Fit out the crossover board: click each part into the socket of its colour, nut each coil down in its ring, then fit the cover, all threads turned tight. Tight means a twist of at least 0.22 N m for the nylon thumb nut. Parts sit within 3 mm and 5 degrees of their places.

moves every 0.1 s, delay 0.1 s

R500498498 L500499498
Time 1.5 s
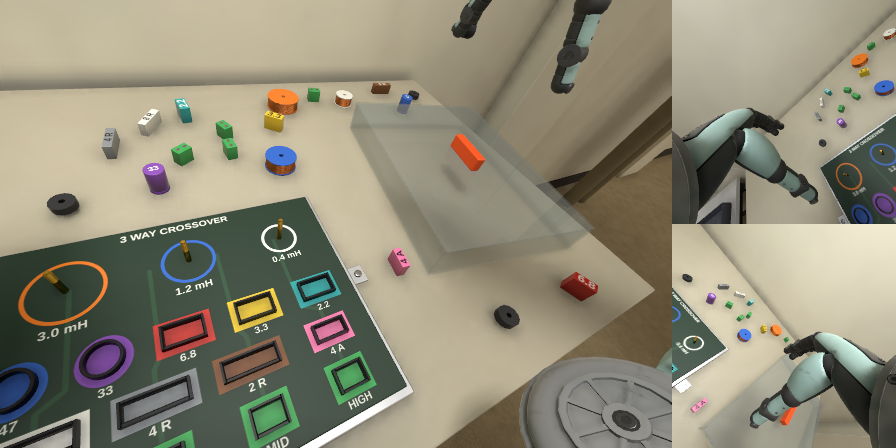C549 R538515316500600500449500586080t513490603i518589604m503590605e612503268 L451504285500600500551500414081t513510603i518411604m503410605e411484215 E467532

E510505
E535518
R500499499 E567534
E594547
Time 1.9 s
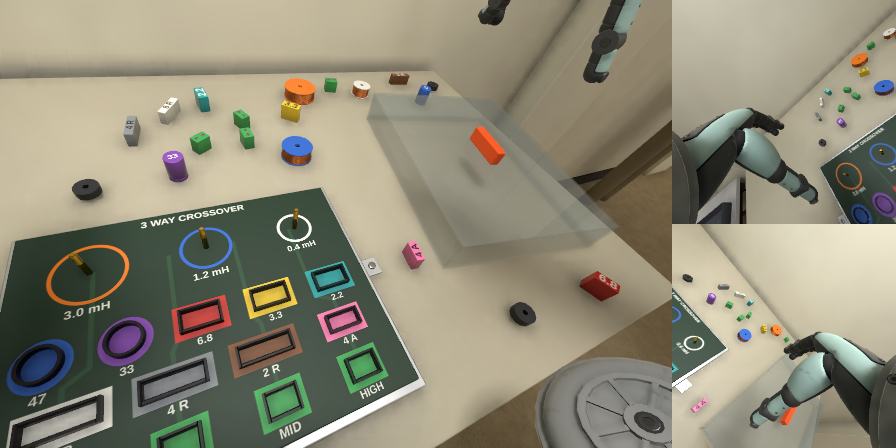C551 R542515314500600500453500588080t513490603i518589604m503590605e613503263 L453504287500600500547500412081t513510603i518411604m503410605e411484219 E469533

L499498499 E604552
E594547
E565532
hold
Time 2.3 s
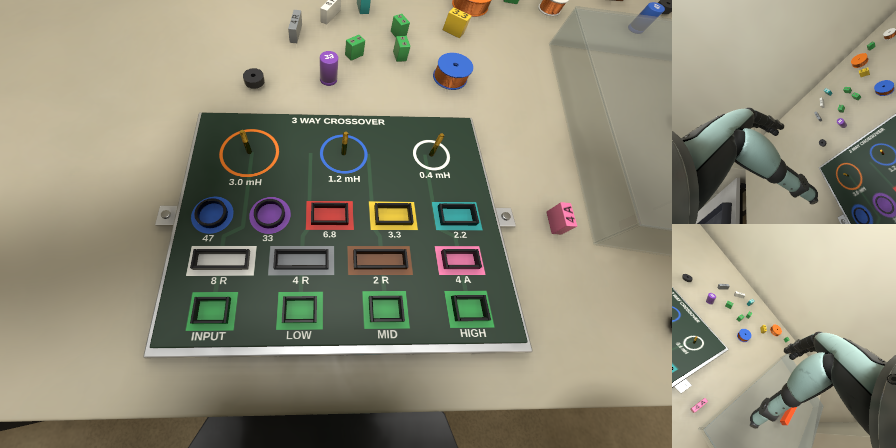C567 R574510292500600500494500600080t513490603i518589604m503590605e618498216 L482499304500600500506500400081t513510603i518411604m503410605e415479261 E496546

hold
hold
hold
hold
hold
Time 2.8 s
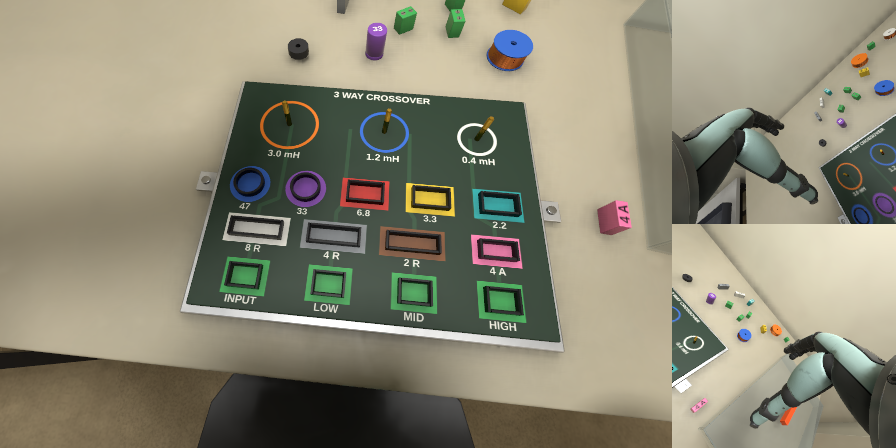C569 R578509287500600500501500600080t513490603i519589604m504590605e617497208 L488498306500600500499500400081t513510603i518411604m503410605e418478267 E500549

hold
hold
Ri501500500
Rm501500500
Ri502500500m502500500
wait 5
R501499500
R508503506501501501500
R520510515501503502500e507509505
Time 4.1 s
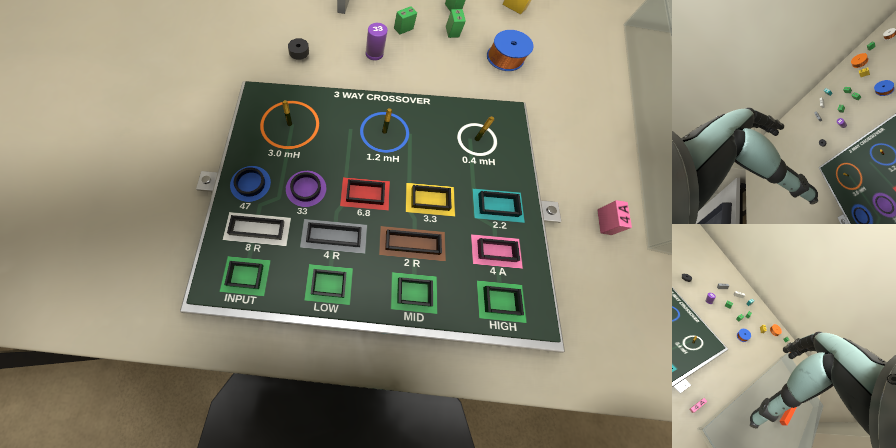C569 R579510288500600500501500600080t513490603i520589604m505590605e617497209 L488498306500600500499500400081t513510603i518411604m503410605e418478267 E500549

R530518523501504502500e509512507
R536526527501504501500e513516510
R537533529501504500500e514518513
R534537528500503499500e512517515
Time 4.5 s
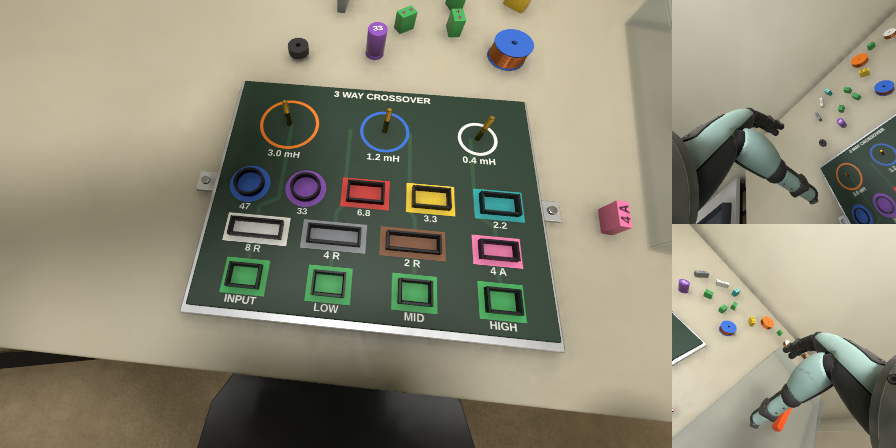C569 R593520298496600501507499600080t513490603i520589604m505590605e621503211 L488498306500600500499500400081t513510603i518411604m503410605e418478267 E500549

R528536524500501497500e510515515
R520530518500501496500e508512513
R511520510499500497500e505508510
R504508503e502504506
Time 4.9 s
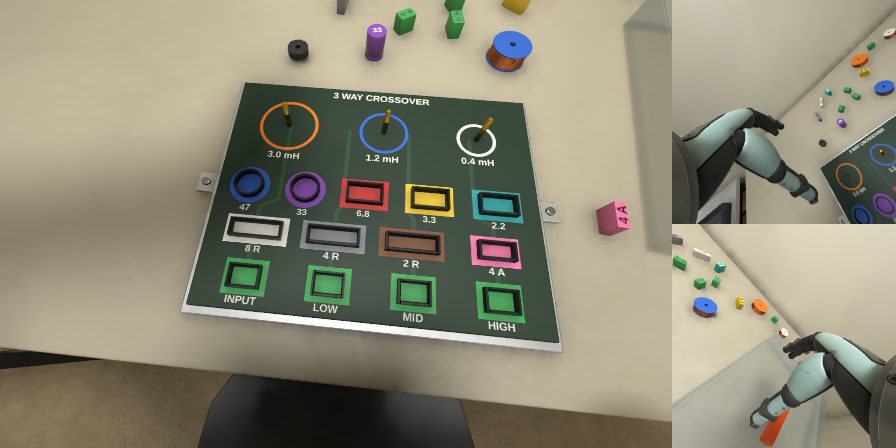C569 R604535308499600500509500600080t513490603i520589604m505590605e625509216 L488498306500600500499500400081t513510603i518411604m503410605e417478267 E500549

R500500500
R499498499
hold
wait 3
R498496498
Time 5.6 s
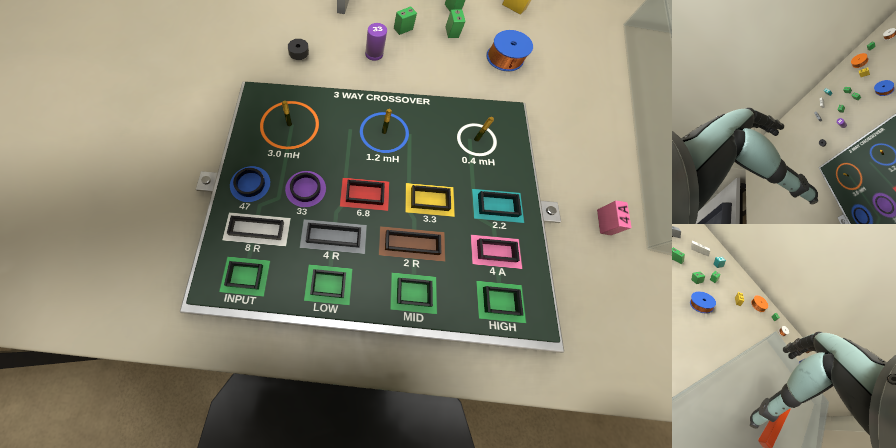C569 R605536309500600500508500600080t513490603i520589604m505590605e626510217 L488498306500600500499500400081t513510603i518411604m503410605e418478267 E500549

hold
hold
hold
R507493509500503500500t500505501i500492501m500494500 L492502500e494507506
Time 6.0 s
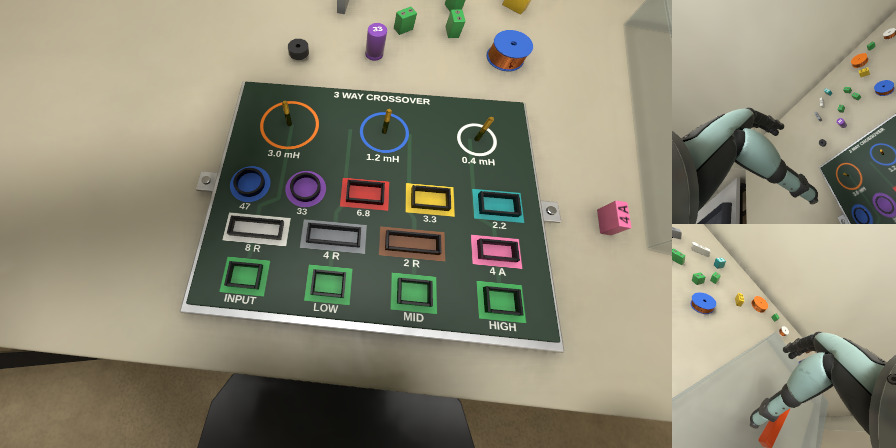C569 R605536309500600500508500600080t513490603i520589604m505590605e626510217 L488498306500600500499500400081t513510603i518411604m503410605e418478267 E500549

R514489519501505500500t500511501i500486501m500489500 L484507501e486514509
R512497518501505500500t500512501i500487500m500488500 L473513505e476518506
R508506512500503499500t500512500i500489500m500488500 L463518507e468521502
R503504505t500510500i500495500m500489500 L456521506
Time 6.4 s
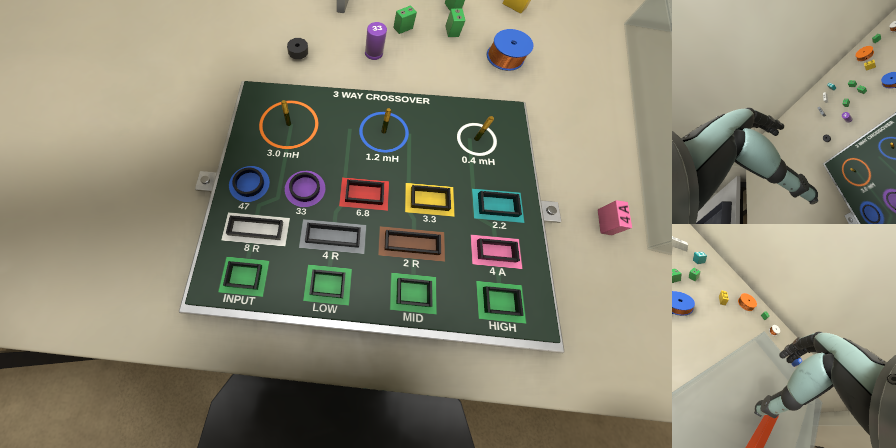C570 R610534315499600500514500599066t513499605i520576605m505580605e626512223 L481502307500600500499500400081t513510603i518411604m503410605e411483269 E500549

Rt500505500i500496500m500495500 L453523506
R499498498t500501500i500499500m500499500 L452523506
Rt500512499i500493500m500495499 L452524508
Rt500501500i500499500m500498500 L452524509
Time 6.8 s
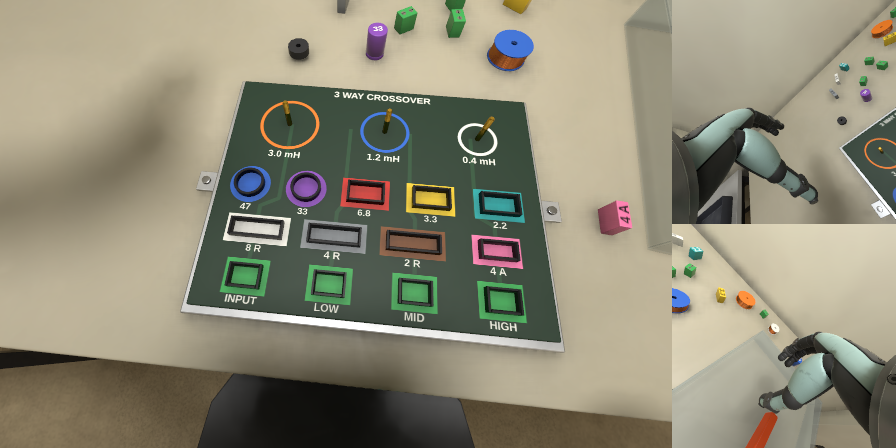C569 R611536316500600500515500599050t513508605i520570605m505571605e627512224 L459514311500600500499500400081t513510603i518411604m503410605e394494266 E500549

Rt500509499i500495499m500495499 L452524508
Rt500497500i500502500m500501500 L453524507
Rt500497500 L453525507
L453525508
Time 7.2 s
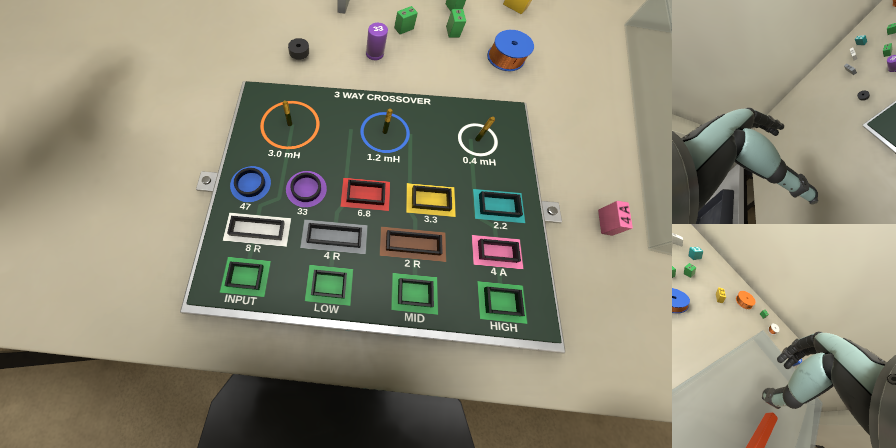C570 R611536316500600500515500599040t513514604i520566605m505567605e627512224 L440524315500600500499500400081t513510603i518411604m503410605e379506256 E500549

R500499499500501500500 L455525507
R500499499 L462524506
L470520505
L481514503
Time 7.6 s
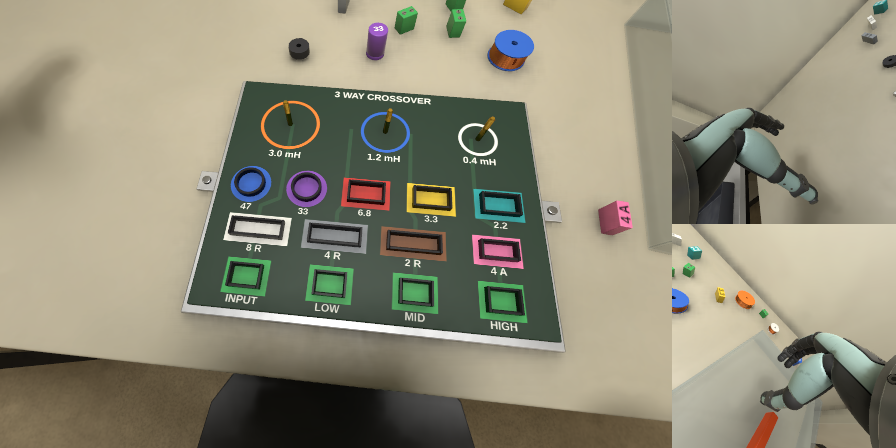C569 R611536316500600500515500599046t513510604i520569605m505569605e627512224 L420537319500600500499500400081t513510603i518411604m503410605e372513244 E500549

L491508500
L498503499
hold
hold
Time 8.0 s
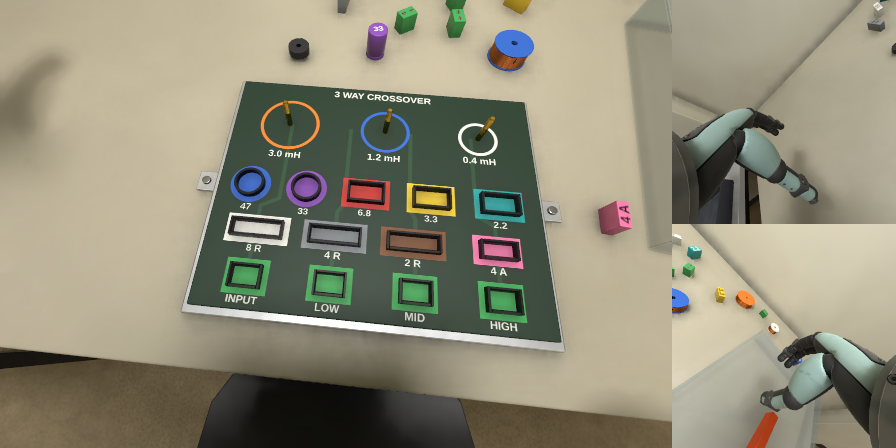C569 R611536316500600500515500599046t513510604i520569605m505569605e627512224 L416541320500600500499500400081t513510603i518411604m503410605e370515240 E500549

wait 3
L499497498
hold
L500498499
hold
hold
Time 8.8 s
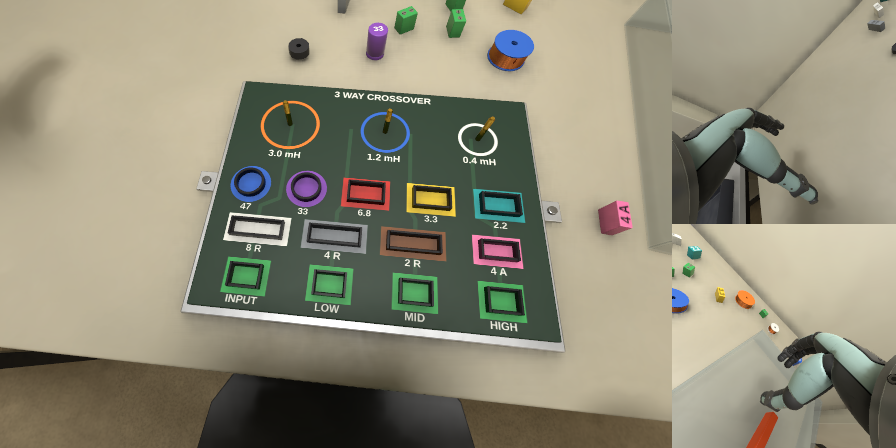C569 R611536316500600500515500599046t513510604i520569605m505569605e627512224 L416540320500600500499500400081t513510603i518411604m503410605e370515240 E500549

L500499499
R499500499 L500500499
Re501494501 Le500492499
R500499499e501487500 Le500485498
Re502483499 L500499498e501481497
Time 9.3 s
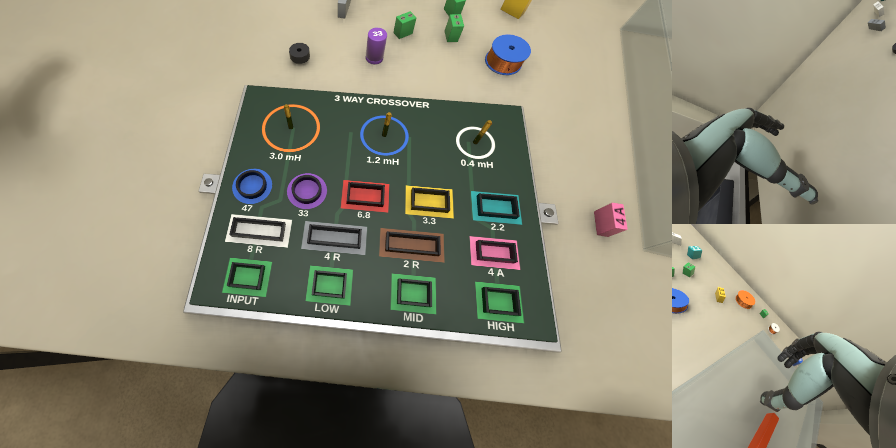C569 R611538318500600500515500599046t513510604i520569605m505569605e627514225 L416543321500600500499500400081t513510603i518411604m503410605e370516240 E500549

Re502484501 Le501480498
Re502483501 Le501479499
R500500500e501483501 L500500500e501481500
Re501485501 Le501483500
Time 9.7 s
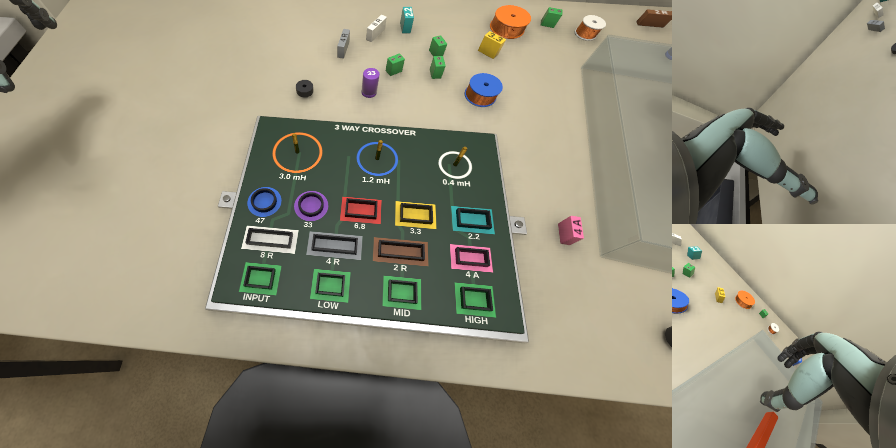C565 R611550324500600500516500599046t513510604i520569605m505569605e628517230 L416555328500600500499500400081t513510603i518411604m503410605e370519245 E500549

R500499499e501488501 L500498499e501486500
R499497499e501492501 Le501489500
Re501496502
hold
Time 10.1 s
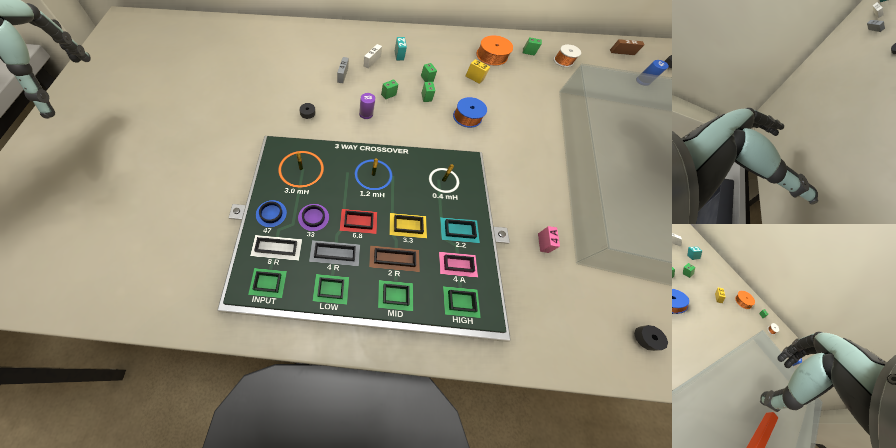C564 R611557328500600500516500599046t513510604i520569605m505569605e628518234 L416561332500600500499500400081t513510603i518411604m503410605e371519249 E500549

hold
R500498499
hold
hold
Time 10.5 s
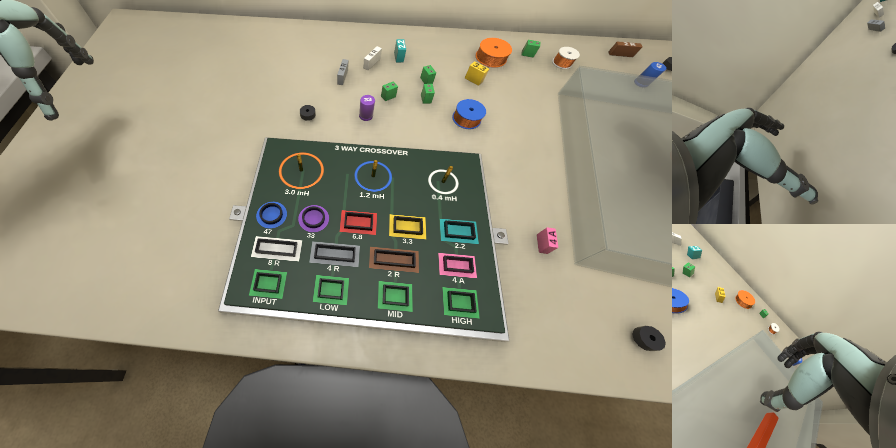C563 R611558329500600500516500599046t513510604i520569605m505569605e628519234 L416562332500600500499500400081t513510603i518411604m503410605e371519249 E500549

R504499504500501500500
R510502512500504500500
R517506522501506500500
R523509530501508500500
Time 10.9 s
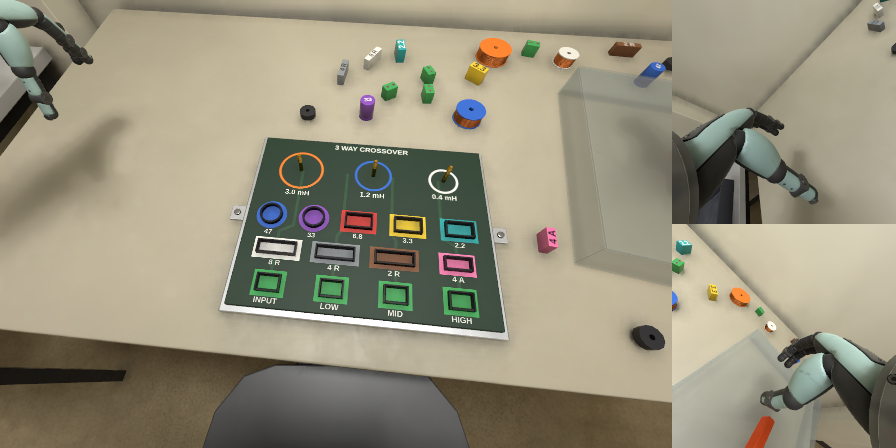C563 R614559333500600500519500598046t513510604i520569605m505569605e629520237 L416562332500600500499500400081t513510603i518411604m503410605e371519249 E500549

R527511536500509500500
R530512539500509499500e493518539
R531513540501510499500
R530512540501510499500
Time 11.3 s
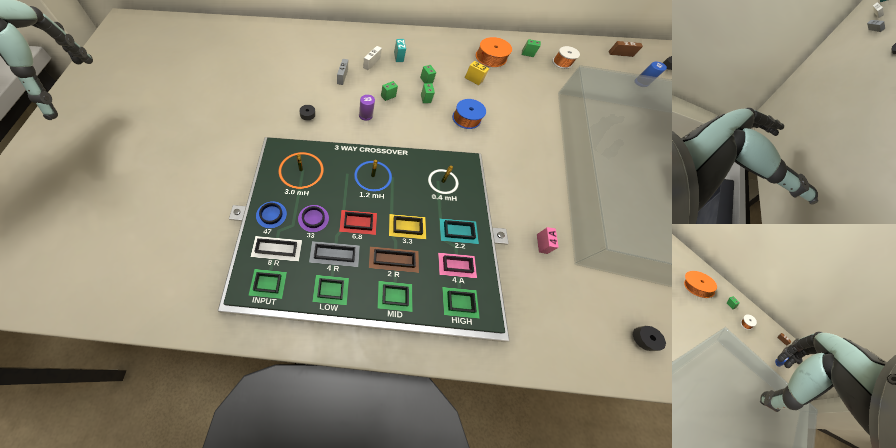C563 R627564349499600499532501595046t513510604i520569605m505569605e627527251 L416562332500600500499500400081t513510603i518411604m503410605e371519249 E500549

R530513540501510499500
R530514539501509499500
R525515533501508498500
R519514526502507498500
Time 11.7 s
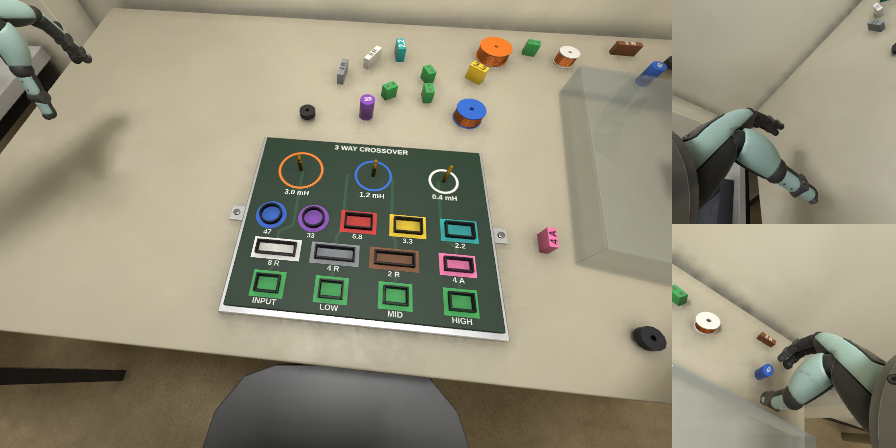C563 R640571366498600499545502589046t513510604i520569605m505569605e619535271 L416562332500600500499500400081t513510603i518411604m503410605e371519248 E500549

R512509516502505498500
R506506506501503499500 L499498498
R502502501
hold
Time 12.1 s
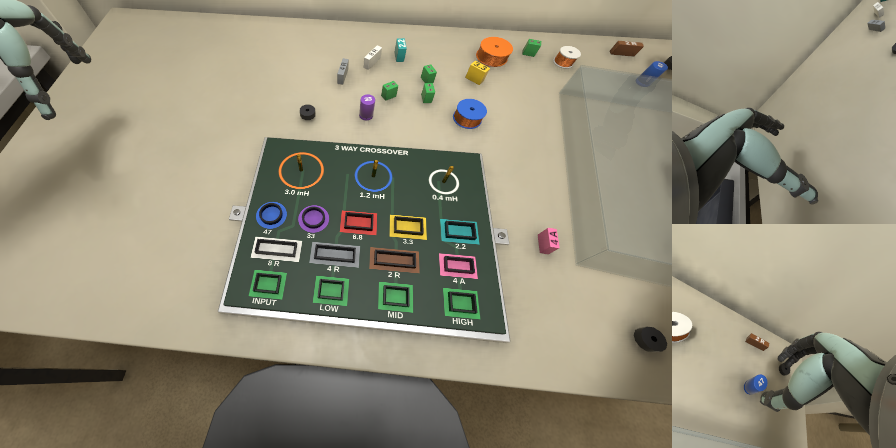C564 R645576373499600500551500586046t513510604i520569605m505569605e609538282 L416562332500600500499500400081t513510603i518411604m503410605e371519248 E500549

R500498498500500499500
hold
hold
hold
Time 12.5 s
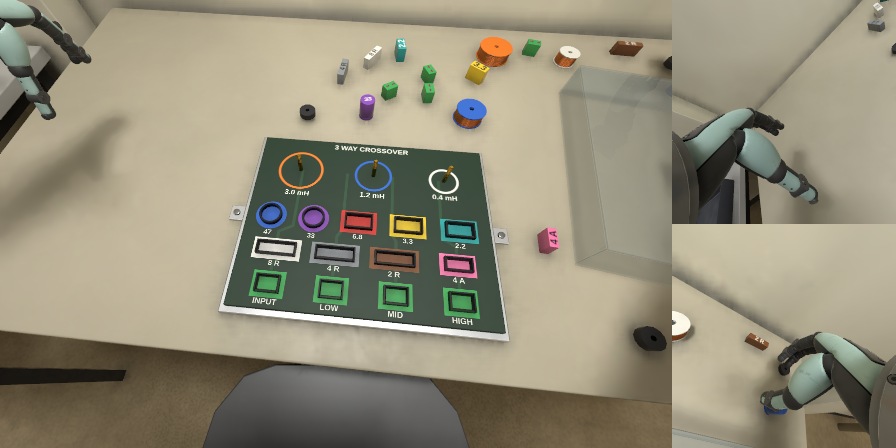C563 R645576373500600500551500586046t513510604i520569605m505569605e608539283 L416562332500600500499500400081t513510603i518411604m503410605e371519248 E500549

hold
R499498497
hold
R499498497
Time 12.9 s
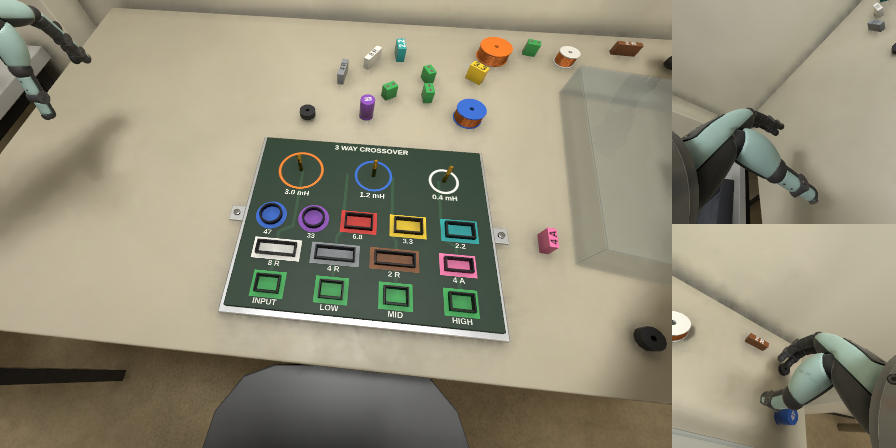C563 R645576373500600500551500586046t513510604i520569605m505569605e608539283 L416562332500600500499500400081t513510603i518411604m503410605e371519248 E500549

hold
hold
R505494494
R512490489
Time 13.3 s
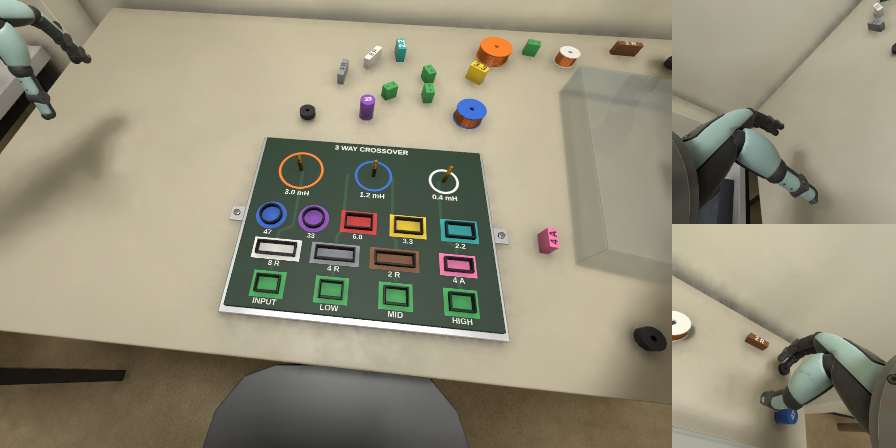C563 R646576372500600500551500586046t513510604i520569605m505569605e609539283 L416562332500600500499500400081t513510603i518411604m503410605e371519248 E500549

R525492482
R536499476
R531509478
R520515485
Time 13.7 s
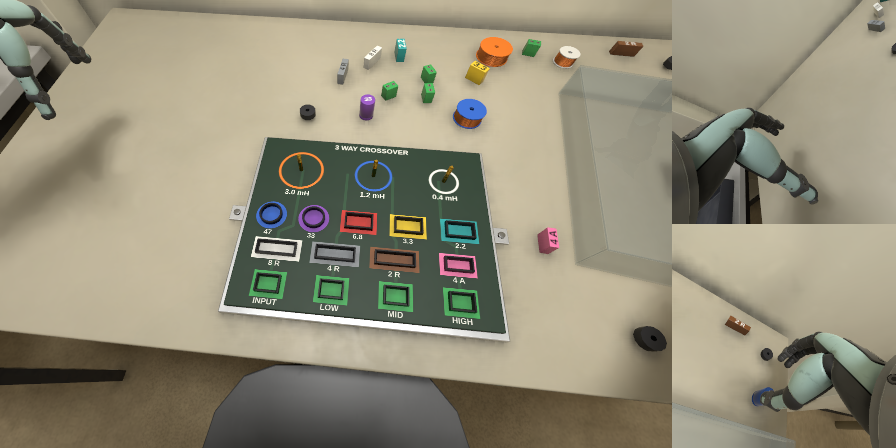C563 R658575365500600500551500586046t513510604i520569605m505569605e611538281 L416562332500600500499500400081t513510603i518411604m503410605e371519248 E500549

R510506492
R501494497
R497492498
hold
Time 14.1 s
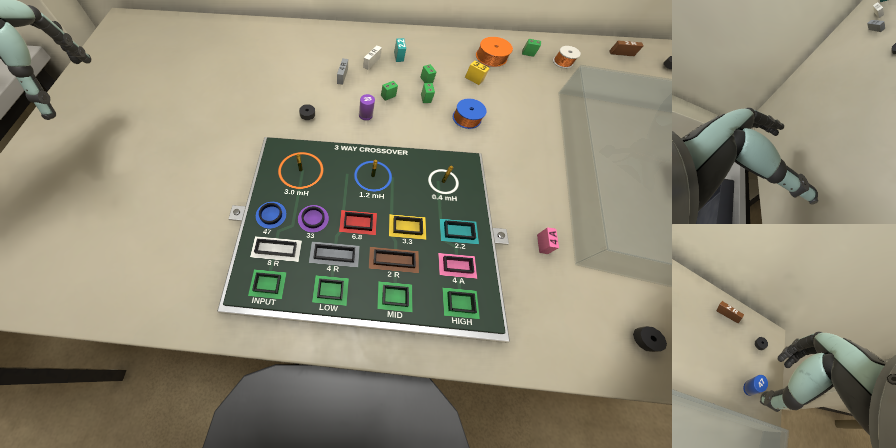C563 R662577362500600500551500586046t513510604i520569605m505569605e611539280 L416562332500600500499500400081t513510603i518411604m503410605e370519248 E500549

hold
hold
hold
hold
hold
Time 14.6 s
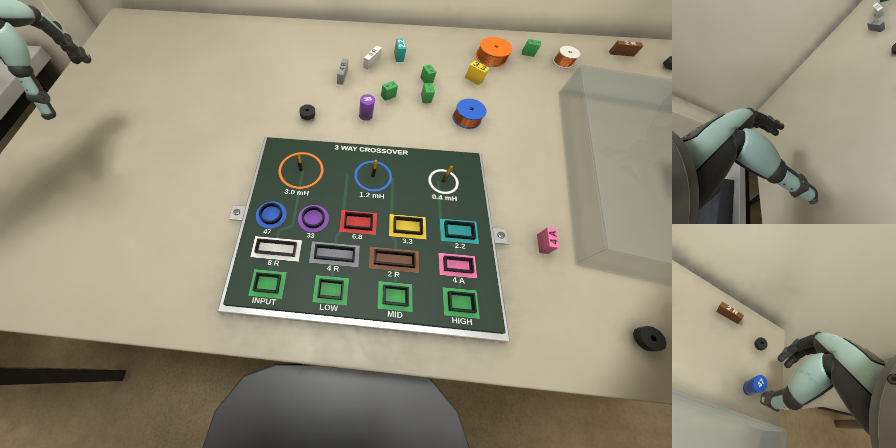C563 R662576362500600500551500586046t513510604i520569605m505569605e611539280 L416562332500600500499500400081t513510603i518411604m503410605e371519248 E500549

hold
R499506498t500506500i500495500m500496500
R499514498
R499518498i500495500m500495500
R499518497500501500500t500504500i500495500m500496500
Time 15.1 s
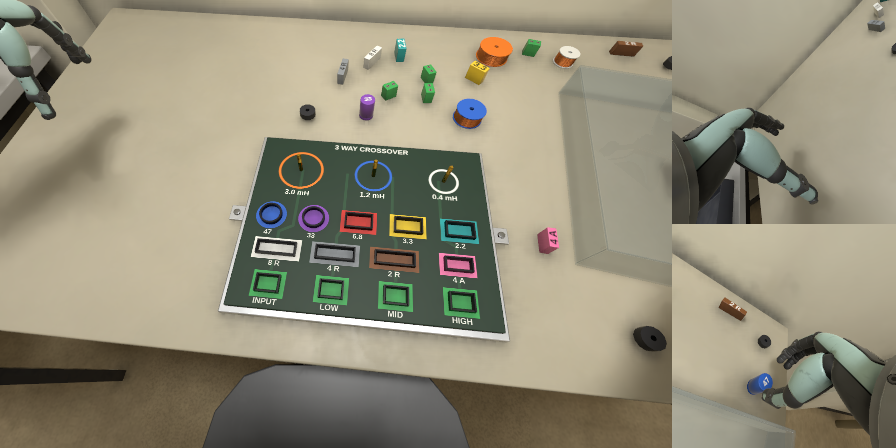C563 R662581363500600500551500586038t513514604i520565605m505566605e612540280 L416562332500600500499500400081t513510603i518411604m503410605e371519248 E500549

R498514497t500504500i500495500m500496500
R499510497t500504500i500495500m500496500
R499506498t500504500i500495500m500496500
R498502498t500504500i500495500m500496500
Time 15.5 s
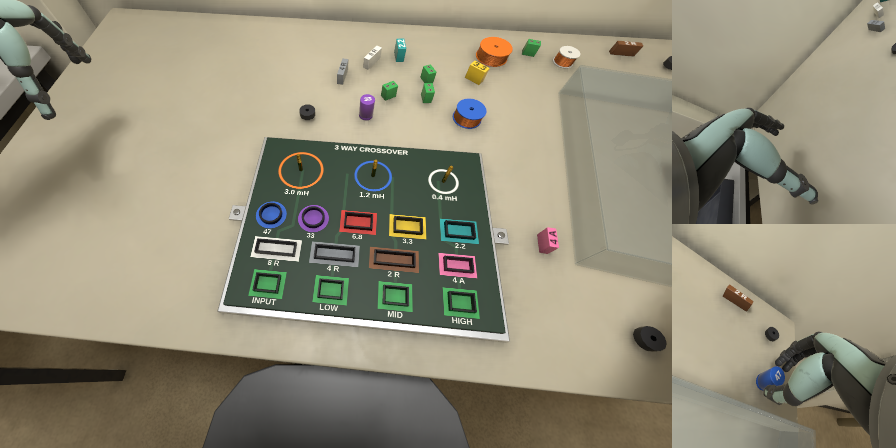C563 R662587362500600500551500586029t513518604i520559605m505561605e613544279 L416562332500600500499500400081t513510603i518411604m503410605e370519248 E500549

R498500498t500504500i500494500m500496500
Rt500504500i500494500m500496500
Rt500499500i500499500m500496501
Rt500499500m500496501
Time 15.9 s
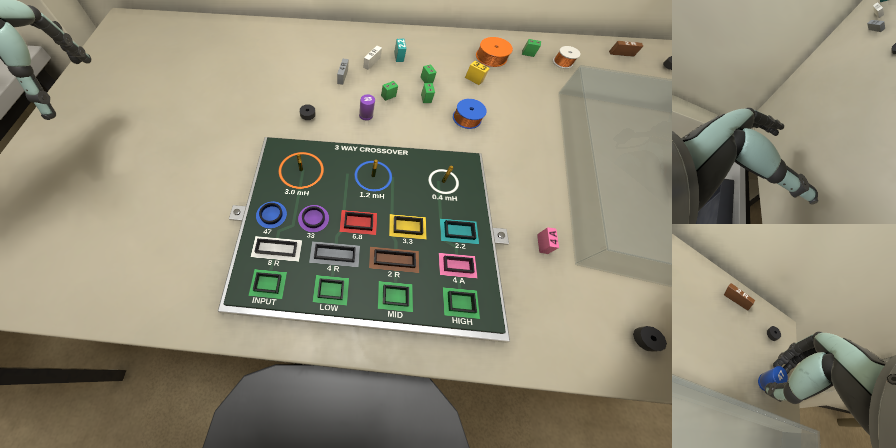C563 R662588363500600500551500586021t513521605i520554606m505556605e612545279 L416562332500600500499500400081t513510603i518411604m503410605e371519248 E500549

Rm500495500
Rt500508499i499495499m500498499
Rt501514497i499492498m500497498
Rt501510498i500495499m500499499
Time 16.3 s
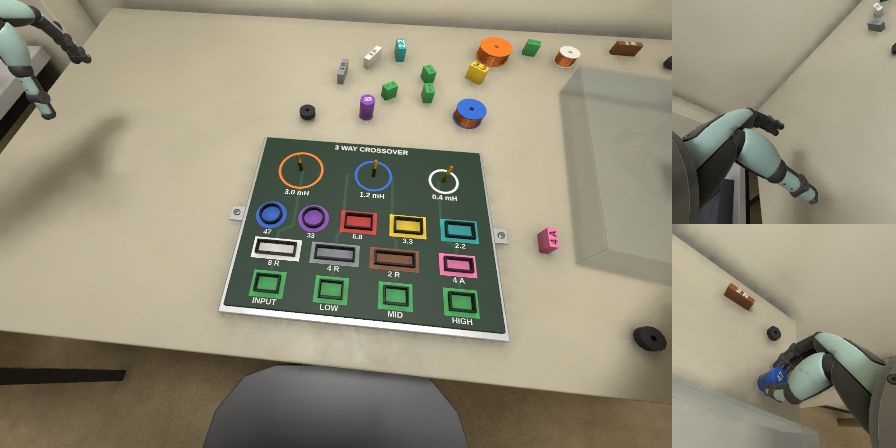C563 R662588363500600500551500586020t513520605i520553606m505553606e612545279 L416562332500600500499500400081t513510603i518411604m503410605e371519248 E500549

Rt501510497i500495498m500497498
Rt501511497i499494498m500496498
R499497498t501512497i499493498m500495498
R499490498
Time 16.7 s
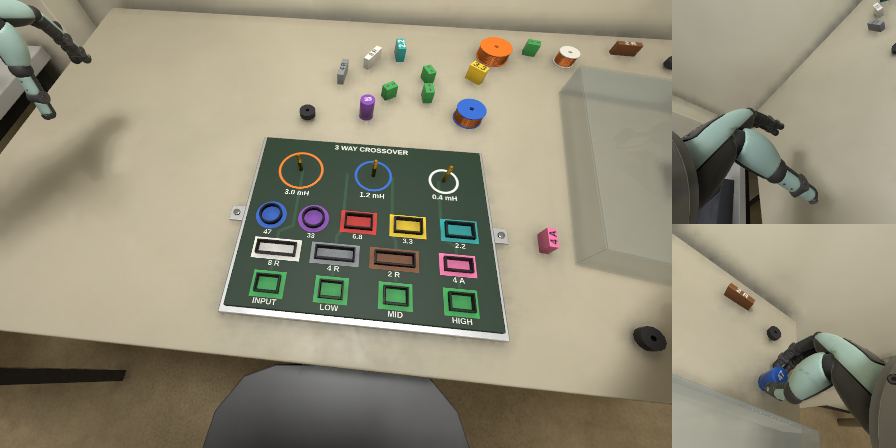C563 R662588362500600500551500586018t513522604i521553605m505554605e612545279 L416562332500600500499500400081t513510603i518411604m503410605e371519248 E500549

R498482497t501513497
R496469497500498500500i498493498
R492461496500496500500i498492498m500494498
R479467492501494500500e520486476
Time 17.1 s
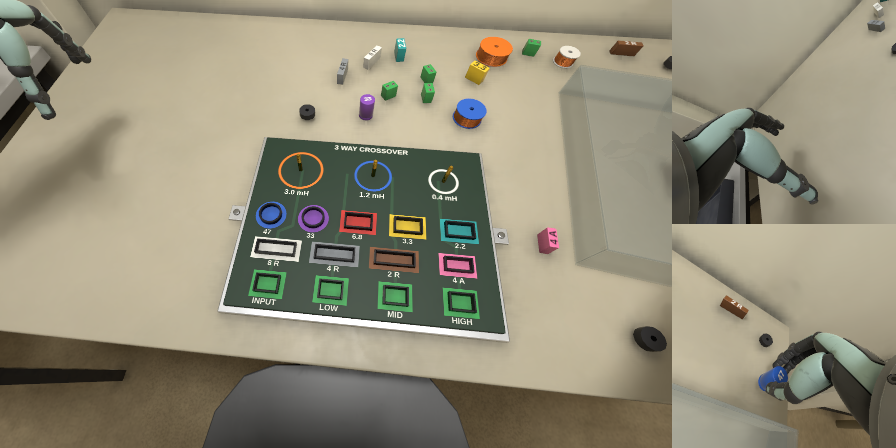C563 R661579362500600500550500587018t513523604i520553606m505554605e612541279 L416562332500600500499500400081t513510603i518411604m503410605e370519248 E500549

R468478487501493500500t502514496
R460488483500492501500t502516495i498491497m499493497
R453493482499491501500t502517495
R448497481499490501500t502516495
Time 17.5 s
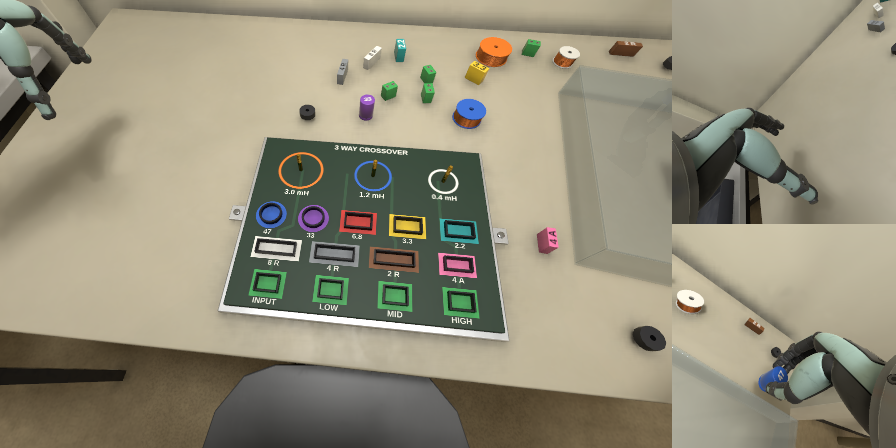C563 R649571358501600501541499591018t513523604i520552606m505554605e622536265 L416562332500600500499500400081t513510603i518411604m503410605e370519248 E500549

R447499481500489501500
R448499481500489501500
R448499481500490501500
R448499482499490501500
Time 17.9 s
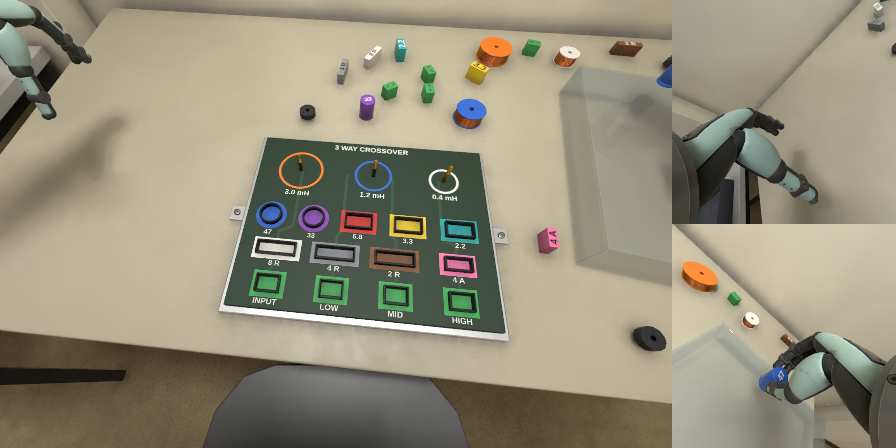C563 R624570350501600501525499597018t513523604i520552606m505554605e627531254 L416562332500600500499500400081t513510603i518411604m503410605e371519249 E500549

R448499482499489501500
R448499482500489501500
R448499482500490501500
R448498482499490501500
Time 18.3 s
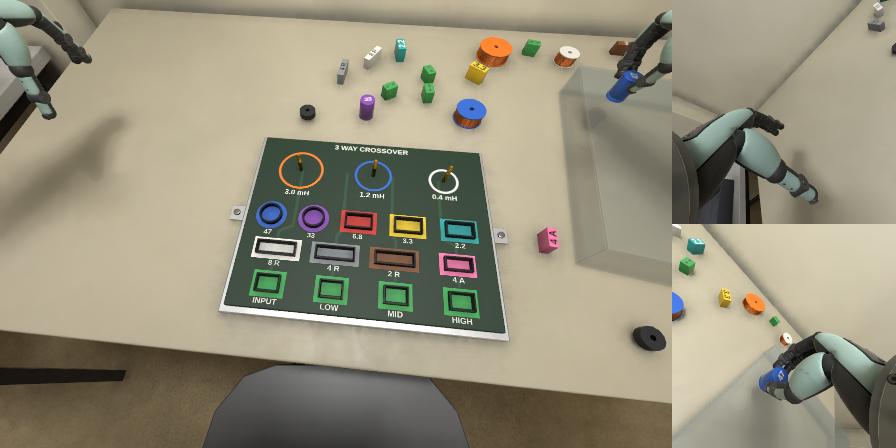C563 R601571342501600501510499600018t513523604i520552606m505554605e628529250 L416562332500600500499500400081t513510603i518411604m503410605e371519249 E500549

R448498482499489501500e497498508
R447499482500489501500e496499511
R448499482500490501500e496506515
R448499481499490501500e494508519
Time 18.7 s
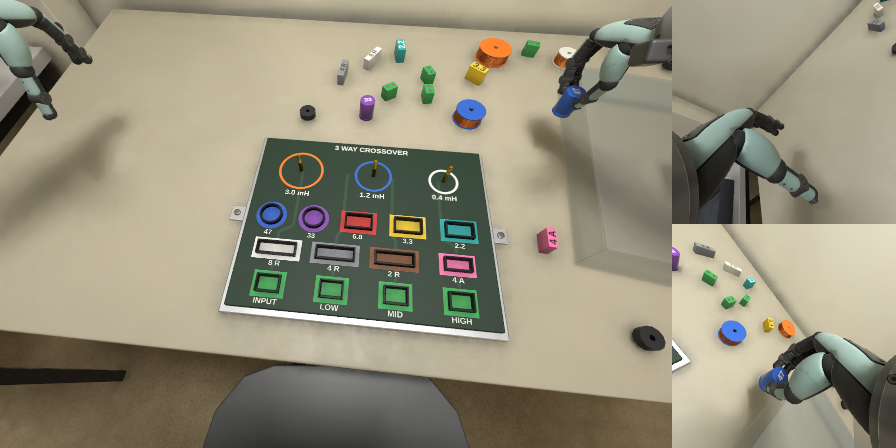C563 R578571335501600501494499600018t513523604i520552606m505554605e627528252 L416562332500600500499500400081t513510603i518411604m503410605e371519249 E500549

R448499482499490501500e492506523
R448499482500490501500
R449498482500490501500
R449498481500489501500
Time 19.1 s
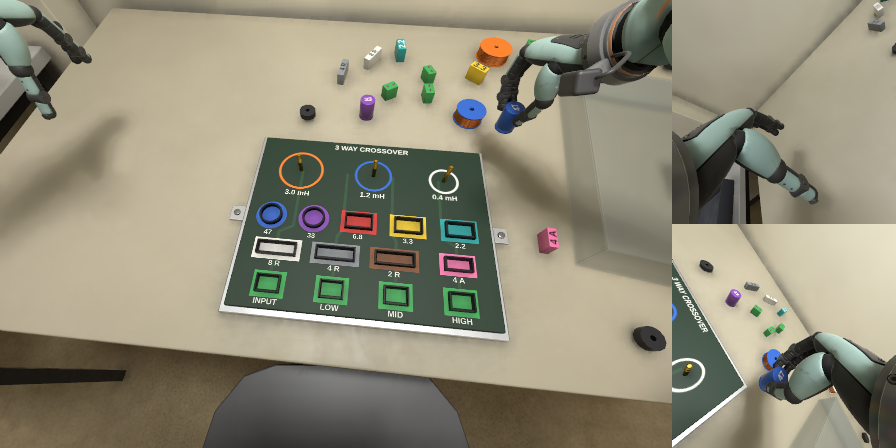C563 R558571328500600500481500598018t513523604i520552606m505554605e624531262 L416562332500600500499500400081t513510603i518411604m503410605e371519249 E500549

R449499481500489500500
R449499482500490500500
R450498482500490501500
R450498482500490501500
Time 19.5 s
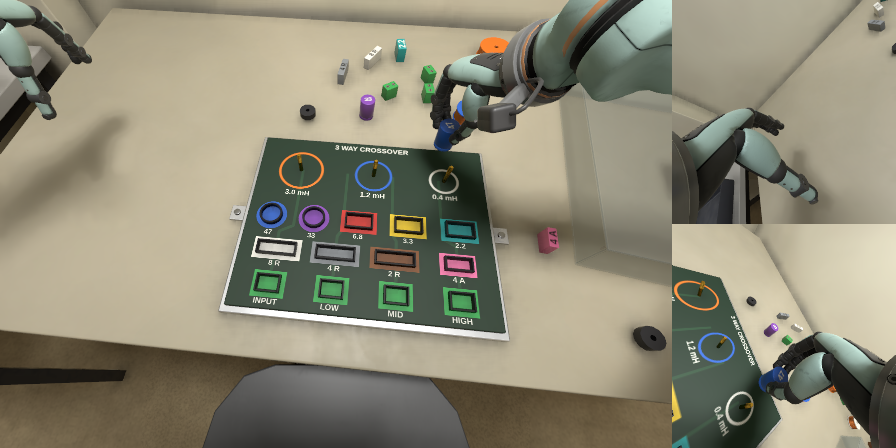C563 R535571321501600501466500594018t513523604i520552606m505554605e614533276 L416562332500600500499500400081t513510603i518411604m503410605e371519249 E500549

R450498482500490501500
R450498482500490501500
R450499481499490500500
R450499481500490500500
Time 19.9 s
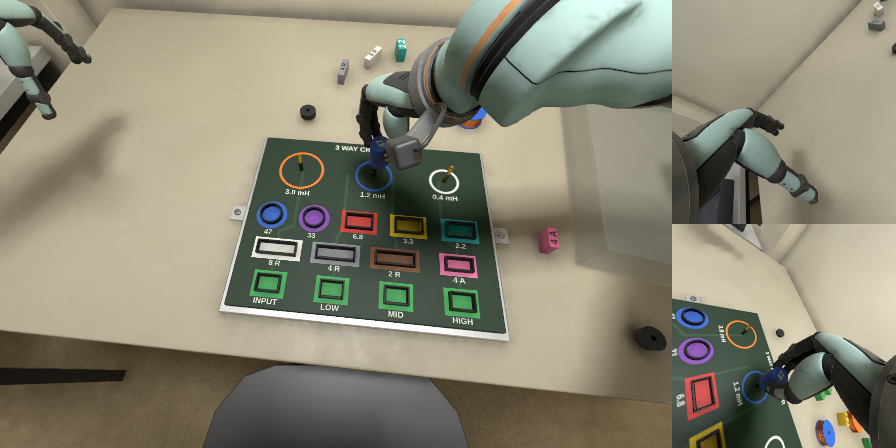C563 R510571312500600500450500587018t513523604i520552606m505554605e599533290 L416562332500600500499500400081t513510603i518411604m503410605e371519248 E500549

R450498482500490501500
R450499482500490501500
R451501481500490501500
R459507484500491501500e459513509
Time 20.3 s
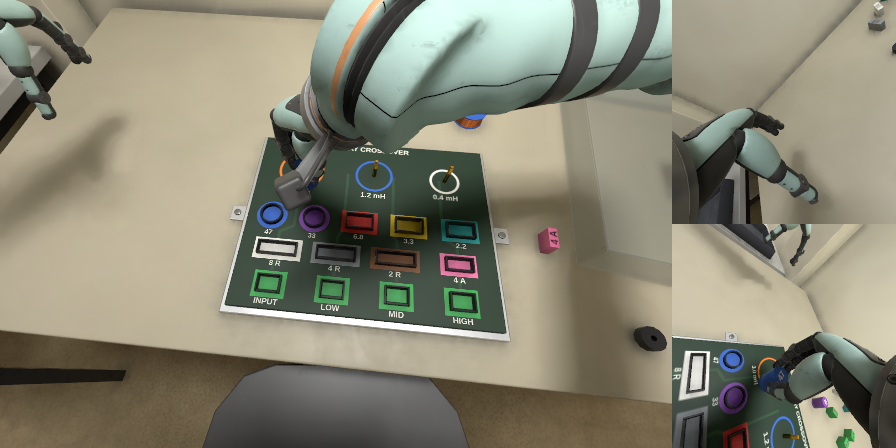C563 R490571306501600500439500579018t513523604i520552606m505554605e578532300 L416562332500600500499500400081t513510603i518411604m503410605e371519248 E500549

R472515490500493501500
R486518494500496501500
R496514497
R501507499
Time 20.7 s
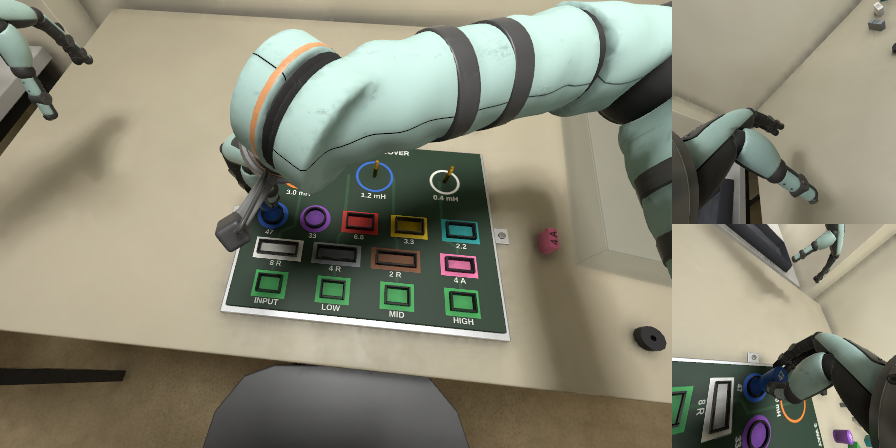C563 R476578301501600500431500572018t513523604i520552606m505554605e565538303 L416562332500600500499500400081t513510603i518411604m503410605e371519249 E500549

R502502499500500501500
R501499499
hold
hold
hold
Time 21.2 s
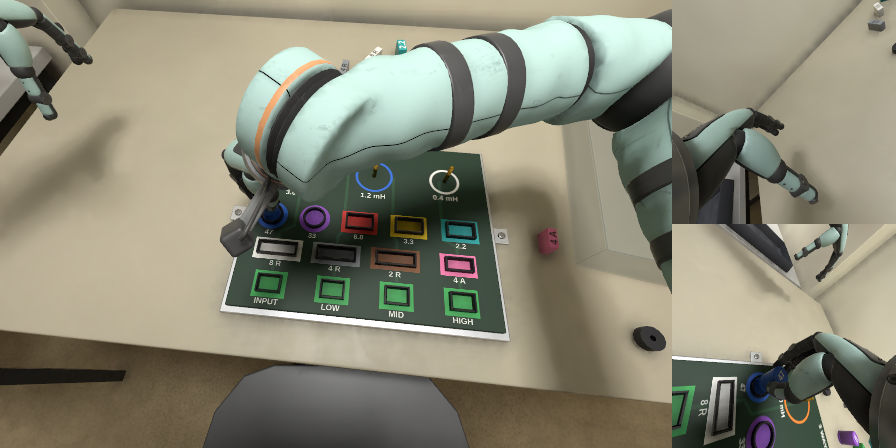C563 R476579301500600500431500572018t513523604i520552606m505554605e565540303 L416562332500600500499500400081t513510603i518411604m503410605e371519249 E500549

Rt501516495i499490496
hold
R503499500
hold
hold
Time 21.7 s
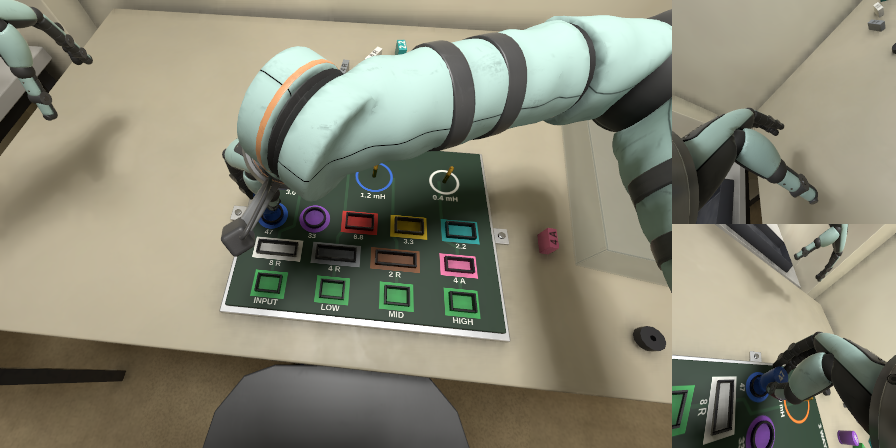C563 R476580301500600500431500572017t512523604i520552605m505554605e565540303 L416562332500600500499500400081t513510603i518411604m503410605e371519249 E500549

R501498499
hold
hold
R501501499
R501505498
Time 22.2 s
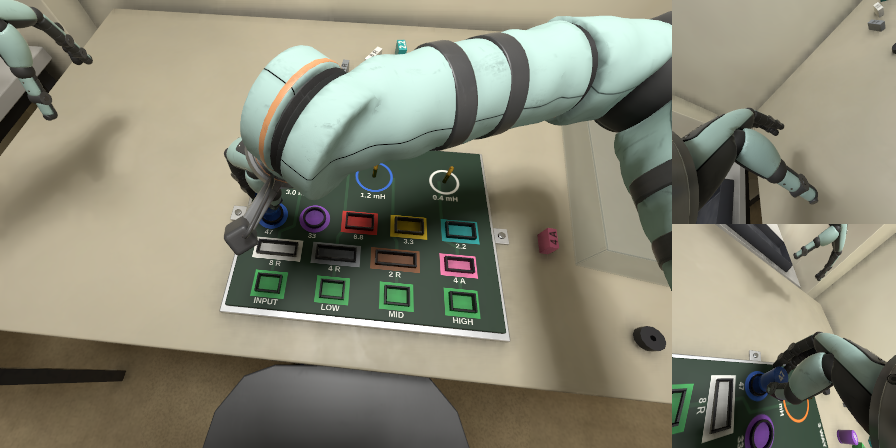C563 R477579302500600500431500572017t512523604i521552605m505554605e565540303 L416562332500600500499500400081t513510603i518411604m503410605e371519249 E500549

R501506497t503516496
R501505498
R501503499
R502500500
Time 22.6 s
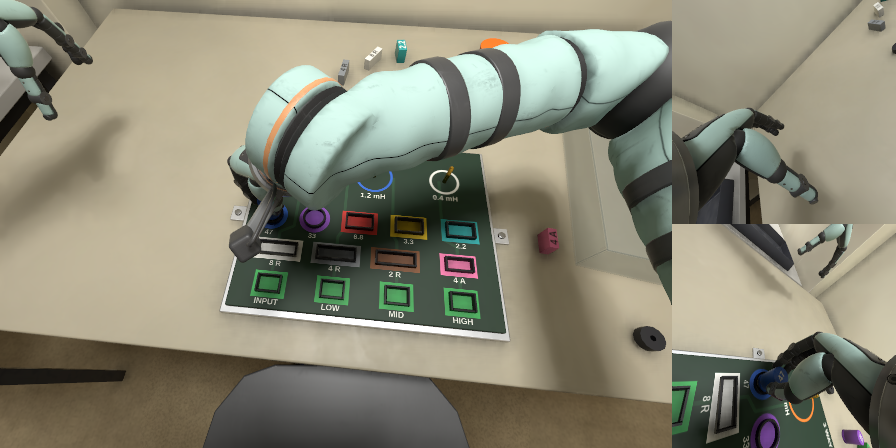C563 R477583301500600500431500572017t512522604i521552605m505554605e565542303 L416562332500600500499500400081t513510603i518411604m503410605e371519249 E500549

R501499499
R499499497
hold
hold
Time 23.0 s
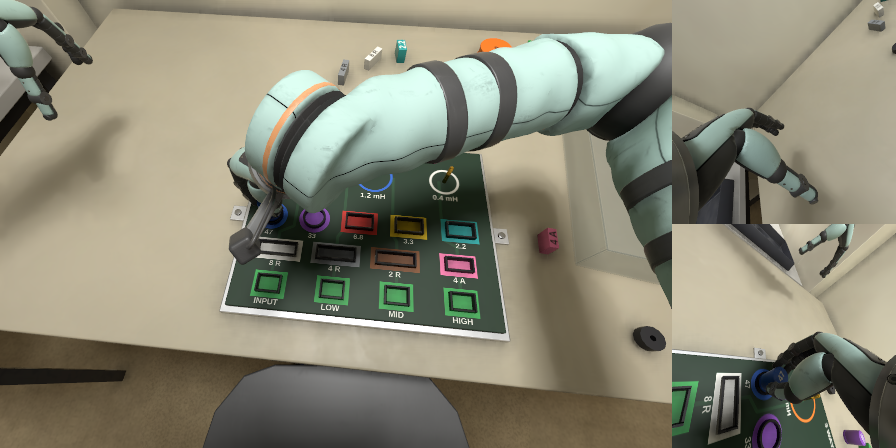C563 R476583301500600500431500572017t512522605i521551605m505554605e565542303 L416562332500600500499500400081t513510603i518411604m503410605e371519249 E500549

R501500499
R502502500t505527489i497486494m500489495
R502504500t507539479i496479490m500483491
R501506499t507541477i496478490m499482491
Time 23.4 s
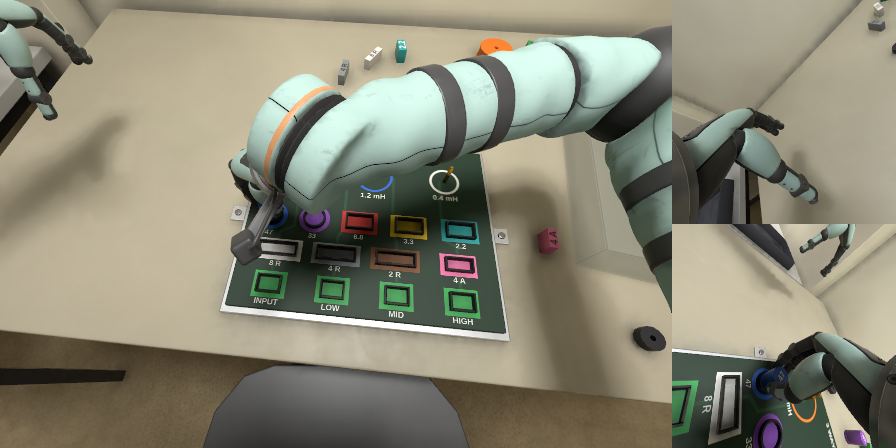C563 R476584301500600500431500572017t512523604i520551605m505554605e565543303 L416562332500600500499500400081t513510603i518411604m503410605e371519249 E500549

R501508499i496477489
R501510499m499481490
R501510500t506539478i497478490m505484492
R501509500m503483491
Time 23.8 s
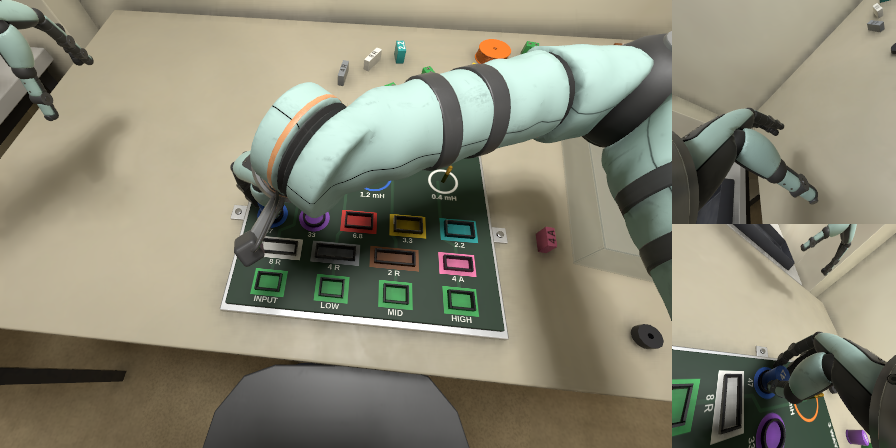C563 R476585302499600501431499573015t514525604i521552605m504553604e565545304 L416562333500600500499500400081t513510603i518411604m503410605e371519250 E500549

hold
hold
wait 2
R501506499t502522492i499488496m497490496
R501503499t500499500i500499500m500499500
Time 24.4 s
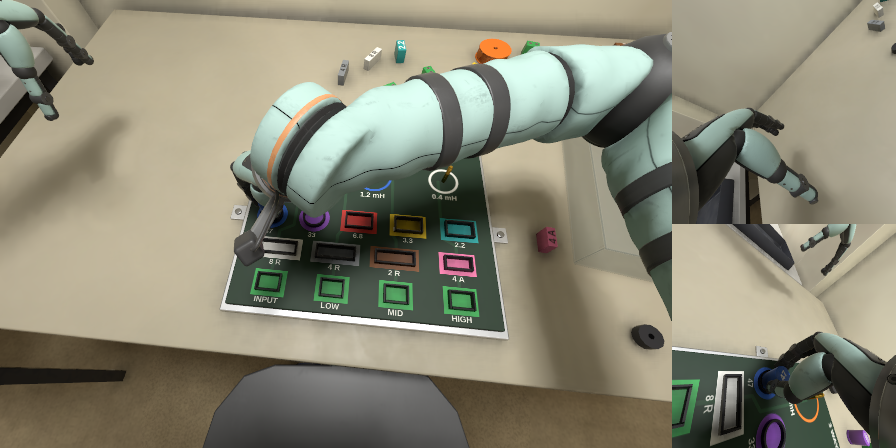C563 R476585302499600501431499572016t513524604i518552605m508554605e565545304 L416562333500600500499500400081t513510603i518411604m503410605e371519250 E500549

R501502500i500501500m501501500
R502500499t500499500i499502500m501502500
R502498498t500500499i499502500m501502500
R501496498t500499500i500503500m501503500
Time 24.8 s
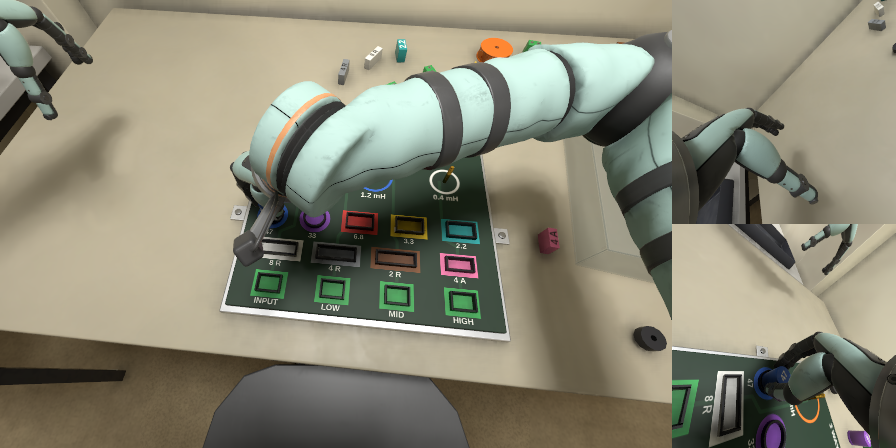C563 R476585301500600500431500572021t513521604i519553605m508556605e565544303 L416562332500600500499500400081t513510603i518411604m503410605e371519249 E500549

R501490499t500493500i500509500m500508500
R503484501500501500500t500488500i501514500m499512500
R509479511500506500500
R516477522500512500500m498505500
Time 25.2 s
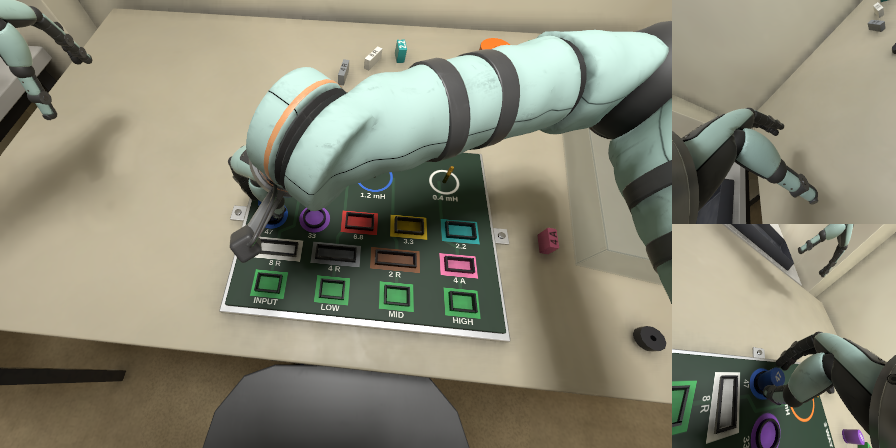C563 R477582301500600500431500573035t513515604i519562605m508564605e566541303 L416562332500600500499500400081t513510603i518411604m503410605e371519249 E500549

R524482532500516500500t499498500
R529489539500518500500
R531493543501518500500m499500500
R532496543501517500500e519503496
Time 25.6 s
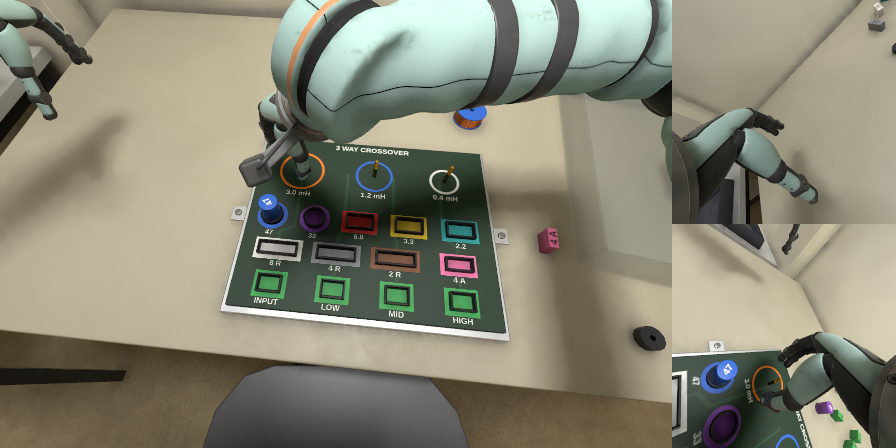C563 R486575315500600500449500586047t513509604i519569605m506569605e573534302 L416562332500600500499500400081t513510603i518411604m503410605e371519249 E500549

R532498542500517500500e514506497
R531499542500518500500e512503497
R531500542501518499500
R530501541501517499500
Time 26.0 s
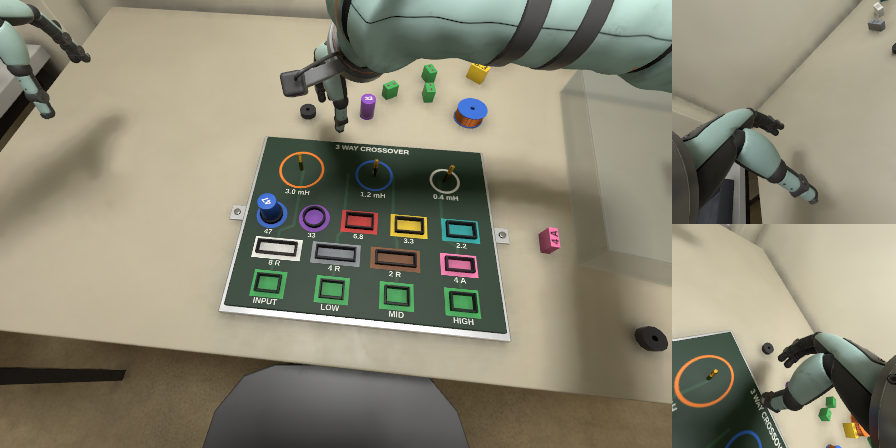C564 R498573332499600499471500596047t512509604i519569605m505569605e581534299 L416562332500600500499500400081t513510603i518411604m503410605e371519248 E500549

R526502536501515500500
R521504528501512500500
R514504518501508500500
R507504508501504500500
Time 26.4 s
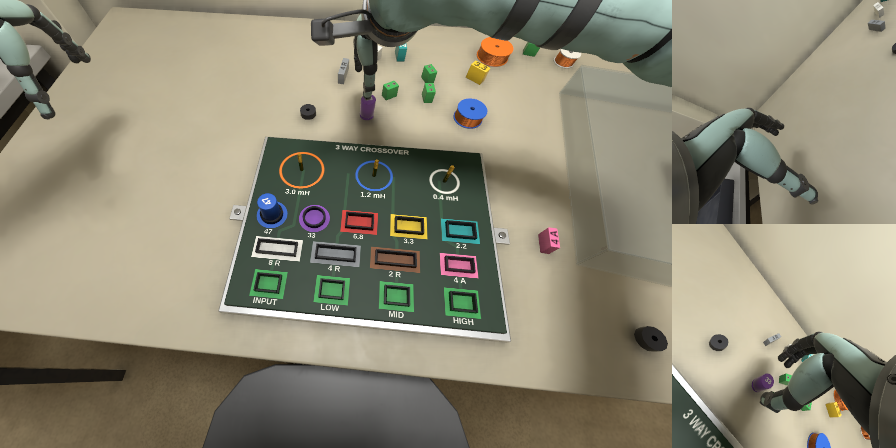C564 R512575350500600500497500600047t512509604i519569605m505569605e582535299 L416562332500600500499500400081t513510603i518411604m503410605e371519248 E500549

R503502502
hold
hold
hold
hold
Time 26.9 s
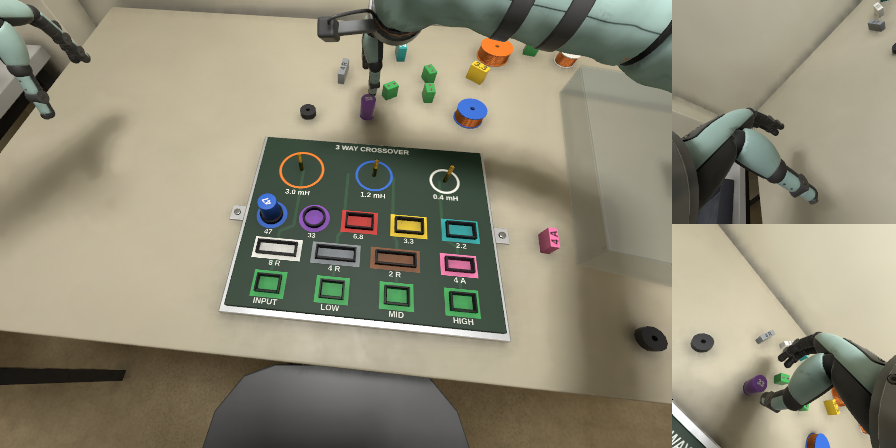C564 R513576353500600500501500600047t512509604i519569605m505569605e583536299 L416562332500600500499500400081t513510603i518411604m503410605e371519248 E500549

R501506499500501500500t500506500i501495500m500495500
R501514499
R501518499i500495500m500495500
R501519499t500504500i500495500m500495500
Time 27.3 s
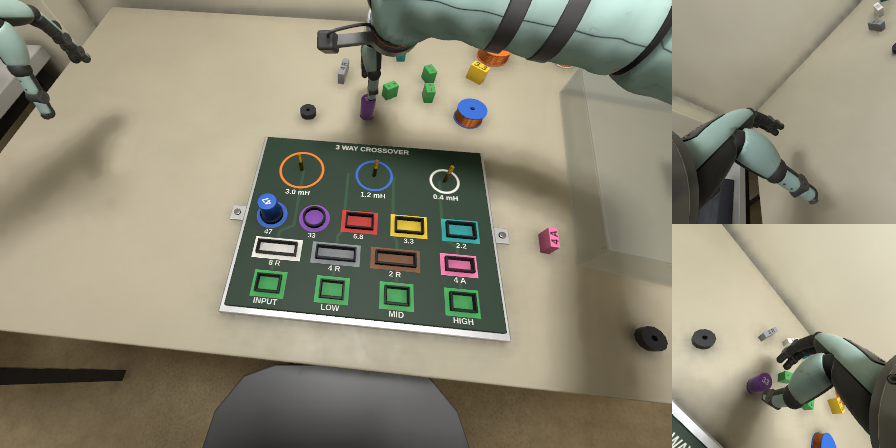C564 R513580353500600500501500600040t512513604i520565605m505565605e582538299 L416562332500600500499500400081t513510603i518411604m503410605e371519248 E500549

R500515499t500504500i500495500m500495500
R500511499i500495500m500495500
R501506499500500500500t500504500i500495500m500495500
R501503499i500495500m500495500
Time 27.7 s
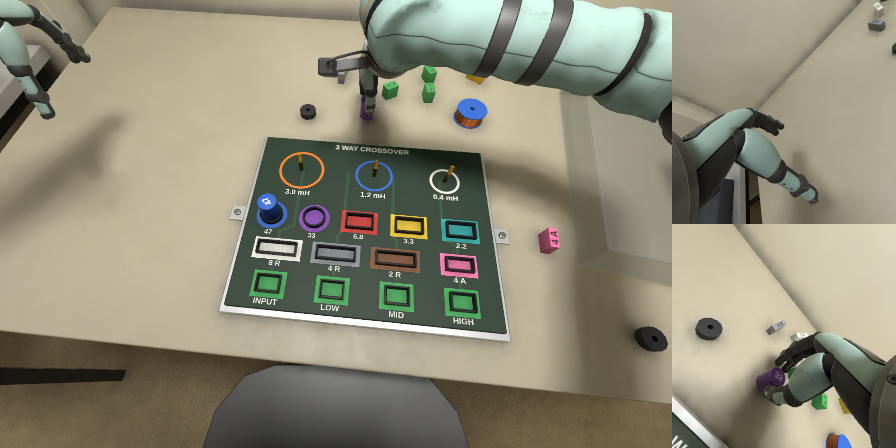C564 R513587353500600500501500600029t513517604i520560605m505559605e582542299 L416562332500600500499500400081t513510603i518411604m503410605e371519248 E500549

Rt500504500i500495500m500495500
Rt500504500i500495500m500495500
Rt500504500i500495500m500495500
Rt500501500i500499500m500499500
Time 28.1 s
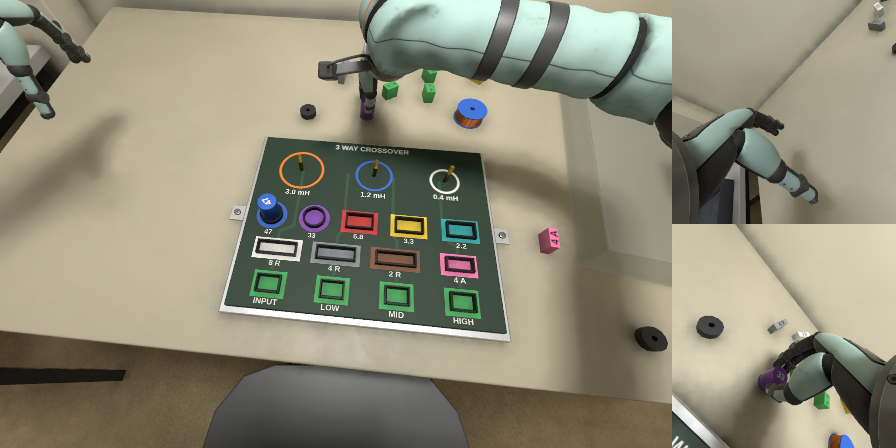C564 R513588353500600500501500600020t513520604i520554606m505554606e582543299 L416562332500600500499500400081t513510603i518411604m503410605e371519248 E500549

Rt500507499i499497499m500497499
R501497499t501514496i499495498m500495497
R501491498500499500500t502517495i499493497m499493496
R500484497500497500500
R496477488500489500500t501516496i498491498m499491497
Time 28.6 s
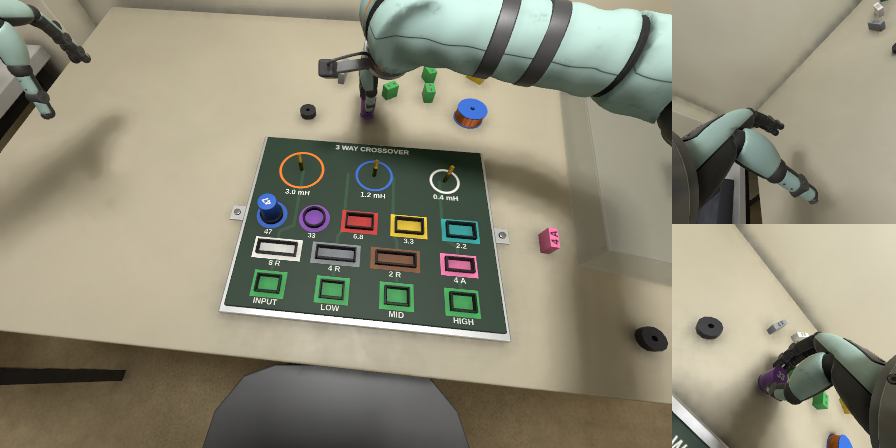C564 R513587353500600500501500600018t513522604i520553605m505553605e582542299 L416562332500600500499500400081t513510603i518411604m503410605e371519248 E500549

R492472477500481500500i498491498m500491497
R489476466500476500500
R485484457500474500500
R483490453499474500500
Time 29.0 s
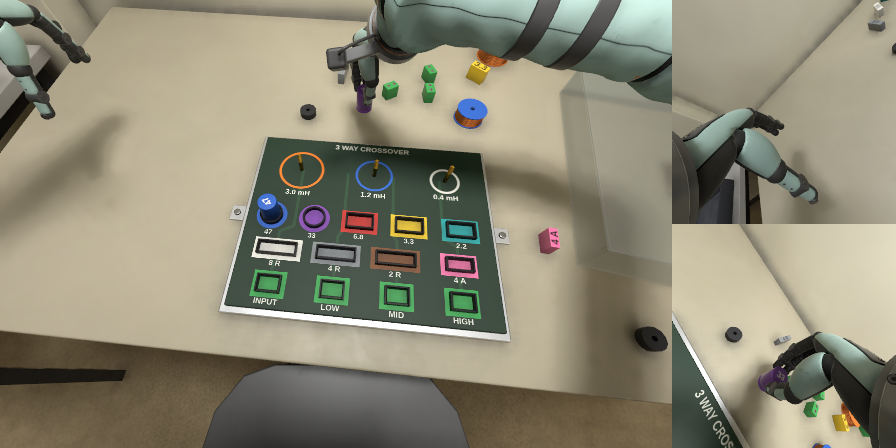C564 R510577344500600501476500597018t513522605i520552606m505552605e587538297 L416562332500600500499500400081t513510603i518411604m503410605e371519248 E500549

R482494452499474500500
R482498451499474501500
R482499451499474501500
R482500451499474500500
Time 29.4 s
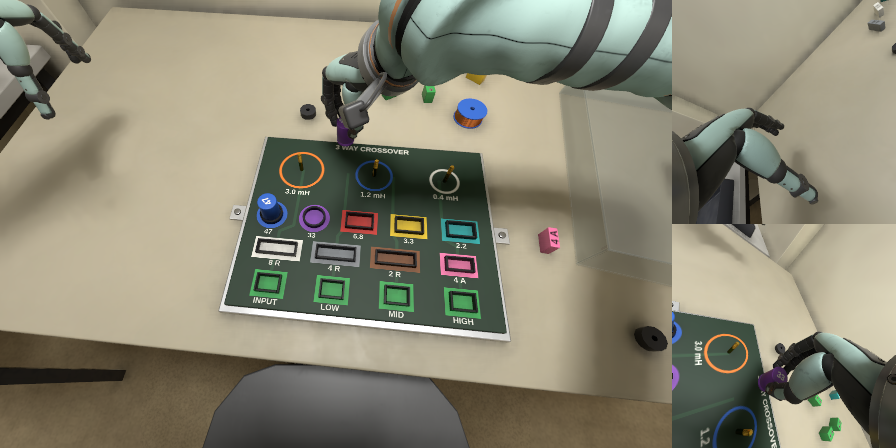C564 R502574326500600501444500583018t513522605i520552606m505552605e589539296 L416562332500600500499500400081t513510603i518411604m503410605e371519248 E500549

R482502452499475500500
R484504459499478500500
R488506468499482501500
R494507481500489501500
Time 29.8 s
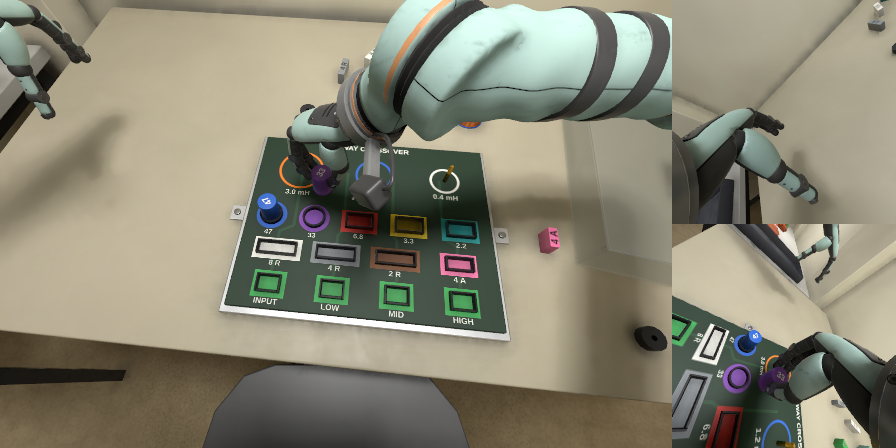C563 R493576304500600501415500553018t513522605i520552606m505552605e587541298 L416562332500600500499500400081t513510603i518411604m503410605e371519248 E500549

R499507492500495500500
R500504497
hold
hold
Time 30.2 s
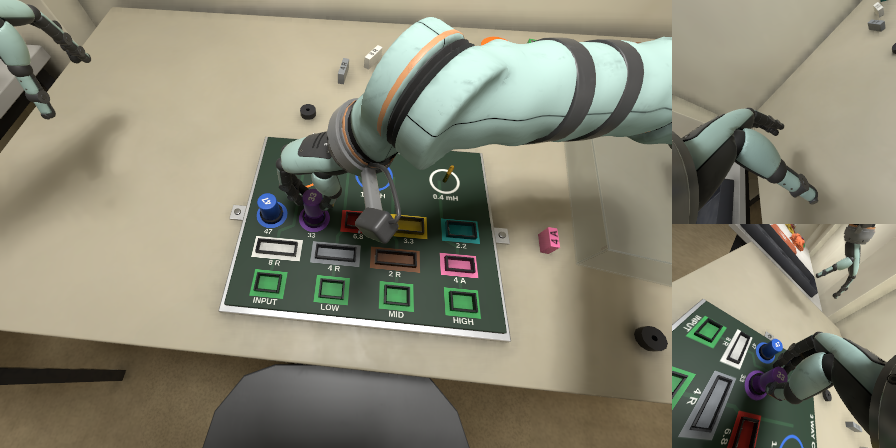C564 R491579299500600500410500544018t513522605i520552606m505552605e586545298 L416562332500600500499500400081t513510603i518411604m503410605e371519248 E500549

hold
hold
R501503499498500500500
R500507499497500500500
R500507500
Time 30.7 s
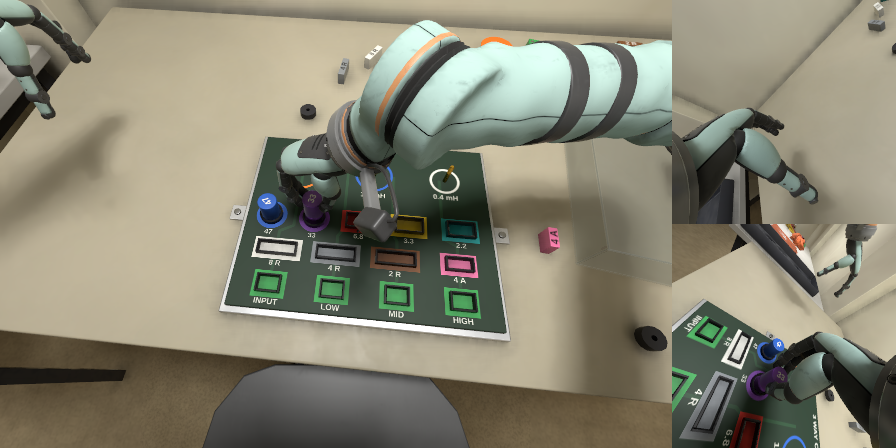C563 R491580299500600498410501544018t513522605i520552606m505552605e586545298 L416562332500600500499500400081t513510603i518411604m503410605e371519248 E500549

R501505500
hold
R502499499
R501499498
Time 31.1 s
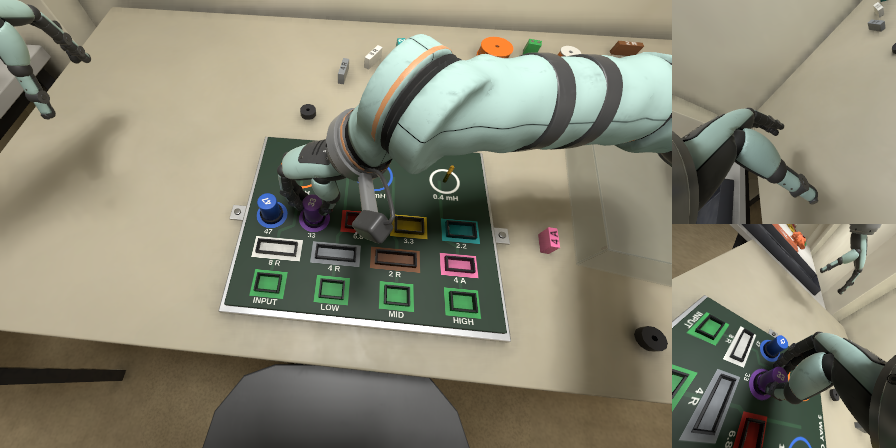C564 R491582300500600498410501544018t513522605i520552606m505552605e586547298 L416562332500600500499500400081t513510603i518411604m503410605e371519248 E500549

R499500497
hold
Rt500517495m500492497
R500498499
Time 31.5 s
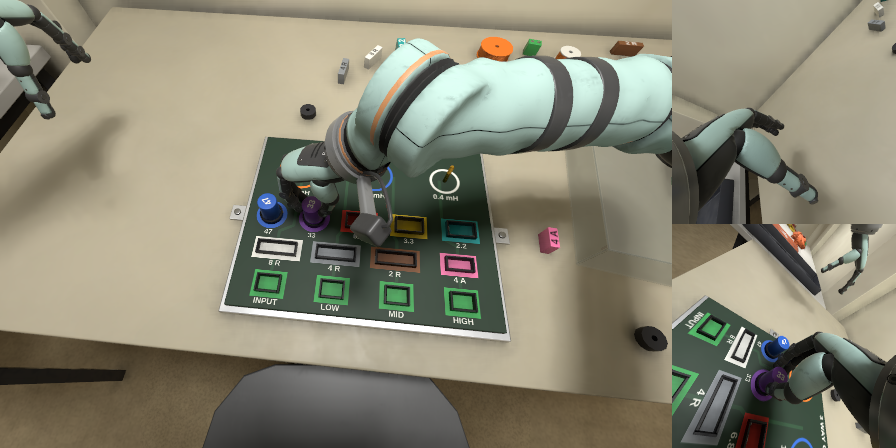C564 R491583299500600498410501544018t513522605i520552605m505552605e585548298 L416562332500600500499500400081t513510603i518411604m503410605e371519248 E500549

hold
hold
hold
hold
R500499498
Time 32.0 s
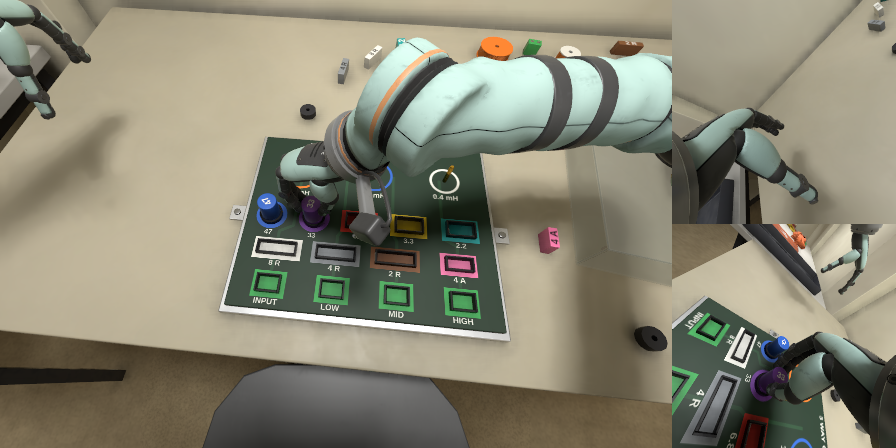C564 R491583299500600498410501544018t511522604i520552605m505553605e585547298 L416562332500600500499500400081t513510603i518411604m503410605e371519248 E500549

hold
Rt503517495
hold
hold
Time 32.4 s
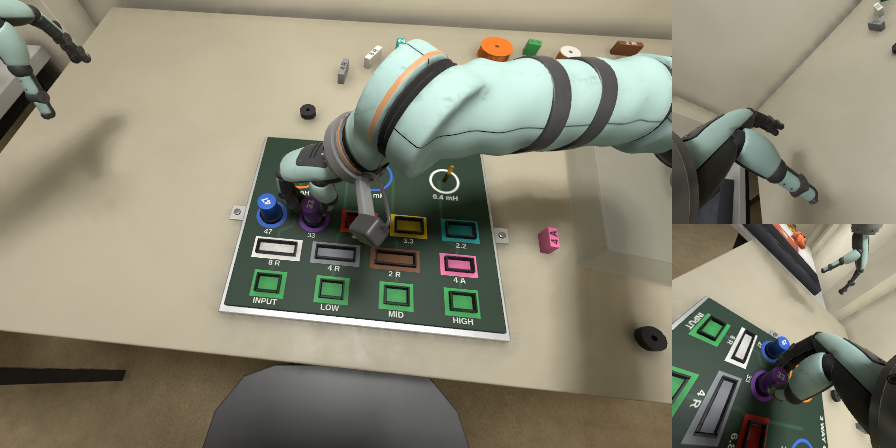C563 R491583299500600498410501544017t511522604i520552605m505553605e585547298 L416562332500600500499500400081t513510603i518411604m503410605e371519248 E500549

R501500500t504528489i498487495m499487494
R502502500t506540479i497480491m499481490
R501504499t506541477i496479490m499479489
R500507499t506541477i495478490m500478488
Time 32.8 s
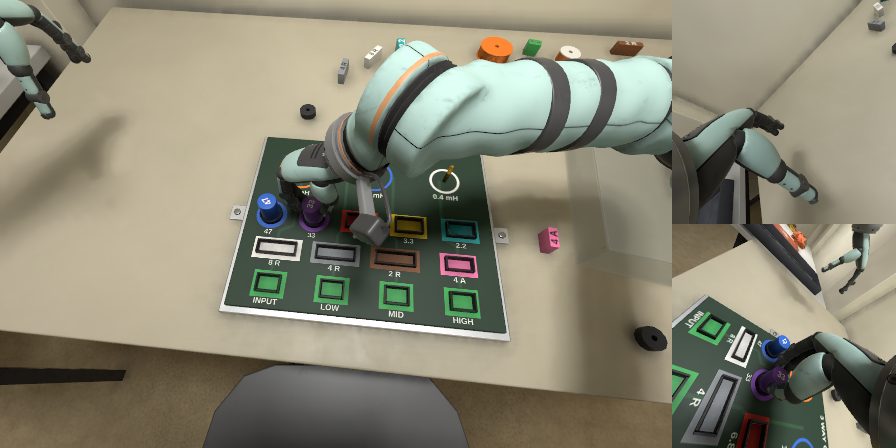C563 R491584299500600498410501544016t512523604i521551605m504552605e585548298 L416562332500600500499500400081t513510603i518411604m503410605e371519248 E500549

R500509499i493481491
R500511500i492483492
R500511500
hold
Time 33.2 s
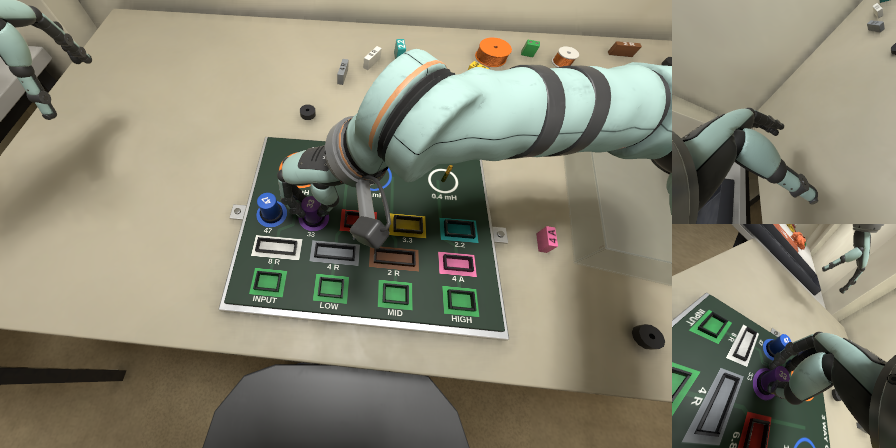C563 R491585300500600498410500544013t511523604i524546604m504552605e585549299 L416562332500600500499500400081t513510603i518411604m503410605e371519249 E500549

hold
R500507500t503523492i496492497m500488495
R500504500t500501500i501500500m500499500
R500502500499500499500t500499500i500501500m500501500
R500501500t500499500i500502500m500502500
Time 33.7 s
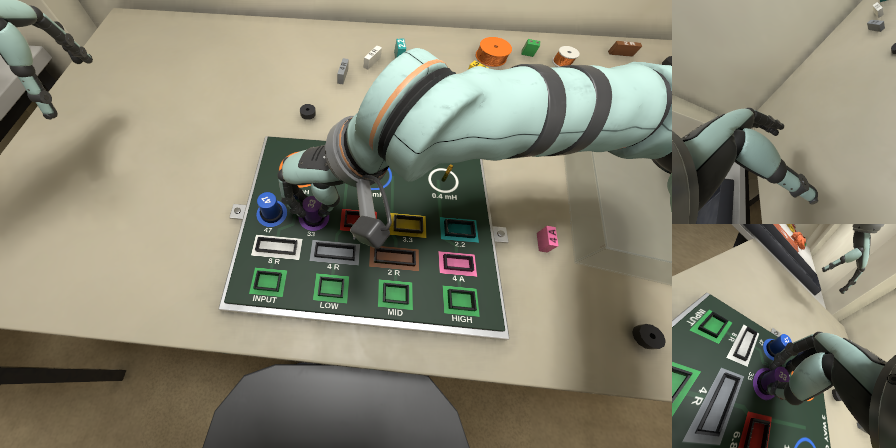C563 R491584300500600498410500544014t511523604i524547604m504552605e585549299 L416562332500600500499500400081t513510603i518411604m503410605e371519250 E500549

R501498499t500500499i500502500m500503500
R501496499t500500499i500502499m500503500
R501490499t501495499i500512500m500508500
R502484500500502500500t501490500i500516501m501512500e501494500
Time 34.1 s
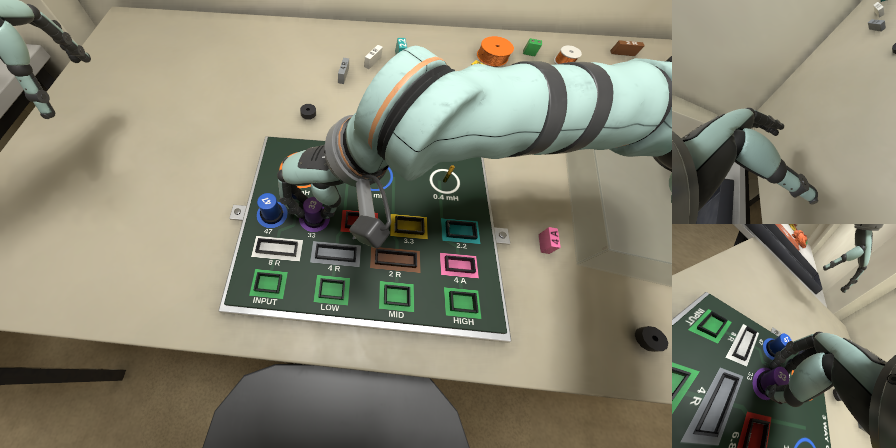C564 R491584299501600497410502544020t511519604i525549604m504555605e585548298 L416562332500600500499500400081t513510603i518411604m503410605e371519248 E500549

R511482509500509500500t501492500i498514501m501509500e508489497
R521482520500517500500t501497501i497507501
R530486528500522500500i496503500m501501500
R535492534501524500500
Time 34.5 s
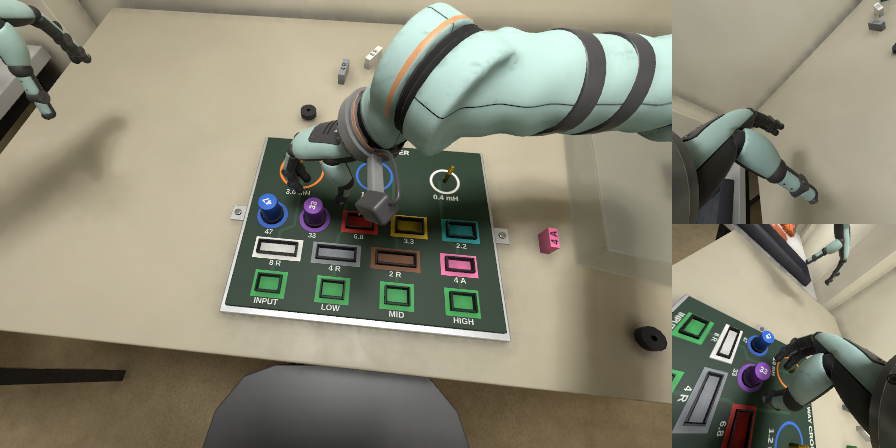C563 R496578304500600497417502556042t512511604i523565605m504566605e589543297 L416562332500600500499500400081t513510603i518411604m503410605e371519248 E500549

R536496536501525500500t500501500
R536497536501525500500
R536498535501524500500
R536499535501524499500
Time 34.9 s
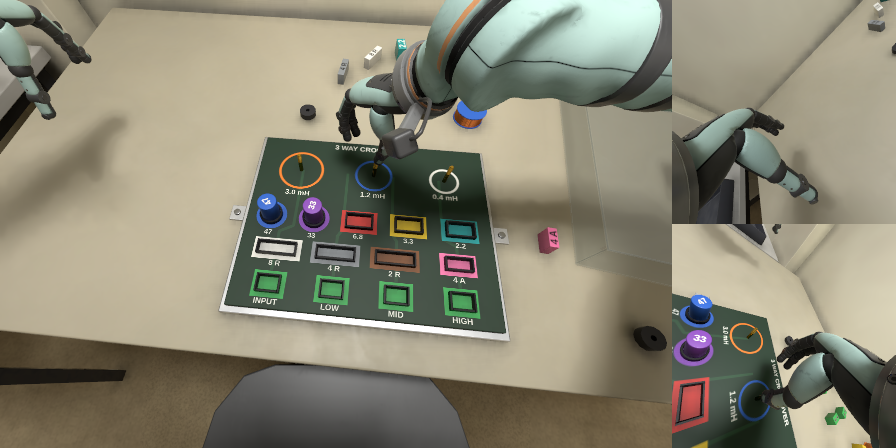C563 R509575318499600498440501580041t513512605i520566605m505566605e599538291 L416562332500600500499500400081t513510603i518411604m503410605e371519248 E500549

R536499535501524499500
R536499536501525499500
R536499536501525499500
R536499536501524499500
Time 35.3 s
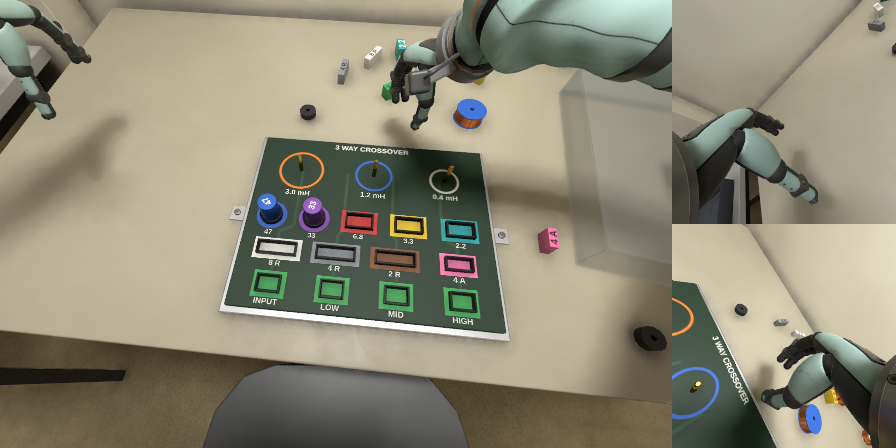C563 R527575336499600499478501597041t513512604i520566605m505566605e603536287 L416562332500600500499500400081t513510603i518411604m503410605e371519248 E500549

R536499535501524500500
R536499536501525500500
R535499536501525499500
R535499535500524499500
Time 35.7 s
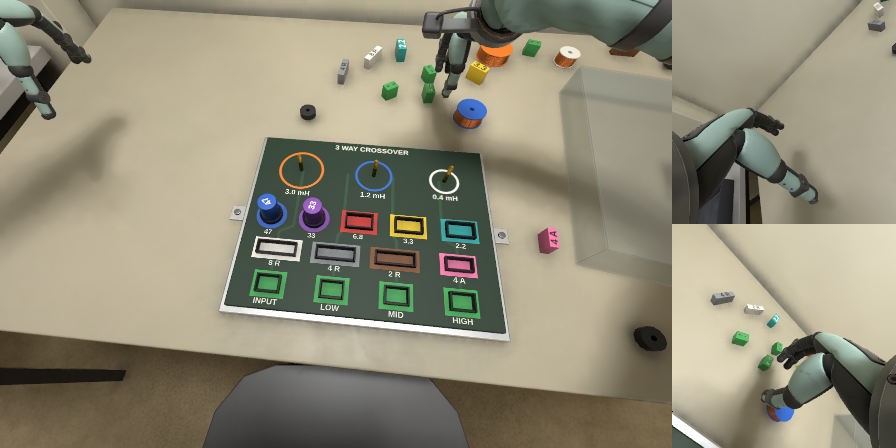C563 R541575350498600500511501599041t513512604i520566605m505566605e603535287 L416562332500600500499500400081t513510603i518411604m503410605e371519248 E500549

R535500536500524499500
R534501535501524498500
R529503530501521498500
R523504523501517499500
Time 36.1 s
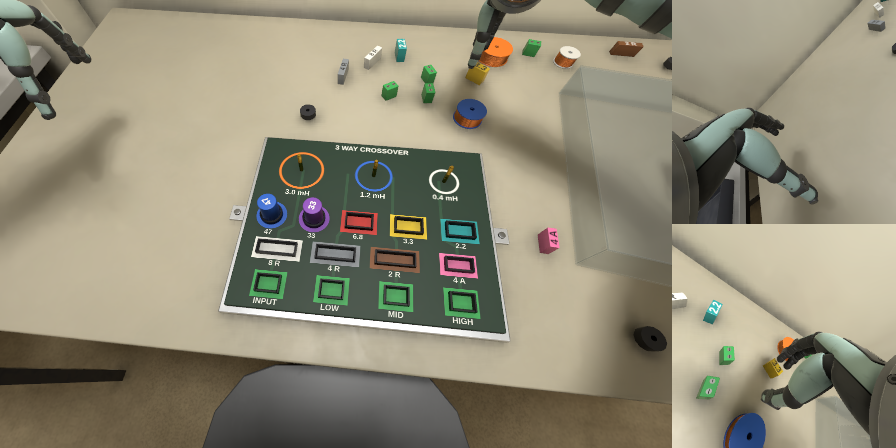C563 R559576368499600499551501586041t513512604i520566605m505566605e597535291 L416562332500600500499500400081t513510603i518411604m503410605e371519248 E500549

R515504515501511499500
R507503507501506499500
R503501502
R500500499
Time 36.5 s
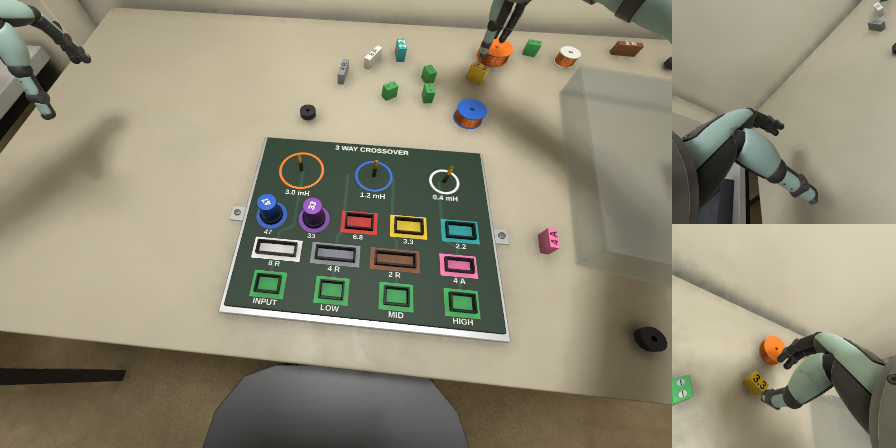C564 R566578376500600499565500576041t513512604i520566605m505566605e592536294 L416562332500600500499500400081t513510603i518411604m503410605e371519248 E500549

hold
R500499499
hold
hold
R500506499500501501500t500503500i500497500m500498500
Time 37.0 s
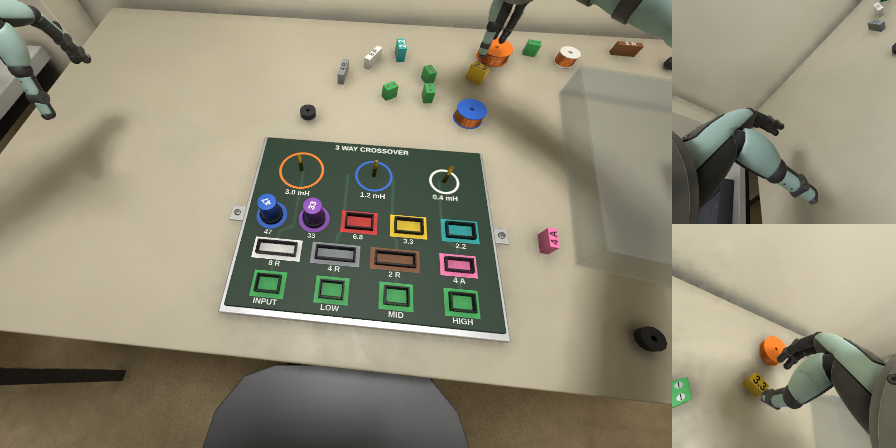C563 R567578376501600500566500575041t513512604i520566605m505566605e592536295 L416562332500600500499500400081t513510603i518411604m503410605e371519248 E500549

R500514499500503501500t500505500i500495500m500495500
R501518500500504500500t500505500
R501519500500503500500t500505500i500496500m500495500
R500515499t500504500i500496500m500495500
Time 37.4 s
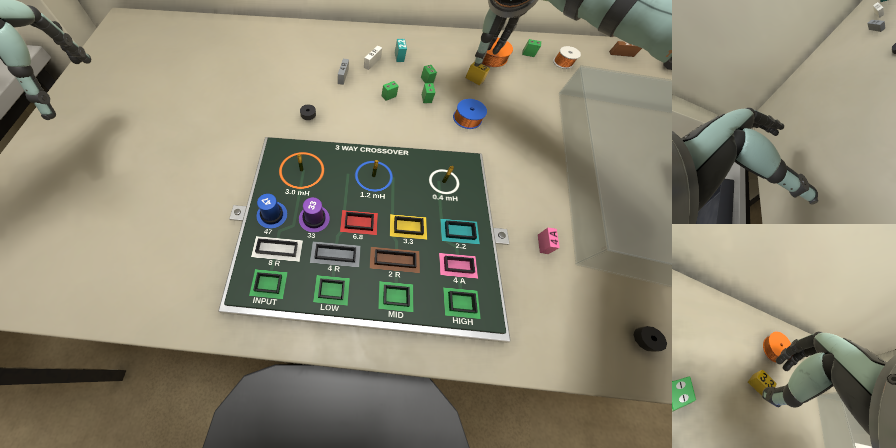C563 R567584377500600500569500573033t513516605i520562605m505562605e591539295 L416562332500600500499500400081t513510603i518411604m503410605e371519248 E500549

R501511498t500504500i500496500m500496500
R501506498t500504500i500496500m500495500
R501502499t500504500i500496500m500495500
R500500499t500504500i500496500m500495500
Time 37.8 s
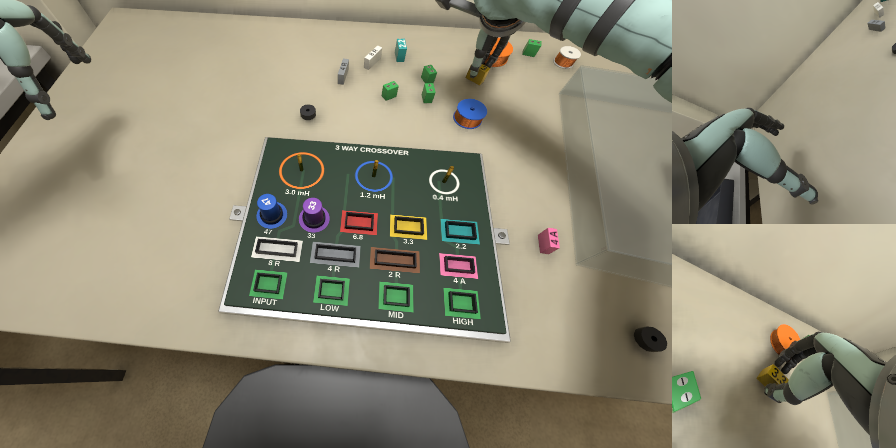C563 R567590377500600500569500572024t513521605i520558605m505557605e591542295 L416562332500600500499500400081t513510603i518411604m503410605e371519248 E500549

Rt500504500i500496500m500495500
Rt500504500i500496500m500495500
Rt500505500i500496500m500495500
Rt499500500i500496500m500501500
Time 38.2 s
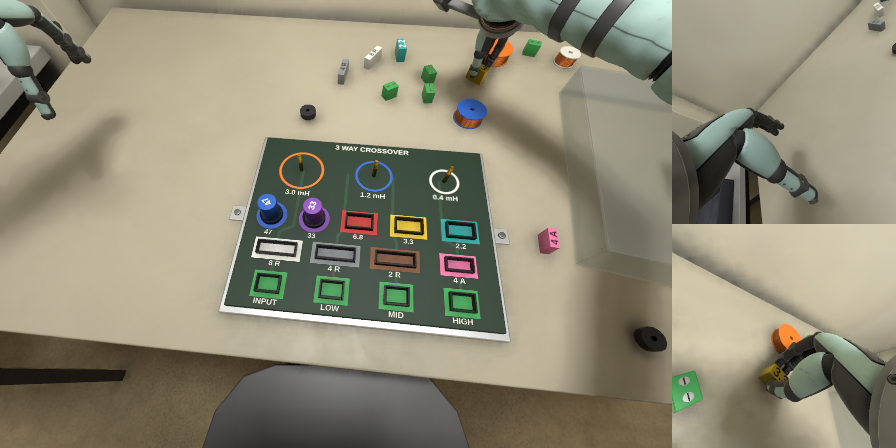C563 R566590377500600500569500572014t513525605i520553605m505551605e591542295 L416562332500600500499500400081t513510603i518411604m503410605e371519248 E500549

R501497498t499502499i499500500m500499499
R501490498t500509497i499498499m500496498
R500479498500499500500t502515495i499495498m500492497
R498464497500496500500t502517494i499493497m499491496
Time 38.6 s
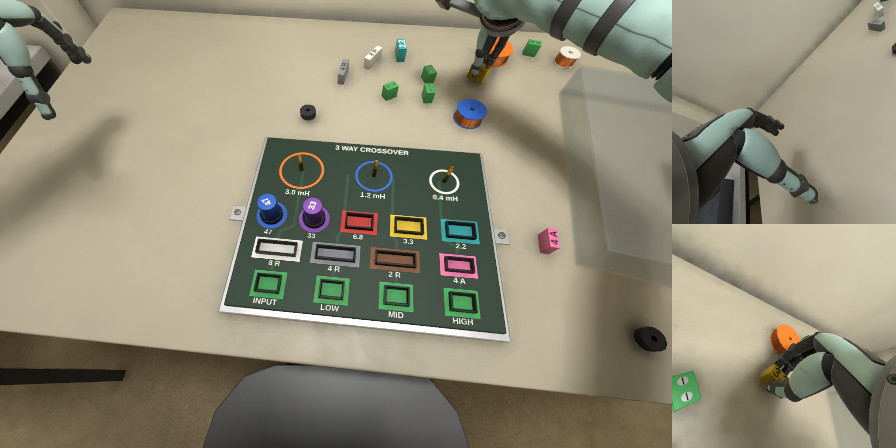C564 R567589376500600500569500572013t513525604i520552605m505551605e591541295 L416562332500600500499500400081t513510603i518411604m503410605e371519248 E500549

R494455493500494500500
R486466485500494500500t501516495i499493498
R480482480500495500500
R485496485500497500500
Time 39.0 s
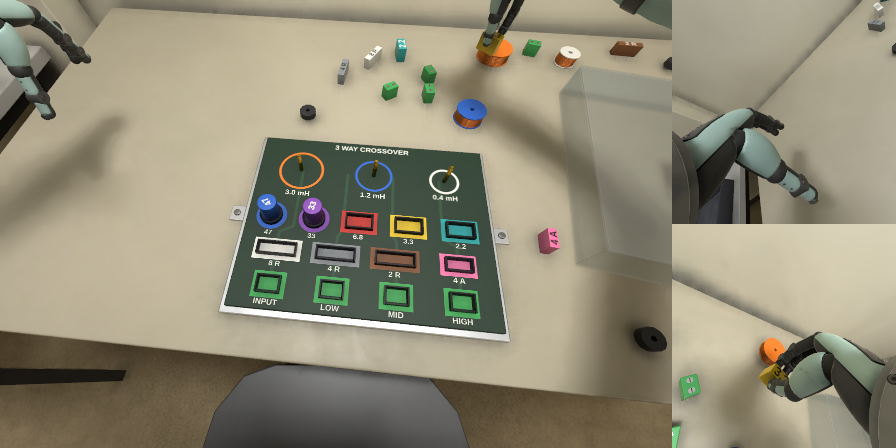C563 R563574373500600500564500577011t513527604i520551605m505550605e593534294 L416562332500600500499500400081t513510603i518411604m503410605e371519248 E500549

R492505492500498501500
hold
R500501498
hold
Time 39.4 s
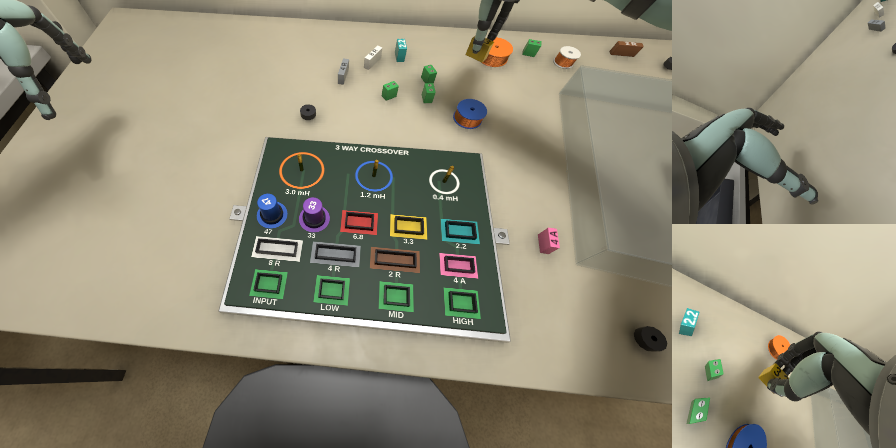C563 R558574370500600500561500579011t513527604i520551605m505550605e594534293 L416562332500600500499500400081t513510603i518411604m503410605e371519248 E500549

hold
B499500500
B491500495
B476501488
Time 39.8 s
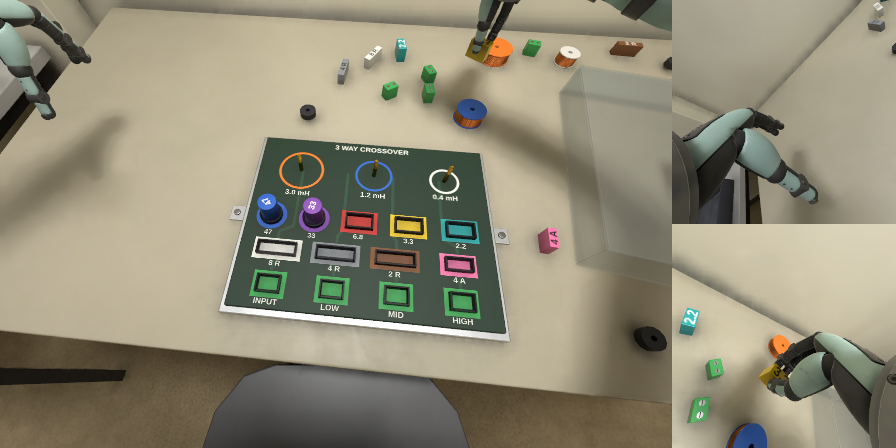C564 R558574369500600500561500579011t513527604i520551605m505550605e594534293 L416562332500600500499500400081t513510603i518411604m503410605e371519248 E500549

B461501481
B452501477
B450501476
B455502478
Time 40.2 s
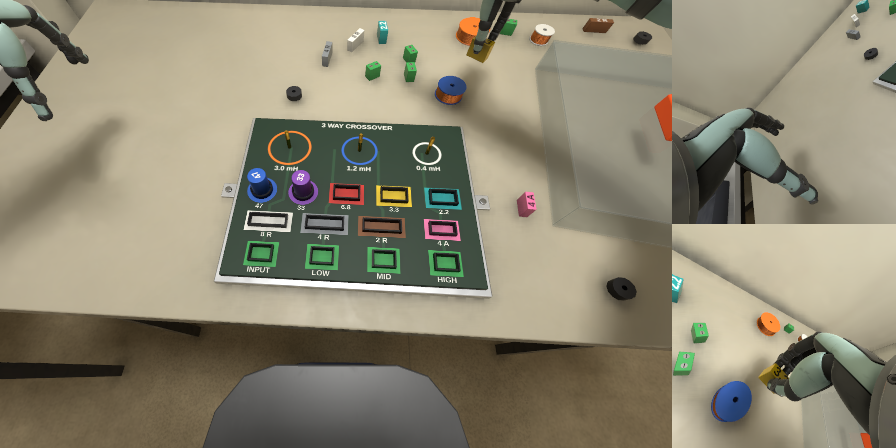C564 R558574368500600500561500579011t513527604i520551605m505550605e595533292 L416562330500600500499500400081t513510603i518411604m503410605e371518246 E500549

B466501483
B482500491
hold
hold
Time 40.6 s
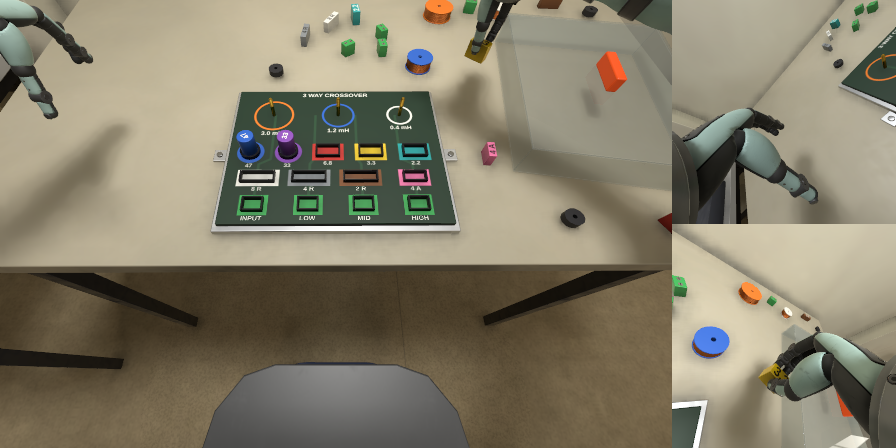C563 R558574371499600501561500579011t513527604i520551605m505550605e593535296 L416562333500600500499500400081t513510603i518411604m503410605e371519252 E500549

R501499501
hold
hold
hold
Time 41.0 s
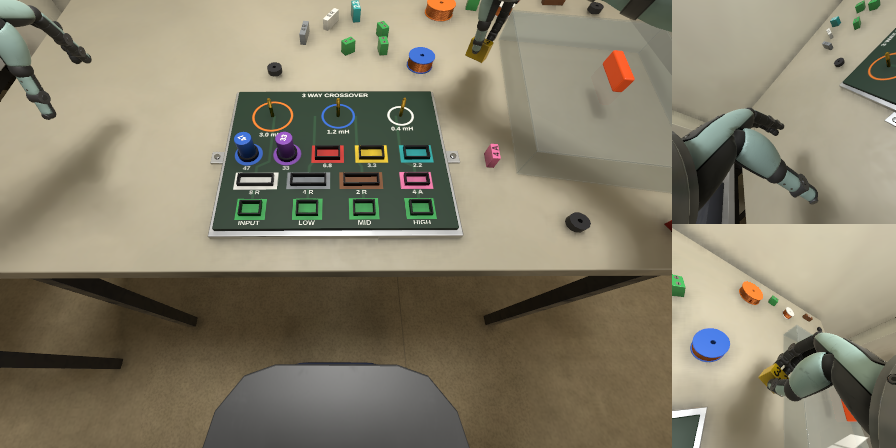C564 R558574369500600500561500579011t513527604i520551605m505550605e594534292 L416562332500600500499500400081t513510603i518411604m503410605e371519247 E500549

hold
hold
hold
R500498498
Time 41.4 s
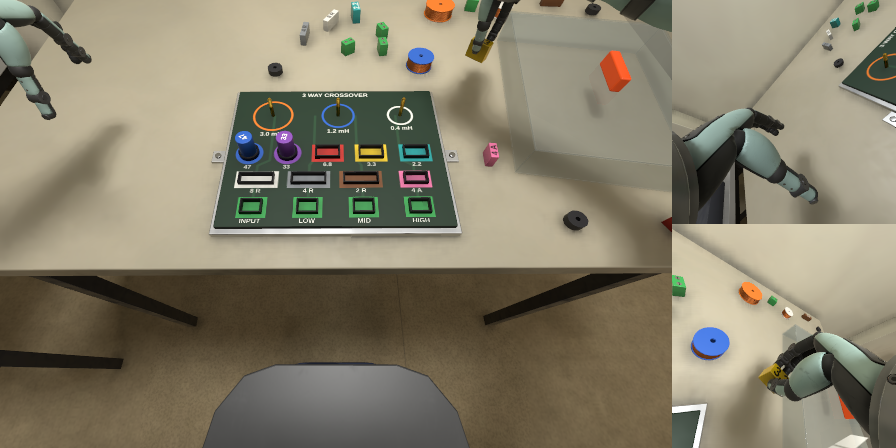C563 R558574370499600500561500579011t513527604i520551605m505550605e594534293 L416562332500600500499500400081t513510603i518411604m503410605e371519248 E500549

R496495494500497500500
R491492489500494500500
R483492481500491500500
R474494474500489500500
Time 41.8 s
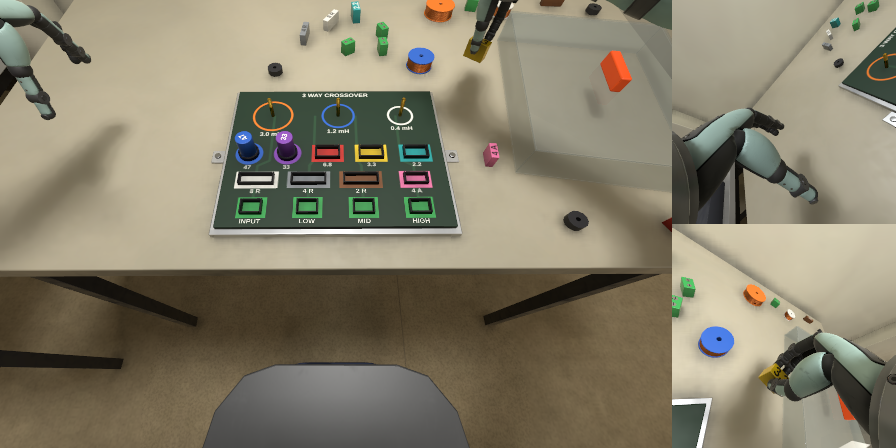C563 R556573368500600500557500582011t513527604i520551605m505550605e595534293 L416562332500600500499500400081t513510603i518411604m503410605e371519248 E500549

R468495469500487500500
R465496467500486500500
R464497466499486500500t500515495i498492497
R464498465499486500500
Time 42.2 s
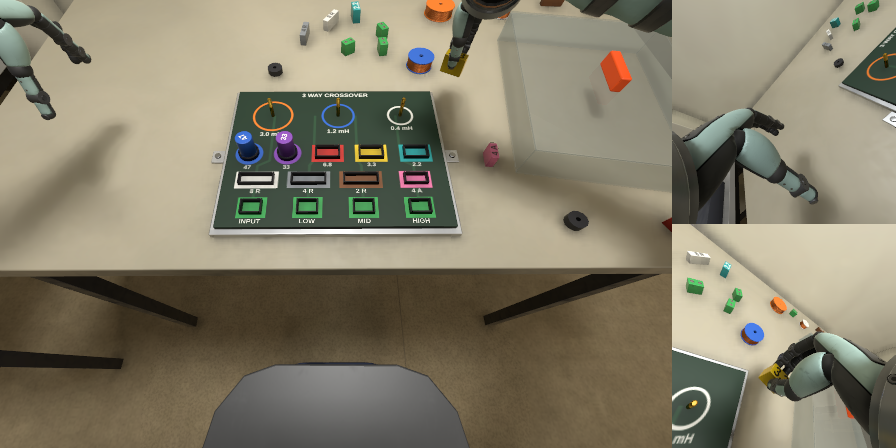C563 R543572355500600501541499591011t513527604i520551605m505550605e596532292 L416562332500600500499500400081t513510603i518411604m503410605e371519248 E500549

R464500465500486501500
R464501465500486501500
R464504465499486500500
R466508467499487500500
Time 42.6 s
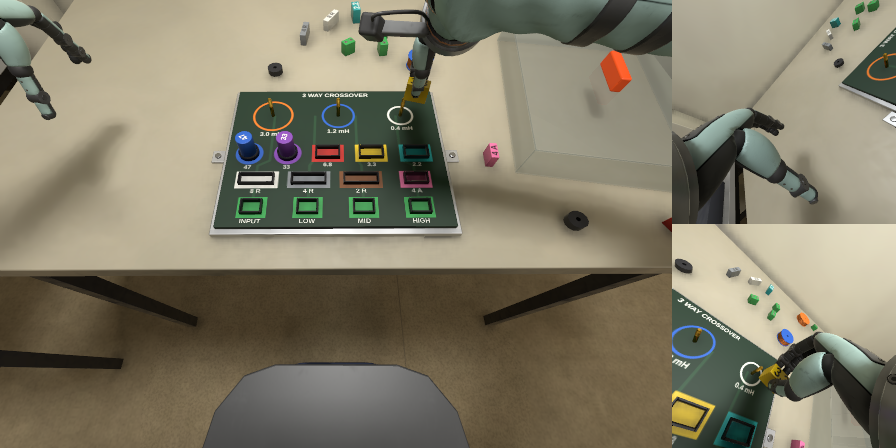C563 R526572341500600501520499598011t512527604i519551605m505550605e593531293 L416562332500600500499500400081t513510603i518411604m503410605e371519248 E500549

R473513474499488500500
R481516481499490500500
R491514490500494501500
R498509496
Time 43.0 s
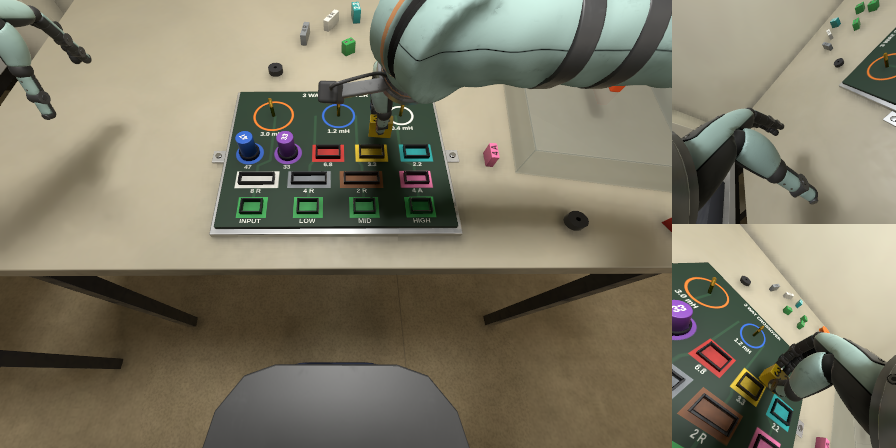C563 R515577330501600500504500600011t512527604i519551605m504550605e588533296 L416562332500600500499500400081t513510603i518411604m503410605e371519248 E500549

R501504498
hold
hold
hold
hold
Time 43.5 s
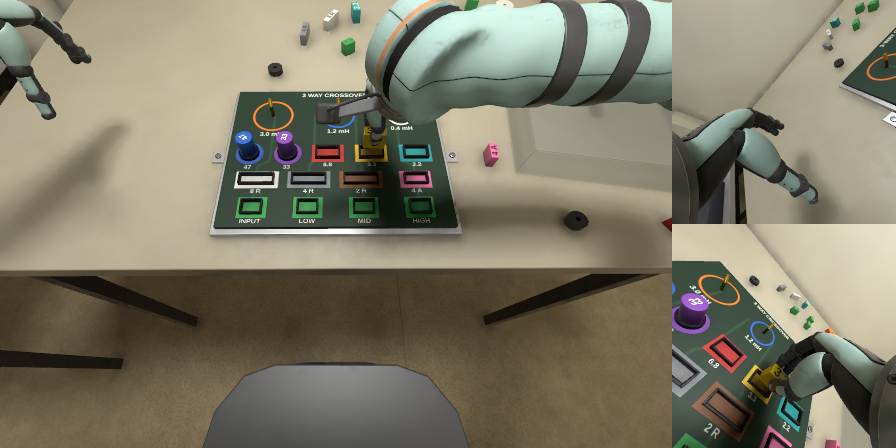C563 R513581329500600500501500600011t512527604i519551605m504550605e588535297 L416562332500600500499500400081t513510603i518411604m503410605e371519248 E500549

R500503499500497500500
R499507499500494500500
R500507499
R501504499
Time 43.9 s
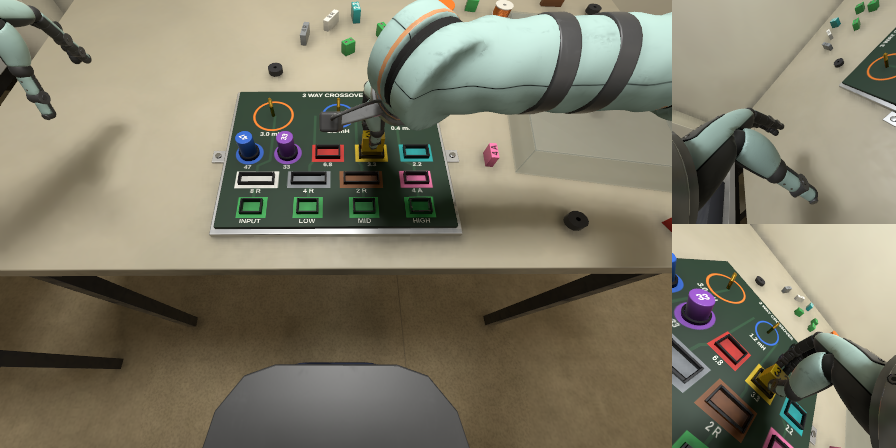C563 R513583329500600500496500600011t512527604i519551605m504550605e589538296 L416562332500600500499500400081t513510603i518411604m503410605e371519248 E500549

R502502499500499500500
R502500500
R501500498
R499500497
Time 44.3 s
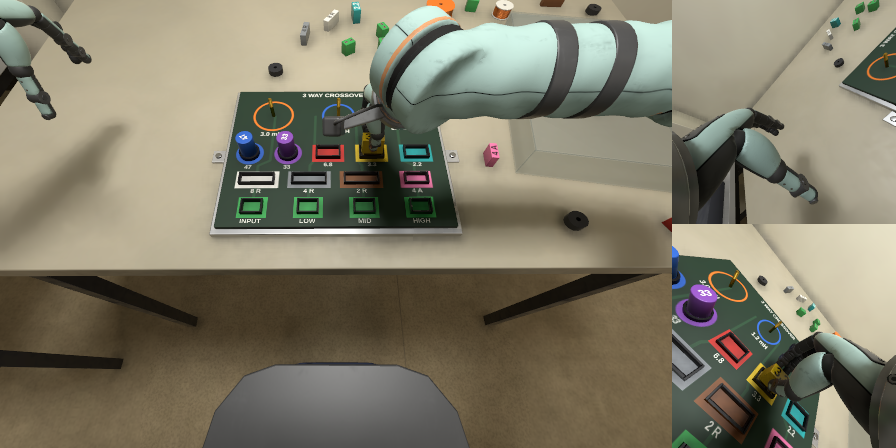C563 R513584329500600500494500600011t513527604i519551605m504550605e589539296 L416562332500600500499500400081t513510603i518411604m503410605e371519248 E500549

hold
hold
hold
R501501498t502519493i499490496m500490495
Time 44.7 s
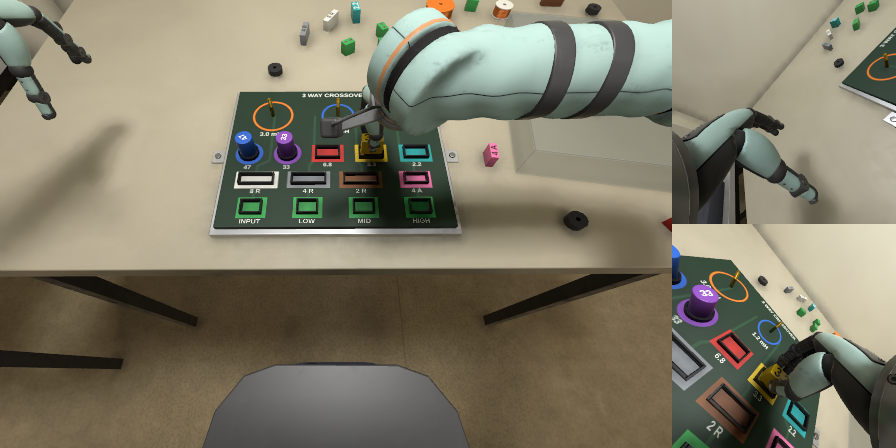C563 R513584329500600500494500600011t512527604i519551605m504550605e589539296 L416562332500600500499500400081t513510603i518411604m503410605e371519248 E500549

R501503499t504531485i498484493m500484492
R501506499t506539477i497480490m499480488
R502509498i497480490
R502511498m499480489
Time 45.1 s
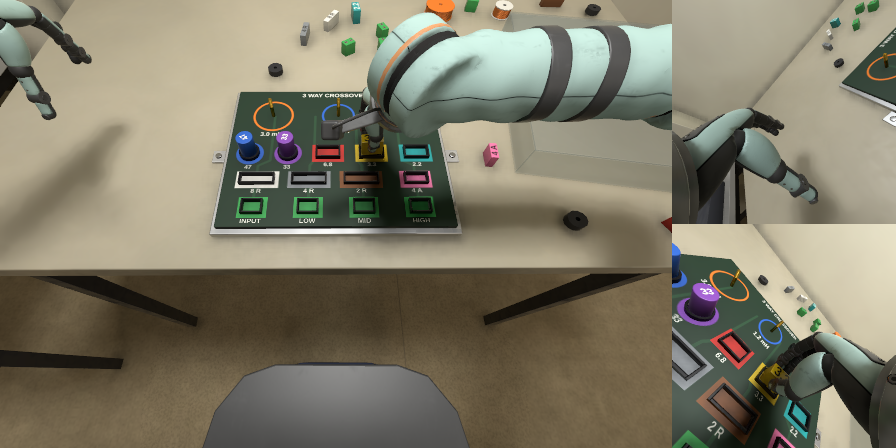C563 R513585329500600501494499600009t513528604i521550604m505549604e589540297 L416562332500600500499500400081t513510603i518411604m503410605e371519249 E500549

R501513499t506539475i495481491
R501513499
hold
hold
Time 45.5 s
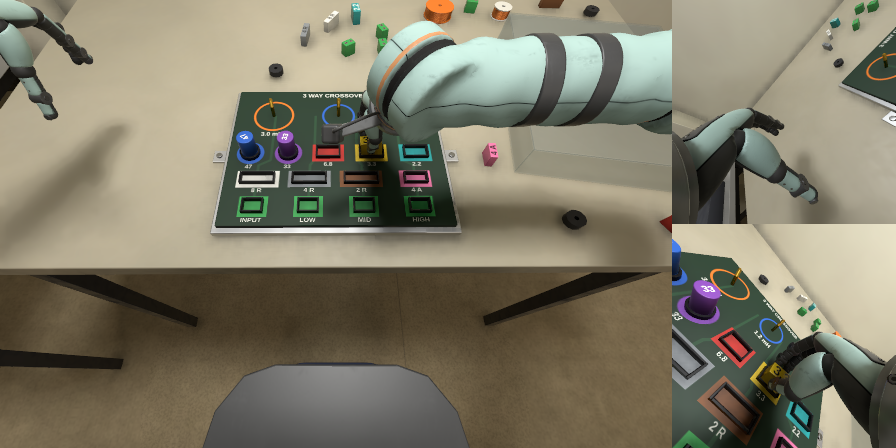C563 R513587330500600501495499600009t513528604i522550604m506549604e589541298 L416562333500600500499500400081t513510603i518411604m503410605e371519250 E500549

R501506499
R500503498
R500501498
R500498498
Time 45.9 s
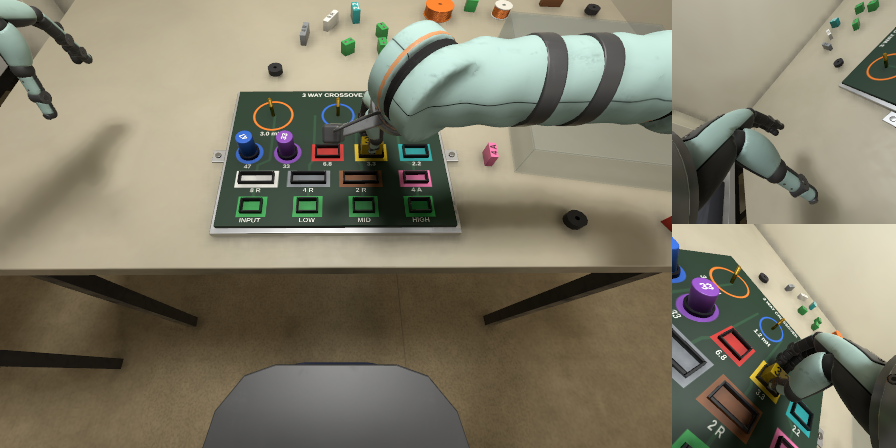C563 R513587329500600500495500600009t513528604i522550604m506549604e589541297 L416562332500600500499500400081t513510603i518411604m503410605e371519249 E500549

R500496498
R500494498
R500493498
hold
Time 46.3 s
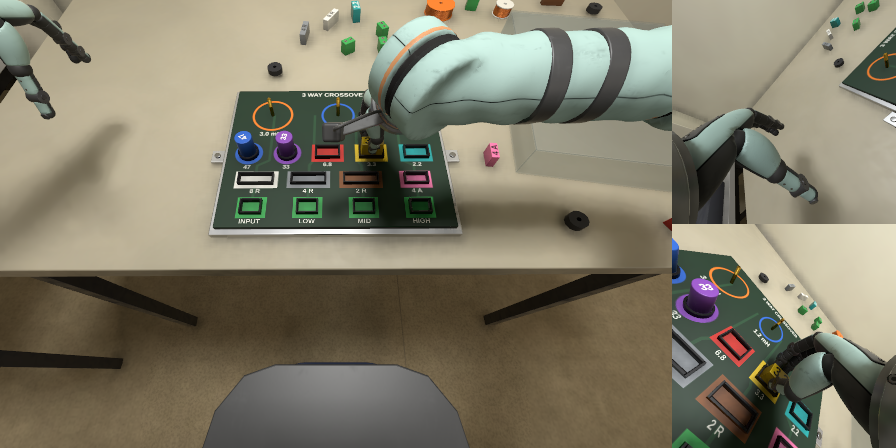C564 R513586328500600500495500600009t513528604i522550605m506549605e589540296 L416562332500600500499500400081t513510603i518411604m503410605e371519248 E500549

hold
R500496498t502522491i497490496m499489494 L492493483
R499498498t500499500i500499500m500499500 L484490469
Ri500501500m500501500 L485497471
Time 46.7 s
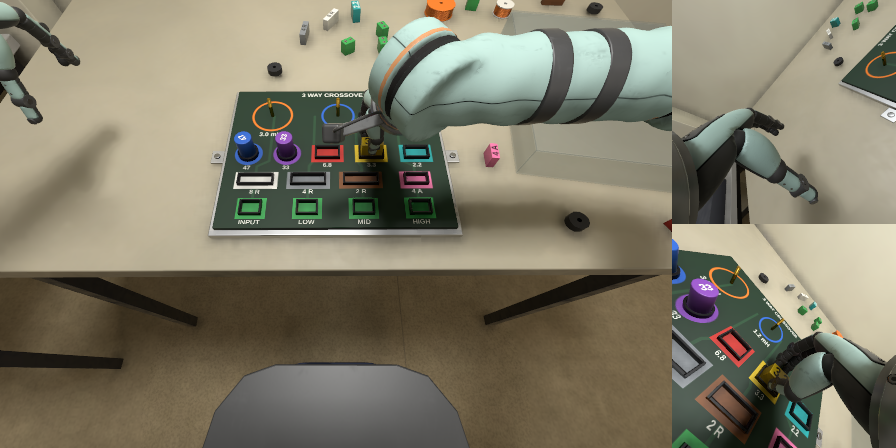C564 R513586328500600500495500600010t513527604i522550605m506549605e589540296 L414561329500600500499500400081t513510603i518411604m503410605e370518244 E500549

Rt500499500i500502500m499501500 L490507481
R500499499t500499499i500501499m500501499 L495507491
R501499500t500497499i500502499m500502499 L499502497
R501494499t500492500i500508500m500509499
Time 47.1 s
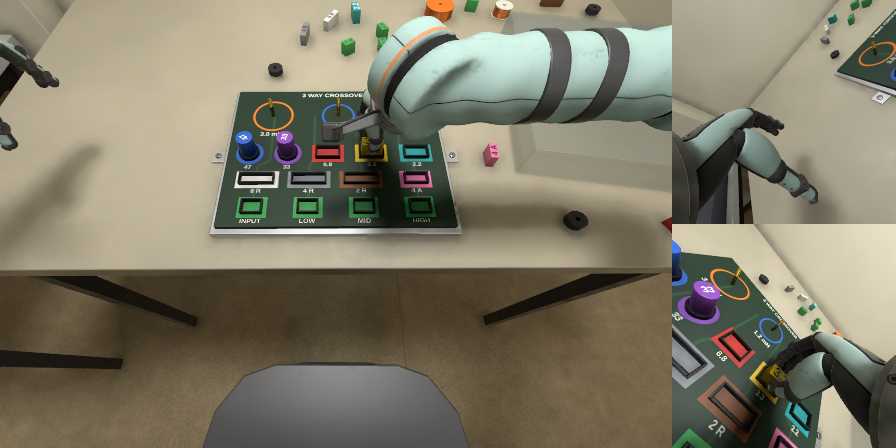C563 R513586329500600500494500600015t513525604i522553605m506553605e589540297 L410562321500600500499500400081t513510603i518411604m503410605e369519235 E500549

R502488499500499500500t500490501i499512501m499512500
R507483499500492500500i498509501m499509500
R514480499500484500500
R524483498500477500500i499501500
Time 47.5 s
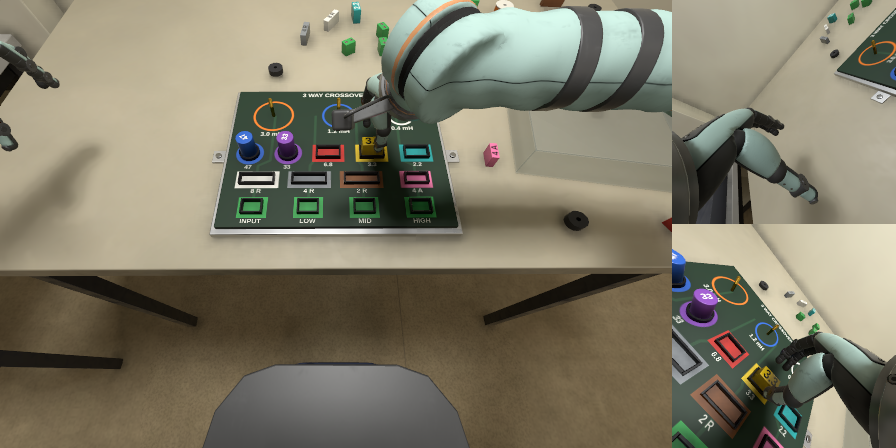C563 R515580329500600500486500599035t513516604i521564605m506563605e592538295 L410563321500600500499500400081t513510603i518411604m503410605e369519235 E500549

R532489499500473500500
R536494499500472500500e540514470
R536496499500472500500
R536497499500472500500
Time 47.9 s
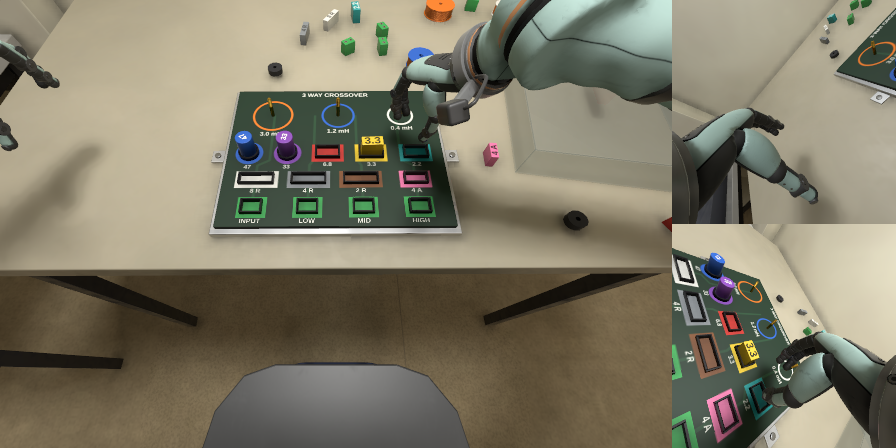C563 R528576328500600500448500585037t513514604i520564605m506564605e608541284 L410562321500600500499500400081t513510603i518411604m503410605e368519235 E500549

R535498499500472500500
R535499499500472500500
R536500500500472500500
R536501500500472499500
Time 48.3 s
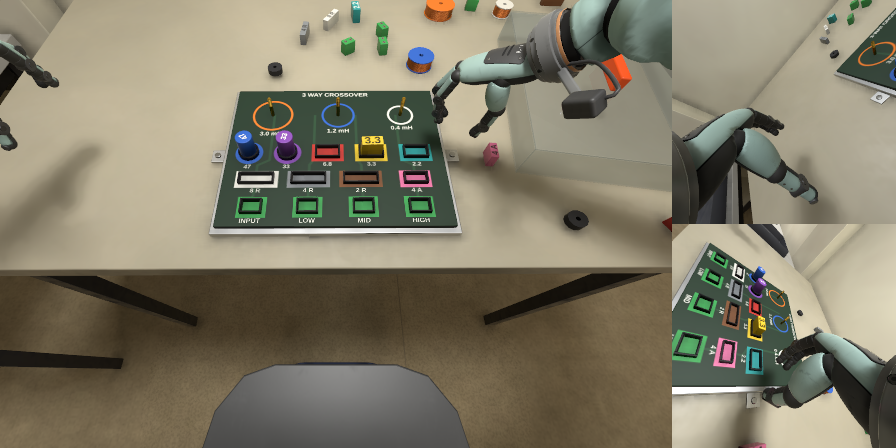C563 R544576328499600500417499556037t513514604i520564605m505564605e619543271 L410562321500600500499500400081t513510603i518411604m503410605e368519235 E500549

R534501499500472499500
R529502499500475500500
R523504499500479500500
R514505498500486499500
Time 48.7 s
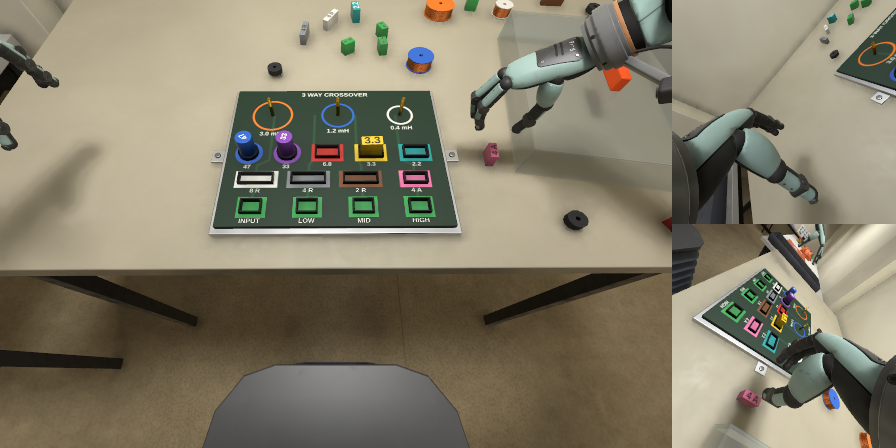C563 R558577328499600500402499520037t513514604i520564605m505564605e622545267 L410562321500600500499500400081t513510603i518411604m503410605e368519235 E500549

R507503498500493499500
R502501499500497499500
hold
R500499499
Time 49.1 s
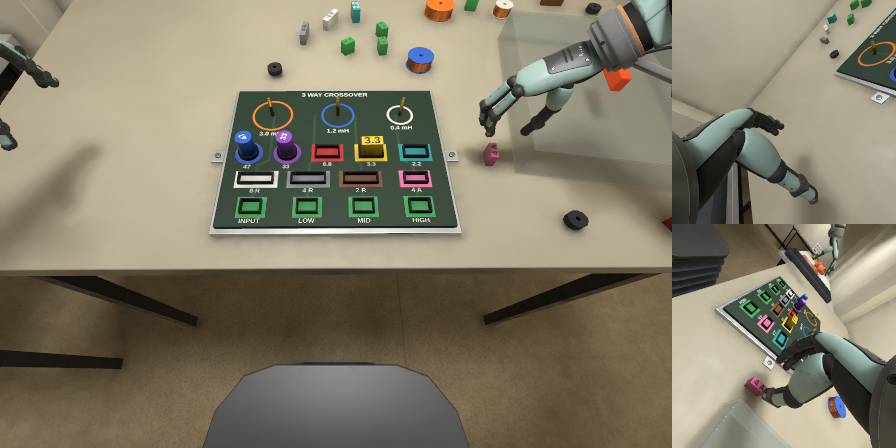C563 R560579328499600500401499510037t513514604i520564605m505564605e622546267 L410562321500600500499500400081t513510603i518411604m503410605e368519235 E500549

hold
hold
R500506499t500505500i500495500m500495500
R500515499501499499500
R500519499t500505500i500495500m500495500
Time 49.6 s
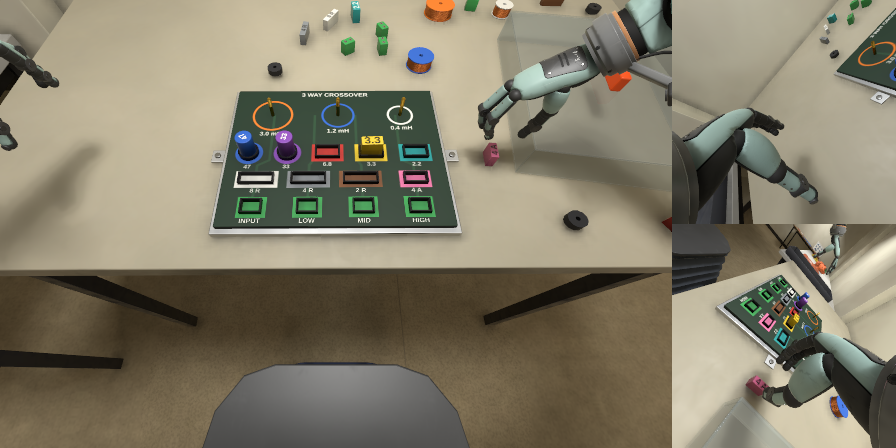C563 R561580328500600500401500510035t513515604i520563605m505563605e622547267 L410562321500600500499500400081t513510603i518411604m503410605e368519235 E500549

R500518499500499500500t500504500i500495500m500495500
R500515499t500504500i500495500m500495500
R501511499t500504500i500495500m500495500
R500507499t500504500i500495500m500495500
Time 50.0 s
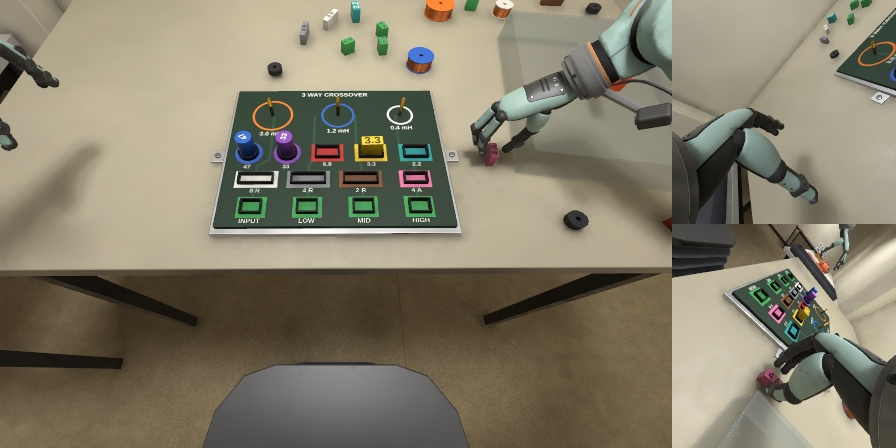C563 R560588328500600500400500509023t513521604i520556605m505556605e622551267 L410562321500600500499500400081t513510603i518411604m503410605e368519235 E500549

R500503499t500504500i500495500m500495500
Rt500504500i500495500m500495500
Rt499505500i500494500m500495500
Rt499505500i500494500m500495500
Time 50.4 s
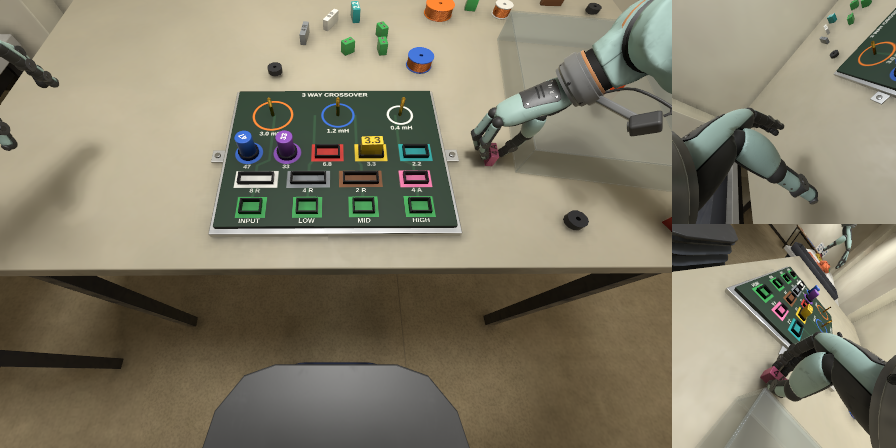C563 R561591328500600500400500509012t513525605i520550605m505550605e622552267 L410562321500600500499500400081t513510603i518411604m503410605e368519235 E500549

Rt500501500i499498500m500499500
Rt501507497i499497498m500497498
Rt502514495i498495497m499495497
R500495499t502518494i498493497m499493496
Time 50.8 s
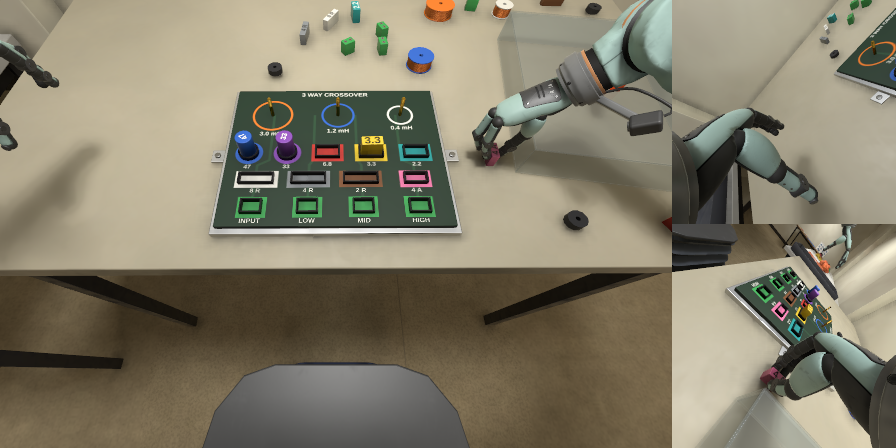C563 R561591328500600500400500509008t513527604i520548605m506548605e622552267 L410562321500600500499500400081t513510603i518411604m503410605e368519235 E500549

R500490499500502500500t502516494
R498483498500510500500i499492497
R496477497500518500500i499491497m500493497
R490476495500525500500t501515495
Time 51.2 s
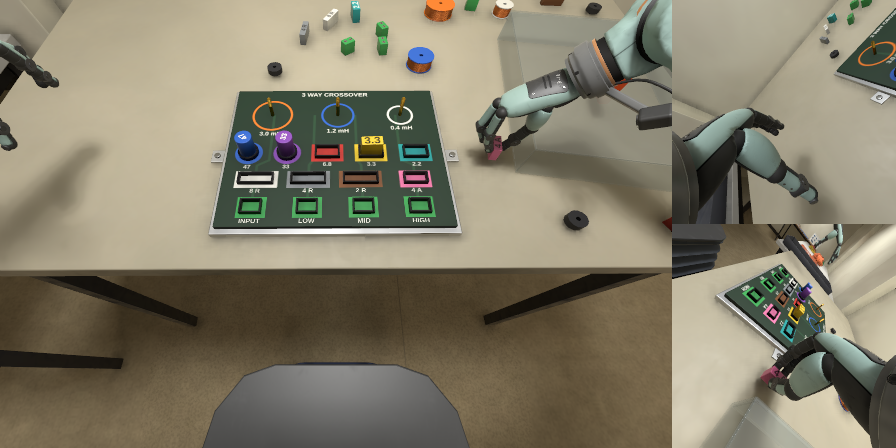C564 R560587328500600500401501515007t513528604i520548605m505548605e622550266 L410562321500600500499500400081t513510603i518411604m503410605e368519234 E500549

R484479493500529500500
R479484491501530500500
R477489490501529501500
R480493491500524501500
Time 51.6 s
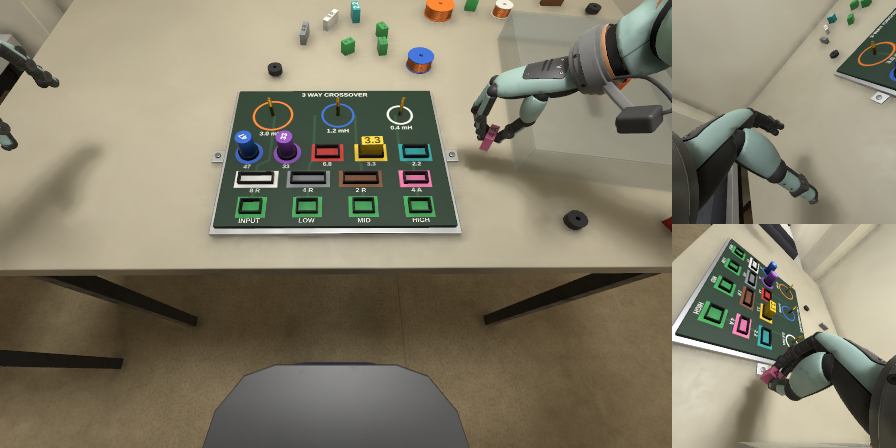C563 R554579326501600500416501554007t513528604i520547605m506548605e624542263 L410562321500600500499500400081t513510603i518411604m503410605e368519235 E500549

R484496493500518501500
R486498493500515501500
R488499493499515501500
R487498494499515500500
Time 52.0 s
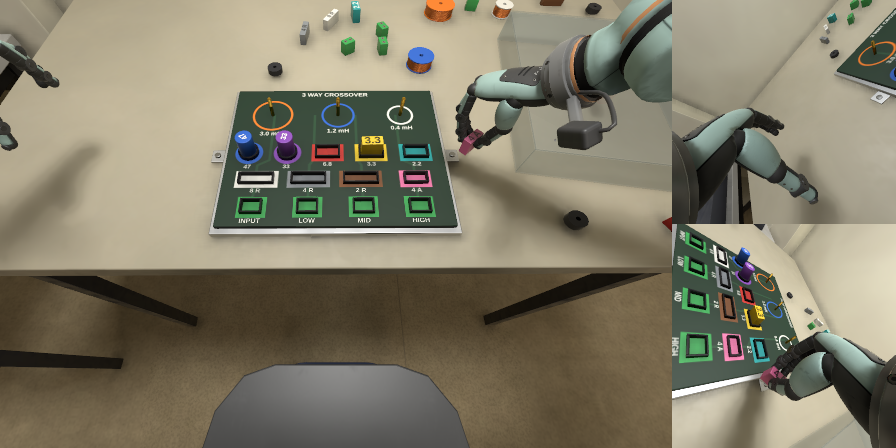C563 R546577323500600500437500577007t513528604i520547605m506548605e623539265 L410562321500600500499500400081t513510603i518411604m503410605e368519235 E500549

R487498494500515500500
R487499493500515501500
R487500493500515500500
R486500494500515500500
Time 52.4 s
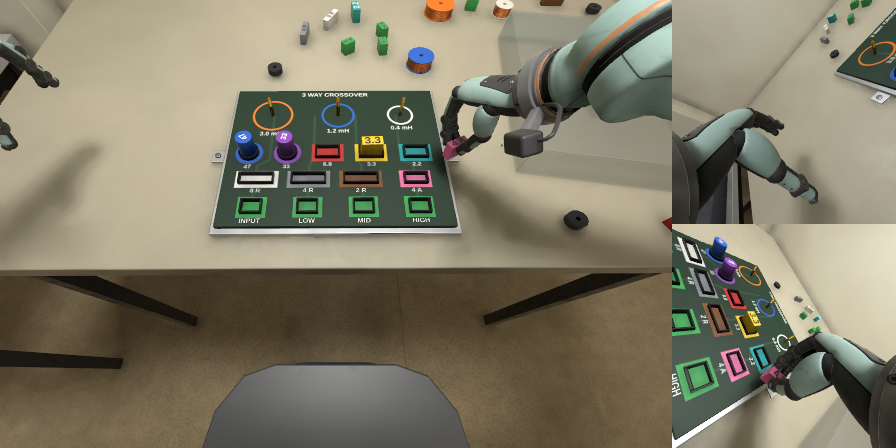C563 R539577320500600500459500591007t513528604i520547605m506548605e619538271 L410562321500600500499500400081t513510603i518411604m503410605e368519235 E500549

R486500494500516500500
R487500494500516500500
R487501493500515500500
R487504493500516501500
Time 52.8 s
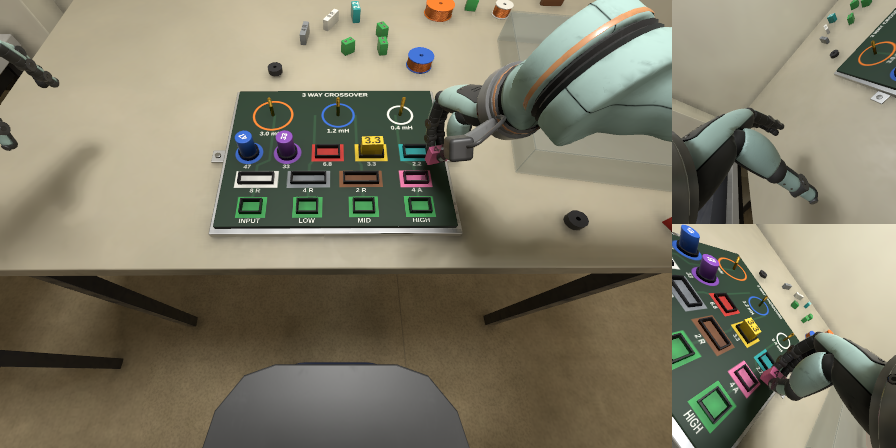C563 R533578318500600500481500598007t513528604i520547605m506548605e612537279 L410562321500600500499500400081t513510603i518411604m503410605e368519235 E500549

R489506495501517501500
R493506497500511500500
R498504498
R501502498
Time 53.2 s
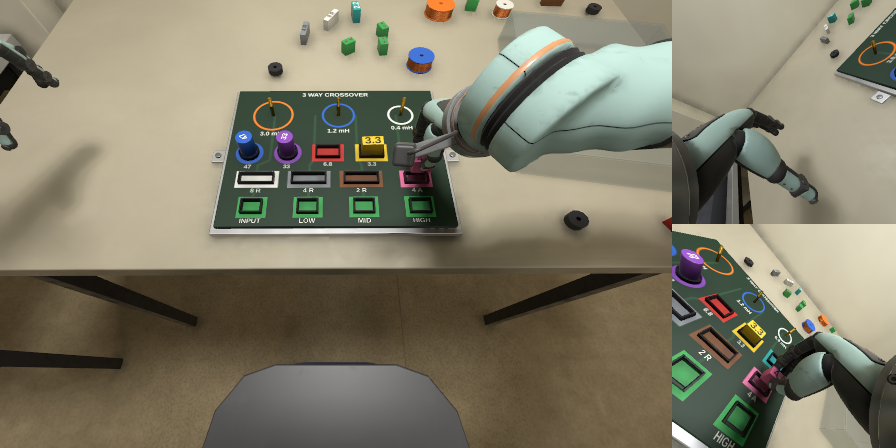C563 R529581316500600500500500600007t513528604i520547605m506548605e604535287 L410562321500600500499500400081t513510603i518411604m503410605e369519235 E500549

hold
hold
hold
hold
R500503499500502500500t503515495m499492496
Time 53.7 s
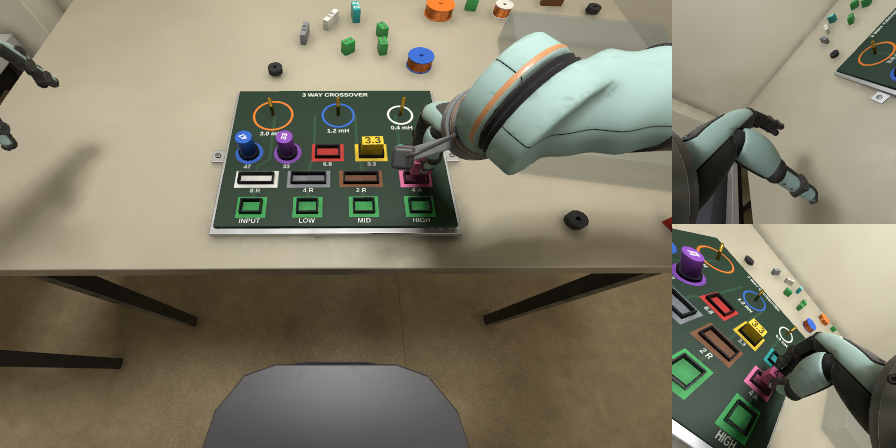C563 R529581316500600500500500600007t513528604i520547605m506548605e604536287 L410562321500600500499500400081t513510603i518411604m503410605e368519235 E500549

R499506499500504500500
R500506499
R501505499
R501502500
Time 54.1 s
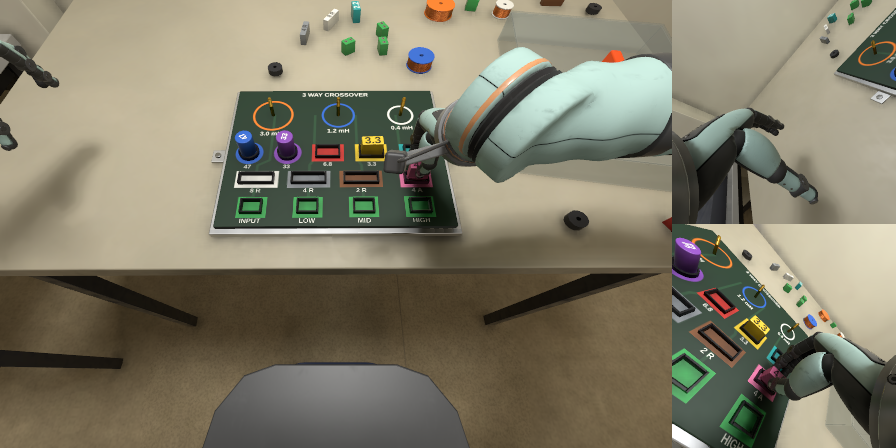C563 R529584316500600500504500600007t513528604i520547605m505547605e603537288 L410562321500600500499500400081t513510603i518411604m503410605e369519235 E500549

R502500501
R501500498
R499500497
R499500497 L501498499
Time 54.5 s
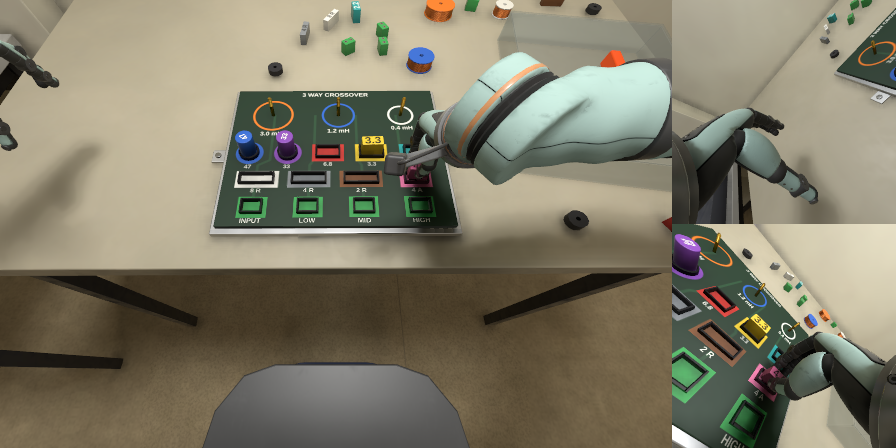C563 R529585316500600500504500600007t514528604i520548605m505547605e603538288 L410562321500600500499500400081t513510603i518411604m503410605e369519235 E500549

hold
hold
R500501498t502520492i498490496m499492496
R501503499t504532484i496483492m499486492
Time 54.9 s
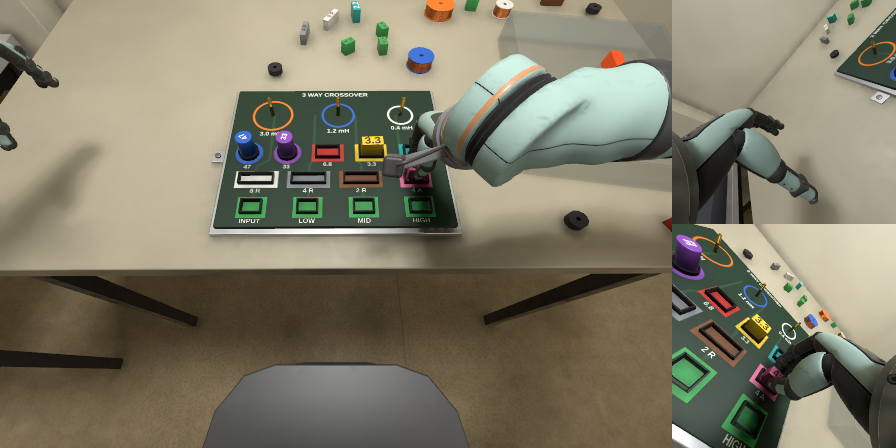C563 R529585316500600500504500600007t514528604i520548605m505547605e603537288 L410562321500600500499500400081t513510603i518411604m503410605e368519234 E500549

R501506499t505539476i495479489m499482489
R501509499
R501511499t506539475m500481489
R502512499i495479489
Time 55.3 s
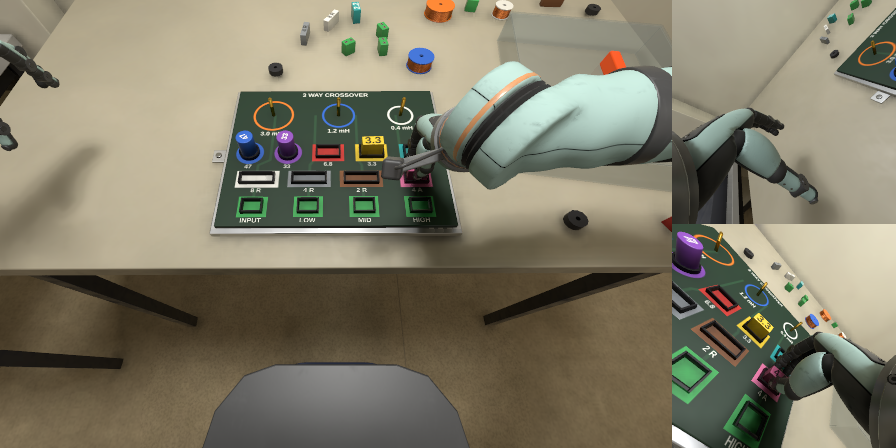C563 R529587317500600500504500600005t513529604i520547605m504547604e603539289 L410562321500600500499500400081t513510603i518411604m503410605e369519235 E500549

R502510499
hold
hold
R501506499t503522491i498489495m499490495
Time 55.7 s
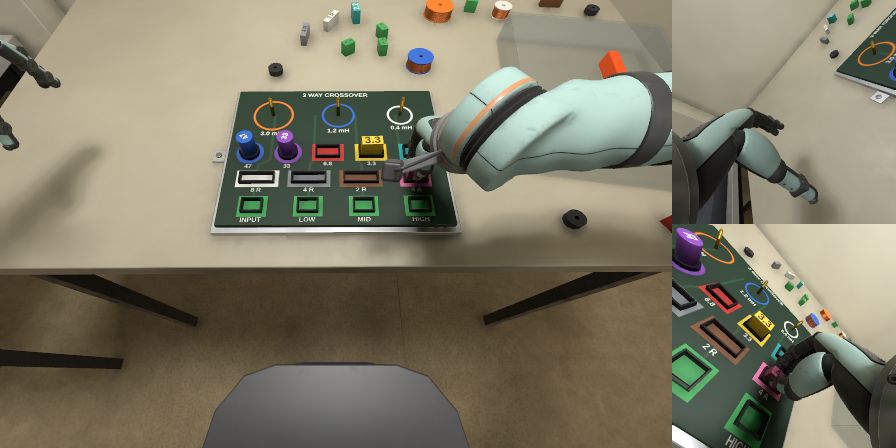C563 R529587317500600501504499600005t513529604i520547605m505547604e603540289 L410562321500600500499500400081t513510603i518411604m503410605e369519236 E500549

R501503499t500501500i501500500m500499500
R501501499t500499500i500501500m500501500
R501499498t500499500i500502500m500502500
R501497498t500500499i499502500m500502500
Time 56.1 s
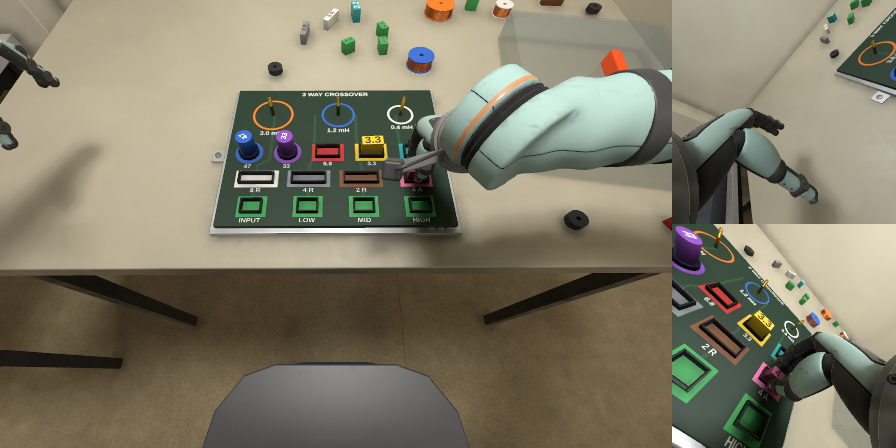C563 R529587317500600500504500600009t513527604i520548605m505548605e603539288 L410562321500600500499500400081t513510603i518411604m503410605e369519235 E500549

R501496498t500499499i500503500m500502500
R500490498t500493500i500509500m500508500
R502484498501501500500t500487500i500514500m500514500
R513479497500507499500t500488501i500514500m500514501
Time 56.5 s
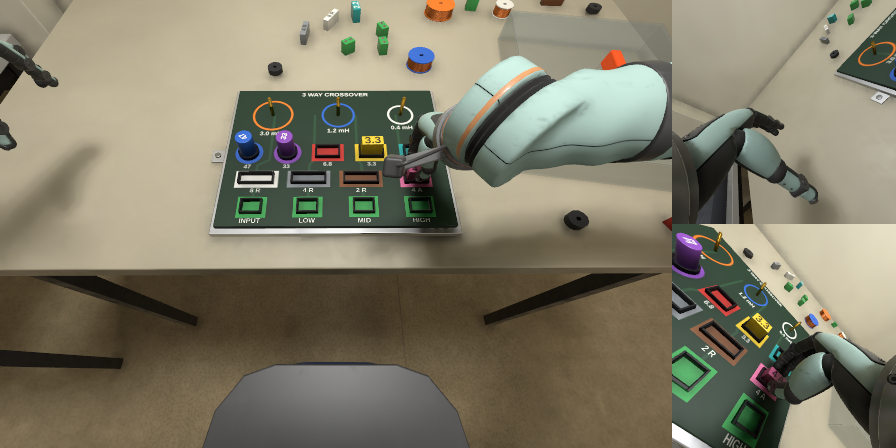C563 R529585316500600500504500600015t513524604i520552605m505552605e603538288 L410562321500600500499500400081t513510603i518411604m503410605e368519235 E500549

R525476494500512497500
R537481491500515496500
R546488490499516496500i500501500
R550493489498517497500
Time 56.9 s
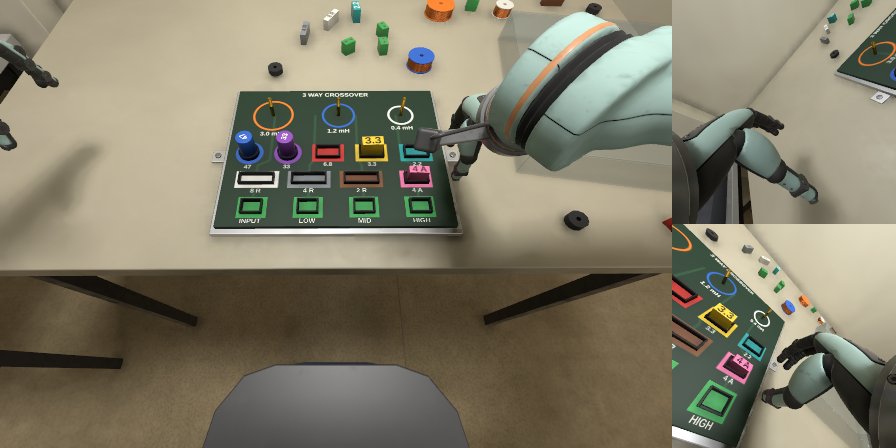C563 R542576313504600500522499597041t512513605i520566605m505566606e608528282 L410562321500600500499500400081t513510603i518411604m503410605e369519235 E500549

R550496489498517497500
R551497489498517496500
R550498489498517495500
R550499489498517496500
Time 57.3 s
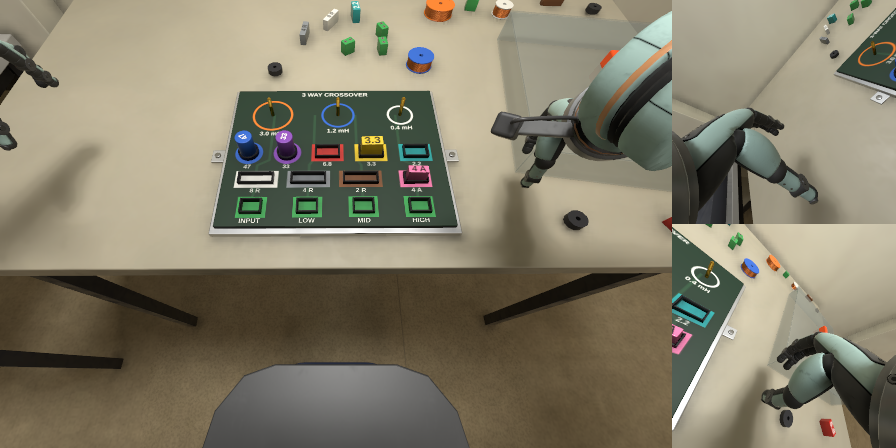C563 R563575309508600496546500589041t512512605i520566605m505566606e619523267 L410562321500600500499500400081t513510603i518411604m503410605e368519235 E500549

R551499490498517496500
R551500489498517496500
R551500489497518496500
R551499490497517497500
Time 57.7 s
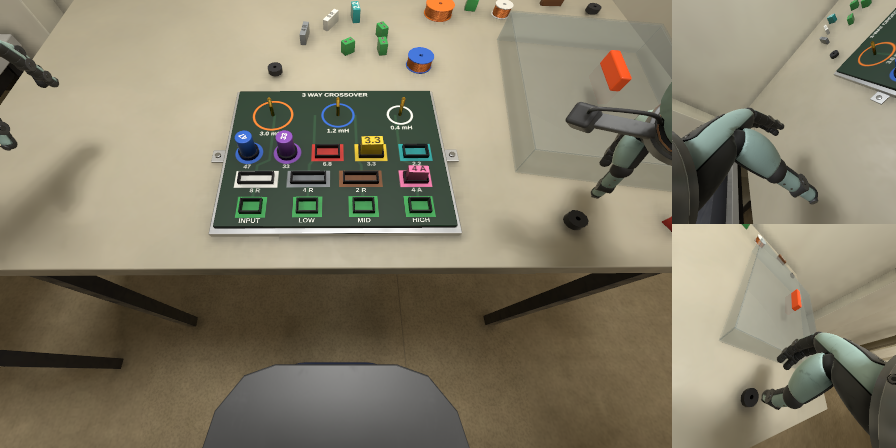C563 R583575305511599491565500576041t512512605i520566605m505566606e626521251 L410562321500600500499500400081t513510603i518411604m503410605e368519235 E500549

R551500490497517497500
R551501489497517497500
R549502489497516497500
R543503491497515497500
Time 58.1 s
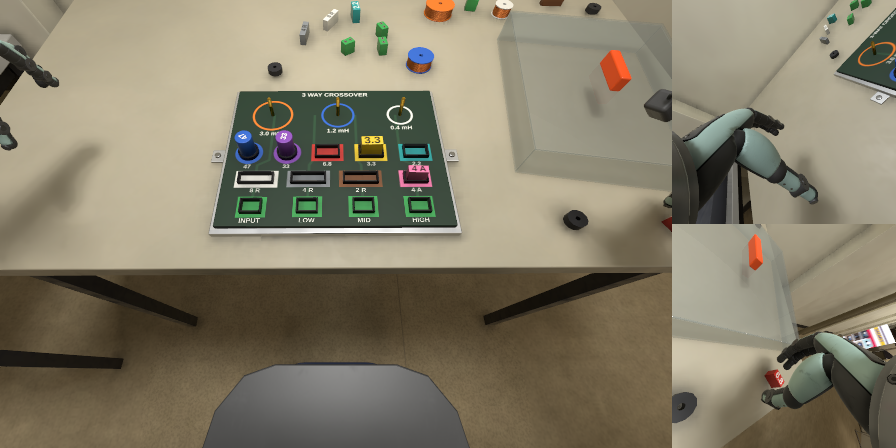C563 R608576299511598483584501554041t512512605i520566605m505566606e629520237 L410562321500600500499500400081t513510603i518411604m503410605e368519235 E500549

R535503493498512498500
R523504495498508499500
R511504497499504499500
R504502498
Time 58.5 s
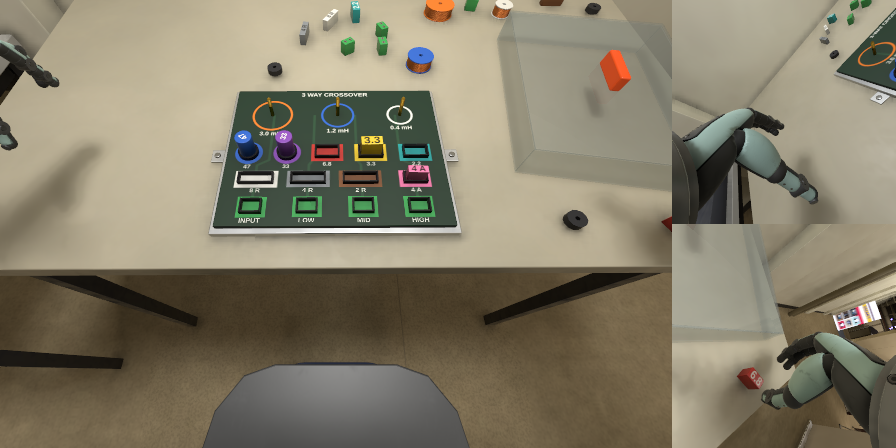C563 R620578297509597477592501540041t512512605i520566605m505566606e629519231 L409562321500600500499500400081t513510603i518411604m503410605e368519235 E500549

hold
hold
hold
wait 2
R500506499t500503500i500497500m500497500
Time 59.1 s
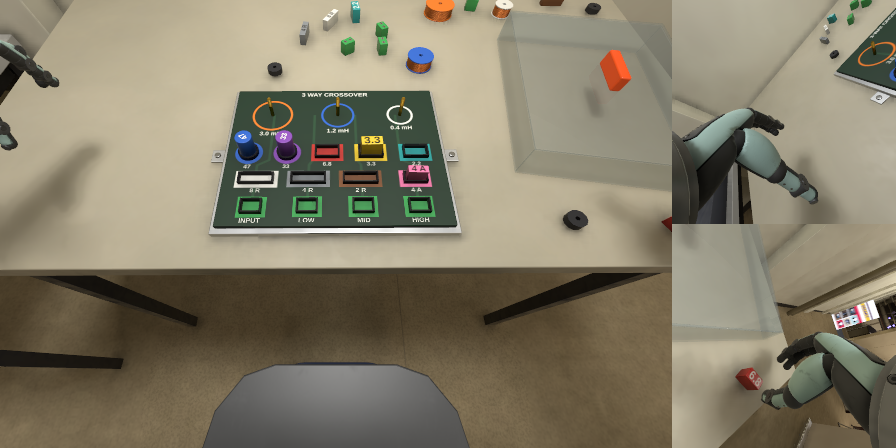C563 R621578296510597478592500540041t512512605i520566605m505566606e629520231 L410562321500600500499500400081t513510603i518411604m503410605e368519235 E500549

R501515499t500506500i500495500m500495500
R501519499500500499500i500495500m500495500
R500518500500499499500t500505500i500495500m500494500
R500515500t500504500i500495500m500494500
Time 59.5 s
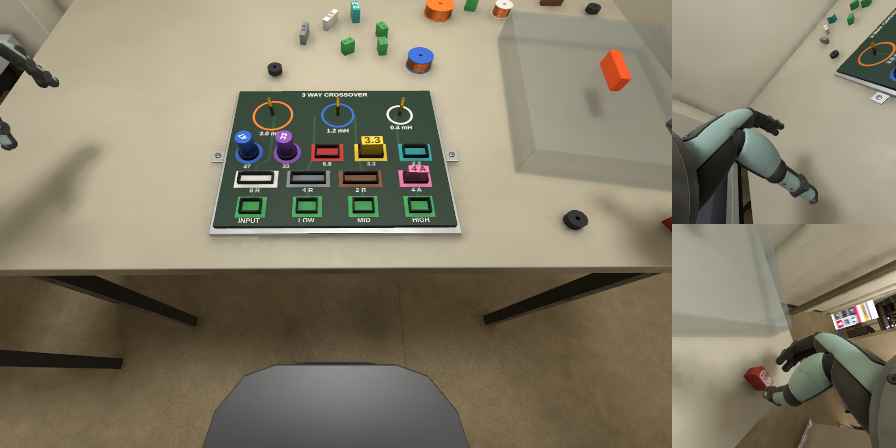C563 R621585297510597477592499540031t513517605i520561605m505561606e629520233 L410562321500600500499500400081t513510603i518411604m503410605e368519235 E500549

R500511499t500504500i500495500m500494500
R500507498t500505500i500495500m500494500
R500503499t500505500i500495500m500494500
Rt500505500i500495500m500494500
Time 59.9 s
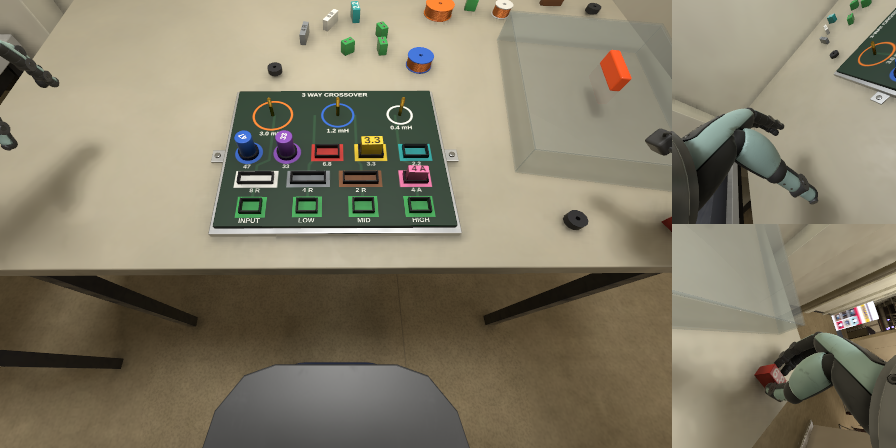C563 R621590297511597477591499540021t513521605i520556605m505554606e629521234 L410562321500600500499500400081t513510603i518411604m503410605e368519235 E500549

Rt500505500i500495500m500494500
Rt500501500i500495500m500499500
Ri500494500m500500499
Rt500507498i500498499m500496498
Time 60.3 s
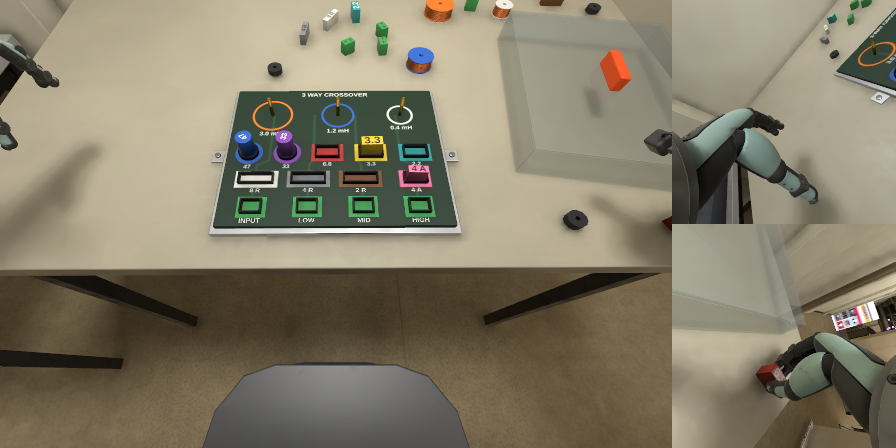C563 R622590297511597478591499541014t513524605i520550606m505550606e629522235 L410562321500600500499500400081t513510603i518411604m503410605e368519235 E500549

R500498499t501514496i499497498m500493497
R499491499t502519494i498494497m500491496
R498483499500498500500t502519494i498493497m499491496
R491473501500494500500
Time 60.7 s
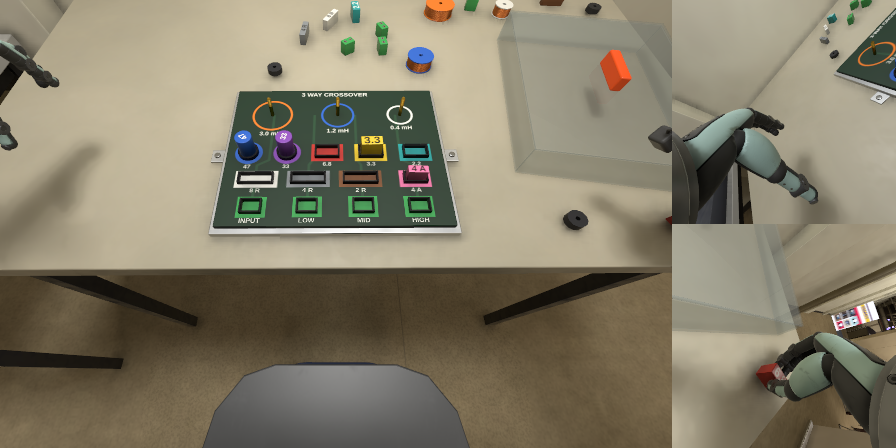C563 R621589297511597478591499540011t513526605i520550605m506549606e629521234 L410562321500600500499500400081t513510603i518411604m503410605e368519235 E500549

R481466503500491500500t502517494i499492497
R467469507500489500500
R456477510500487500500
R451486512500487500500
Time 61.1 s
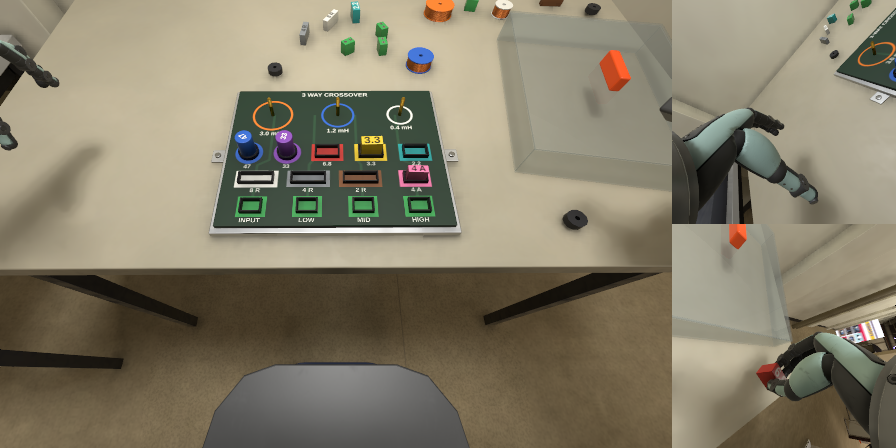C563 R610575300514597480584499554011t513526604i520550605m505549606e629520235 L410562321500600500499500400081t513510603i518411604m503410605e368519235 E500549

R448491512500488501500
R448495512500488501500e487502546
R448498511500487500500e482498547
R448498511500487500500e477499548
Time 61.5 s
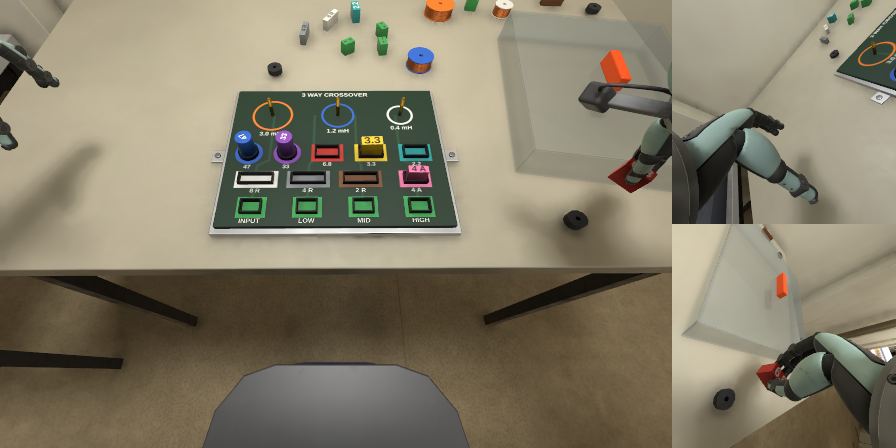C563 R588572305518597483572499569011t513526604i520550605m505549606e626522252 L410562321500600500499500400081t513510603i518411604m503410605e368519235 E500549

R448498511500488501500
R448499511500488501500e469494543
R448499511500487501500e465490539
R448498512500487501500e464490535
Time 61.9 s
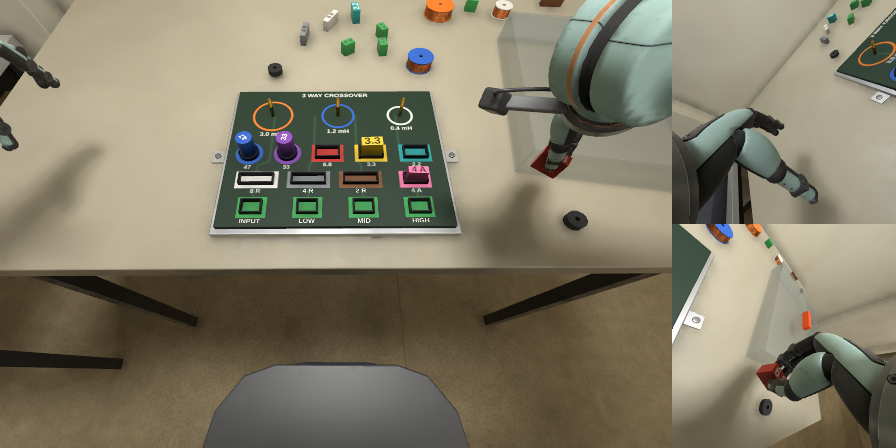C563 R568573310521597485559499580011t513526604i520550605m505549606e614520272 L410562321500600500499500400081t513510603i518411604m503410605e368519235 E500549

R448499512500487501500e462496533
R448499512500487501500e462502532
R449499512500487501500e462508528
R449498511500487501500t500517495m500490496e461510525
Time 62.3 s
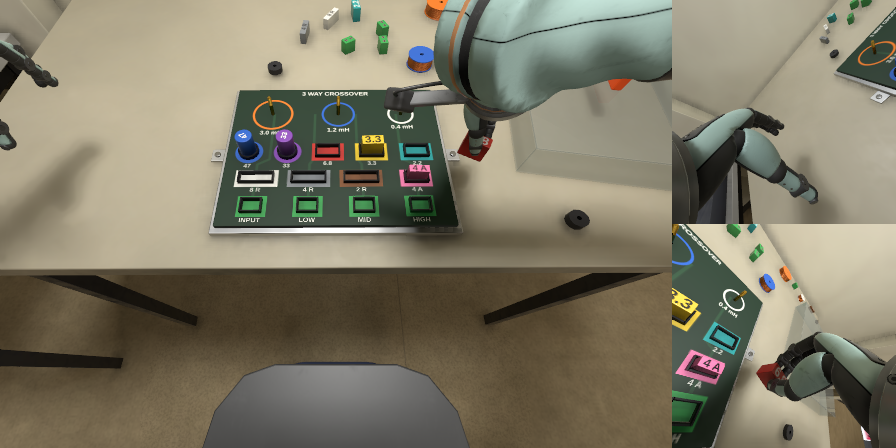C564 R541572317524597490540500592011t513526604i520550605m505549606e597516287 L410562321500600500499500400081t513510603i518411604m503410605e369519234 E500549

R449499511500488501500e462511522
R449500511501488502500e463514519
R449501512501487502500e462519517
R450504512500487501500e462524515
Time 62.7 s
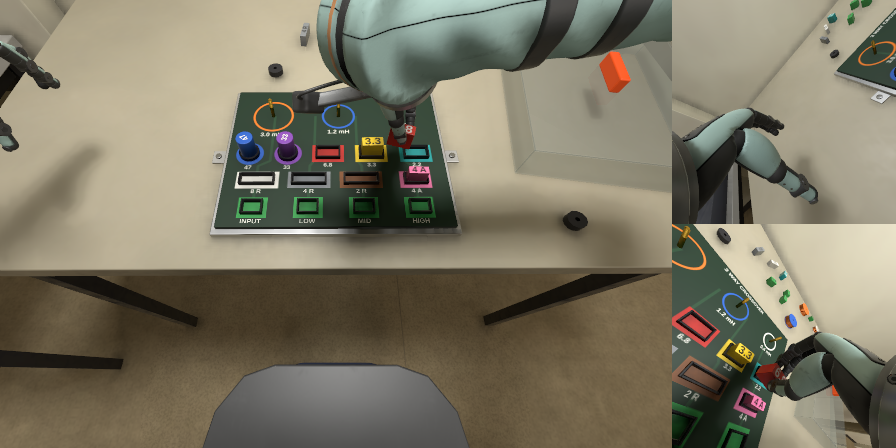C563 R518573323525597495522500598011t513526605i520550605m505549606e579520297 L410563321500600500499500400081t513510603i518411604m503410605e369519235 E500549

R452507512500487501500e464527512
R461511510501489501500e471530509
R473515507501491501500
R487514503500494501500
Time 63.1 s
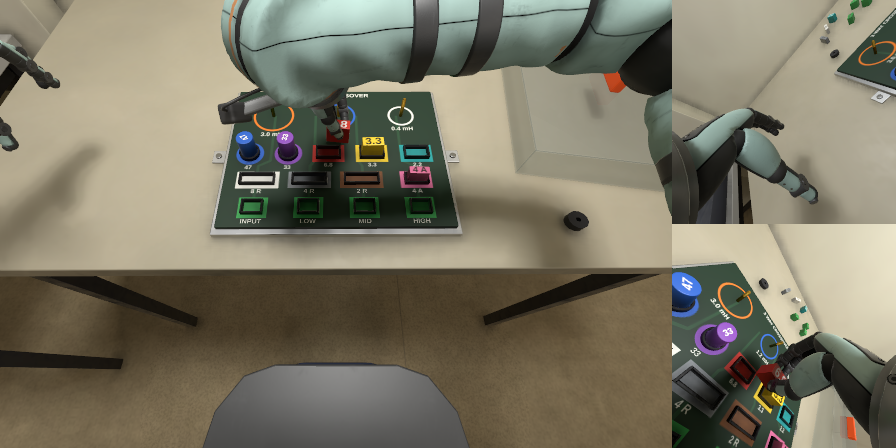C563 R499577328526597499504500600011t513526605i520550605m505549606e563529302 L410563321500600500499500400081t513510603i518411604m503410605e369519235 E500549

R497509501
R501505500
R502501499501500501500
hold
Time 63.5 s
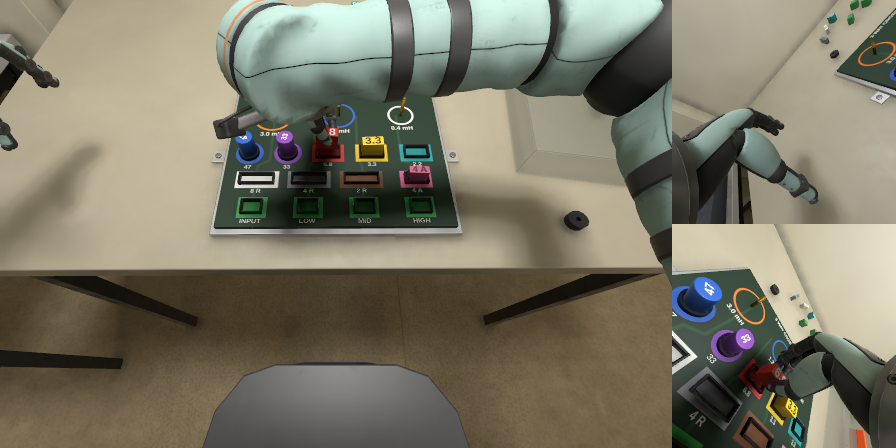C563 R496581329525597500501500600011t513526605i520550605m505549606e560535303 L410562321500600500499500400081t513510603i518411604m503410605e369519235 E500549

R501498500
hold
hold
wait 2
R502503499500499499500
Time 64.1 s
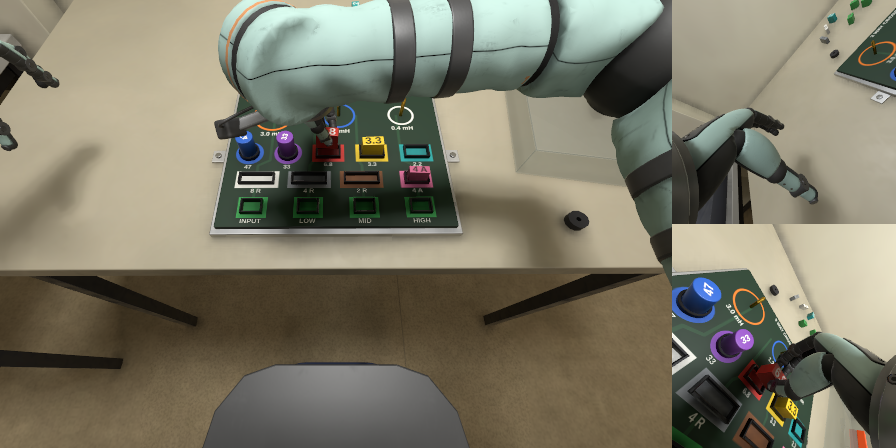C563 R496581329525597500501500600011t513526605i520550605m505549606e561536303 L410562321500600500499500400081t513510603i518411604m503410605e369519235 E500549

R502507499500498499500
R501506499
R501504499501499500500
R502502499
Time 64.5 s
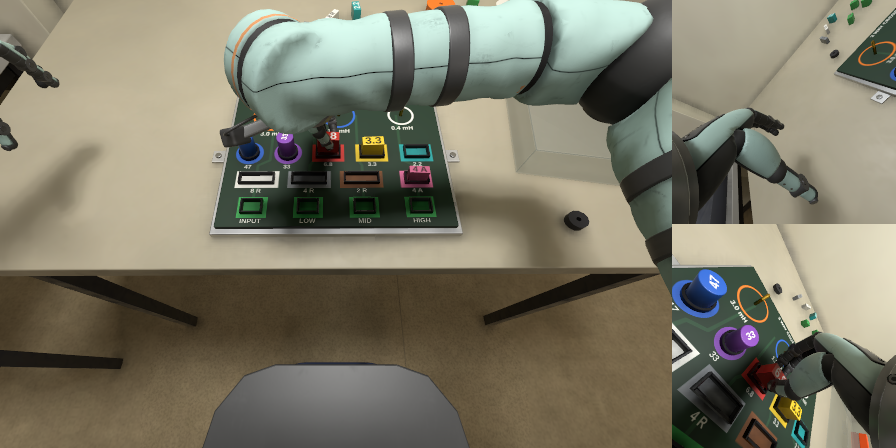C563 R497583329526597501499500600011t513526605i520550605m505549606e561538303 L410562321500600500499500400081t513510603i518411604m503410605e369519235 E500549

R503500500t502517494i498493498m500490495
R501500499
R499500497
hold
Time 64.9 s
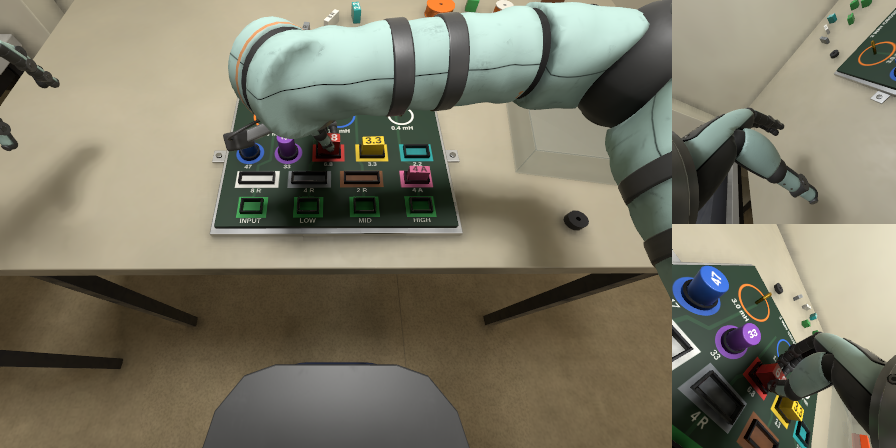C563 R497584329526597501498499600011t513526605i519550605m506549606e561538304 L410562321500600500499500400081t513510603i518411604m503410605e369519235 E500549

R500500498
hold
hold
R501501499t503527488i498487495m498485492
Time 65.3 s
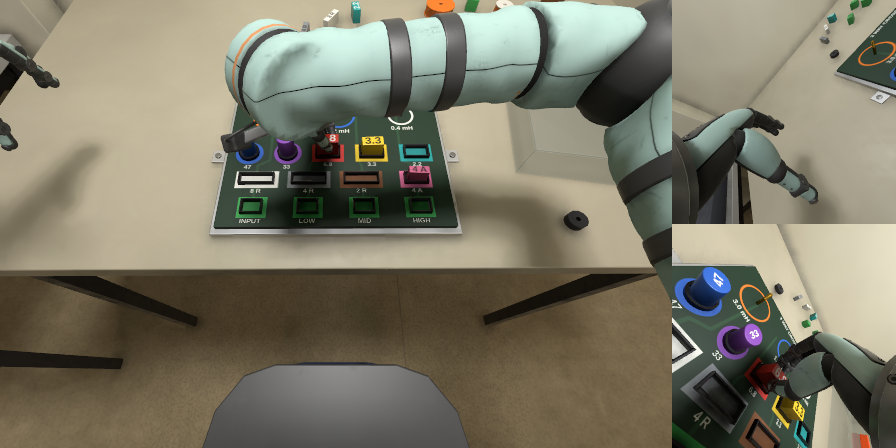C563 R496584329526597502498499600011t513526605i519550605m506549606e561538303 L410562321500600500499500400081t513510603i518411604m503410605e369519235 E500549

R502503499t506539477i497481491m498479487
R502506499t506541475i497480490m499478486
R502509499
R501512499
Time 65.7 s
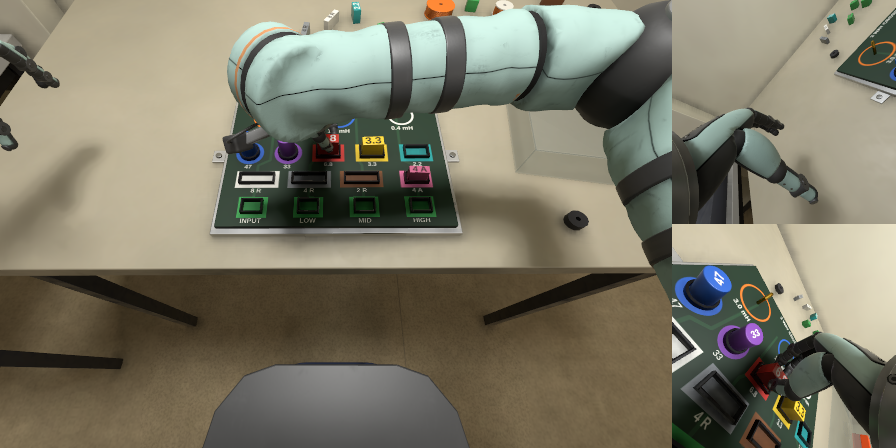C563 R497585329526597502498498600009t513527604i522549605m504549605e561539304 L410562321500600500499500400081t513510603i518411604m503410605e369519235 E500549

R501513499t507540475m499479487
hold
R502510499
hold
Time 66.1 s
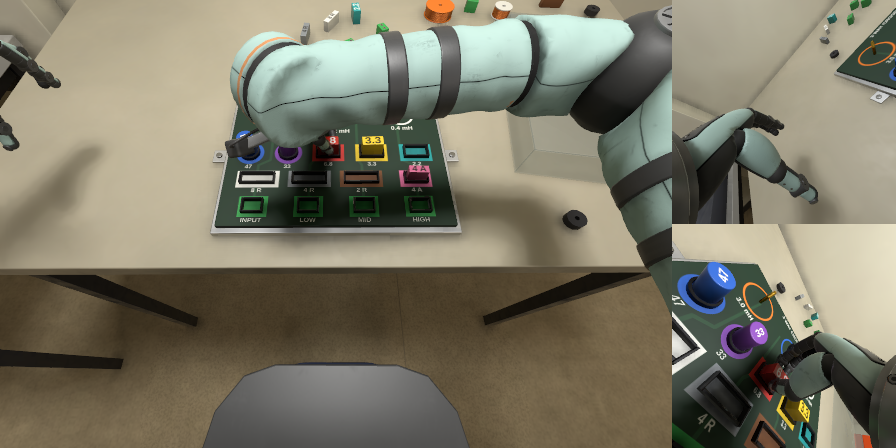C563 R496587330526597502498498600009t512527604i521549605m505549605e561540304 L410562321500600500499500400081t513510603i518411604m503410605e369519236 E500549

hold
R502506499t505533484i496485494m499484492
R502503499t501512497i499495499m500494498
R502501499499500500500t500499500i501500500m500501500
R502500499t500499500i501501500
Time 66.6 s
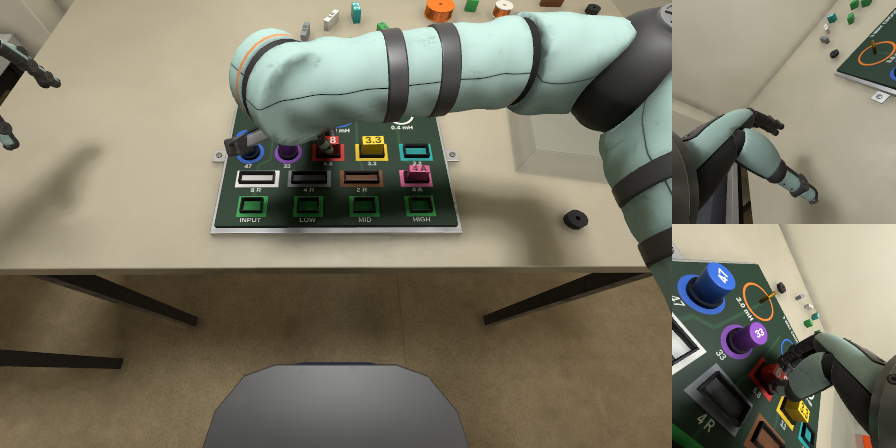C563 R496586330526597501498499600011t511526604i520549605m505549605e561540304 L410563321500600500499500400081t513510603i518411604m503410605e369519236 E500549

R502499498t500499500i500502500m500502500e500505500
R502496498t500499500i500502500m500502500
R501488498t500496500i500506500m500506500
R501479498t501493499i500508500m500508500
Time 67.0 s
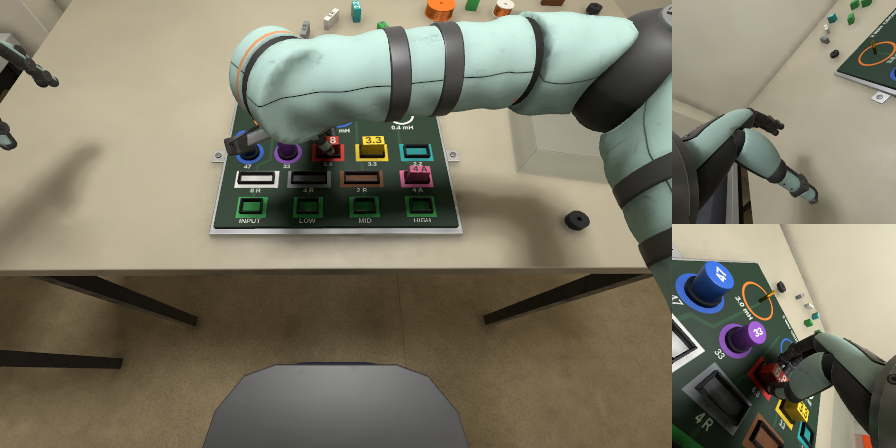C564 R497585329526597501498499600016t511523605i521552605m505552605e561540303 L410562321500600500499500400081t513510603i518411604m503410605e369519234 E500549

R501465499t501495500
R501454499t501498500
R501452499e499472496
R501457499t500501500
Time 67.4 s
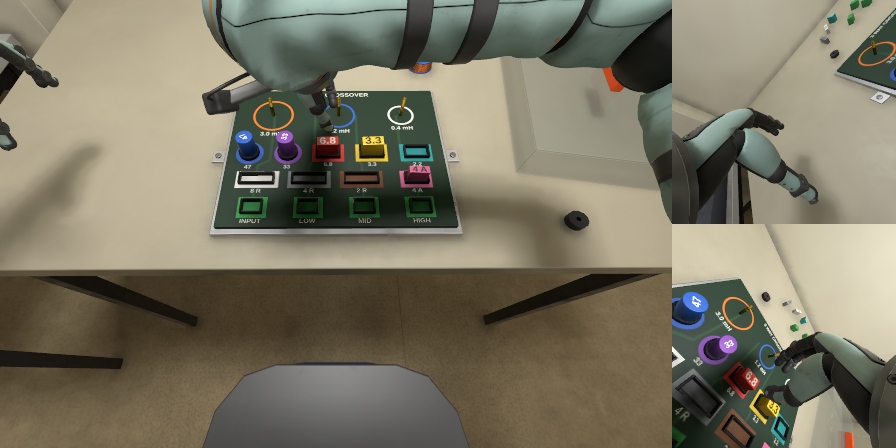C563 R497569329526597501498499600028t512518604i521559605m505559605e561529302 L410562321500600500499500400081t513510603i518411604m503410605e369519234 E500549

R501471499
R501483499
R501492499
hold
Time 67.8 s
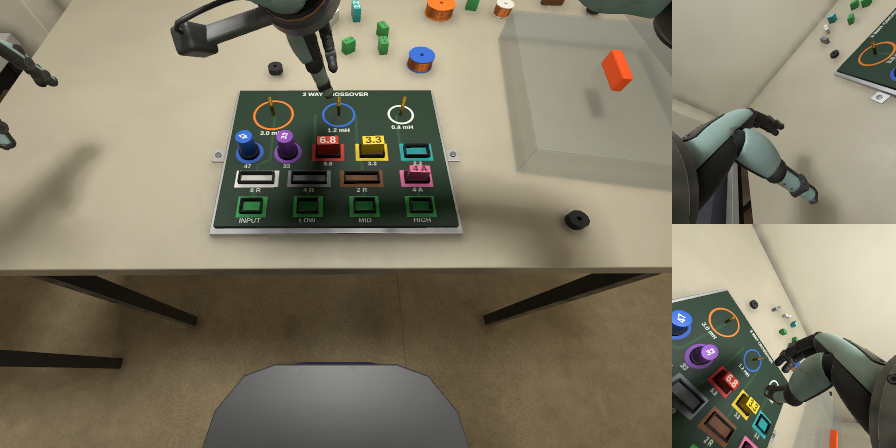C564 R497558329526597501498499600028t512519604i521559605m505559605e561520301 L410562321500600500499500400081t513510603i518411604m503410605e369519234 E500549

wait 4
R502500499
hold
hold
hold
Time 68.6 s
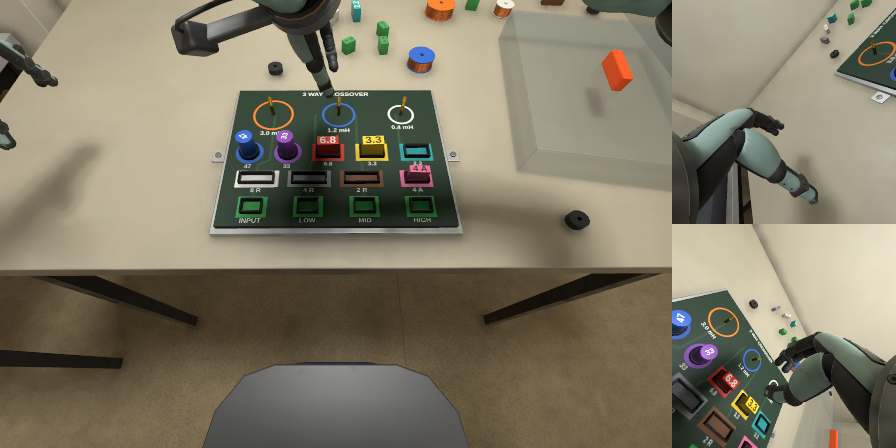C564 R497558329526597501498499600028t512519604i521559605m505559605e561520300 L410562321500600500499500400081t513510603i518411604m503410605e369519234 E500549

R502498499
R507499501499500501500
R517500503496501502500
R529501506494501503500e528505498
R540501508493501505500e541504494
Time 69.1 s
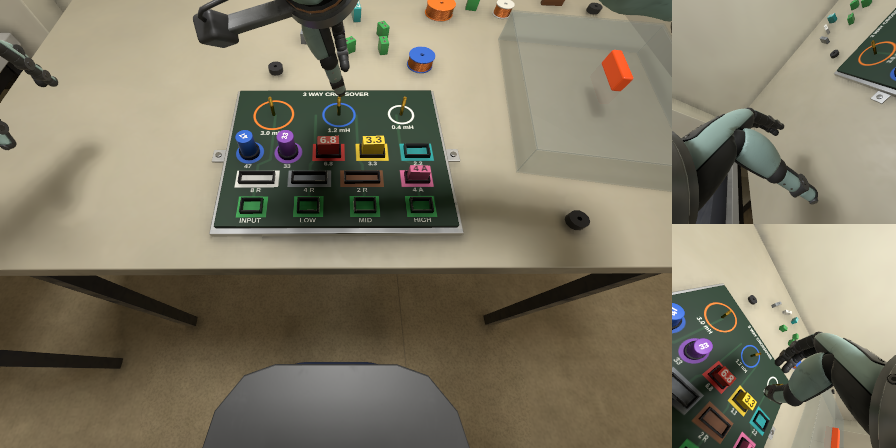C564 R502559330524597497499503600028t512519604i521559605m505559605e565521300 L410562321500600500499500400081t513510603i518411604m503410605e369519234 E500549

R549502508492501507500e550505489
R557503507492501508500e557508483
R563502504494500509500e562507474
R567502500495500509500e562503465
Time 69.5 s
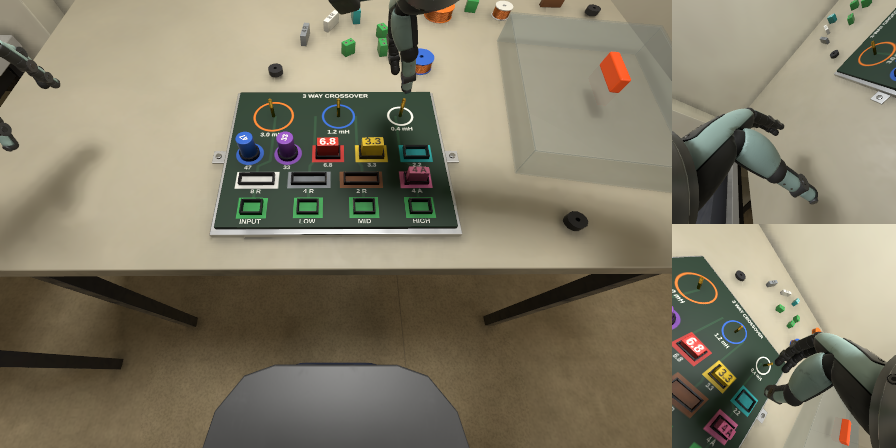C563 R520561333514598487499513599028t512519604i521559605m505559605e587523295 L410563321500600500499500400081t513510603i518411604m503410605e369519235 E500549

R569501495497500509500e560503456
R568499490500499508500e555502449
R566497485502499506500e548498442
R561496482504499504500e539495439
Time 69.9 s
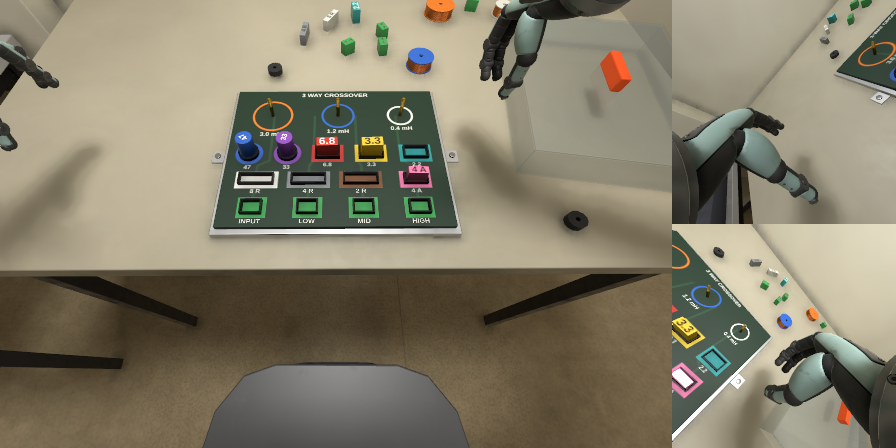C563 R550562331500599483496517599028t512519604i521559605m505559605e613524275 L410562321500600500499500400081t513510603i518411604m503410605e368519234 E500549

R555494480506499502500
R548493479506499501500
R540493479506499499500
R531493481506499497500
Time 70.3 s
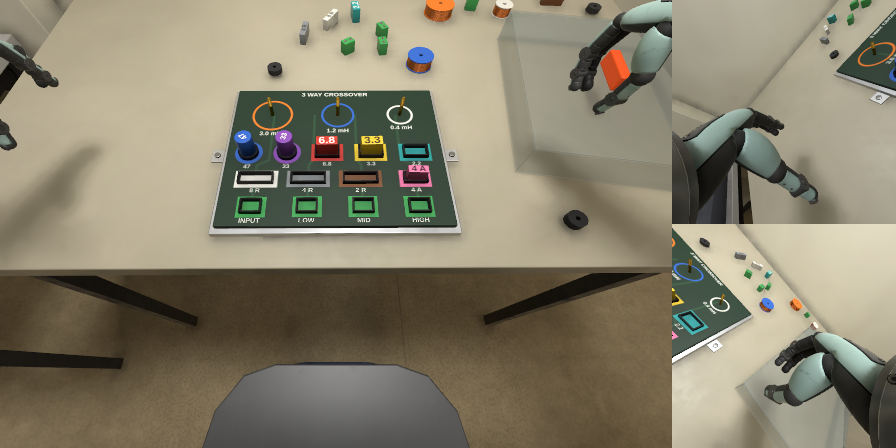C563 R574560323496600492494508599028t512519604i521559605m505559605e627521247 L409562321500600500499500400081t513510603i518411604m503410605e368519235 E500549

R523493485505499497500
R516495489503499498500
R508497494
hold
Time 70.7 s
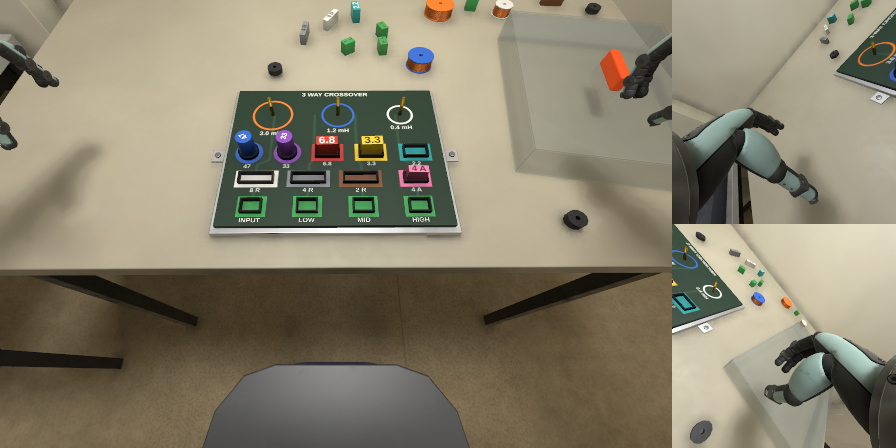C563 R585558316500600500492500600028t512519604i521559605m505559605e628517231 L410562321500600500499500400081t513510603i518411604m503410605e368519235 E500549

hold
R500498499
hold
R497497500501499500500t500497500i499504500m500504500
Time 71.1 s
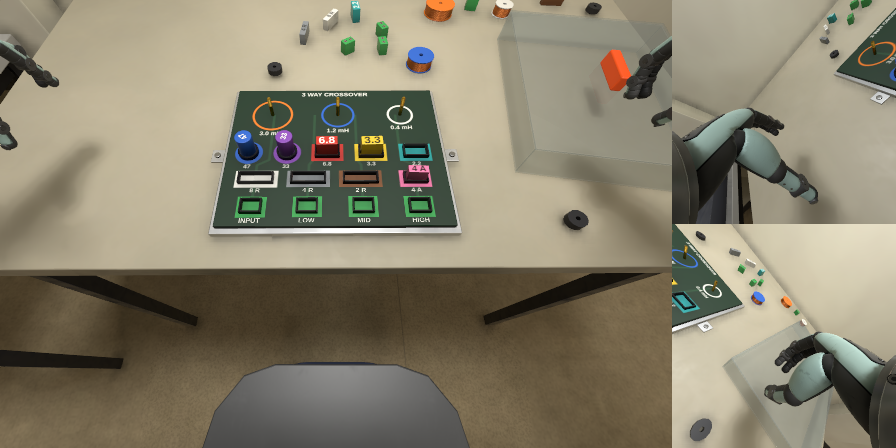C563 R585557316500600500492500600028t512519604i521559605m505559605e628517230 L410562321500600500499500400081t513510603i518411604m503410605e368519235 E500549

R483493507501497500500t500494500i499507500m500507500
R471491512500495500500
R473499512500495500500
R481506508500496500500
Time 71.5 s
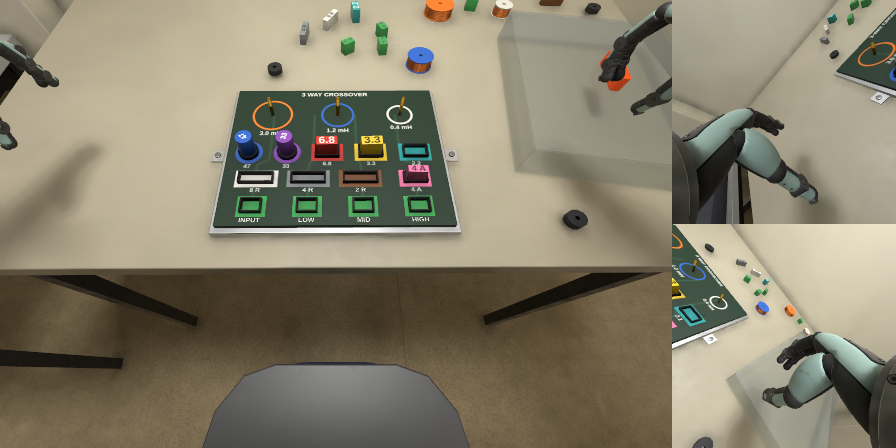C563 R577555320500600500487500599039t512514604i520565605m505566605e628519238 L410562321500600500499500400081t513510603i518411604m503410605e368519235 E500549

R490504502
hold
R500499498
hold
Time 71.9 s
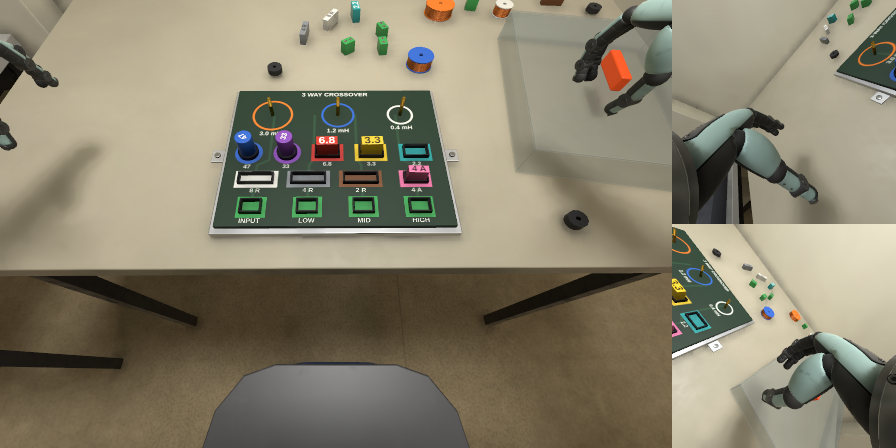C563 R573557321500600500484500599040t512513604i520566605m505566605e628520243 L410562321500600500499500400081t513510603i518411604m503410605e368519235 E500549

B501500500
B509500500
B522500500
B535500500
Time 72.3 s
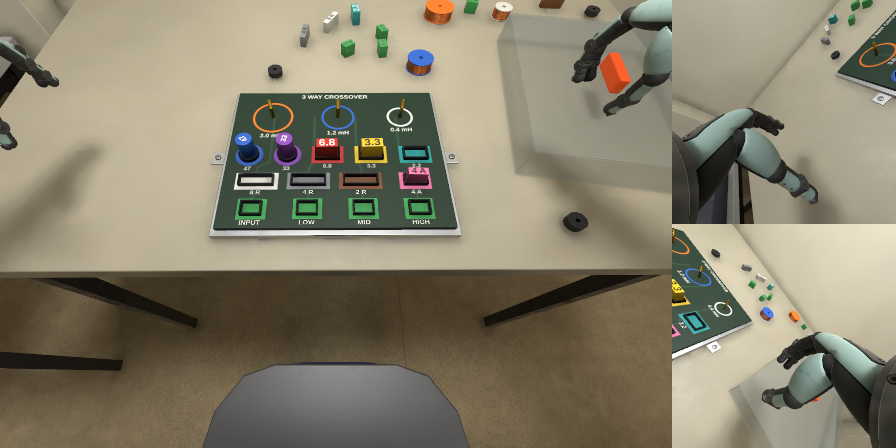C563 R574557322500600501484499599040t512513604i520566605m505566605e628521244 L410562322500600500499500400081t513510603i518411604m503410605e368519236 E500549

B546501500
B553501500
B556500500
B554500500
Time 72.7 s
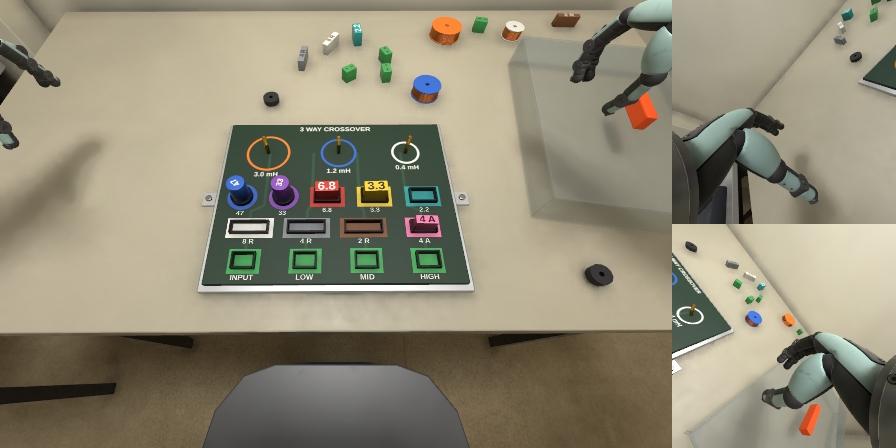C564 R574558322500600500484500599040t512513604i520566605m505566605e628520241 L410563321500600500499500400081t513510603i518411604m503410605e368519232 E500549

B547500500
B537500500
B525501500
B511501500
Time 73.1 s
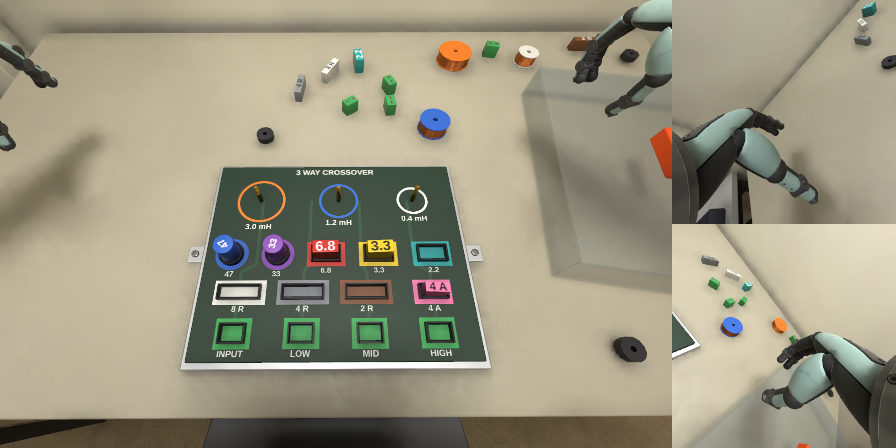C564 R573558321500600500484500599040t512513604i520566605m505566605e628520240 L410562320500600499499499400081t513510603i518411604m503410605e368519231 E500549

hold
hold
hold
hold
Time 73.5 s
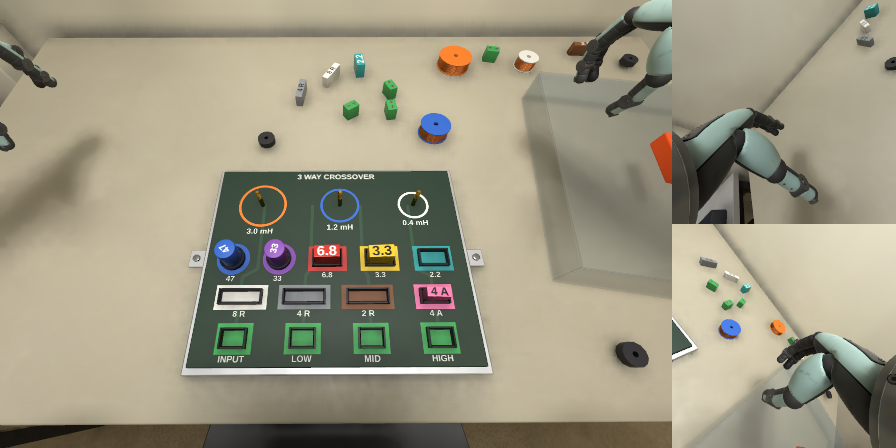C563 R574557321500600500484500599040t512513604i520566605m505566605e628520243 L410562320500600500499500400081t513510603i518411604m503410605e368519234 E500549

hold
hold
hold
hold
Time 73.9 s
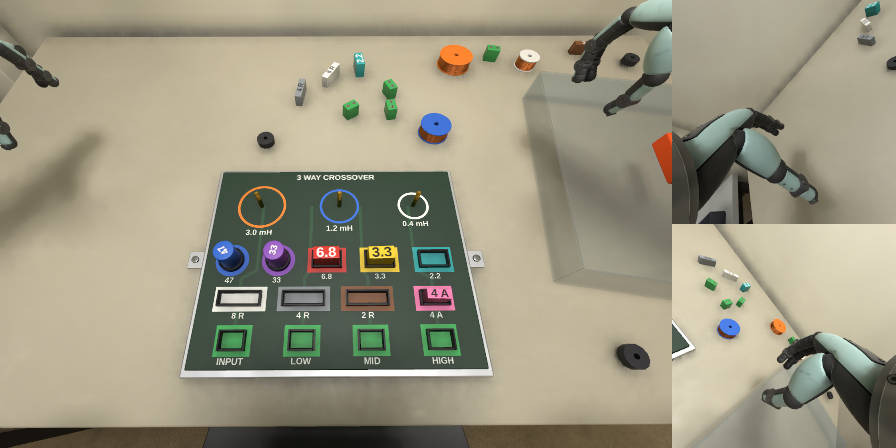C564 R574558321500600500484500599040t512513604i520566605m505566605e628520243 L410562321500600500499500400081t513510603i518411604m503410605e368519234 E500549

hold
R494501502500498500500
R486503506500497500500
R476505511500495500500
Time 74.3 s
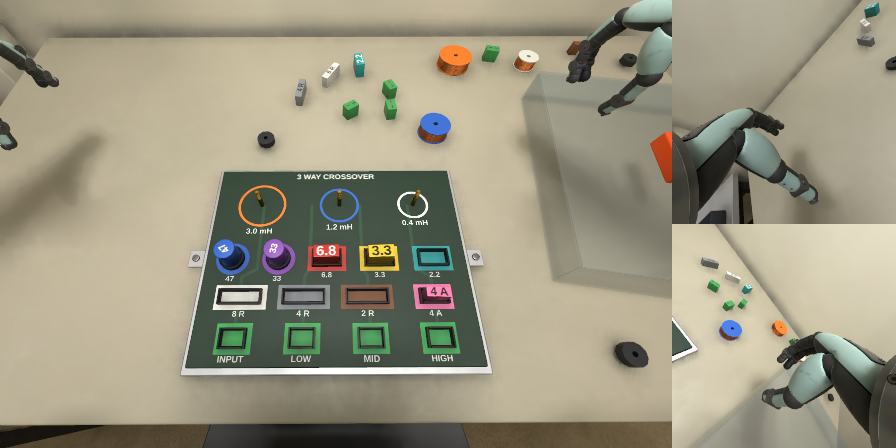C563 R572558322500600500483500599040t512513604i520566605m505566605e627521245 L410562321500600500499500400081t513510603i518411604m503410605e368519235 E500549

R467507514500494500500
R460509517500493500500
R457510519501492500500
R456510519501492500500
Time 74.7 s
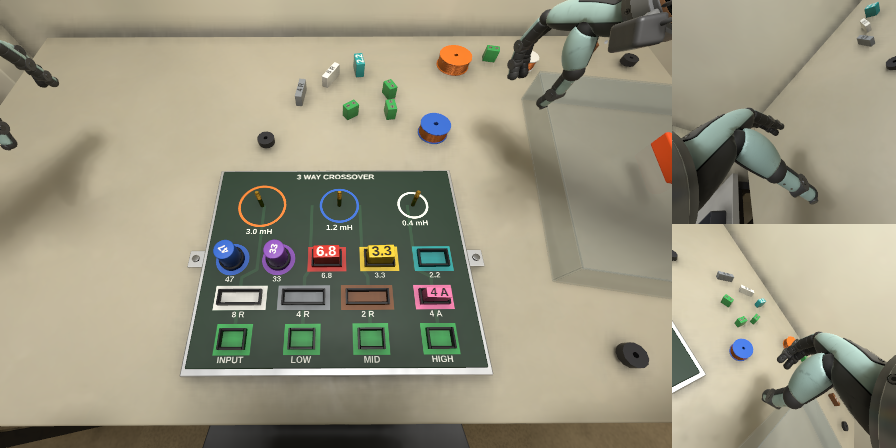C563 R559561328500600499474501597040t512513604i520566605m505566605e623525260 L410562321500600500499500400081t513510603i518411604m503410605e368519235 E500549

R455510519501492500500
R455510519501492501500
R456510519500493501500
R456510519501493500500
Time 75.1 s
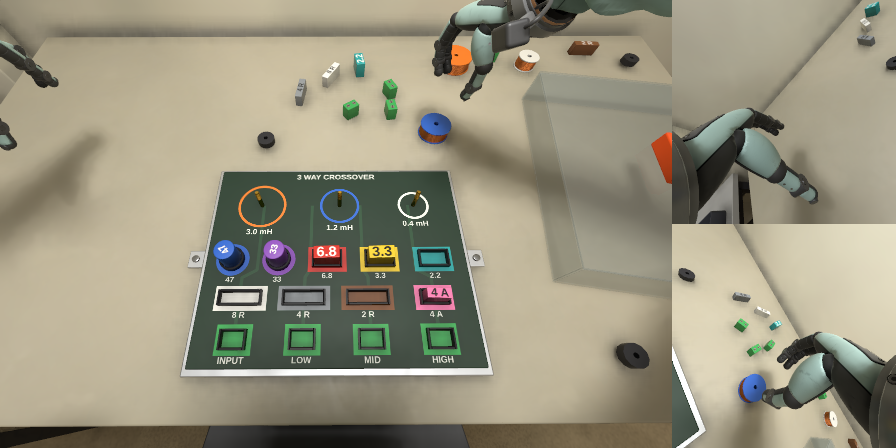C564 R537567339500600499461501592040t512513604i520566605m505566605e612531279 L410562321500600500499500400081t513510603i518411604m503410605e368519235 E500549

R457511519501492500500
R457512519501492501500
R458513519501493501500
R464513516501493501500
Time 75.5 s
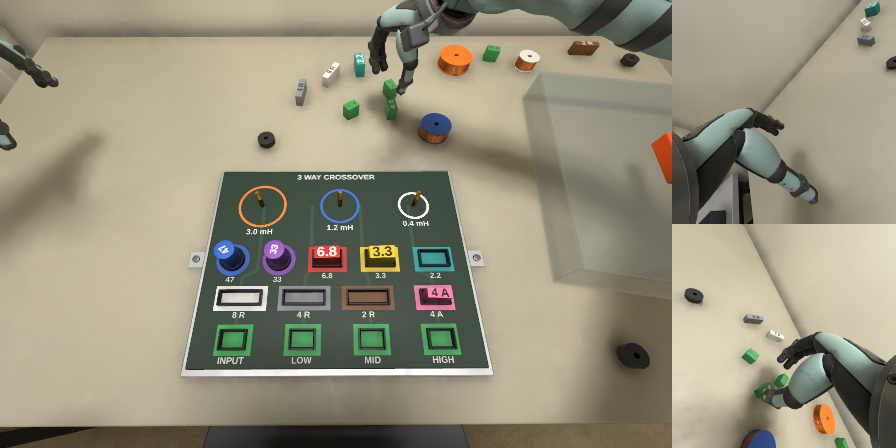C564 R517573348500600499451501587040t512513604i520566605m505566605e596537292 L410562321500600500499500400081t513510603i518411604m503410605e368519234 E500549

R473512512501494500500
R484509507
R493505503501498501500
R498502500
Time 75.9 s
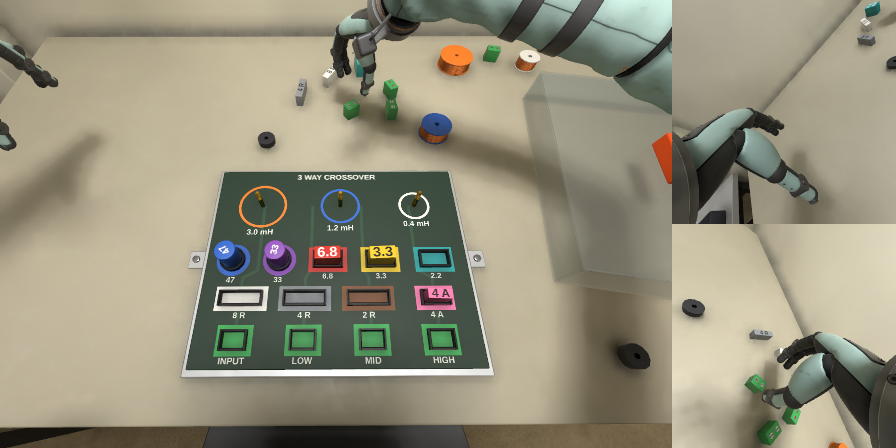C564 R506578353501600500445501583040t512513604i520566605m505566605e585541298 L410562321500600500499500400081t513510603i518411604m503410605e369519234 E500549

hold
hold
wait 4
R502498500
hold
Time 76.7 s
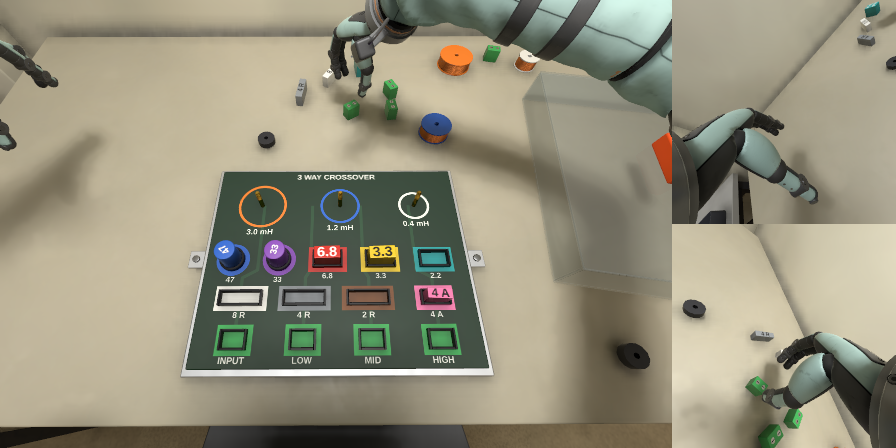C564 R506579353500600500444500583040t512513604i520566605m505566605e584542298 L410562321500600500499500400081t513510603i518411604m503410605e369519234 E500549

R501498499
hold
hold
R501506499500501500500t500506500i500495500m500495500
R501514499500502500500
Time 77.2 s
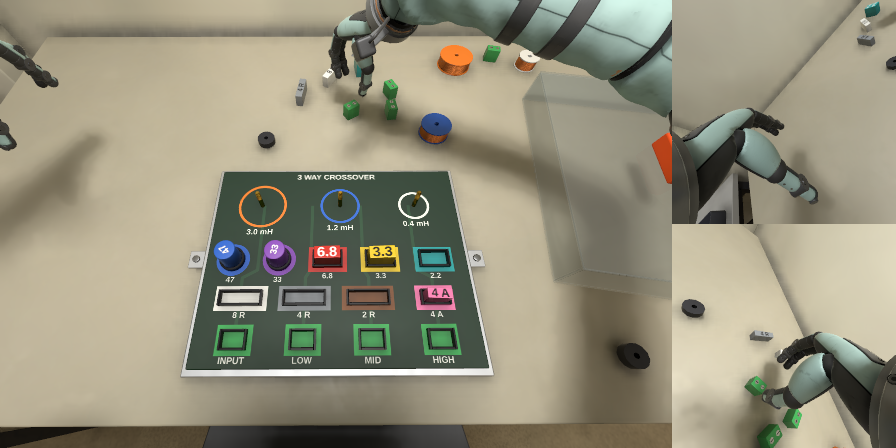C564 R506579353500600500444500583040t512513604i520566605m505566605e584542298 L410562321500600500499500400081t513510603i518411604m503410605e369519234 E500549

R501518499i500495500m500495500
R501519500500501500500t500504500i500495500m500495500
R501516499t500504500i500495500m500495500
R501511498t500504500i500495500m500495500
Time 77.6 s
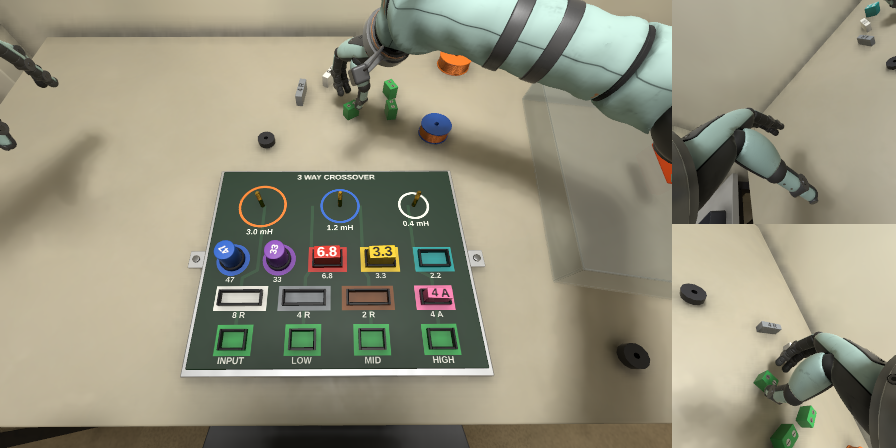C564 R506588354500600500446500584027t512519604i520559605m505559605e584546298 L410562321500600500499500400081t513510603i518411604m503410605e369519234 E500549

R501506499t500504500i500495500m500495500
R501502499t500504500i500495500m500495500
R501500499t500504500i500495500m500495500
Rt500504500i500495500m500495500
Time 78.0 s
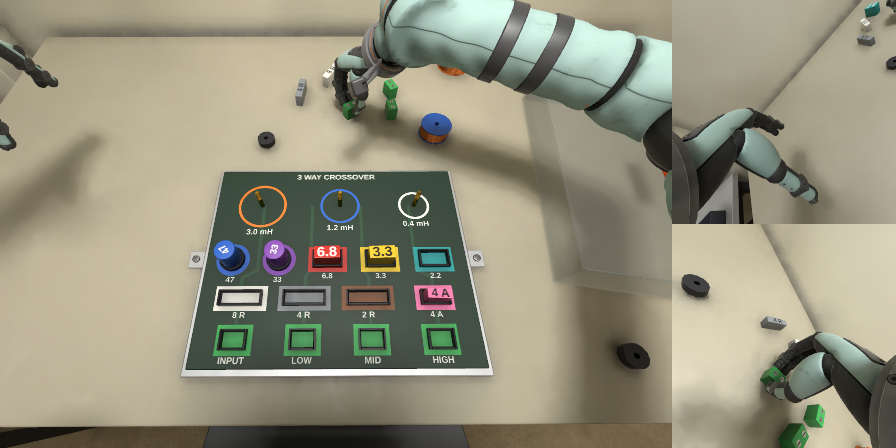C564 R506591353500600500446500584016t513524605i520553605m505553605e584549298 L410562321500600500499500400081t513510603i518411604m503410605e369519234 E500549

Rt500505500i500495500m500495500
Rt500503499i500499499m500499499
Rt501510497i499497498m500497498
R501498499t502516494i499494497m500494496
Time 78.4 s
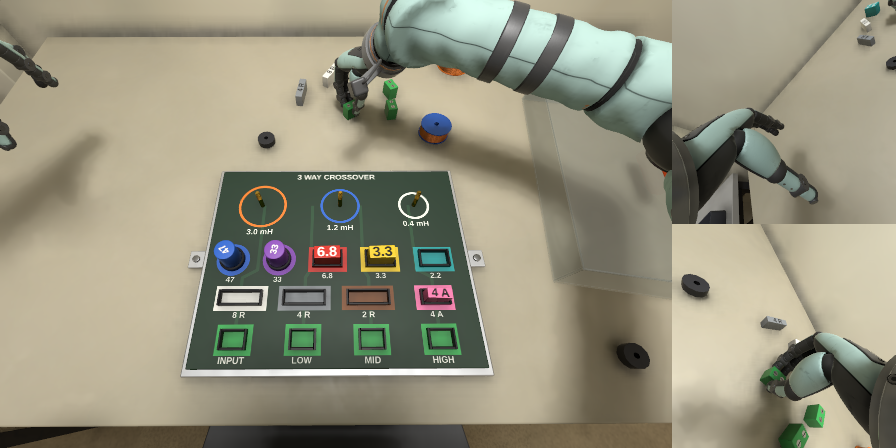C564 R506591354500600500446500584013t513525605i520551605m505551605e584549298 L410562321500600500499500400081t513510603i518411604m503410605e369519234 E500549

R501492499t502516494i499493497
R500484498500497500500i499492498m499492497
R498475492500487500500t501515495
R496469485500476500500
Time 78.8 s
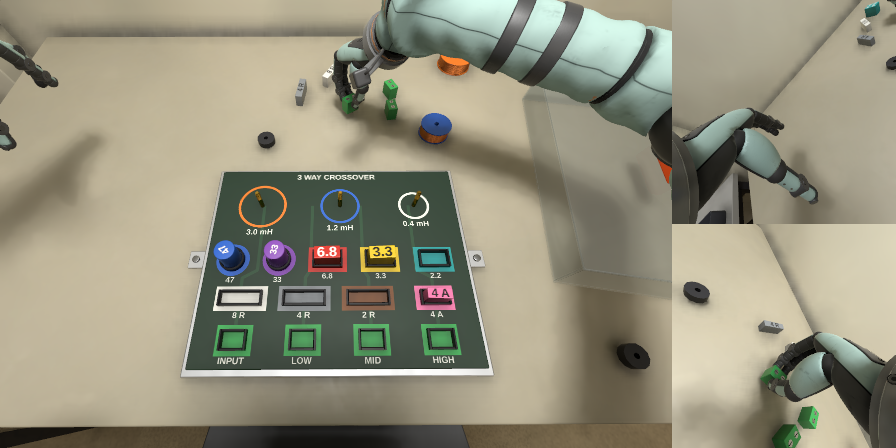C564 R506588353500600500445500583011t513527604i520551605m506551605e584547298 L410562321500600500499500400081t513510603i518411604m503410605e369519234 E500549

R492470474500471501500i499491497
R488475464500469501500
R485483459500469500500
R484489456500468500500
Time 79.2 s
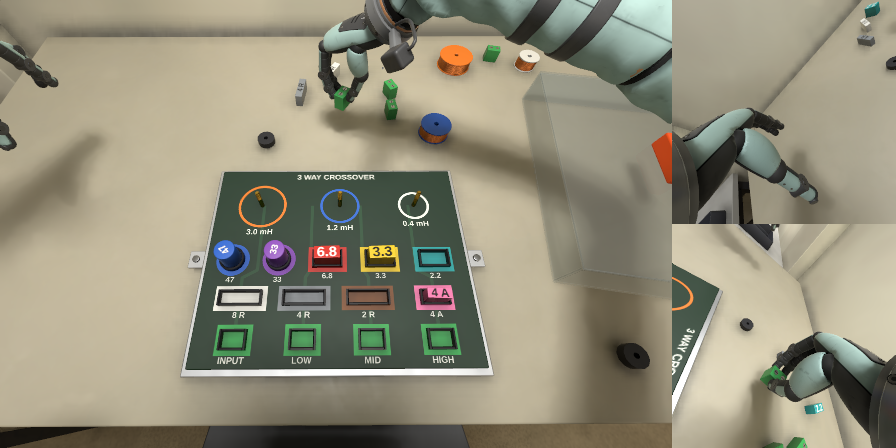C564 R502576343500600500416500554011t513527604i520550605m505550605e586544298 L410562321500600500499500400081t513510603i518411604m503410605e368519234 E500549

R484493455499468500500
R484496455499468500500
R484498455499469500500
R484499454499469500500
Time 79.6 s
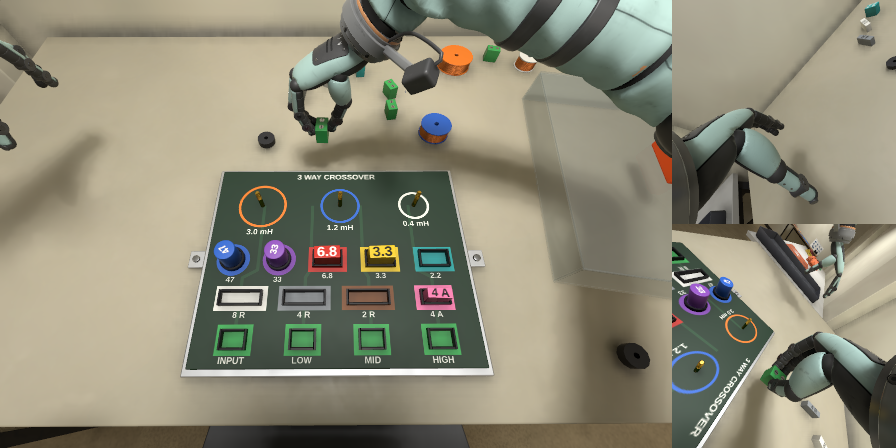C564 R494573322500600501400500503011t513527604i521550605m505550605e584545298 L410562321500600500499500400081t513510603i518411604m503410605e369519234 E500549

R484499454499468500500
R484499454499468500500
R483499454499468500500
R483499454500469500500
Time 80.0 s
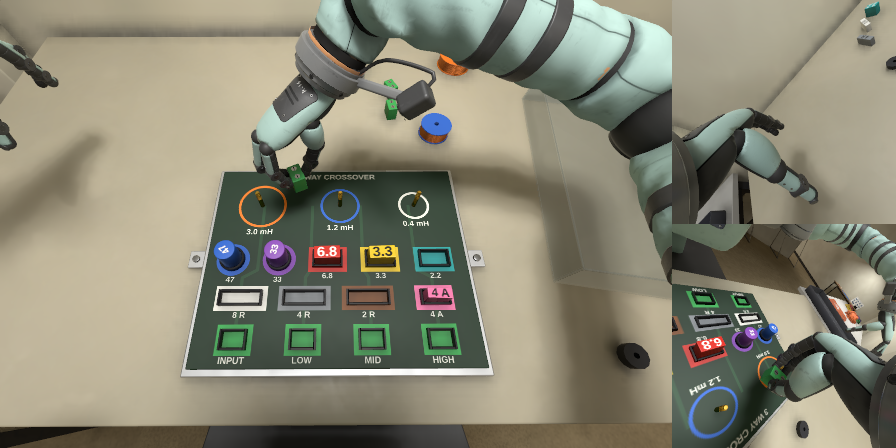C564 R486573302500600500410500457011t513527604i521550605m505550605e576548301 L410562321500600500499500400081t513510603i518411604m503410605e369519234 E500549

R484499455500469500500
R485499455499469500500
R485500455499469500500
R484502455500469500500
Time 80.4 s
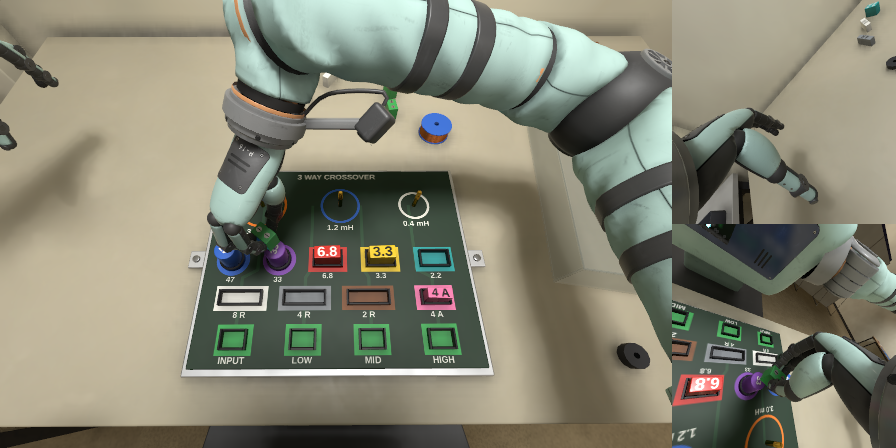C564 R479573285500600500436500423011t513527604i521550605m505550605e562548303 L410562321500600500499500400081t513510603i518411604m503410605e369519234 E500549

R484504456500469500500
R485507458499470500500
R488511465499474501500
R492514475500479501500
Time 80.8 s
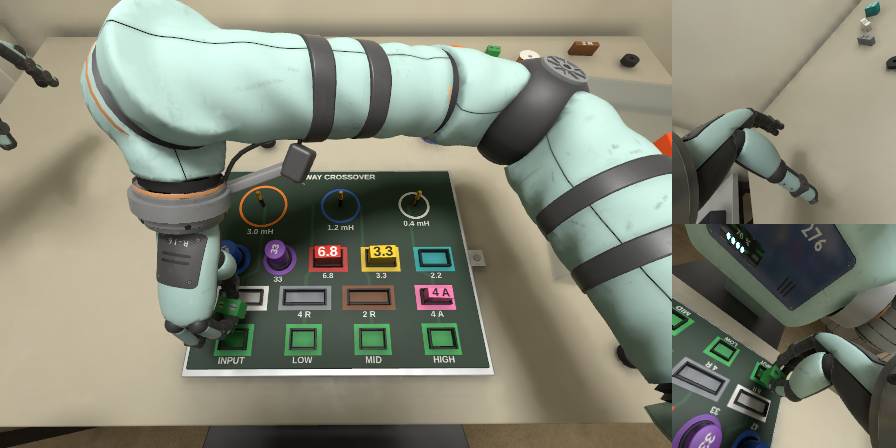C564 R472575266501600500478500402011t513527604i521550605m505550605e543549302 L410562321500600500499500400081t513510603i518411604m503410605e369519235 E500549

R497512487500487500500
R500508496
R501503499
R501500499
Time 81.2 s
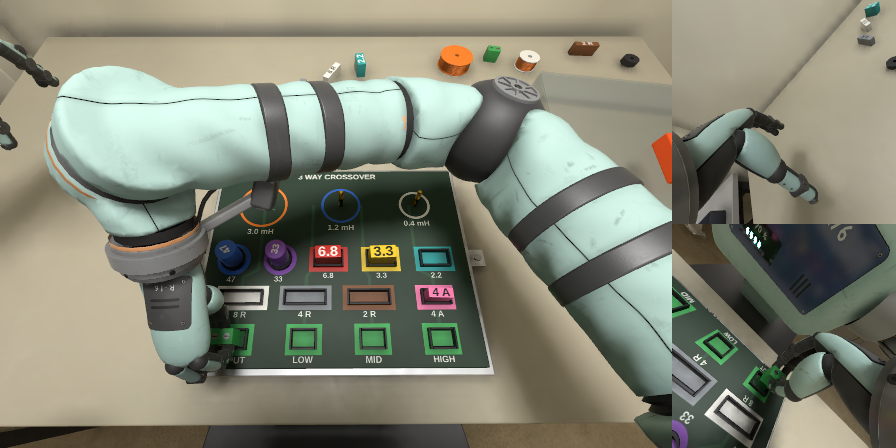C564 R469581259500600500499500400011t513527604i521550605m505550605e535552300 L410562321500600500499500400081t513510603i518411604m503410605e369519235 E500549

hold
hold
hold
R501502500500501500500
R501506500500503500500
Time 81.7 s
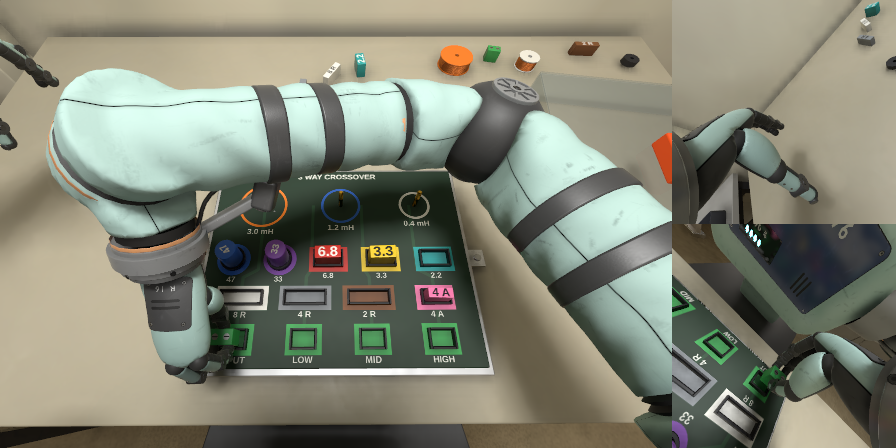C563 R469582259500600500499500400011t513527604i521550605m505550605e535552300 L410562321500600500499500400081t513510603i518411604m503410605e369519235 E500549

R501507499
R501505499
R502502500
hold
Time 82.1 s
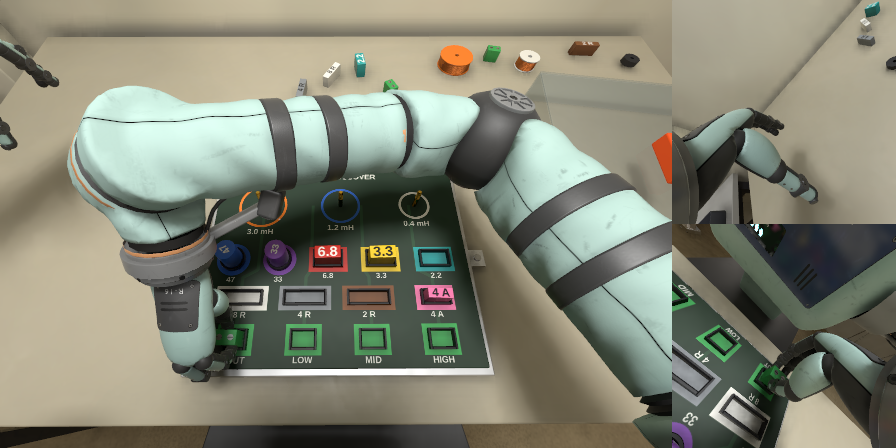C564 R469585260500600500496500400011t513527604i521550605m505550605e536555299 L410562321500600500499500400081t513510603i518411604m503410605e369519235 E500549

R501499499
R499500497
hold
hold
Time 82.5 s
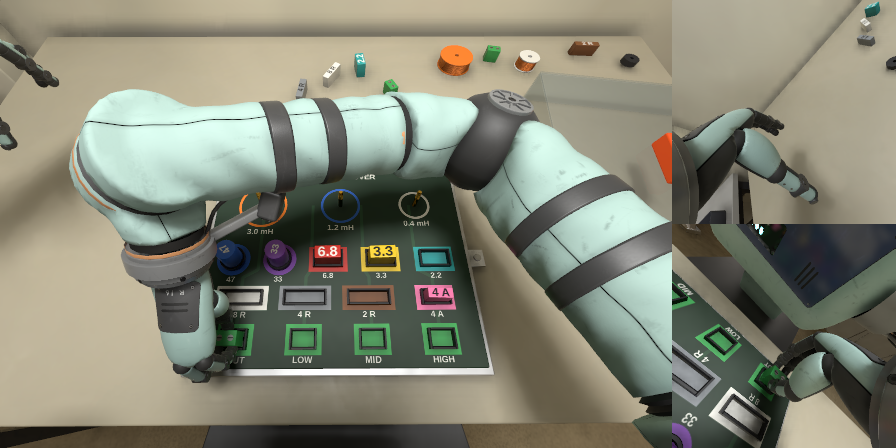C564 R469585259500600500497500400011t513527604i521550605m505551605e536555299 L410562321500600500499500400081t513510603i518411604m503410605e369519235 E500549

hold
R501500499t504525489i497486494m499487493
R502502500t506537479i496479490m499481489
R502505500t507539477i495479489m499480488
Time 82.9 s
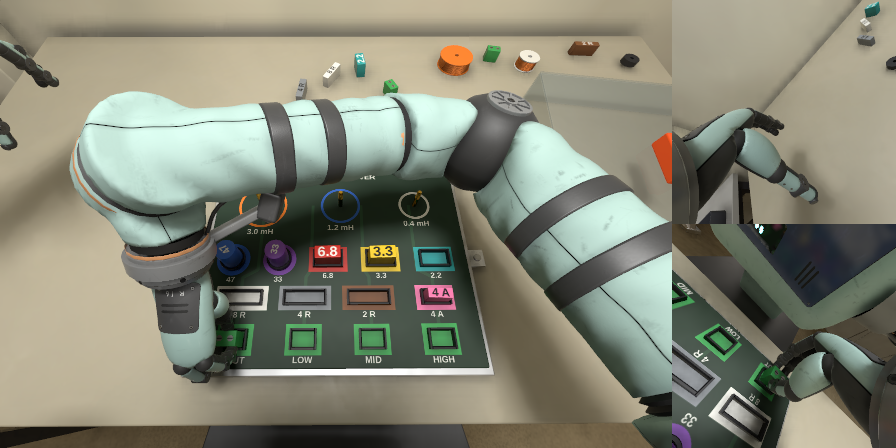C564 R469585259500600500496500400010t513527604i521550605m505550605e535555299 L410562321500600500499500400081t513510603i518411604m503410605e369519235 E500549

R501506499i496478489
R501508499t506539476
R501510499
R501510499i496480490
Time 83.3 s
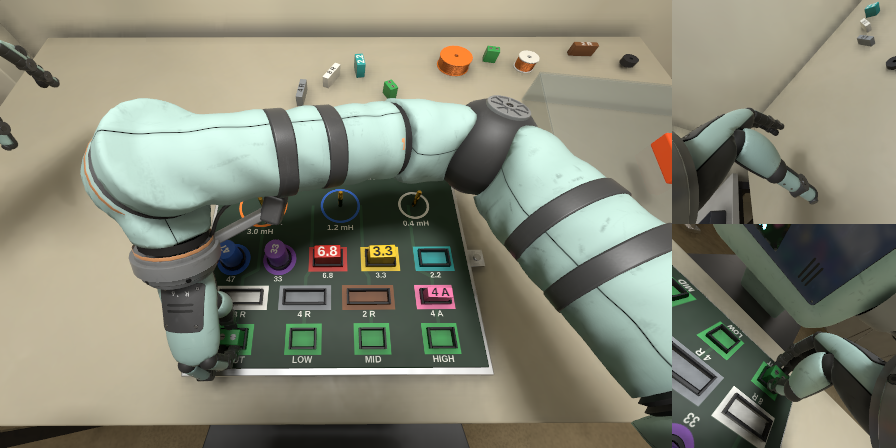C563 R469587260500600500496500400009t513527604i520549605m506549604e536556299 L410562321500600500499500400081t513510603i518411604m503410605e369519235 E500549

hold
hold
hold
R500506500t504532484i499485493m499486493
R500503500t501512496i500495498m500495498
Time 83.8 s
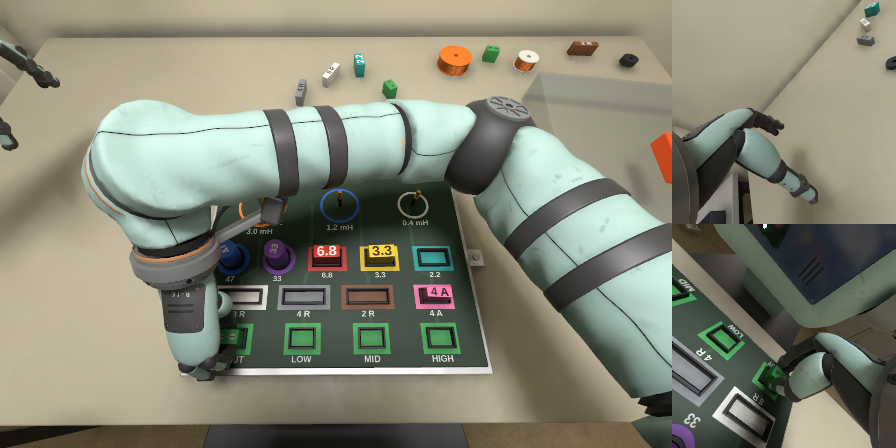C563 R469587260500600500496500400009t513527604i518549604m505549603e536557299 L410562321500600500499500400081t513510603i518411604m503410605e368519235 E500549

R501501500t500499500i499500500m499500500
R501500500t499499500i499501500m499501500
R501499499t499499500i499501500m499501500
R501498499t500498500i500502500m500502500
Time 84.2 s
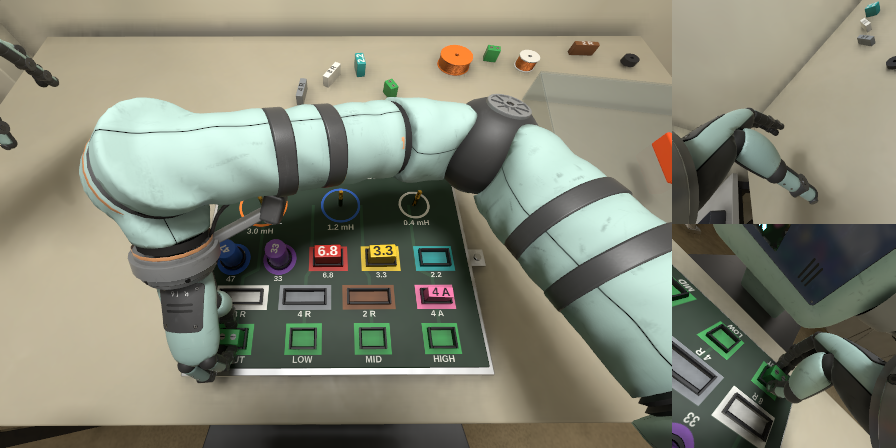C564 R469587260500600500496500400013t513525604i518551605m506550604e536556299 L410562321500600500499500400081t513510603i518411604m503410605e369519235 E500549

R501494499t500494500i500506500m499506500
R501490500500501501500t500489500i501513500m499513500
R502485501500507501500t500489500i501513500m500513501
R505481504500515500500t500493500m500509501
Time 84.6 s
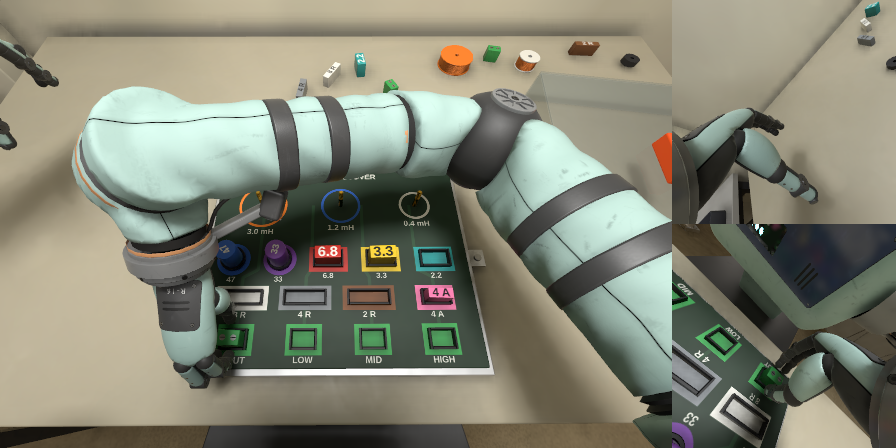C564 R469584260500600500494500400030t513517604i519560605m505560604e536555299 L410562321500600500499500400081t513510603i518411604m503410605e369519235 E500549

R509483512500523500500i501504500
R512487518500529500500
R514491521500531500500
R514493522500532500500e537501503
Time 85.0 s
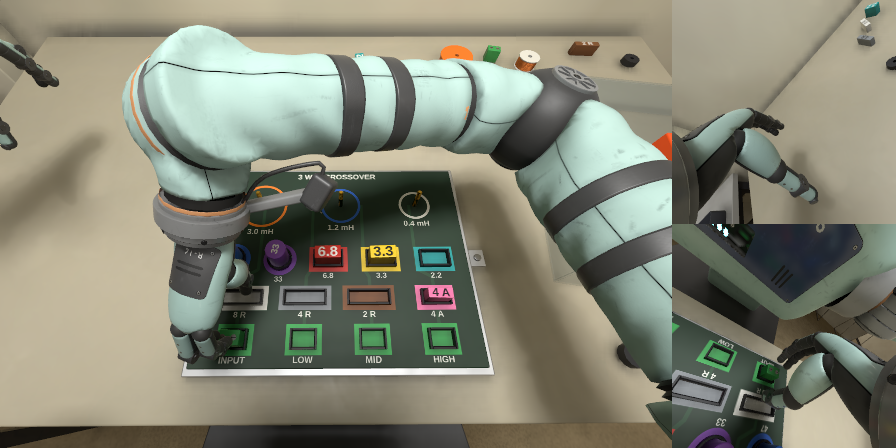C564 R473578266500600500458500409041t513512604i520566605m505566605e547551302 L410562321500600500499500400081t513510603i518411604m503410605e369519235 E500549

R514495522500532500500
R514496522500531500500
R514497522500531500500
R514497522500531500500
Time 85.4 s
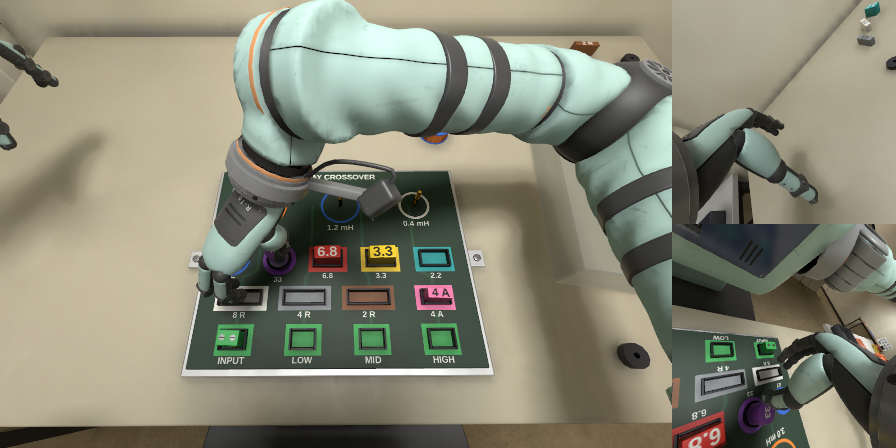C564 R479576276500600500420500440041t513512604i520566605m505566605e564550303 L410562321500600500499500400081t513510603i518411604m503410605e369519234 E500549

R515498522500531500500
R515499523500531500500
R514499523500531500500
R514498522500532500500e521491494
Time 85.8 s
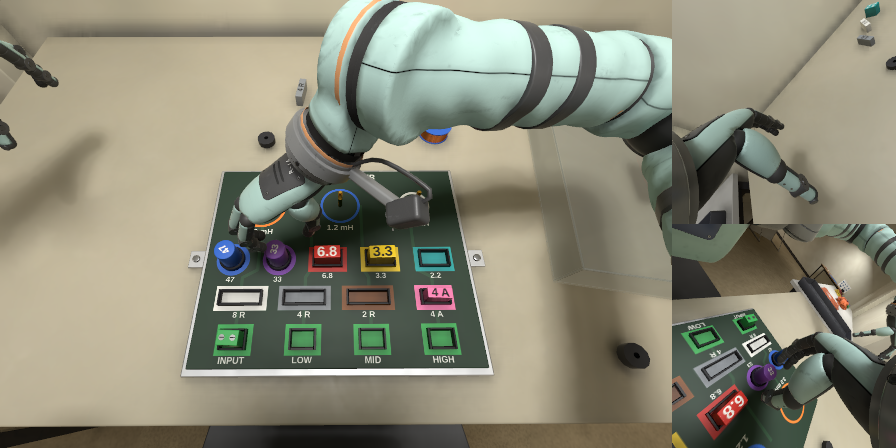C564 R485576287500600500401500484041t513512604i520566605m505566605e578546301 L410562321500600500499500400081t513510603i518411604m503410605e369519234 E500549

R514498522500532500500
R514499522500531500500
R514499522500531500500
R514498521500530500500
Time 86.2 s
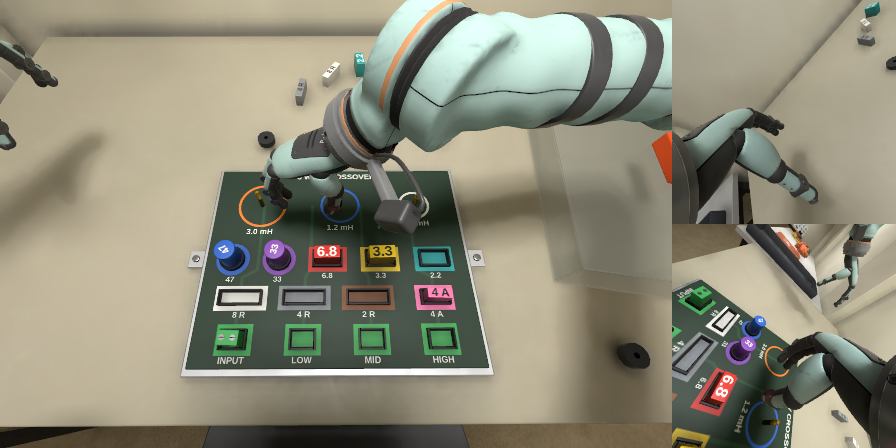C564 R491576297500600500405500532041t513512604i520566605m505566605e586541298 L410562321500600500499500400081t513510603i518411604m503410605e369519234 E500549

R509498512500518500500
R503499503500506500500
hold
hold
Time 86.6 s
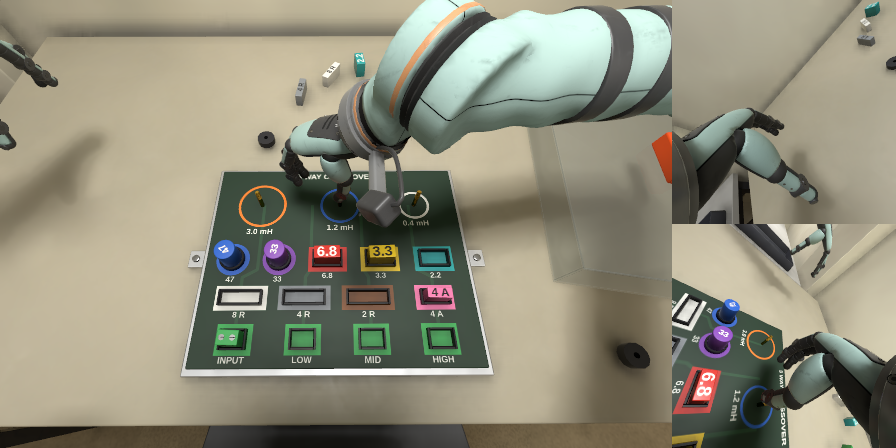C564 R494576302499600500415500553041t513512604i520566605m505566605e588537297 L410562321500600500499500400081t513510603i518411604m503410605e369519234 E500549

hold
hold
hold
R500499498
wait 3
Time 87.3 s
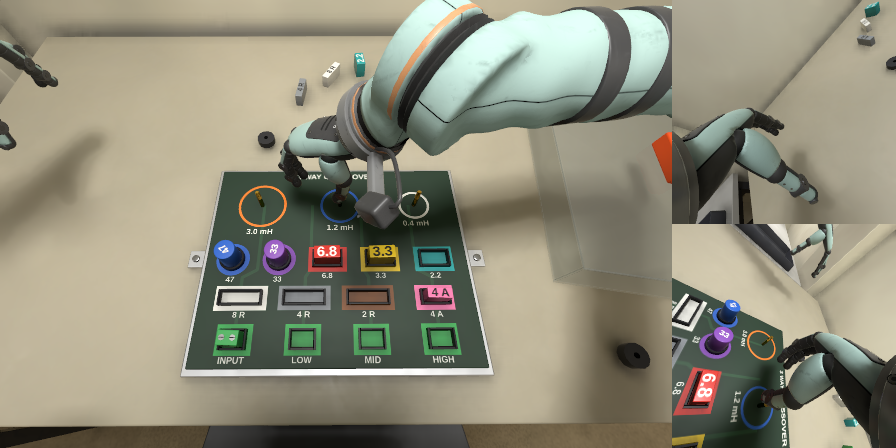C564 R494576302500600500415500553041t513512604i520566605m505566605e588537297 L410562321500600500499500400081t513510603i518411604m503410605e369519234 E500549

R507498509500513500500
R513499519500527499500
R515499523501532499500
R515498523501532500500
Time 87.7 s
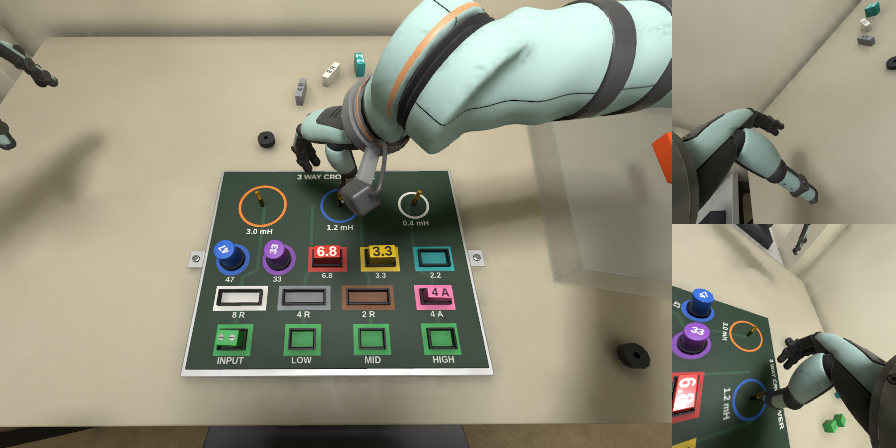C564 R496576306500600499427501569041t513512604i520566605m505566605e588534297 L410562321500600500499500400081t513510603i518411604m503410605e369519234 E500549

R515498523501532500500
R514499523500532500500
R514499522500532500500
R515498522501532499500
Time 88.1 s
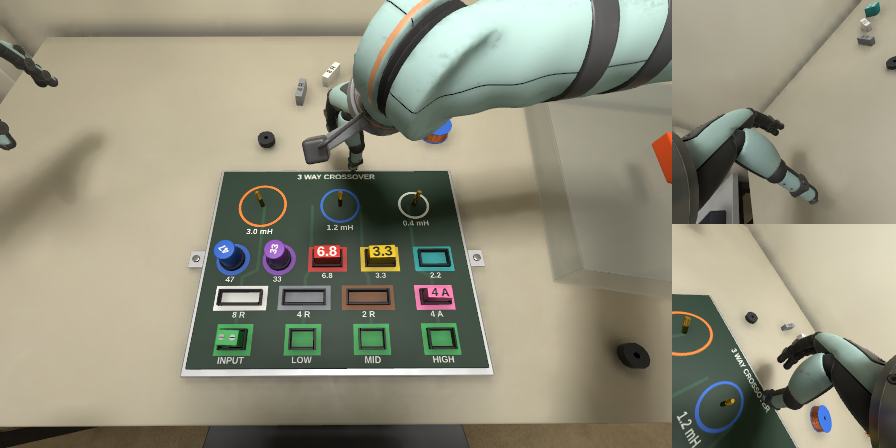C564 R503576318500600499474501597041t513512604i520566605m505566605e585527297 L410562321500600500499500400081t513510603i518411604m503410605e369519234 E500549

R514498522501532499500
R514498522500531500500e484489502
R515499523500531500500
R515499523501532499500
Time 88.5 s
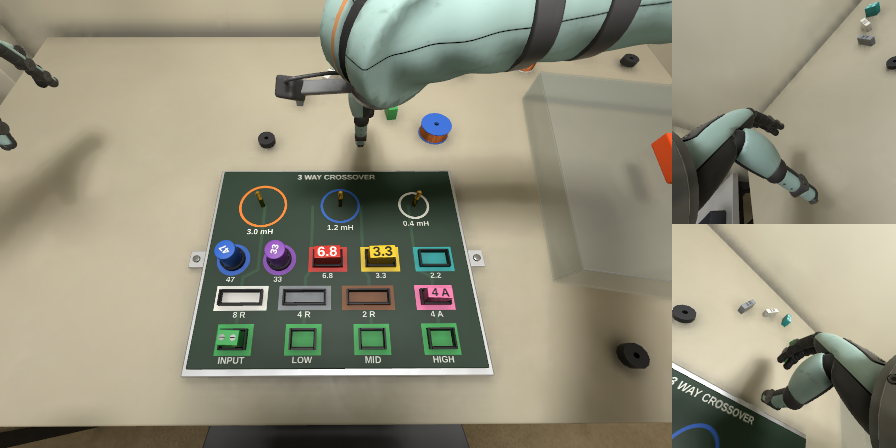C563 R510576329500600499523501597041t513512604i520566605m505566605e579520297 L410562321500600500499500400081t513510603i518411604m503410605e369519235 E500549

R514499522501532499500
R514499522500531500500
R514500522500531500500
R514500522501531500500
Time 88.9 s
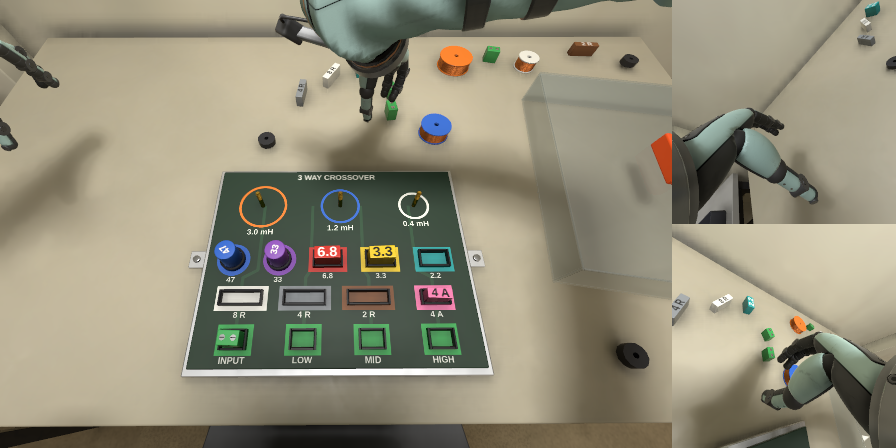C563 R516576339500600499566501575041t513512604i520566605m505566605e571515298 L410562321500600500499500400081t513510603i518411604m503410605e369519235 E500549

R514500522501532499500
R514501521500531499500e469494500
R512502518500526500500e470496500
R510502515501521500500e473501501
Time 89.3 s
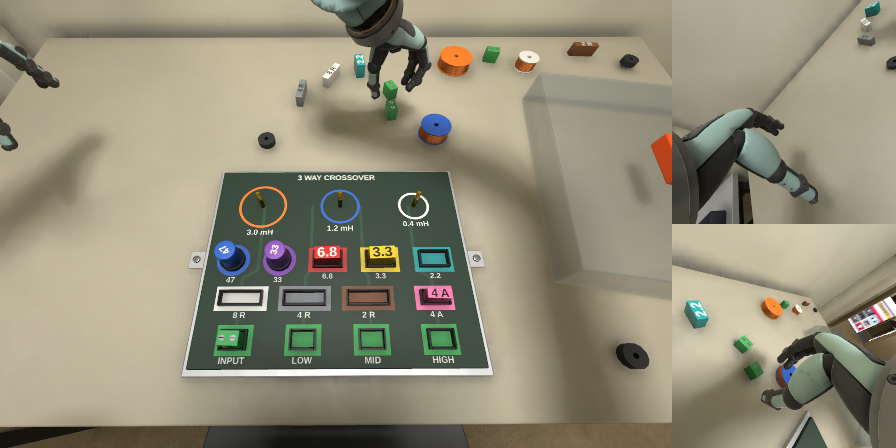C563 R522577349500600499593500536041t513512604i520566605m505566605e559512298 L410562321500600500499500400081t513510603i518411604m503410605e369519234 E500549

R507502509501515500500e480503500
R504502503501508500500e487503501
R502500500e493502500
hold
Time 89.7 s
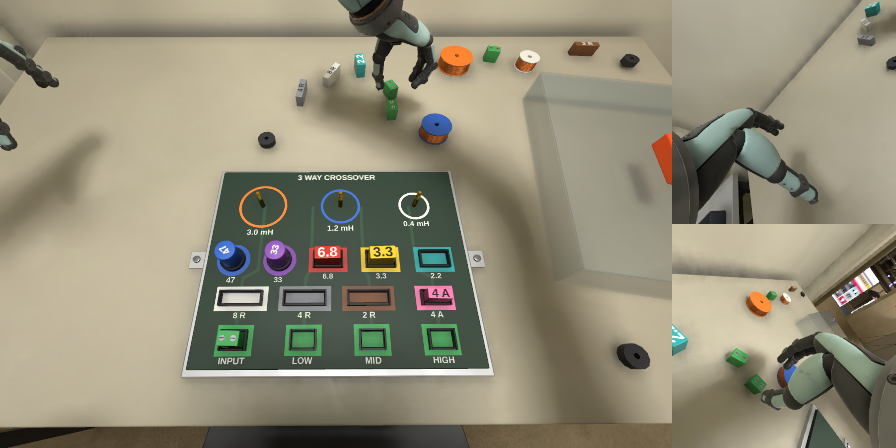C564 R524579353500600500599500517041t513512604i520566605m505566605e550511297 L410562321500600500499500400081t513510603i518411604m503410605e369519234 E500549

R501498499500500500500
hold
R501499499
hold
hold
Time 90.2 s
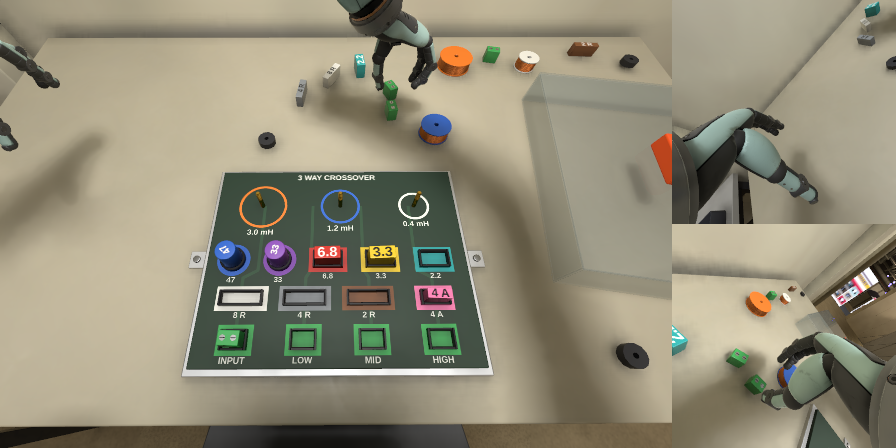C563 R524579353500600500599500517041t513512604i520566605m505566605e550511297 L410562321500600500499500400081t513510603i518411604m503410605e369519234 E500549

hold
R501506499501502500500t500506500i500496500m500495500
R502515499501503500500e493508502
R502519499500503501500i500496500m500495500e490508502
R501518499500503501500t500504500i500496500m500495500
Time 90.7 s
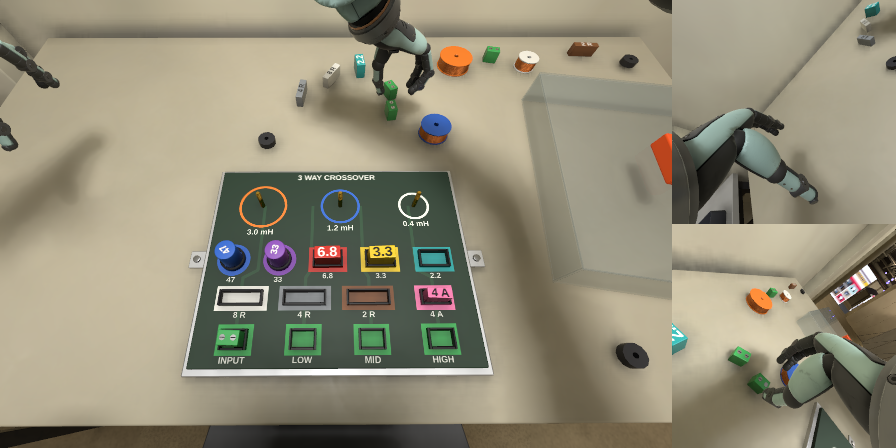C563 R524583353500600500599500515034t513516604i520563605m505562605e549513298 L410562321500600500499500400081t513510603i518411604m503410605e369519235 E500549

R501514499501502500500t500504500i500496500m500495500
R501511498i500496500m500495500
R501507498t500504500i500496500m500495500
R501503499t500504500i500496500m500495500
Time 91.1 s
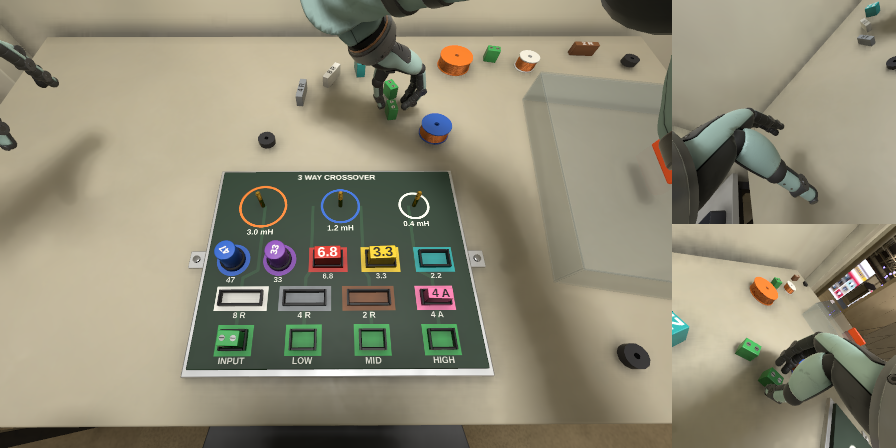C564 R524590353500600501599500512025t513520604i520559605m505557605e547516298 L410562321500600500499500400081t513510603i518411604m503410605e369519234 E500549

Rt500504500i500496500m500495500
Rt500504500i500496500m500495500
Rt500504500i500496500m500495500
Rt500499500i500496500m500499500
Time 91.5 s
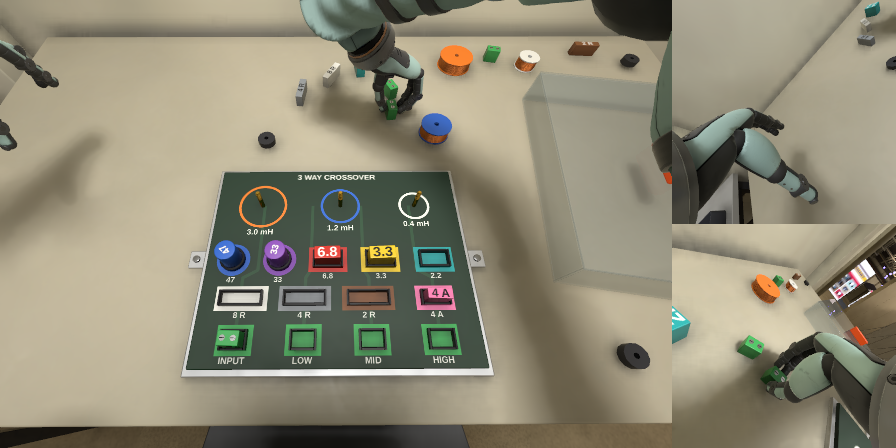C564 R524591353500600501599500512016t513524604i520554605m505551605e546516299 L410562321500600500499500400081t513510603i518411604m503410605e369519234 E500549

Ri500496501
Ri500496500m500501499
Ri500494500
Rt500505499i500498499m500498499
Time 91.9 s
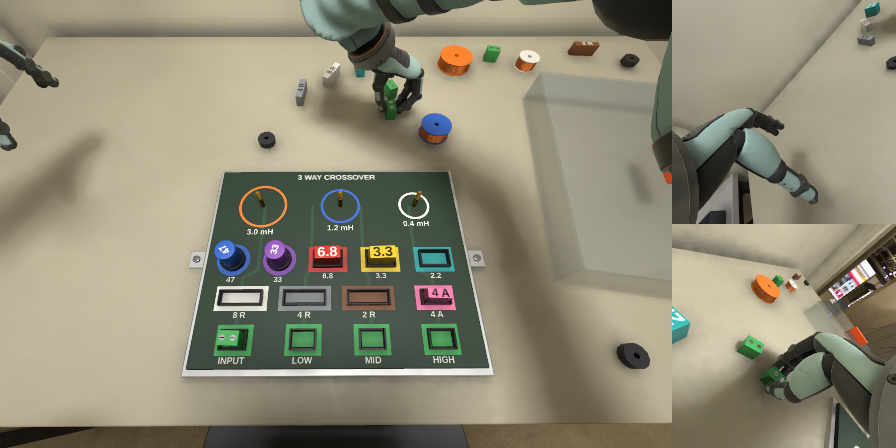C564 R524591353500600501599500512015t513523605i520550606m505550605e547516299 L410562321500600500499500400081t513510603i518411604m503410605e369519234 E500549

Rt501512497i499496498m500495498
Rt502518495i498494497m500492497
Rt502517495i498492497
R501495499
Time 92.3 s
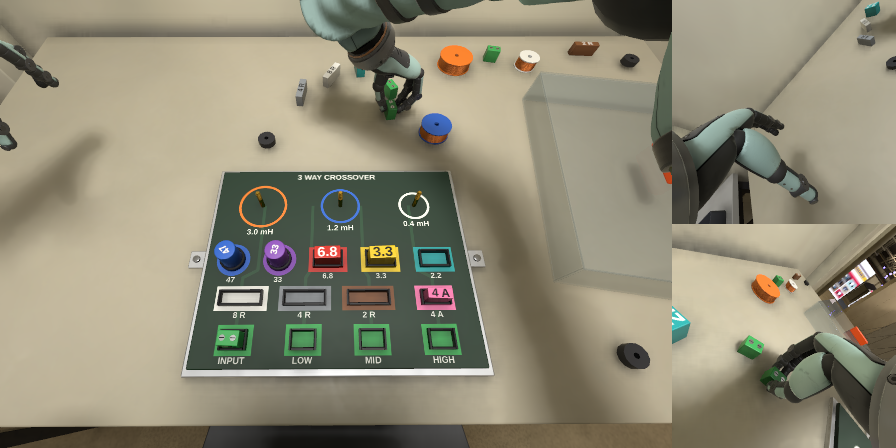C564 R524591353500600501599500512012t513524604i520549605m506549605e547516299 L410562321500600500499500400081t513510603i518411604m503410605e369519234 E500549

R501491498500498500500m499493497
R501485497500491500500
R501480496500483500500
R501478492500476500500
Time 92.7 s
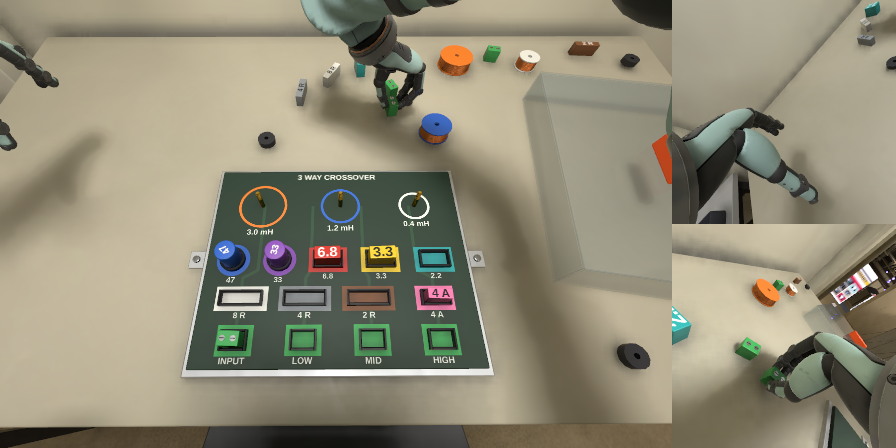C564 R524589353500600501599500515011t513525604i520549605m506549605e548513298 L410562321500600500499500400081t513510603i518411604m503410605e369519234 E500549

R500479488500471500500
R499481484500470500500
R498484480499470500500
R497487478499469500500
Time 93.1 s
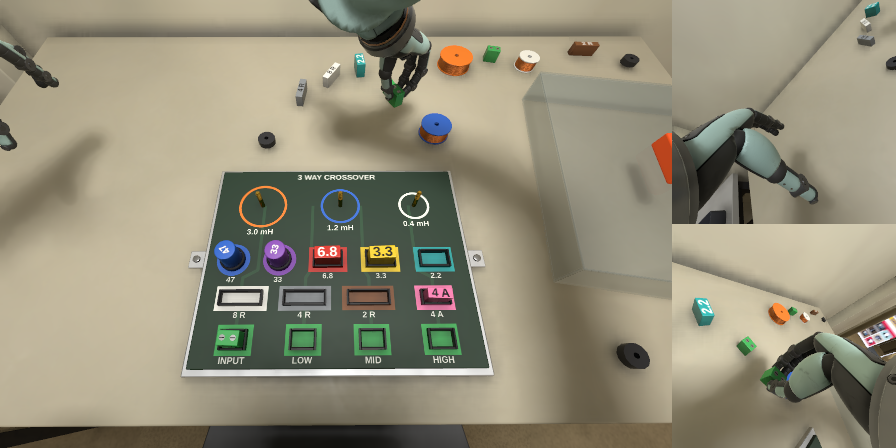C564 R524579348500600501583499556011t513525604i520549605m506549605e560504294 L410562321500600500499500400081t513510603i518411604m503410605e369519234 E500549

R497489477500469501500
R498492476500470501500
R498494476499470500500
R498495476499470500500
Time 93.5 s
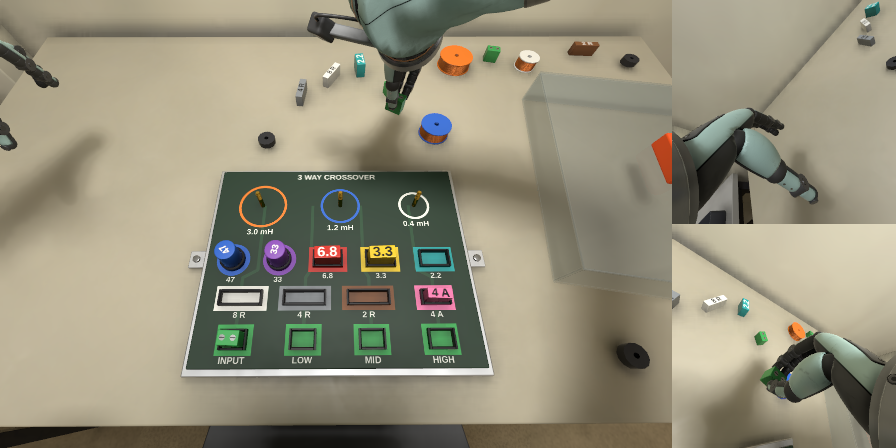C563 R522575338499600501547499588011t513525604i520549605m506549605e575501290 L410562321500600500499500400081t513510603i518411604m503410605e369519234 E500549

R498496476500470500500
R497497475500469500500
R497497475499469500500
R498498475499470500500
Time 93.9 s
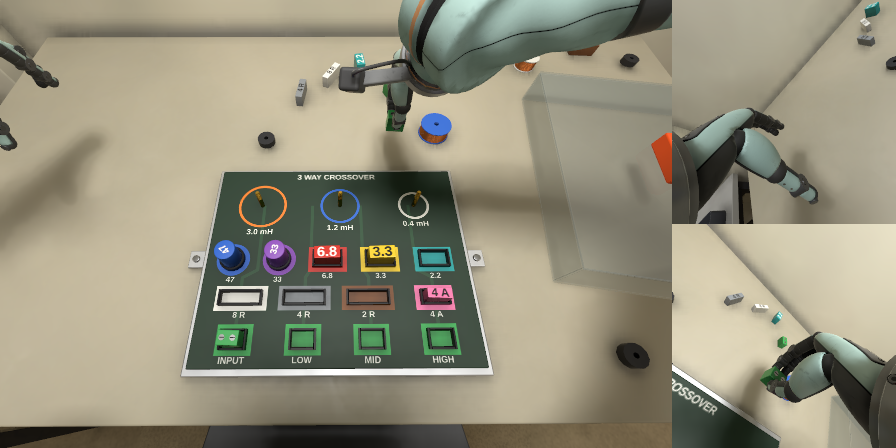C563 R520573328500600501502499600011t513525604i520549605m506549605e589505286 L410562321500600500499500400081t513510603i518411604m503410605e369519234 E500549

R498499475499470501500
R497499475499470501500
R497499475499469500500
R497499475499469500500
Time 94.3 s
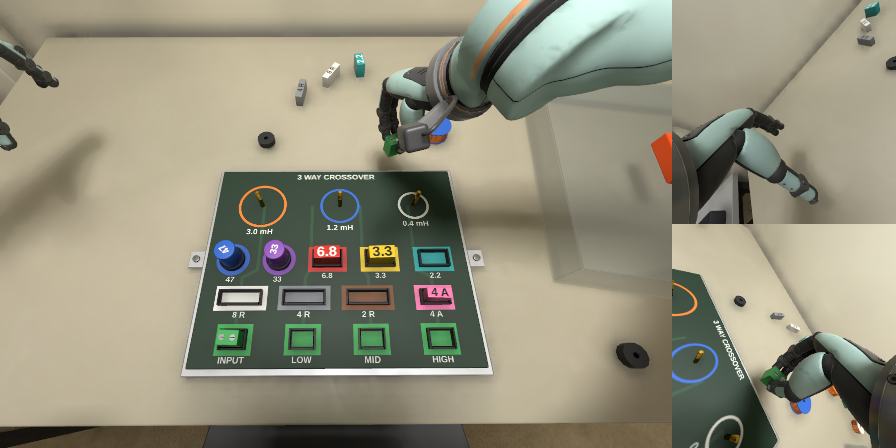C563 R518573318500600501461499592011t513525604i520549605m506549605e600510282 L410562321500600500499500400081t513510603i518411604m503410605e368519235 E500549

R497499476499470500500
R497500476499470500500
R497500475499469500500
R497499475499469501500
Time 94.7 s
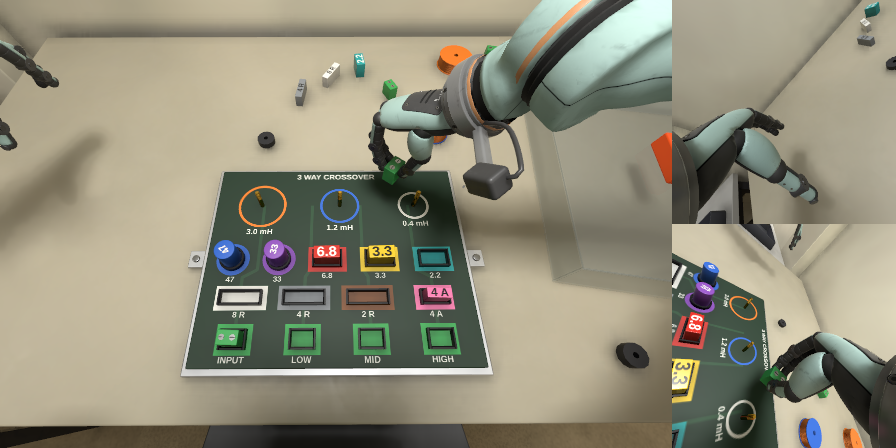C563 R517573308500600501423500564011t513525604i520549605m506549605e606514278 L410562321500600500499500400081t513510603i518411604m503410605e368519235 E500549

R497499476498470500500
R497499476498469500500
R496499475499469500500
R496499475499469500500e494510509
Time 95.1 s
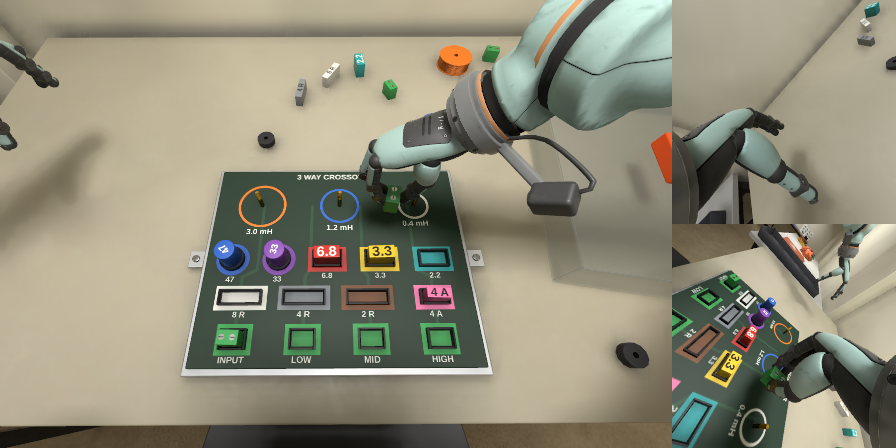C563 R515573296500600501401500516011t513525604i520549605m506549605e609517278 L410562321500600500499500400081t513510603i518411604m503410605e368519235 E500549

R496499475498469500500e492508512
R496500475498469500500
R497500475499469500500
R497500475500469500500m499492496
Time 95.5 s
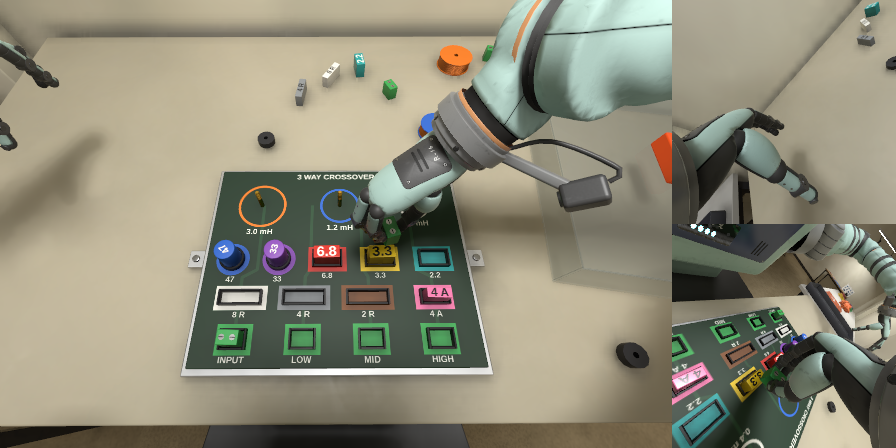C563 R513573285500600500405500469011t513525604i520549605m506549605e606521282 L410562321500600500499500400081t513510603i518411604m503410605e368519235 E500549

R497500474500470500500
R497501475499470500500
R497502475499469500500
R497502475500469500500e473505517
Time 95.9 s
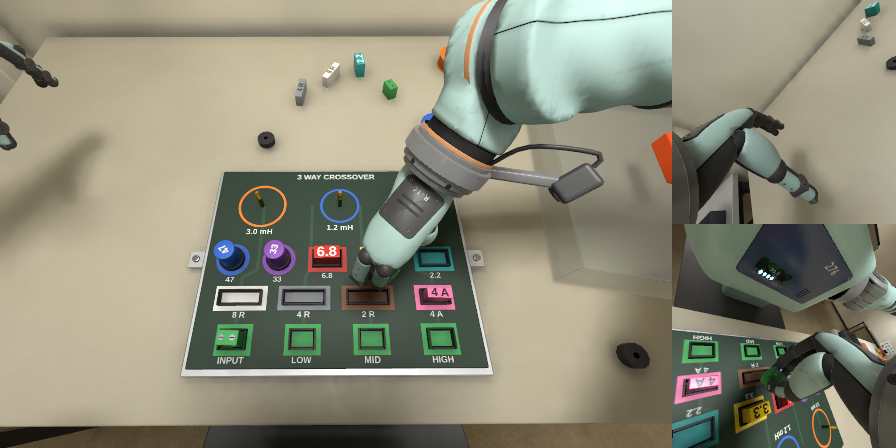C563 R512574274500600500430500429011t513525604i520549605m505549604e598525289 L410562321500600500499500400081t513510603i518411604m503410605e368519235 E500549

R497503476500470500500e470503516
R497506476500470500500
R497508478500470500500
R498510484500475500500
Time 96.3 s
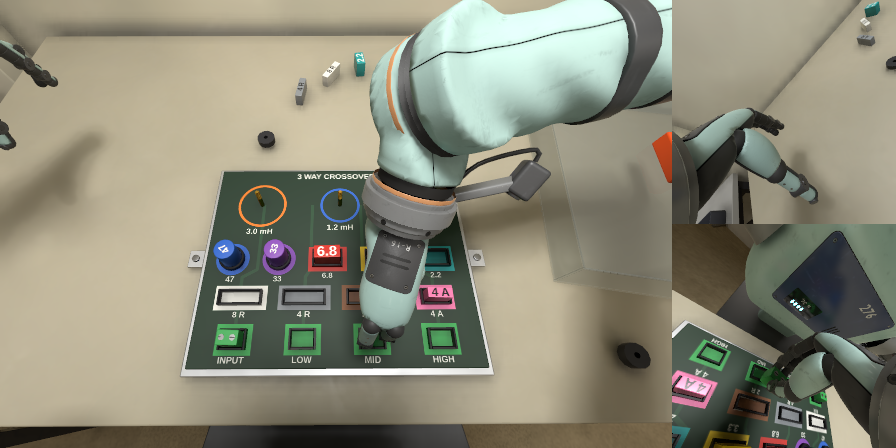C564 R510575265500600500465500406011t513525604i520549605m505549604e585527297 L410562321500600500499500400081t513510603i518411604m503410605e369519235 E500549

R500511490499482500500
R501508495500490500500
R501505498
R501502499500500500500
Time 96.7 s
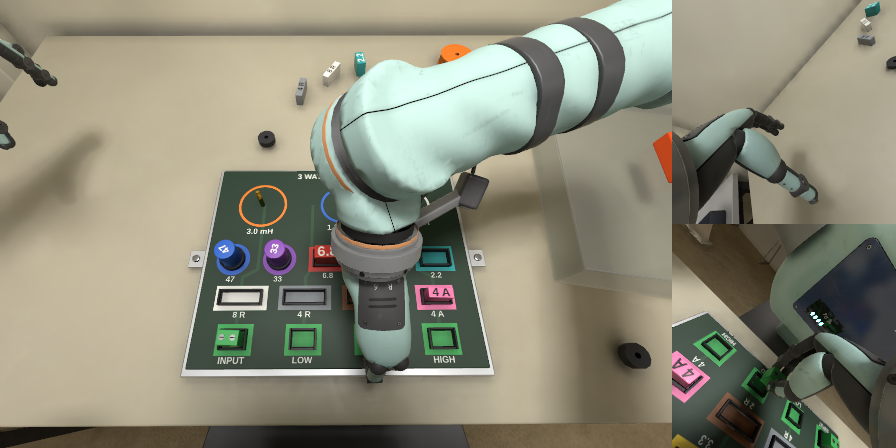C564 R509580259500600500499500400011t513525604i520549605m505549604e576531300 L410562321500600500499500400081t513510603i518411604m503410605e369519234 E500549

hold
hold
hold
hold
R501502499
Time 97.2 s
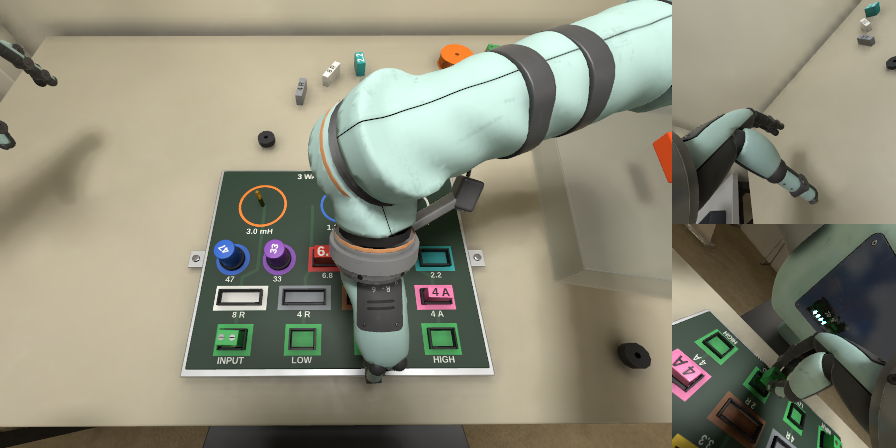C564 R509581259500600500499500400011t513525604i520549605m505549604e576532301 L410562321500600500499500400081t513510603i518411604m503410605e369519234 E500549

R502506499
R502507499500499500500
R501505500
R501502500
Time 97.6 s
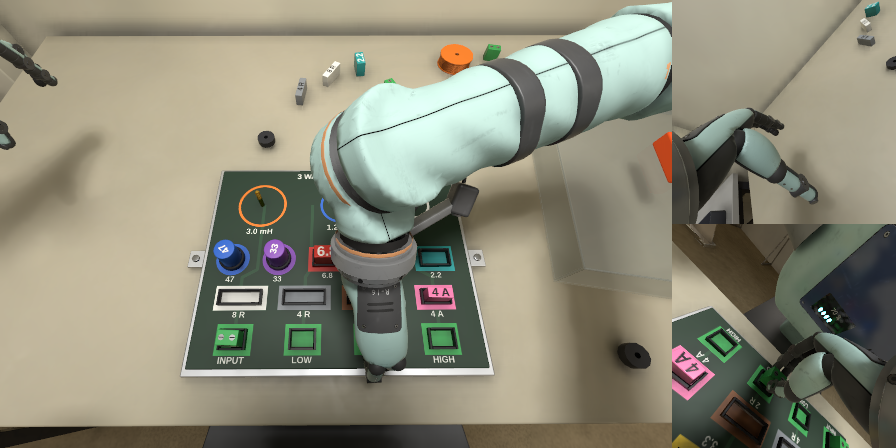C564 R509584259500600500500500400011t513525604i520549605m505549604e576534301 L410562321500600500499500400081t513510603i518411604m503410605e369519234 E500549

R502500500
R501500498
R499500497
hold
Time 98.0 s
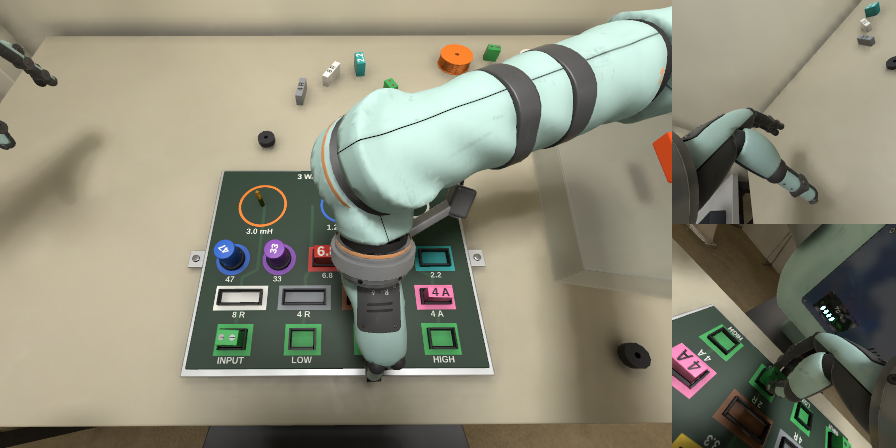C564 R509585259500600500500500400011t513525604i520549605m505549604e576535301 L410562321500600500499500400081t513510603i518411604m503410605e369519234 E500549

hold
hold
R501500499t502526489i498488495m499488494
R502502500t504538479i497481491m499482490
R502505500t505540477i496480490m499481489
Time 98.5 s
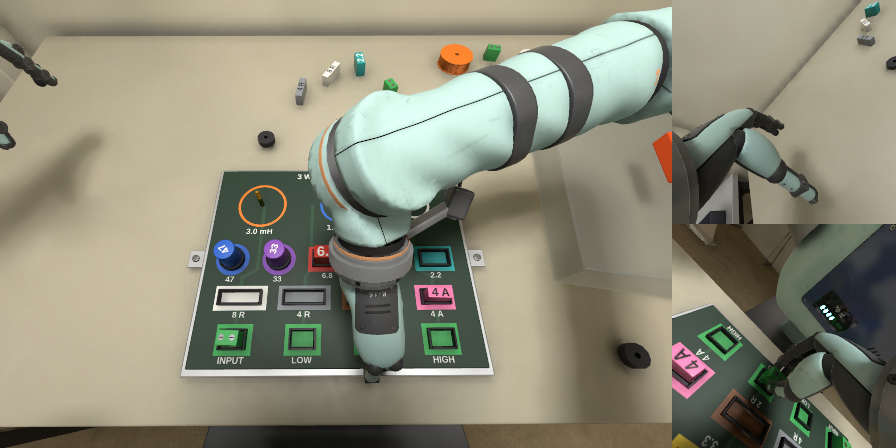C564 R509585259500600500500500400011t513525604i519549605m505549604e575535301 L410562321500600500499500400081t513510603i518411604m503410605e369519234 E500549

R501507499i497479489m500480488
R501508499t505539477
R501510499i495480490
R501510499t506540476i496479490m499481490
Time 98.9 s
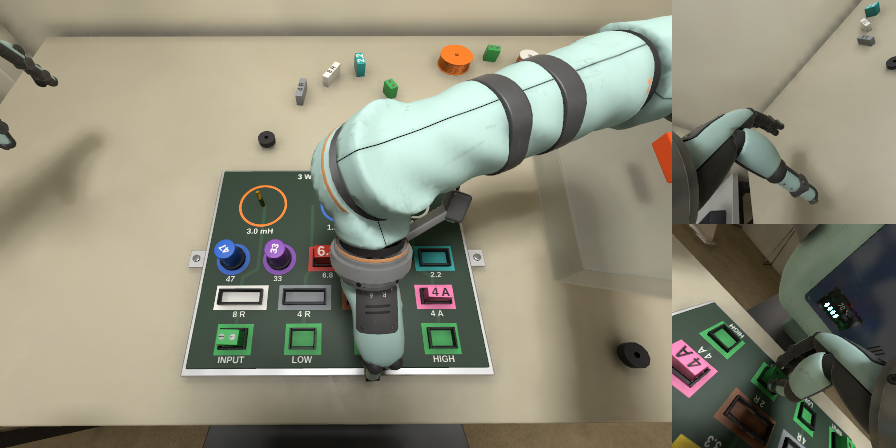C564 R509587259500600500500500400009t513526604i520548605m505548604e576536301 L410562321500600500499500400081t513510603i518411604m503410605e369519235 E500549

hold
R501509500
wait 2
R501506500t502523492i498489496m500490496
R501503500t500499500i500499500m500499500
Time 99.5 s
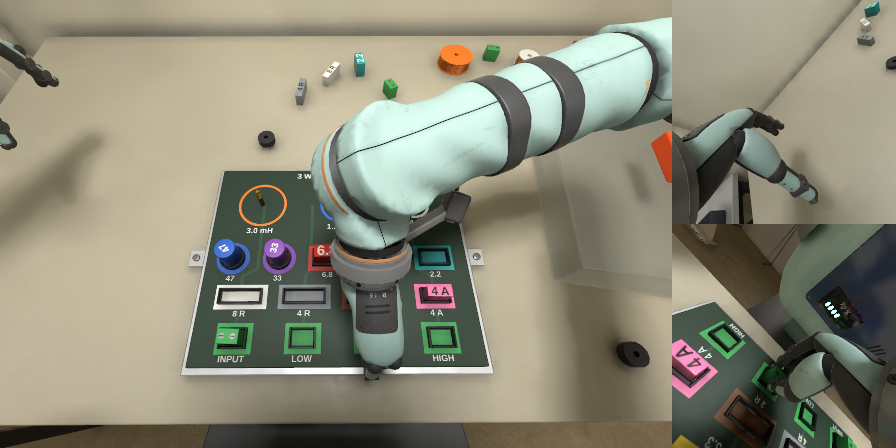C563 R509587259500600500500500400009t513525604i520547605m505547604e575537302 L410562321500600500499500400081t513510603i518411604m503410605e369519235 E500549

R501502500i500501500m500501500
R501500500t500499500i500501500m499501500
R501498500t500499499i500502499m499501499
R501497499t500498499i500502499m500502499
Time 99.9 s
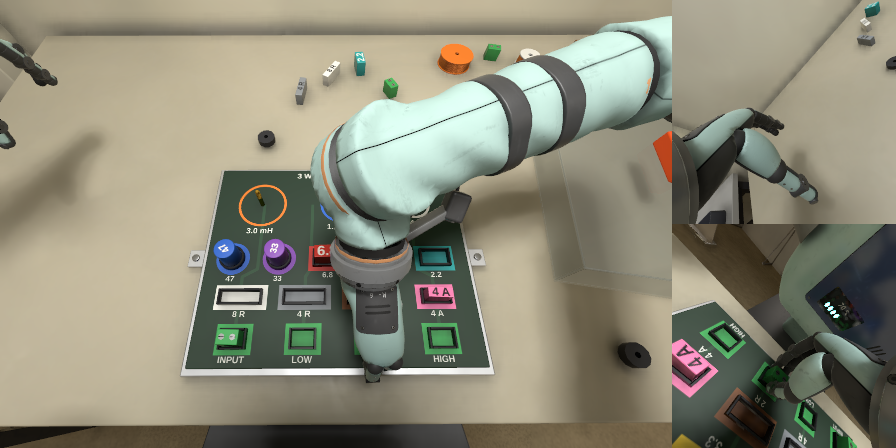C564 R509587259500600500500500400014t513523604i520550606m505550604e575536301 L410562321500600500499500400081t513510603i518411604m503410605e369519235 E500549

R501491499t500494500i500510500m500509500
R502484501500502500500t500489501i500516500m500516501
R506480510500512500500i500513500
R512478521500523500500t500495500i500507500m500508501e538483485
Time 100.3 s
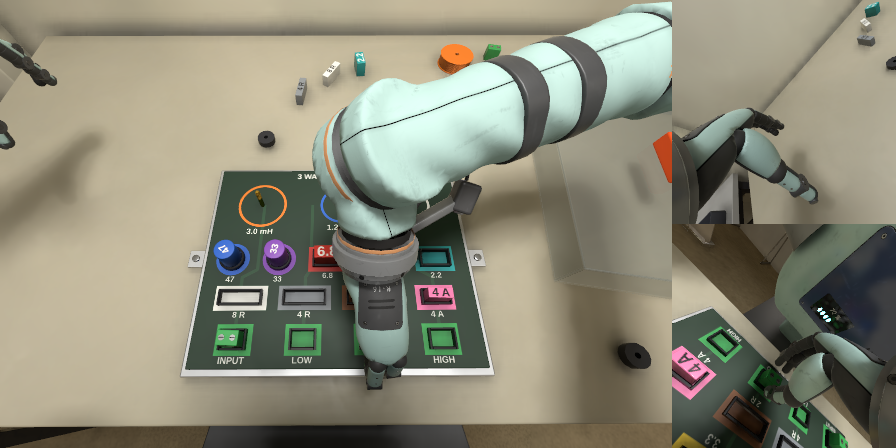C564 R510582260500600500496500400034t513516604i520562605m505562605e576534301 L410562320500600500499500400081t513510603i518411604m503410605e369519234 E500549

R518483532500529500500e548487479
R522489540500531500500m501500500e547493475
R523494543500532500500e544496473
R522496543501532500500
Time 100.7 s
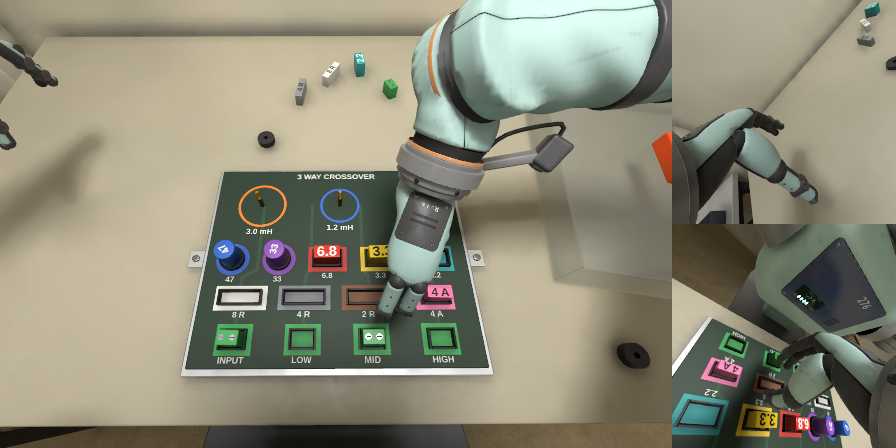C564 R518576276500600499453499412040t513513604i520566605m505566605e595528292 L410562321500600500499500400081t513510603i518411604m503410605e368519235 E500549

R522498542501532499500
R523499543501532499500
R523499543500532500500
R522499543500531500500
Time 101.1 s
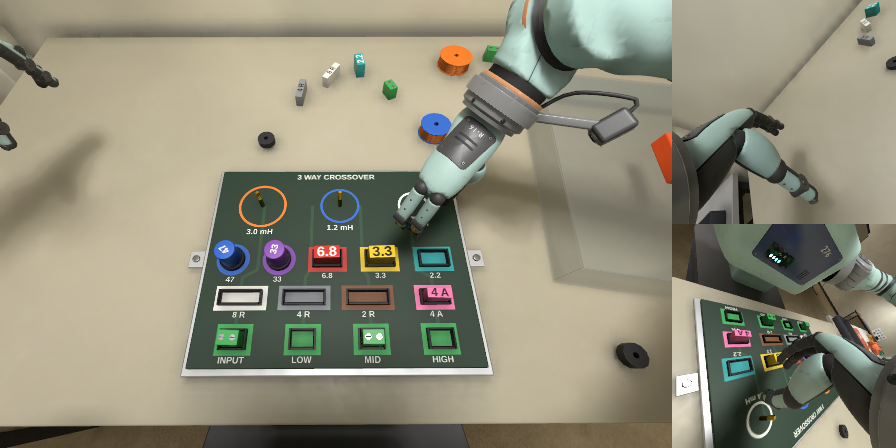C563 R528576295500600500416500445040t512513604i520566605m506566605e610528280 L410562321500600500499500400081t513510603i518411604m503410605e368519235 E500549

R522499544501531500500
R522499544501532499500e509494488
R522499543501532499500
R522499543501532500500
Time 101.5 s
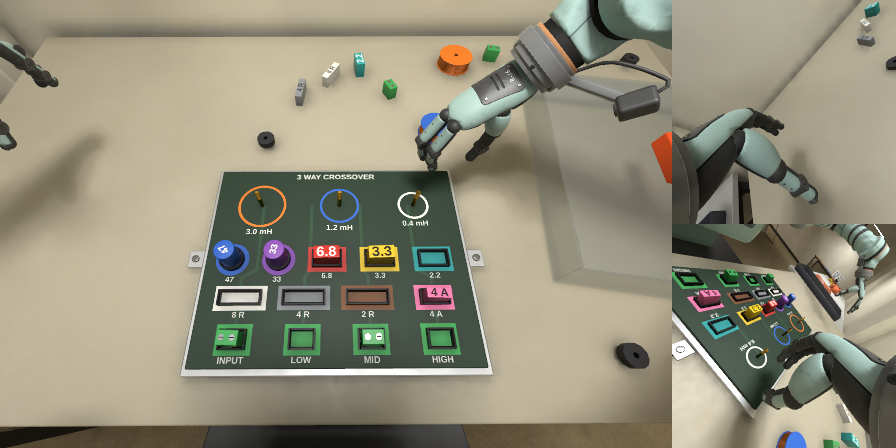C564 R538576315500600499400500491040t512513604i520566605m506566605e615526273 L410562321500600500499500400081t513510603i518411604m503410605e368519234 E500549

R522499543501532500500
R521499543501532500500
R521498543501532499500
R521498543501532499500
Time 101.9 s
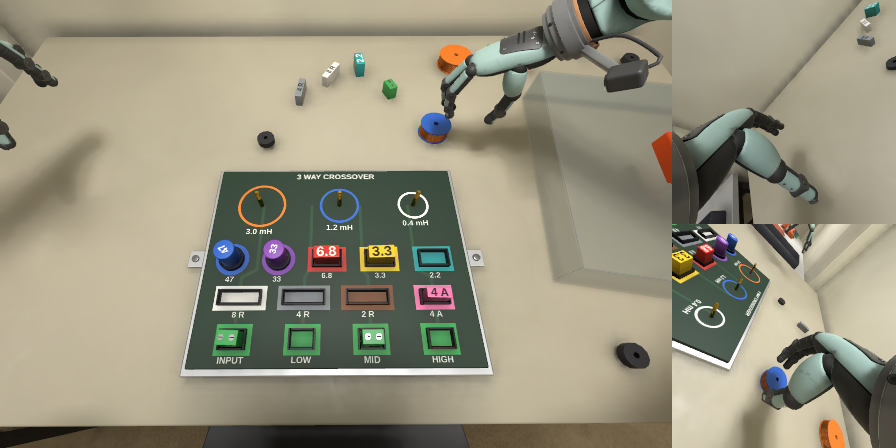C564 R548576334500600499408500539040t513513604i520566605m506566605e617526271 L410562321500600500499500400081t513510603i518411604m503410605e368519234 E500549

R521499544501532500500e491494510
R521499544501532500500
R520499543501532499500
R520499543501532499500
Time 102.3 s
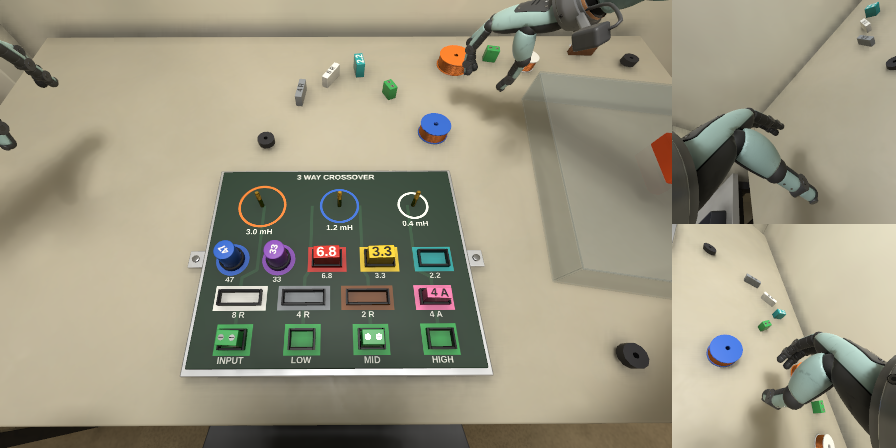C563 R558576354499600499438500578040t513513604i520566605m506566605e613523275 L410562321500600500499500400081t513510603i518411604m503410605e368519235 E500549

R520499544501532499500
R520499544501532499500
R520500544501532499500
R519500543501531499500
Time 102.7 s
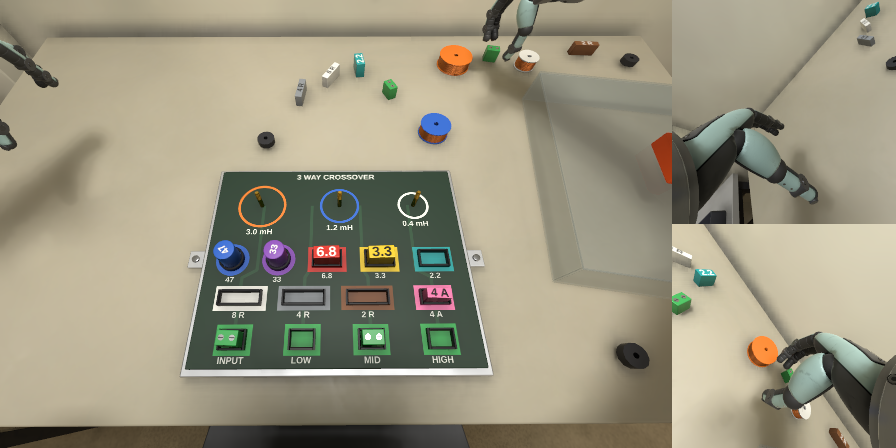C564 R569576374499600499482501598040t513513604i520566605m506566605e605523283 L410562321500600500499500400081t513510603i518411604m503410605e368519234 E500549

R517502537501528498500
R513504529501523498500
R507504518502515499500
R502503508502508499500
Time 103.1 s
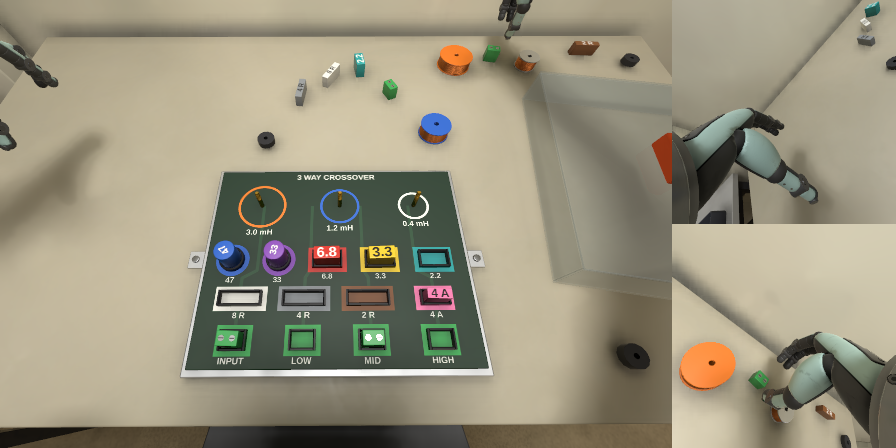C564 R576578389499600499521501598040t513513604i520566605m506566605e591526293 L410562321500600500499500400081t513510603i518411604m503410605e368519234 E500549

R500501502501503499500
hold
hold
R500499499500500500500
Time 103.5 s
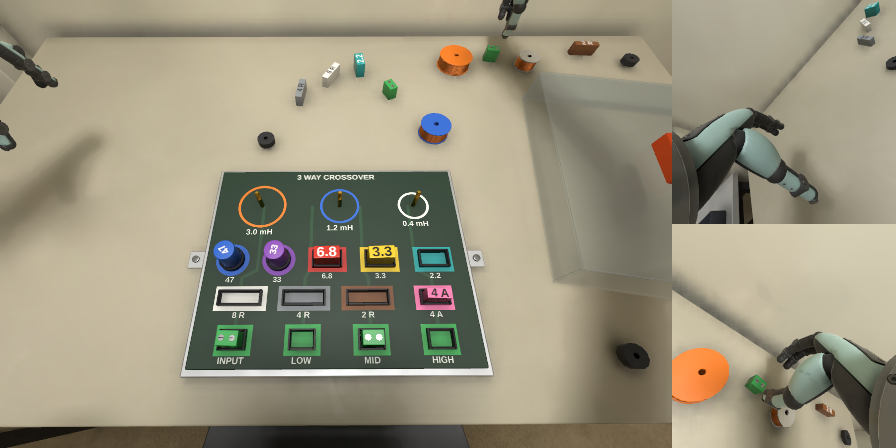C564 R577579391500600500526500597040t513513604i520566605m506566605e588527295 L410562320500600500499500400081t513510603i518411604m503410605e368519234 E500549

hold
hold
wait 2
R500506499t500503500i500497500m500498500e495504503
R500514499500499500500t500505500i500495500m500495500e495507504
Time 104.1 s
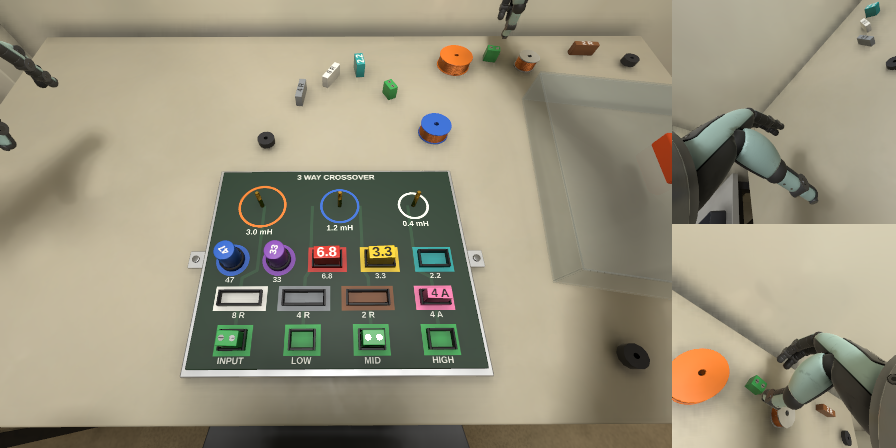C564 R577579391500600500526500597040t513513604i520566605m506566605e588527295 L410562321500600500499500400081t513510603i518411604m503410605e368519234 E500549

R500518499i500495500
R501519499500499500500t500504500i500495500m500495500
R501516499500499500500t500504500i500495500m500495500
R500511498i500495500m500495500
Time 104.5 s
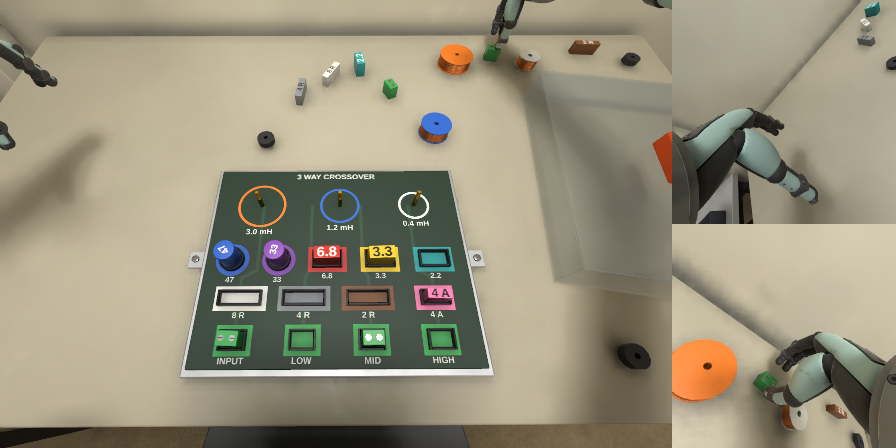C564 R577586391500600500524500597031t513517604i520561605m506561605e587530296 L410562320500600500499500400081t513510603i518411604m503410605e368519234 E500549

R501506498t500504500i500495500m500495500
R501503498i500495500m500495500
Rt500504500i500495500m500495500
Rt500504500i500495500m500495500
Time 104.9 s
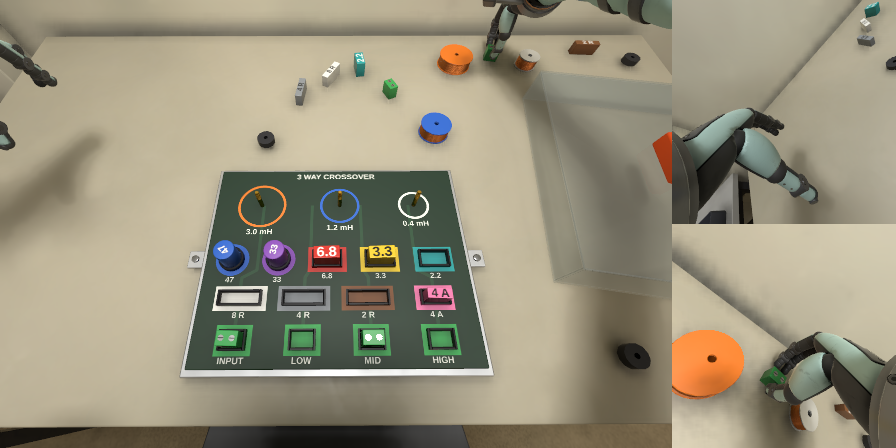C564 R577591391500600500524500597020t513521604i520554605m506555605e587532296 L410562320500600500499500400081t513510603i518411604m503410605e368519234 E500549

Rt500504500i500495500m500495500
Rt500504500i500495500m500495500
Rt500502499i499499499m500499499
Rt501509497i499497498m499497498
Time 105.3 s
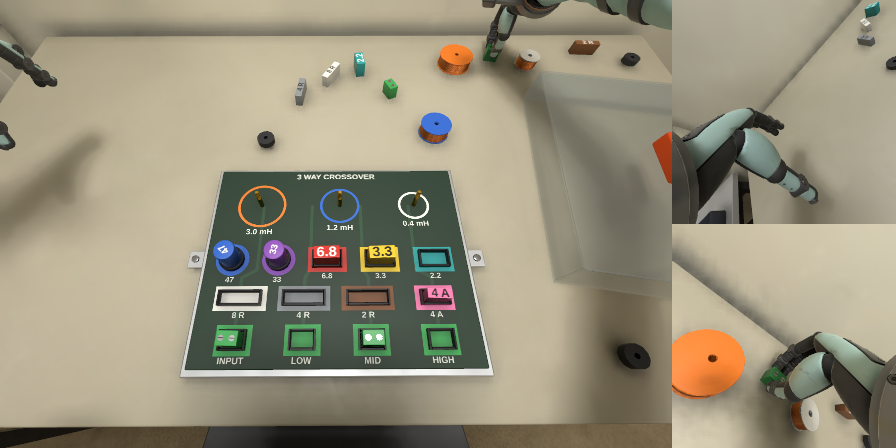C564 R577591391500600500524500597013t513524605i520550606m506550605e587532296 L410562320500600500499500400081t513510603i518411604m503410605e368519234 E500549

Rt501515495i498494497m499495497
Rt501516495i499493498m499493497
Ri499492498
hold
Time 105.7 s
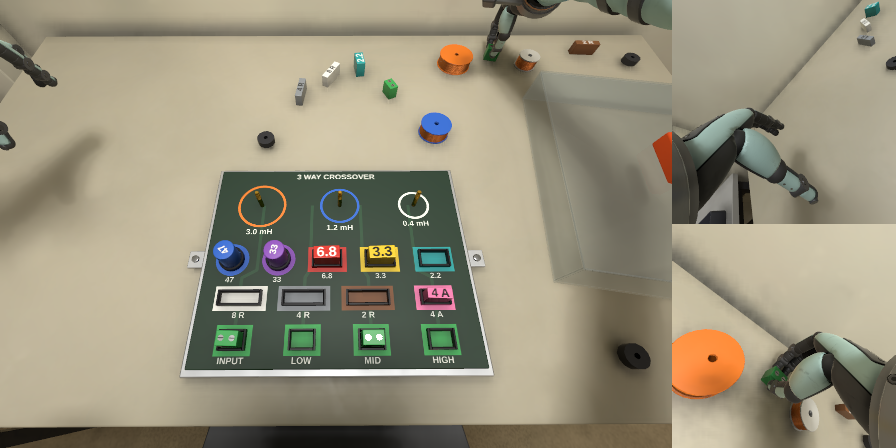C564 R577591391500600500524500597011t513526604i520550605m505550605e587532296 L410562320500600500499500400081t513510603i518411604m503410605e368519234 E500549

R500497498
R500491498500499500500
R499483497500496500500
R496473491501487500500
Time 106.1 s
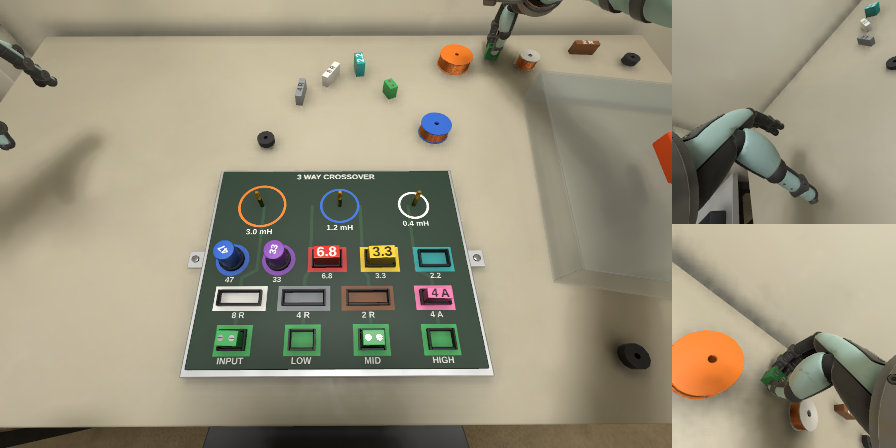C564 R577589391500600500523500597011t513525604i520549605m505549605e587531296 L410562320500600500499500400081t513510603i518411604m503410605e368519234 E500549

R491467483500477500500
R484469472500472500500
R478477463500471501500e527487480
R474484458499470501500
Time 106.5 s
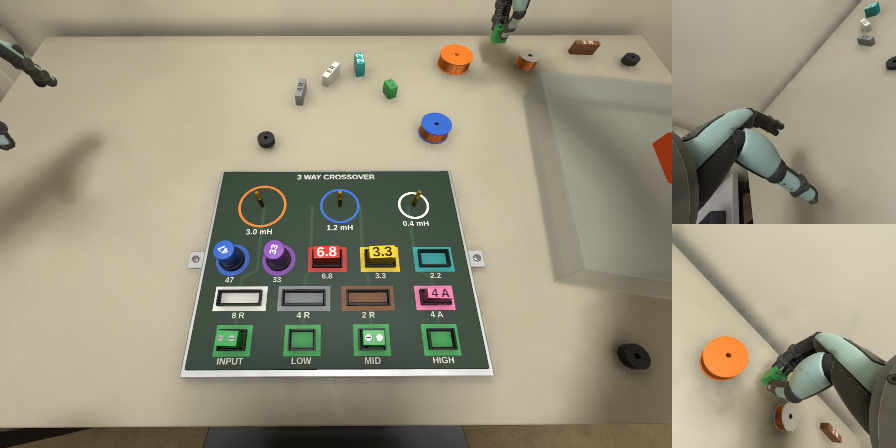C564 R573579386501600500499500600011t513525604i520549605m505549605e597526290 L410562320500600500499500400081t513510603i518411604m503410605e368519234 E500549

R472490456499469500500
R472494455500470500500
R472497455499470501500
R472498455499470501500
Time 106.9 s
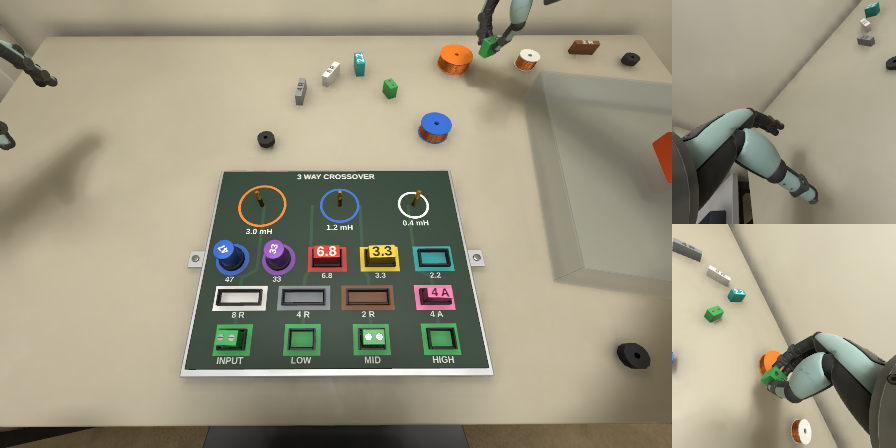C564 R562573368501600501455500589011t513525604i520549605m505549605e607523281 L410562320500600500499500400081t513510603i518411604m503410605e368519234 E500549

R472499455499469501500
R472499455499469500500
R471499455499470500500e502503499
R471499455498470501500e499503502
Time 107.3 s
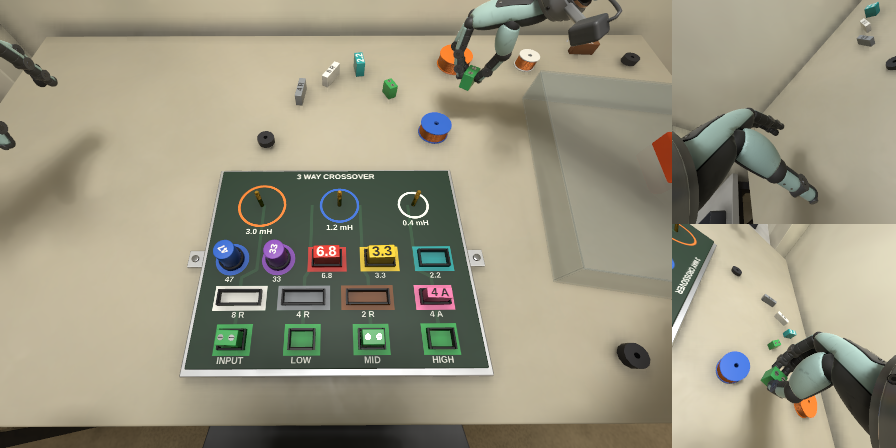C564 R547573347501600501417500556011t512525604i520549605m505549605e612525277 L410562321500600500499500400081t513510603i518411604m503410605e368519234 E500549

R472499455498470501500e497503504
R472499455499470500500
R471499455499469500500
R472500455499469500500
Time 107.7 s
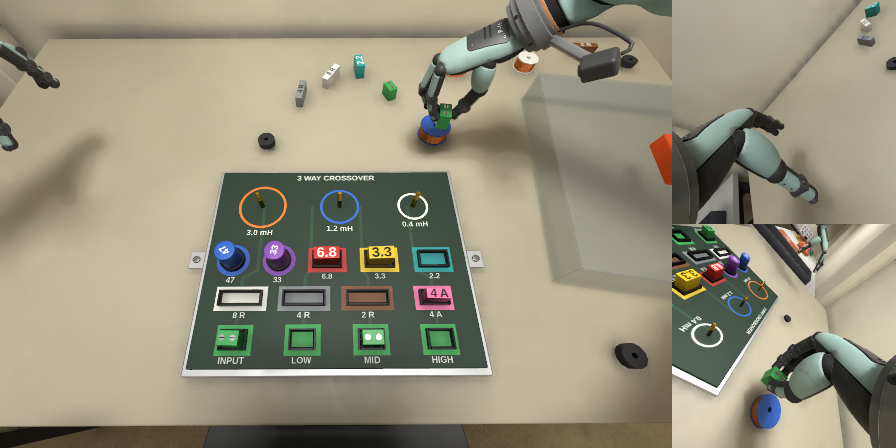C563 R535573328500600501401500514011t512525604i520549605m505549605e612526278 L410563321500600500499500400081t513510603i518411604m503410605e368519235 E500549

R472500455499470501500
R471499455499470501500
R471499455499469500500
R472499455499469500500e474501521
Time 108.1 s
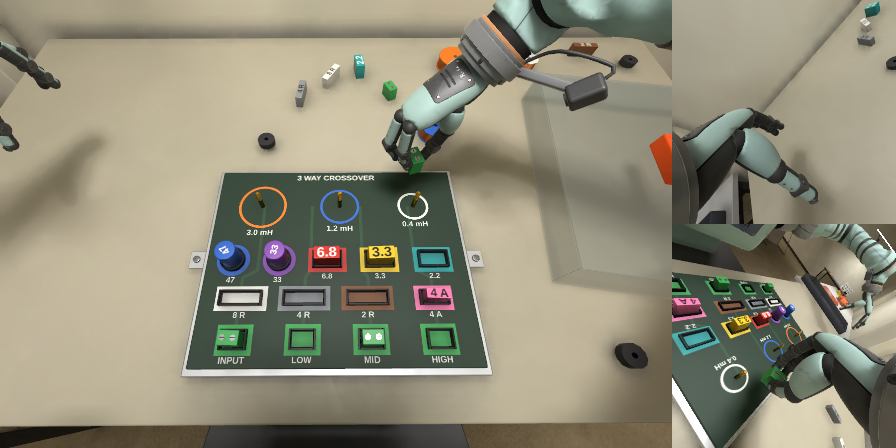C563 R522573309500600501405500469011t512526604i520549605m505549605e607529283 L410563321500600500499500400081t513510603i518411604m503410605e368519235 E500549

R472499455499470500500
R472499455500470500500
R472499456500470501500
R472499456499471501500
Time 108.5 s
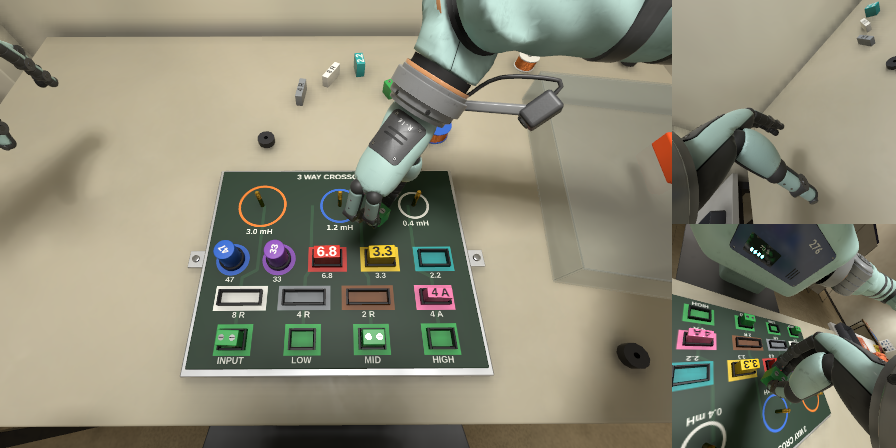C564 R509573289501600501430501429011t512526604i520549605m505549605e594528292 L410562321500600500499500400081t513510603i518411604m503410605e369519234 E500549

R473501456499471500500
R473504456500470500500e446502516
R474506458500471500500
R480510465499475501500
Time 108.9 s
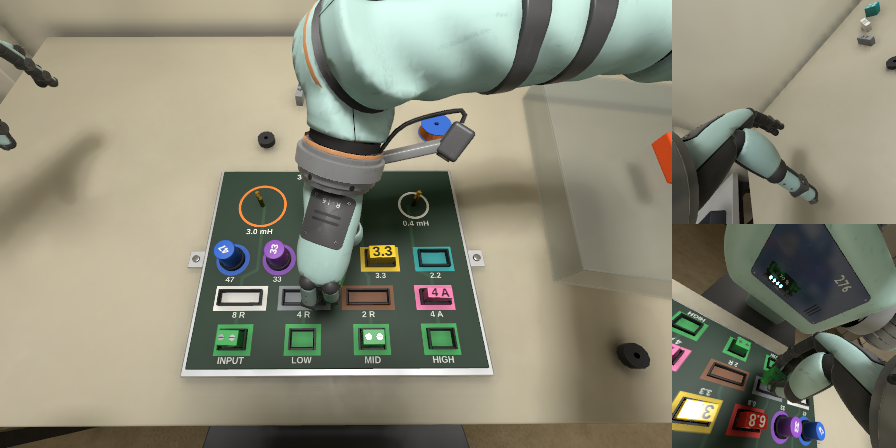C564 R496574270500600500469501405011t512526604i520549605m505549605e572529301 L410562321500600500499500400081t513510603i518411604m503410605e369519234 E500549

R486515475499480501500i498492497
R493513486500488501500
R499509495
hold
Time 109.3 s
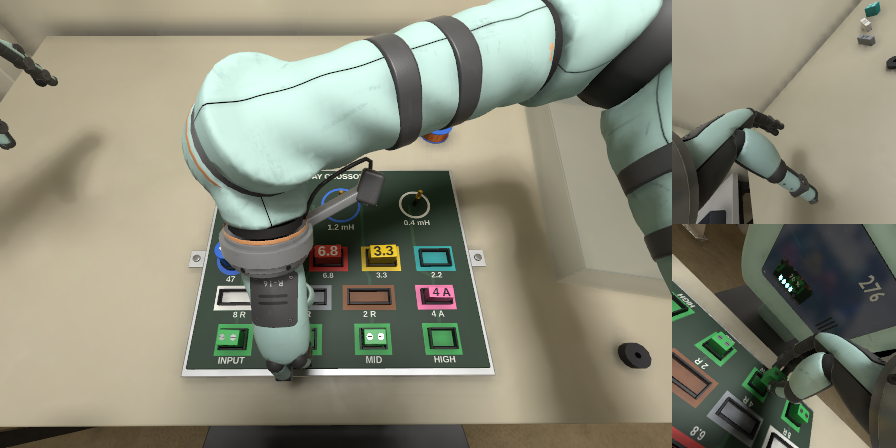C564 R489580259500600500499500400011t512525604i520549605m505549605e556533303 L410562321500600500499500400081t513510603i518411604m503410605e369519235 E500549

R501500499500500500500
hold
hold
hold
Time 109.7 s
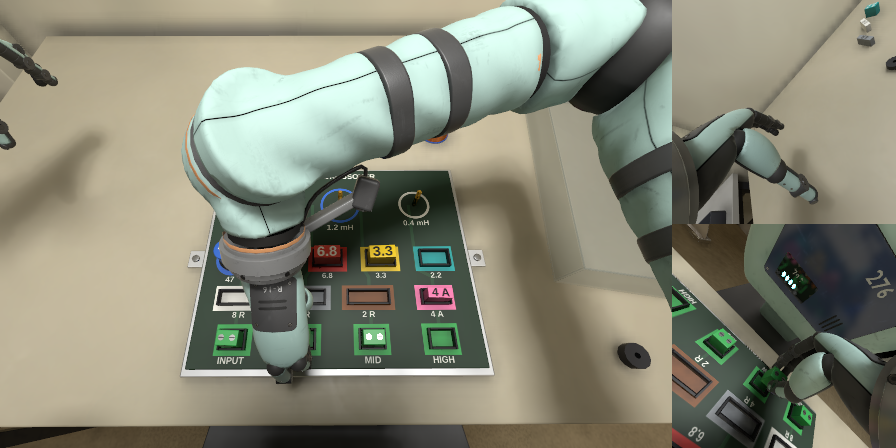C564 R489581259500600500500500400011t512525604i520549605m505549605e555535303 L410562321500600500499500400081t513510603i518411604m503410605e369519234 E500549

hold
hold
hold
R502503499500501500500
R503507500
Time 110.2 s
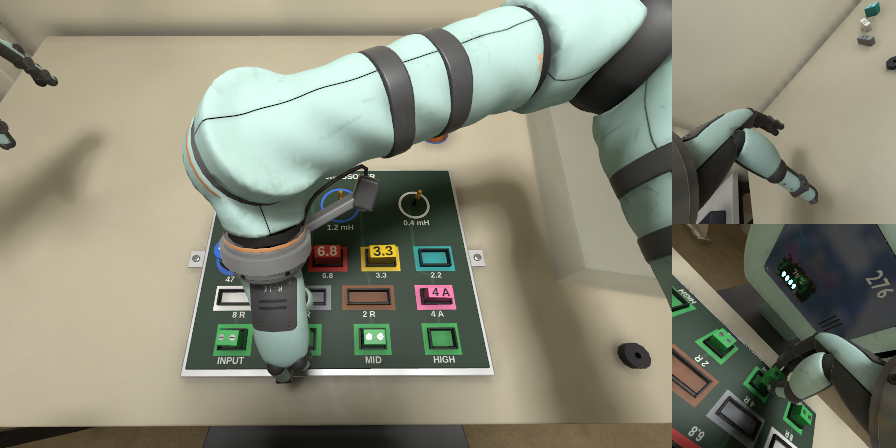C564 R489581259500600500499500400011t512525604i520549605m505549605e555535303 L410562321500600500499500400081t513510603i518411604m503410605e369519234 E500549

R503507500500501500500
R502505499
R502502499
R502500500
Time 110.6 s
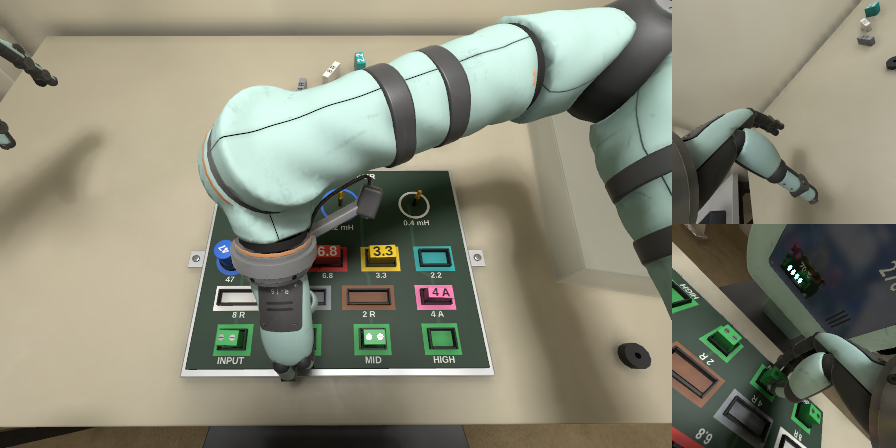C564 R490585259500600500498500400011t512525604i520549605m505549605e556537303 L410562321500600500499500400081t513510603i518411604m503410605e369519234 E500549

R501500499
R499500497
hold
hold
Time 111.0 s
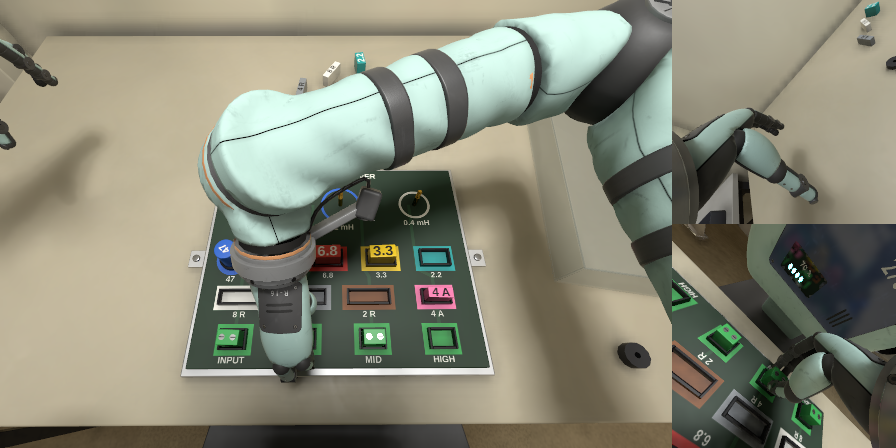C564 R490585259500600500498500400011t512525604i520549605m505549605e556537304 L410562321500600500499500400081t513510603i518411604m503410605e369519235 E500549

hold
R501500499t502519493i498490495m500492496
R502502500t504531485i497483492m499486492
R502505500t506538478i496479489m499482489
R501507500t506538478m500481489
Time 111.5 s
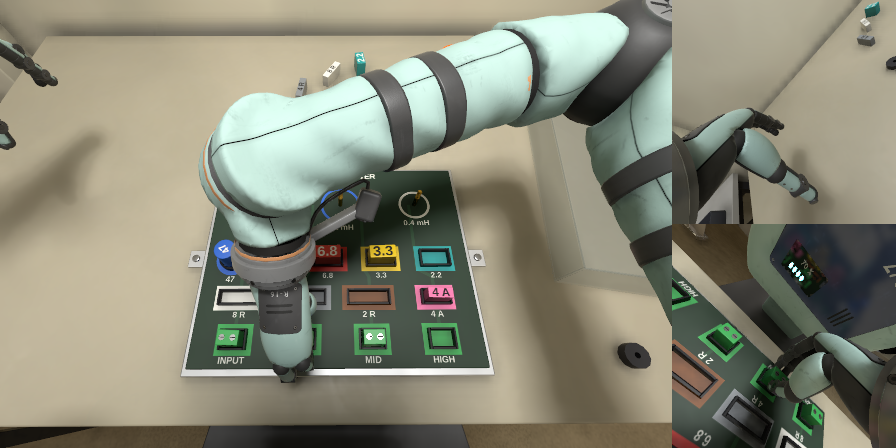C564 R490586259500600500498500400010t512526604i519549605m504549605e556538304 L410562321500600500499500400081t513510603i518411604m503410605e369519235 E500549

R501508499t506538478i496478489
R502510499
R502510500t506539477i495480490
hold
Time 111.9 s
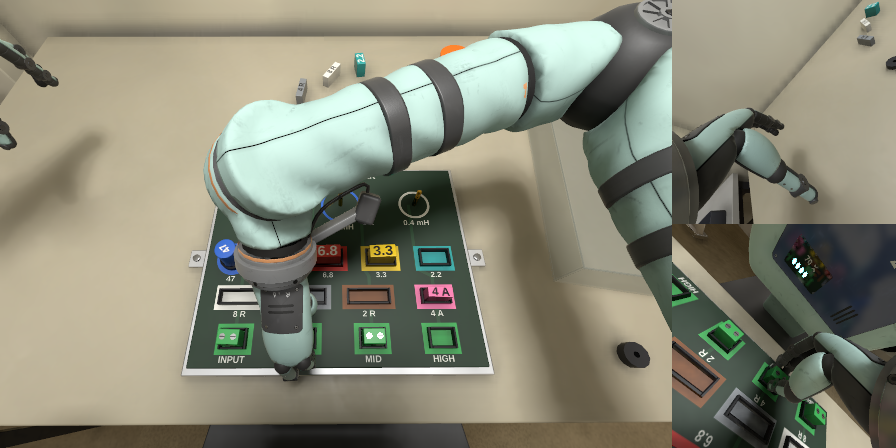C563 R490587259500600500498500400009t513526604i520548605m506548604e556539304 L410562321500600500499500400081t513510603i518411604m503410605e369519235 E500549

hold
R502506500t504531485i496485493m499486493
R502504500t501512497i498495498m499495498
R502502500t500499500i500501500m501500500
R501500500t501499500i501501500m504501500
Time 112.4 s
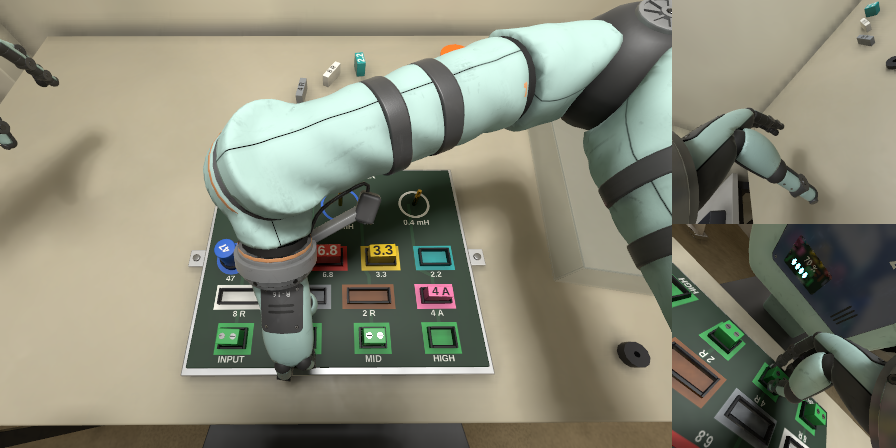C564 R490587259500600500498500400009t512526604i520548605m502548604e556539304 L410562321500600500499500400081t513510603i518411604m503410605e369519235 E500549

Rt501499500i501501500m502501500
R502498500t500498500i500502500m501502500
R502491499t500495500i500506500m500505500
R501485501500501500500t500490500i499513500m500513500
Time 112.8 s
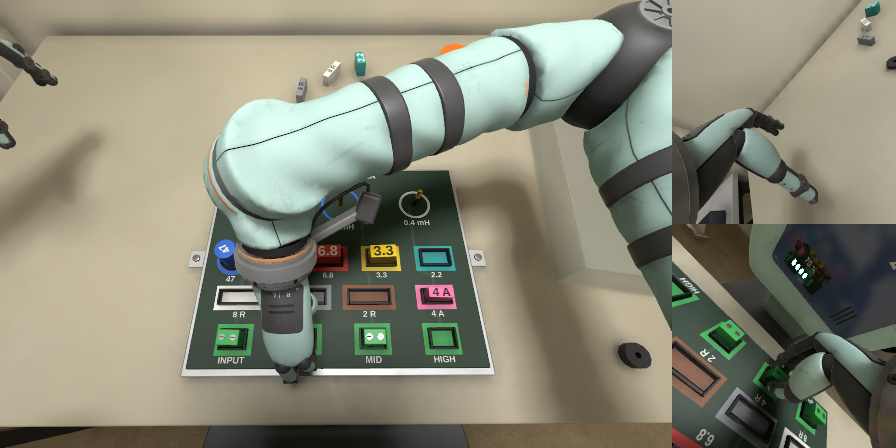C564 R490587259500600500498500400015t513524604i521551605m506551604e556539304 L410562321500600500499500400081t513510603i518411604m503410605e369519235 E500549

R500480512500508500500t500492500i499512500
R499478525500516500500
R499483537500521500500i500502500e522486497
R498489546500522500500m500501500
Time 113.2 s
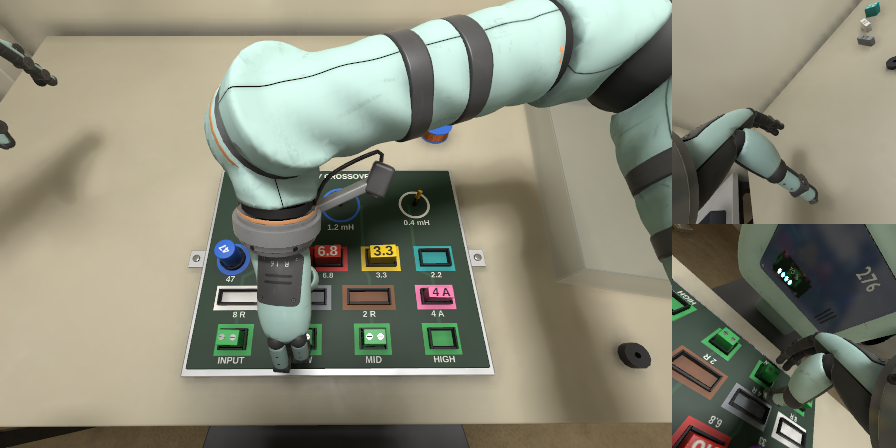C564 R490580263500600500489500401035t512515604i520563605m506563604e561534303 L410562321500600500499500400081t513510603i518411604m503410605e369519234 E500549

R498494549500522500500
R497497549501523500500m500500501
R497498549501523500500
R498498549501522500500
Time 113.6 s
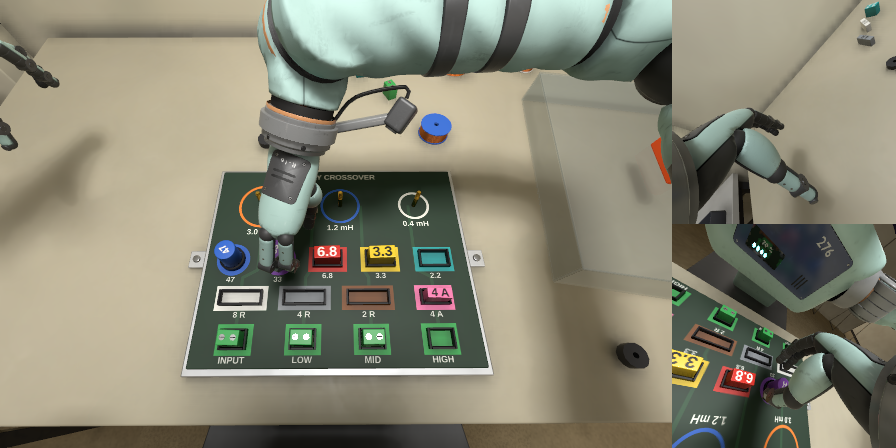C563 R488576287500600499453500412037t512514604i520564605m506564605e569532302 L410562321500600500499500400081t513510603i518411604m503410605e369519235 E500549

R498499549501522500500
R498500549501523500500e500500500
R497500549501523500500e497504501
R497499550501522500500e493510502
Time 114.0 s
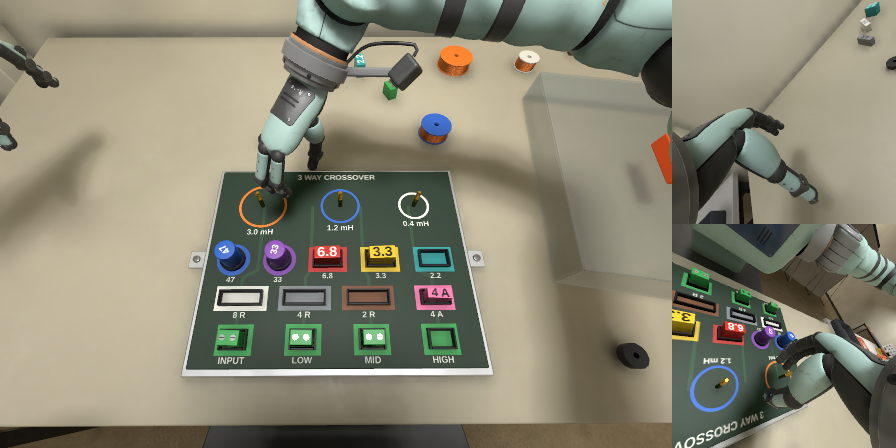C563 R487576309500600499426500433037t512514604i520564605m506564605e570532302 L410562321500600500499500400081t513510603i518411604m503410605e369519234 E500549

R497499549501522501500
R498499549501523500500
R497499549501523500500
R497500549502522500500e479508503
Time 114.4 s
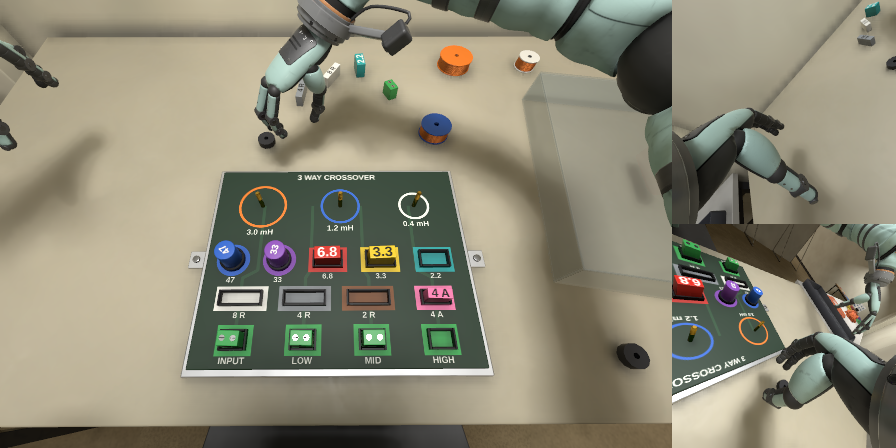C564 R486576329500600499409499458037t512514604i521564605m506564605e567534302 L410562321500600500499500400081t513510603i518411604m503410605e369519234 E500549

R497501549502522500500
R497502548501523500500
R497503541501520500500
R498504532502516500500
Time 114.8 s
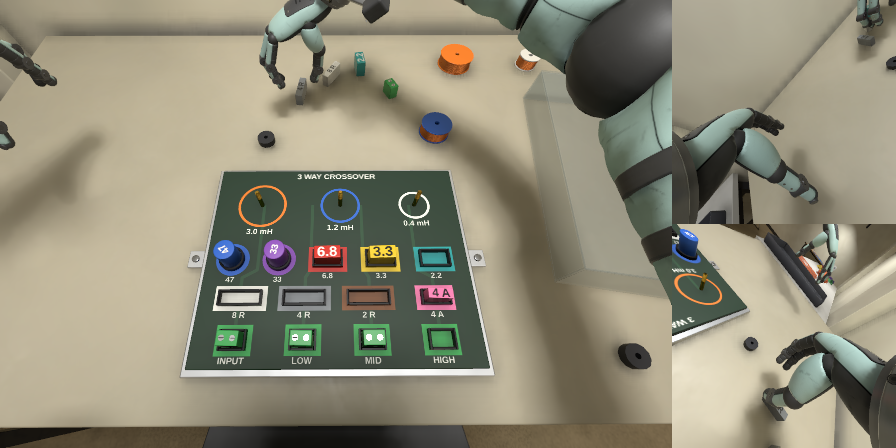C564 R485576351500600499400500491037t512514604i521564605m506564605e556536303 L410562320500600500499500400081t513510603i518411604m503410605e369519234 E500549

R499504520502511500500
R499504509501506500500
R500502502
hold
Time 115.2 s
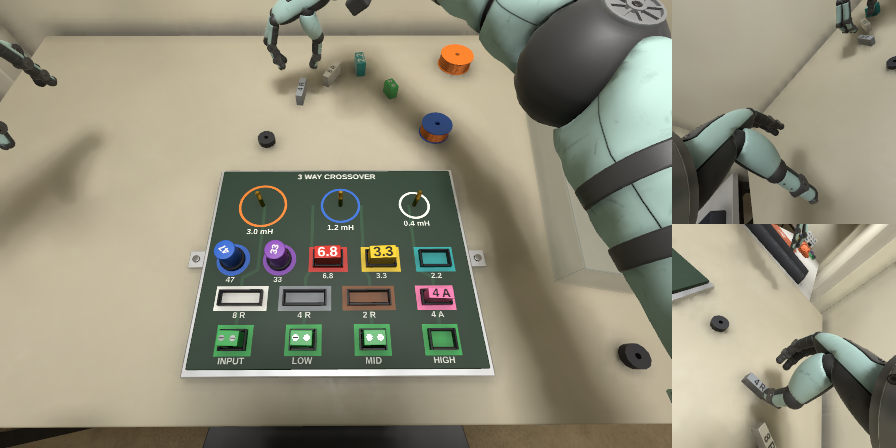C564 R484579364500600499401500513037t512514604i521564605m506564605e547538303 L410562320500600500499500400081t513510603i518411604m503410605e369519234 E500549

R501499498
hold
hold
R501506497t500502501i499498501m500497500
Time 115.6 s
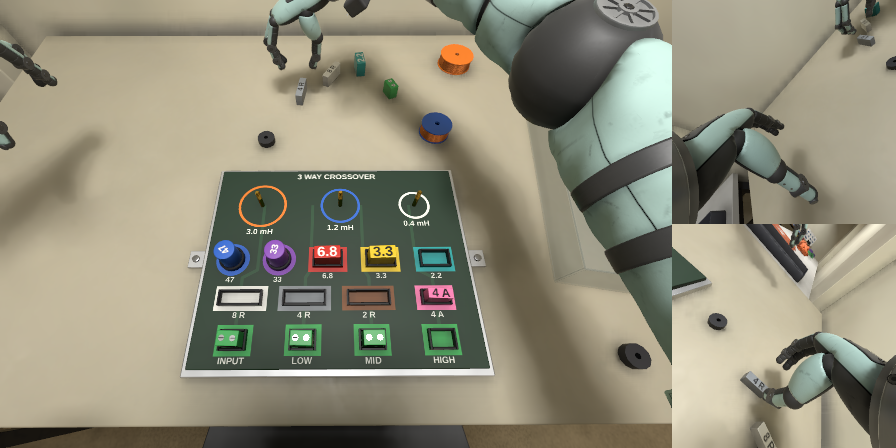C564 R484579365500600500401500513037t512514604i521564605m506564605e547538303 L410562320500600500499500400081t513510603i518411604m503410605e369519234 E500549

R501514497t500505501i499495501m500495500
R501518497500501500500t500505500i500495500m500495500
R501519497t500505500i500493500m500495500
R501515497t500505500i500493500m500494500
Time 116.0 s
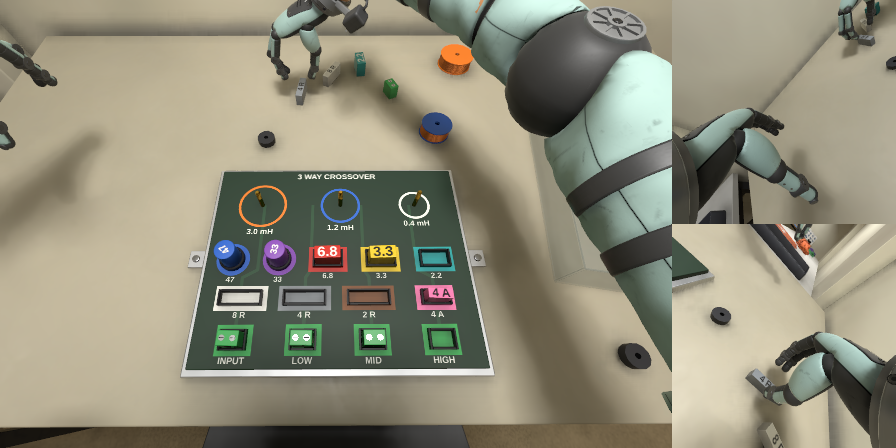C564 R484584365500600500401500514031t512517605i520561606m506561605e547541303 L410562320500600500499500400081t513510603i518411604m503410605e369519234 E500549

R502510498t500504500i500493500m500494500
R502505498501500500500t500505500i500493500m500494500
R501503498t500505500i500493500m500494500
Rt500505500i500493500m500494500
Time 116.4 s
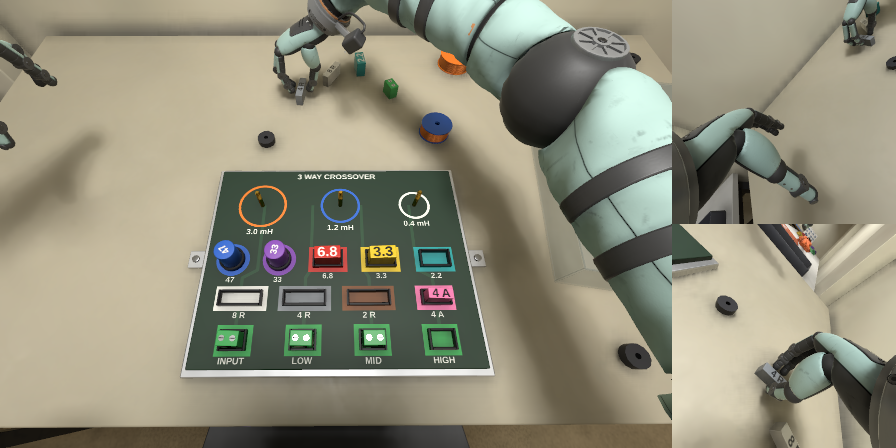C564 R484590364500600500401500514018t513522605i520553606m506554606e548544303 L410562320500600500499500400081t513510603i518411604m503410605e369519234 E500549

Rt500505500i500492499m500494500
Rt500501500i500497499m500494500
Rt500503499i499496499m500498499
Rt501511497i498494498m499497498
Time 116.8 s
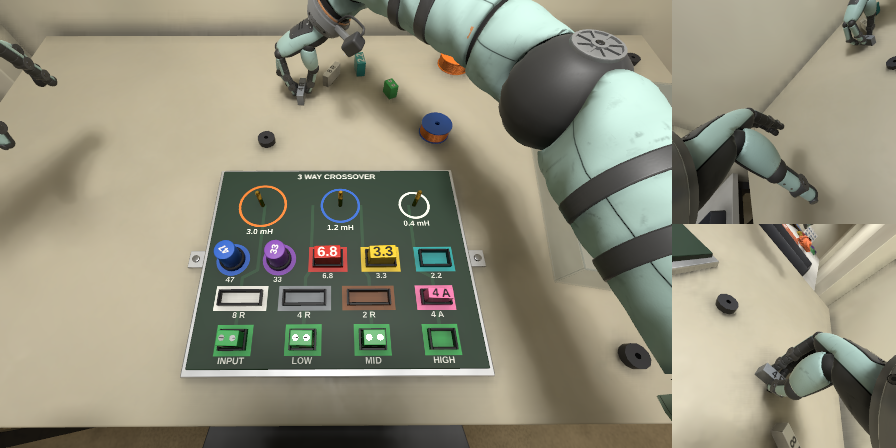C564 R484591364500600500401500514009t512525605i521546606m506548606e548544303 L410562320500600500499500400081t513510603i518411604m503410605e369519234 E500549

R502497498t502517494i498492497m499495496
R502491498t502520493i498490496m499493496
R501483497
R501471496500496500500t503518494i497490496m499492496
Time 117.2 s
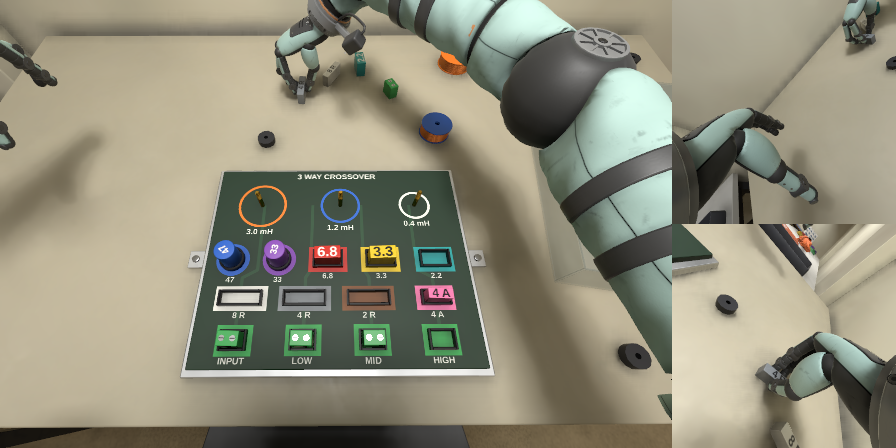C564 R484590364500600500401500514007t512527605i520545606m505547605e548544303 L410562320500600500499500400081t513510603i518411604m503410605e369519234 E500549

R501462492500492500500
R502466476500485500500
R504475460500478500500
R506486452500475500500
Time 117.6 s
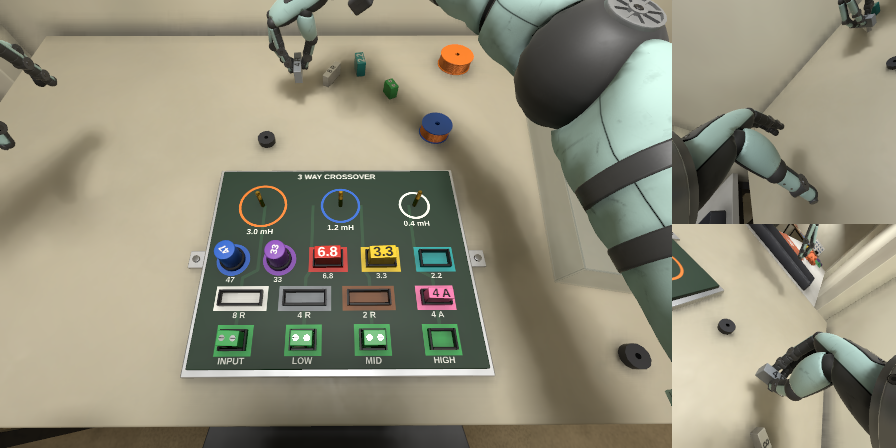C564 R484576360500600501400500501007t512527605i520545606m505547605e550538303 L410562320500600500499500400081t513510603i518411604m503410605e369519234 E500549

R506495448499474500500
R505498447499474500500e519504500
R504499447499474500500e515503499
R504499447498474500500e510504499
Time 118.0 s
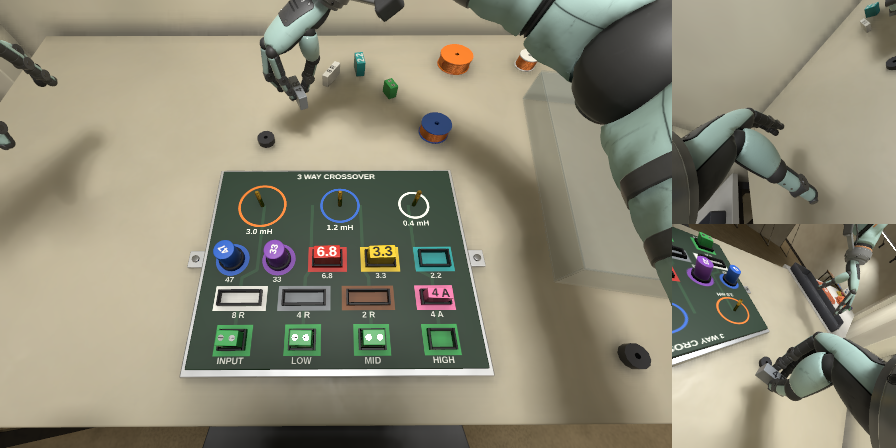C564 R485573339500600502407501464007t512527605i520545606m505547605e562538303 L410562320500600500499500400081t513510603i518411604m503410605e369519234 E500549

R505499447498475500500
R505500447499474500500
R505499447499474500500
R504499447499474500500
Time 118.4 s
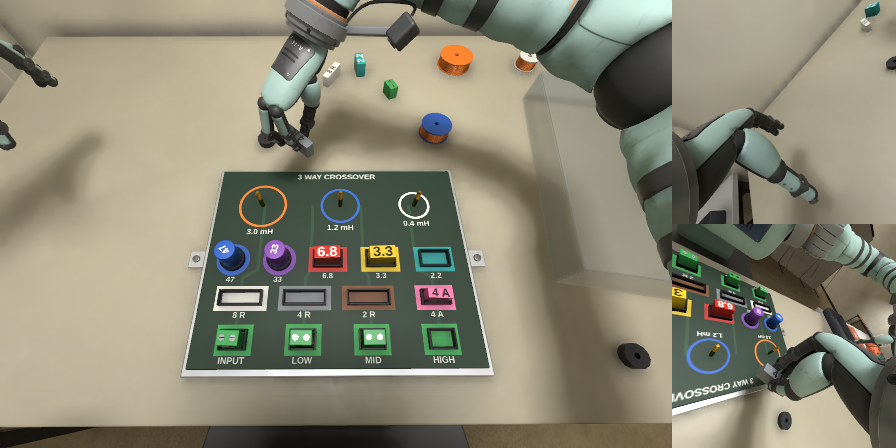C564 R487573319500600501424500435007t512527605i520545606m505547605e567539303 L410562320500600500499500400081t513510603i518411604m503410605e369519234 E500549

R504500447499475499500
R504500447499475499500
R504499447499474500500
R505501447498474500500
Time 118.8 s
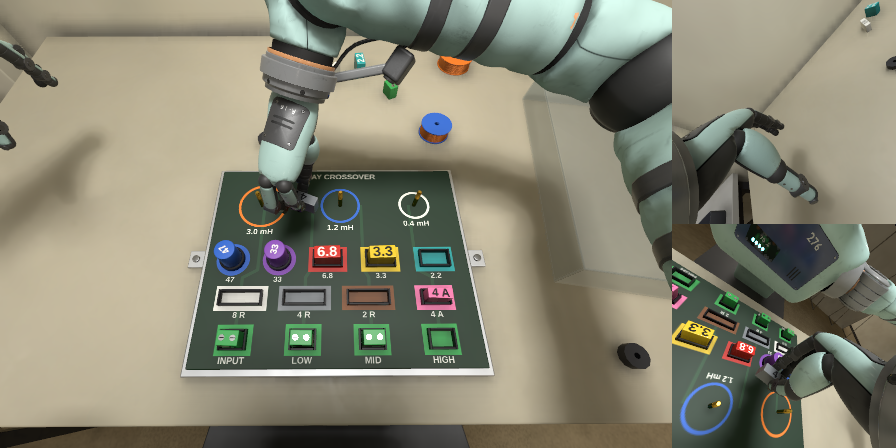C564 R488573293500600501459501409007t512527605i520545606m505547605e565540303 L410562321500600500499500400081t513510603i518411604m503410605e369519234 E500549

R505505450498475499500
R503512462499480500500
R502518476499487500500
R502516489499493500500
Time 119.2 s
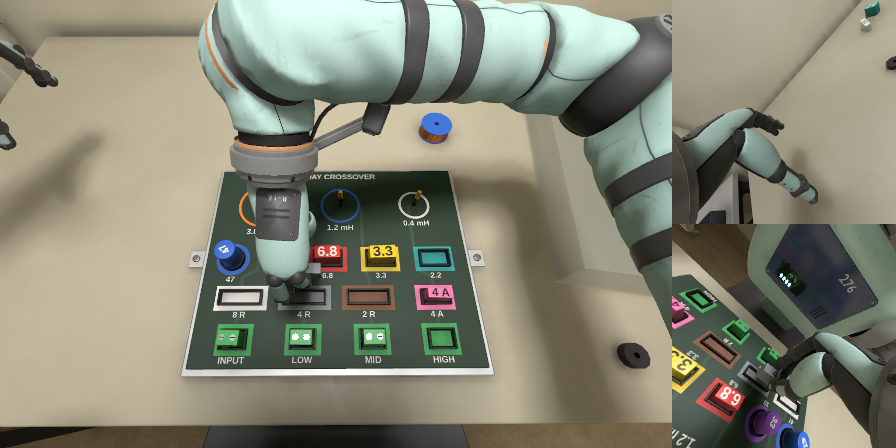C564 R489576274500600501494501400007t512527605i520545606m505547605e559543304 L410562321500600500499500400081t513510603i518411604m503410605e369519235 E500549

R501510496
R501505498500500500500
hold
hold
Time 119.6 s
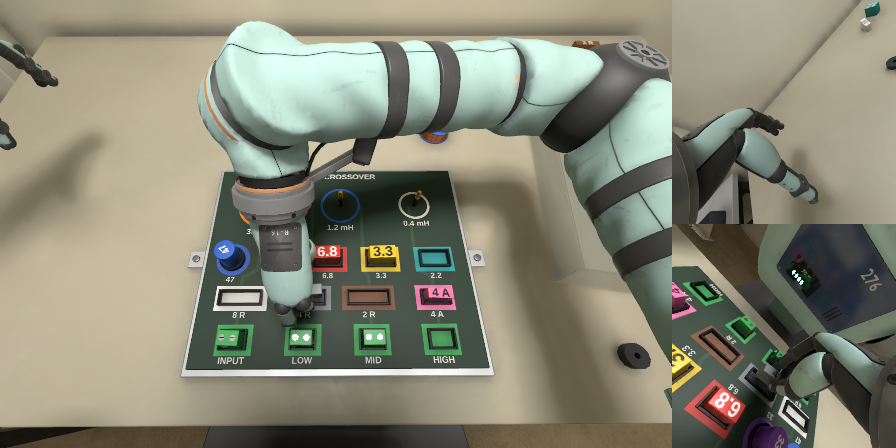C564 R489582271500600500500500400007t512527605i520545606m505547605e557547303 L410562321500600500499500400081t513510603i518411604m503410605e369519234 E500549

hold
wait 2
R501503500500504500500
R501507500499507499500
R501507500499505499500
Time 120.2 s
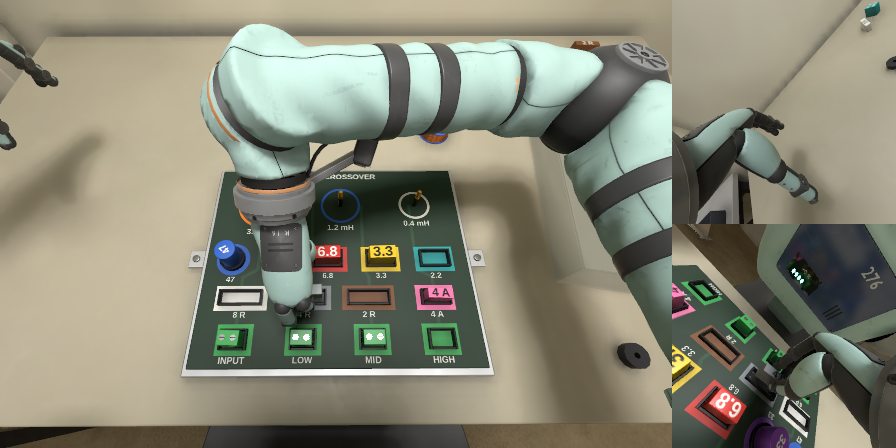C564 R489582271500600500497500400007t512527605i520545606m505547605e558548303 L410562321500600500499500400081t513510603i518411604m503410605e369519235 E500549

R501505499
R502502500
hold
R501500499
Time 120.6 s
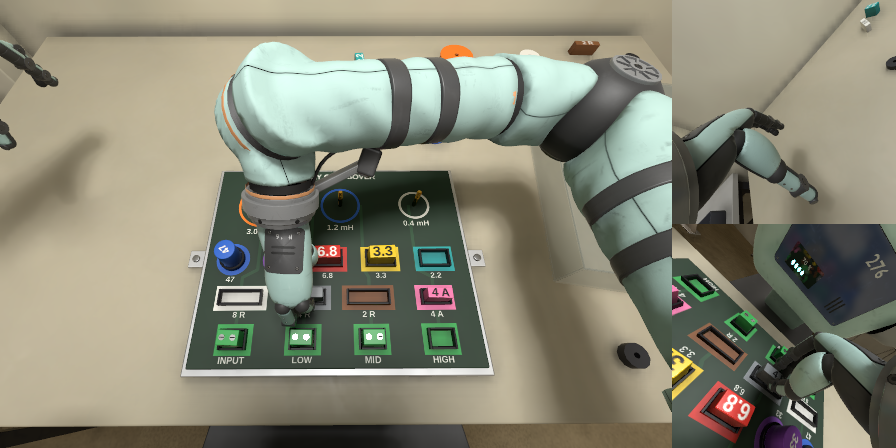C564 R490585271501600499493499400007t512527605i520546606m505547605e559550303 L410562321500600500499500400081t513510603i518411604m503410605e369519235 E500549

R500500498
R500500498
R500500498
Ri497489496m500493497
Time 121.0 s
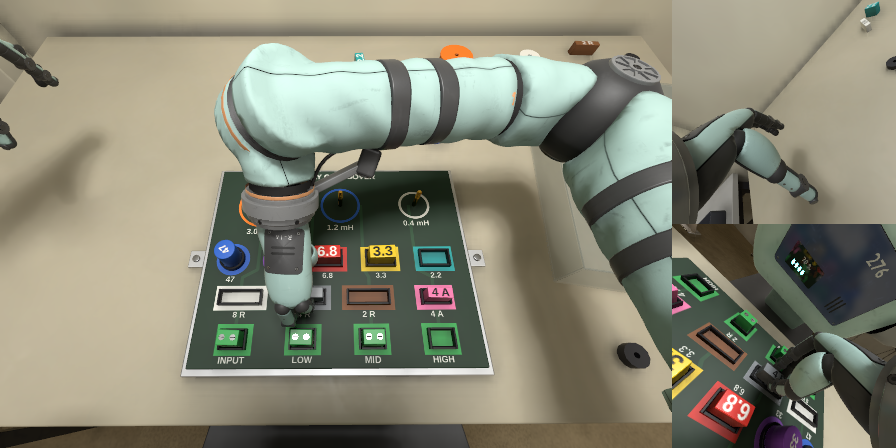C564 R489585271501600499493499400007t512527605i520545606m504547605e559550303 L410562321500600500499500400081t513510603i518411604m503410605e369519235 E500549

hold
Rt503522491i497487494m500491495
R501501499t505534482i495480490m499485491
R501503500t507541474i494476486m499481488
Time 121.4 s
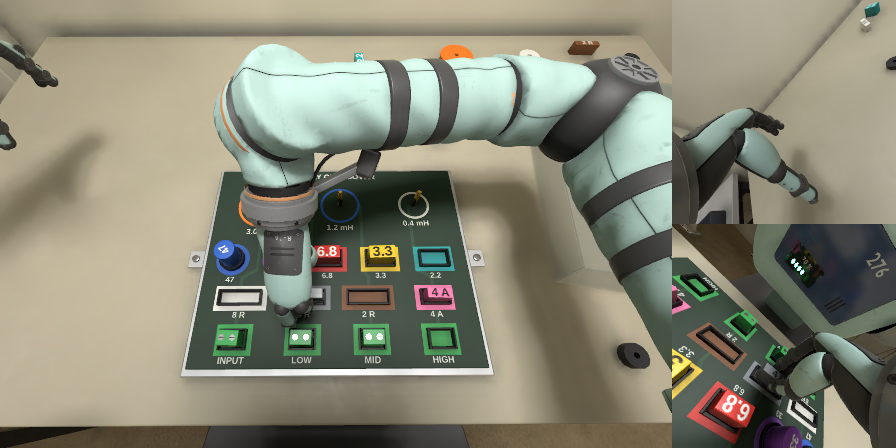C564 R489585271501600499493499400006t512527605i520545606m505547605e559550303 L410562321500600500499500400081t513510603i518411604m503410605e369519234 E500549

R501506500
R501509499
R501511499
R501510500
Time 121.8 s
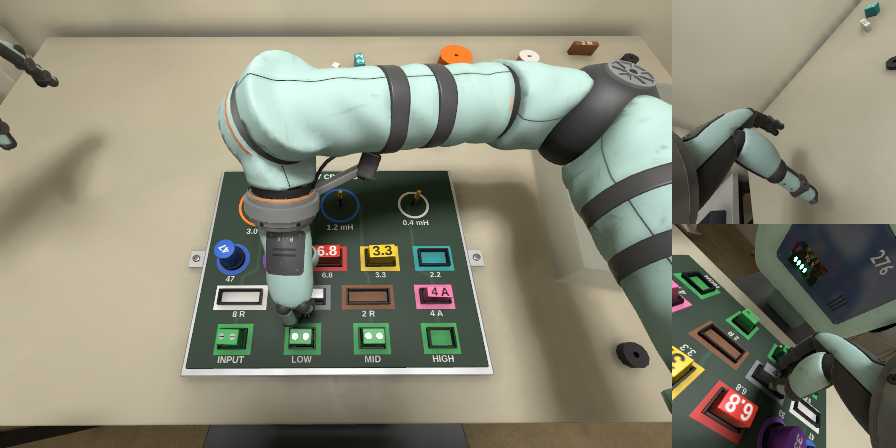C563 R489587271501600499493499400005t512528604i520545606m505546605e559551303 L410562321500600500499500400081t513510603i518411604m503410605e368519235 E500549

R501510500i494478487m499481488
hold
hold
R501506500t505533484i495483492m499486492
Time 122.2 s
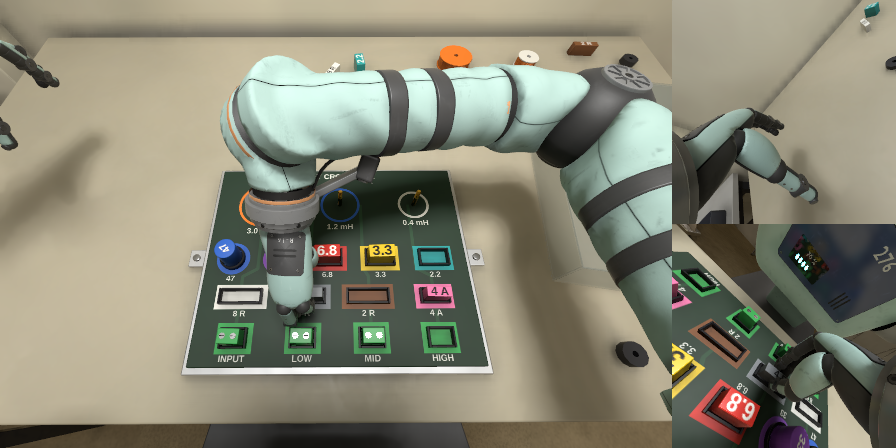C563 R489588272501600499492499400005t511527604i520544605m505546604e559552304 L410562321500600500499500400081t513510603i518411604m503410605e369519235 E500549

R501504500t501512497i498494498m500495498
R501502499t500499500i499500500m499500500
R502500499t500499500i499501500m499501500
Rt500499500i500502500m500501500
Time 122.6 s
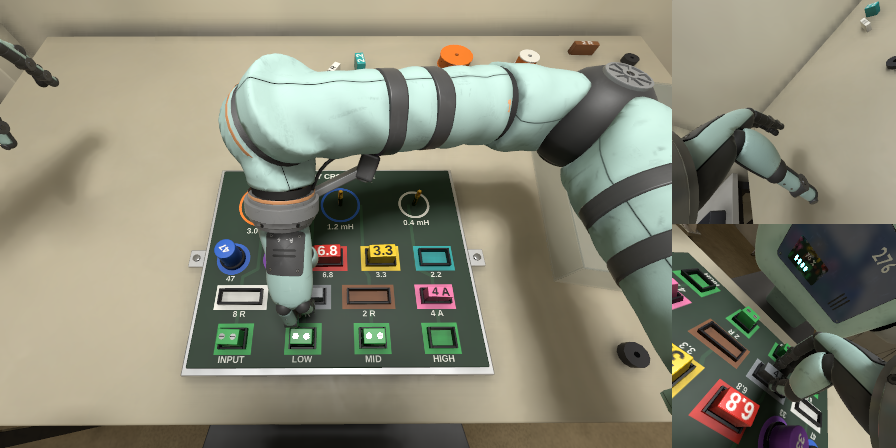C564 R489587271501600499492499400007t512526604i520545606m505547604e559551303 L410562321500600500499500400081t513510603i518411604m503410605e369519235 E500549

R501498500t500498499i500502499m500502499
R501491499t500495500i500507500m500505500
R501484500501501500500t501491500i501515499m500513500
R502476508501507500500t501490500i500517499m500515500
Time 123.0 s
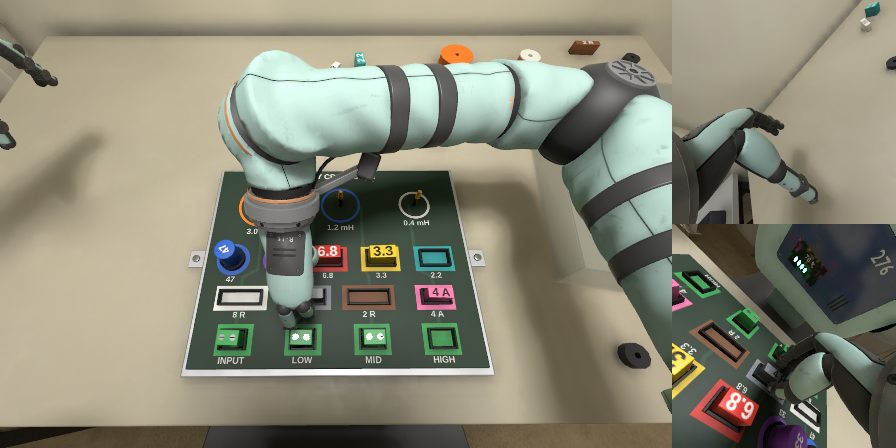C564 R490586271501600499493499400014t511523604i520549606m505550604e559550303 L410562321500600500499500400081t513510603i518411604m503410605e369519234 E500549

R502473518500514500500t501494501i500511500m500510501
R503481533500521501500t501497500
R504491546500526501500
R505497550500528500500
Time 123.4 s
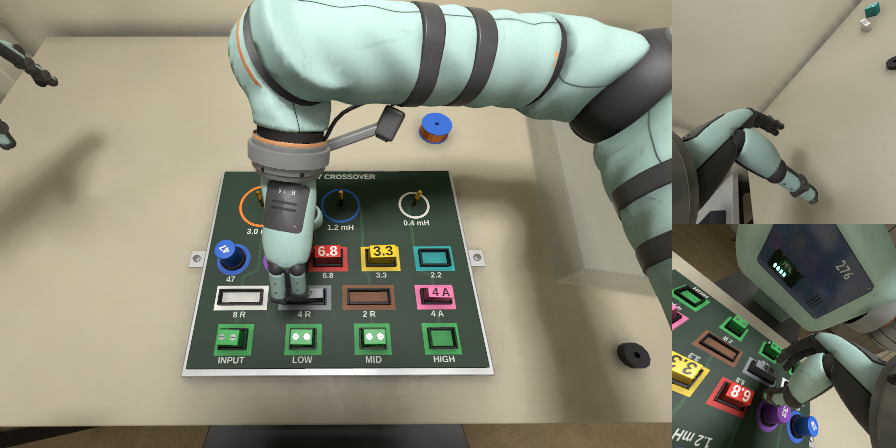C564 R490577280500600499473500404037t512514605i520565605m505564605e565543303 L410562321500600500499500400081t513510603i518411604m503410605e369519235 E500549

R505499551500529500500i500499500
R504499551501529500500
R504499551501528500500e510496498
R505499551501528500500
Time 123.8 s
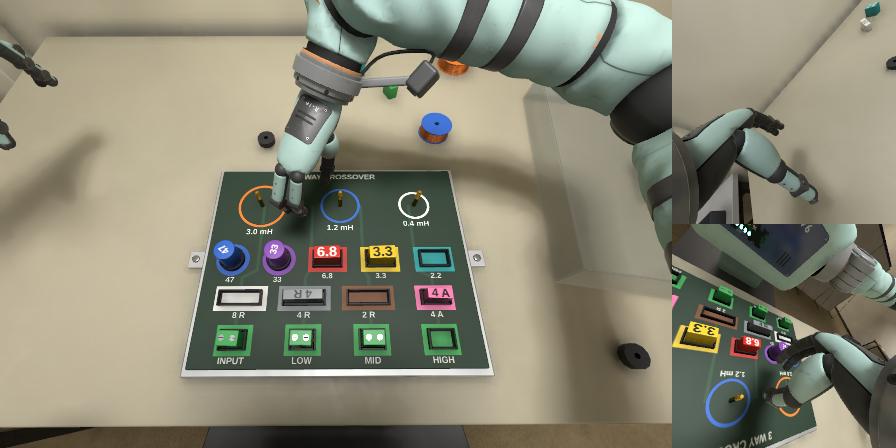C564 R492576300500600498439499421037t513514604i520564606m505564605e573543302 L410562321500600500499500400081t513510603i518411604m503410605e369519234 E500549

R505499551501529500500
R504499551501529500500
R504499551501528500500
R504500551501528500500
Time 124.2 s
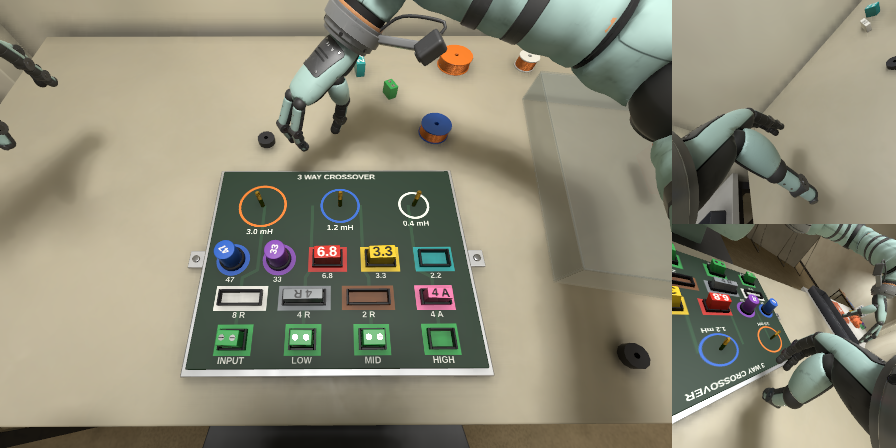C564 R494576326500600498409499459037t513514604i520564606m505564605e576542301 L410562321500600500499500400081t513510603i518411604m503410605e369519234 E500549

R504499550502529500500
R504499551502529500500
R504499551501528500500e481493503
R503499550501528500500
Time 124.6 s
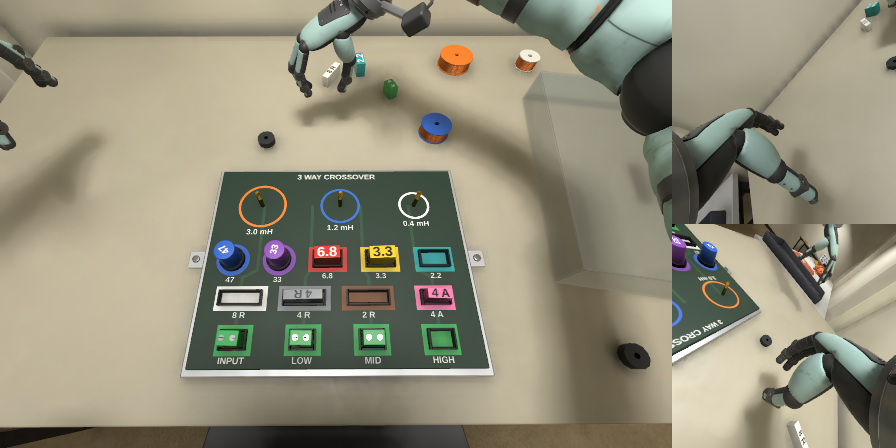C564 R496576349500600499400500502037t513514604i520564606m505564605e572540302 L410562320500600500499500400081t513510603i518411604m503410605e369519234 E500549

R503499549502528499500
R503501543502525499500
R503503533501520500500
R502505518501512500500
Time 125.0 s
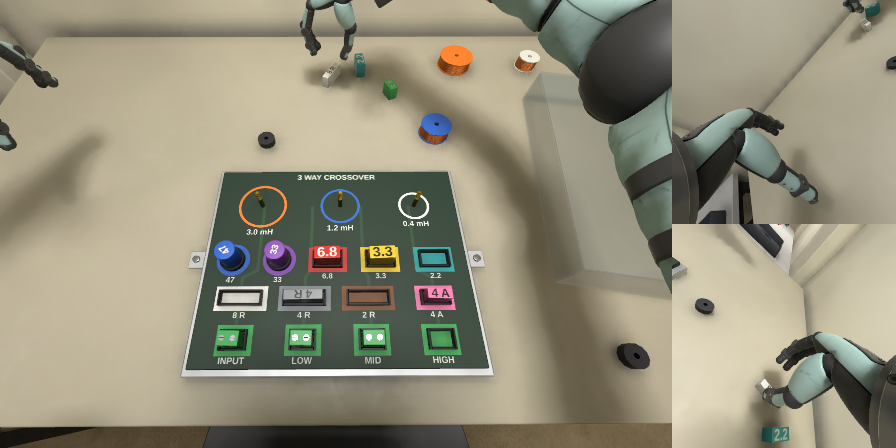C564 R497577371500600499409500541037t513514604i520564606m505564605e560538303 L410562321500600500499500400081t513510603i518411604m503410605e369519234 E500549

R500507506502506500500
R500504500
hold
R501499498
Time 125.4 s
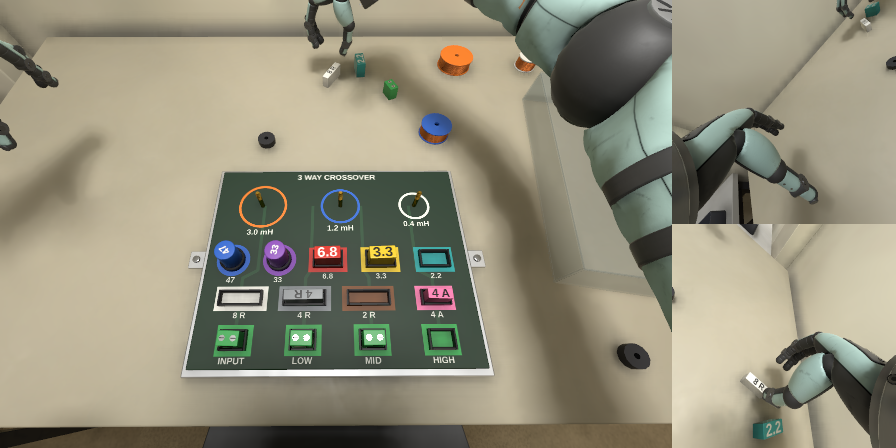C564 R498579376500600500415500552037t513514604i520564606m505564605e557539303 L410562320500600500499500400081t513510603i518411604m503410605e369519234 E500549

hold
hold
hold
R501506498500499500500t500502501i500496500m501497500
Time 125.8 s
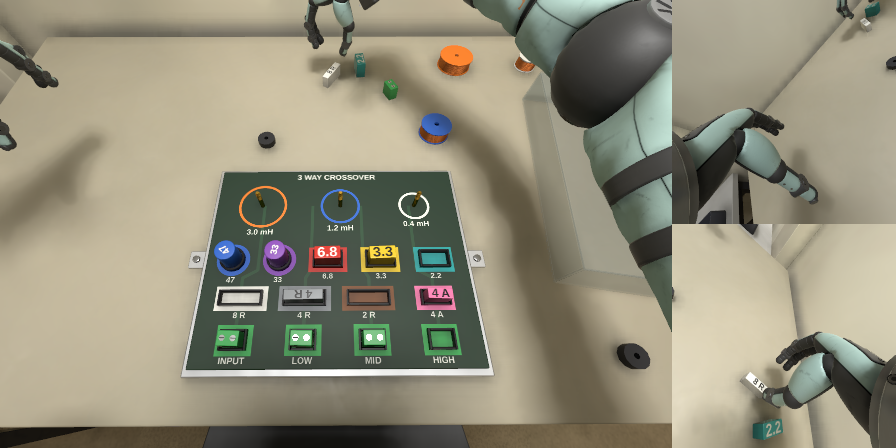C564 R498579376500600500415500552037t513514604i520564606m505564605e557539303 L410562321500600500499500400081t513510603i518411604m503410605e369519234 E500549

R501514498t500505501i500494500m501495500
R501518497500499500500t500505500i500494500m500495500
R501518497500498499500t500506500i500494500m500495500
R501515498t500505500i500494500m500495500
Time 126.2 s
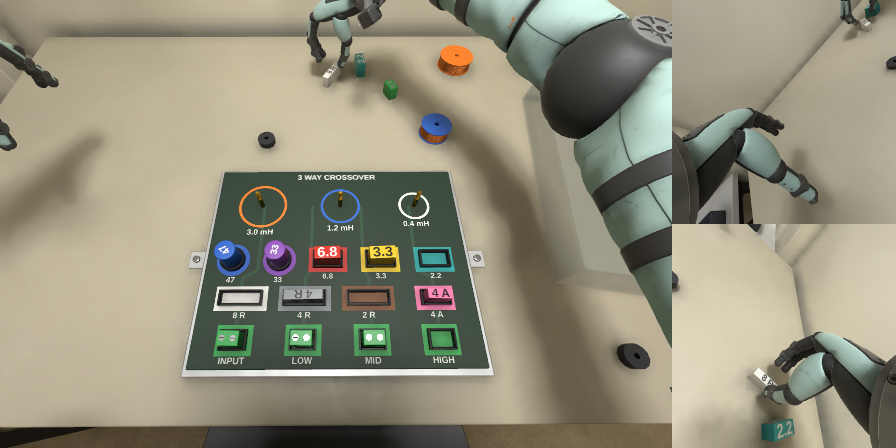C564 R498586376500600500414500551027t513519605i520558606m505559605e556542303 L410562321500600500499500400081t513510603i518411604m503410605e369519234 E500549

R501510498t500505500i500494500m500495500
R501506497t500505500i500494500m500495500
R501503498t500505500i500493500m500495500
Rt500505500i500493500m500495500
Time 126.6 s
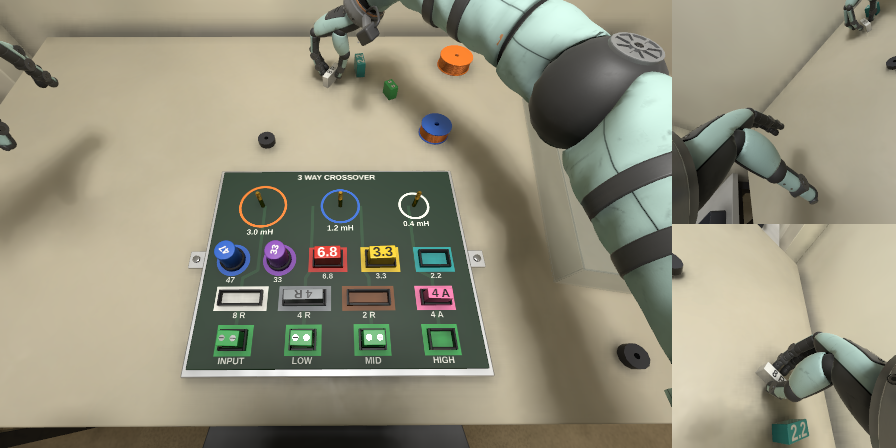C564 R497591376501600500413501550015t513524605i521551606m505553605e556545303 L410562320500600500499500400081t513510603i518411604m503410605e369519234 E500549

Rt500506500i499493500m500494500
Rt500501500i499498499m500494500
Ri499499498
Rt500510497i499492497m500497498
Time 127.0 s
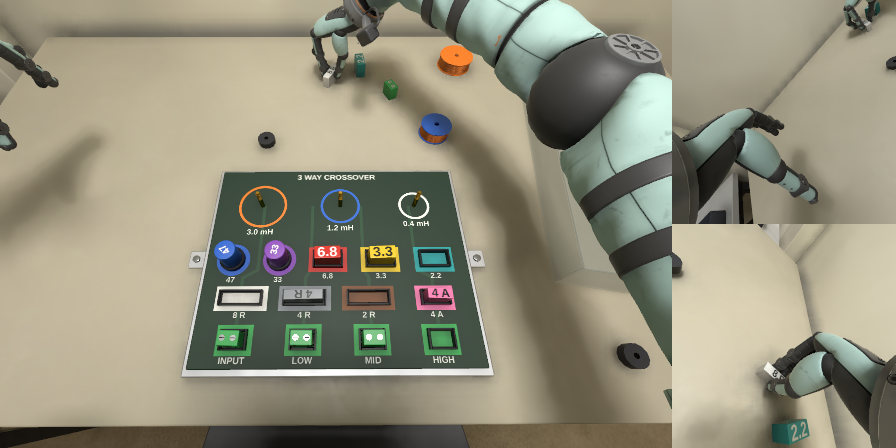C564 R497591376501600500413501550009t513525606i520547607m506547606e555545303 L410562321500600500499500400081t513510603i518411604m503410605e369519234 E500549

R502497498t501518495i498491497m499496497
R501491497t502522492i498489496m499494496
R501482497
R501470496500496501500t503519493i497489496m499492496
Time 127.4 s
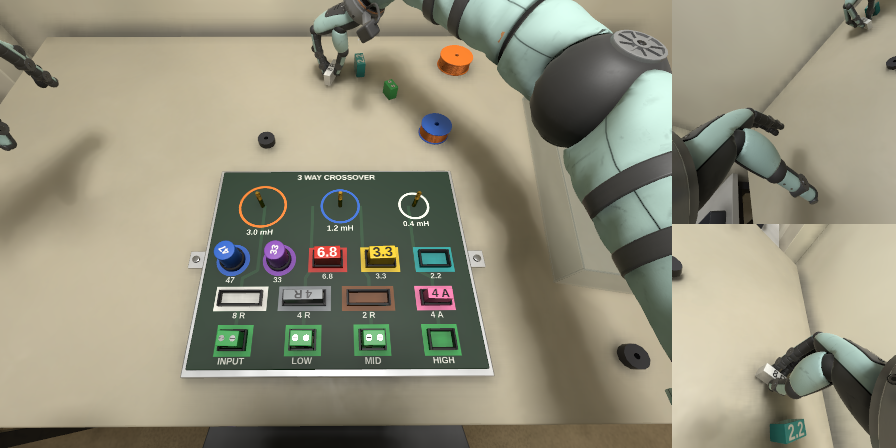C564 R497589376501600500413501550006t512528605i521546606m505548606e555545303 L410562320500600500499500400081t513510603i518411604m503410605e369519234 E500549

R500462491500490501500
R495466476500483500500e505484500
R492476460500476500500e516490500
R490487451500473500500e518499500
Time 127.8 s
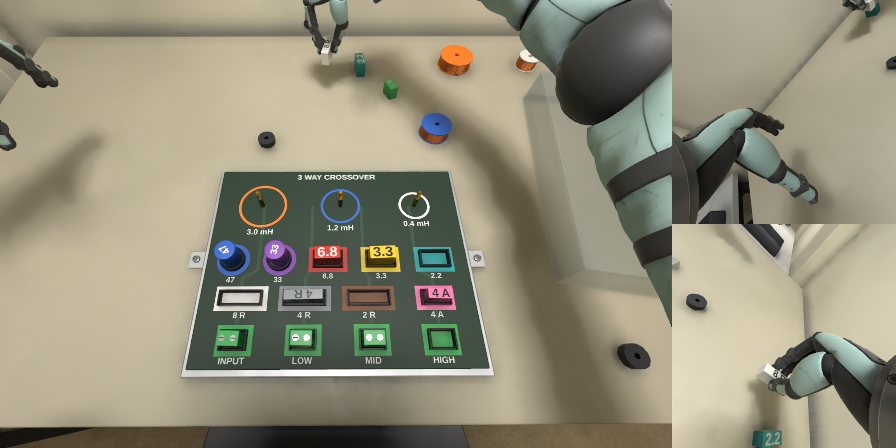C564 R496575369501600500405500532006t511528605i521546607m505548606e557538303 L410562320500600500499500400081t513510603i518411604m503410605e369519234 E500549

R489495448499472500500e514505499
R488499447499472500500e509507500
R488499447499472500500e505507500
R488499447499472500500e500506500
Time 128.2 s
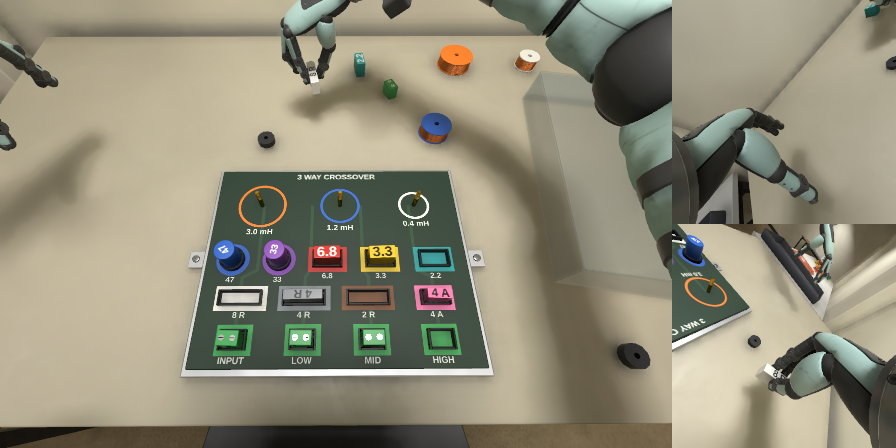C564 R490573347500600501400501490006t511528605i521546607m505548606e565538303 L410562320500600500499500400081t513510603i518411604m503410605e369519234 E500549

R488499447499472500500e497505500
R488499446499472500500
R488500447498472500500t505519493i497489495
R488500448498472500500
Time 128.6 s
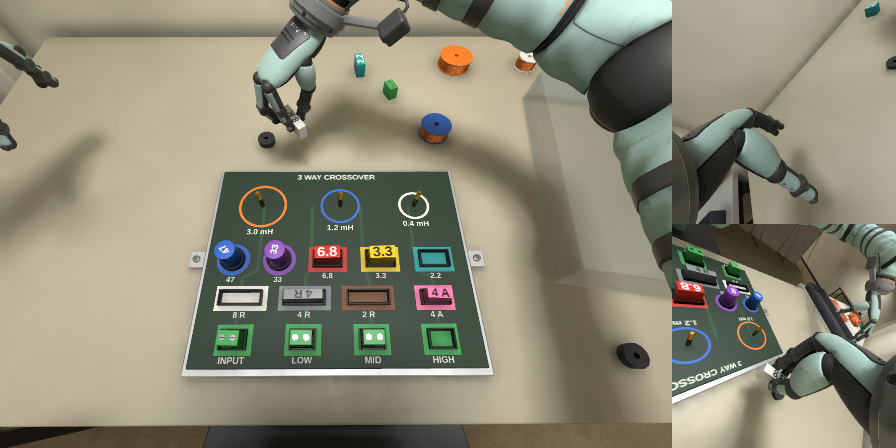C564 R484573325500600501413501450006t512528605i521546606m505548606e566540303 L410562321500600500499500400081t513510603i518411604m503410605e369519234 E500549

R488499448499472500500
R487499446499472500500
R488499446499472500500
R488499447499472500500
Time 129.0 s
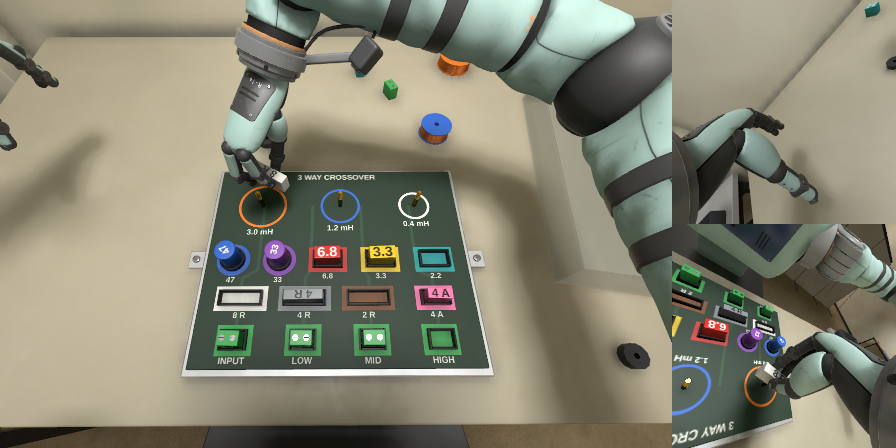C564 R479573305500600501438501422006t512528605i522546606m505548606e559542303 L410562321500600500499500400081t513510603i518411604m503410605e369519234 E500549

R488500447499472500500
R488501448499472500500
R489504451499473500500
R492512463500479500500
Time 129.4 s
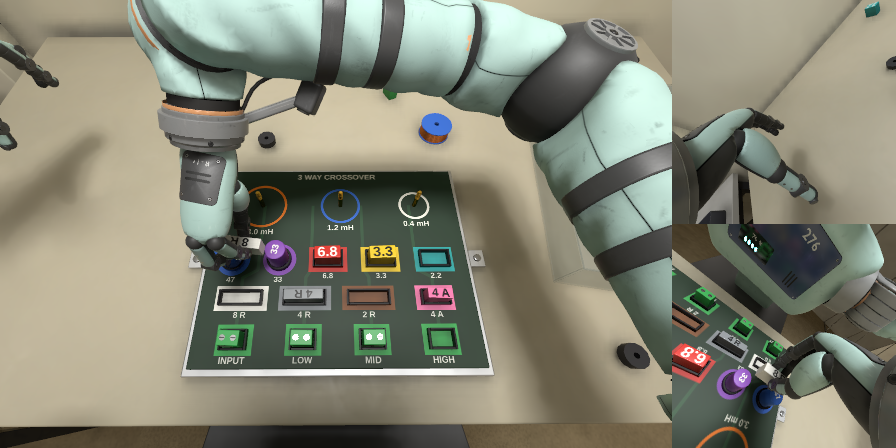C564 R472574280500600500481500402006t512528605i522546606m505548606e547542303 L410562321500600500499500400081t513510603i518411604m503410605e369519235 E500549

R495518477500486500500
R499516489499493500500
R501510496
R501504499
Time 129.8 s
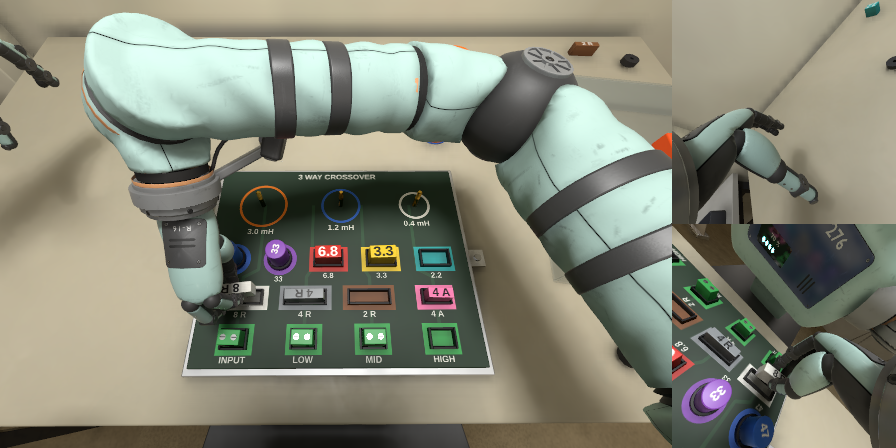C563 R470581271500600500500500400006t512528605i522546606m505548606e538546301 L410562321500600500499500400081t513510603i518411604m503410605e369519235 E500549

R501500499
Ri496488495m500491495
hold
hold
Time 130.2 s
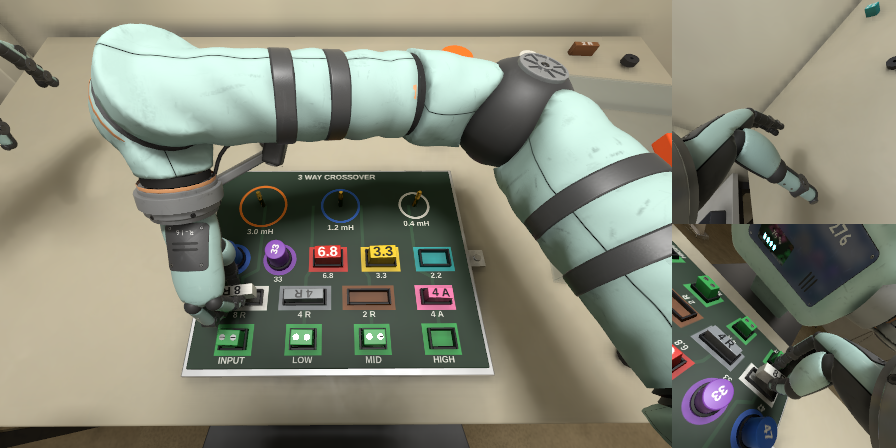C563 R470582271500600499499499400006t512528605i522546606m505548605e538548301 L410562321500600500499500400081t513510603i518411604m503410605e369519235 E500549

hold
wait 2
R501499500
hold
hold
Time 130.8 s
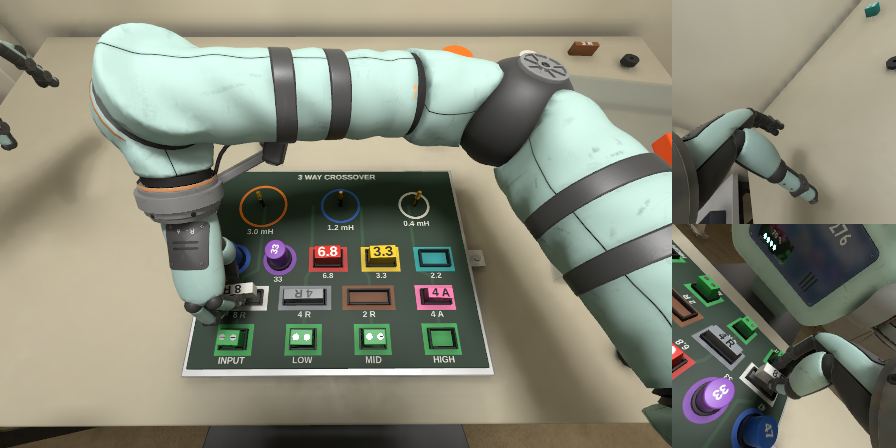C563 R470582271500600499499499400006t513527605i522545606m505548605e538548301 L410562321500600500499500400081t513510603i518411604m503410605e369519235 E500549

hold
R501501499500505501500
R501503499500509501500
R501503499500507500500
R501503499
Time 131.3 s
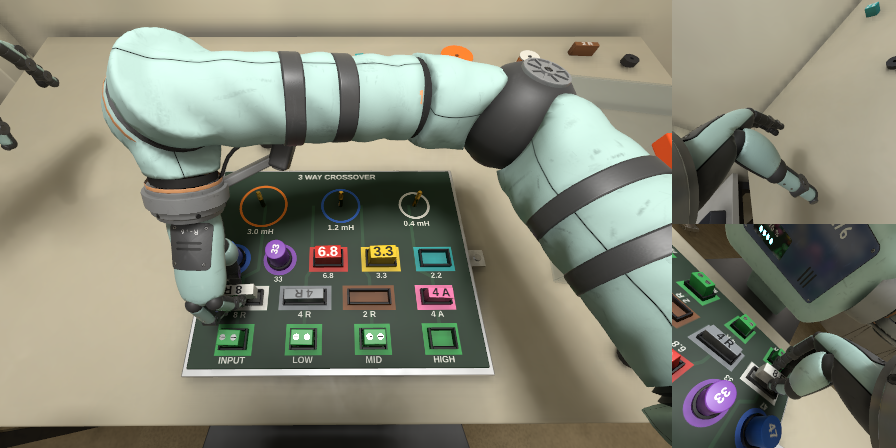C563 R470583271500600499494499400006t513527605i522545606m505548605e540549301 L410562321500600500499500400081t513510603i518411604m503410605e369519235 E500549

R501503499
R501503499
R502502500
R502500501
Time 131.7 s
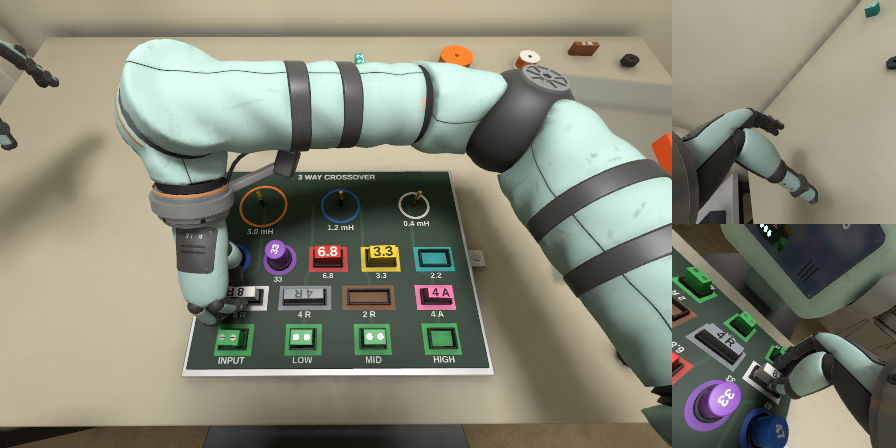C563 R470585271500600499490499401006t513527605i522545606m505548605e541551301 L410562321500600500499500400081t513510603i518411604m503410605e369519235 E500549

R501500499t505519493i495487495m500492496
R500501498
R500500498
hold
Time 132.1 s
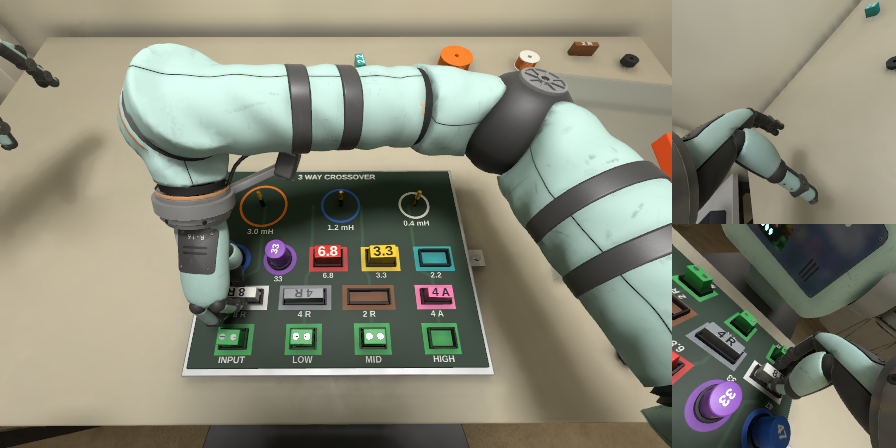C563 R470586271500600499490499400007t513527605i520546606m506547605e541551301 L410562321500600500499500400081t513510603i518411604m503410605e369519235 E500549

Ri497488495m499493497
hold
Rt505524490i497486494m499492496
R501501500t506536481i495480490m498486492
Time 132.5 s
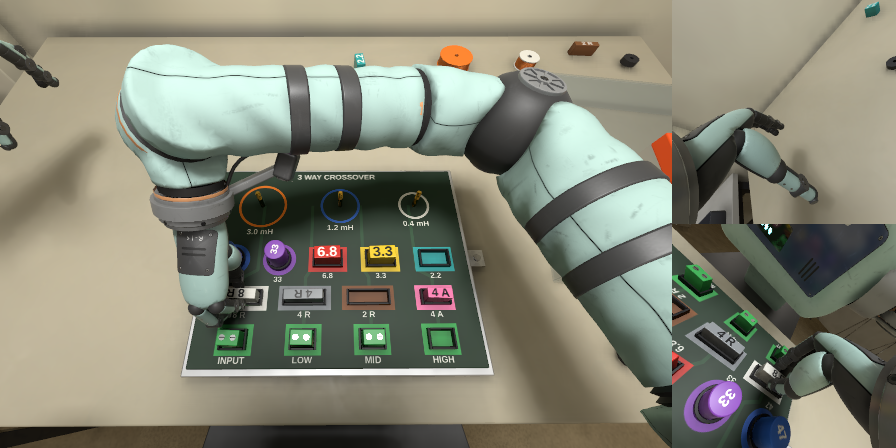C563 R470585271500600499490499400007t513527605i520546606m506547605e540551301 L410562321500600500499500400081t513510603i518411604m503410605e369519235 E500549

R501503500t508543472i493475486m498481488
R501506500
R501508500
R501510500
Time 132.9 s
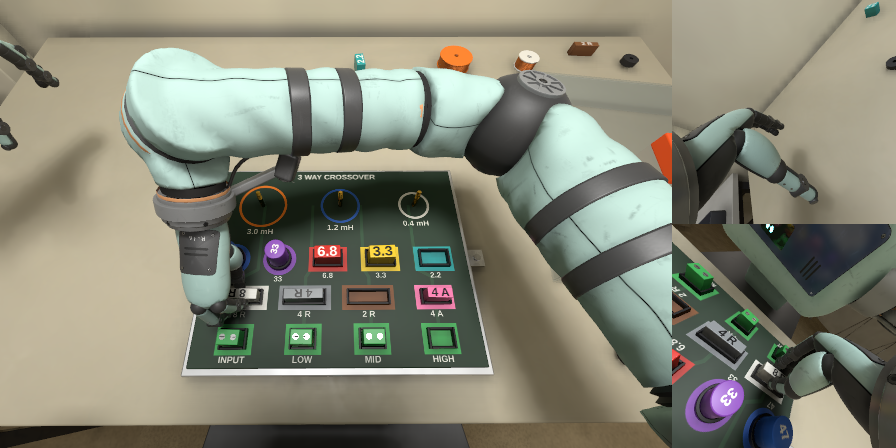C563 R470587272500600499490499401005t513528604i521546606m505547604e541552301 L410562321500600500499500400081t513510603i518411604m503410605e369519235 E500549

R501510499
R501510499t507541473i493476487
hold
hold
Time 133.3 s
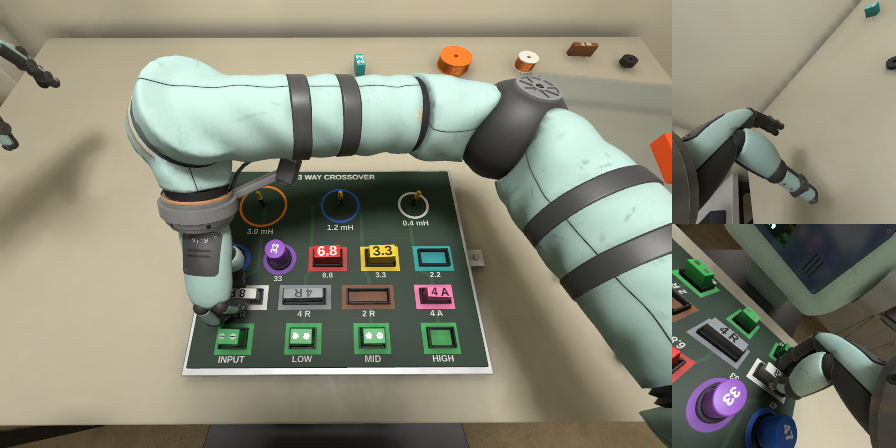C563 R470588272500600499490499401005t513528604i521545606m505547604e541553301 L410562321500600500499500400081t513510603i518411604m503410605e369519235 E500549

hold
hold
Li501500500
Lm501500500
Li502500500m502500500
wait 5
R501506500t503524490i497488495m500490495 L512493512500509502500t500495501i500508501m500506500
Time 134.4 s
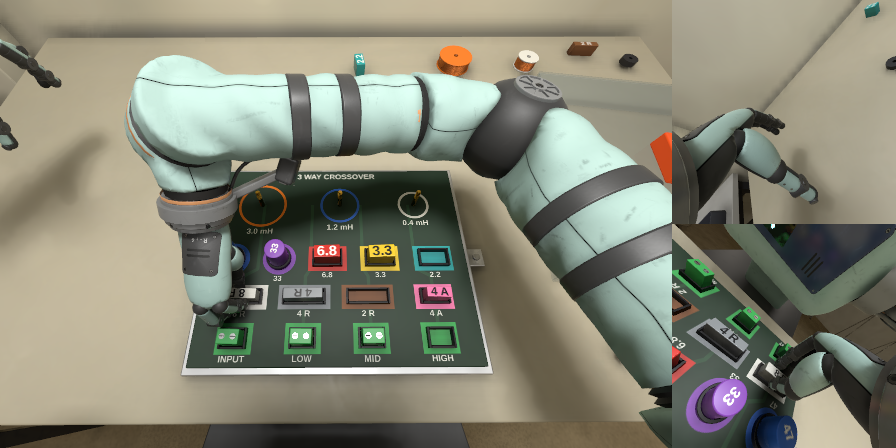C563 R470588272500600499490499401005t512528604i521545606m505547604e540553301 L410562321500600500499500400081t513510603i520411604m505411605e369519235 E500549

R501503500t500501500i500499500m500499500 L522489523500517503500t500489501i500514501m500511500
R501502500t500499500i500501500m500501500 L522497523501515502500t500488501i500513500m500512500
R501500500t500499500i499501500m499501500 L516506516501510502500t500488500i500511500m500512500
R501498499t500498499i499502499m499502499 L508505507500505501500t500489500i500510500m500512500
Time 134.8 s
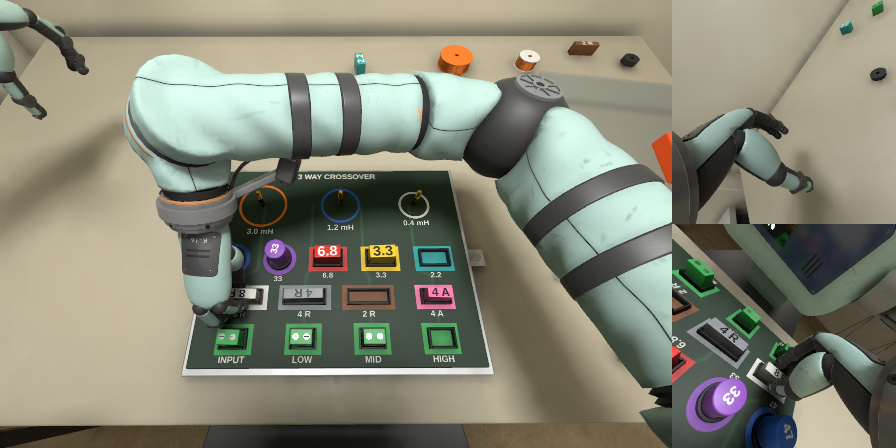C563 R470587271500600499490499401008t512526605i521547607m505548605e541552301 L417560328497600500481500402066t513501605i520424605m505420605e370519245 E500549

R501497499i499502499m500502499 L503500500t500490500i500505500m500510500
R501491499t500493500i500511499m500509500 L501498498t500495500i500504500m500505500
R501483499501502500500t500495501i499512499m501510501 L501498498501500500500t500501500i500501500m500501500
R504472500501512500500i499508499m501506501 Lt500489499i500507500m500505499
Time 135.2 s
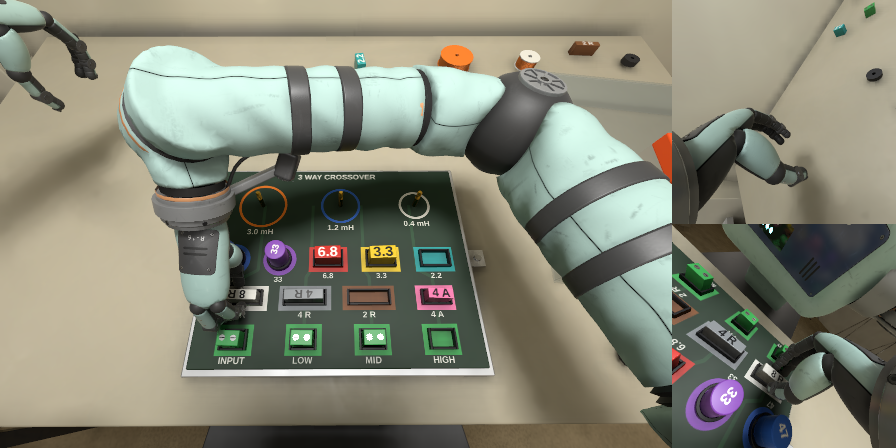C564 R470586271500600499490499401015t512523604i520551606m504552604e541551301 L419562330496600500477499403045t513489605i520432605m505432605e371519247 E500549

R508462502500522500500t501500500i500502500m501501501 L501499499t500499500i500501500m500501500
R517458506499528500500e536472506 Lt500491499i500504499m500505499
R526460509499530500500 Lt500503500i500498500m500499500
R535468513500531500500i500499500
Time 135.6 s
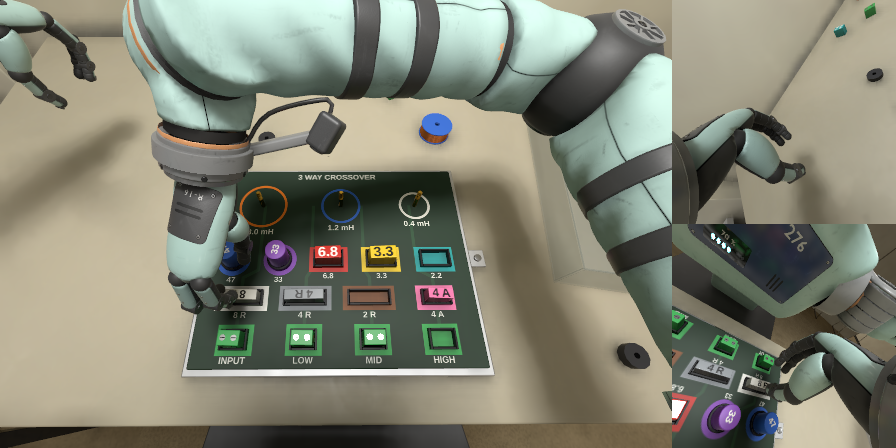C564 R475569274500600500456500410024t513521604i520558605m506558605e551541303 L419562330496600501477500403035t513484604i520437605m505436605e371519247 E500549

R541476516500531500500
R545485518499530500500
R546491519499530500500
R547495519500531499500
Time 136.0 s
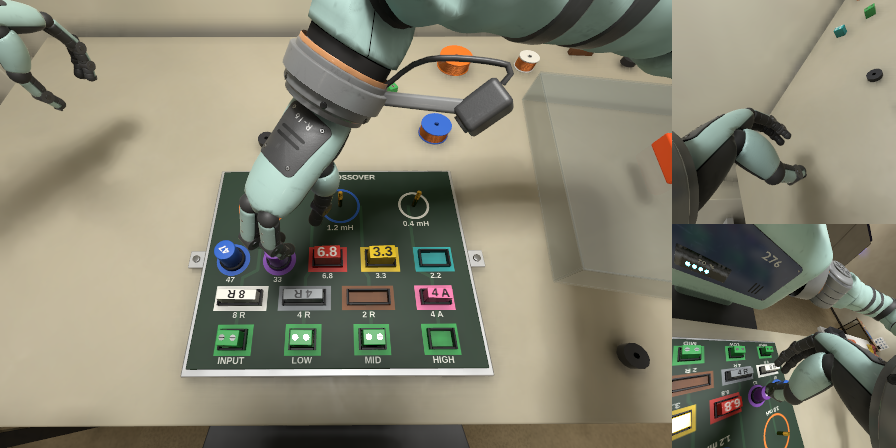C564 R493560281499600500420499441024t513521604i520558605m506558605e578533300 L418562330496600501477500403040t513487604i520434605m505434605e371519247 E500549

R548498519500531499500
R548499519500530500500
R547499519500530500500
R547499519500531499500
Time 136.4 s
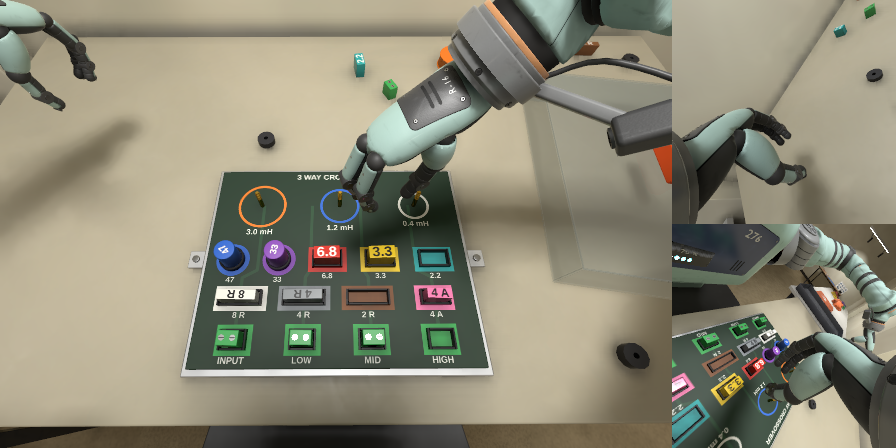C564 R514559290499600500401499484024t513521604i520558605m506558605e605530285 L418562330496600501477500403041t513487604i520434605m505434605e370519247 E500549

R548499519500531499500
R548499519500530499500
R547499519500531499500
R547499519500531499500
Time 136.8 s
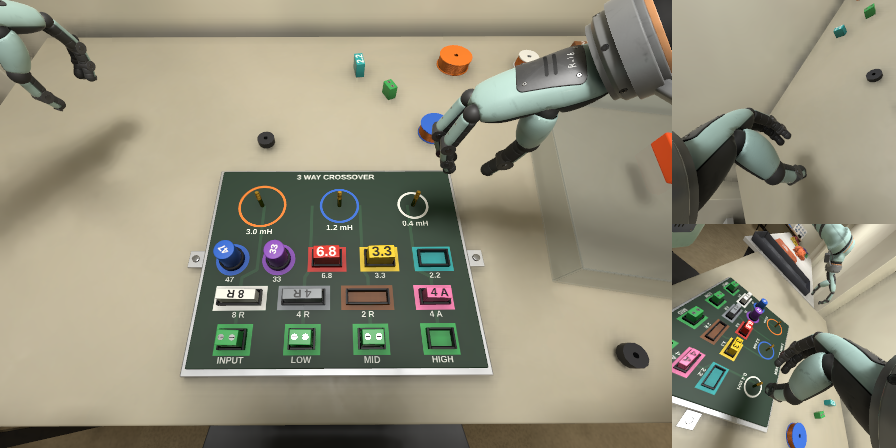C563 R535559298499600500405499532024t513521604i520558605m506558605e622526263 L418562330496600501477500403041t513487604i520434605m505434605e370519247 E500549

R547499519500531499500
R547499519500531500500
R547499519500531500500
R547499519500531499500
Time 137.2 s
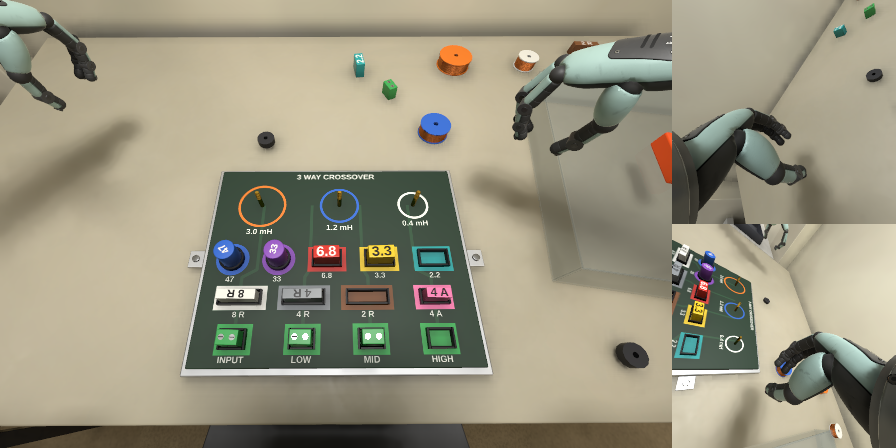C563 R556559307499600500431499572024t513521604i520558605m506558605e628521244 L418562330496600501477500403041t513487604i520434605m505434605e370519247 E500549

R547499520500530499500
R547500520501531499500
R546501519501531499500
R540502516500527499500
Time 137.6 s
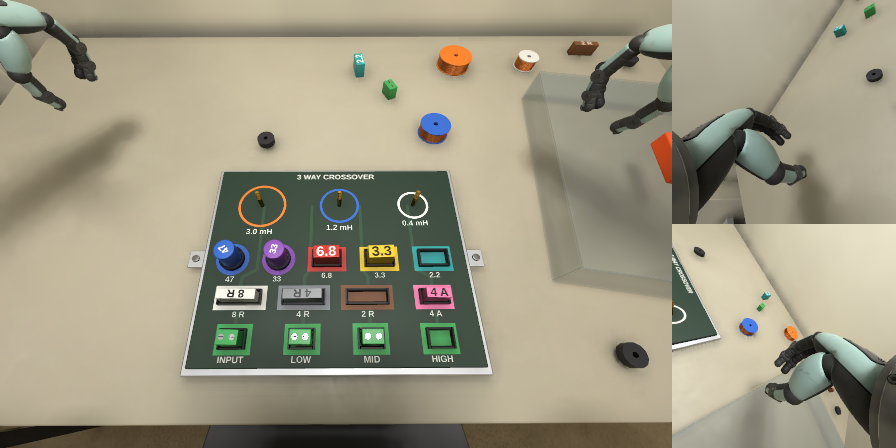C563 R577560316499600500471500596024t513521604i520558605m506558605e628518234 L418562330496600501477500403041t513487604i520434605m505434605e370519247 E500549

R532504513500521499500
R520505508500514499500
R510504504500508499500
hold
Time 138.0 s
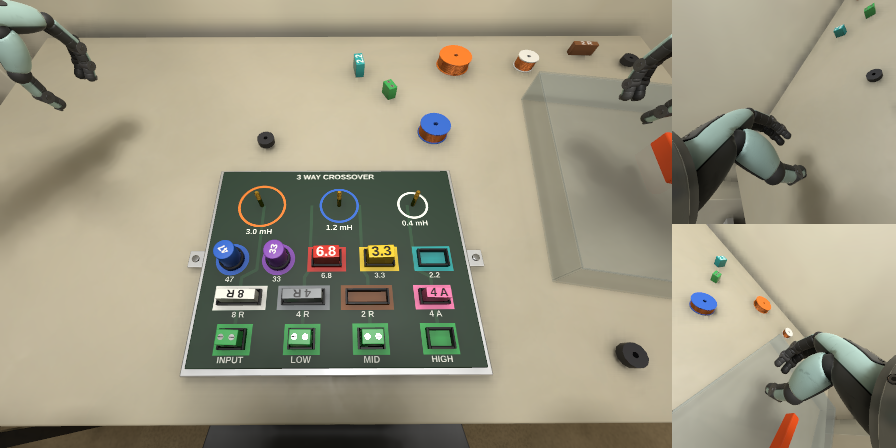C563 R589562321500600500499500600024t513521604i520558605m506558605e628518233 L418562330496600501477500403041t513487604i520434605m505434605e370519247 E500549

R500500500
hold
hold
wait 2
R499498498500501500500
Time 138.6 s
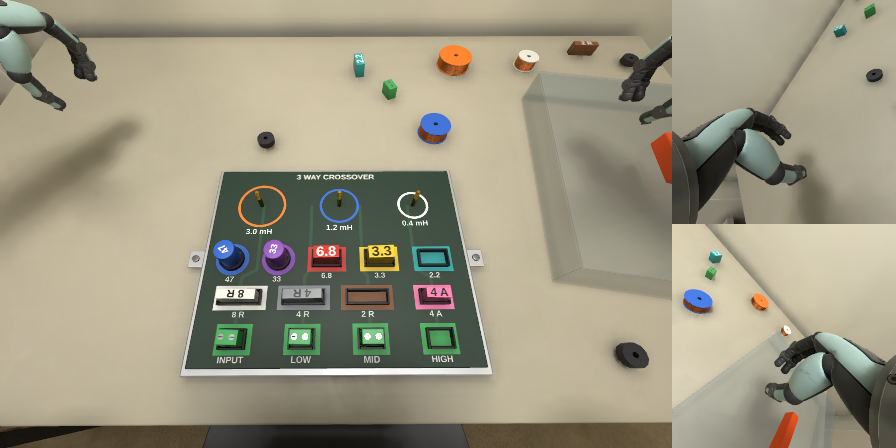C563 R590562321500600500501500600024t513521604i520558605m506558605e628518234 L418562330496600501477500403041t513487604i520434605m505434605e370519247 E500549

hold
hold
hold
B500496500
B500486500
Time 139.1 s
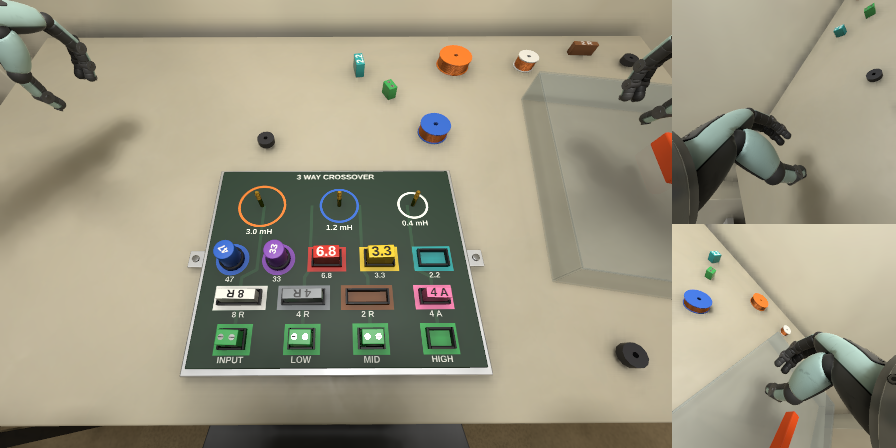C563 R590562321500600500502500600024t513521604i520558605m506558605e628518234 L418562330496600501477500403041t513487604i520434605m505434605e370519247 E500549

B499472501
R506501499 B498459501
B498449501
B498443501
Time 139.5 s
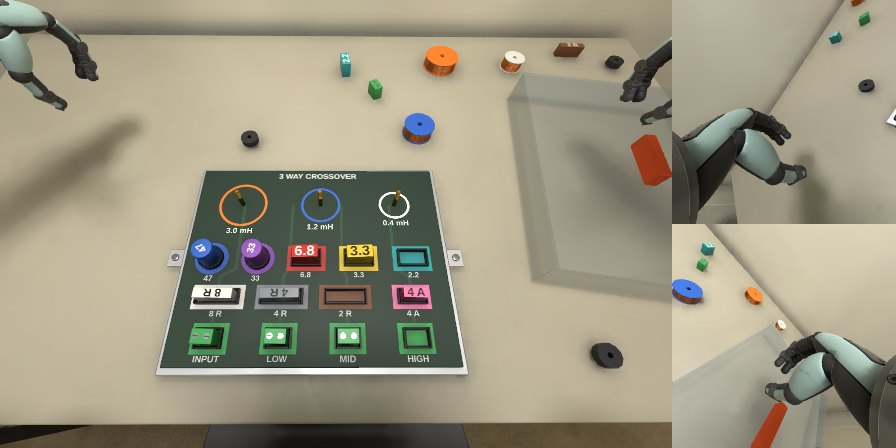C564 R591562321501600500502500600024t513521604i520558605m506558605e630518233 L419563330497600501477500403041t513487604i520434605m505434605e372519247 E500549

B498443501
B498447501
B499455500
B499466500
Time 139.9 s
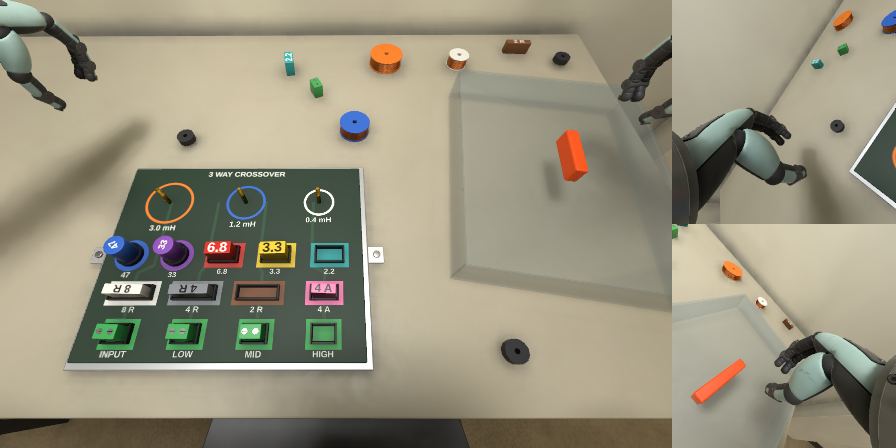C563 R589563321500600500502500600024t513521604i520558605m506558605e630518234 L418562330496600501477500403041t513487604i520434605m505434605e372519247 E500549

B499480500
hold
hold
hold
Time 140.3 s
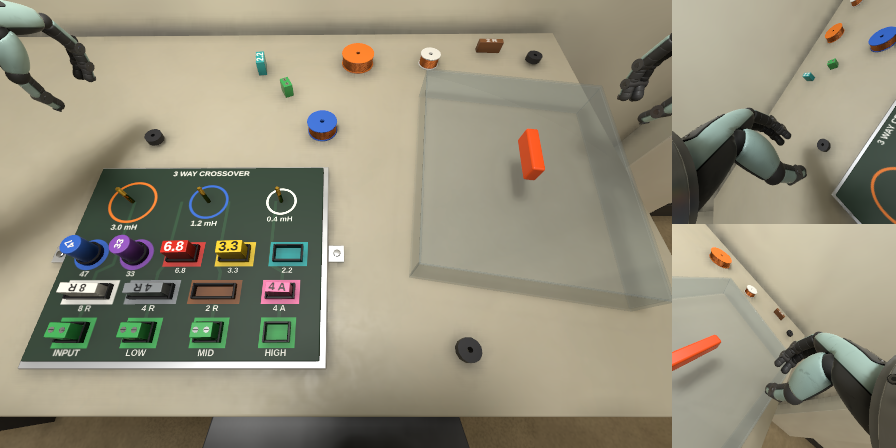C563 R589563321500600500502500600024t513521604i520558605m506558605e626518234 L417562330496600501477500403041t513487604i520434605m505434605e368519247 E500549

hold
hold
hold
hold
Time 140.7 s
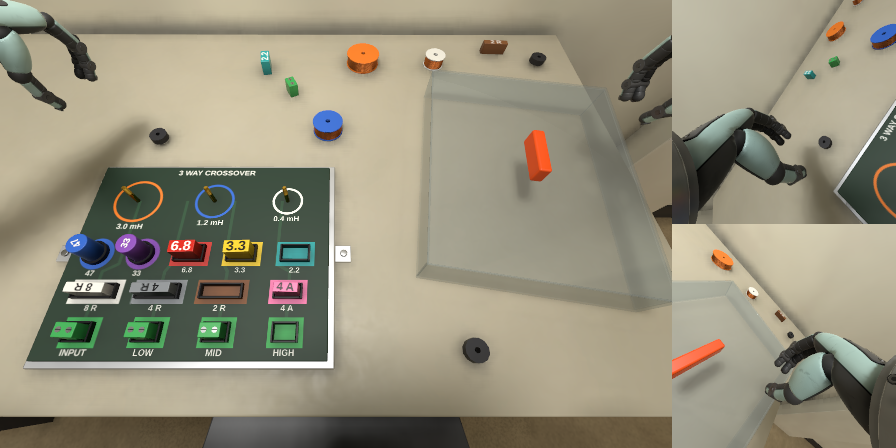C563 R590562321500600500502500600024t513521604i520558605m506558605e629518234 L418562330496600501477500403041t513487604i520434605m505434605e370519247 E500549

hold
L503500504500504501500
L510501510501510501500
L518503518501515502500
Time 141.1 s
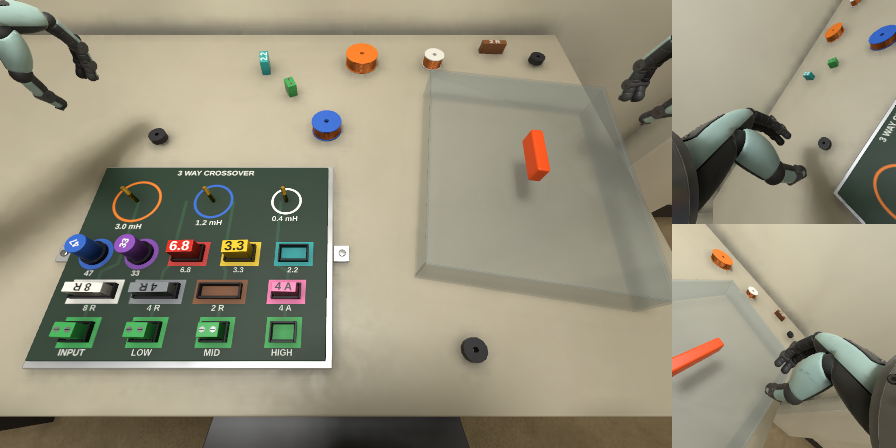C563 R590562321500600500502500600024t513521604i520558605m506558605e628518234 L419562331496600501474500403041t513487604i520434605m505434605e371519249 E500549

L524505525501519503500
L528506531502522503500
L530506533503523503500
L531507533503523503500
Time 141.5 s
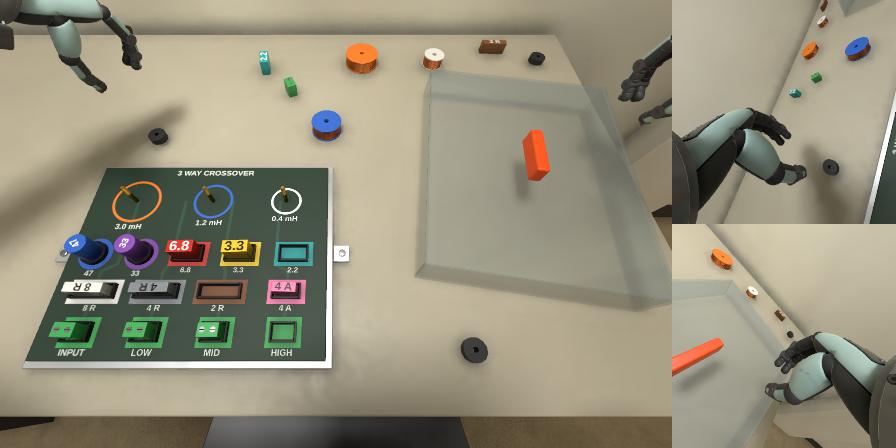C563 R590562321500600500502500600024t513521604i520558605m506558605e628518234 L427565340493600503452499412041t513487604i520434605m505434605e375521262 E500549

L531507534503523503500
L531507534504523502500
L531507534504523502500
L531507534504522502500
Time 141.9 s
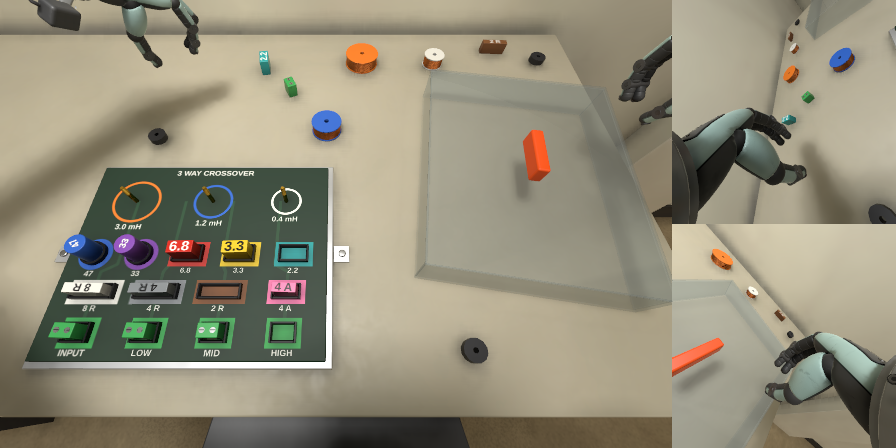C563 R590562321500600500502500600024t513521604i520558605m506558605e628518233 L441568356491599509425499434041t513487604i520434605m505434605e386527280 E500549

L530507534504522502500
L530508533505523501500
L529509532505523501500
L525510528504520501500
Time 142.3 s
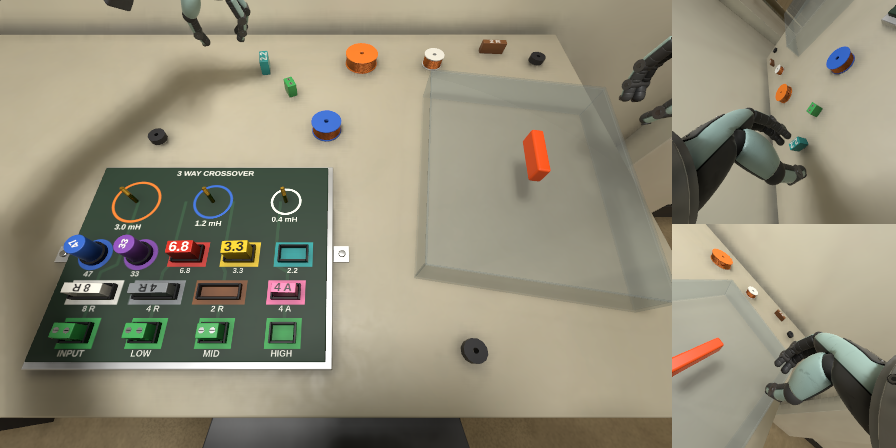C564 R590562321500600500502500600024t513521604i520558605m506558605e628518233 L457573373494598518405500469041t513487604i520434605m505434605e404536295 E500549

L519510521504516500500
L512508512503510500500
L505505504502505501500
L501501500
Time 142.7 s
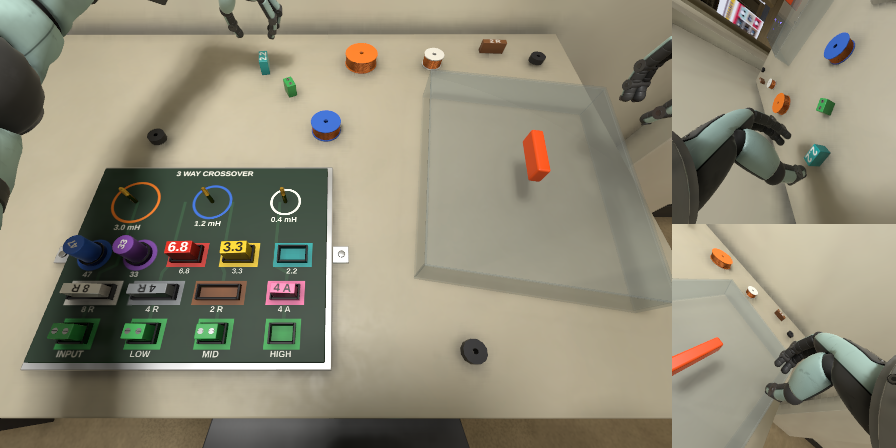C564 R590562321500600500502500600024t513521604i520558605m506558605e628518233 L465577383499597523400501492041t513487604i520434605m505434605e426540303 E500549

hold
L499499498500500500500
hold
hold
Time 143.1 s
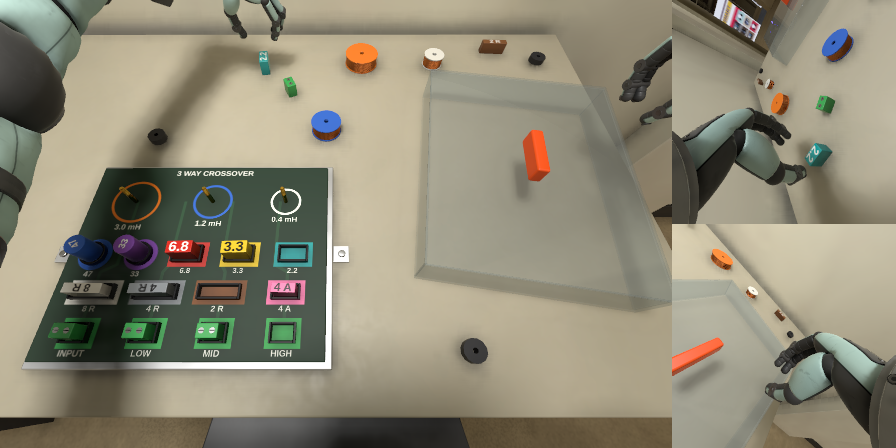C564 R590562321500600500502500600024t513521604i520558605m506558605e628518233 L466578384499597524400500495041t513487604i520434605m505434605e429540304 E500549

hold
hold
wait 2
L498498496
L498498495
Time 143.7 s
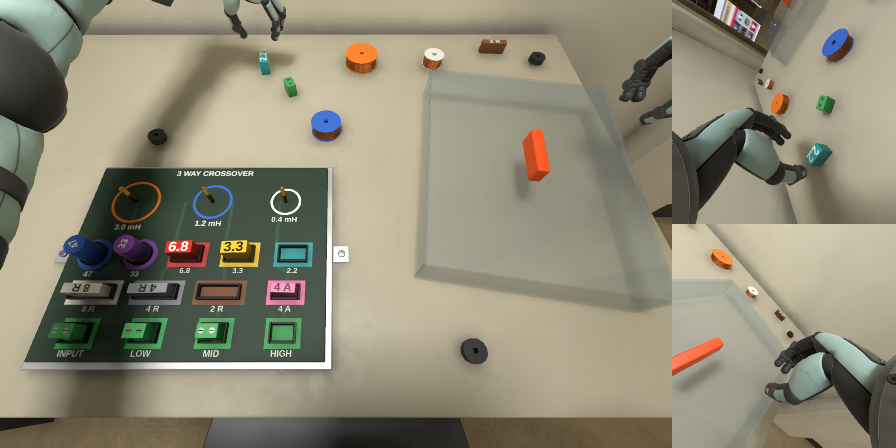C564 R590562321500600500502500600024t513521604i520558605m506558605e628518233 L466578384499597524400500495041t513487604i520434605m505434605e429540304 E500549

hold
L499499497
hold
L500500497t500497500i500503500m500502500
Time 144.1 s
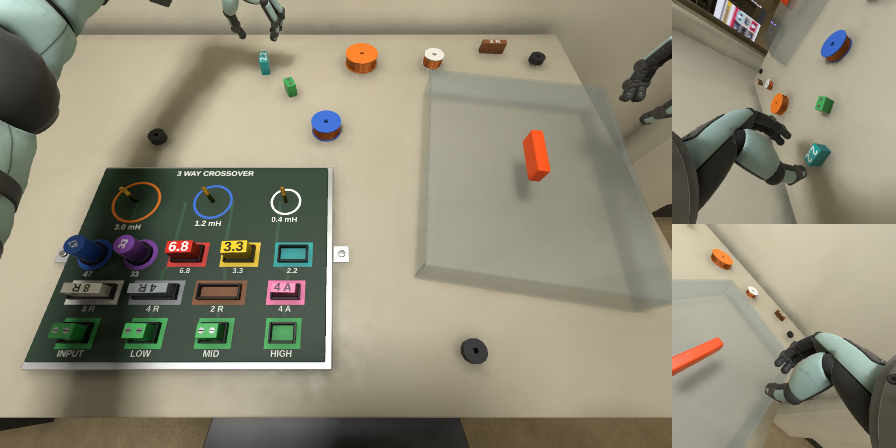C564 R590562321500600500502500600024t513521604i520558605m506558605e628518233 L466578384499597524400500495041t513487604i520434605m505434605e427540304 E500549

L500506498500498500500t500495500i500505500m500504500
L499513498501496500500t500495500i500505500m500504500
L499518498501496500500t500495500i500505500m500504500
L499518498500497499500t500496500i500505500m500504500
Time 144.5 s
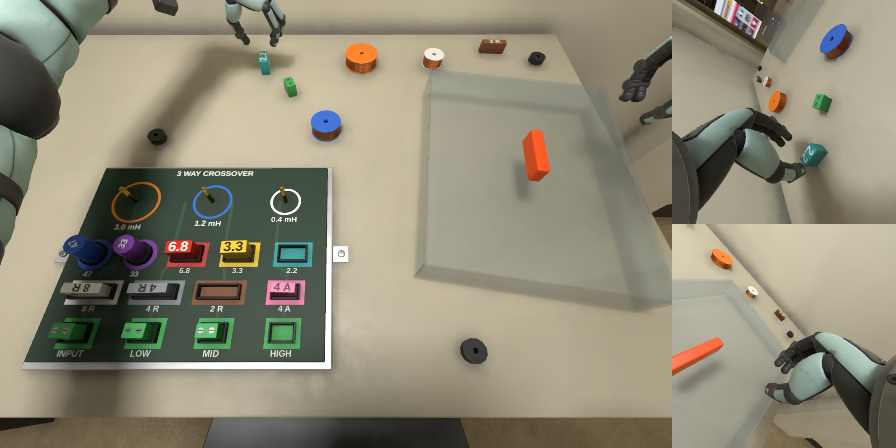C564 R590562321500600500502500600024t513521604i520558605m506558605e628518233 L466582384498597525400500492033t513484604i520439605m505437605e425542303 E500549

L500515498t500496500i500505500m500504500
L499511498t500496500i500505500m500504500e503504500
L499506498t500496500i500505500m500504500e504501501
L499502498t500496500i500505500m500504500
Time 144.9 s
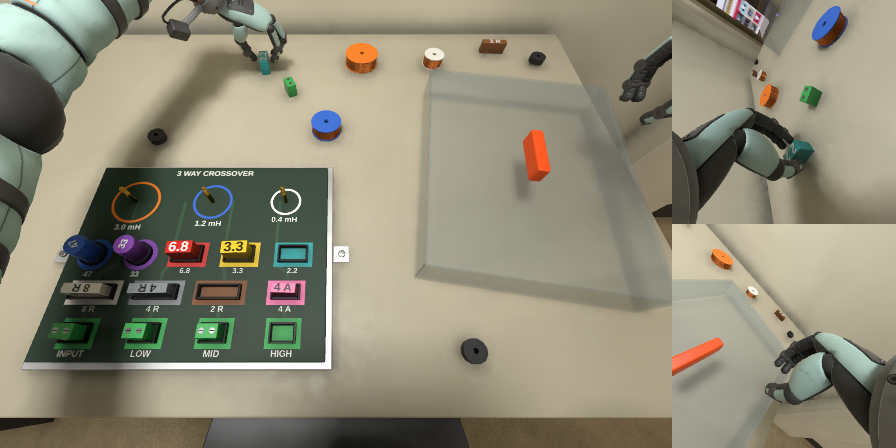C564 R590562321500600500502500600024t513521604i520558605m506558605e628518233 L466589384498597524401500489024t513480604i520444605m505442605e424546303 E500549

Lt500496500i500506500m500504500
Lt500496500i500506500m500504500
Lt499500500i500503500m500504501
Li500500499m500504500
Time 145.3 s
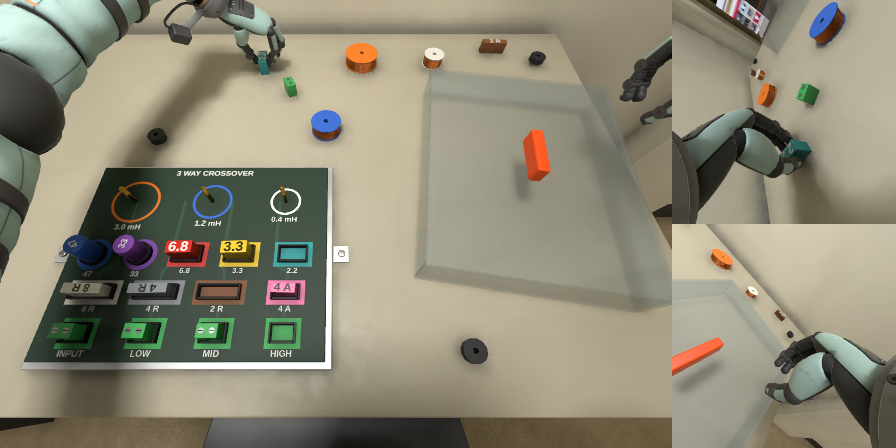C564 R590562321500600500502500600024t513521604i520558605m506558605e628518233 L466590384498597524401500489015t513476605i520450606m505447605e424546303 E500549

Lm500505500
L499497498t500497499i500502499m500501499
L499491497t501490498i499506499m500502499
L500482496501503500500t502484496i499508498m500505497
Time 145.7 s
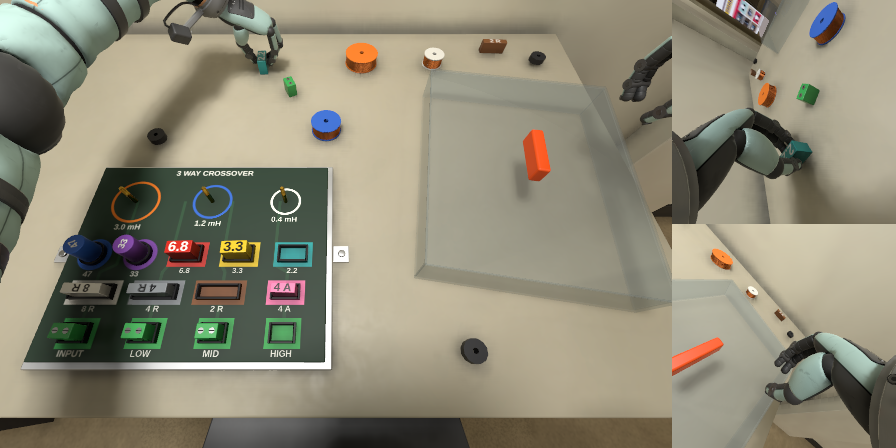C564 R590562321500600500502500600024t513521604i520558605m506558605e628518233 L466590384498597524401500489014t512477605i520451605m505450606e424546303 E500549

L501471490501510500500t502482494i498509497m500508496
L502464481500517500500
L504467468499521500500i498510497
L507474456499523500500m499508497
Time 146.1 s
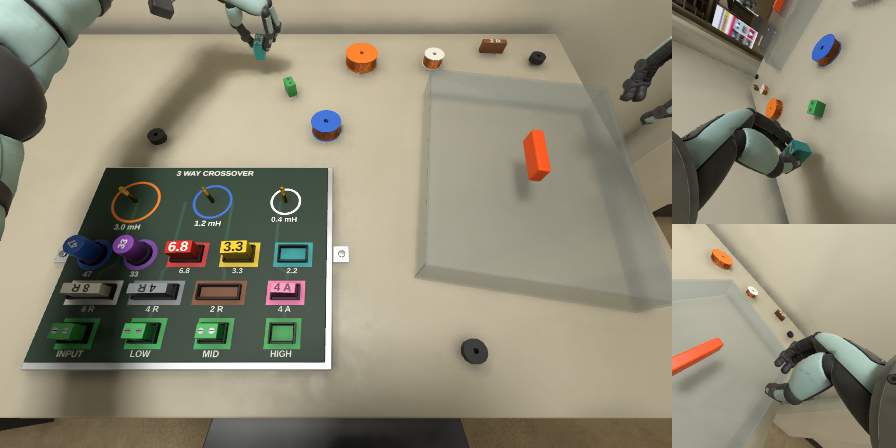C564 R590562320500600500502500600024t513521604i520558605m506558605e628518233 L467581381500597525400500500011t513474604i520451606m506450605e423541303 E500549

L508483449500523500500e471496490
L508490446500523500500
L509495445499523500500
L509498445498523500500
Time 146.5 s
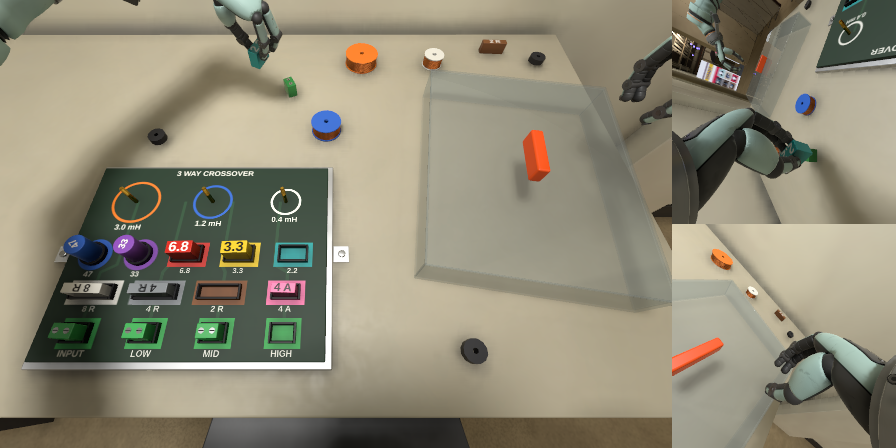C564 R590562321500600500502500600024t513521604i520558605m506558605e628518233 L471571360509597524407499537011t512475604i521452606m506450605e410539298 E500549

L509500446498523500500
L509502447499522500500
L508503453499520499500e493502496
L506504462498517500500
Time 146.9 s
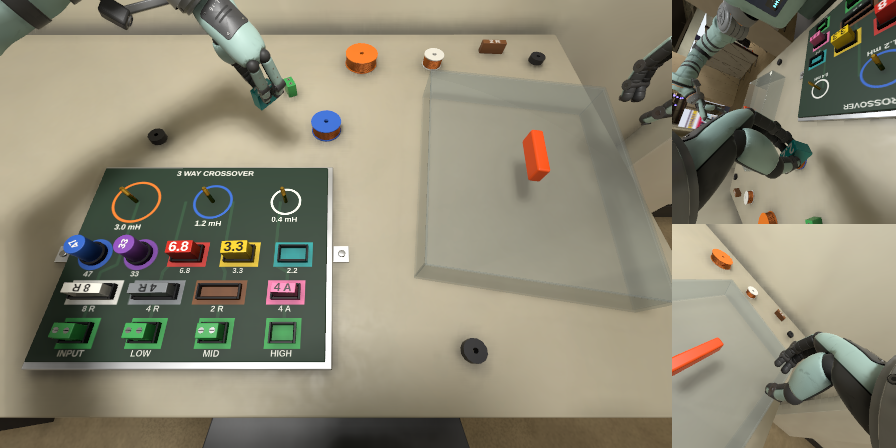C564 R590562321500600500502500600024t513521604i520558605m506558605e628518233 L475571336516597520425499566011t512475604i521452606m506450605e402541295 E500549

L504505476498511500500
L502505487499506500500
hold
hold
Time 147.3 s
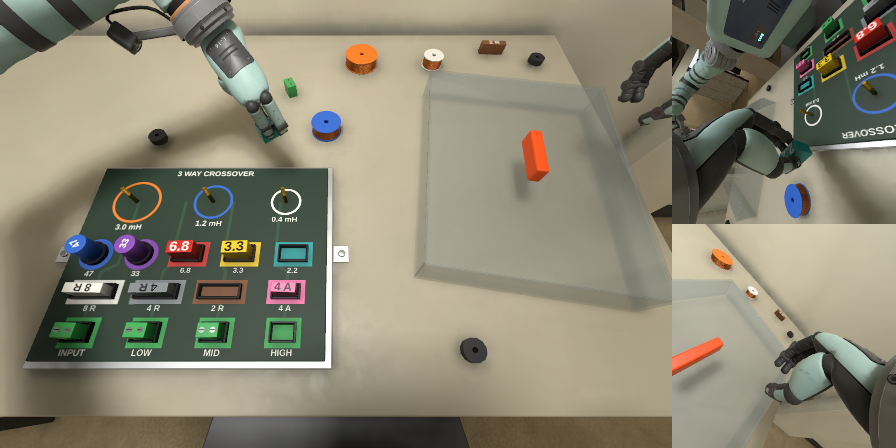C563 R590563321500600500502500600024t513521604i520558605m506558605e628518233 L477574325519597516438500578011t512475604i521452606m506450605e400542294 E500549

hold
hold
Li497510496m499507497
L500499499
L500499500
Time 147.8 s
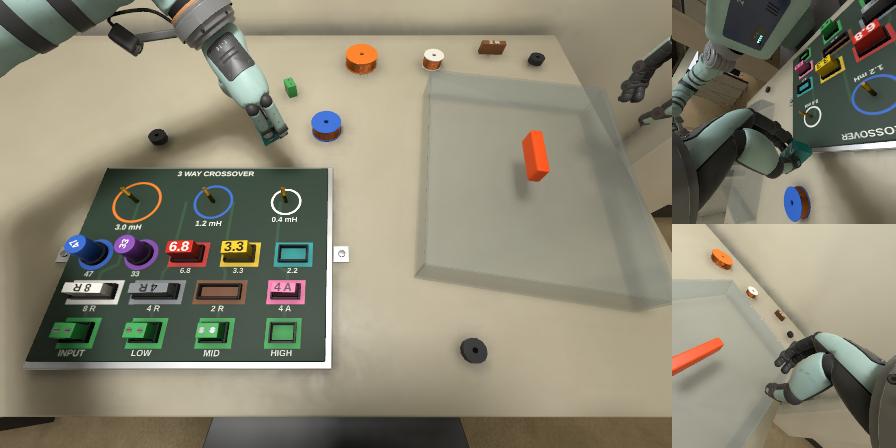C563 R590563321500600500502500600024t513521604i520558605m506558605e628518233 L477574325519597515438500578011t512475604i521452606m506450605e400542294 E500549

L500499500
hold
hold
R499499499 L499499499
L499500499
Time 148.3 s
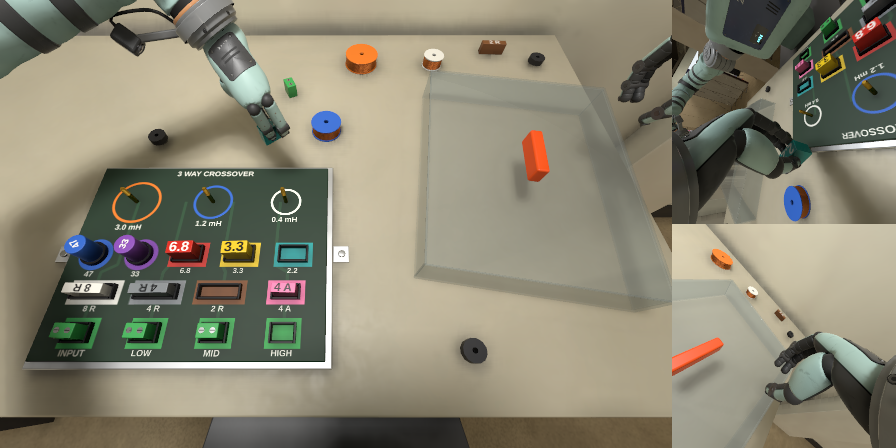C563 R590563321500600500502500600024t513521604i520558605m506558605e628518233 L477574325519597515438500578011t512475604i520452606m505450605e401542294 E500549

R500500499e501497504 Le503498499
Re501492504 Le504494497
Re501489505 Le505492495
Re501489506 Le506492495
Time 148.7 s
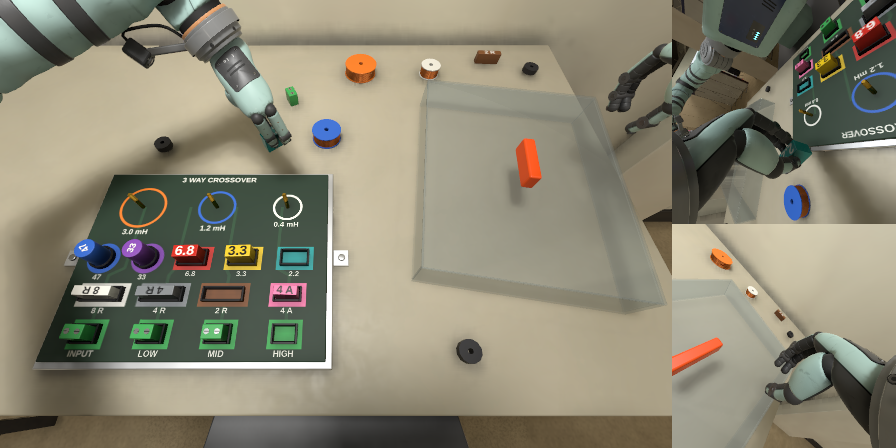C562 R590567323500600500502500600024t513521604i520558605m506558605e628520235 L477579327519597515438500579011t512475604i520452606m505450605e401545295 E500549

R499499499e501488506 Le506491495
Re501489506 Le506492495
Re501491505 Le506492495
R499498499e500492504 L499498499e505493496
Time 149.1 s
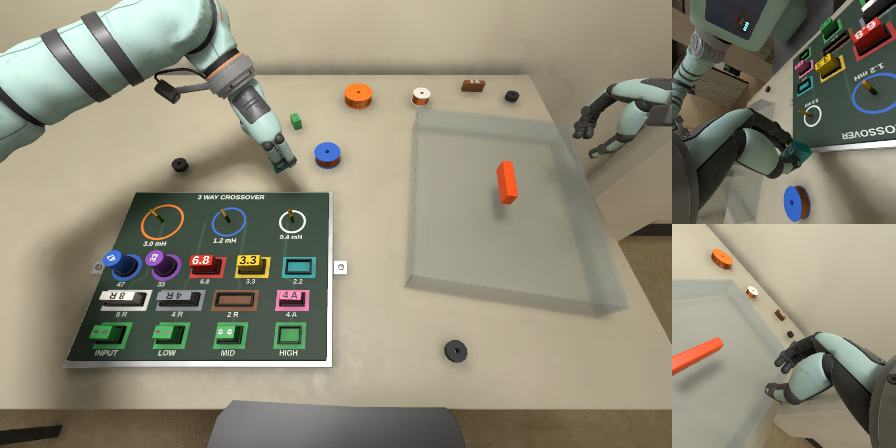C560 R590577329500600500502500600024t513521604i520558605m506558605e629525242 L478589333519597515438500579011t512475604i520452606m505450605e403551299 E500549

Re500494503 Le504495497
hold
hold
hold
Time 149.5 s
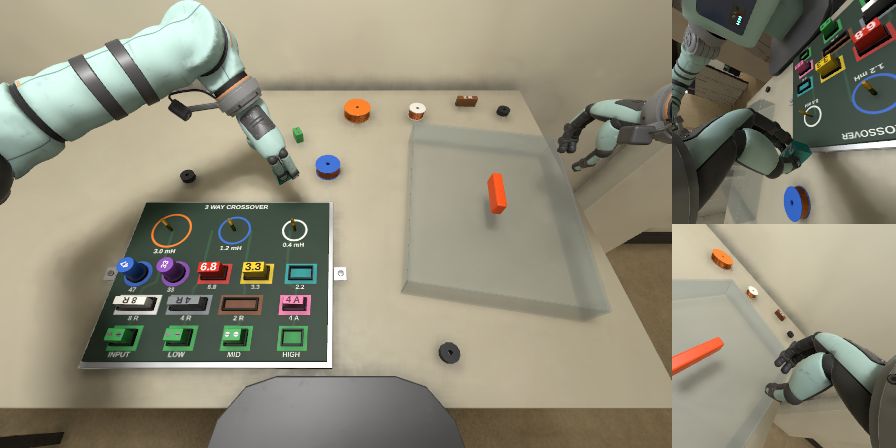C558 R590582331500600500502500600024t513521604i520558605m506558605e629527246 L478594336519597515438500579011t512475604i520452606m505450605e404553300 E500549

hold
Lt503484495i498511495
hold
L500496497500502500500
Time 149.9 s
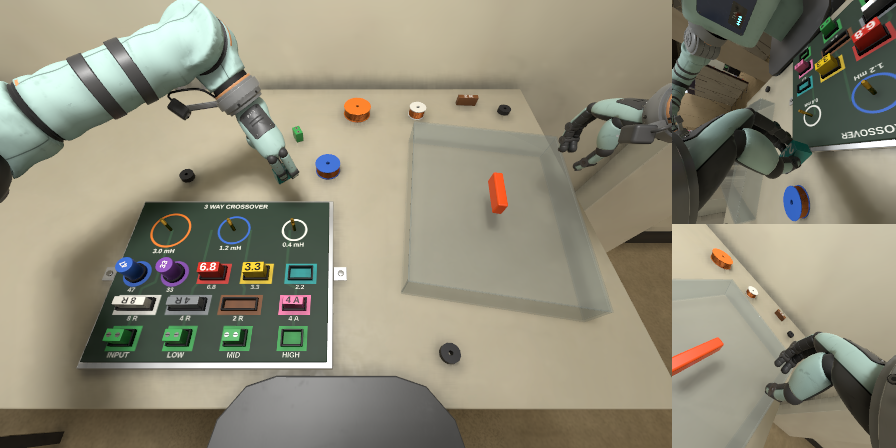C559 R590582331500600500502500600024t513521604i520558605m506558605e629526245 L478594335519597515438500578011t512475604i520452606m505451605e404553299 E500549

L501493492500506500500
L502492483500510500500
L505493470500515499500
L507494459500519499500
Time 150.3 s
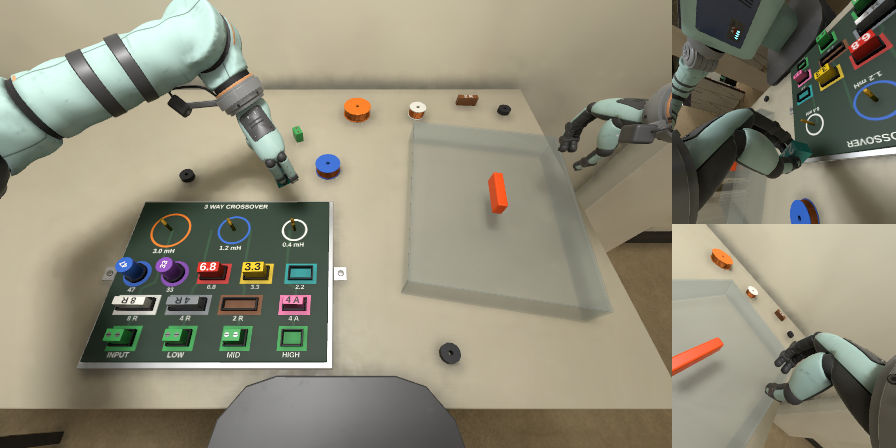C559 R590582331500600500502500600024t513521604i520558605m506558605e629526245 L478592332520597513445500584011t513475604i520452605m505451605e404552300 E500549

L508496452500521500500
L509499449500522500500
L510503449499522500500e506502502
L509509454499521500500e508506503
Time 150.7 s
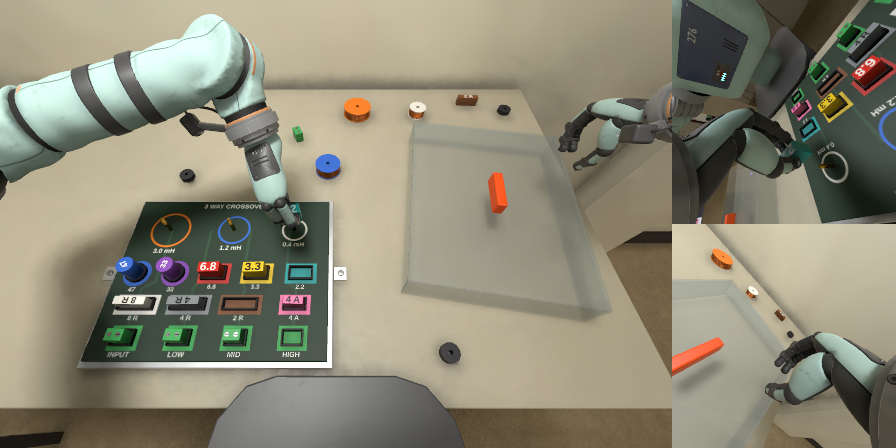C558 R590582331500600500502500600024t513521604i520558605m506558605e629527245 L483591309524597506477499597011t513475604i520452605m505451605e404553299 E500549

L506516465499518500500e510512503
L503519477499513500500e509515503
L501515489500507500500e506511501
L500509497500503500500
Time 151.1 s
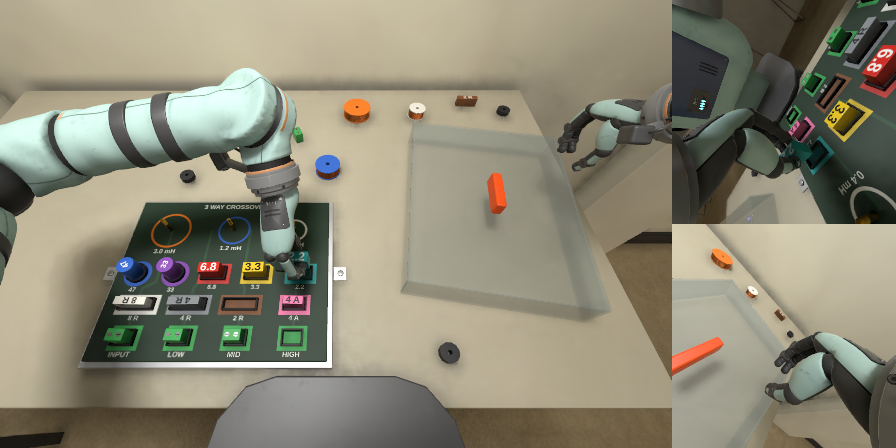C558 R590582331500600500502500600024t513521604i520558605m506558605e629527246 L485599296525597500500500600011t513475604i520452605m505451605e407557301 E500549

L499502499
hold
hold
hold
hold
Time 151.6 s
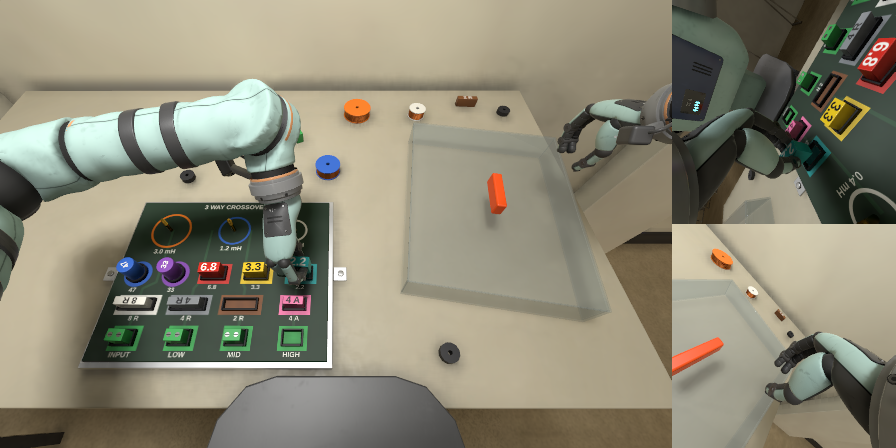C558 R590582331500600500502500600024t513521604i520558605m506558605e629527246 L485600296525597499502500600011t513475604i520452605m505451605e408559301 E500549

L499502499498496500500
L498505498496493500500
L498504498498495500500
L499502499
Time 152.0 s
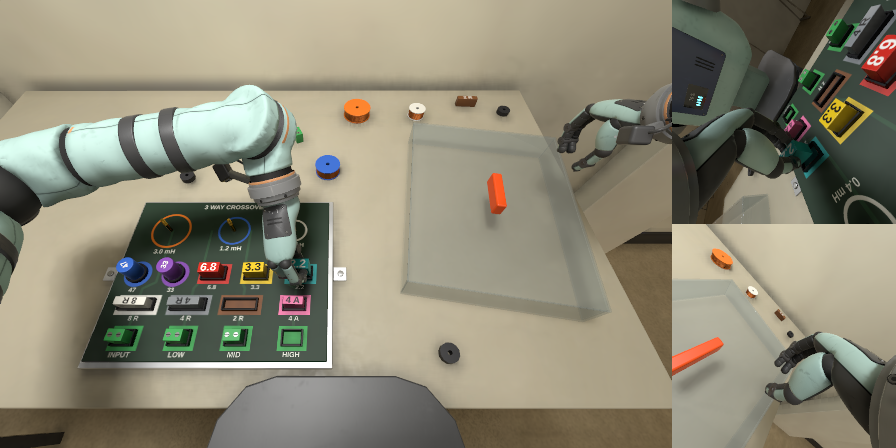C558 R590582331500600500502500600024t513521604i520558605m506558605e629527246 L485602296525597498496504600011t513475604i520452605m505451605e407560300 E500549

L499503499
L499504499
L500502500
L501500500
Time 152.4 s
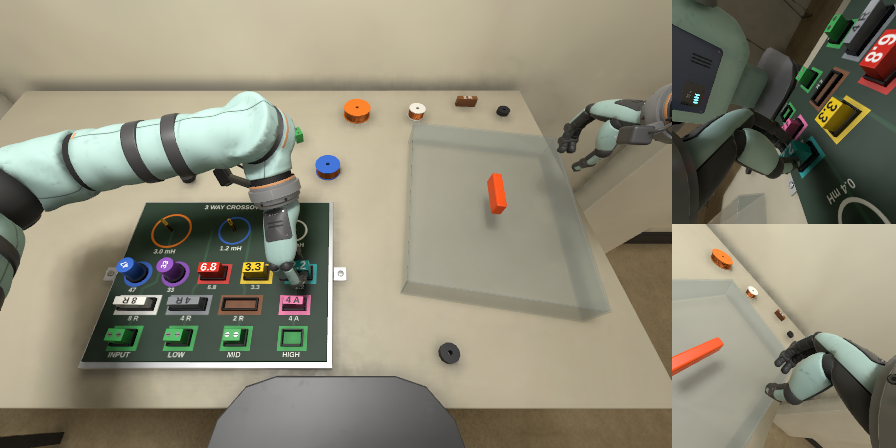C558 R590582331500600500502500600024t513521604i520558605m506558605e629527246 L485604296525597498495503600011t513475604i520452605m505451605e407562299 E500549

L500500499t501484495m500506498
L498501497
hold
hold
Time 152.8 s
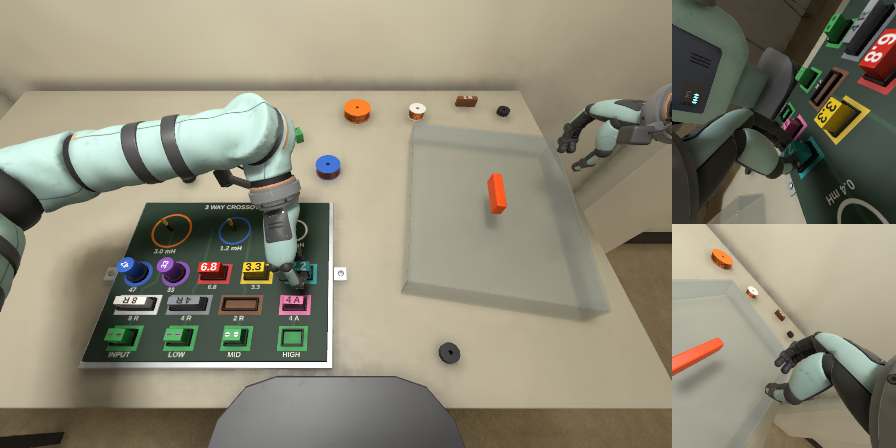C558 R590582331500600500502500600024t513521604i520558605m506558605e629527246 L485604296525597498495503600011t512475604i520453605m506451605e407562299 E500549

hold
L499501499t504473489i497515493m499511494
L500503500t507461479i495522489m498517490
L500506499t507459476i496523487m498518489
L500509499
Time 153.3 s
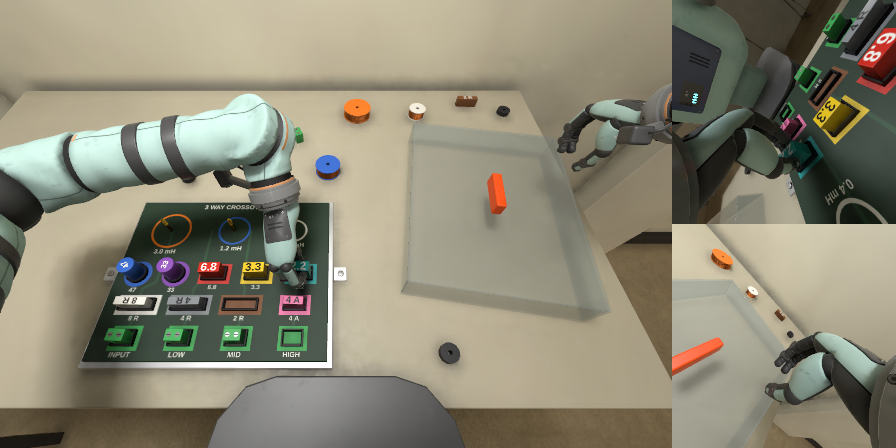C558 R590582331500600500502500600024t513521604i520558605m506558605e629527246 L485605296525597498495503600010t511475604i519453605m506452605e407562299 E500549

L500511499
L500512499t508459475i496521489m498519489
L501511500
L500509499
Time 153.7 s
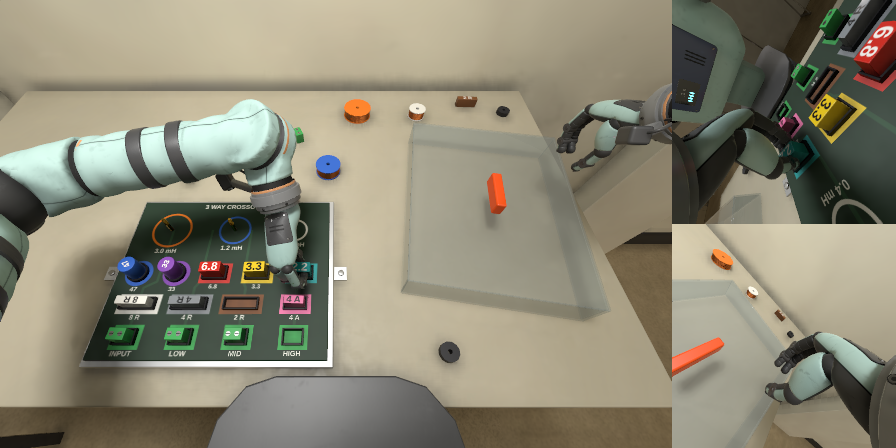C558 R590582332500600500502500600024t513521604i520558605m506558605e629527246 L485607296525597498495503600009t510475604i519454605m505452604e407564299 E500549

hold
hold
L500506499t506466484i498516493m499514493
L500503499t502488497i499506498m500505498
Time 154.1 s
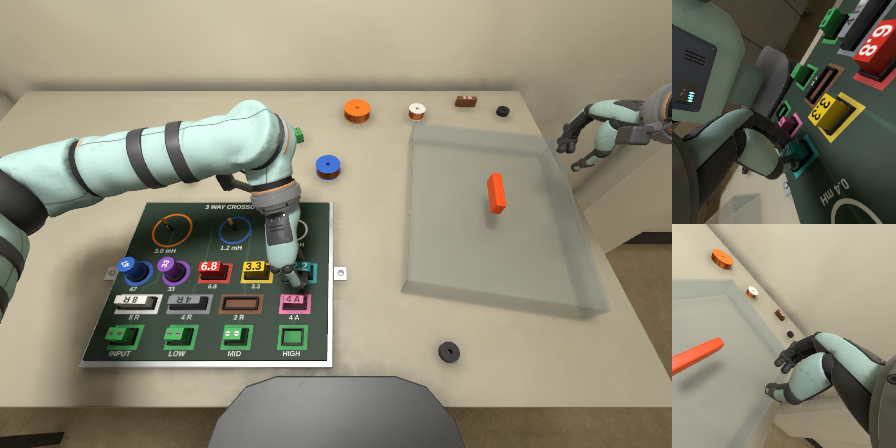C558 R590582332500600500502500600024t513521604i520558605m506558605e629527246 L485607297525597498495503600009t510475604i519454605m505452604e407564299 E500549

L500502499t500501500i501500500m499500500
L500500499t500501500i502499500m498499500
Lt500501500i501499500m499498500
L500498499t500501500i501498500m500498500
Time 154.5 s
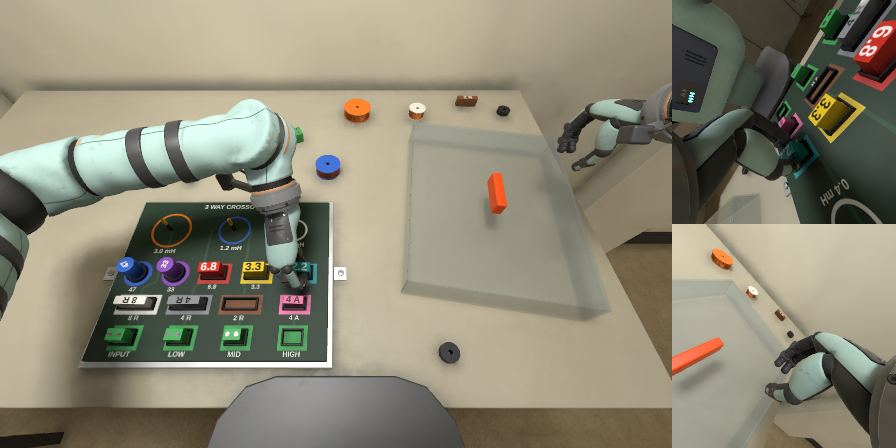C558 R590582332500600500502500600024t513521604i520558605m506558605e629527246 L485606296525597498495503600014t510477604i518452605m505450605e407564299 E500549

L500491499t501504500i501493500m500494500
L499484501500498500500t502509499i501486499m500489500
L498480512500488502500t502510500i501485500m500486501
L498479525500477503500
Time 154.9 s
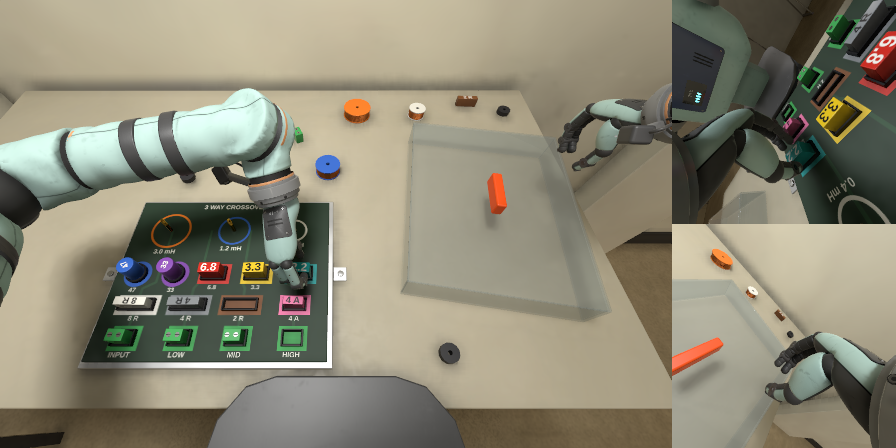C558 R590582331500600500502500600024t513521604i520558605m506558605e629527245 L485603296525597498494503600024t511481604i519445605m505444605e407561299 E500549

L497483536499471503500t501503500
L496489545499469504500m500498500
L496494548499468504500i500499500
L496496549499468503500
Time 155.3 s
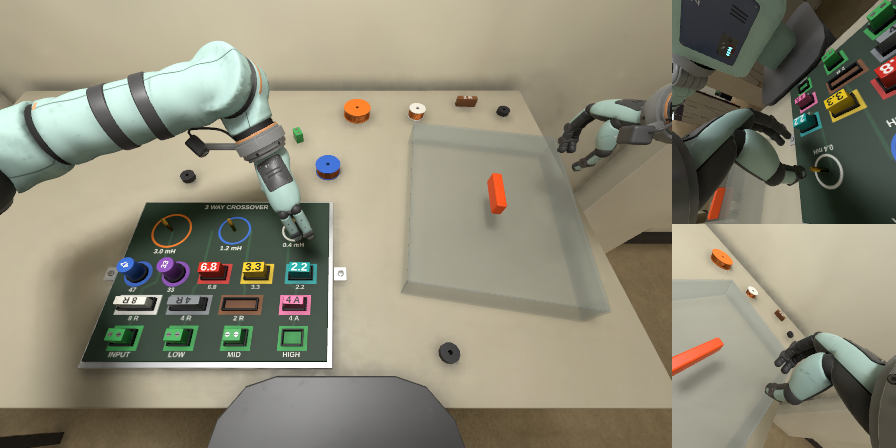C558 R590582331500600500502500600024t513521604i520558605m506558605e629527246 L484596315517598506449503586041t512487604i520435605m505434606e404556299 E500549

L496498549499468503500
L496499549498467503500
L496499550498467503500
L496499550498468502500e512493507
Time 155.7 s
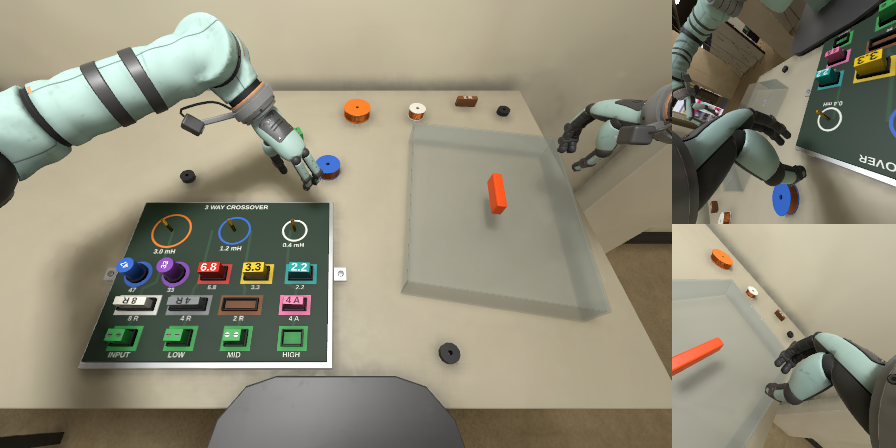C558 R590582331500600500502500600024t513521604i520558605m506558605e629527245 L483596334509599508417502556041t512488604i520434605m505434605e405554300 E500549

L496499549497468502500
L496499549497468501500
L496501550498468501500
L496502548498468501500
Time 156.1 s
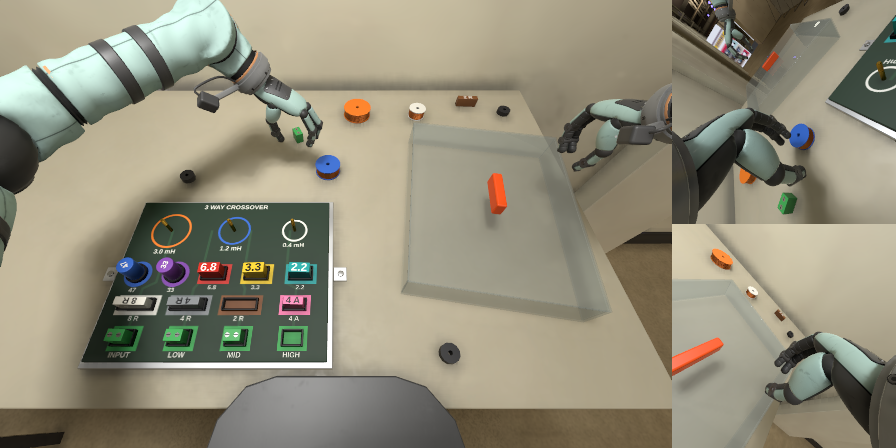C558 R590582331500600500502500600024t513521604i520558605m506558605e629527245 L481596360502600504400502504041t512488604i520434605m505434605e412551303 E500549

L497502541498472500500
L497503533498477500500
L498504521499485500500
L499505510501492500500
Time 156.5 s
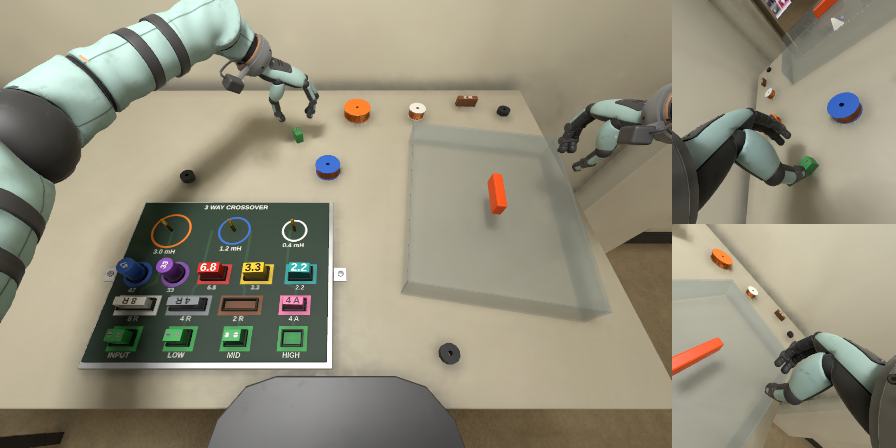C558 R590582331500600500502500600024t513521604i520558605m506558605e629527245 L480597376500600500405500469041t512488604i520434605m505434605e422550306 E500549

L499503503501496500500
hold
hold
hold
hold
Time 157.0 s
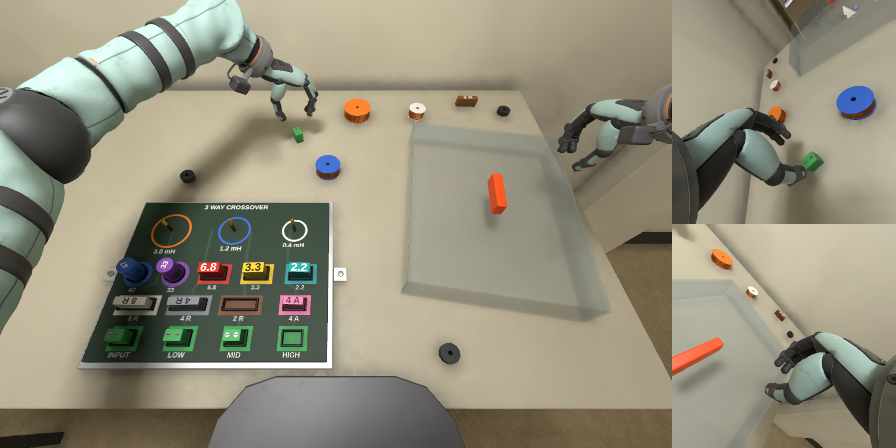C558 R590582331500600500502500600024t513521604i520558605m506558605e629527245 L480599379500600500408500461041t512488604i520434605m505434605e424551307 E500549

L499506499500499500500t500495501i500505500m500505500
L499514499500498500500
L499518499500497500500t500495500i500505500m500505500
L499518499500497501500t500495500i500505500m500505500e504507500
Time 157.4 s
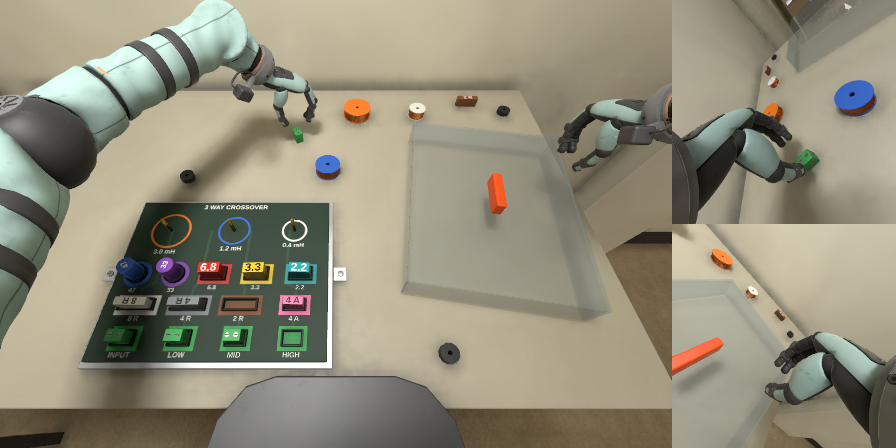C558 R590582331500600500502500600024t513521604i520558605m506558605e629527245 L480603379500600500409500459033t513484605i520438605m505438605e424553307 E500549

L499515498t500495500i500505500m500505500e505506500
L499510498t500496500i500505500m500505500e505506499
L499506498t500495500i500505500m500505500
L499503498t500495500i500505500m500505500
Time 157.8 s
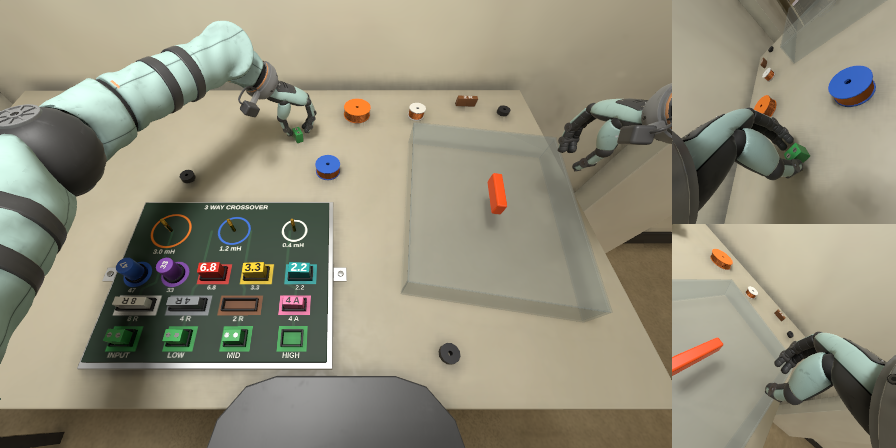C558 R590582331500600500502500600024t513521604i520558605m506558605e629527245 L480610379499600500409499458022t513479605i520444605m505444606e425555307 E500549

Lt500495500i500505500m500506500
Lt500495500i500505500m500506500
Lt500499500i500505500m500503500
Lt500495498i500501499m500502498
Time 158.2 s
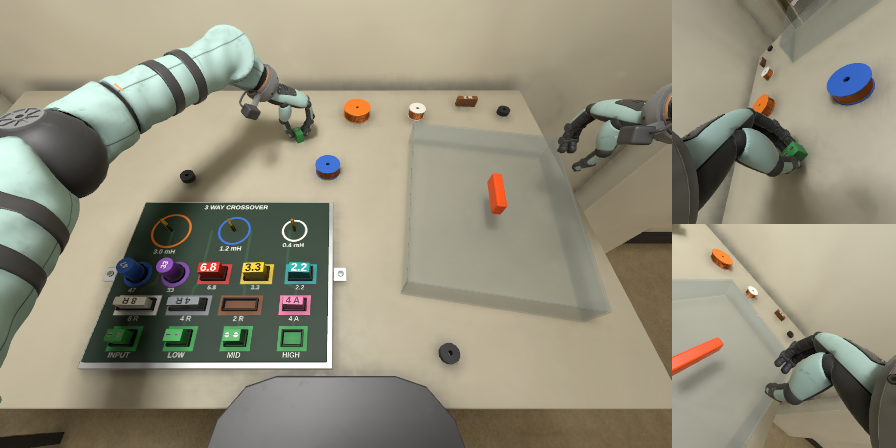C558 R590582331500600500502500600024t513521604i520558605m506558605e629527245 L480611379499600500409499458013t513475605i520449606m505449606e425556307 E500549

Lt501488496i499503498m500504497
Lt502482494i499506497m500507496
L499491498501501499500
L499482496501504499500i498508498
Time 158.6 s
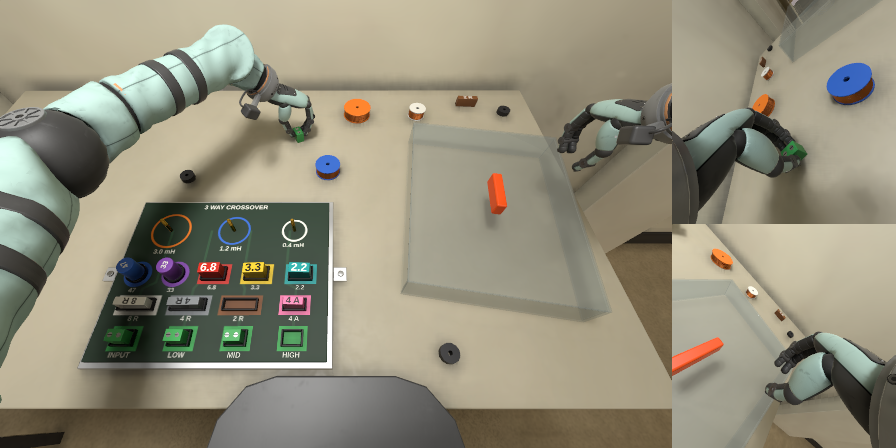C558 R590582331500600500502500600024t513521604i520558605m506558605e629527245 L480610379499600500409499458011t513473604i520449605m506449605e425556306 E500549

L499472489500512500500m499508497
L500466479500521500500
L501470465500525500500
L501477453499526500500e477492494
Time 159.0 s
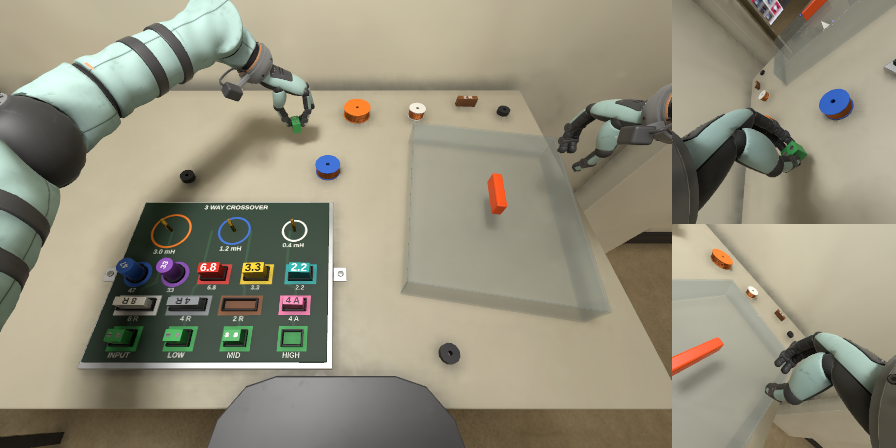C558 R590582331500600500502500600024t513521604i520558605m506558605e629527245 L480599373500600501402500479011t513473604i519449605m505450605e422552306 E500549

L501485446499527500500e476494493
L501491444499528500500
L501495444499528500500
L502498444498527500500
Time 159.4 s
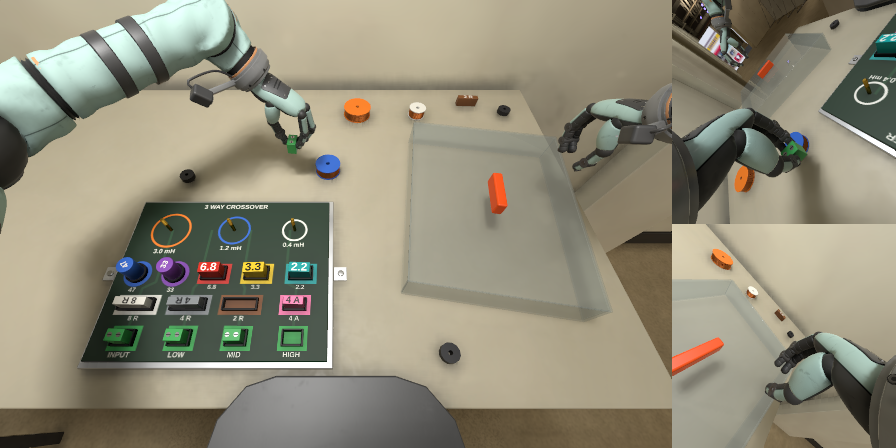C558 R590582331500600500502500600024t513521604i520558605m506558605e629527245 L481593350500600502402499520011t513473604i519449605m505450605e411549303 E500549

L502499444498527500500
L502499444499528500500
L502499444499528500500e495500497
L502499444498528500500e498499499
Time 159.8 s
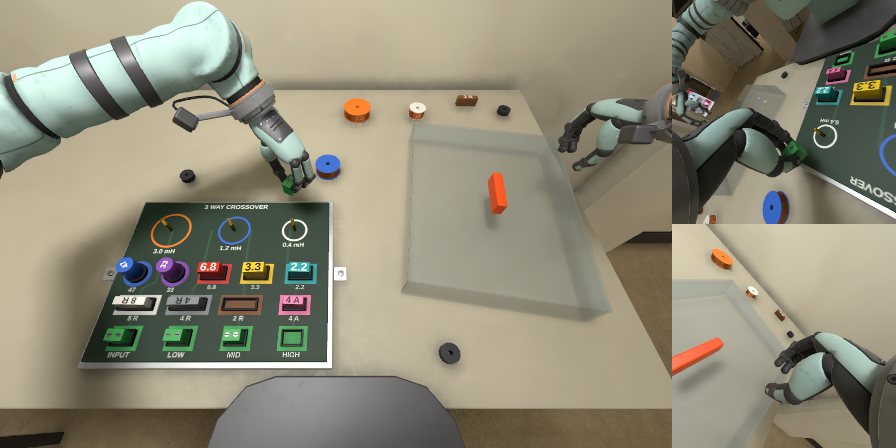C558 R590582331500600500502500600024t513521604i520558605m506558605e629527245 L481593326500600502418499558011t513473604i519449605m505450605e405550300 E500549

L502499444498527500500e501501500
L502500444499527500500e502502501
L502500444499528500500
L502501444498528500500
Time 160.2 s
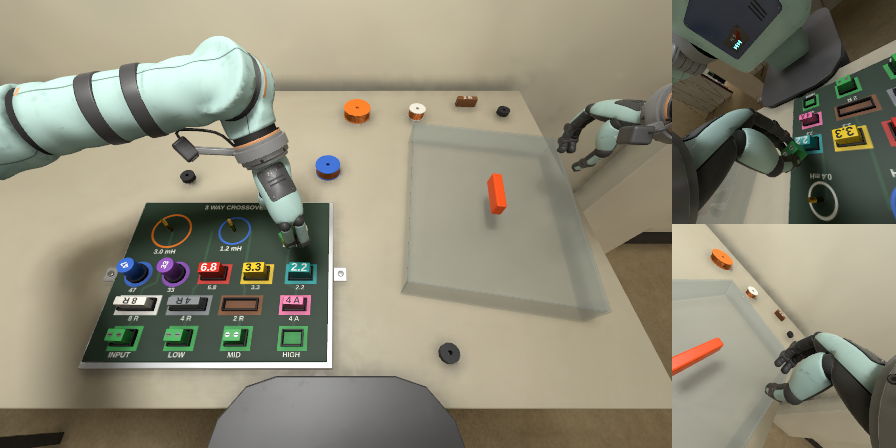C558 R590582331500600500502500600024t513521604i520558605m506558605e629527246 L482593302500600502449499586011t513473604i519449605m505450605e404550300 E500549

L502504444498527500500t500485495m500507497
L502507446499526500500
L501511455499524500500
L500515467499520500500
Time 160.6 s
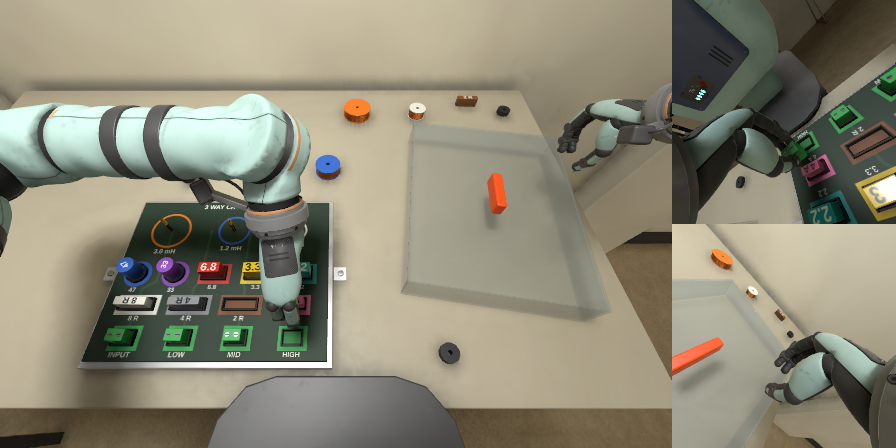C558 R590582331500600500502500600024t513521604i520558605m506558605e629527246 L483595281501600501482499598011t513473604i519450605m505450605e409552302 E500549

L500514481499511500500
L500509492499504500500
L499504498
hold
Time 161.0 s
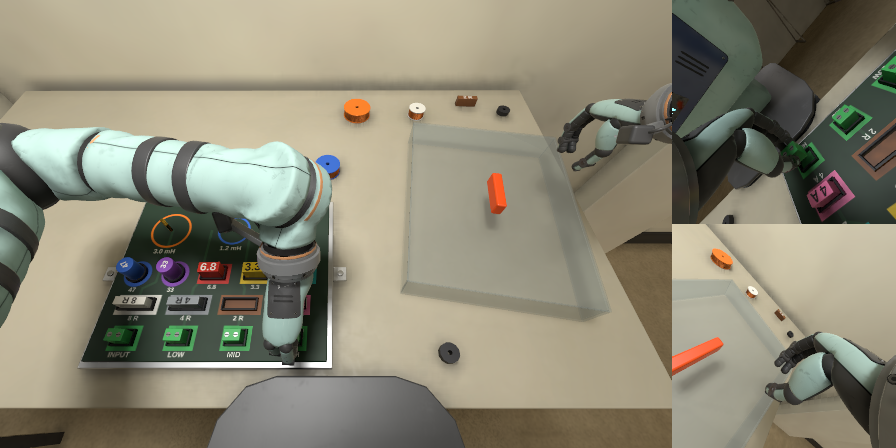C558 R590582331500600500502500600024t513521604i520558605m506558605e629527246 L483601272500600499501501600011t512473604i519450605m506450605e415557304 E500549

hold
hold
hold
L499503499
L499506499500500501500
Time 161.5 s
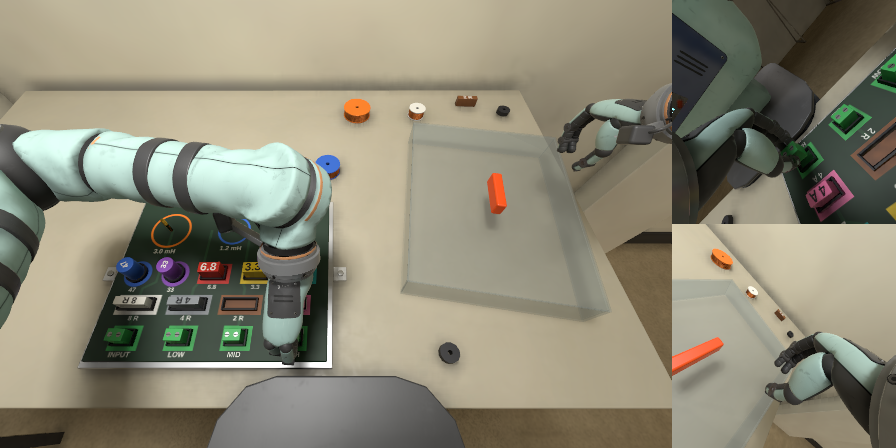C558 R590582331500600500502500600024t513521604i520558605m506558605e629527246 L483602272500600499501501600011t512473604i519450605m506450605e415558304 E500549

L499506499
L499505500
L500502500501500500500
L501500500
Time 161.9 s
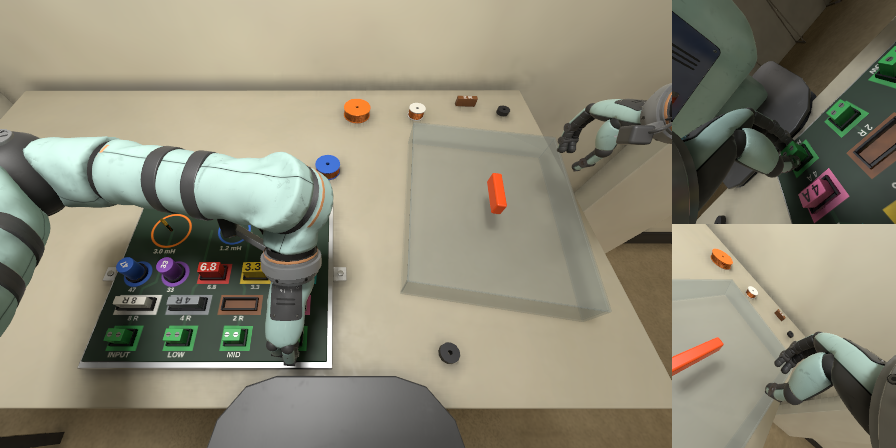C558 R590582331500600500502500600024t513521604i520558605m506558605e629527246 L483604272499600499501501600011t512473604i519450605m506450605e415560303 E500549

L499499499
L497500497
L497500497
hold
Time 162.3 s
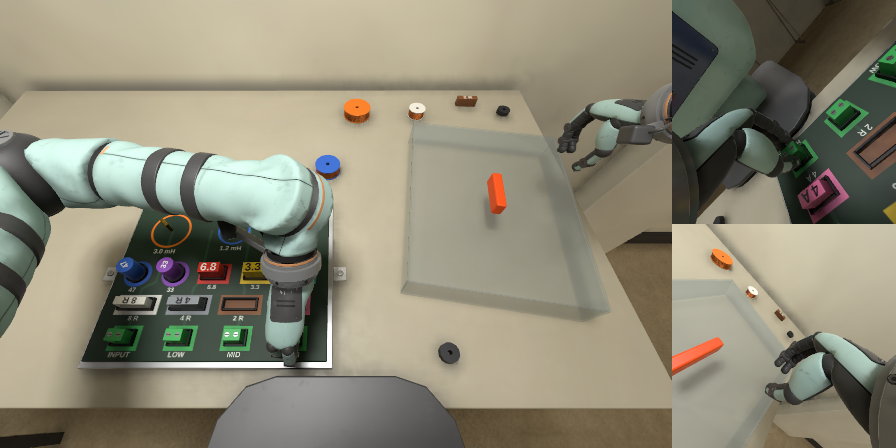C558 R590582331500600500502500600024t513521604i520558605m506558605e629527246 L483605272499600500501500600011t512473604i519450605m505450605e415560303 E500549

hold
L499500499t502480493i499509496m499509496
L500502500t504468484i498516493m499515492
L500505500t506461477i497520490m499520489
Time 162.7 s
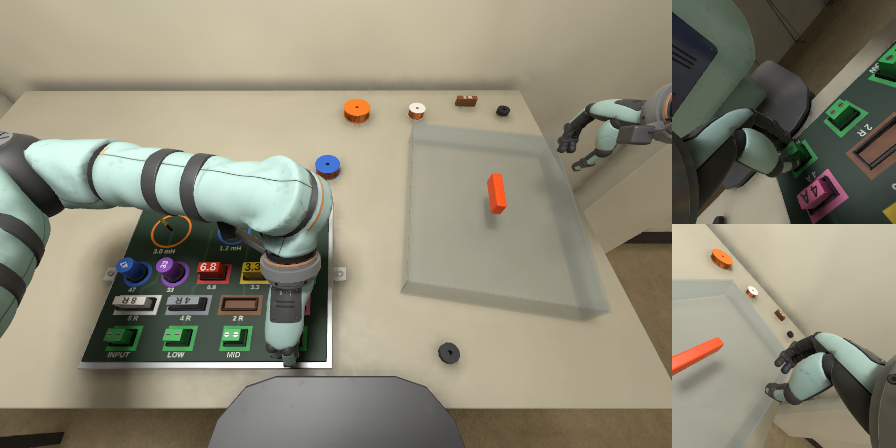C558 R590582331500600500502500600024t513521604i520558605m506558605e629527246 L483605272499600500501500600011t512473604i519450605m505450605e415560303 E500549

L499507499t506461476m498520488
L499508499t507461476i496520490m497521488
L499510499t507460475
L498510499
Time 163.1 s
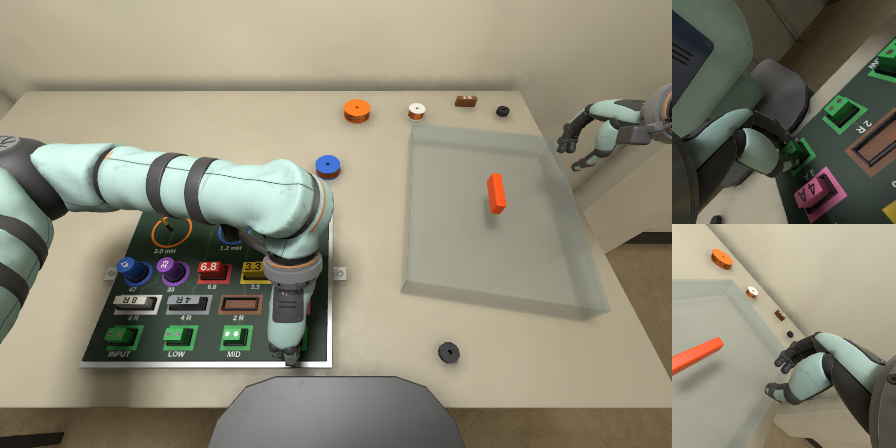C558 R590582332500600500502500600024t513521604i520558605m506558605e629527246 L483607272499600500501500600009t512472604i520451605m506450605e415561303 E500549

hold
hold
hold
R496492514t500497500i500503500m500503500 L498506499t505468484i497515494m498515493
R494488528t500493500i500506500m500507500 L498504499t501488496i499505498m499506498
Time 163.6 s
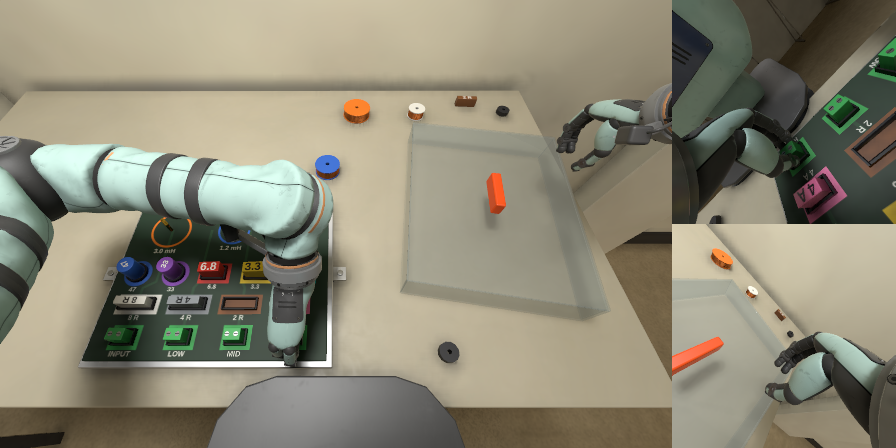C558 R590582332500600500502500600024t513521604i520558605m506558605e629527246 L483607272499600500501500600009t512473604i520451604m506451604e415562303 E500549

R494496527t500494500m500506500 L498502500t500501500i500499500m500499500
R496505518 L498501499i500499500m500499500
R498504508 L499500499t500501500i500499500m500499500
L499497499t500502500i500498500m500498500
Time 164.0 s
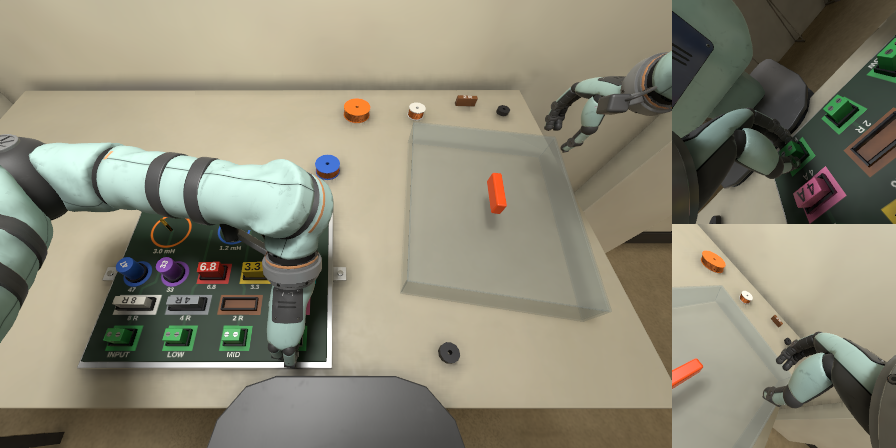C558 R588581342500600499502501600036t513515604i520563605m506564606e627531256 L483607272499600500501500600013t512475604i520449605m506449605e415561303 E500549

L499493499t501505500i500494500m500495500
R499499498 L499487499500498500500t501507500i500491500m500491500
R499499499 L498477500500490500500t501505500i500494500m499494500
L497469502500480500500t500502500
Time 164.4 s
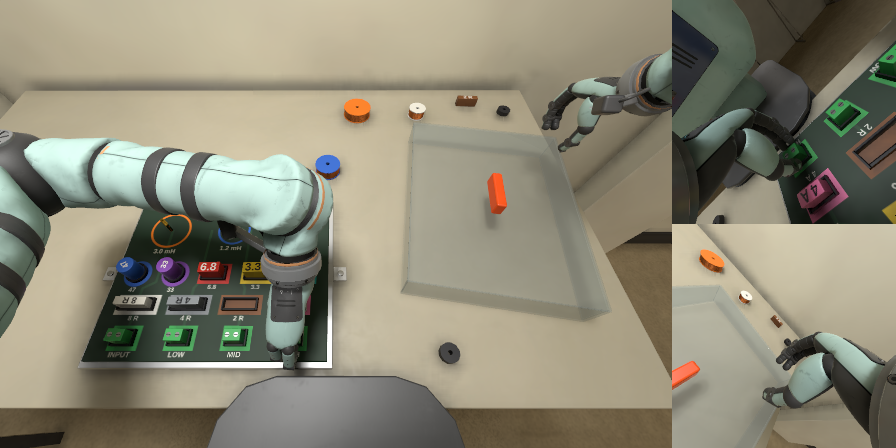C558 R588582343500600500502500600036t513515604i520564605m506564606e627532256 L483604272499600500500500600023t512479604i520443605m506443605e415559303 E500549

L493466505500473500500
L488465510500469499500
L483468515499468499500
L479474520499467500500
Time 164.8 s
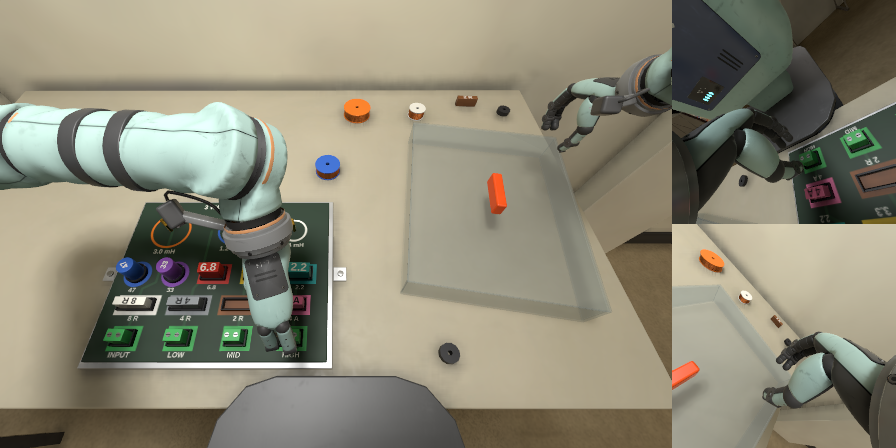C558 R588582343500600500502500600036t513515604i520564605m506564606e627532256 L481592274499600500469500595028t512481604i520441605m505440605e402549299 E500549

L476480524500467500500
L474485526500468500500
L473490527500468500500
L472494528500468500500
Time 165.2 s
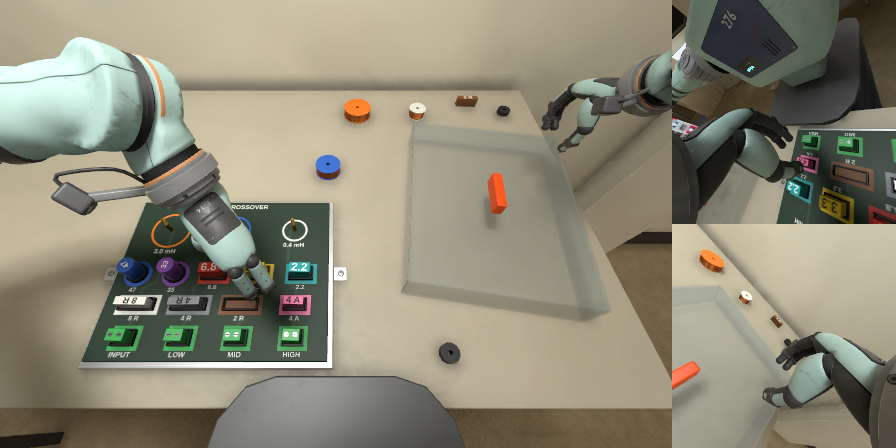C558 R588582343500600500502500600036t513515604i520564605m506564606e627532256 L471581286500600499423501563028t512481604i520441605m505440605e384541285 E500549

L472496528500469500500
L472498528501468501500
L473499528501468501500
L473499528501468500500
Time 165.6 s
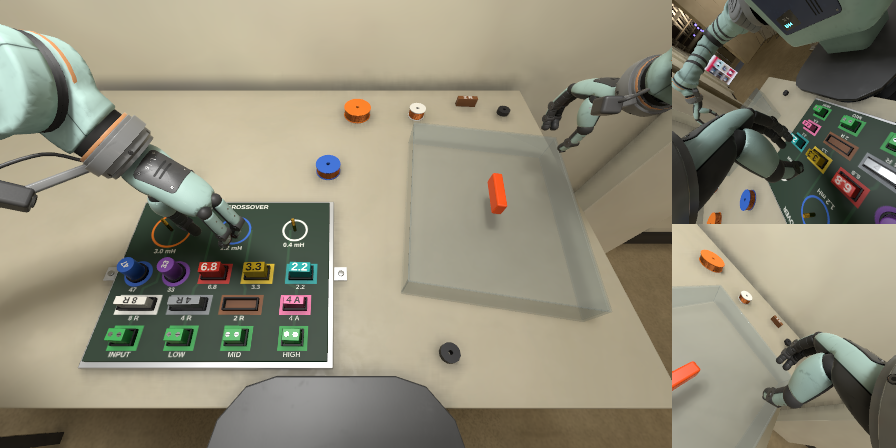C558 R588582343500600500502500600036t513515604i520564605m506564606e628532256 L459579299500600499402500518028t512481604i520441605m505440605e374535269 E500549

L472498527500468500500
L472499527500469500500
L473499528501469501500
L473499528501468501500
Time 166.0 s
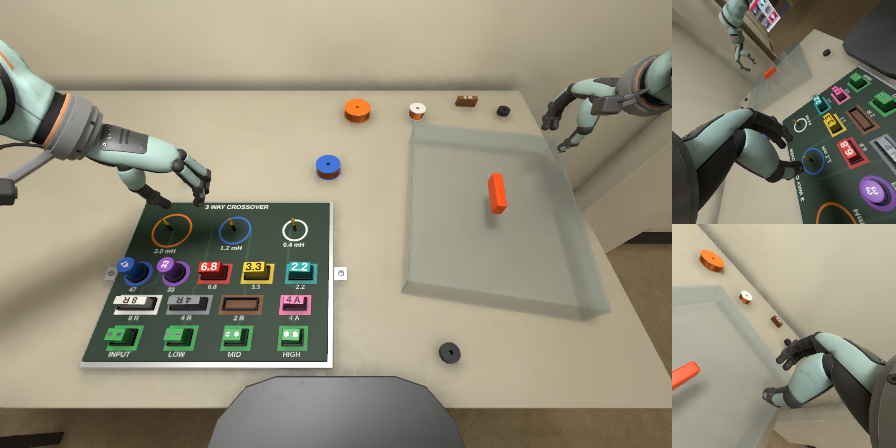C558 R588582343500600500502500600036t513515604i520564605m506564606e628532256 L448579310501600499403500475028t512481604i520441605m505440605e370531258 E500549

L473499528501468500500
L473499528501468500500
L473499528500468501500
L473500528500468501500
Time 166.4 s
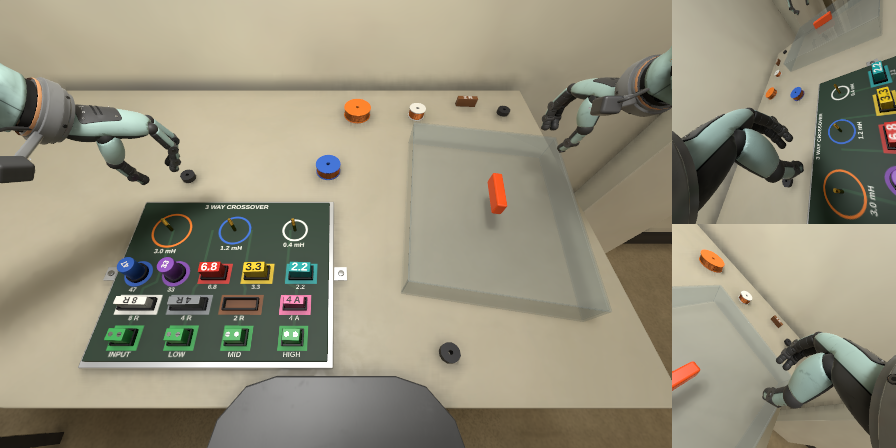C558 R588582343500600500502500600036t513515604i520564605m506564606e628532256 L434579325501600500431500428028t512481604i520441605m505440605e369529254 E500549

L473501528501468501500
L474501527501468501500
L478502524501472501500
L483504519501477501500
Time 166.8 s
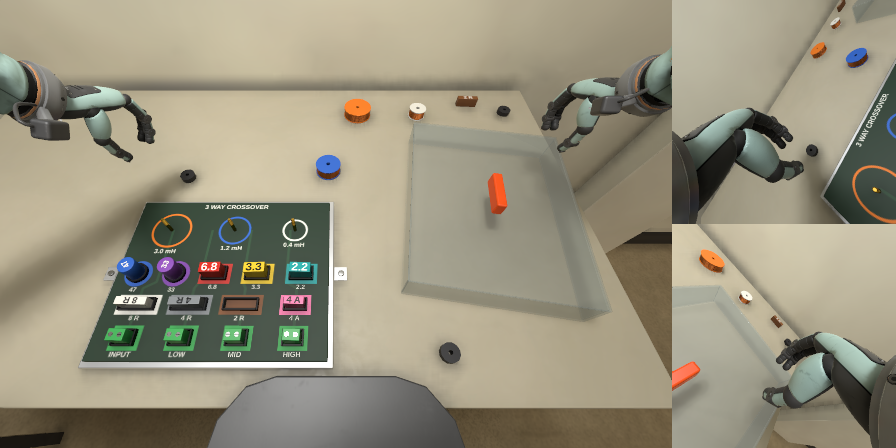C558 R588582343500600500502500600036t513515604i520564605m506564606e628532256 L424580336500600500467500406028t512481604i520441605m505440605e370530257 E500549

L489504511501485501500
L495503505500492501500
hold
hold
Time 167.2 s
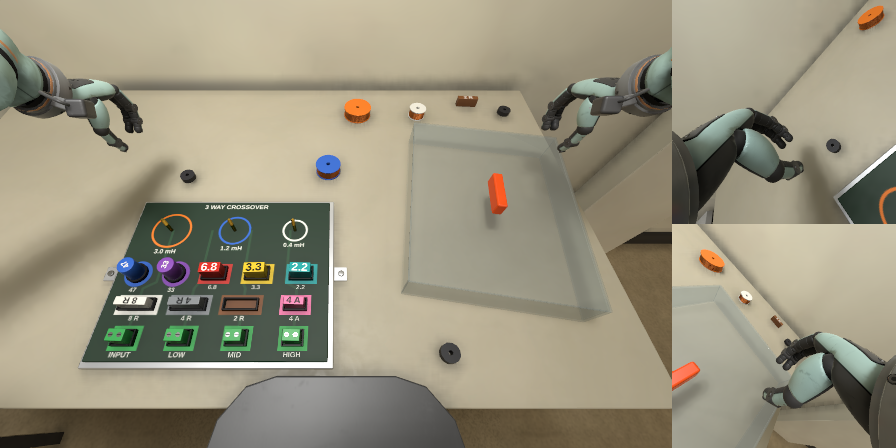C558 R588582343500600500502500600036t513515604i520564605m506564606e628532256 L417582344500600500497500400028t512481604i520441605m505440605e371532261 E500549

hold
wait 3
L501499499
hold
hold
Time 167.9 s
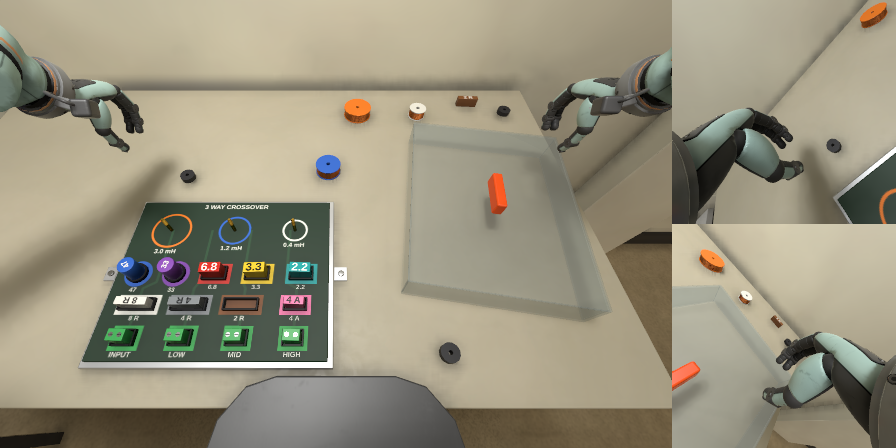C558 R588582343500600500502500600036t513515604i520564605m506564606e628532256 L417582344499600500498500400028t512481604i520441605m505440605e371532262 E500549

hold
R500497499 L500497499
Re500503501 Le501499501
Re500506501 Le500503501
R500498499e500510501 L500498499e499509501
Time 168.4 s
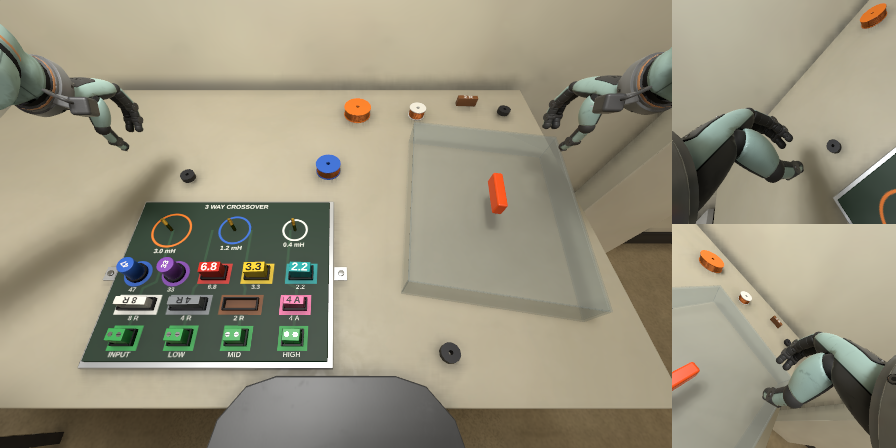C559 R588581342500600500502500600036t513515604i520564605m506564606e628531256 L417581344499600500498500400028t512481604i520441605m505440605e371531261 E500549

Re500511501 Le499511501
Re500513501 Le499514501
Re500514502 Le499514501
R500498498e500514502 Le499514502
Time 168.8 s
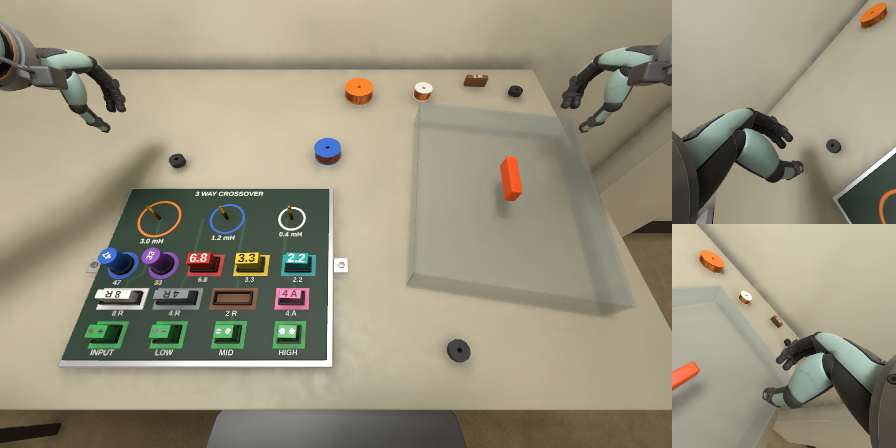C560 R588574339500600500502500600036t513515604i520564605m506564606e628529252 L417574340500600500498500400028t512481604i520441605m505440605e371528257 E500549

Re500513502 L500498499e500513502
R500499499 Le500511503
L500499499
Re500504503 Le500503502
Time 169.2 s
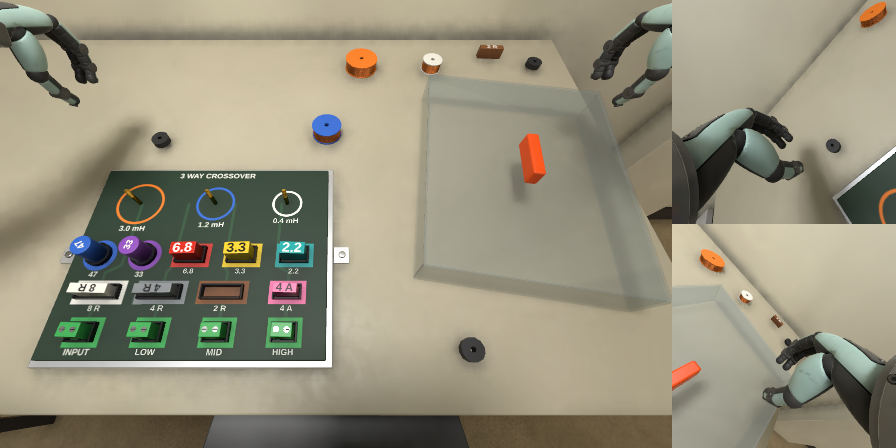C563 R588563333500600500502500600036t513515604i520564605m506564606e628523246 L417564334499600500498500400028t512481604i520441605m505440605e370523252 E500549

hold
hold
hold
hold
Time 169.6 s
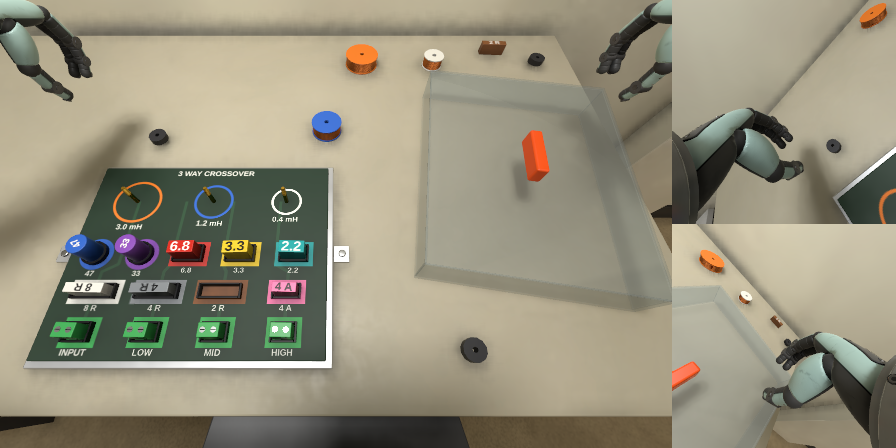C563 R588562332500600500502500600036t513515604i520564605m506564606e628523246 L417563334499600500498500400028t512481604i520441605m505440605e370523251 E500549

R499501506
R497503514
R495505526
R494507536
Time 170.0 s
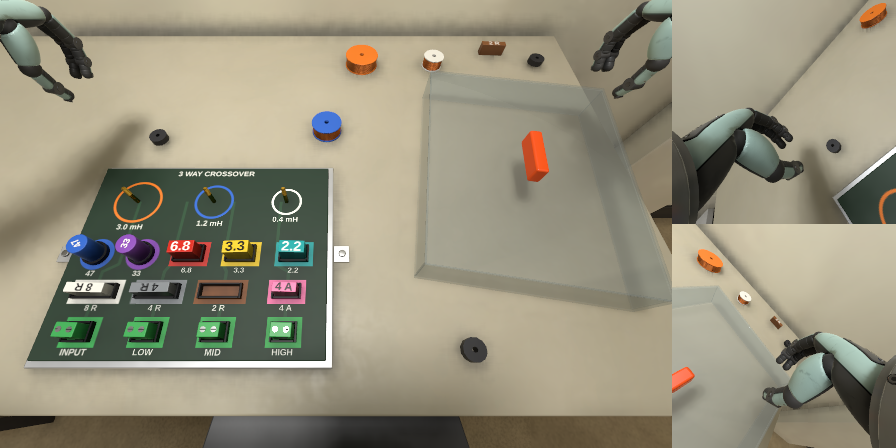C563 R587563336500600500502500600036t513515604i520564605m506564606e627525250 L417563334499600500498500400028t512481604i520441605m505440605e370523252 E500549

R493509543
R493509547501501500500
R492509548
R492509548
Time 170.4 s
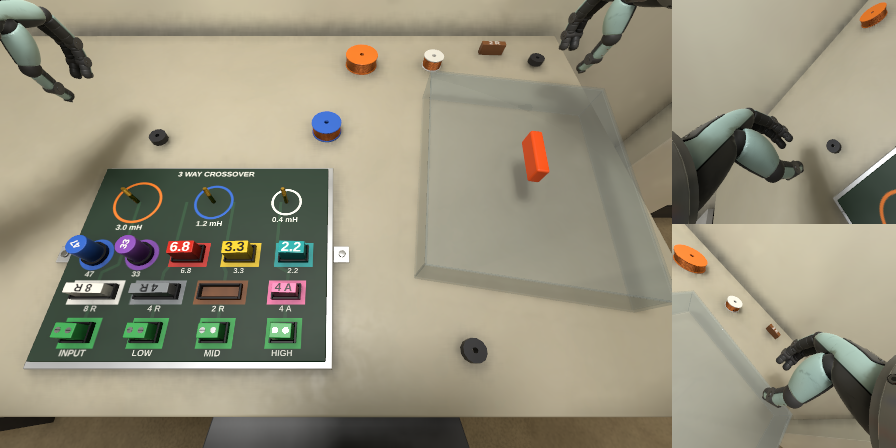C563 R585567354500600499502501600036t513515604i520564605m506564606e621532266 L417563334499600500498500400028t512481604i520441605m505440605e370523251 E500549

R492509548
R492510548
R492511549
R493512547
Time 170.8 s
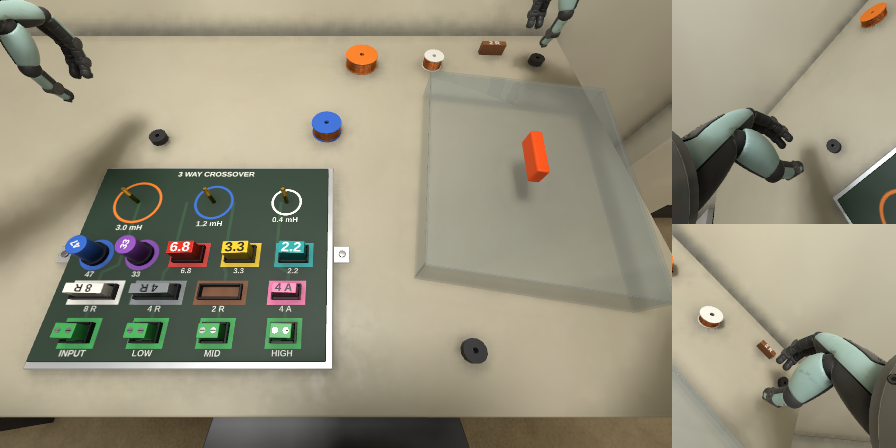C563 R582572376499600499502501600036t513515604i520564605m506564606e607539284 L417563334499600500498500400028t512481604i520441605m505440605e370523251 E500549

R494511540
R495510531
R497509518
R498506507501501499500
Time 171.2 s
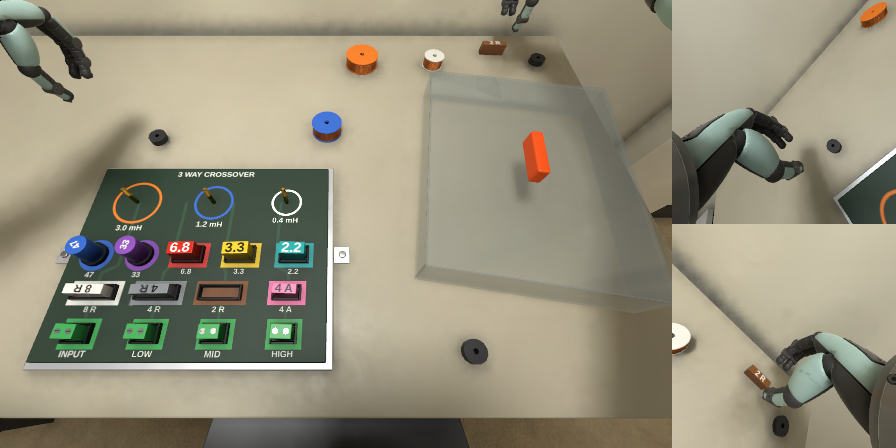C563 R579578394499600499502501600036t513515604i520564605m506564606e585541298 L417563333499600500498500400028t512481604i520441605m505440605e370523251 E500549

R500502501
hold
hold
R500499497
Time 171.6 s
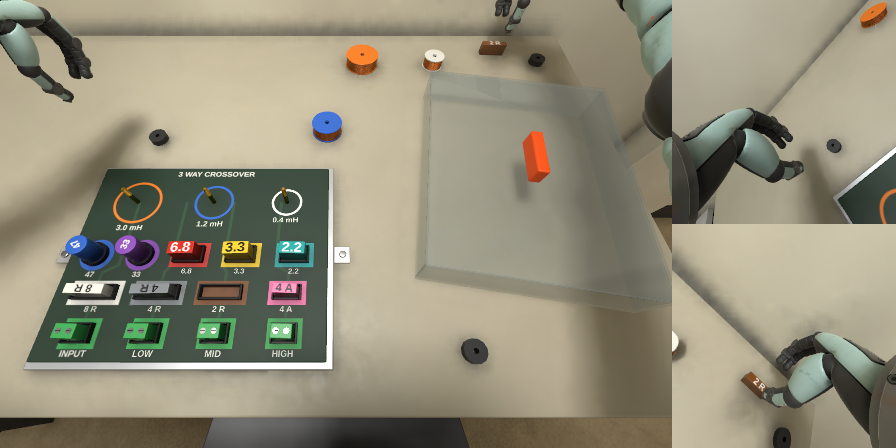C563 R579580397500600499503501600036t513515604i520564605m506564606e578541300 L417563333500600500498500400028t512481604i520441605m505440605e370523251 E500549

hold
hold
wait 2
R500506496501501500500t500505500i500495500m500494500
R500514496501502500500
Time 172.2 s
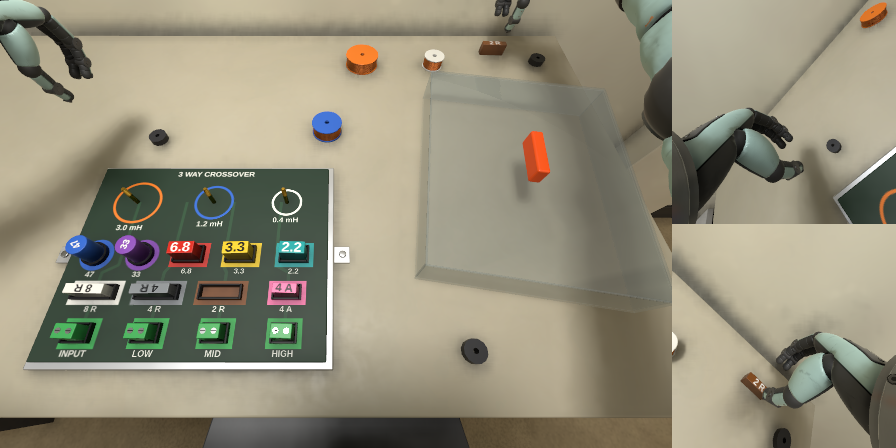C563 R579580397500600500503500600036t513515604i520564605m506564606e578541300 L417563333500600500498500400028t512481604i520441605m505440605e370523251 E500549

R501518497500502500500t500505500i500495500m500494500
R501518497500502501500t500504500i500495500m500494500
R500515496t500504500i500495500m500494500
R500511496t500504500i500495500m500494500
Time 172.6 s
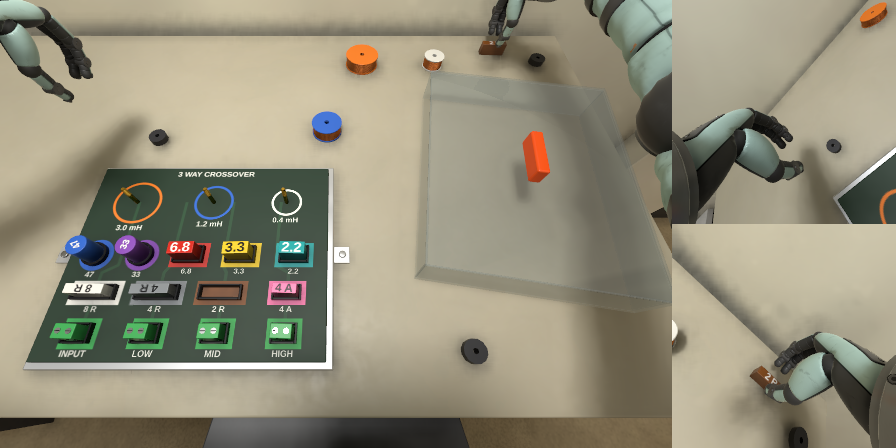C563 R579589397500600500506500600023t513521604i520557605m506556606e580545300 L417563333500600500498500400028t512481604i520441605m505440605e370523251 E500549

R500506497t500504500i500495500m500494500
R500502497t500504500i500495500m500494500
R500500497t500504500i500494500m500494500
Rt500504500i500494500m500494500
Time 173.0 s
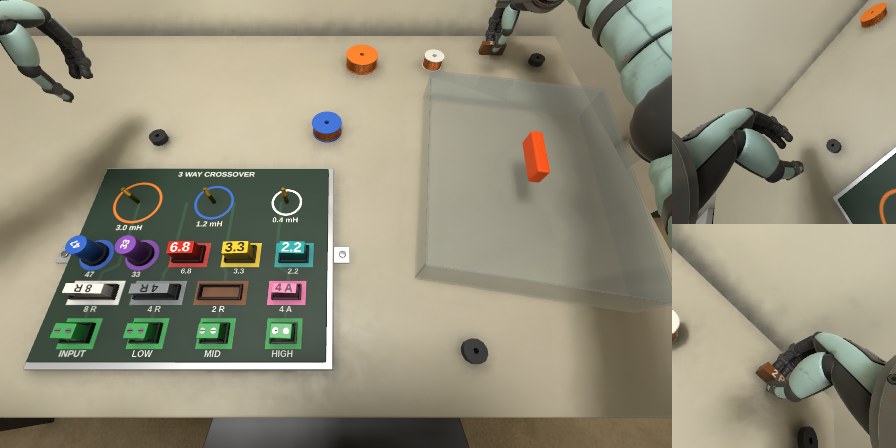C563 R579592397500600500506500600012t513525604i520551606m506549606e580547300 L417563333500600500498500400028t512481604i520441605m505440605e370523251 E500549

Rt500499500i500494500m500499499
Rt500502500i499497500m500497499
Rt500509498i499497499m499495498
Rt501516495i498495497m499493497
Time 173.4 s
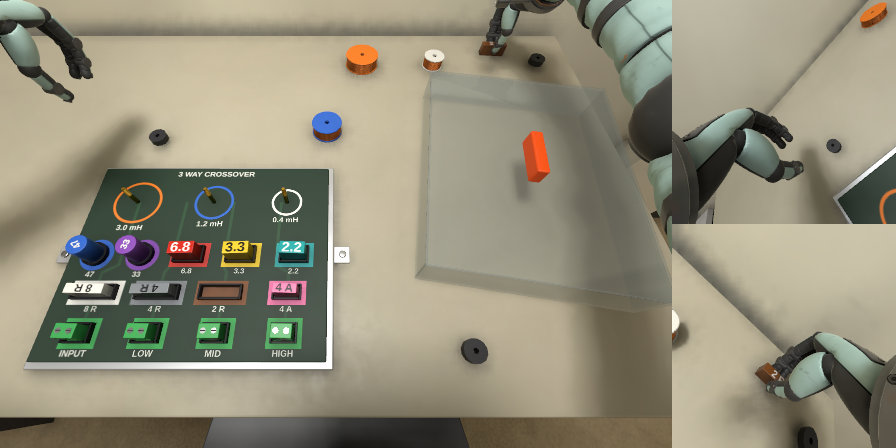C563 R579592397500600500506500600009t513524605i520546606m506546606e580547300 L417563333500600500498500400028t512481604i520441605m505440605e370523251 E500549

Rt502519493i498493496m499491495
Rt502518494
Ri498491497m499490495
Rt501517494
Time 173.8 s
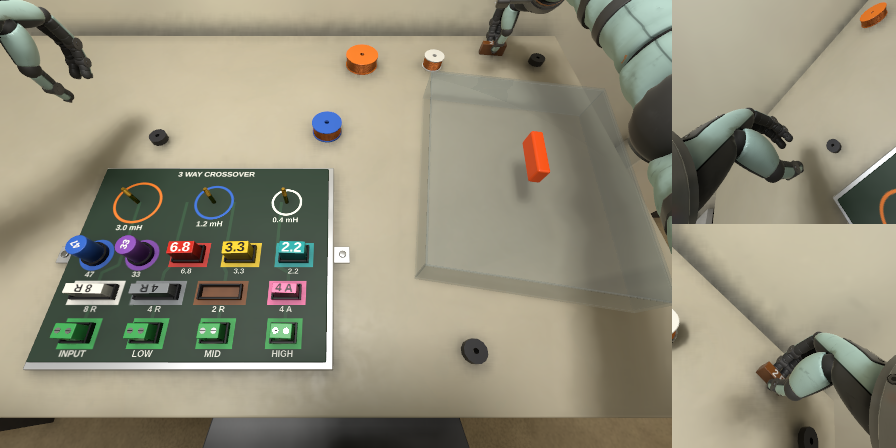C563 R579592397500600500506500600007t513527604i520547605m506546606e580547300 L417563333500600500498500400028t512481604i520441605m505440605e370523251 E500549

Rm499491496
hold
R500494497
R500487496500498500500
R496477492500492500500
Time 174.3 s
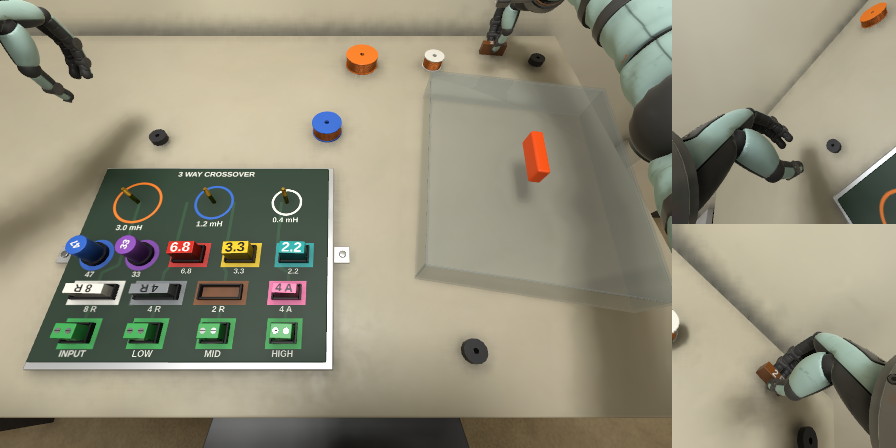C563 R579591397500600500506500600007t513527604i519547606m505546606e580547300 L417563333500600500498500400028t512481604i520441605m505440605e370523251 E500549

R490467486500482500500e517488494
R482466477500476500500
R473472467500473500500
R467481461500471501500
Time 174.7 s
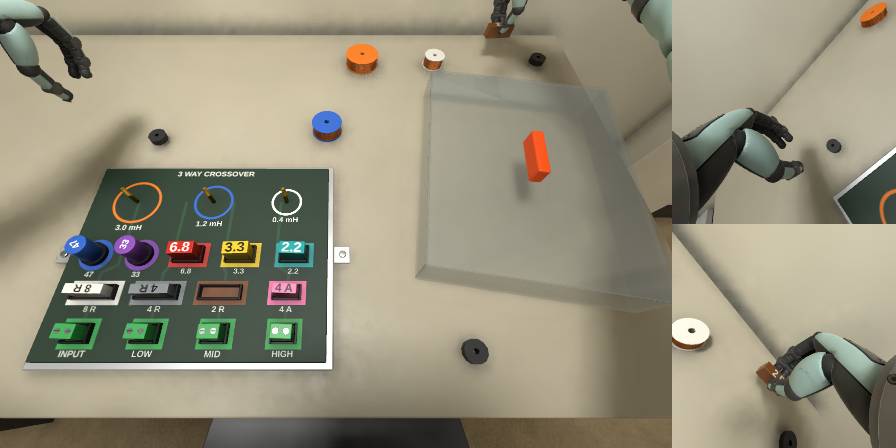C564 R574579392500600500483500599007t513527604i519547606m505546606e589543296 L417563333500600500498500400028t512481604i520441605m505440605e370523251 E500549

R465488459500471501500
R463493458499472501500
R462497458499472501500
R462498458499471501500
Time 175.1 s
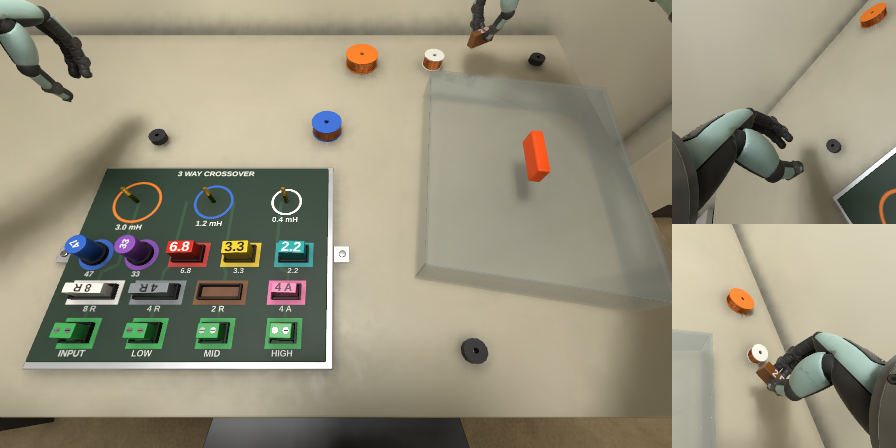C563 R559574375500600501444499583007t513527604i519547606m505546606e600544290 L417563333500600500498500400028t512481604i520441605m505440605e370523251 E500549

R464498458499471500500
R463499457499471500500
R463499458499471501500
R463499458499471501500
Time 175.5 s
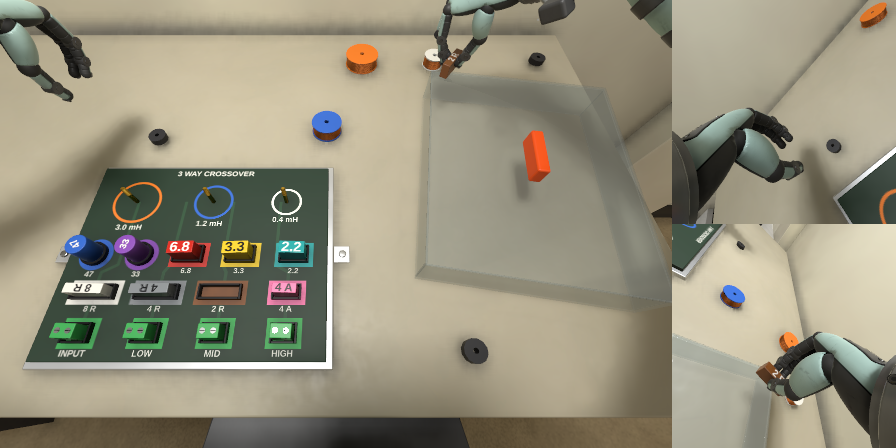C563 R542574357501600501414500551007t513527604i519547606m505546606e603547288 L417563333500600500498500400028t512481604i520441605m505440605e370523251 E500549

R462498458499472501500t500517494
R462498458499472500500
R463499458499471500500
R462499458499471501500
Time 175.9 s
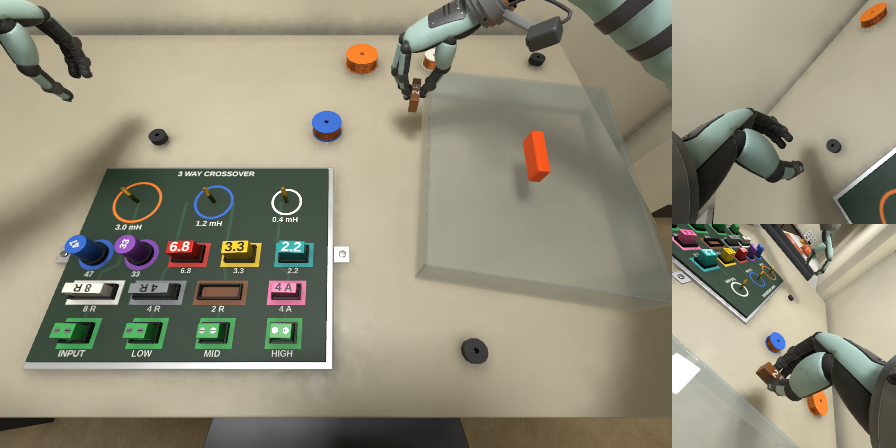C563 R525574339500600501401500511007t513527604i519546606m505546606e599549290 L417563333500600500498500400028t512481604i520441605m505440605e370523251 E500549

R462498458499471501500
R463498458499471500500
R463499458499472500500
R462499458500472500500
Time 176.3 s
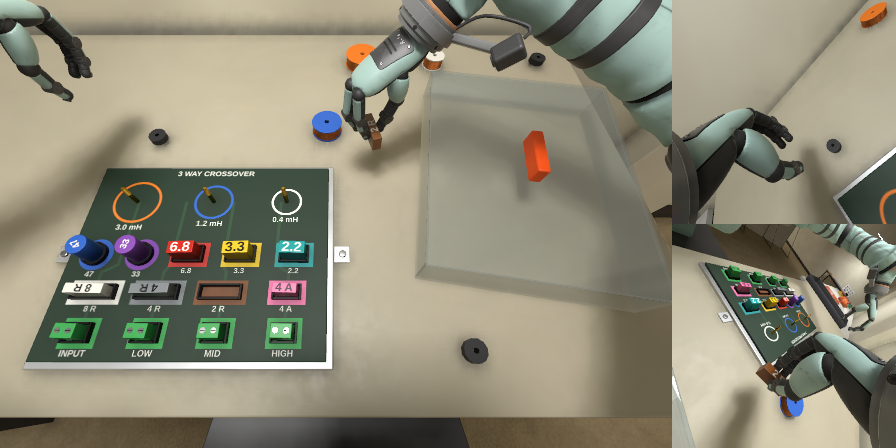C563 R511573324500600500404500472007t512527604i519546606m505546606e589551296 L417563333499600500498500400028t512481604i520441605m505440605e370523251 E500549

R463499458500472500500
R464498458499472501500
R464498459499472501500
R464499459500472500500
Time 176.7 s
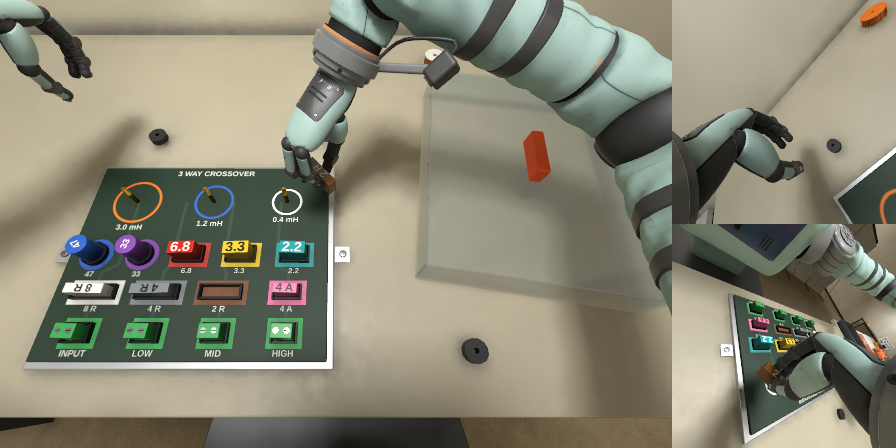C563 R492574303500600500428500430007t512527604i519546606m505546606e573551301 L417563333500600500498500400028t512481604i520441605m505440605e371523251 E500549

R465500459500473500500
R465502459500473501500
R464504458500472501500
R469508463500474500500
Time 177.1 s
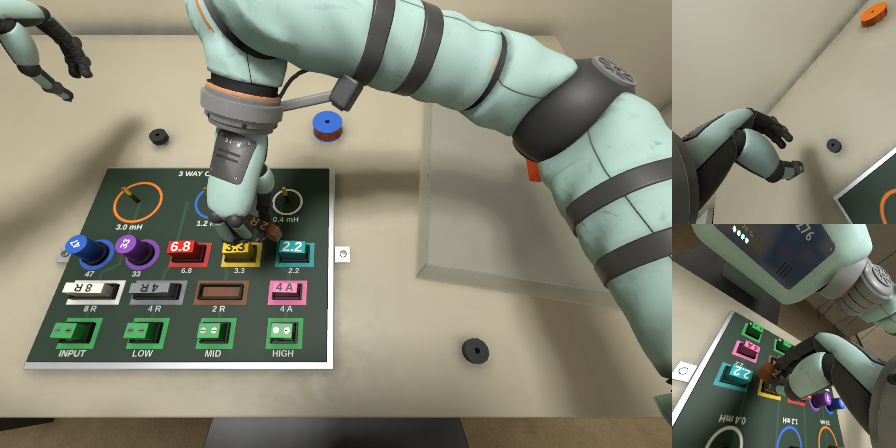C563 R477574288501600500459500409007t512527604i519546606m505546606e550550303 L417563333500600500498500400028t512481604i520441605m505440605e371523251 E500549

R476513471500478500500
R485514481500485501500
R495511492500493501500
R500506498
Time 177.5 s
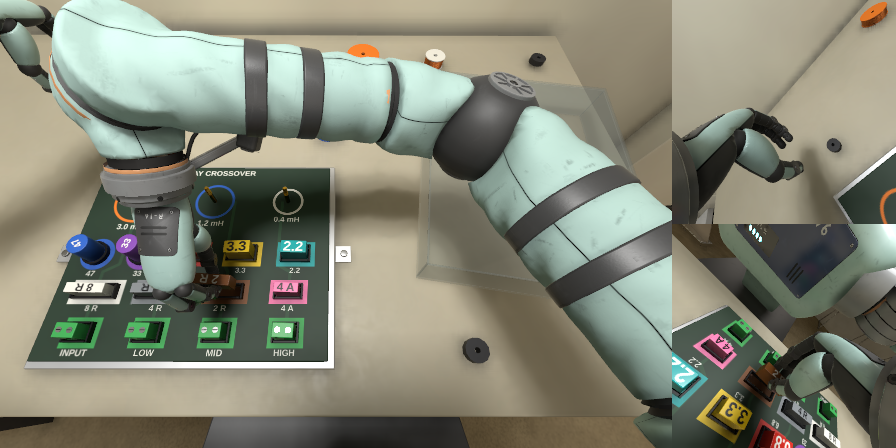C563 R464580273501600500497500400007t512527604i519546606m505546606e532551299 L417563333500600500498500400028t512481604i520441605m505440605e371523251 E500549

R501502499500500501500
hold
hold
hold
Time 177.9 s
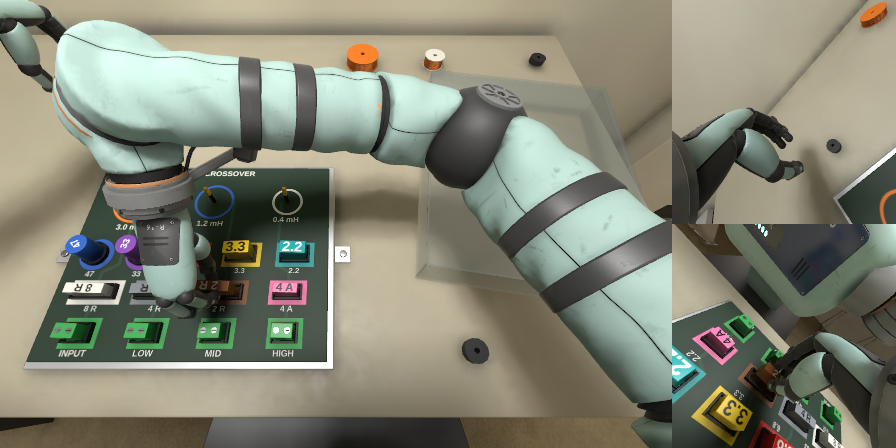C563 R463582273500600500499500400007t512527604i519546606m505546606e531552298 L417563333500600500498500400028t512481604i520441605m505440605e371523251 E500549

hold
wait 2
R502498499
R503498499
hold
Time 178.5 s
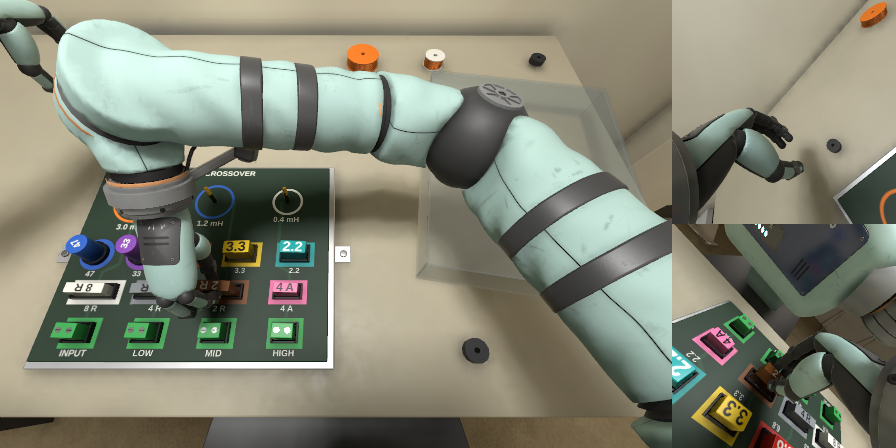C563 R464582273500600500499500400007t512527604i519546606m505546606e532552298 L417563333500600500498500400028t512481604i520441605m505440605e371523251 E500549

hold
hold
R501503500500497500500
R501507501500495500500
R501507500500496500500
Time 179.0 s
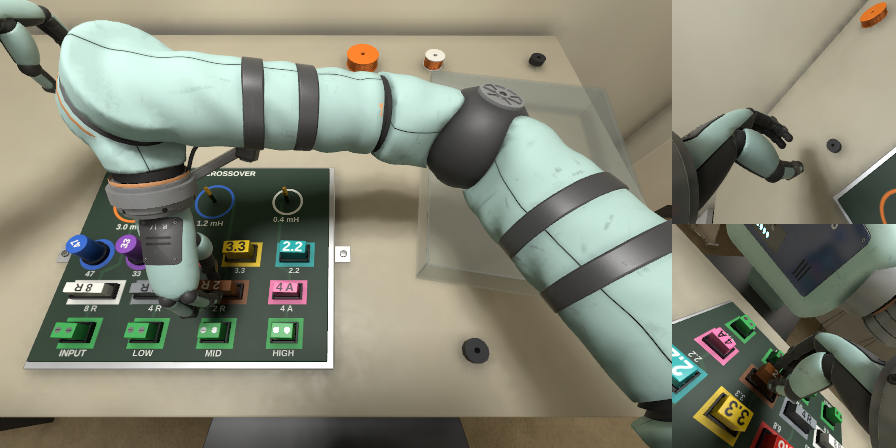C563 R464583273500600500500500400007t512527604i519546606m505546606e532553298 L417563333500600500498500400028t512481604i520441605m505440605e371523251 E500549

R501504499
R502502500
hold
R502500499
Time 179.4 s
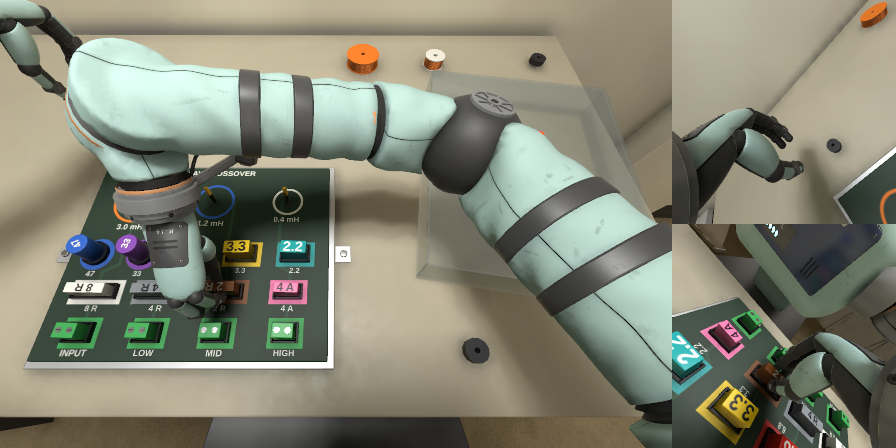C563 R464585273500600500504500400007t512527604i519546606m505546606e531554298 L417563333500600500498500400028t512481604i520441605m505440605e371523251 E500549

R500501498
hold
hold
hold
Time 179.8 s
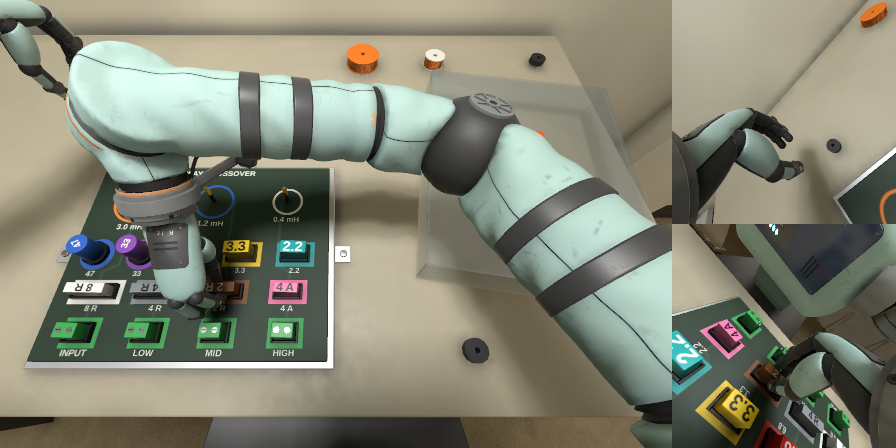C563 R464586273500600500504500400007t512527604i519546606m505546606e531554298 L417563334500600500498500400028t512481604i520441605m505440605e371523251 E500549

R501501499t501522492i499490496m499489494
R502503500t504534483i497484492m498483490
R502506500t506541475i495480489m498479486
R501509500m498479486
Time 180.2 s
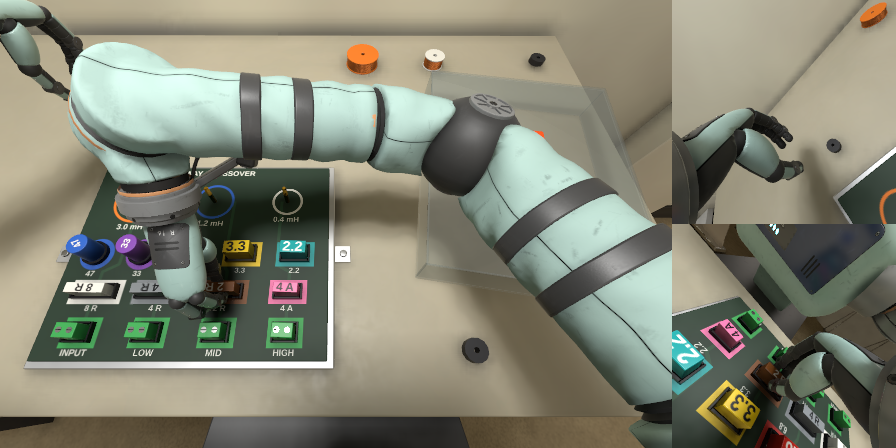C563 R464586273500600500504500400005t512527604i520546605m506545606e531555298 L417563334500600500498500400028t512481604i520441605m505440605e371523252 E500549

R502512500i495480489
R501512500t506540475i494479489
R502510499
hold
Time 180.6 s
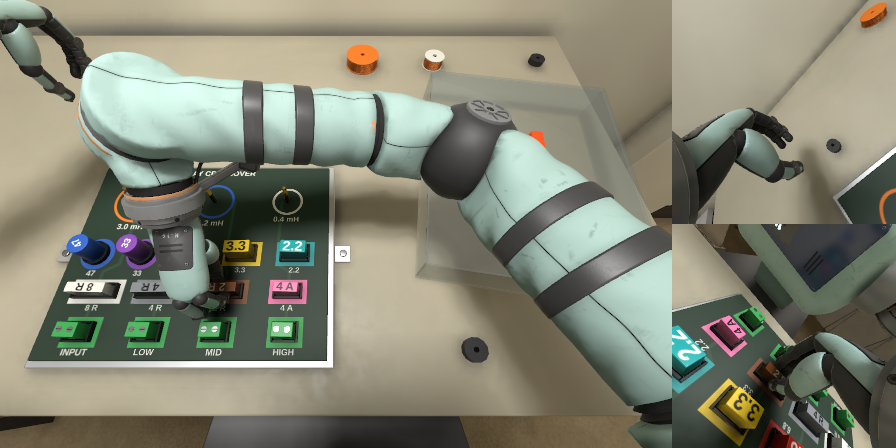C563 R464588273500600500504500400005t512527604i520545605m505545605e531556298 L417563334500600500498500400028t512481604i520441605m505440605e371523252 E500549

hold
hold
R501507500t503524491i497490496m499489495 L491492486500499500500
R501504500t500499500i500499500m500499500 L481489474
R501502500i500501500m500501500 L482496475
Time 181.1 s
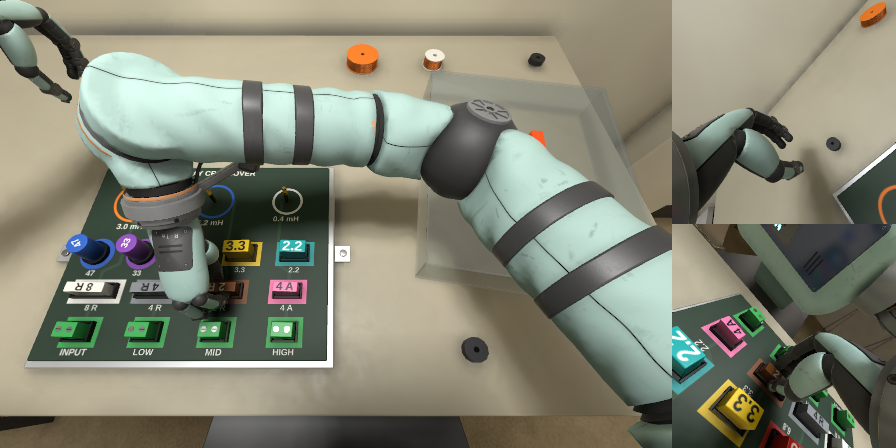C563 R464588273500600500504500400005t512526604i520545605m505544605e531556298 L415562331500600500499500400028t512481604i520441605m505440605e370522248 E500549

R502500500t500499500 L488505483500500499500
R502499501t500499500i500502500m500502500 L495505491
R501497501t500498500i500503500m500503500
R501491500t500494500i501510500m500511500
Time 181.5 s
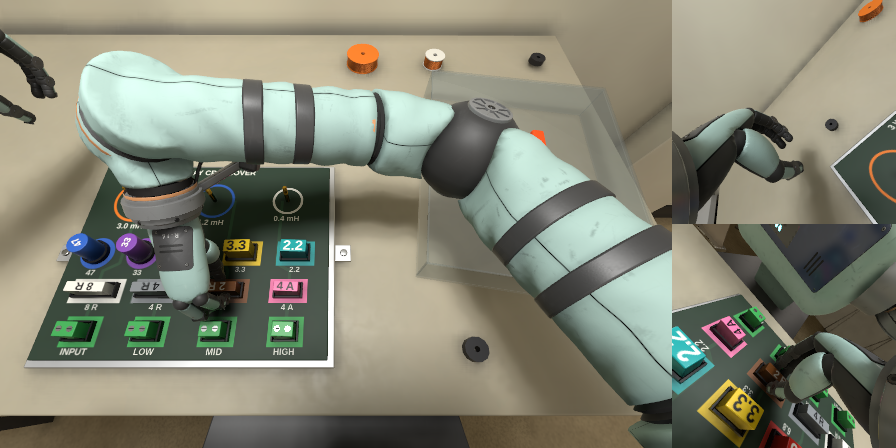C563 R464588273500600500504500400010t512523605i520546605m505546605e531556298 L410563324501600500499500400028t512481604i520441605m505440605e369519237 E500549

R503484500500502500500t501490500i500517499m500518500
R508476508500512500500t501487500i499520500m500520500
R515472518500523500500t501485500i499518500m500518500
R523477529500529500500t500488500i500513500m500513500
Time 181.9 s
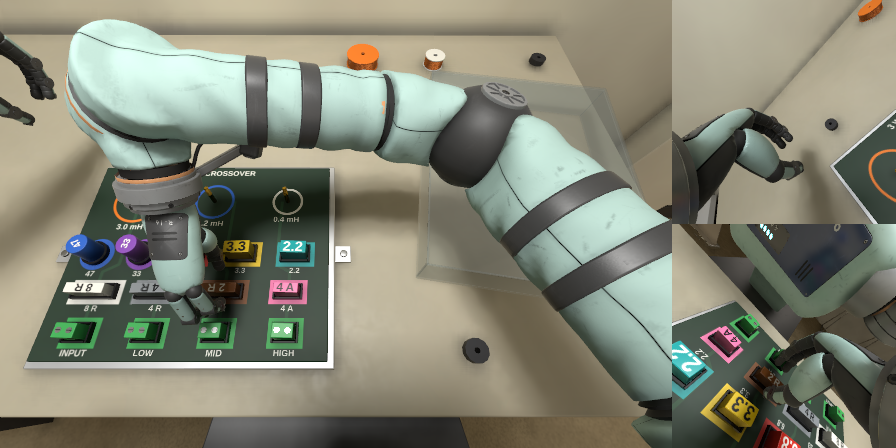C563 R465583274500600500500500400031t512516605i521559605m505560605e534552299 L410563323501600500499500400028t512481604i520441605m505440605e369518237 E500549

R529485537500531500500t500493500i500507500m500507500
R531491540500531500500
R531495541500531500500
R531497541500531500500
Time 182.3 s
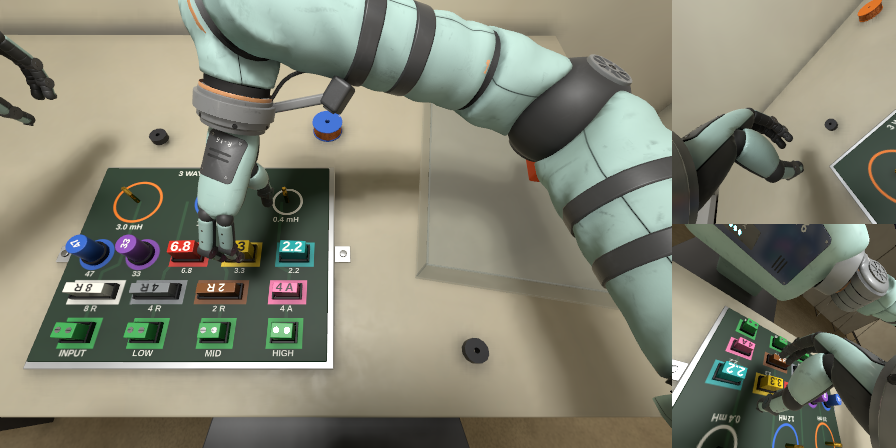C563 R477574290500600500451500413060t513503605i520575605m505575605e555549303 L410563323501600500499500400028t512481604i520441605m505440605e369518237 E500549

R531498541500531499500
R531499541500531499500e537504493
R531499541500531500500
R532499541500531500500
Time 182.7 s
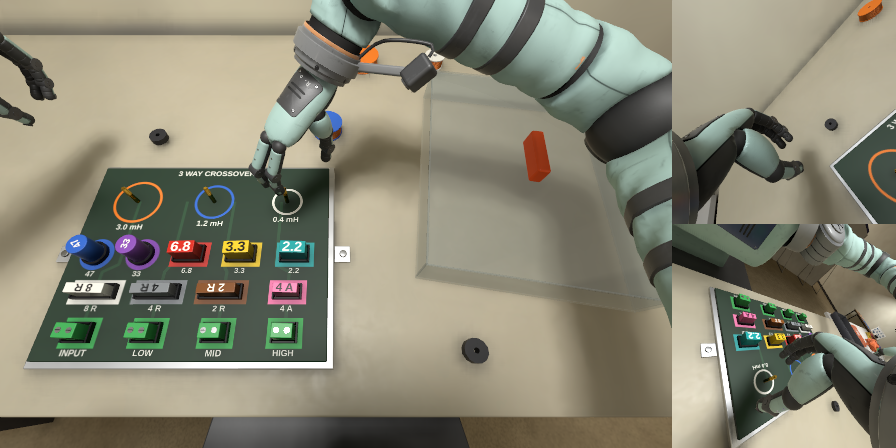C563 R490574309500600500416500445060t513503605i520576605m505575605e574550301 L409563323501600500499500400028t512481604i520441605m505440605e369518236 E500549

R532499542501531500500
R531499541501531500500
R531499541500531500500
R531499541500531500500
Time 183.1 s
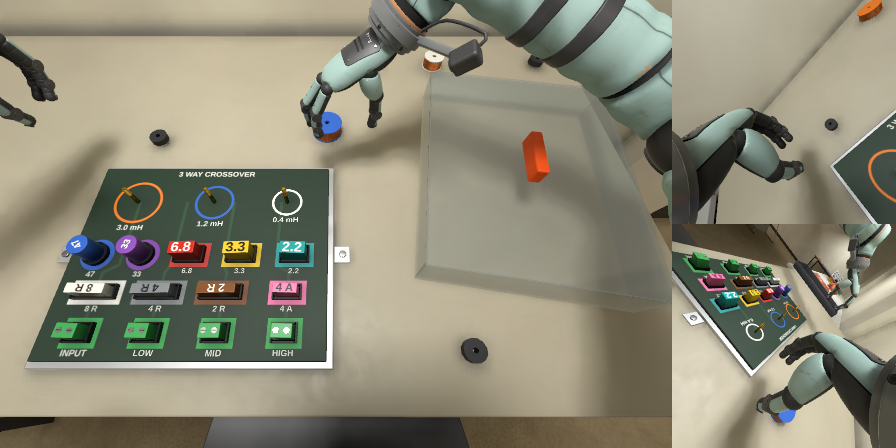C563 R504574328500600499400500491060t513503605i520576605m505575605e587550297 L409563324501600500499500400028t512481604i520441605m505440605e369519237 E500549

R531499541501531499500
R531499541501531499500
R531499541501531500500
R531498541501531500500
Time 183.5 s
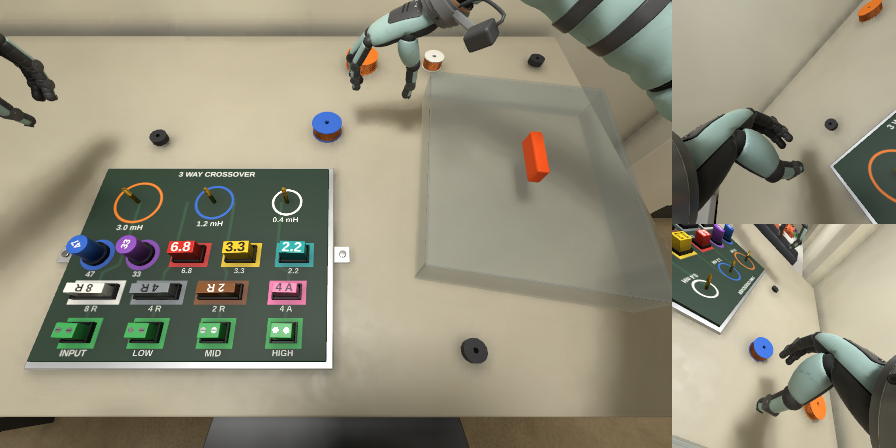C563 R516574345500600499405500533060t513503605i520576605m505575605e594547294 L409563324501600500499500400028t512481604i520441605m505440605e369519237 E500549

R530498541501531499500
R530500541501531499500
R530501541501531500500
R530502541501532500500
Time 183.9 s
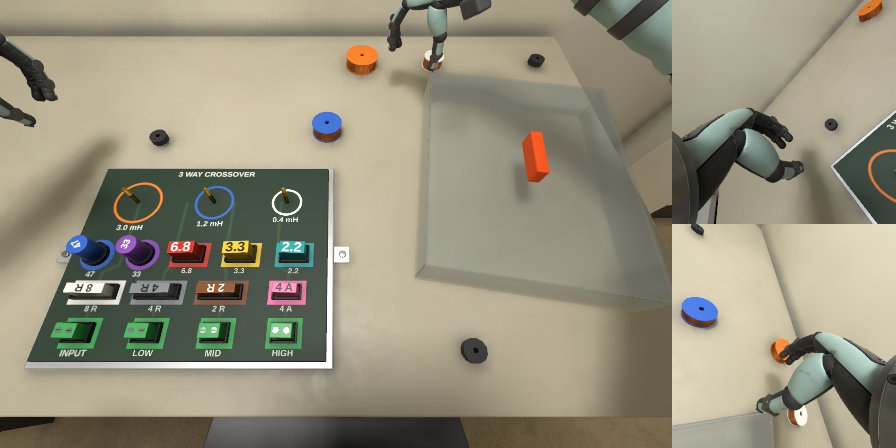C563 R530574364500600499431500573060t513503605i520576605m505575605e594544294 L409563324501600500499500400028t512481604i520441605m505440605e369519237 E500549

R529505540501531499500
R524508533501527499500
R518512525501522499500
R510510514501515499500
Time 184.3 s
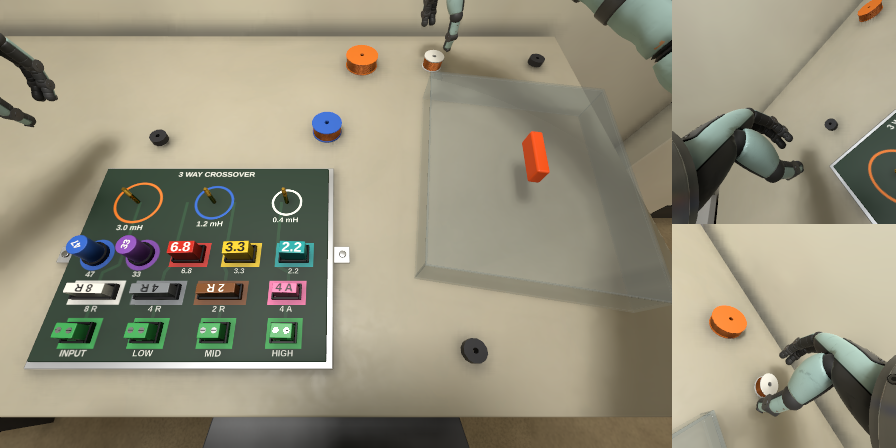C563 R544577382499600499472501596060t513503605i520576605m505575605e588543297 L409563323501600500499500400028t512481604i520441605m505440605e369519237 E500549

R504508505501508499500
R501504500
R500501498500501500500
R500499498
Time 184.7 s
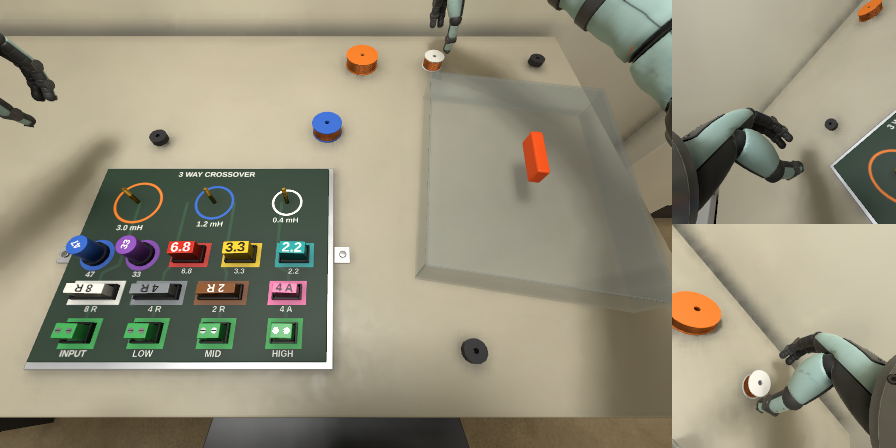C563 R548581387500600500491500600060t513503605i520576605m505575605e585544298 L409563323501600500499500400028t512481604i520441605m505440605e369518236 E500549

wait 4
R500498498
hold
hold
R501507498t500501500i500497500m500497500
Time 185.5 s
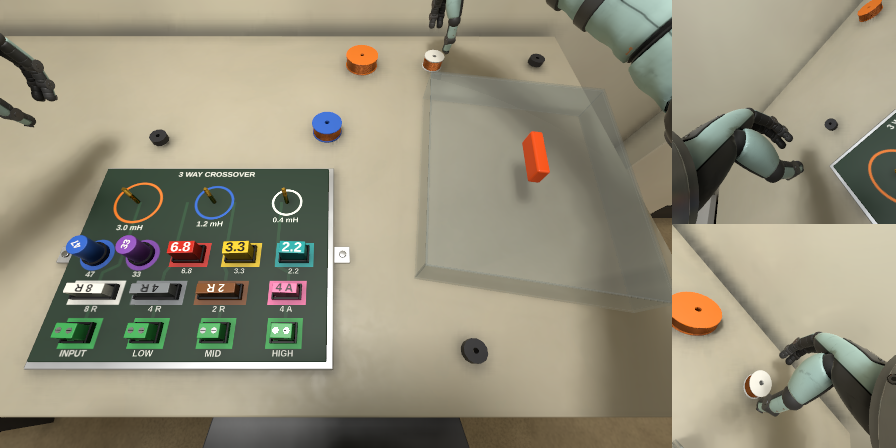C563 R548581387500600500492500600060t513503605i520576605m505575605e585544298 L409563323501600500499500400028t512481604i520441605m505440605e369518236 E500549

R500515498t500503500i500495500m500495500
R500518499t500504500i500495500m500495500
R500518499i500495500m500495500
R500515498t500503500i500495500m500495500
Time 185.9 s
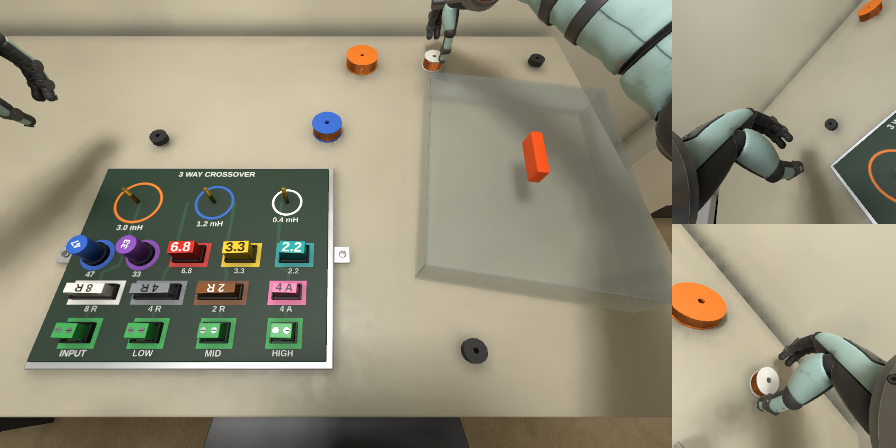C563 R548587387500600500492500600054t513505605i520571605m505571605e585547298 L409563323501600500499500400028t512481604i520441605m505440605e369518236 E500549

R500511498t500503500i500495500m500495500
R501506498t500503500i500495500m500495500
R501502498t500504500i500495500m500495500
R501500499t500504500i500495500m500495500
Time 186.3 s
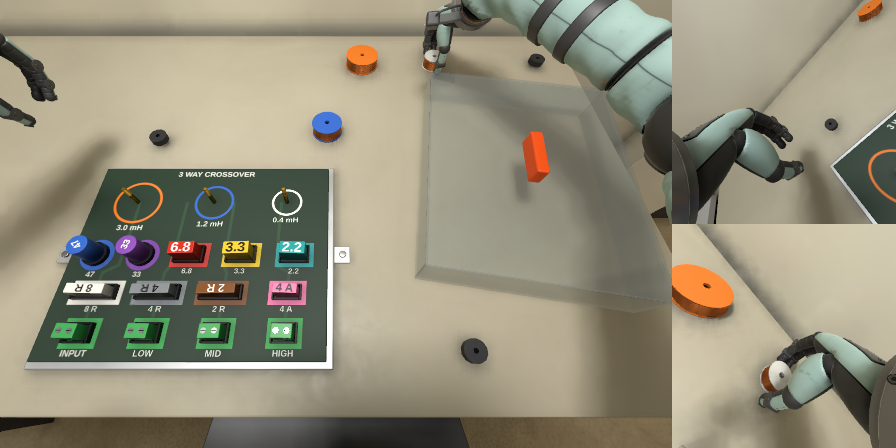C563 R547593387500600500492500600044t513508605i520565605m505565605e585550298 L409563323501600500499500400028t512481604i520441605m505440605e369518236 E500549

Rt500504500i500495500m500495500
Rt500504500i500495500m500495500
Rt500505500i500495500m500495500
Rt500500499i500495500m501500500
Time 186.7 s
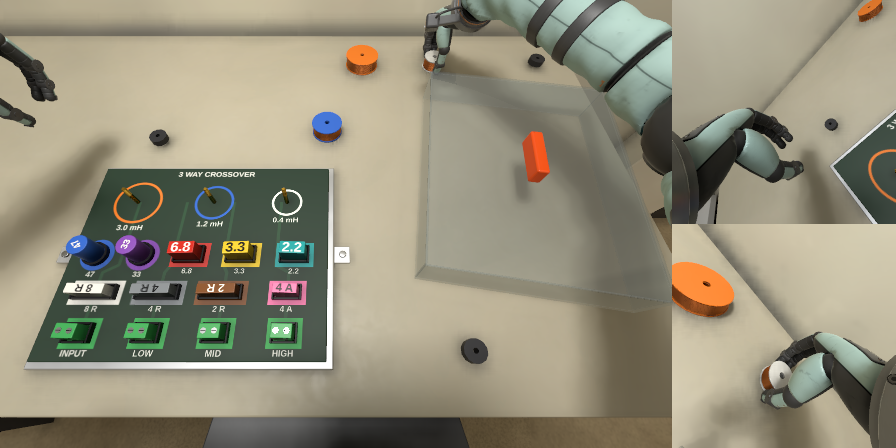C563 R548593387500600500492500600035t513512605i520560605m505560605e585550298 L409563323501600500499500400028t512481604i520441605m505440605e369518236 E500549

Rt500508499i500497499m500497499
Rt501516497i499494498m500494497
Rt502523495i499492497m499491496
Rm499491497
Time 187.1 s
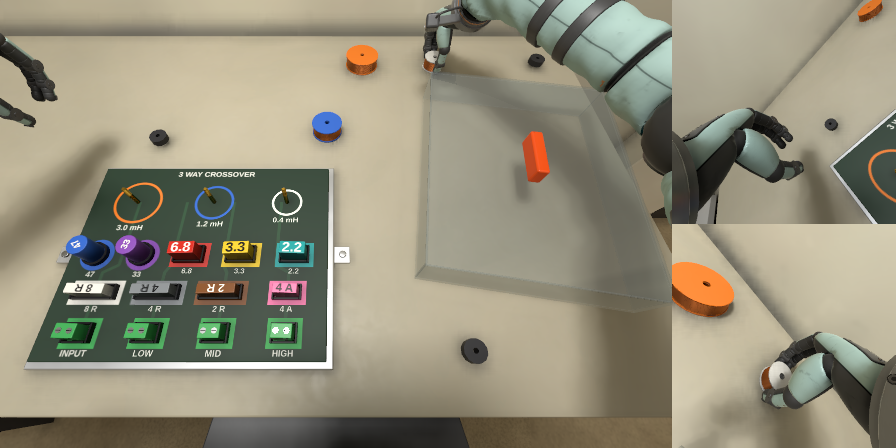C563 R548593387500600500492500600032t513513604i520558605m506558605e585550298 L409563323501600500499500400028t512481604i520441605m505440605e369518236 E500549

Rt502521495i499489497m499490497
hold
R500497498m500489497
R500491498500499500500
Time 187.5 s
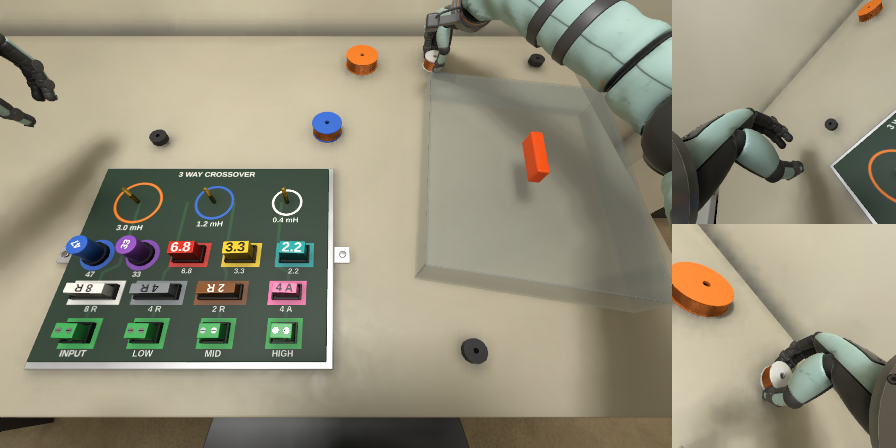C563 R548593387500600500492500600030t513515604i521557605m505558605e585550298 L409563323501600500499500400028t512481604i520441605m505440605e369518236 E500549

R500482497
R496472492500497500500
R490464486500495500500
R482465476500495500500e509482497
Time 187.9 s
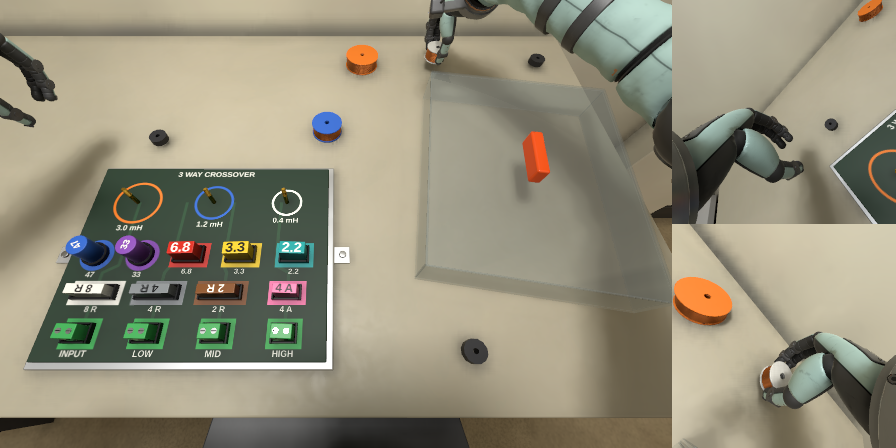C563 R547588386500600500490500600030t513515604i521557605m505558605e586547298 L409563323501600500499500400028t512481604i520441605m505440605e369518236 E500549

R475472466500495500500
R471481461500495500500
R468488459499494500500
R467493458499494500500
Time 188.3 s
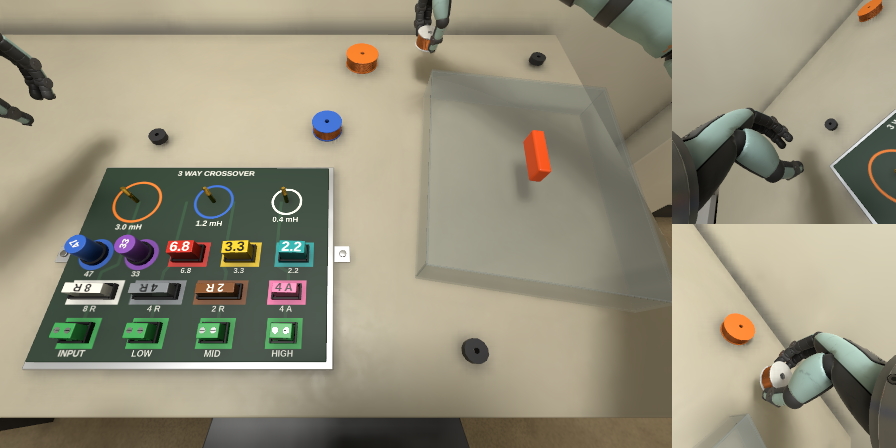C564 R538575375500600501482499598030t513515604i521557605m505558605e591540295 L409563323501600500499500400028t512481604i520441605m505440605e369518236 E500549

R467497457499494500500
R468498457499494501500
R467498457499494501500
R467499457499494500500
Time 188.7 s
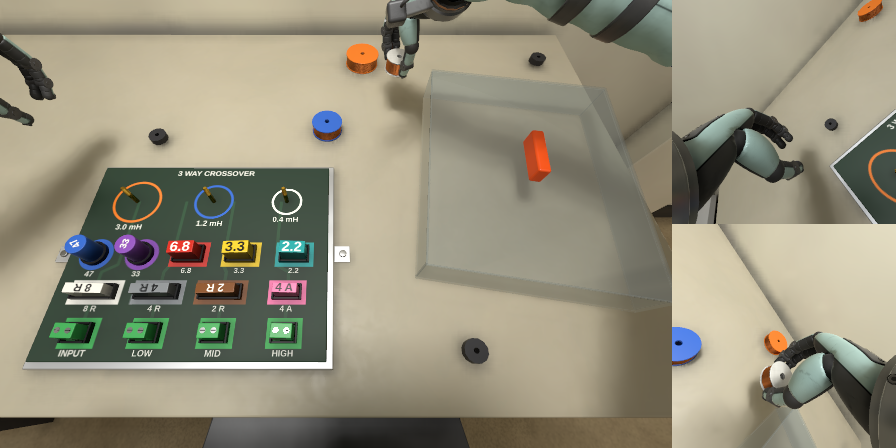C563 R523573357501600501474500596030t513515604i521557605m505558605e592537295 L409563323501600500499500400028t512481604i520441605m505440605e369518236 E500549

R467499457499494500500
R467499457499494501500
R467499457500495501500
R468499457500495500500
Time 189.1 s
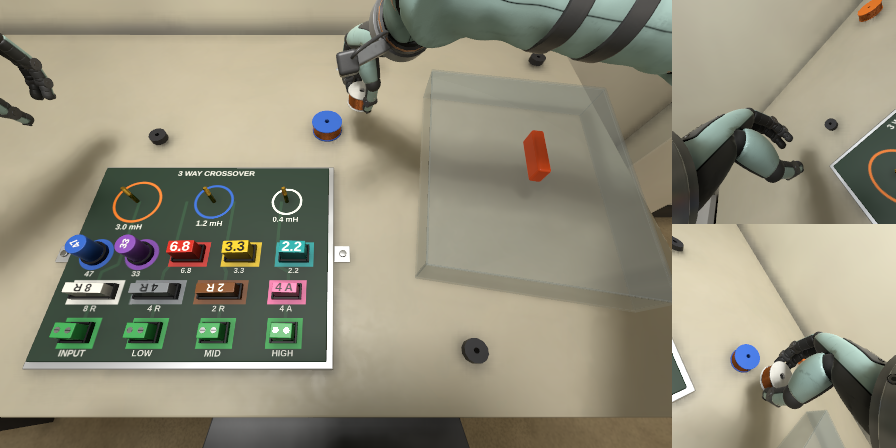C563 R506573337500600500464500593030t513515604i521557605m505558605e588535297 L409563323501600500499500400028t512481604i520441605m505440605e369518236 E500549

R468499458499494500500
R467499458499494500500
R469501459499494500500
R474503465500495501500
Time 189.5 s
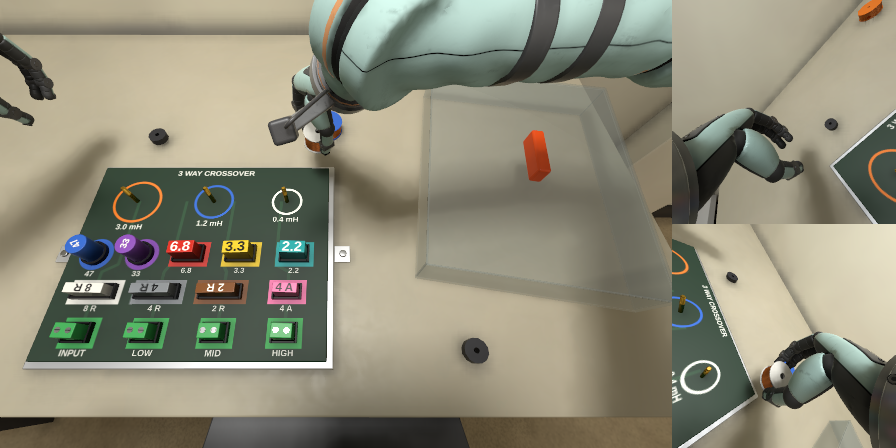C563 R491573318500600500457500590030t513515604i521557605m505558605e577531300 L409563323501600500499500400028t512481604i520441605m505440605e369518236 E500549

R480505472500496501500 L501498499
R489506483
R497506493
R500503498
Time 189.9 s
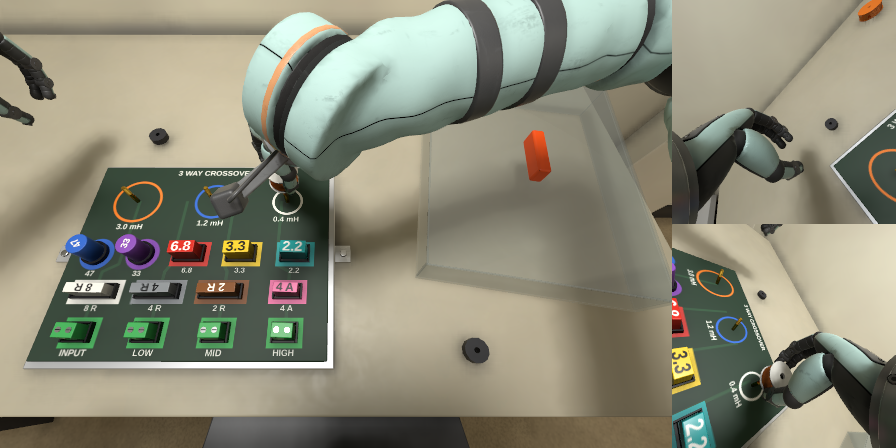C563 R482576307500600500452500587030t513515604i521557605m505558605e567530302 L409563323501600500499500400028t512481604i520441605m505440605e369518237 E500549

hold
R501499499500499500500
hold
R501498499
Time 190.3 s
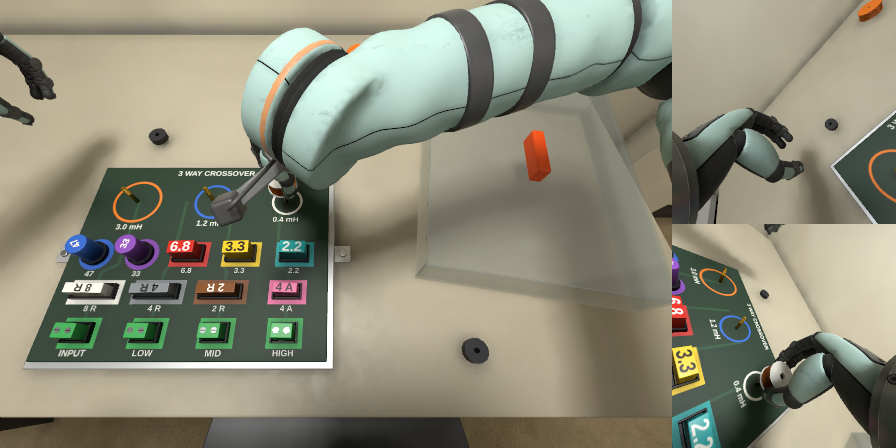C563 R482578306500600500451500587030t513515604i521557605m505558605e567531302 L409563323501600500499500400028t512481604i520441605m505440605e369518237 E500549

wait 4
R501498500
hold
hold
hold
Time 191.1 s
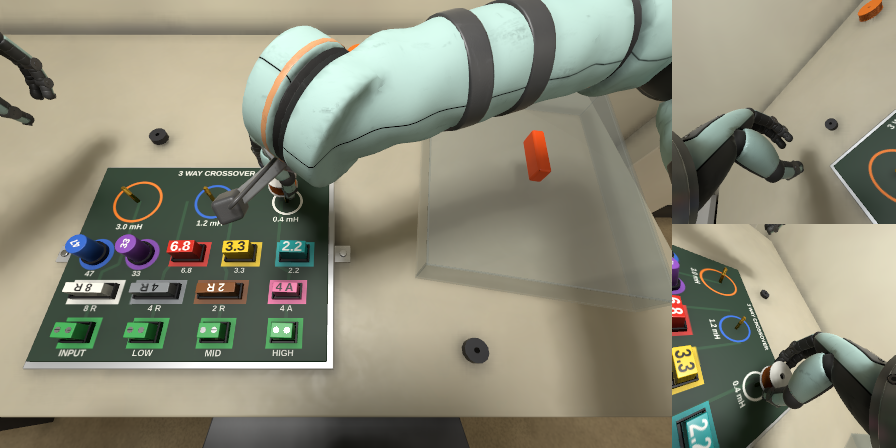C563 R482577307500600500451500587030t513515604i521557605m505558605e567531302 L409563323501600500499500400028t512481604i520441605m505440605e369518237 E500549

R501501499501500499500
R500504500503500498500
R500505500
R501505499
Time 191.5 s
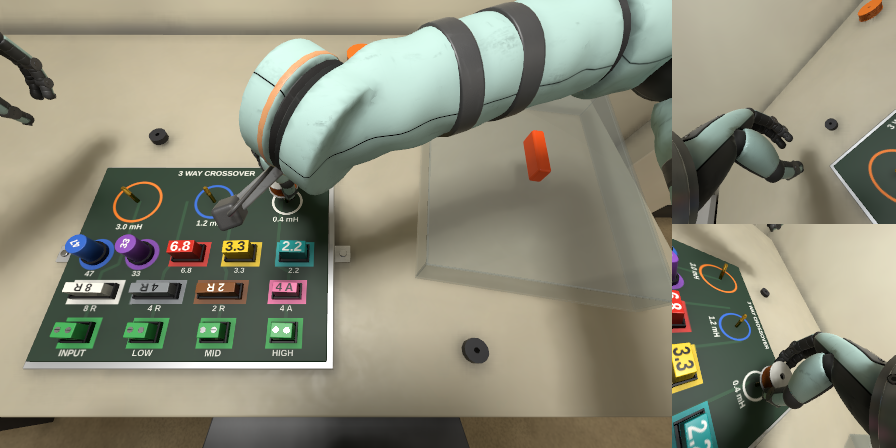C563 R482579307502600502451499587030t513515604i521557605m505558605e566531302 L409563323501600500499500400028t512481604i520441605m505440605e369518237 E500549

R501503498
hold
hold
hold
R501505499
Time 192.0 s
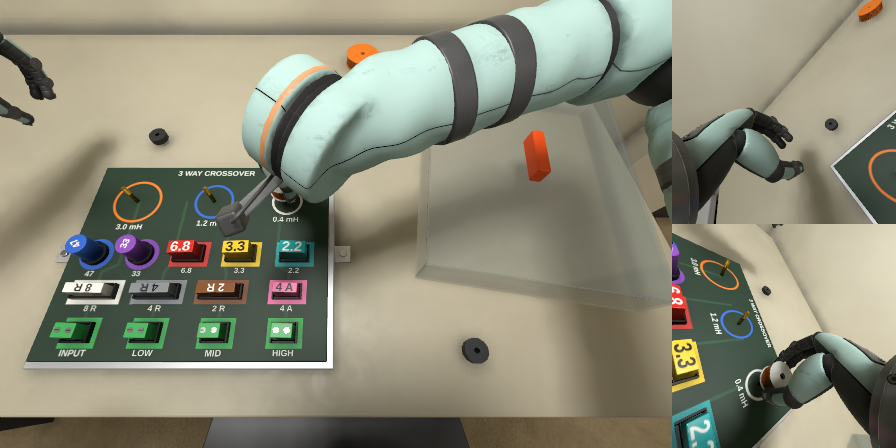C563 R482581307502600502451499587030t513515604i521557605m505558605e565532303 L409563323501600500499500400028t512481604i520441605m505440605e369518237 E500549

R501511499
R501513499
R501512499
R501509499
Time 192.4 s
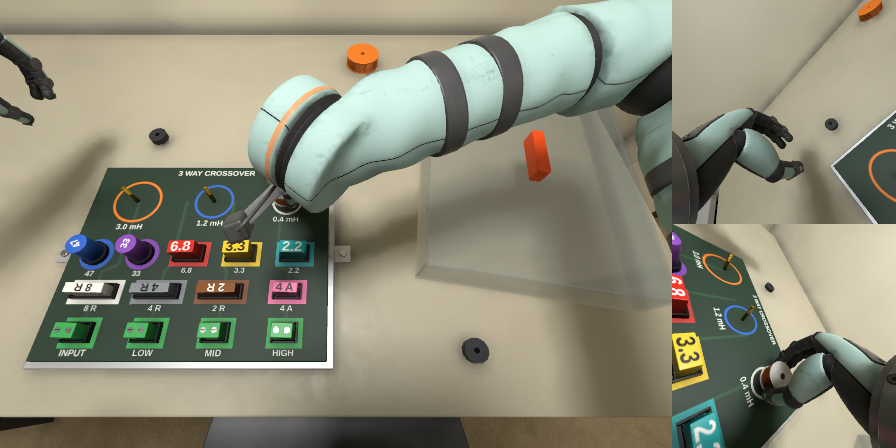C563 R482585307502600502451499587030t513515604i521557605m505558605e565536303 L409563323501600500499500400028t512481604i520441605m505440605e369518237 E500549

R501505499
R501502499
hold
hold
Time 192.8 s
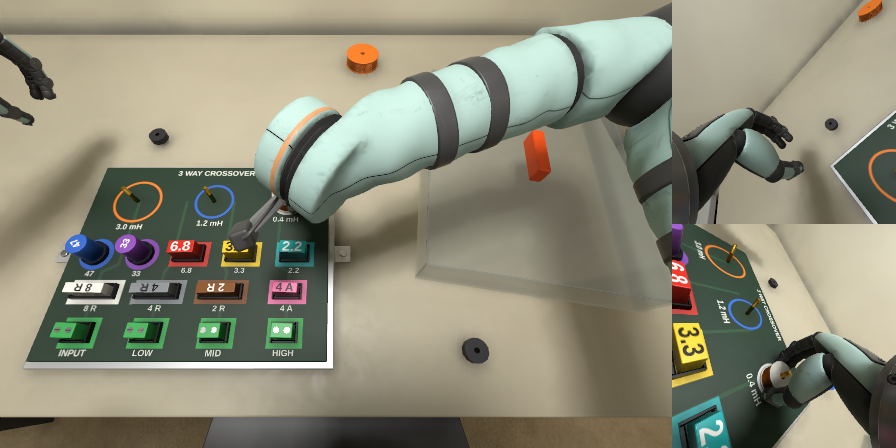C563 R482588307502600502451499587030t513515604i521557605m505558605e565538303 L409563323501600500499500400028t512481604i520441605m505440605e369518237 E500549

Rt501511499i498494499m500494498
R501498499t500501500i500499500m500499500
R501497499t500499500i500501500m500501500
R501496499t500499500i501502500m500502500
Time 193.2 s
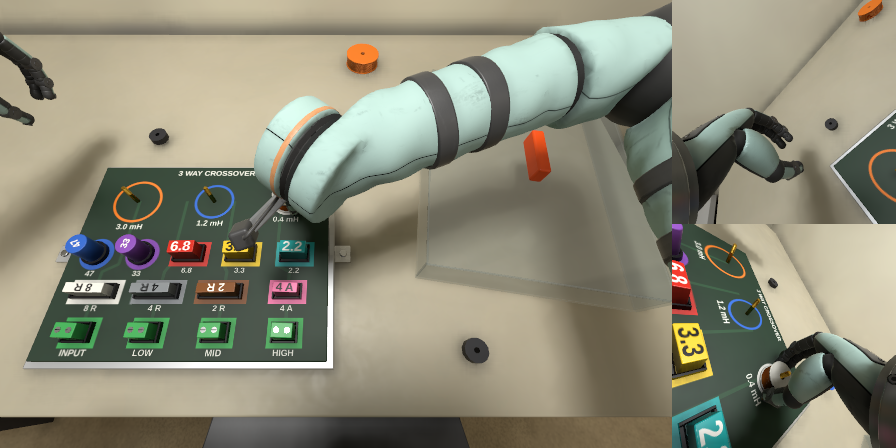C563 R482588307502600502451499587032t513513605i521558605m506558606e565538303 L409563323501600500499500400028t512481604i520441605m505440605e369518237 E500549

R501490498t500499500i500502500m500502500
R503484500500501500500t500498500i500503500m500503500
R510477506500506500500t500493500i500510500m500510500
R520472513500511500500t500495500i499510500
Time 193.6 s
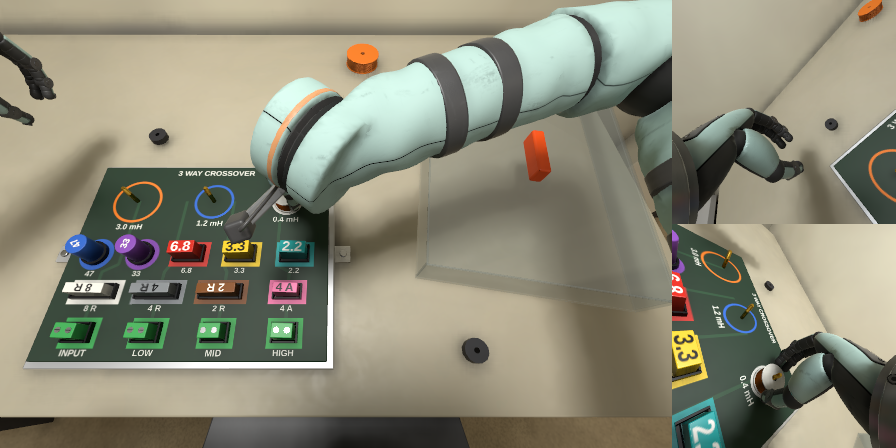C563 R483584308502600502452499588038t513511605i521561605m506562606e566535303 L409563323501600500499500400028t512481604i520441605m505440605e369518237 E500549

R531476520500514500500t500498500
R540484526500515500500
R543491529500515500500
R544495529500515500500
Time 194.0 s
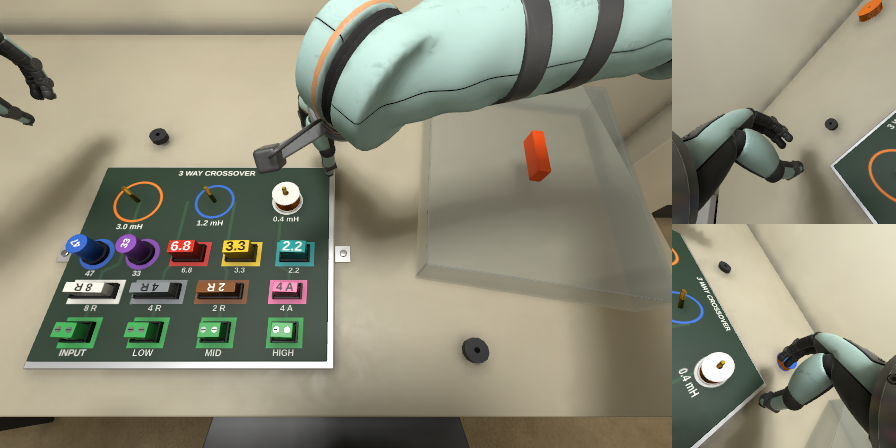C563 R497575318502600502472499596050t513508605i520570605m506570606e576527300 L409563323501600500499500400028t512481604i520441605m505440605e369518237 E500549

R544496529500515500500
R543497529500515500500
R543499529500515500500e524507490
R544499529500515500500
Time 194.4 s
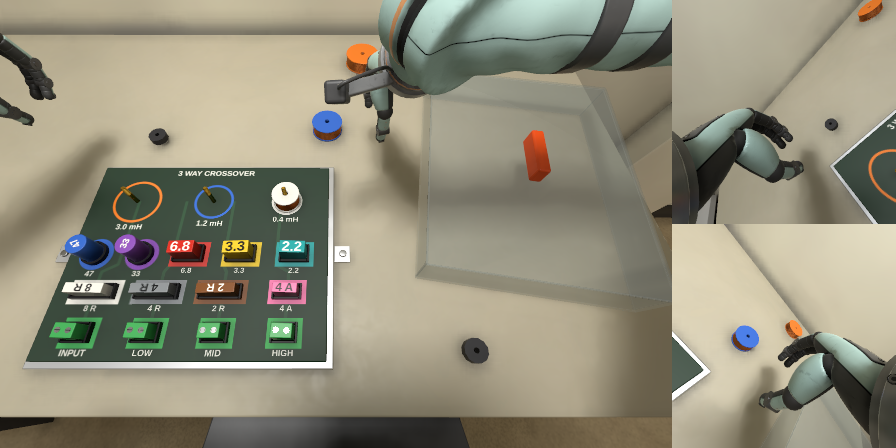C563 R516574331501600500495500600050t513508605i520570605m506570606e590526294 L409563323501600500499500400028t512481604i520441605m505440605e369518236 E500549

R544499529501515500500
R544499529501515500500
R543498529500515500500
R543498529500515500500
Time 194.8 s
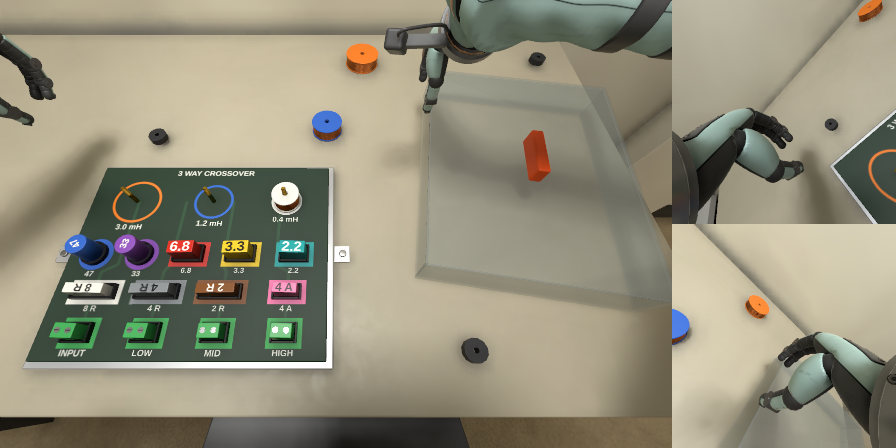C563 R535574344501600500518500598050t513508605i520570605m506570606e599528290 L409563323501600500499500400028t512481604i520441605m505440605e369518236 E500549

R543499529501515500500
R543499529501515499500
R543498529500514499500
R543498529501514500500
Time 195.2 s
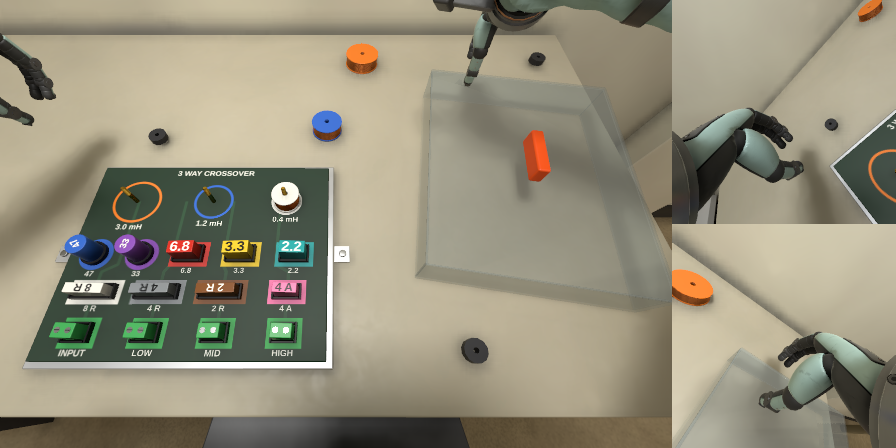C563 R552574356501600500538500593050t513508605i520570605m506570606e602529287 L409563323501600500499500400028t512481604i520441605m505440605e369518236 E500549

R543499529501515500500
R543499529501515500500
R542499529501515500500
R542500529501515500500
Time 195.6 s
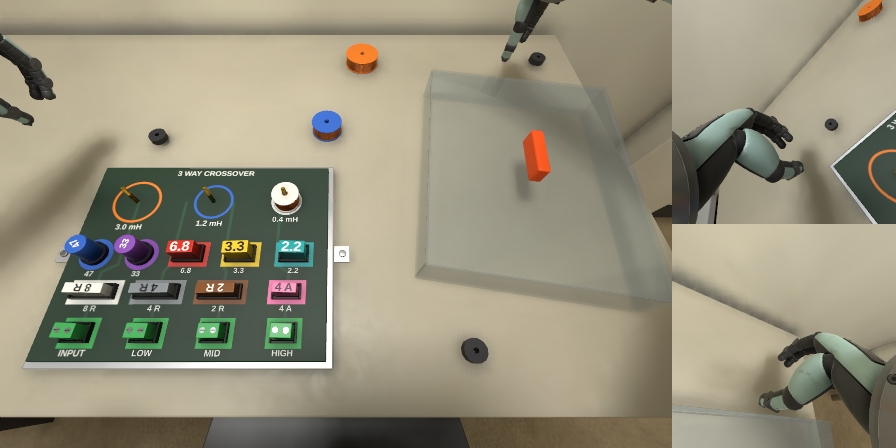C563 R574574371500600499560501580050t513508605i520570605m506570606e602531288 L409563323501600500499500400028t512481604i520441605m505440605e369518236 E500549

R542502530501515500500
R541505529501514499500
R534509524501512499500
R525512518501511499500
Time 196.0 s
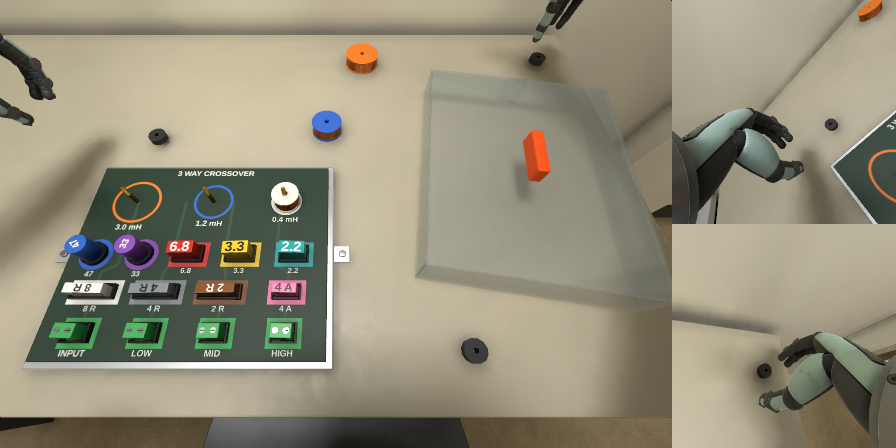C564 R593577384499600499576501565050t513508605i520570605m506570606e593535294 L409563323500600500499500400028t512481604i520441605m505440605e369518236 E500549

R515510509501507499500
R506507502501503499500
R501504499
hold
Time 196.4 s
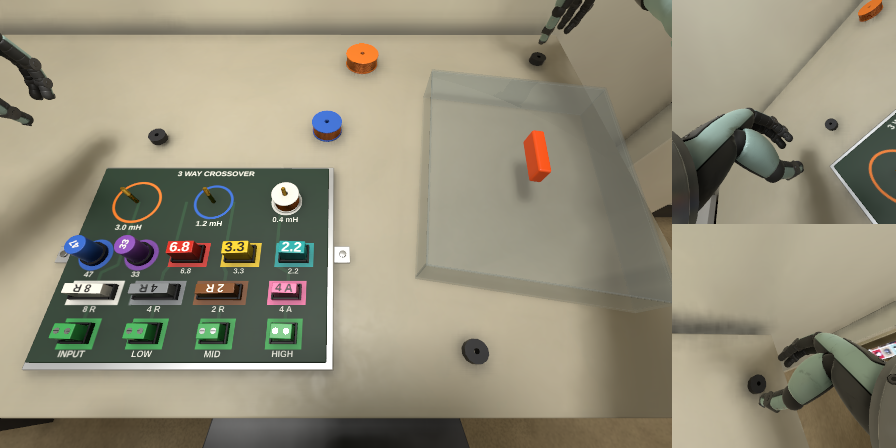C564 R599581388500600499582501557050t513508605i520570605m506570606e584538298 L409563323501600500499500400028t512481604i520441605m505440605e369518236 E500549

R499499498501500500500
hold
hold
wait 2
R500498497
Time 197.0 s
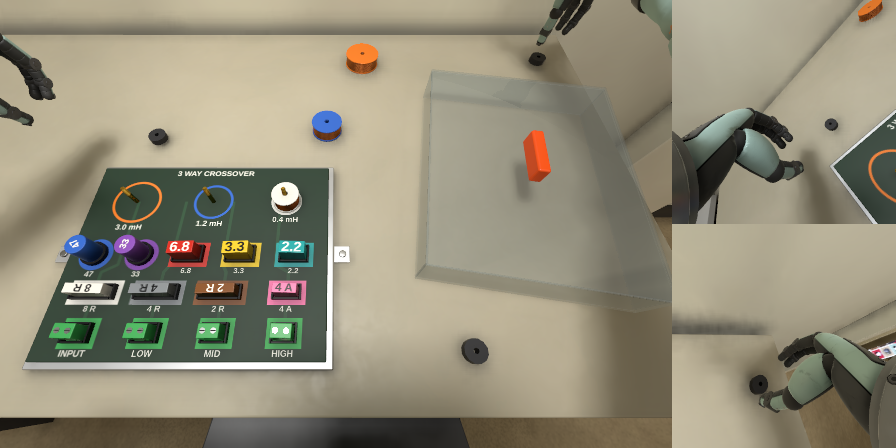C564 R599581388500600500582500557050t513508605i520570605m506570606e584539298 L409563323501600500499500400028t512481604i520441605m505440605e369518236 E500549

R499498496
hold
hold
hold
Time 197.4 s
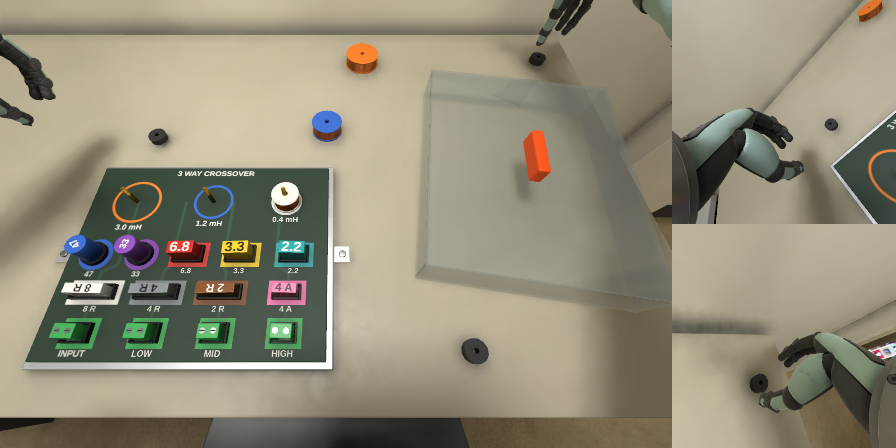C564 R598581388500600500582500558050t513508605i520570605m506570606e584539298 L409563323501600500499500400028t512481604i520441605m505440605e369518236 E500549

R501506498t500507500i500495500m500495500
R501514497
R501518497500501500500i500495500m500494500
R501519497t500504500i500495500m500494499
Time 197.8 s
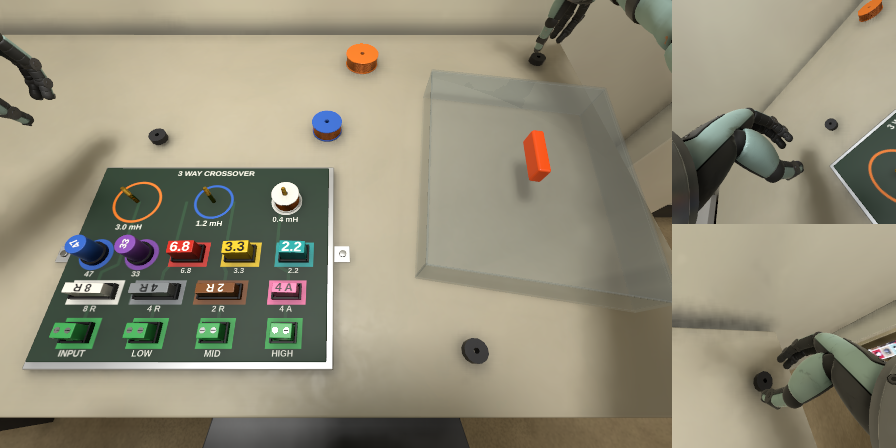C564 R599586388500600500582500557040t513513605i520566605m506566606e585540298 L409563323501600500499500400028t512481604i520441605m505440605e369518236 E500549

R501516497500500500500t500504500i500495500m500494499
R501511498t500504500i500495500m500494500
R500506498t500504500i500495500m500495500
R500502497t500504500i500495500m500495500
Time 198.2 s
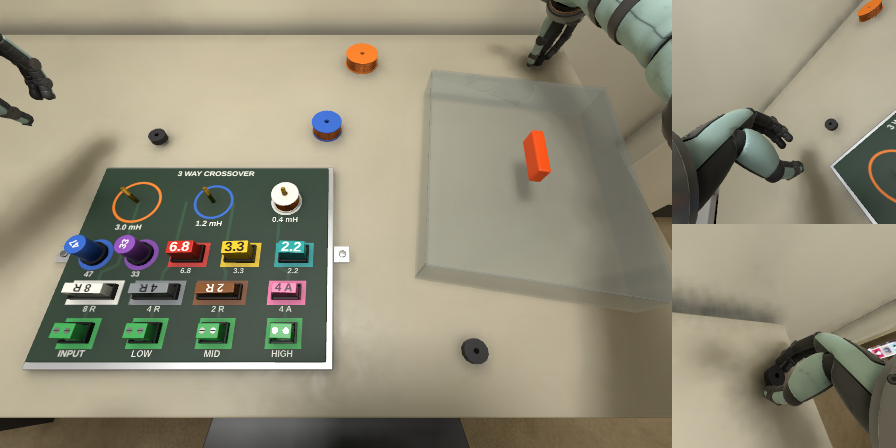C564 R599593388500600500582500557029t513517605i520560605m506559605e584544298 L409563323501600500499500400028t512481604i520441605m505440605e369518236 E500549

Rt500505500i500495500m500495500
Rt500505500i500495500m500495500
Rt500501500i500499500m500499500
Rt500506498i499498499m500498499
R500499498t500511497i499496498m499496498
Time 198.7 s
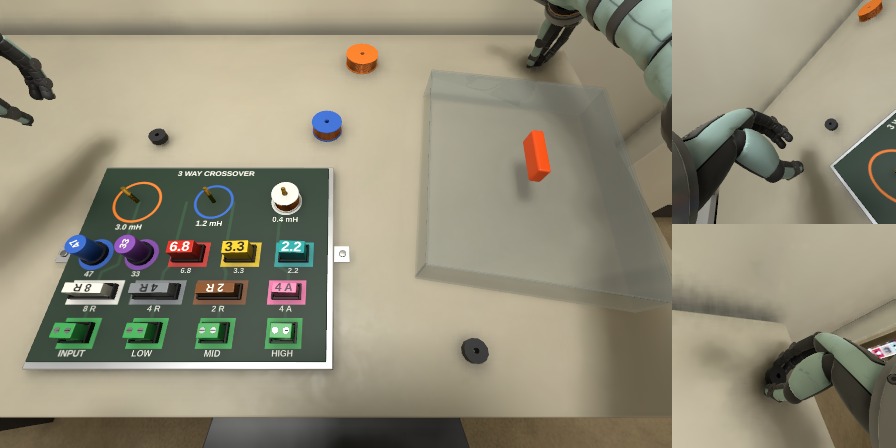C563 R599593387500600500582500557023t513520605i520556606m506555606e584545298 L409563323501600500499500400028t512481604i520441605m505440605e369518236 E500549

R500498498t501514496i499494498m499495497
R500491497500499500500t501512497
R498482496500496500500t501512497i499493499m500494498
R493471493500487500500e519483491
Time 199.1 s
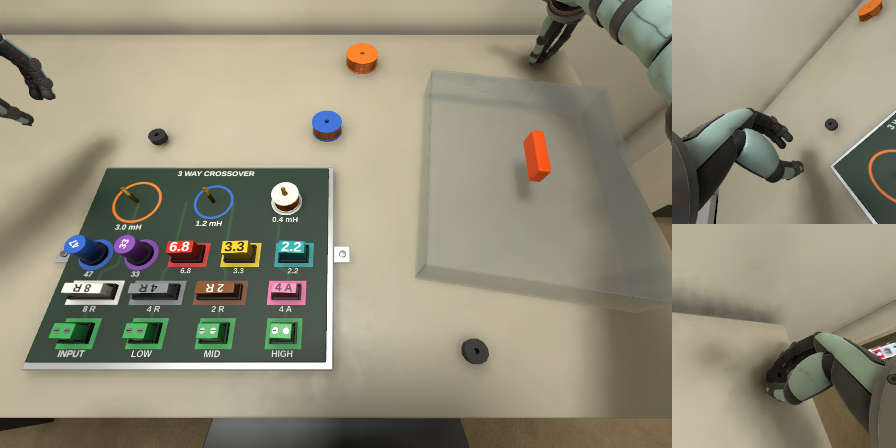C564 R599591387500600500581500558021t513522604i520556605m505555605e585544298 L409563323501600500499500400028t512481604i520441605m505440605e369518236 E500549

R486464488500477500500
R476467479500473501500
R466474473500471501500
R459482469500470500500
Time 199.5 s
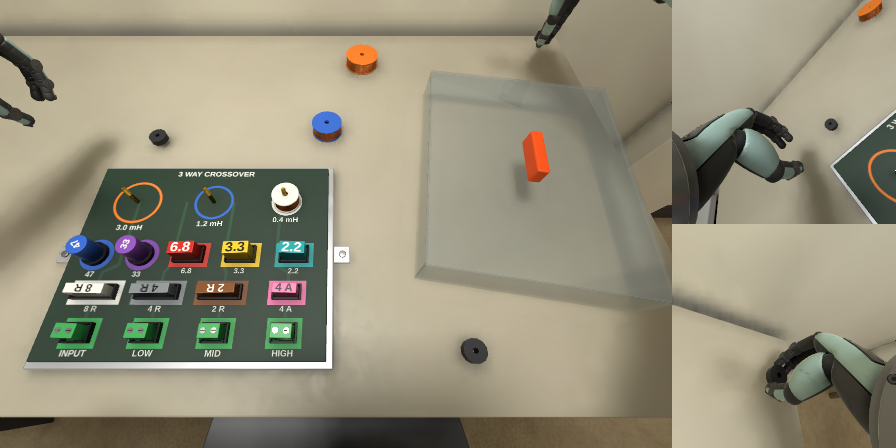C563 R590578381500600500557500582021t513522604i520556606m505554605e598536291 L409563323501600500499500400028t512481604i520441605m505440605e369518236 E500549

R456489468499470500500
R456495468499471501500
R456497468499471501500
R456498467499470501500
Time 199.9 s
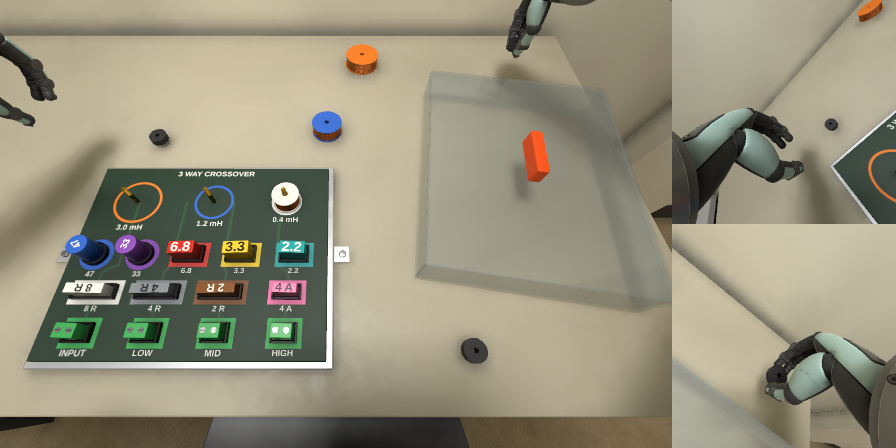C563 R574575370501600501521499598021t513521604i520556606m505554605e608534283 L409563323501600500499500400028t512481604i520441605m505440605e369518237 E500549

R456499467499470501500e505500495
R456498468499470501500
R455499468499470501500
R455499468499470501500
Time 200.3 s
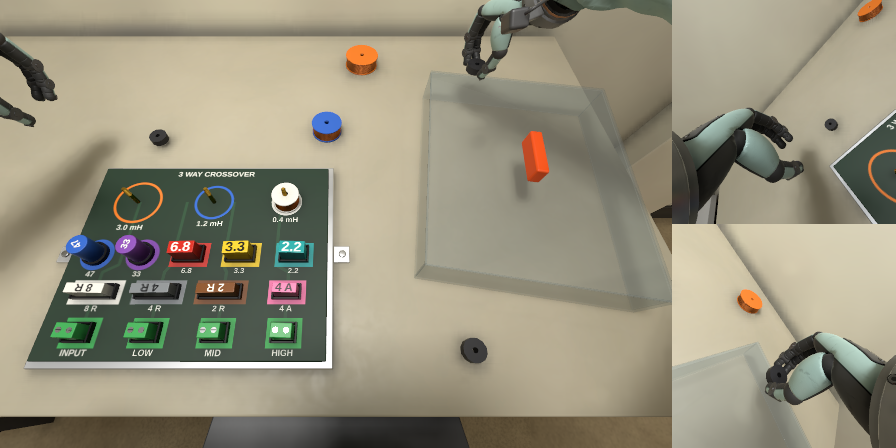C563 R551574355501600500471500596021t513521604i520556606m505554605e611534280 L409563324501600500499500400028t512481604i520441605m505440605e369519237 E500549

R455499468499470501500
R455499467500470501500
R455499467500470501500
R455498467499470500500
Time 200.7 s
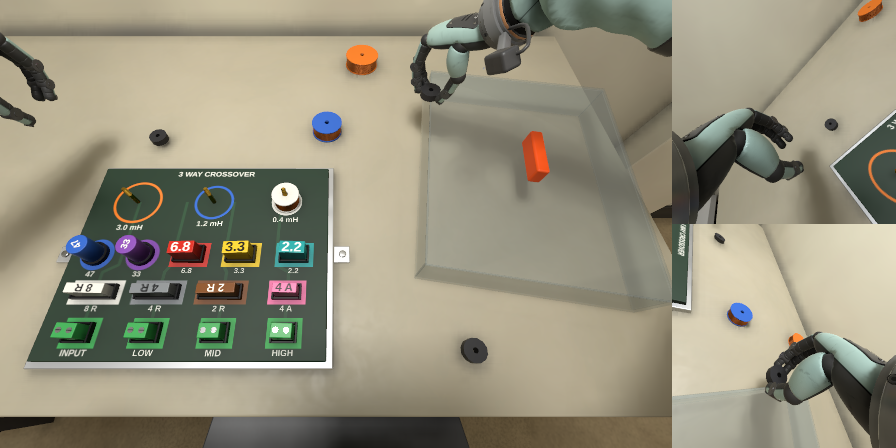C563 R534574343500600500437500577021t513522604i520556606m505554605e609536282 L409563324501600500499500400028t512481604i520441605m505440605e369519237 E500549

R456499468499470500500
R456499468499470501500
R456498468500471501500
R456499468500471501500
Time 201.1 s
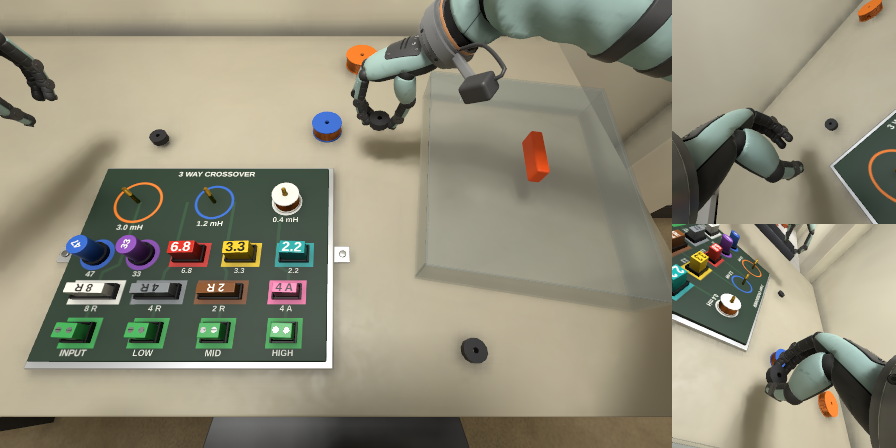C563 R512574327501600500407501536021t513522604i520556606m505554605e601539289 L409563324501600500499500400028t512481604i520441605m505440605e369519237 E500549

R456500468499471501500
R456500468499471500500
R458501469500471500500
R464504473500475501500
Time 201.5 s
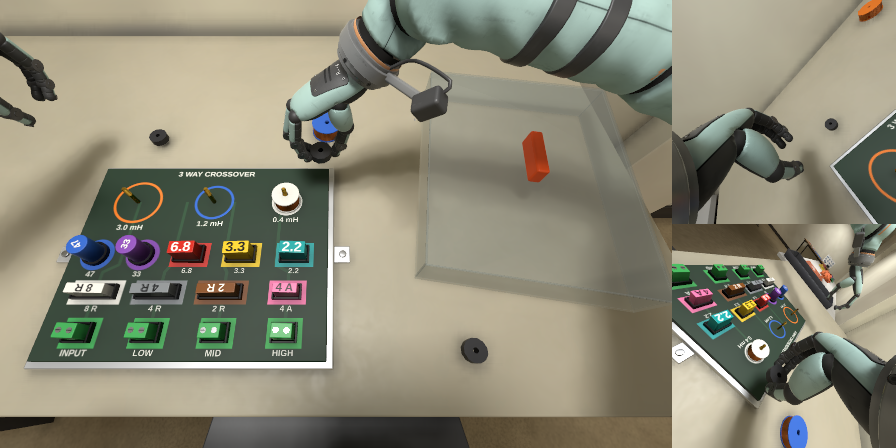C563 R494575315501600500400501498021t513522604i520556606m505554605e586543298 L409563324500600500499500400028t512481604i520441605m505440605e369519237 E500549

R472505478500480501500
R485506487500488501500
R496507495
R501504498
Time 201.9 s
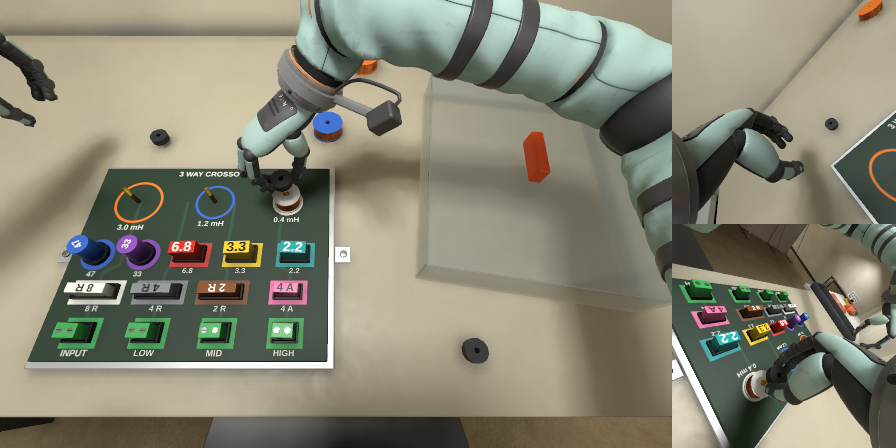C563 R482578306500600500405500468021t513522604i520556606m505554605e573547302 L409563324501600500499500400028t512481604i520441605m505440605e369519237 E500549

R501500499500500500500
hold
Rt500512497i499493498
hold
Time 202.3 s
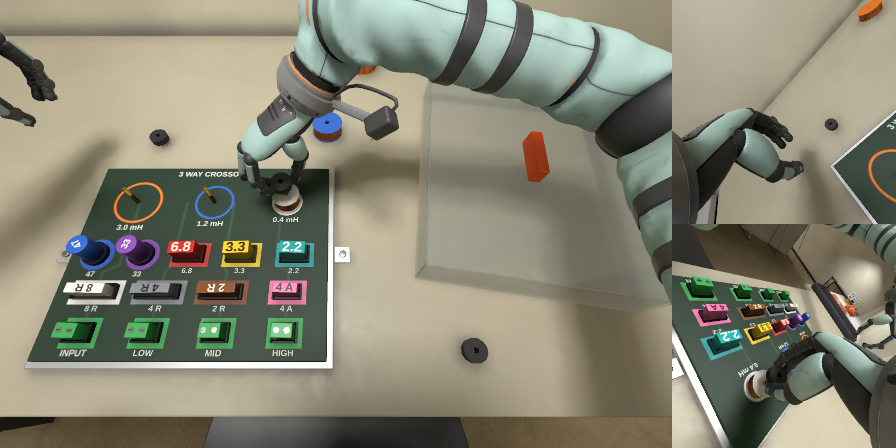C563 R481579306500600500406500467021t513522604i520556606m505554605e573548302 L409563324501600500499500400028t512481604i520441605m505440605e369519237 E500549

hold
hold
hold
R502499499
R502499500
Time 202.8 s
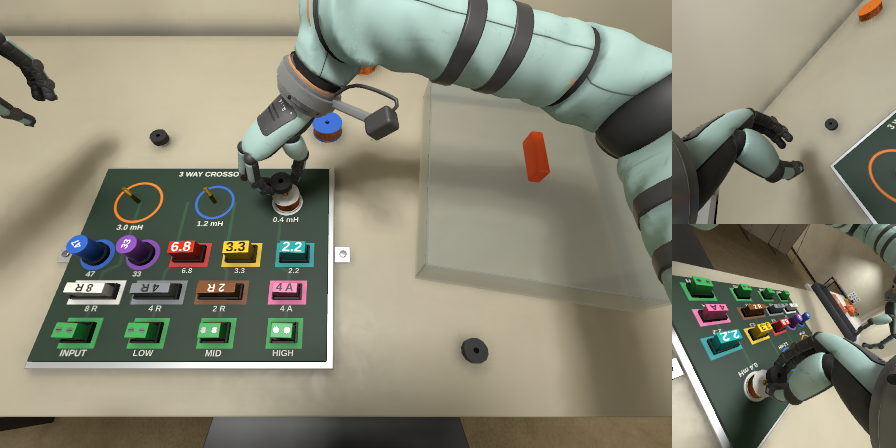C563 R481579306500600500406500467021t513521604i520555606m505554605e573548302 L409563324501600500499500400028t512481604i520441605m505440605e369519237 E500549

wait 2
R501498499
hold
R501499499
R501501499499500500500
R502503500
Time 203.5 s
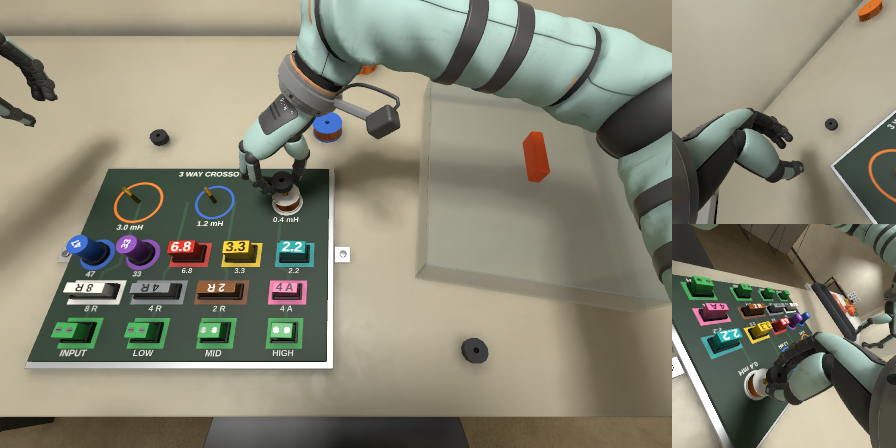C563 R482579307500600500406500467021t513521604i520555606m505554605e573548302 L409563324501600500499500400028t512481604i520441605m505440605e369519237 E500549

R502505500499500500500
R501504499
hold
hold
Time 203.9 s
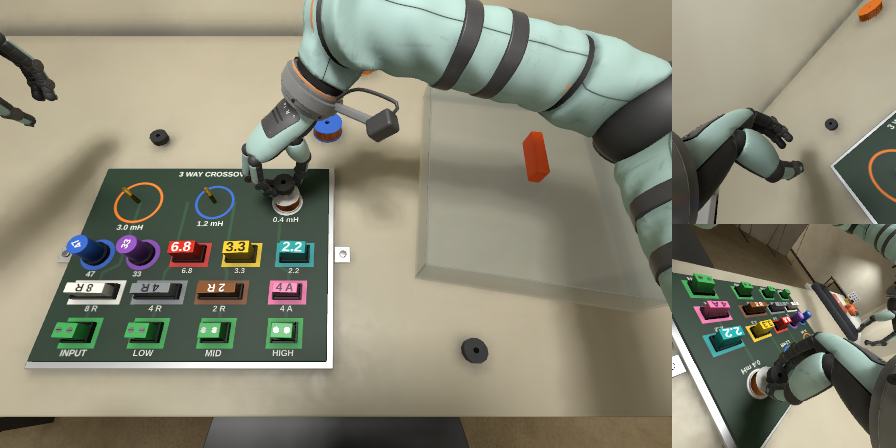C563 R482581307500600498406499467021t512521604i520555605m505554605e573549302 L409563324501600500499500400028t512481604i520441605m505440605e369519237 E500549

R501501500
R500500501
hold
R500500499
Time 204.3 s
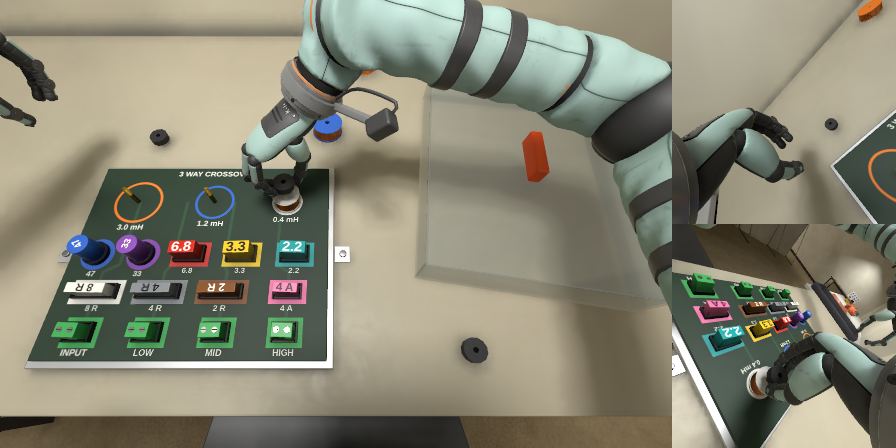C563 R482581307500600498406499467021t512521604i520555605m505554605e573549302 L409563324501600500499500400028t512481604i520441605m505440605e369519237 E500549

R500500498
R500500497
R501499497
R503498497
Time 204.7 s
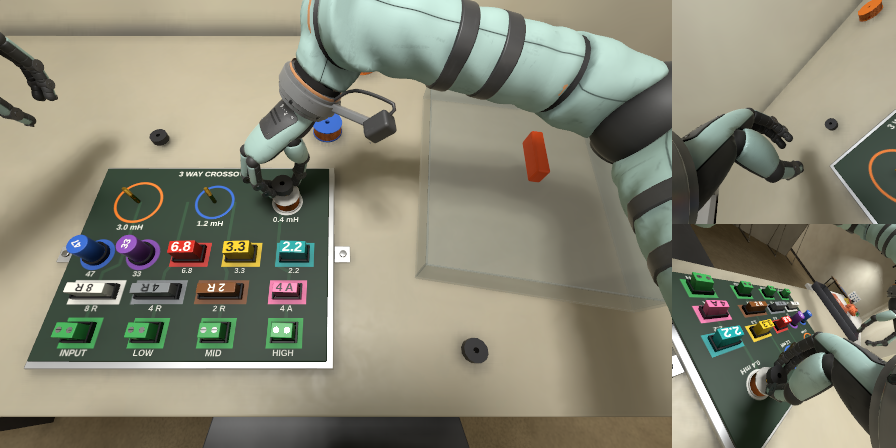C563 R481581307500600498406500467021t512521604i520555605m505554605e572549302 L409563324501600500499500400028t512481604i520441605m505440605e369519237 E500549

R504498498
R503498499
R503498500
R503498501t503511498i499493498
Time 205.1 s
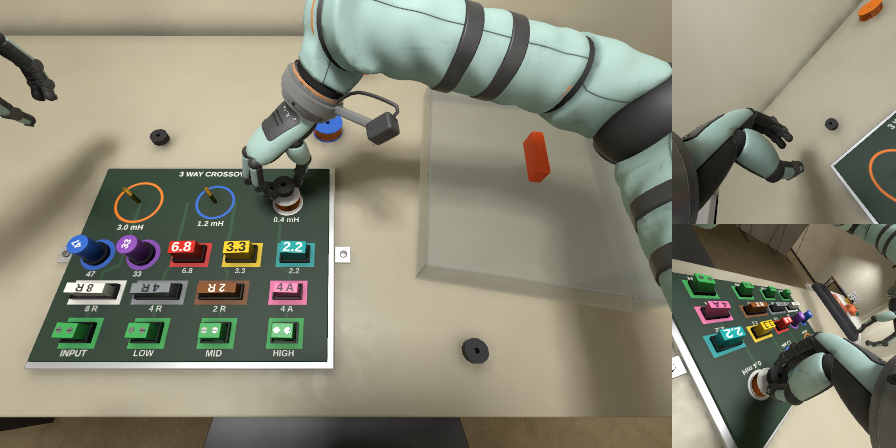C563 R482581306500600498406500467021t511522604i520555605m505555605e573549302 L409563324501600500499500400028t512481604i520441605m505440605e369518237 E500549

R502499501
R501499501
R501499500
R501500498
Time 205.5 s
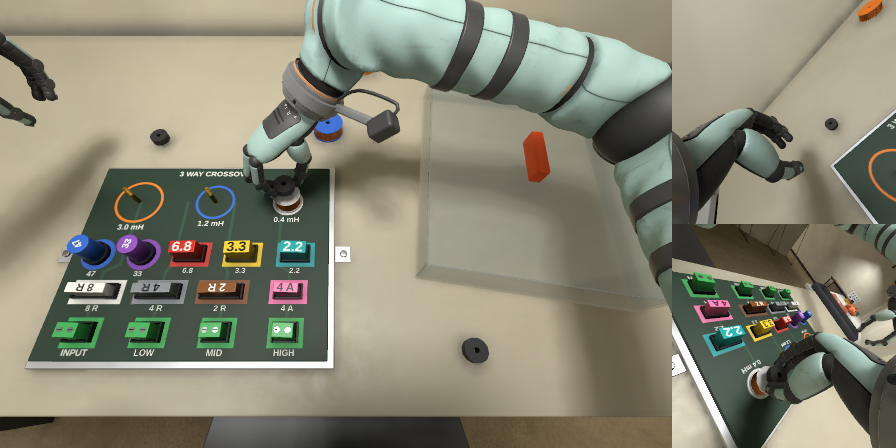C563 R482581307500600498406499467021t513522604i520556606m505555605e573549302 L409563324501600500499500400028t512481604i520441605m505440605e369519237 E500549

hold
hold
hold
R501501499t501514496i499490497m500492497
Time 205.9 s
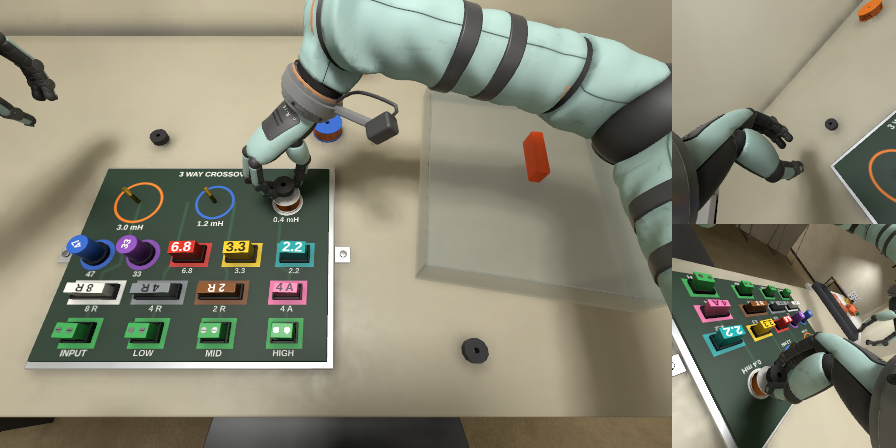C563 R482582307500600498406500467021t513522605i520556606m505555605e573550302 L409563324501600500499500400028t512481604i520441605m505440605e369519237 E500549

R501504499500502500500t501515496
R501503499500507500500
R502500499500513500500
R502499499500523500500
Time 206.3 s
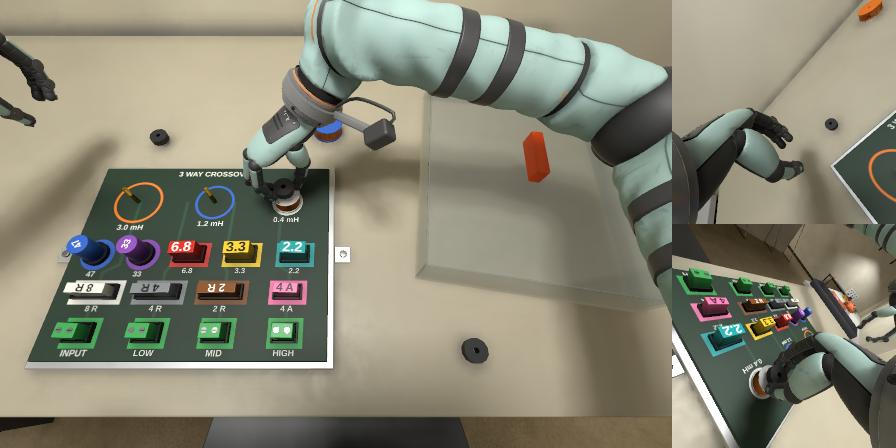C563 R482583307500600498404500472020t513522605i521555605m505554605e574550301 L409563324501600500499500400028t512481604i520441605m505440605e369519237 E500549

R502499499501532500500
R502499499501535500500
R502499499500535500500
R502499499500534501500
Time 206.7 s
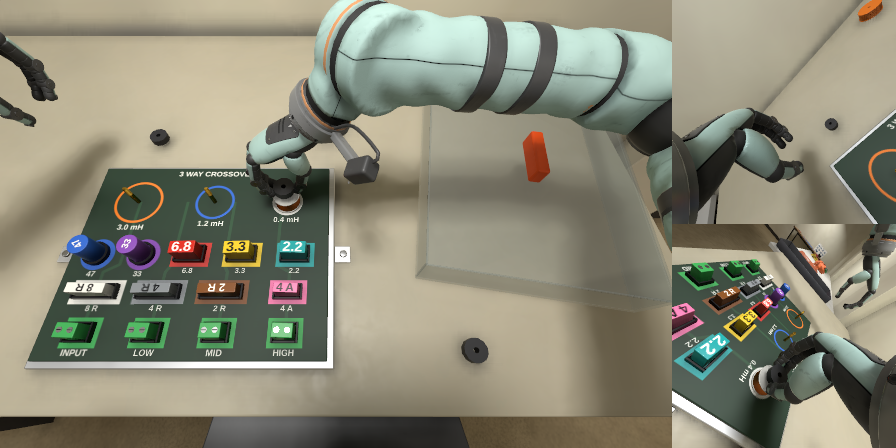C563 R482583307500600499401500514020t512522604i521555605m505555605e578544301 L409563324501600500499500400028t512481604i520441605m505440605e369519237 E500549

R502499499500534501500
R502499498500534500500
R501499498500534500500
R501499498500535500500
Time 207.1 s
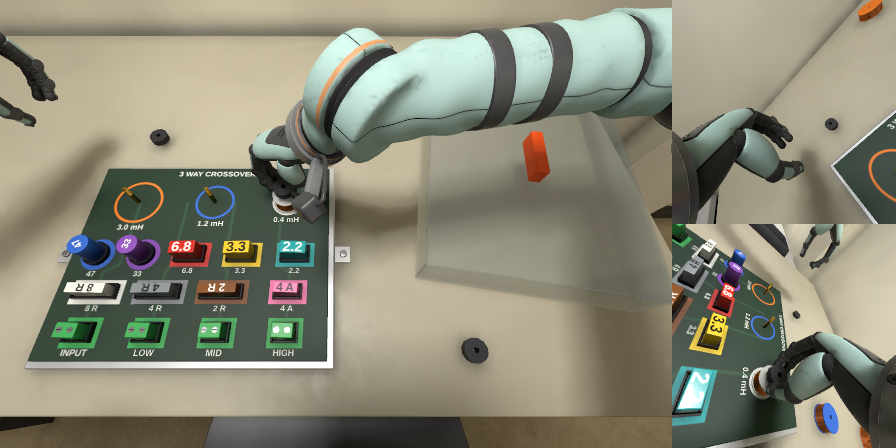C563 R482583307498600499421500561020t512522604i521555605m505555605e576537301 L409563324501600500499500400028t512481604i520441605m505440605e369519237 E500549

R501499499500533500500t504515496i498490497
R501498499501521500500
hold
hold
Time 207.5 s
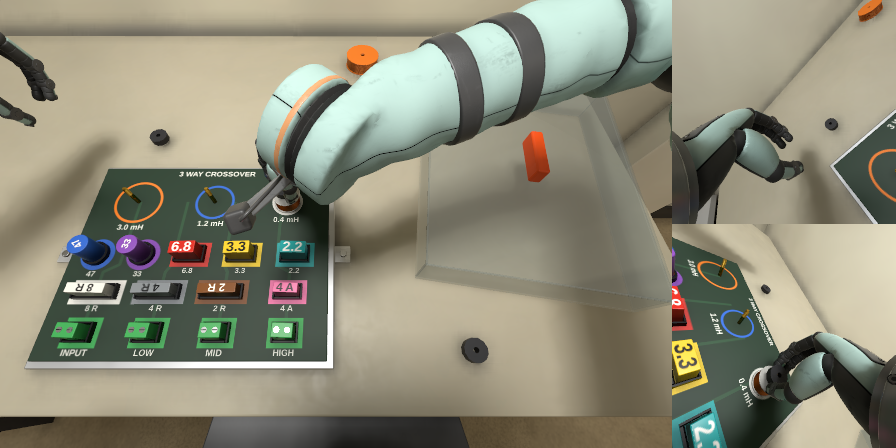C563 R482583307498600499453500588020t512522605i521555605m505555605e567528302 L409563324501600500499500400028t512481604i520441605m505440605e369519237 E500549

hold
R504498500500500499500t501508499i499495499m500496499
R506497501500500498500t499500500i500499500m500501500
R510497505t499499500i500501500
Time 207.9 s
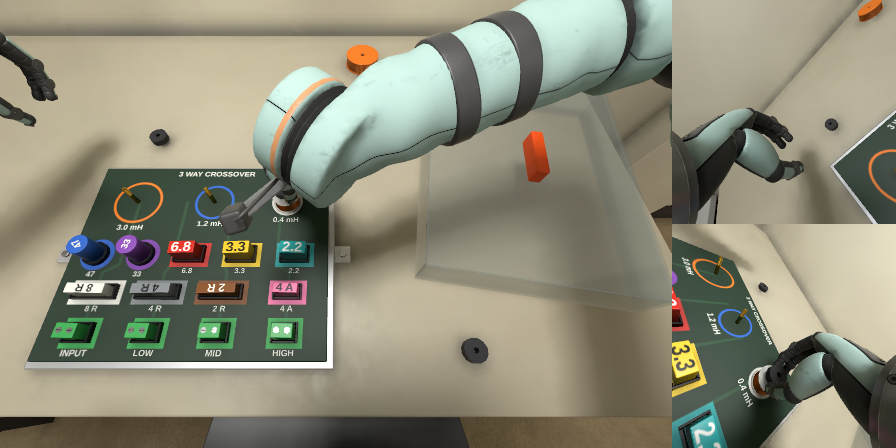C563 R482583307498600500456499590020t514522605i521555605m505554605e566528302 L409563324501600500499500400028t512481604i520441605m505440605e369519237 E500549

R511497510500499499500t498499500m500502500
R503498513500493500500t499498499i500502499m500503500
R492499511500488500500i500503500m500504500
R488499499500491500500i499503500
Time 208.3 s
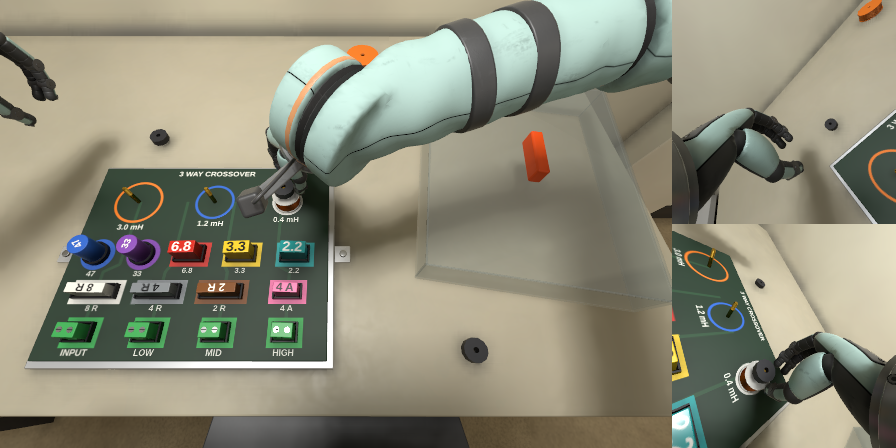C563 R485582311500600500452500588024t513520605i521557605m505556605e570529302 L409563324500600500499500400028t512481604i520441605m505440605e369519237 E500549

R488499486m500502500
R484498485
R481498487501499501500t509504501
R495498478501493501500t512509501
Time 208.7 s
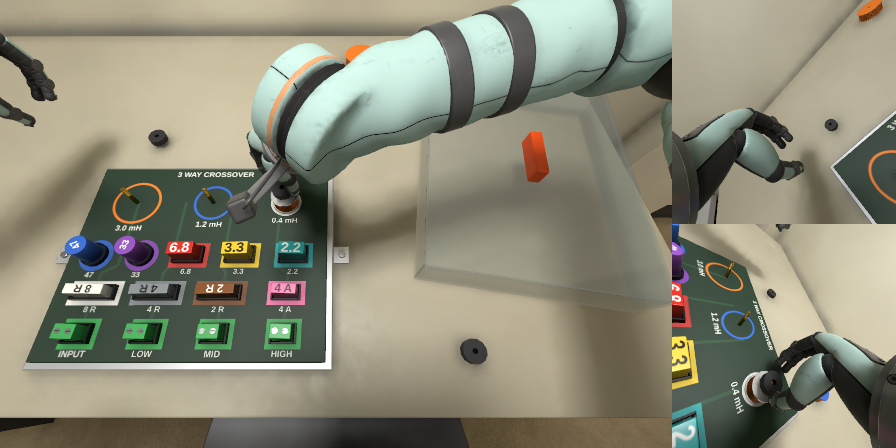C563 R479582309500600499444501583036t504511604i520560605m505559605e565530302 L409563323500600500499500400028t512481604i520441605m505440605e368518236 E500549

R512499470500488500500t509512500
R520499488499491500500t502504500
R520499511t498500500
R524500517500500500500
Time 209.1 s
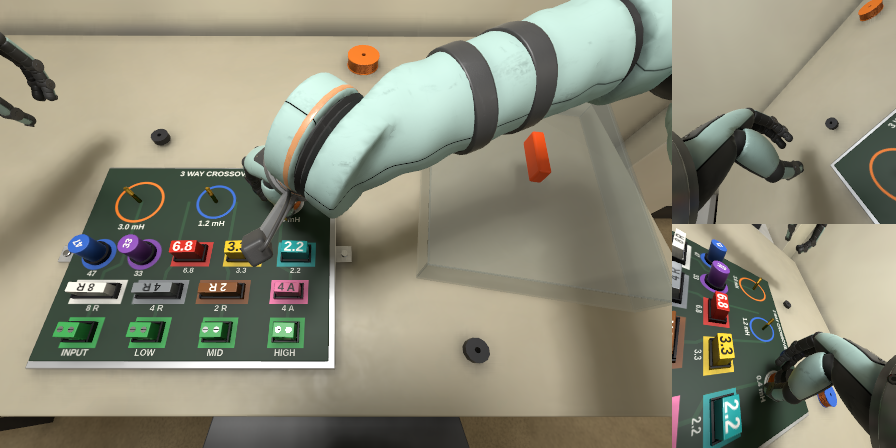C563 R481582301500600500435500576028t516520605i520560605m506562606e570531302 L409563324501600500499500400028t512481604i520441605m505440605e370519237 E500549

R525500515500500500500m497490498
R504499518500494500500i498491499m498490498
R480499520500488499500i498488499m500497500
R477499505500491499500i499495499m501500500
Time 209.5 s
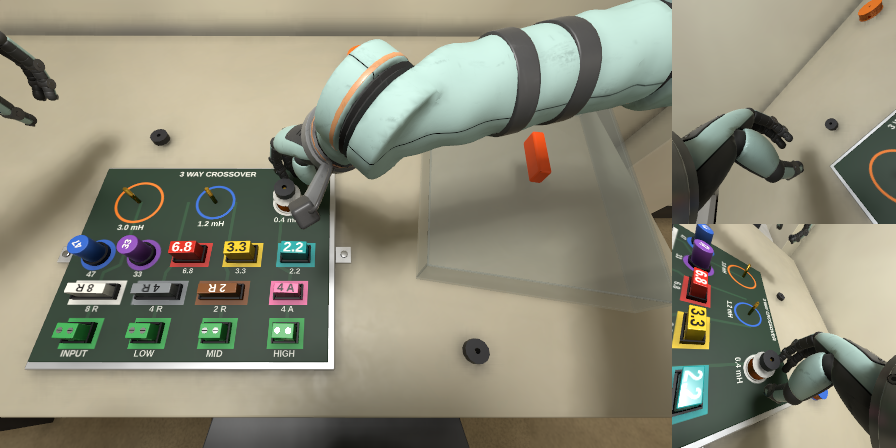C563 R488583308499600500432500574031t513519605i521566606m505560605e578534300 L410563324501600500499500400028t512481604i520441605m505440605e369519237 E500549

R485499487i500499500m501502500
R486498483i500501500
R486498483500499501500t508504500e485504503
R501498477500493501500t511510499i500501500
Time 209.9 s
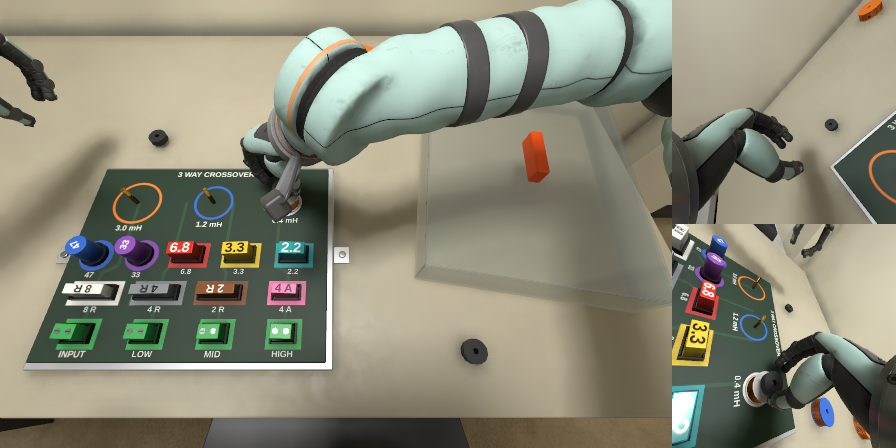C563 R478583308501600499425501566035t504511604i520558605m506559605e570534302 L409563323500600500499500400028t512481604i520441605m505440605e369518236 E500549

R519499474500488500500t508512499
R522499493500491500500t502503499
R516499515t499500500
R518500523m498495499
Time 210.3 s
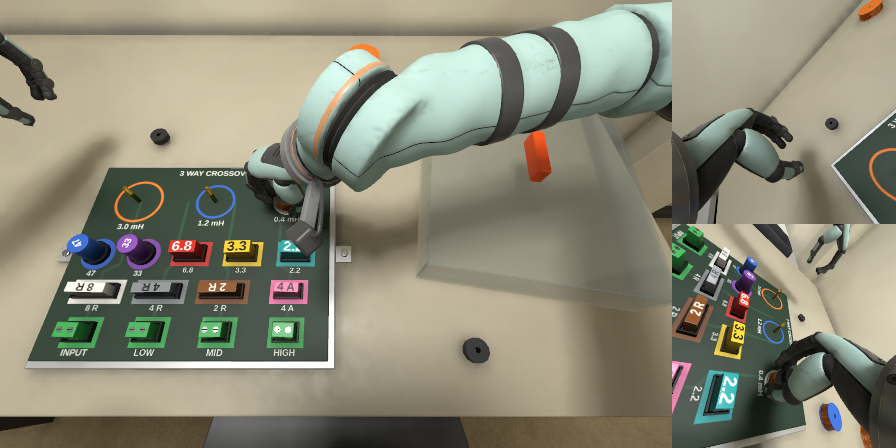C563 R482582300500600500417500556027t515520604i520559605m506562605e576536301 L409563324501600500499500400028t512481604i520441605m505440605e369518237 E500549

R520500521500500500500m497490498
R500500519500494500500t499499500m498489498
R476499514500488500500i498488499m500497499
R477499499500491500500i499495500m500500501
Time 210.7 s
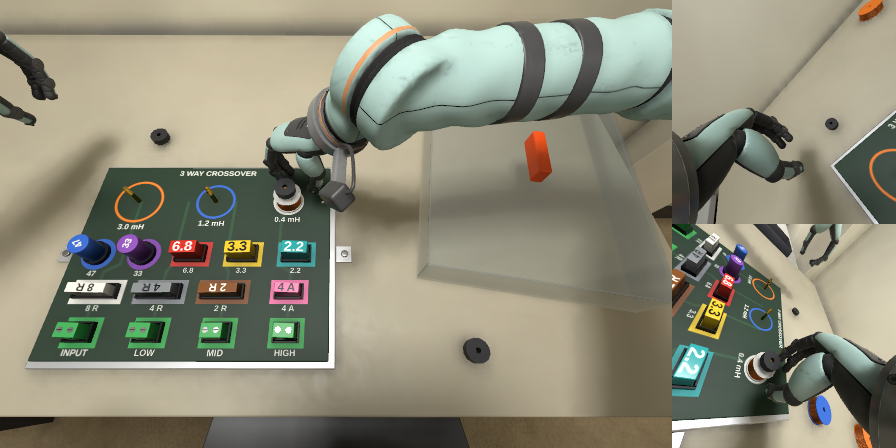C563 R486582310500600500414500551028t514520604i520563605m505559605e580539300 L410563324501600500499500400028t512481604i520441605m505440605e369519237 E500549

R489499484t499500501i500499500m500502501
R491498480i500501500
R490498480500499500500t508504501
R507499477500494500500t511509500
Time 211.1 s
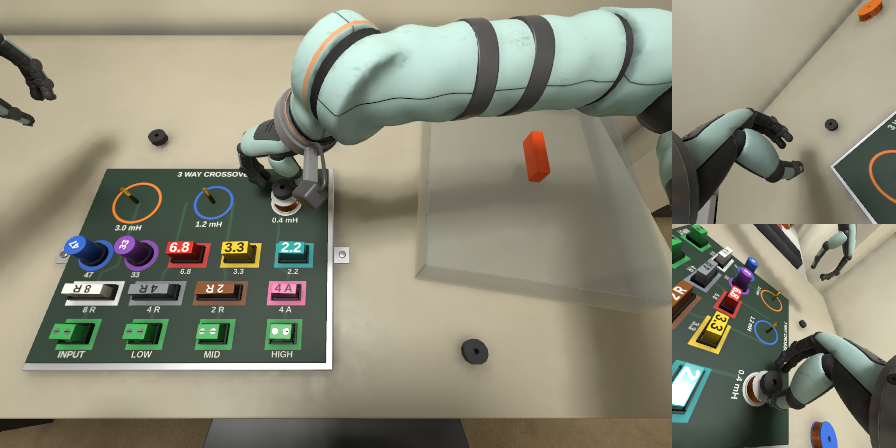C564 R479583308500600500410500544032t505514604i520558605m505559605e573539301 L409563323501600500499500400028t512481604i520441605m505440605e369518236 E500549

R525499479500488500500t509512499i500501500
R522499499500491500500t502504499
R511499519t499500500
R512500527500500500500t498498500
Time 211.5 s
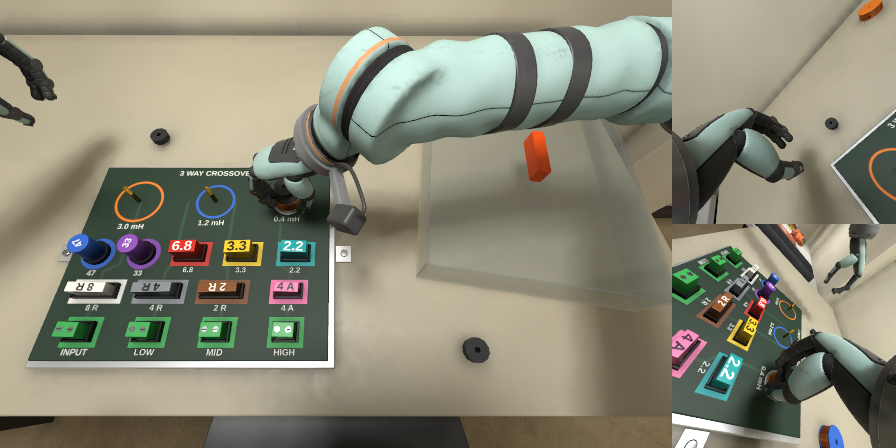C563 R484582301500600500406500533028t515520604i520559605m505563606e580540300 L409563324501600500499500400028t512481604i520441605m505440605e369519237 E500549

R514500525500500500500m498489497
R495500518500494500500t499499500i498492499m499490497
R473500507500488500500i498488499m500497499
R478498493501491500500i499495500m500501501
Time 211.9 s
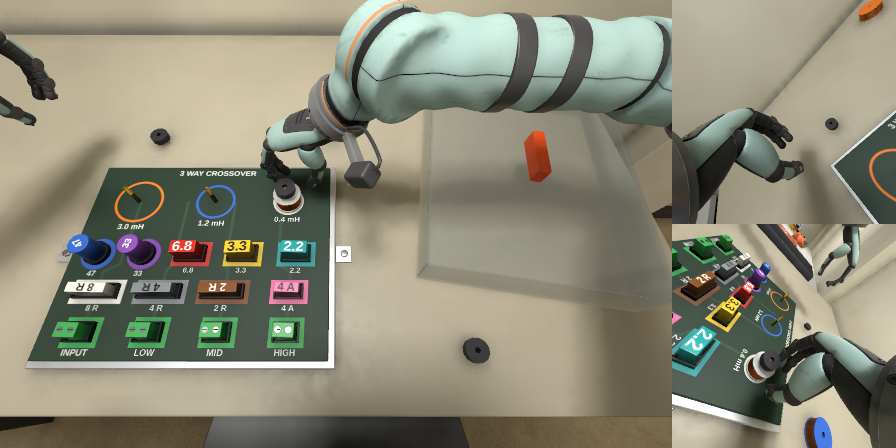C563 R486583310500600500405500530031t513519604i521566606m505559605e581542300 L410563324501600500499500400028t512481604i520441605m505440605e369519237 E500549

R493498481i500499500
R496498477500500500500i500501500
R492498478t508504500
R492498486t511510500
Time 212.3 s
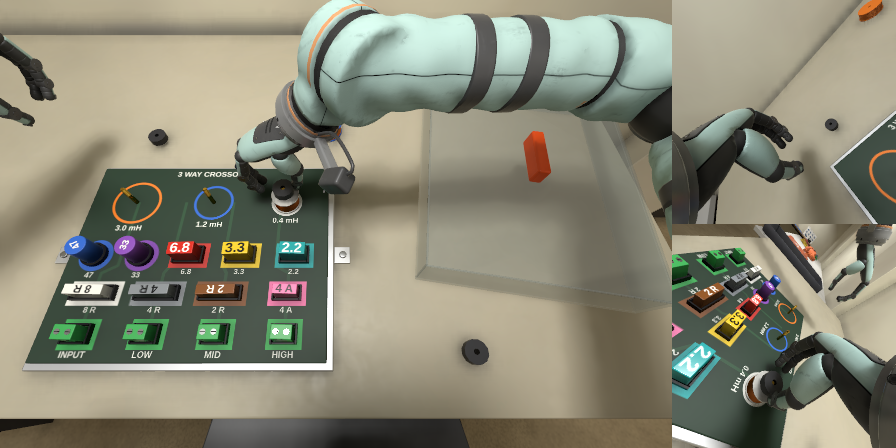C564 R478583306500600500402500519035t504511604i520558605m505559605e574542301 L409563323501600500499500400028t512481604i520441605m505440605e369518236 E500549

R496499494t509514499
Rt504510499
Rt499502500
R502498500t497498500
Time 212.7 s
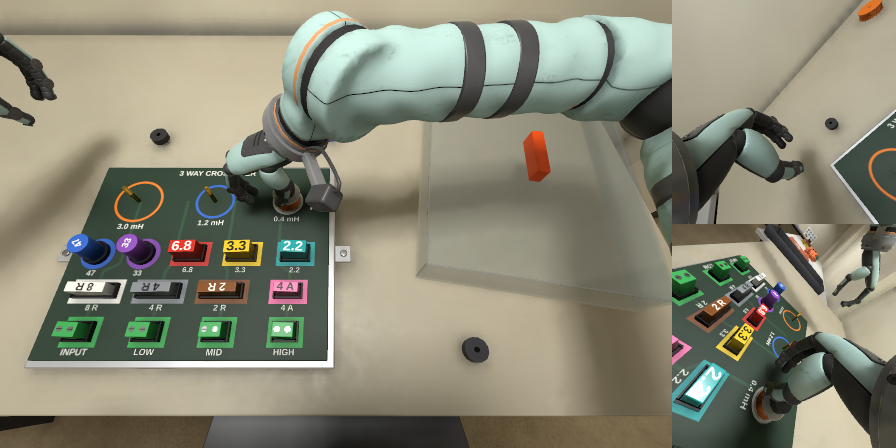C563 R476583303500600500402500519026t515520604i520559605m505559605e573541302 L409563324501600500499500400028t512481604i520441605m505440605e369519237 E500549

hold
R512498495500496500500t498497500
R531499490500489500500
R531499497500489500500
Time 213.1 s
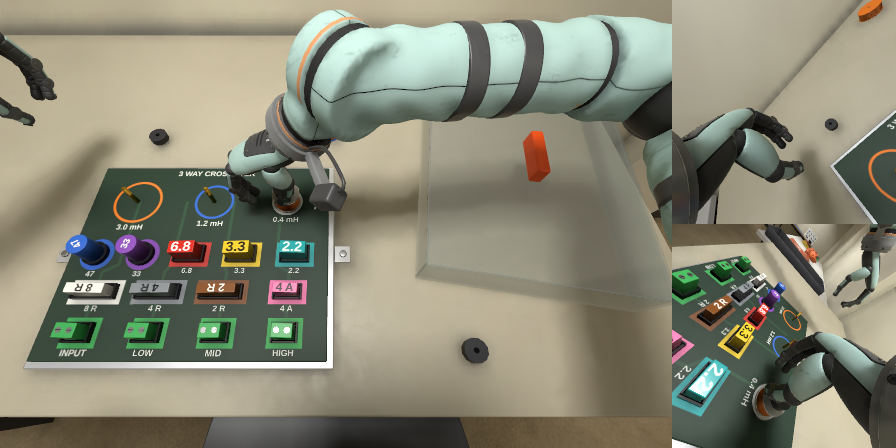C563 R478583302500600500401500517026t513520604i520559605m505559605e575541302 L409563323501600500499500400028t512481604i520441605m505440605e369518237 E500549

R513499513500494500500
R502499525
R507500531m498490497
R500500524500497500500i499497500m498488497
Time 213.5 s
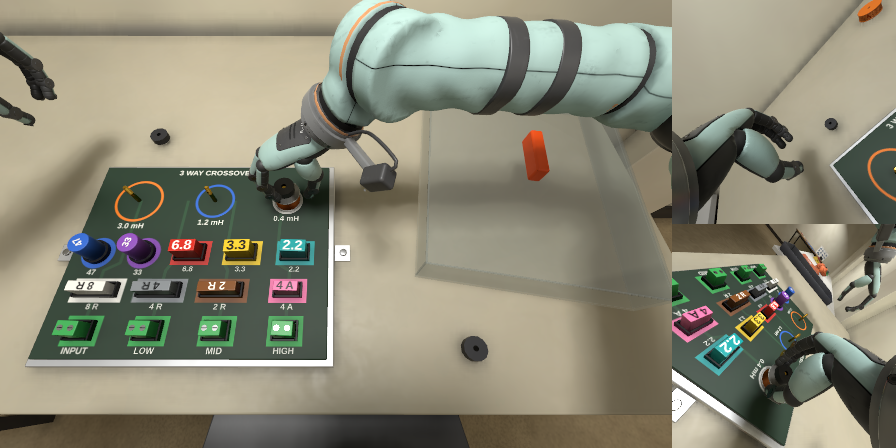C563 R485582305500600500400500506033t513519604i520559605m507569607e581544301 L409563324501600500499500400028t512481604i520441605m505440605e369519238 E500549

R479500508500490500500i498489499
R474499492501489500500i499491499m500500501
R490498482i500498500
R501498478
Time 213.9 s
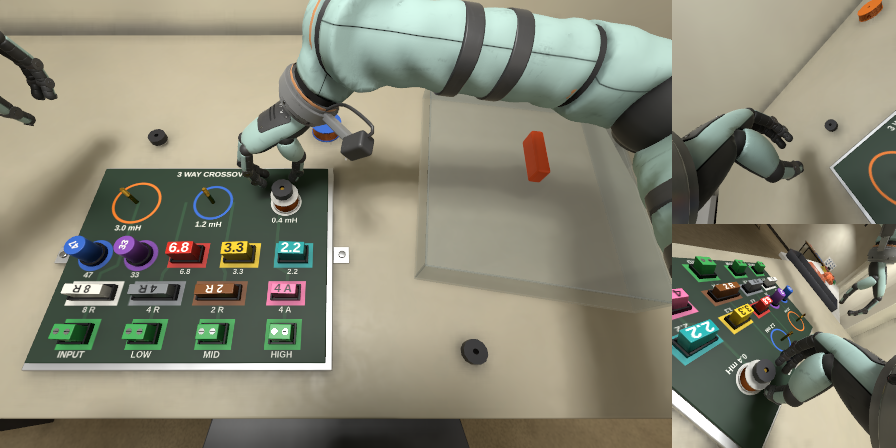C564 R478583310500600499400500495027t512518604i520559605m505557605e573545301 L409563323500600500499500400028t512481604i520441605m505440605e369518236 E500549

R499498476t505503501m500501500
R507498480500496500500t509508501i500501500
R527499489499489500500t510513500
R529499502499489500500t504507499
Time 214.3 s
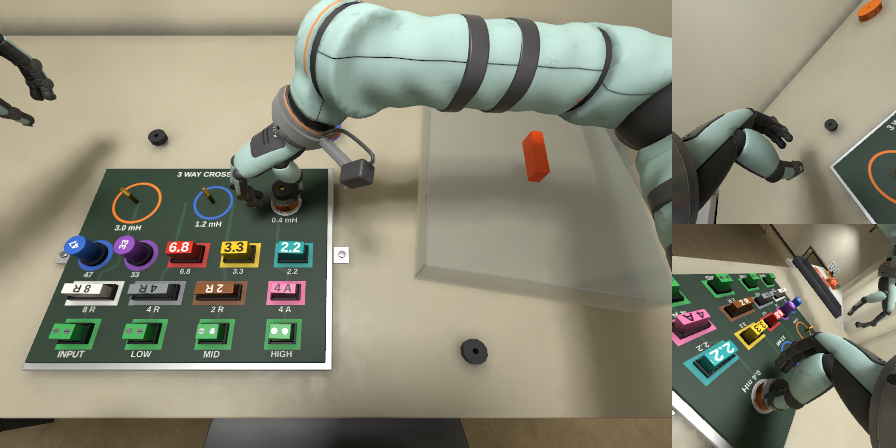C563 R478583303500600500400500493035t509511605i520559605m505559605e575544301 L409563323500600500499500400028t512481604i520441605m505440605e369518236 E500549

R509499515500494500500t500501500
R497499525t498498500m500497499
R500500531m499492498
R495500522500498500500m499489498
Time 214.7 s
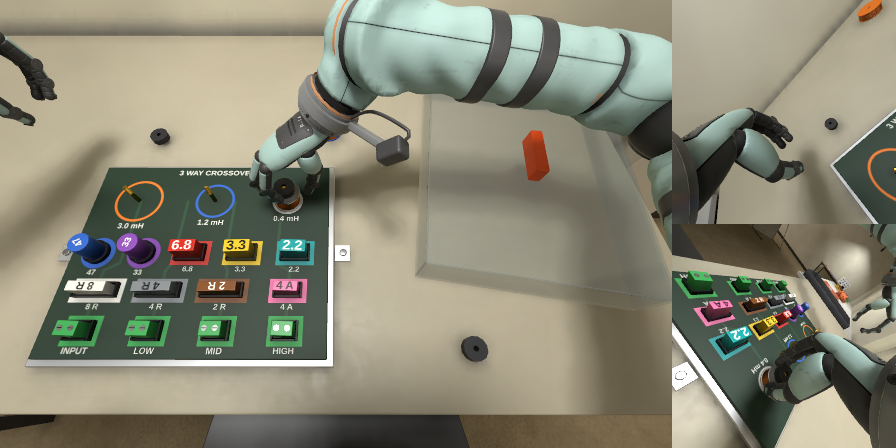C563 R485583307500600500402500480032t514520605i521562606m507568607e578547301 L409563324501600500499500400028t512481604i520441605m505440605e369519238 E500549

R478500502500490500500i497489499
R477499486501489500500i498490499m500499500
R494498480501495500500i500497499m500502500
R507498479i500501500
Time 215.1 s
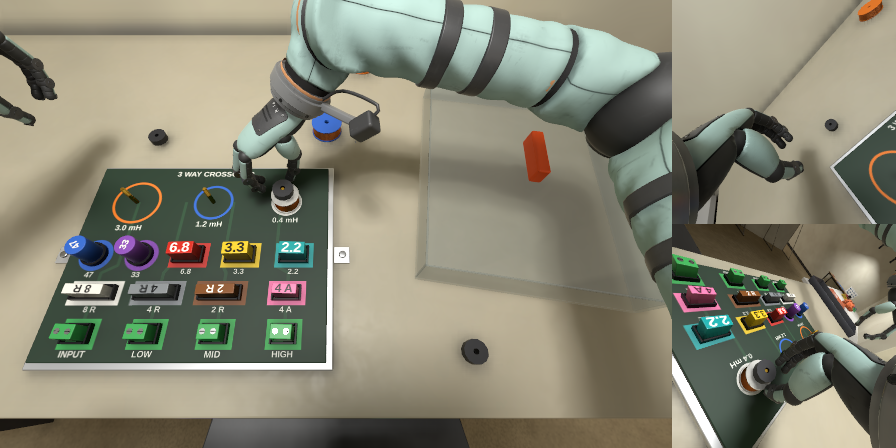C564 R478583309500600499405500469027t513518605i520559605m506557605e569548302 L409563323500600500499500400028t512481604i520441605m505440605e369518236 E500549

R505498476t505504500
R511498482500496501500t509508500
R529498496500489500500t508513499
R527499510499489500500t503506499
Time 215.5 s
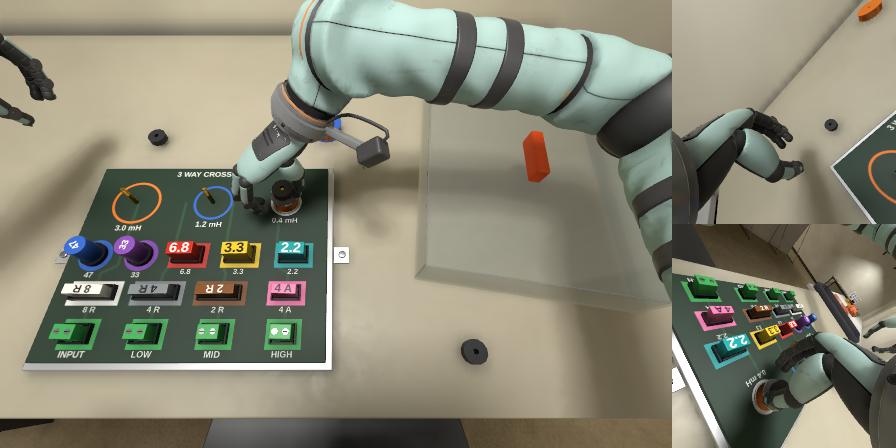C563 R481583301500600500406500466032t512515605i520559605m506560605e573548301 L409563323501600500499500400028t512481604i520441605m505440605e369518236 E500549

R504499517499494500500t499501500
R490499523t498498500
R492500530m498493499
R490500519501498500500m498490498
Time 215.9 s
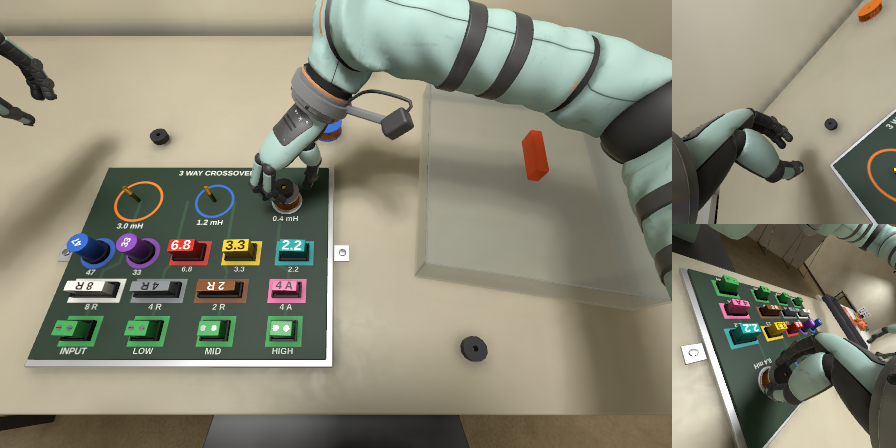C563 R484583308500600499411499455032t513520604i520563606m507567606e573549302 L409563324501600500499500400028t512481604i520441605m505440605e369519237 E500549

R478500494501491500500i498489499
R481499479501489500500i499491499m500499500
R500498480501494500500i500498500m500501501
R512498482
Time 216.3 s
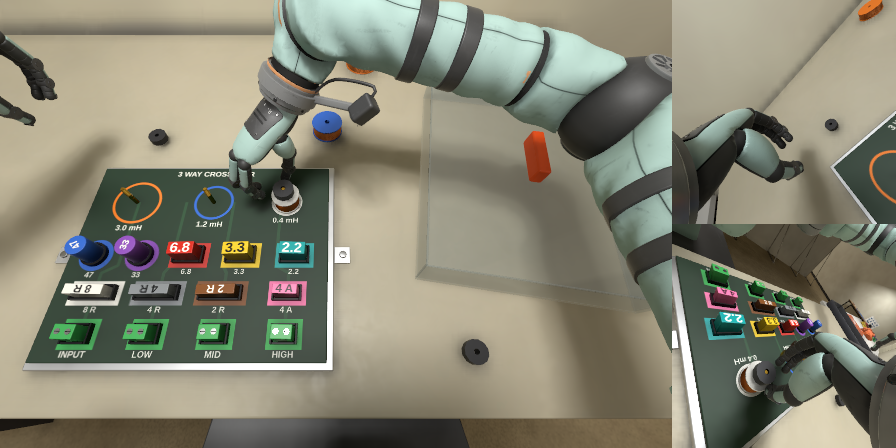C564 R477583309500600499415500447027t513519604i520560605m505558604e564549302 L409563323500600500499500400028t512481604i520441605m505440605e369518236 E500549

R511498479t506504500i500502500m500501500
R516498485499497500500t510508501
R529498503499490500500t510513500
R523499516500489500500t504507500
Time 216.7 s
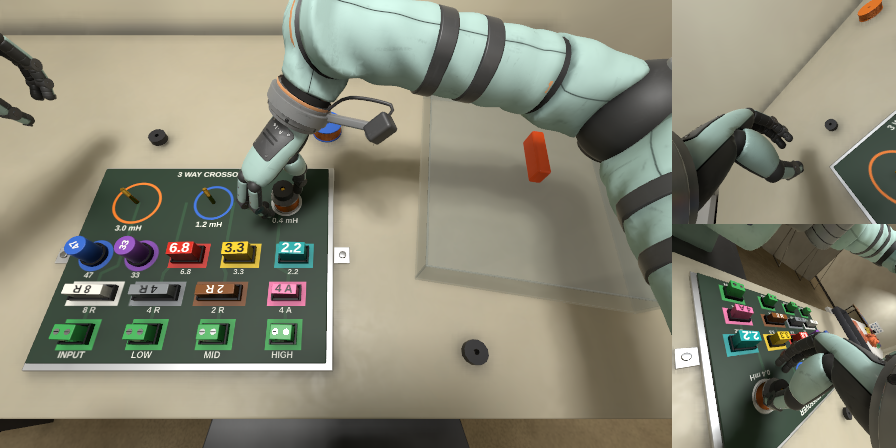C563 R482583301500600500418500443032t511515605i520559605m505559605e570549302 L409563323501600500499500400028t512481604i520441605m505440605e369518236 E500549

R499500518500494500500t500501500
R485500520t498498500
R485500526t498498500m498493499
R489500519500497500500m498490498
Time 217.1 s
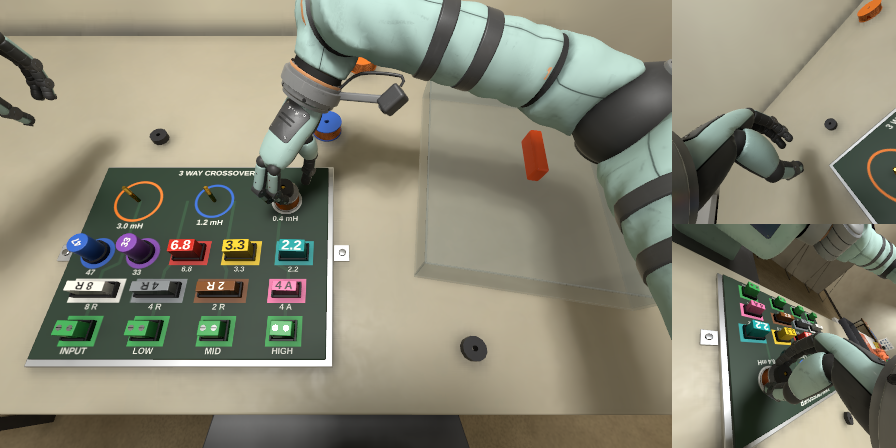C563 R484583309500600500425500434032t514520605i521564606m507567606e567550303 L409563324501600500499500400028t512481604i520441605m505440605e369519238 E500549

R492500498500490500500i498488499
R498499484501489500500i499488499m500499500
R506498482i500492499
R509498487i500494499m500502500
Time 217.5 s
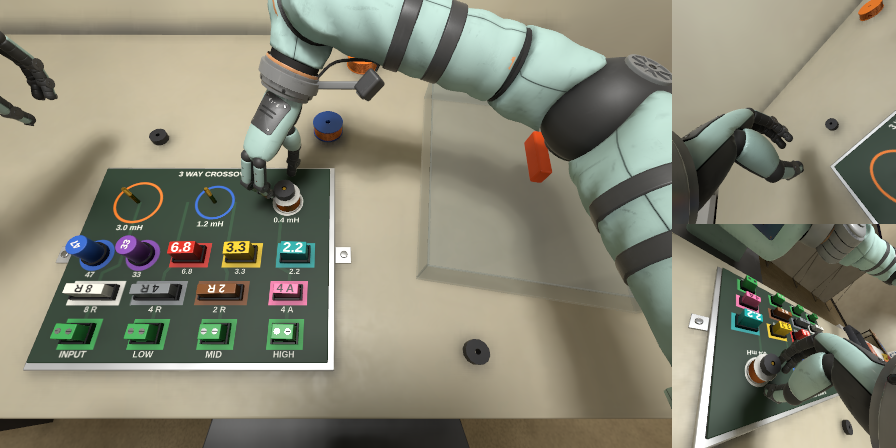C564 R480583309500600499433500426027t513519605i520560605m505558605e561549303 L410563323501600500499500400028t512481604i520441605m505440605e369518236 E500549

R506499495m500501500
hold
Ri500499500
Ri499500500
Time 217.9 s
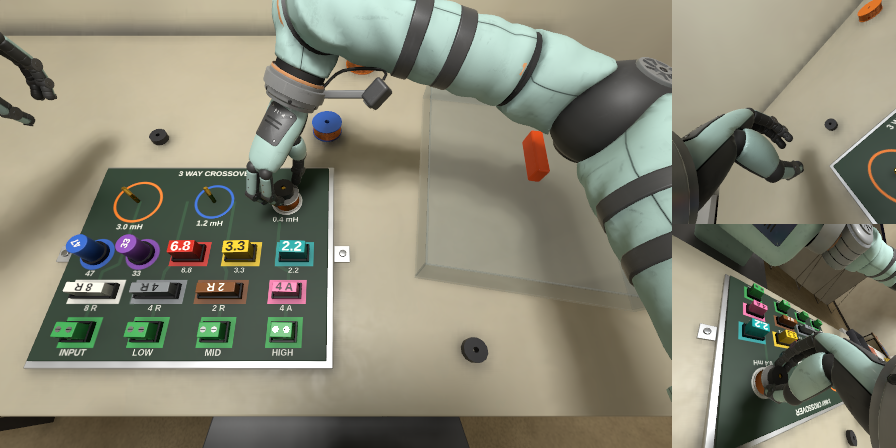C563 R482583307500600500434500425026t513519605i520556605m505559605e563550303 L409563324501600500499500400028t512481604i520441605m505440605e369519237 E500549

Rt500505500i500501500m500496500
R502499499500501500500
R501499499500503500500t500505500i500501500m500495500
R501499499500503500500t500505499i500498500m500497499
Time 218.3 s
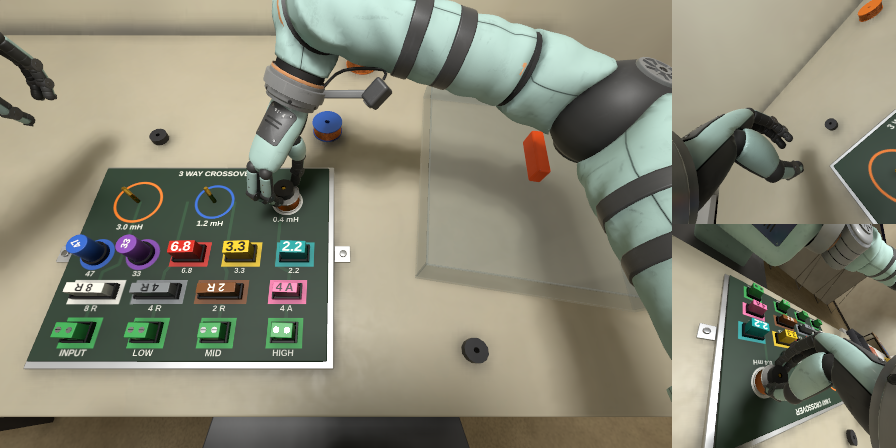C563 R482583307500600500433500426023t513522605i520558605m505558605e564550303 L409563323501600500499500400028t512481604i520441605m505440605e369518237 E500549

R501498499500503500500t501517494i499492498m500492497
R501498499500503500500t503528488i498486496m499487494
R501499499500510500500t504530486i498485495m499485493
R501498498500522500500t504527489i498486496m500486494
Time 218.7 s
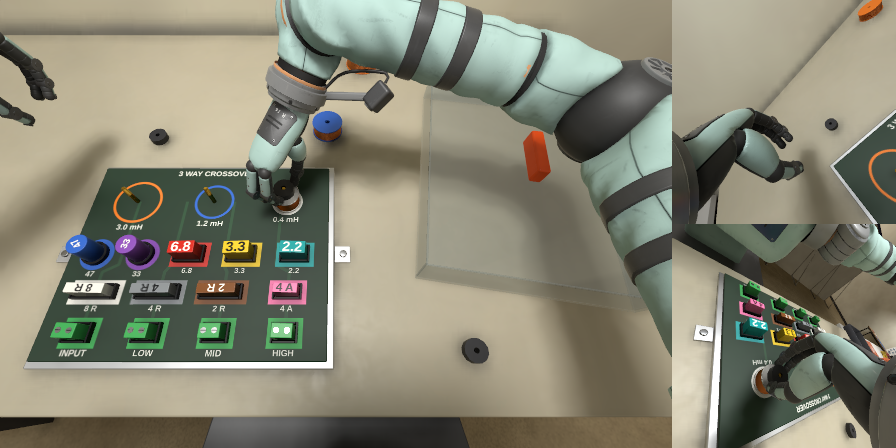C563 R482583307500600500430500429020t512524604i520556605m505557605e565550303 L409563323501600500499500400028t512481604i520441605m505440605e369518237 E500549

R501498498500530500500t502520493i499489497m500489496
R500498499500532500500m500489496
R501498499500532501500t504524491i498488497m500488496
R501498499501532501500t503522492i498490497m500489496
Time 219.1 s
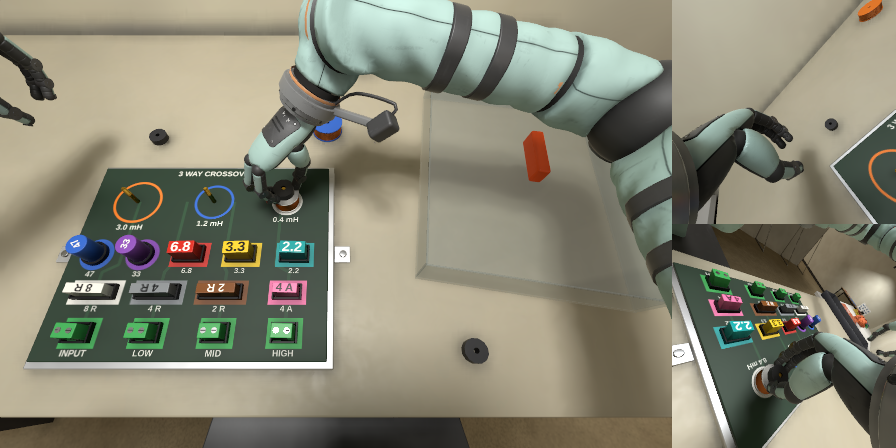C563 R482584306501600499407501463020t512524604i521556605m505556605e573549302 L409563323501600500499500400028t512481604i520441605m505440605e369518236 E500549

R501498499500532500500
R500499499500532500500t504521493
R500499499500532500500t505523491m499488495
R501498500500532500500t506522492
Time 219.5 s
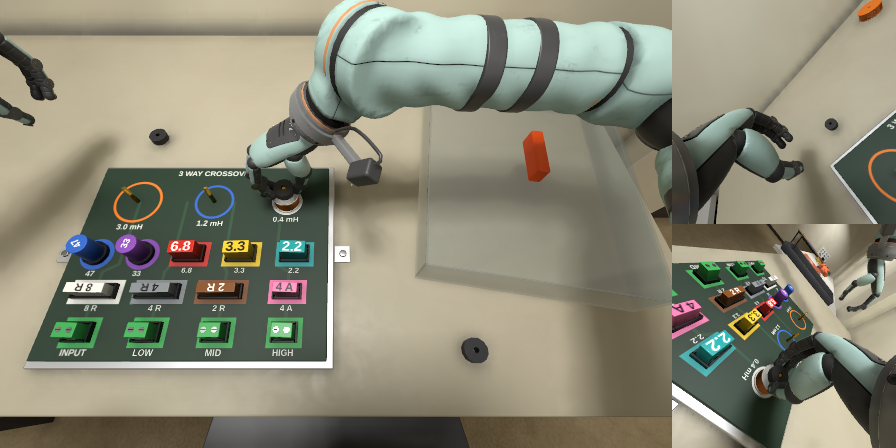C563 R482584306500600500400500505020t511524604i521555605m505557605e578543301 L409563324501600500499500400028t512481604i520441605m505440605e369518237 E500549

R501498500500525500500t507525491i498489497m499487495
R501498500500512501500t508528489i497487496m500486494
Rt509530486i497486495m500484493
hold
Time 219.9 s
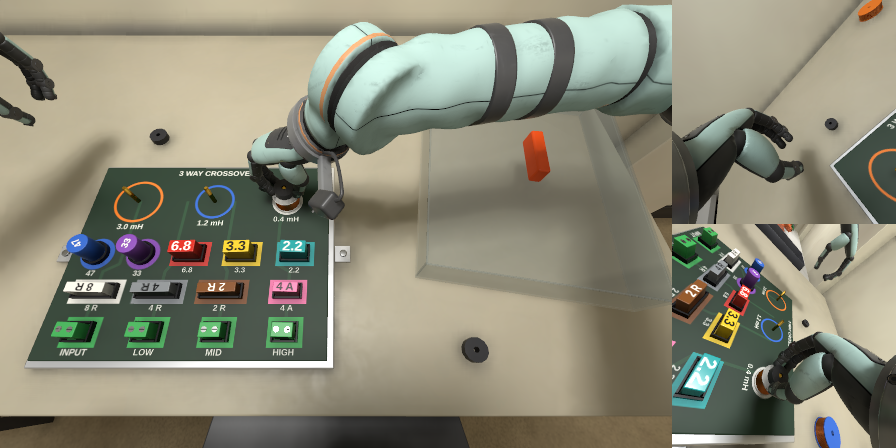C563 R482584306500600500410500543019t510524604i521555605m505557605e578537301 L409563324501600500499500400028t512481604i520441605m505440605e369519237 E500549

hold
R501498500500513499500
R501498500500525499500
R501498500500528500500t510530487
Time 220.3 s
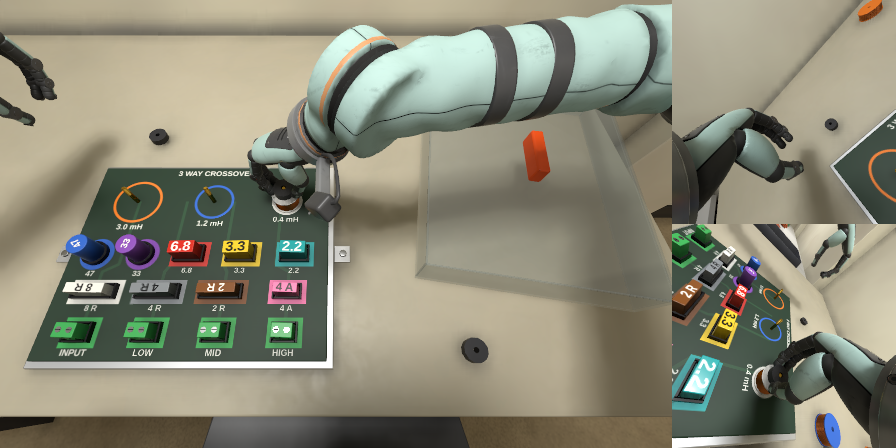C563 R482584306500600500413500550019t510524604i521555605m506557605e577536301 L409563324501600500499500400028t512481604i520441605m505440605e369519237 E500549

R501498500500529500500
R501498501500529500500
R502498501500527500500
R503498501500517500500
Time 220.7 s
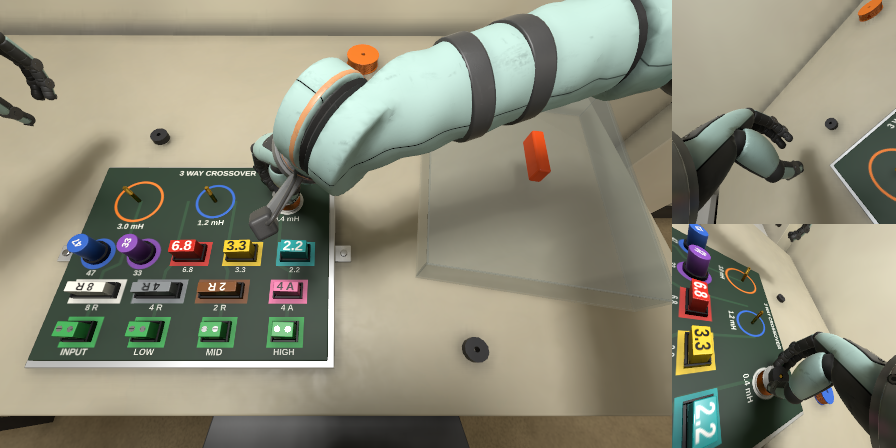C563 R482584306499600500442500581019t512524604i521554605m507557605e569529302 L409563324501600500499500400028t512481604i520441605m505440605e369519237 E500549

R503499501500507499500t510531486m498483492
hold
hold
R502498500500513500500
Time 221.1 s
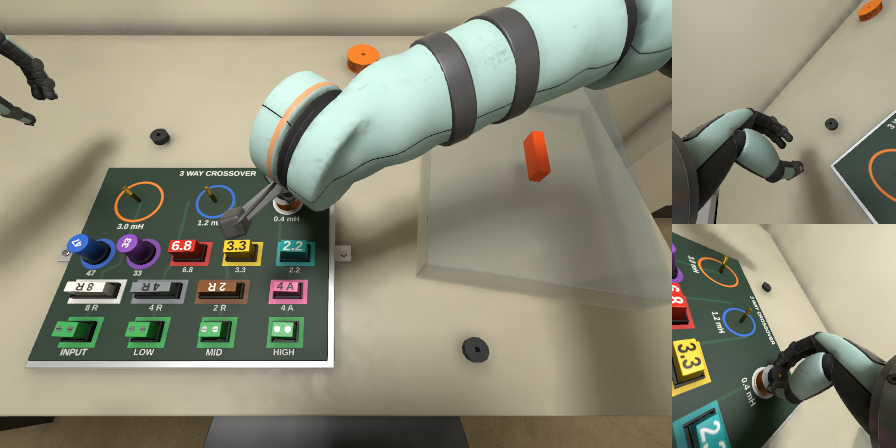C563 R482584306500600500454500589019t512524604i521554605m507557605e565526302 L410563324501600500499500400028t512481604i520441605m505440605e369519237 E500549

R502498500500525500500
R501499500500529500500
R501499500500529499500t512531486i496486495
R502499500499529499500
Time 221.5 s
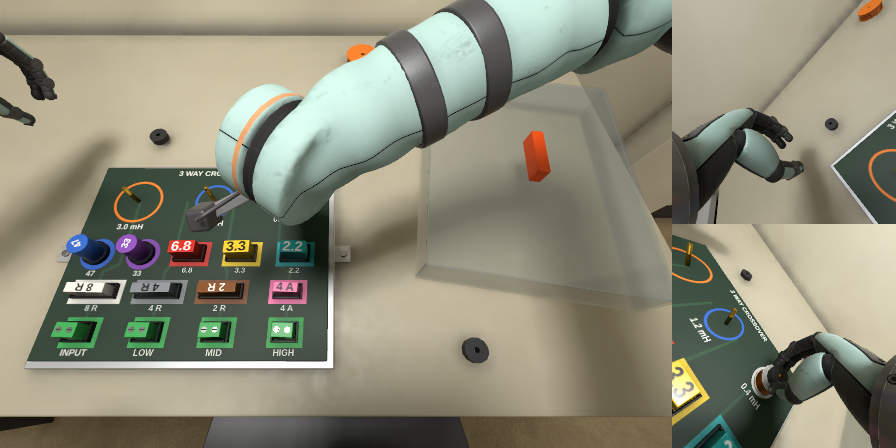C563 R482583306499600500481500598019t509524604i521554605m507557605e557519301 L409563324501600500499500400028t512481604i520441605m505440605e369519237 E500549

R502499500499528500500t516531486
R502498499500518500500
R500498499t517532485m498486494
hold
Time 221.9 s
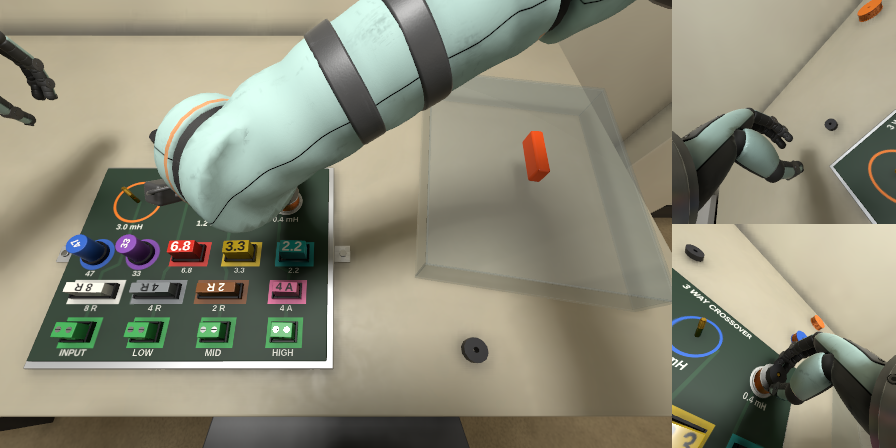C563 R482583307499600500516500599018t508524604i520556605m507555604e546511297 L409563324500600500499500400028t512481604i520441605m505440605e369519237 E500549

hold
R500498499500505500500t518532485i497484494
R500498499500510500500e491499498
R499499499499511500500
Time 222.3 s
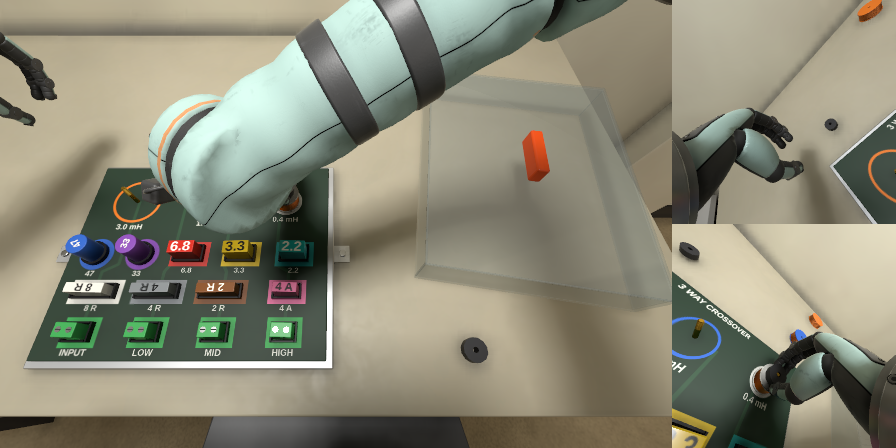C563 R482583307500600501519499598018t508524604i520556605m506554604e545510296 L409563324501600500499500400028t512481604i520441605m505440605e369519237 E500549

R498499499499510500500
R497498499500507500500t518532484m499489495
R497498500500503500500
hold
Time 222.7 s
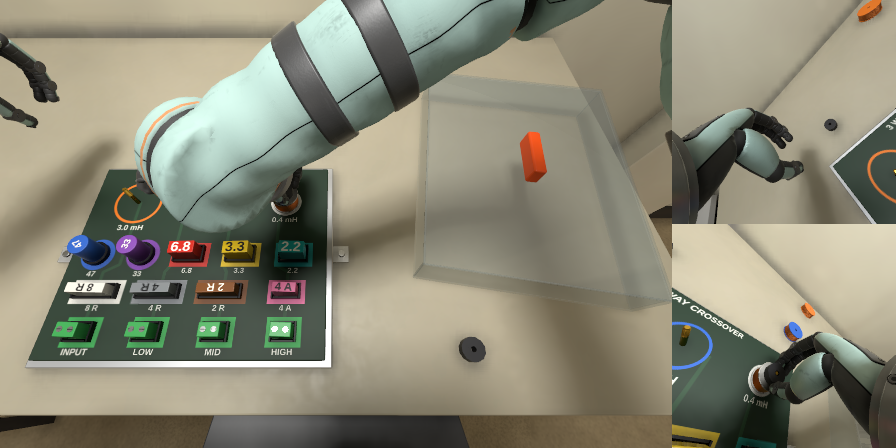C563 R482584307500600500532500595017t509525604i519556605m505553604e541510296 L409563324500600500499500400028t512481604i520441605m505440605e368519237 E500549

hold
R500499500500500500500
Ri498482493m499491496
hold
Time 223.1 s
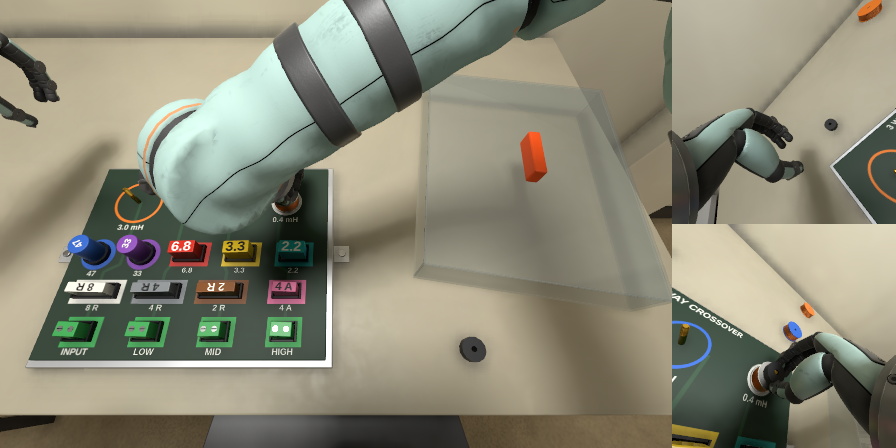C563 R483584307500600501531499595015t510525604i519556605m505550603e542510296 L409563324500600500499500400028t512481604i520441605m505440605e369519238 E500549

Rm500494498
Rt514527488i497484494m500496498
R496498501t507512497i499493498m500499499
R495498501t500499500i500501500m500501500
R495498501499500500500m500501500
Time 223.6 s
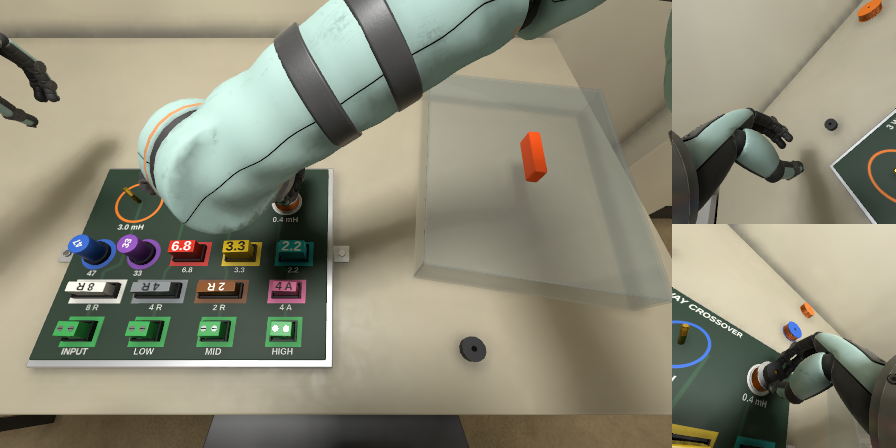C563 R483584307500600501532499595016t510525604i519557605m504550603e542510296 L409563324500600500499500400028t512481604i520441605m505440605e369519238 E500549

R496499500499499500500t502499500i500502500m500501500
R498499499500497500500t503500500i500503500m500502500
R499499498500495500500t504498500i500505500m500504500
R499499498499490501500t505496500m501507501
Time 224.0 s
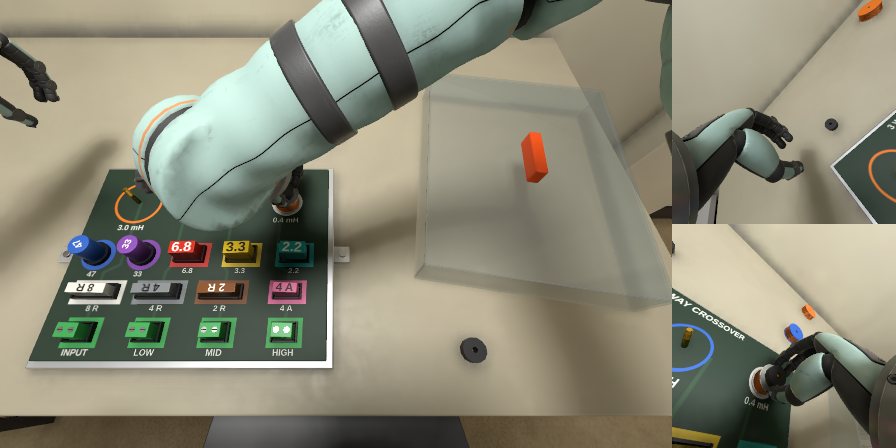C563 R482584307500600501530499595023t508520604i520559605m503553603e542510296 L409564324501600500499500400028t512481604i520441605m505440605e369519237 E500549

R500499498499484501500t505496500i500501500m501508501
R502499498500472500500t502498500m502506501
R502499498500459500500m501502501
R502498499500456500500
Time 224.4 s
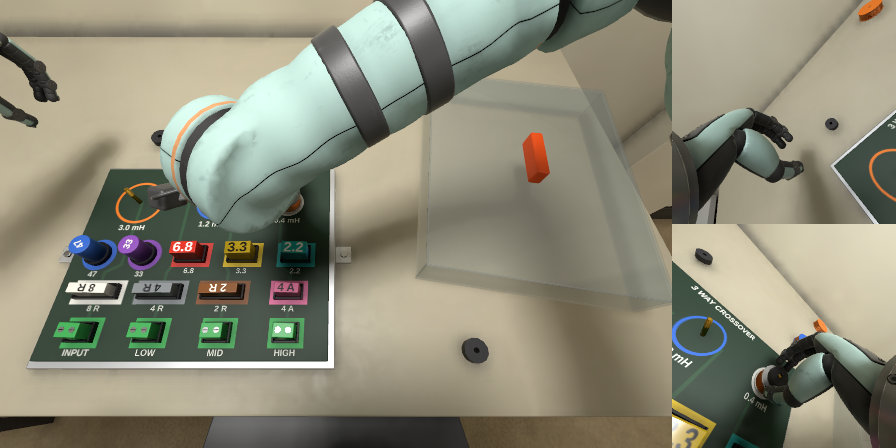C563 R482584307500600500503500600032t513517604i520561605m505562605e550515299 L410564324501600500499500400028t512481604i520441605m505440605e369519237 E500549

R502499500500459500500m500499500
R501499499500462500500t500501500m500499500e539537504
R501499499500464501500
R501499499500476501500
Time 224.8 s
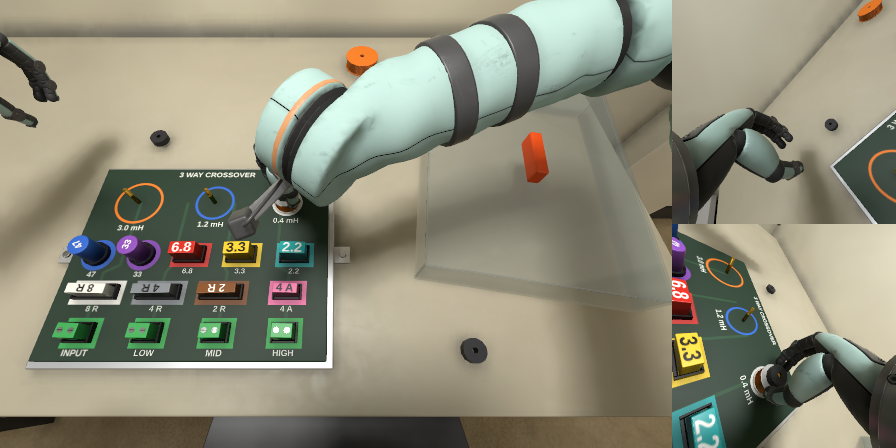C563 R482584307501600500449500586032t513517604i520561605m505562605e568530302 L409563324501600500499500400028t512481604i520441605m505440605e369519237 E500549

hold
hold
hold
hold
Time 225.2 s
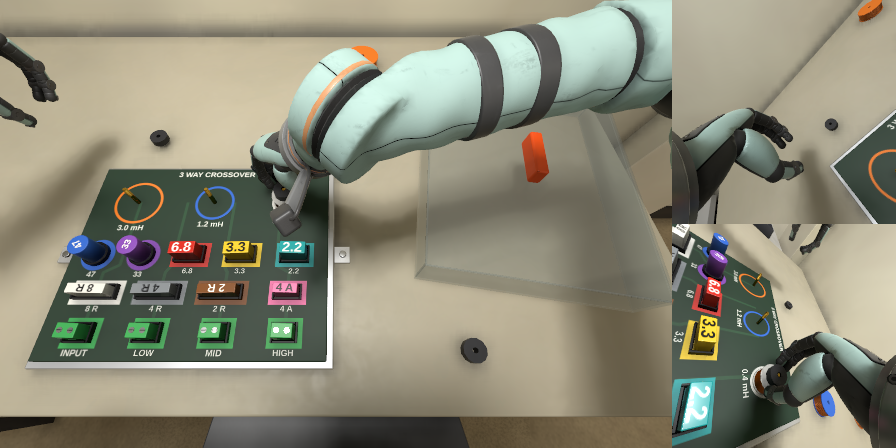C563 R482584307500600500427500569031t513518604i520561605m505561605e573535302 L409563324501600500499500400028t512481604i520441605m505440605e369519237 E500549

Rt500501500i500499500m500499500
R501499499500502500500t500504500i500496500m500495500
R501498499500503500500
R501498499500503500500t500504500i500496500m500495500
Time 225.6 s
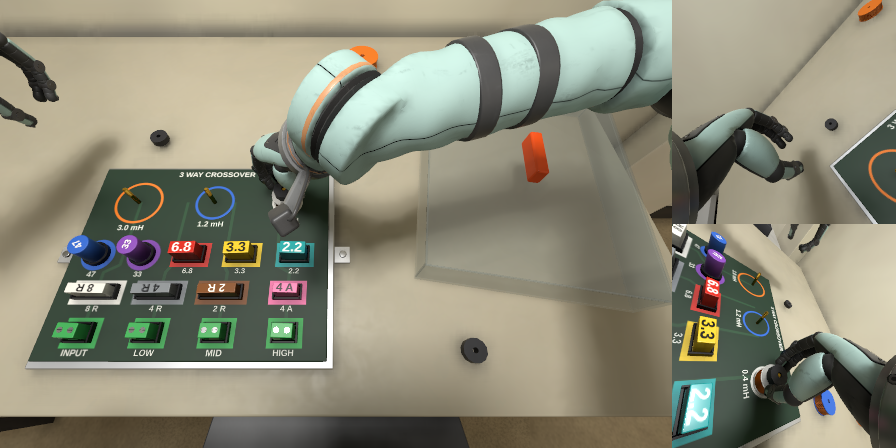C563 R482584307500600500428500570028t513519604i520560605m505560605e573535302 L409563324501600500499500400028t512481604i520441605m505440605e369519237 E500549

R501499499500503500500t500504500i500496500m500495500
R501499498500505500500t500504499i500498500m500498499
R501499498500514500500t501516496i499493498m500493497
R501499499500523500500t503527490i498488496m499487494
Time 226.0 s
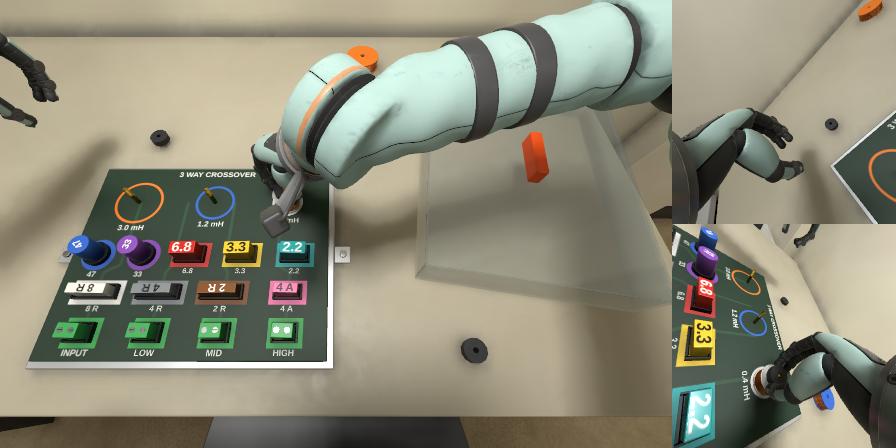C563 R482584307500600500432500574023t512521604i520557605m505556606e572534302 L409563324501600500499500400028t512481604i520441605m505440605e369519237 E500549

R500498499500528500500t505529488i498486495m499485493
R501498499500528500500t507530487i498485495m499483493
R501498500500528500500
R501498500500529500500
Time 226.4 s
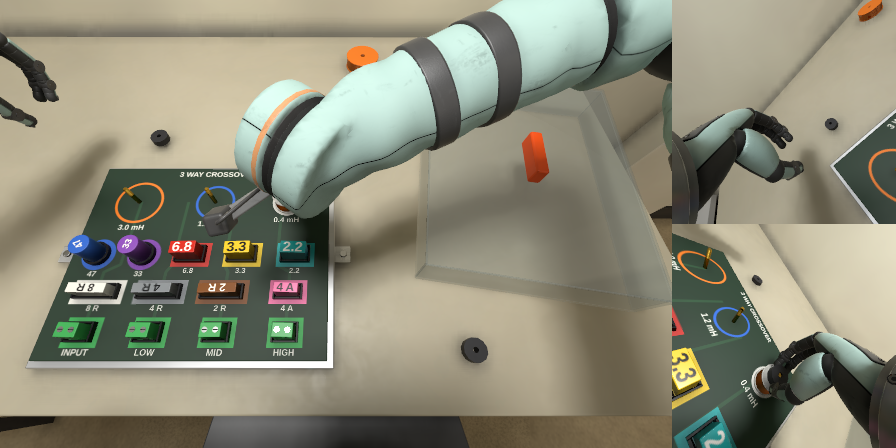C563 R482584307500600499470500595018t508524603i521555605m504556605e562526302 L409563324501600500499500400028t512481604i520441605m505440605e369519237 E500549

R501498499500529500500t511529487
R501498499500529500500
R502498499500528500500t516529487m500483492
R500497499500526500500
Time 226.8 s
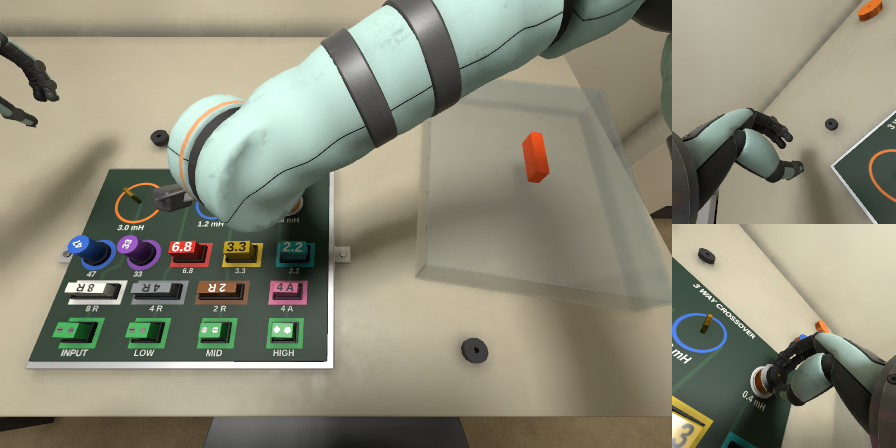C563 R482584307500600500508500600016t504525603i521554605m504554605e549515299 L410563324501600500499500400028t512481604i520441605m505440605e369519237 E500549

R499497499500517500500t517528488i496485495m500487494
hold
R497498499500501500500
Rt518527488i497484494m499490496
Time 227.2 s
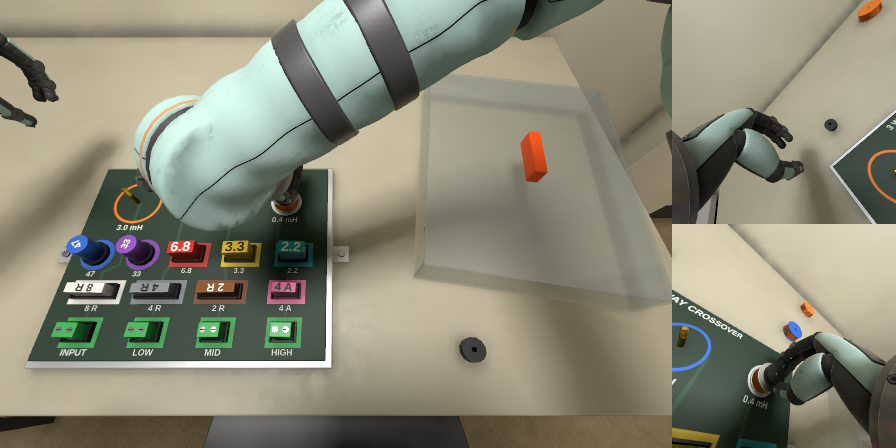C563 R482584307500600500533500595013t505527603i520555605m505550603e541510296 L409563324500600500499500400028t512481604i520441605m505440605e369519237 E500549

R500499499
Rt519527487i498483494
Rm500494497
hold
R497498500t515524490i497485495m500496498
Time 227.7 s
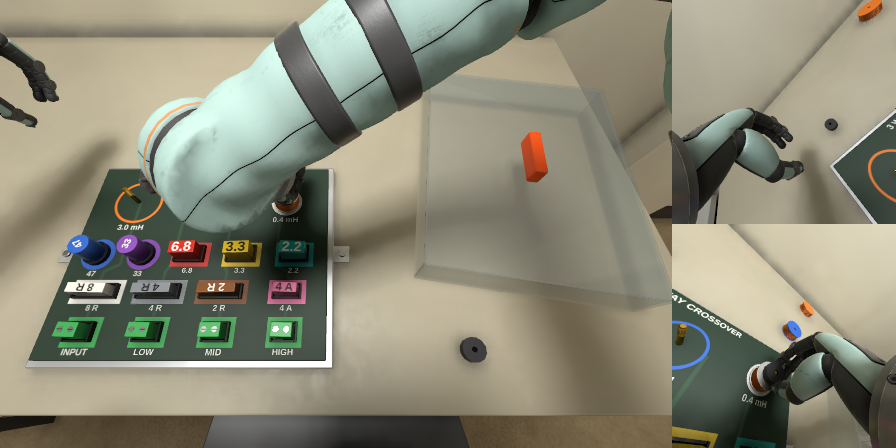C563 R483584307500600500533500595012t507527603i520555605m504548603e542510296 L409563324501600500499500400028t512481604i520441605m505440605e369519237 E500549

R495498500t507510497i498493498m500498499
R494498500t500499500i499500500m500501500
R494498500500499500500t500499500i500501500
R495498499500498500500t502499500i500502500m500501500
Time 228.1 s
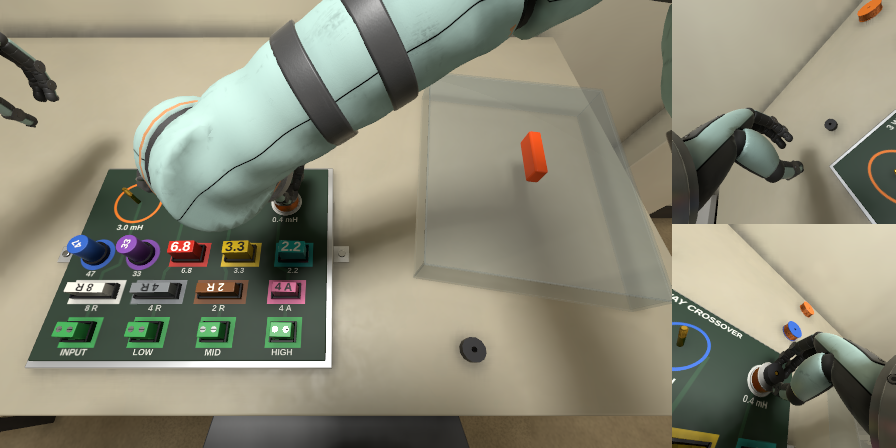C563 R482584307500600500533500595015t505525603i520556605m504549603e541510296 L409563324500600500499500400028t512481604i520441605m505440605e368519237 E500549

R497498499500496501500t503499500i500502500m500501500
R497498499500494501500t503496500i500504500m500504500
R498498499500490501500t506493501i500505500m501509500
R499499499499484501500t508493502i500503500m501510501
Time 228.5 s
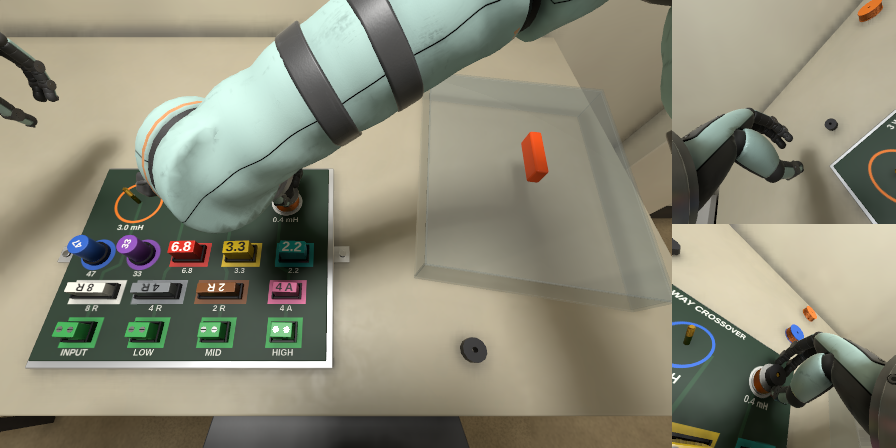C563 R482584307500600501526499596023t506521603i520560605m504555604e542510296 L409563324501600500499500400028t512481604i520441605m505440605e369519237 E500549

R500499499499471500500t507496501i500501500m502508501
R501499498500459500500t503499501i500499500m501502501
R503499498500456501500t500501500e548543513
R502498499500459501500
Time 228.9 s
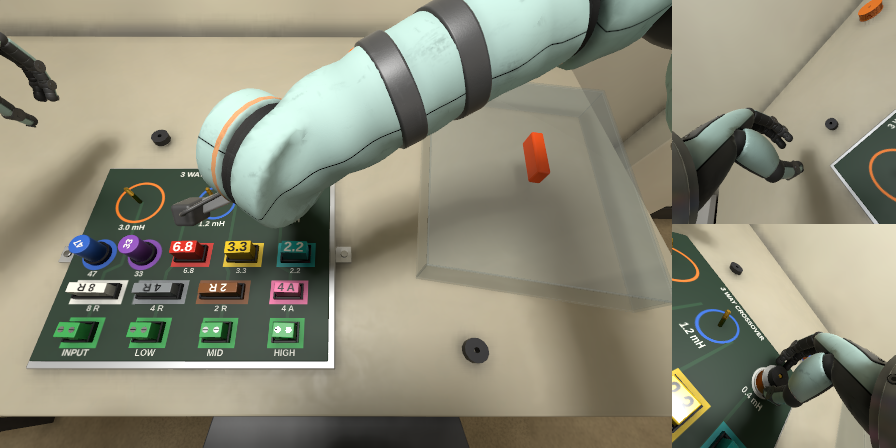C563 R482584307500600500478500598033t513516605i520561605m505562605e555519300 L410563324501600500499500400028t512481604i520441605m505440605e369519237 E500549

R501498500500462501500
R500499499500464501500
R501499499500465500500
R502499499500466500500
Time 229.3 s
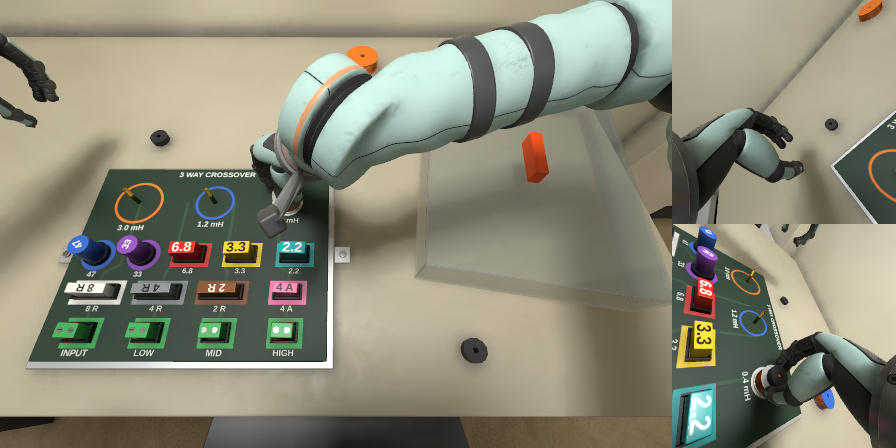C563 R482584307500600500428500570032t513517604i520561605m505561605e571533302 L409563324501600500499500400028t512481604i520441605m505440605e369519237 E500549

R501499499500467501500
R501499499500467501500
R501499499500467500500
R501498499501468500500
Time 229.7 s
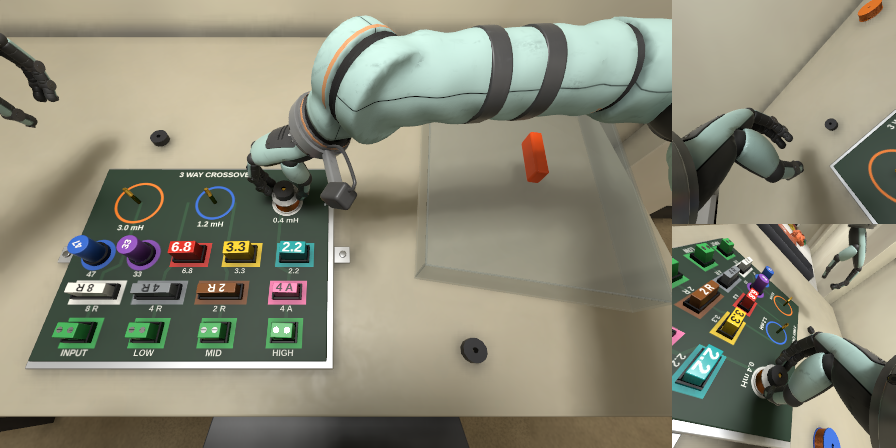C563 R482584307500600499405500532031t513517604i520561605m505561605e578540301 L409563324501600500499500400028t512481604i520441605m505440605e369519237 E500549

R501498499501478501500
hold
R501499499500498500500
hold
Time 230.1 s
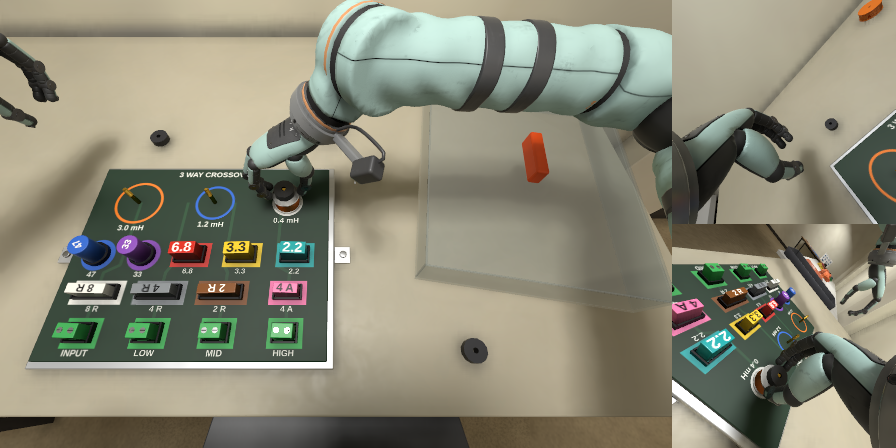C563 R482584307499600500400499500031t513517604i520561605m505561605e578544301 L409563324501600500499500400028t512481604i520441605m505440605e369519237 E500549

hold
R501499499500502500500t500502500i500498500m500498500
R501499499500503500500t500505500i500495500m500495500
R501498499500503500500i500495500m500495500
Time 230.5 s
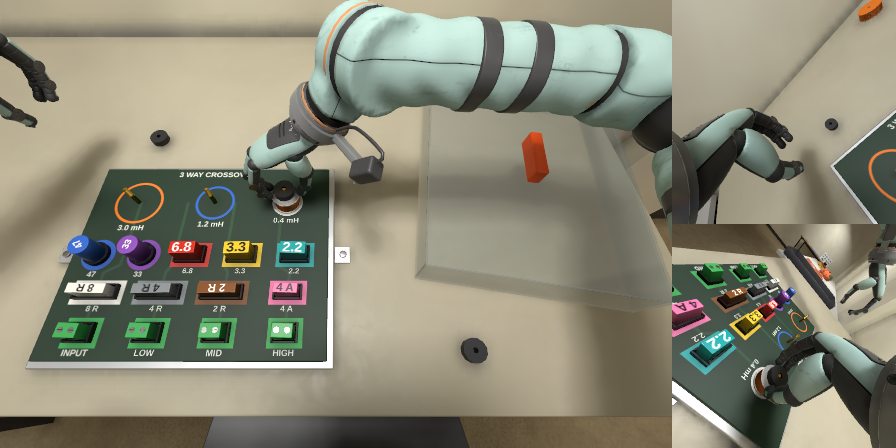C563 R482584307500600499400500502030t513518604i520560605m505560605e578544301 L409563324501600500499500400028t512481604i520441605m505440605e369519237 E500549

R501498499500503500500t500505500i500495500m500495500
R501498499501503500500t500502500i500494500m500499500
R502498499501505500500t500506499i500497499m500497499
R502499499500515500500t502518494i499492497m500491496
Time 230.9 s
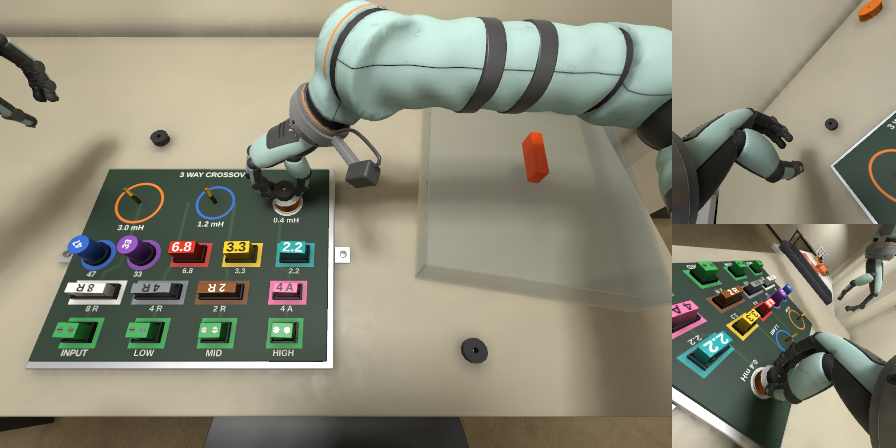C563 R482584307500600500400500506023t513521605i520556606m505557606e578543301 L409563324501600500499500400028t512481604i520441605m505440605e369519237 E500549

R501499499500525500500t503528489i498486495m499485494
R501498499500529500500t504529487i497484494m499484493e496489501
R501498500500530500500t506530487i497484494m499483493
R500498500500531500500t509529488
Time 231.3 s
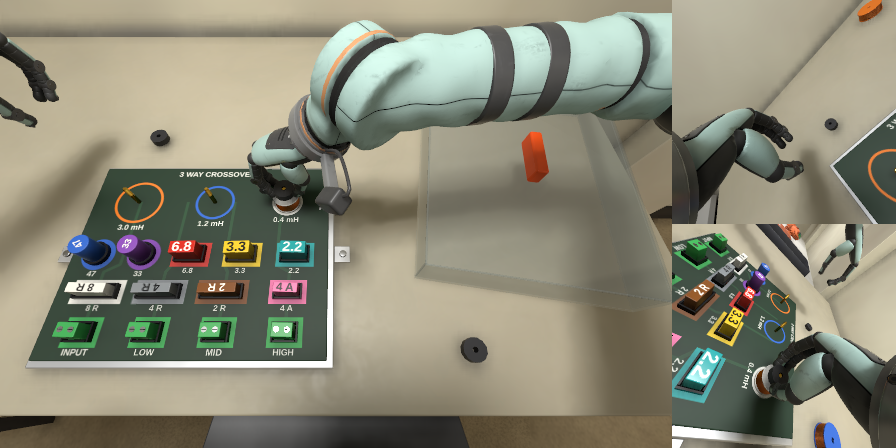C563 R482584307500600500409500542018t508524603i521554605m505557605e578539301 L409563324501600500499500400028t512481604i520441605m505440605e369519237 E500549

R501498501500531500500
R502498501500531500500t515530487i496487495m498482492
R502498501500529500500
R501498499500518500500t518529487i495485495m499485493
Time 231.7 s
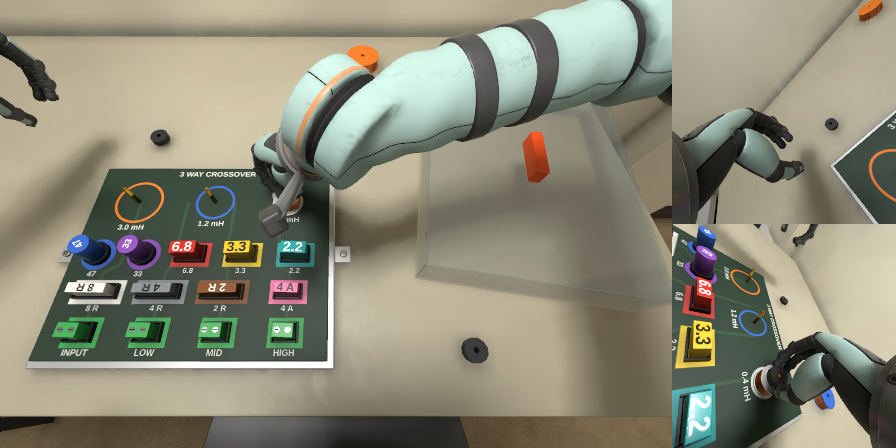C563 R482584307499600500437500578016t503525603i522553605m504554605e572532302 L409563324501600500499500400028t512481604i520441605m505440605e369519237 E500549

R500498497500507500500t518529487i495483494m501489495
hold
hold
R499497496t514522492i498485495m500493497
Rt505508498i499495499m500498499
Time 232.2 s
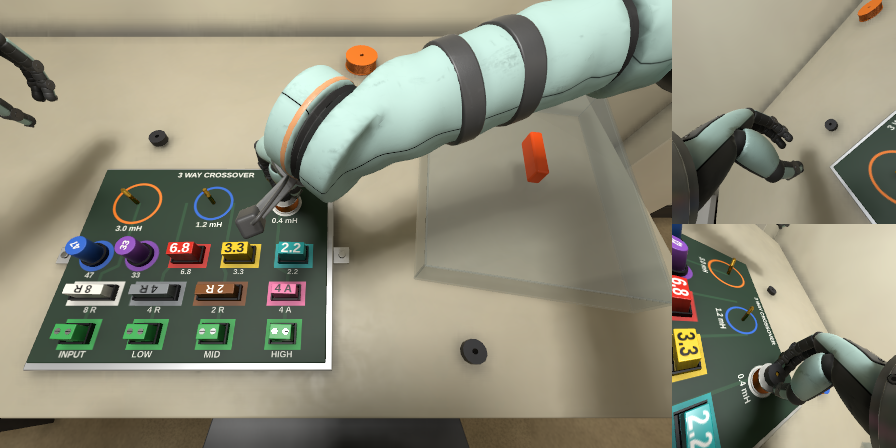C563 R482584307499600500446500584014t505526603i520555605m505551603e567529301 L409563323500600500499500400028t512481604i520441605m505440605e369518236 E500549

R498496496t500499500i500501500m499500500
Rt500499500m499501500
R499495496t501499500i500502500m500501500
R500494497t502499500i500502500m500501500
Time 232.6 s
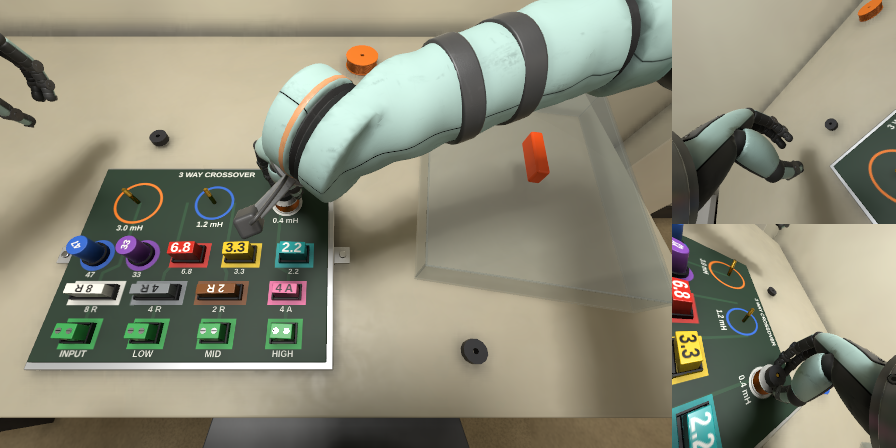C563 R482583307499600500446500584019t503523603i520557606m504554605e567528302 L409563323501600500499500400028t512481604i520441605m505440605e369518236 E500549

R500491498t503495500i500505499m501504499
R501488501500501500500t506488501i500510500m501511500
R507487515500506500500t506484501i500514500m501518500
R513487530500512500500t505483501i500516500m500519501
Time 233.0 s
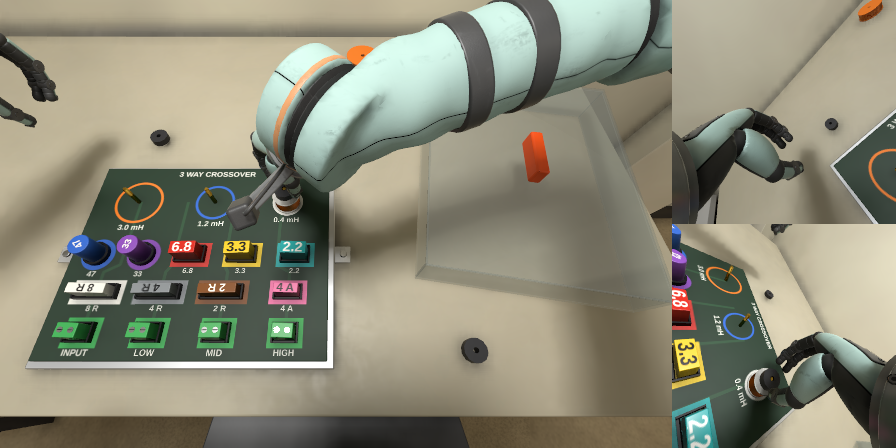C563 R482580307500600500447500585030t507518603i520562605m505559604e568526301 L409563324501600500499500400028t512481604i520441605m505440605e369519237 E500549

R516491541500515500500t503484500i500515499m500516500
R518495547500516500500m500509500
R519499548500517500500t501494500i500504500
R519501547501516500500
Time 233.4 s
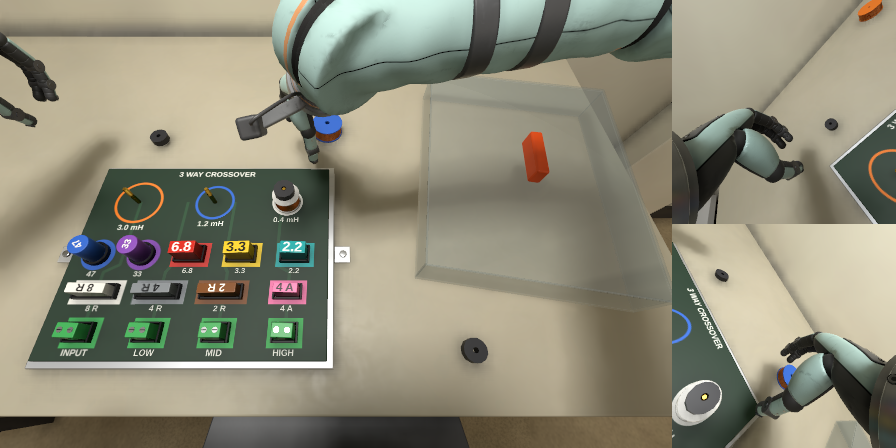C563 R489577327500600499469501595070t512498604i520581605m505581605e571524300 L409563324501600500499500400028t512481604i520441605m505440605e369519237 E500549

R516504541501514500500
R513507532501512500500
R509508519501508500500
R504506507501504500500
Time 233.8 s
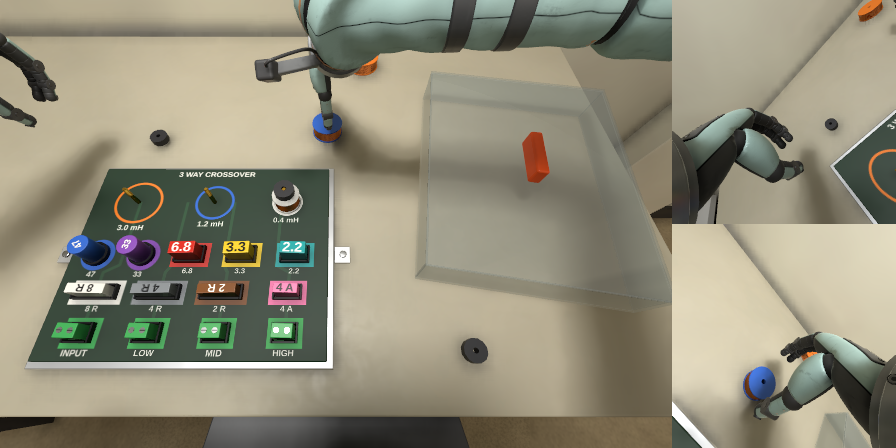C563 R496580344500600500489500599072t512497604i520581605m505581605e571527301 L409563324501600500499500400028t512481604i520441605m505440605e369519237 E500549

R502503501
hold
R501499499500500500500
hold
hold
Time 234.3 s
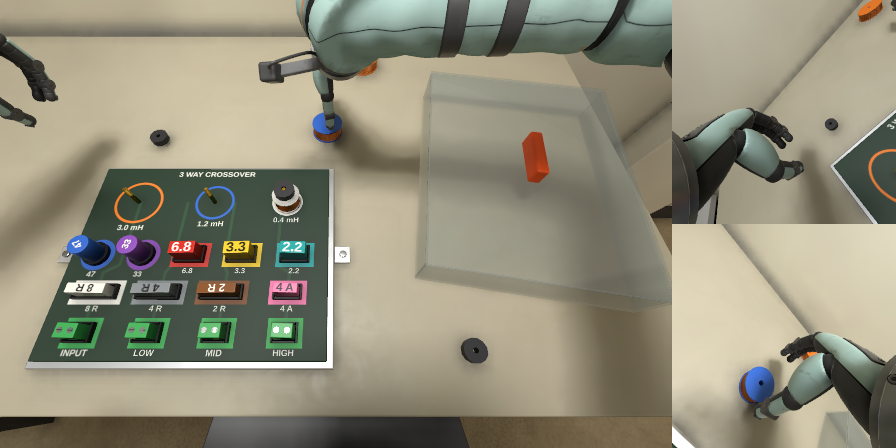C563 R496581345500600500491500600072t512497604i520581605m505581605e571528301 L409563324501600500499500400028t512481604i520441605m505440605e369519237 E500549

R501506499t501505500i500496500m500495500
R501514498
R501518498t500505500i500496500m500495500
R501518499t500505500i500496500m500495500
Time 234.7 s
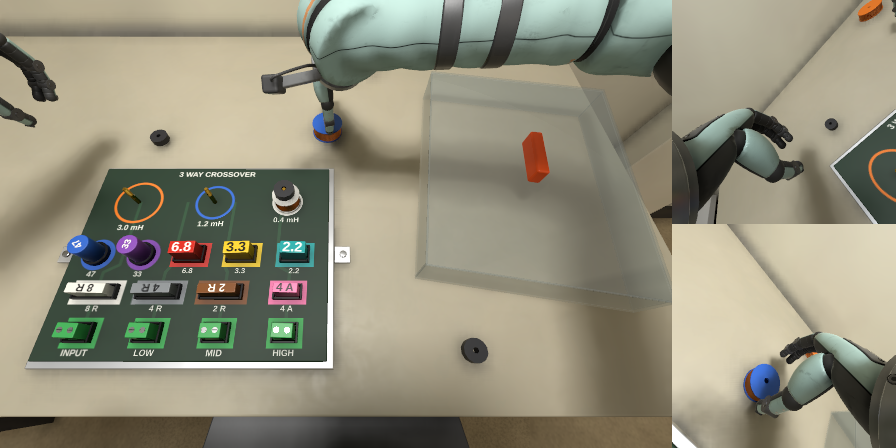C563 R496586345500600500491500600064t513501605i520578605m505577605e571530302 L409563324501600500499500400028t512481604i520441605m505440605e369519237 E500549

R501515499t500505500i500496500m500495500
R501510499t500505500i500496500m500495500
R501506499t500505500i500495500m500495500
R501503498t500504500i500495500m500495500
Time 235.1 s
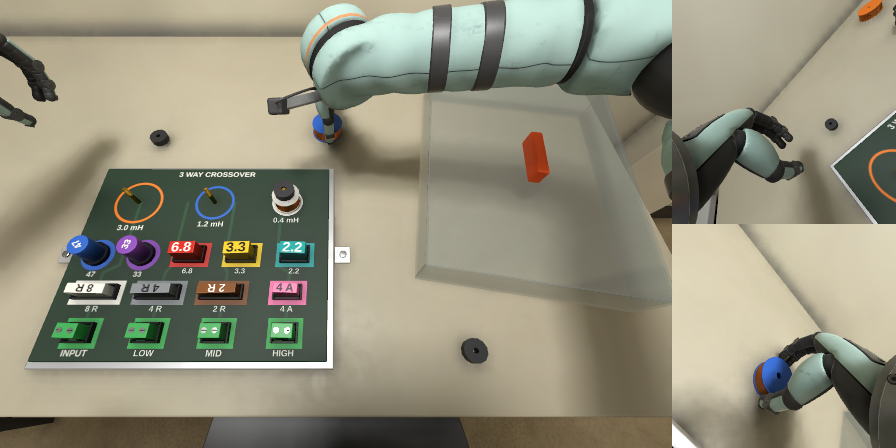C563 R496592345500600500491500600053t513506605i520573605m505571605e570535302 L409563324501600500499500400028t512481604i520441605m505440605e369519237 E500549

Rt500504500i500495500m500495500
R501499499t500504500i500495500m500495500
Rt500499500i500495500m501500500
Rt500501500i500499500m500499500
Rt500509499i499497499m500496499
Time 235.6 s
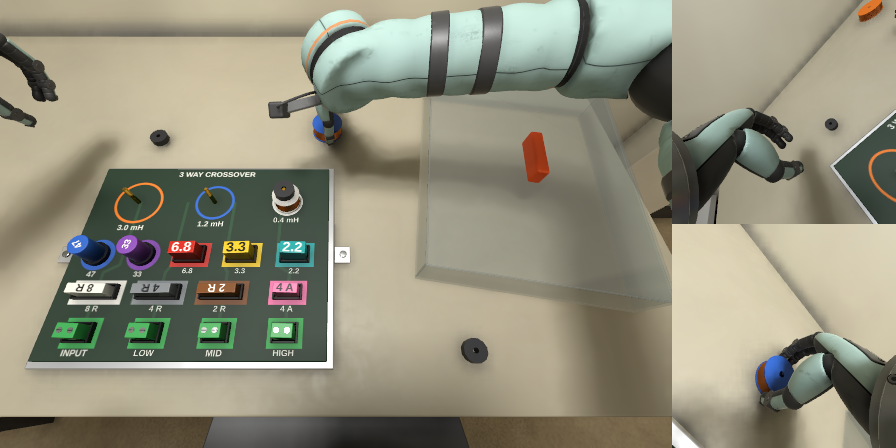C563 R496593345500600500491500600046t513509605i520567606m505567605e570535302 L409563324501600500499500400028t512481604i520441605m505440605e369519237 E500549

Rt501518498i499494499m500492498
Rt501522497i499491499m500490498
hold
Rt501521496i499489499m500488498
R501497499m500488497
R501491499
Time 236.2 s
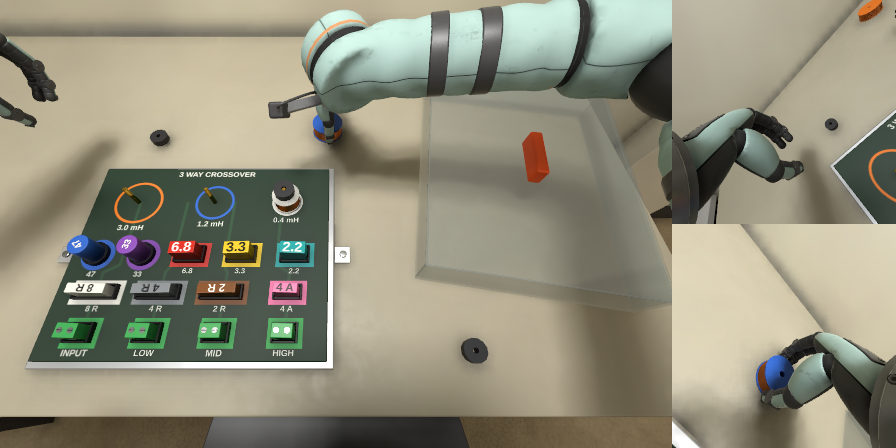C563 R496593345500600500491500600042t513511605i520566605m506566605e570535302 L409563324501600500499500400028t512481604i520441605m505440605e369519237 E500549

R500483498500499500500
R496471494500496500500
R490462489500493500500
R481464480500491500500
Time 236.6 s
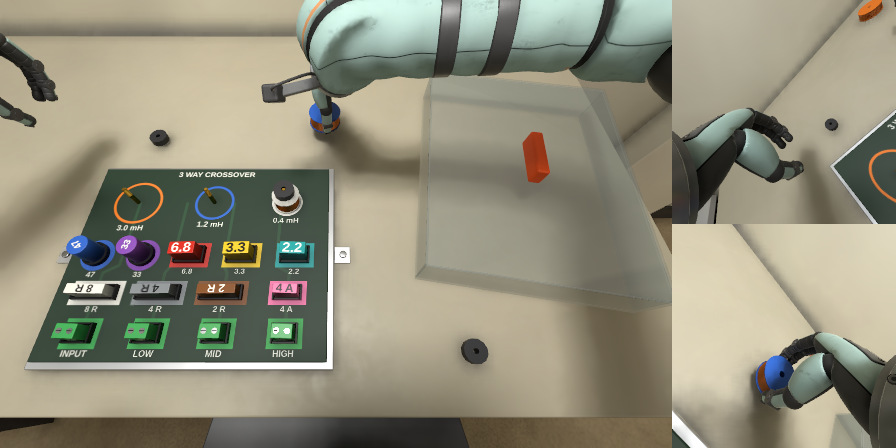C563 R495584343500600500487500599042t513511605i520566605m506566605e571532302 L409563324501600500499500400028t512481604i520441605m505440605e369519236 E500549

R472472472500490500500
R467481467500490500500
R464488465500491500500
R463494464500491500500
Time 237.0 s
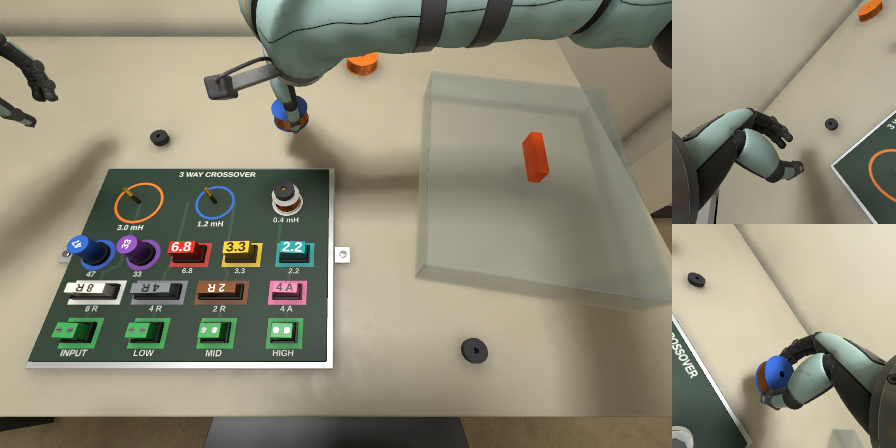C563 R481574331500600500472500596042t513511605i520566605m506566605e564524301 L409563324501600500499500400028t512481604i520441605m505440605e369519237 E500549

R464497464500490500500
R464499463500490501500
R465501464500491501500
R470503469500492501500
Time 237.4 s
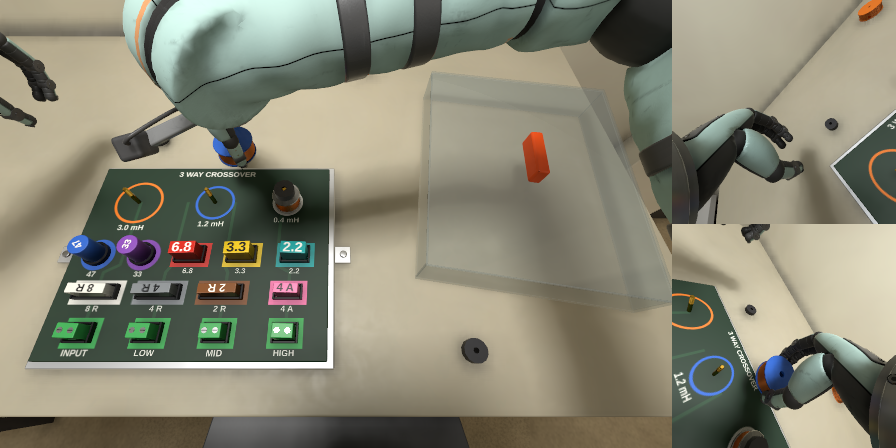C563 R465574316500600500459500591042t513511605i520566605m506566605e551522301 L409563324501600500499500400028t512481604i520441605m505440605e369519237 E500549

R477505476500493500500
R487506486
R496506494499498501500
R501503498
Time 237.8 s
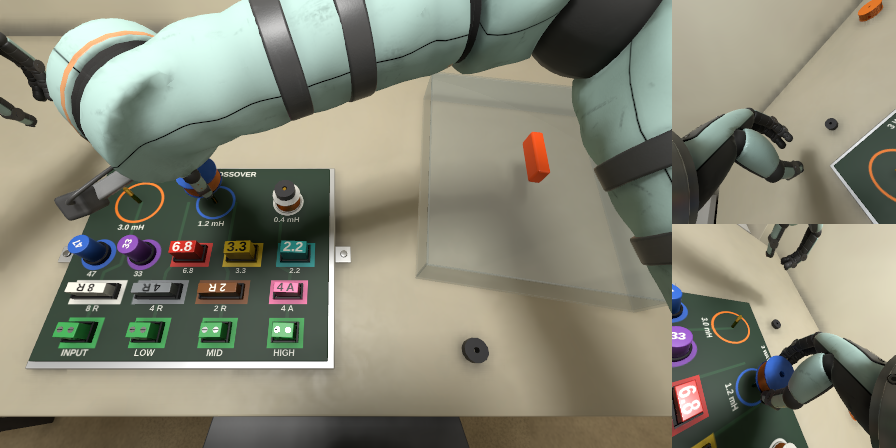C563 R456577308501600500452500588042t513511605i520566605m506566605e541523300 L410563324501600500499500400028t512481604i520441605m505440605e369519237 E500549

hold
hold
hold
hold
hold
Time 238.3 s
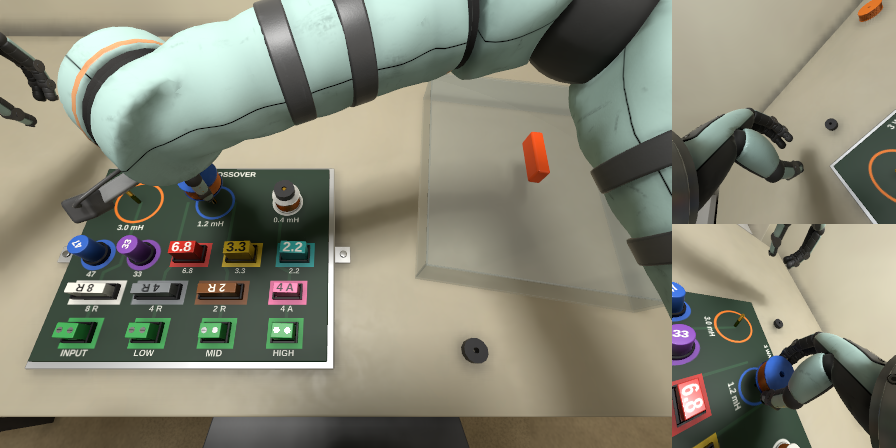C563 R456578307500600499451500587042t513511605i520566605m506566605e541524300 L410563324501600500499500400028t512481604i520441605m505440605e369519237 E500549

R501501499
R501503499
R501505498
R501506498
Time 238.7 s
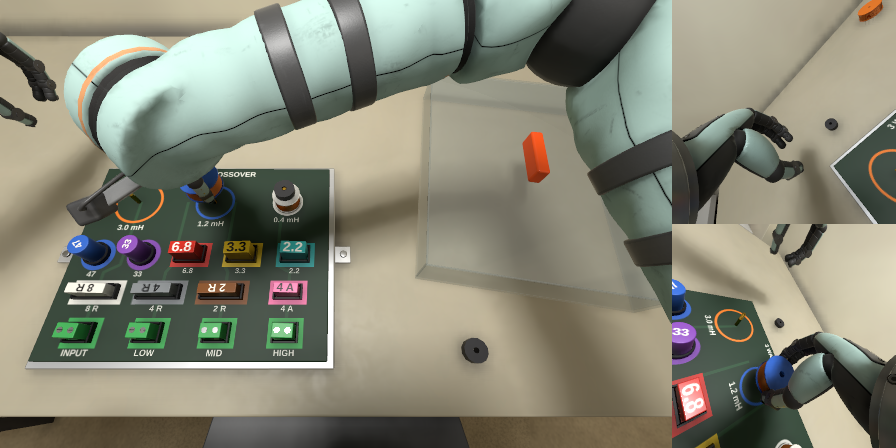C563 R456579307500600499451500587042t513511605i520566605m506566605e541525300 L410563324501600500499500400028t512481604i520441605m505440605e369519237 E500549

hold
hold
hold
R501504499
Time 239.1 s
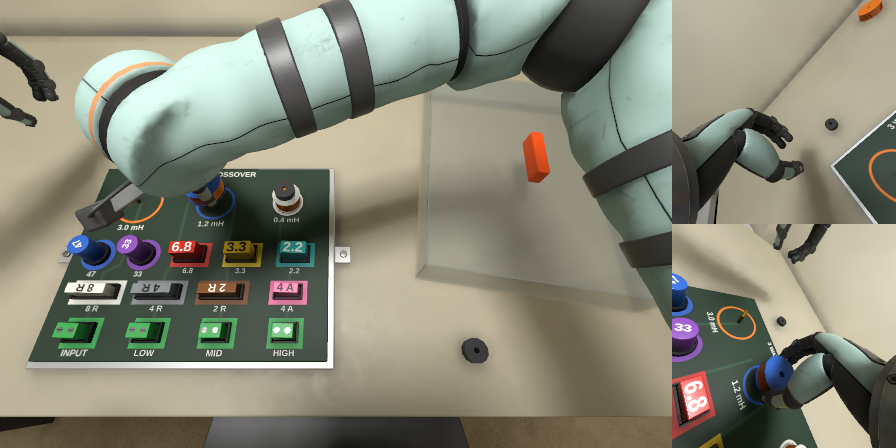C563 R456581307500600499451500587042t513511605i520566605m506566605e541526300 L410563324501600500499500400028t512481604i520441605m505440605e369519237 E500549

R501511499
R501513499
R501512499
R501509499
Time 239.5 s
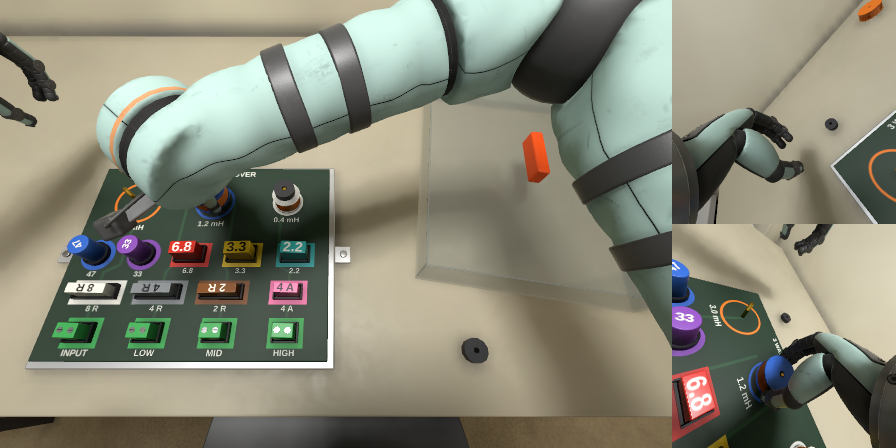C563 R456586307500600499451500587042t513511605i520566605m506566605e540529301 L410563324501600500499500400028t512481604i520441605m505440605e369519237 E500549

R501504499
R501501498
hold
hold
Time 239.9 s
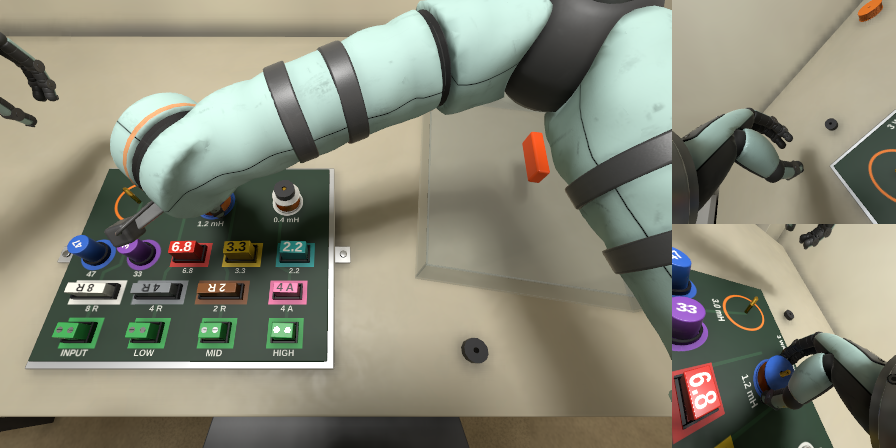C563 R456589307500600499451500587042t513511605i520566605m506566605e540531301 L410563324501600500499500400028t512481604i520441605m505440605e369519237 E500549

hold
Rt501511499i499495500m500494499
R501498499t500501500i500501500m500500501
Rt500499500m500501500
R501496499t500499500i500501500m500501500
R501490499t500498500i500502500m500502499
R503484501501501500500t500498500i500503500m500503500
R510480511501503500500t500492500i500508500m500508500
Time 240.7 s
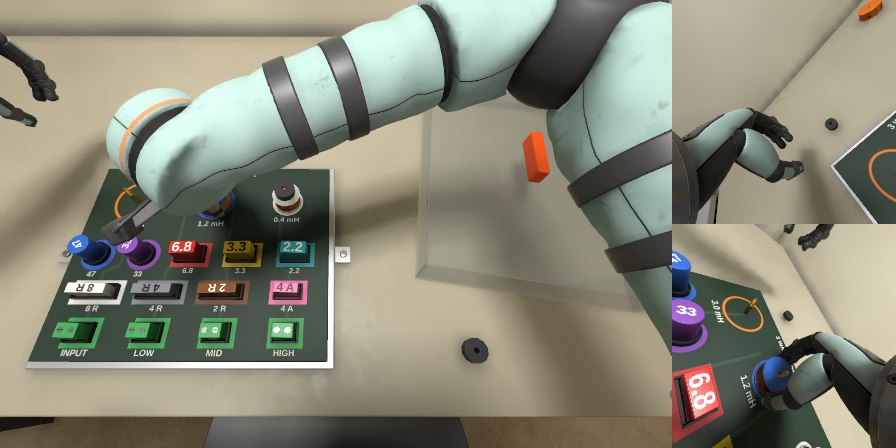C563 R456587307500600499451500587047t513508605i520568606m506568606e540530301 L410563324501600500499500400028t512481604i520441605m505440605e369519237 E500549

R518479523500505500500t500488500i500512500m500513500
R525484534500505500500t500485499i500516499m500516500
R529490540500506500500
R531494543500507500500
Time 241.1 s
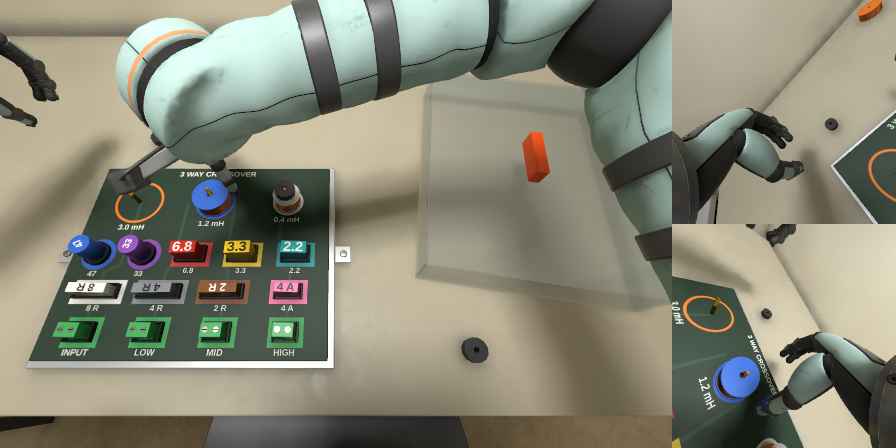C563 R463580317500600500456500590072t513496605i520582606m506581606e548526302 L410563324501600500499500400028t512481604i520441605m505440605e369519237 E500549

R531496543500506500500
R531497543500506500500
R531498542501507500500
R531499542501507500500
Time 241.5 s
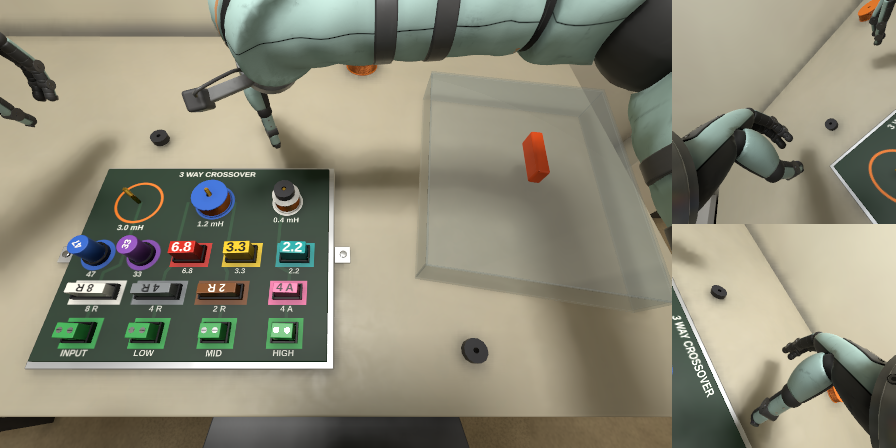C563 R476578336500600499465501594080t513491604i520588605m506587606e559529303 L409563324501600500499500400028t512481604i520441605m505440605e369519237 E500549

R531498543501506500500
R531498542501506500500
R531498542501506500500
R530499542500506500500
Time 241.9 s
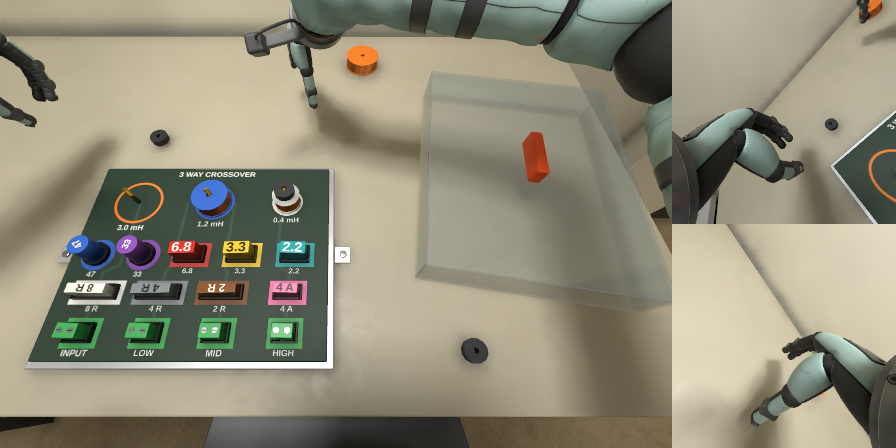C563 R490578356500600500474500597080t513491604i520588605m506587606e565532303 L409563324501600500499500400028t512481604i520441605m505440605e369519237 E500549

R530499542500507500500
R530500542501507500500
R530501541501506500500
R526502535501505500500
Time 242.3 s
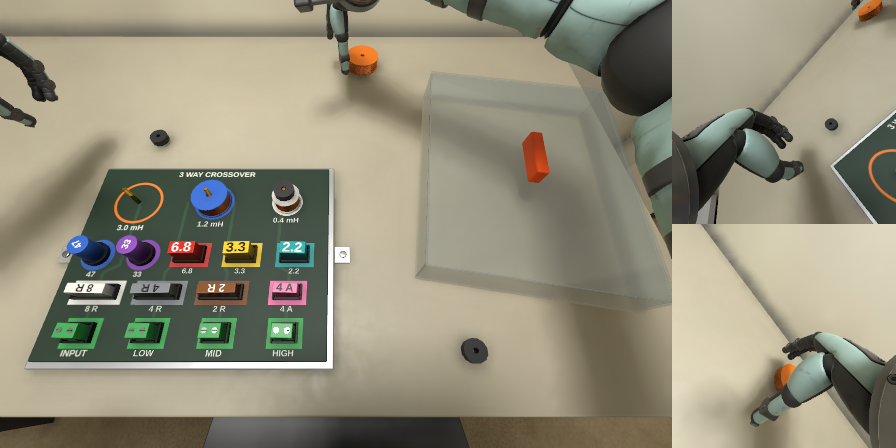C563 R503579375500600499484501599080t513491604i520588605m506587606e564535303 L409563324501600500499500400028t512481604i520441605m505440605e369519237 E500549

R521503528501505500500
R513504517
R506503508501501500500
R503501502
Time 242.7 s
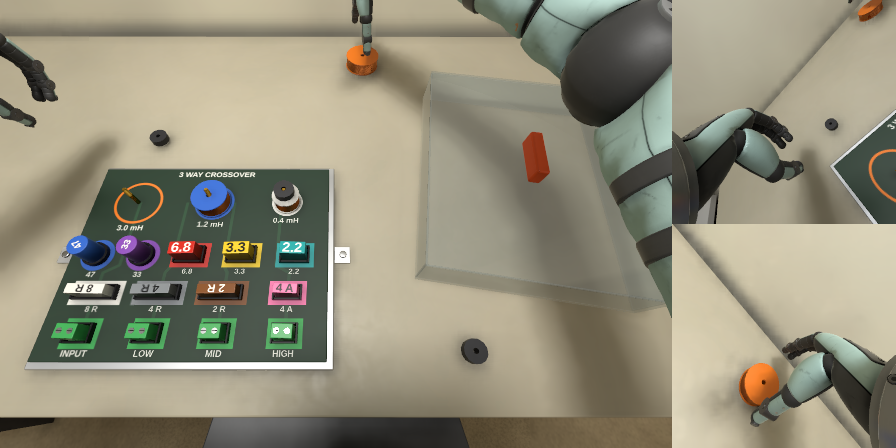C563 R512581388499600499491501600080t513491604i520588605m506587606e558538303 L409563323501600500499500400028t512481604i520441605m505440605e369518236 E500549

hold
hold
hold
hold
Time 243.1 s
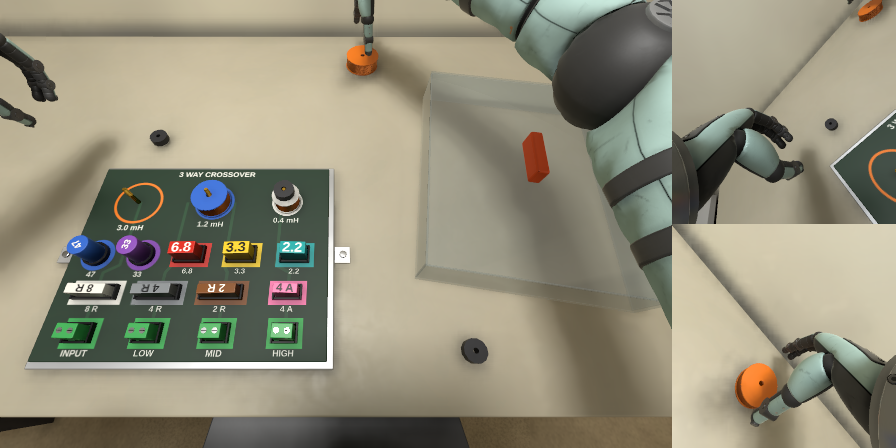C563 R513581389500600499491501600080t513491604i520588605m506587606e557539304 L409563324501600500499500400028t512481604i520441605m505440605e369518236 E500549

hold
hold
R501498497
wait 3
R501506498501501500500t500507501i500493501m500496500
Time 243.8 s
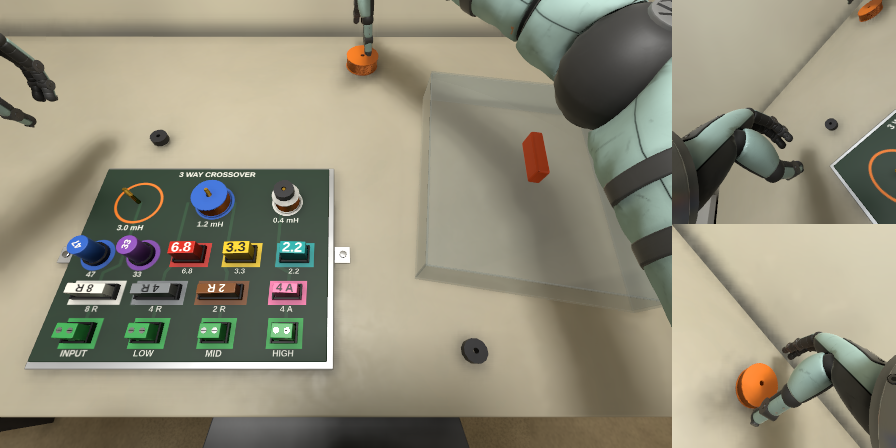C563 R513581389500600500491500600080t513491604i520588605m506587606e558539304 L409563324501600500499500400028t512481604i520441605m505440605e369519237 E500549

R501514498
R501518498t500506500i500494500m500496499
R501518497500500499500t500504500i500496500m500496500
R502515497t500504500i500496500m500495500
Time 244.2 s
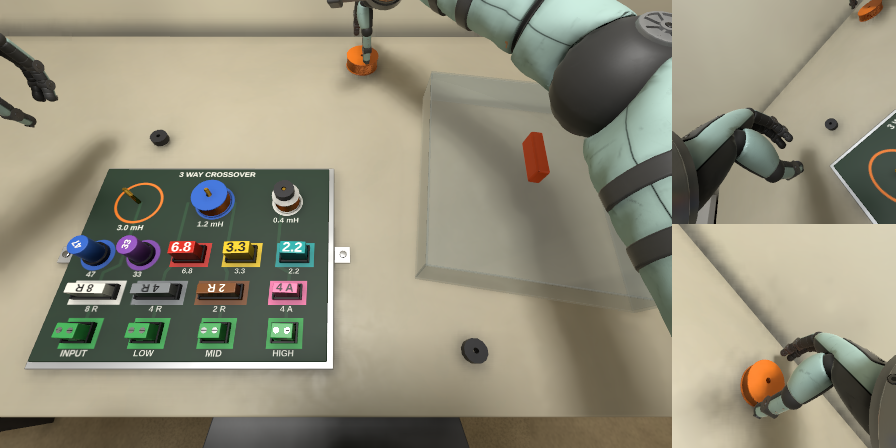C563 R513587389500600500492500600071t513498605i520580606m506583605e558542304 L409563324501600500499500400028t512481604i520441605m505440605e369519237 E500549

R502511498t500505500i500496500m500495500
R501506498t500505500i500496500m500495500
R501502498t500504500i500496500m500495500
R501500498t500505500i500496500m500495500
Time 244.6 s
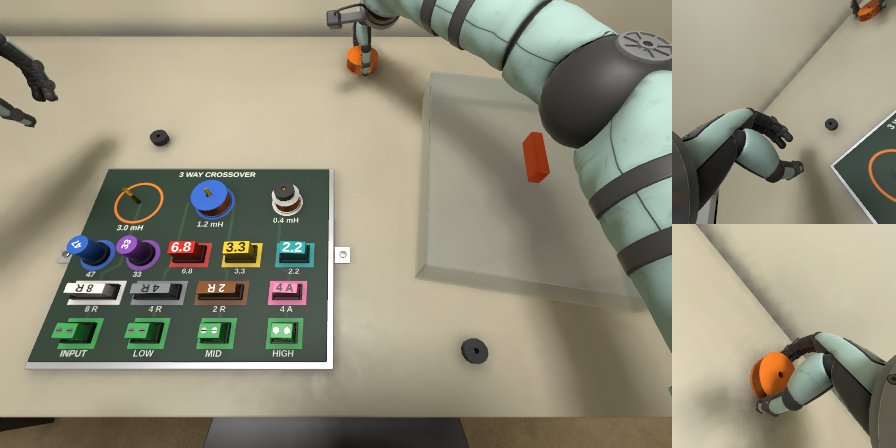C563 R513593388501600500492500600061t513503605i520576605m506577605e558545303 L409563324501600500499500400028t512481604i520441605m505440605e369519237 E500549

Rt500499500i500496500m500495500
Rt500499500i500501500m500498500
Rt500508500i499497500m500497500
Rt501518499i499494500m500494499
Rt501524498i499490500m500491499
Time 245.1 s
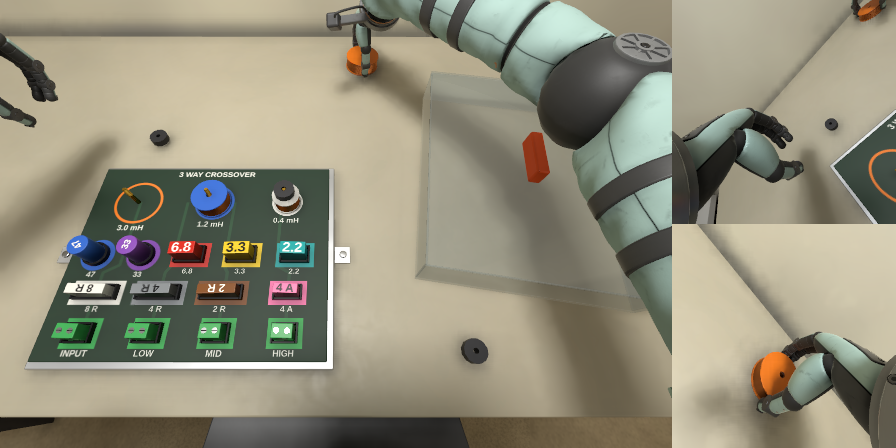C563 R513593388501600500492500600056t512504604i520573605m506573605e558545303 L409563324501600500499500400028t512481604i520441605m505440605e369519237 E500549

Rt501522498
Rt501522497i499488499m500489498
hold
R501497498
R501491498
R501481498500501501500
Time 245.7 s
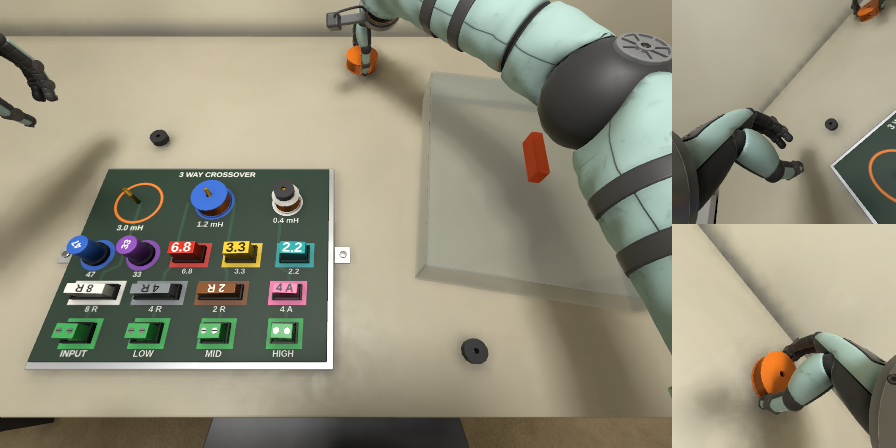C563 R513593388501600500492500600054t512506604i520573605m506573605e558545303 L409563323501600500499500400028t512481604i520441605m505440605e369518236 E500549

R500468495500504501500e498482500
R498458490500506500500
R494454481500506500500
R490458471500507500500
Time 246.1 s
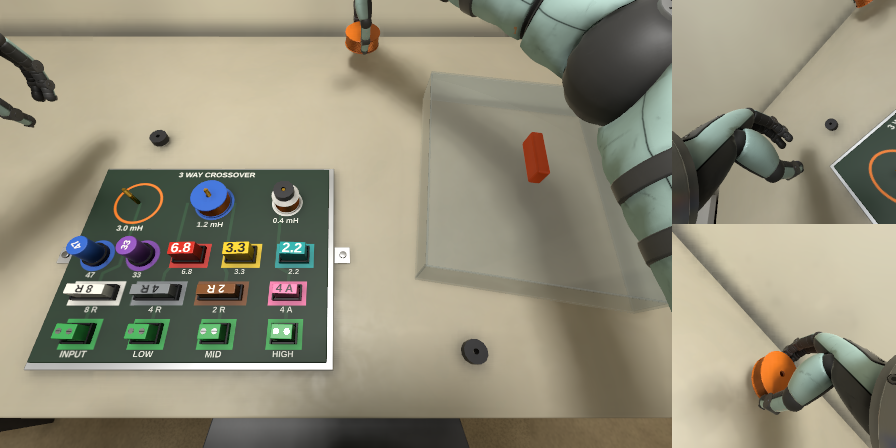C563 R512579386500600500498500600054t512506604i520573605m506573605e559538303 L409563323501600500499500400028t512481604i520441605m505440605e369518236 E500549

R485469461500507500500
R482481454500507500500
R481491451499507500500e504482496
R480497451499507500500
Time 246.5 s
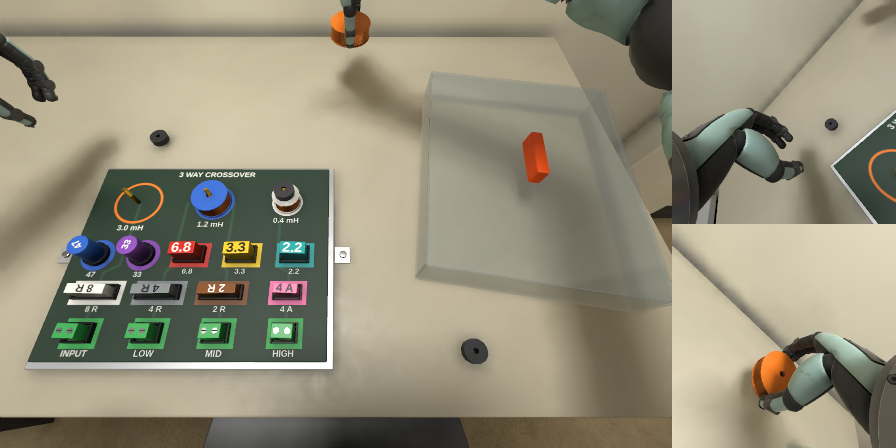C563 R506568371500600501508499600054t512506604i520573605m506573605e564528302 L409563323501600500499500400028t512481604i520441605m505440605e369518236 E500549

R482501456499506500500
R486503465499505500500
R492504478
R497504488499502501500
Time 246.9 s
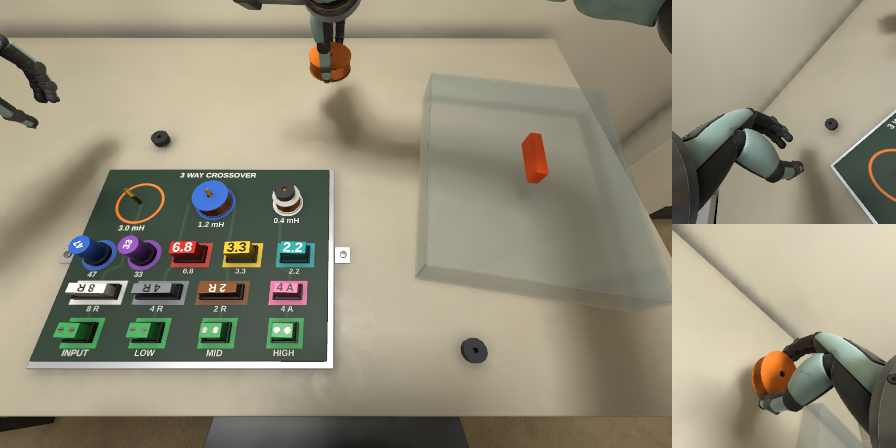C563 R497570353500600501517499598054t512506604i520573605m506573605e564522301 L409564324501600500499500400028t512481604i520441605m505440605e369519237 E500549

R499502494
hold
hold
R501497499
hold
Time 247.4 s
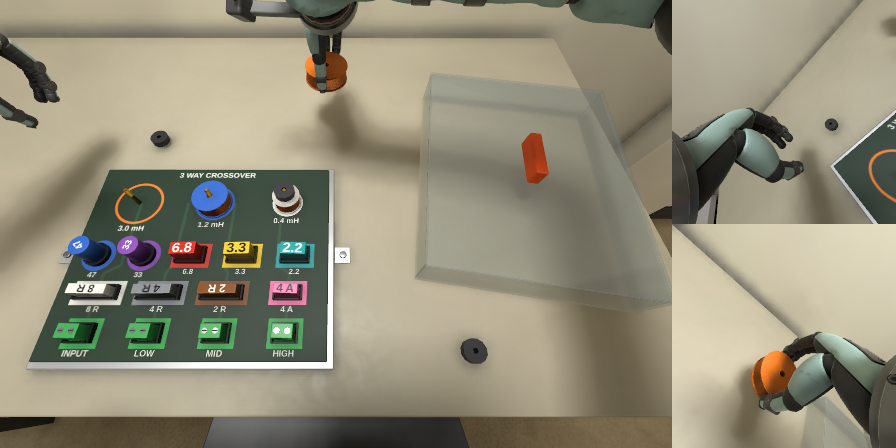C563 R496571351499600500519500598054t512506604i520573605m506573605e563522301 L409564324501600500499500400028t512481604i520441605m505440605e369519237 E500549

B497505500
B491513499
B485523499
B480531500
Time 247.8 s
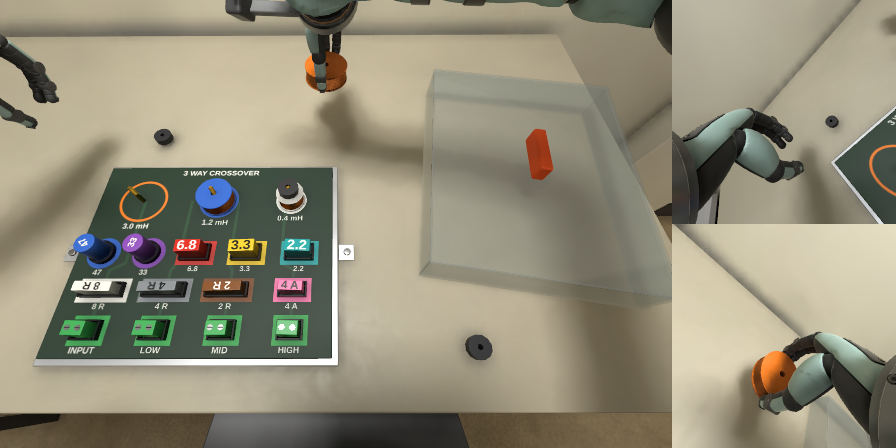C563 R496572350499600500519501598054t512506604i520573605m506573605e562522300 L409563323500600500499500400028t512481604i520441605m505440605e369518236 E500549

B475539500
Rt502522498 B470545499
B467550499
B466553499
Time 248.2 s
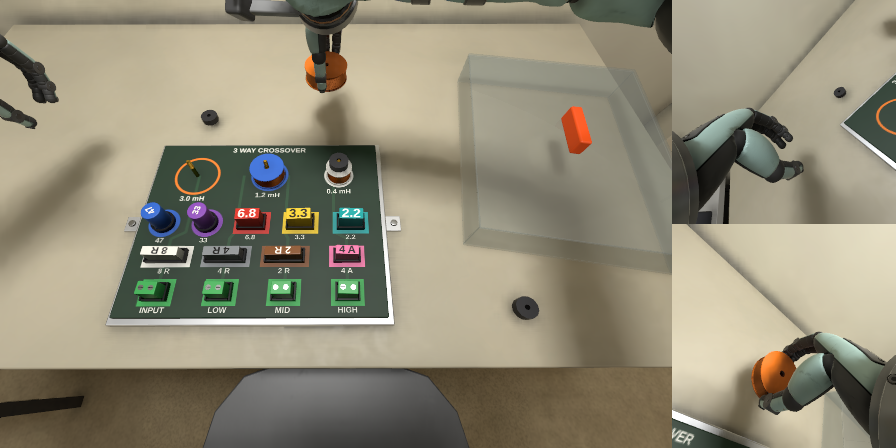C563 R496571351499600500519500598054t512506604i520573605m506573605e565522302 L409564323501600500499500400028t512481604i520441605m505440605e372518238 E500549

B465554499
B465554499
B466552499
B469548499
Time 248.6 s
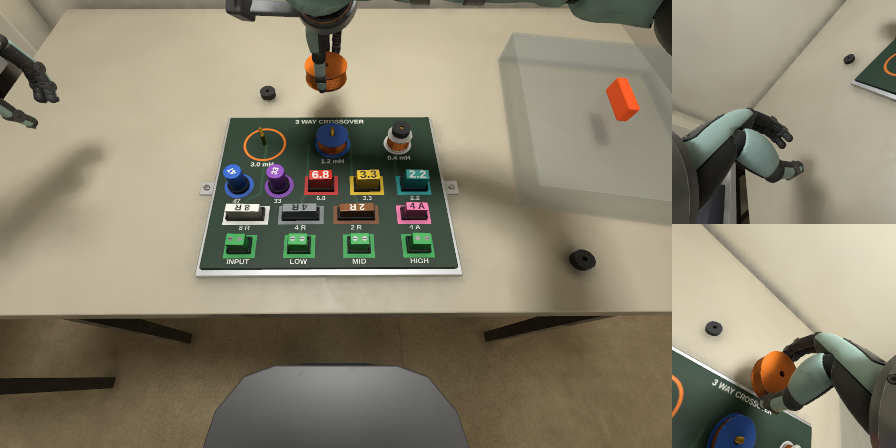C563 R496571351500600500519500598054t513506605i520573605m506573605e566522303 L409564324501600500499500400028t512481604i520441605m505440605e372519239 E500549

R503498499500500500500 B472543500
B476536500
B481528500
B487520500
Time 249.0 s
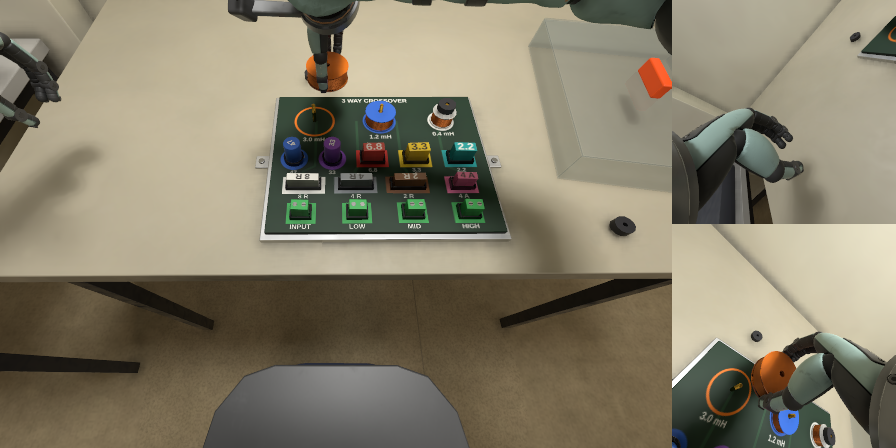C563 R497571351500600500519500598054t513506605i520573605m506573605e566522303 L410564324501600500499500400028t512481604i520441605m505440605e372519239 E500549

B494511500
hold
hold
hold
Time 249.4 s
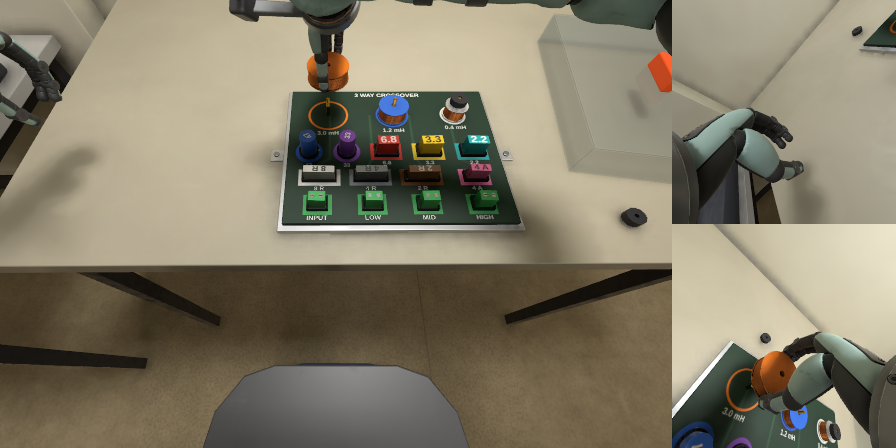C563 R497572351500600500519500598054t513506605i520573605m506573605e564522301 L410564324501600500499500400028t512481604i520441605m505440605e370519238 E500549

hold
hold
hold
hold
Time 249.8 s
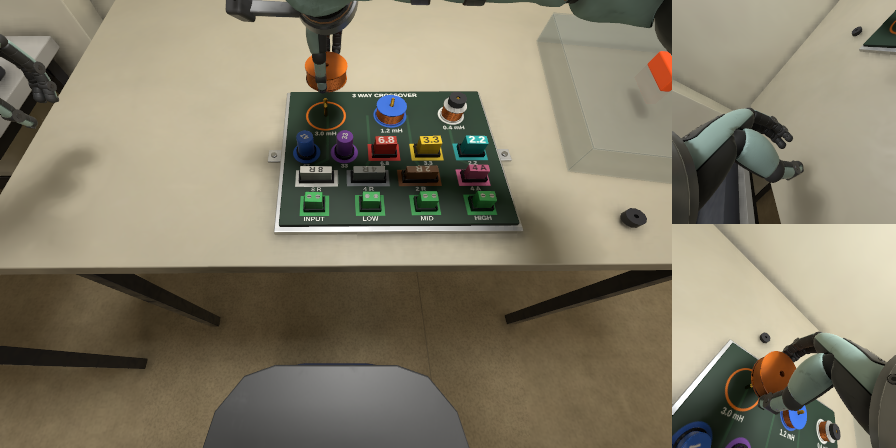C563 R496571351500600500519500598054t513506605i520573605m506573605e563522301 L409564324501600500499500400028t512481604i520441605m505440605e369519237 E500549

hold
hold
hold
R499501497
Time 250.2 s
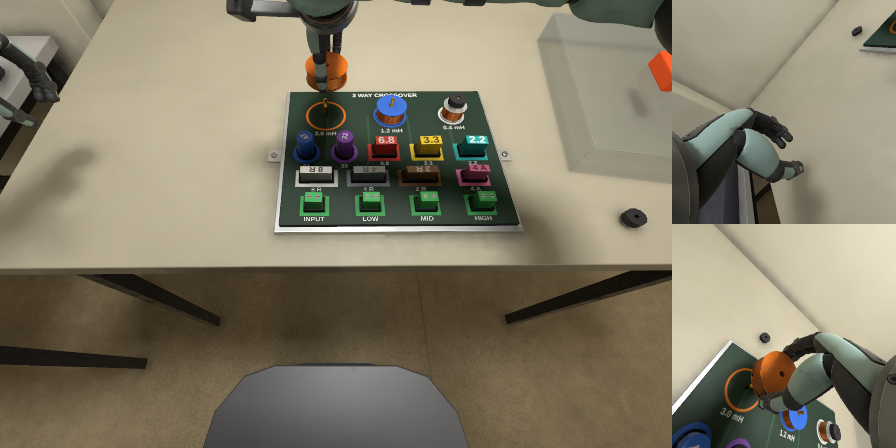C563 R496571351500600500519500598054t513506605i520573605m506573605e563522301 L409564324501600500499500400028t512481604i520441605m505440605e369519237 E500549

R498507497500499500500
R499513498
R500515499
R501509499
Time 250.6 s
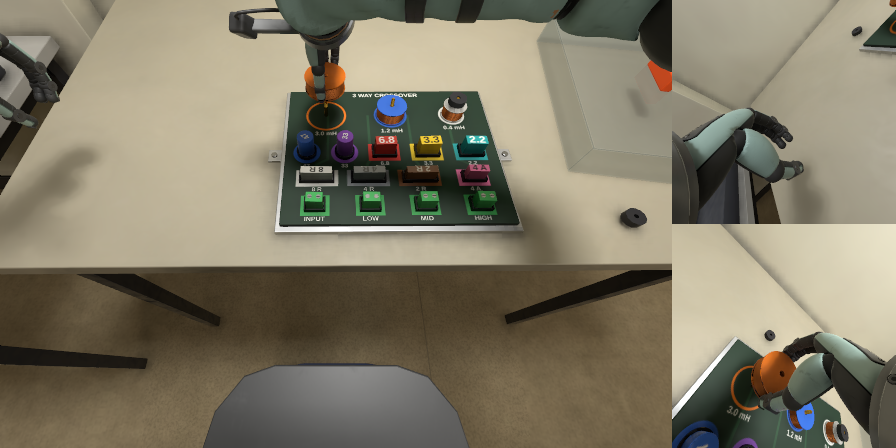C563 R496576350500600500518500598054t513506605i520573605m506573605e563524301 L409564324501600500499500400028t512481604i520441605m505440605e369519237 E500549

hold
hold
hold
hold
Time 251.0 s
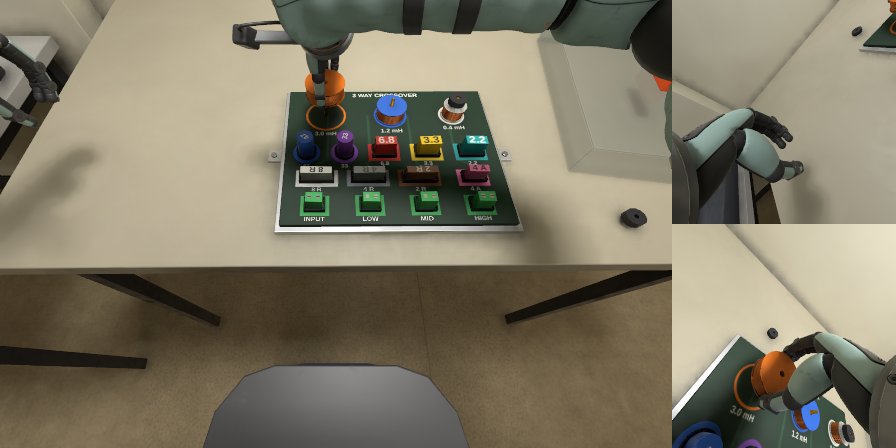C563 R496578350500600500518500598054t513506605i520573605m506573605e563526302 L409564324501600500499500400028t512481604i520441605m505440605e369519237 E500549

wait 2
R501500498
R500503498
R500505498
R501505499
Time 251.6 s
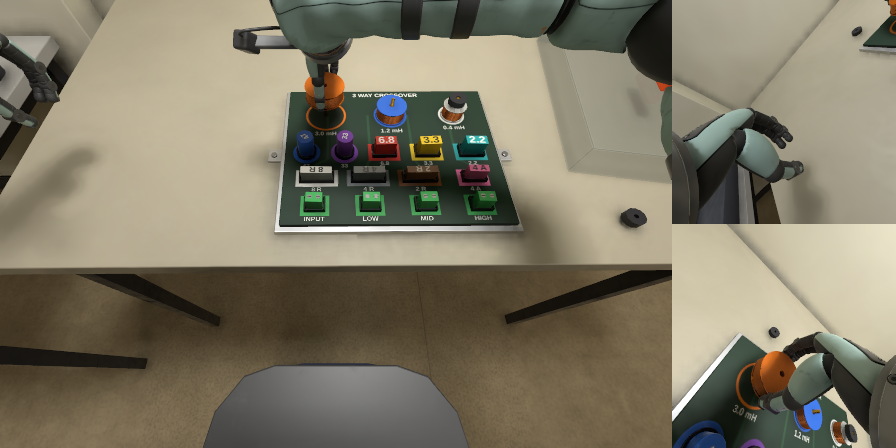C563 R495580350500600500518500598054t513506605i520573605m506573605e562526302 L409564324501600500499500400028t512481604i520441605m505440605e369519237 E500549

R501502499
hold
hold
R501504498
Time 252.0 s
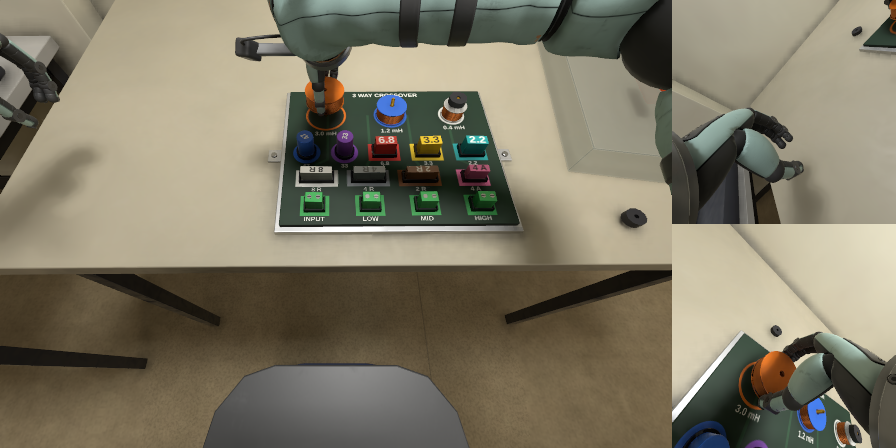C563 R495582350500600500518500598054t513506605i520573605m506573605e562527302 L409564324501600500499500400028t512481604i520441605m505440605e369519237 E500549

R501510498
R501512499
R501512499
R501510499
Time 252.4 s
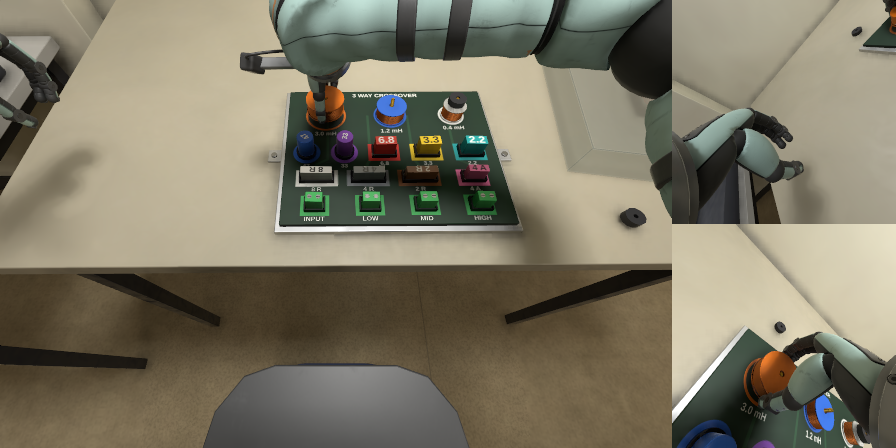C563 R496587350500600500518500598054t513506605i520572605m506572605e562530303 L409564324501600500499500400028t512481604i520441605m505440605e369519237 E500549

R501505499
hold
hold
hold
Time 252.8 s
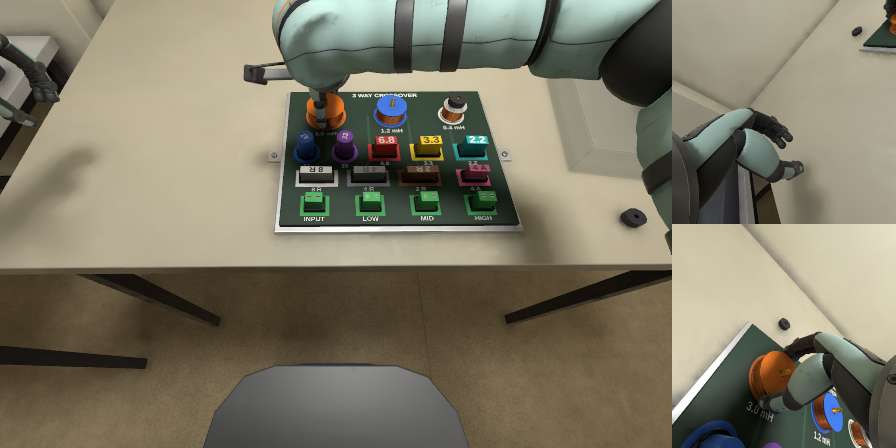C563 R496589350500600500518500598054t513506605i520572605m506572605e562532303 L409564324501600500499500400028t512481604i520441605m505440605e369519237 E500549

hold
R501499499t501517499i500492500m500492500
R501498499t500506500i500497500m500497500
Rt500499500i500501500m500501500
R501496499t500499500
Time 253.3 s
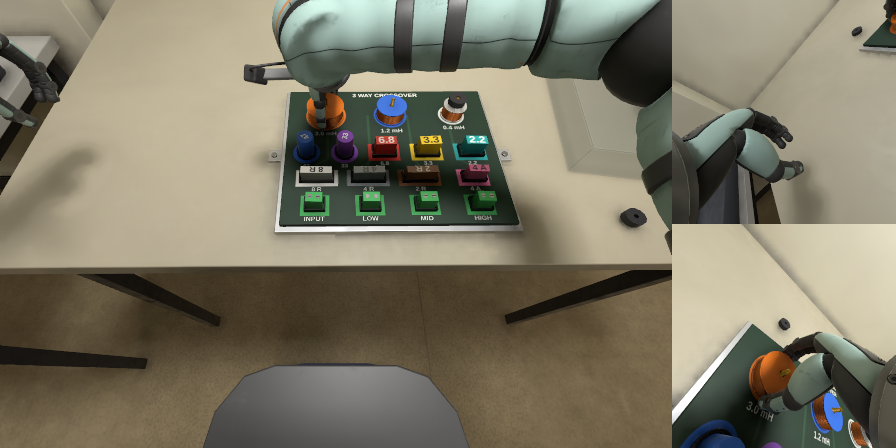C563 R496589350500600500518500598056t513505605i521573605m506573605e562532303 L409564324501600500499500400028t512481604i520441605m505440605e369519237 E500549

R501490498t500499500i500502500m500502500
R501484500t500498500i500503500m500502500
R500475507501496500500t500495500i500506500m500506500
R500468516500493500500t500492500i500508500m500508500
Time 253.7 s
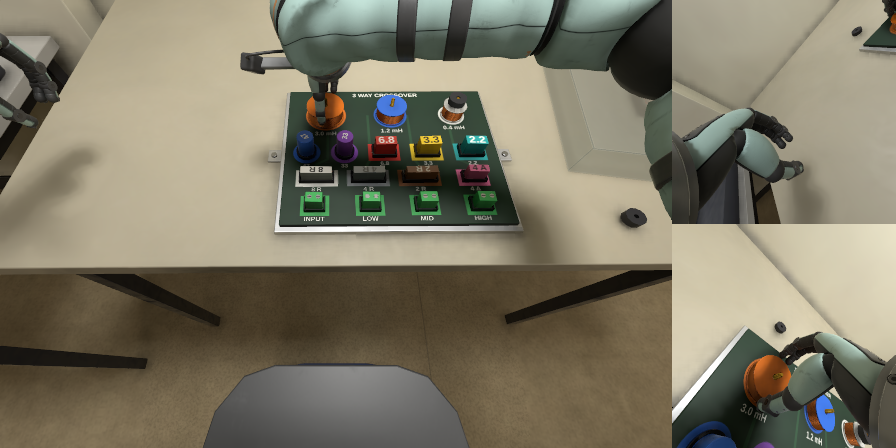C563 R496586351500600500518500598060t512503605i520575605m506575605e562530303 L409564324501600500499500400028t512481604i520441605m505440605e369519237 E500549

R499474531500492500500t500494500m500506500
R498485543500491500500t500498500
R497495548500490500500
R497502548501490500500
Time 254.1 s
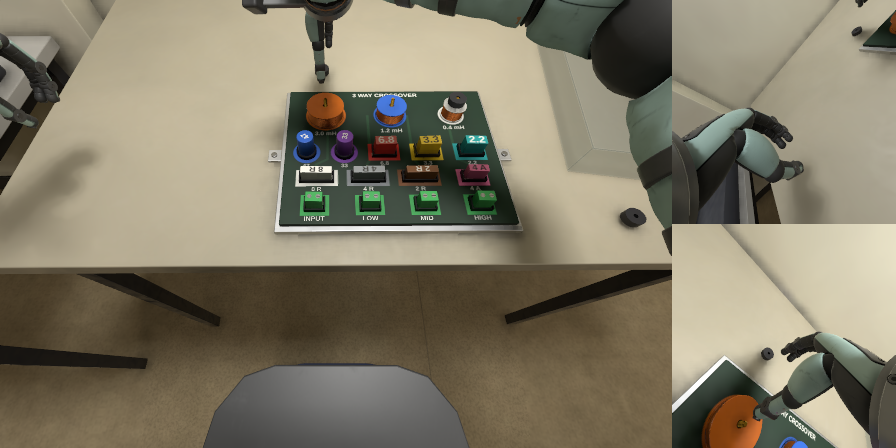C563 R495576364500600499506501600074t512495605i521583605m506582605e559530303 L409564324501600500499500400028t512481604i520441605m505440605e369519237 E500549

R498509539502492501500
R499514528502494501500
R501513515502496500500
R501510504501497500500
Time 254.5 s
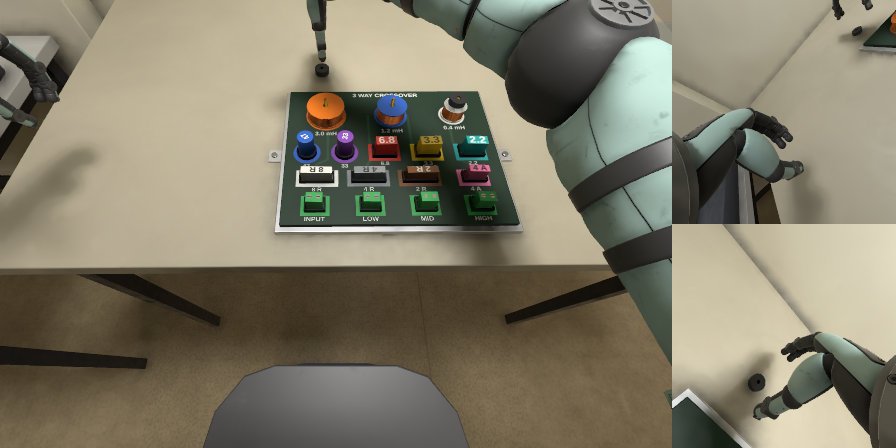C563 R493580382500600499492501600074t512496605i521583605m506582605e546537303 L409564324501600500499500400028t512481604i520441605m505440605e369519237 E500549

R501504500
R502500499501500500500
hold
hold
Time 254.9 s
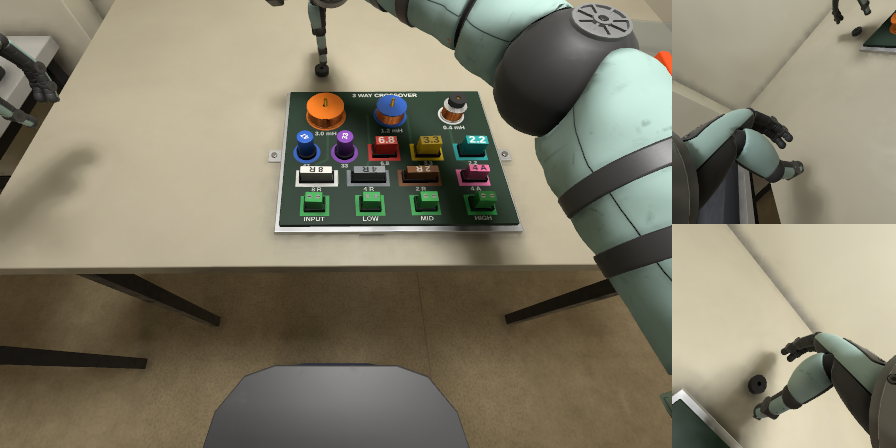C563 R493582383500600500491500600074t512496605i521583605m506582605e544539302 L409564324501600500499500400028t512481604i520441605m505440605e369519237 E500549

hold
R501506498t500504500i499495500m500495500
R501514498
R502518498t500504500i500495500m500495500
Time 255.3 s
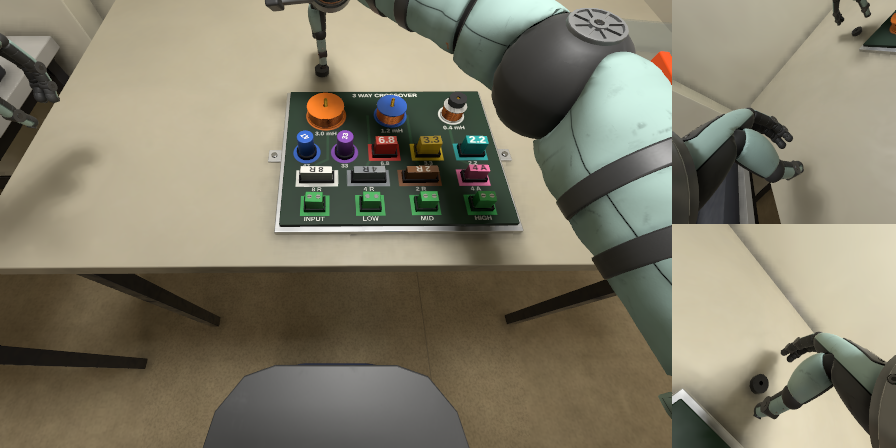C563 R493585384500600500491500600069t512498605i520580605m506580605e544540303 L409564324501600500499500400028t512481604i520441605m505440605e369519237 E500549

R502518498t500504500i500495500m500495500
R501515498t500504500i500495500m500495500
R501511497t500504500i500495500m500495500
R501506497t500504500i500495500m500495500
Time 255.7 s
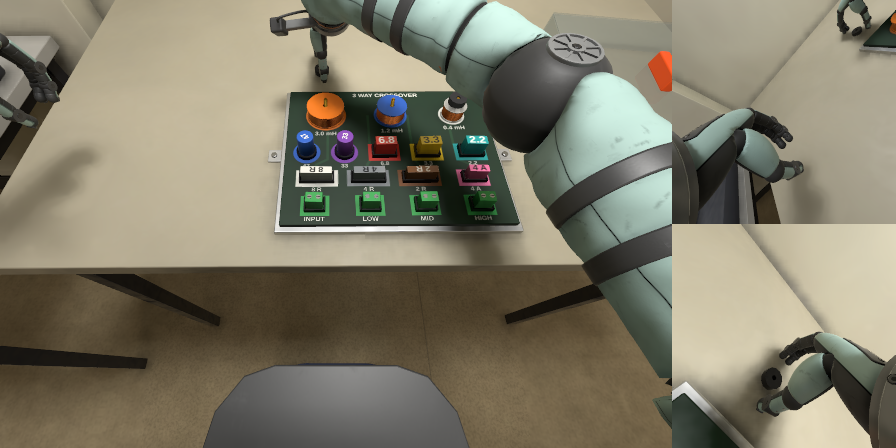C563 R494592383500600500491500600059t513503605i520575605m506575605e544544302 L409564324501600500499500400028t512481604i520441605m505440605e369519237 E500549

R501503498t500504500i500495500m500495500
Rt500504500i500495500m500495500
Rt500503500i500495500m500495500
Rt500504500i500495500m500495500
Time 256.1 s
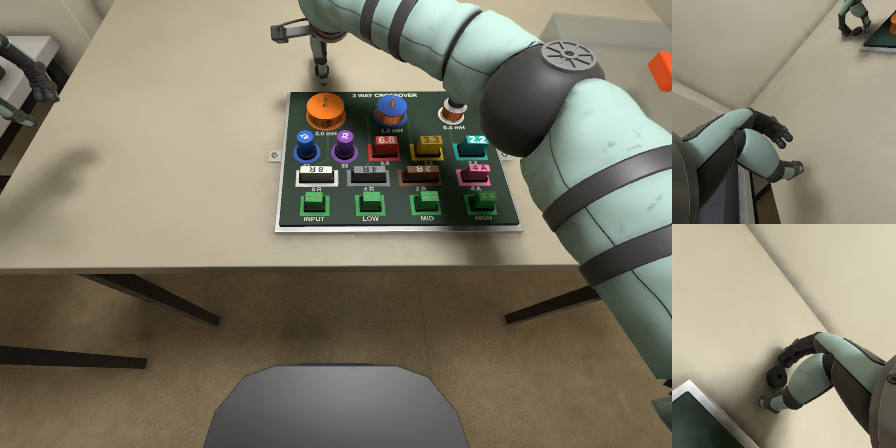C563 R493594383500600500491500600048t513508605i520568605m505568605e544546302 L409564324501600500499500400028t512481604i520441605m505440605e369519237 E500549

Ri500495500m500495500
Rt500504500i500495500m500495500
R502498498t500504500i500495500m500495500
Rt500504500i500495500m500495500
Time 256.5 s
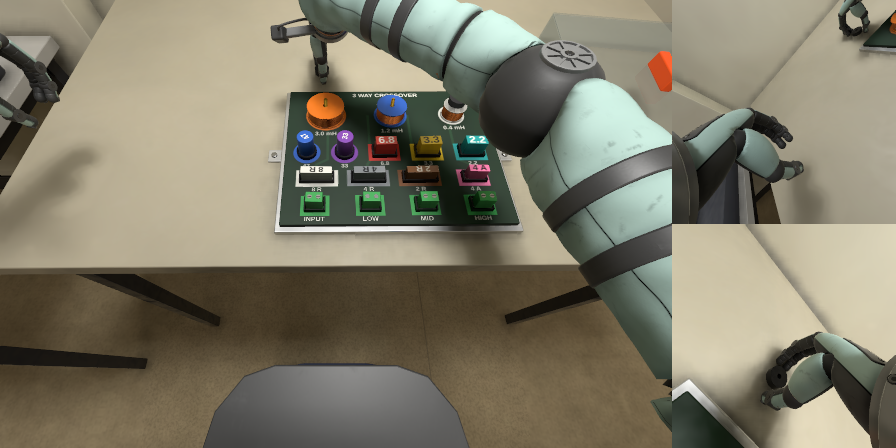C563 R493594383500600500491500600037t513512605i520562605m505562605e544546302 L409564324501600500499500400028t512481604i520441605m505440605e369519237 E500549

Rt500505500i500495500m500495500
Rt500505500i500495500m500495500
Rt500505500i500495500m500495500
Rt500505500i500495500m500495500
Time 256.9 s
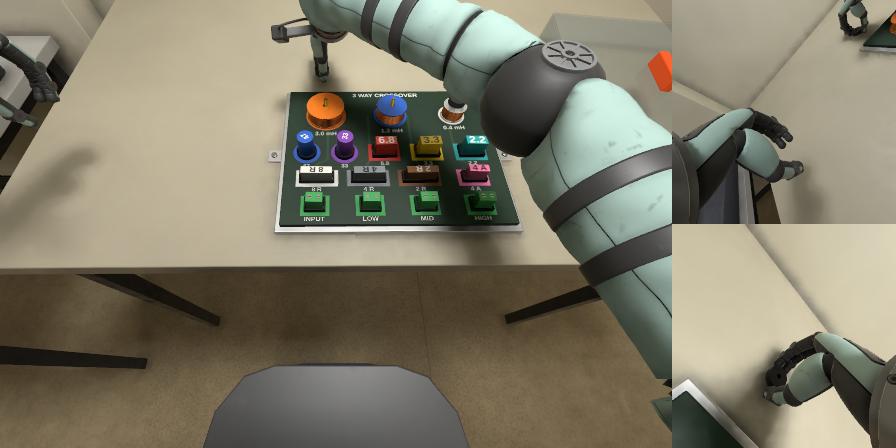C563 R493594384500600500491500600026t513517605i520556605m505555605e544546302 L409564324501600500499500400028t512481604i520441605m505440605e369519237 E500549

Rt500503500i500495500m500495500
Rt500504499i500499499m500499499
Rt501509498i499497499m500498498
Rt501514497i499496499m500496498
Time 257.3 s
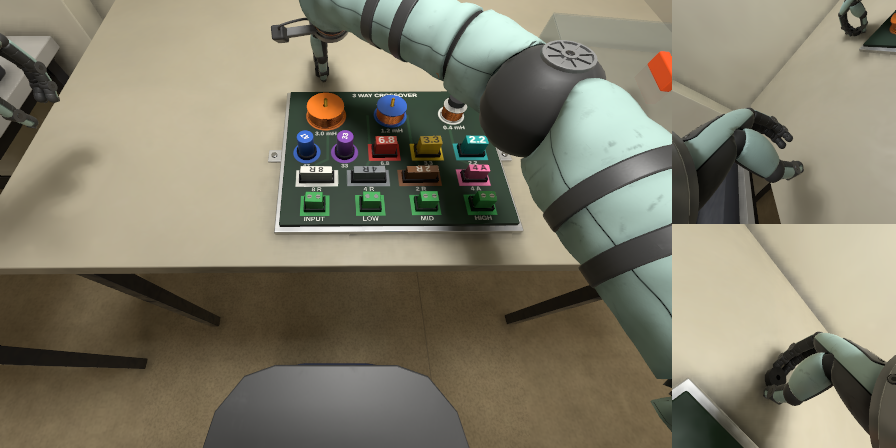C563 R493594384500600500491500600023t512518605i520553605m506553605e544546302 L409564324501600500499500400028t512481604i520441605m505440605e369519237 E500549

R501497498t501514497i499494498m500494498
R501492497i499492498m499493498
R502485497500498500500
R502475495500487500500
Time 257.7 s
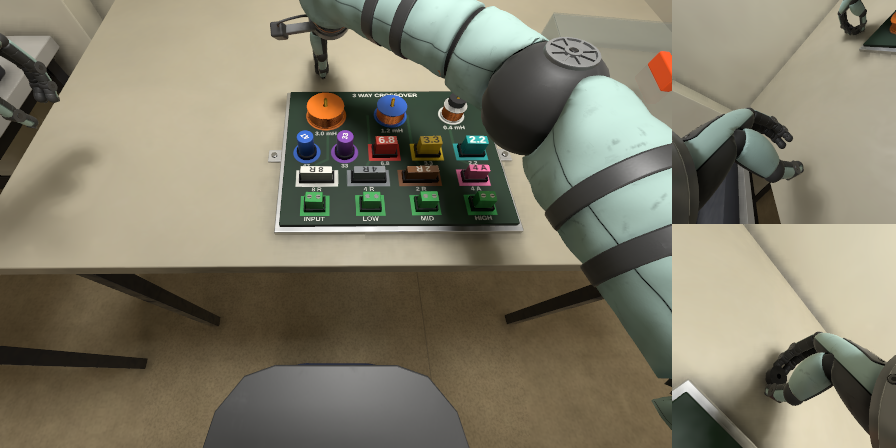C563 R494592383500600500490500600021t513520605i520553605m505553605e544545302 L409564324501600500499500400028t512481604i520441605m505440605e369519237 E500549

R501467491500476500500e520486502
R503465482500471501500
R504468472500469501500
R504478464500468500500
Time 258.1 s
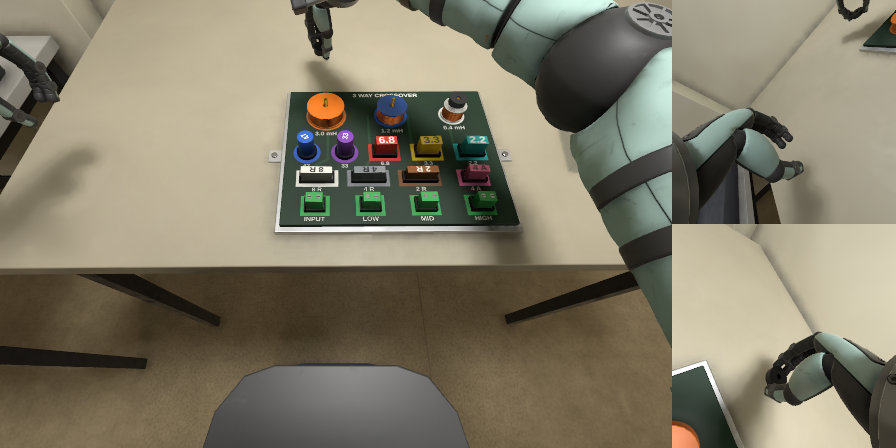C563 R494579378500600500456500590020t513520605i520553606m505553605e554540304 L409564324501600500499500400028t512481604i520441605m505440605e369519237 E500549

R504487458500468500500
R504495456499468500500
R504500456499468500500
R503504463499472500500
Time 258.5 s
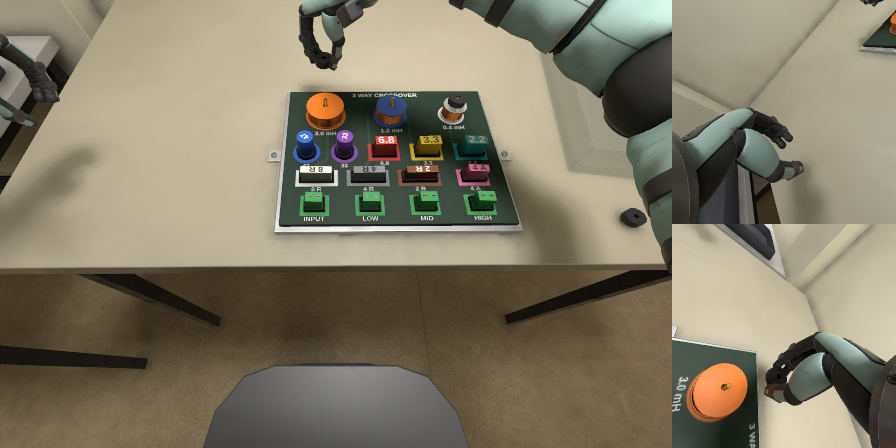C563 R495575363500600501423500564020t513520605i520553606m505553605e570541303 L409564324501600500499500400028t512481604i520441605m505440605e369519237 E500549

R503507471499478500500
R502508483498487500500
R501507494
R500504498499499501500
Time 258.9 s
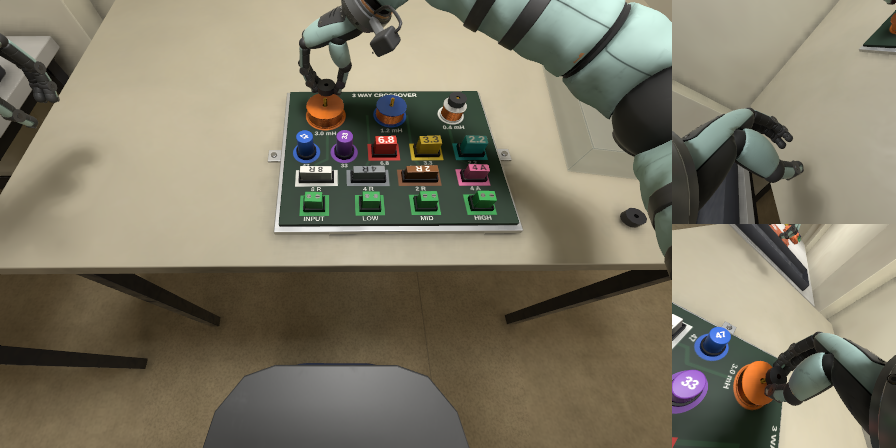C563 R495578351500600500406500535020t513520605i520553606m505553605e576546301 L409564324501600500499500400028t512481604i520441605m505440605e369519237 E500549

hold
hold
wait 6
R500500500
R500502500
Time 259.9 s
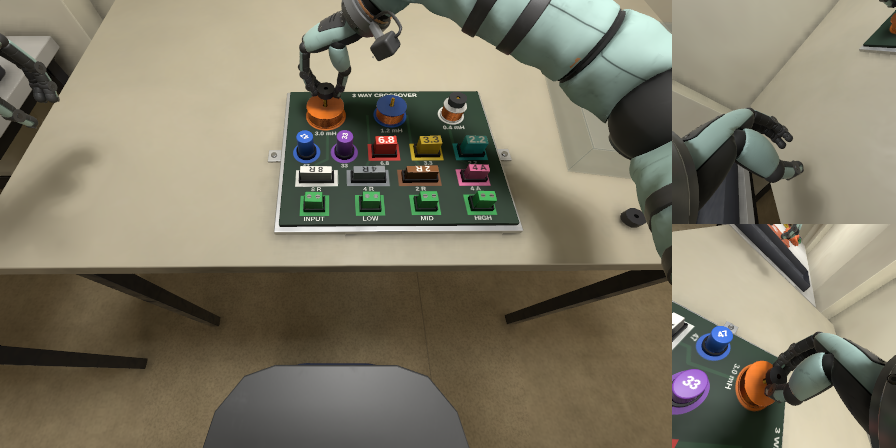C563 R495579351500600499406500535020t513520605i520553606m505553605e576547301 L409564324501600500499500400028t512481604i520441605m505440605e369519237 E500549

R500504499
R501505499
R501503499
hold
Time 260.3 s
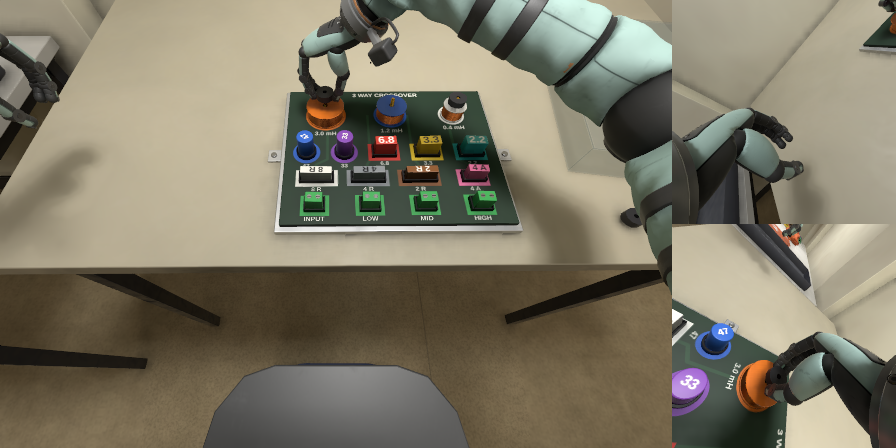C563 R495582351500600499406500535020t513520605i520553606m505553605e575549301 L409564324501600500499500400028t512481604i520441605m505440605e369519237 E500549

hold
hold
R501501498t500516496i499491497m500493497
R501504499500502500500t500517496m500492497
R501502499500507500500
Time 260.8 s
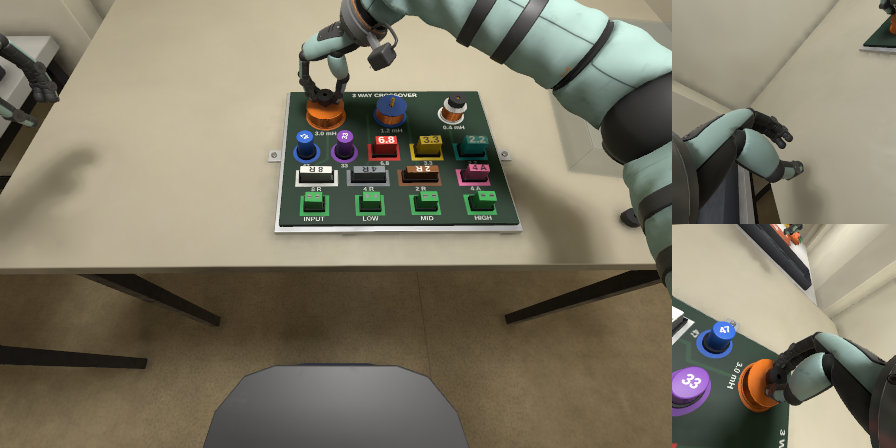C563 R495583351500600499406500535020t512520605i520553605m505553605e575549301 L409564324501600500499500400028t512481604i520441605m505440605e369519237 E500549

R501499499500513500500i498491497
R502499499500523500500
R502499499500532500500
R502499500500533500500t503517495
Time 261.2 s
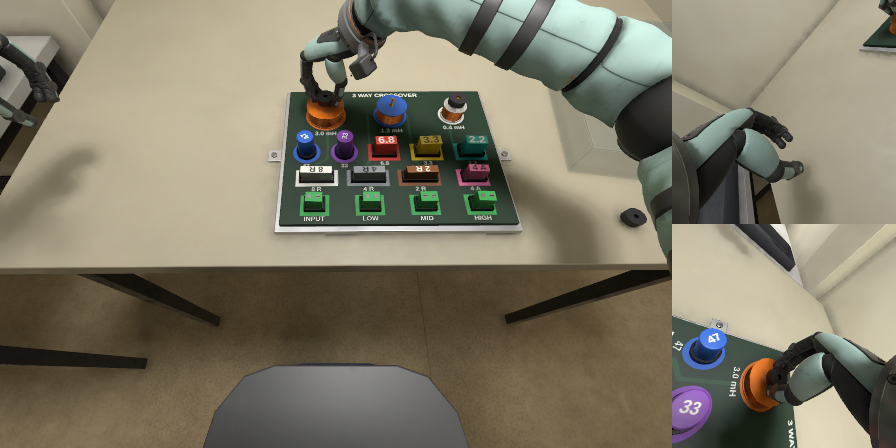C563 R495583351500600499420500560020t510520605i520553605m505553606e577547301 L409564324501600500499500400028t512481604i520441605m505440605e369519237 E500549

R502499500500531500500
R502499499500531500500
R502499499500532500500e486484503
R502499499500534500500
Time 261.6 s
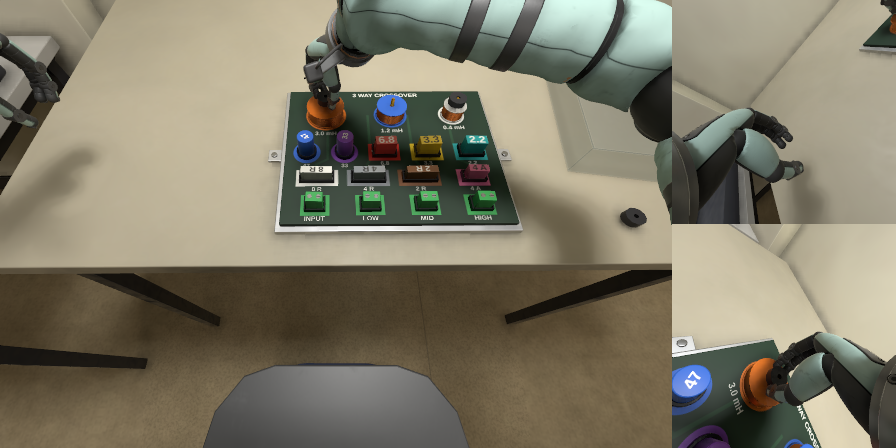C563 R495584351500600500457500590020t511520604i520553605m505553605e576541301 L409564324501600500499500400028t512481604i520441605m505440605e369519237 E500549

R501499499500535500500t504517496
R501499499500537500500
R502499499500536500500
R501499499500522500500
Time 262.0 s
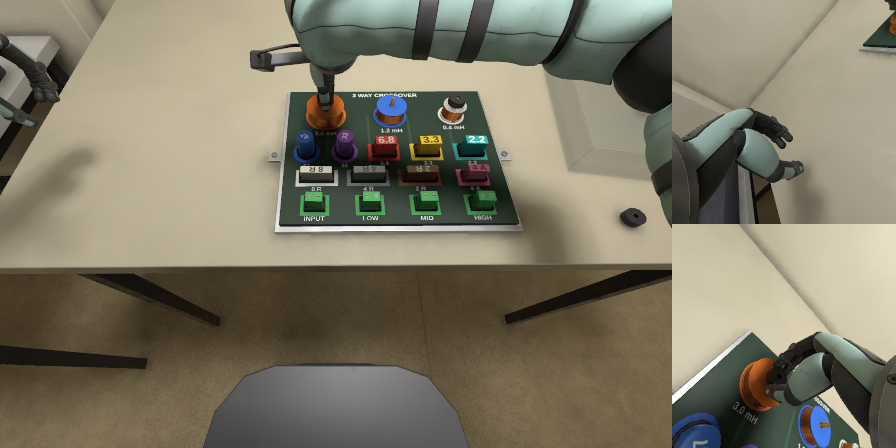C563 R496584351500600500510500600020t512520604i520553605m505552605e566534303 L409564324501600500499500400028t512481604i520441605m505440605e369519237 E500549

R501498499500508500500
hold
hold
R503497497t502514497i499493498m500494498
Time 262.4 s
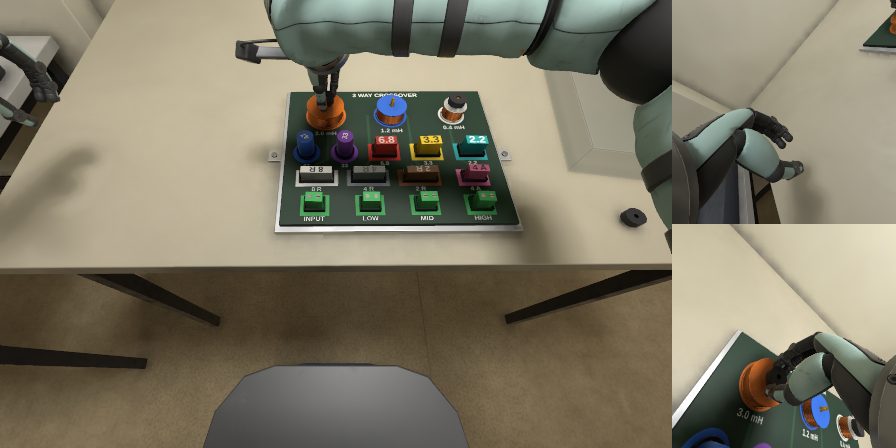C563 R496583351500600500523500597020t512519605i520552605m505552605e561531303 L409564324501600500499500400028t512481604i520441605m505440605e369519237 E500549

R507497495t500505499i500498499m500498499
R512497496t499499500i499500500m500501500
R515497500500499500500t498498500i499499500
R511497508500493500500t499497500i499500499m500503500
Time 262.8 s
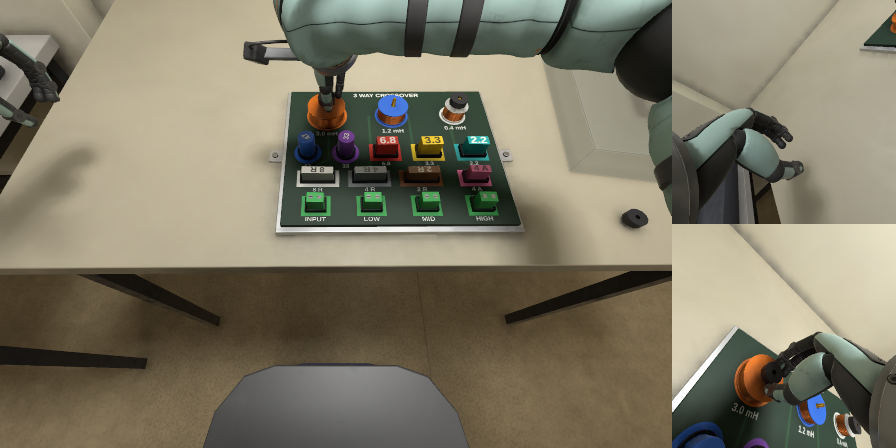C563 R498583350500600500523500597021t514520605i521555606m505552605e565531302 L410564324501600500499500400028t512481604i520441605m505440605e370519237 E500549

R502498513500487500500t500496500i500505500m500507500
R492500507500490500500t500499500
R483499498t500501500i500504500
R479499500t503504500
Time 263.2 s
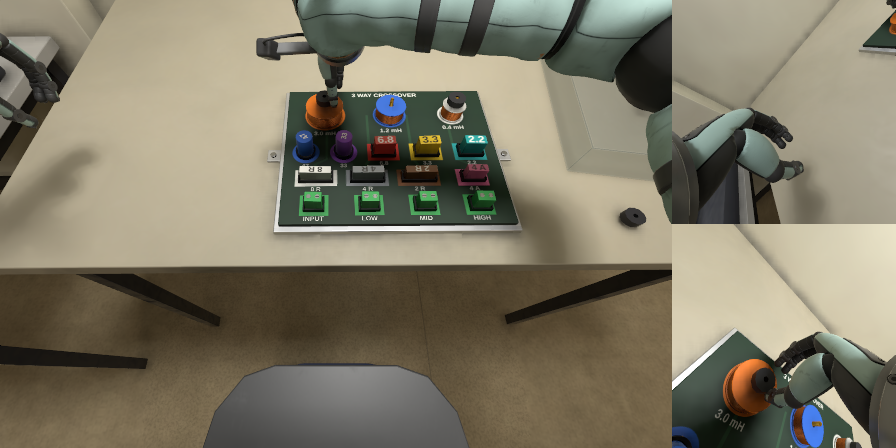C563 R498583354500600500510500600031t507515604i520558606m505559605e566533303 L409564324500600500499500400028t512481604i520441605m505440605e369519237 E500549

R479499502500499501500t509505500
R483498486500494500500t512511500
R491499469501488500500t510514499
R508499478501491501500t502505500
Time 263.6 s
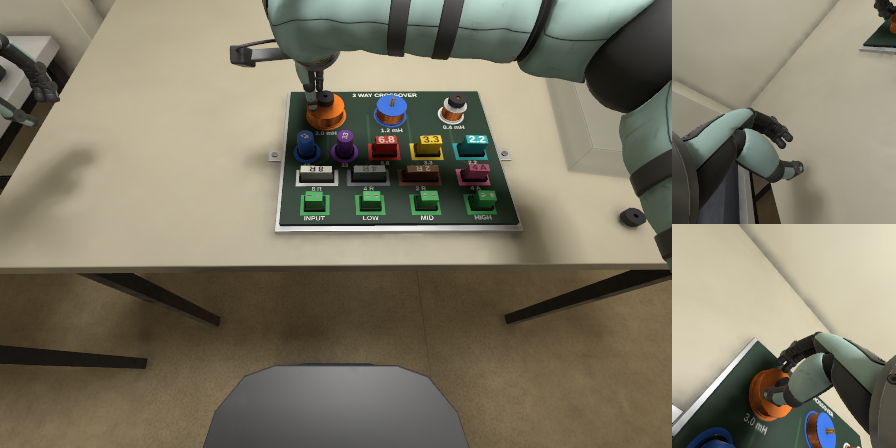C563 R490583350500600500503500600029t514518604i520560605m505559605e561534303 L409564324501600500499500400028t512481604i520441605m505440605e369519237 E500549

R523498496t498500500
R531498499
R530499496499499500500t498498500m498490498
R515499512499493500500i498492499m499490497
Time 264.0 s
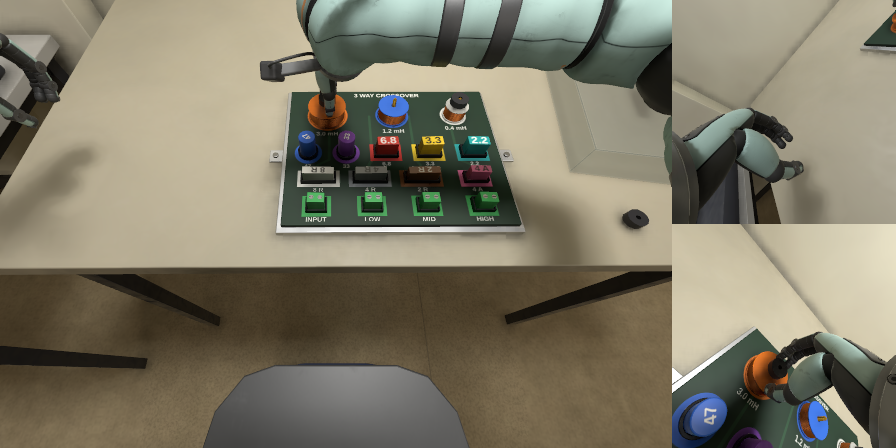C563 R499583347499600501496499600033t513520604i522569606m505563606e571534301 L410564324501600500499500400028t512481604i520441605m505440605e370519236 E500549

R497499528500488500500i498488499m500498499
R486499518500492499500i499495499m500501500
R482500500i500499500m500502501
R480499496i500501500
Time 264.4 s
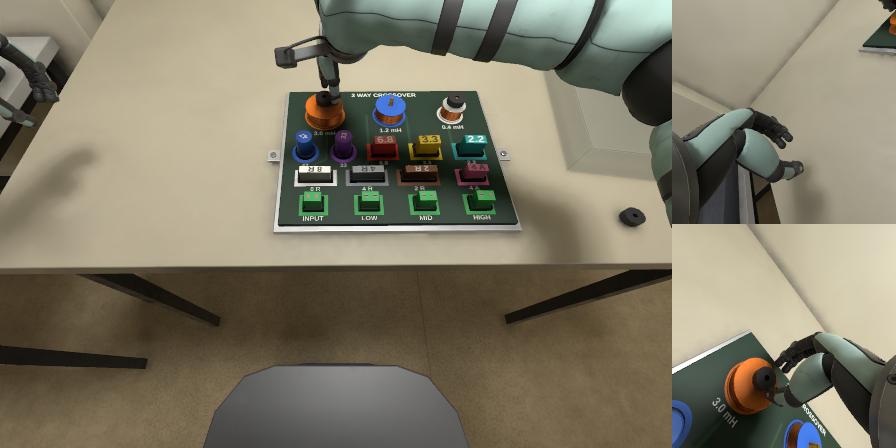C563 R498583355500600500484500599028t510517604i520558605m505558604e570537302 L409563324500600500499500400028t512481604i520441605m505440605e369519237 E500549

R479499497500499501500t509504501
R486499482500493501500t512510500i500501500
R498499468501488501500t510513500
R513498481500491501500t502505499
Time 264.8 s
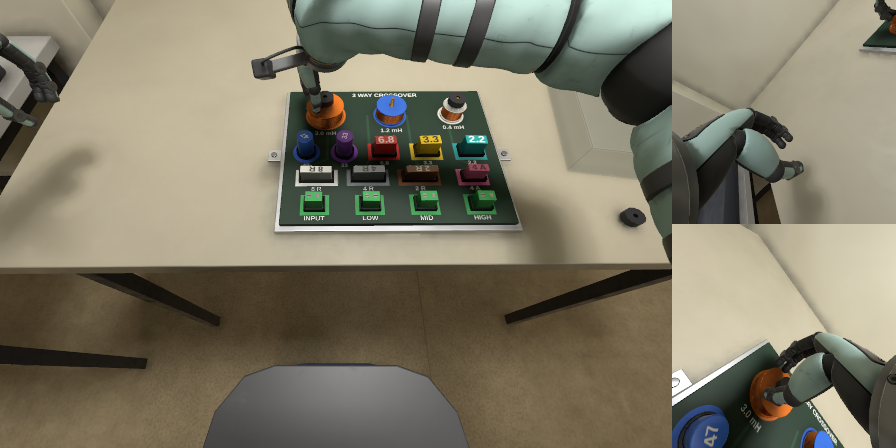C563 R491583349500600500477500597029t514518605i520559605m505559605e567537303 L409564324501600500499500400028t512481604i520441605m505440605e369519237 E500549

R523498502t499500500
R530499507t497498500
R530499504500499500500m498491498
R512499515500493499500m499490497
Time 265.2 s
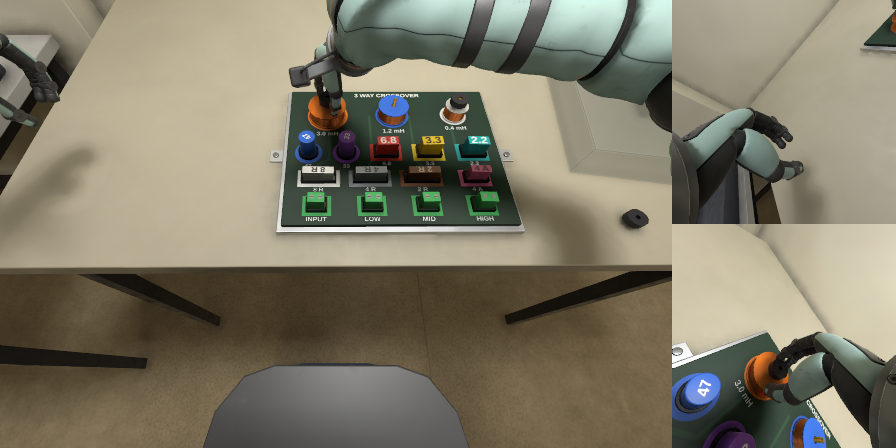C563 R498583348499600500471500596034t514520604i522566606m506566607e577538301 L410564324501600500499500400028t512481604i520441605m505440605e370519237 E500549

R491499527500488499500i498489499m500497499
R482499514500492500500m500501500e480504505
R483500495i500499500m500502501e487499503
R481499491i500501500
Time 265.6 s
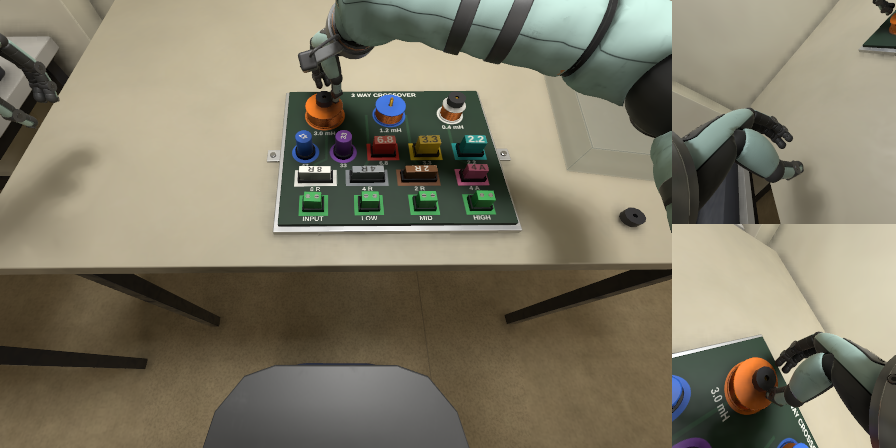C563 R496583355500600500459500591029t507517604i520558605m505559605e574540302 L409564324501600500499500400028t512481604i520441605m505440605e369519237 E500549

R480498491500499501500t509503501
R491499478500493500500t513509500
R506499468500488500500t511513499
R517499485500491500500t502505499
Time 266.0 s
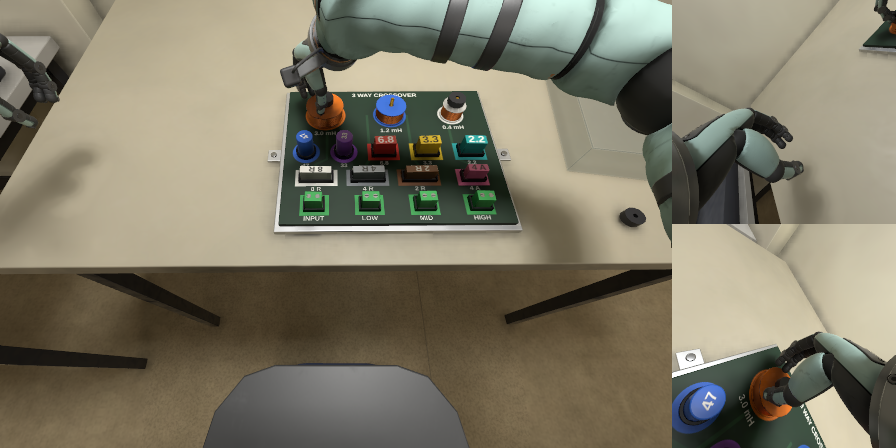C563 R491583347500600500452500588029t514518605i520559605m505560605e572540302 L409564324501600500499500400028t512481604i520441605m505440605e369519237 E500549

R522499508t498500500
R527499514m499495499
R528499511500499500500m498490498
R508500518500494500500i498493500m499490498
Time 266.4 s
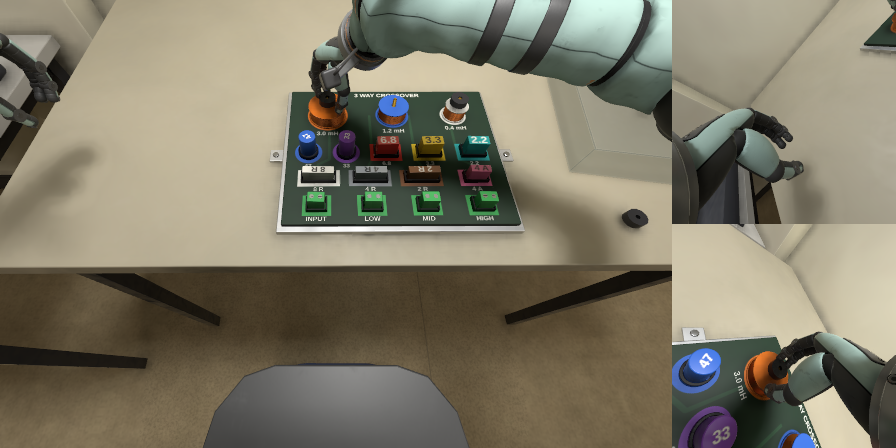C563 R499583348500600500447500585034t514520604i522566606m506566606e581541300 L410564324501600500499500400028t512481604i520441605m505440605e370519237 E500549

R484499523500489500500i498488499m500498499
R479498509500491500500i499495499m500501500
R484499490i500499500
R483499486i500501500
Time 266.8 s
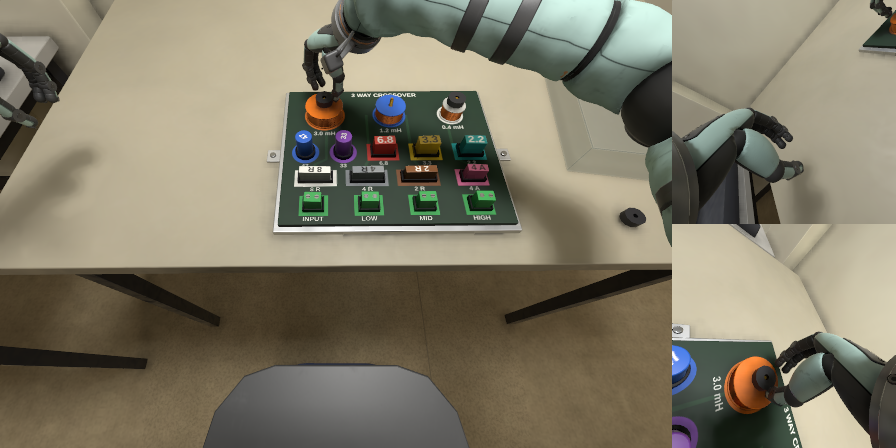C563 R495583355500600500437500578028t508517604i520558605m505559605e575543301 L409564324501600500499500400028t512481604i520441605m505440605e369519237 E500549

R480498489t508504501
R485498494t511510500i500501500
R492499499t510514499
Rt505511499
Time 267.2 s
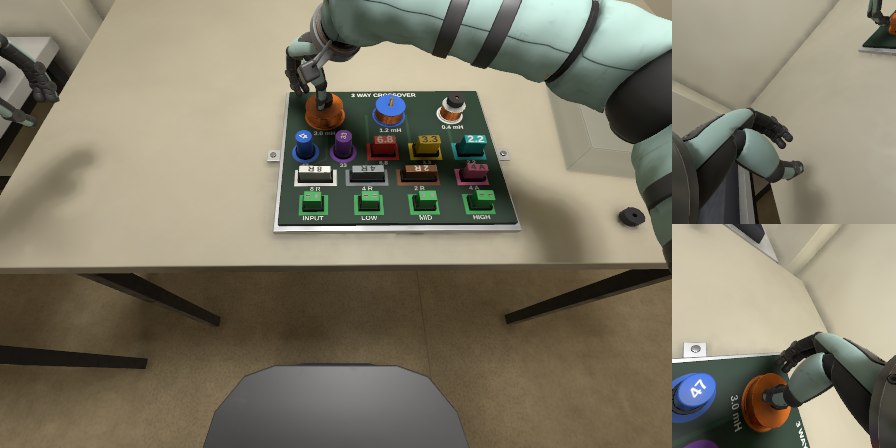C563 R489583351500600500437500577033t512513605i520559605m505559605e571543303 L409563324500600500499500400028t512481604i520441605m505440605e369519237 E500549

Rt500503500
R503498498t497498500
hold
R507498489500496500500
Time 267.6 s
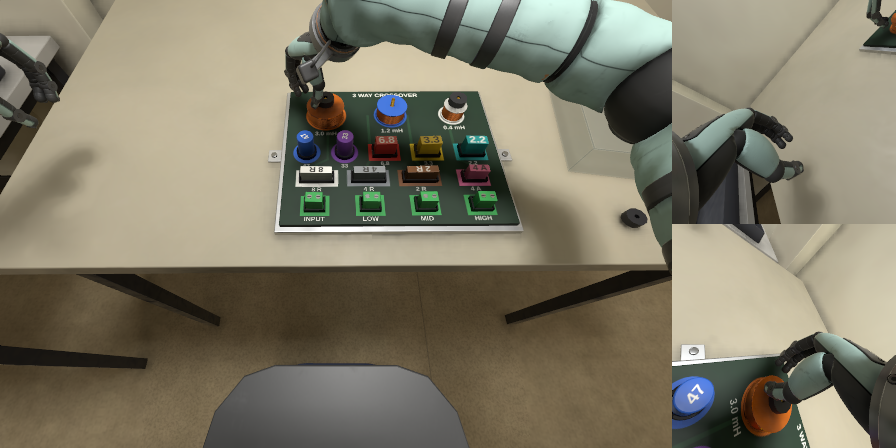C563 R489583351500600500437500578025t515521604i520559605m505559605e571543302 L409564324501600500499500400028t512481604i520441605m505440605e369519237 E500549

R518499474500489500500t498498500
R523499479500489500500
R519498502499494500500
R519499517499498500500
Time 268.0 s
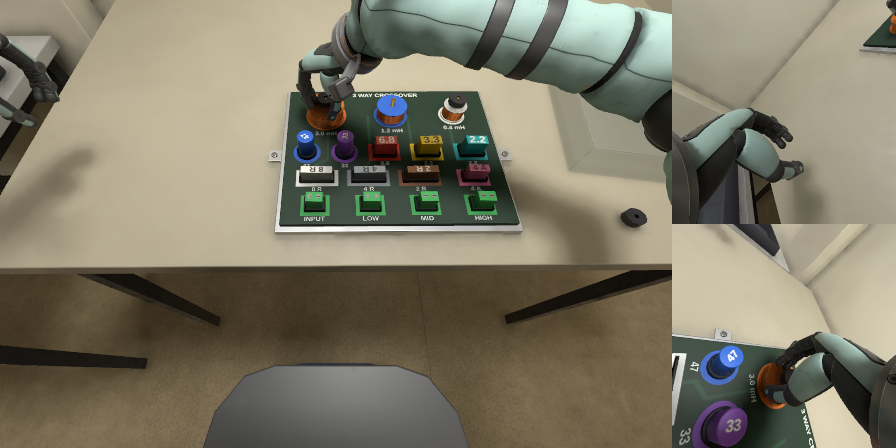C563 R495583345500600500428500569031t513519604i520559605m506565606e580543300 L409564324501600500499500400028t512481604i520441605m505440605e369519237 E500549

R526500519m498491498
R516500518500497500500m498489498
R489500520500490500500i498489499
R476499512500489500500i499491499m500499500
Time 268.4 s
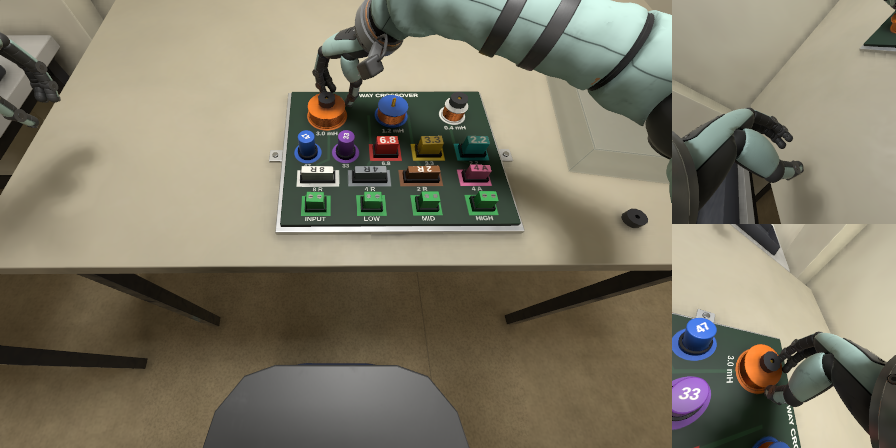C563 R500584353499600499424500565029t512519604i520563605m505558605e582545299 L410564324500600500499500400028t512481604i520441605m505440605e369519237 E500549

R482499493i500498500m501502501
R488498483501499500500i500501500
R485498483t506503500
R493498480500496500500t510507501
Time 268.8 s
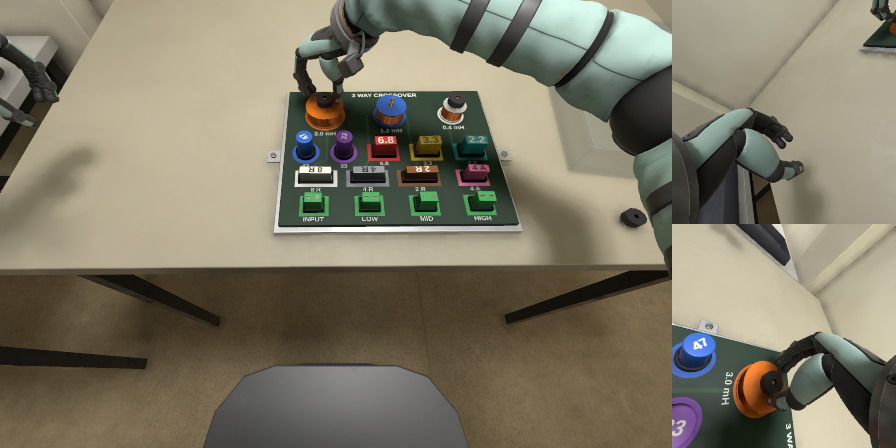C563 R492584352500600500419500559035t504511604i520559605m506559605e575546301 L409564324501600500499500400028t512481604i520441605m505440605e369519236 E500549

R513498473500489500500t511513500
R523499483500489500500t505508500
R517499507t500501500
R514499522499499500500t498499500
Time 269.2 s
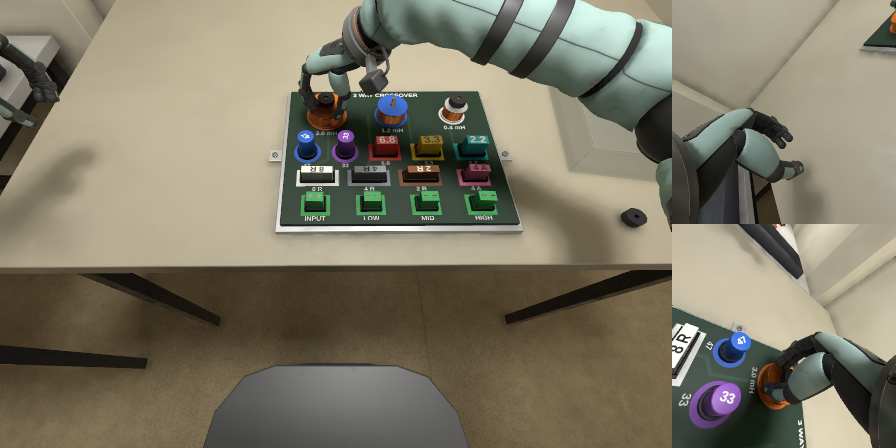C563 R496583345500600500412500548028t515521604i520560605m507564607e582547300 L409564324501600500499500400028t512481604i520441605m505440605e369519237 E500549

R520500524500500500500t498498500m498493498
R510500520500497500500i499497500m498490497
R485500516500490500500i498490499m499495498
R473499504500489500500i498491499m499500500
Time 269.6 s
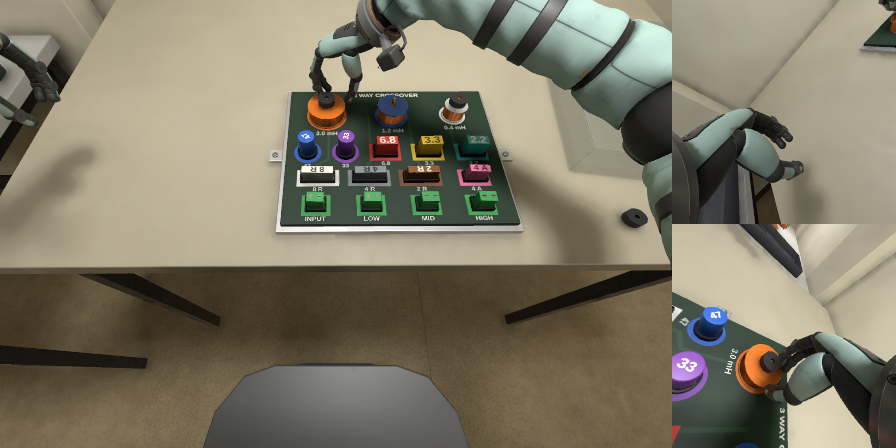C563 R499584354500600499410500543028t513519604i520563606m505558605e579548300 L410564324500600500499500400028t512481604i520441605m505440605e369519237 E500549

R484498488501494500500i500498500m500502501
R493497480i500501500
R490498479t505504500e501497500
R498498479500497500500t509507500
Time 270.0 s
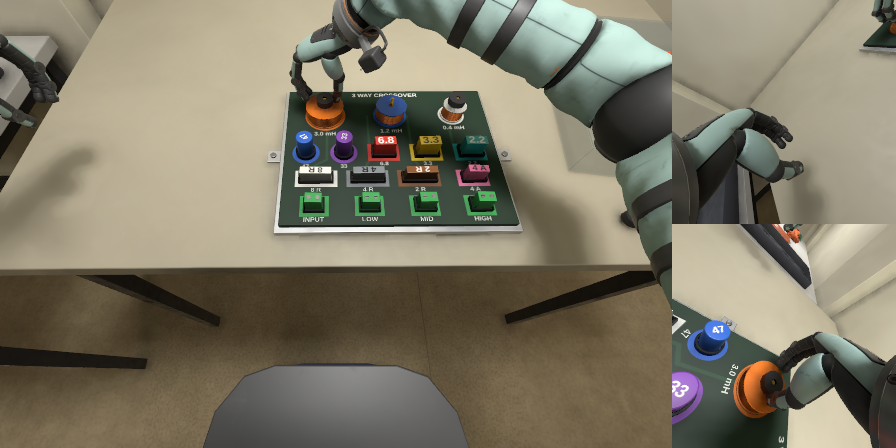C563 R492584351500600500406500535035t505511604i520559605m505560605e573549301 L409564324501600500499500400028t512481604i520441605m505440605e369519236 E500549

R520498478500490500500t510513500
R527499490499489500500t505508499
R515499511499494500500t500501500
R508500524
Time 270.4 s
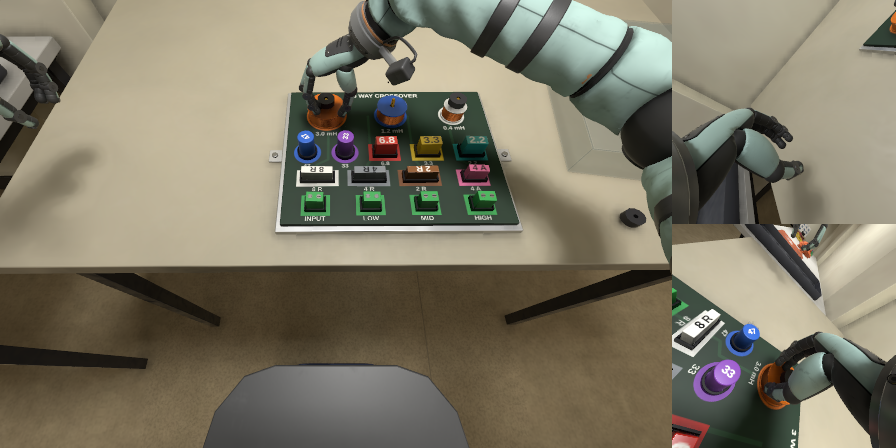C563 R497584345500600500403500525028t515521604i520559605m505563606e580549300 L409564324501600500499500400028t512481604i520441605m505440605e369519237 E500549

R513500528500500500500t498498500m499492498
R505500522500497500500m499490498
R480500511500490500500i498490499m500495499
R473498497501489500500i499492499m499500500
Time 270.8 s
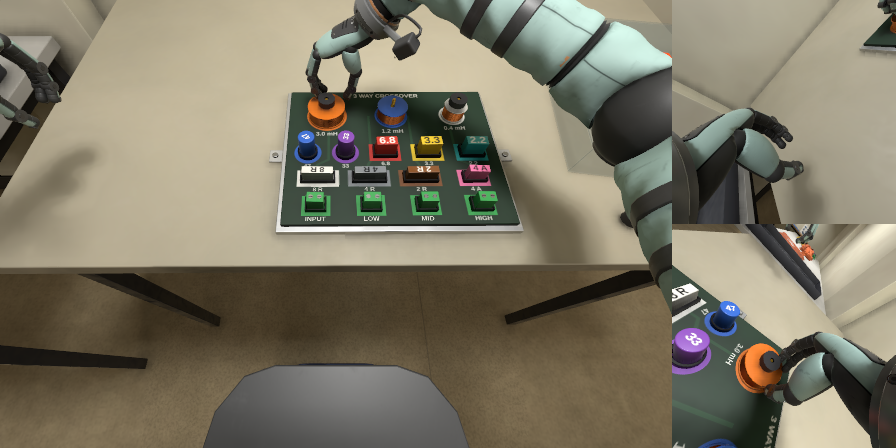C563 R498584355500600499402500518028t513519604i520562605m505558605e574550301 L410564324500600500499500400028t512481604i520441605m505440605e369519237 E500549

R488497484i500498500m500502500
R498498478
R496498477i500501500
R503498478500496500500t510506500i500501500
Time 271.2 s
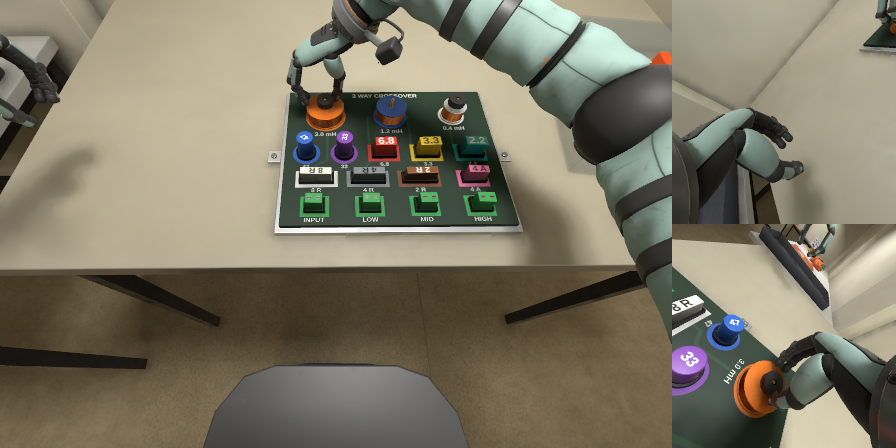C563 R492584350500600500401500511035t504512604i520559605m505559605e569550302 L409564324501600500499500400028t512481604i520441605m505440605e369519236 E500549

R524498483499489500500t511512500
R528499498499489500500t505507500
R511499515499494501500t500502500
R502500525t498499500
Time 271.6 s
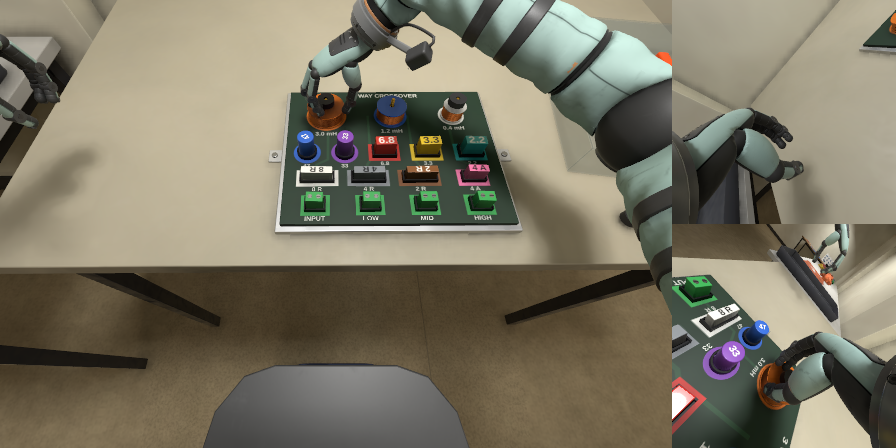C563 R499584347500600500400500498029t515520604i520559605m507564606e576552301 L409564324501600500499500400028t512481604i520441605m505440605e369519237 E500549

R506500529m498493499
R505500521501497499500i499497500m498491499
R494500504501490499500i497490499m499496499
R489499490501489500500i498489499m500499500
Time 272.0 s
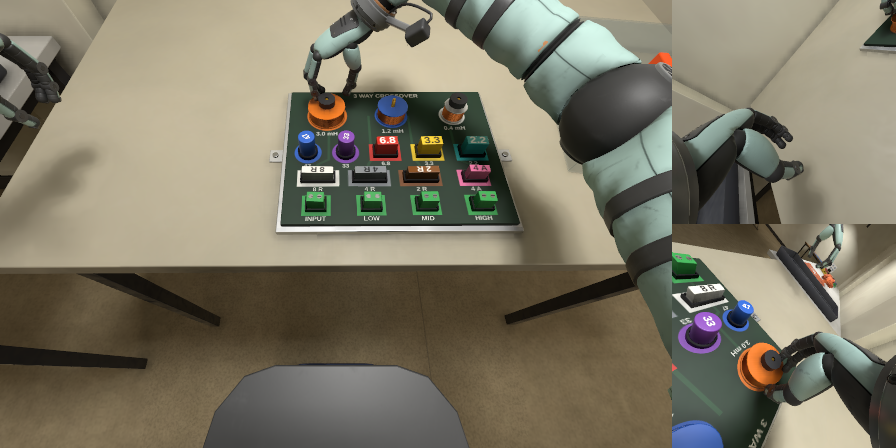C563 R498584356500600499400500492030t513519604i521566606m505559605e567550303 L410564324501600500499500400028t512481604i520441605m505440605e369519237 E500549

R494499483i499492499m501501500
R500498485
R502498493500500500500m500501500
R502499498
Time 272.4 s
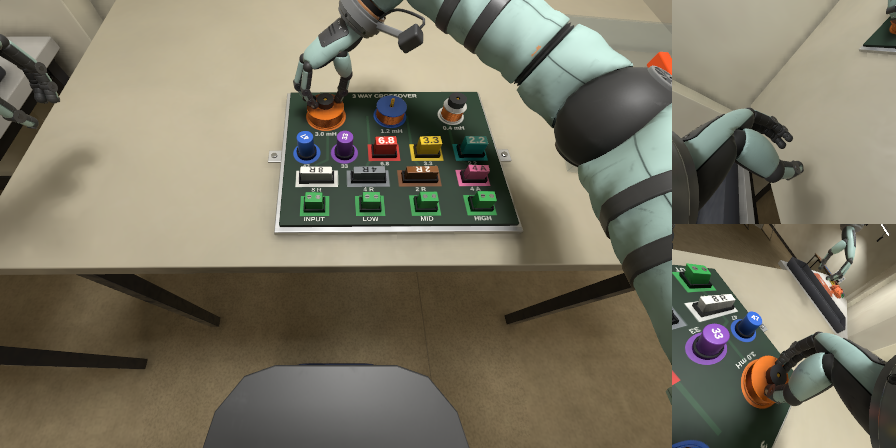C563 R495584351500600500401500484026t513519604i519557605m506559605e566551303 L409564324501600500499500400028t512481604i520441605m505440605e369519237 E500549

hold
Ri500499500
Rt500505500i501500500m500496500
R501498499500502500500i501501500
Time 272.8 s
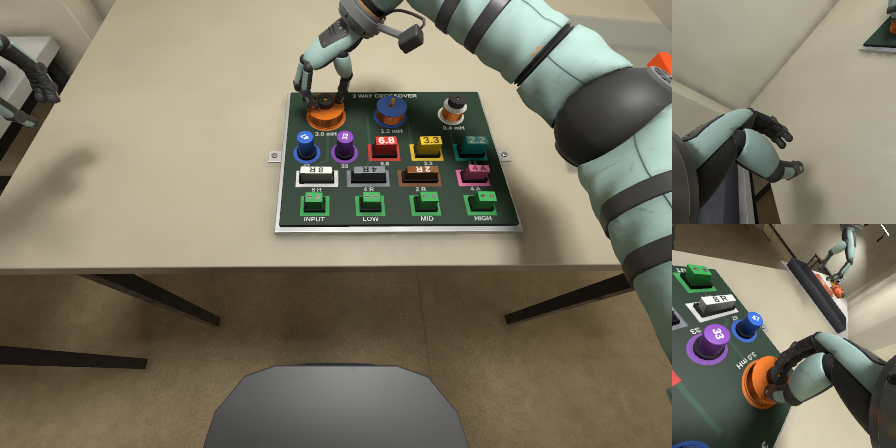C563 R496584351500600500401500484026t513519604i519557605m505559605e566551303 L409564324501600500499500400028t512481604i520441605m505440605e369519237 E500549

R501498499500503500500m500496500
R501499499500502500500t500505499i500498500m500498499
R501499499500503500500t501516495i499492498m500493497
R501498498500504500500t501518494i499491498m500492497
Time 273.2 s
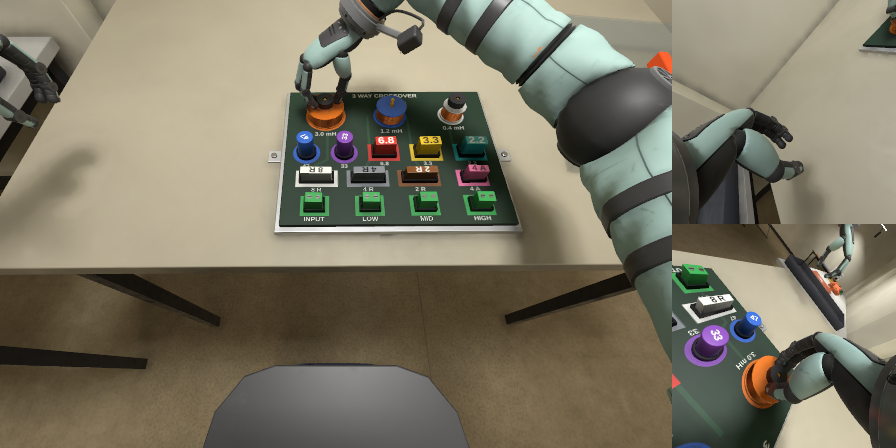C563 R495584351500600499401500488022t513522605i520557605m505557605e566551303 L409564324501600500499500400028t512481604i520441605m505440605e369519237 E500549

R501498498501510500500t502520493i498491497m500491496
R500498499500522500500t502521492i498490497m500490496e517496498
R501498499500529500500
R501498499500531500500t504522492
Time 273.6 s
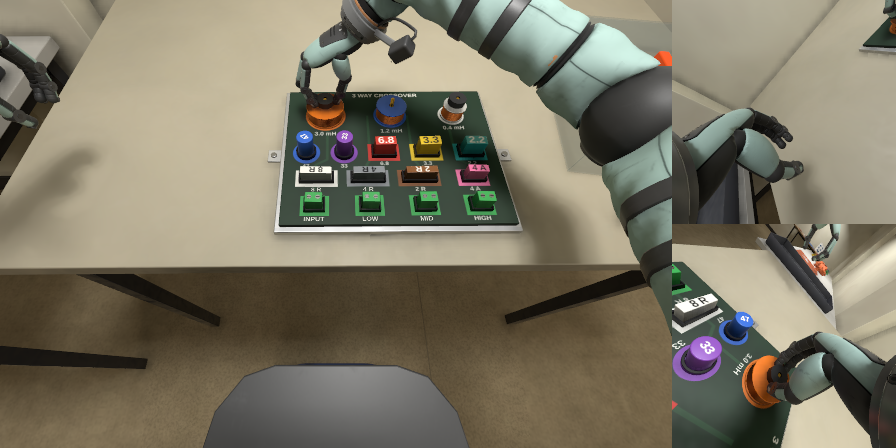C563 R495584351501600499401501512020t511523604i520556605m506556604e571550302 L409564324501600500499500400028t512481604i520441605m505440605e369519237 E500549

R500498499500532501500t505522492i498490497m499489496
R500498499500532501500t506524491i498489497
R501498500500532500500t508528489i498488497m499487495
R501498500500533500500t509529487i498487496m499486494
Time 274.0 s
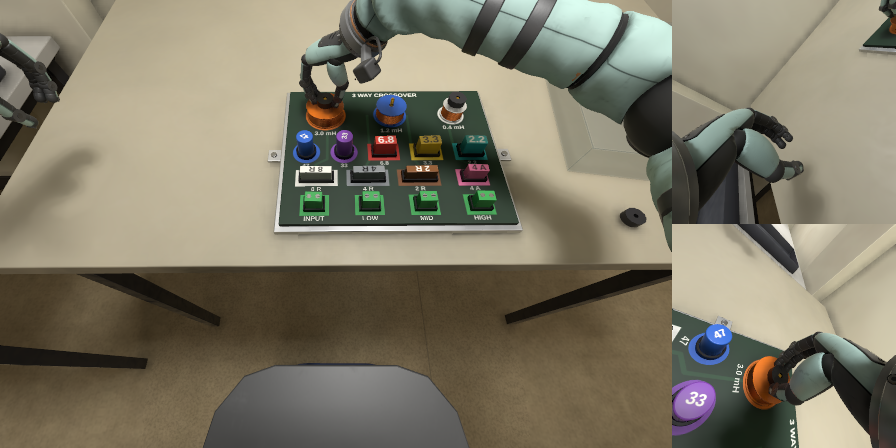C563 R495584350500600499417500556019t509523604i520555605m506556605e578546301 L409564324501600500499500400028t512481604i520441605m505440605e369519237 E500549

R501498500500533500500
R500498499500533500500t511529487
R499498499500525500500
R499497499500512500500t514528488
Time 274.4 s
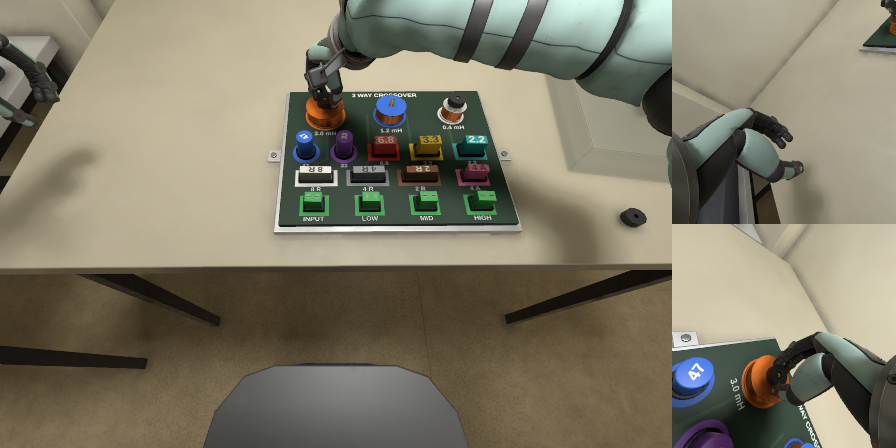C563 R495584351500600500453500588017t506525603i521555605m505555604e576539301 L409564324501600500499500400028t512481604i520441605m505440605e369519237 E500549

hold
R500498499500501500500t517528487i496487495
hold
hold
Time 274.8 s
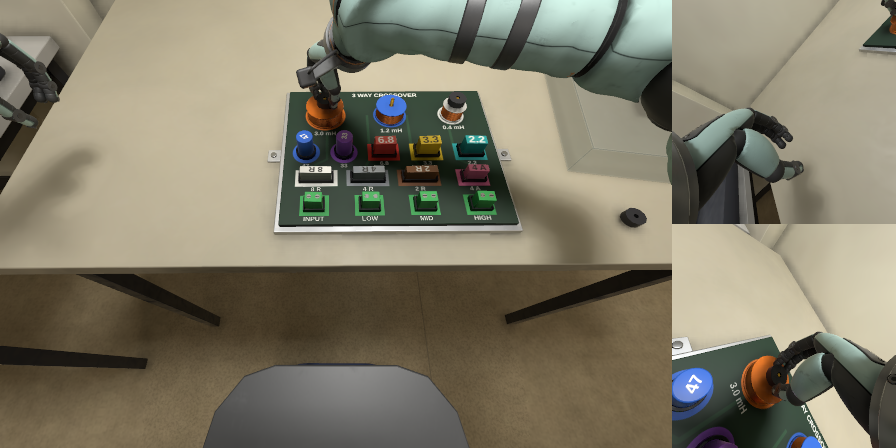C563 R495584351500600500458500591017t506525603i521555605m505554604e575538301 L409564324501600500499500400028t512481604i520441605m505440605e369519237 E500549

R499498499500512500500t517529487i497486495
R499498499499524500500
R499498499499527500500t518530486
R498498498500528500500
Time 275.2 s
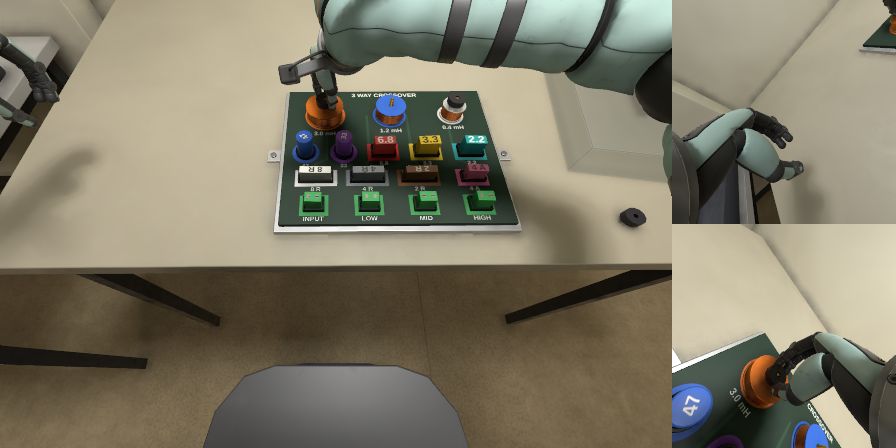C563 R496584351500600500474500597017t507525603i520555605m505554604e572536302 L409564324500600500499500400028t512481604i520441605m505440605e369519237 E500549

R496497497500528500500t518529486i498485494m499492497
R495497498500526500500
R494497498500516500500t508525489i499487496
Rt509528488i498484495m500493498
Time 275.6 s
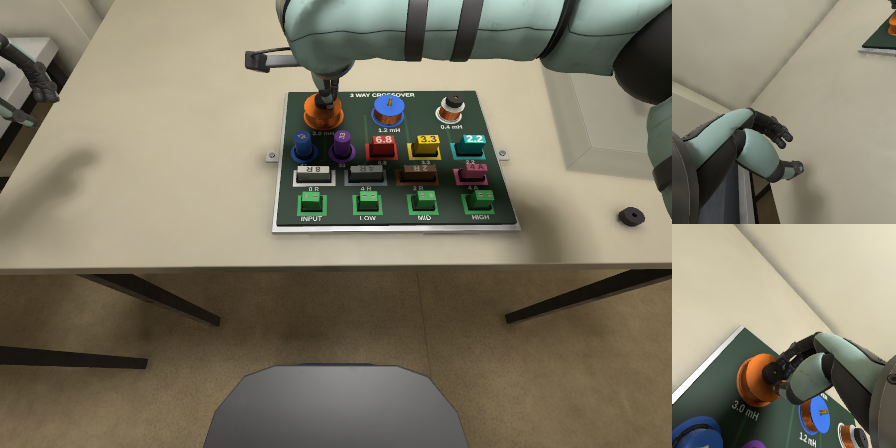C563 R496584351500600501517499599010t506528602i519555604m504547602e563531303 L409563324500600500499500400028t512481604i520441605m505440605e368519237 E500549

hold
hold
R493497498499500500500t513520491m500494497
R493496496t510504499i499493498m500501500
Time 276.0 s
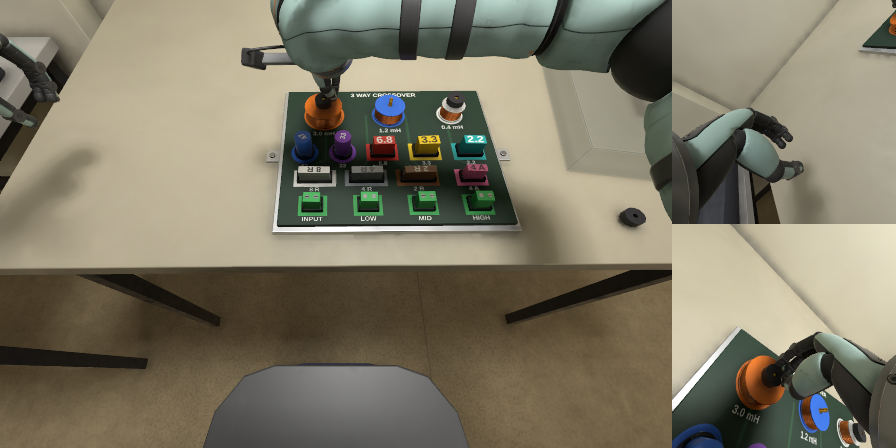C563 R496584351500600501519499598000t504542598i519552605m504546602e562531302 L409563324500600500499500400028t512481604i520441605m505440605e368519237 E500549

R494494495t508483505i501508500m501514502
R494491495t506469507i501518501m501523503
R494489495t506465506i501519500m501520501
R496491496t512467503i500512500
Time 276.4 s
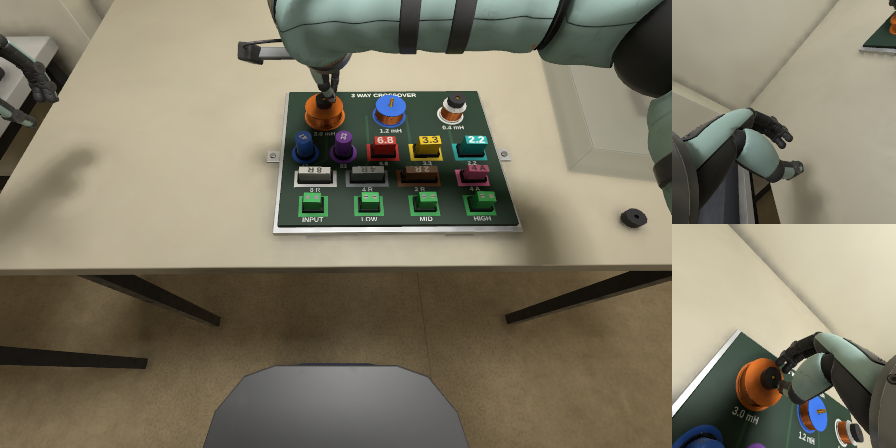C563 R495582351499600501519499598025t505525603i520563605m505563605e562529302 L409563324500600500499500400028t512481604i520441605m505440605e368519236 E500549

R499495499t508485500m500505500
R504496499t504497500
R518493493499496500500t500504500
R533490485500493500500
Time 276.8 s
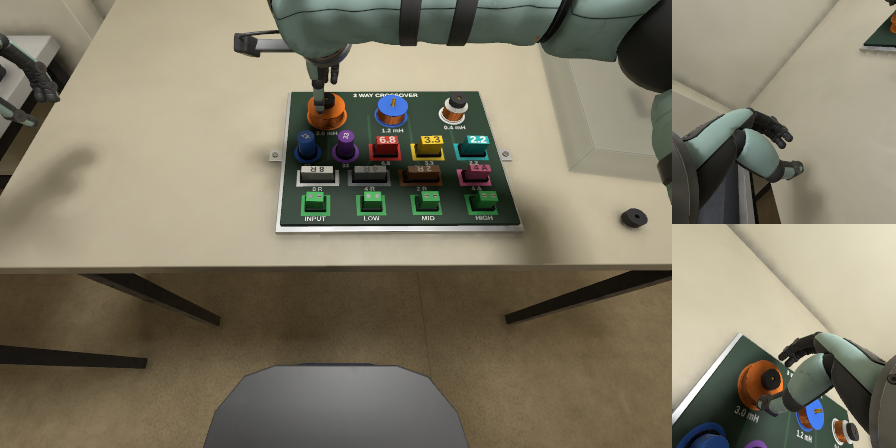C563 R496580351500600500519500598054t514504604i520571605m505571605e563528302 L409564324501600500499500400028t512481604i520441605m505440605e369519237 E500549

R543491480500491500500
R547494478499490500500
R549497478499490500500
R549497479499490500500
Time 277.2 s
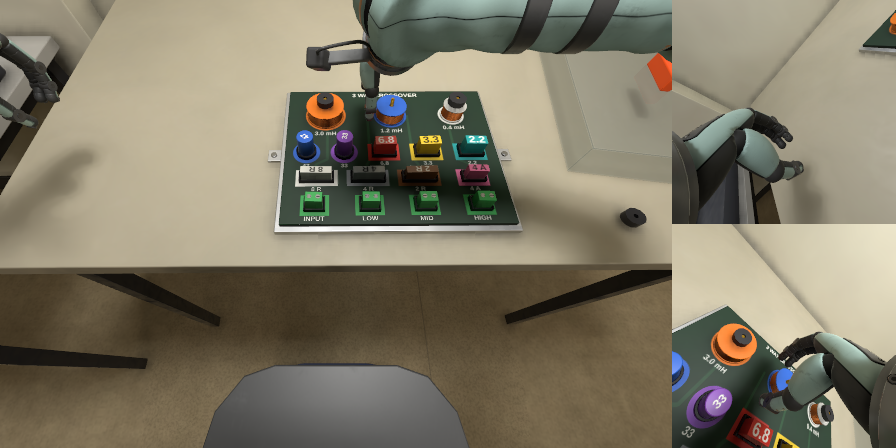C563 R515577342500600501504499600050t513508604i520571605m505571605e583527298 L409564324501600500499500400028t512481604i520441605m505440605e369519237 E500549

R550498479499490500500
R550499478500490500500
R549499478500490499500
R549498478499491499500
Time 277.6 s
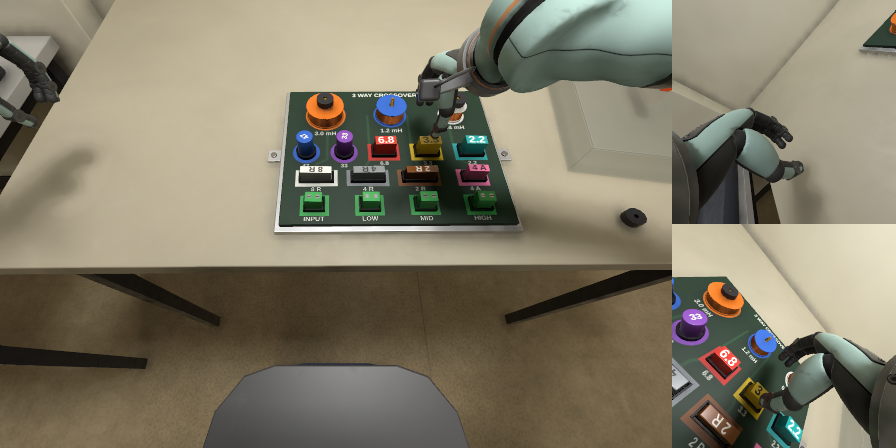C563 R533577334499600501491499600050t513508604i520571605m505571605e607528283 L409564324501600500499500400028t512481604i520441605m505440605e369519237 E500549

R550499478499491500500
R549499478499490500500
R549498478499490500500
R549499479499490500500
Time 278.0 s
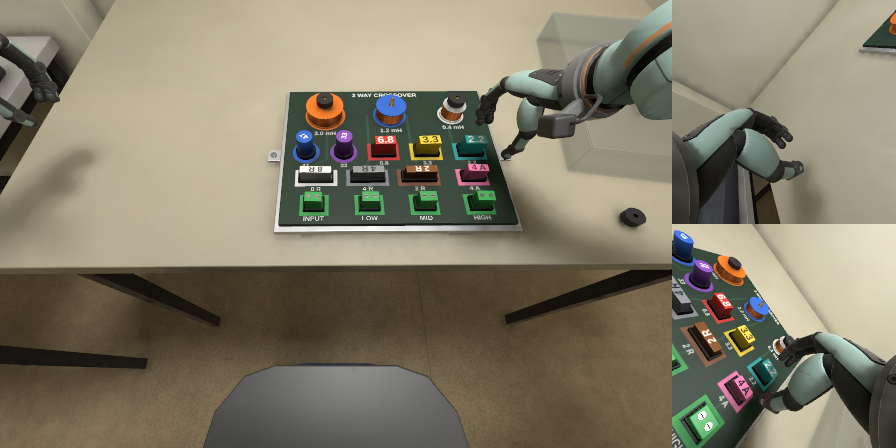C563 R557577323499600500474500597050t513508604i520571605m505571605e623527261 L409564324501600500499500400028t512481604i520441605m505440605e369519237 E500549

R549499479500490499500
R548498479500490499500
R548499479500490500500
R548500479500490500500
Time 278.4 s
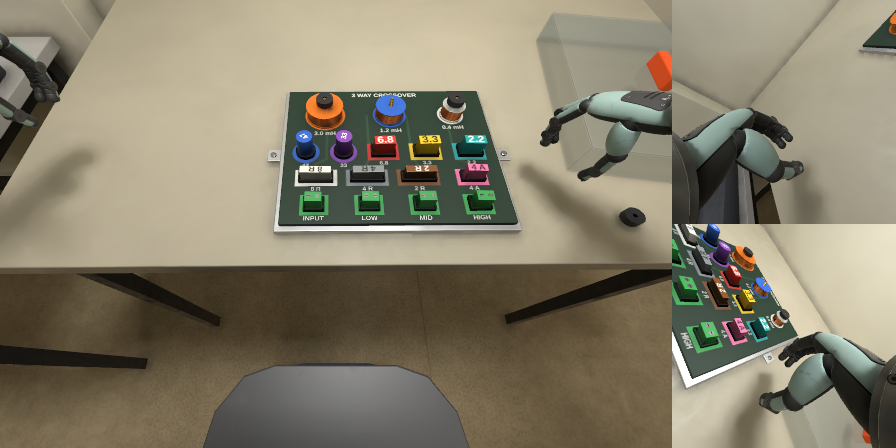C563 R579577314499600500460499592050t513508604i520571605m505571605e629520235 L409564324501600500499500400028t512481604i520441605m505440605e369519237 E500549

R548501478499490499500e497494465
R547503479499490499500e498501472
R540506482500491499500e498502481
R531508486500492499500
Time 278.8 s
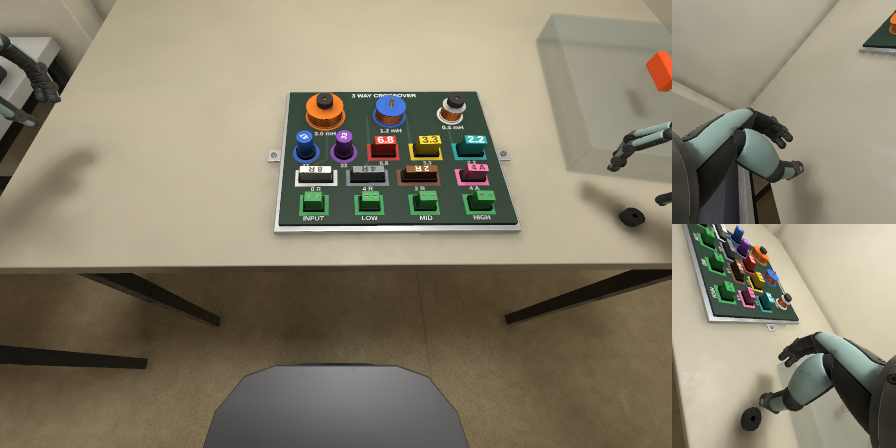C563 R597578306499600500449499586050t513508604i520571605m505571605e627517218 L409564324501600500499500400028t512481604i520441605m505440605e369519238 E500549

R519507491
R509505495499497499500
R503503498
hold
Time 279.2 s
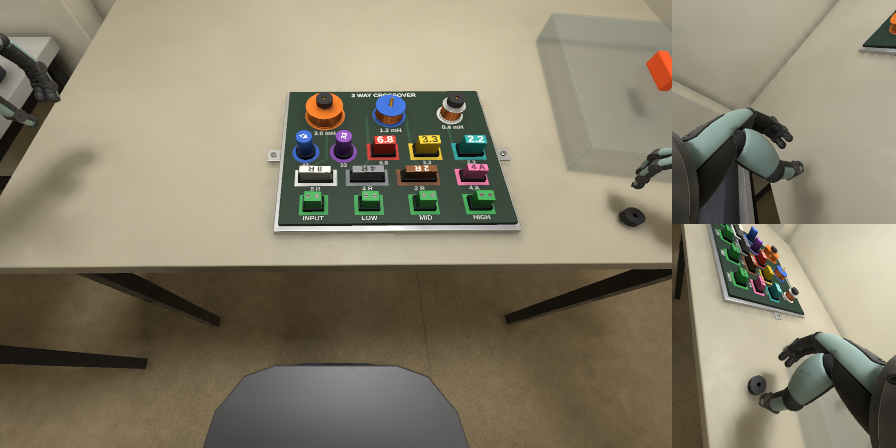C563 R607582302500600500442500581050t513508604i520571605m505571605e627517214 L409564324500600500499500400028t512481604i520441605m505440605e368519238 E500549

R499498499500500500500
hold
hold
R500499499
hold
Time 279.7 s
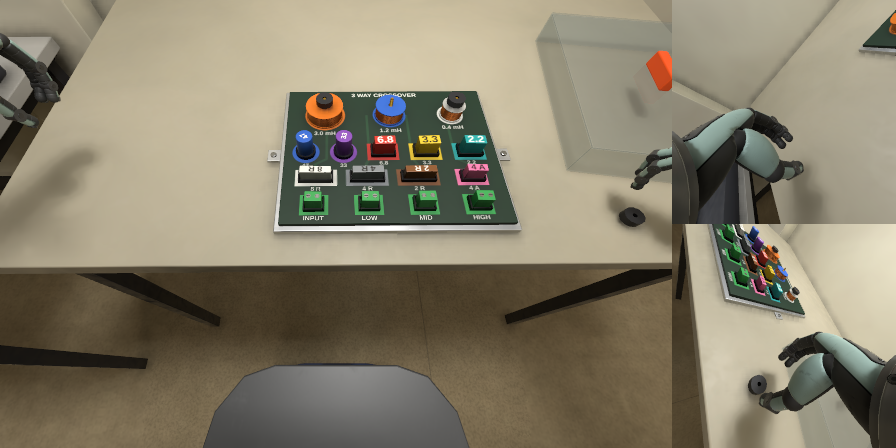C563 R607582302500600500442500581050t513508604i520571605m505571605e627517214 L409564324500600500499500400028t512481604i520441605m505440605e369519238 E500549

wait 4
R499498499
hold
hold
hold
R500507499t500506501i500494501m500495500
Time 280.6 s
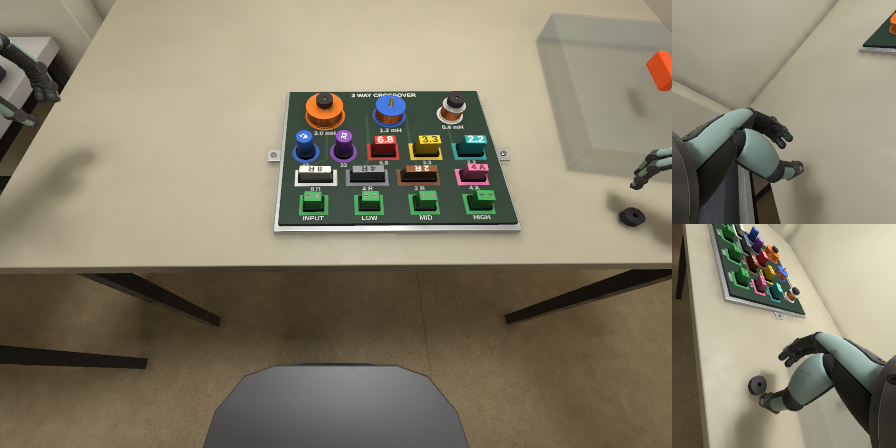C563 R607582302500600500442500581050t513508604i520571605m505571605e627517214 L409564324500600500499500400028t512481604i520441605m505440605e369519238 E500549

R500515499501500500500
R500518499t500505500i500495500m500495500
R500518499t500504500i500495500m500495500
R500515499t500504500i500494500m500495500
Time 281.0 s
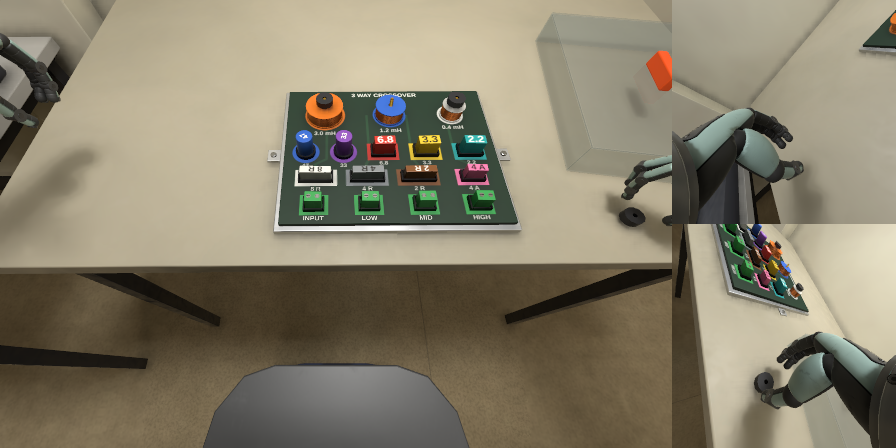C563 R607588302500600500442500581040t513513605i520565606m505566605e627518216 L409564324500600500499500400028t512481604i520441605m505440605e369519238 E500549

R500511499t500504500i500494500m500495500
R500506499t500504500i500494500m500495500
R500503499t500505500i500494500m500495500
Rt500505500i500494500m500495500
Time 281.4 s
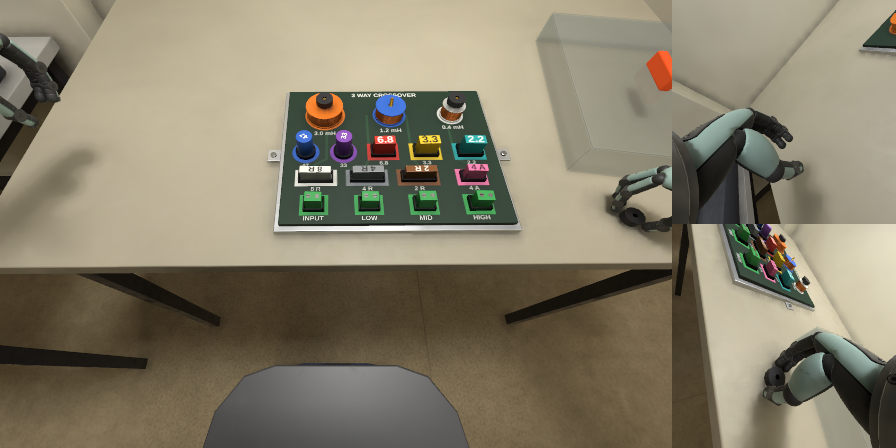C563 R607594302500600500442500581031t513517605i520559606m505561605e628518218 L409564324500600500499500400028t512481604i520441605m505440605e368519238 E500549

Rt500505500i500493500m500495500
Rt499500500i500499500m500495500
Rt500503499i500497499m500499499
Rt501508498i499495498m500498499
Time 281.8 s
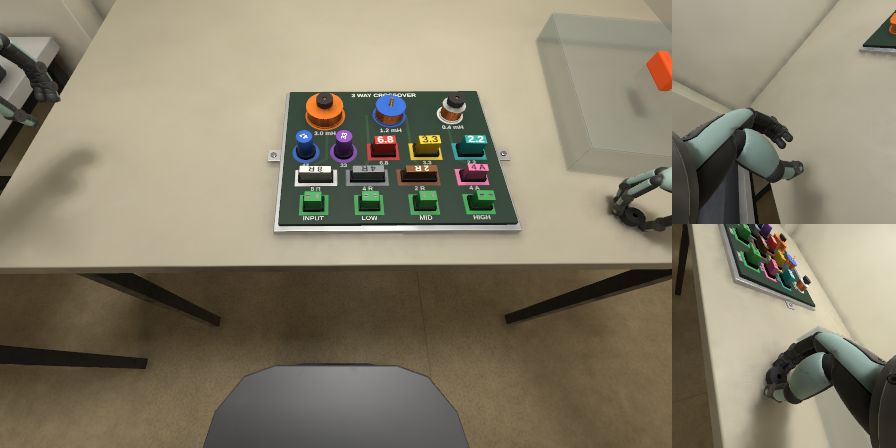C563 R607594302500600500442500581023t513519605i520554606m505555606e628519218 L409564324500600500499500400028t512481604i520441605m505440605e369519238 E500549

R500498499t501513497i499493498m500497498
R499491499
R498483499500499500500t501511498
R494474502500494500500m500496499
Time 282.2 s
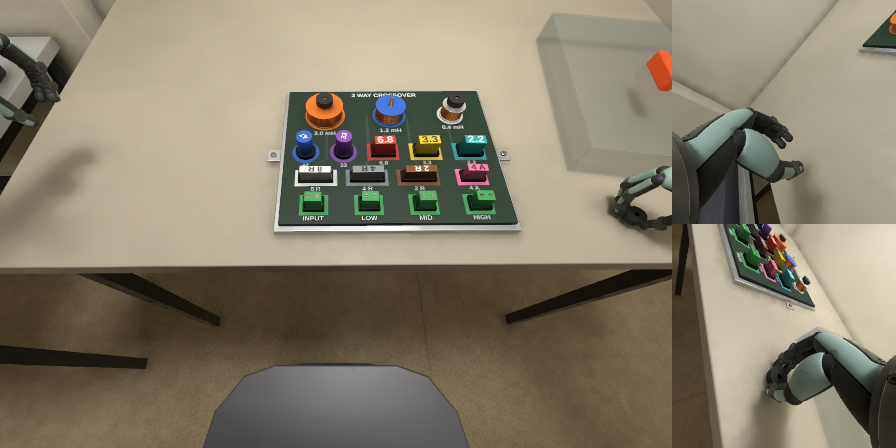C563 R607594302500600500442500581021t512520605i520554606m505555605e628518218 L409564324500600500499500400028t512481604i520441605m505440605e368519238 E500549

R487467507500490500500
R476468513500489500500
R466474519500488500500t502512497i499493498
R461482522500487500500
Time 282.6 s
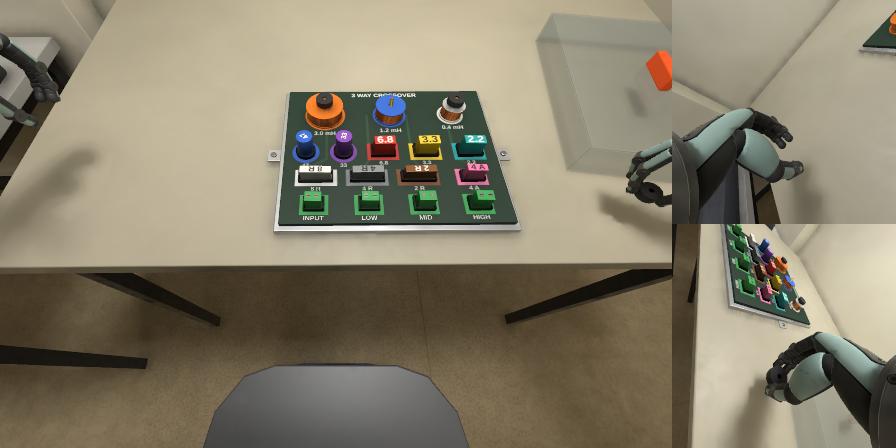C563 R602582304500600500434500575021t512521605i520554606m505555605e628518220 L409564324500600500499500400028t512481604i520441605m505440605e369519238 E500549

R458488523500487501500
R457493523500487501500m500495498
R457496523501488500500
R457497524501488500500i498492498
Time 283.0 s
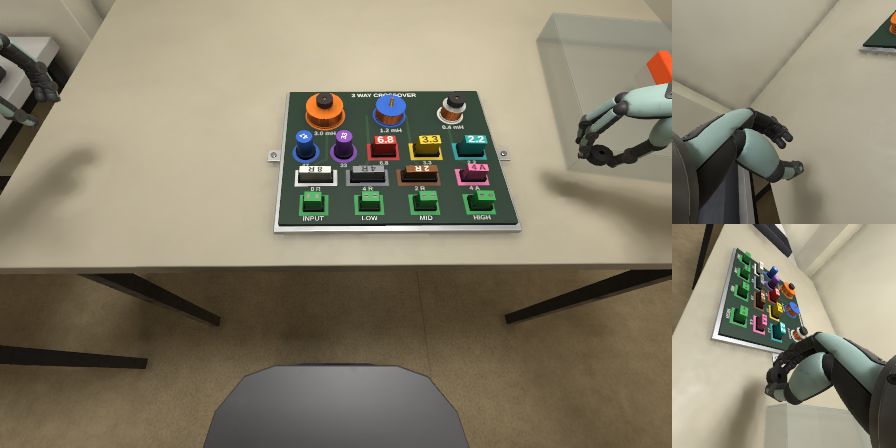C563 R583575316500600499419500558021t513521605i521554606m505555605e629521237 L409564324500600500499500400028t512481604i520441605m505440605e369519238 E500549

R457498524500487501500t502513497e488506548
R457498523500487501500m500495498
R457499523501488500500i499491497
R457499523501488500500
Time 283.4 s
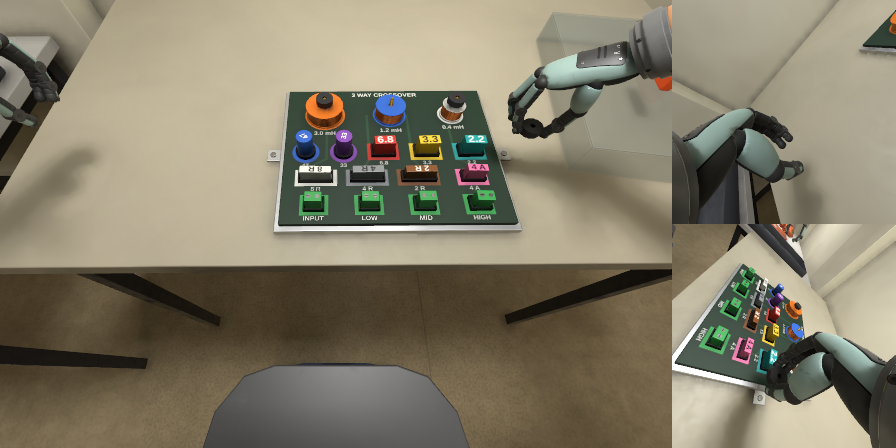C563 R566575325500600499410500544021t513521605i520554606m505555605e624524258 L409564324500600500499500400028t512481604i520441605m505440605e369519237 E500549

R457498523501488500500
R457499523501488500500
R457500524501488501500e464508541
R458500524501487501500e460507538
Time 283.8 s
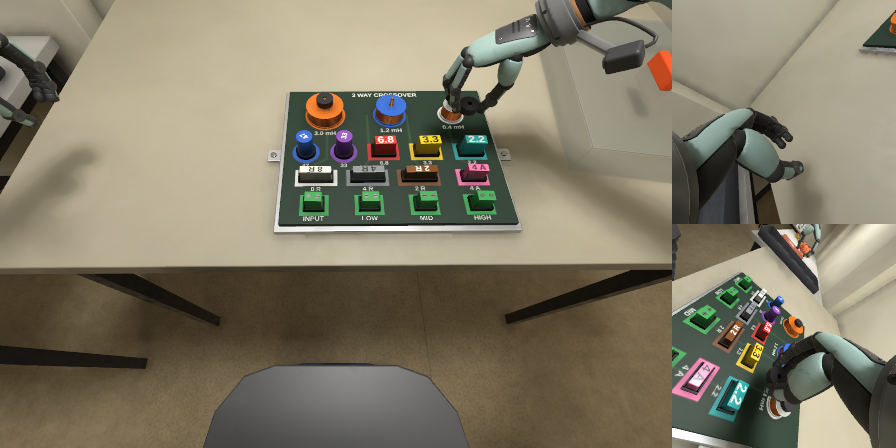C563 R544575338500600499403501523020t513521605i521553606m505554605e612527278 L409564324500600500499500400028t512481604i520441605m505440605e369519237 E500549

R459501523501488500500
R465503519501490500500
R473506514501492500500
R485507508501495501500
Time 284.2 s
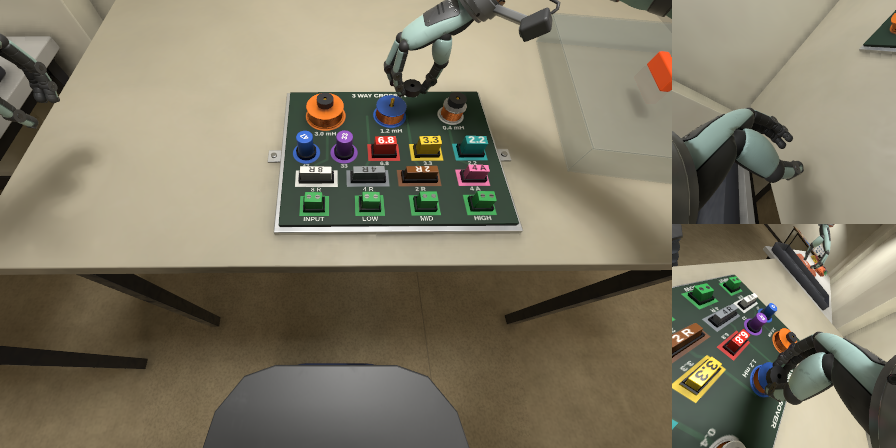C563 R526576348500600499400500505020t513521605i521553606m505554605e595531293 L409564324500600500499500400028t512481604i520441605m505440605e369519237 E500549

R496507503
R502503500501500500500
hold
hold
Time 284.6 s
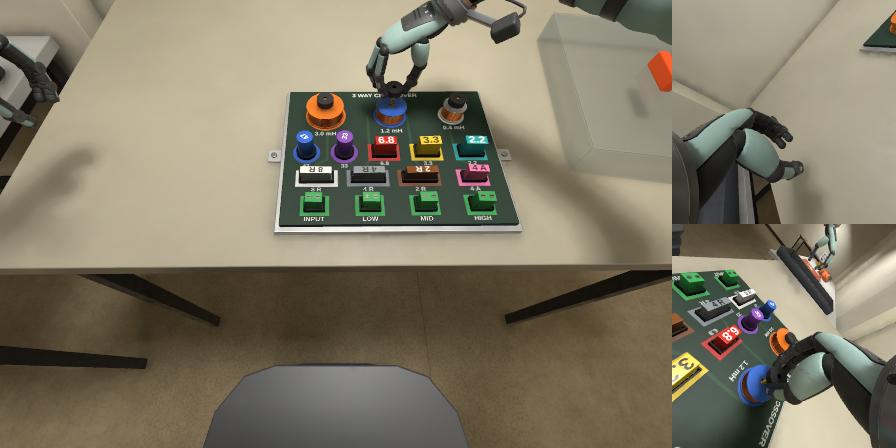C563 R522580351500600500400500500020t513521605i521553606m505554605e590533296 L409564324501600500499500400028t512481604i520441605m505440605e369519237 E500549

hold
hold
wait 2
R502499498
hold
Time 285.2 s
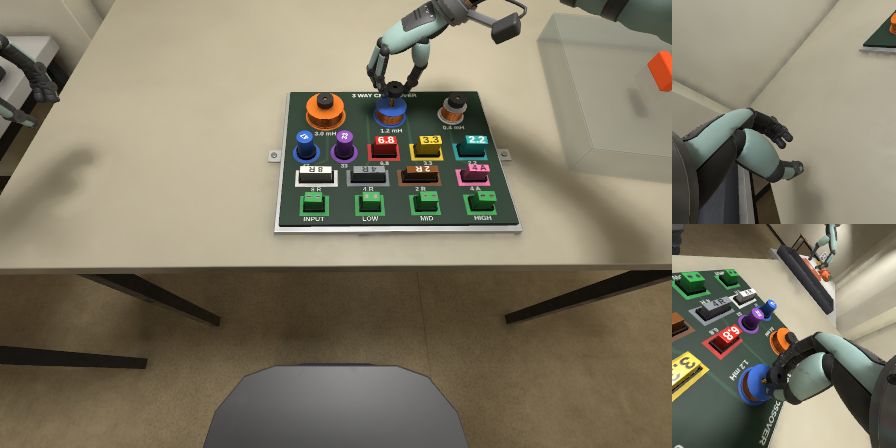C563 R522580351500600500400500500020t513521605i521553606m505554605e590533296 L409564324501600500499500400028t512481604i520441605m505440605e369519237 E500549

hold
hold
R501500498498500500500
R501502498497500500500t503514496
R501504498e496510504
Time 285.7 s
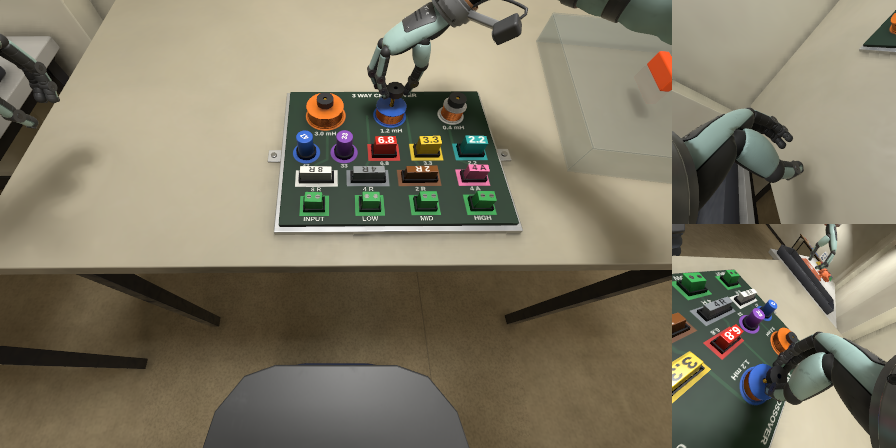C563 R523580351500600499400500500020t513521605i521553606m505554605e590534296 L409564324501600500499500400028t512481604i520441605m505440605e369519237 E500549

R500505498
R500503499
hold
hold
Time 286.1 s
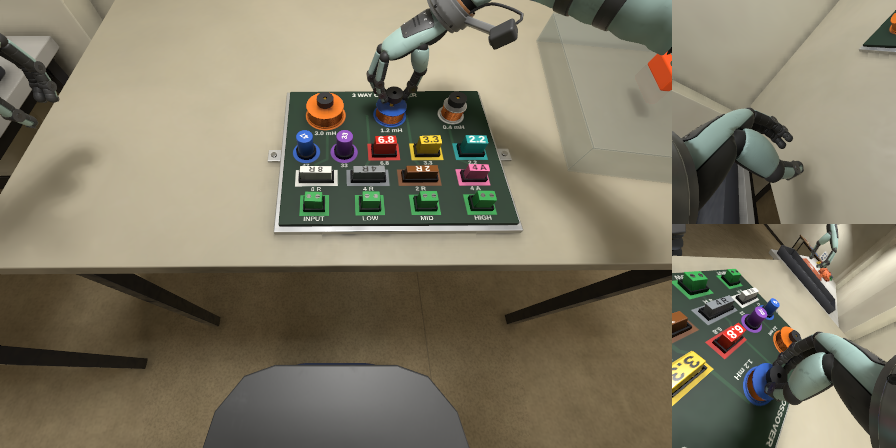C563 R523582350500600497400500501020t514521604i521554606m505554605e590536296 L409564324501600500499500400028t512481604i520441605m505440605e369519237 E500549

hold
R501501498t501517496i498489497m500494498
R501504499500502500500t501517495
R501503499500507500500
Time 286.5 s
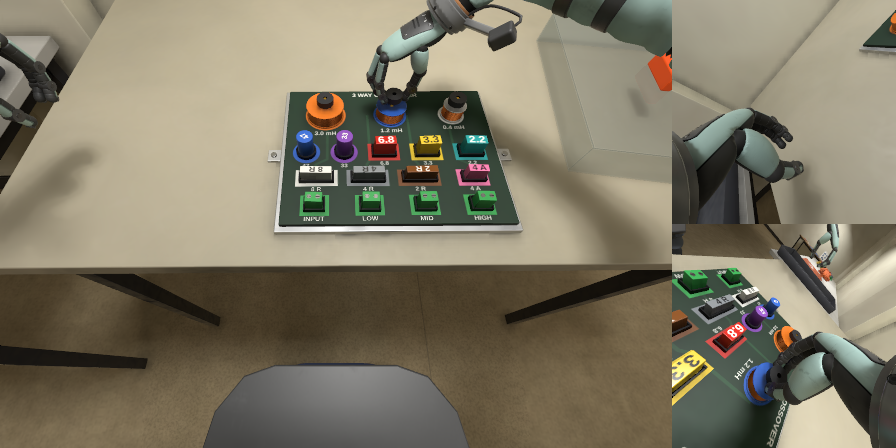C563 R523583350500600497400500501020t514521604i521554606m505554605e590536296 L409564324501600500499500400028t512481604i520441605m505440605e369519237 E500549

R501500498500513500500t502517495i497489496
R502499499500523500500
R502499499500532500500
R502499499500534500500
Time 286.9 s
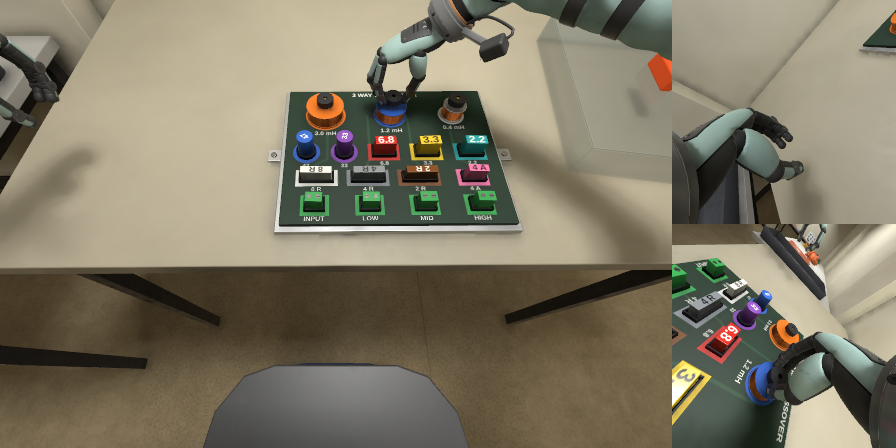C563 R523583350500600497401500516020t512521604i520553606m505555605e594535294 L409564324501600500499500400028t512481604i520441605m505440605e369519237 E500549

R501499499500532500500t505517495m500493497
R501499499501529500500
R502499499501527500500e496476496
R502499499500525500500
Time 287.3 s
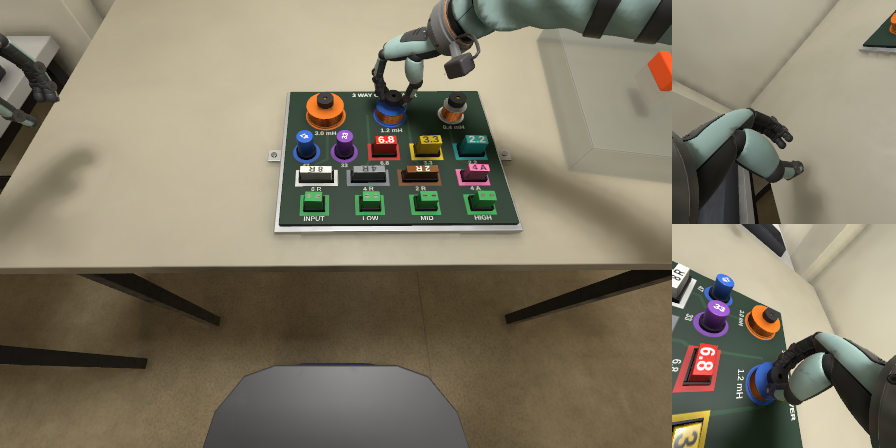C563 R523584351499600497421501561020t512521604i520553606m506555605e597526290 L409564324501600500499500400028t512481604i520441605m505440605e369519237 E500549

R501499499500524500500
R501499499500525500500
R501499499500526500500
R501499499500528500500
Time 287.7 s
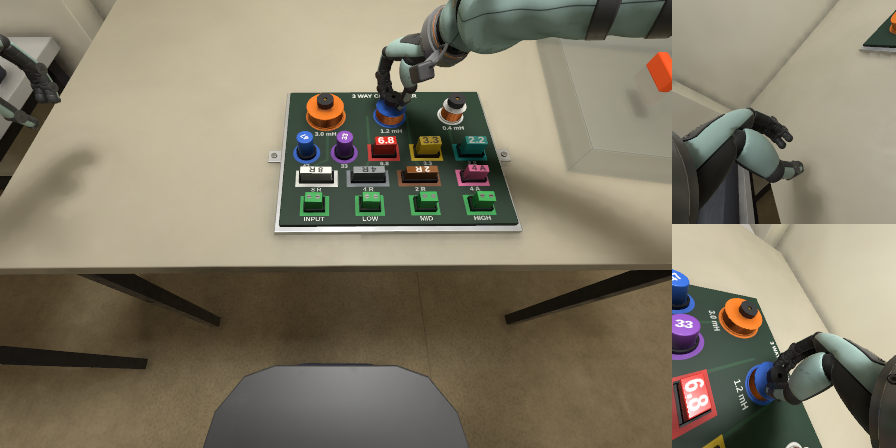C563 R523584351498600498449500586020t514521604i520554606m506555605e593518290 L409564324501600500499500400028t512481604i520441605m505440605e369519237 E500549

R501499499500528500500
R501499499500517500500
R501499499500506500500
hold
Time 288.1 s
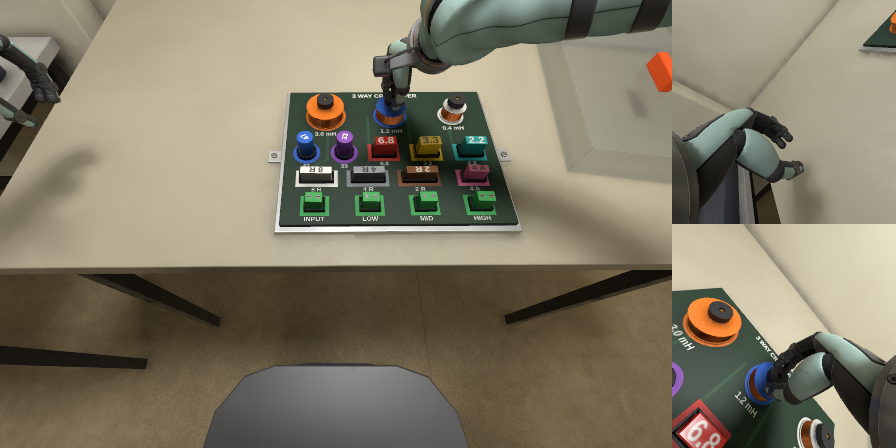C563 R523584351497600499487500599020t514521604i520554606m506554605e588514291 L409564324501600500499500400028t512481604i520441605m505440605e369519237 E500549

hold
R504497498501500498500t502513497i499492498m499495499
R507496498501500497500t500504499i500497499m500498499
R512497502t499499500i499500500m500501500
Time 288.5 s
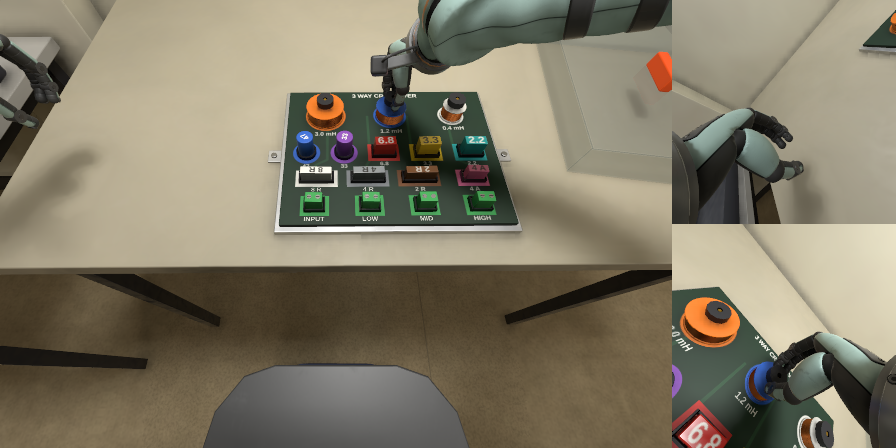C563 R523584351498600500488500599020t515521604i520555606m505555605e588513291 L409564324501600500499500400028t512481604i520441605m505440605e369519237 E500549

R515497506500499499500t498498500i499500500
R509498511500495500500t498499499i499500499m500503500
R498499513500491500500t499497500i500504500m500504500
R489499503500493500500t499499500i500505499
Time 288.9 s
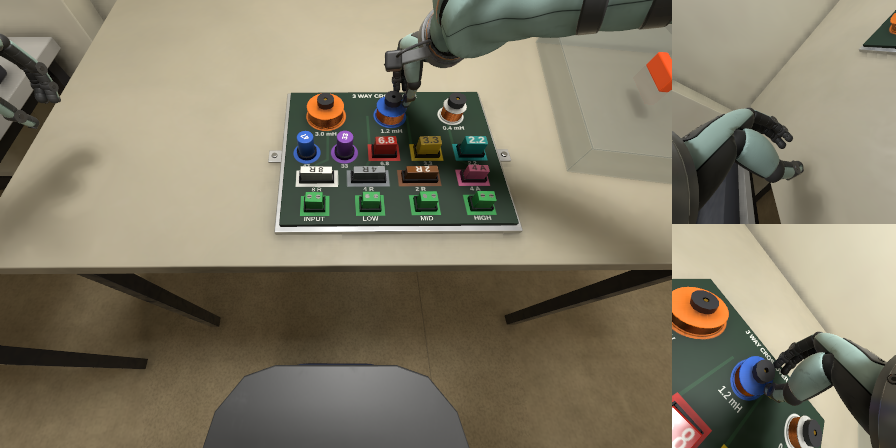C563 R527583354500600500485500599023t514520604i520555606m505556605e590514291 L409564324500600500499500400028t512481604i520441605m505440605e369519237 E500549

R484498492i500504500
R479498492e484497505
R478498495500499500500t509503500
R486498482500495500500t512509500
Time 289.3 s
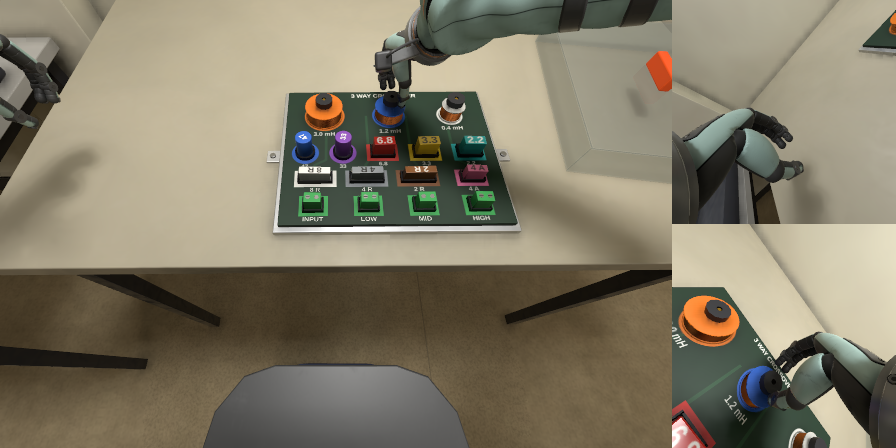C563 R521583354500600500478500598035t504511604i520560605m506559605e585514292 L409564324500600500499500400028t512481604i520441605m505440605e368519237 E500549

R499499468501491500500t510512500
R514499482501493500500t502504500
R523498503t498500501i500499500m500501501
R530499507t497499500m499496500
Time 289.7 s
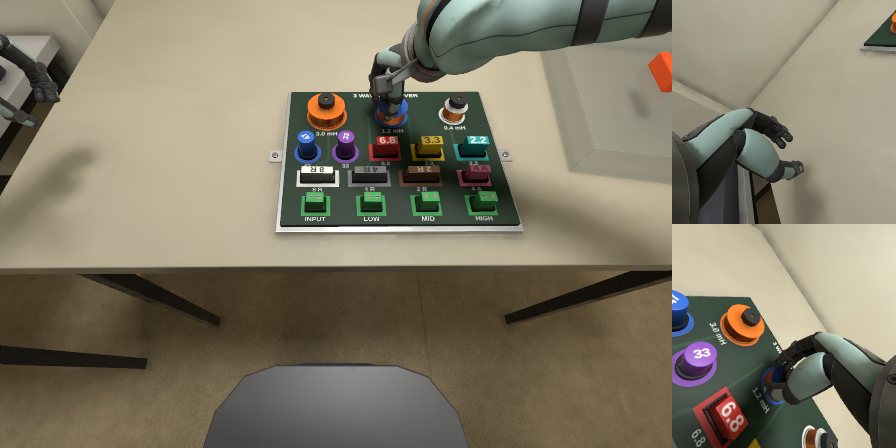C563 R520583346500600501469499595028t516520604i520560606m507563606e590513290 L409564324501600500499500400028t512481604i520441605m505440605e369519237 E500549

R530500504499500500500t498499500m498491498
R512500515499496500500m498490498
R491499526500492500500i498489499m499497499
R482499513500493500500m500501500e482504512
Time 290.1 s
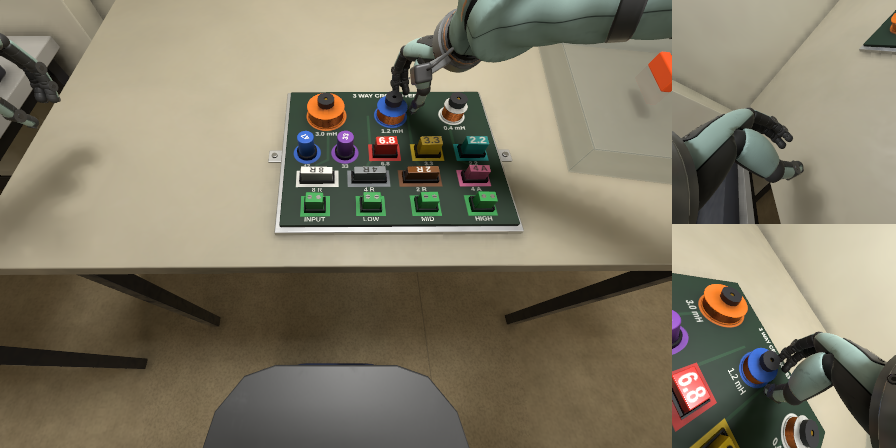C563 R528583351500600500465500594029t513519604i521563606m505559605e594515288 L409564324500600500499500400028t512481604i520441605m505440605e369519237 E500549

R482499495t499500500i500499500
R480498491i500501500
R479498491t508503500
R490499478501495501500t512509500
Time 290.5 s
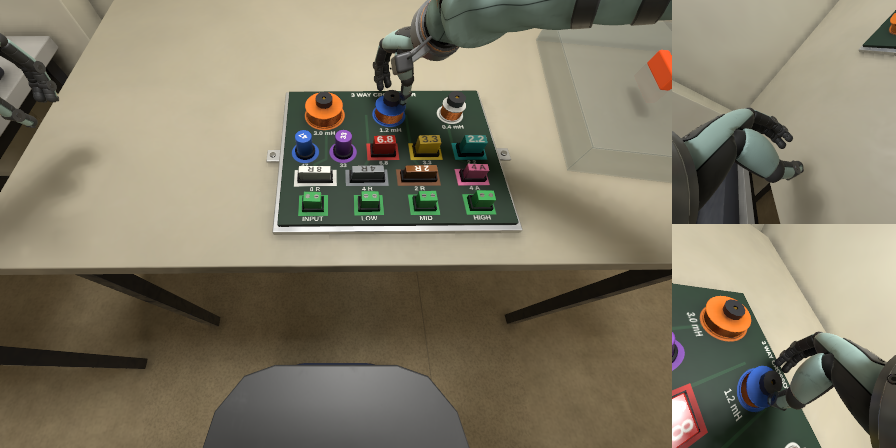C563 R521583353500600499459501591035t504511604i520559605m505559605e588515292 L409563324500600500499500400028t512481604i520441605m505440605e368519237 E500549

R505499468501491500500t510512499
R516499485500493500500t502504500
R521498507t498500500
R528499512
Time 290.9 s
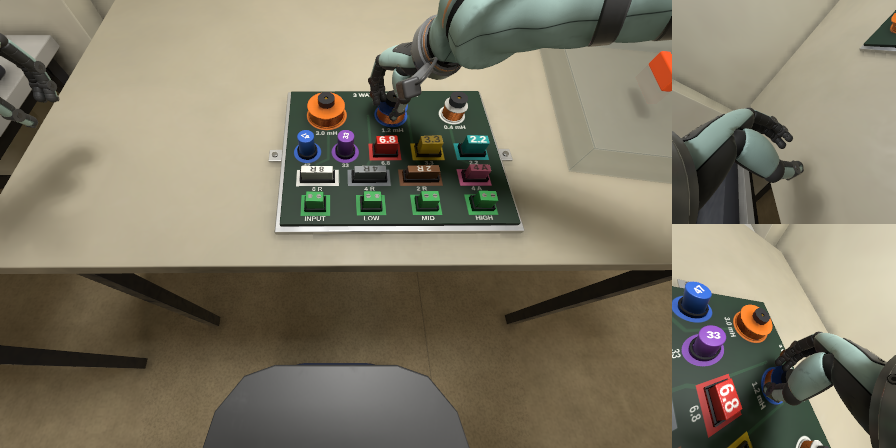C563 R521583345500600500451500587028t515520604i520560605m506563606e594515289 L409564324501600500499500400028t512481604i520441605m505440605e369519237 E500549

R529500510500500500500m498491498
R510500517500496500500i498493499m498490498
R487500523500491500500i498489499m499497500
R479498510500493500500i499495499m500500501
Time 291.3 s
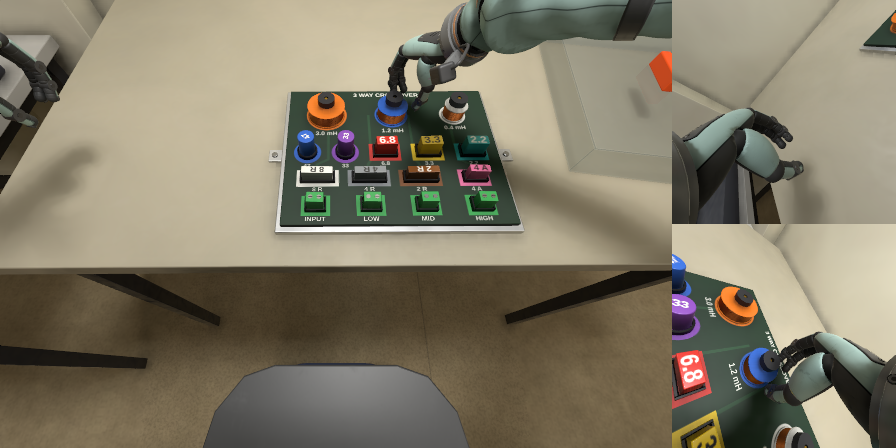C563 R528583352500600500448500585029t513519604i521563606m505559605e597518288 L409563324500600500499500400028t512481604i520441605m505440605e369519237 E500549

R483499491i500499500m501502500e489496505
R482498487i500501500
R481498487500500500500t508503501m500501500
R494498477500495500500t511509500
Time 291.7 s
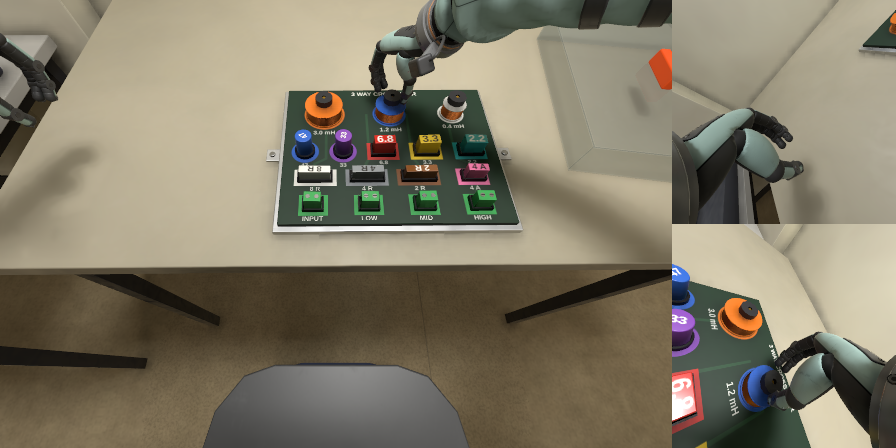C563 R520583352500600500443500582035t504511604i520559605m506559605e590517291 L409563323500600500499500400028t512481604i520441605m505440605e368518236 E500549

R512499470500491500500t509512499
R519499488500493500500t502504500
R519499510t499500500
R525500517t498498500m499495499
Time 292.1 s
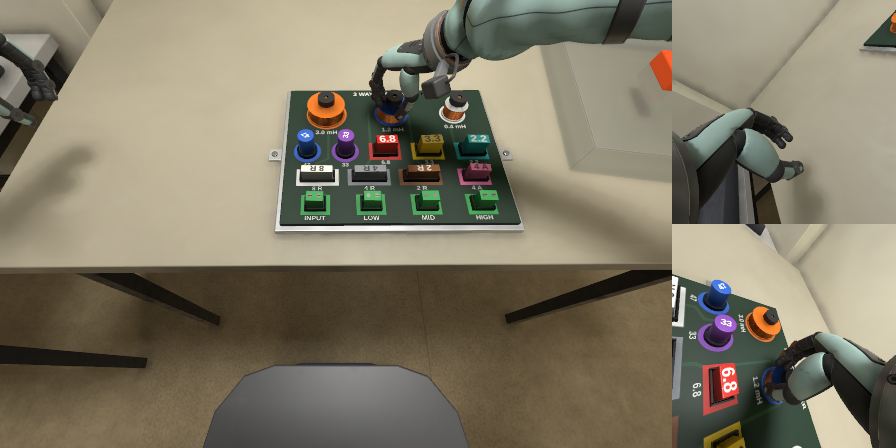C563 R522583345500600500435500576028t515521604i520559605m506564606e597517288 L409563324501600500499500400028t512481604i520441605m505440605e369519237 E500549

R526500515500500500500t498499500m498491498
R506500518500496500500m499490497
R483500520500492500500i498489499m500497499
R478498505500493500500i499495499m500501500
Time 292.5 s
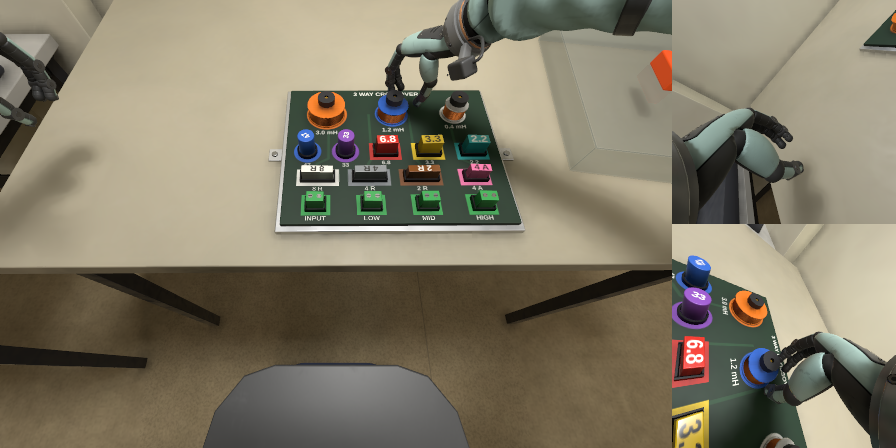C563 R529583351500600500434500575031t513519604i521566606m505560605e598521288 L410563324501600500499500400028t512481604i520441605m505440605e369519237 E500549

R485498488i500499500m500502501
R485498484i500501500e494493501
R482498486t508504500e488492504
R486498492t511509500e490496504
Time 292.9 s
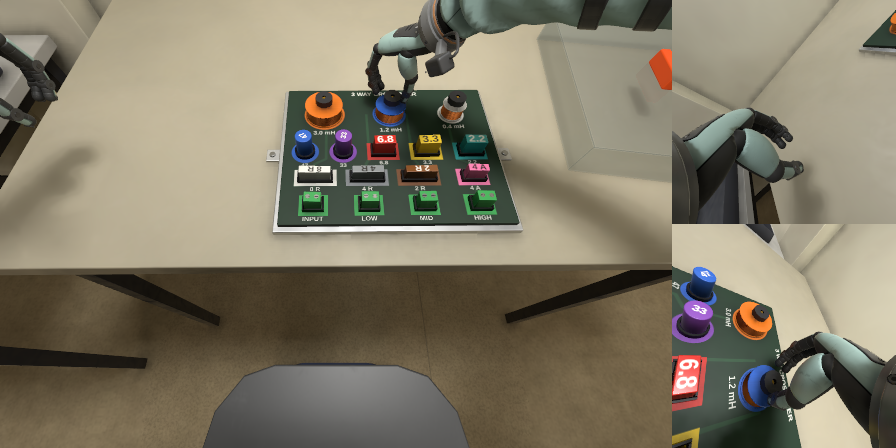C563 R520583352500600499428500569035t504511604i520559605m505559605e592521291 L409563324500600500499500400028t512481604i520441605m505440605e368518236 E500549

R492499498t510513499e494500503
Rt505510499e499502501
Rt500503500
Rt497499500
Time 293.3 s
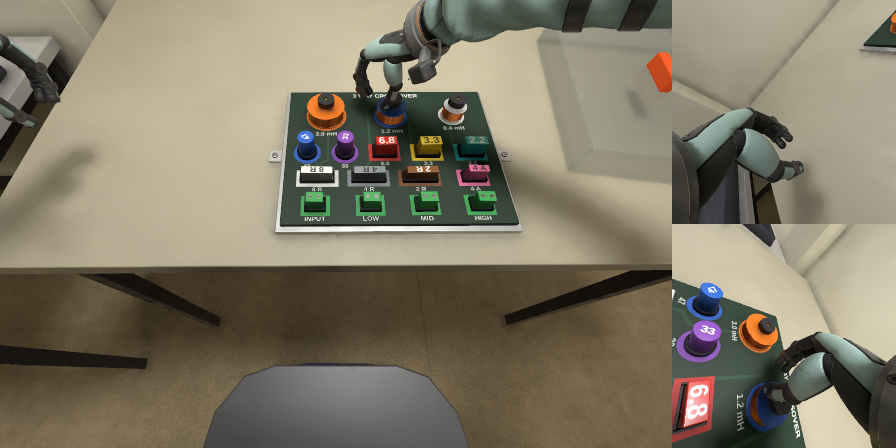C563 R516584351500600499428500569026t516521604i520559605m505559605e591520292 L409564324501600500499500400028t512481604i520441605m505440605e369519237 E500549

Rt496497500
R501498498
R508498490501497500500
R521499476500492500500t499498500
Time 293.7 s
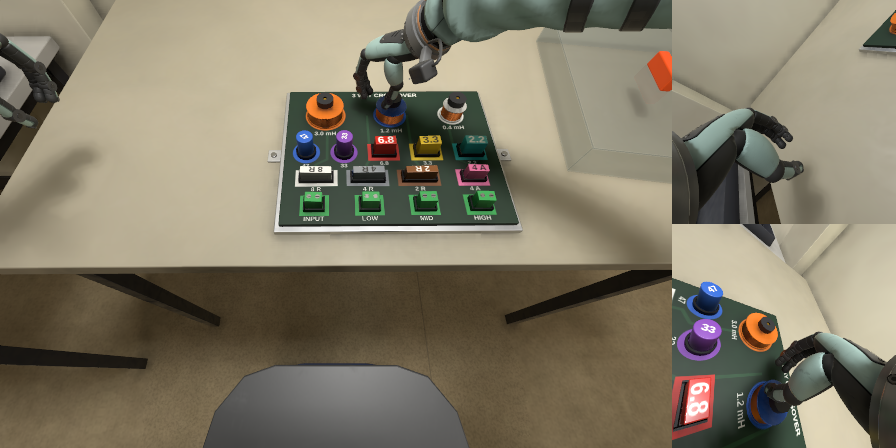C563 R516583351500600499428500569026t514520604i520559605m505559605e590520292 L409564324501600500499500400028t512481604i520441605m505440605e369519237 E500549

R525499480500492500500
R518499504500495500500t500500501
R516500519
R523500521m498491498
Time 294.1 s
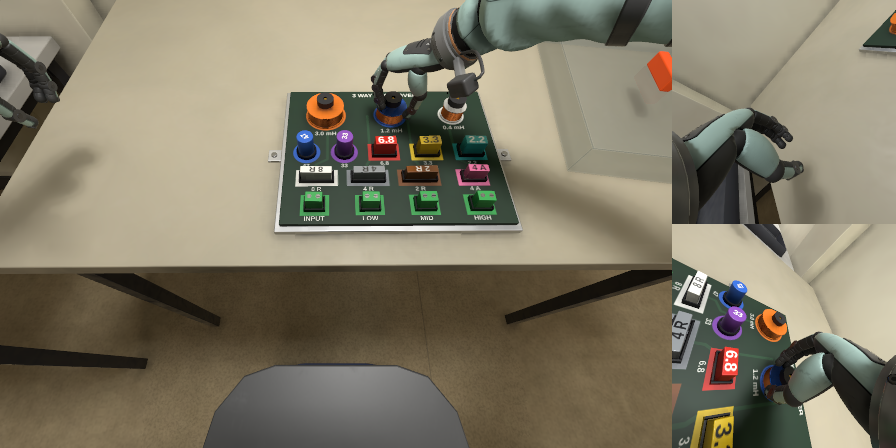C563 R523583346500600500421500562032t513519604i520559605m507567607e599522288 L409564324501600500499500400028t512481604i520441605m505440605e369519237 E500549

R514500519500498500500m498489498
R488500519500493500500i498490499
R475499509500492500500i499491500m500499500
R483499491i500498500m501502500
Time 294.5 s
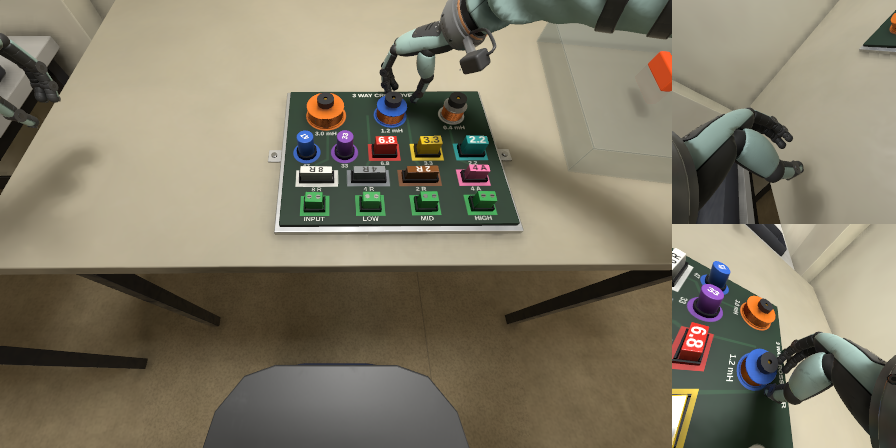C563 R525584355500600499418500557027t513519605i520561605m505558605e595527291 L409563324500600500499500400028t512481604i520441605m505440605e368519237 E500549

R489498482
R485498482i500502500e495492501
R493498479500497501500t509506499e501494498
R514498474500492500500t510511499
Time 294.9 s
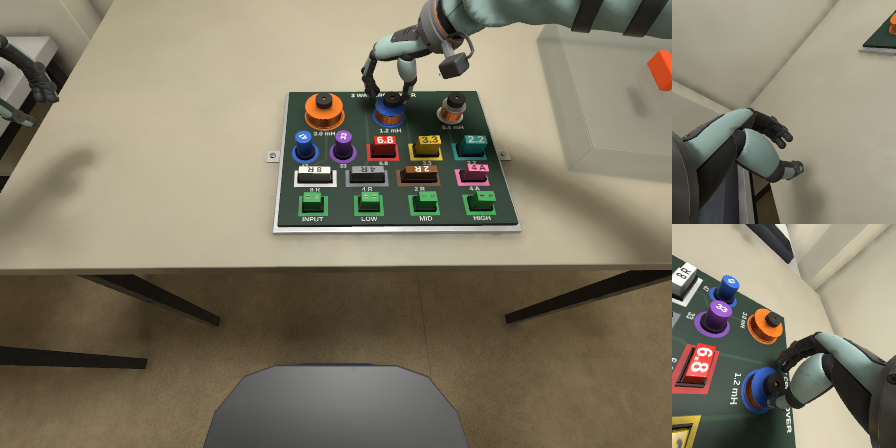C563 R519584350500600500416500554036t506510605i520559605m506560605e593525292 L409563324500600500499500400028t512481604i520441605m505440605e368519237 E500549

R524499485500492500500t504507499
R516500508t500501500
R513500522499499500500m499497500
R519500524t498499500m498493499
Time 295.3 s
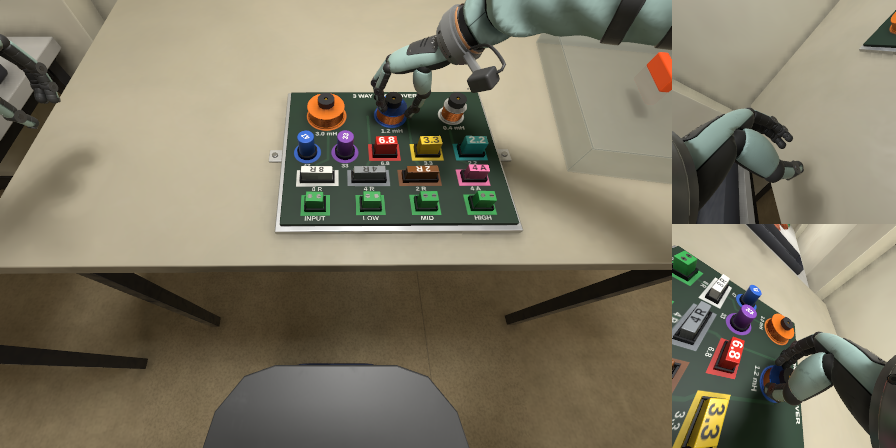C563 R524583347500600500411500545029t514520604i520560605m507566606e599526289 L409564324501600500499500400028t512481604i520441605m505440605e369519238 E500549

R510500521500498500500m498490498
R484500516501493500500t499499500i498490499
R474499504501492500500i498491499m500499500
R485498488i500498500m500501501
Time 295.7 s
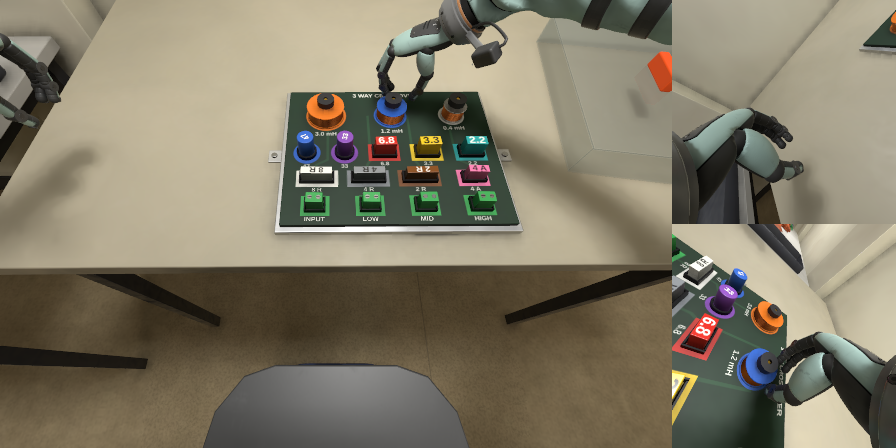C563 R524584355500600499408500540027t513520604i520561605m505558605e594531293 L409564324500600500499500400028t512481604i520441605m505440605e369519237 E500549

R493498480500499500500
R489498479t506502500m500501500e500493499
R497498479500497500500t510507501i500501500
R518498478500492500500t510512500
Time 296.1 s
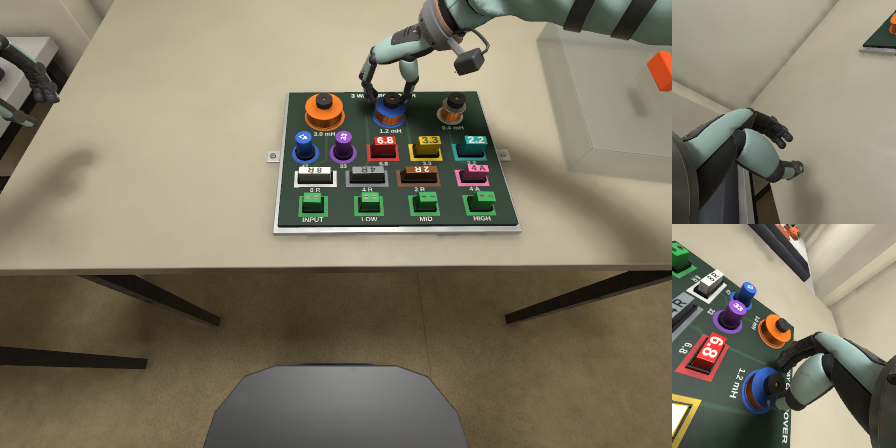C563 R519584350500600500407500536036t506510604i520559605m505559605e593529293 L409564324500600500499500400028t512481604i520441605m505440605e368519236 E500549

R526499489500492500500t504507500
R515500510t499501500
R509500524499499500500t498499500
R514500528m498493499
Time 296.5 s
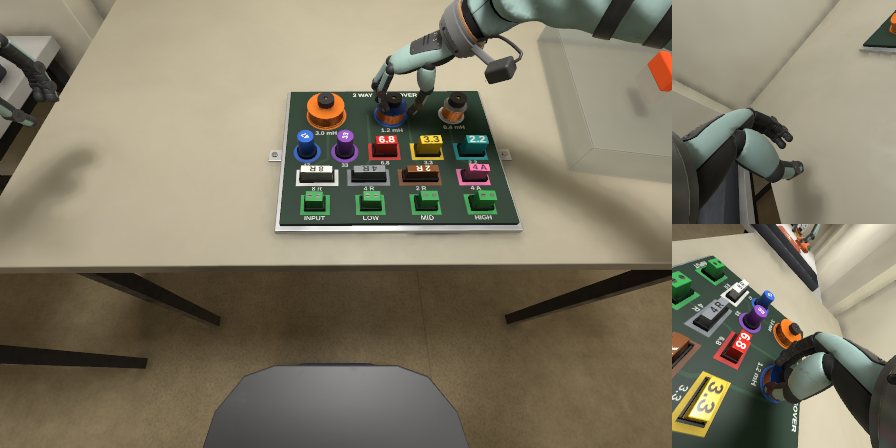C563 R525583347500600500404500527029t515521605i520560605m507566606e599531291 L409563324501600500499500400028t512481604i520441605m505440605e369519237 E500549

R506500522500498500500m498490498
R482500511501493500500i498490499m499495499
R473499498501492500500i498492499m500499500e477501511
R487498485i500498500m501502500
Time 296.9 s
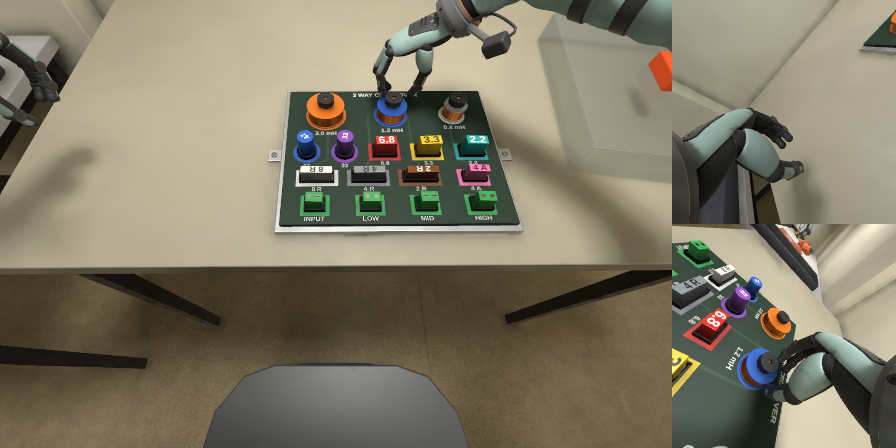C563 R523584355500600499402500521027t513519605i520561605m505558605e591534295 L409564324500600500499500400028t512481604i520441605m505440605e369519237 E500549

R497498479i500501500
R493498477
R501498479500497500500t509507500
R523498482500492500500t510513499
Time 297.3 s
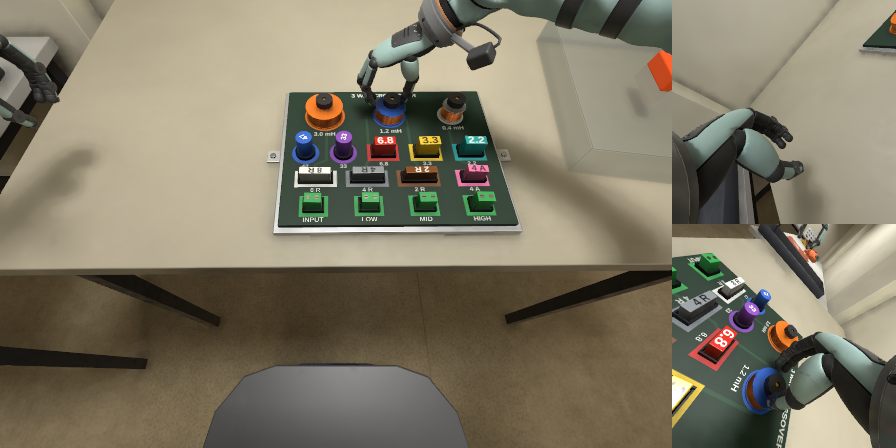C563 R519584349500600500402500518037t506509605i520559605m506560605e592532294 L409564324500600500499500400028t512481604i520441605m505440605e368519236 E500549

R528499495499491500500t504507499
R512500513t500501500
R503500525t498499500m499498500
R508500530t498498500m498493499
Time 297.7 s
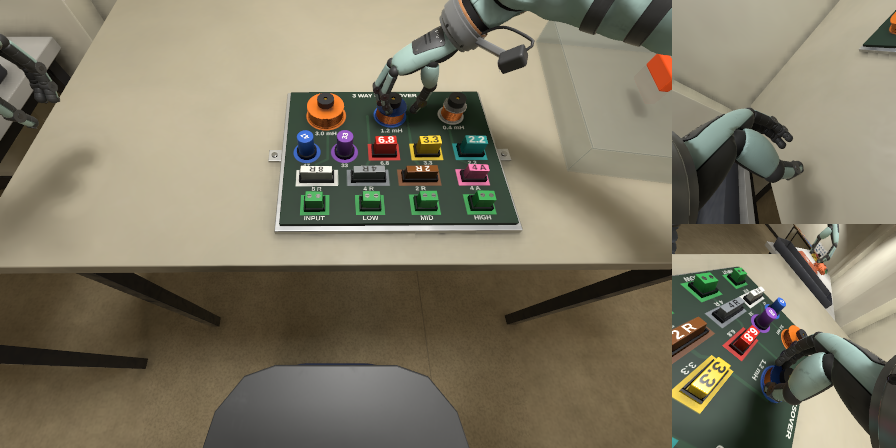C563 R526584347500600499400500507029t515521604i520560605m508565606e596534293 L409564324501600500499500400028t512481604i520441605m505440605e369519238 E500549

R507500521501498500500m498490499
R495500504501493500500i498490499m499495499
R489499491501492500500i499490499m499500500
R493498484i499493499m500502500
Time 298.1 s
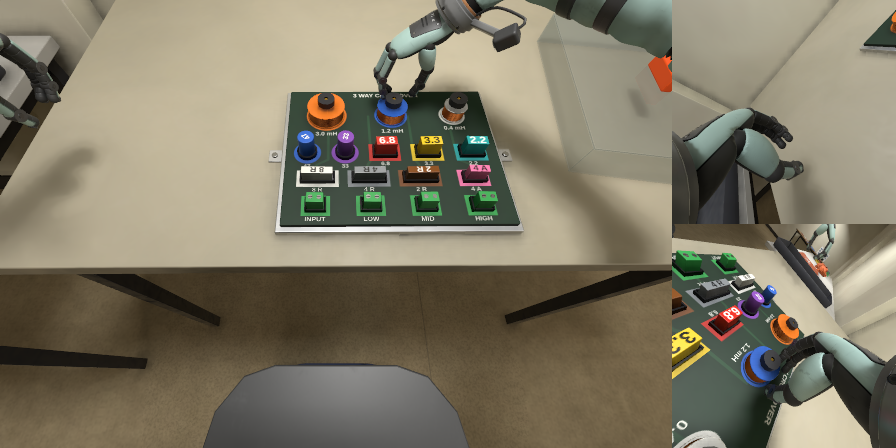C563 R525584355500600499400500502029t513519604i520563605m505558605e589537296 L409564324501600500499500400028t512481604i520441605m505440605e369519237 E500549

R498498485
R501499493
Ri500498500
hold
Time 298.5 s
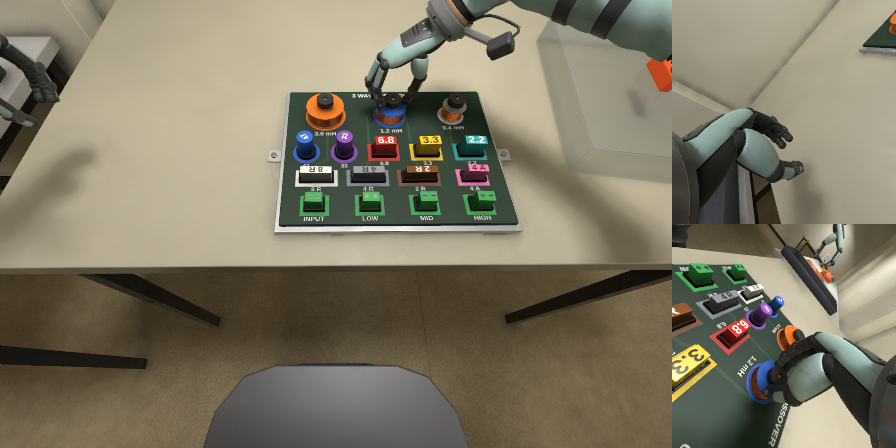C563 R523584350500600500400500498027t513519604i519557605m505560605e591537296 L409564324501600500499500400028t512481604i520441605m505440605e369519237 E500549

R501499499i500499500
Rt500504500i500501500m500495500
R502498498500502500500
R502498498500503500500t500504500i500502500m500495500
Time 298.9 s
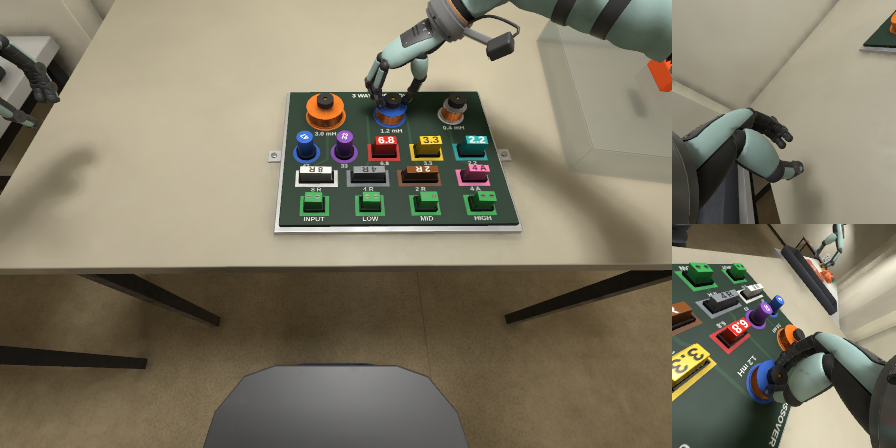C563 R523584350500600500400500498026t513519604i520557605m505559605e591537296 L409564324501600500499500400028t512481604i520441605m505440605e369519237 E500549

R501499498500502500500t500504500i500498500m500497499
R501499499500503500500t501515496i499492498m500491496
R501499499500504500500t503526490i499486496m499486493
R501498498500510500500t503529488i499486496m499484493
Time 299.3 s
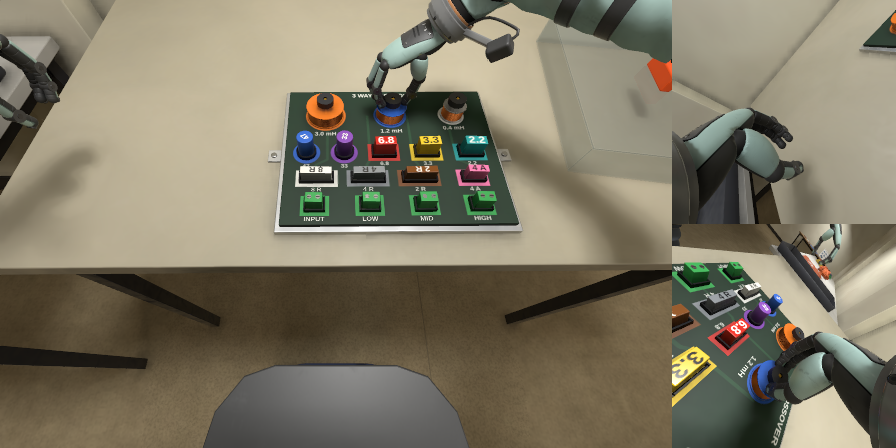C563 R523584350500600500400500502023t513522604i520557605m505557606e592536295 L409564324501600500499500400028t512481604i520441605m505440605e369519237 E500549

R501498498500522500500t503529488i498485496m499483493
R501498499500529500500
R501498499500531501500t506529487
R501498499500532501500
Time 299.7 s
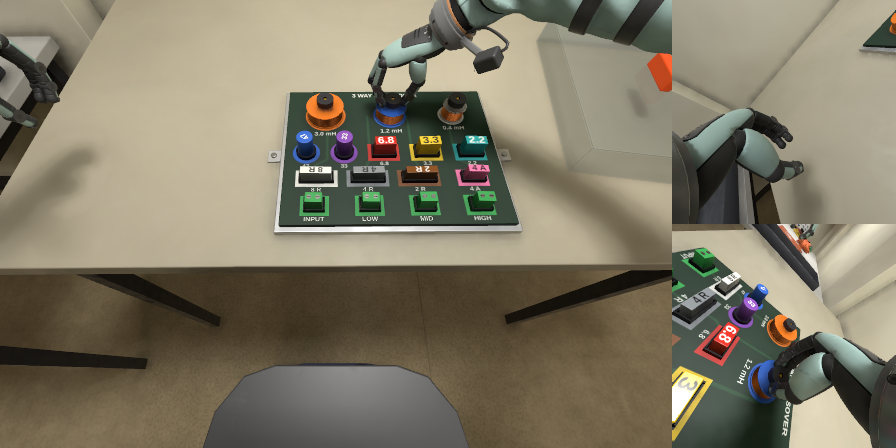C563 R523584350500600500405501531019t510524604i520555605m504556605e596532292 L409564324501600500499500400028t512481604i520441605m505440605e369519237 E500549

R501498500500533500500
R501498500500529500500
R501498500501522500500
R502498500500518500500t510528487
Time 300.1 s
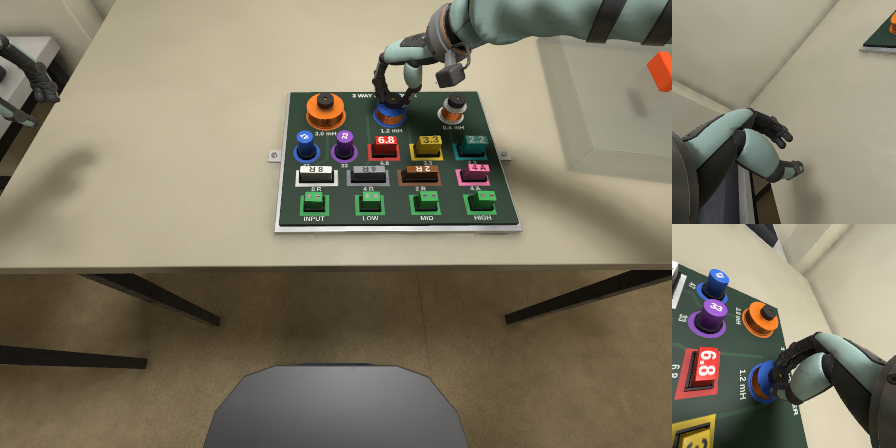C563 R523584350500600499426500567018t508524604i520554605m504557605e596523290 L409564324501600500499500400028t512481604i520441605m505440605e369519237 E500549

R502498500500517500500
R502499500500521499500
R501498499500527499500
R501498499500524500500t508529487i497485494
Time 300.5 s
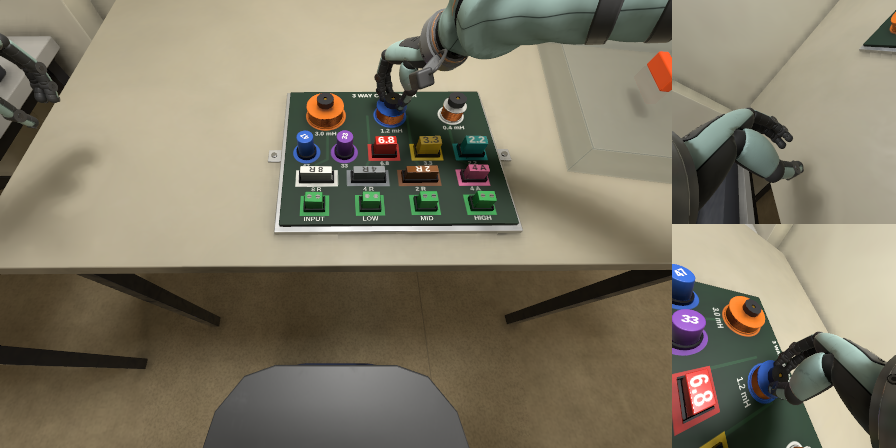C563 R523584350499600500448500585018t511524604i520555605m504556605e594518290 L409564324501600500499500400028t512481604i520441605m505440605e369519237 E500549

R502498499500512500500
R502498499
hold
hold
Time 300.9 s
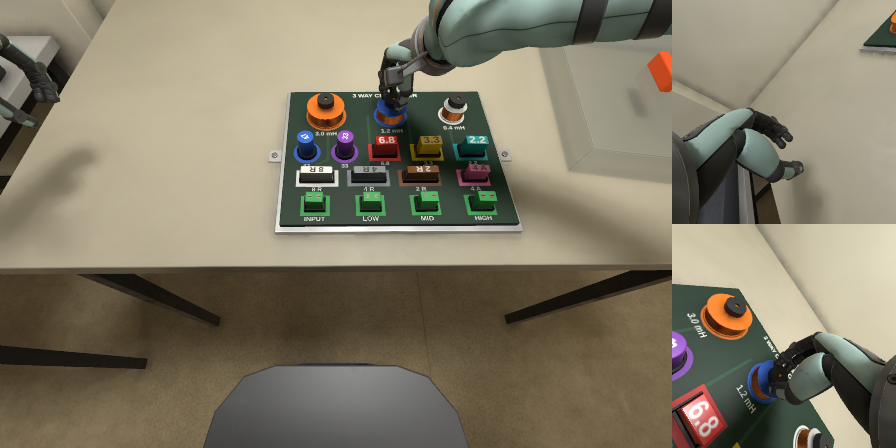C563 R523584350500600500471500596018t511524604i520555605m504556605e591516291 L409564324501600500499500400028t512481604i520441605m505440605e369519237 E500549

R502498499500513500500
R502498499500525500500t510529487
R502498499499528500500
R502498499499529500500
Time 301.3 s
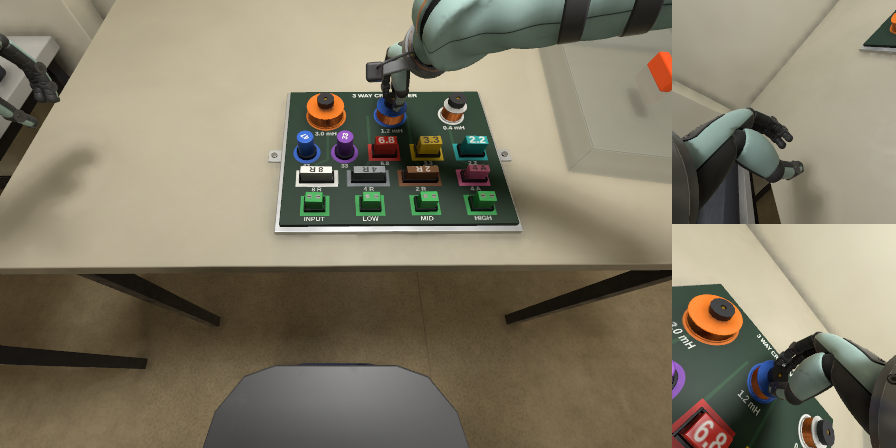C563 R523584350500600500494500600019t511524604i520555605m504556605e587514292 L409564324501600500499500400028t512481604i520441605m505440605e369519237 E500549

R502498499500529500500
R502498499500527500500e470490505
R502498498500518500500
R502498498
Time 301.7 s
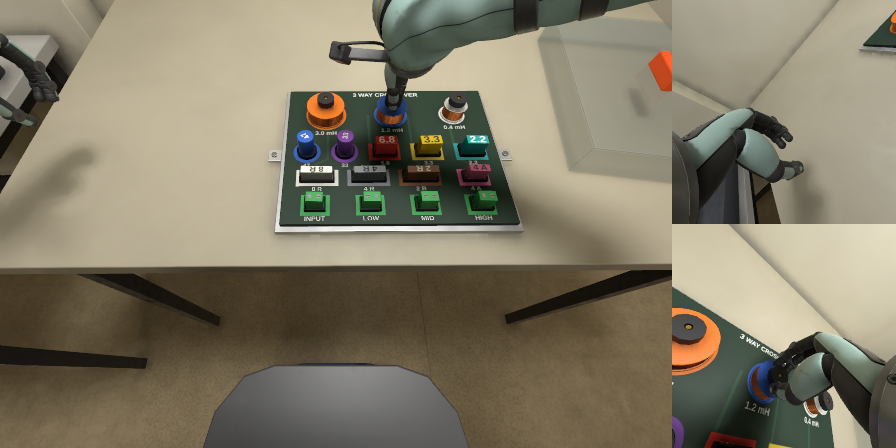C563 R523584350500600500532500595019t509524604i521555605m504556605e577509294 L409563324501600500499500400028t512481604i520441605m505440605e369518237 E500549

hold
Rt514529487
R502498498500503500500
R500498499500514500500i497483494m501486494
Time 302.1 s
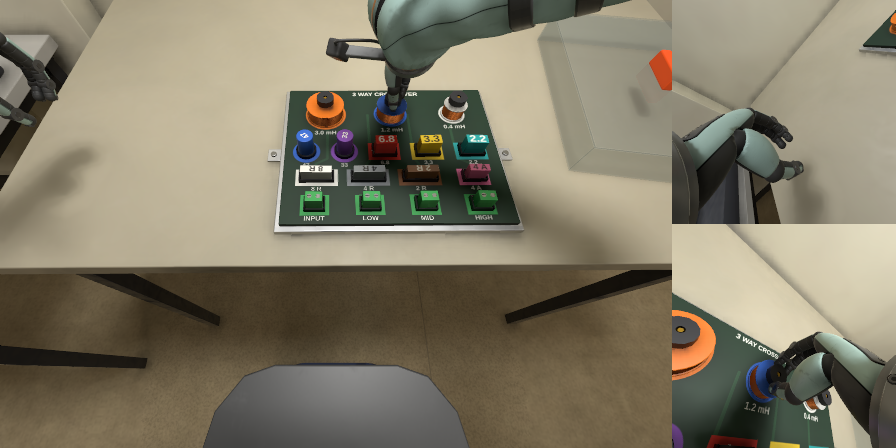C563 R523584350500600500536500593018t511524604i520556605m504553604e575508294 L409563324501600500499500400028t512481604i520441605m505440605e369519237 E500549

R499499499499525500500
R498498499499530500500m500490495
R497498500500532500500
R497498501500532500500t514529486
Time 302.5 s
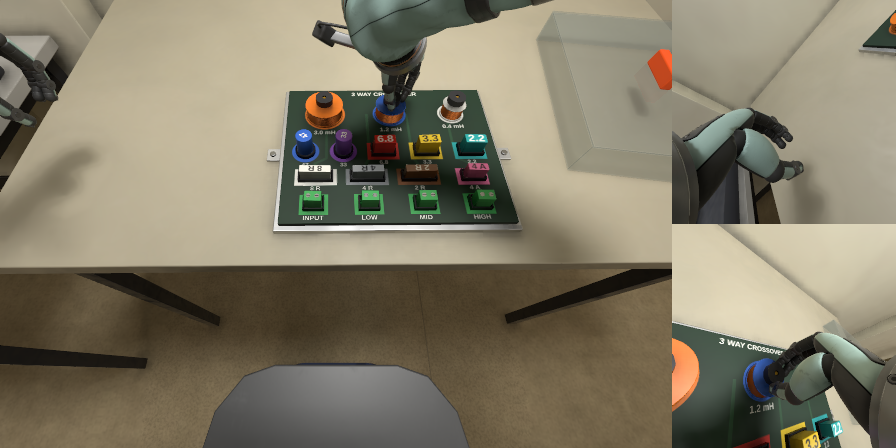C563 R524584350500600500567500574015t509525603i519556605m505550604e565506295 L409563324500600500499500400028t512481604i520441605m505440605e369519237 E500549

R497498501500530500500
R497498501500518500500
R497497502501506501500t509526489i499486495m500492496
hold
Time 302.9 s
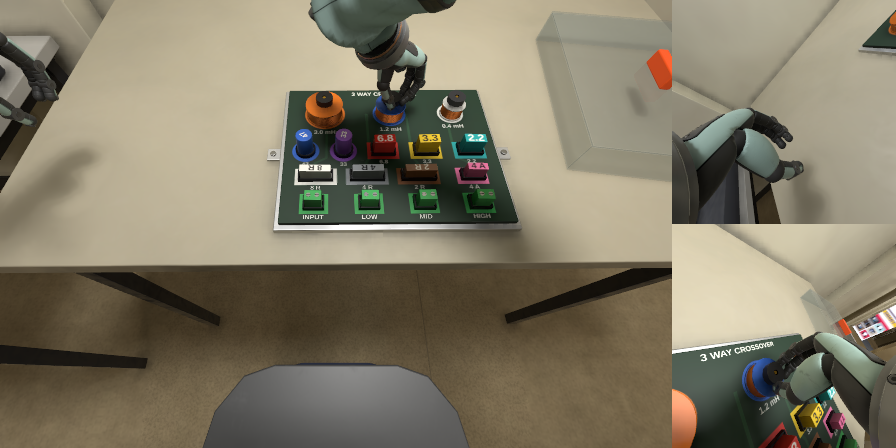C563 R524584350501600500588499548011t506528602i519555605m505548602e554506296 L409563324500600500499500400028t512481604i520441605m505440605e369519238 E500549

hold
Rt509517494i498490497m500495498
Rt504505499i499496499m500498499
R496496503t501498500i500501500m500501500
Rt501498500i500501500m500501500
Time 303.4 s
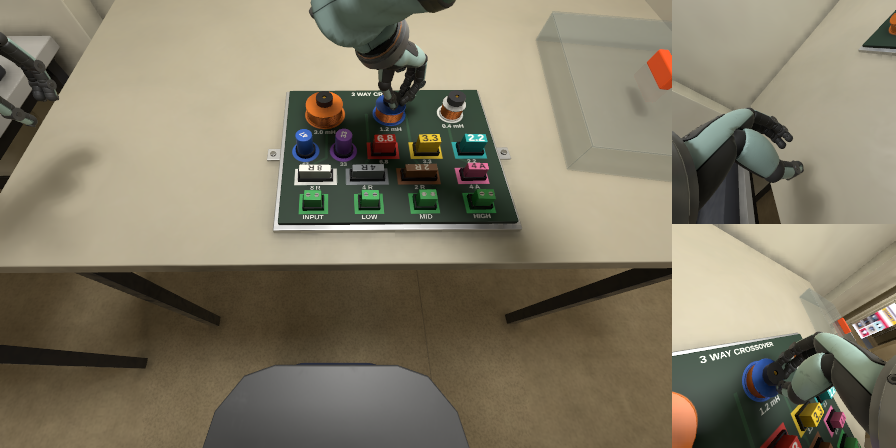C563 R524584350500600501588499547008t503531601i520555605m504548603e554506296 L409563324500600500499500400028t512481604i520441605m505440605e368519238 E500549

R497495502t502498500i500502500m500501500
R497494502t502498501i500502500m501502500
R498491501t504493501i500505500m501506500
R500487499t509486502i500510500m501513500
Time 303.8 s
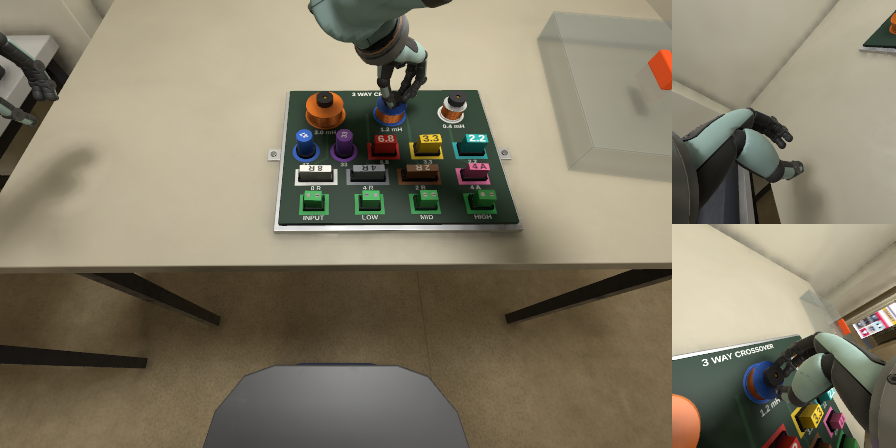C563 R523583350500600501588499547017t501526602i520558605m504553604e554506295 L409563324501600500499500400028t512481604i520441605m505440605e369519237 E500549

R506476499499496500500t510480502i500515500m501521500
R514466499499492500500t506480502i500517500m501520501
R528466501500490501500t503482501i500518500m500518501
R540472502500489500500t501483499i500516499m500516501
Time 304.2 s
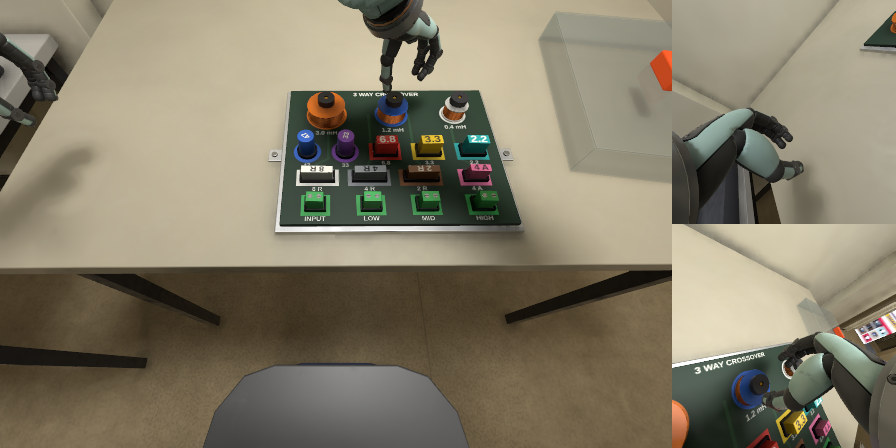C563 R526573350500600500585500553053t511507604i520573606m505572605e559500292 L409563324501600500499500400028t512481604i520441605m505440605e369519237 E500549

R546481503500489500500t501488498m500512500
R549488504500489500500
R550493505500489500500
R551496504500489500500
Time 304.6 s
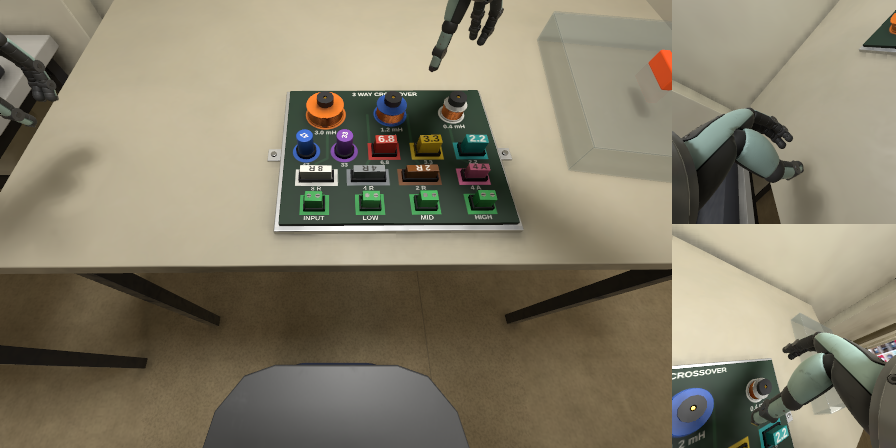C563 R542565352499600500576500565080t512491604i520588605m505588605e580498286 L409563324501600500499500400028t512481604i520441605m505440605e369519237 E500549

R551498503500489500500
R551499504500490500500
R551498504500490499500
R551498504500489499500
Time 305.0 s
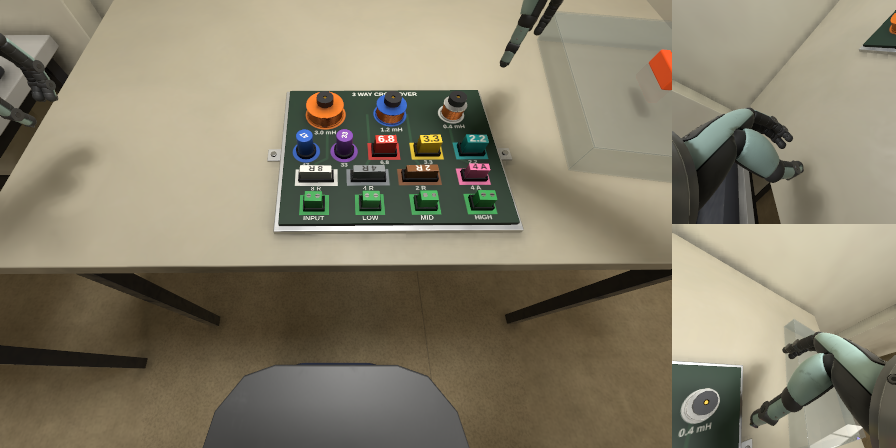C563 R564564354499600500564500577080t513490603i520588605m505589605e599503278 L409563324501600500499500400028t512481604i520441605m505440605e369519237 E500549

R551499504500489500500
R550499504500489500500
R550499504501489500500e518511485
R550499504501489500500
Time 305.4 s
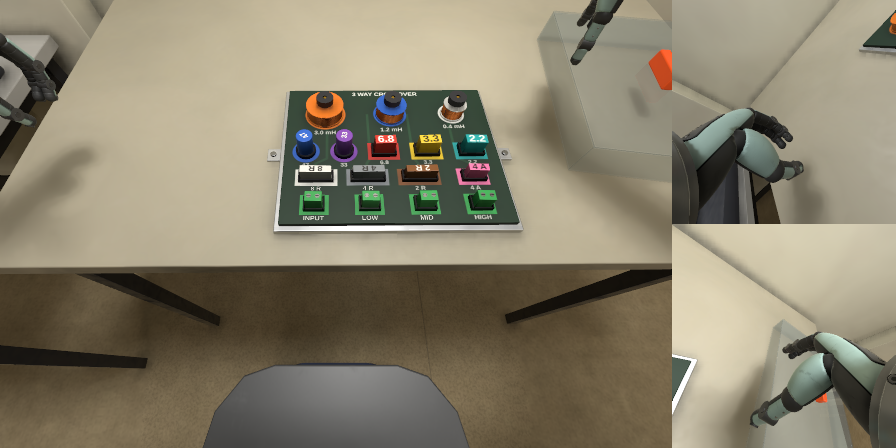C563 R590564356500600500548501588080t513490603i520588605m505589605e612510269 L409563324501600500499500400028t512481604i520441605m505440605e369519237 E500549

R550498503500489500500
R550499503500489499500
R550500504501489499500
R549501504501490500500
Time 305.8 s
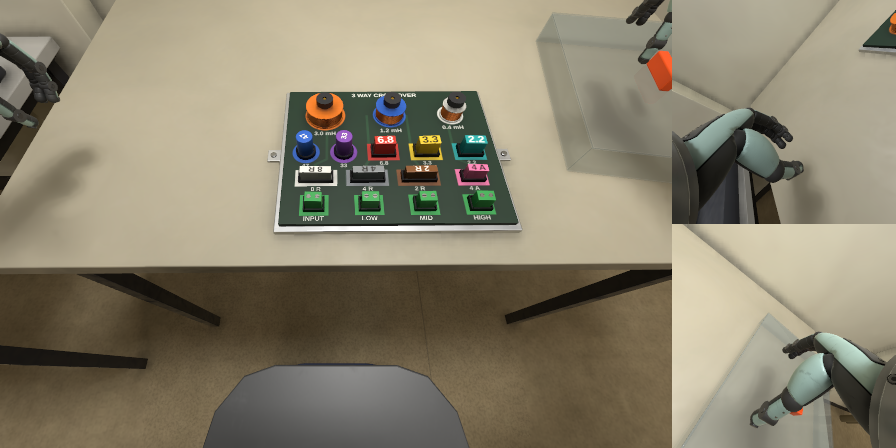C563 R612564358499600500533501594080t513490603i520588605m505589605e619515263 L409564324501600500499500400028t512481604i520441605m505440605e369519237 E500549

R542502503500491500500
R534503502500492499500
R521503501501494499500
R510503500
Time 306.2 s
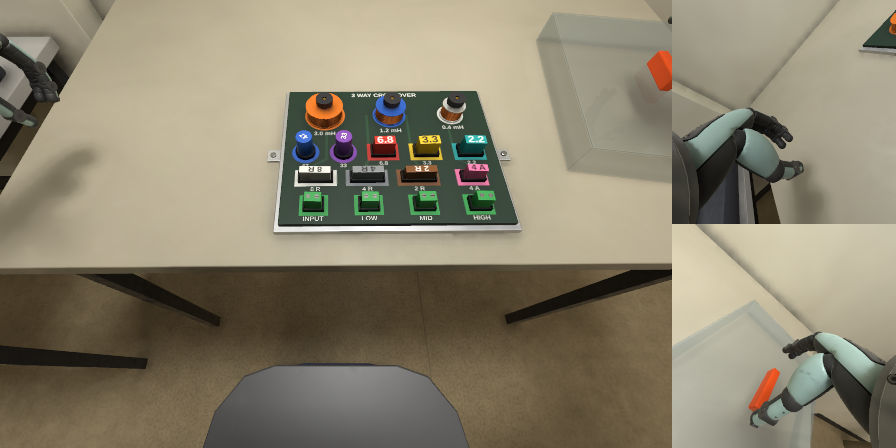C563 R631566360499600500519500598080t513490603i520588605m505589605e620520264 L409564324500600500499500400028t512481604i520441605m505440605e368519237 E500549

R503501499500499499500
R500500499
hold
hold
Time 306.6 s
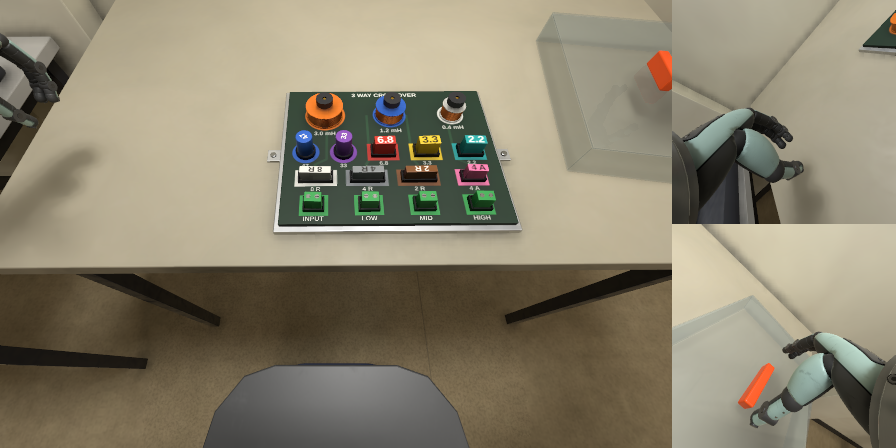C563 R634567360500600500517500599080t513490603i520588605m505589605e620521264 L409564324500600500499500400028t512481604i520441605m505440605e369519237 E500549

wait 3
R498498499
hold
hold
R499498498
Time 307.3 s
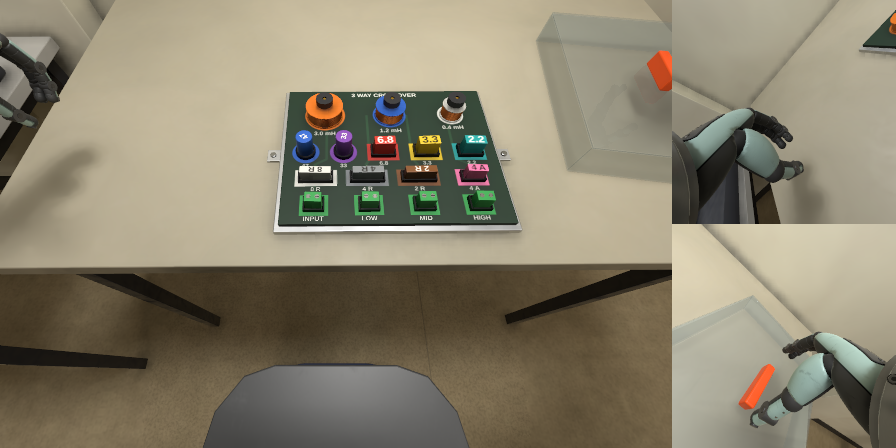C563 R634567361500600500517500599080t513490603i520588605m505589605e620521264 L409564324500600500499500400028t512481604i520441605m505440605e369519237 E500549

hold
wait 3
Ri498501499m499490500
Ri496501499m499468493
Ri494502499m499453473
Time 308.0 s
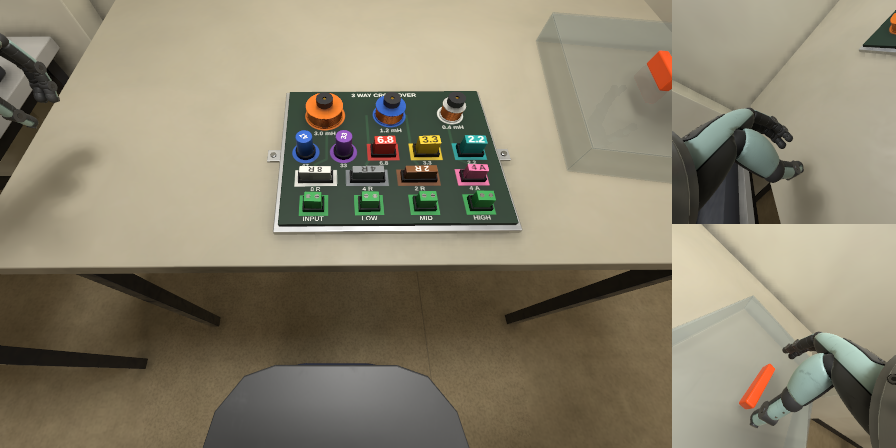C563 R634567360500600500517500599080t513490603i520588605m505589605e620521264 L409564324500600500499500400028t512481604i520441605m505440605e369519237 E500549

Ri495503499m500461461
Rm501480466
Rm501495486
Rm501499494
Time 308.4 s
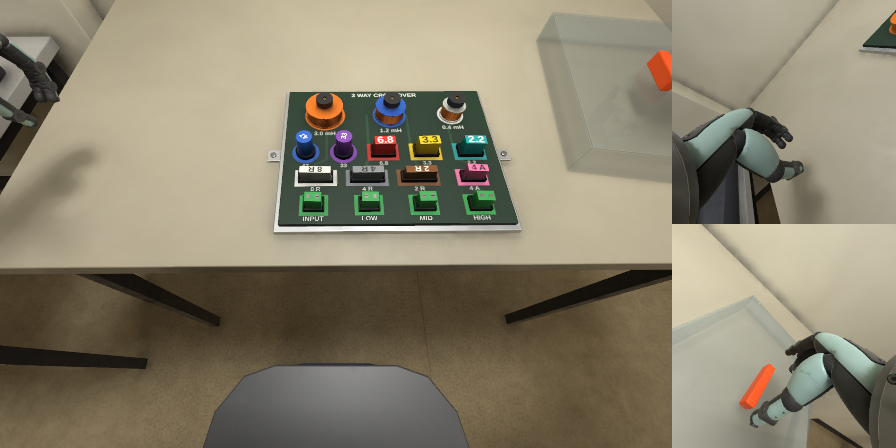C563 R634567360500600500517500599061t513490603i514588604m504539573e620521264 L409564324500600500499500400028t512481604i520441605m505440605e369519237 E500549

hold
hold
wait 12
R500506499
R500514500
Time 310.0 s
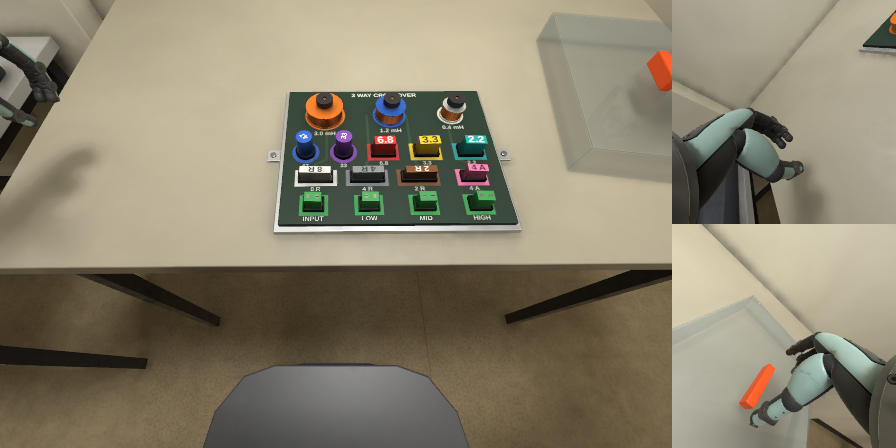C563 R634567360500600500517500599060t513490603i513589604m505537563e620521264 L409564324500600500499500400028t512481604i520441605m505440605e369519237 E500549

R500518500e498504505
R501518499
R500514499
R500510499
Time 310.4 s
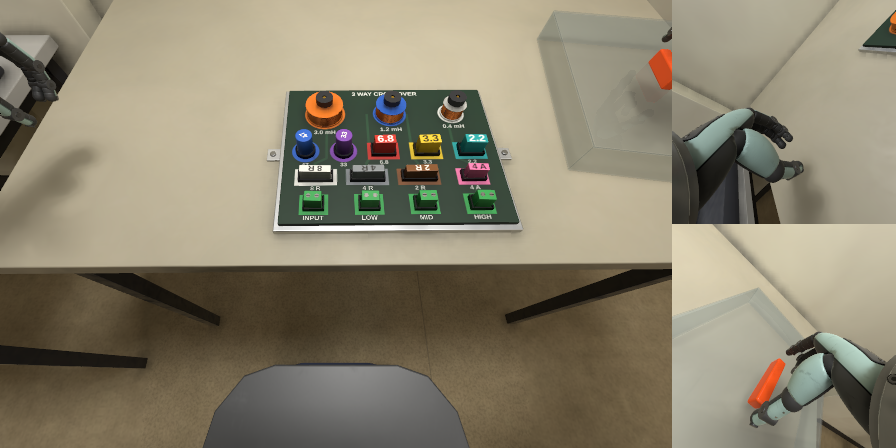C563 R634574360500600500517500599060t513490603i513589604m505537563e620523265 L409563324500600500499500400028t512481604i520441605m505440605e369519237 E500549

R500506498
R499502498
R499500499
hold
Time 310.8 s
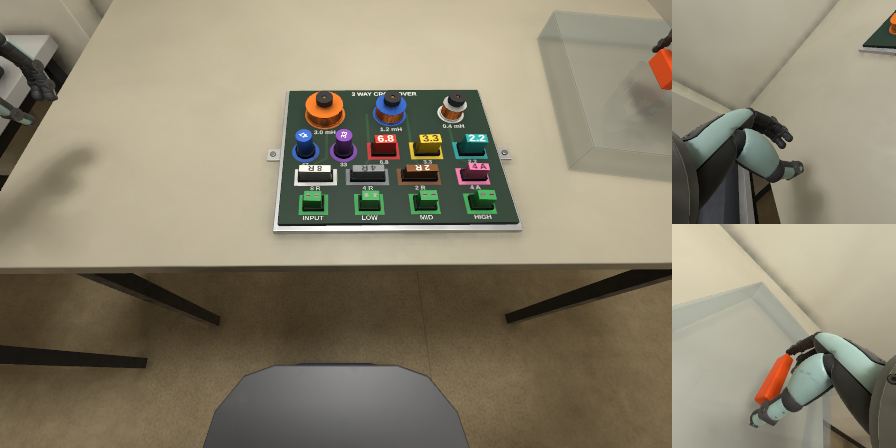C563 R634578360500600500517500599060t513490603i513589604m505537563e620524265 L409563324500600500499500400028t512481604i520441605m505440605e369519237 E500549

hold
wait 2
Rt500503501i500496501
Rt500511502i500491502
Ri500491501
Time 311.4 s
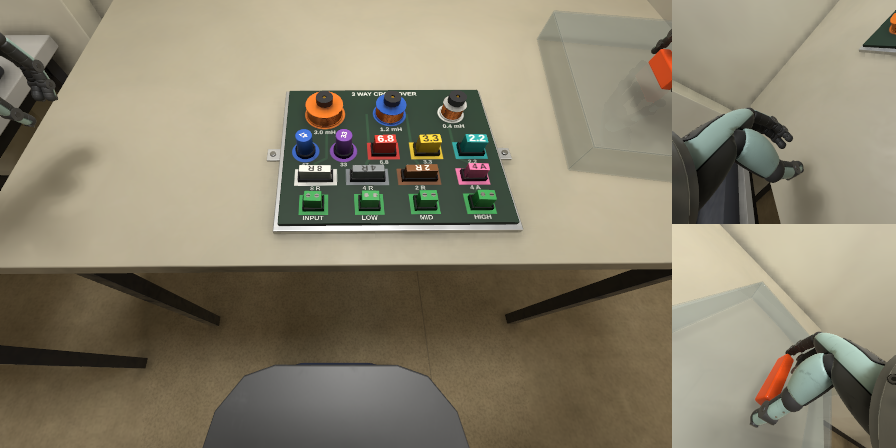C563 R634579360500600500517500599058t513491603i513586605m505537563e620524265 L409563324500600500499500400028t512481604i520441605m505440605e369519237 E500549

Ri500493501
Rt500502500i500495500
Ri500499500
Rt500513501i500487501m500500498
Rt501526500i501476500m500500497
Rt502533498i502469497
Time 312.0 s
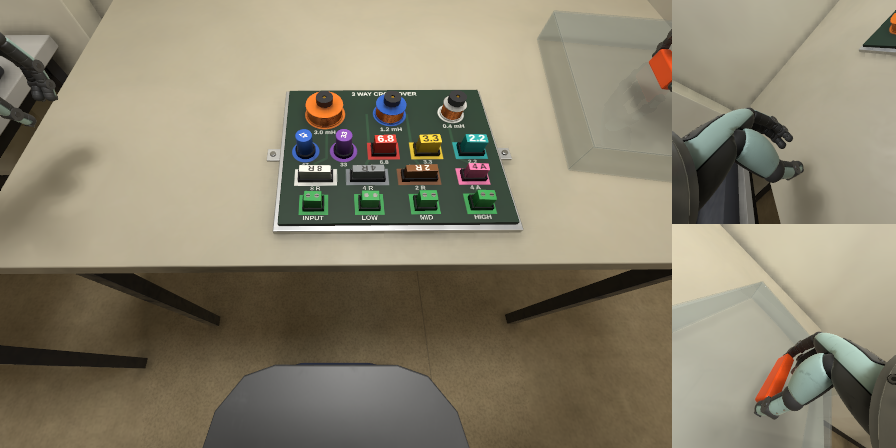C563 R634579360500600500517500599046t513499605i513578606m505537562e620524265 L409563324500600500499500400028t512481604i520441605m505440605e369519237 E500549

Rm500500497
Rt501532497i502469496
R500494499m500500497
R500488498
R499476498
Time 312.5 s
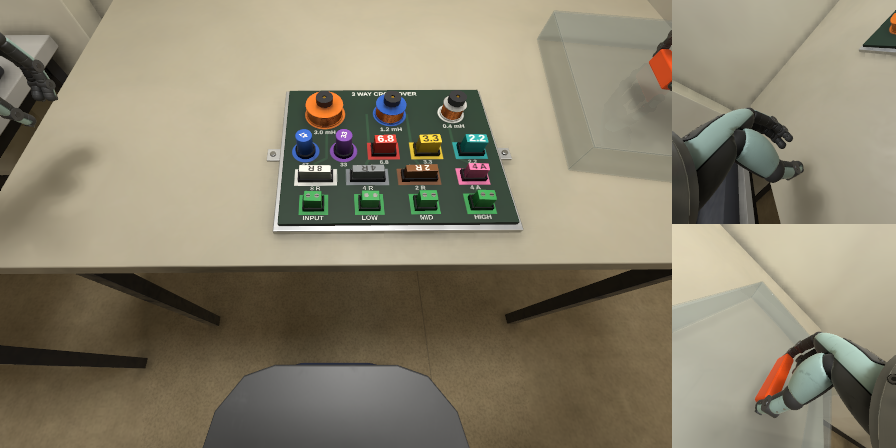C563 R634578360500600500517500599043t513500605i513576606m506537558e620524265 L409563324500600500499500400028t512481604i520441605m505440605e368519237 E500549

R498465498t502532497m500500497
R493458497500495500500
R486456495500488500500
R476466493500484500500m500501498
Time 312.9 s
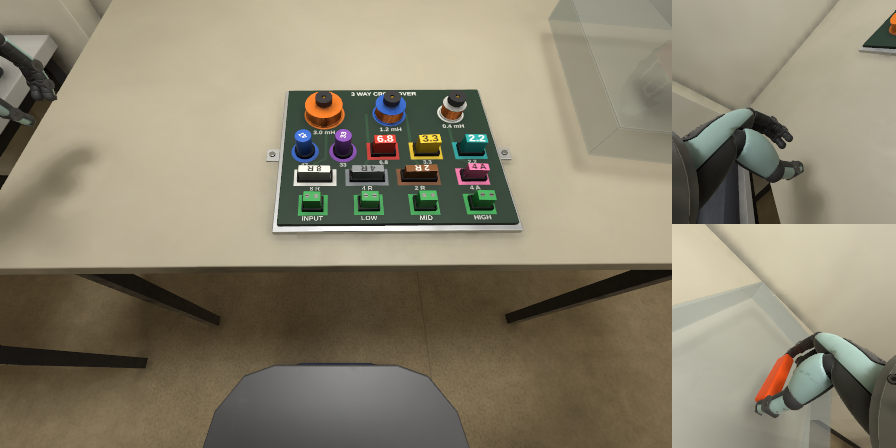C563 R633569360500600500516500599044t513500605i513576606m506537555e619521264 L409563323500600500499500400028t512481604i520441605m505440605e368518236 E500549

R466478490500483500500e500492495
R460487488500483500500e502495493
R457493487500483500500e502497494
R457497487500482501500e501498497
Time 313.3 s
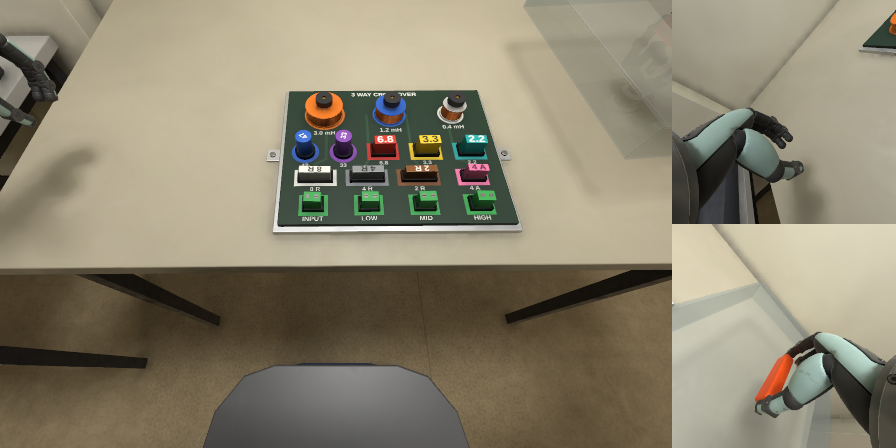C563 R622557357500600500492500600044t513500605i513577606m506538553e620518260 L409563324500600500499500400028t512481604i520441605m505440605e368518236 E500549

R457497488500482501500e500499499
R457497488500483501500e499499502
R457498487500483501500e498499504
R457497487500483500500
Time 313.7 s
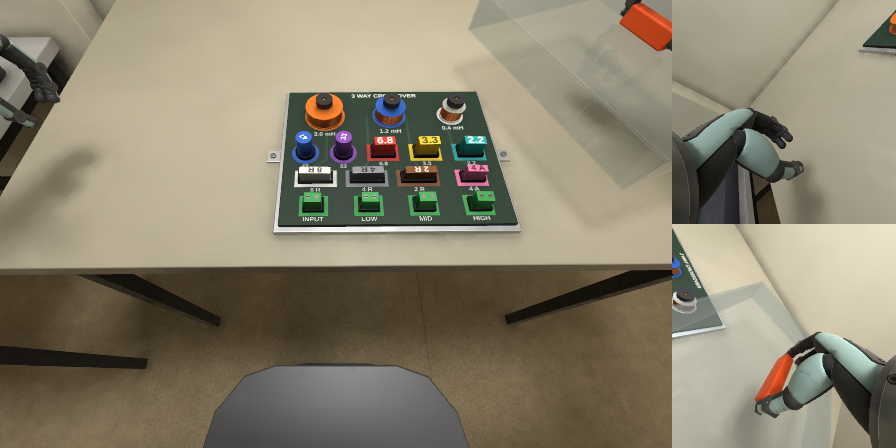C563 R601557352500600500463500593044t513500605i513577606m506538553e621517258 L409564324500600500499500400028t512481604i520441605m505440605e368519237 E500549

R457497487499483500500
R457497488499482501500
R457497488500482501500
R457497487500483500500
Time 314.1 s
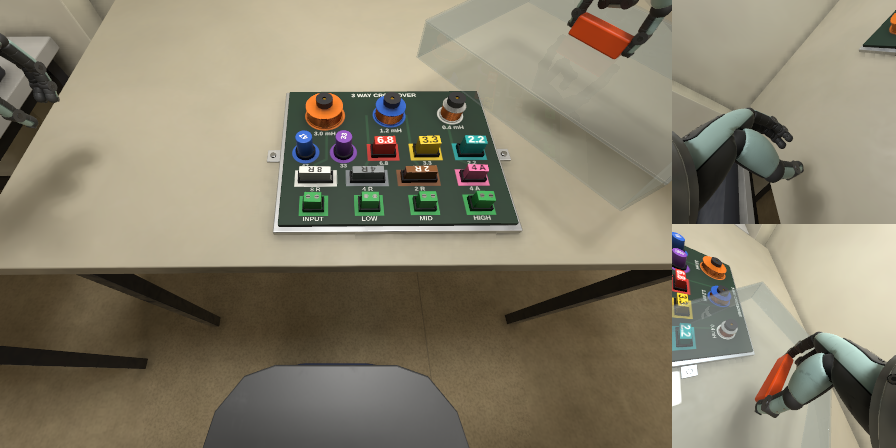C563 R585557348500600500443500582044t513500605i513577606m506538553e620517260 L409564324500600500499500400028t512481604i520441605m505440605e368519237 E500549

R457497487500483500500
R458497487500483501500e490498515
R458497488500483501500e488497517
R458496488500483500500e486499520
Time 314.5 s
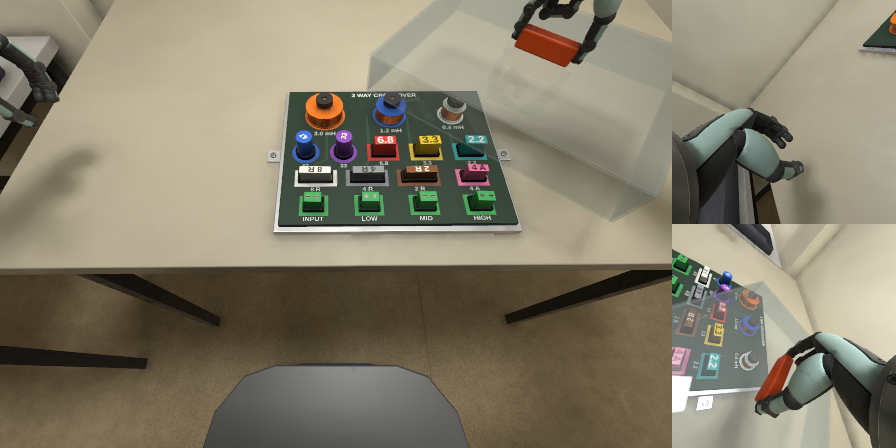C563 R564557343500600500421500561044t513500605i513577606m506538553e617516265 L409563324500600500499500400028t512481604i520441605m505440605e369519237 E500549

R459496487500483500500e485499520
R459497487500483501500e485500519
R459496488500483501500e483500520
R459498488500483500500e479502524
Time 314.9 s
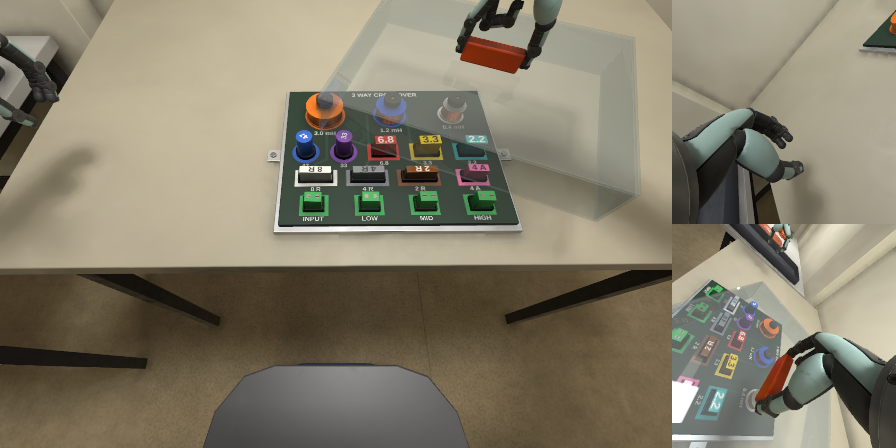C563 R545557338500600500408500538044t513500605i513577606m506538553e612516273 L409564324500600500499500400028t512481604i520441605m505440605e369519237 E500549

R459499488500483500500e478502523
R462505488500483501500e477503522
R466513489500483501500
R477520492500488500500
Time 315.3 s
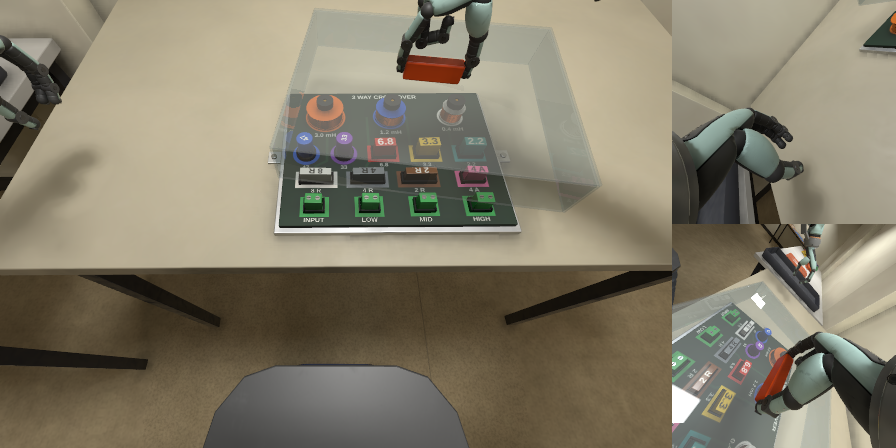C563 R529559334500600500401500516044t513500605i513577606m506538553e603517282 L409564324500600500499500400028t512481604i520441605m505440605e369519237 E500549

R492523496500494500500
R500518498
R502509498
R501503498
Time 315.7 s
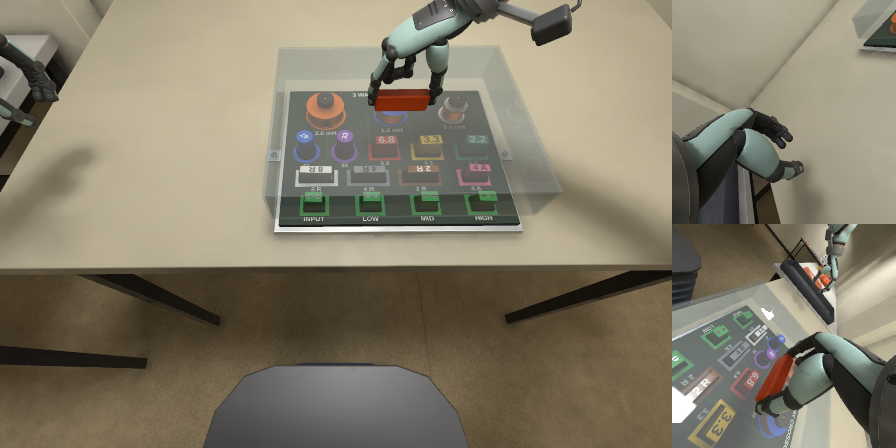C563 R521569332500600500400500500044t513501605i513577606m506538553e600521287 L409563324501600500499500400028t512481604i520441605m505440605e369519236 E500549

hold
hold
hold
hold
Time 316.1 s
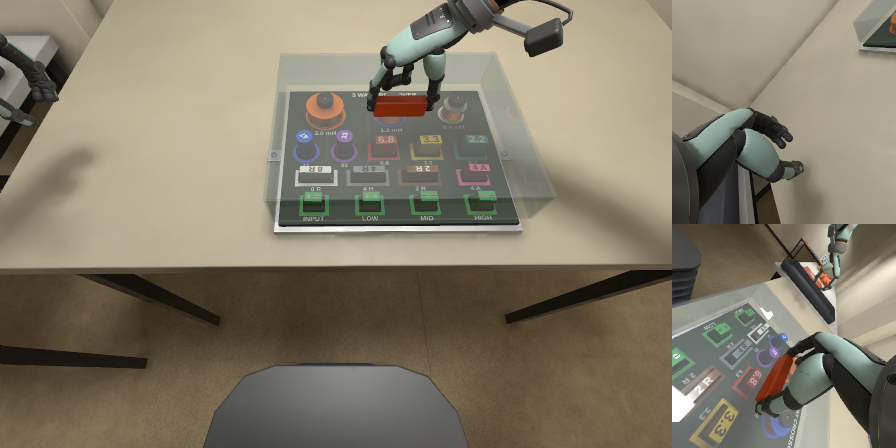C563 R521571332500600500400500500044t513501605i513577606m506538553e600522287 L409563324501600500499500400028t512481604i520441605m505440605e369519237 E500549

hold
hold
R502496498
hold
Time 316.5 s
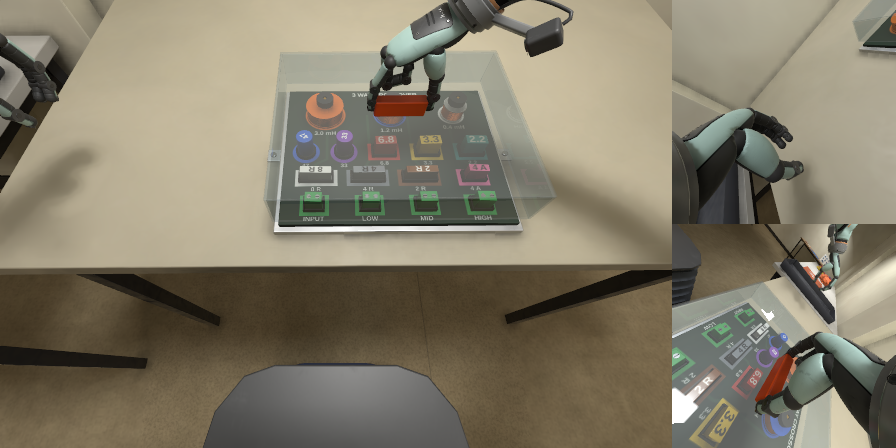C563 R521571332500600500400500501044t513501605i513577606m506538553e600522287 L409563324501600500499500400028t512481604i520441605m505440605e369519237 E500549

hold
R501500498
R501502498
R501503498
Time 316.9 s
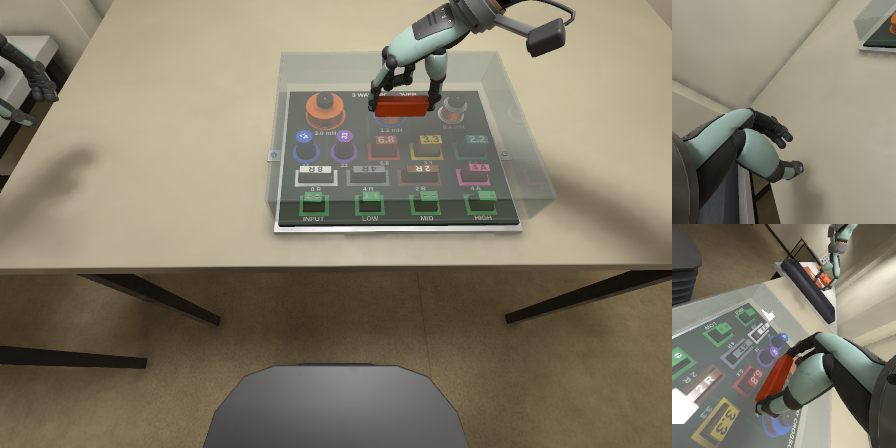C563 R521571331500600500400500501044t513501605i513577606m506538553e600523287 L409563324501600500499500400028t512481604i520441605m505440605e369519237 E500549

R501503498
R501502498
R500501499
R500500500
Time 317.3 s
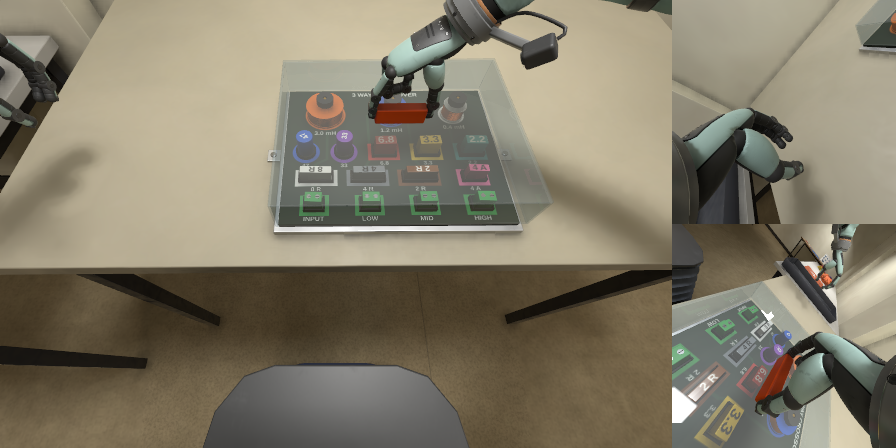C563 R522574331500600500400500500044t513501605i513577606m506538553e601524287 L409563324501600500499500400028t512481604i520441605m505440605e369519237 E500549

R500499501
R500498500
R499498497
R499498496
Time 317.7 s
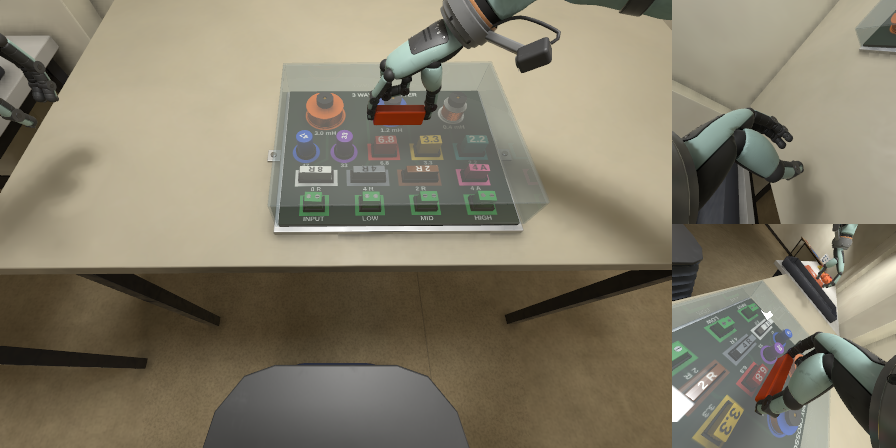C563 R521575332500600500400500500044t513501605i513577606m506538553e600525287 L409563324501600500499500400028t512481604i520441605m505440605e369519237 E500549

R500497496
R502497496
R503498497
R503498498
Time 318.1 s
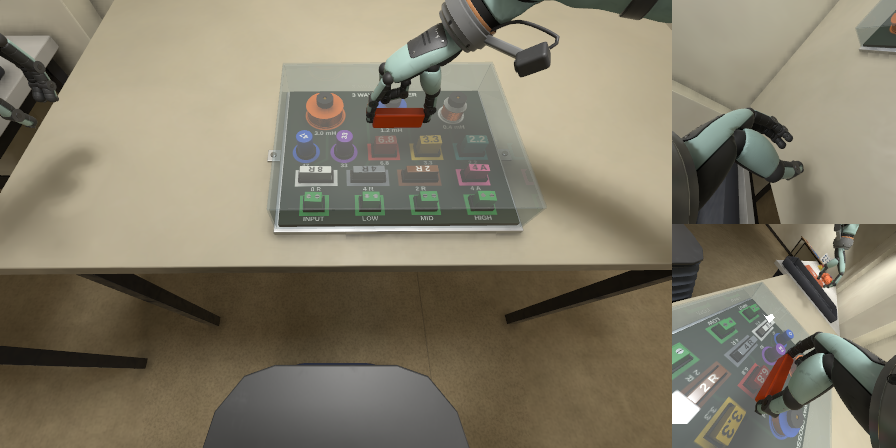C563 R521575331500600500400500501044t513501605i513577606m506538553e601525287 L409563324501600500499500400028t512481604i520441605m505440605e369519237 E500549

R503498500
R502498501
R501498501
R500499499
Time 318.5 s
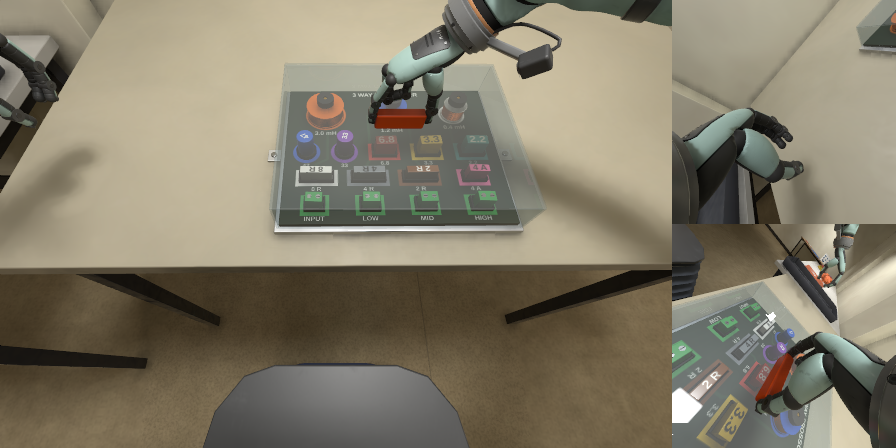C563 R522576331500600500400500501044t513501605i513577606m506538553e601525287 L409564324501600500499500400028t512481604i520441605m505440605e369519237 E500549

R500500498
R500500498
R500499498
hold
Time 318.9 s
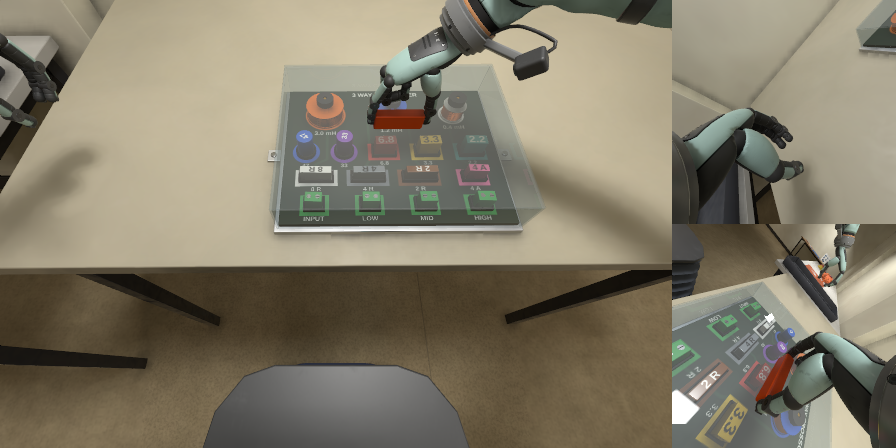C563 R522577332500600500400500501044t513501605i513577606m506538553e601525288 L409564324501600500499500400028t512481604i520441605m505440605e369519237 E500549

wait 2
R501500499t501516500i501484500
R501499499t499500500i500499500
Rt500499500i500501500
R501497499t500499500i500501500
R501490499t500499500i500501500
R503483499t500498500i500502500
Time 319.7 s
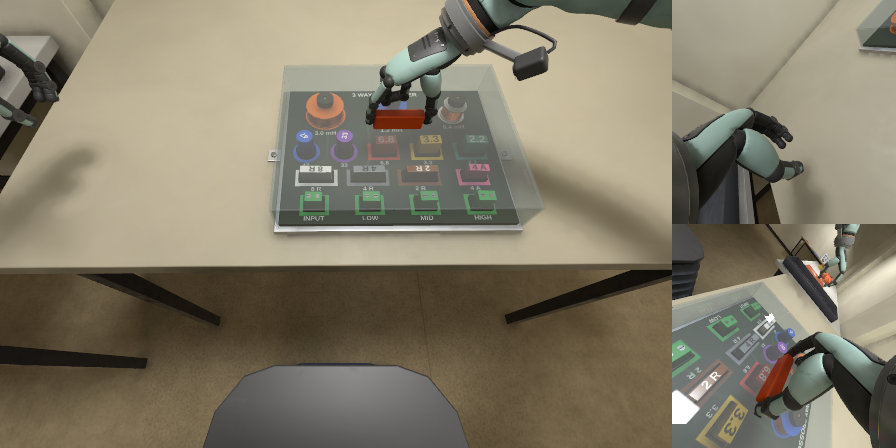C563 R522577332500600500400500501047t512498605i513579605m506538553e601526288 L409564324501600500499500400028t512481604i520441605m505440605e369519237 E500549

R512479498t500492499i500509499m500499503e504490494
R523477497i500511498m500500505e511489488
R537478496i500507498m500500505e518492483
R546480496i500501500m500500505
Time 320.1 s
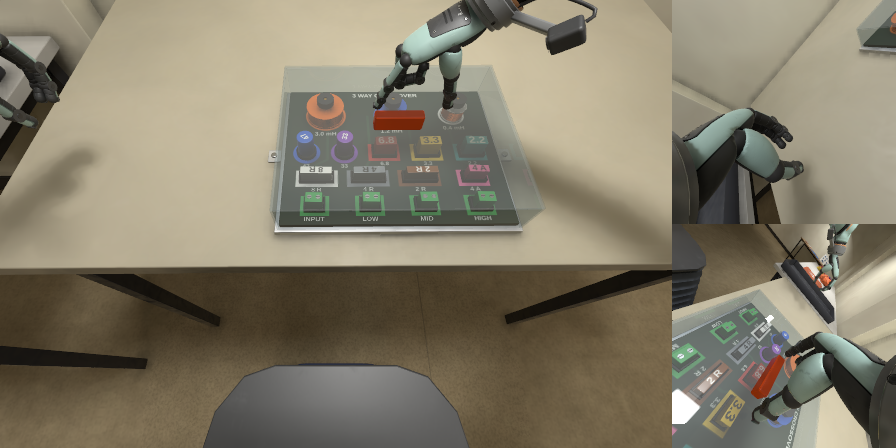C563 R527568331500600500400500501058t512492604i513588604m506537555e604522284 L409564324501600500499500400028t512481604i520441605m505440605e369519237 E500549

R549481497m500499504
R550482497m500499504
R550481496
R548482496
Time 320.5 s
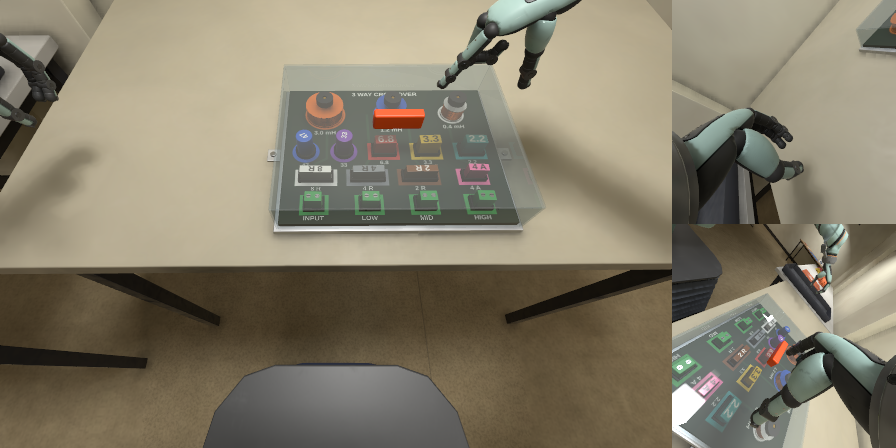C563 R547560330500600500400500501060t512490603i513589604m506536561e613520273 L409563324501600500499500400028t512481604i520441605m505440605e369519237 E500549

R541484497e512514490
R533487497e510526499
R523492498e505523502 Le500501503
R514495499e501516504
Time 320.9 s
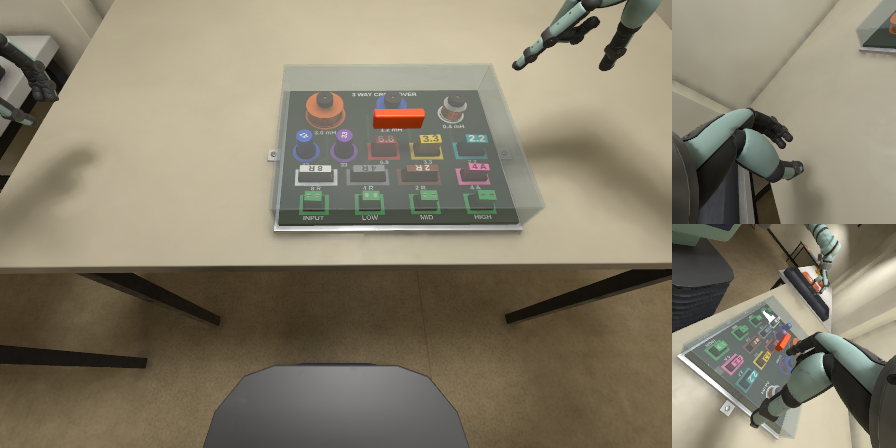C563 R565553328500600500400500501060t512490603i513589604m506536562e619525267 L409563324501600500499500400028t512481604i520441605m505440605e369519237 E500549

R506497499500500499500
hold
hold
hold
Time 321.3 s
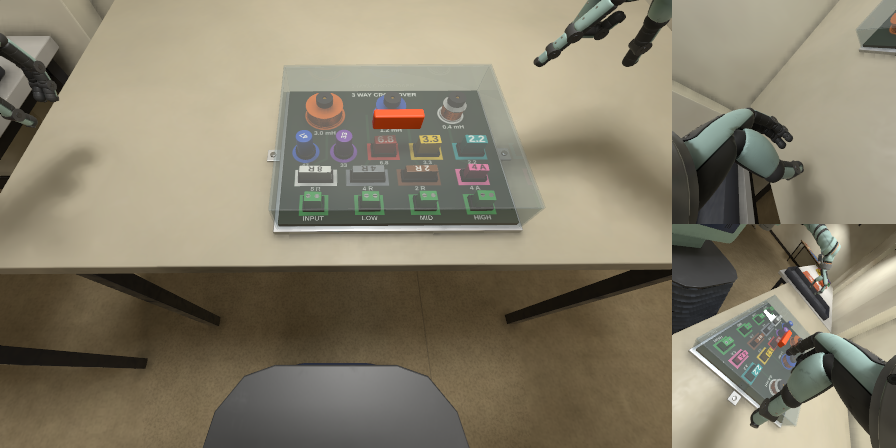C563 R569553328500600500400500501060t512490603i513589604m506536562e620529267 L409563324501600500499500400028t512481604i520441605m505440605e369519237 E500549

hold
hold
R500499499
hold
R499499499
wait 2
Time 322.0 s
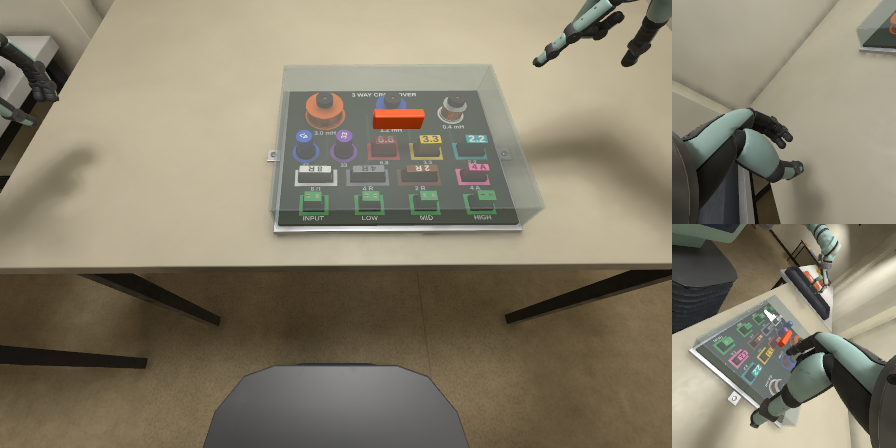C563 R569553328500600500400500501060t512490603i513589604m506536562e620529267 L409563324501600500499500400028t512481604i520441605m505440605e369519237 E500549

hold
hold
hold
hold
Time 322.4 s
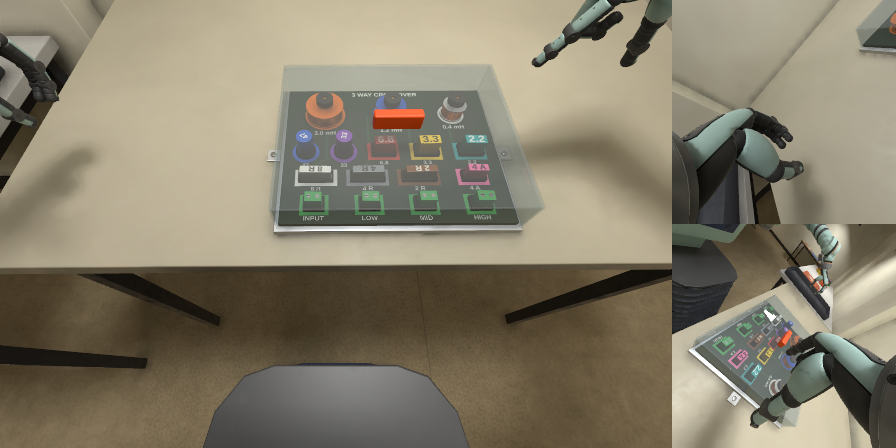C563 R569553328500600500400500501060t512490603i513589604m506536562e620529267 L409563324501600500499500400028t512481604i520441605m505440605e369519237 E500549

hold
hold
hold
hold
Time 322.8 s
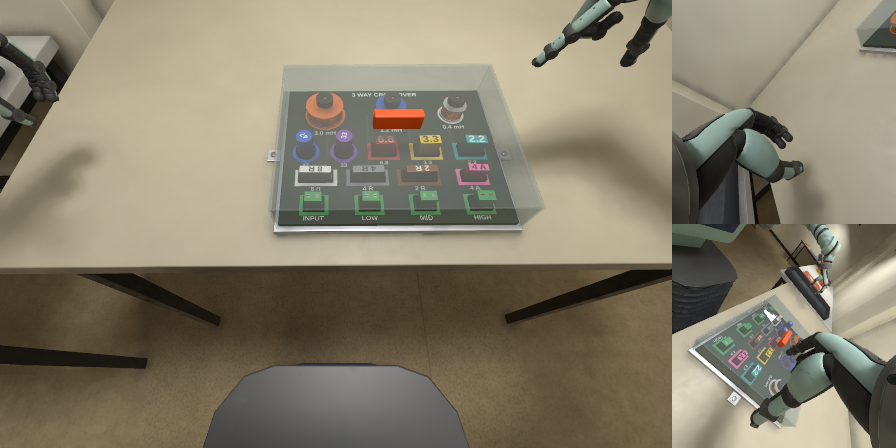C563 R569553328500600500400500501060t512490603i513589604m506536562e620529267 L409563324501600500499500400028t512481604i520441605m505440605e369519237 E500549

done
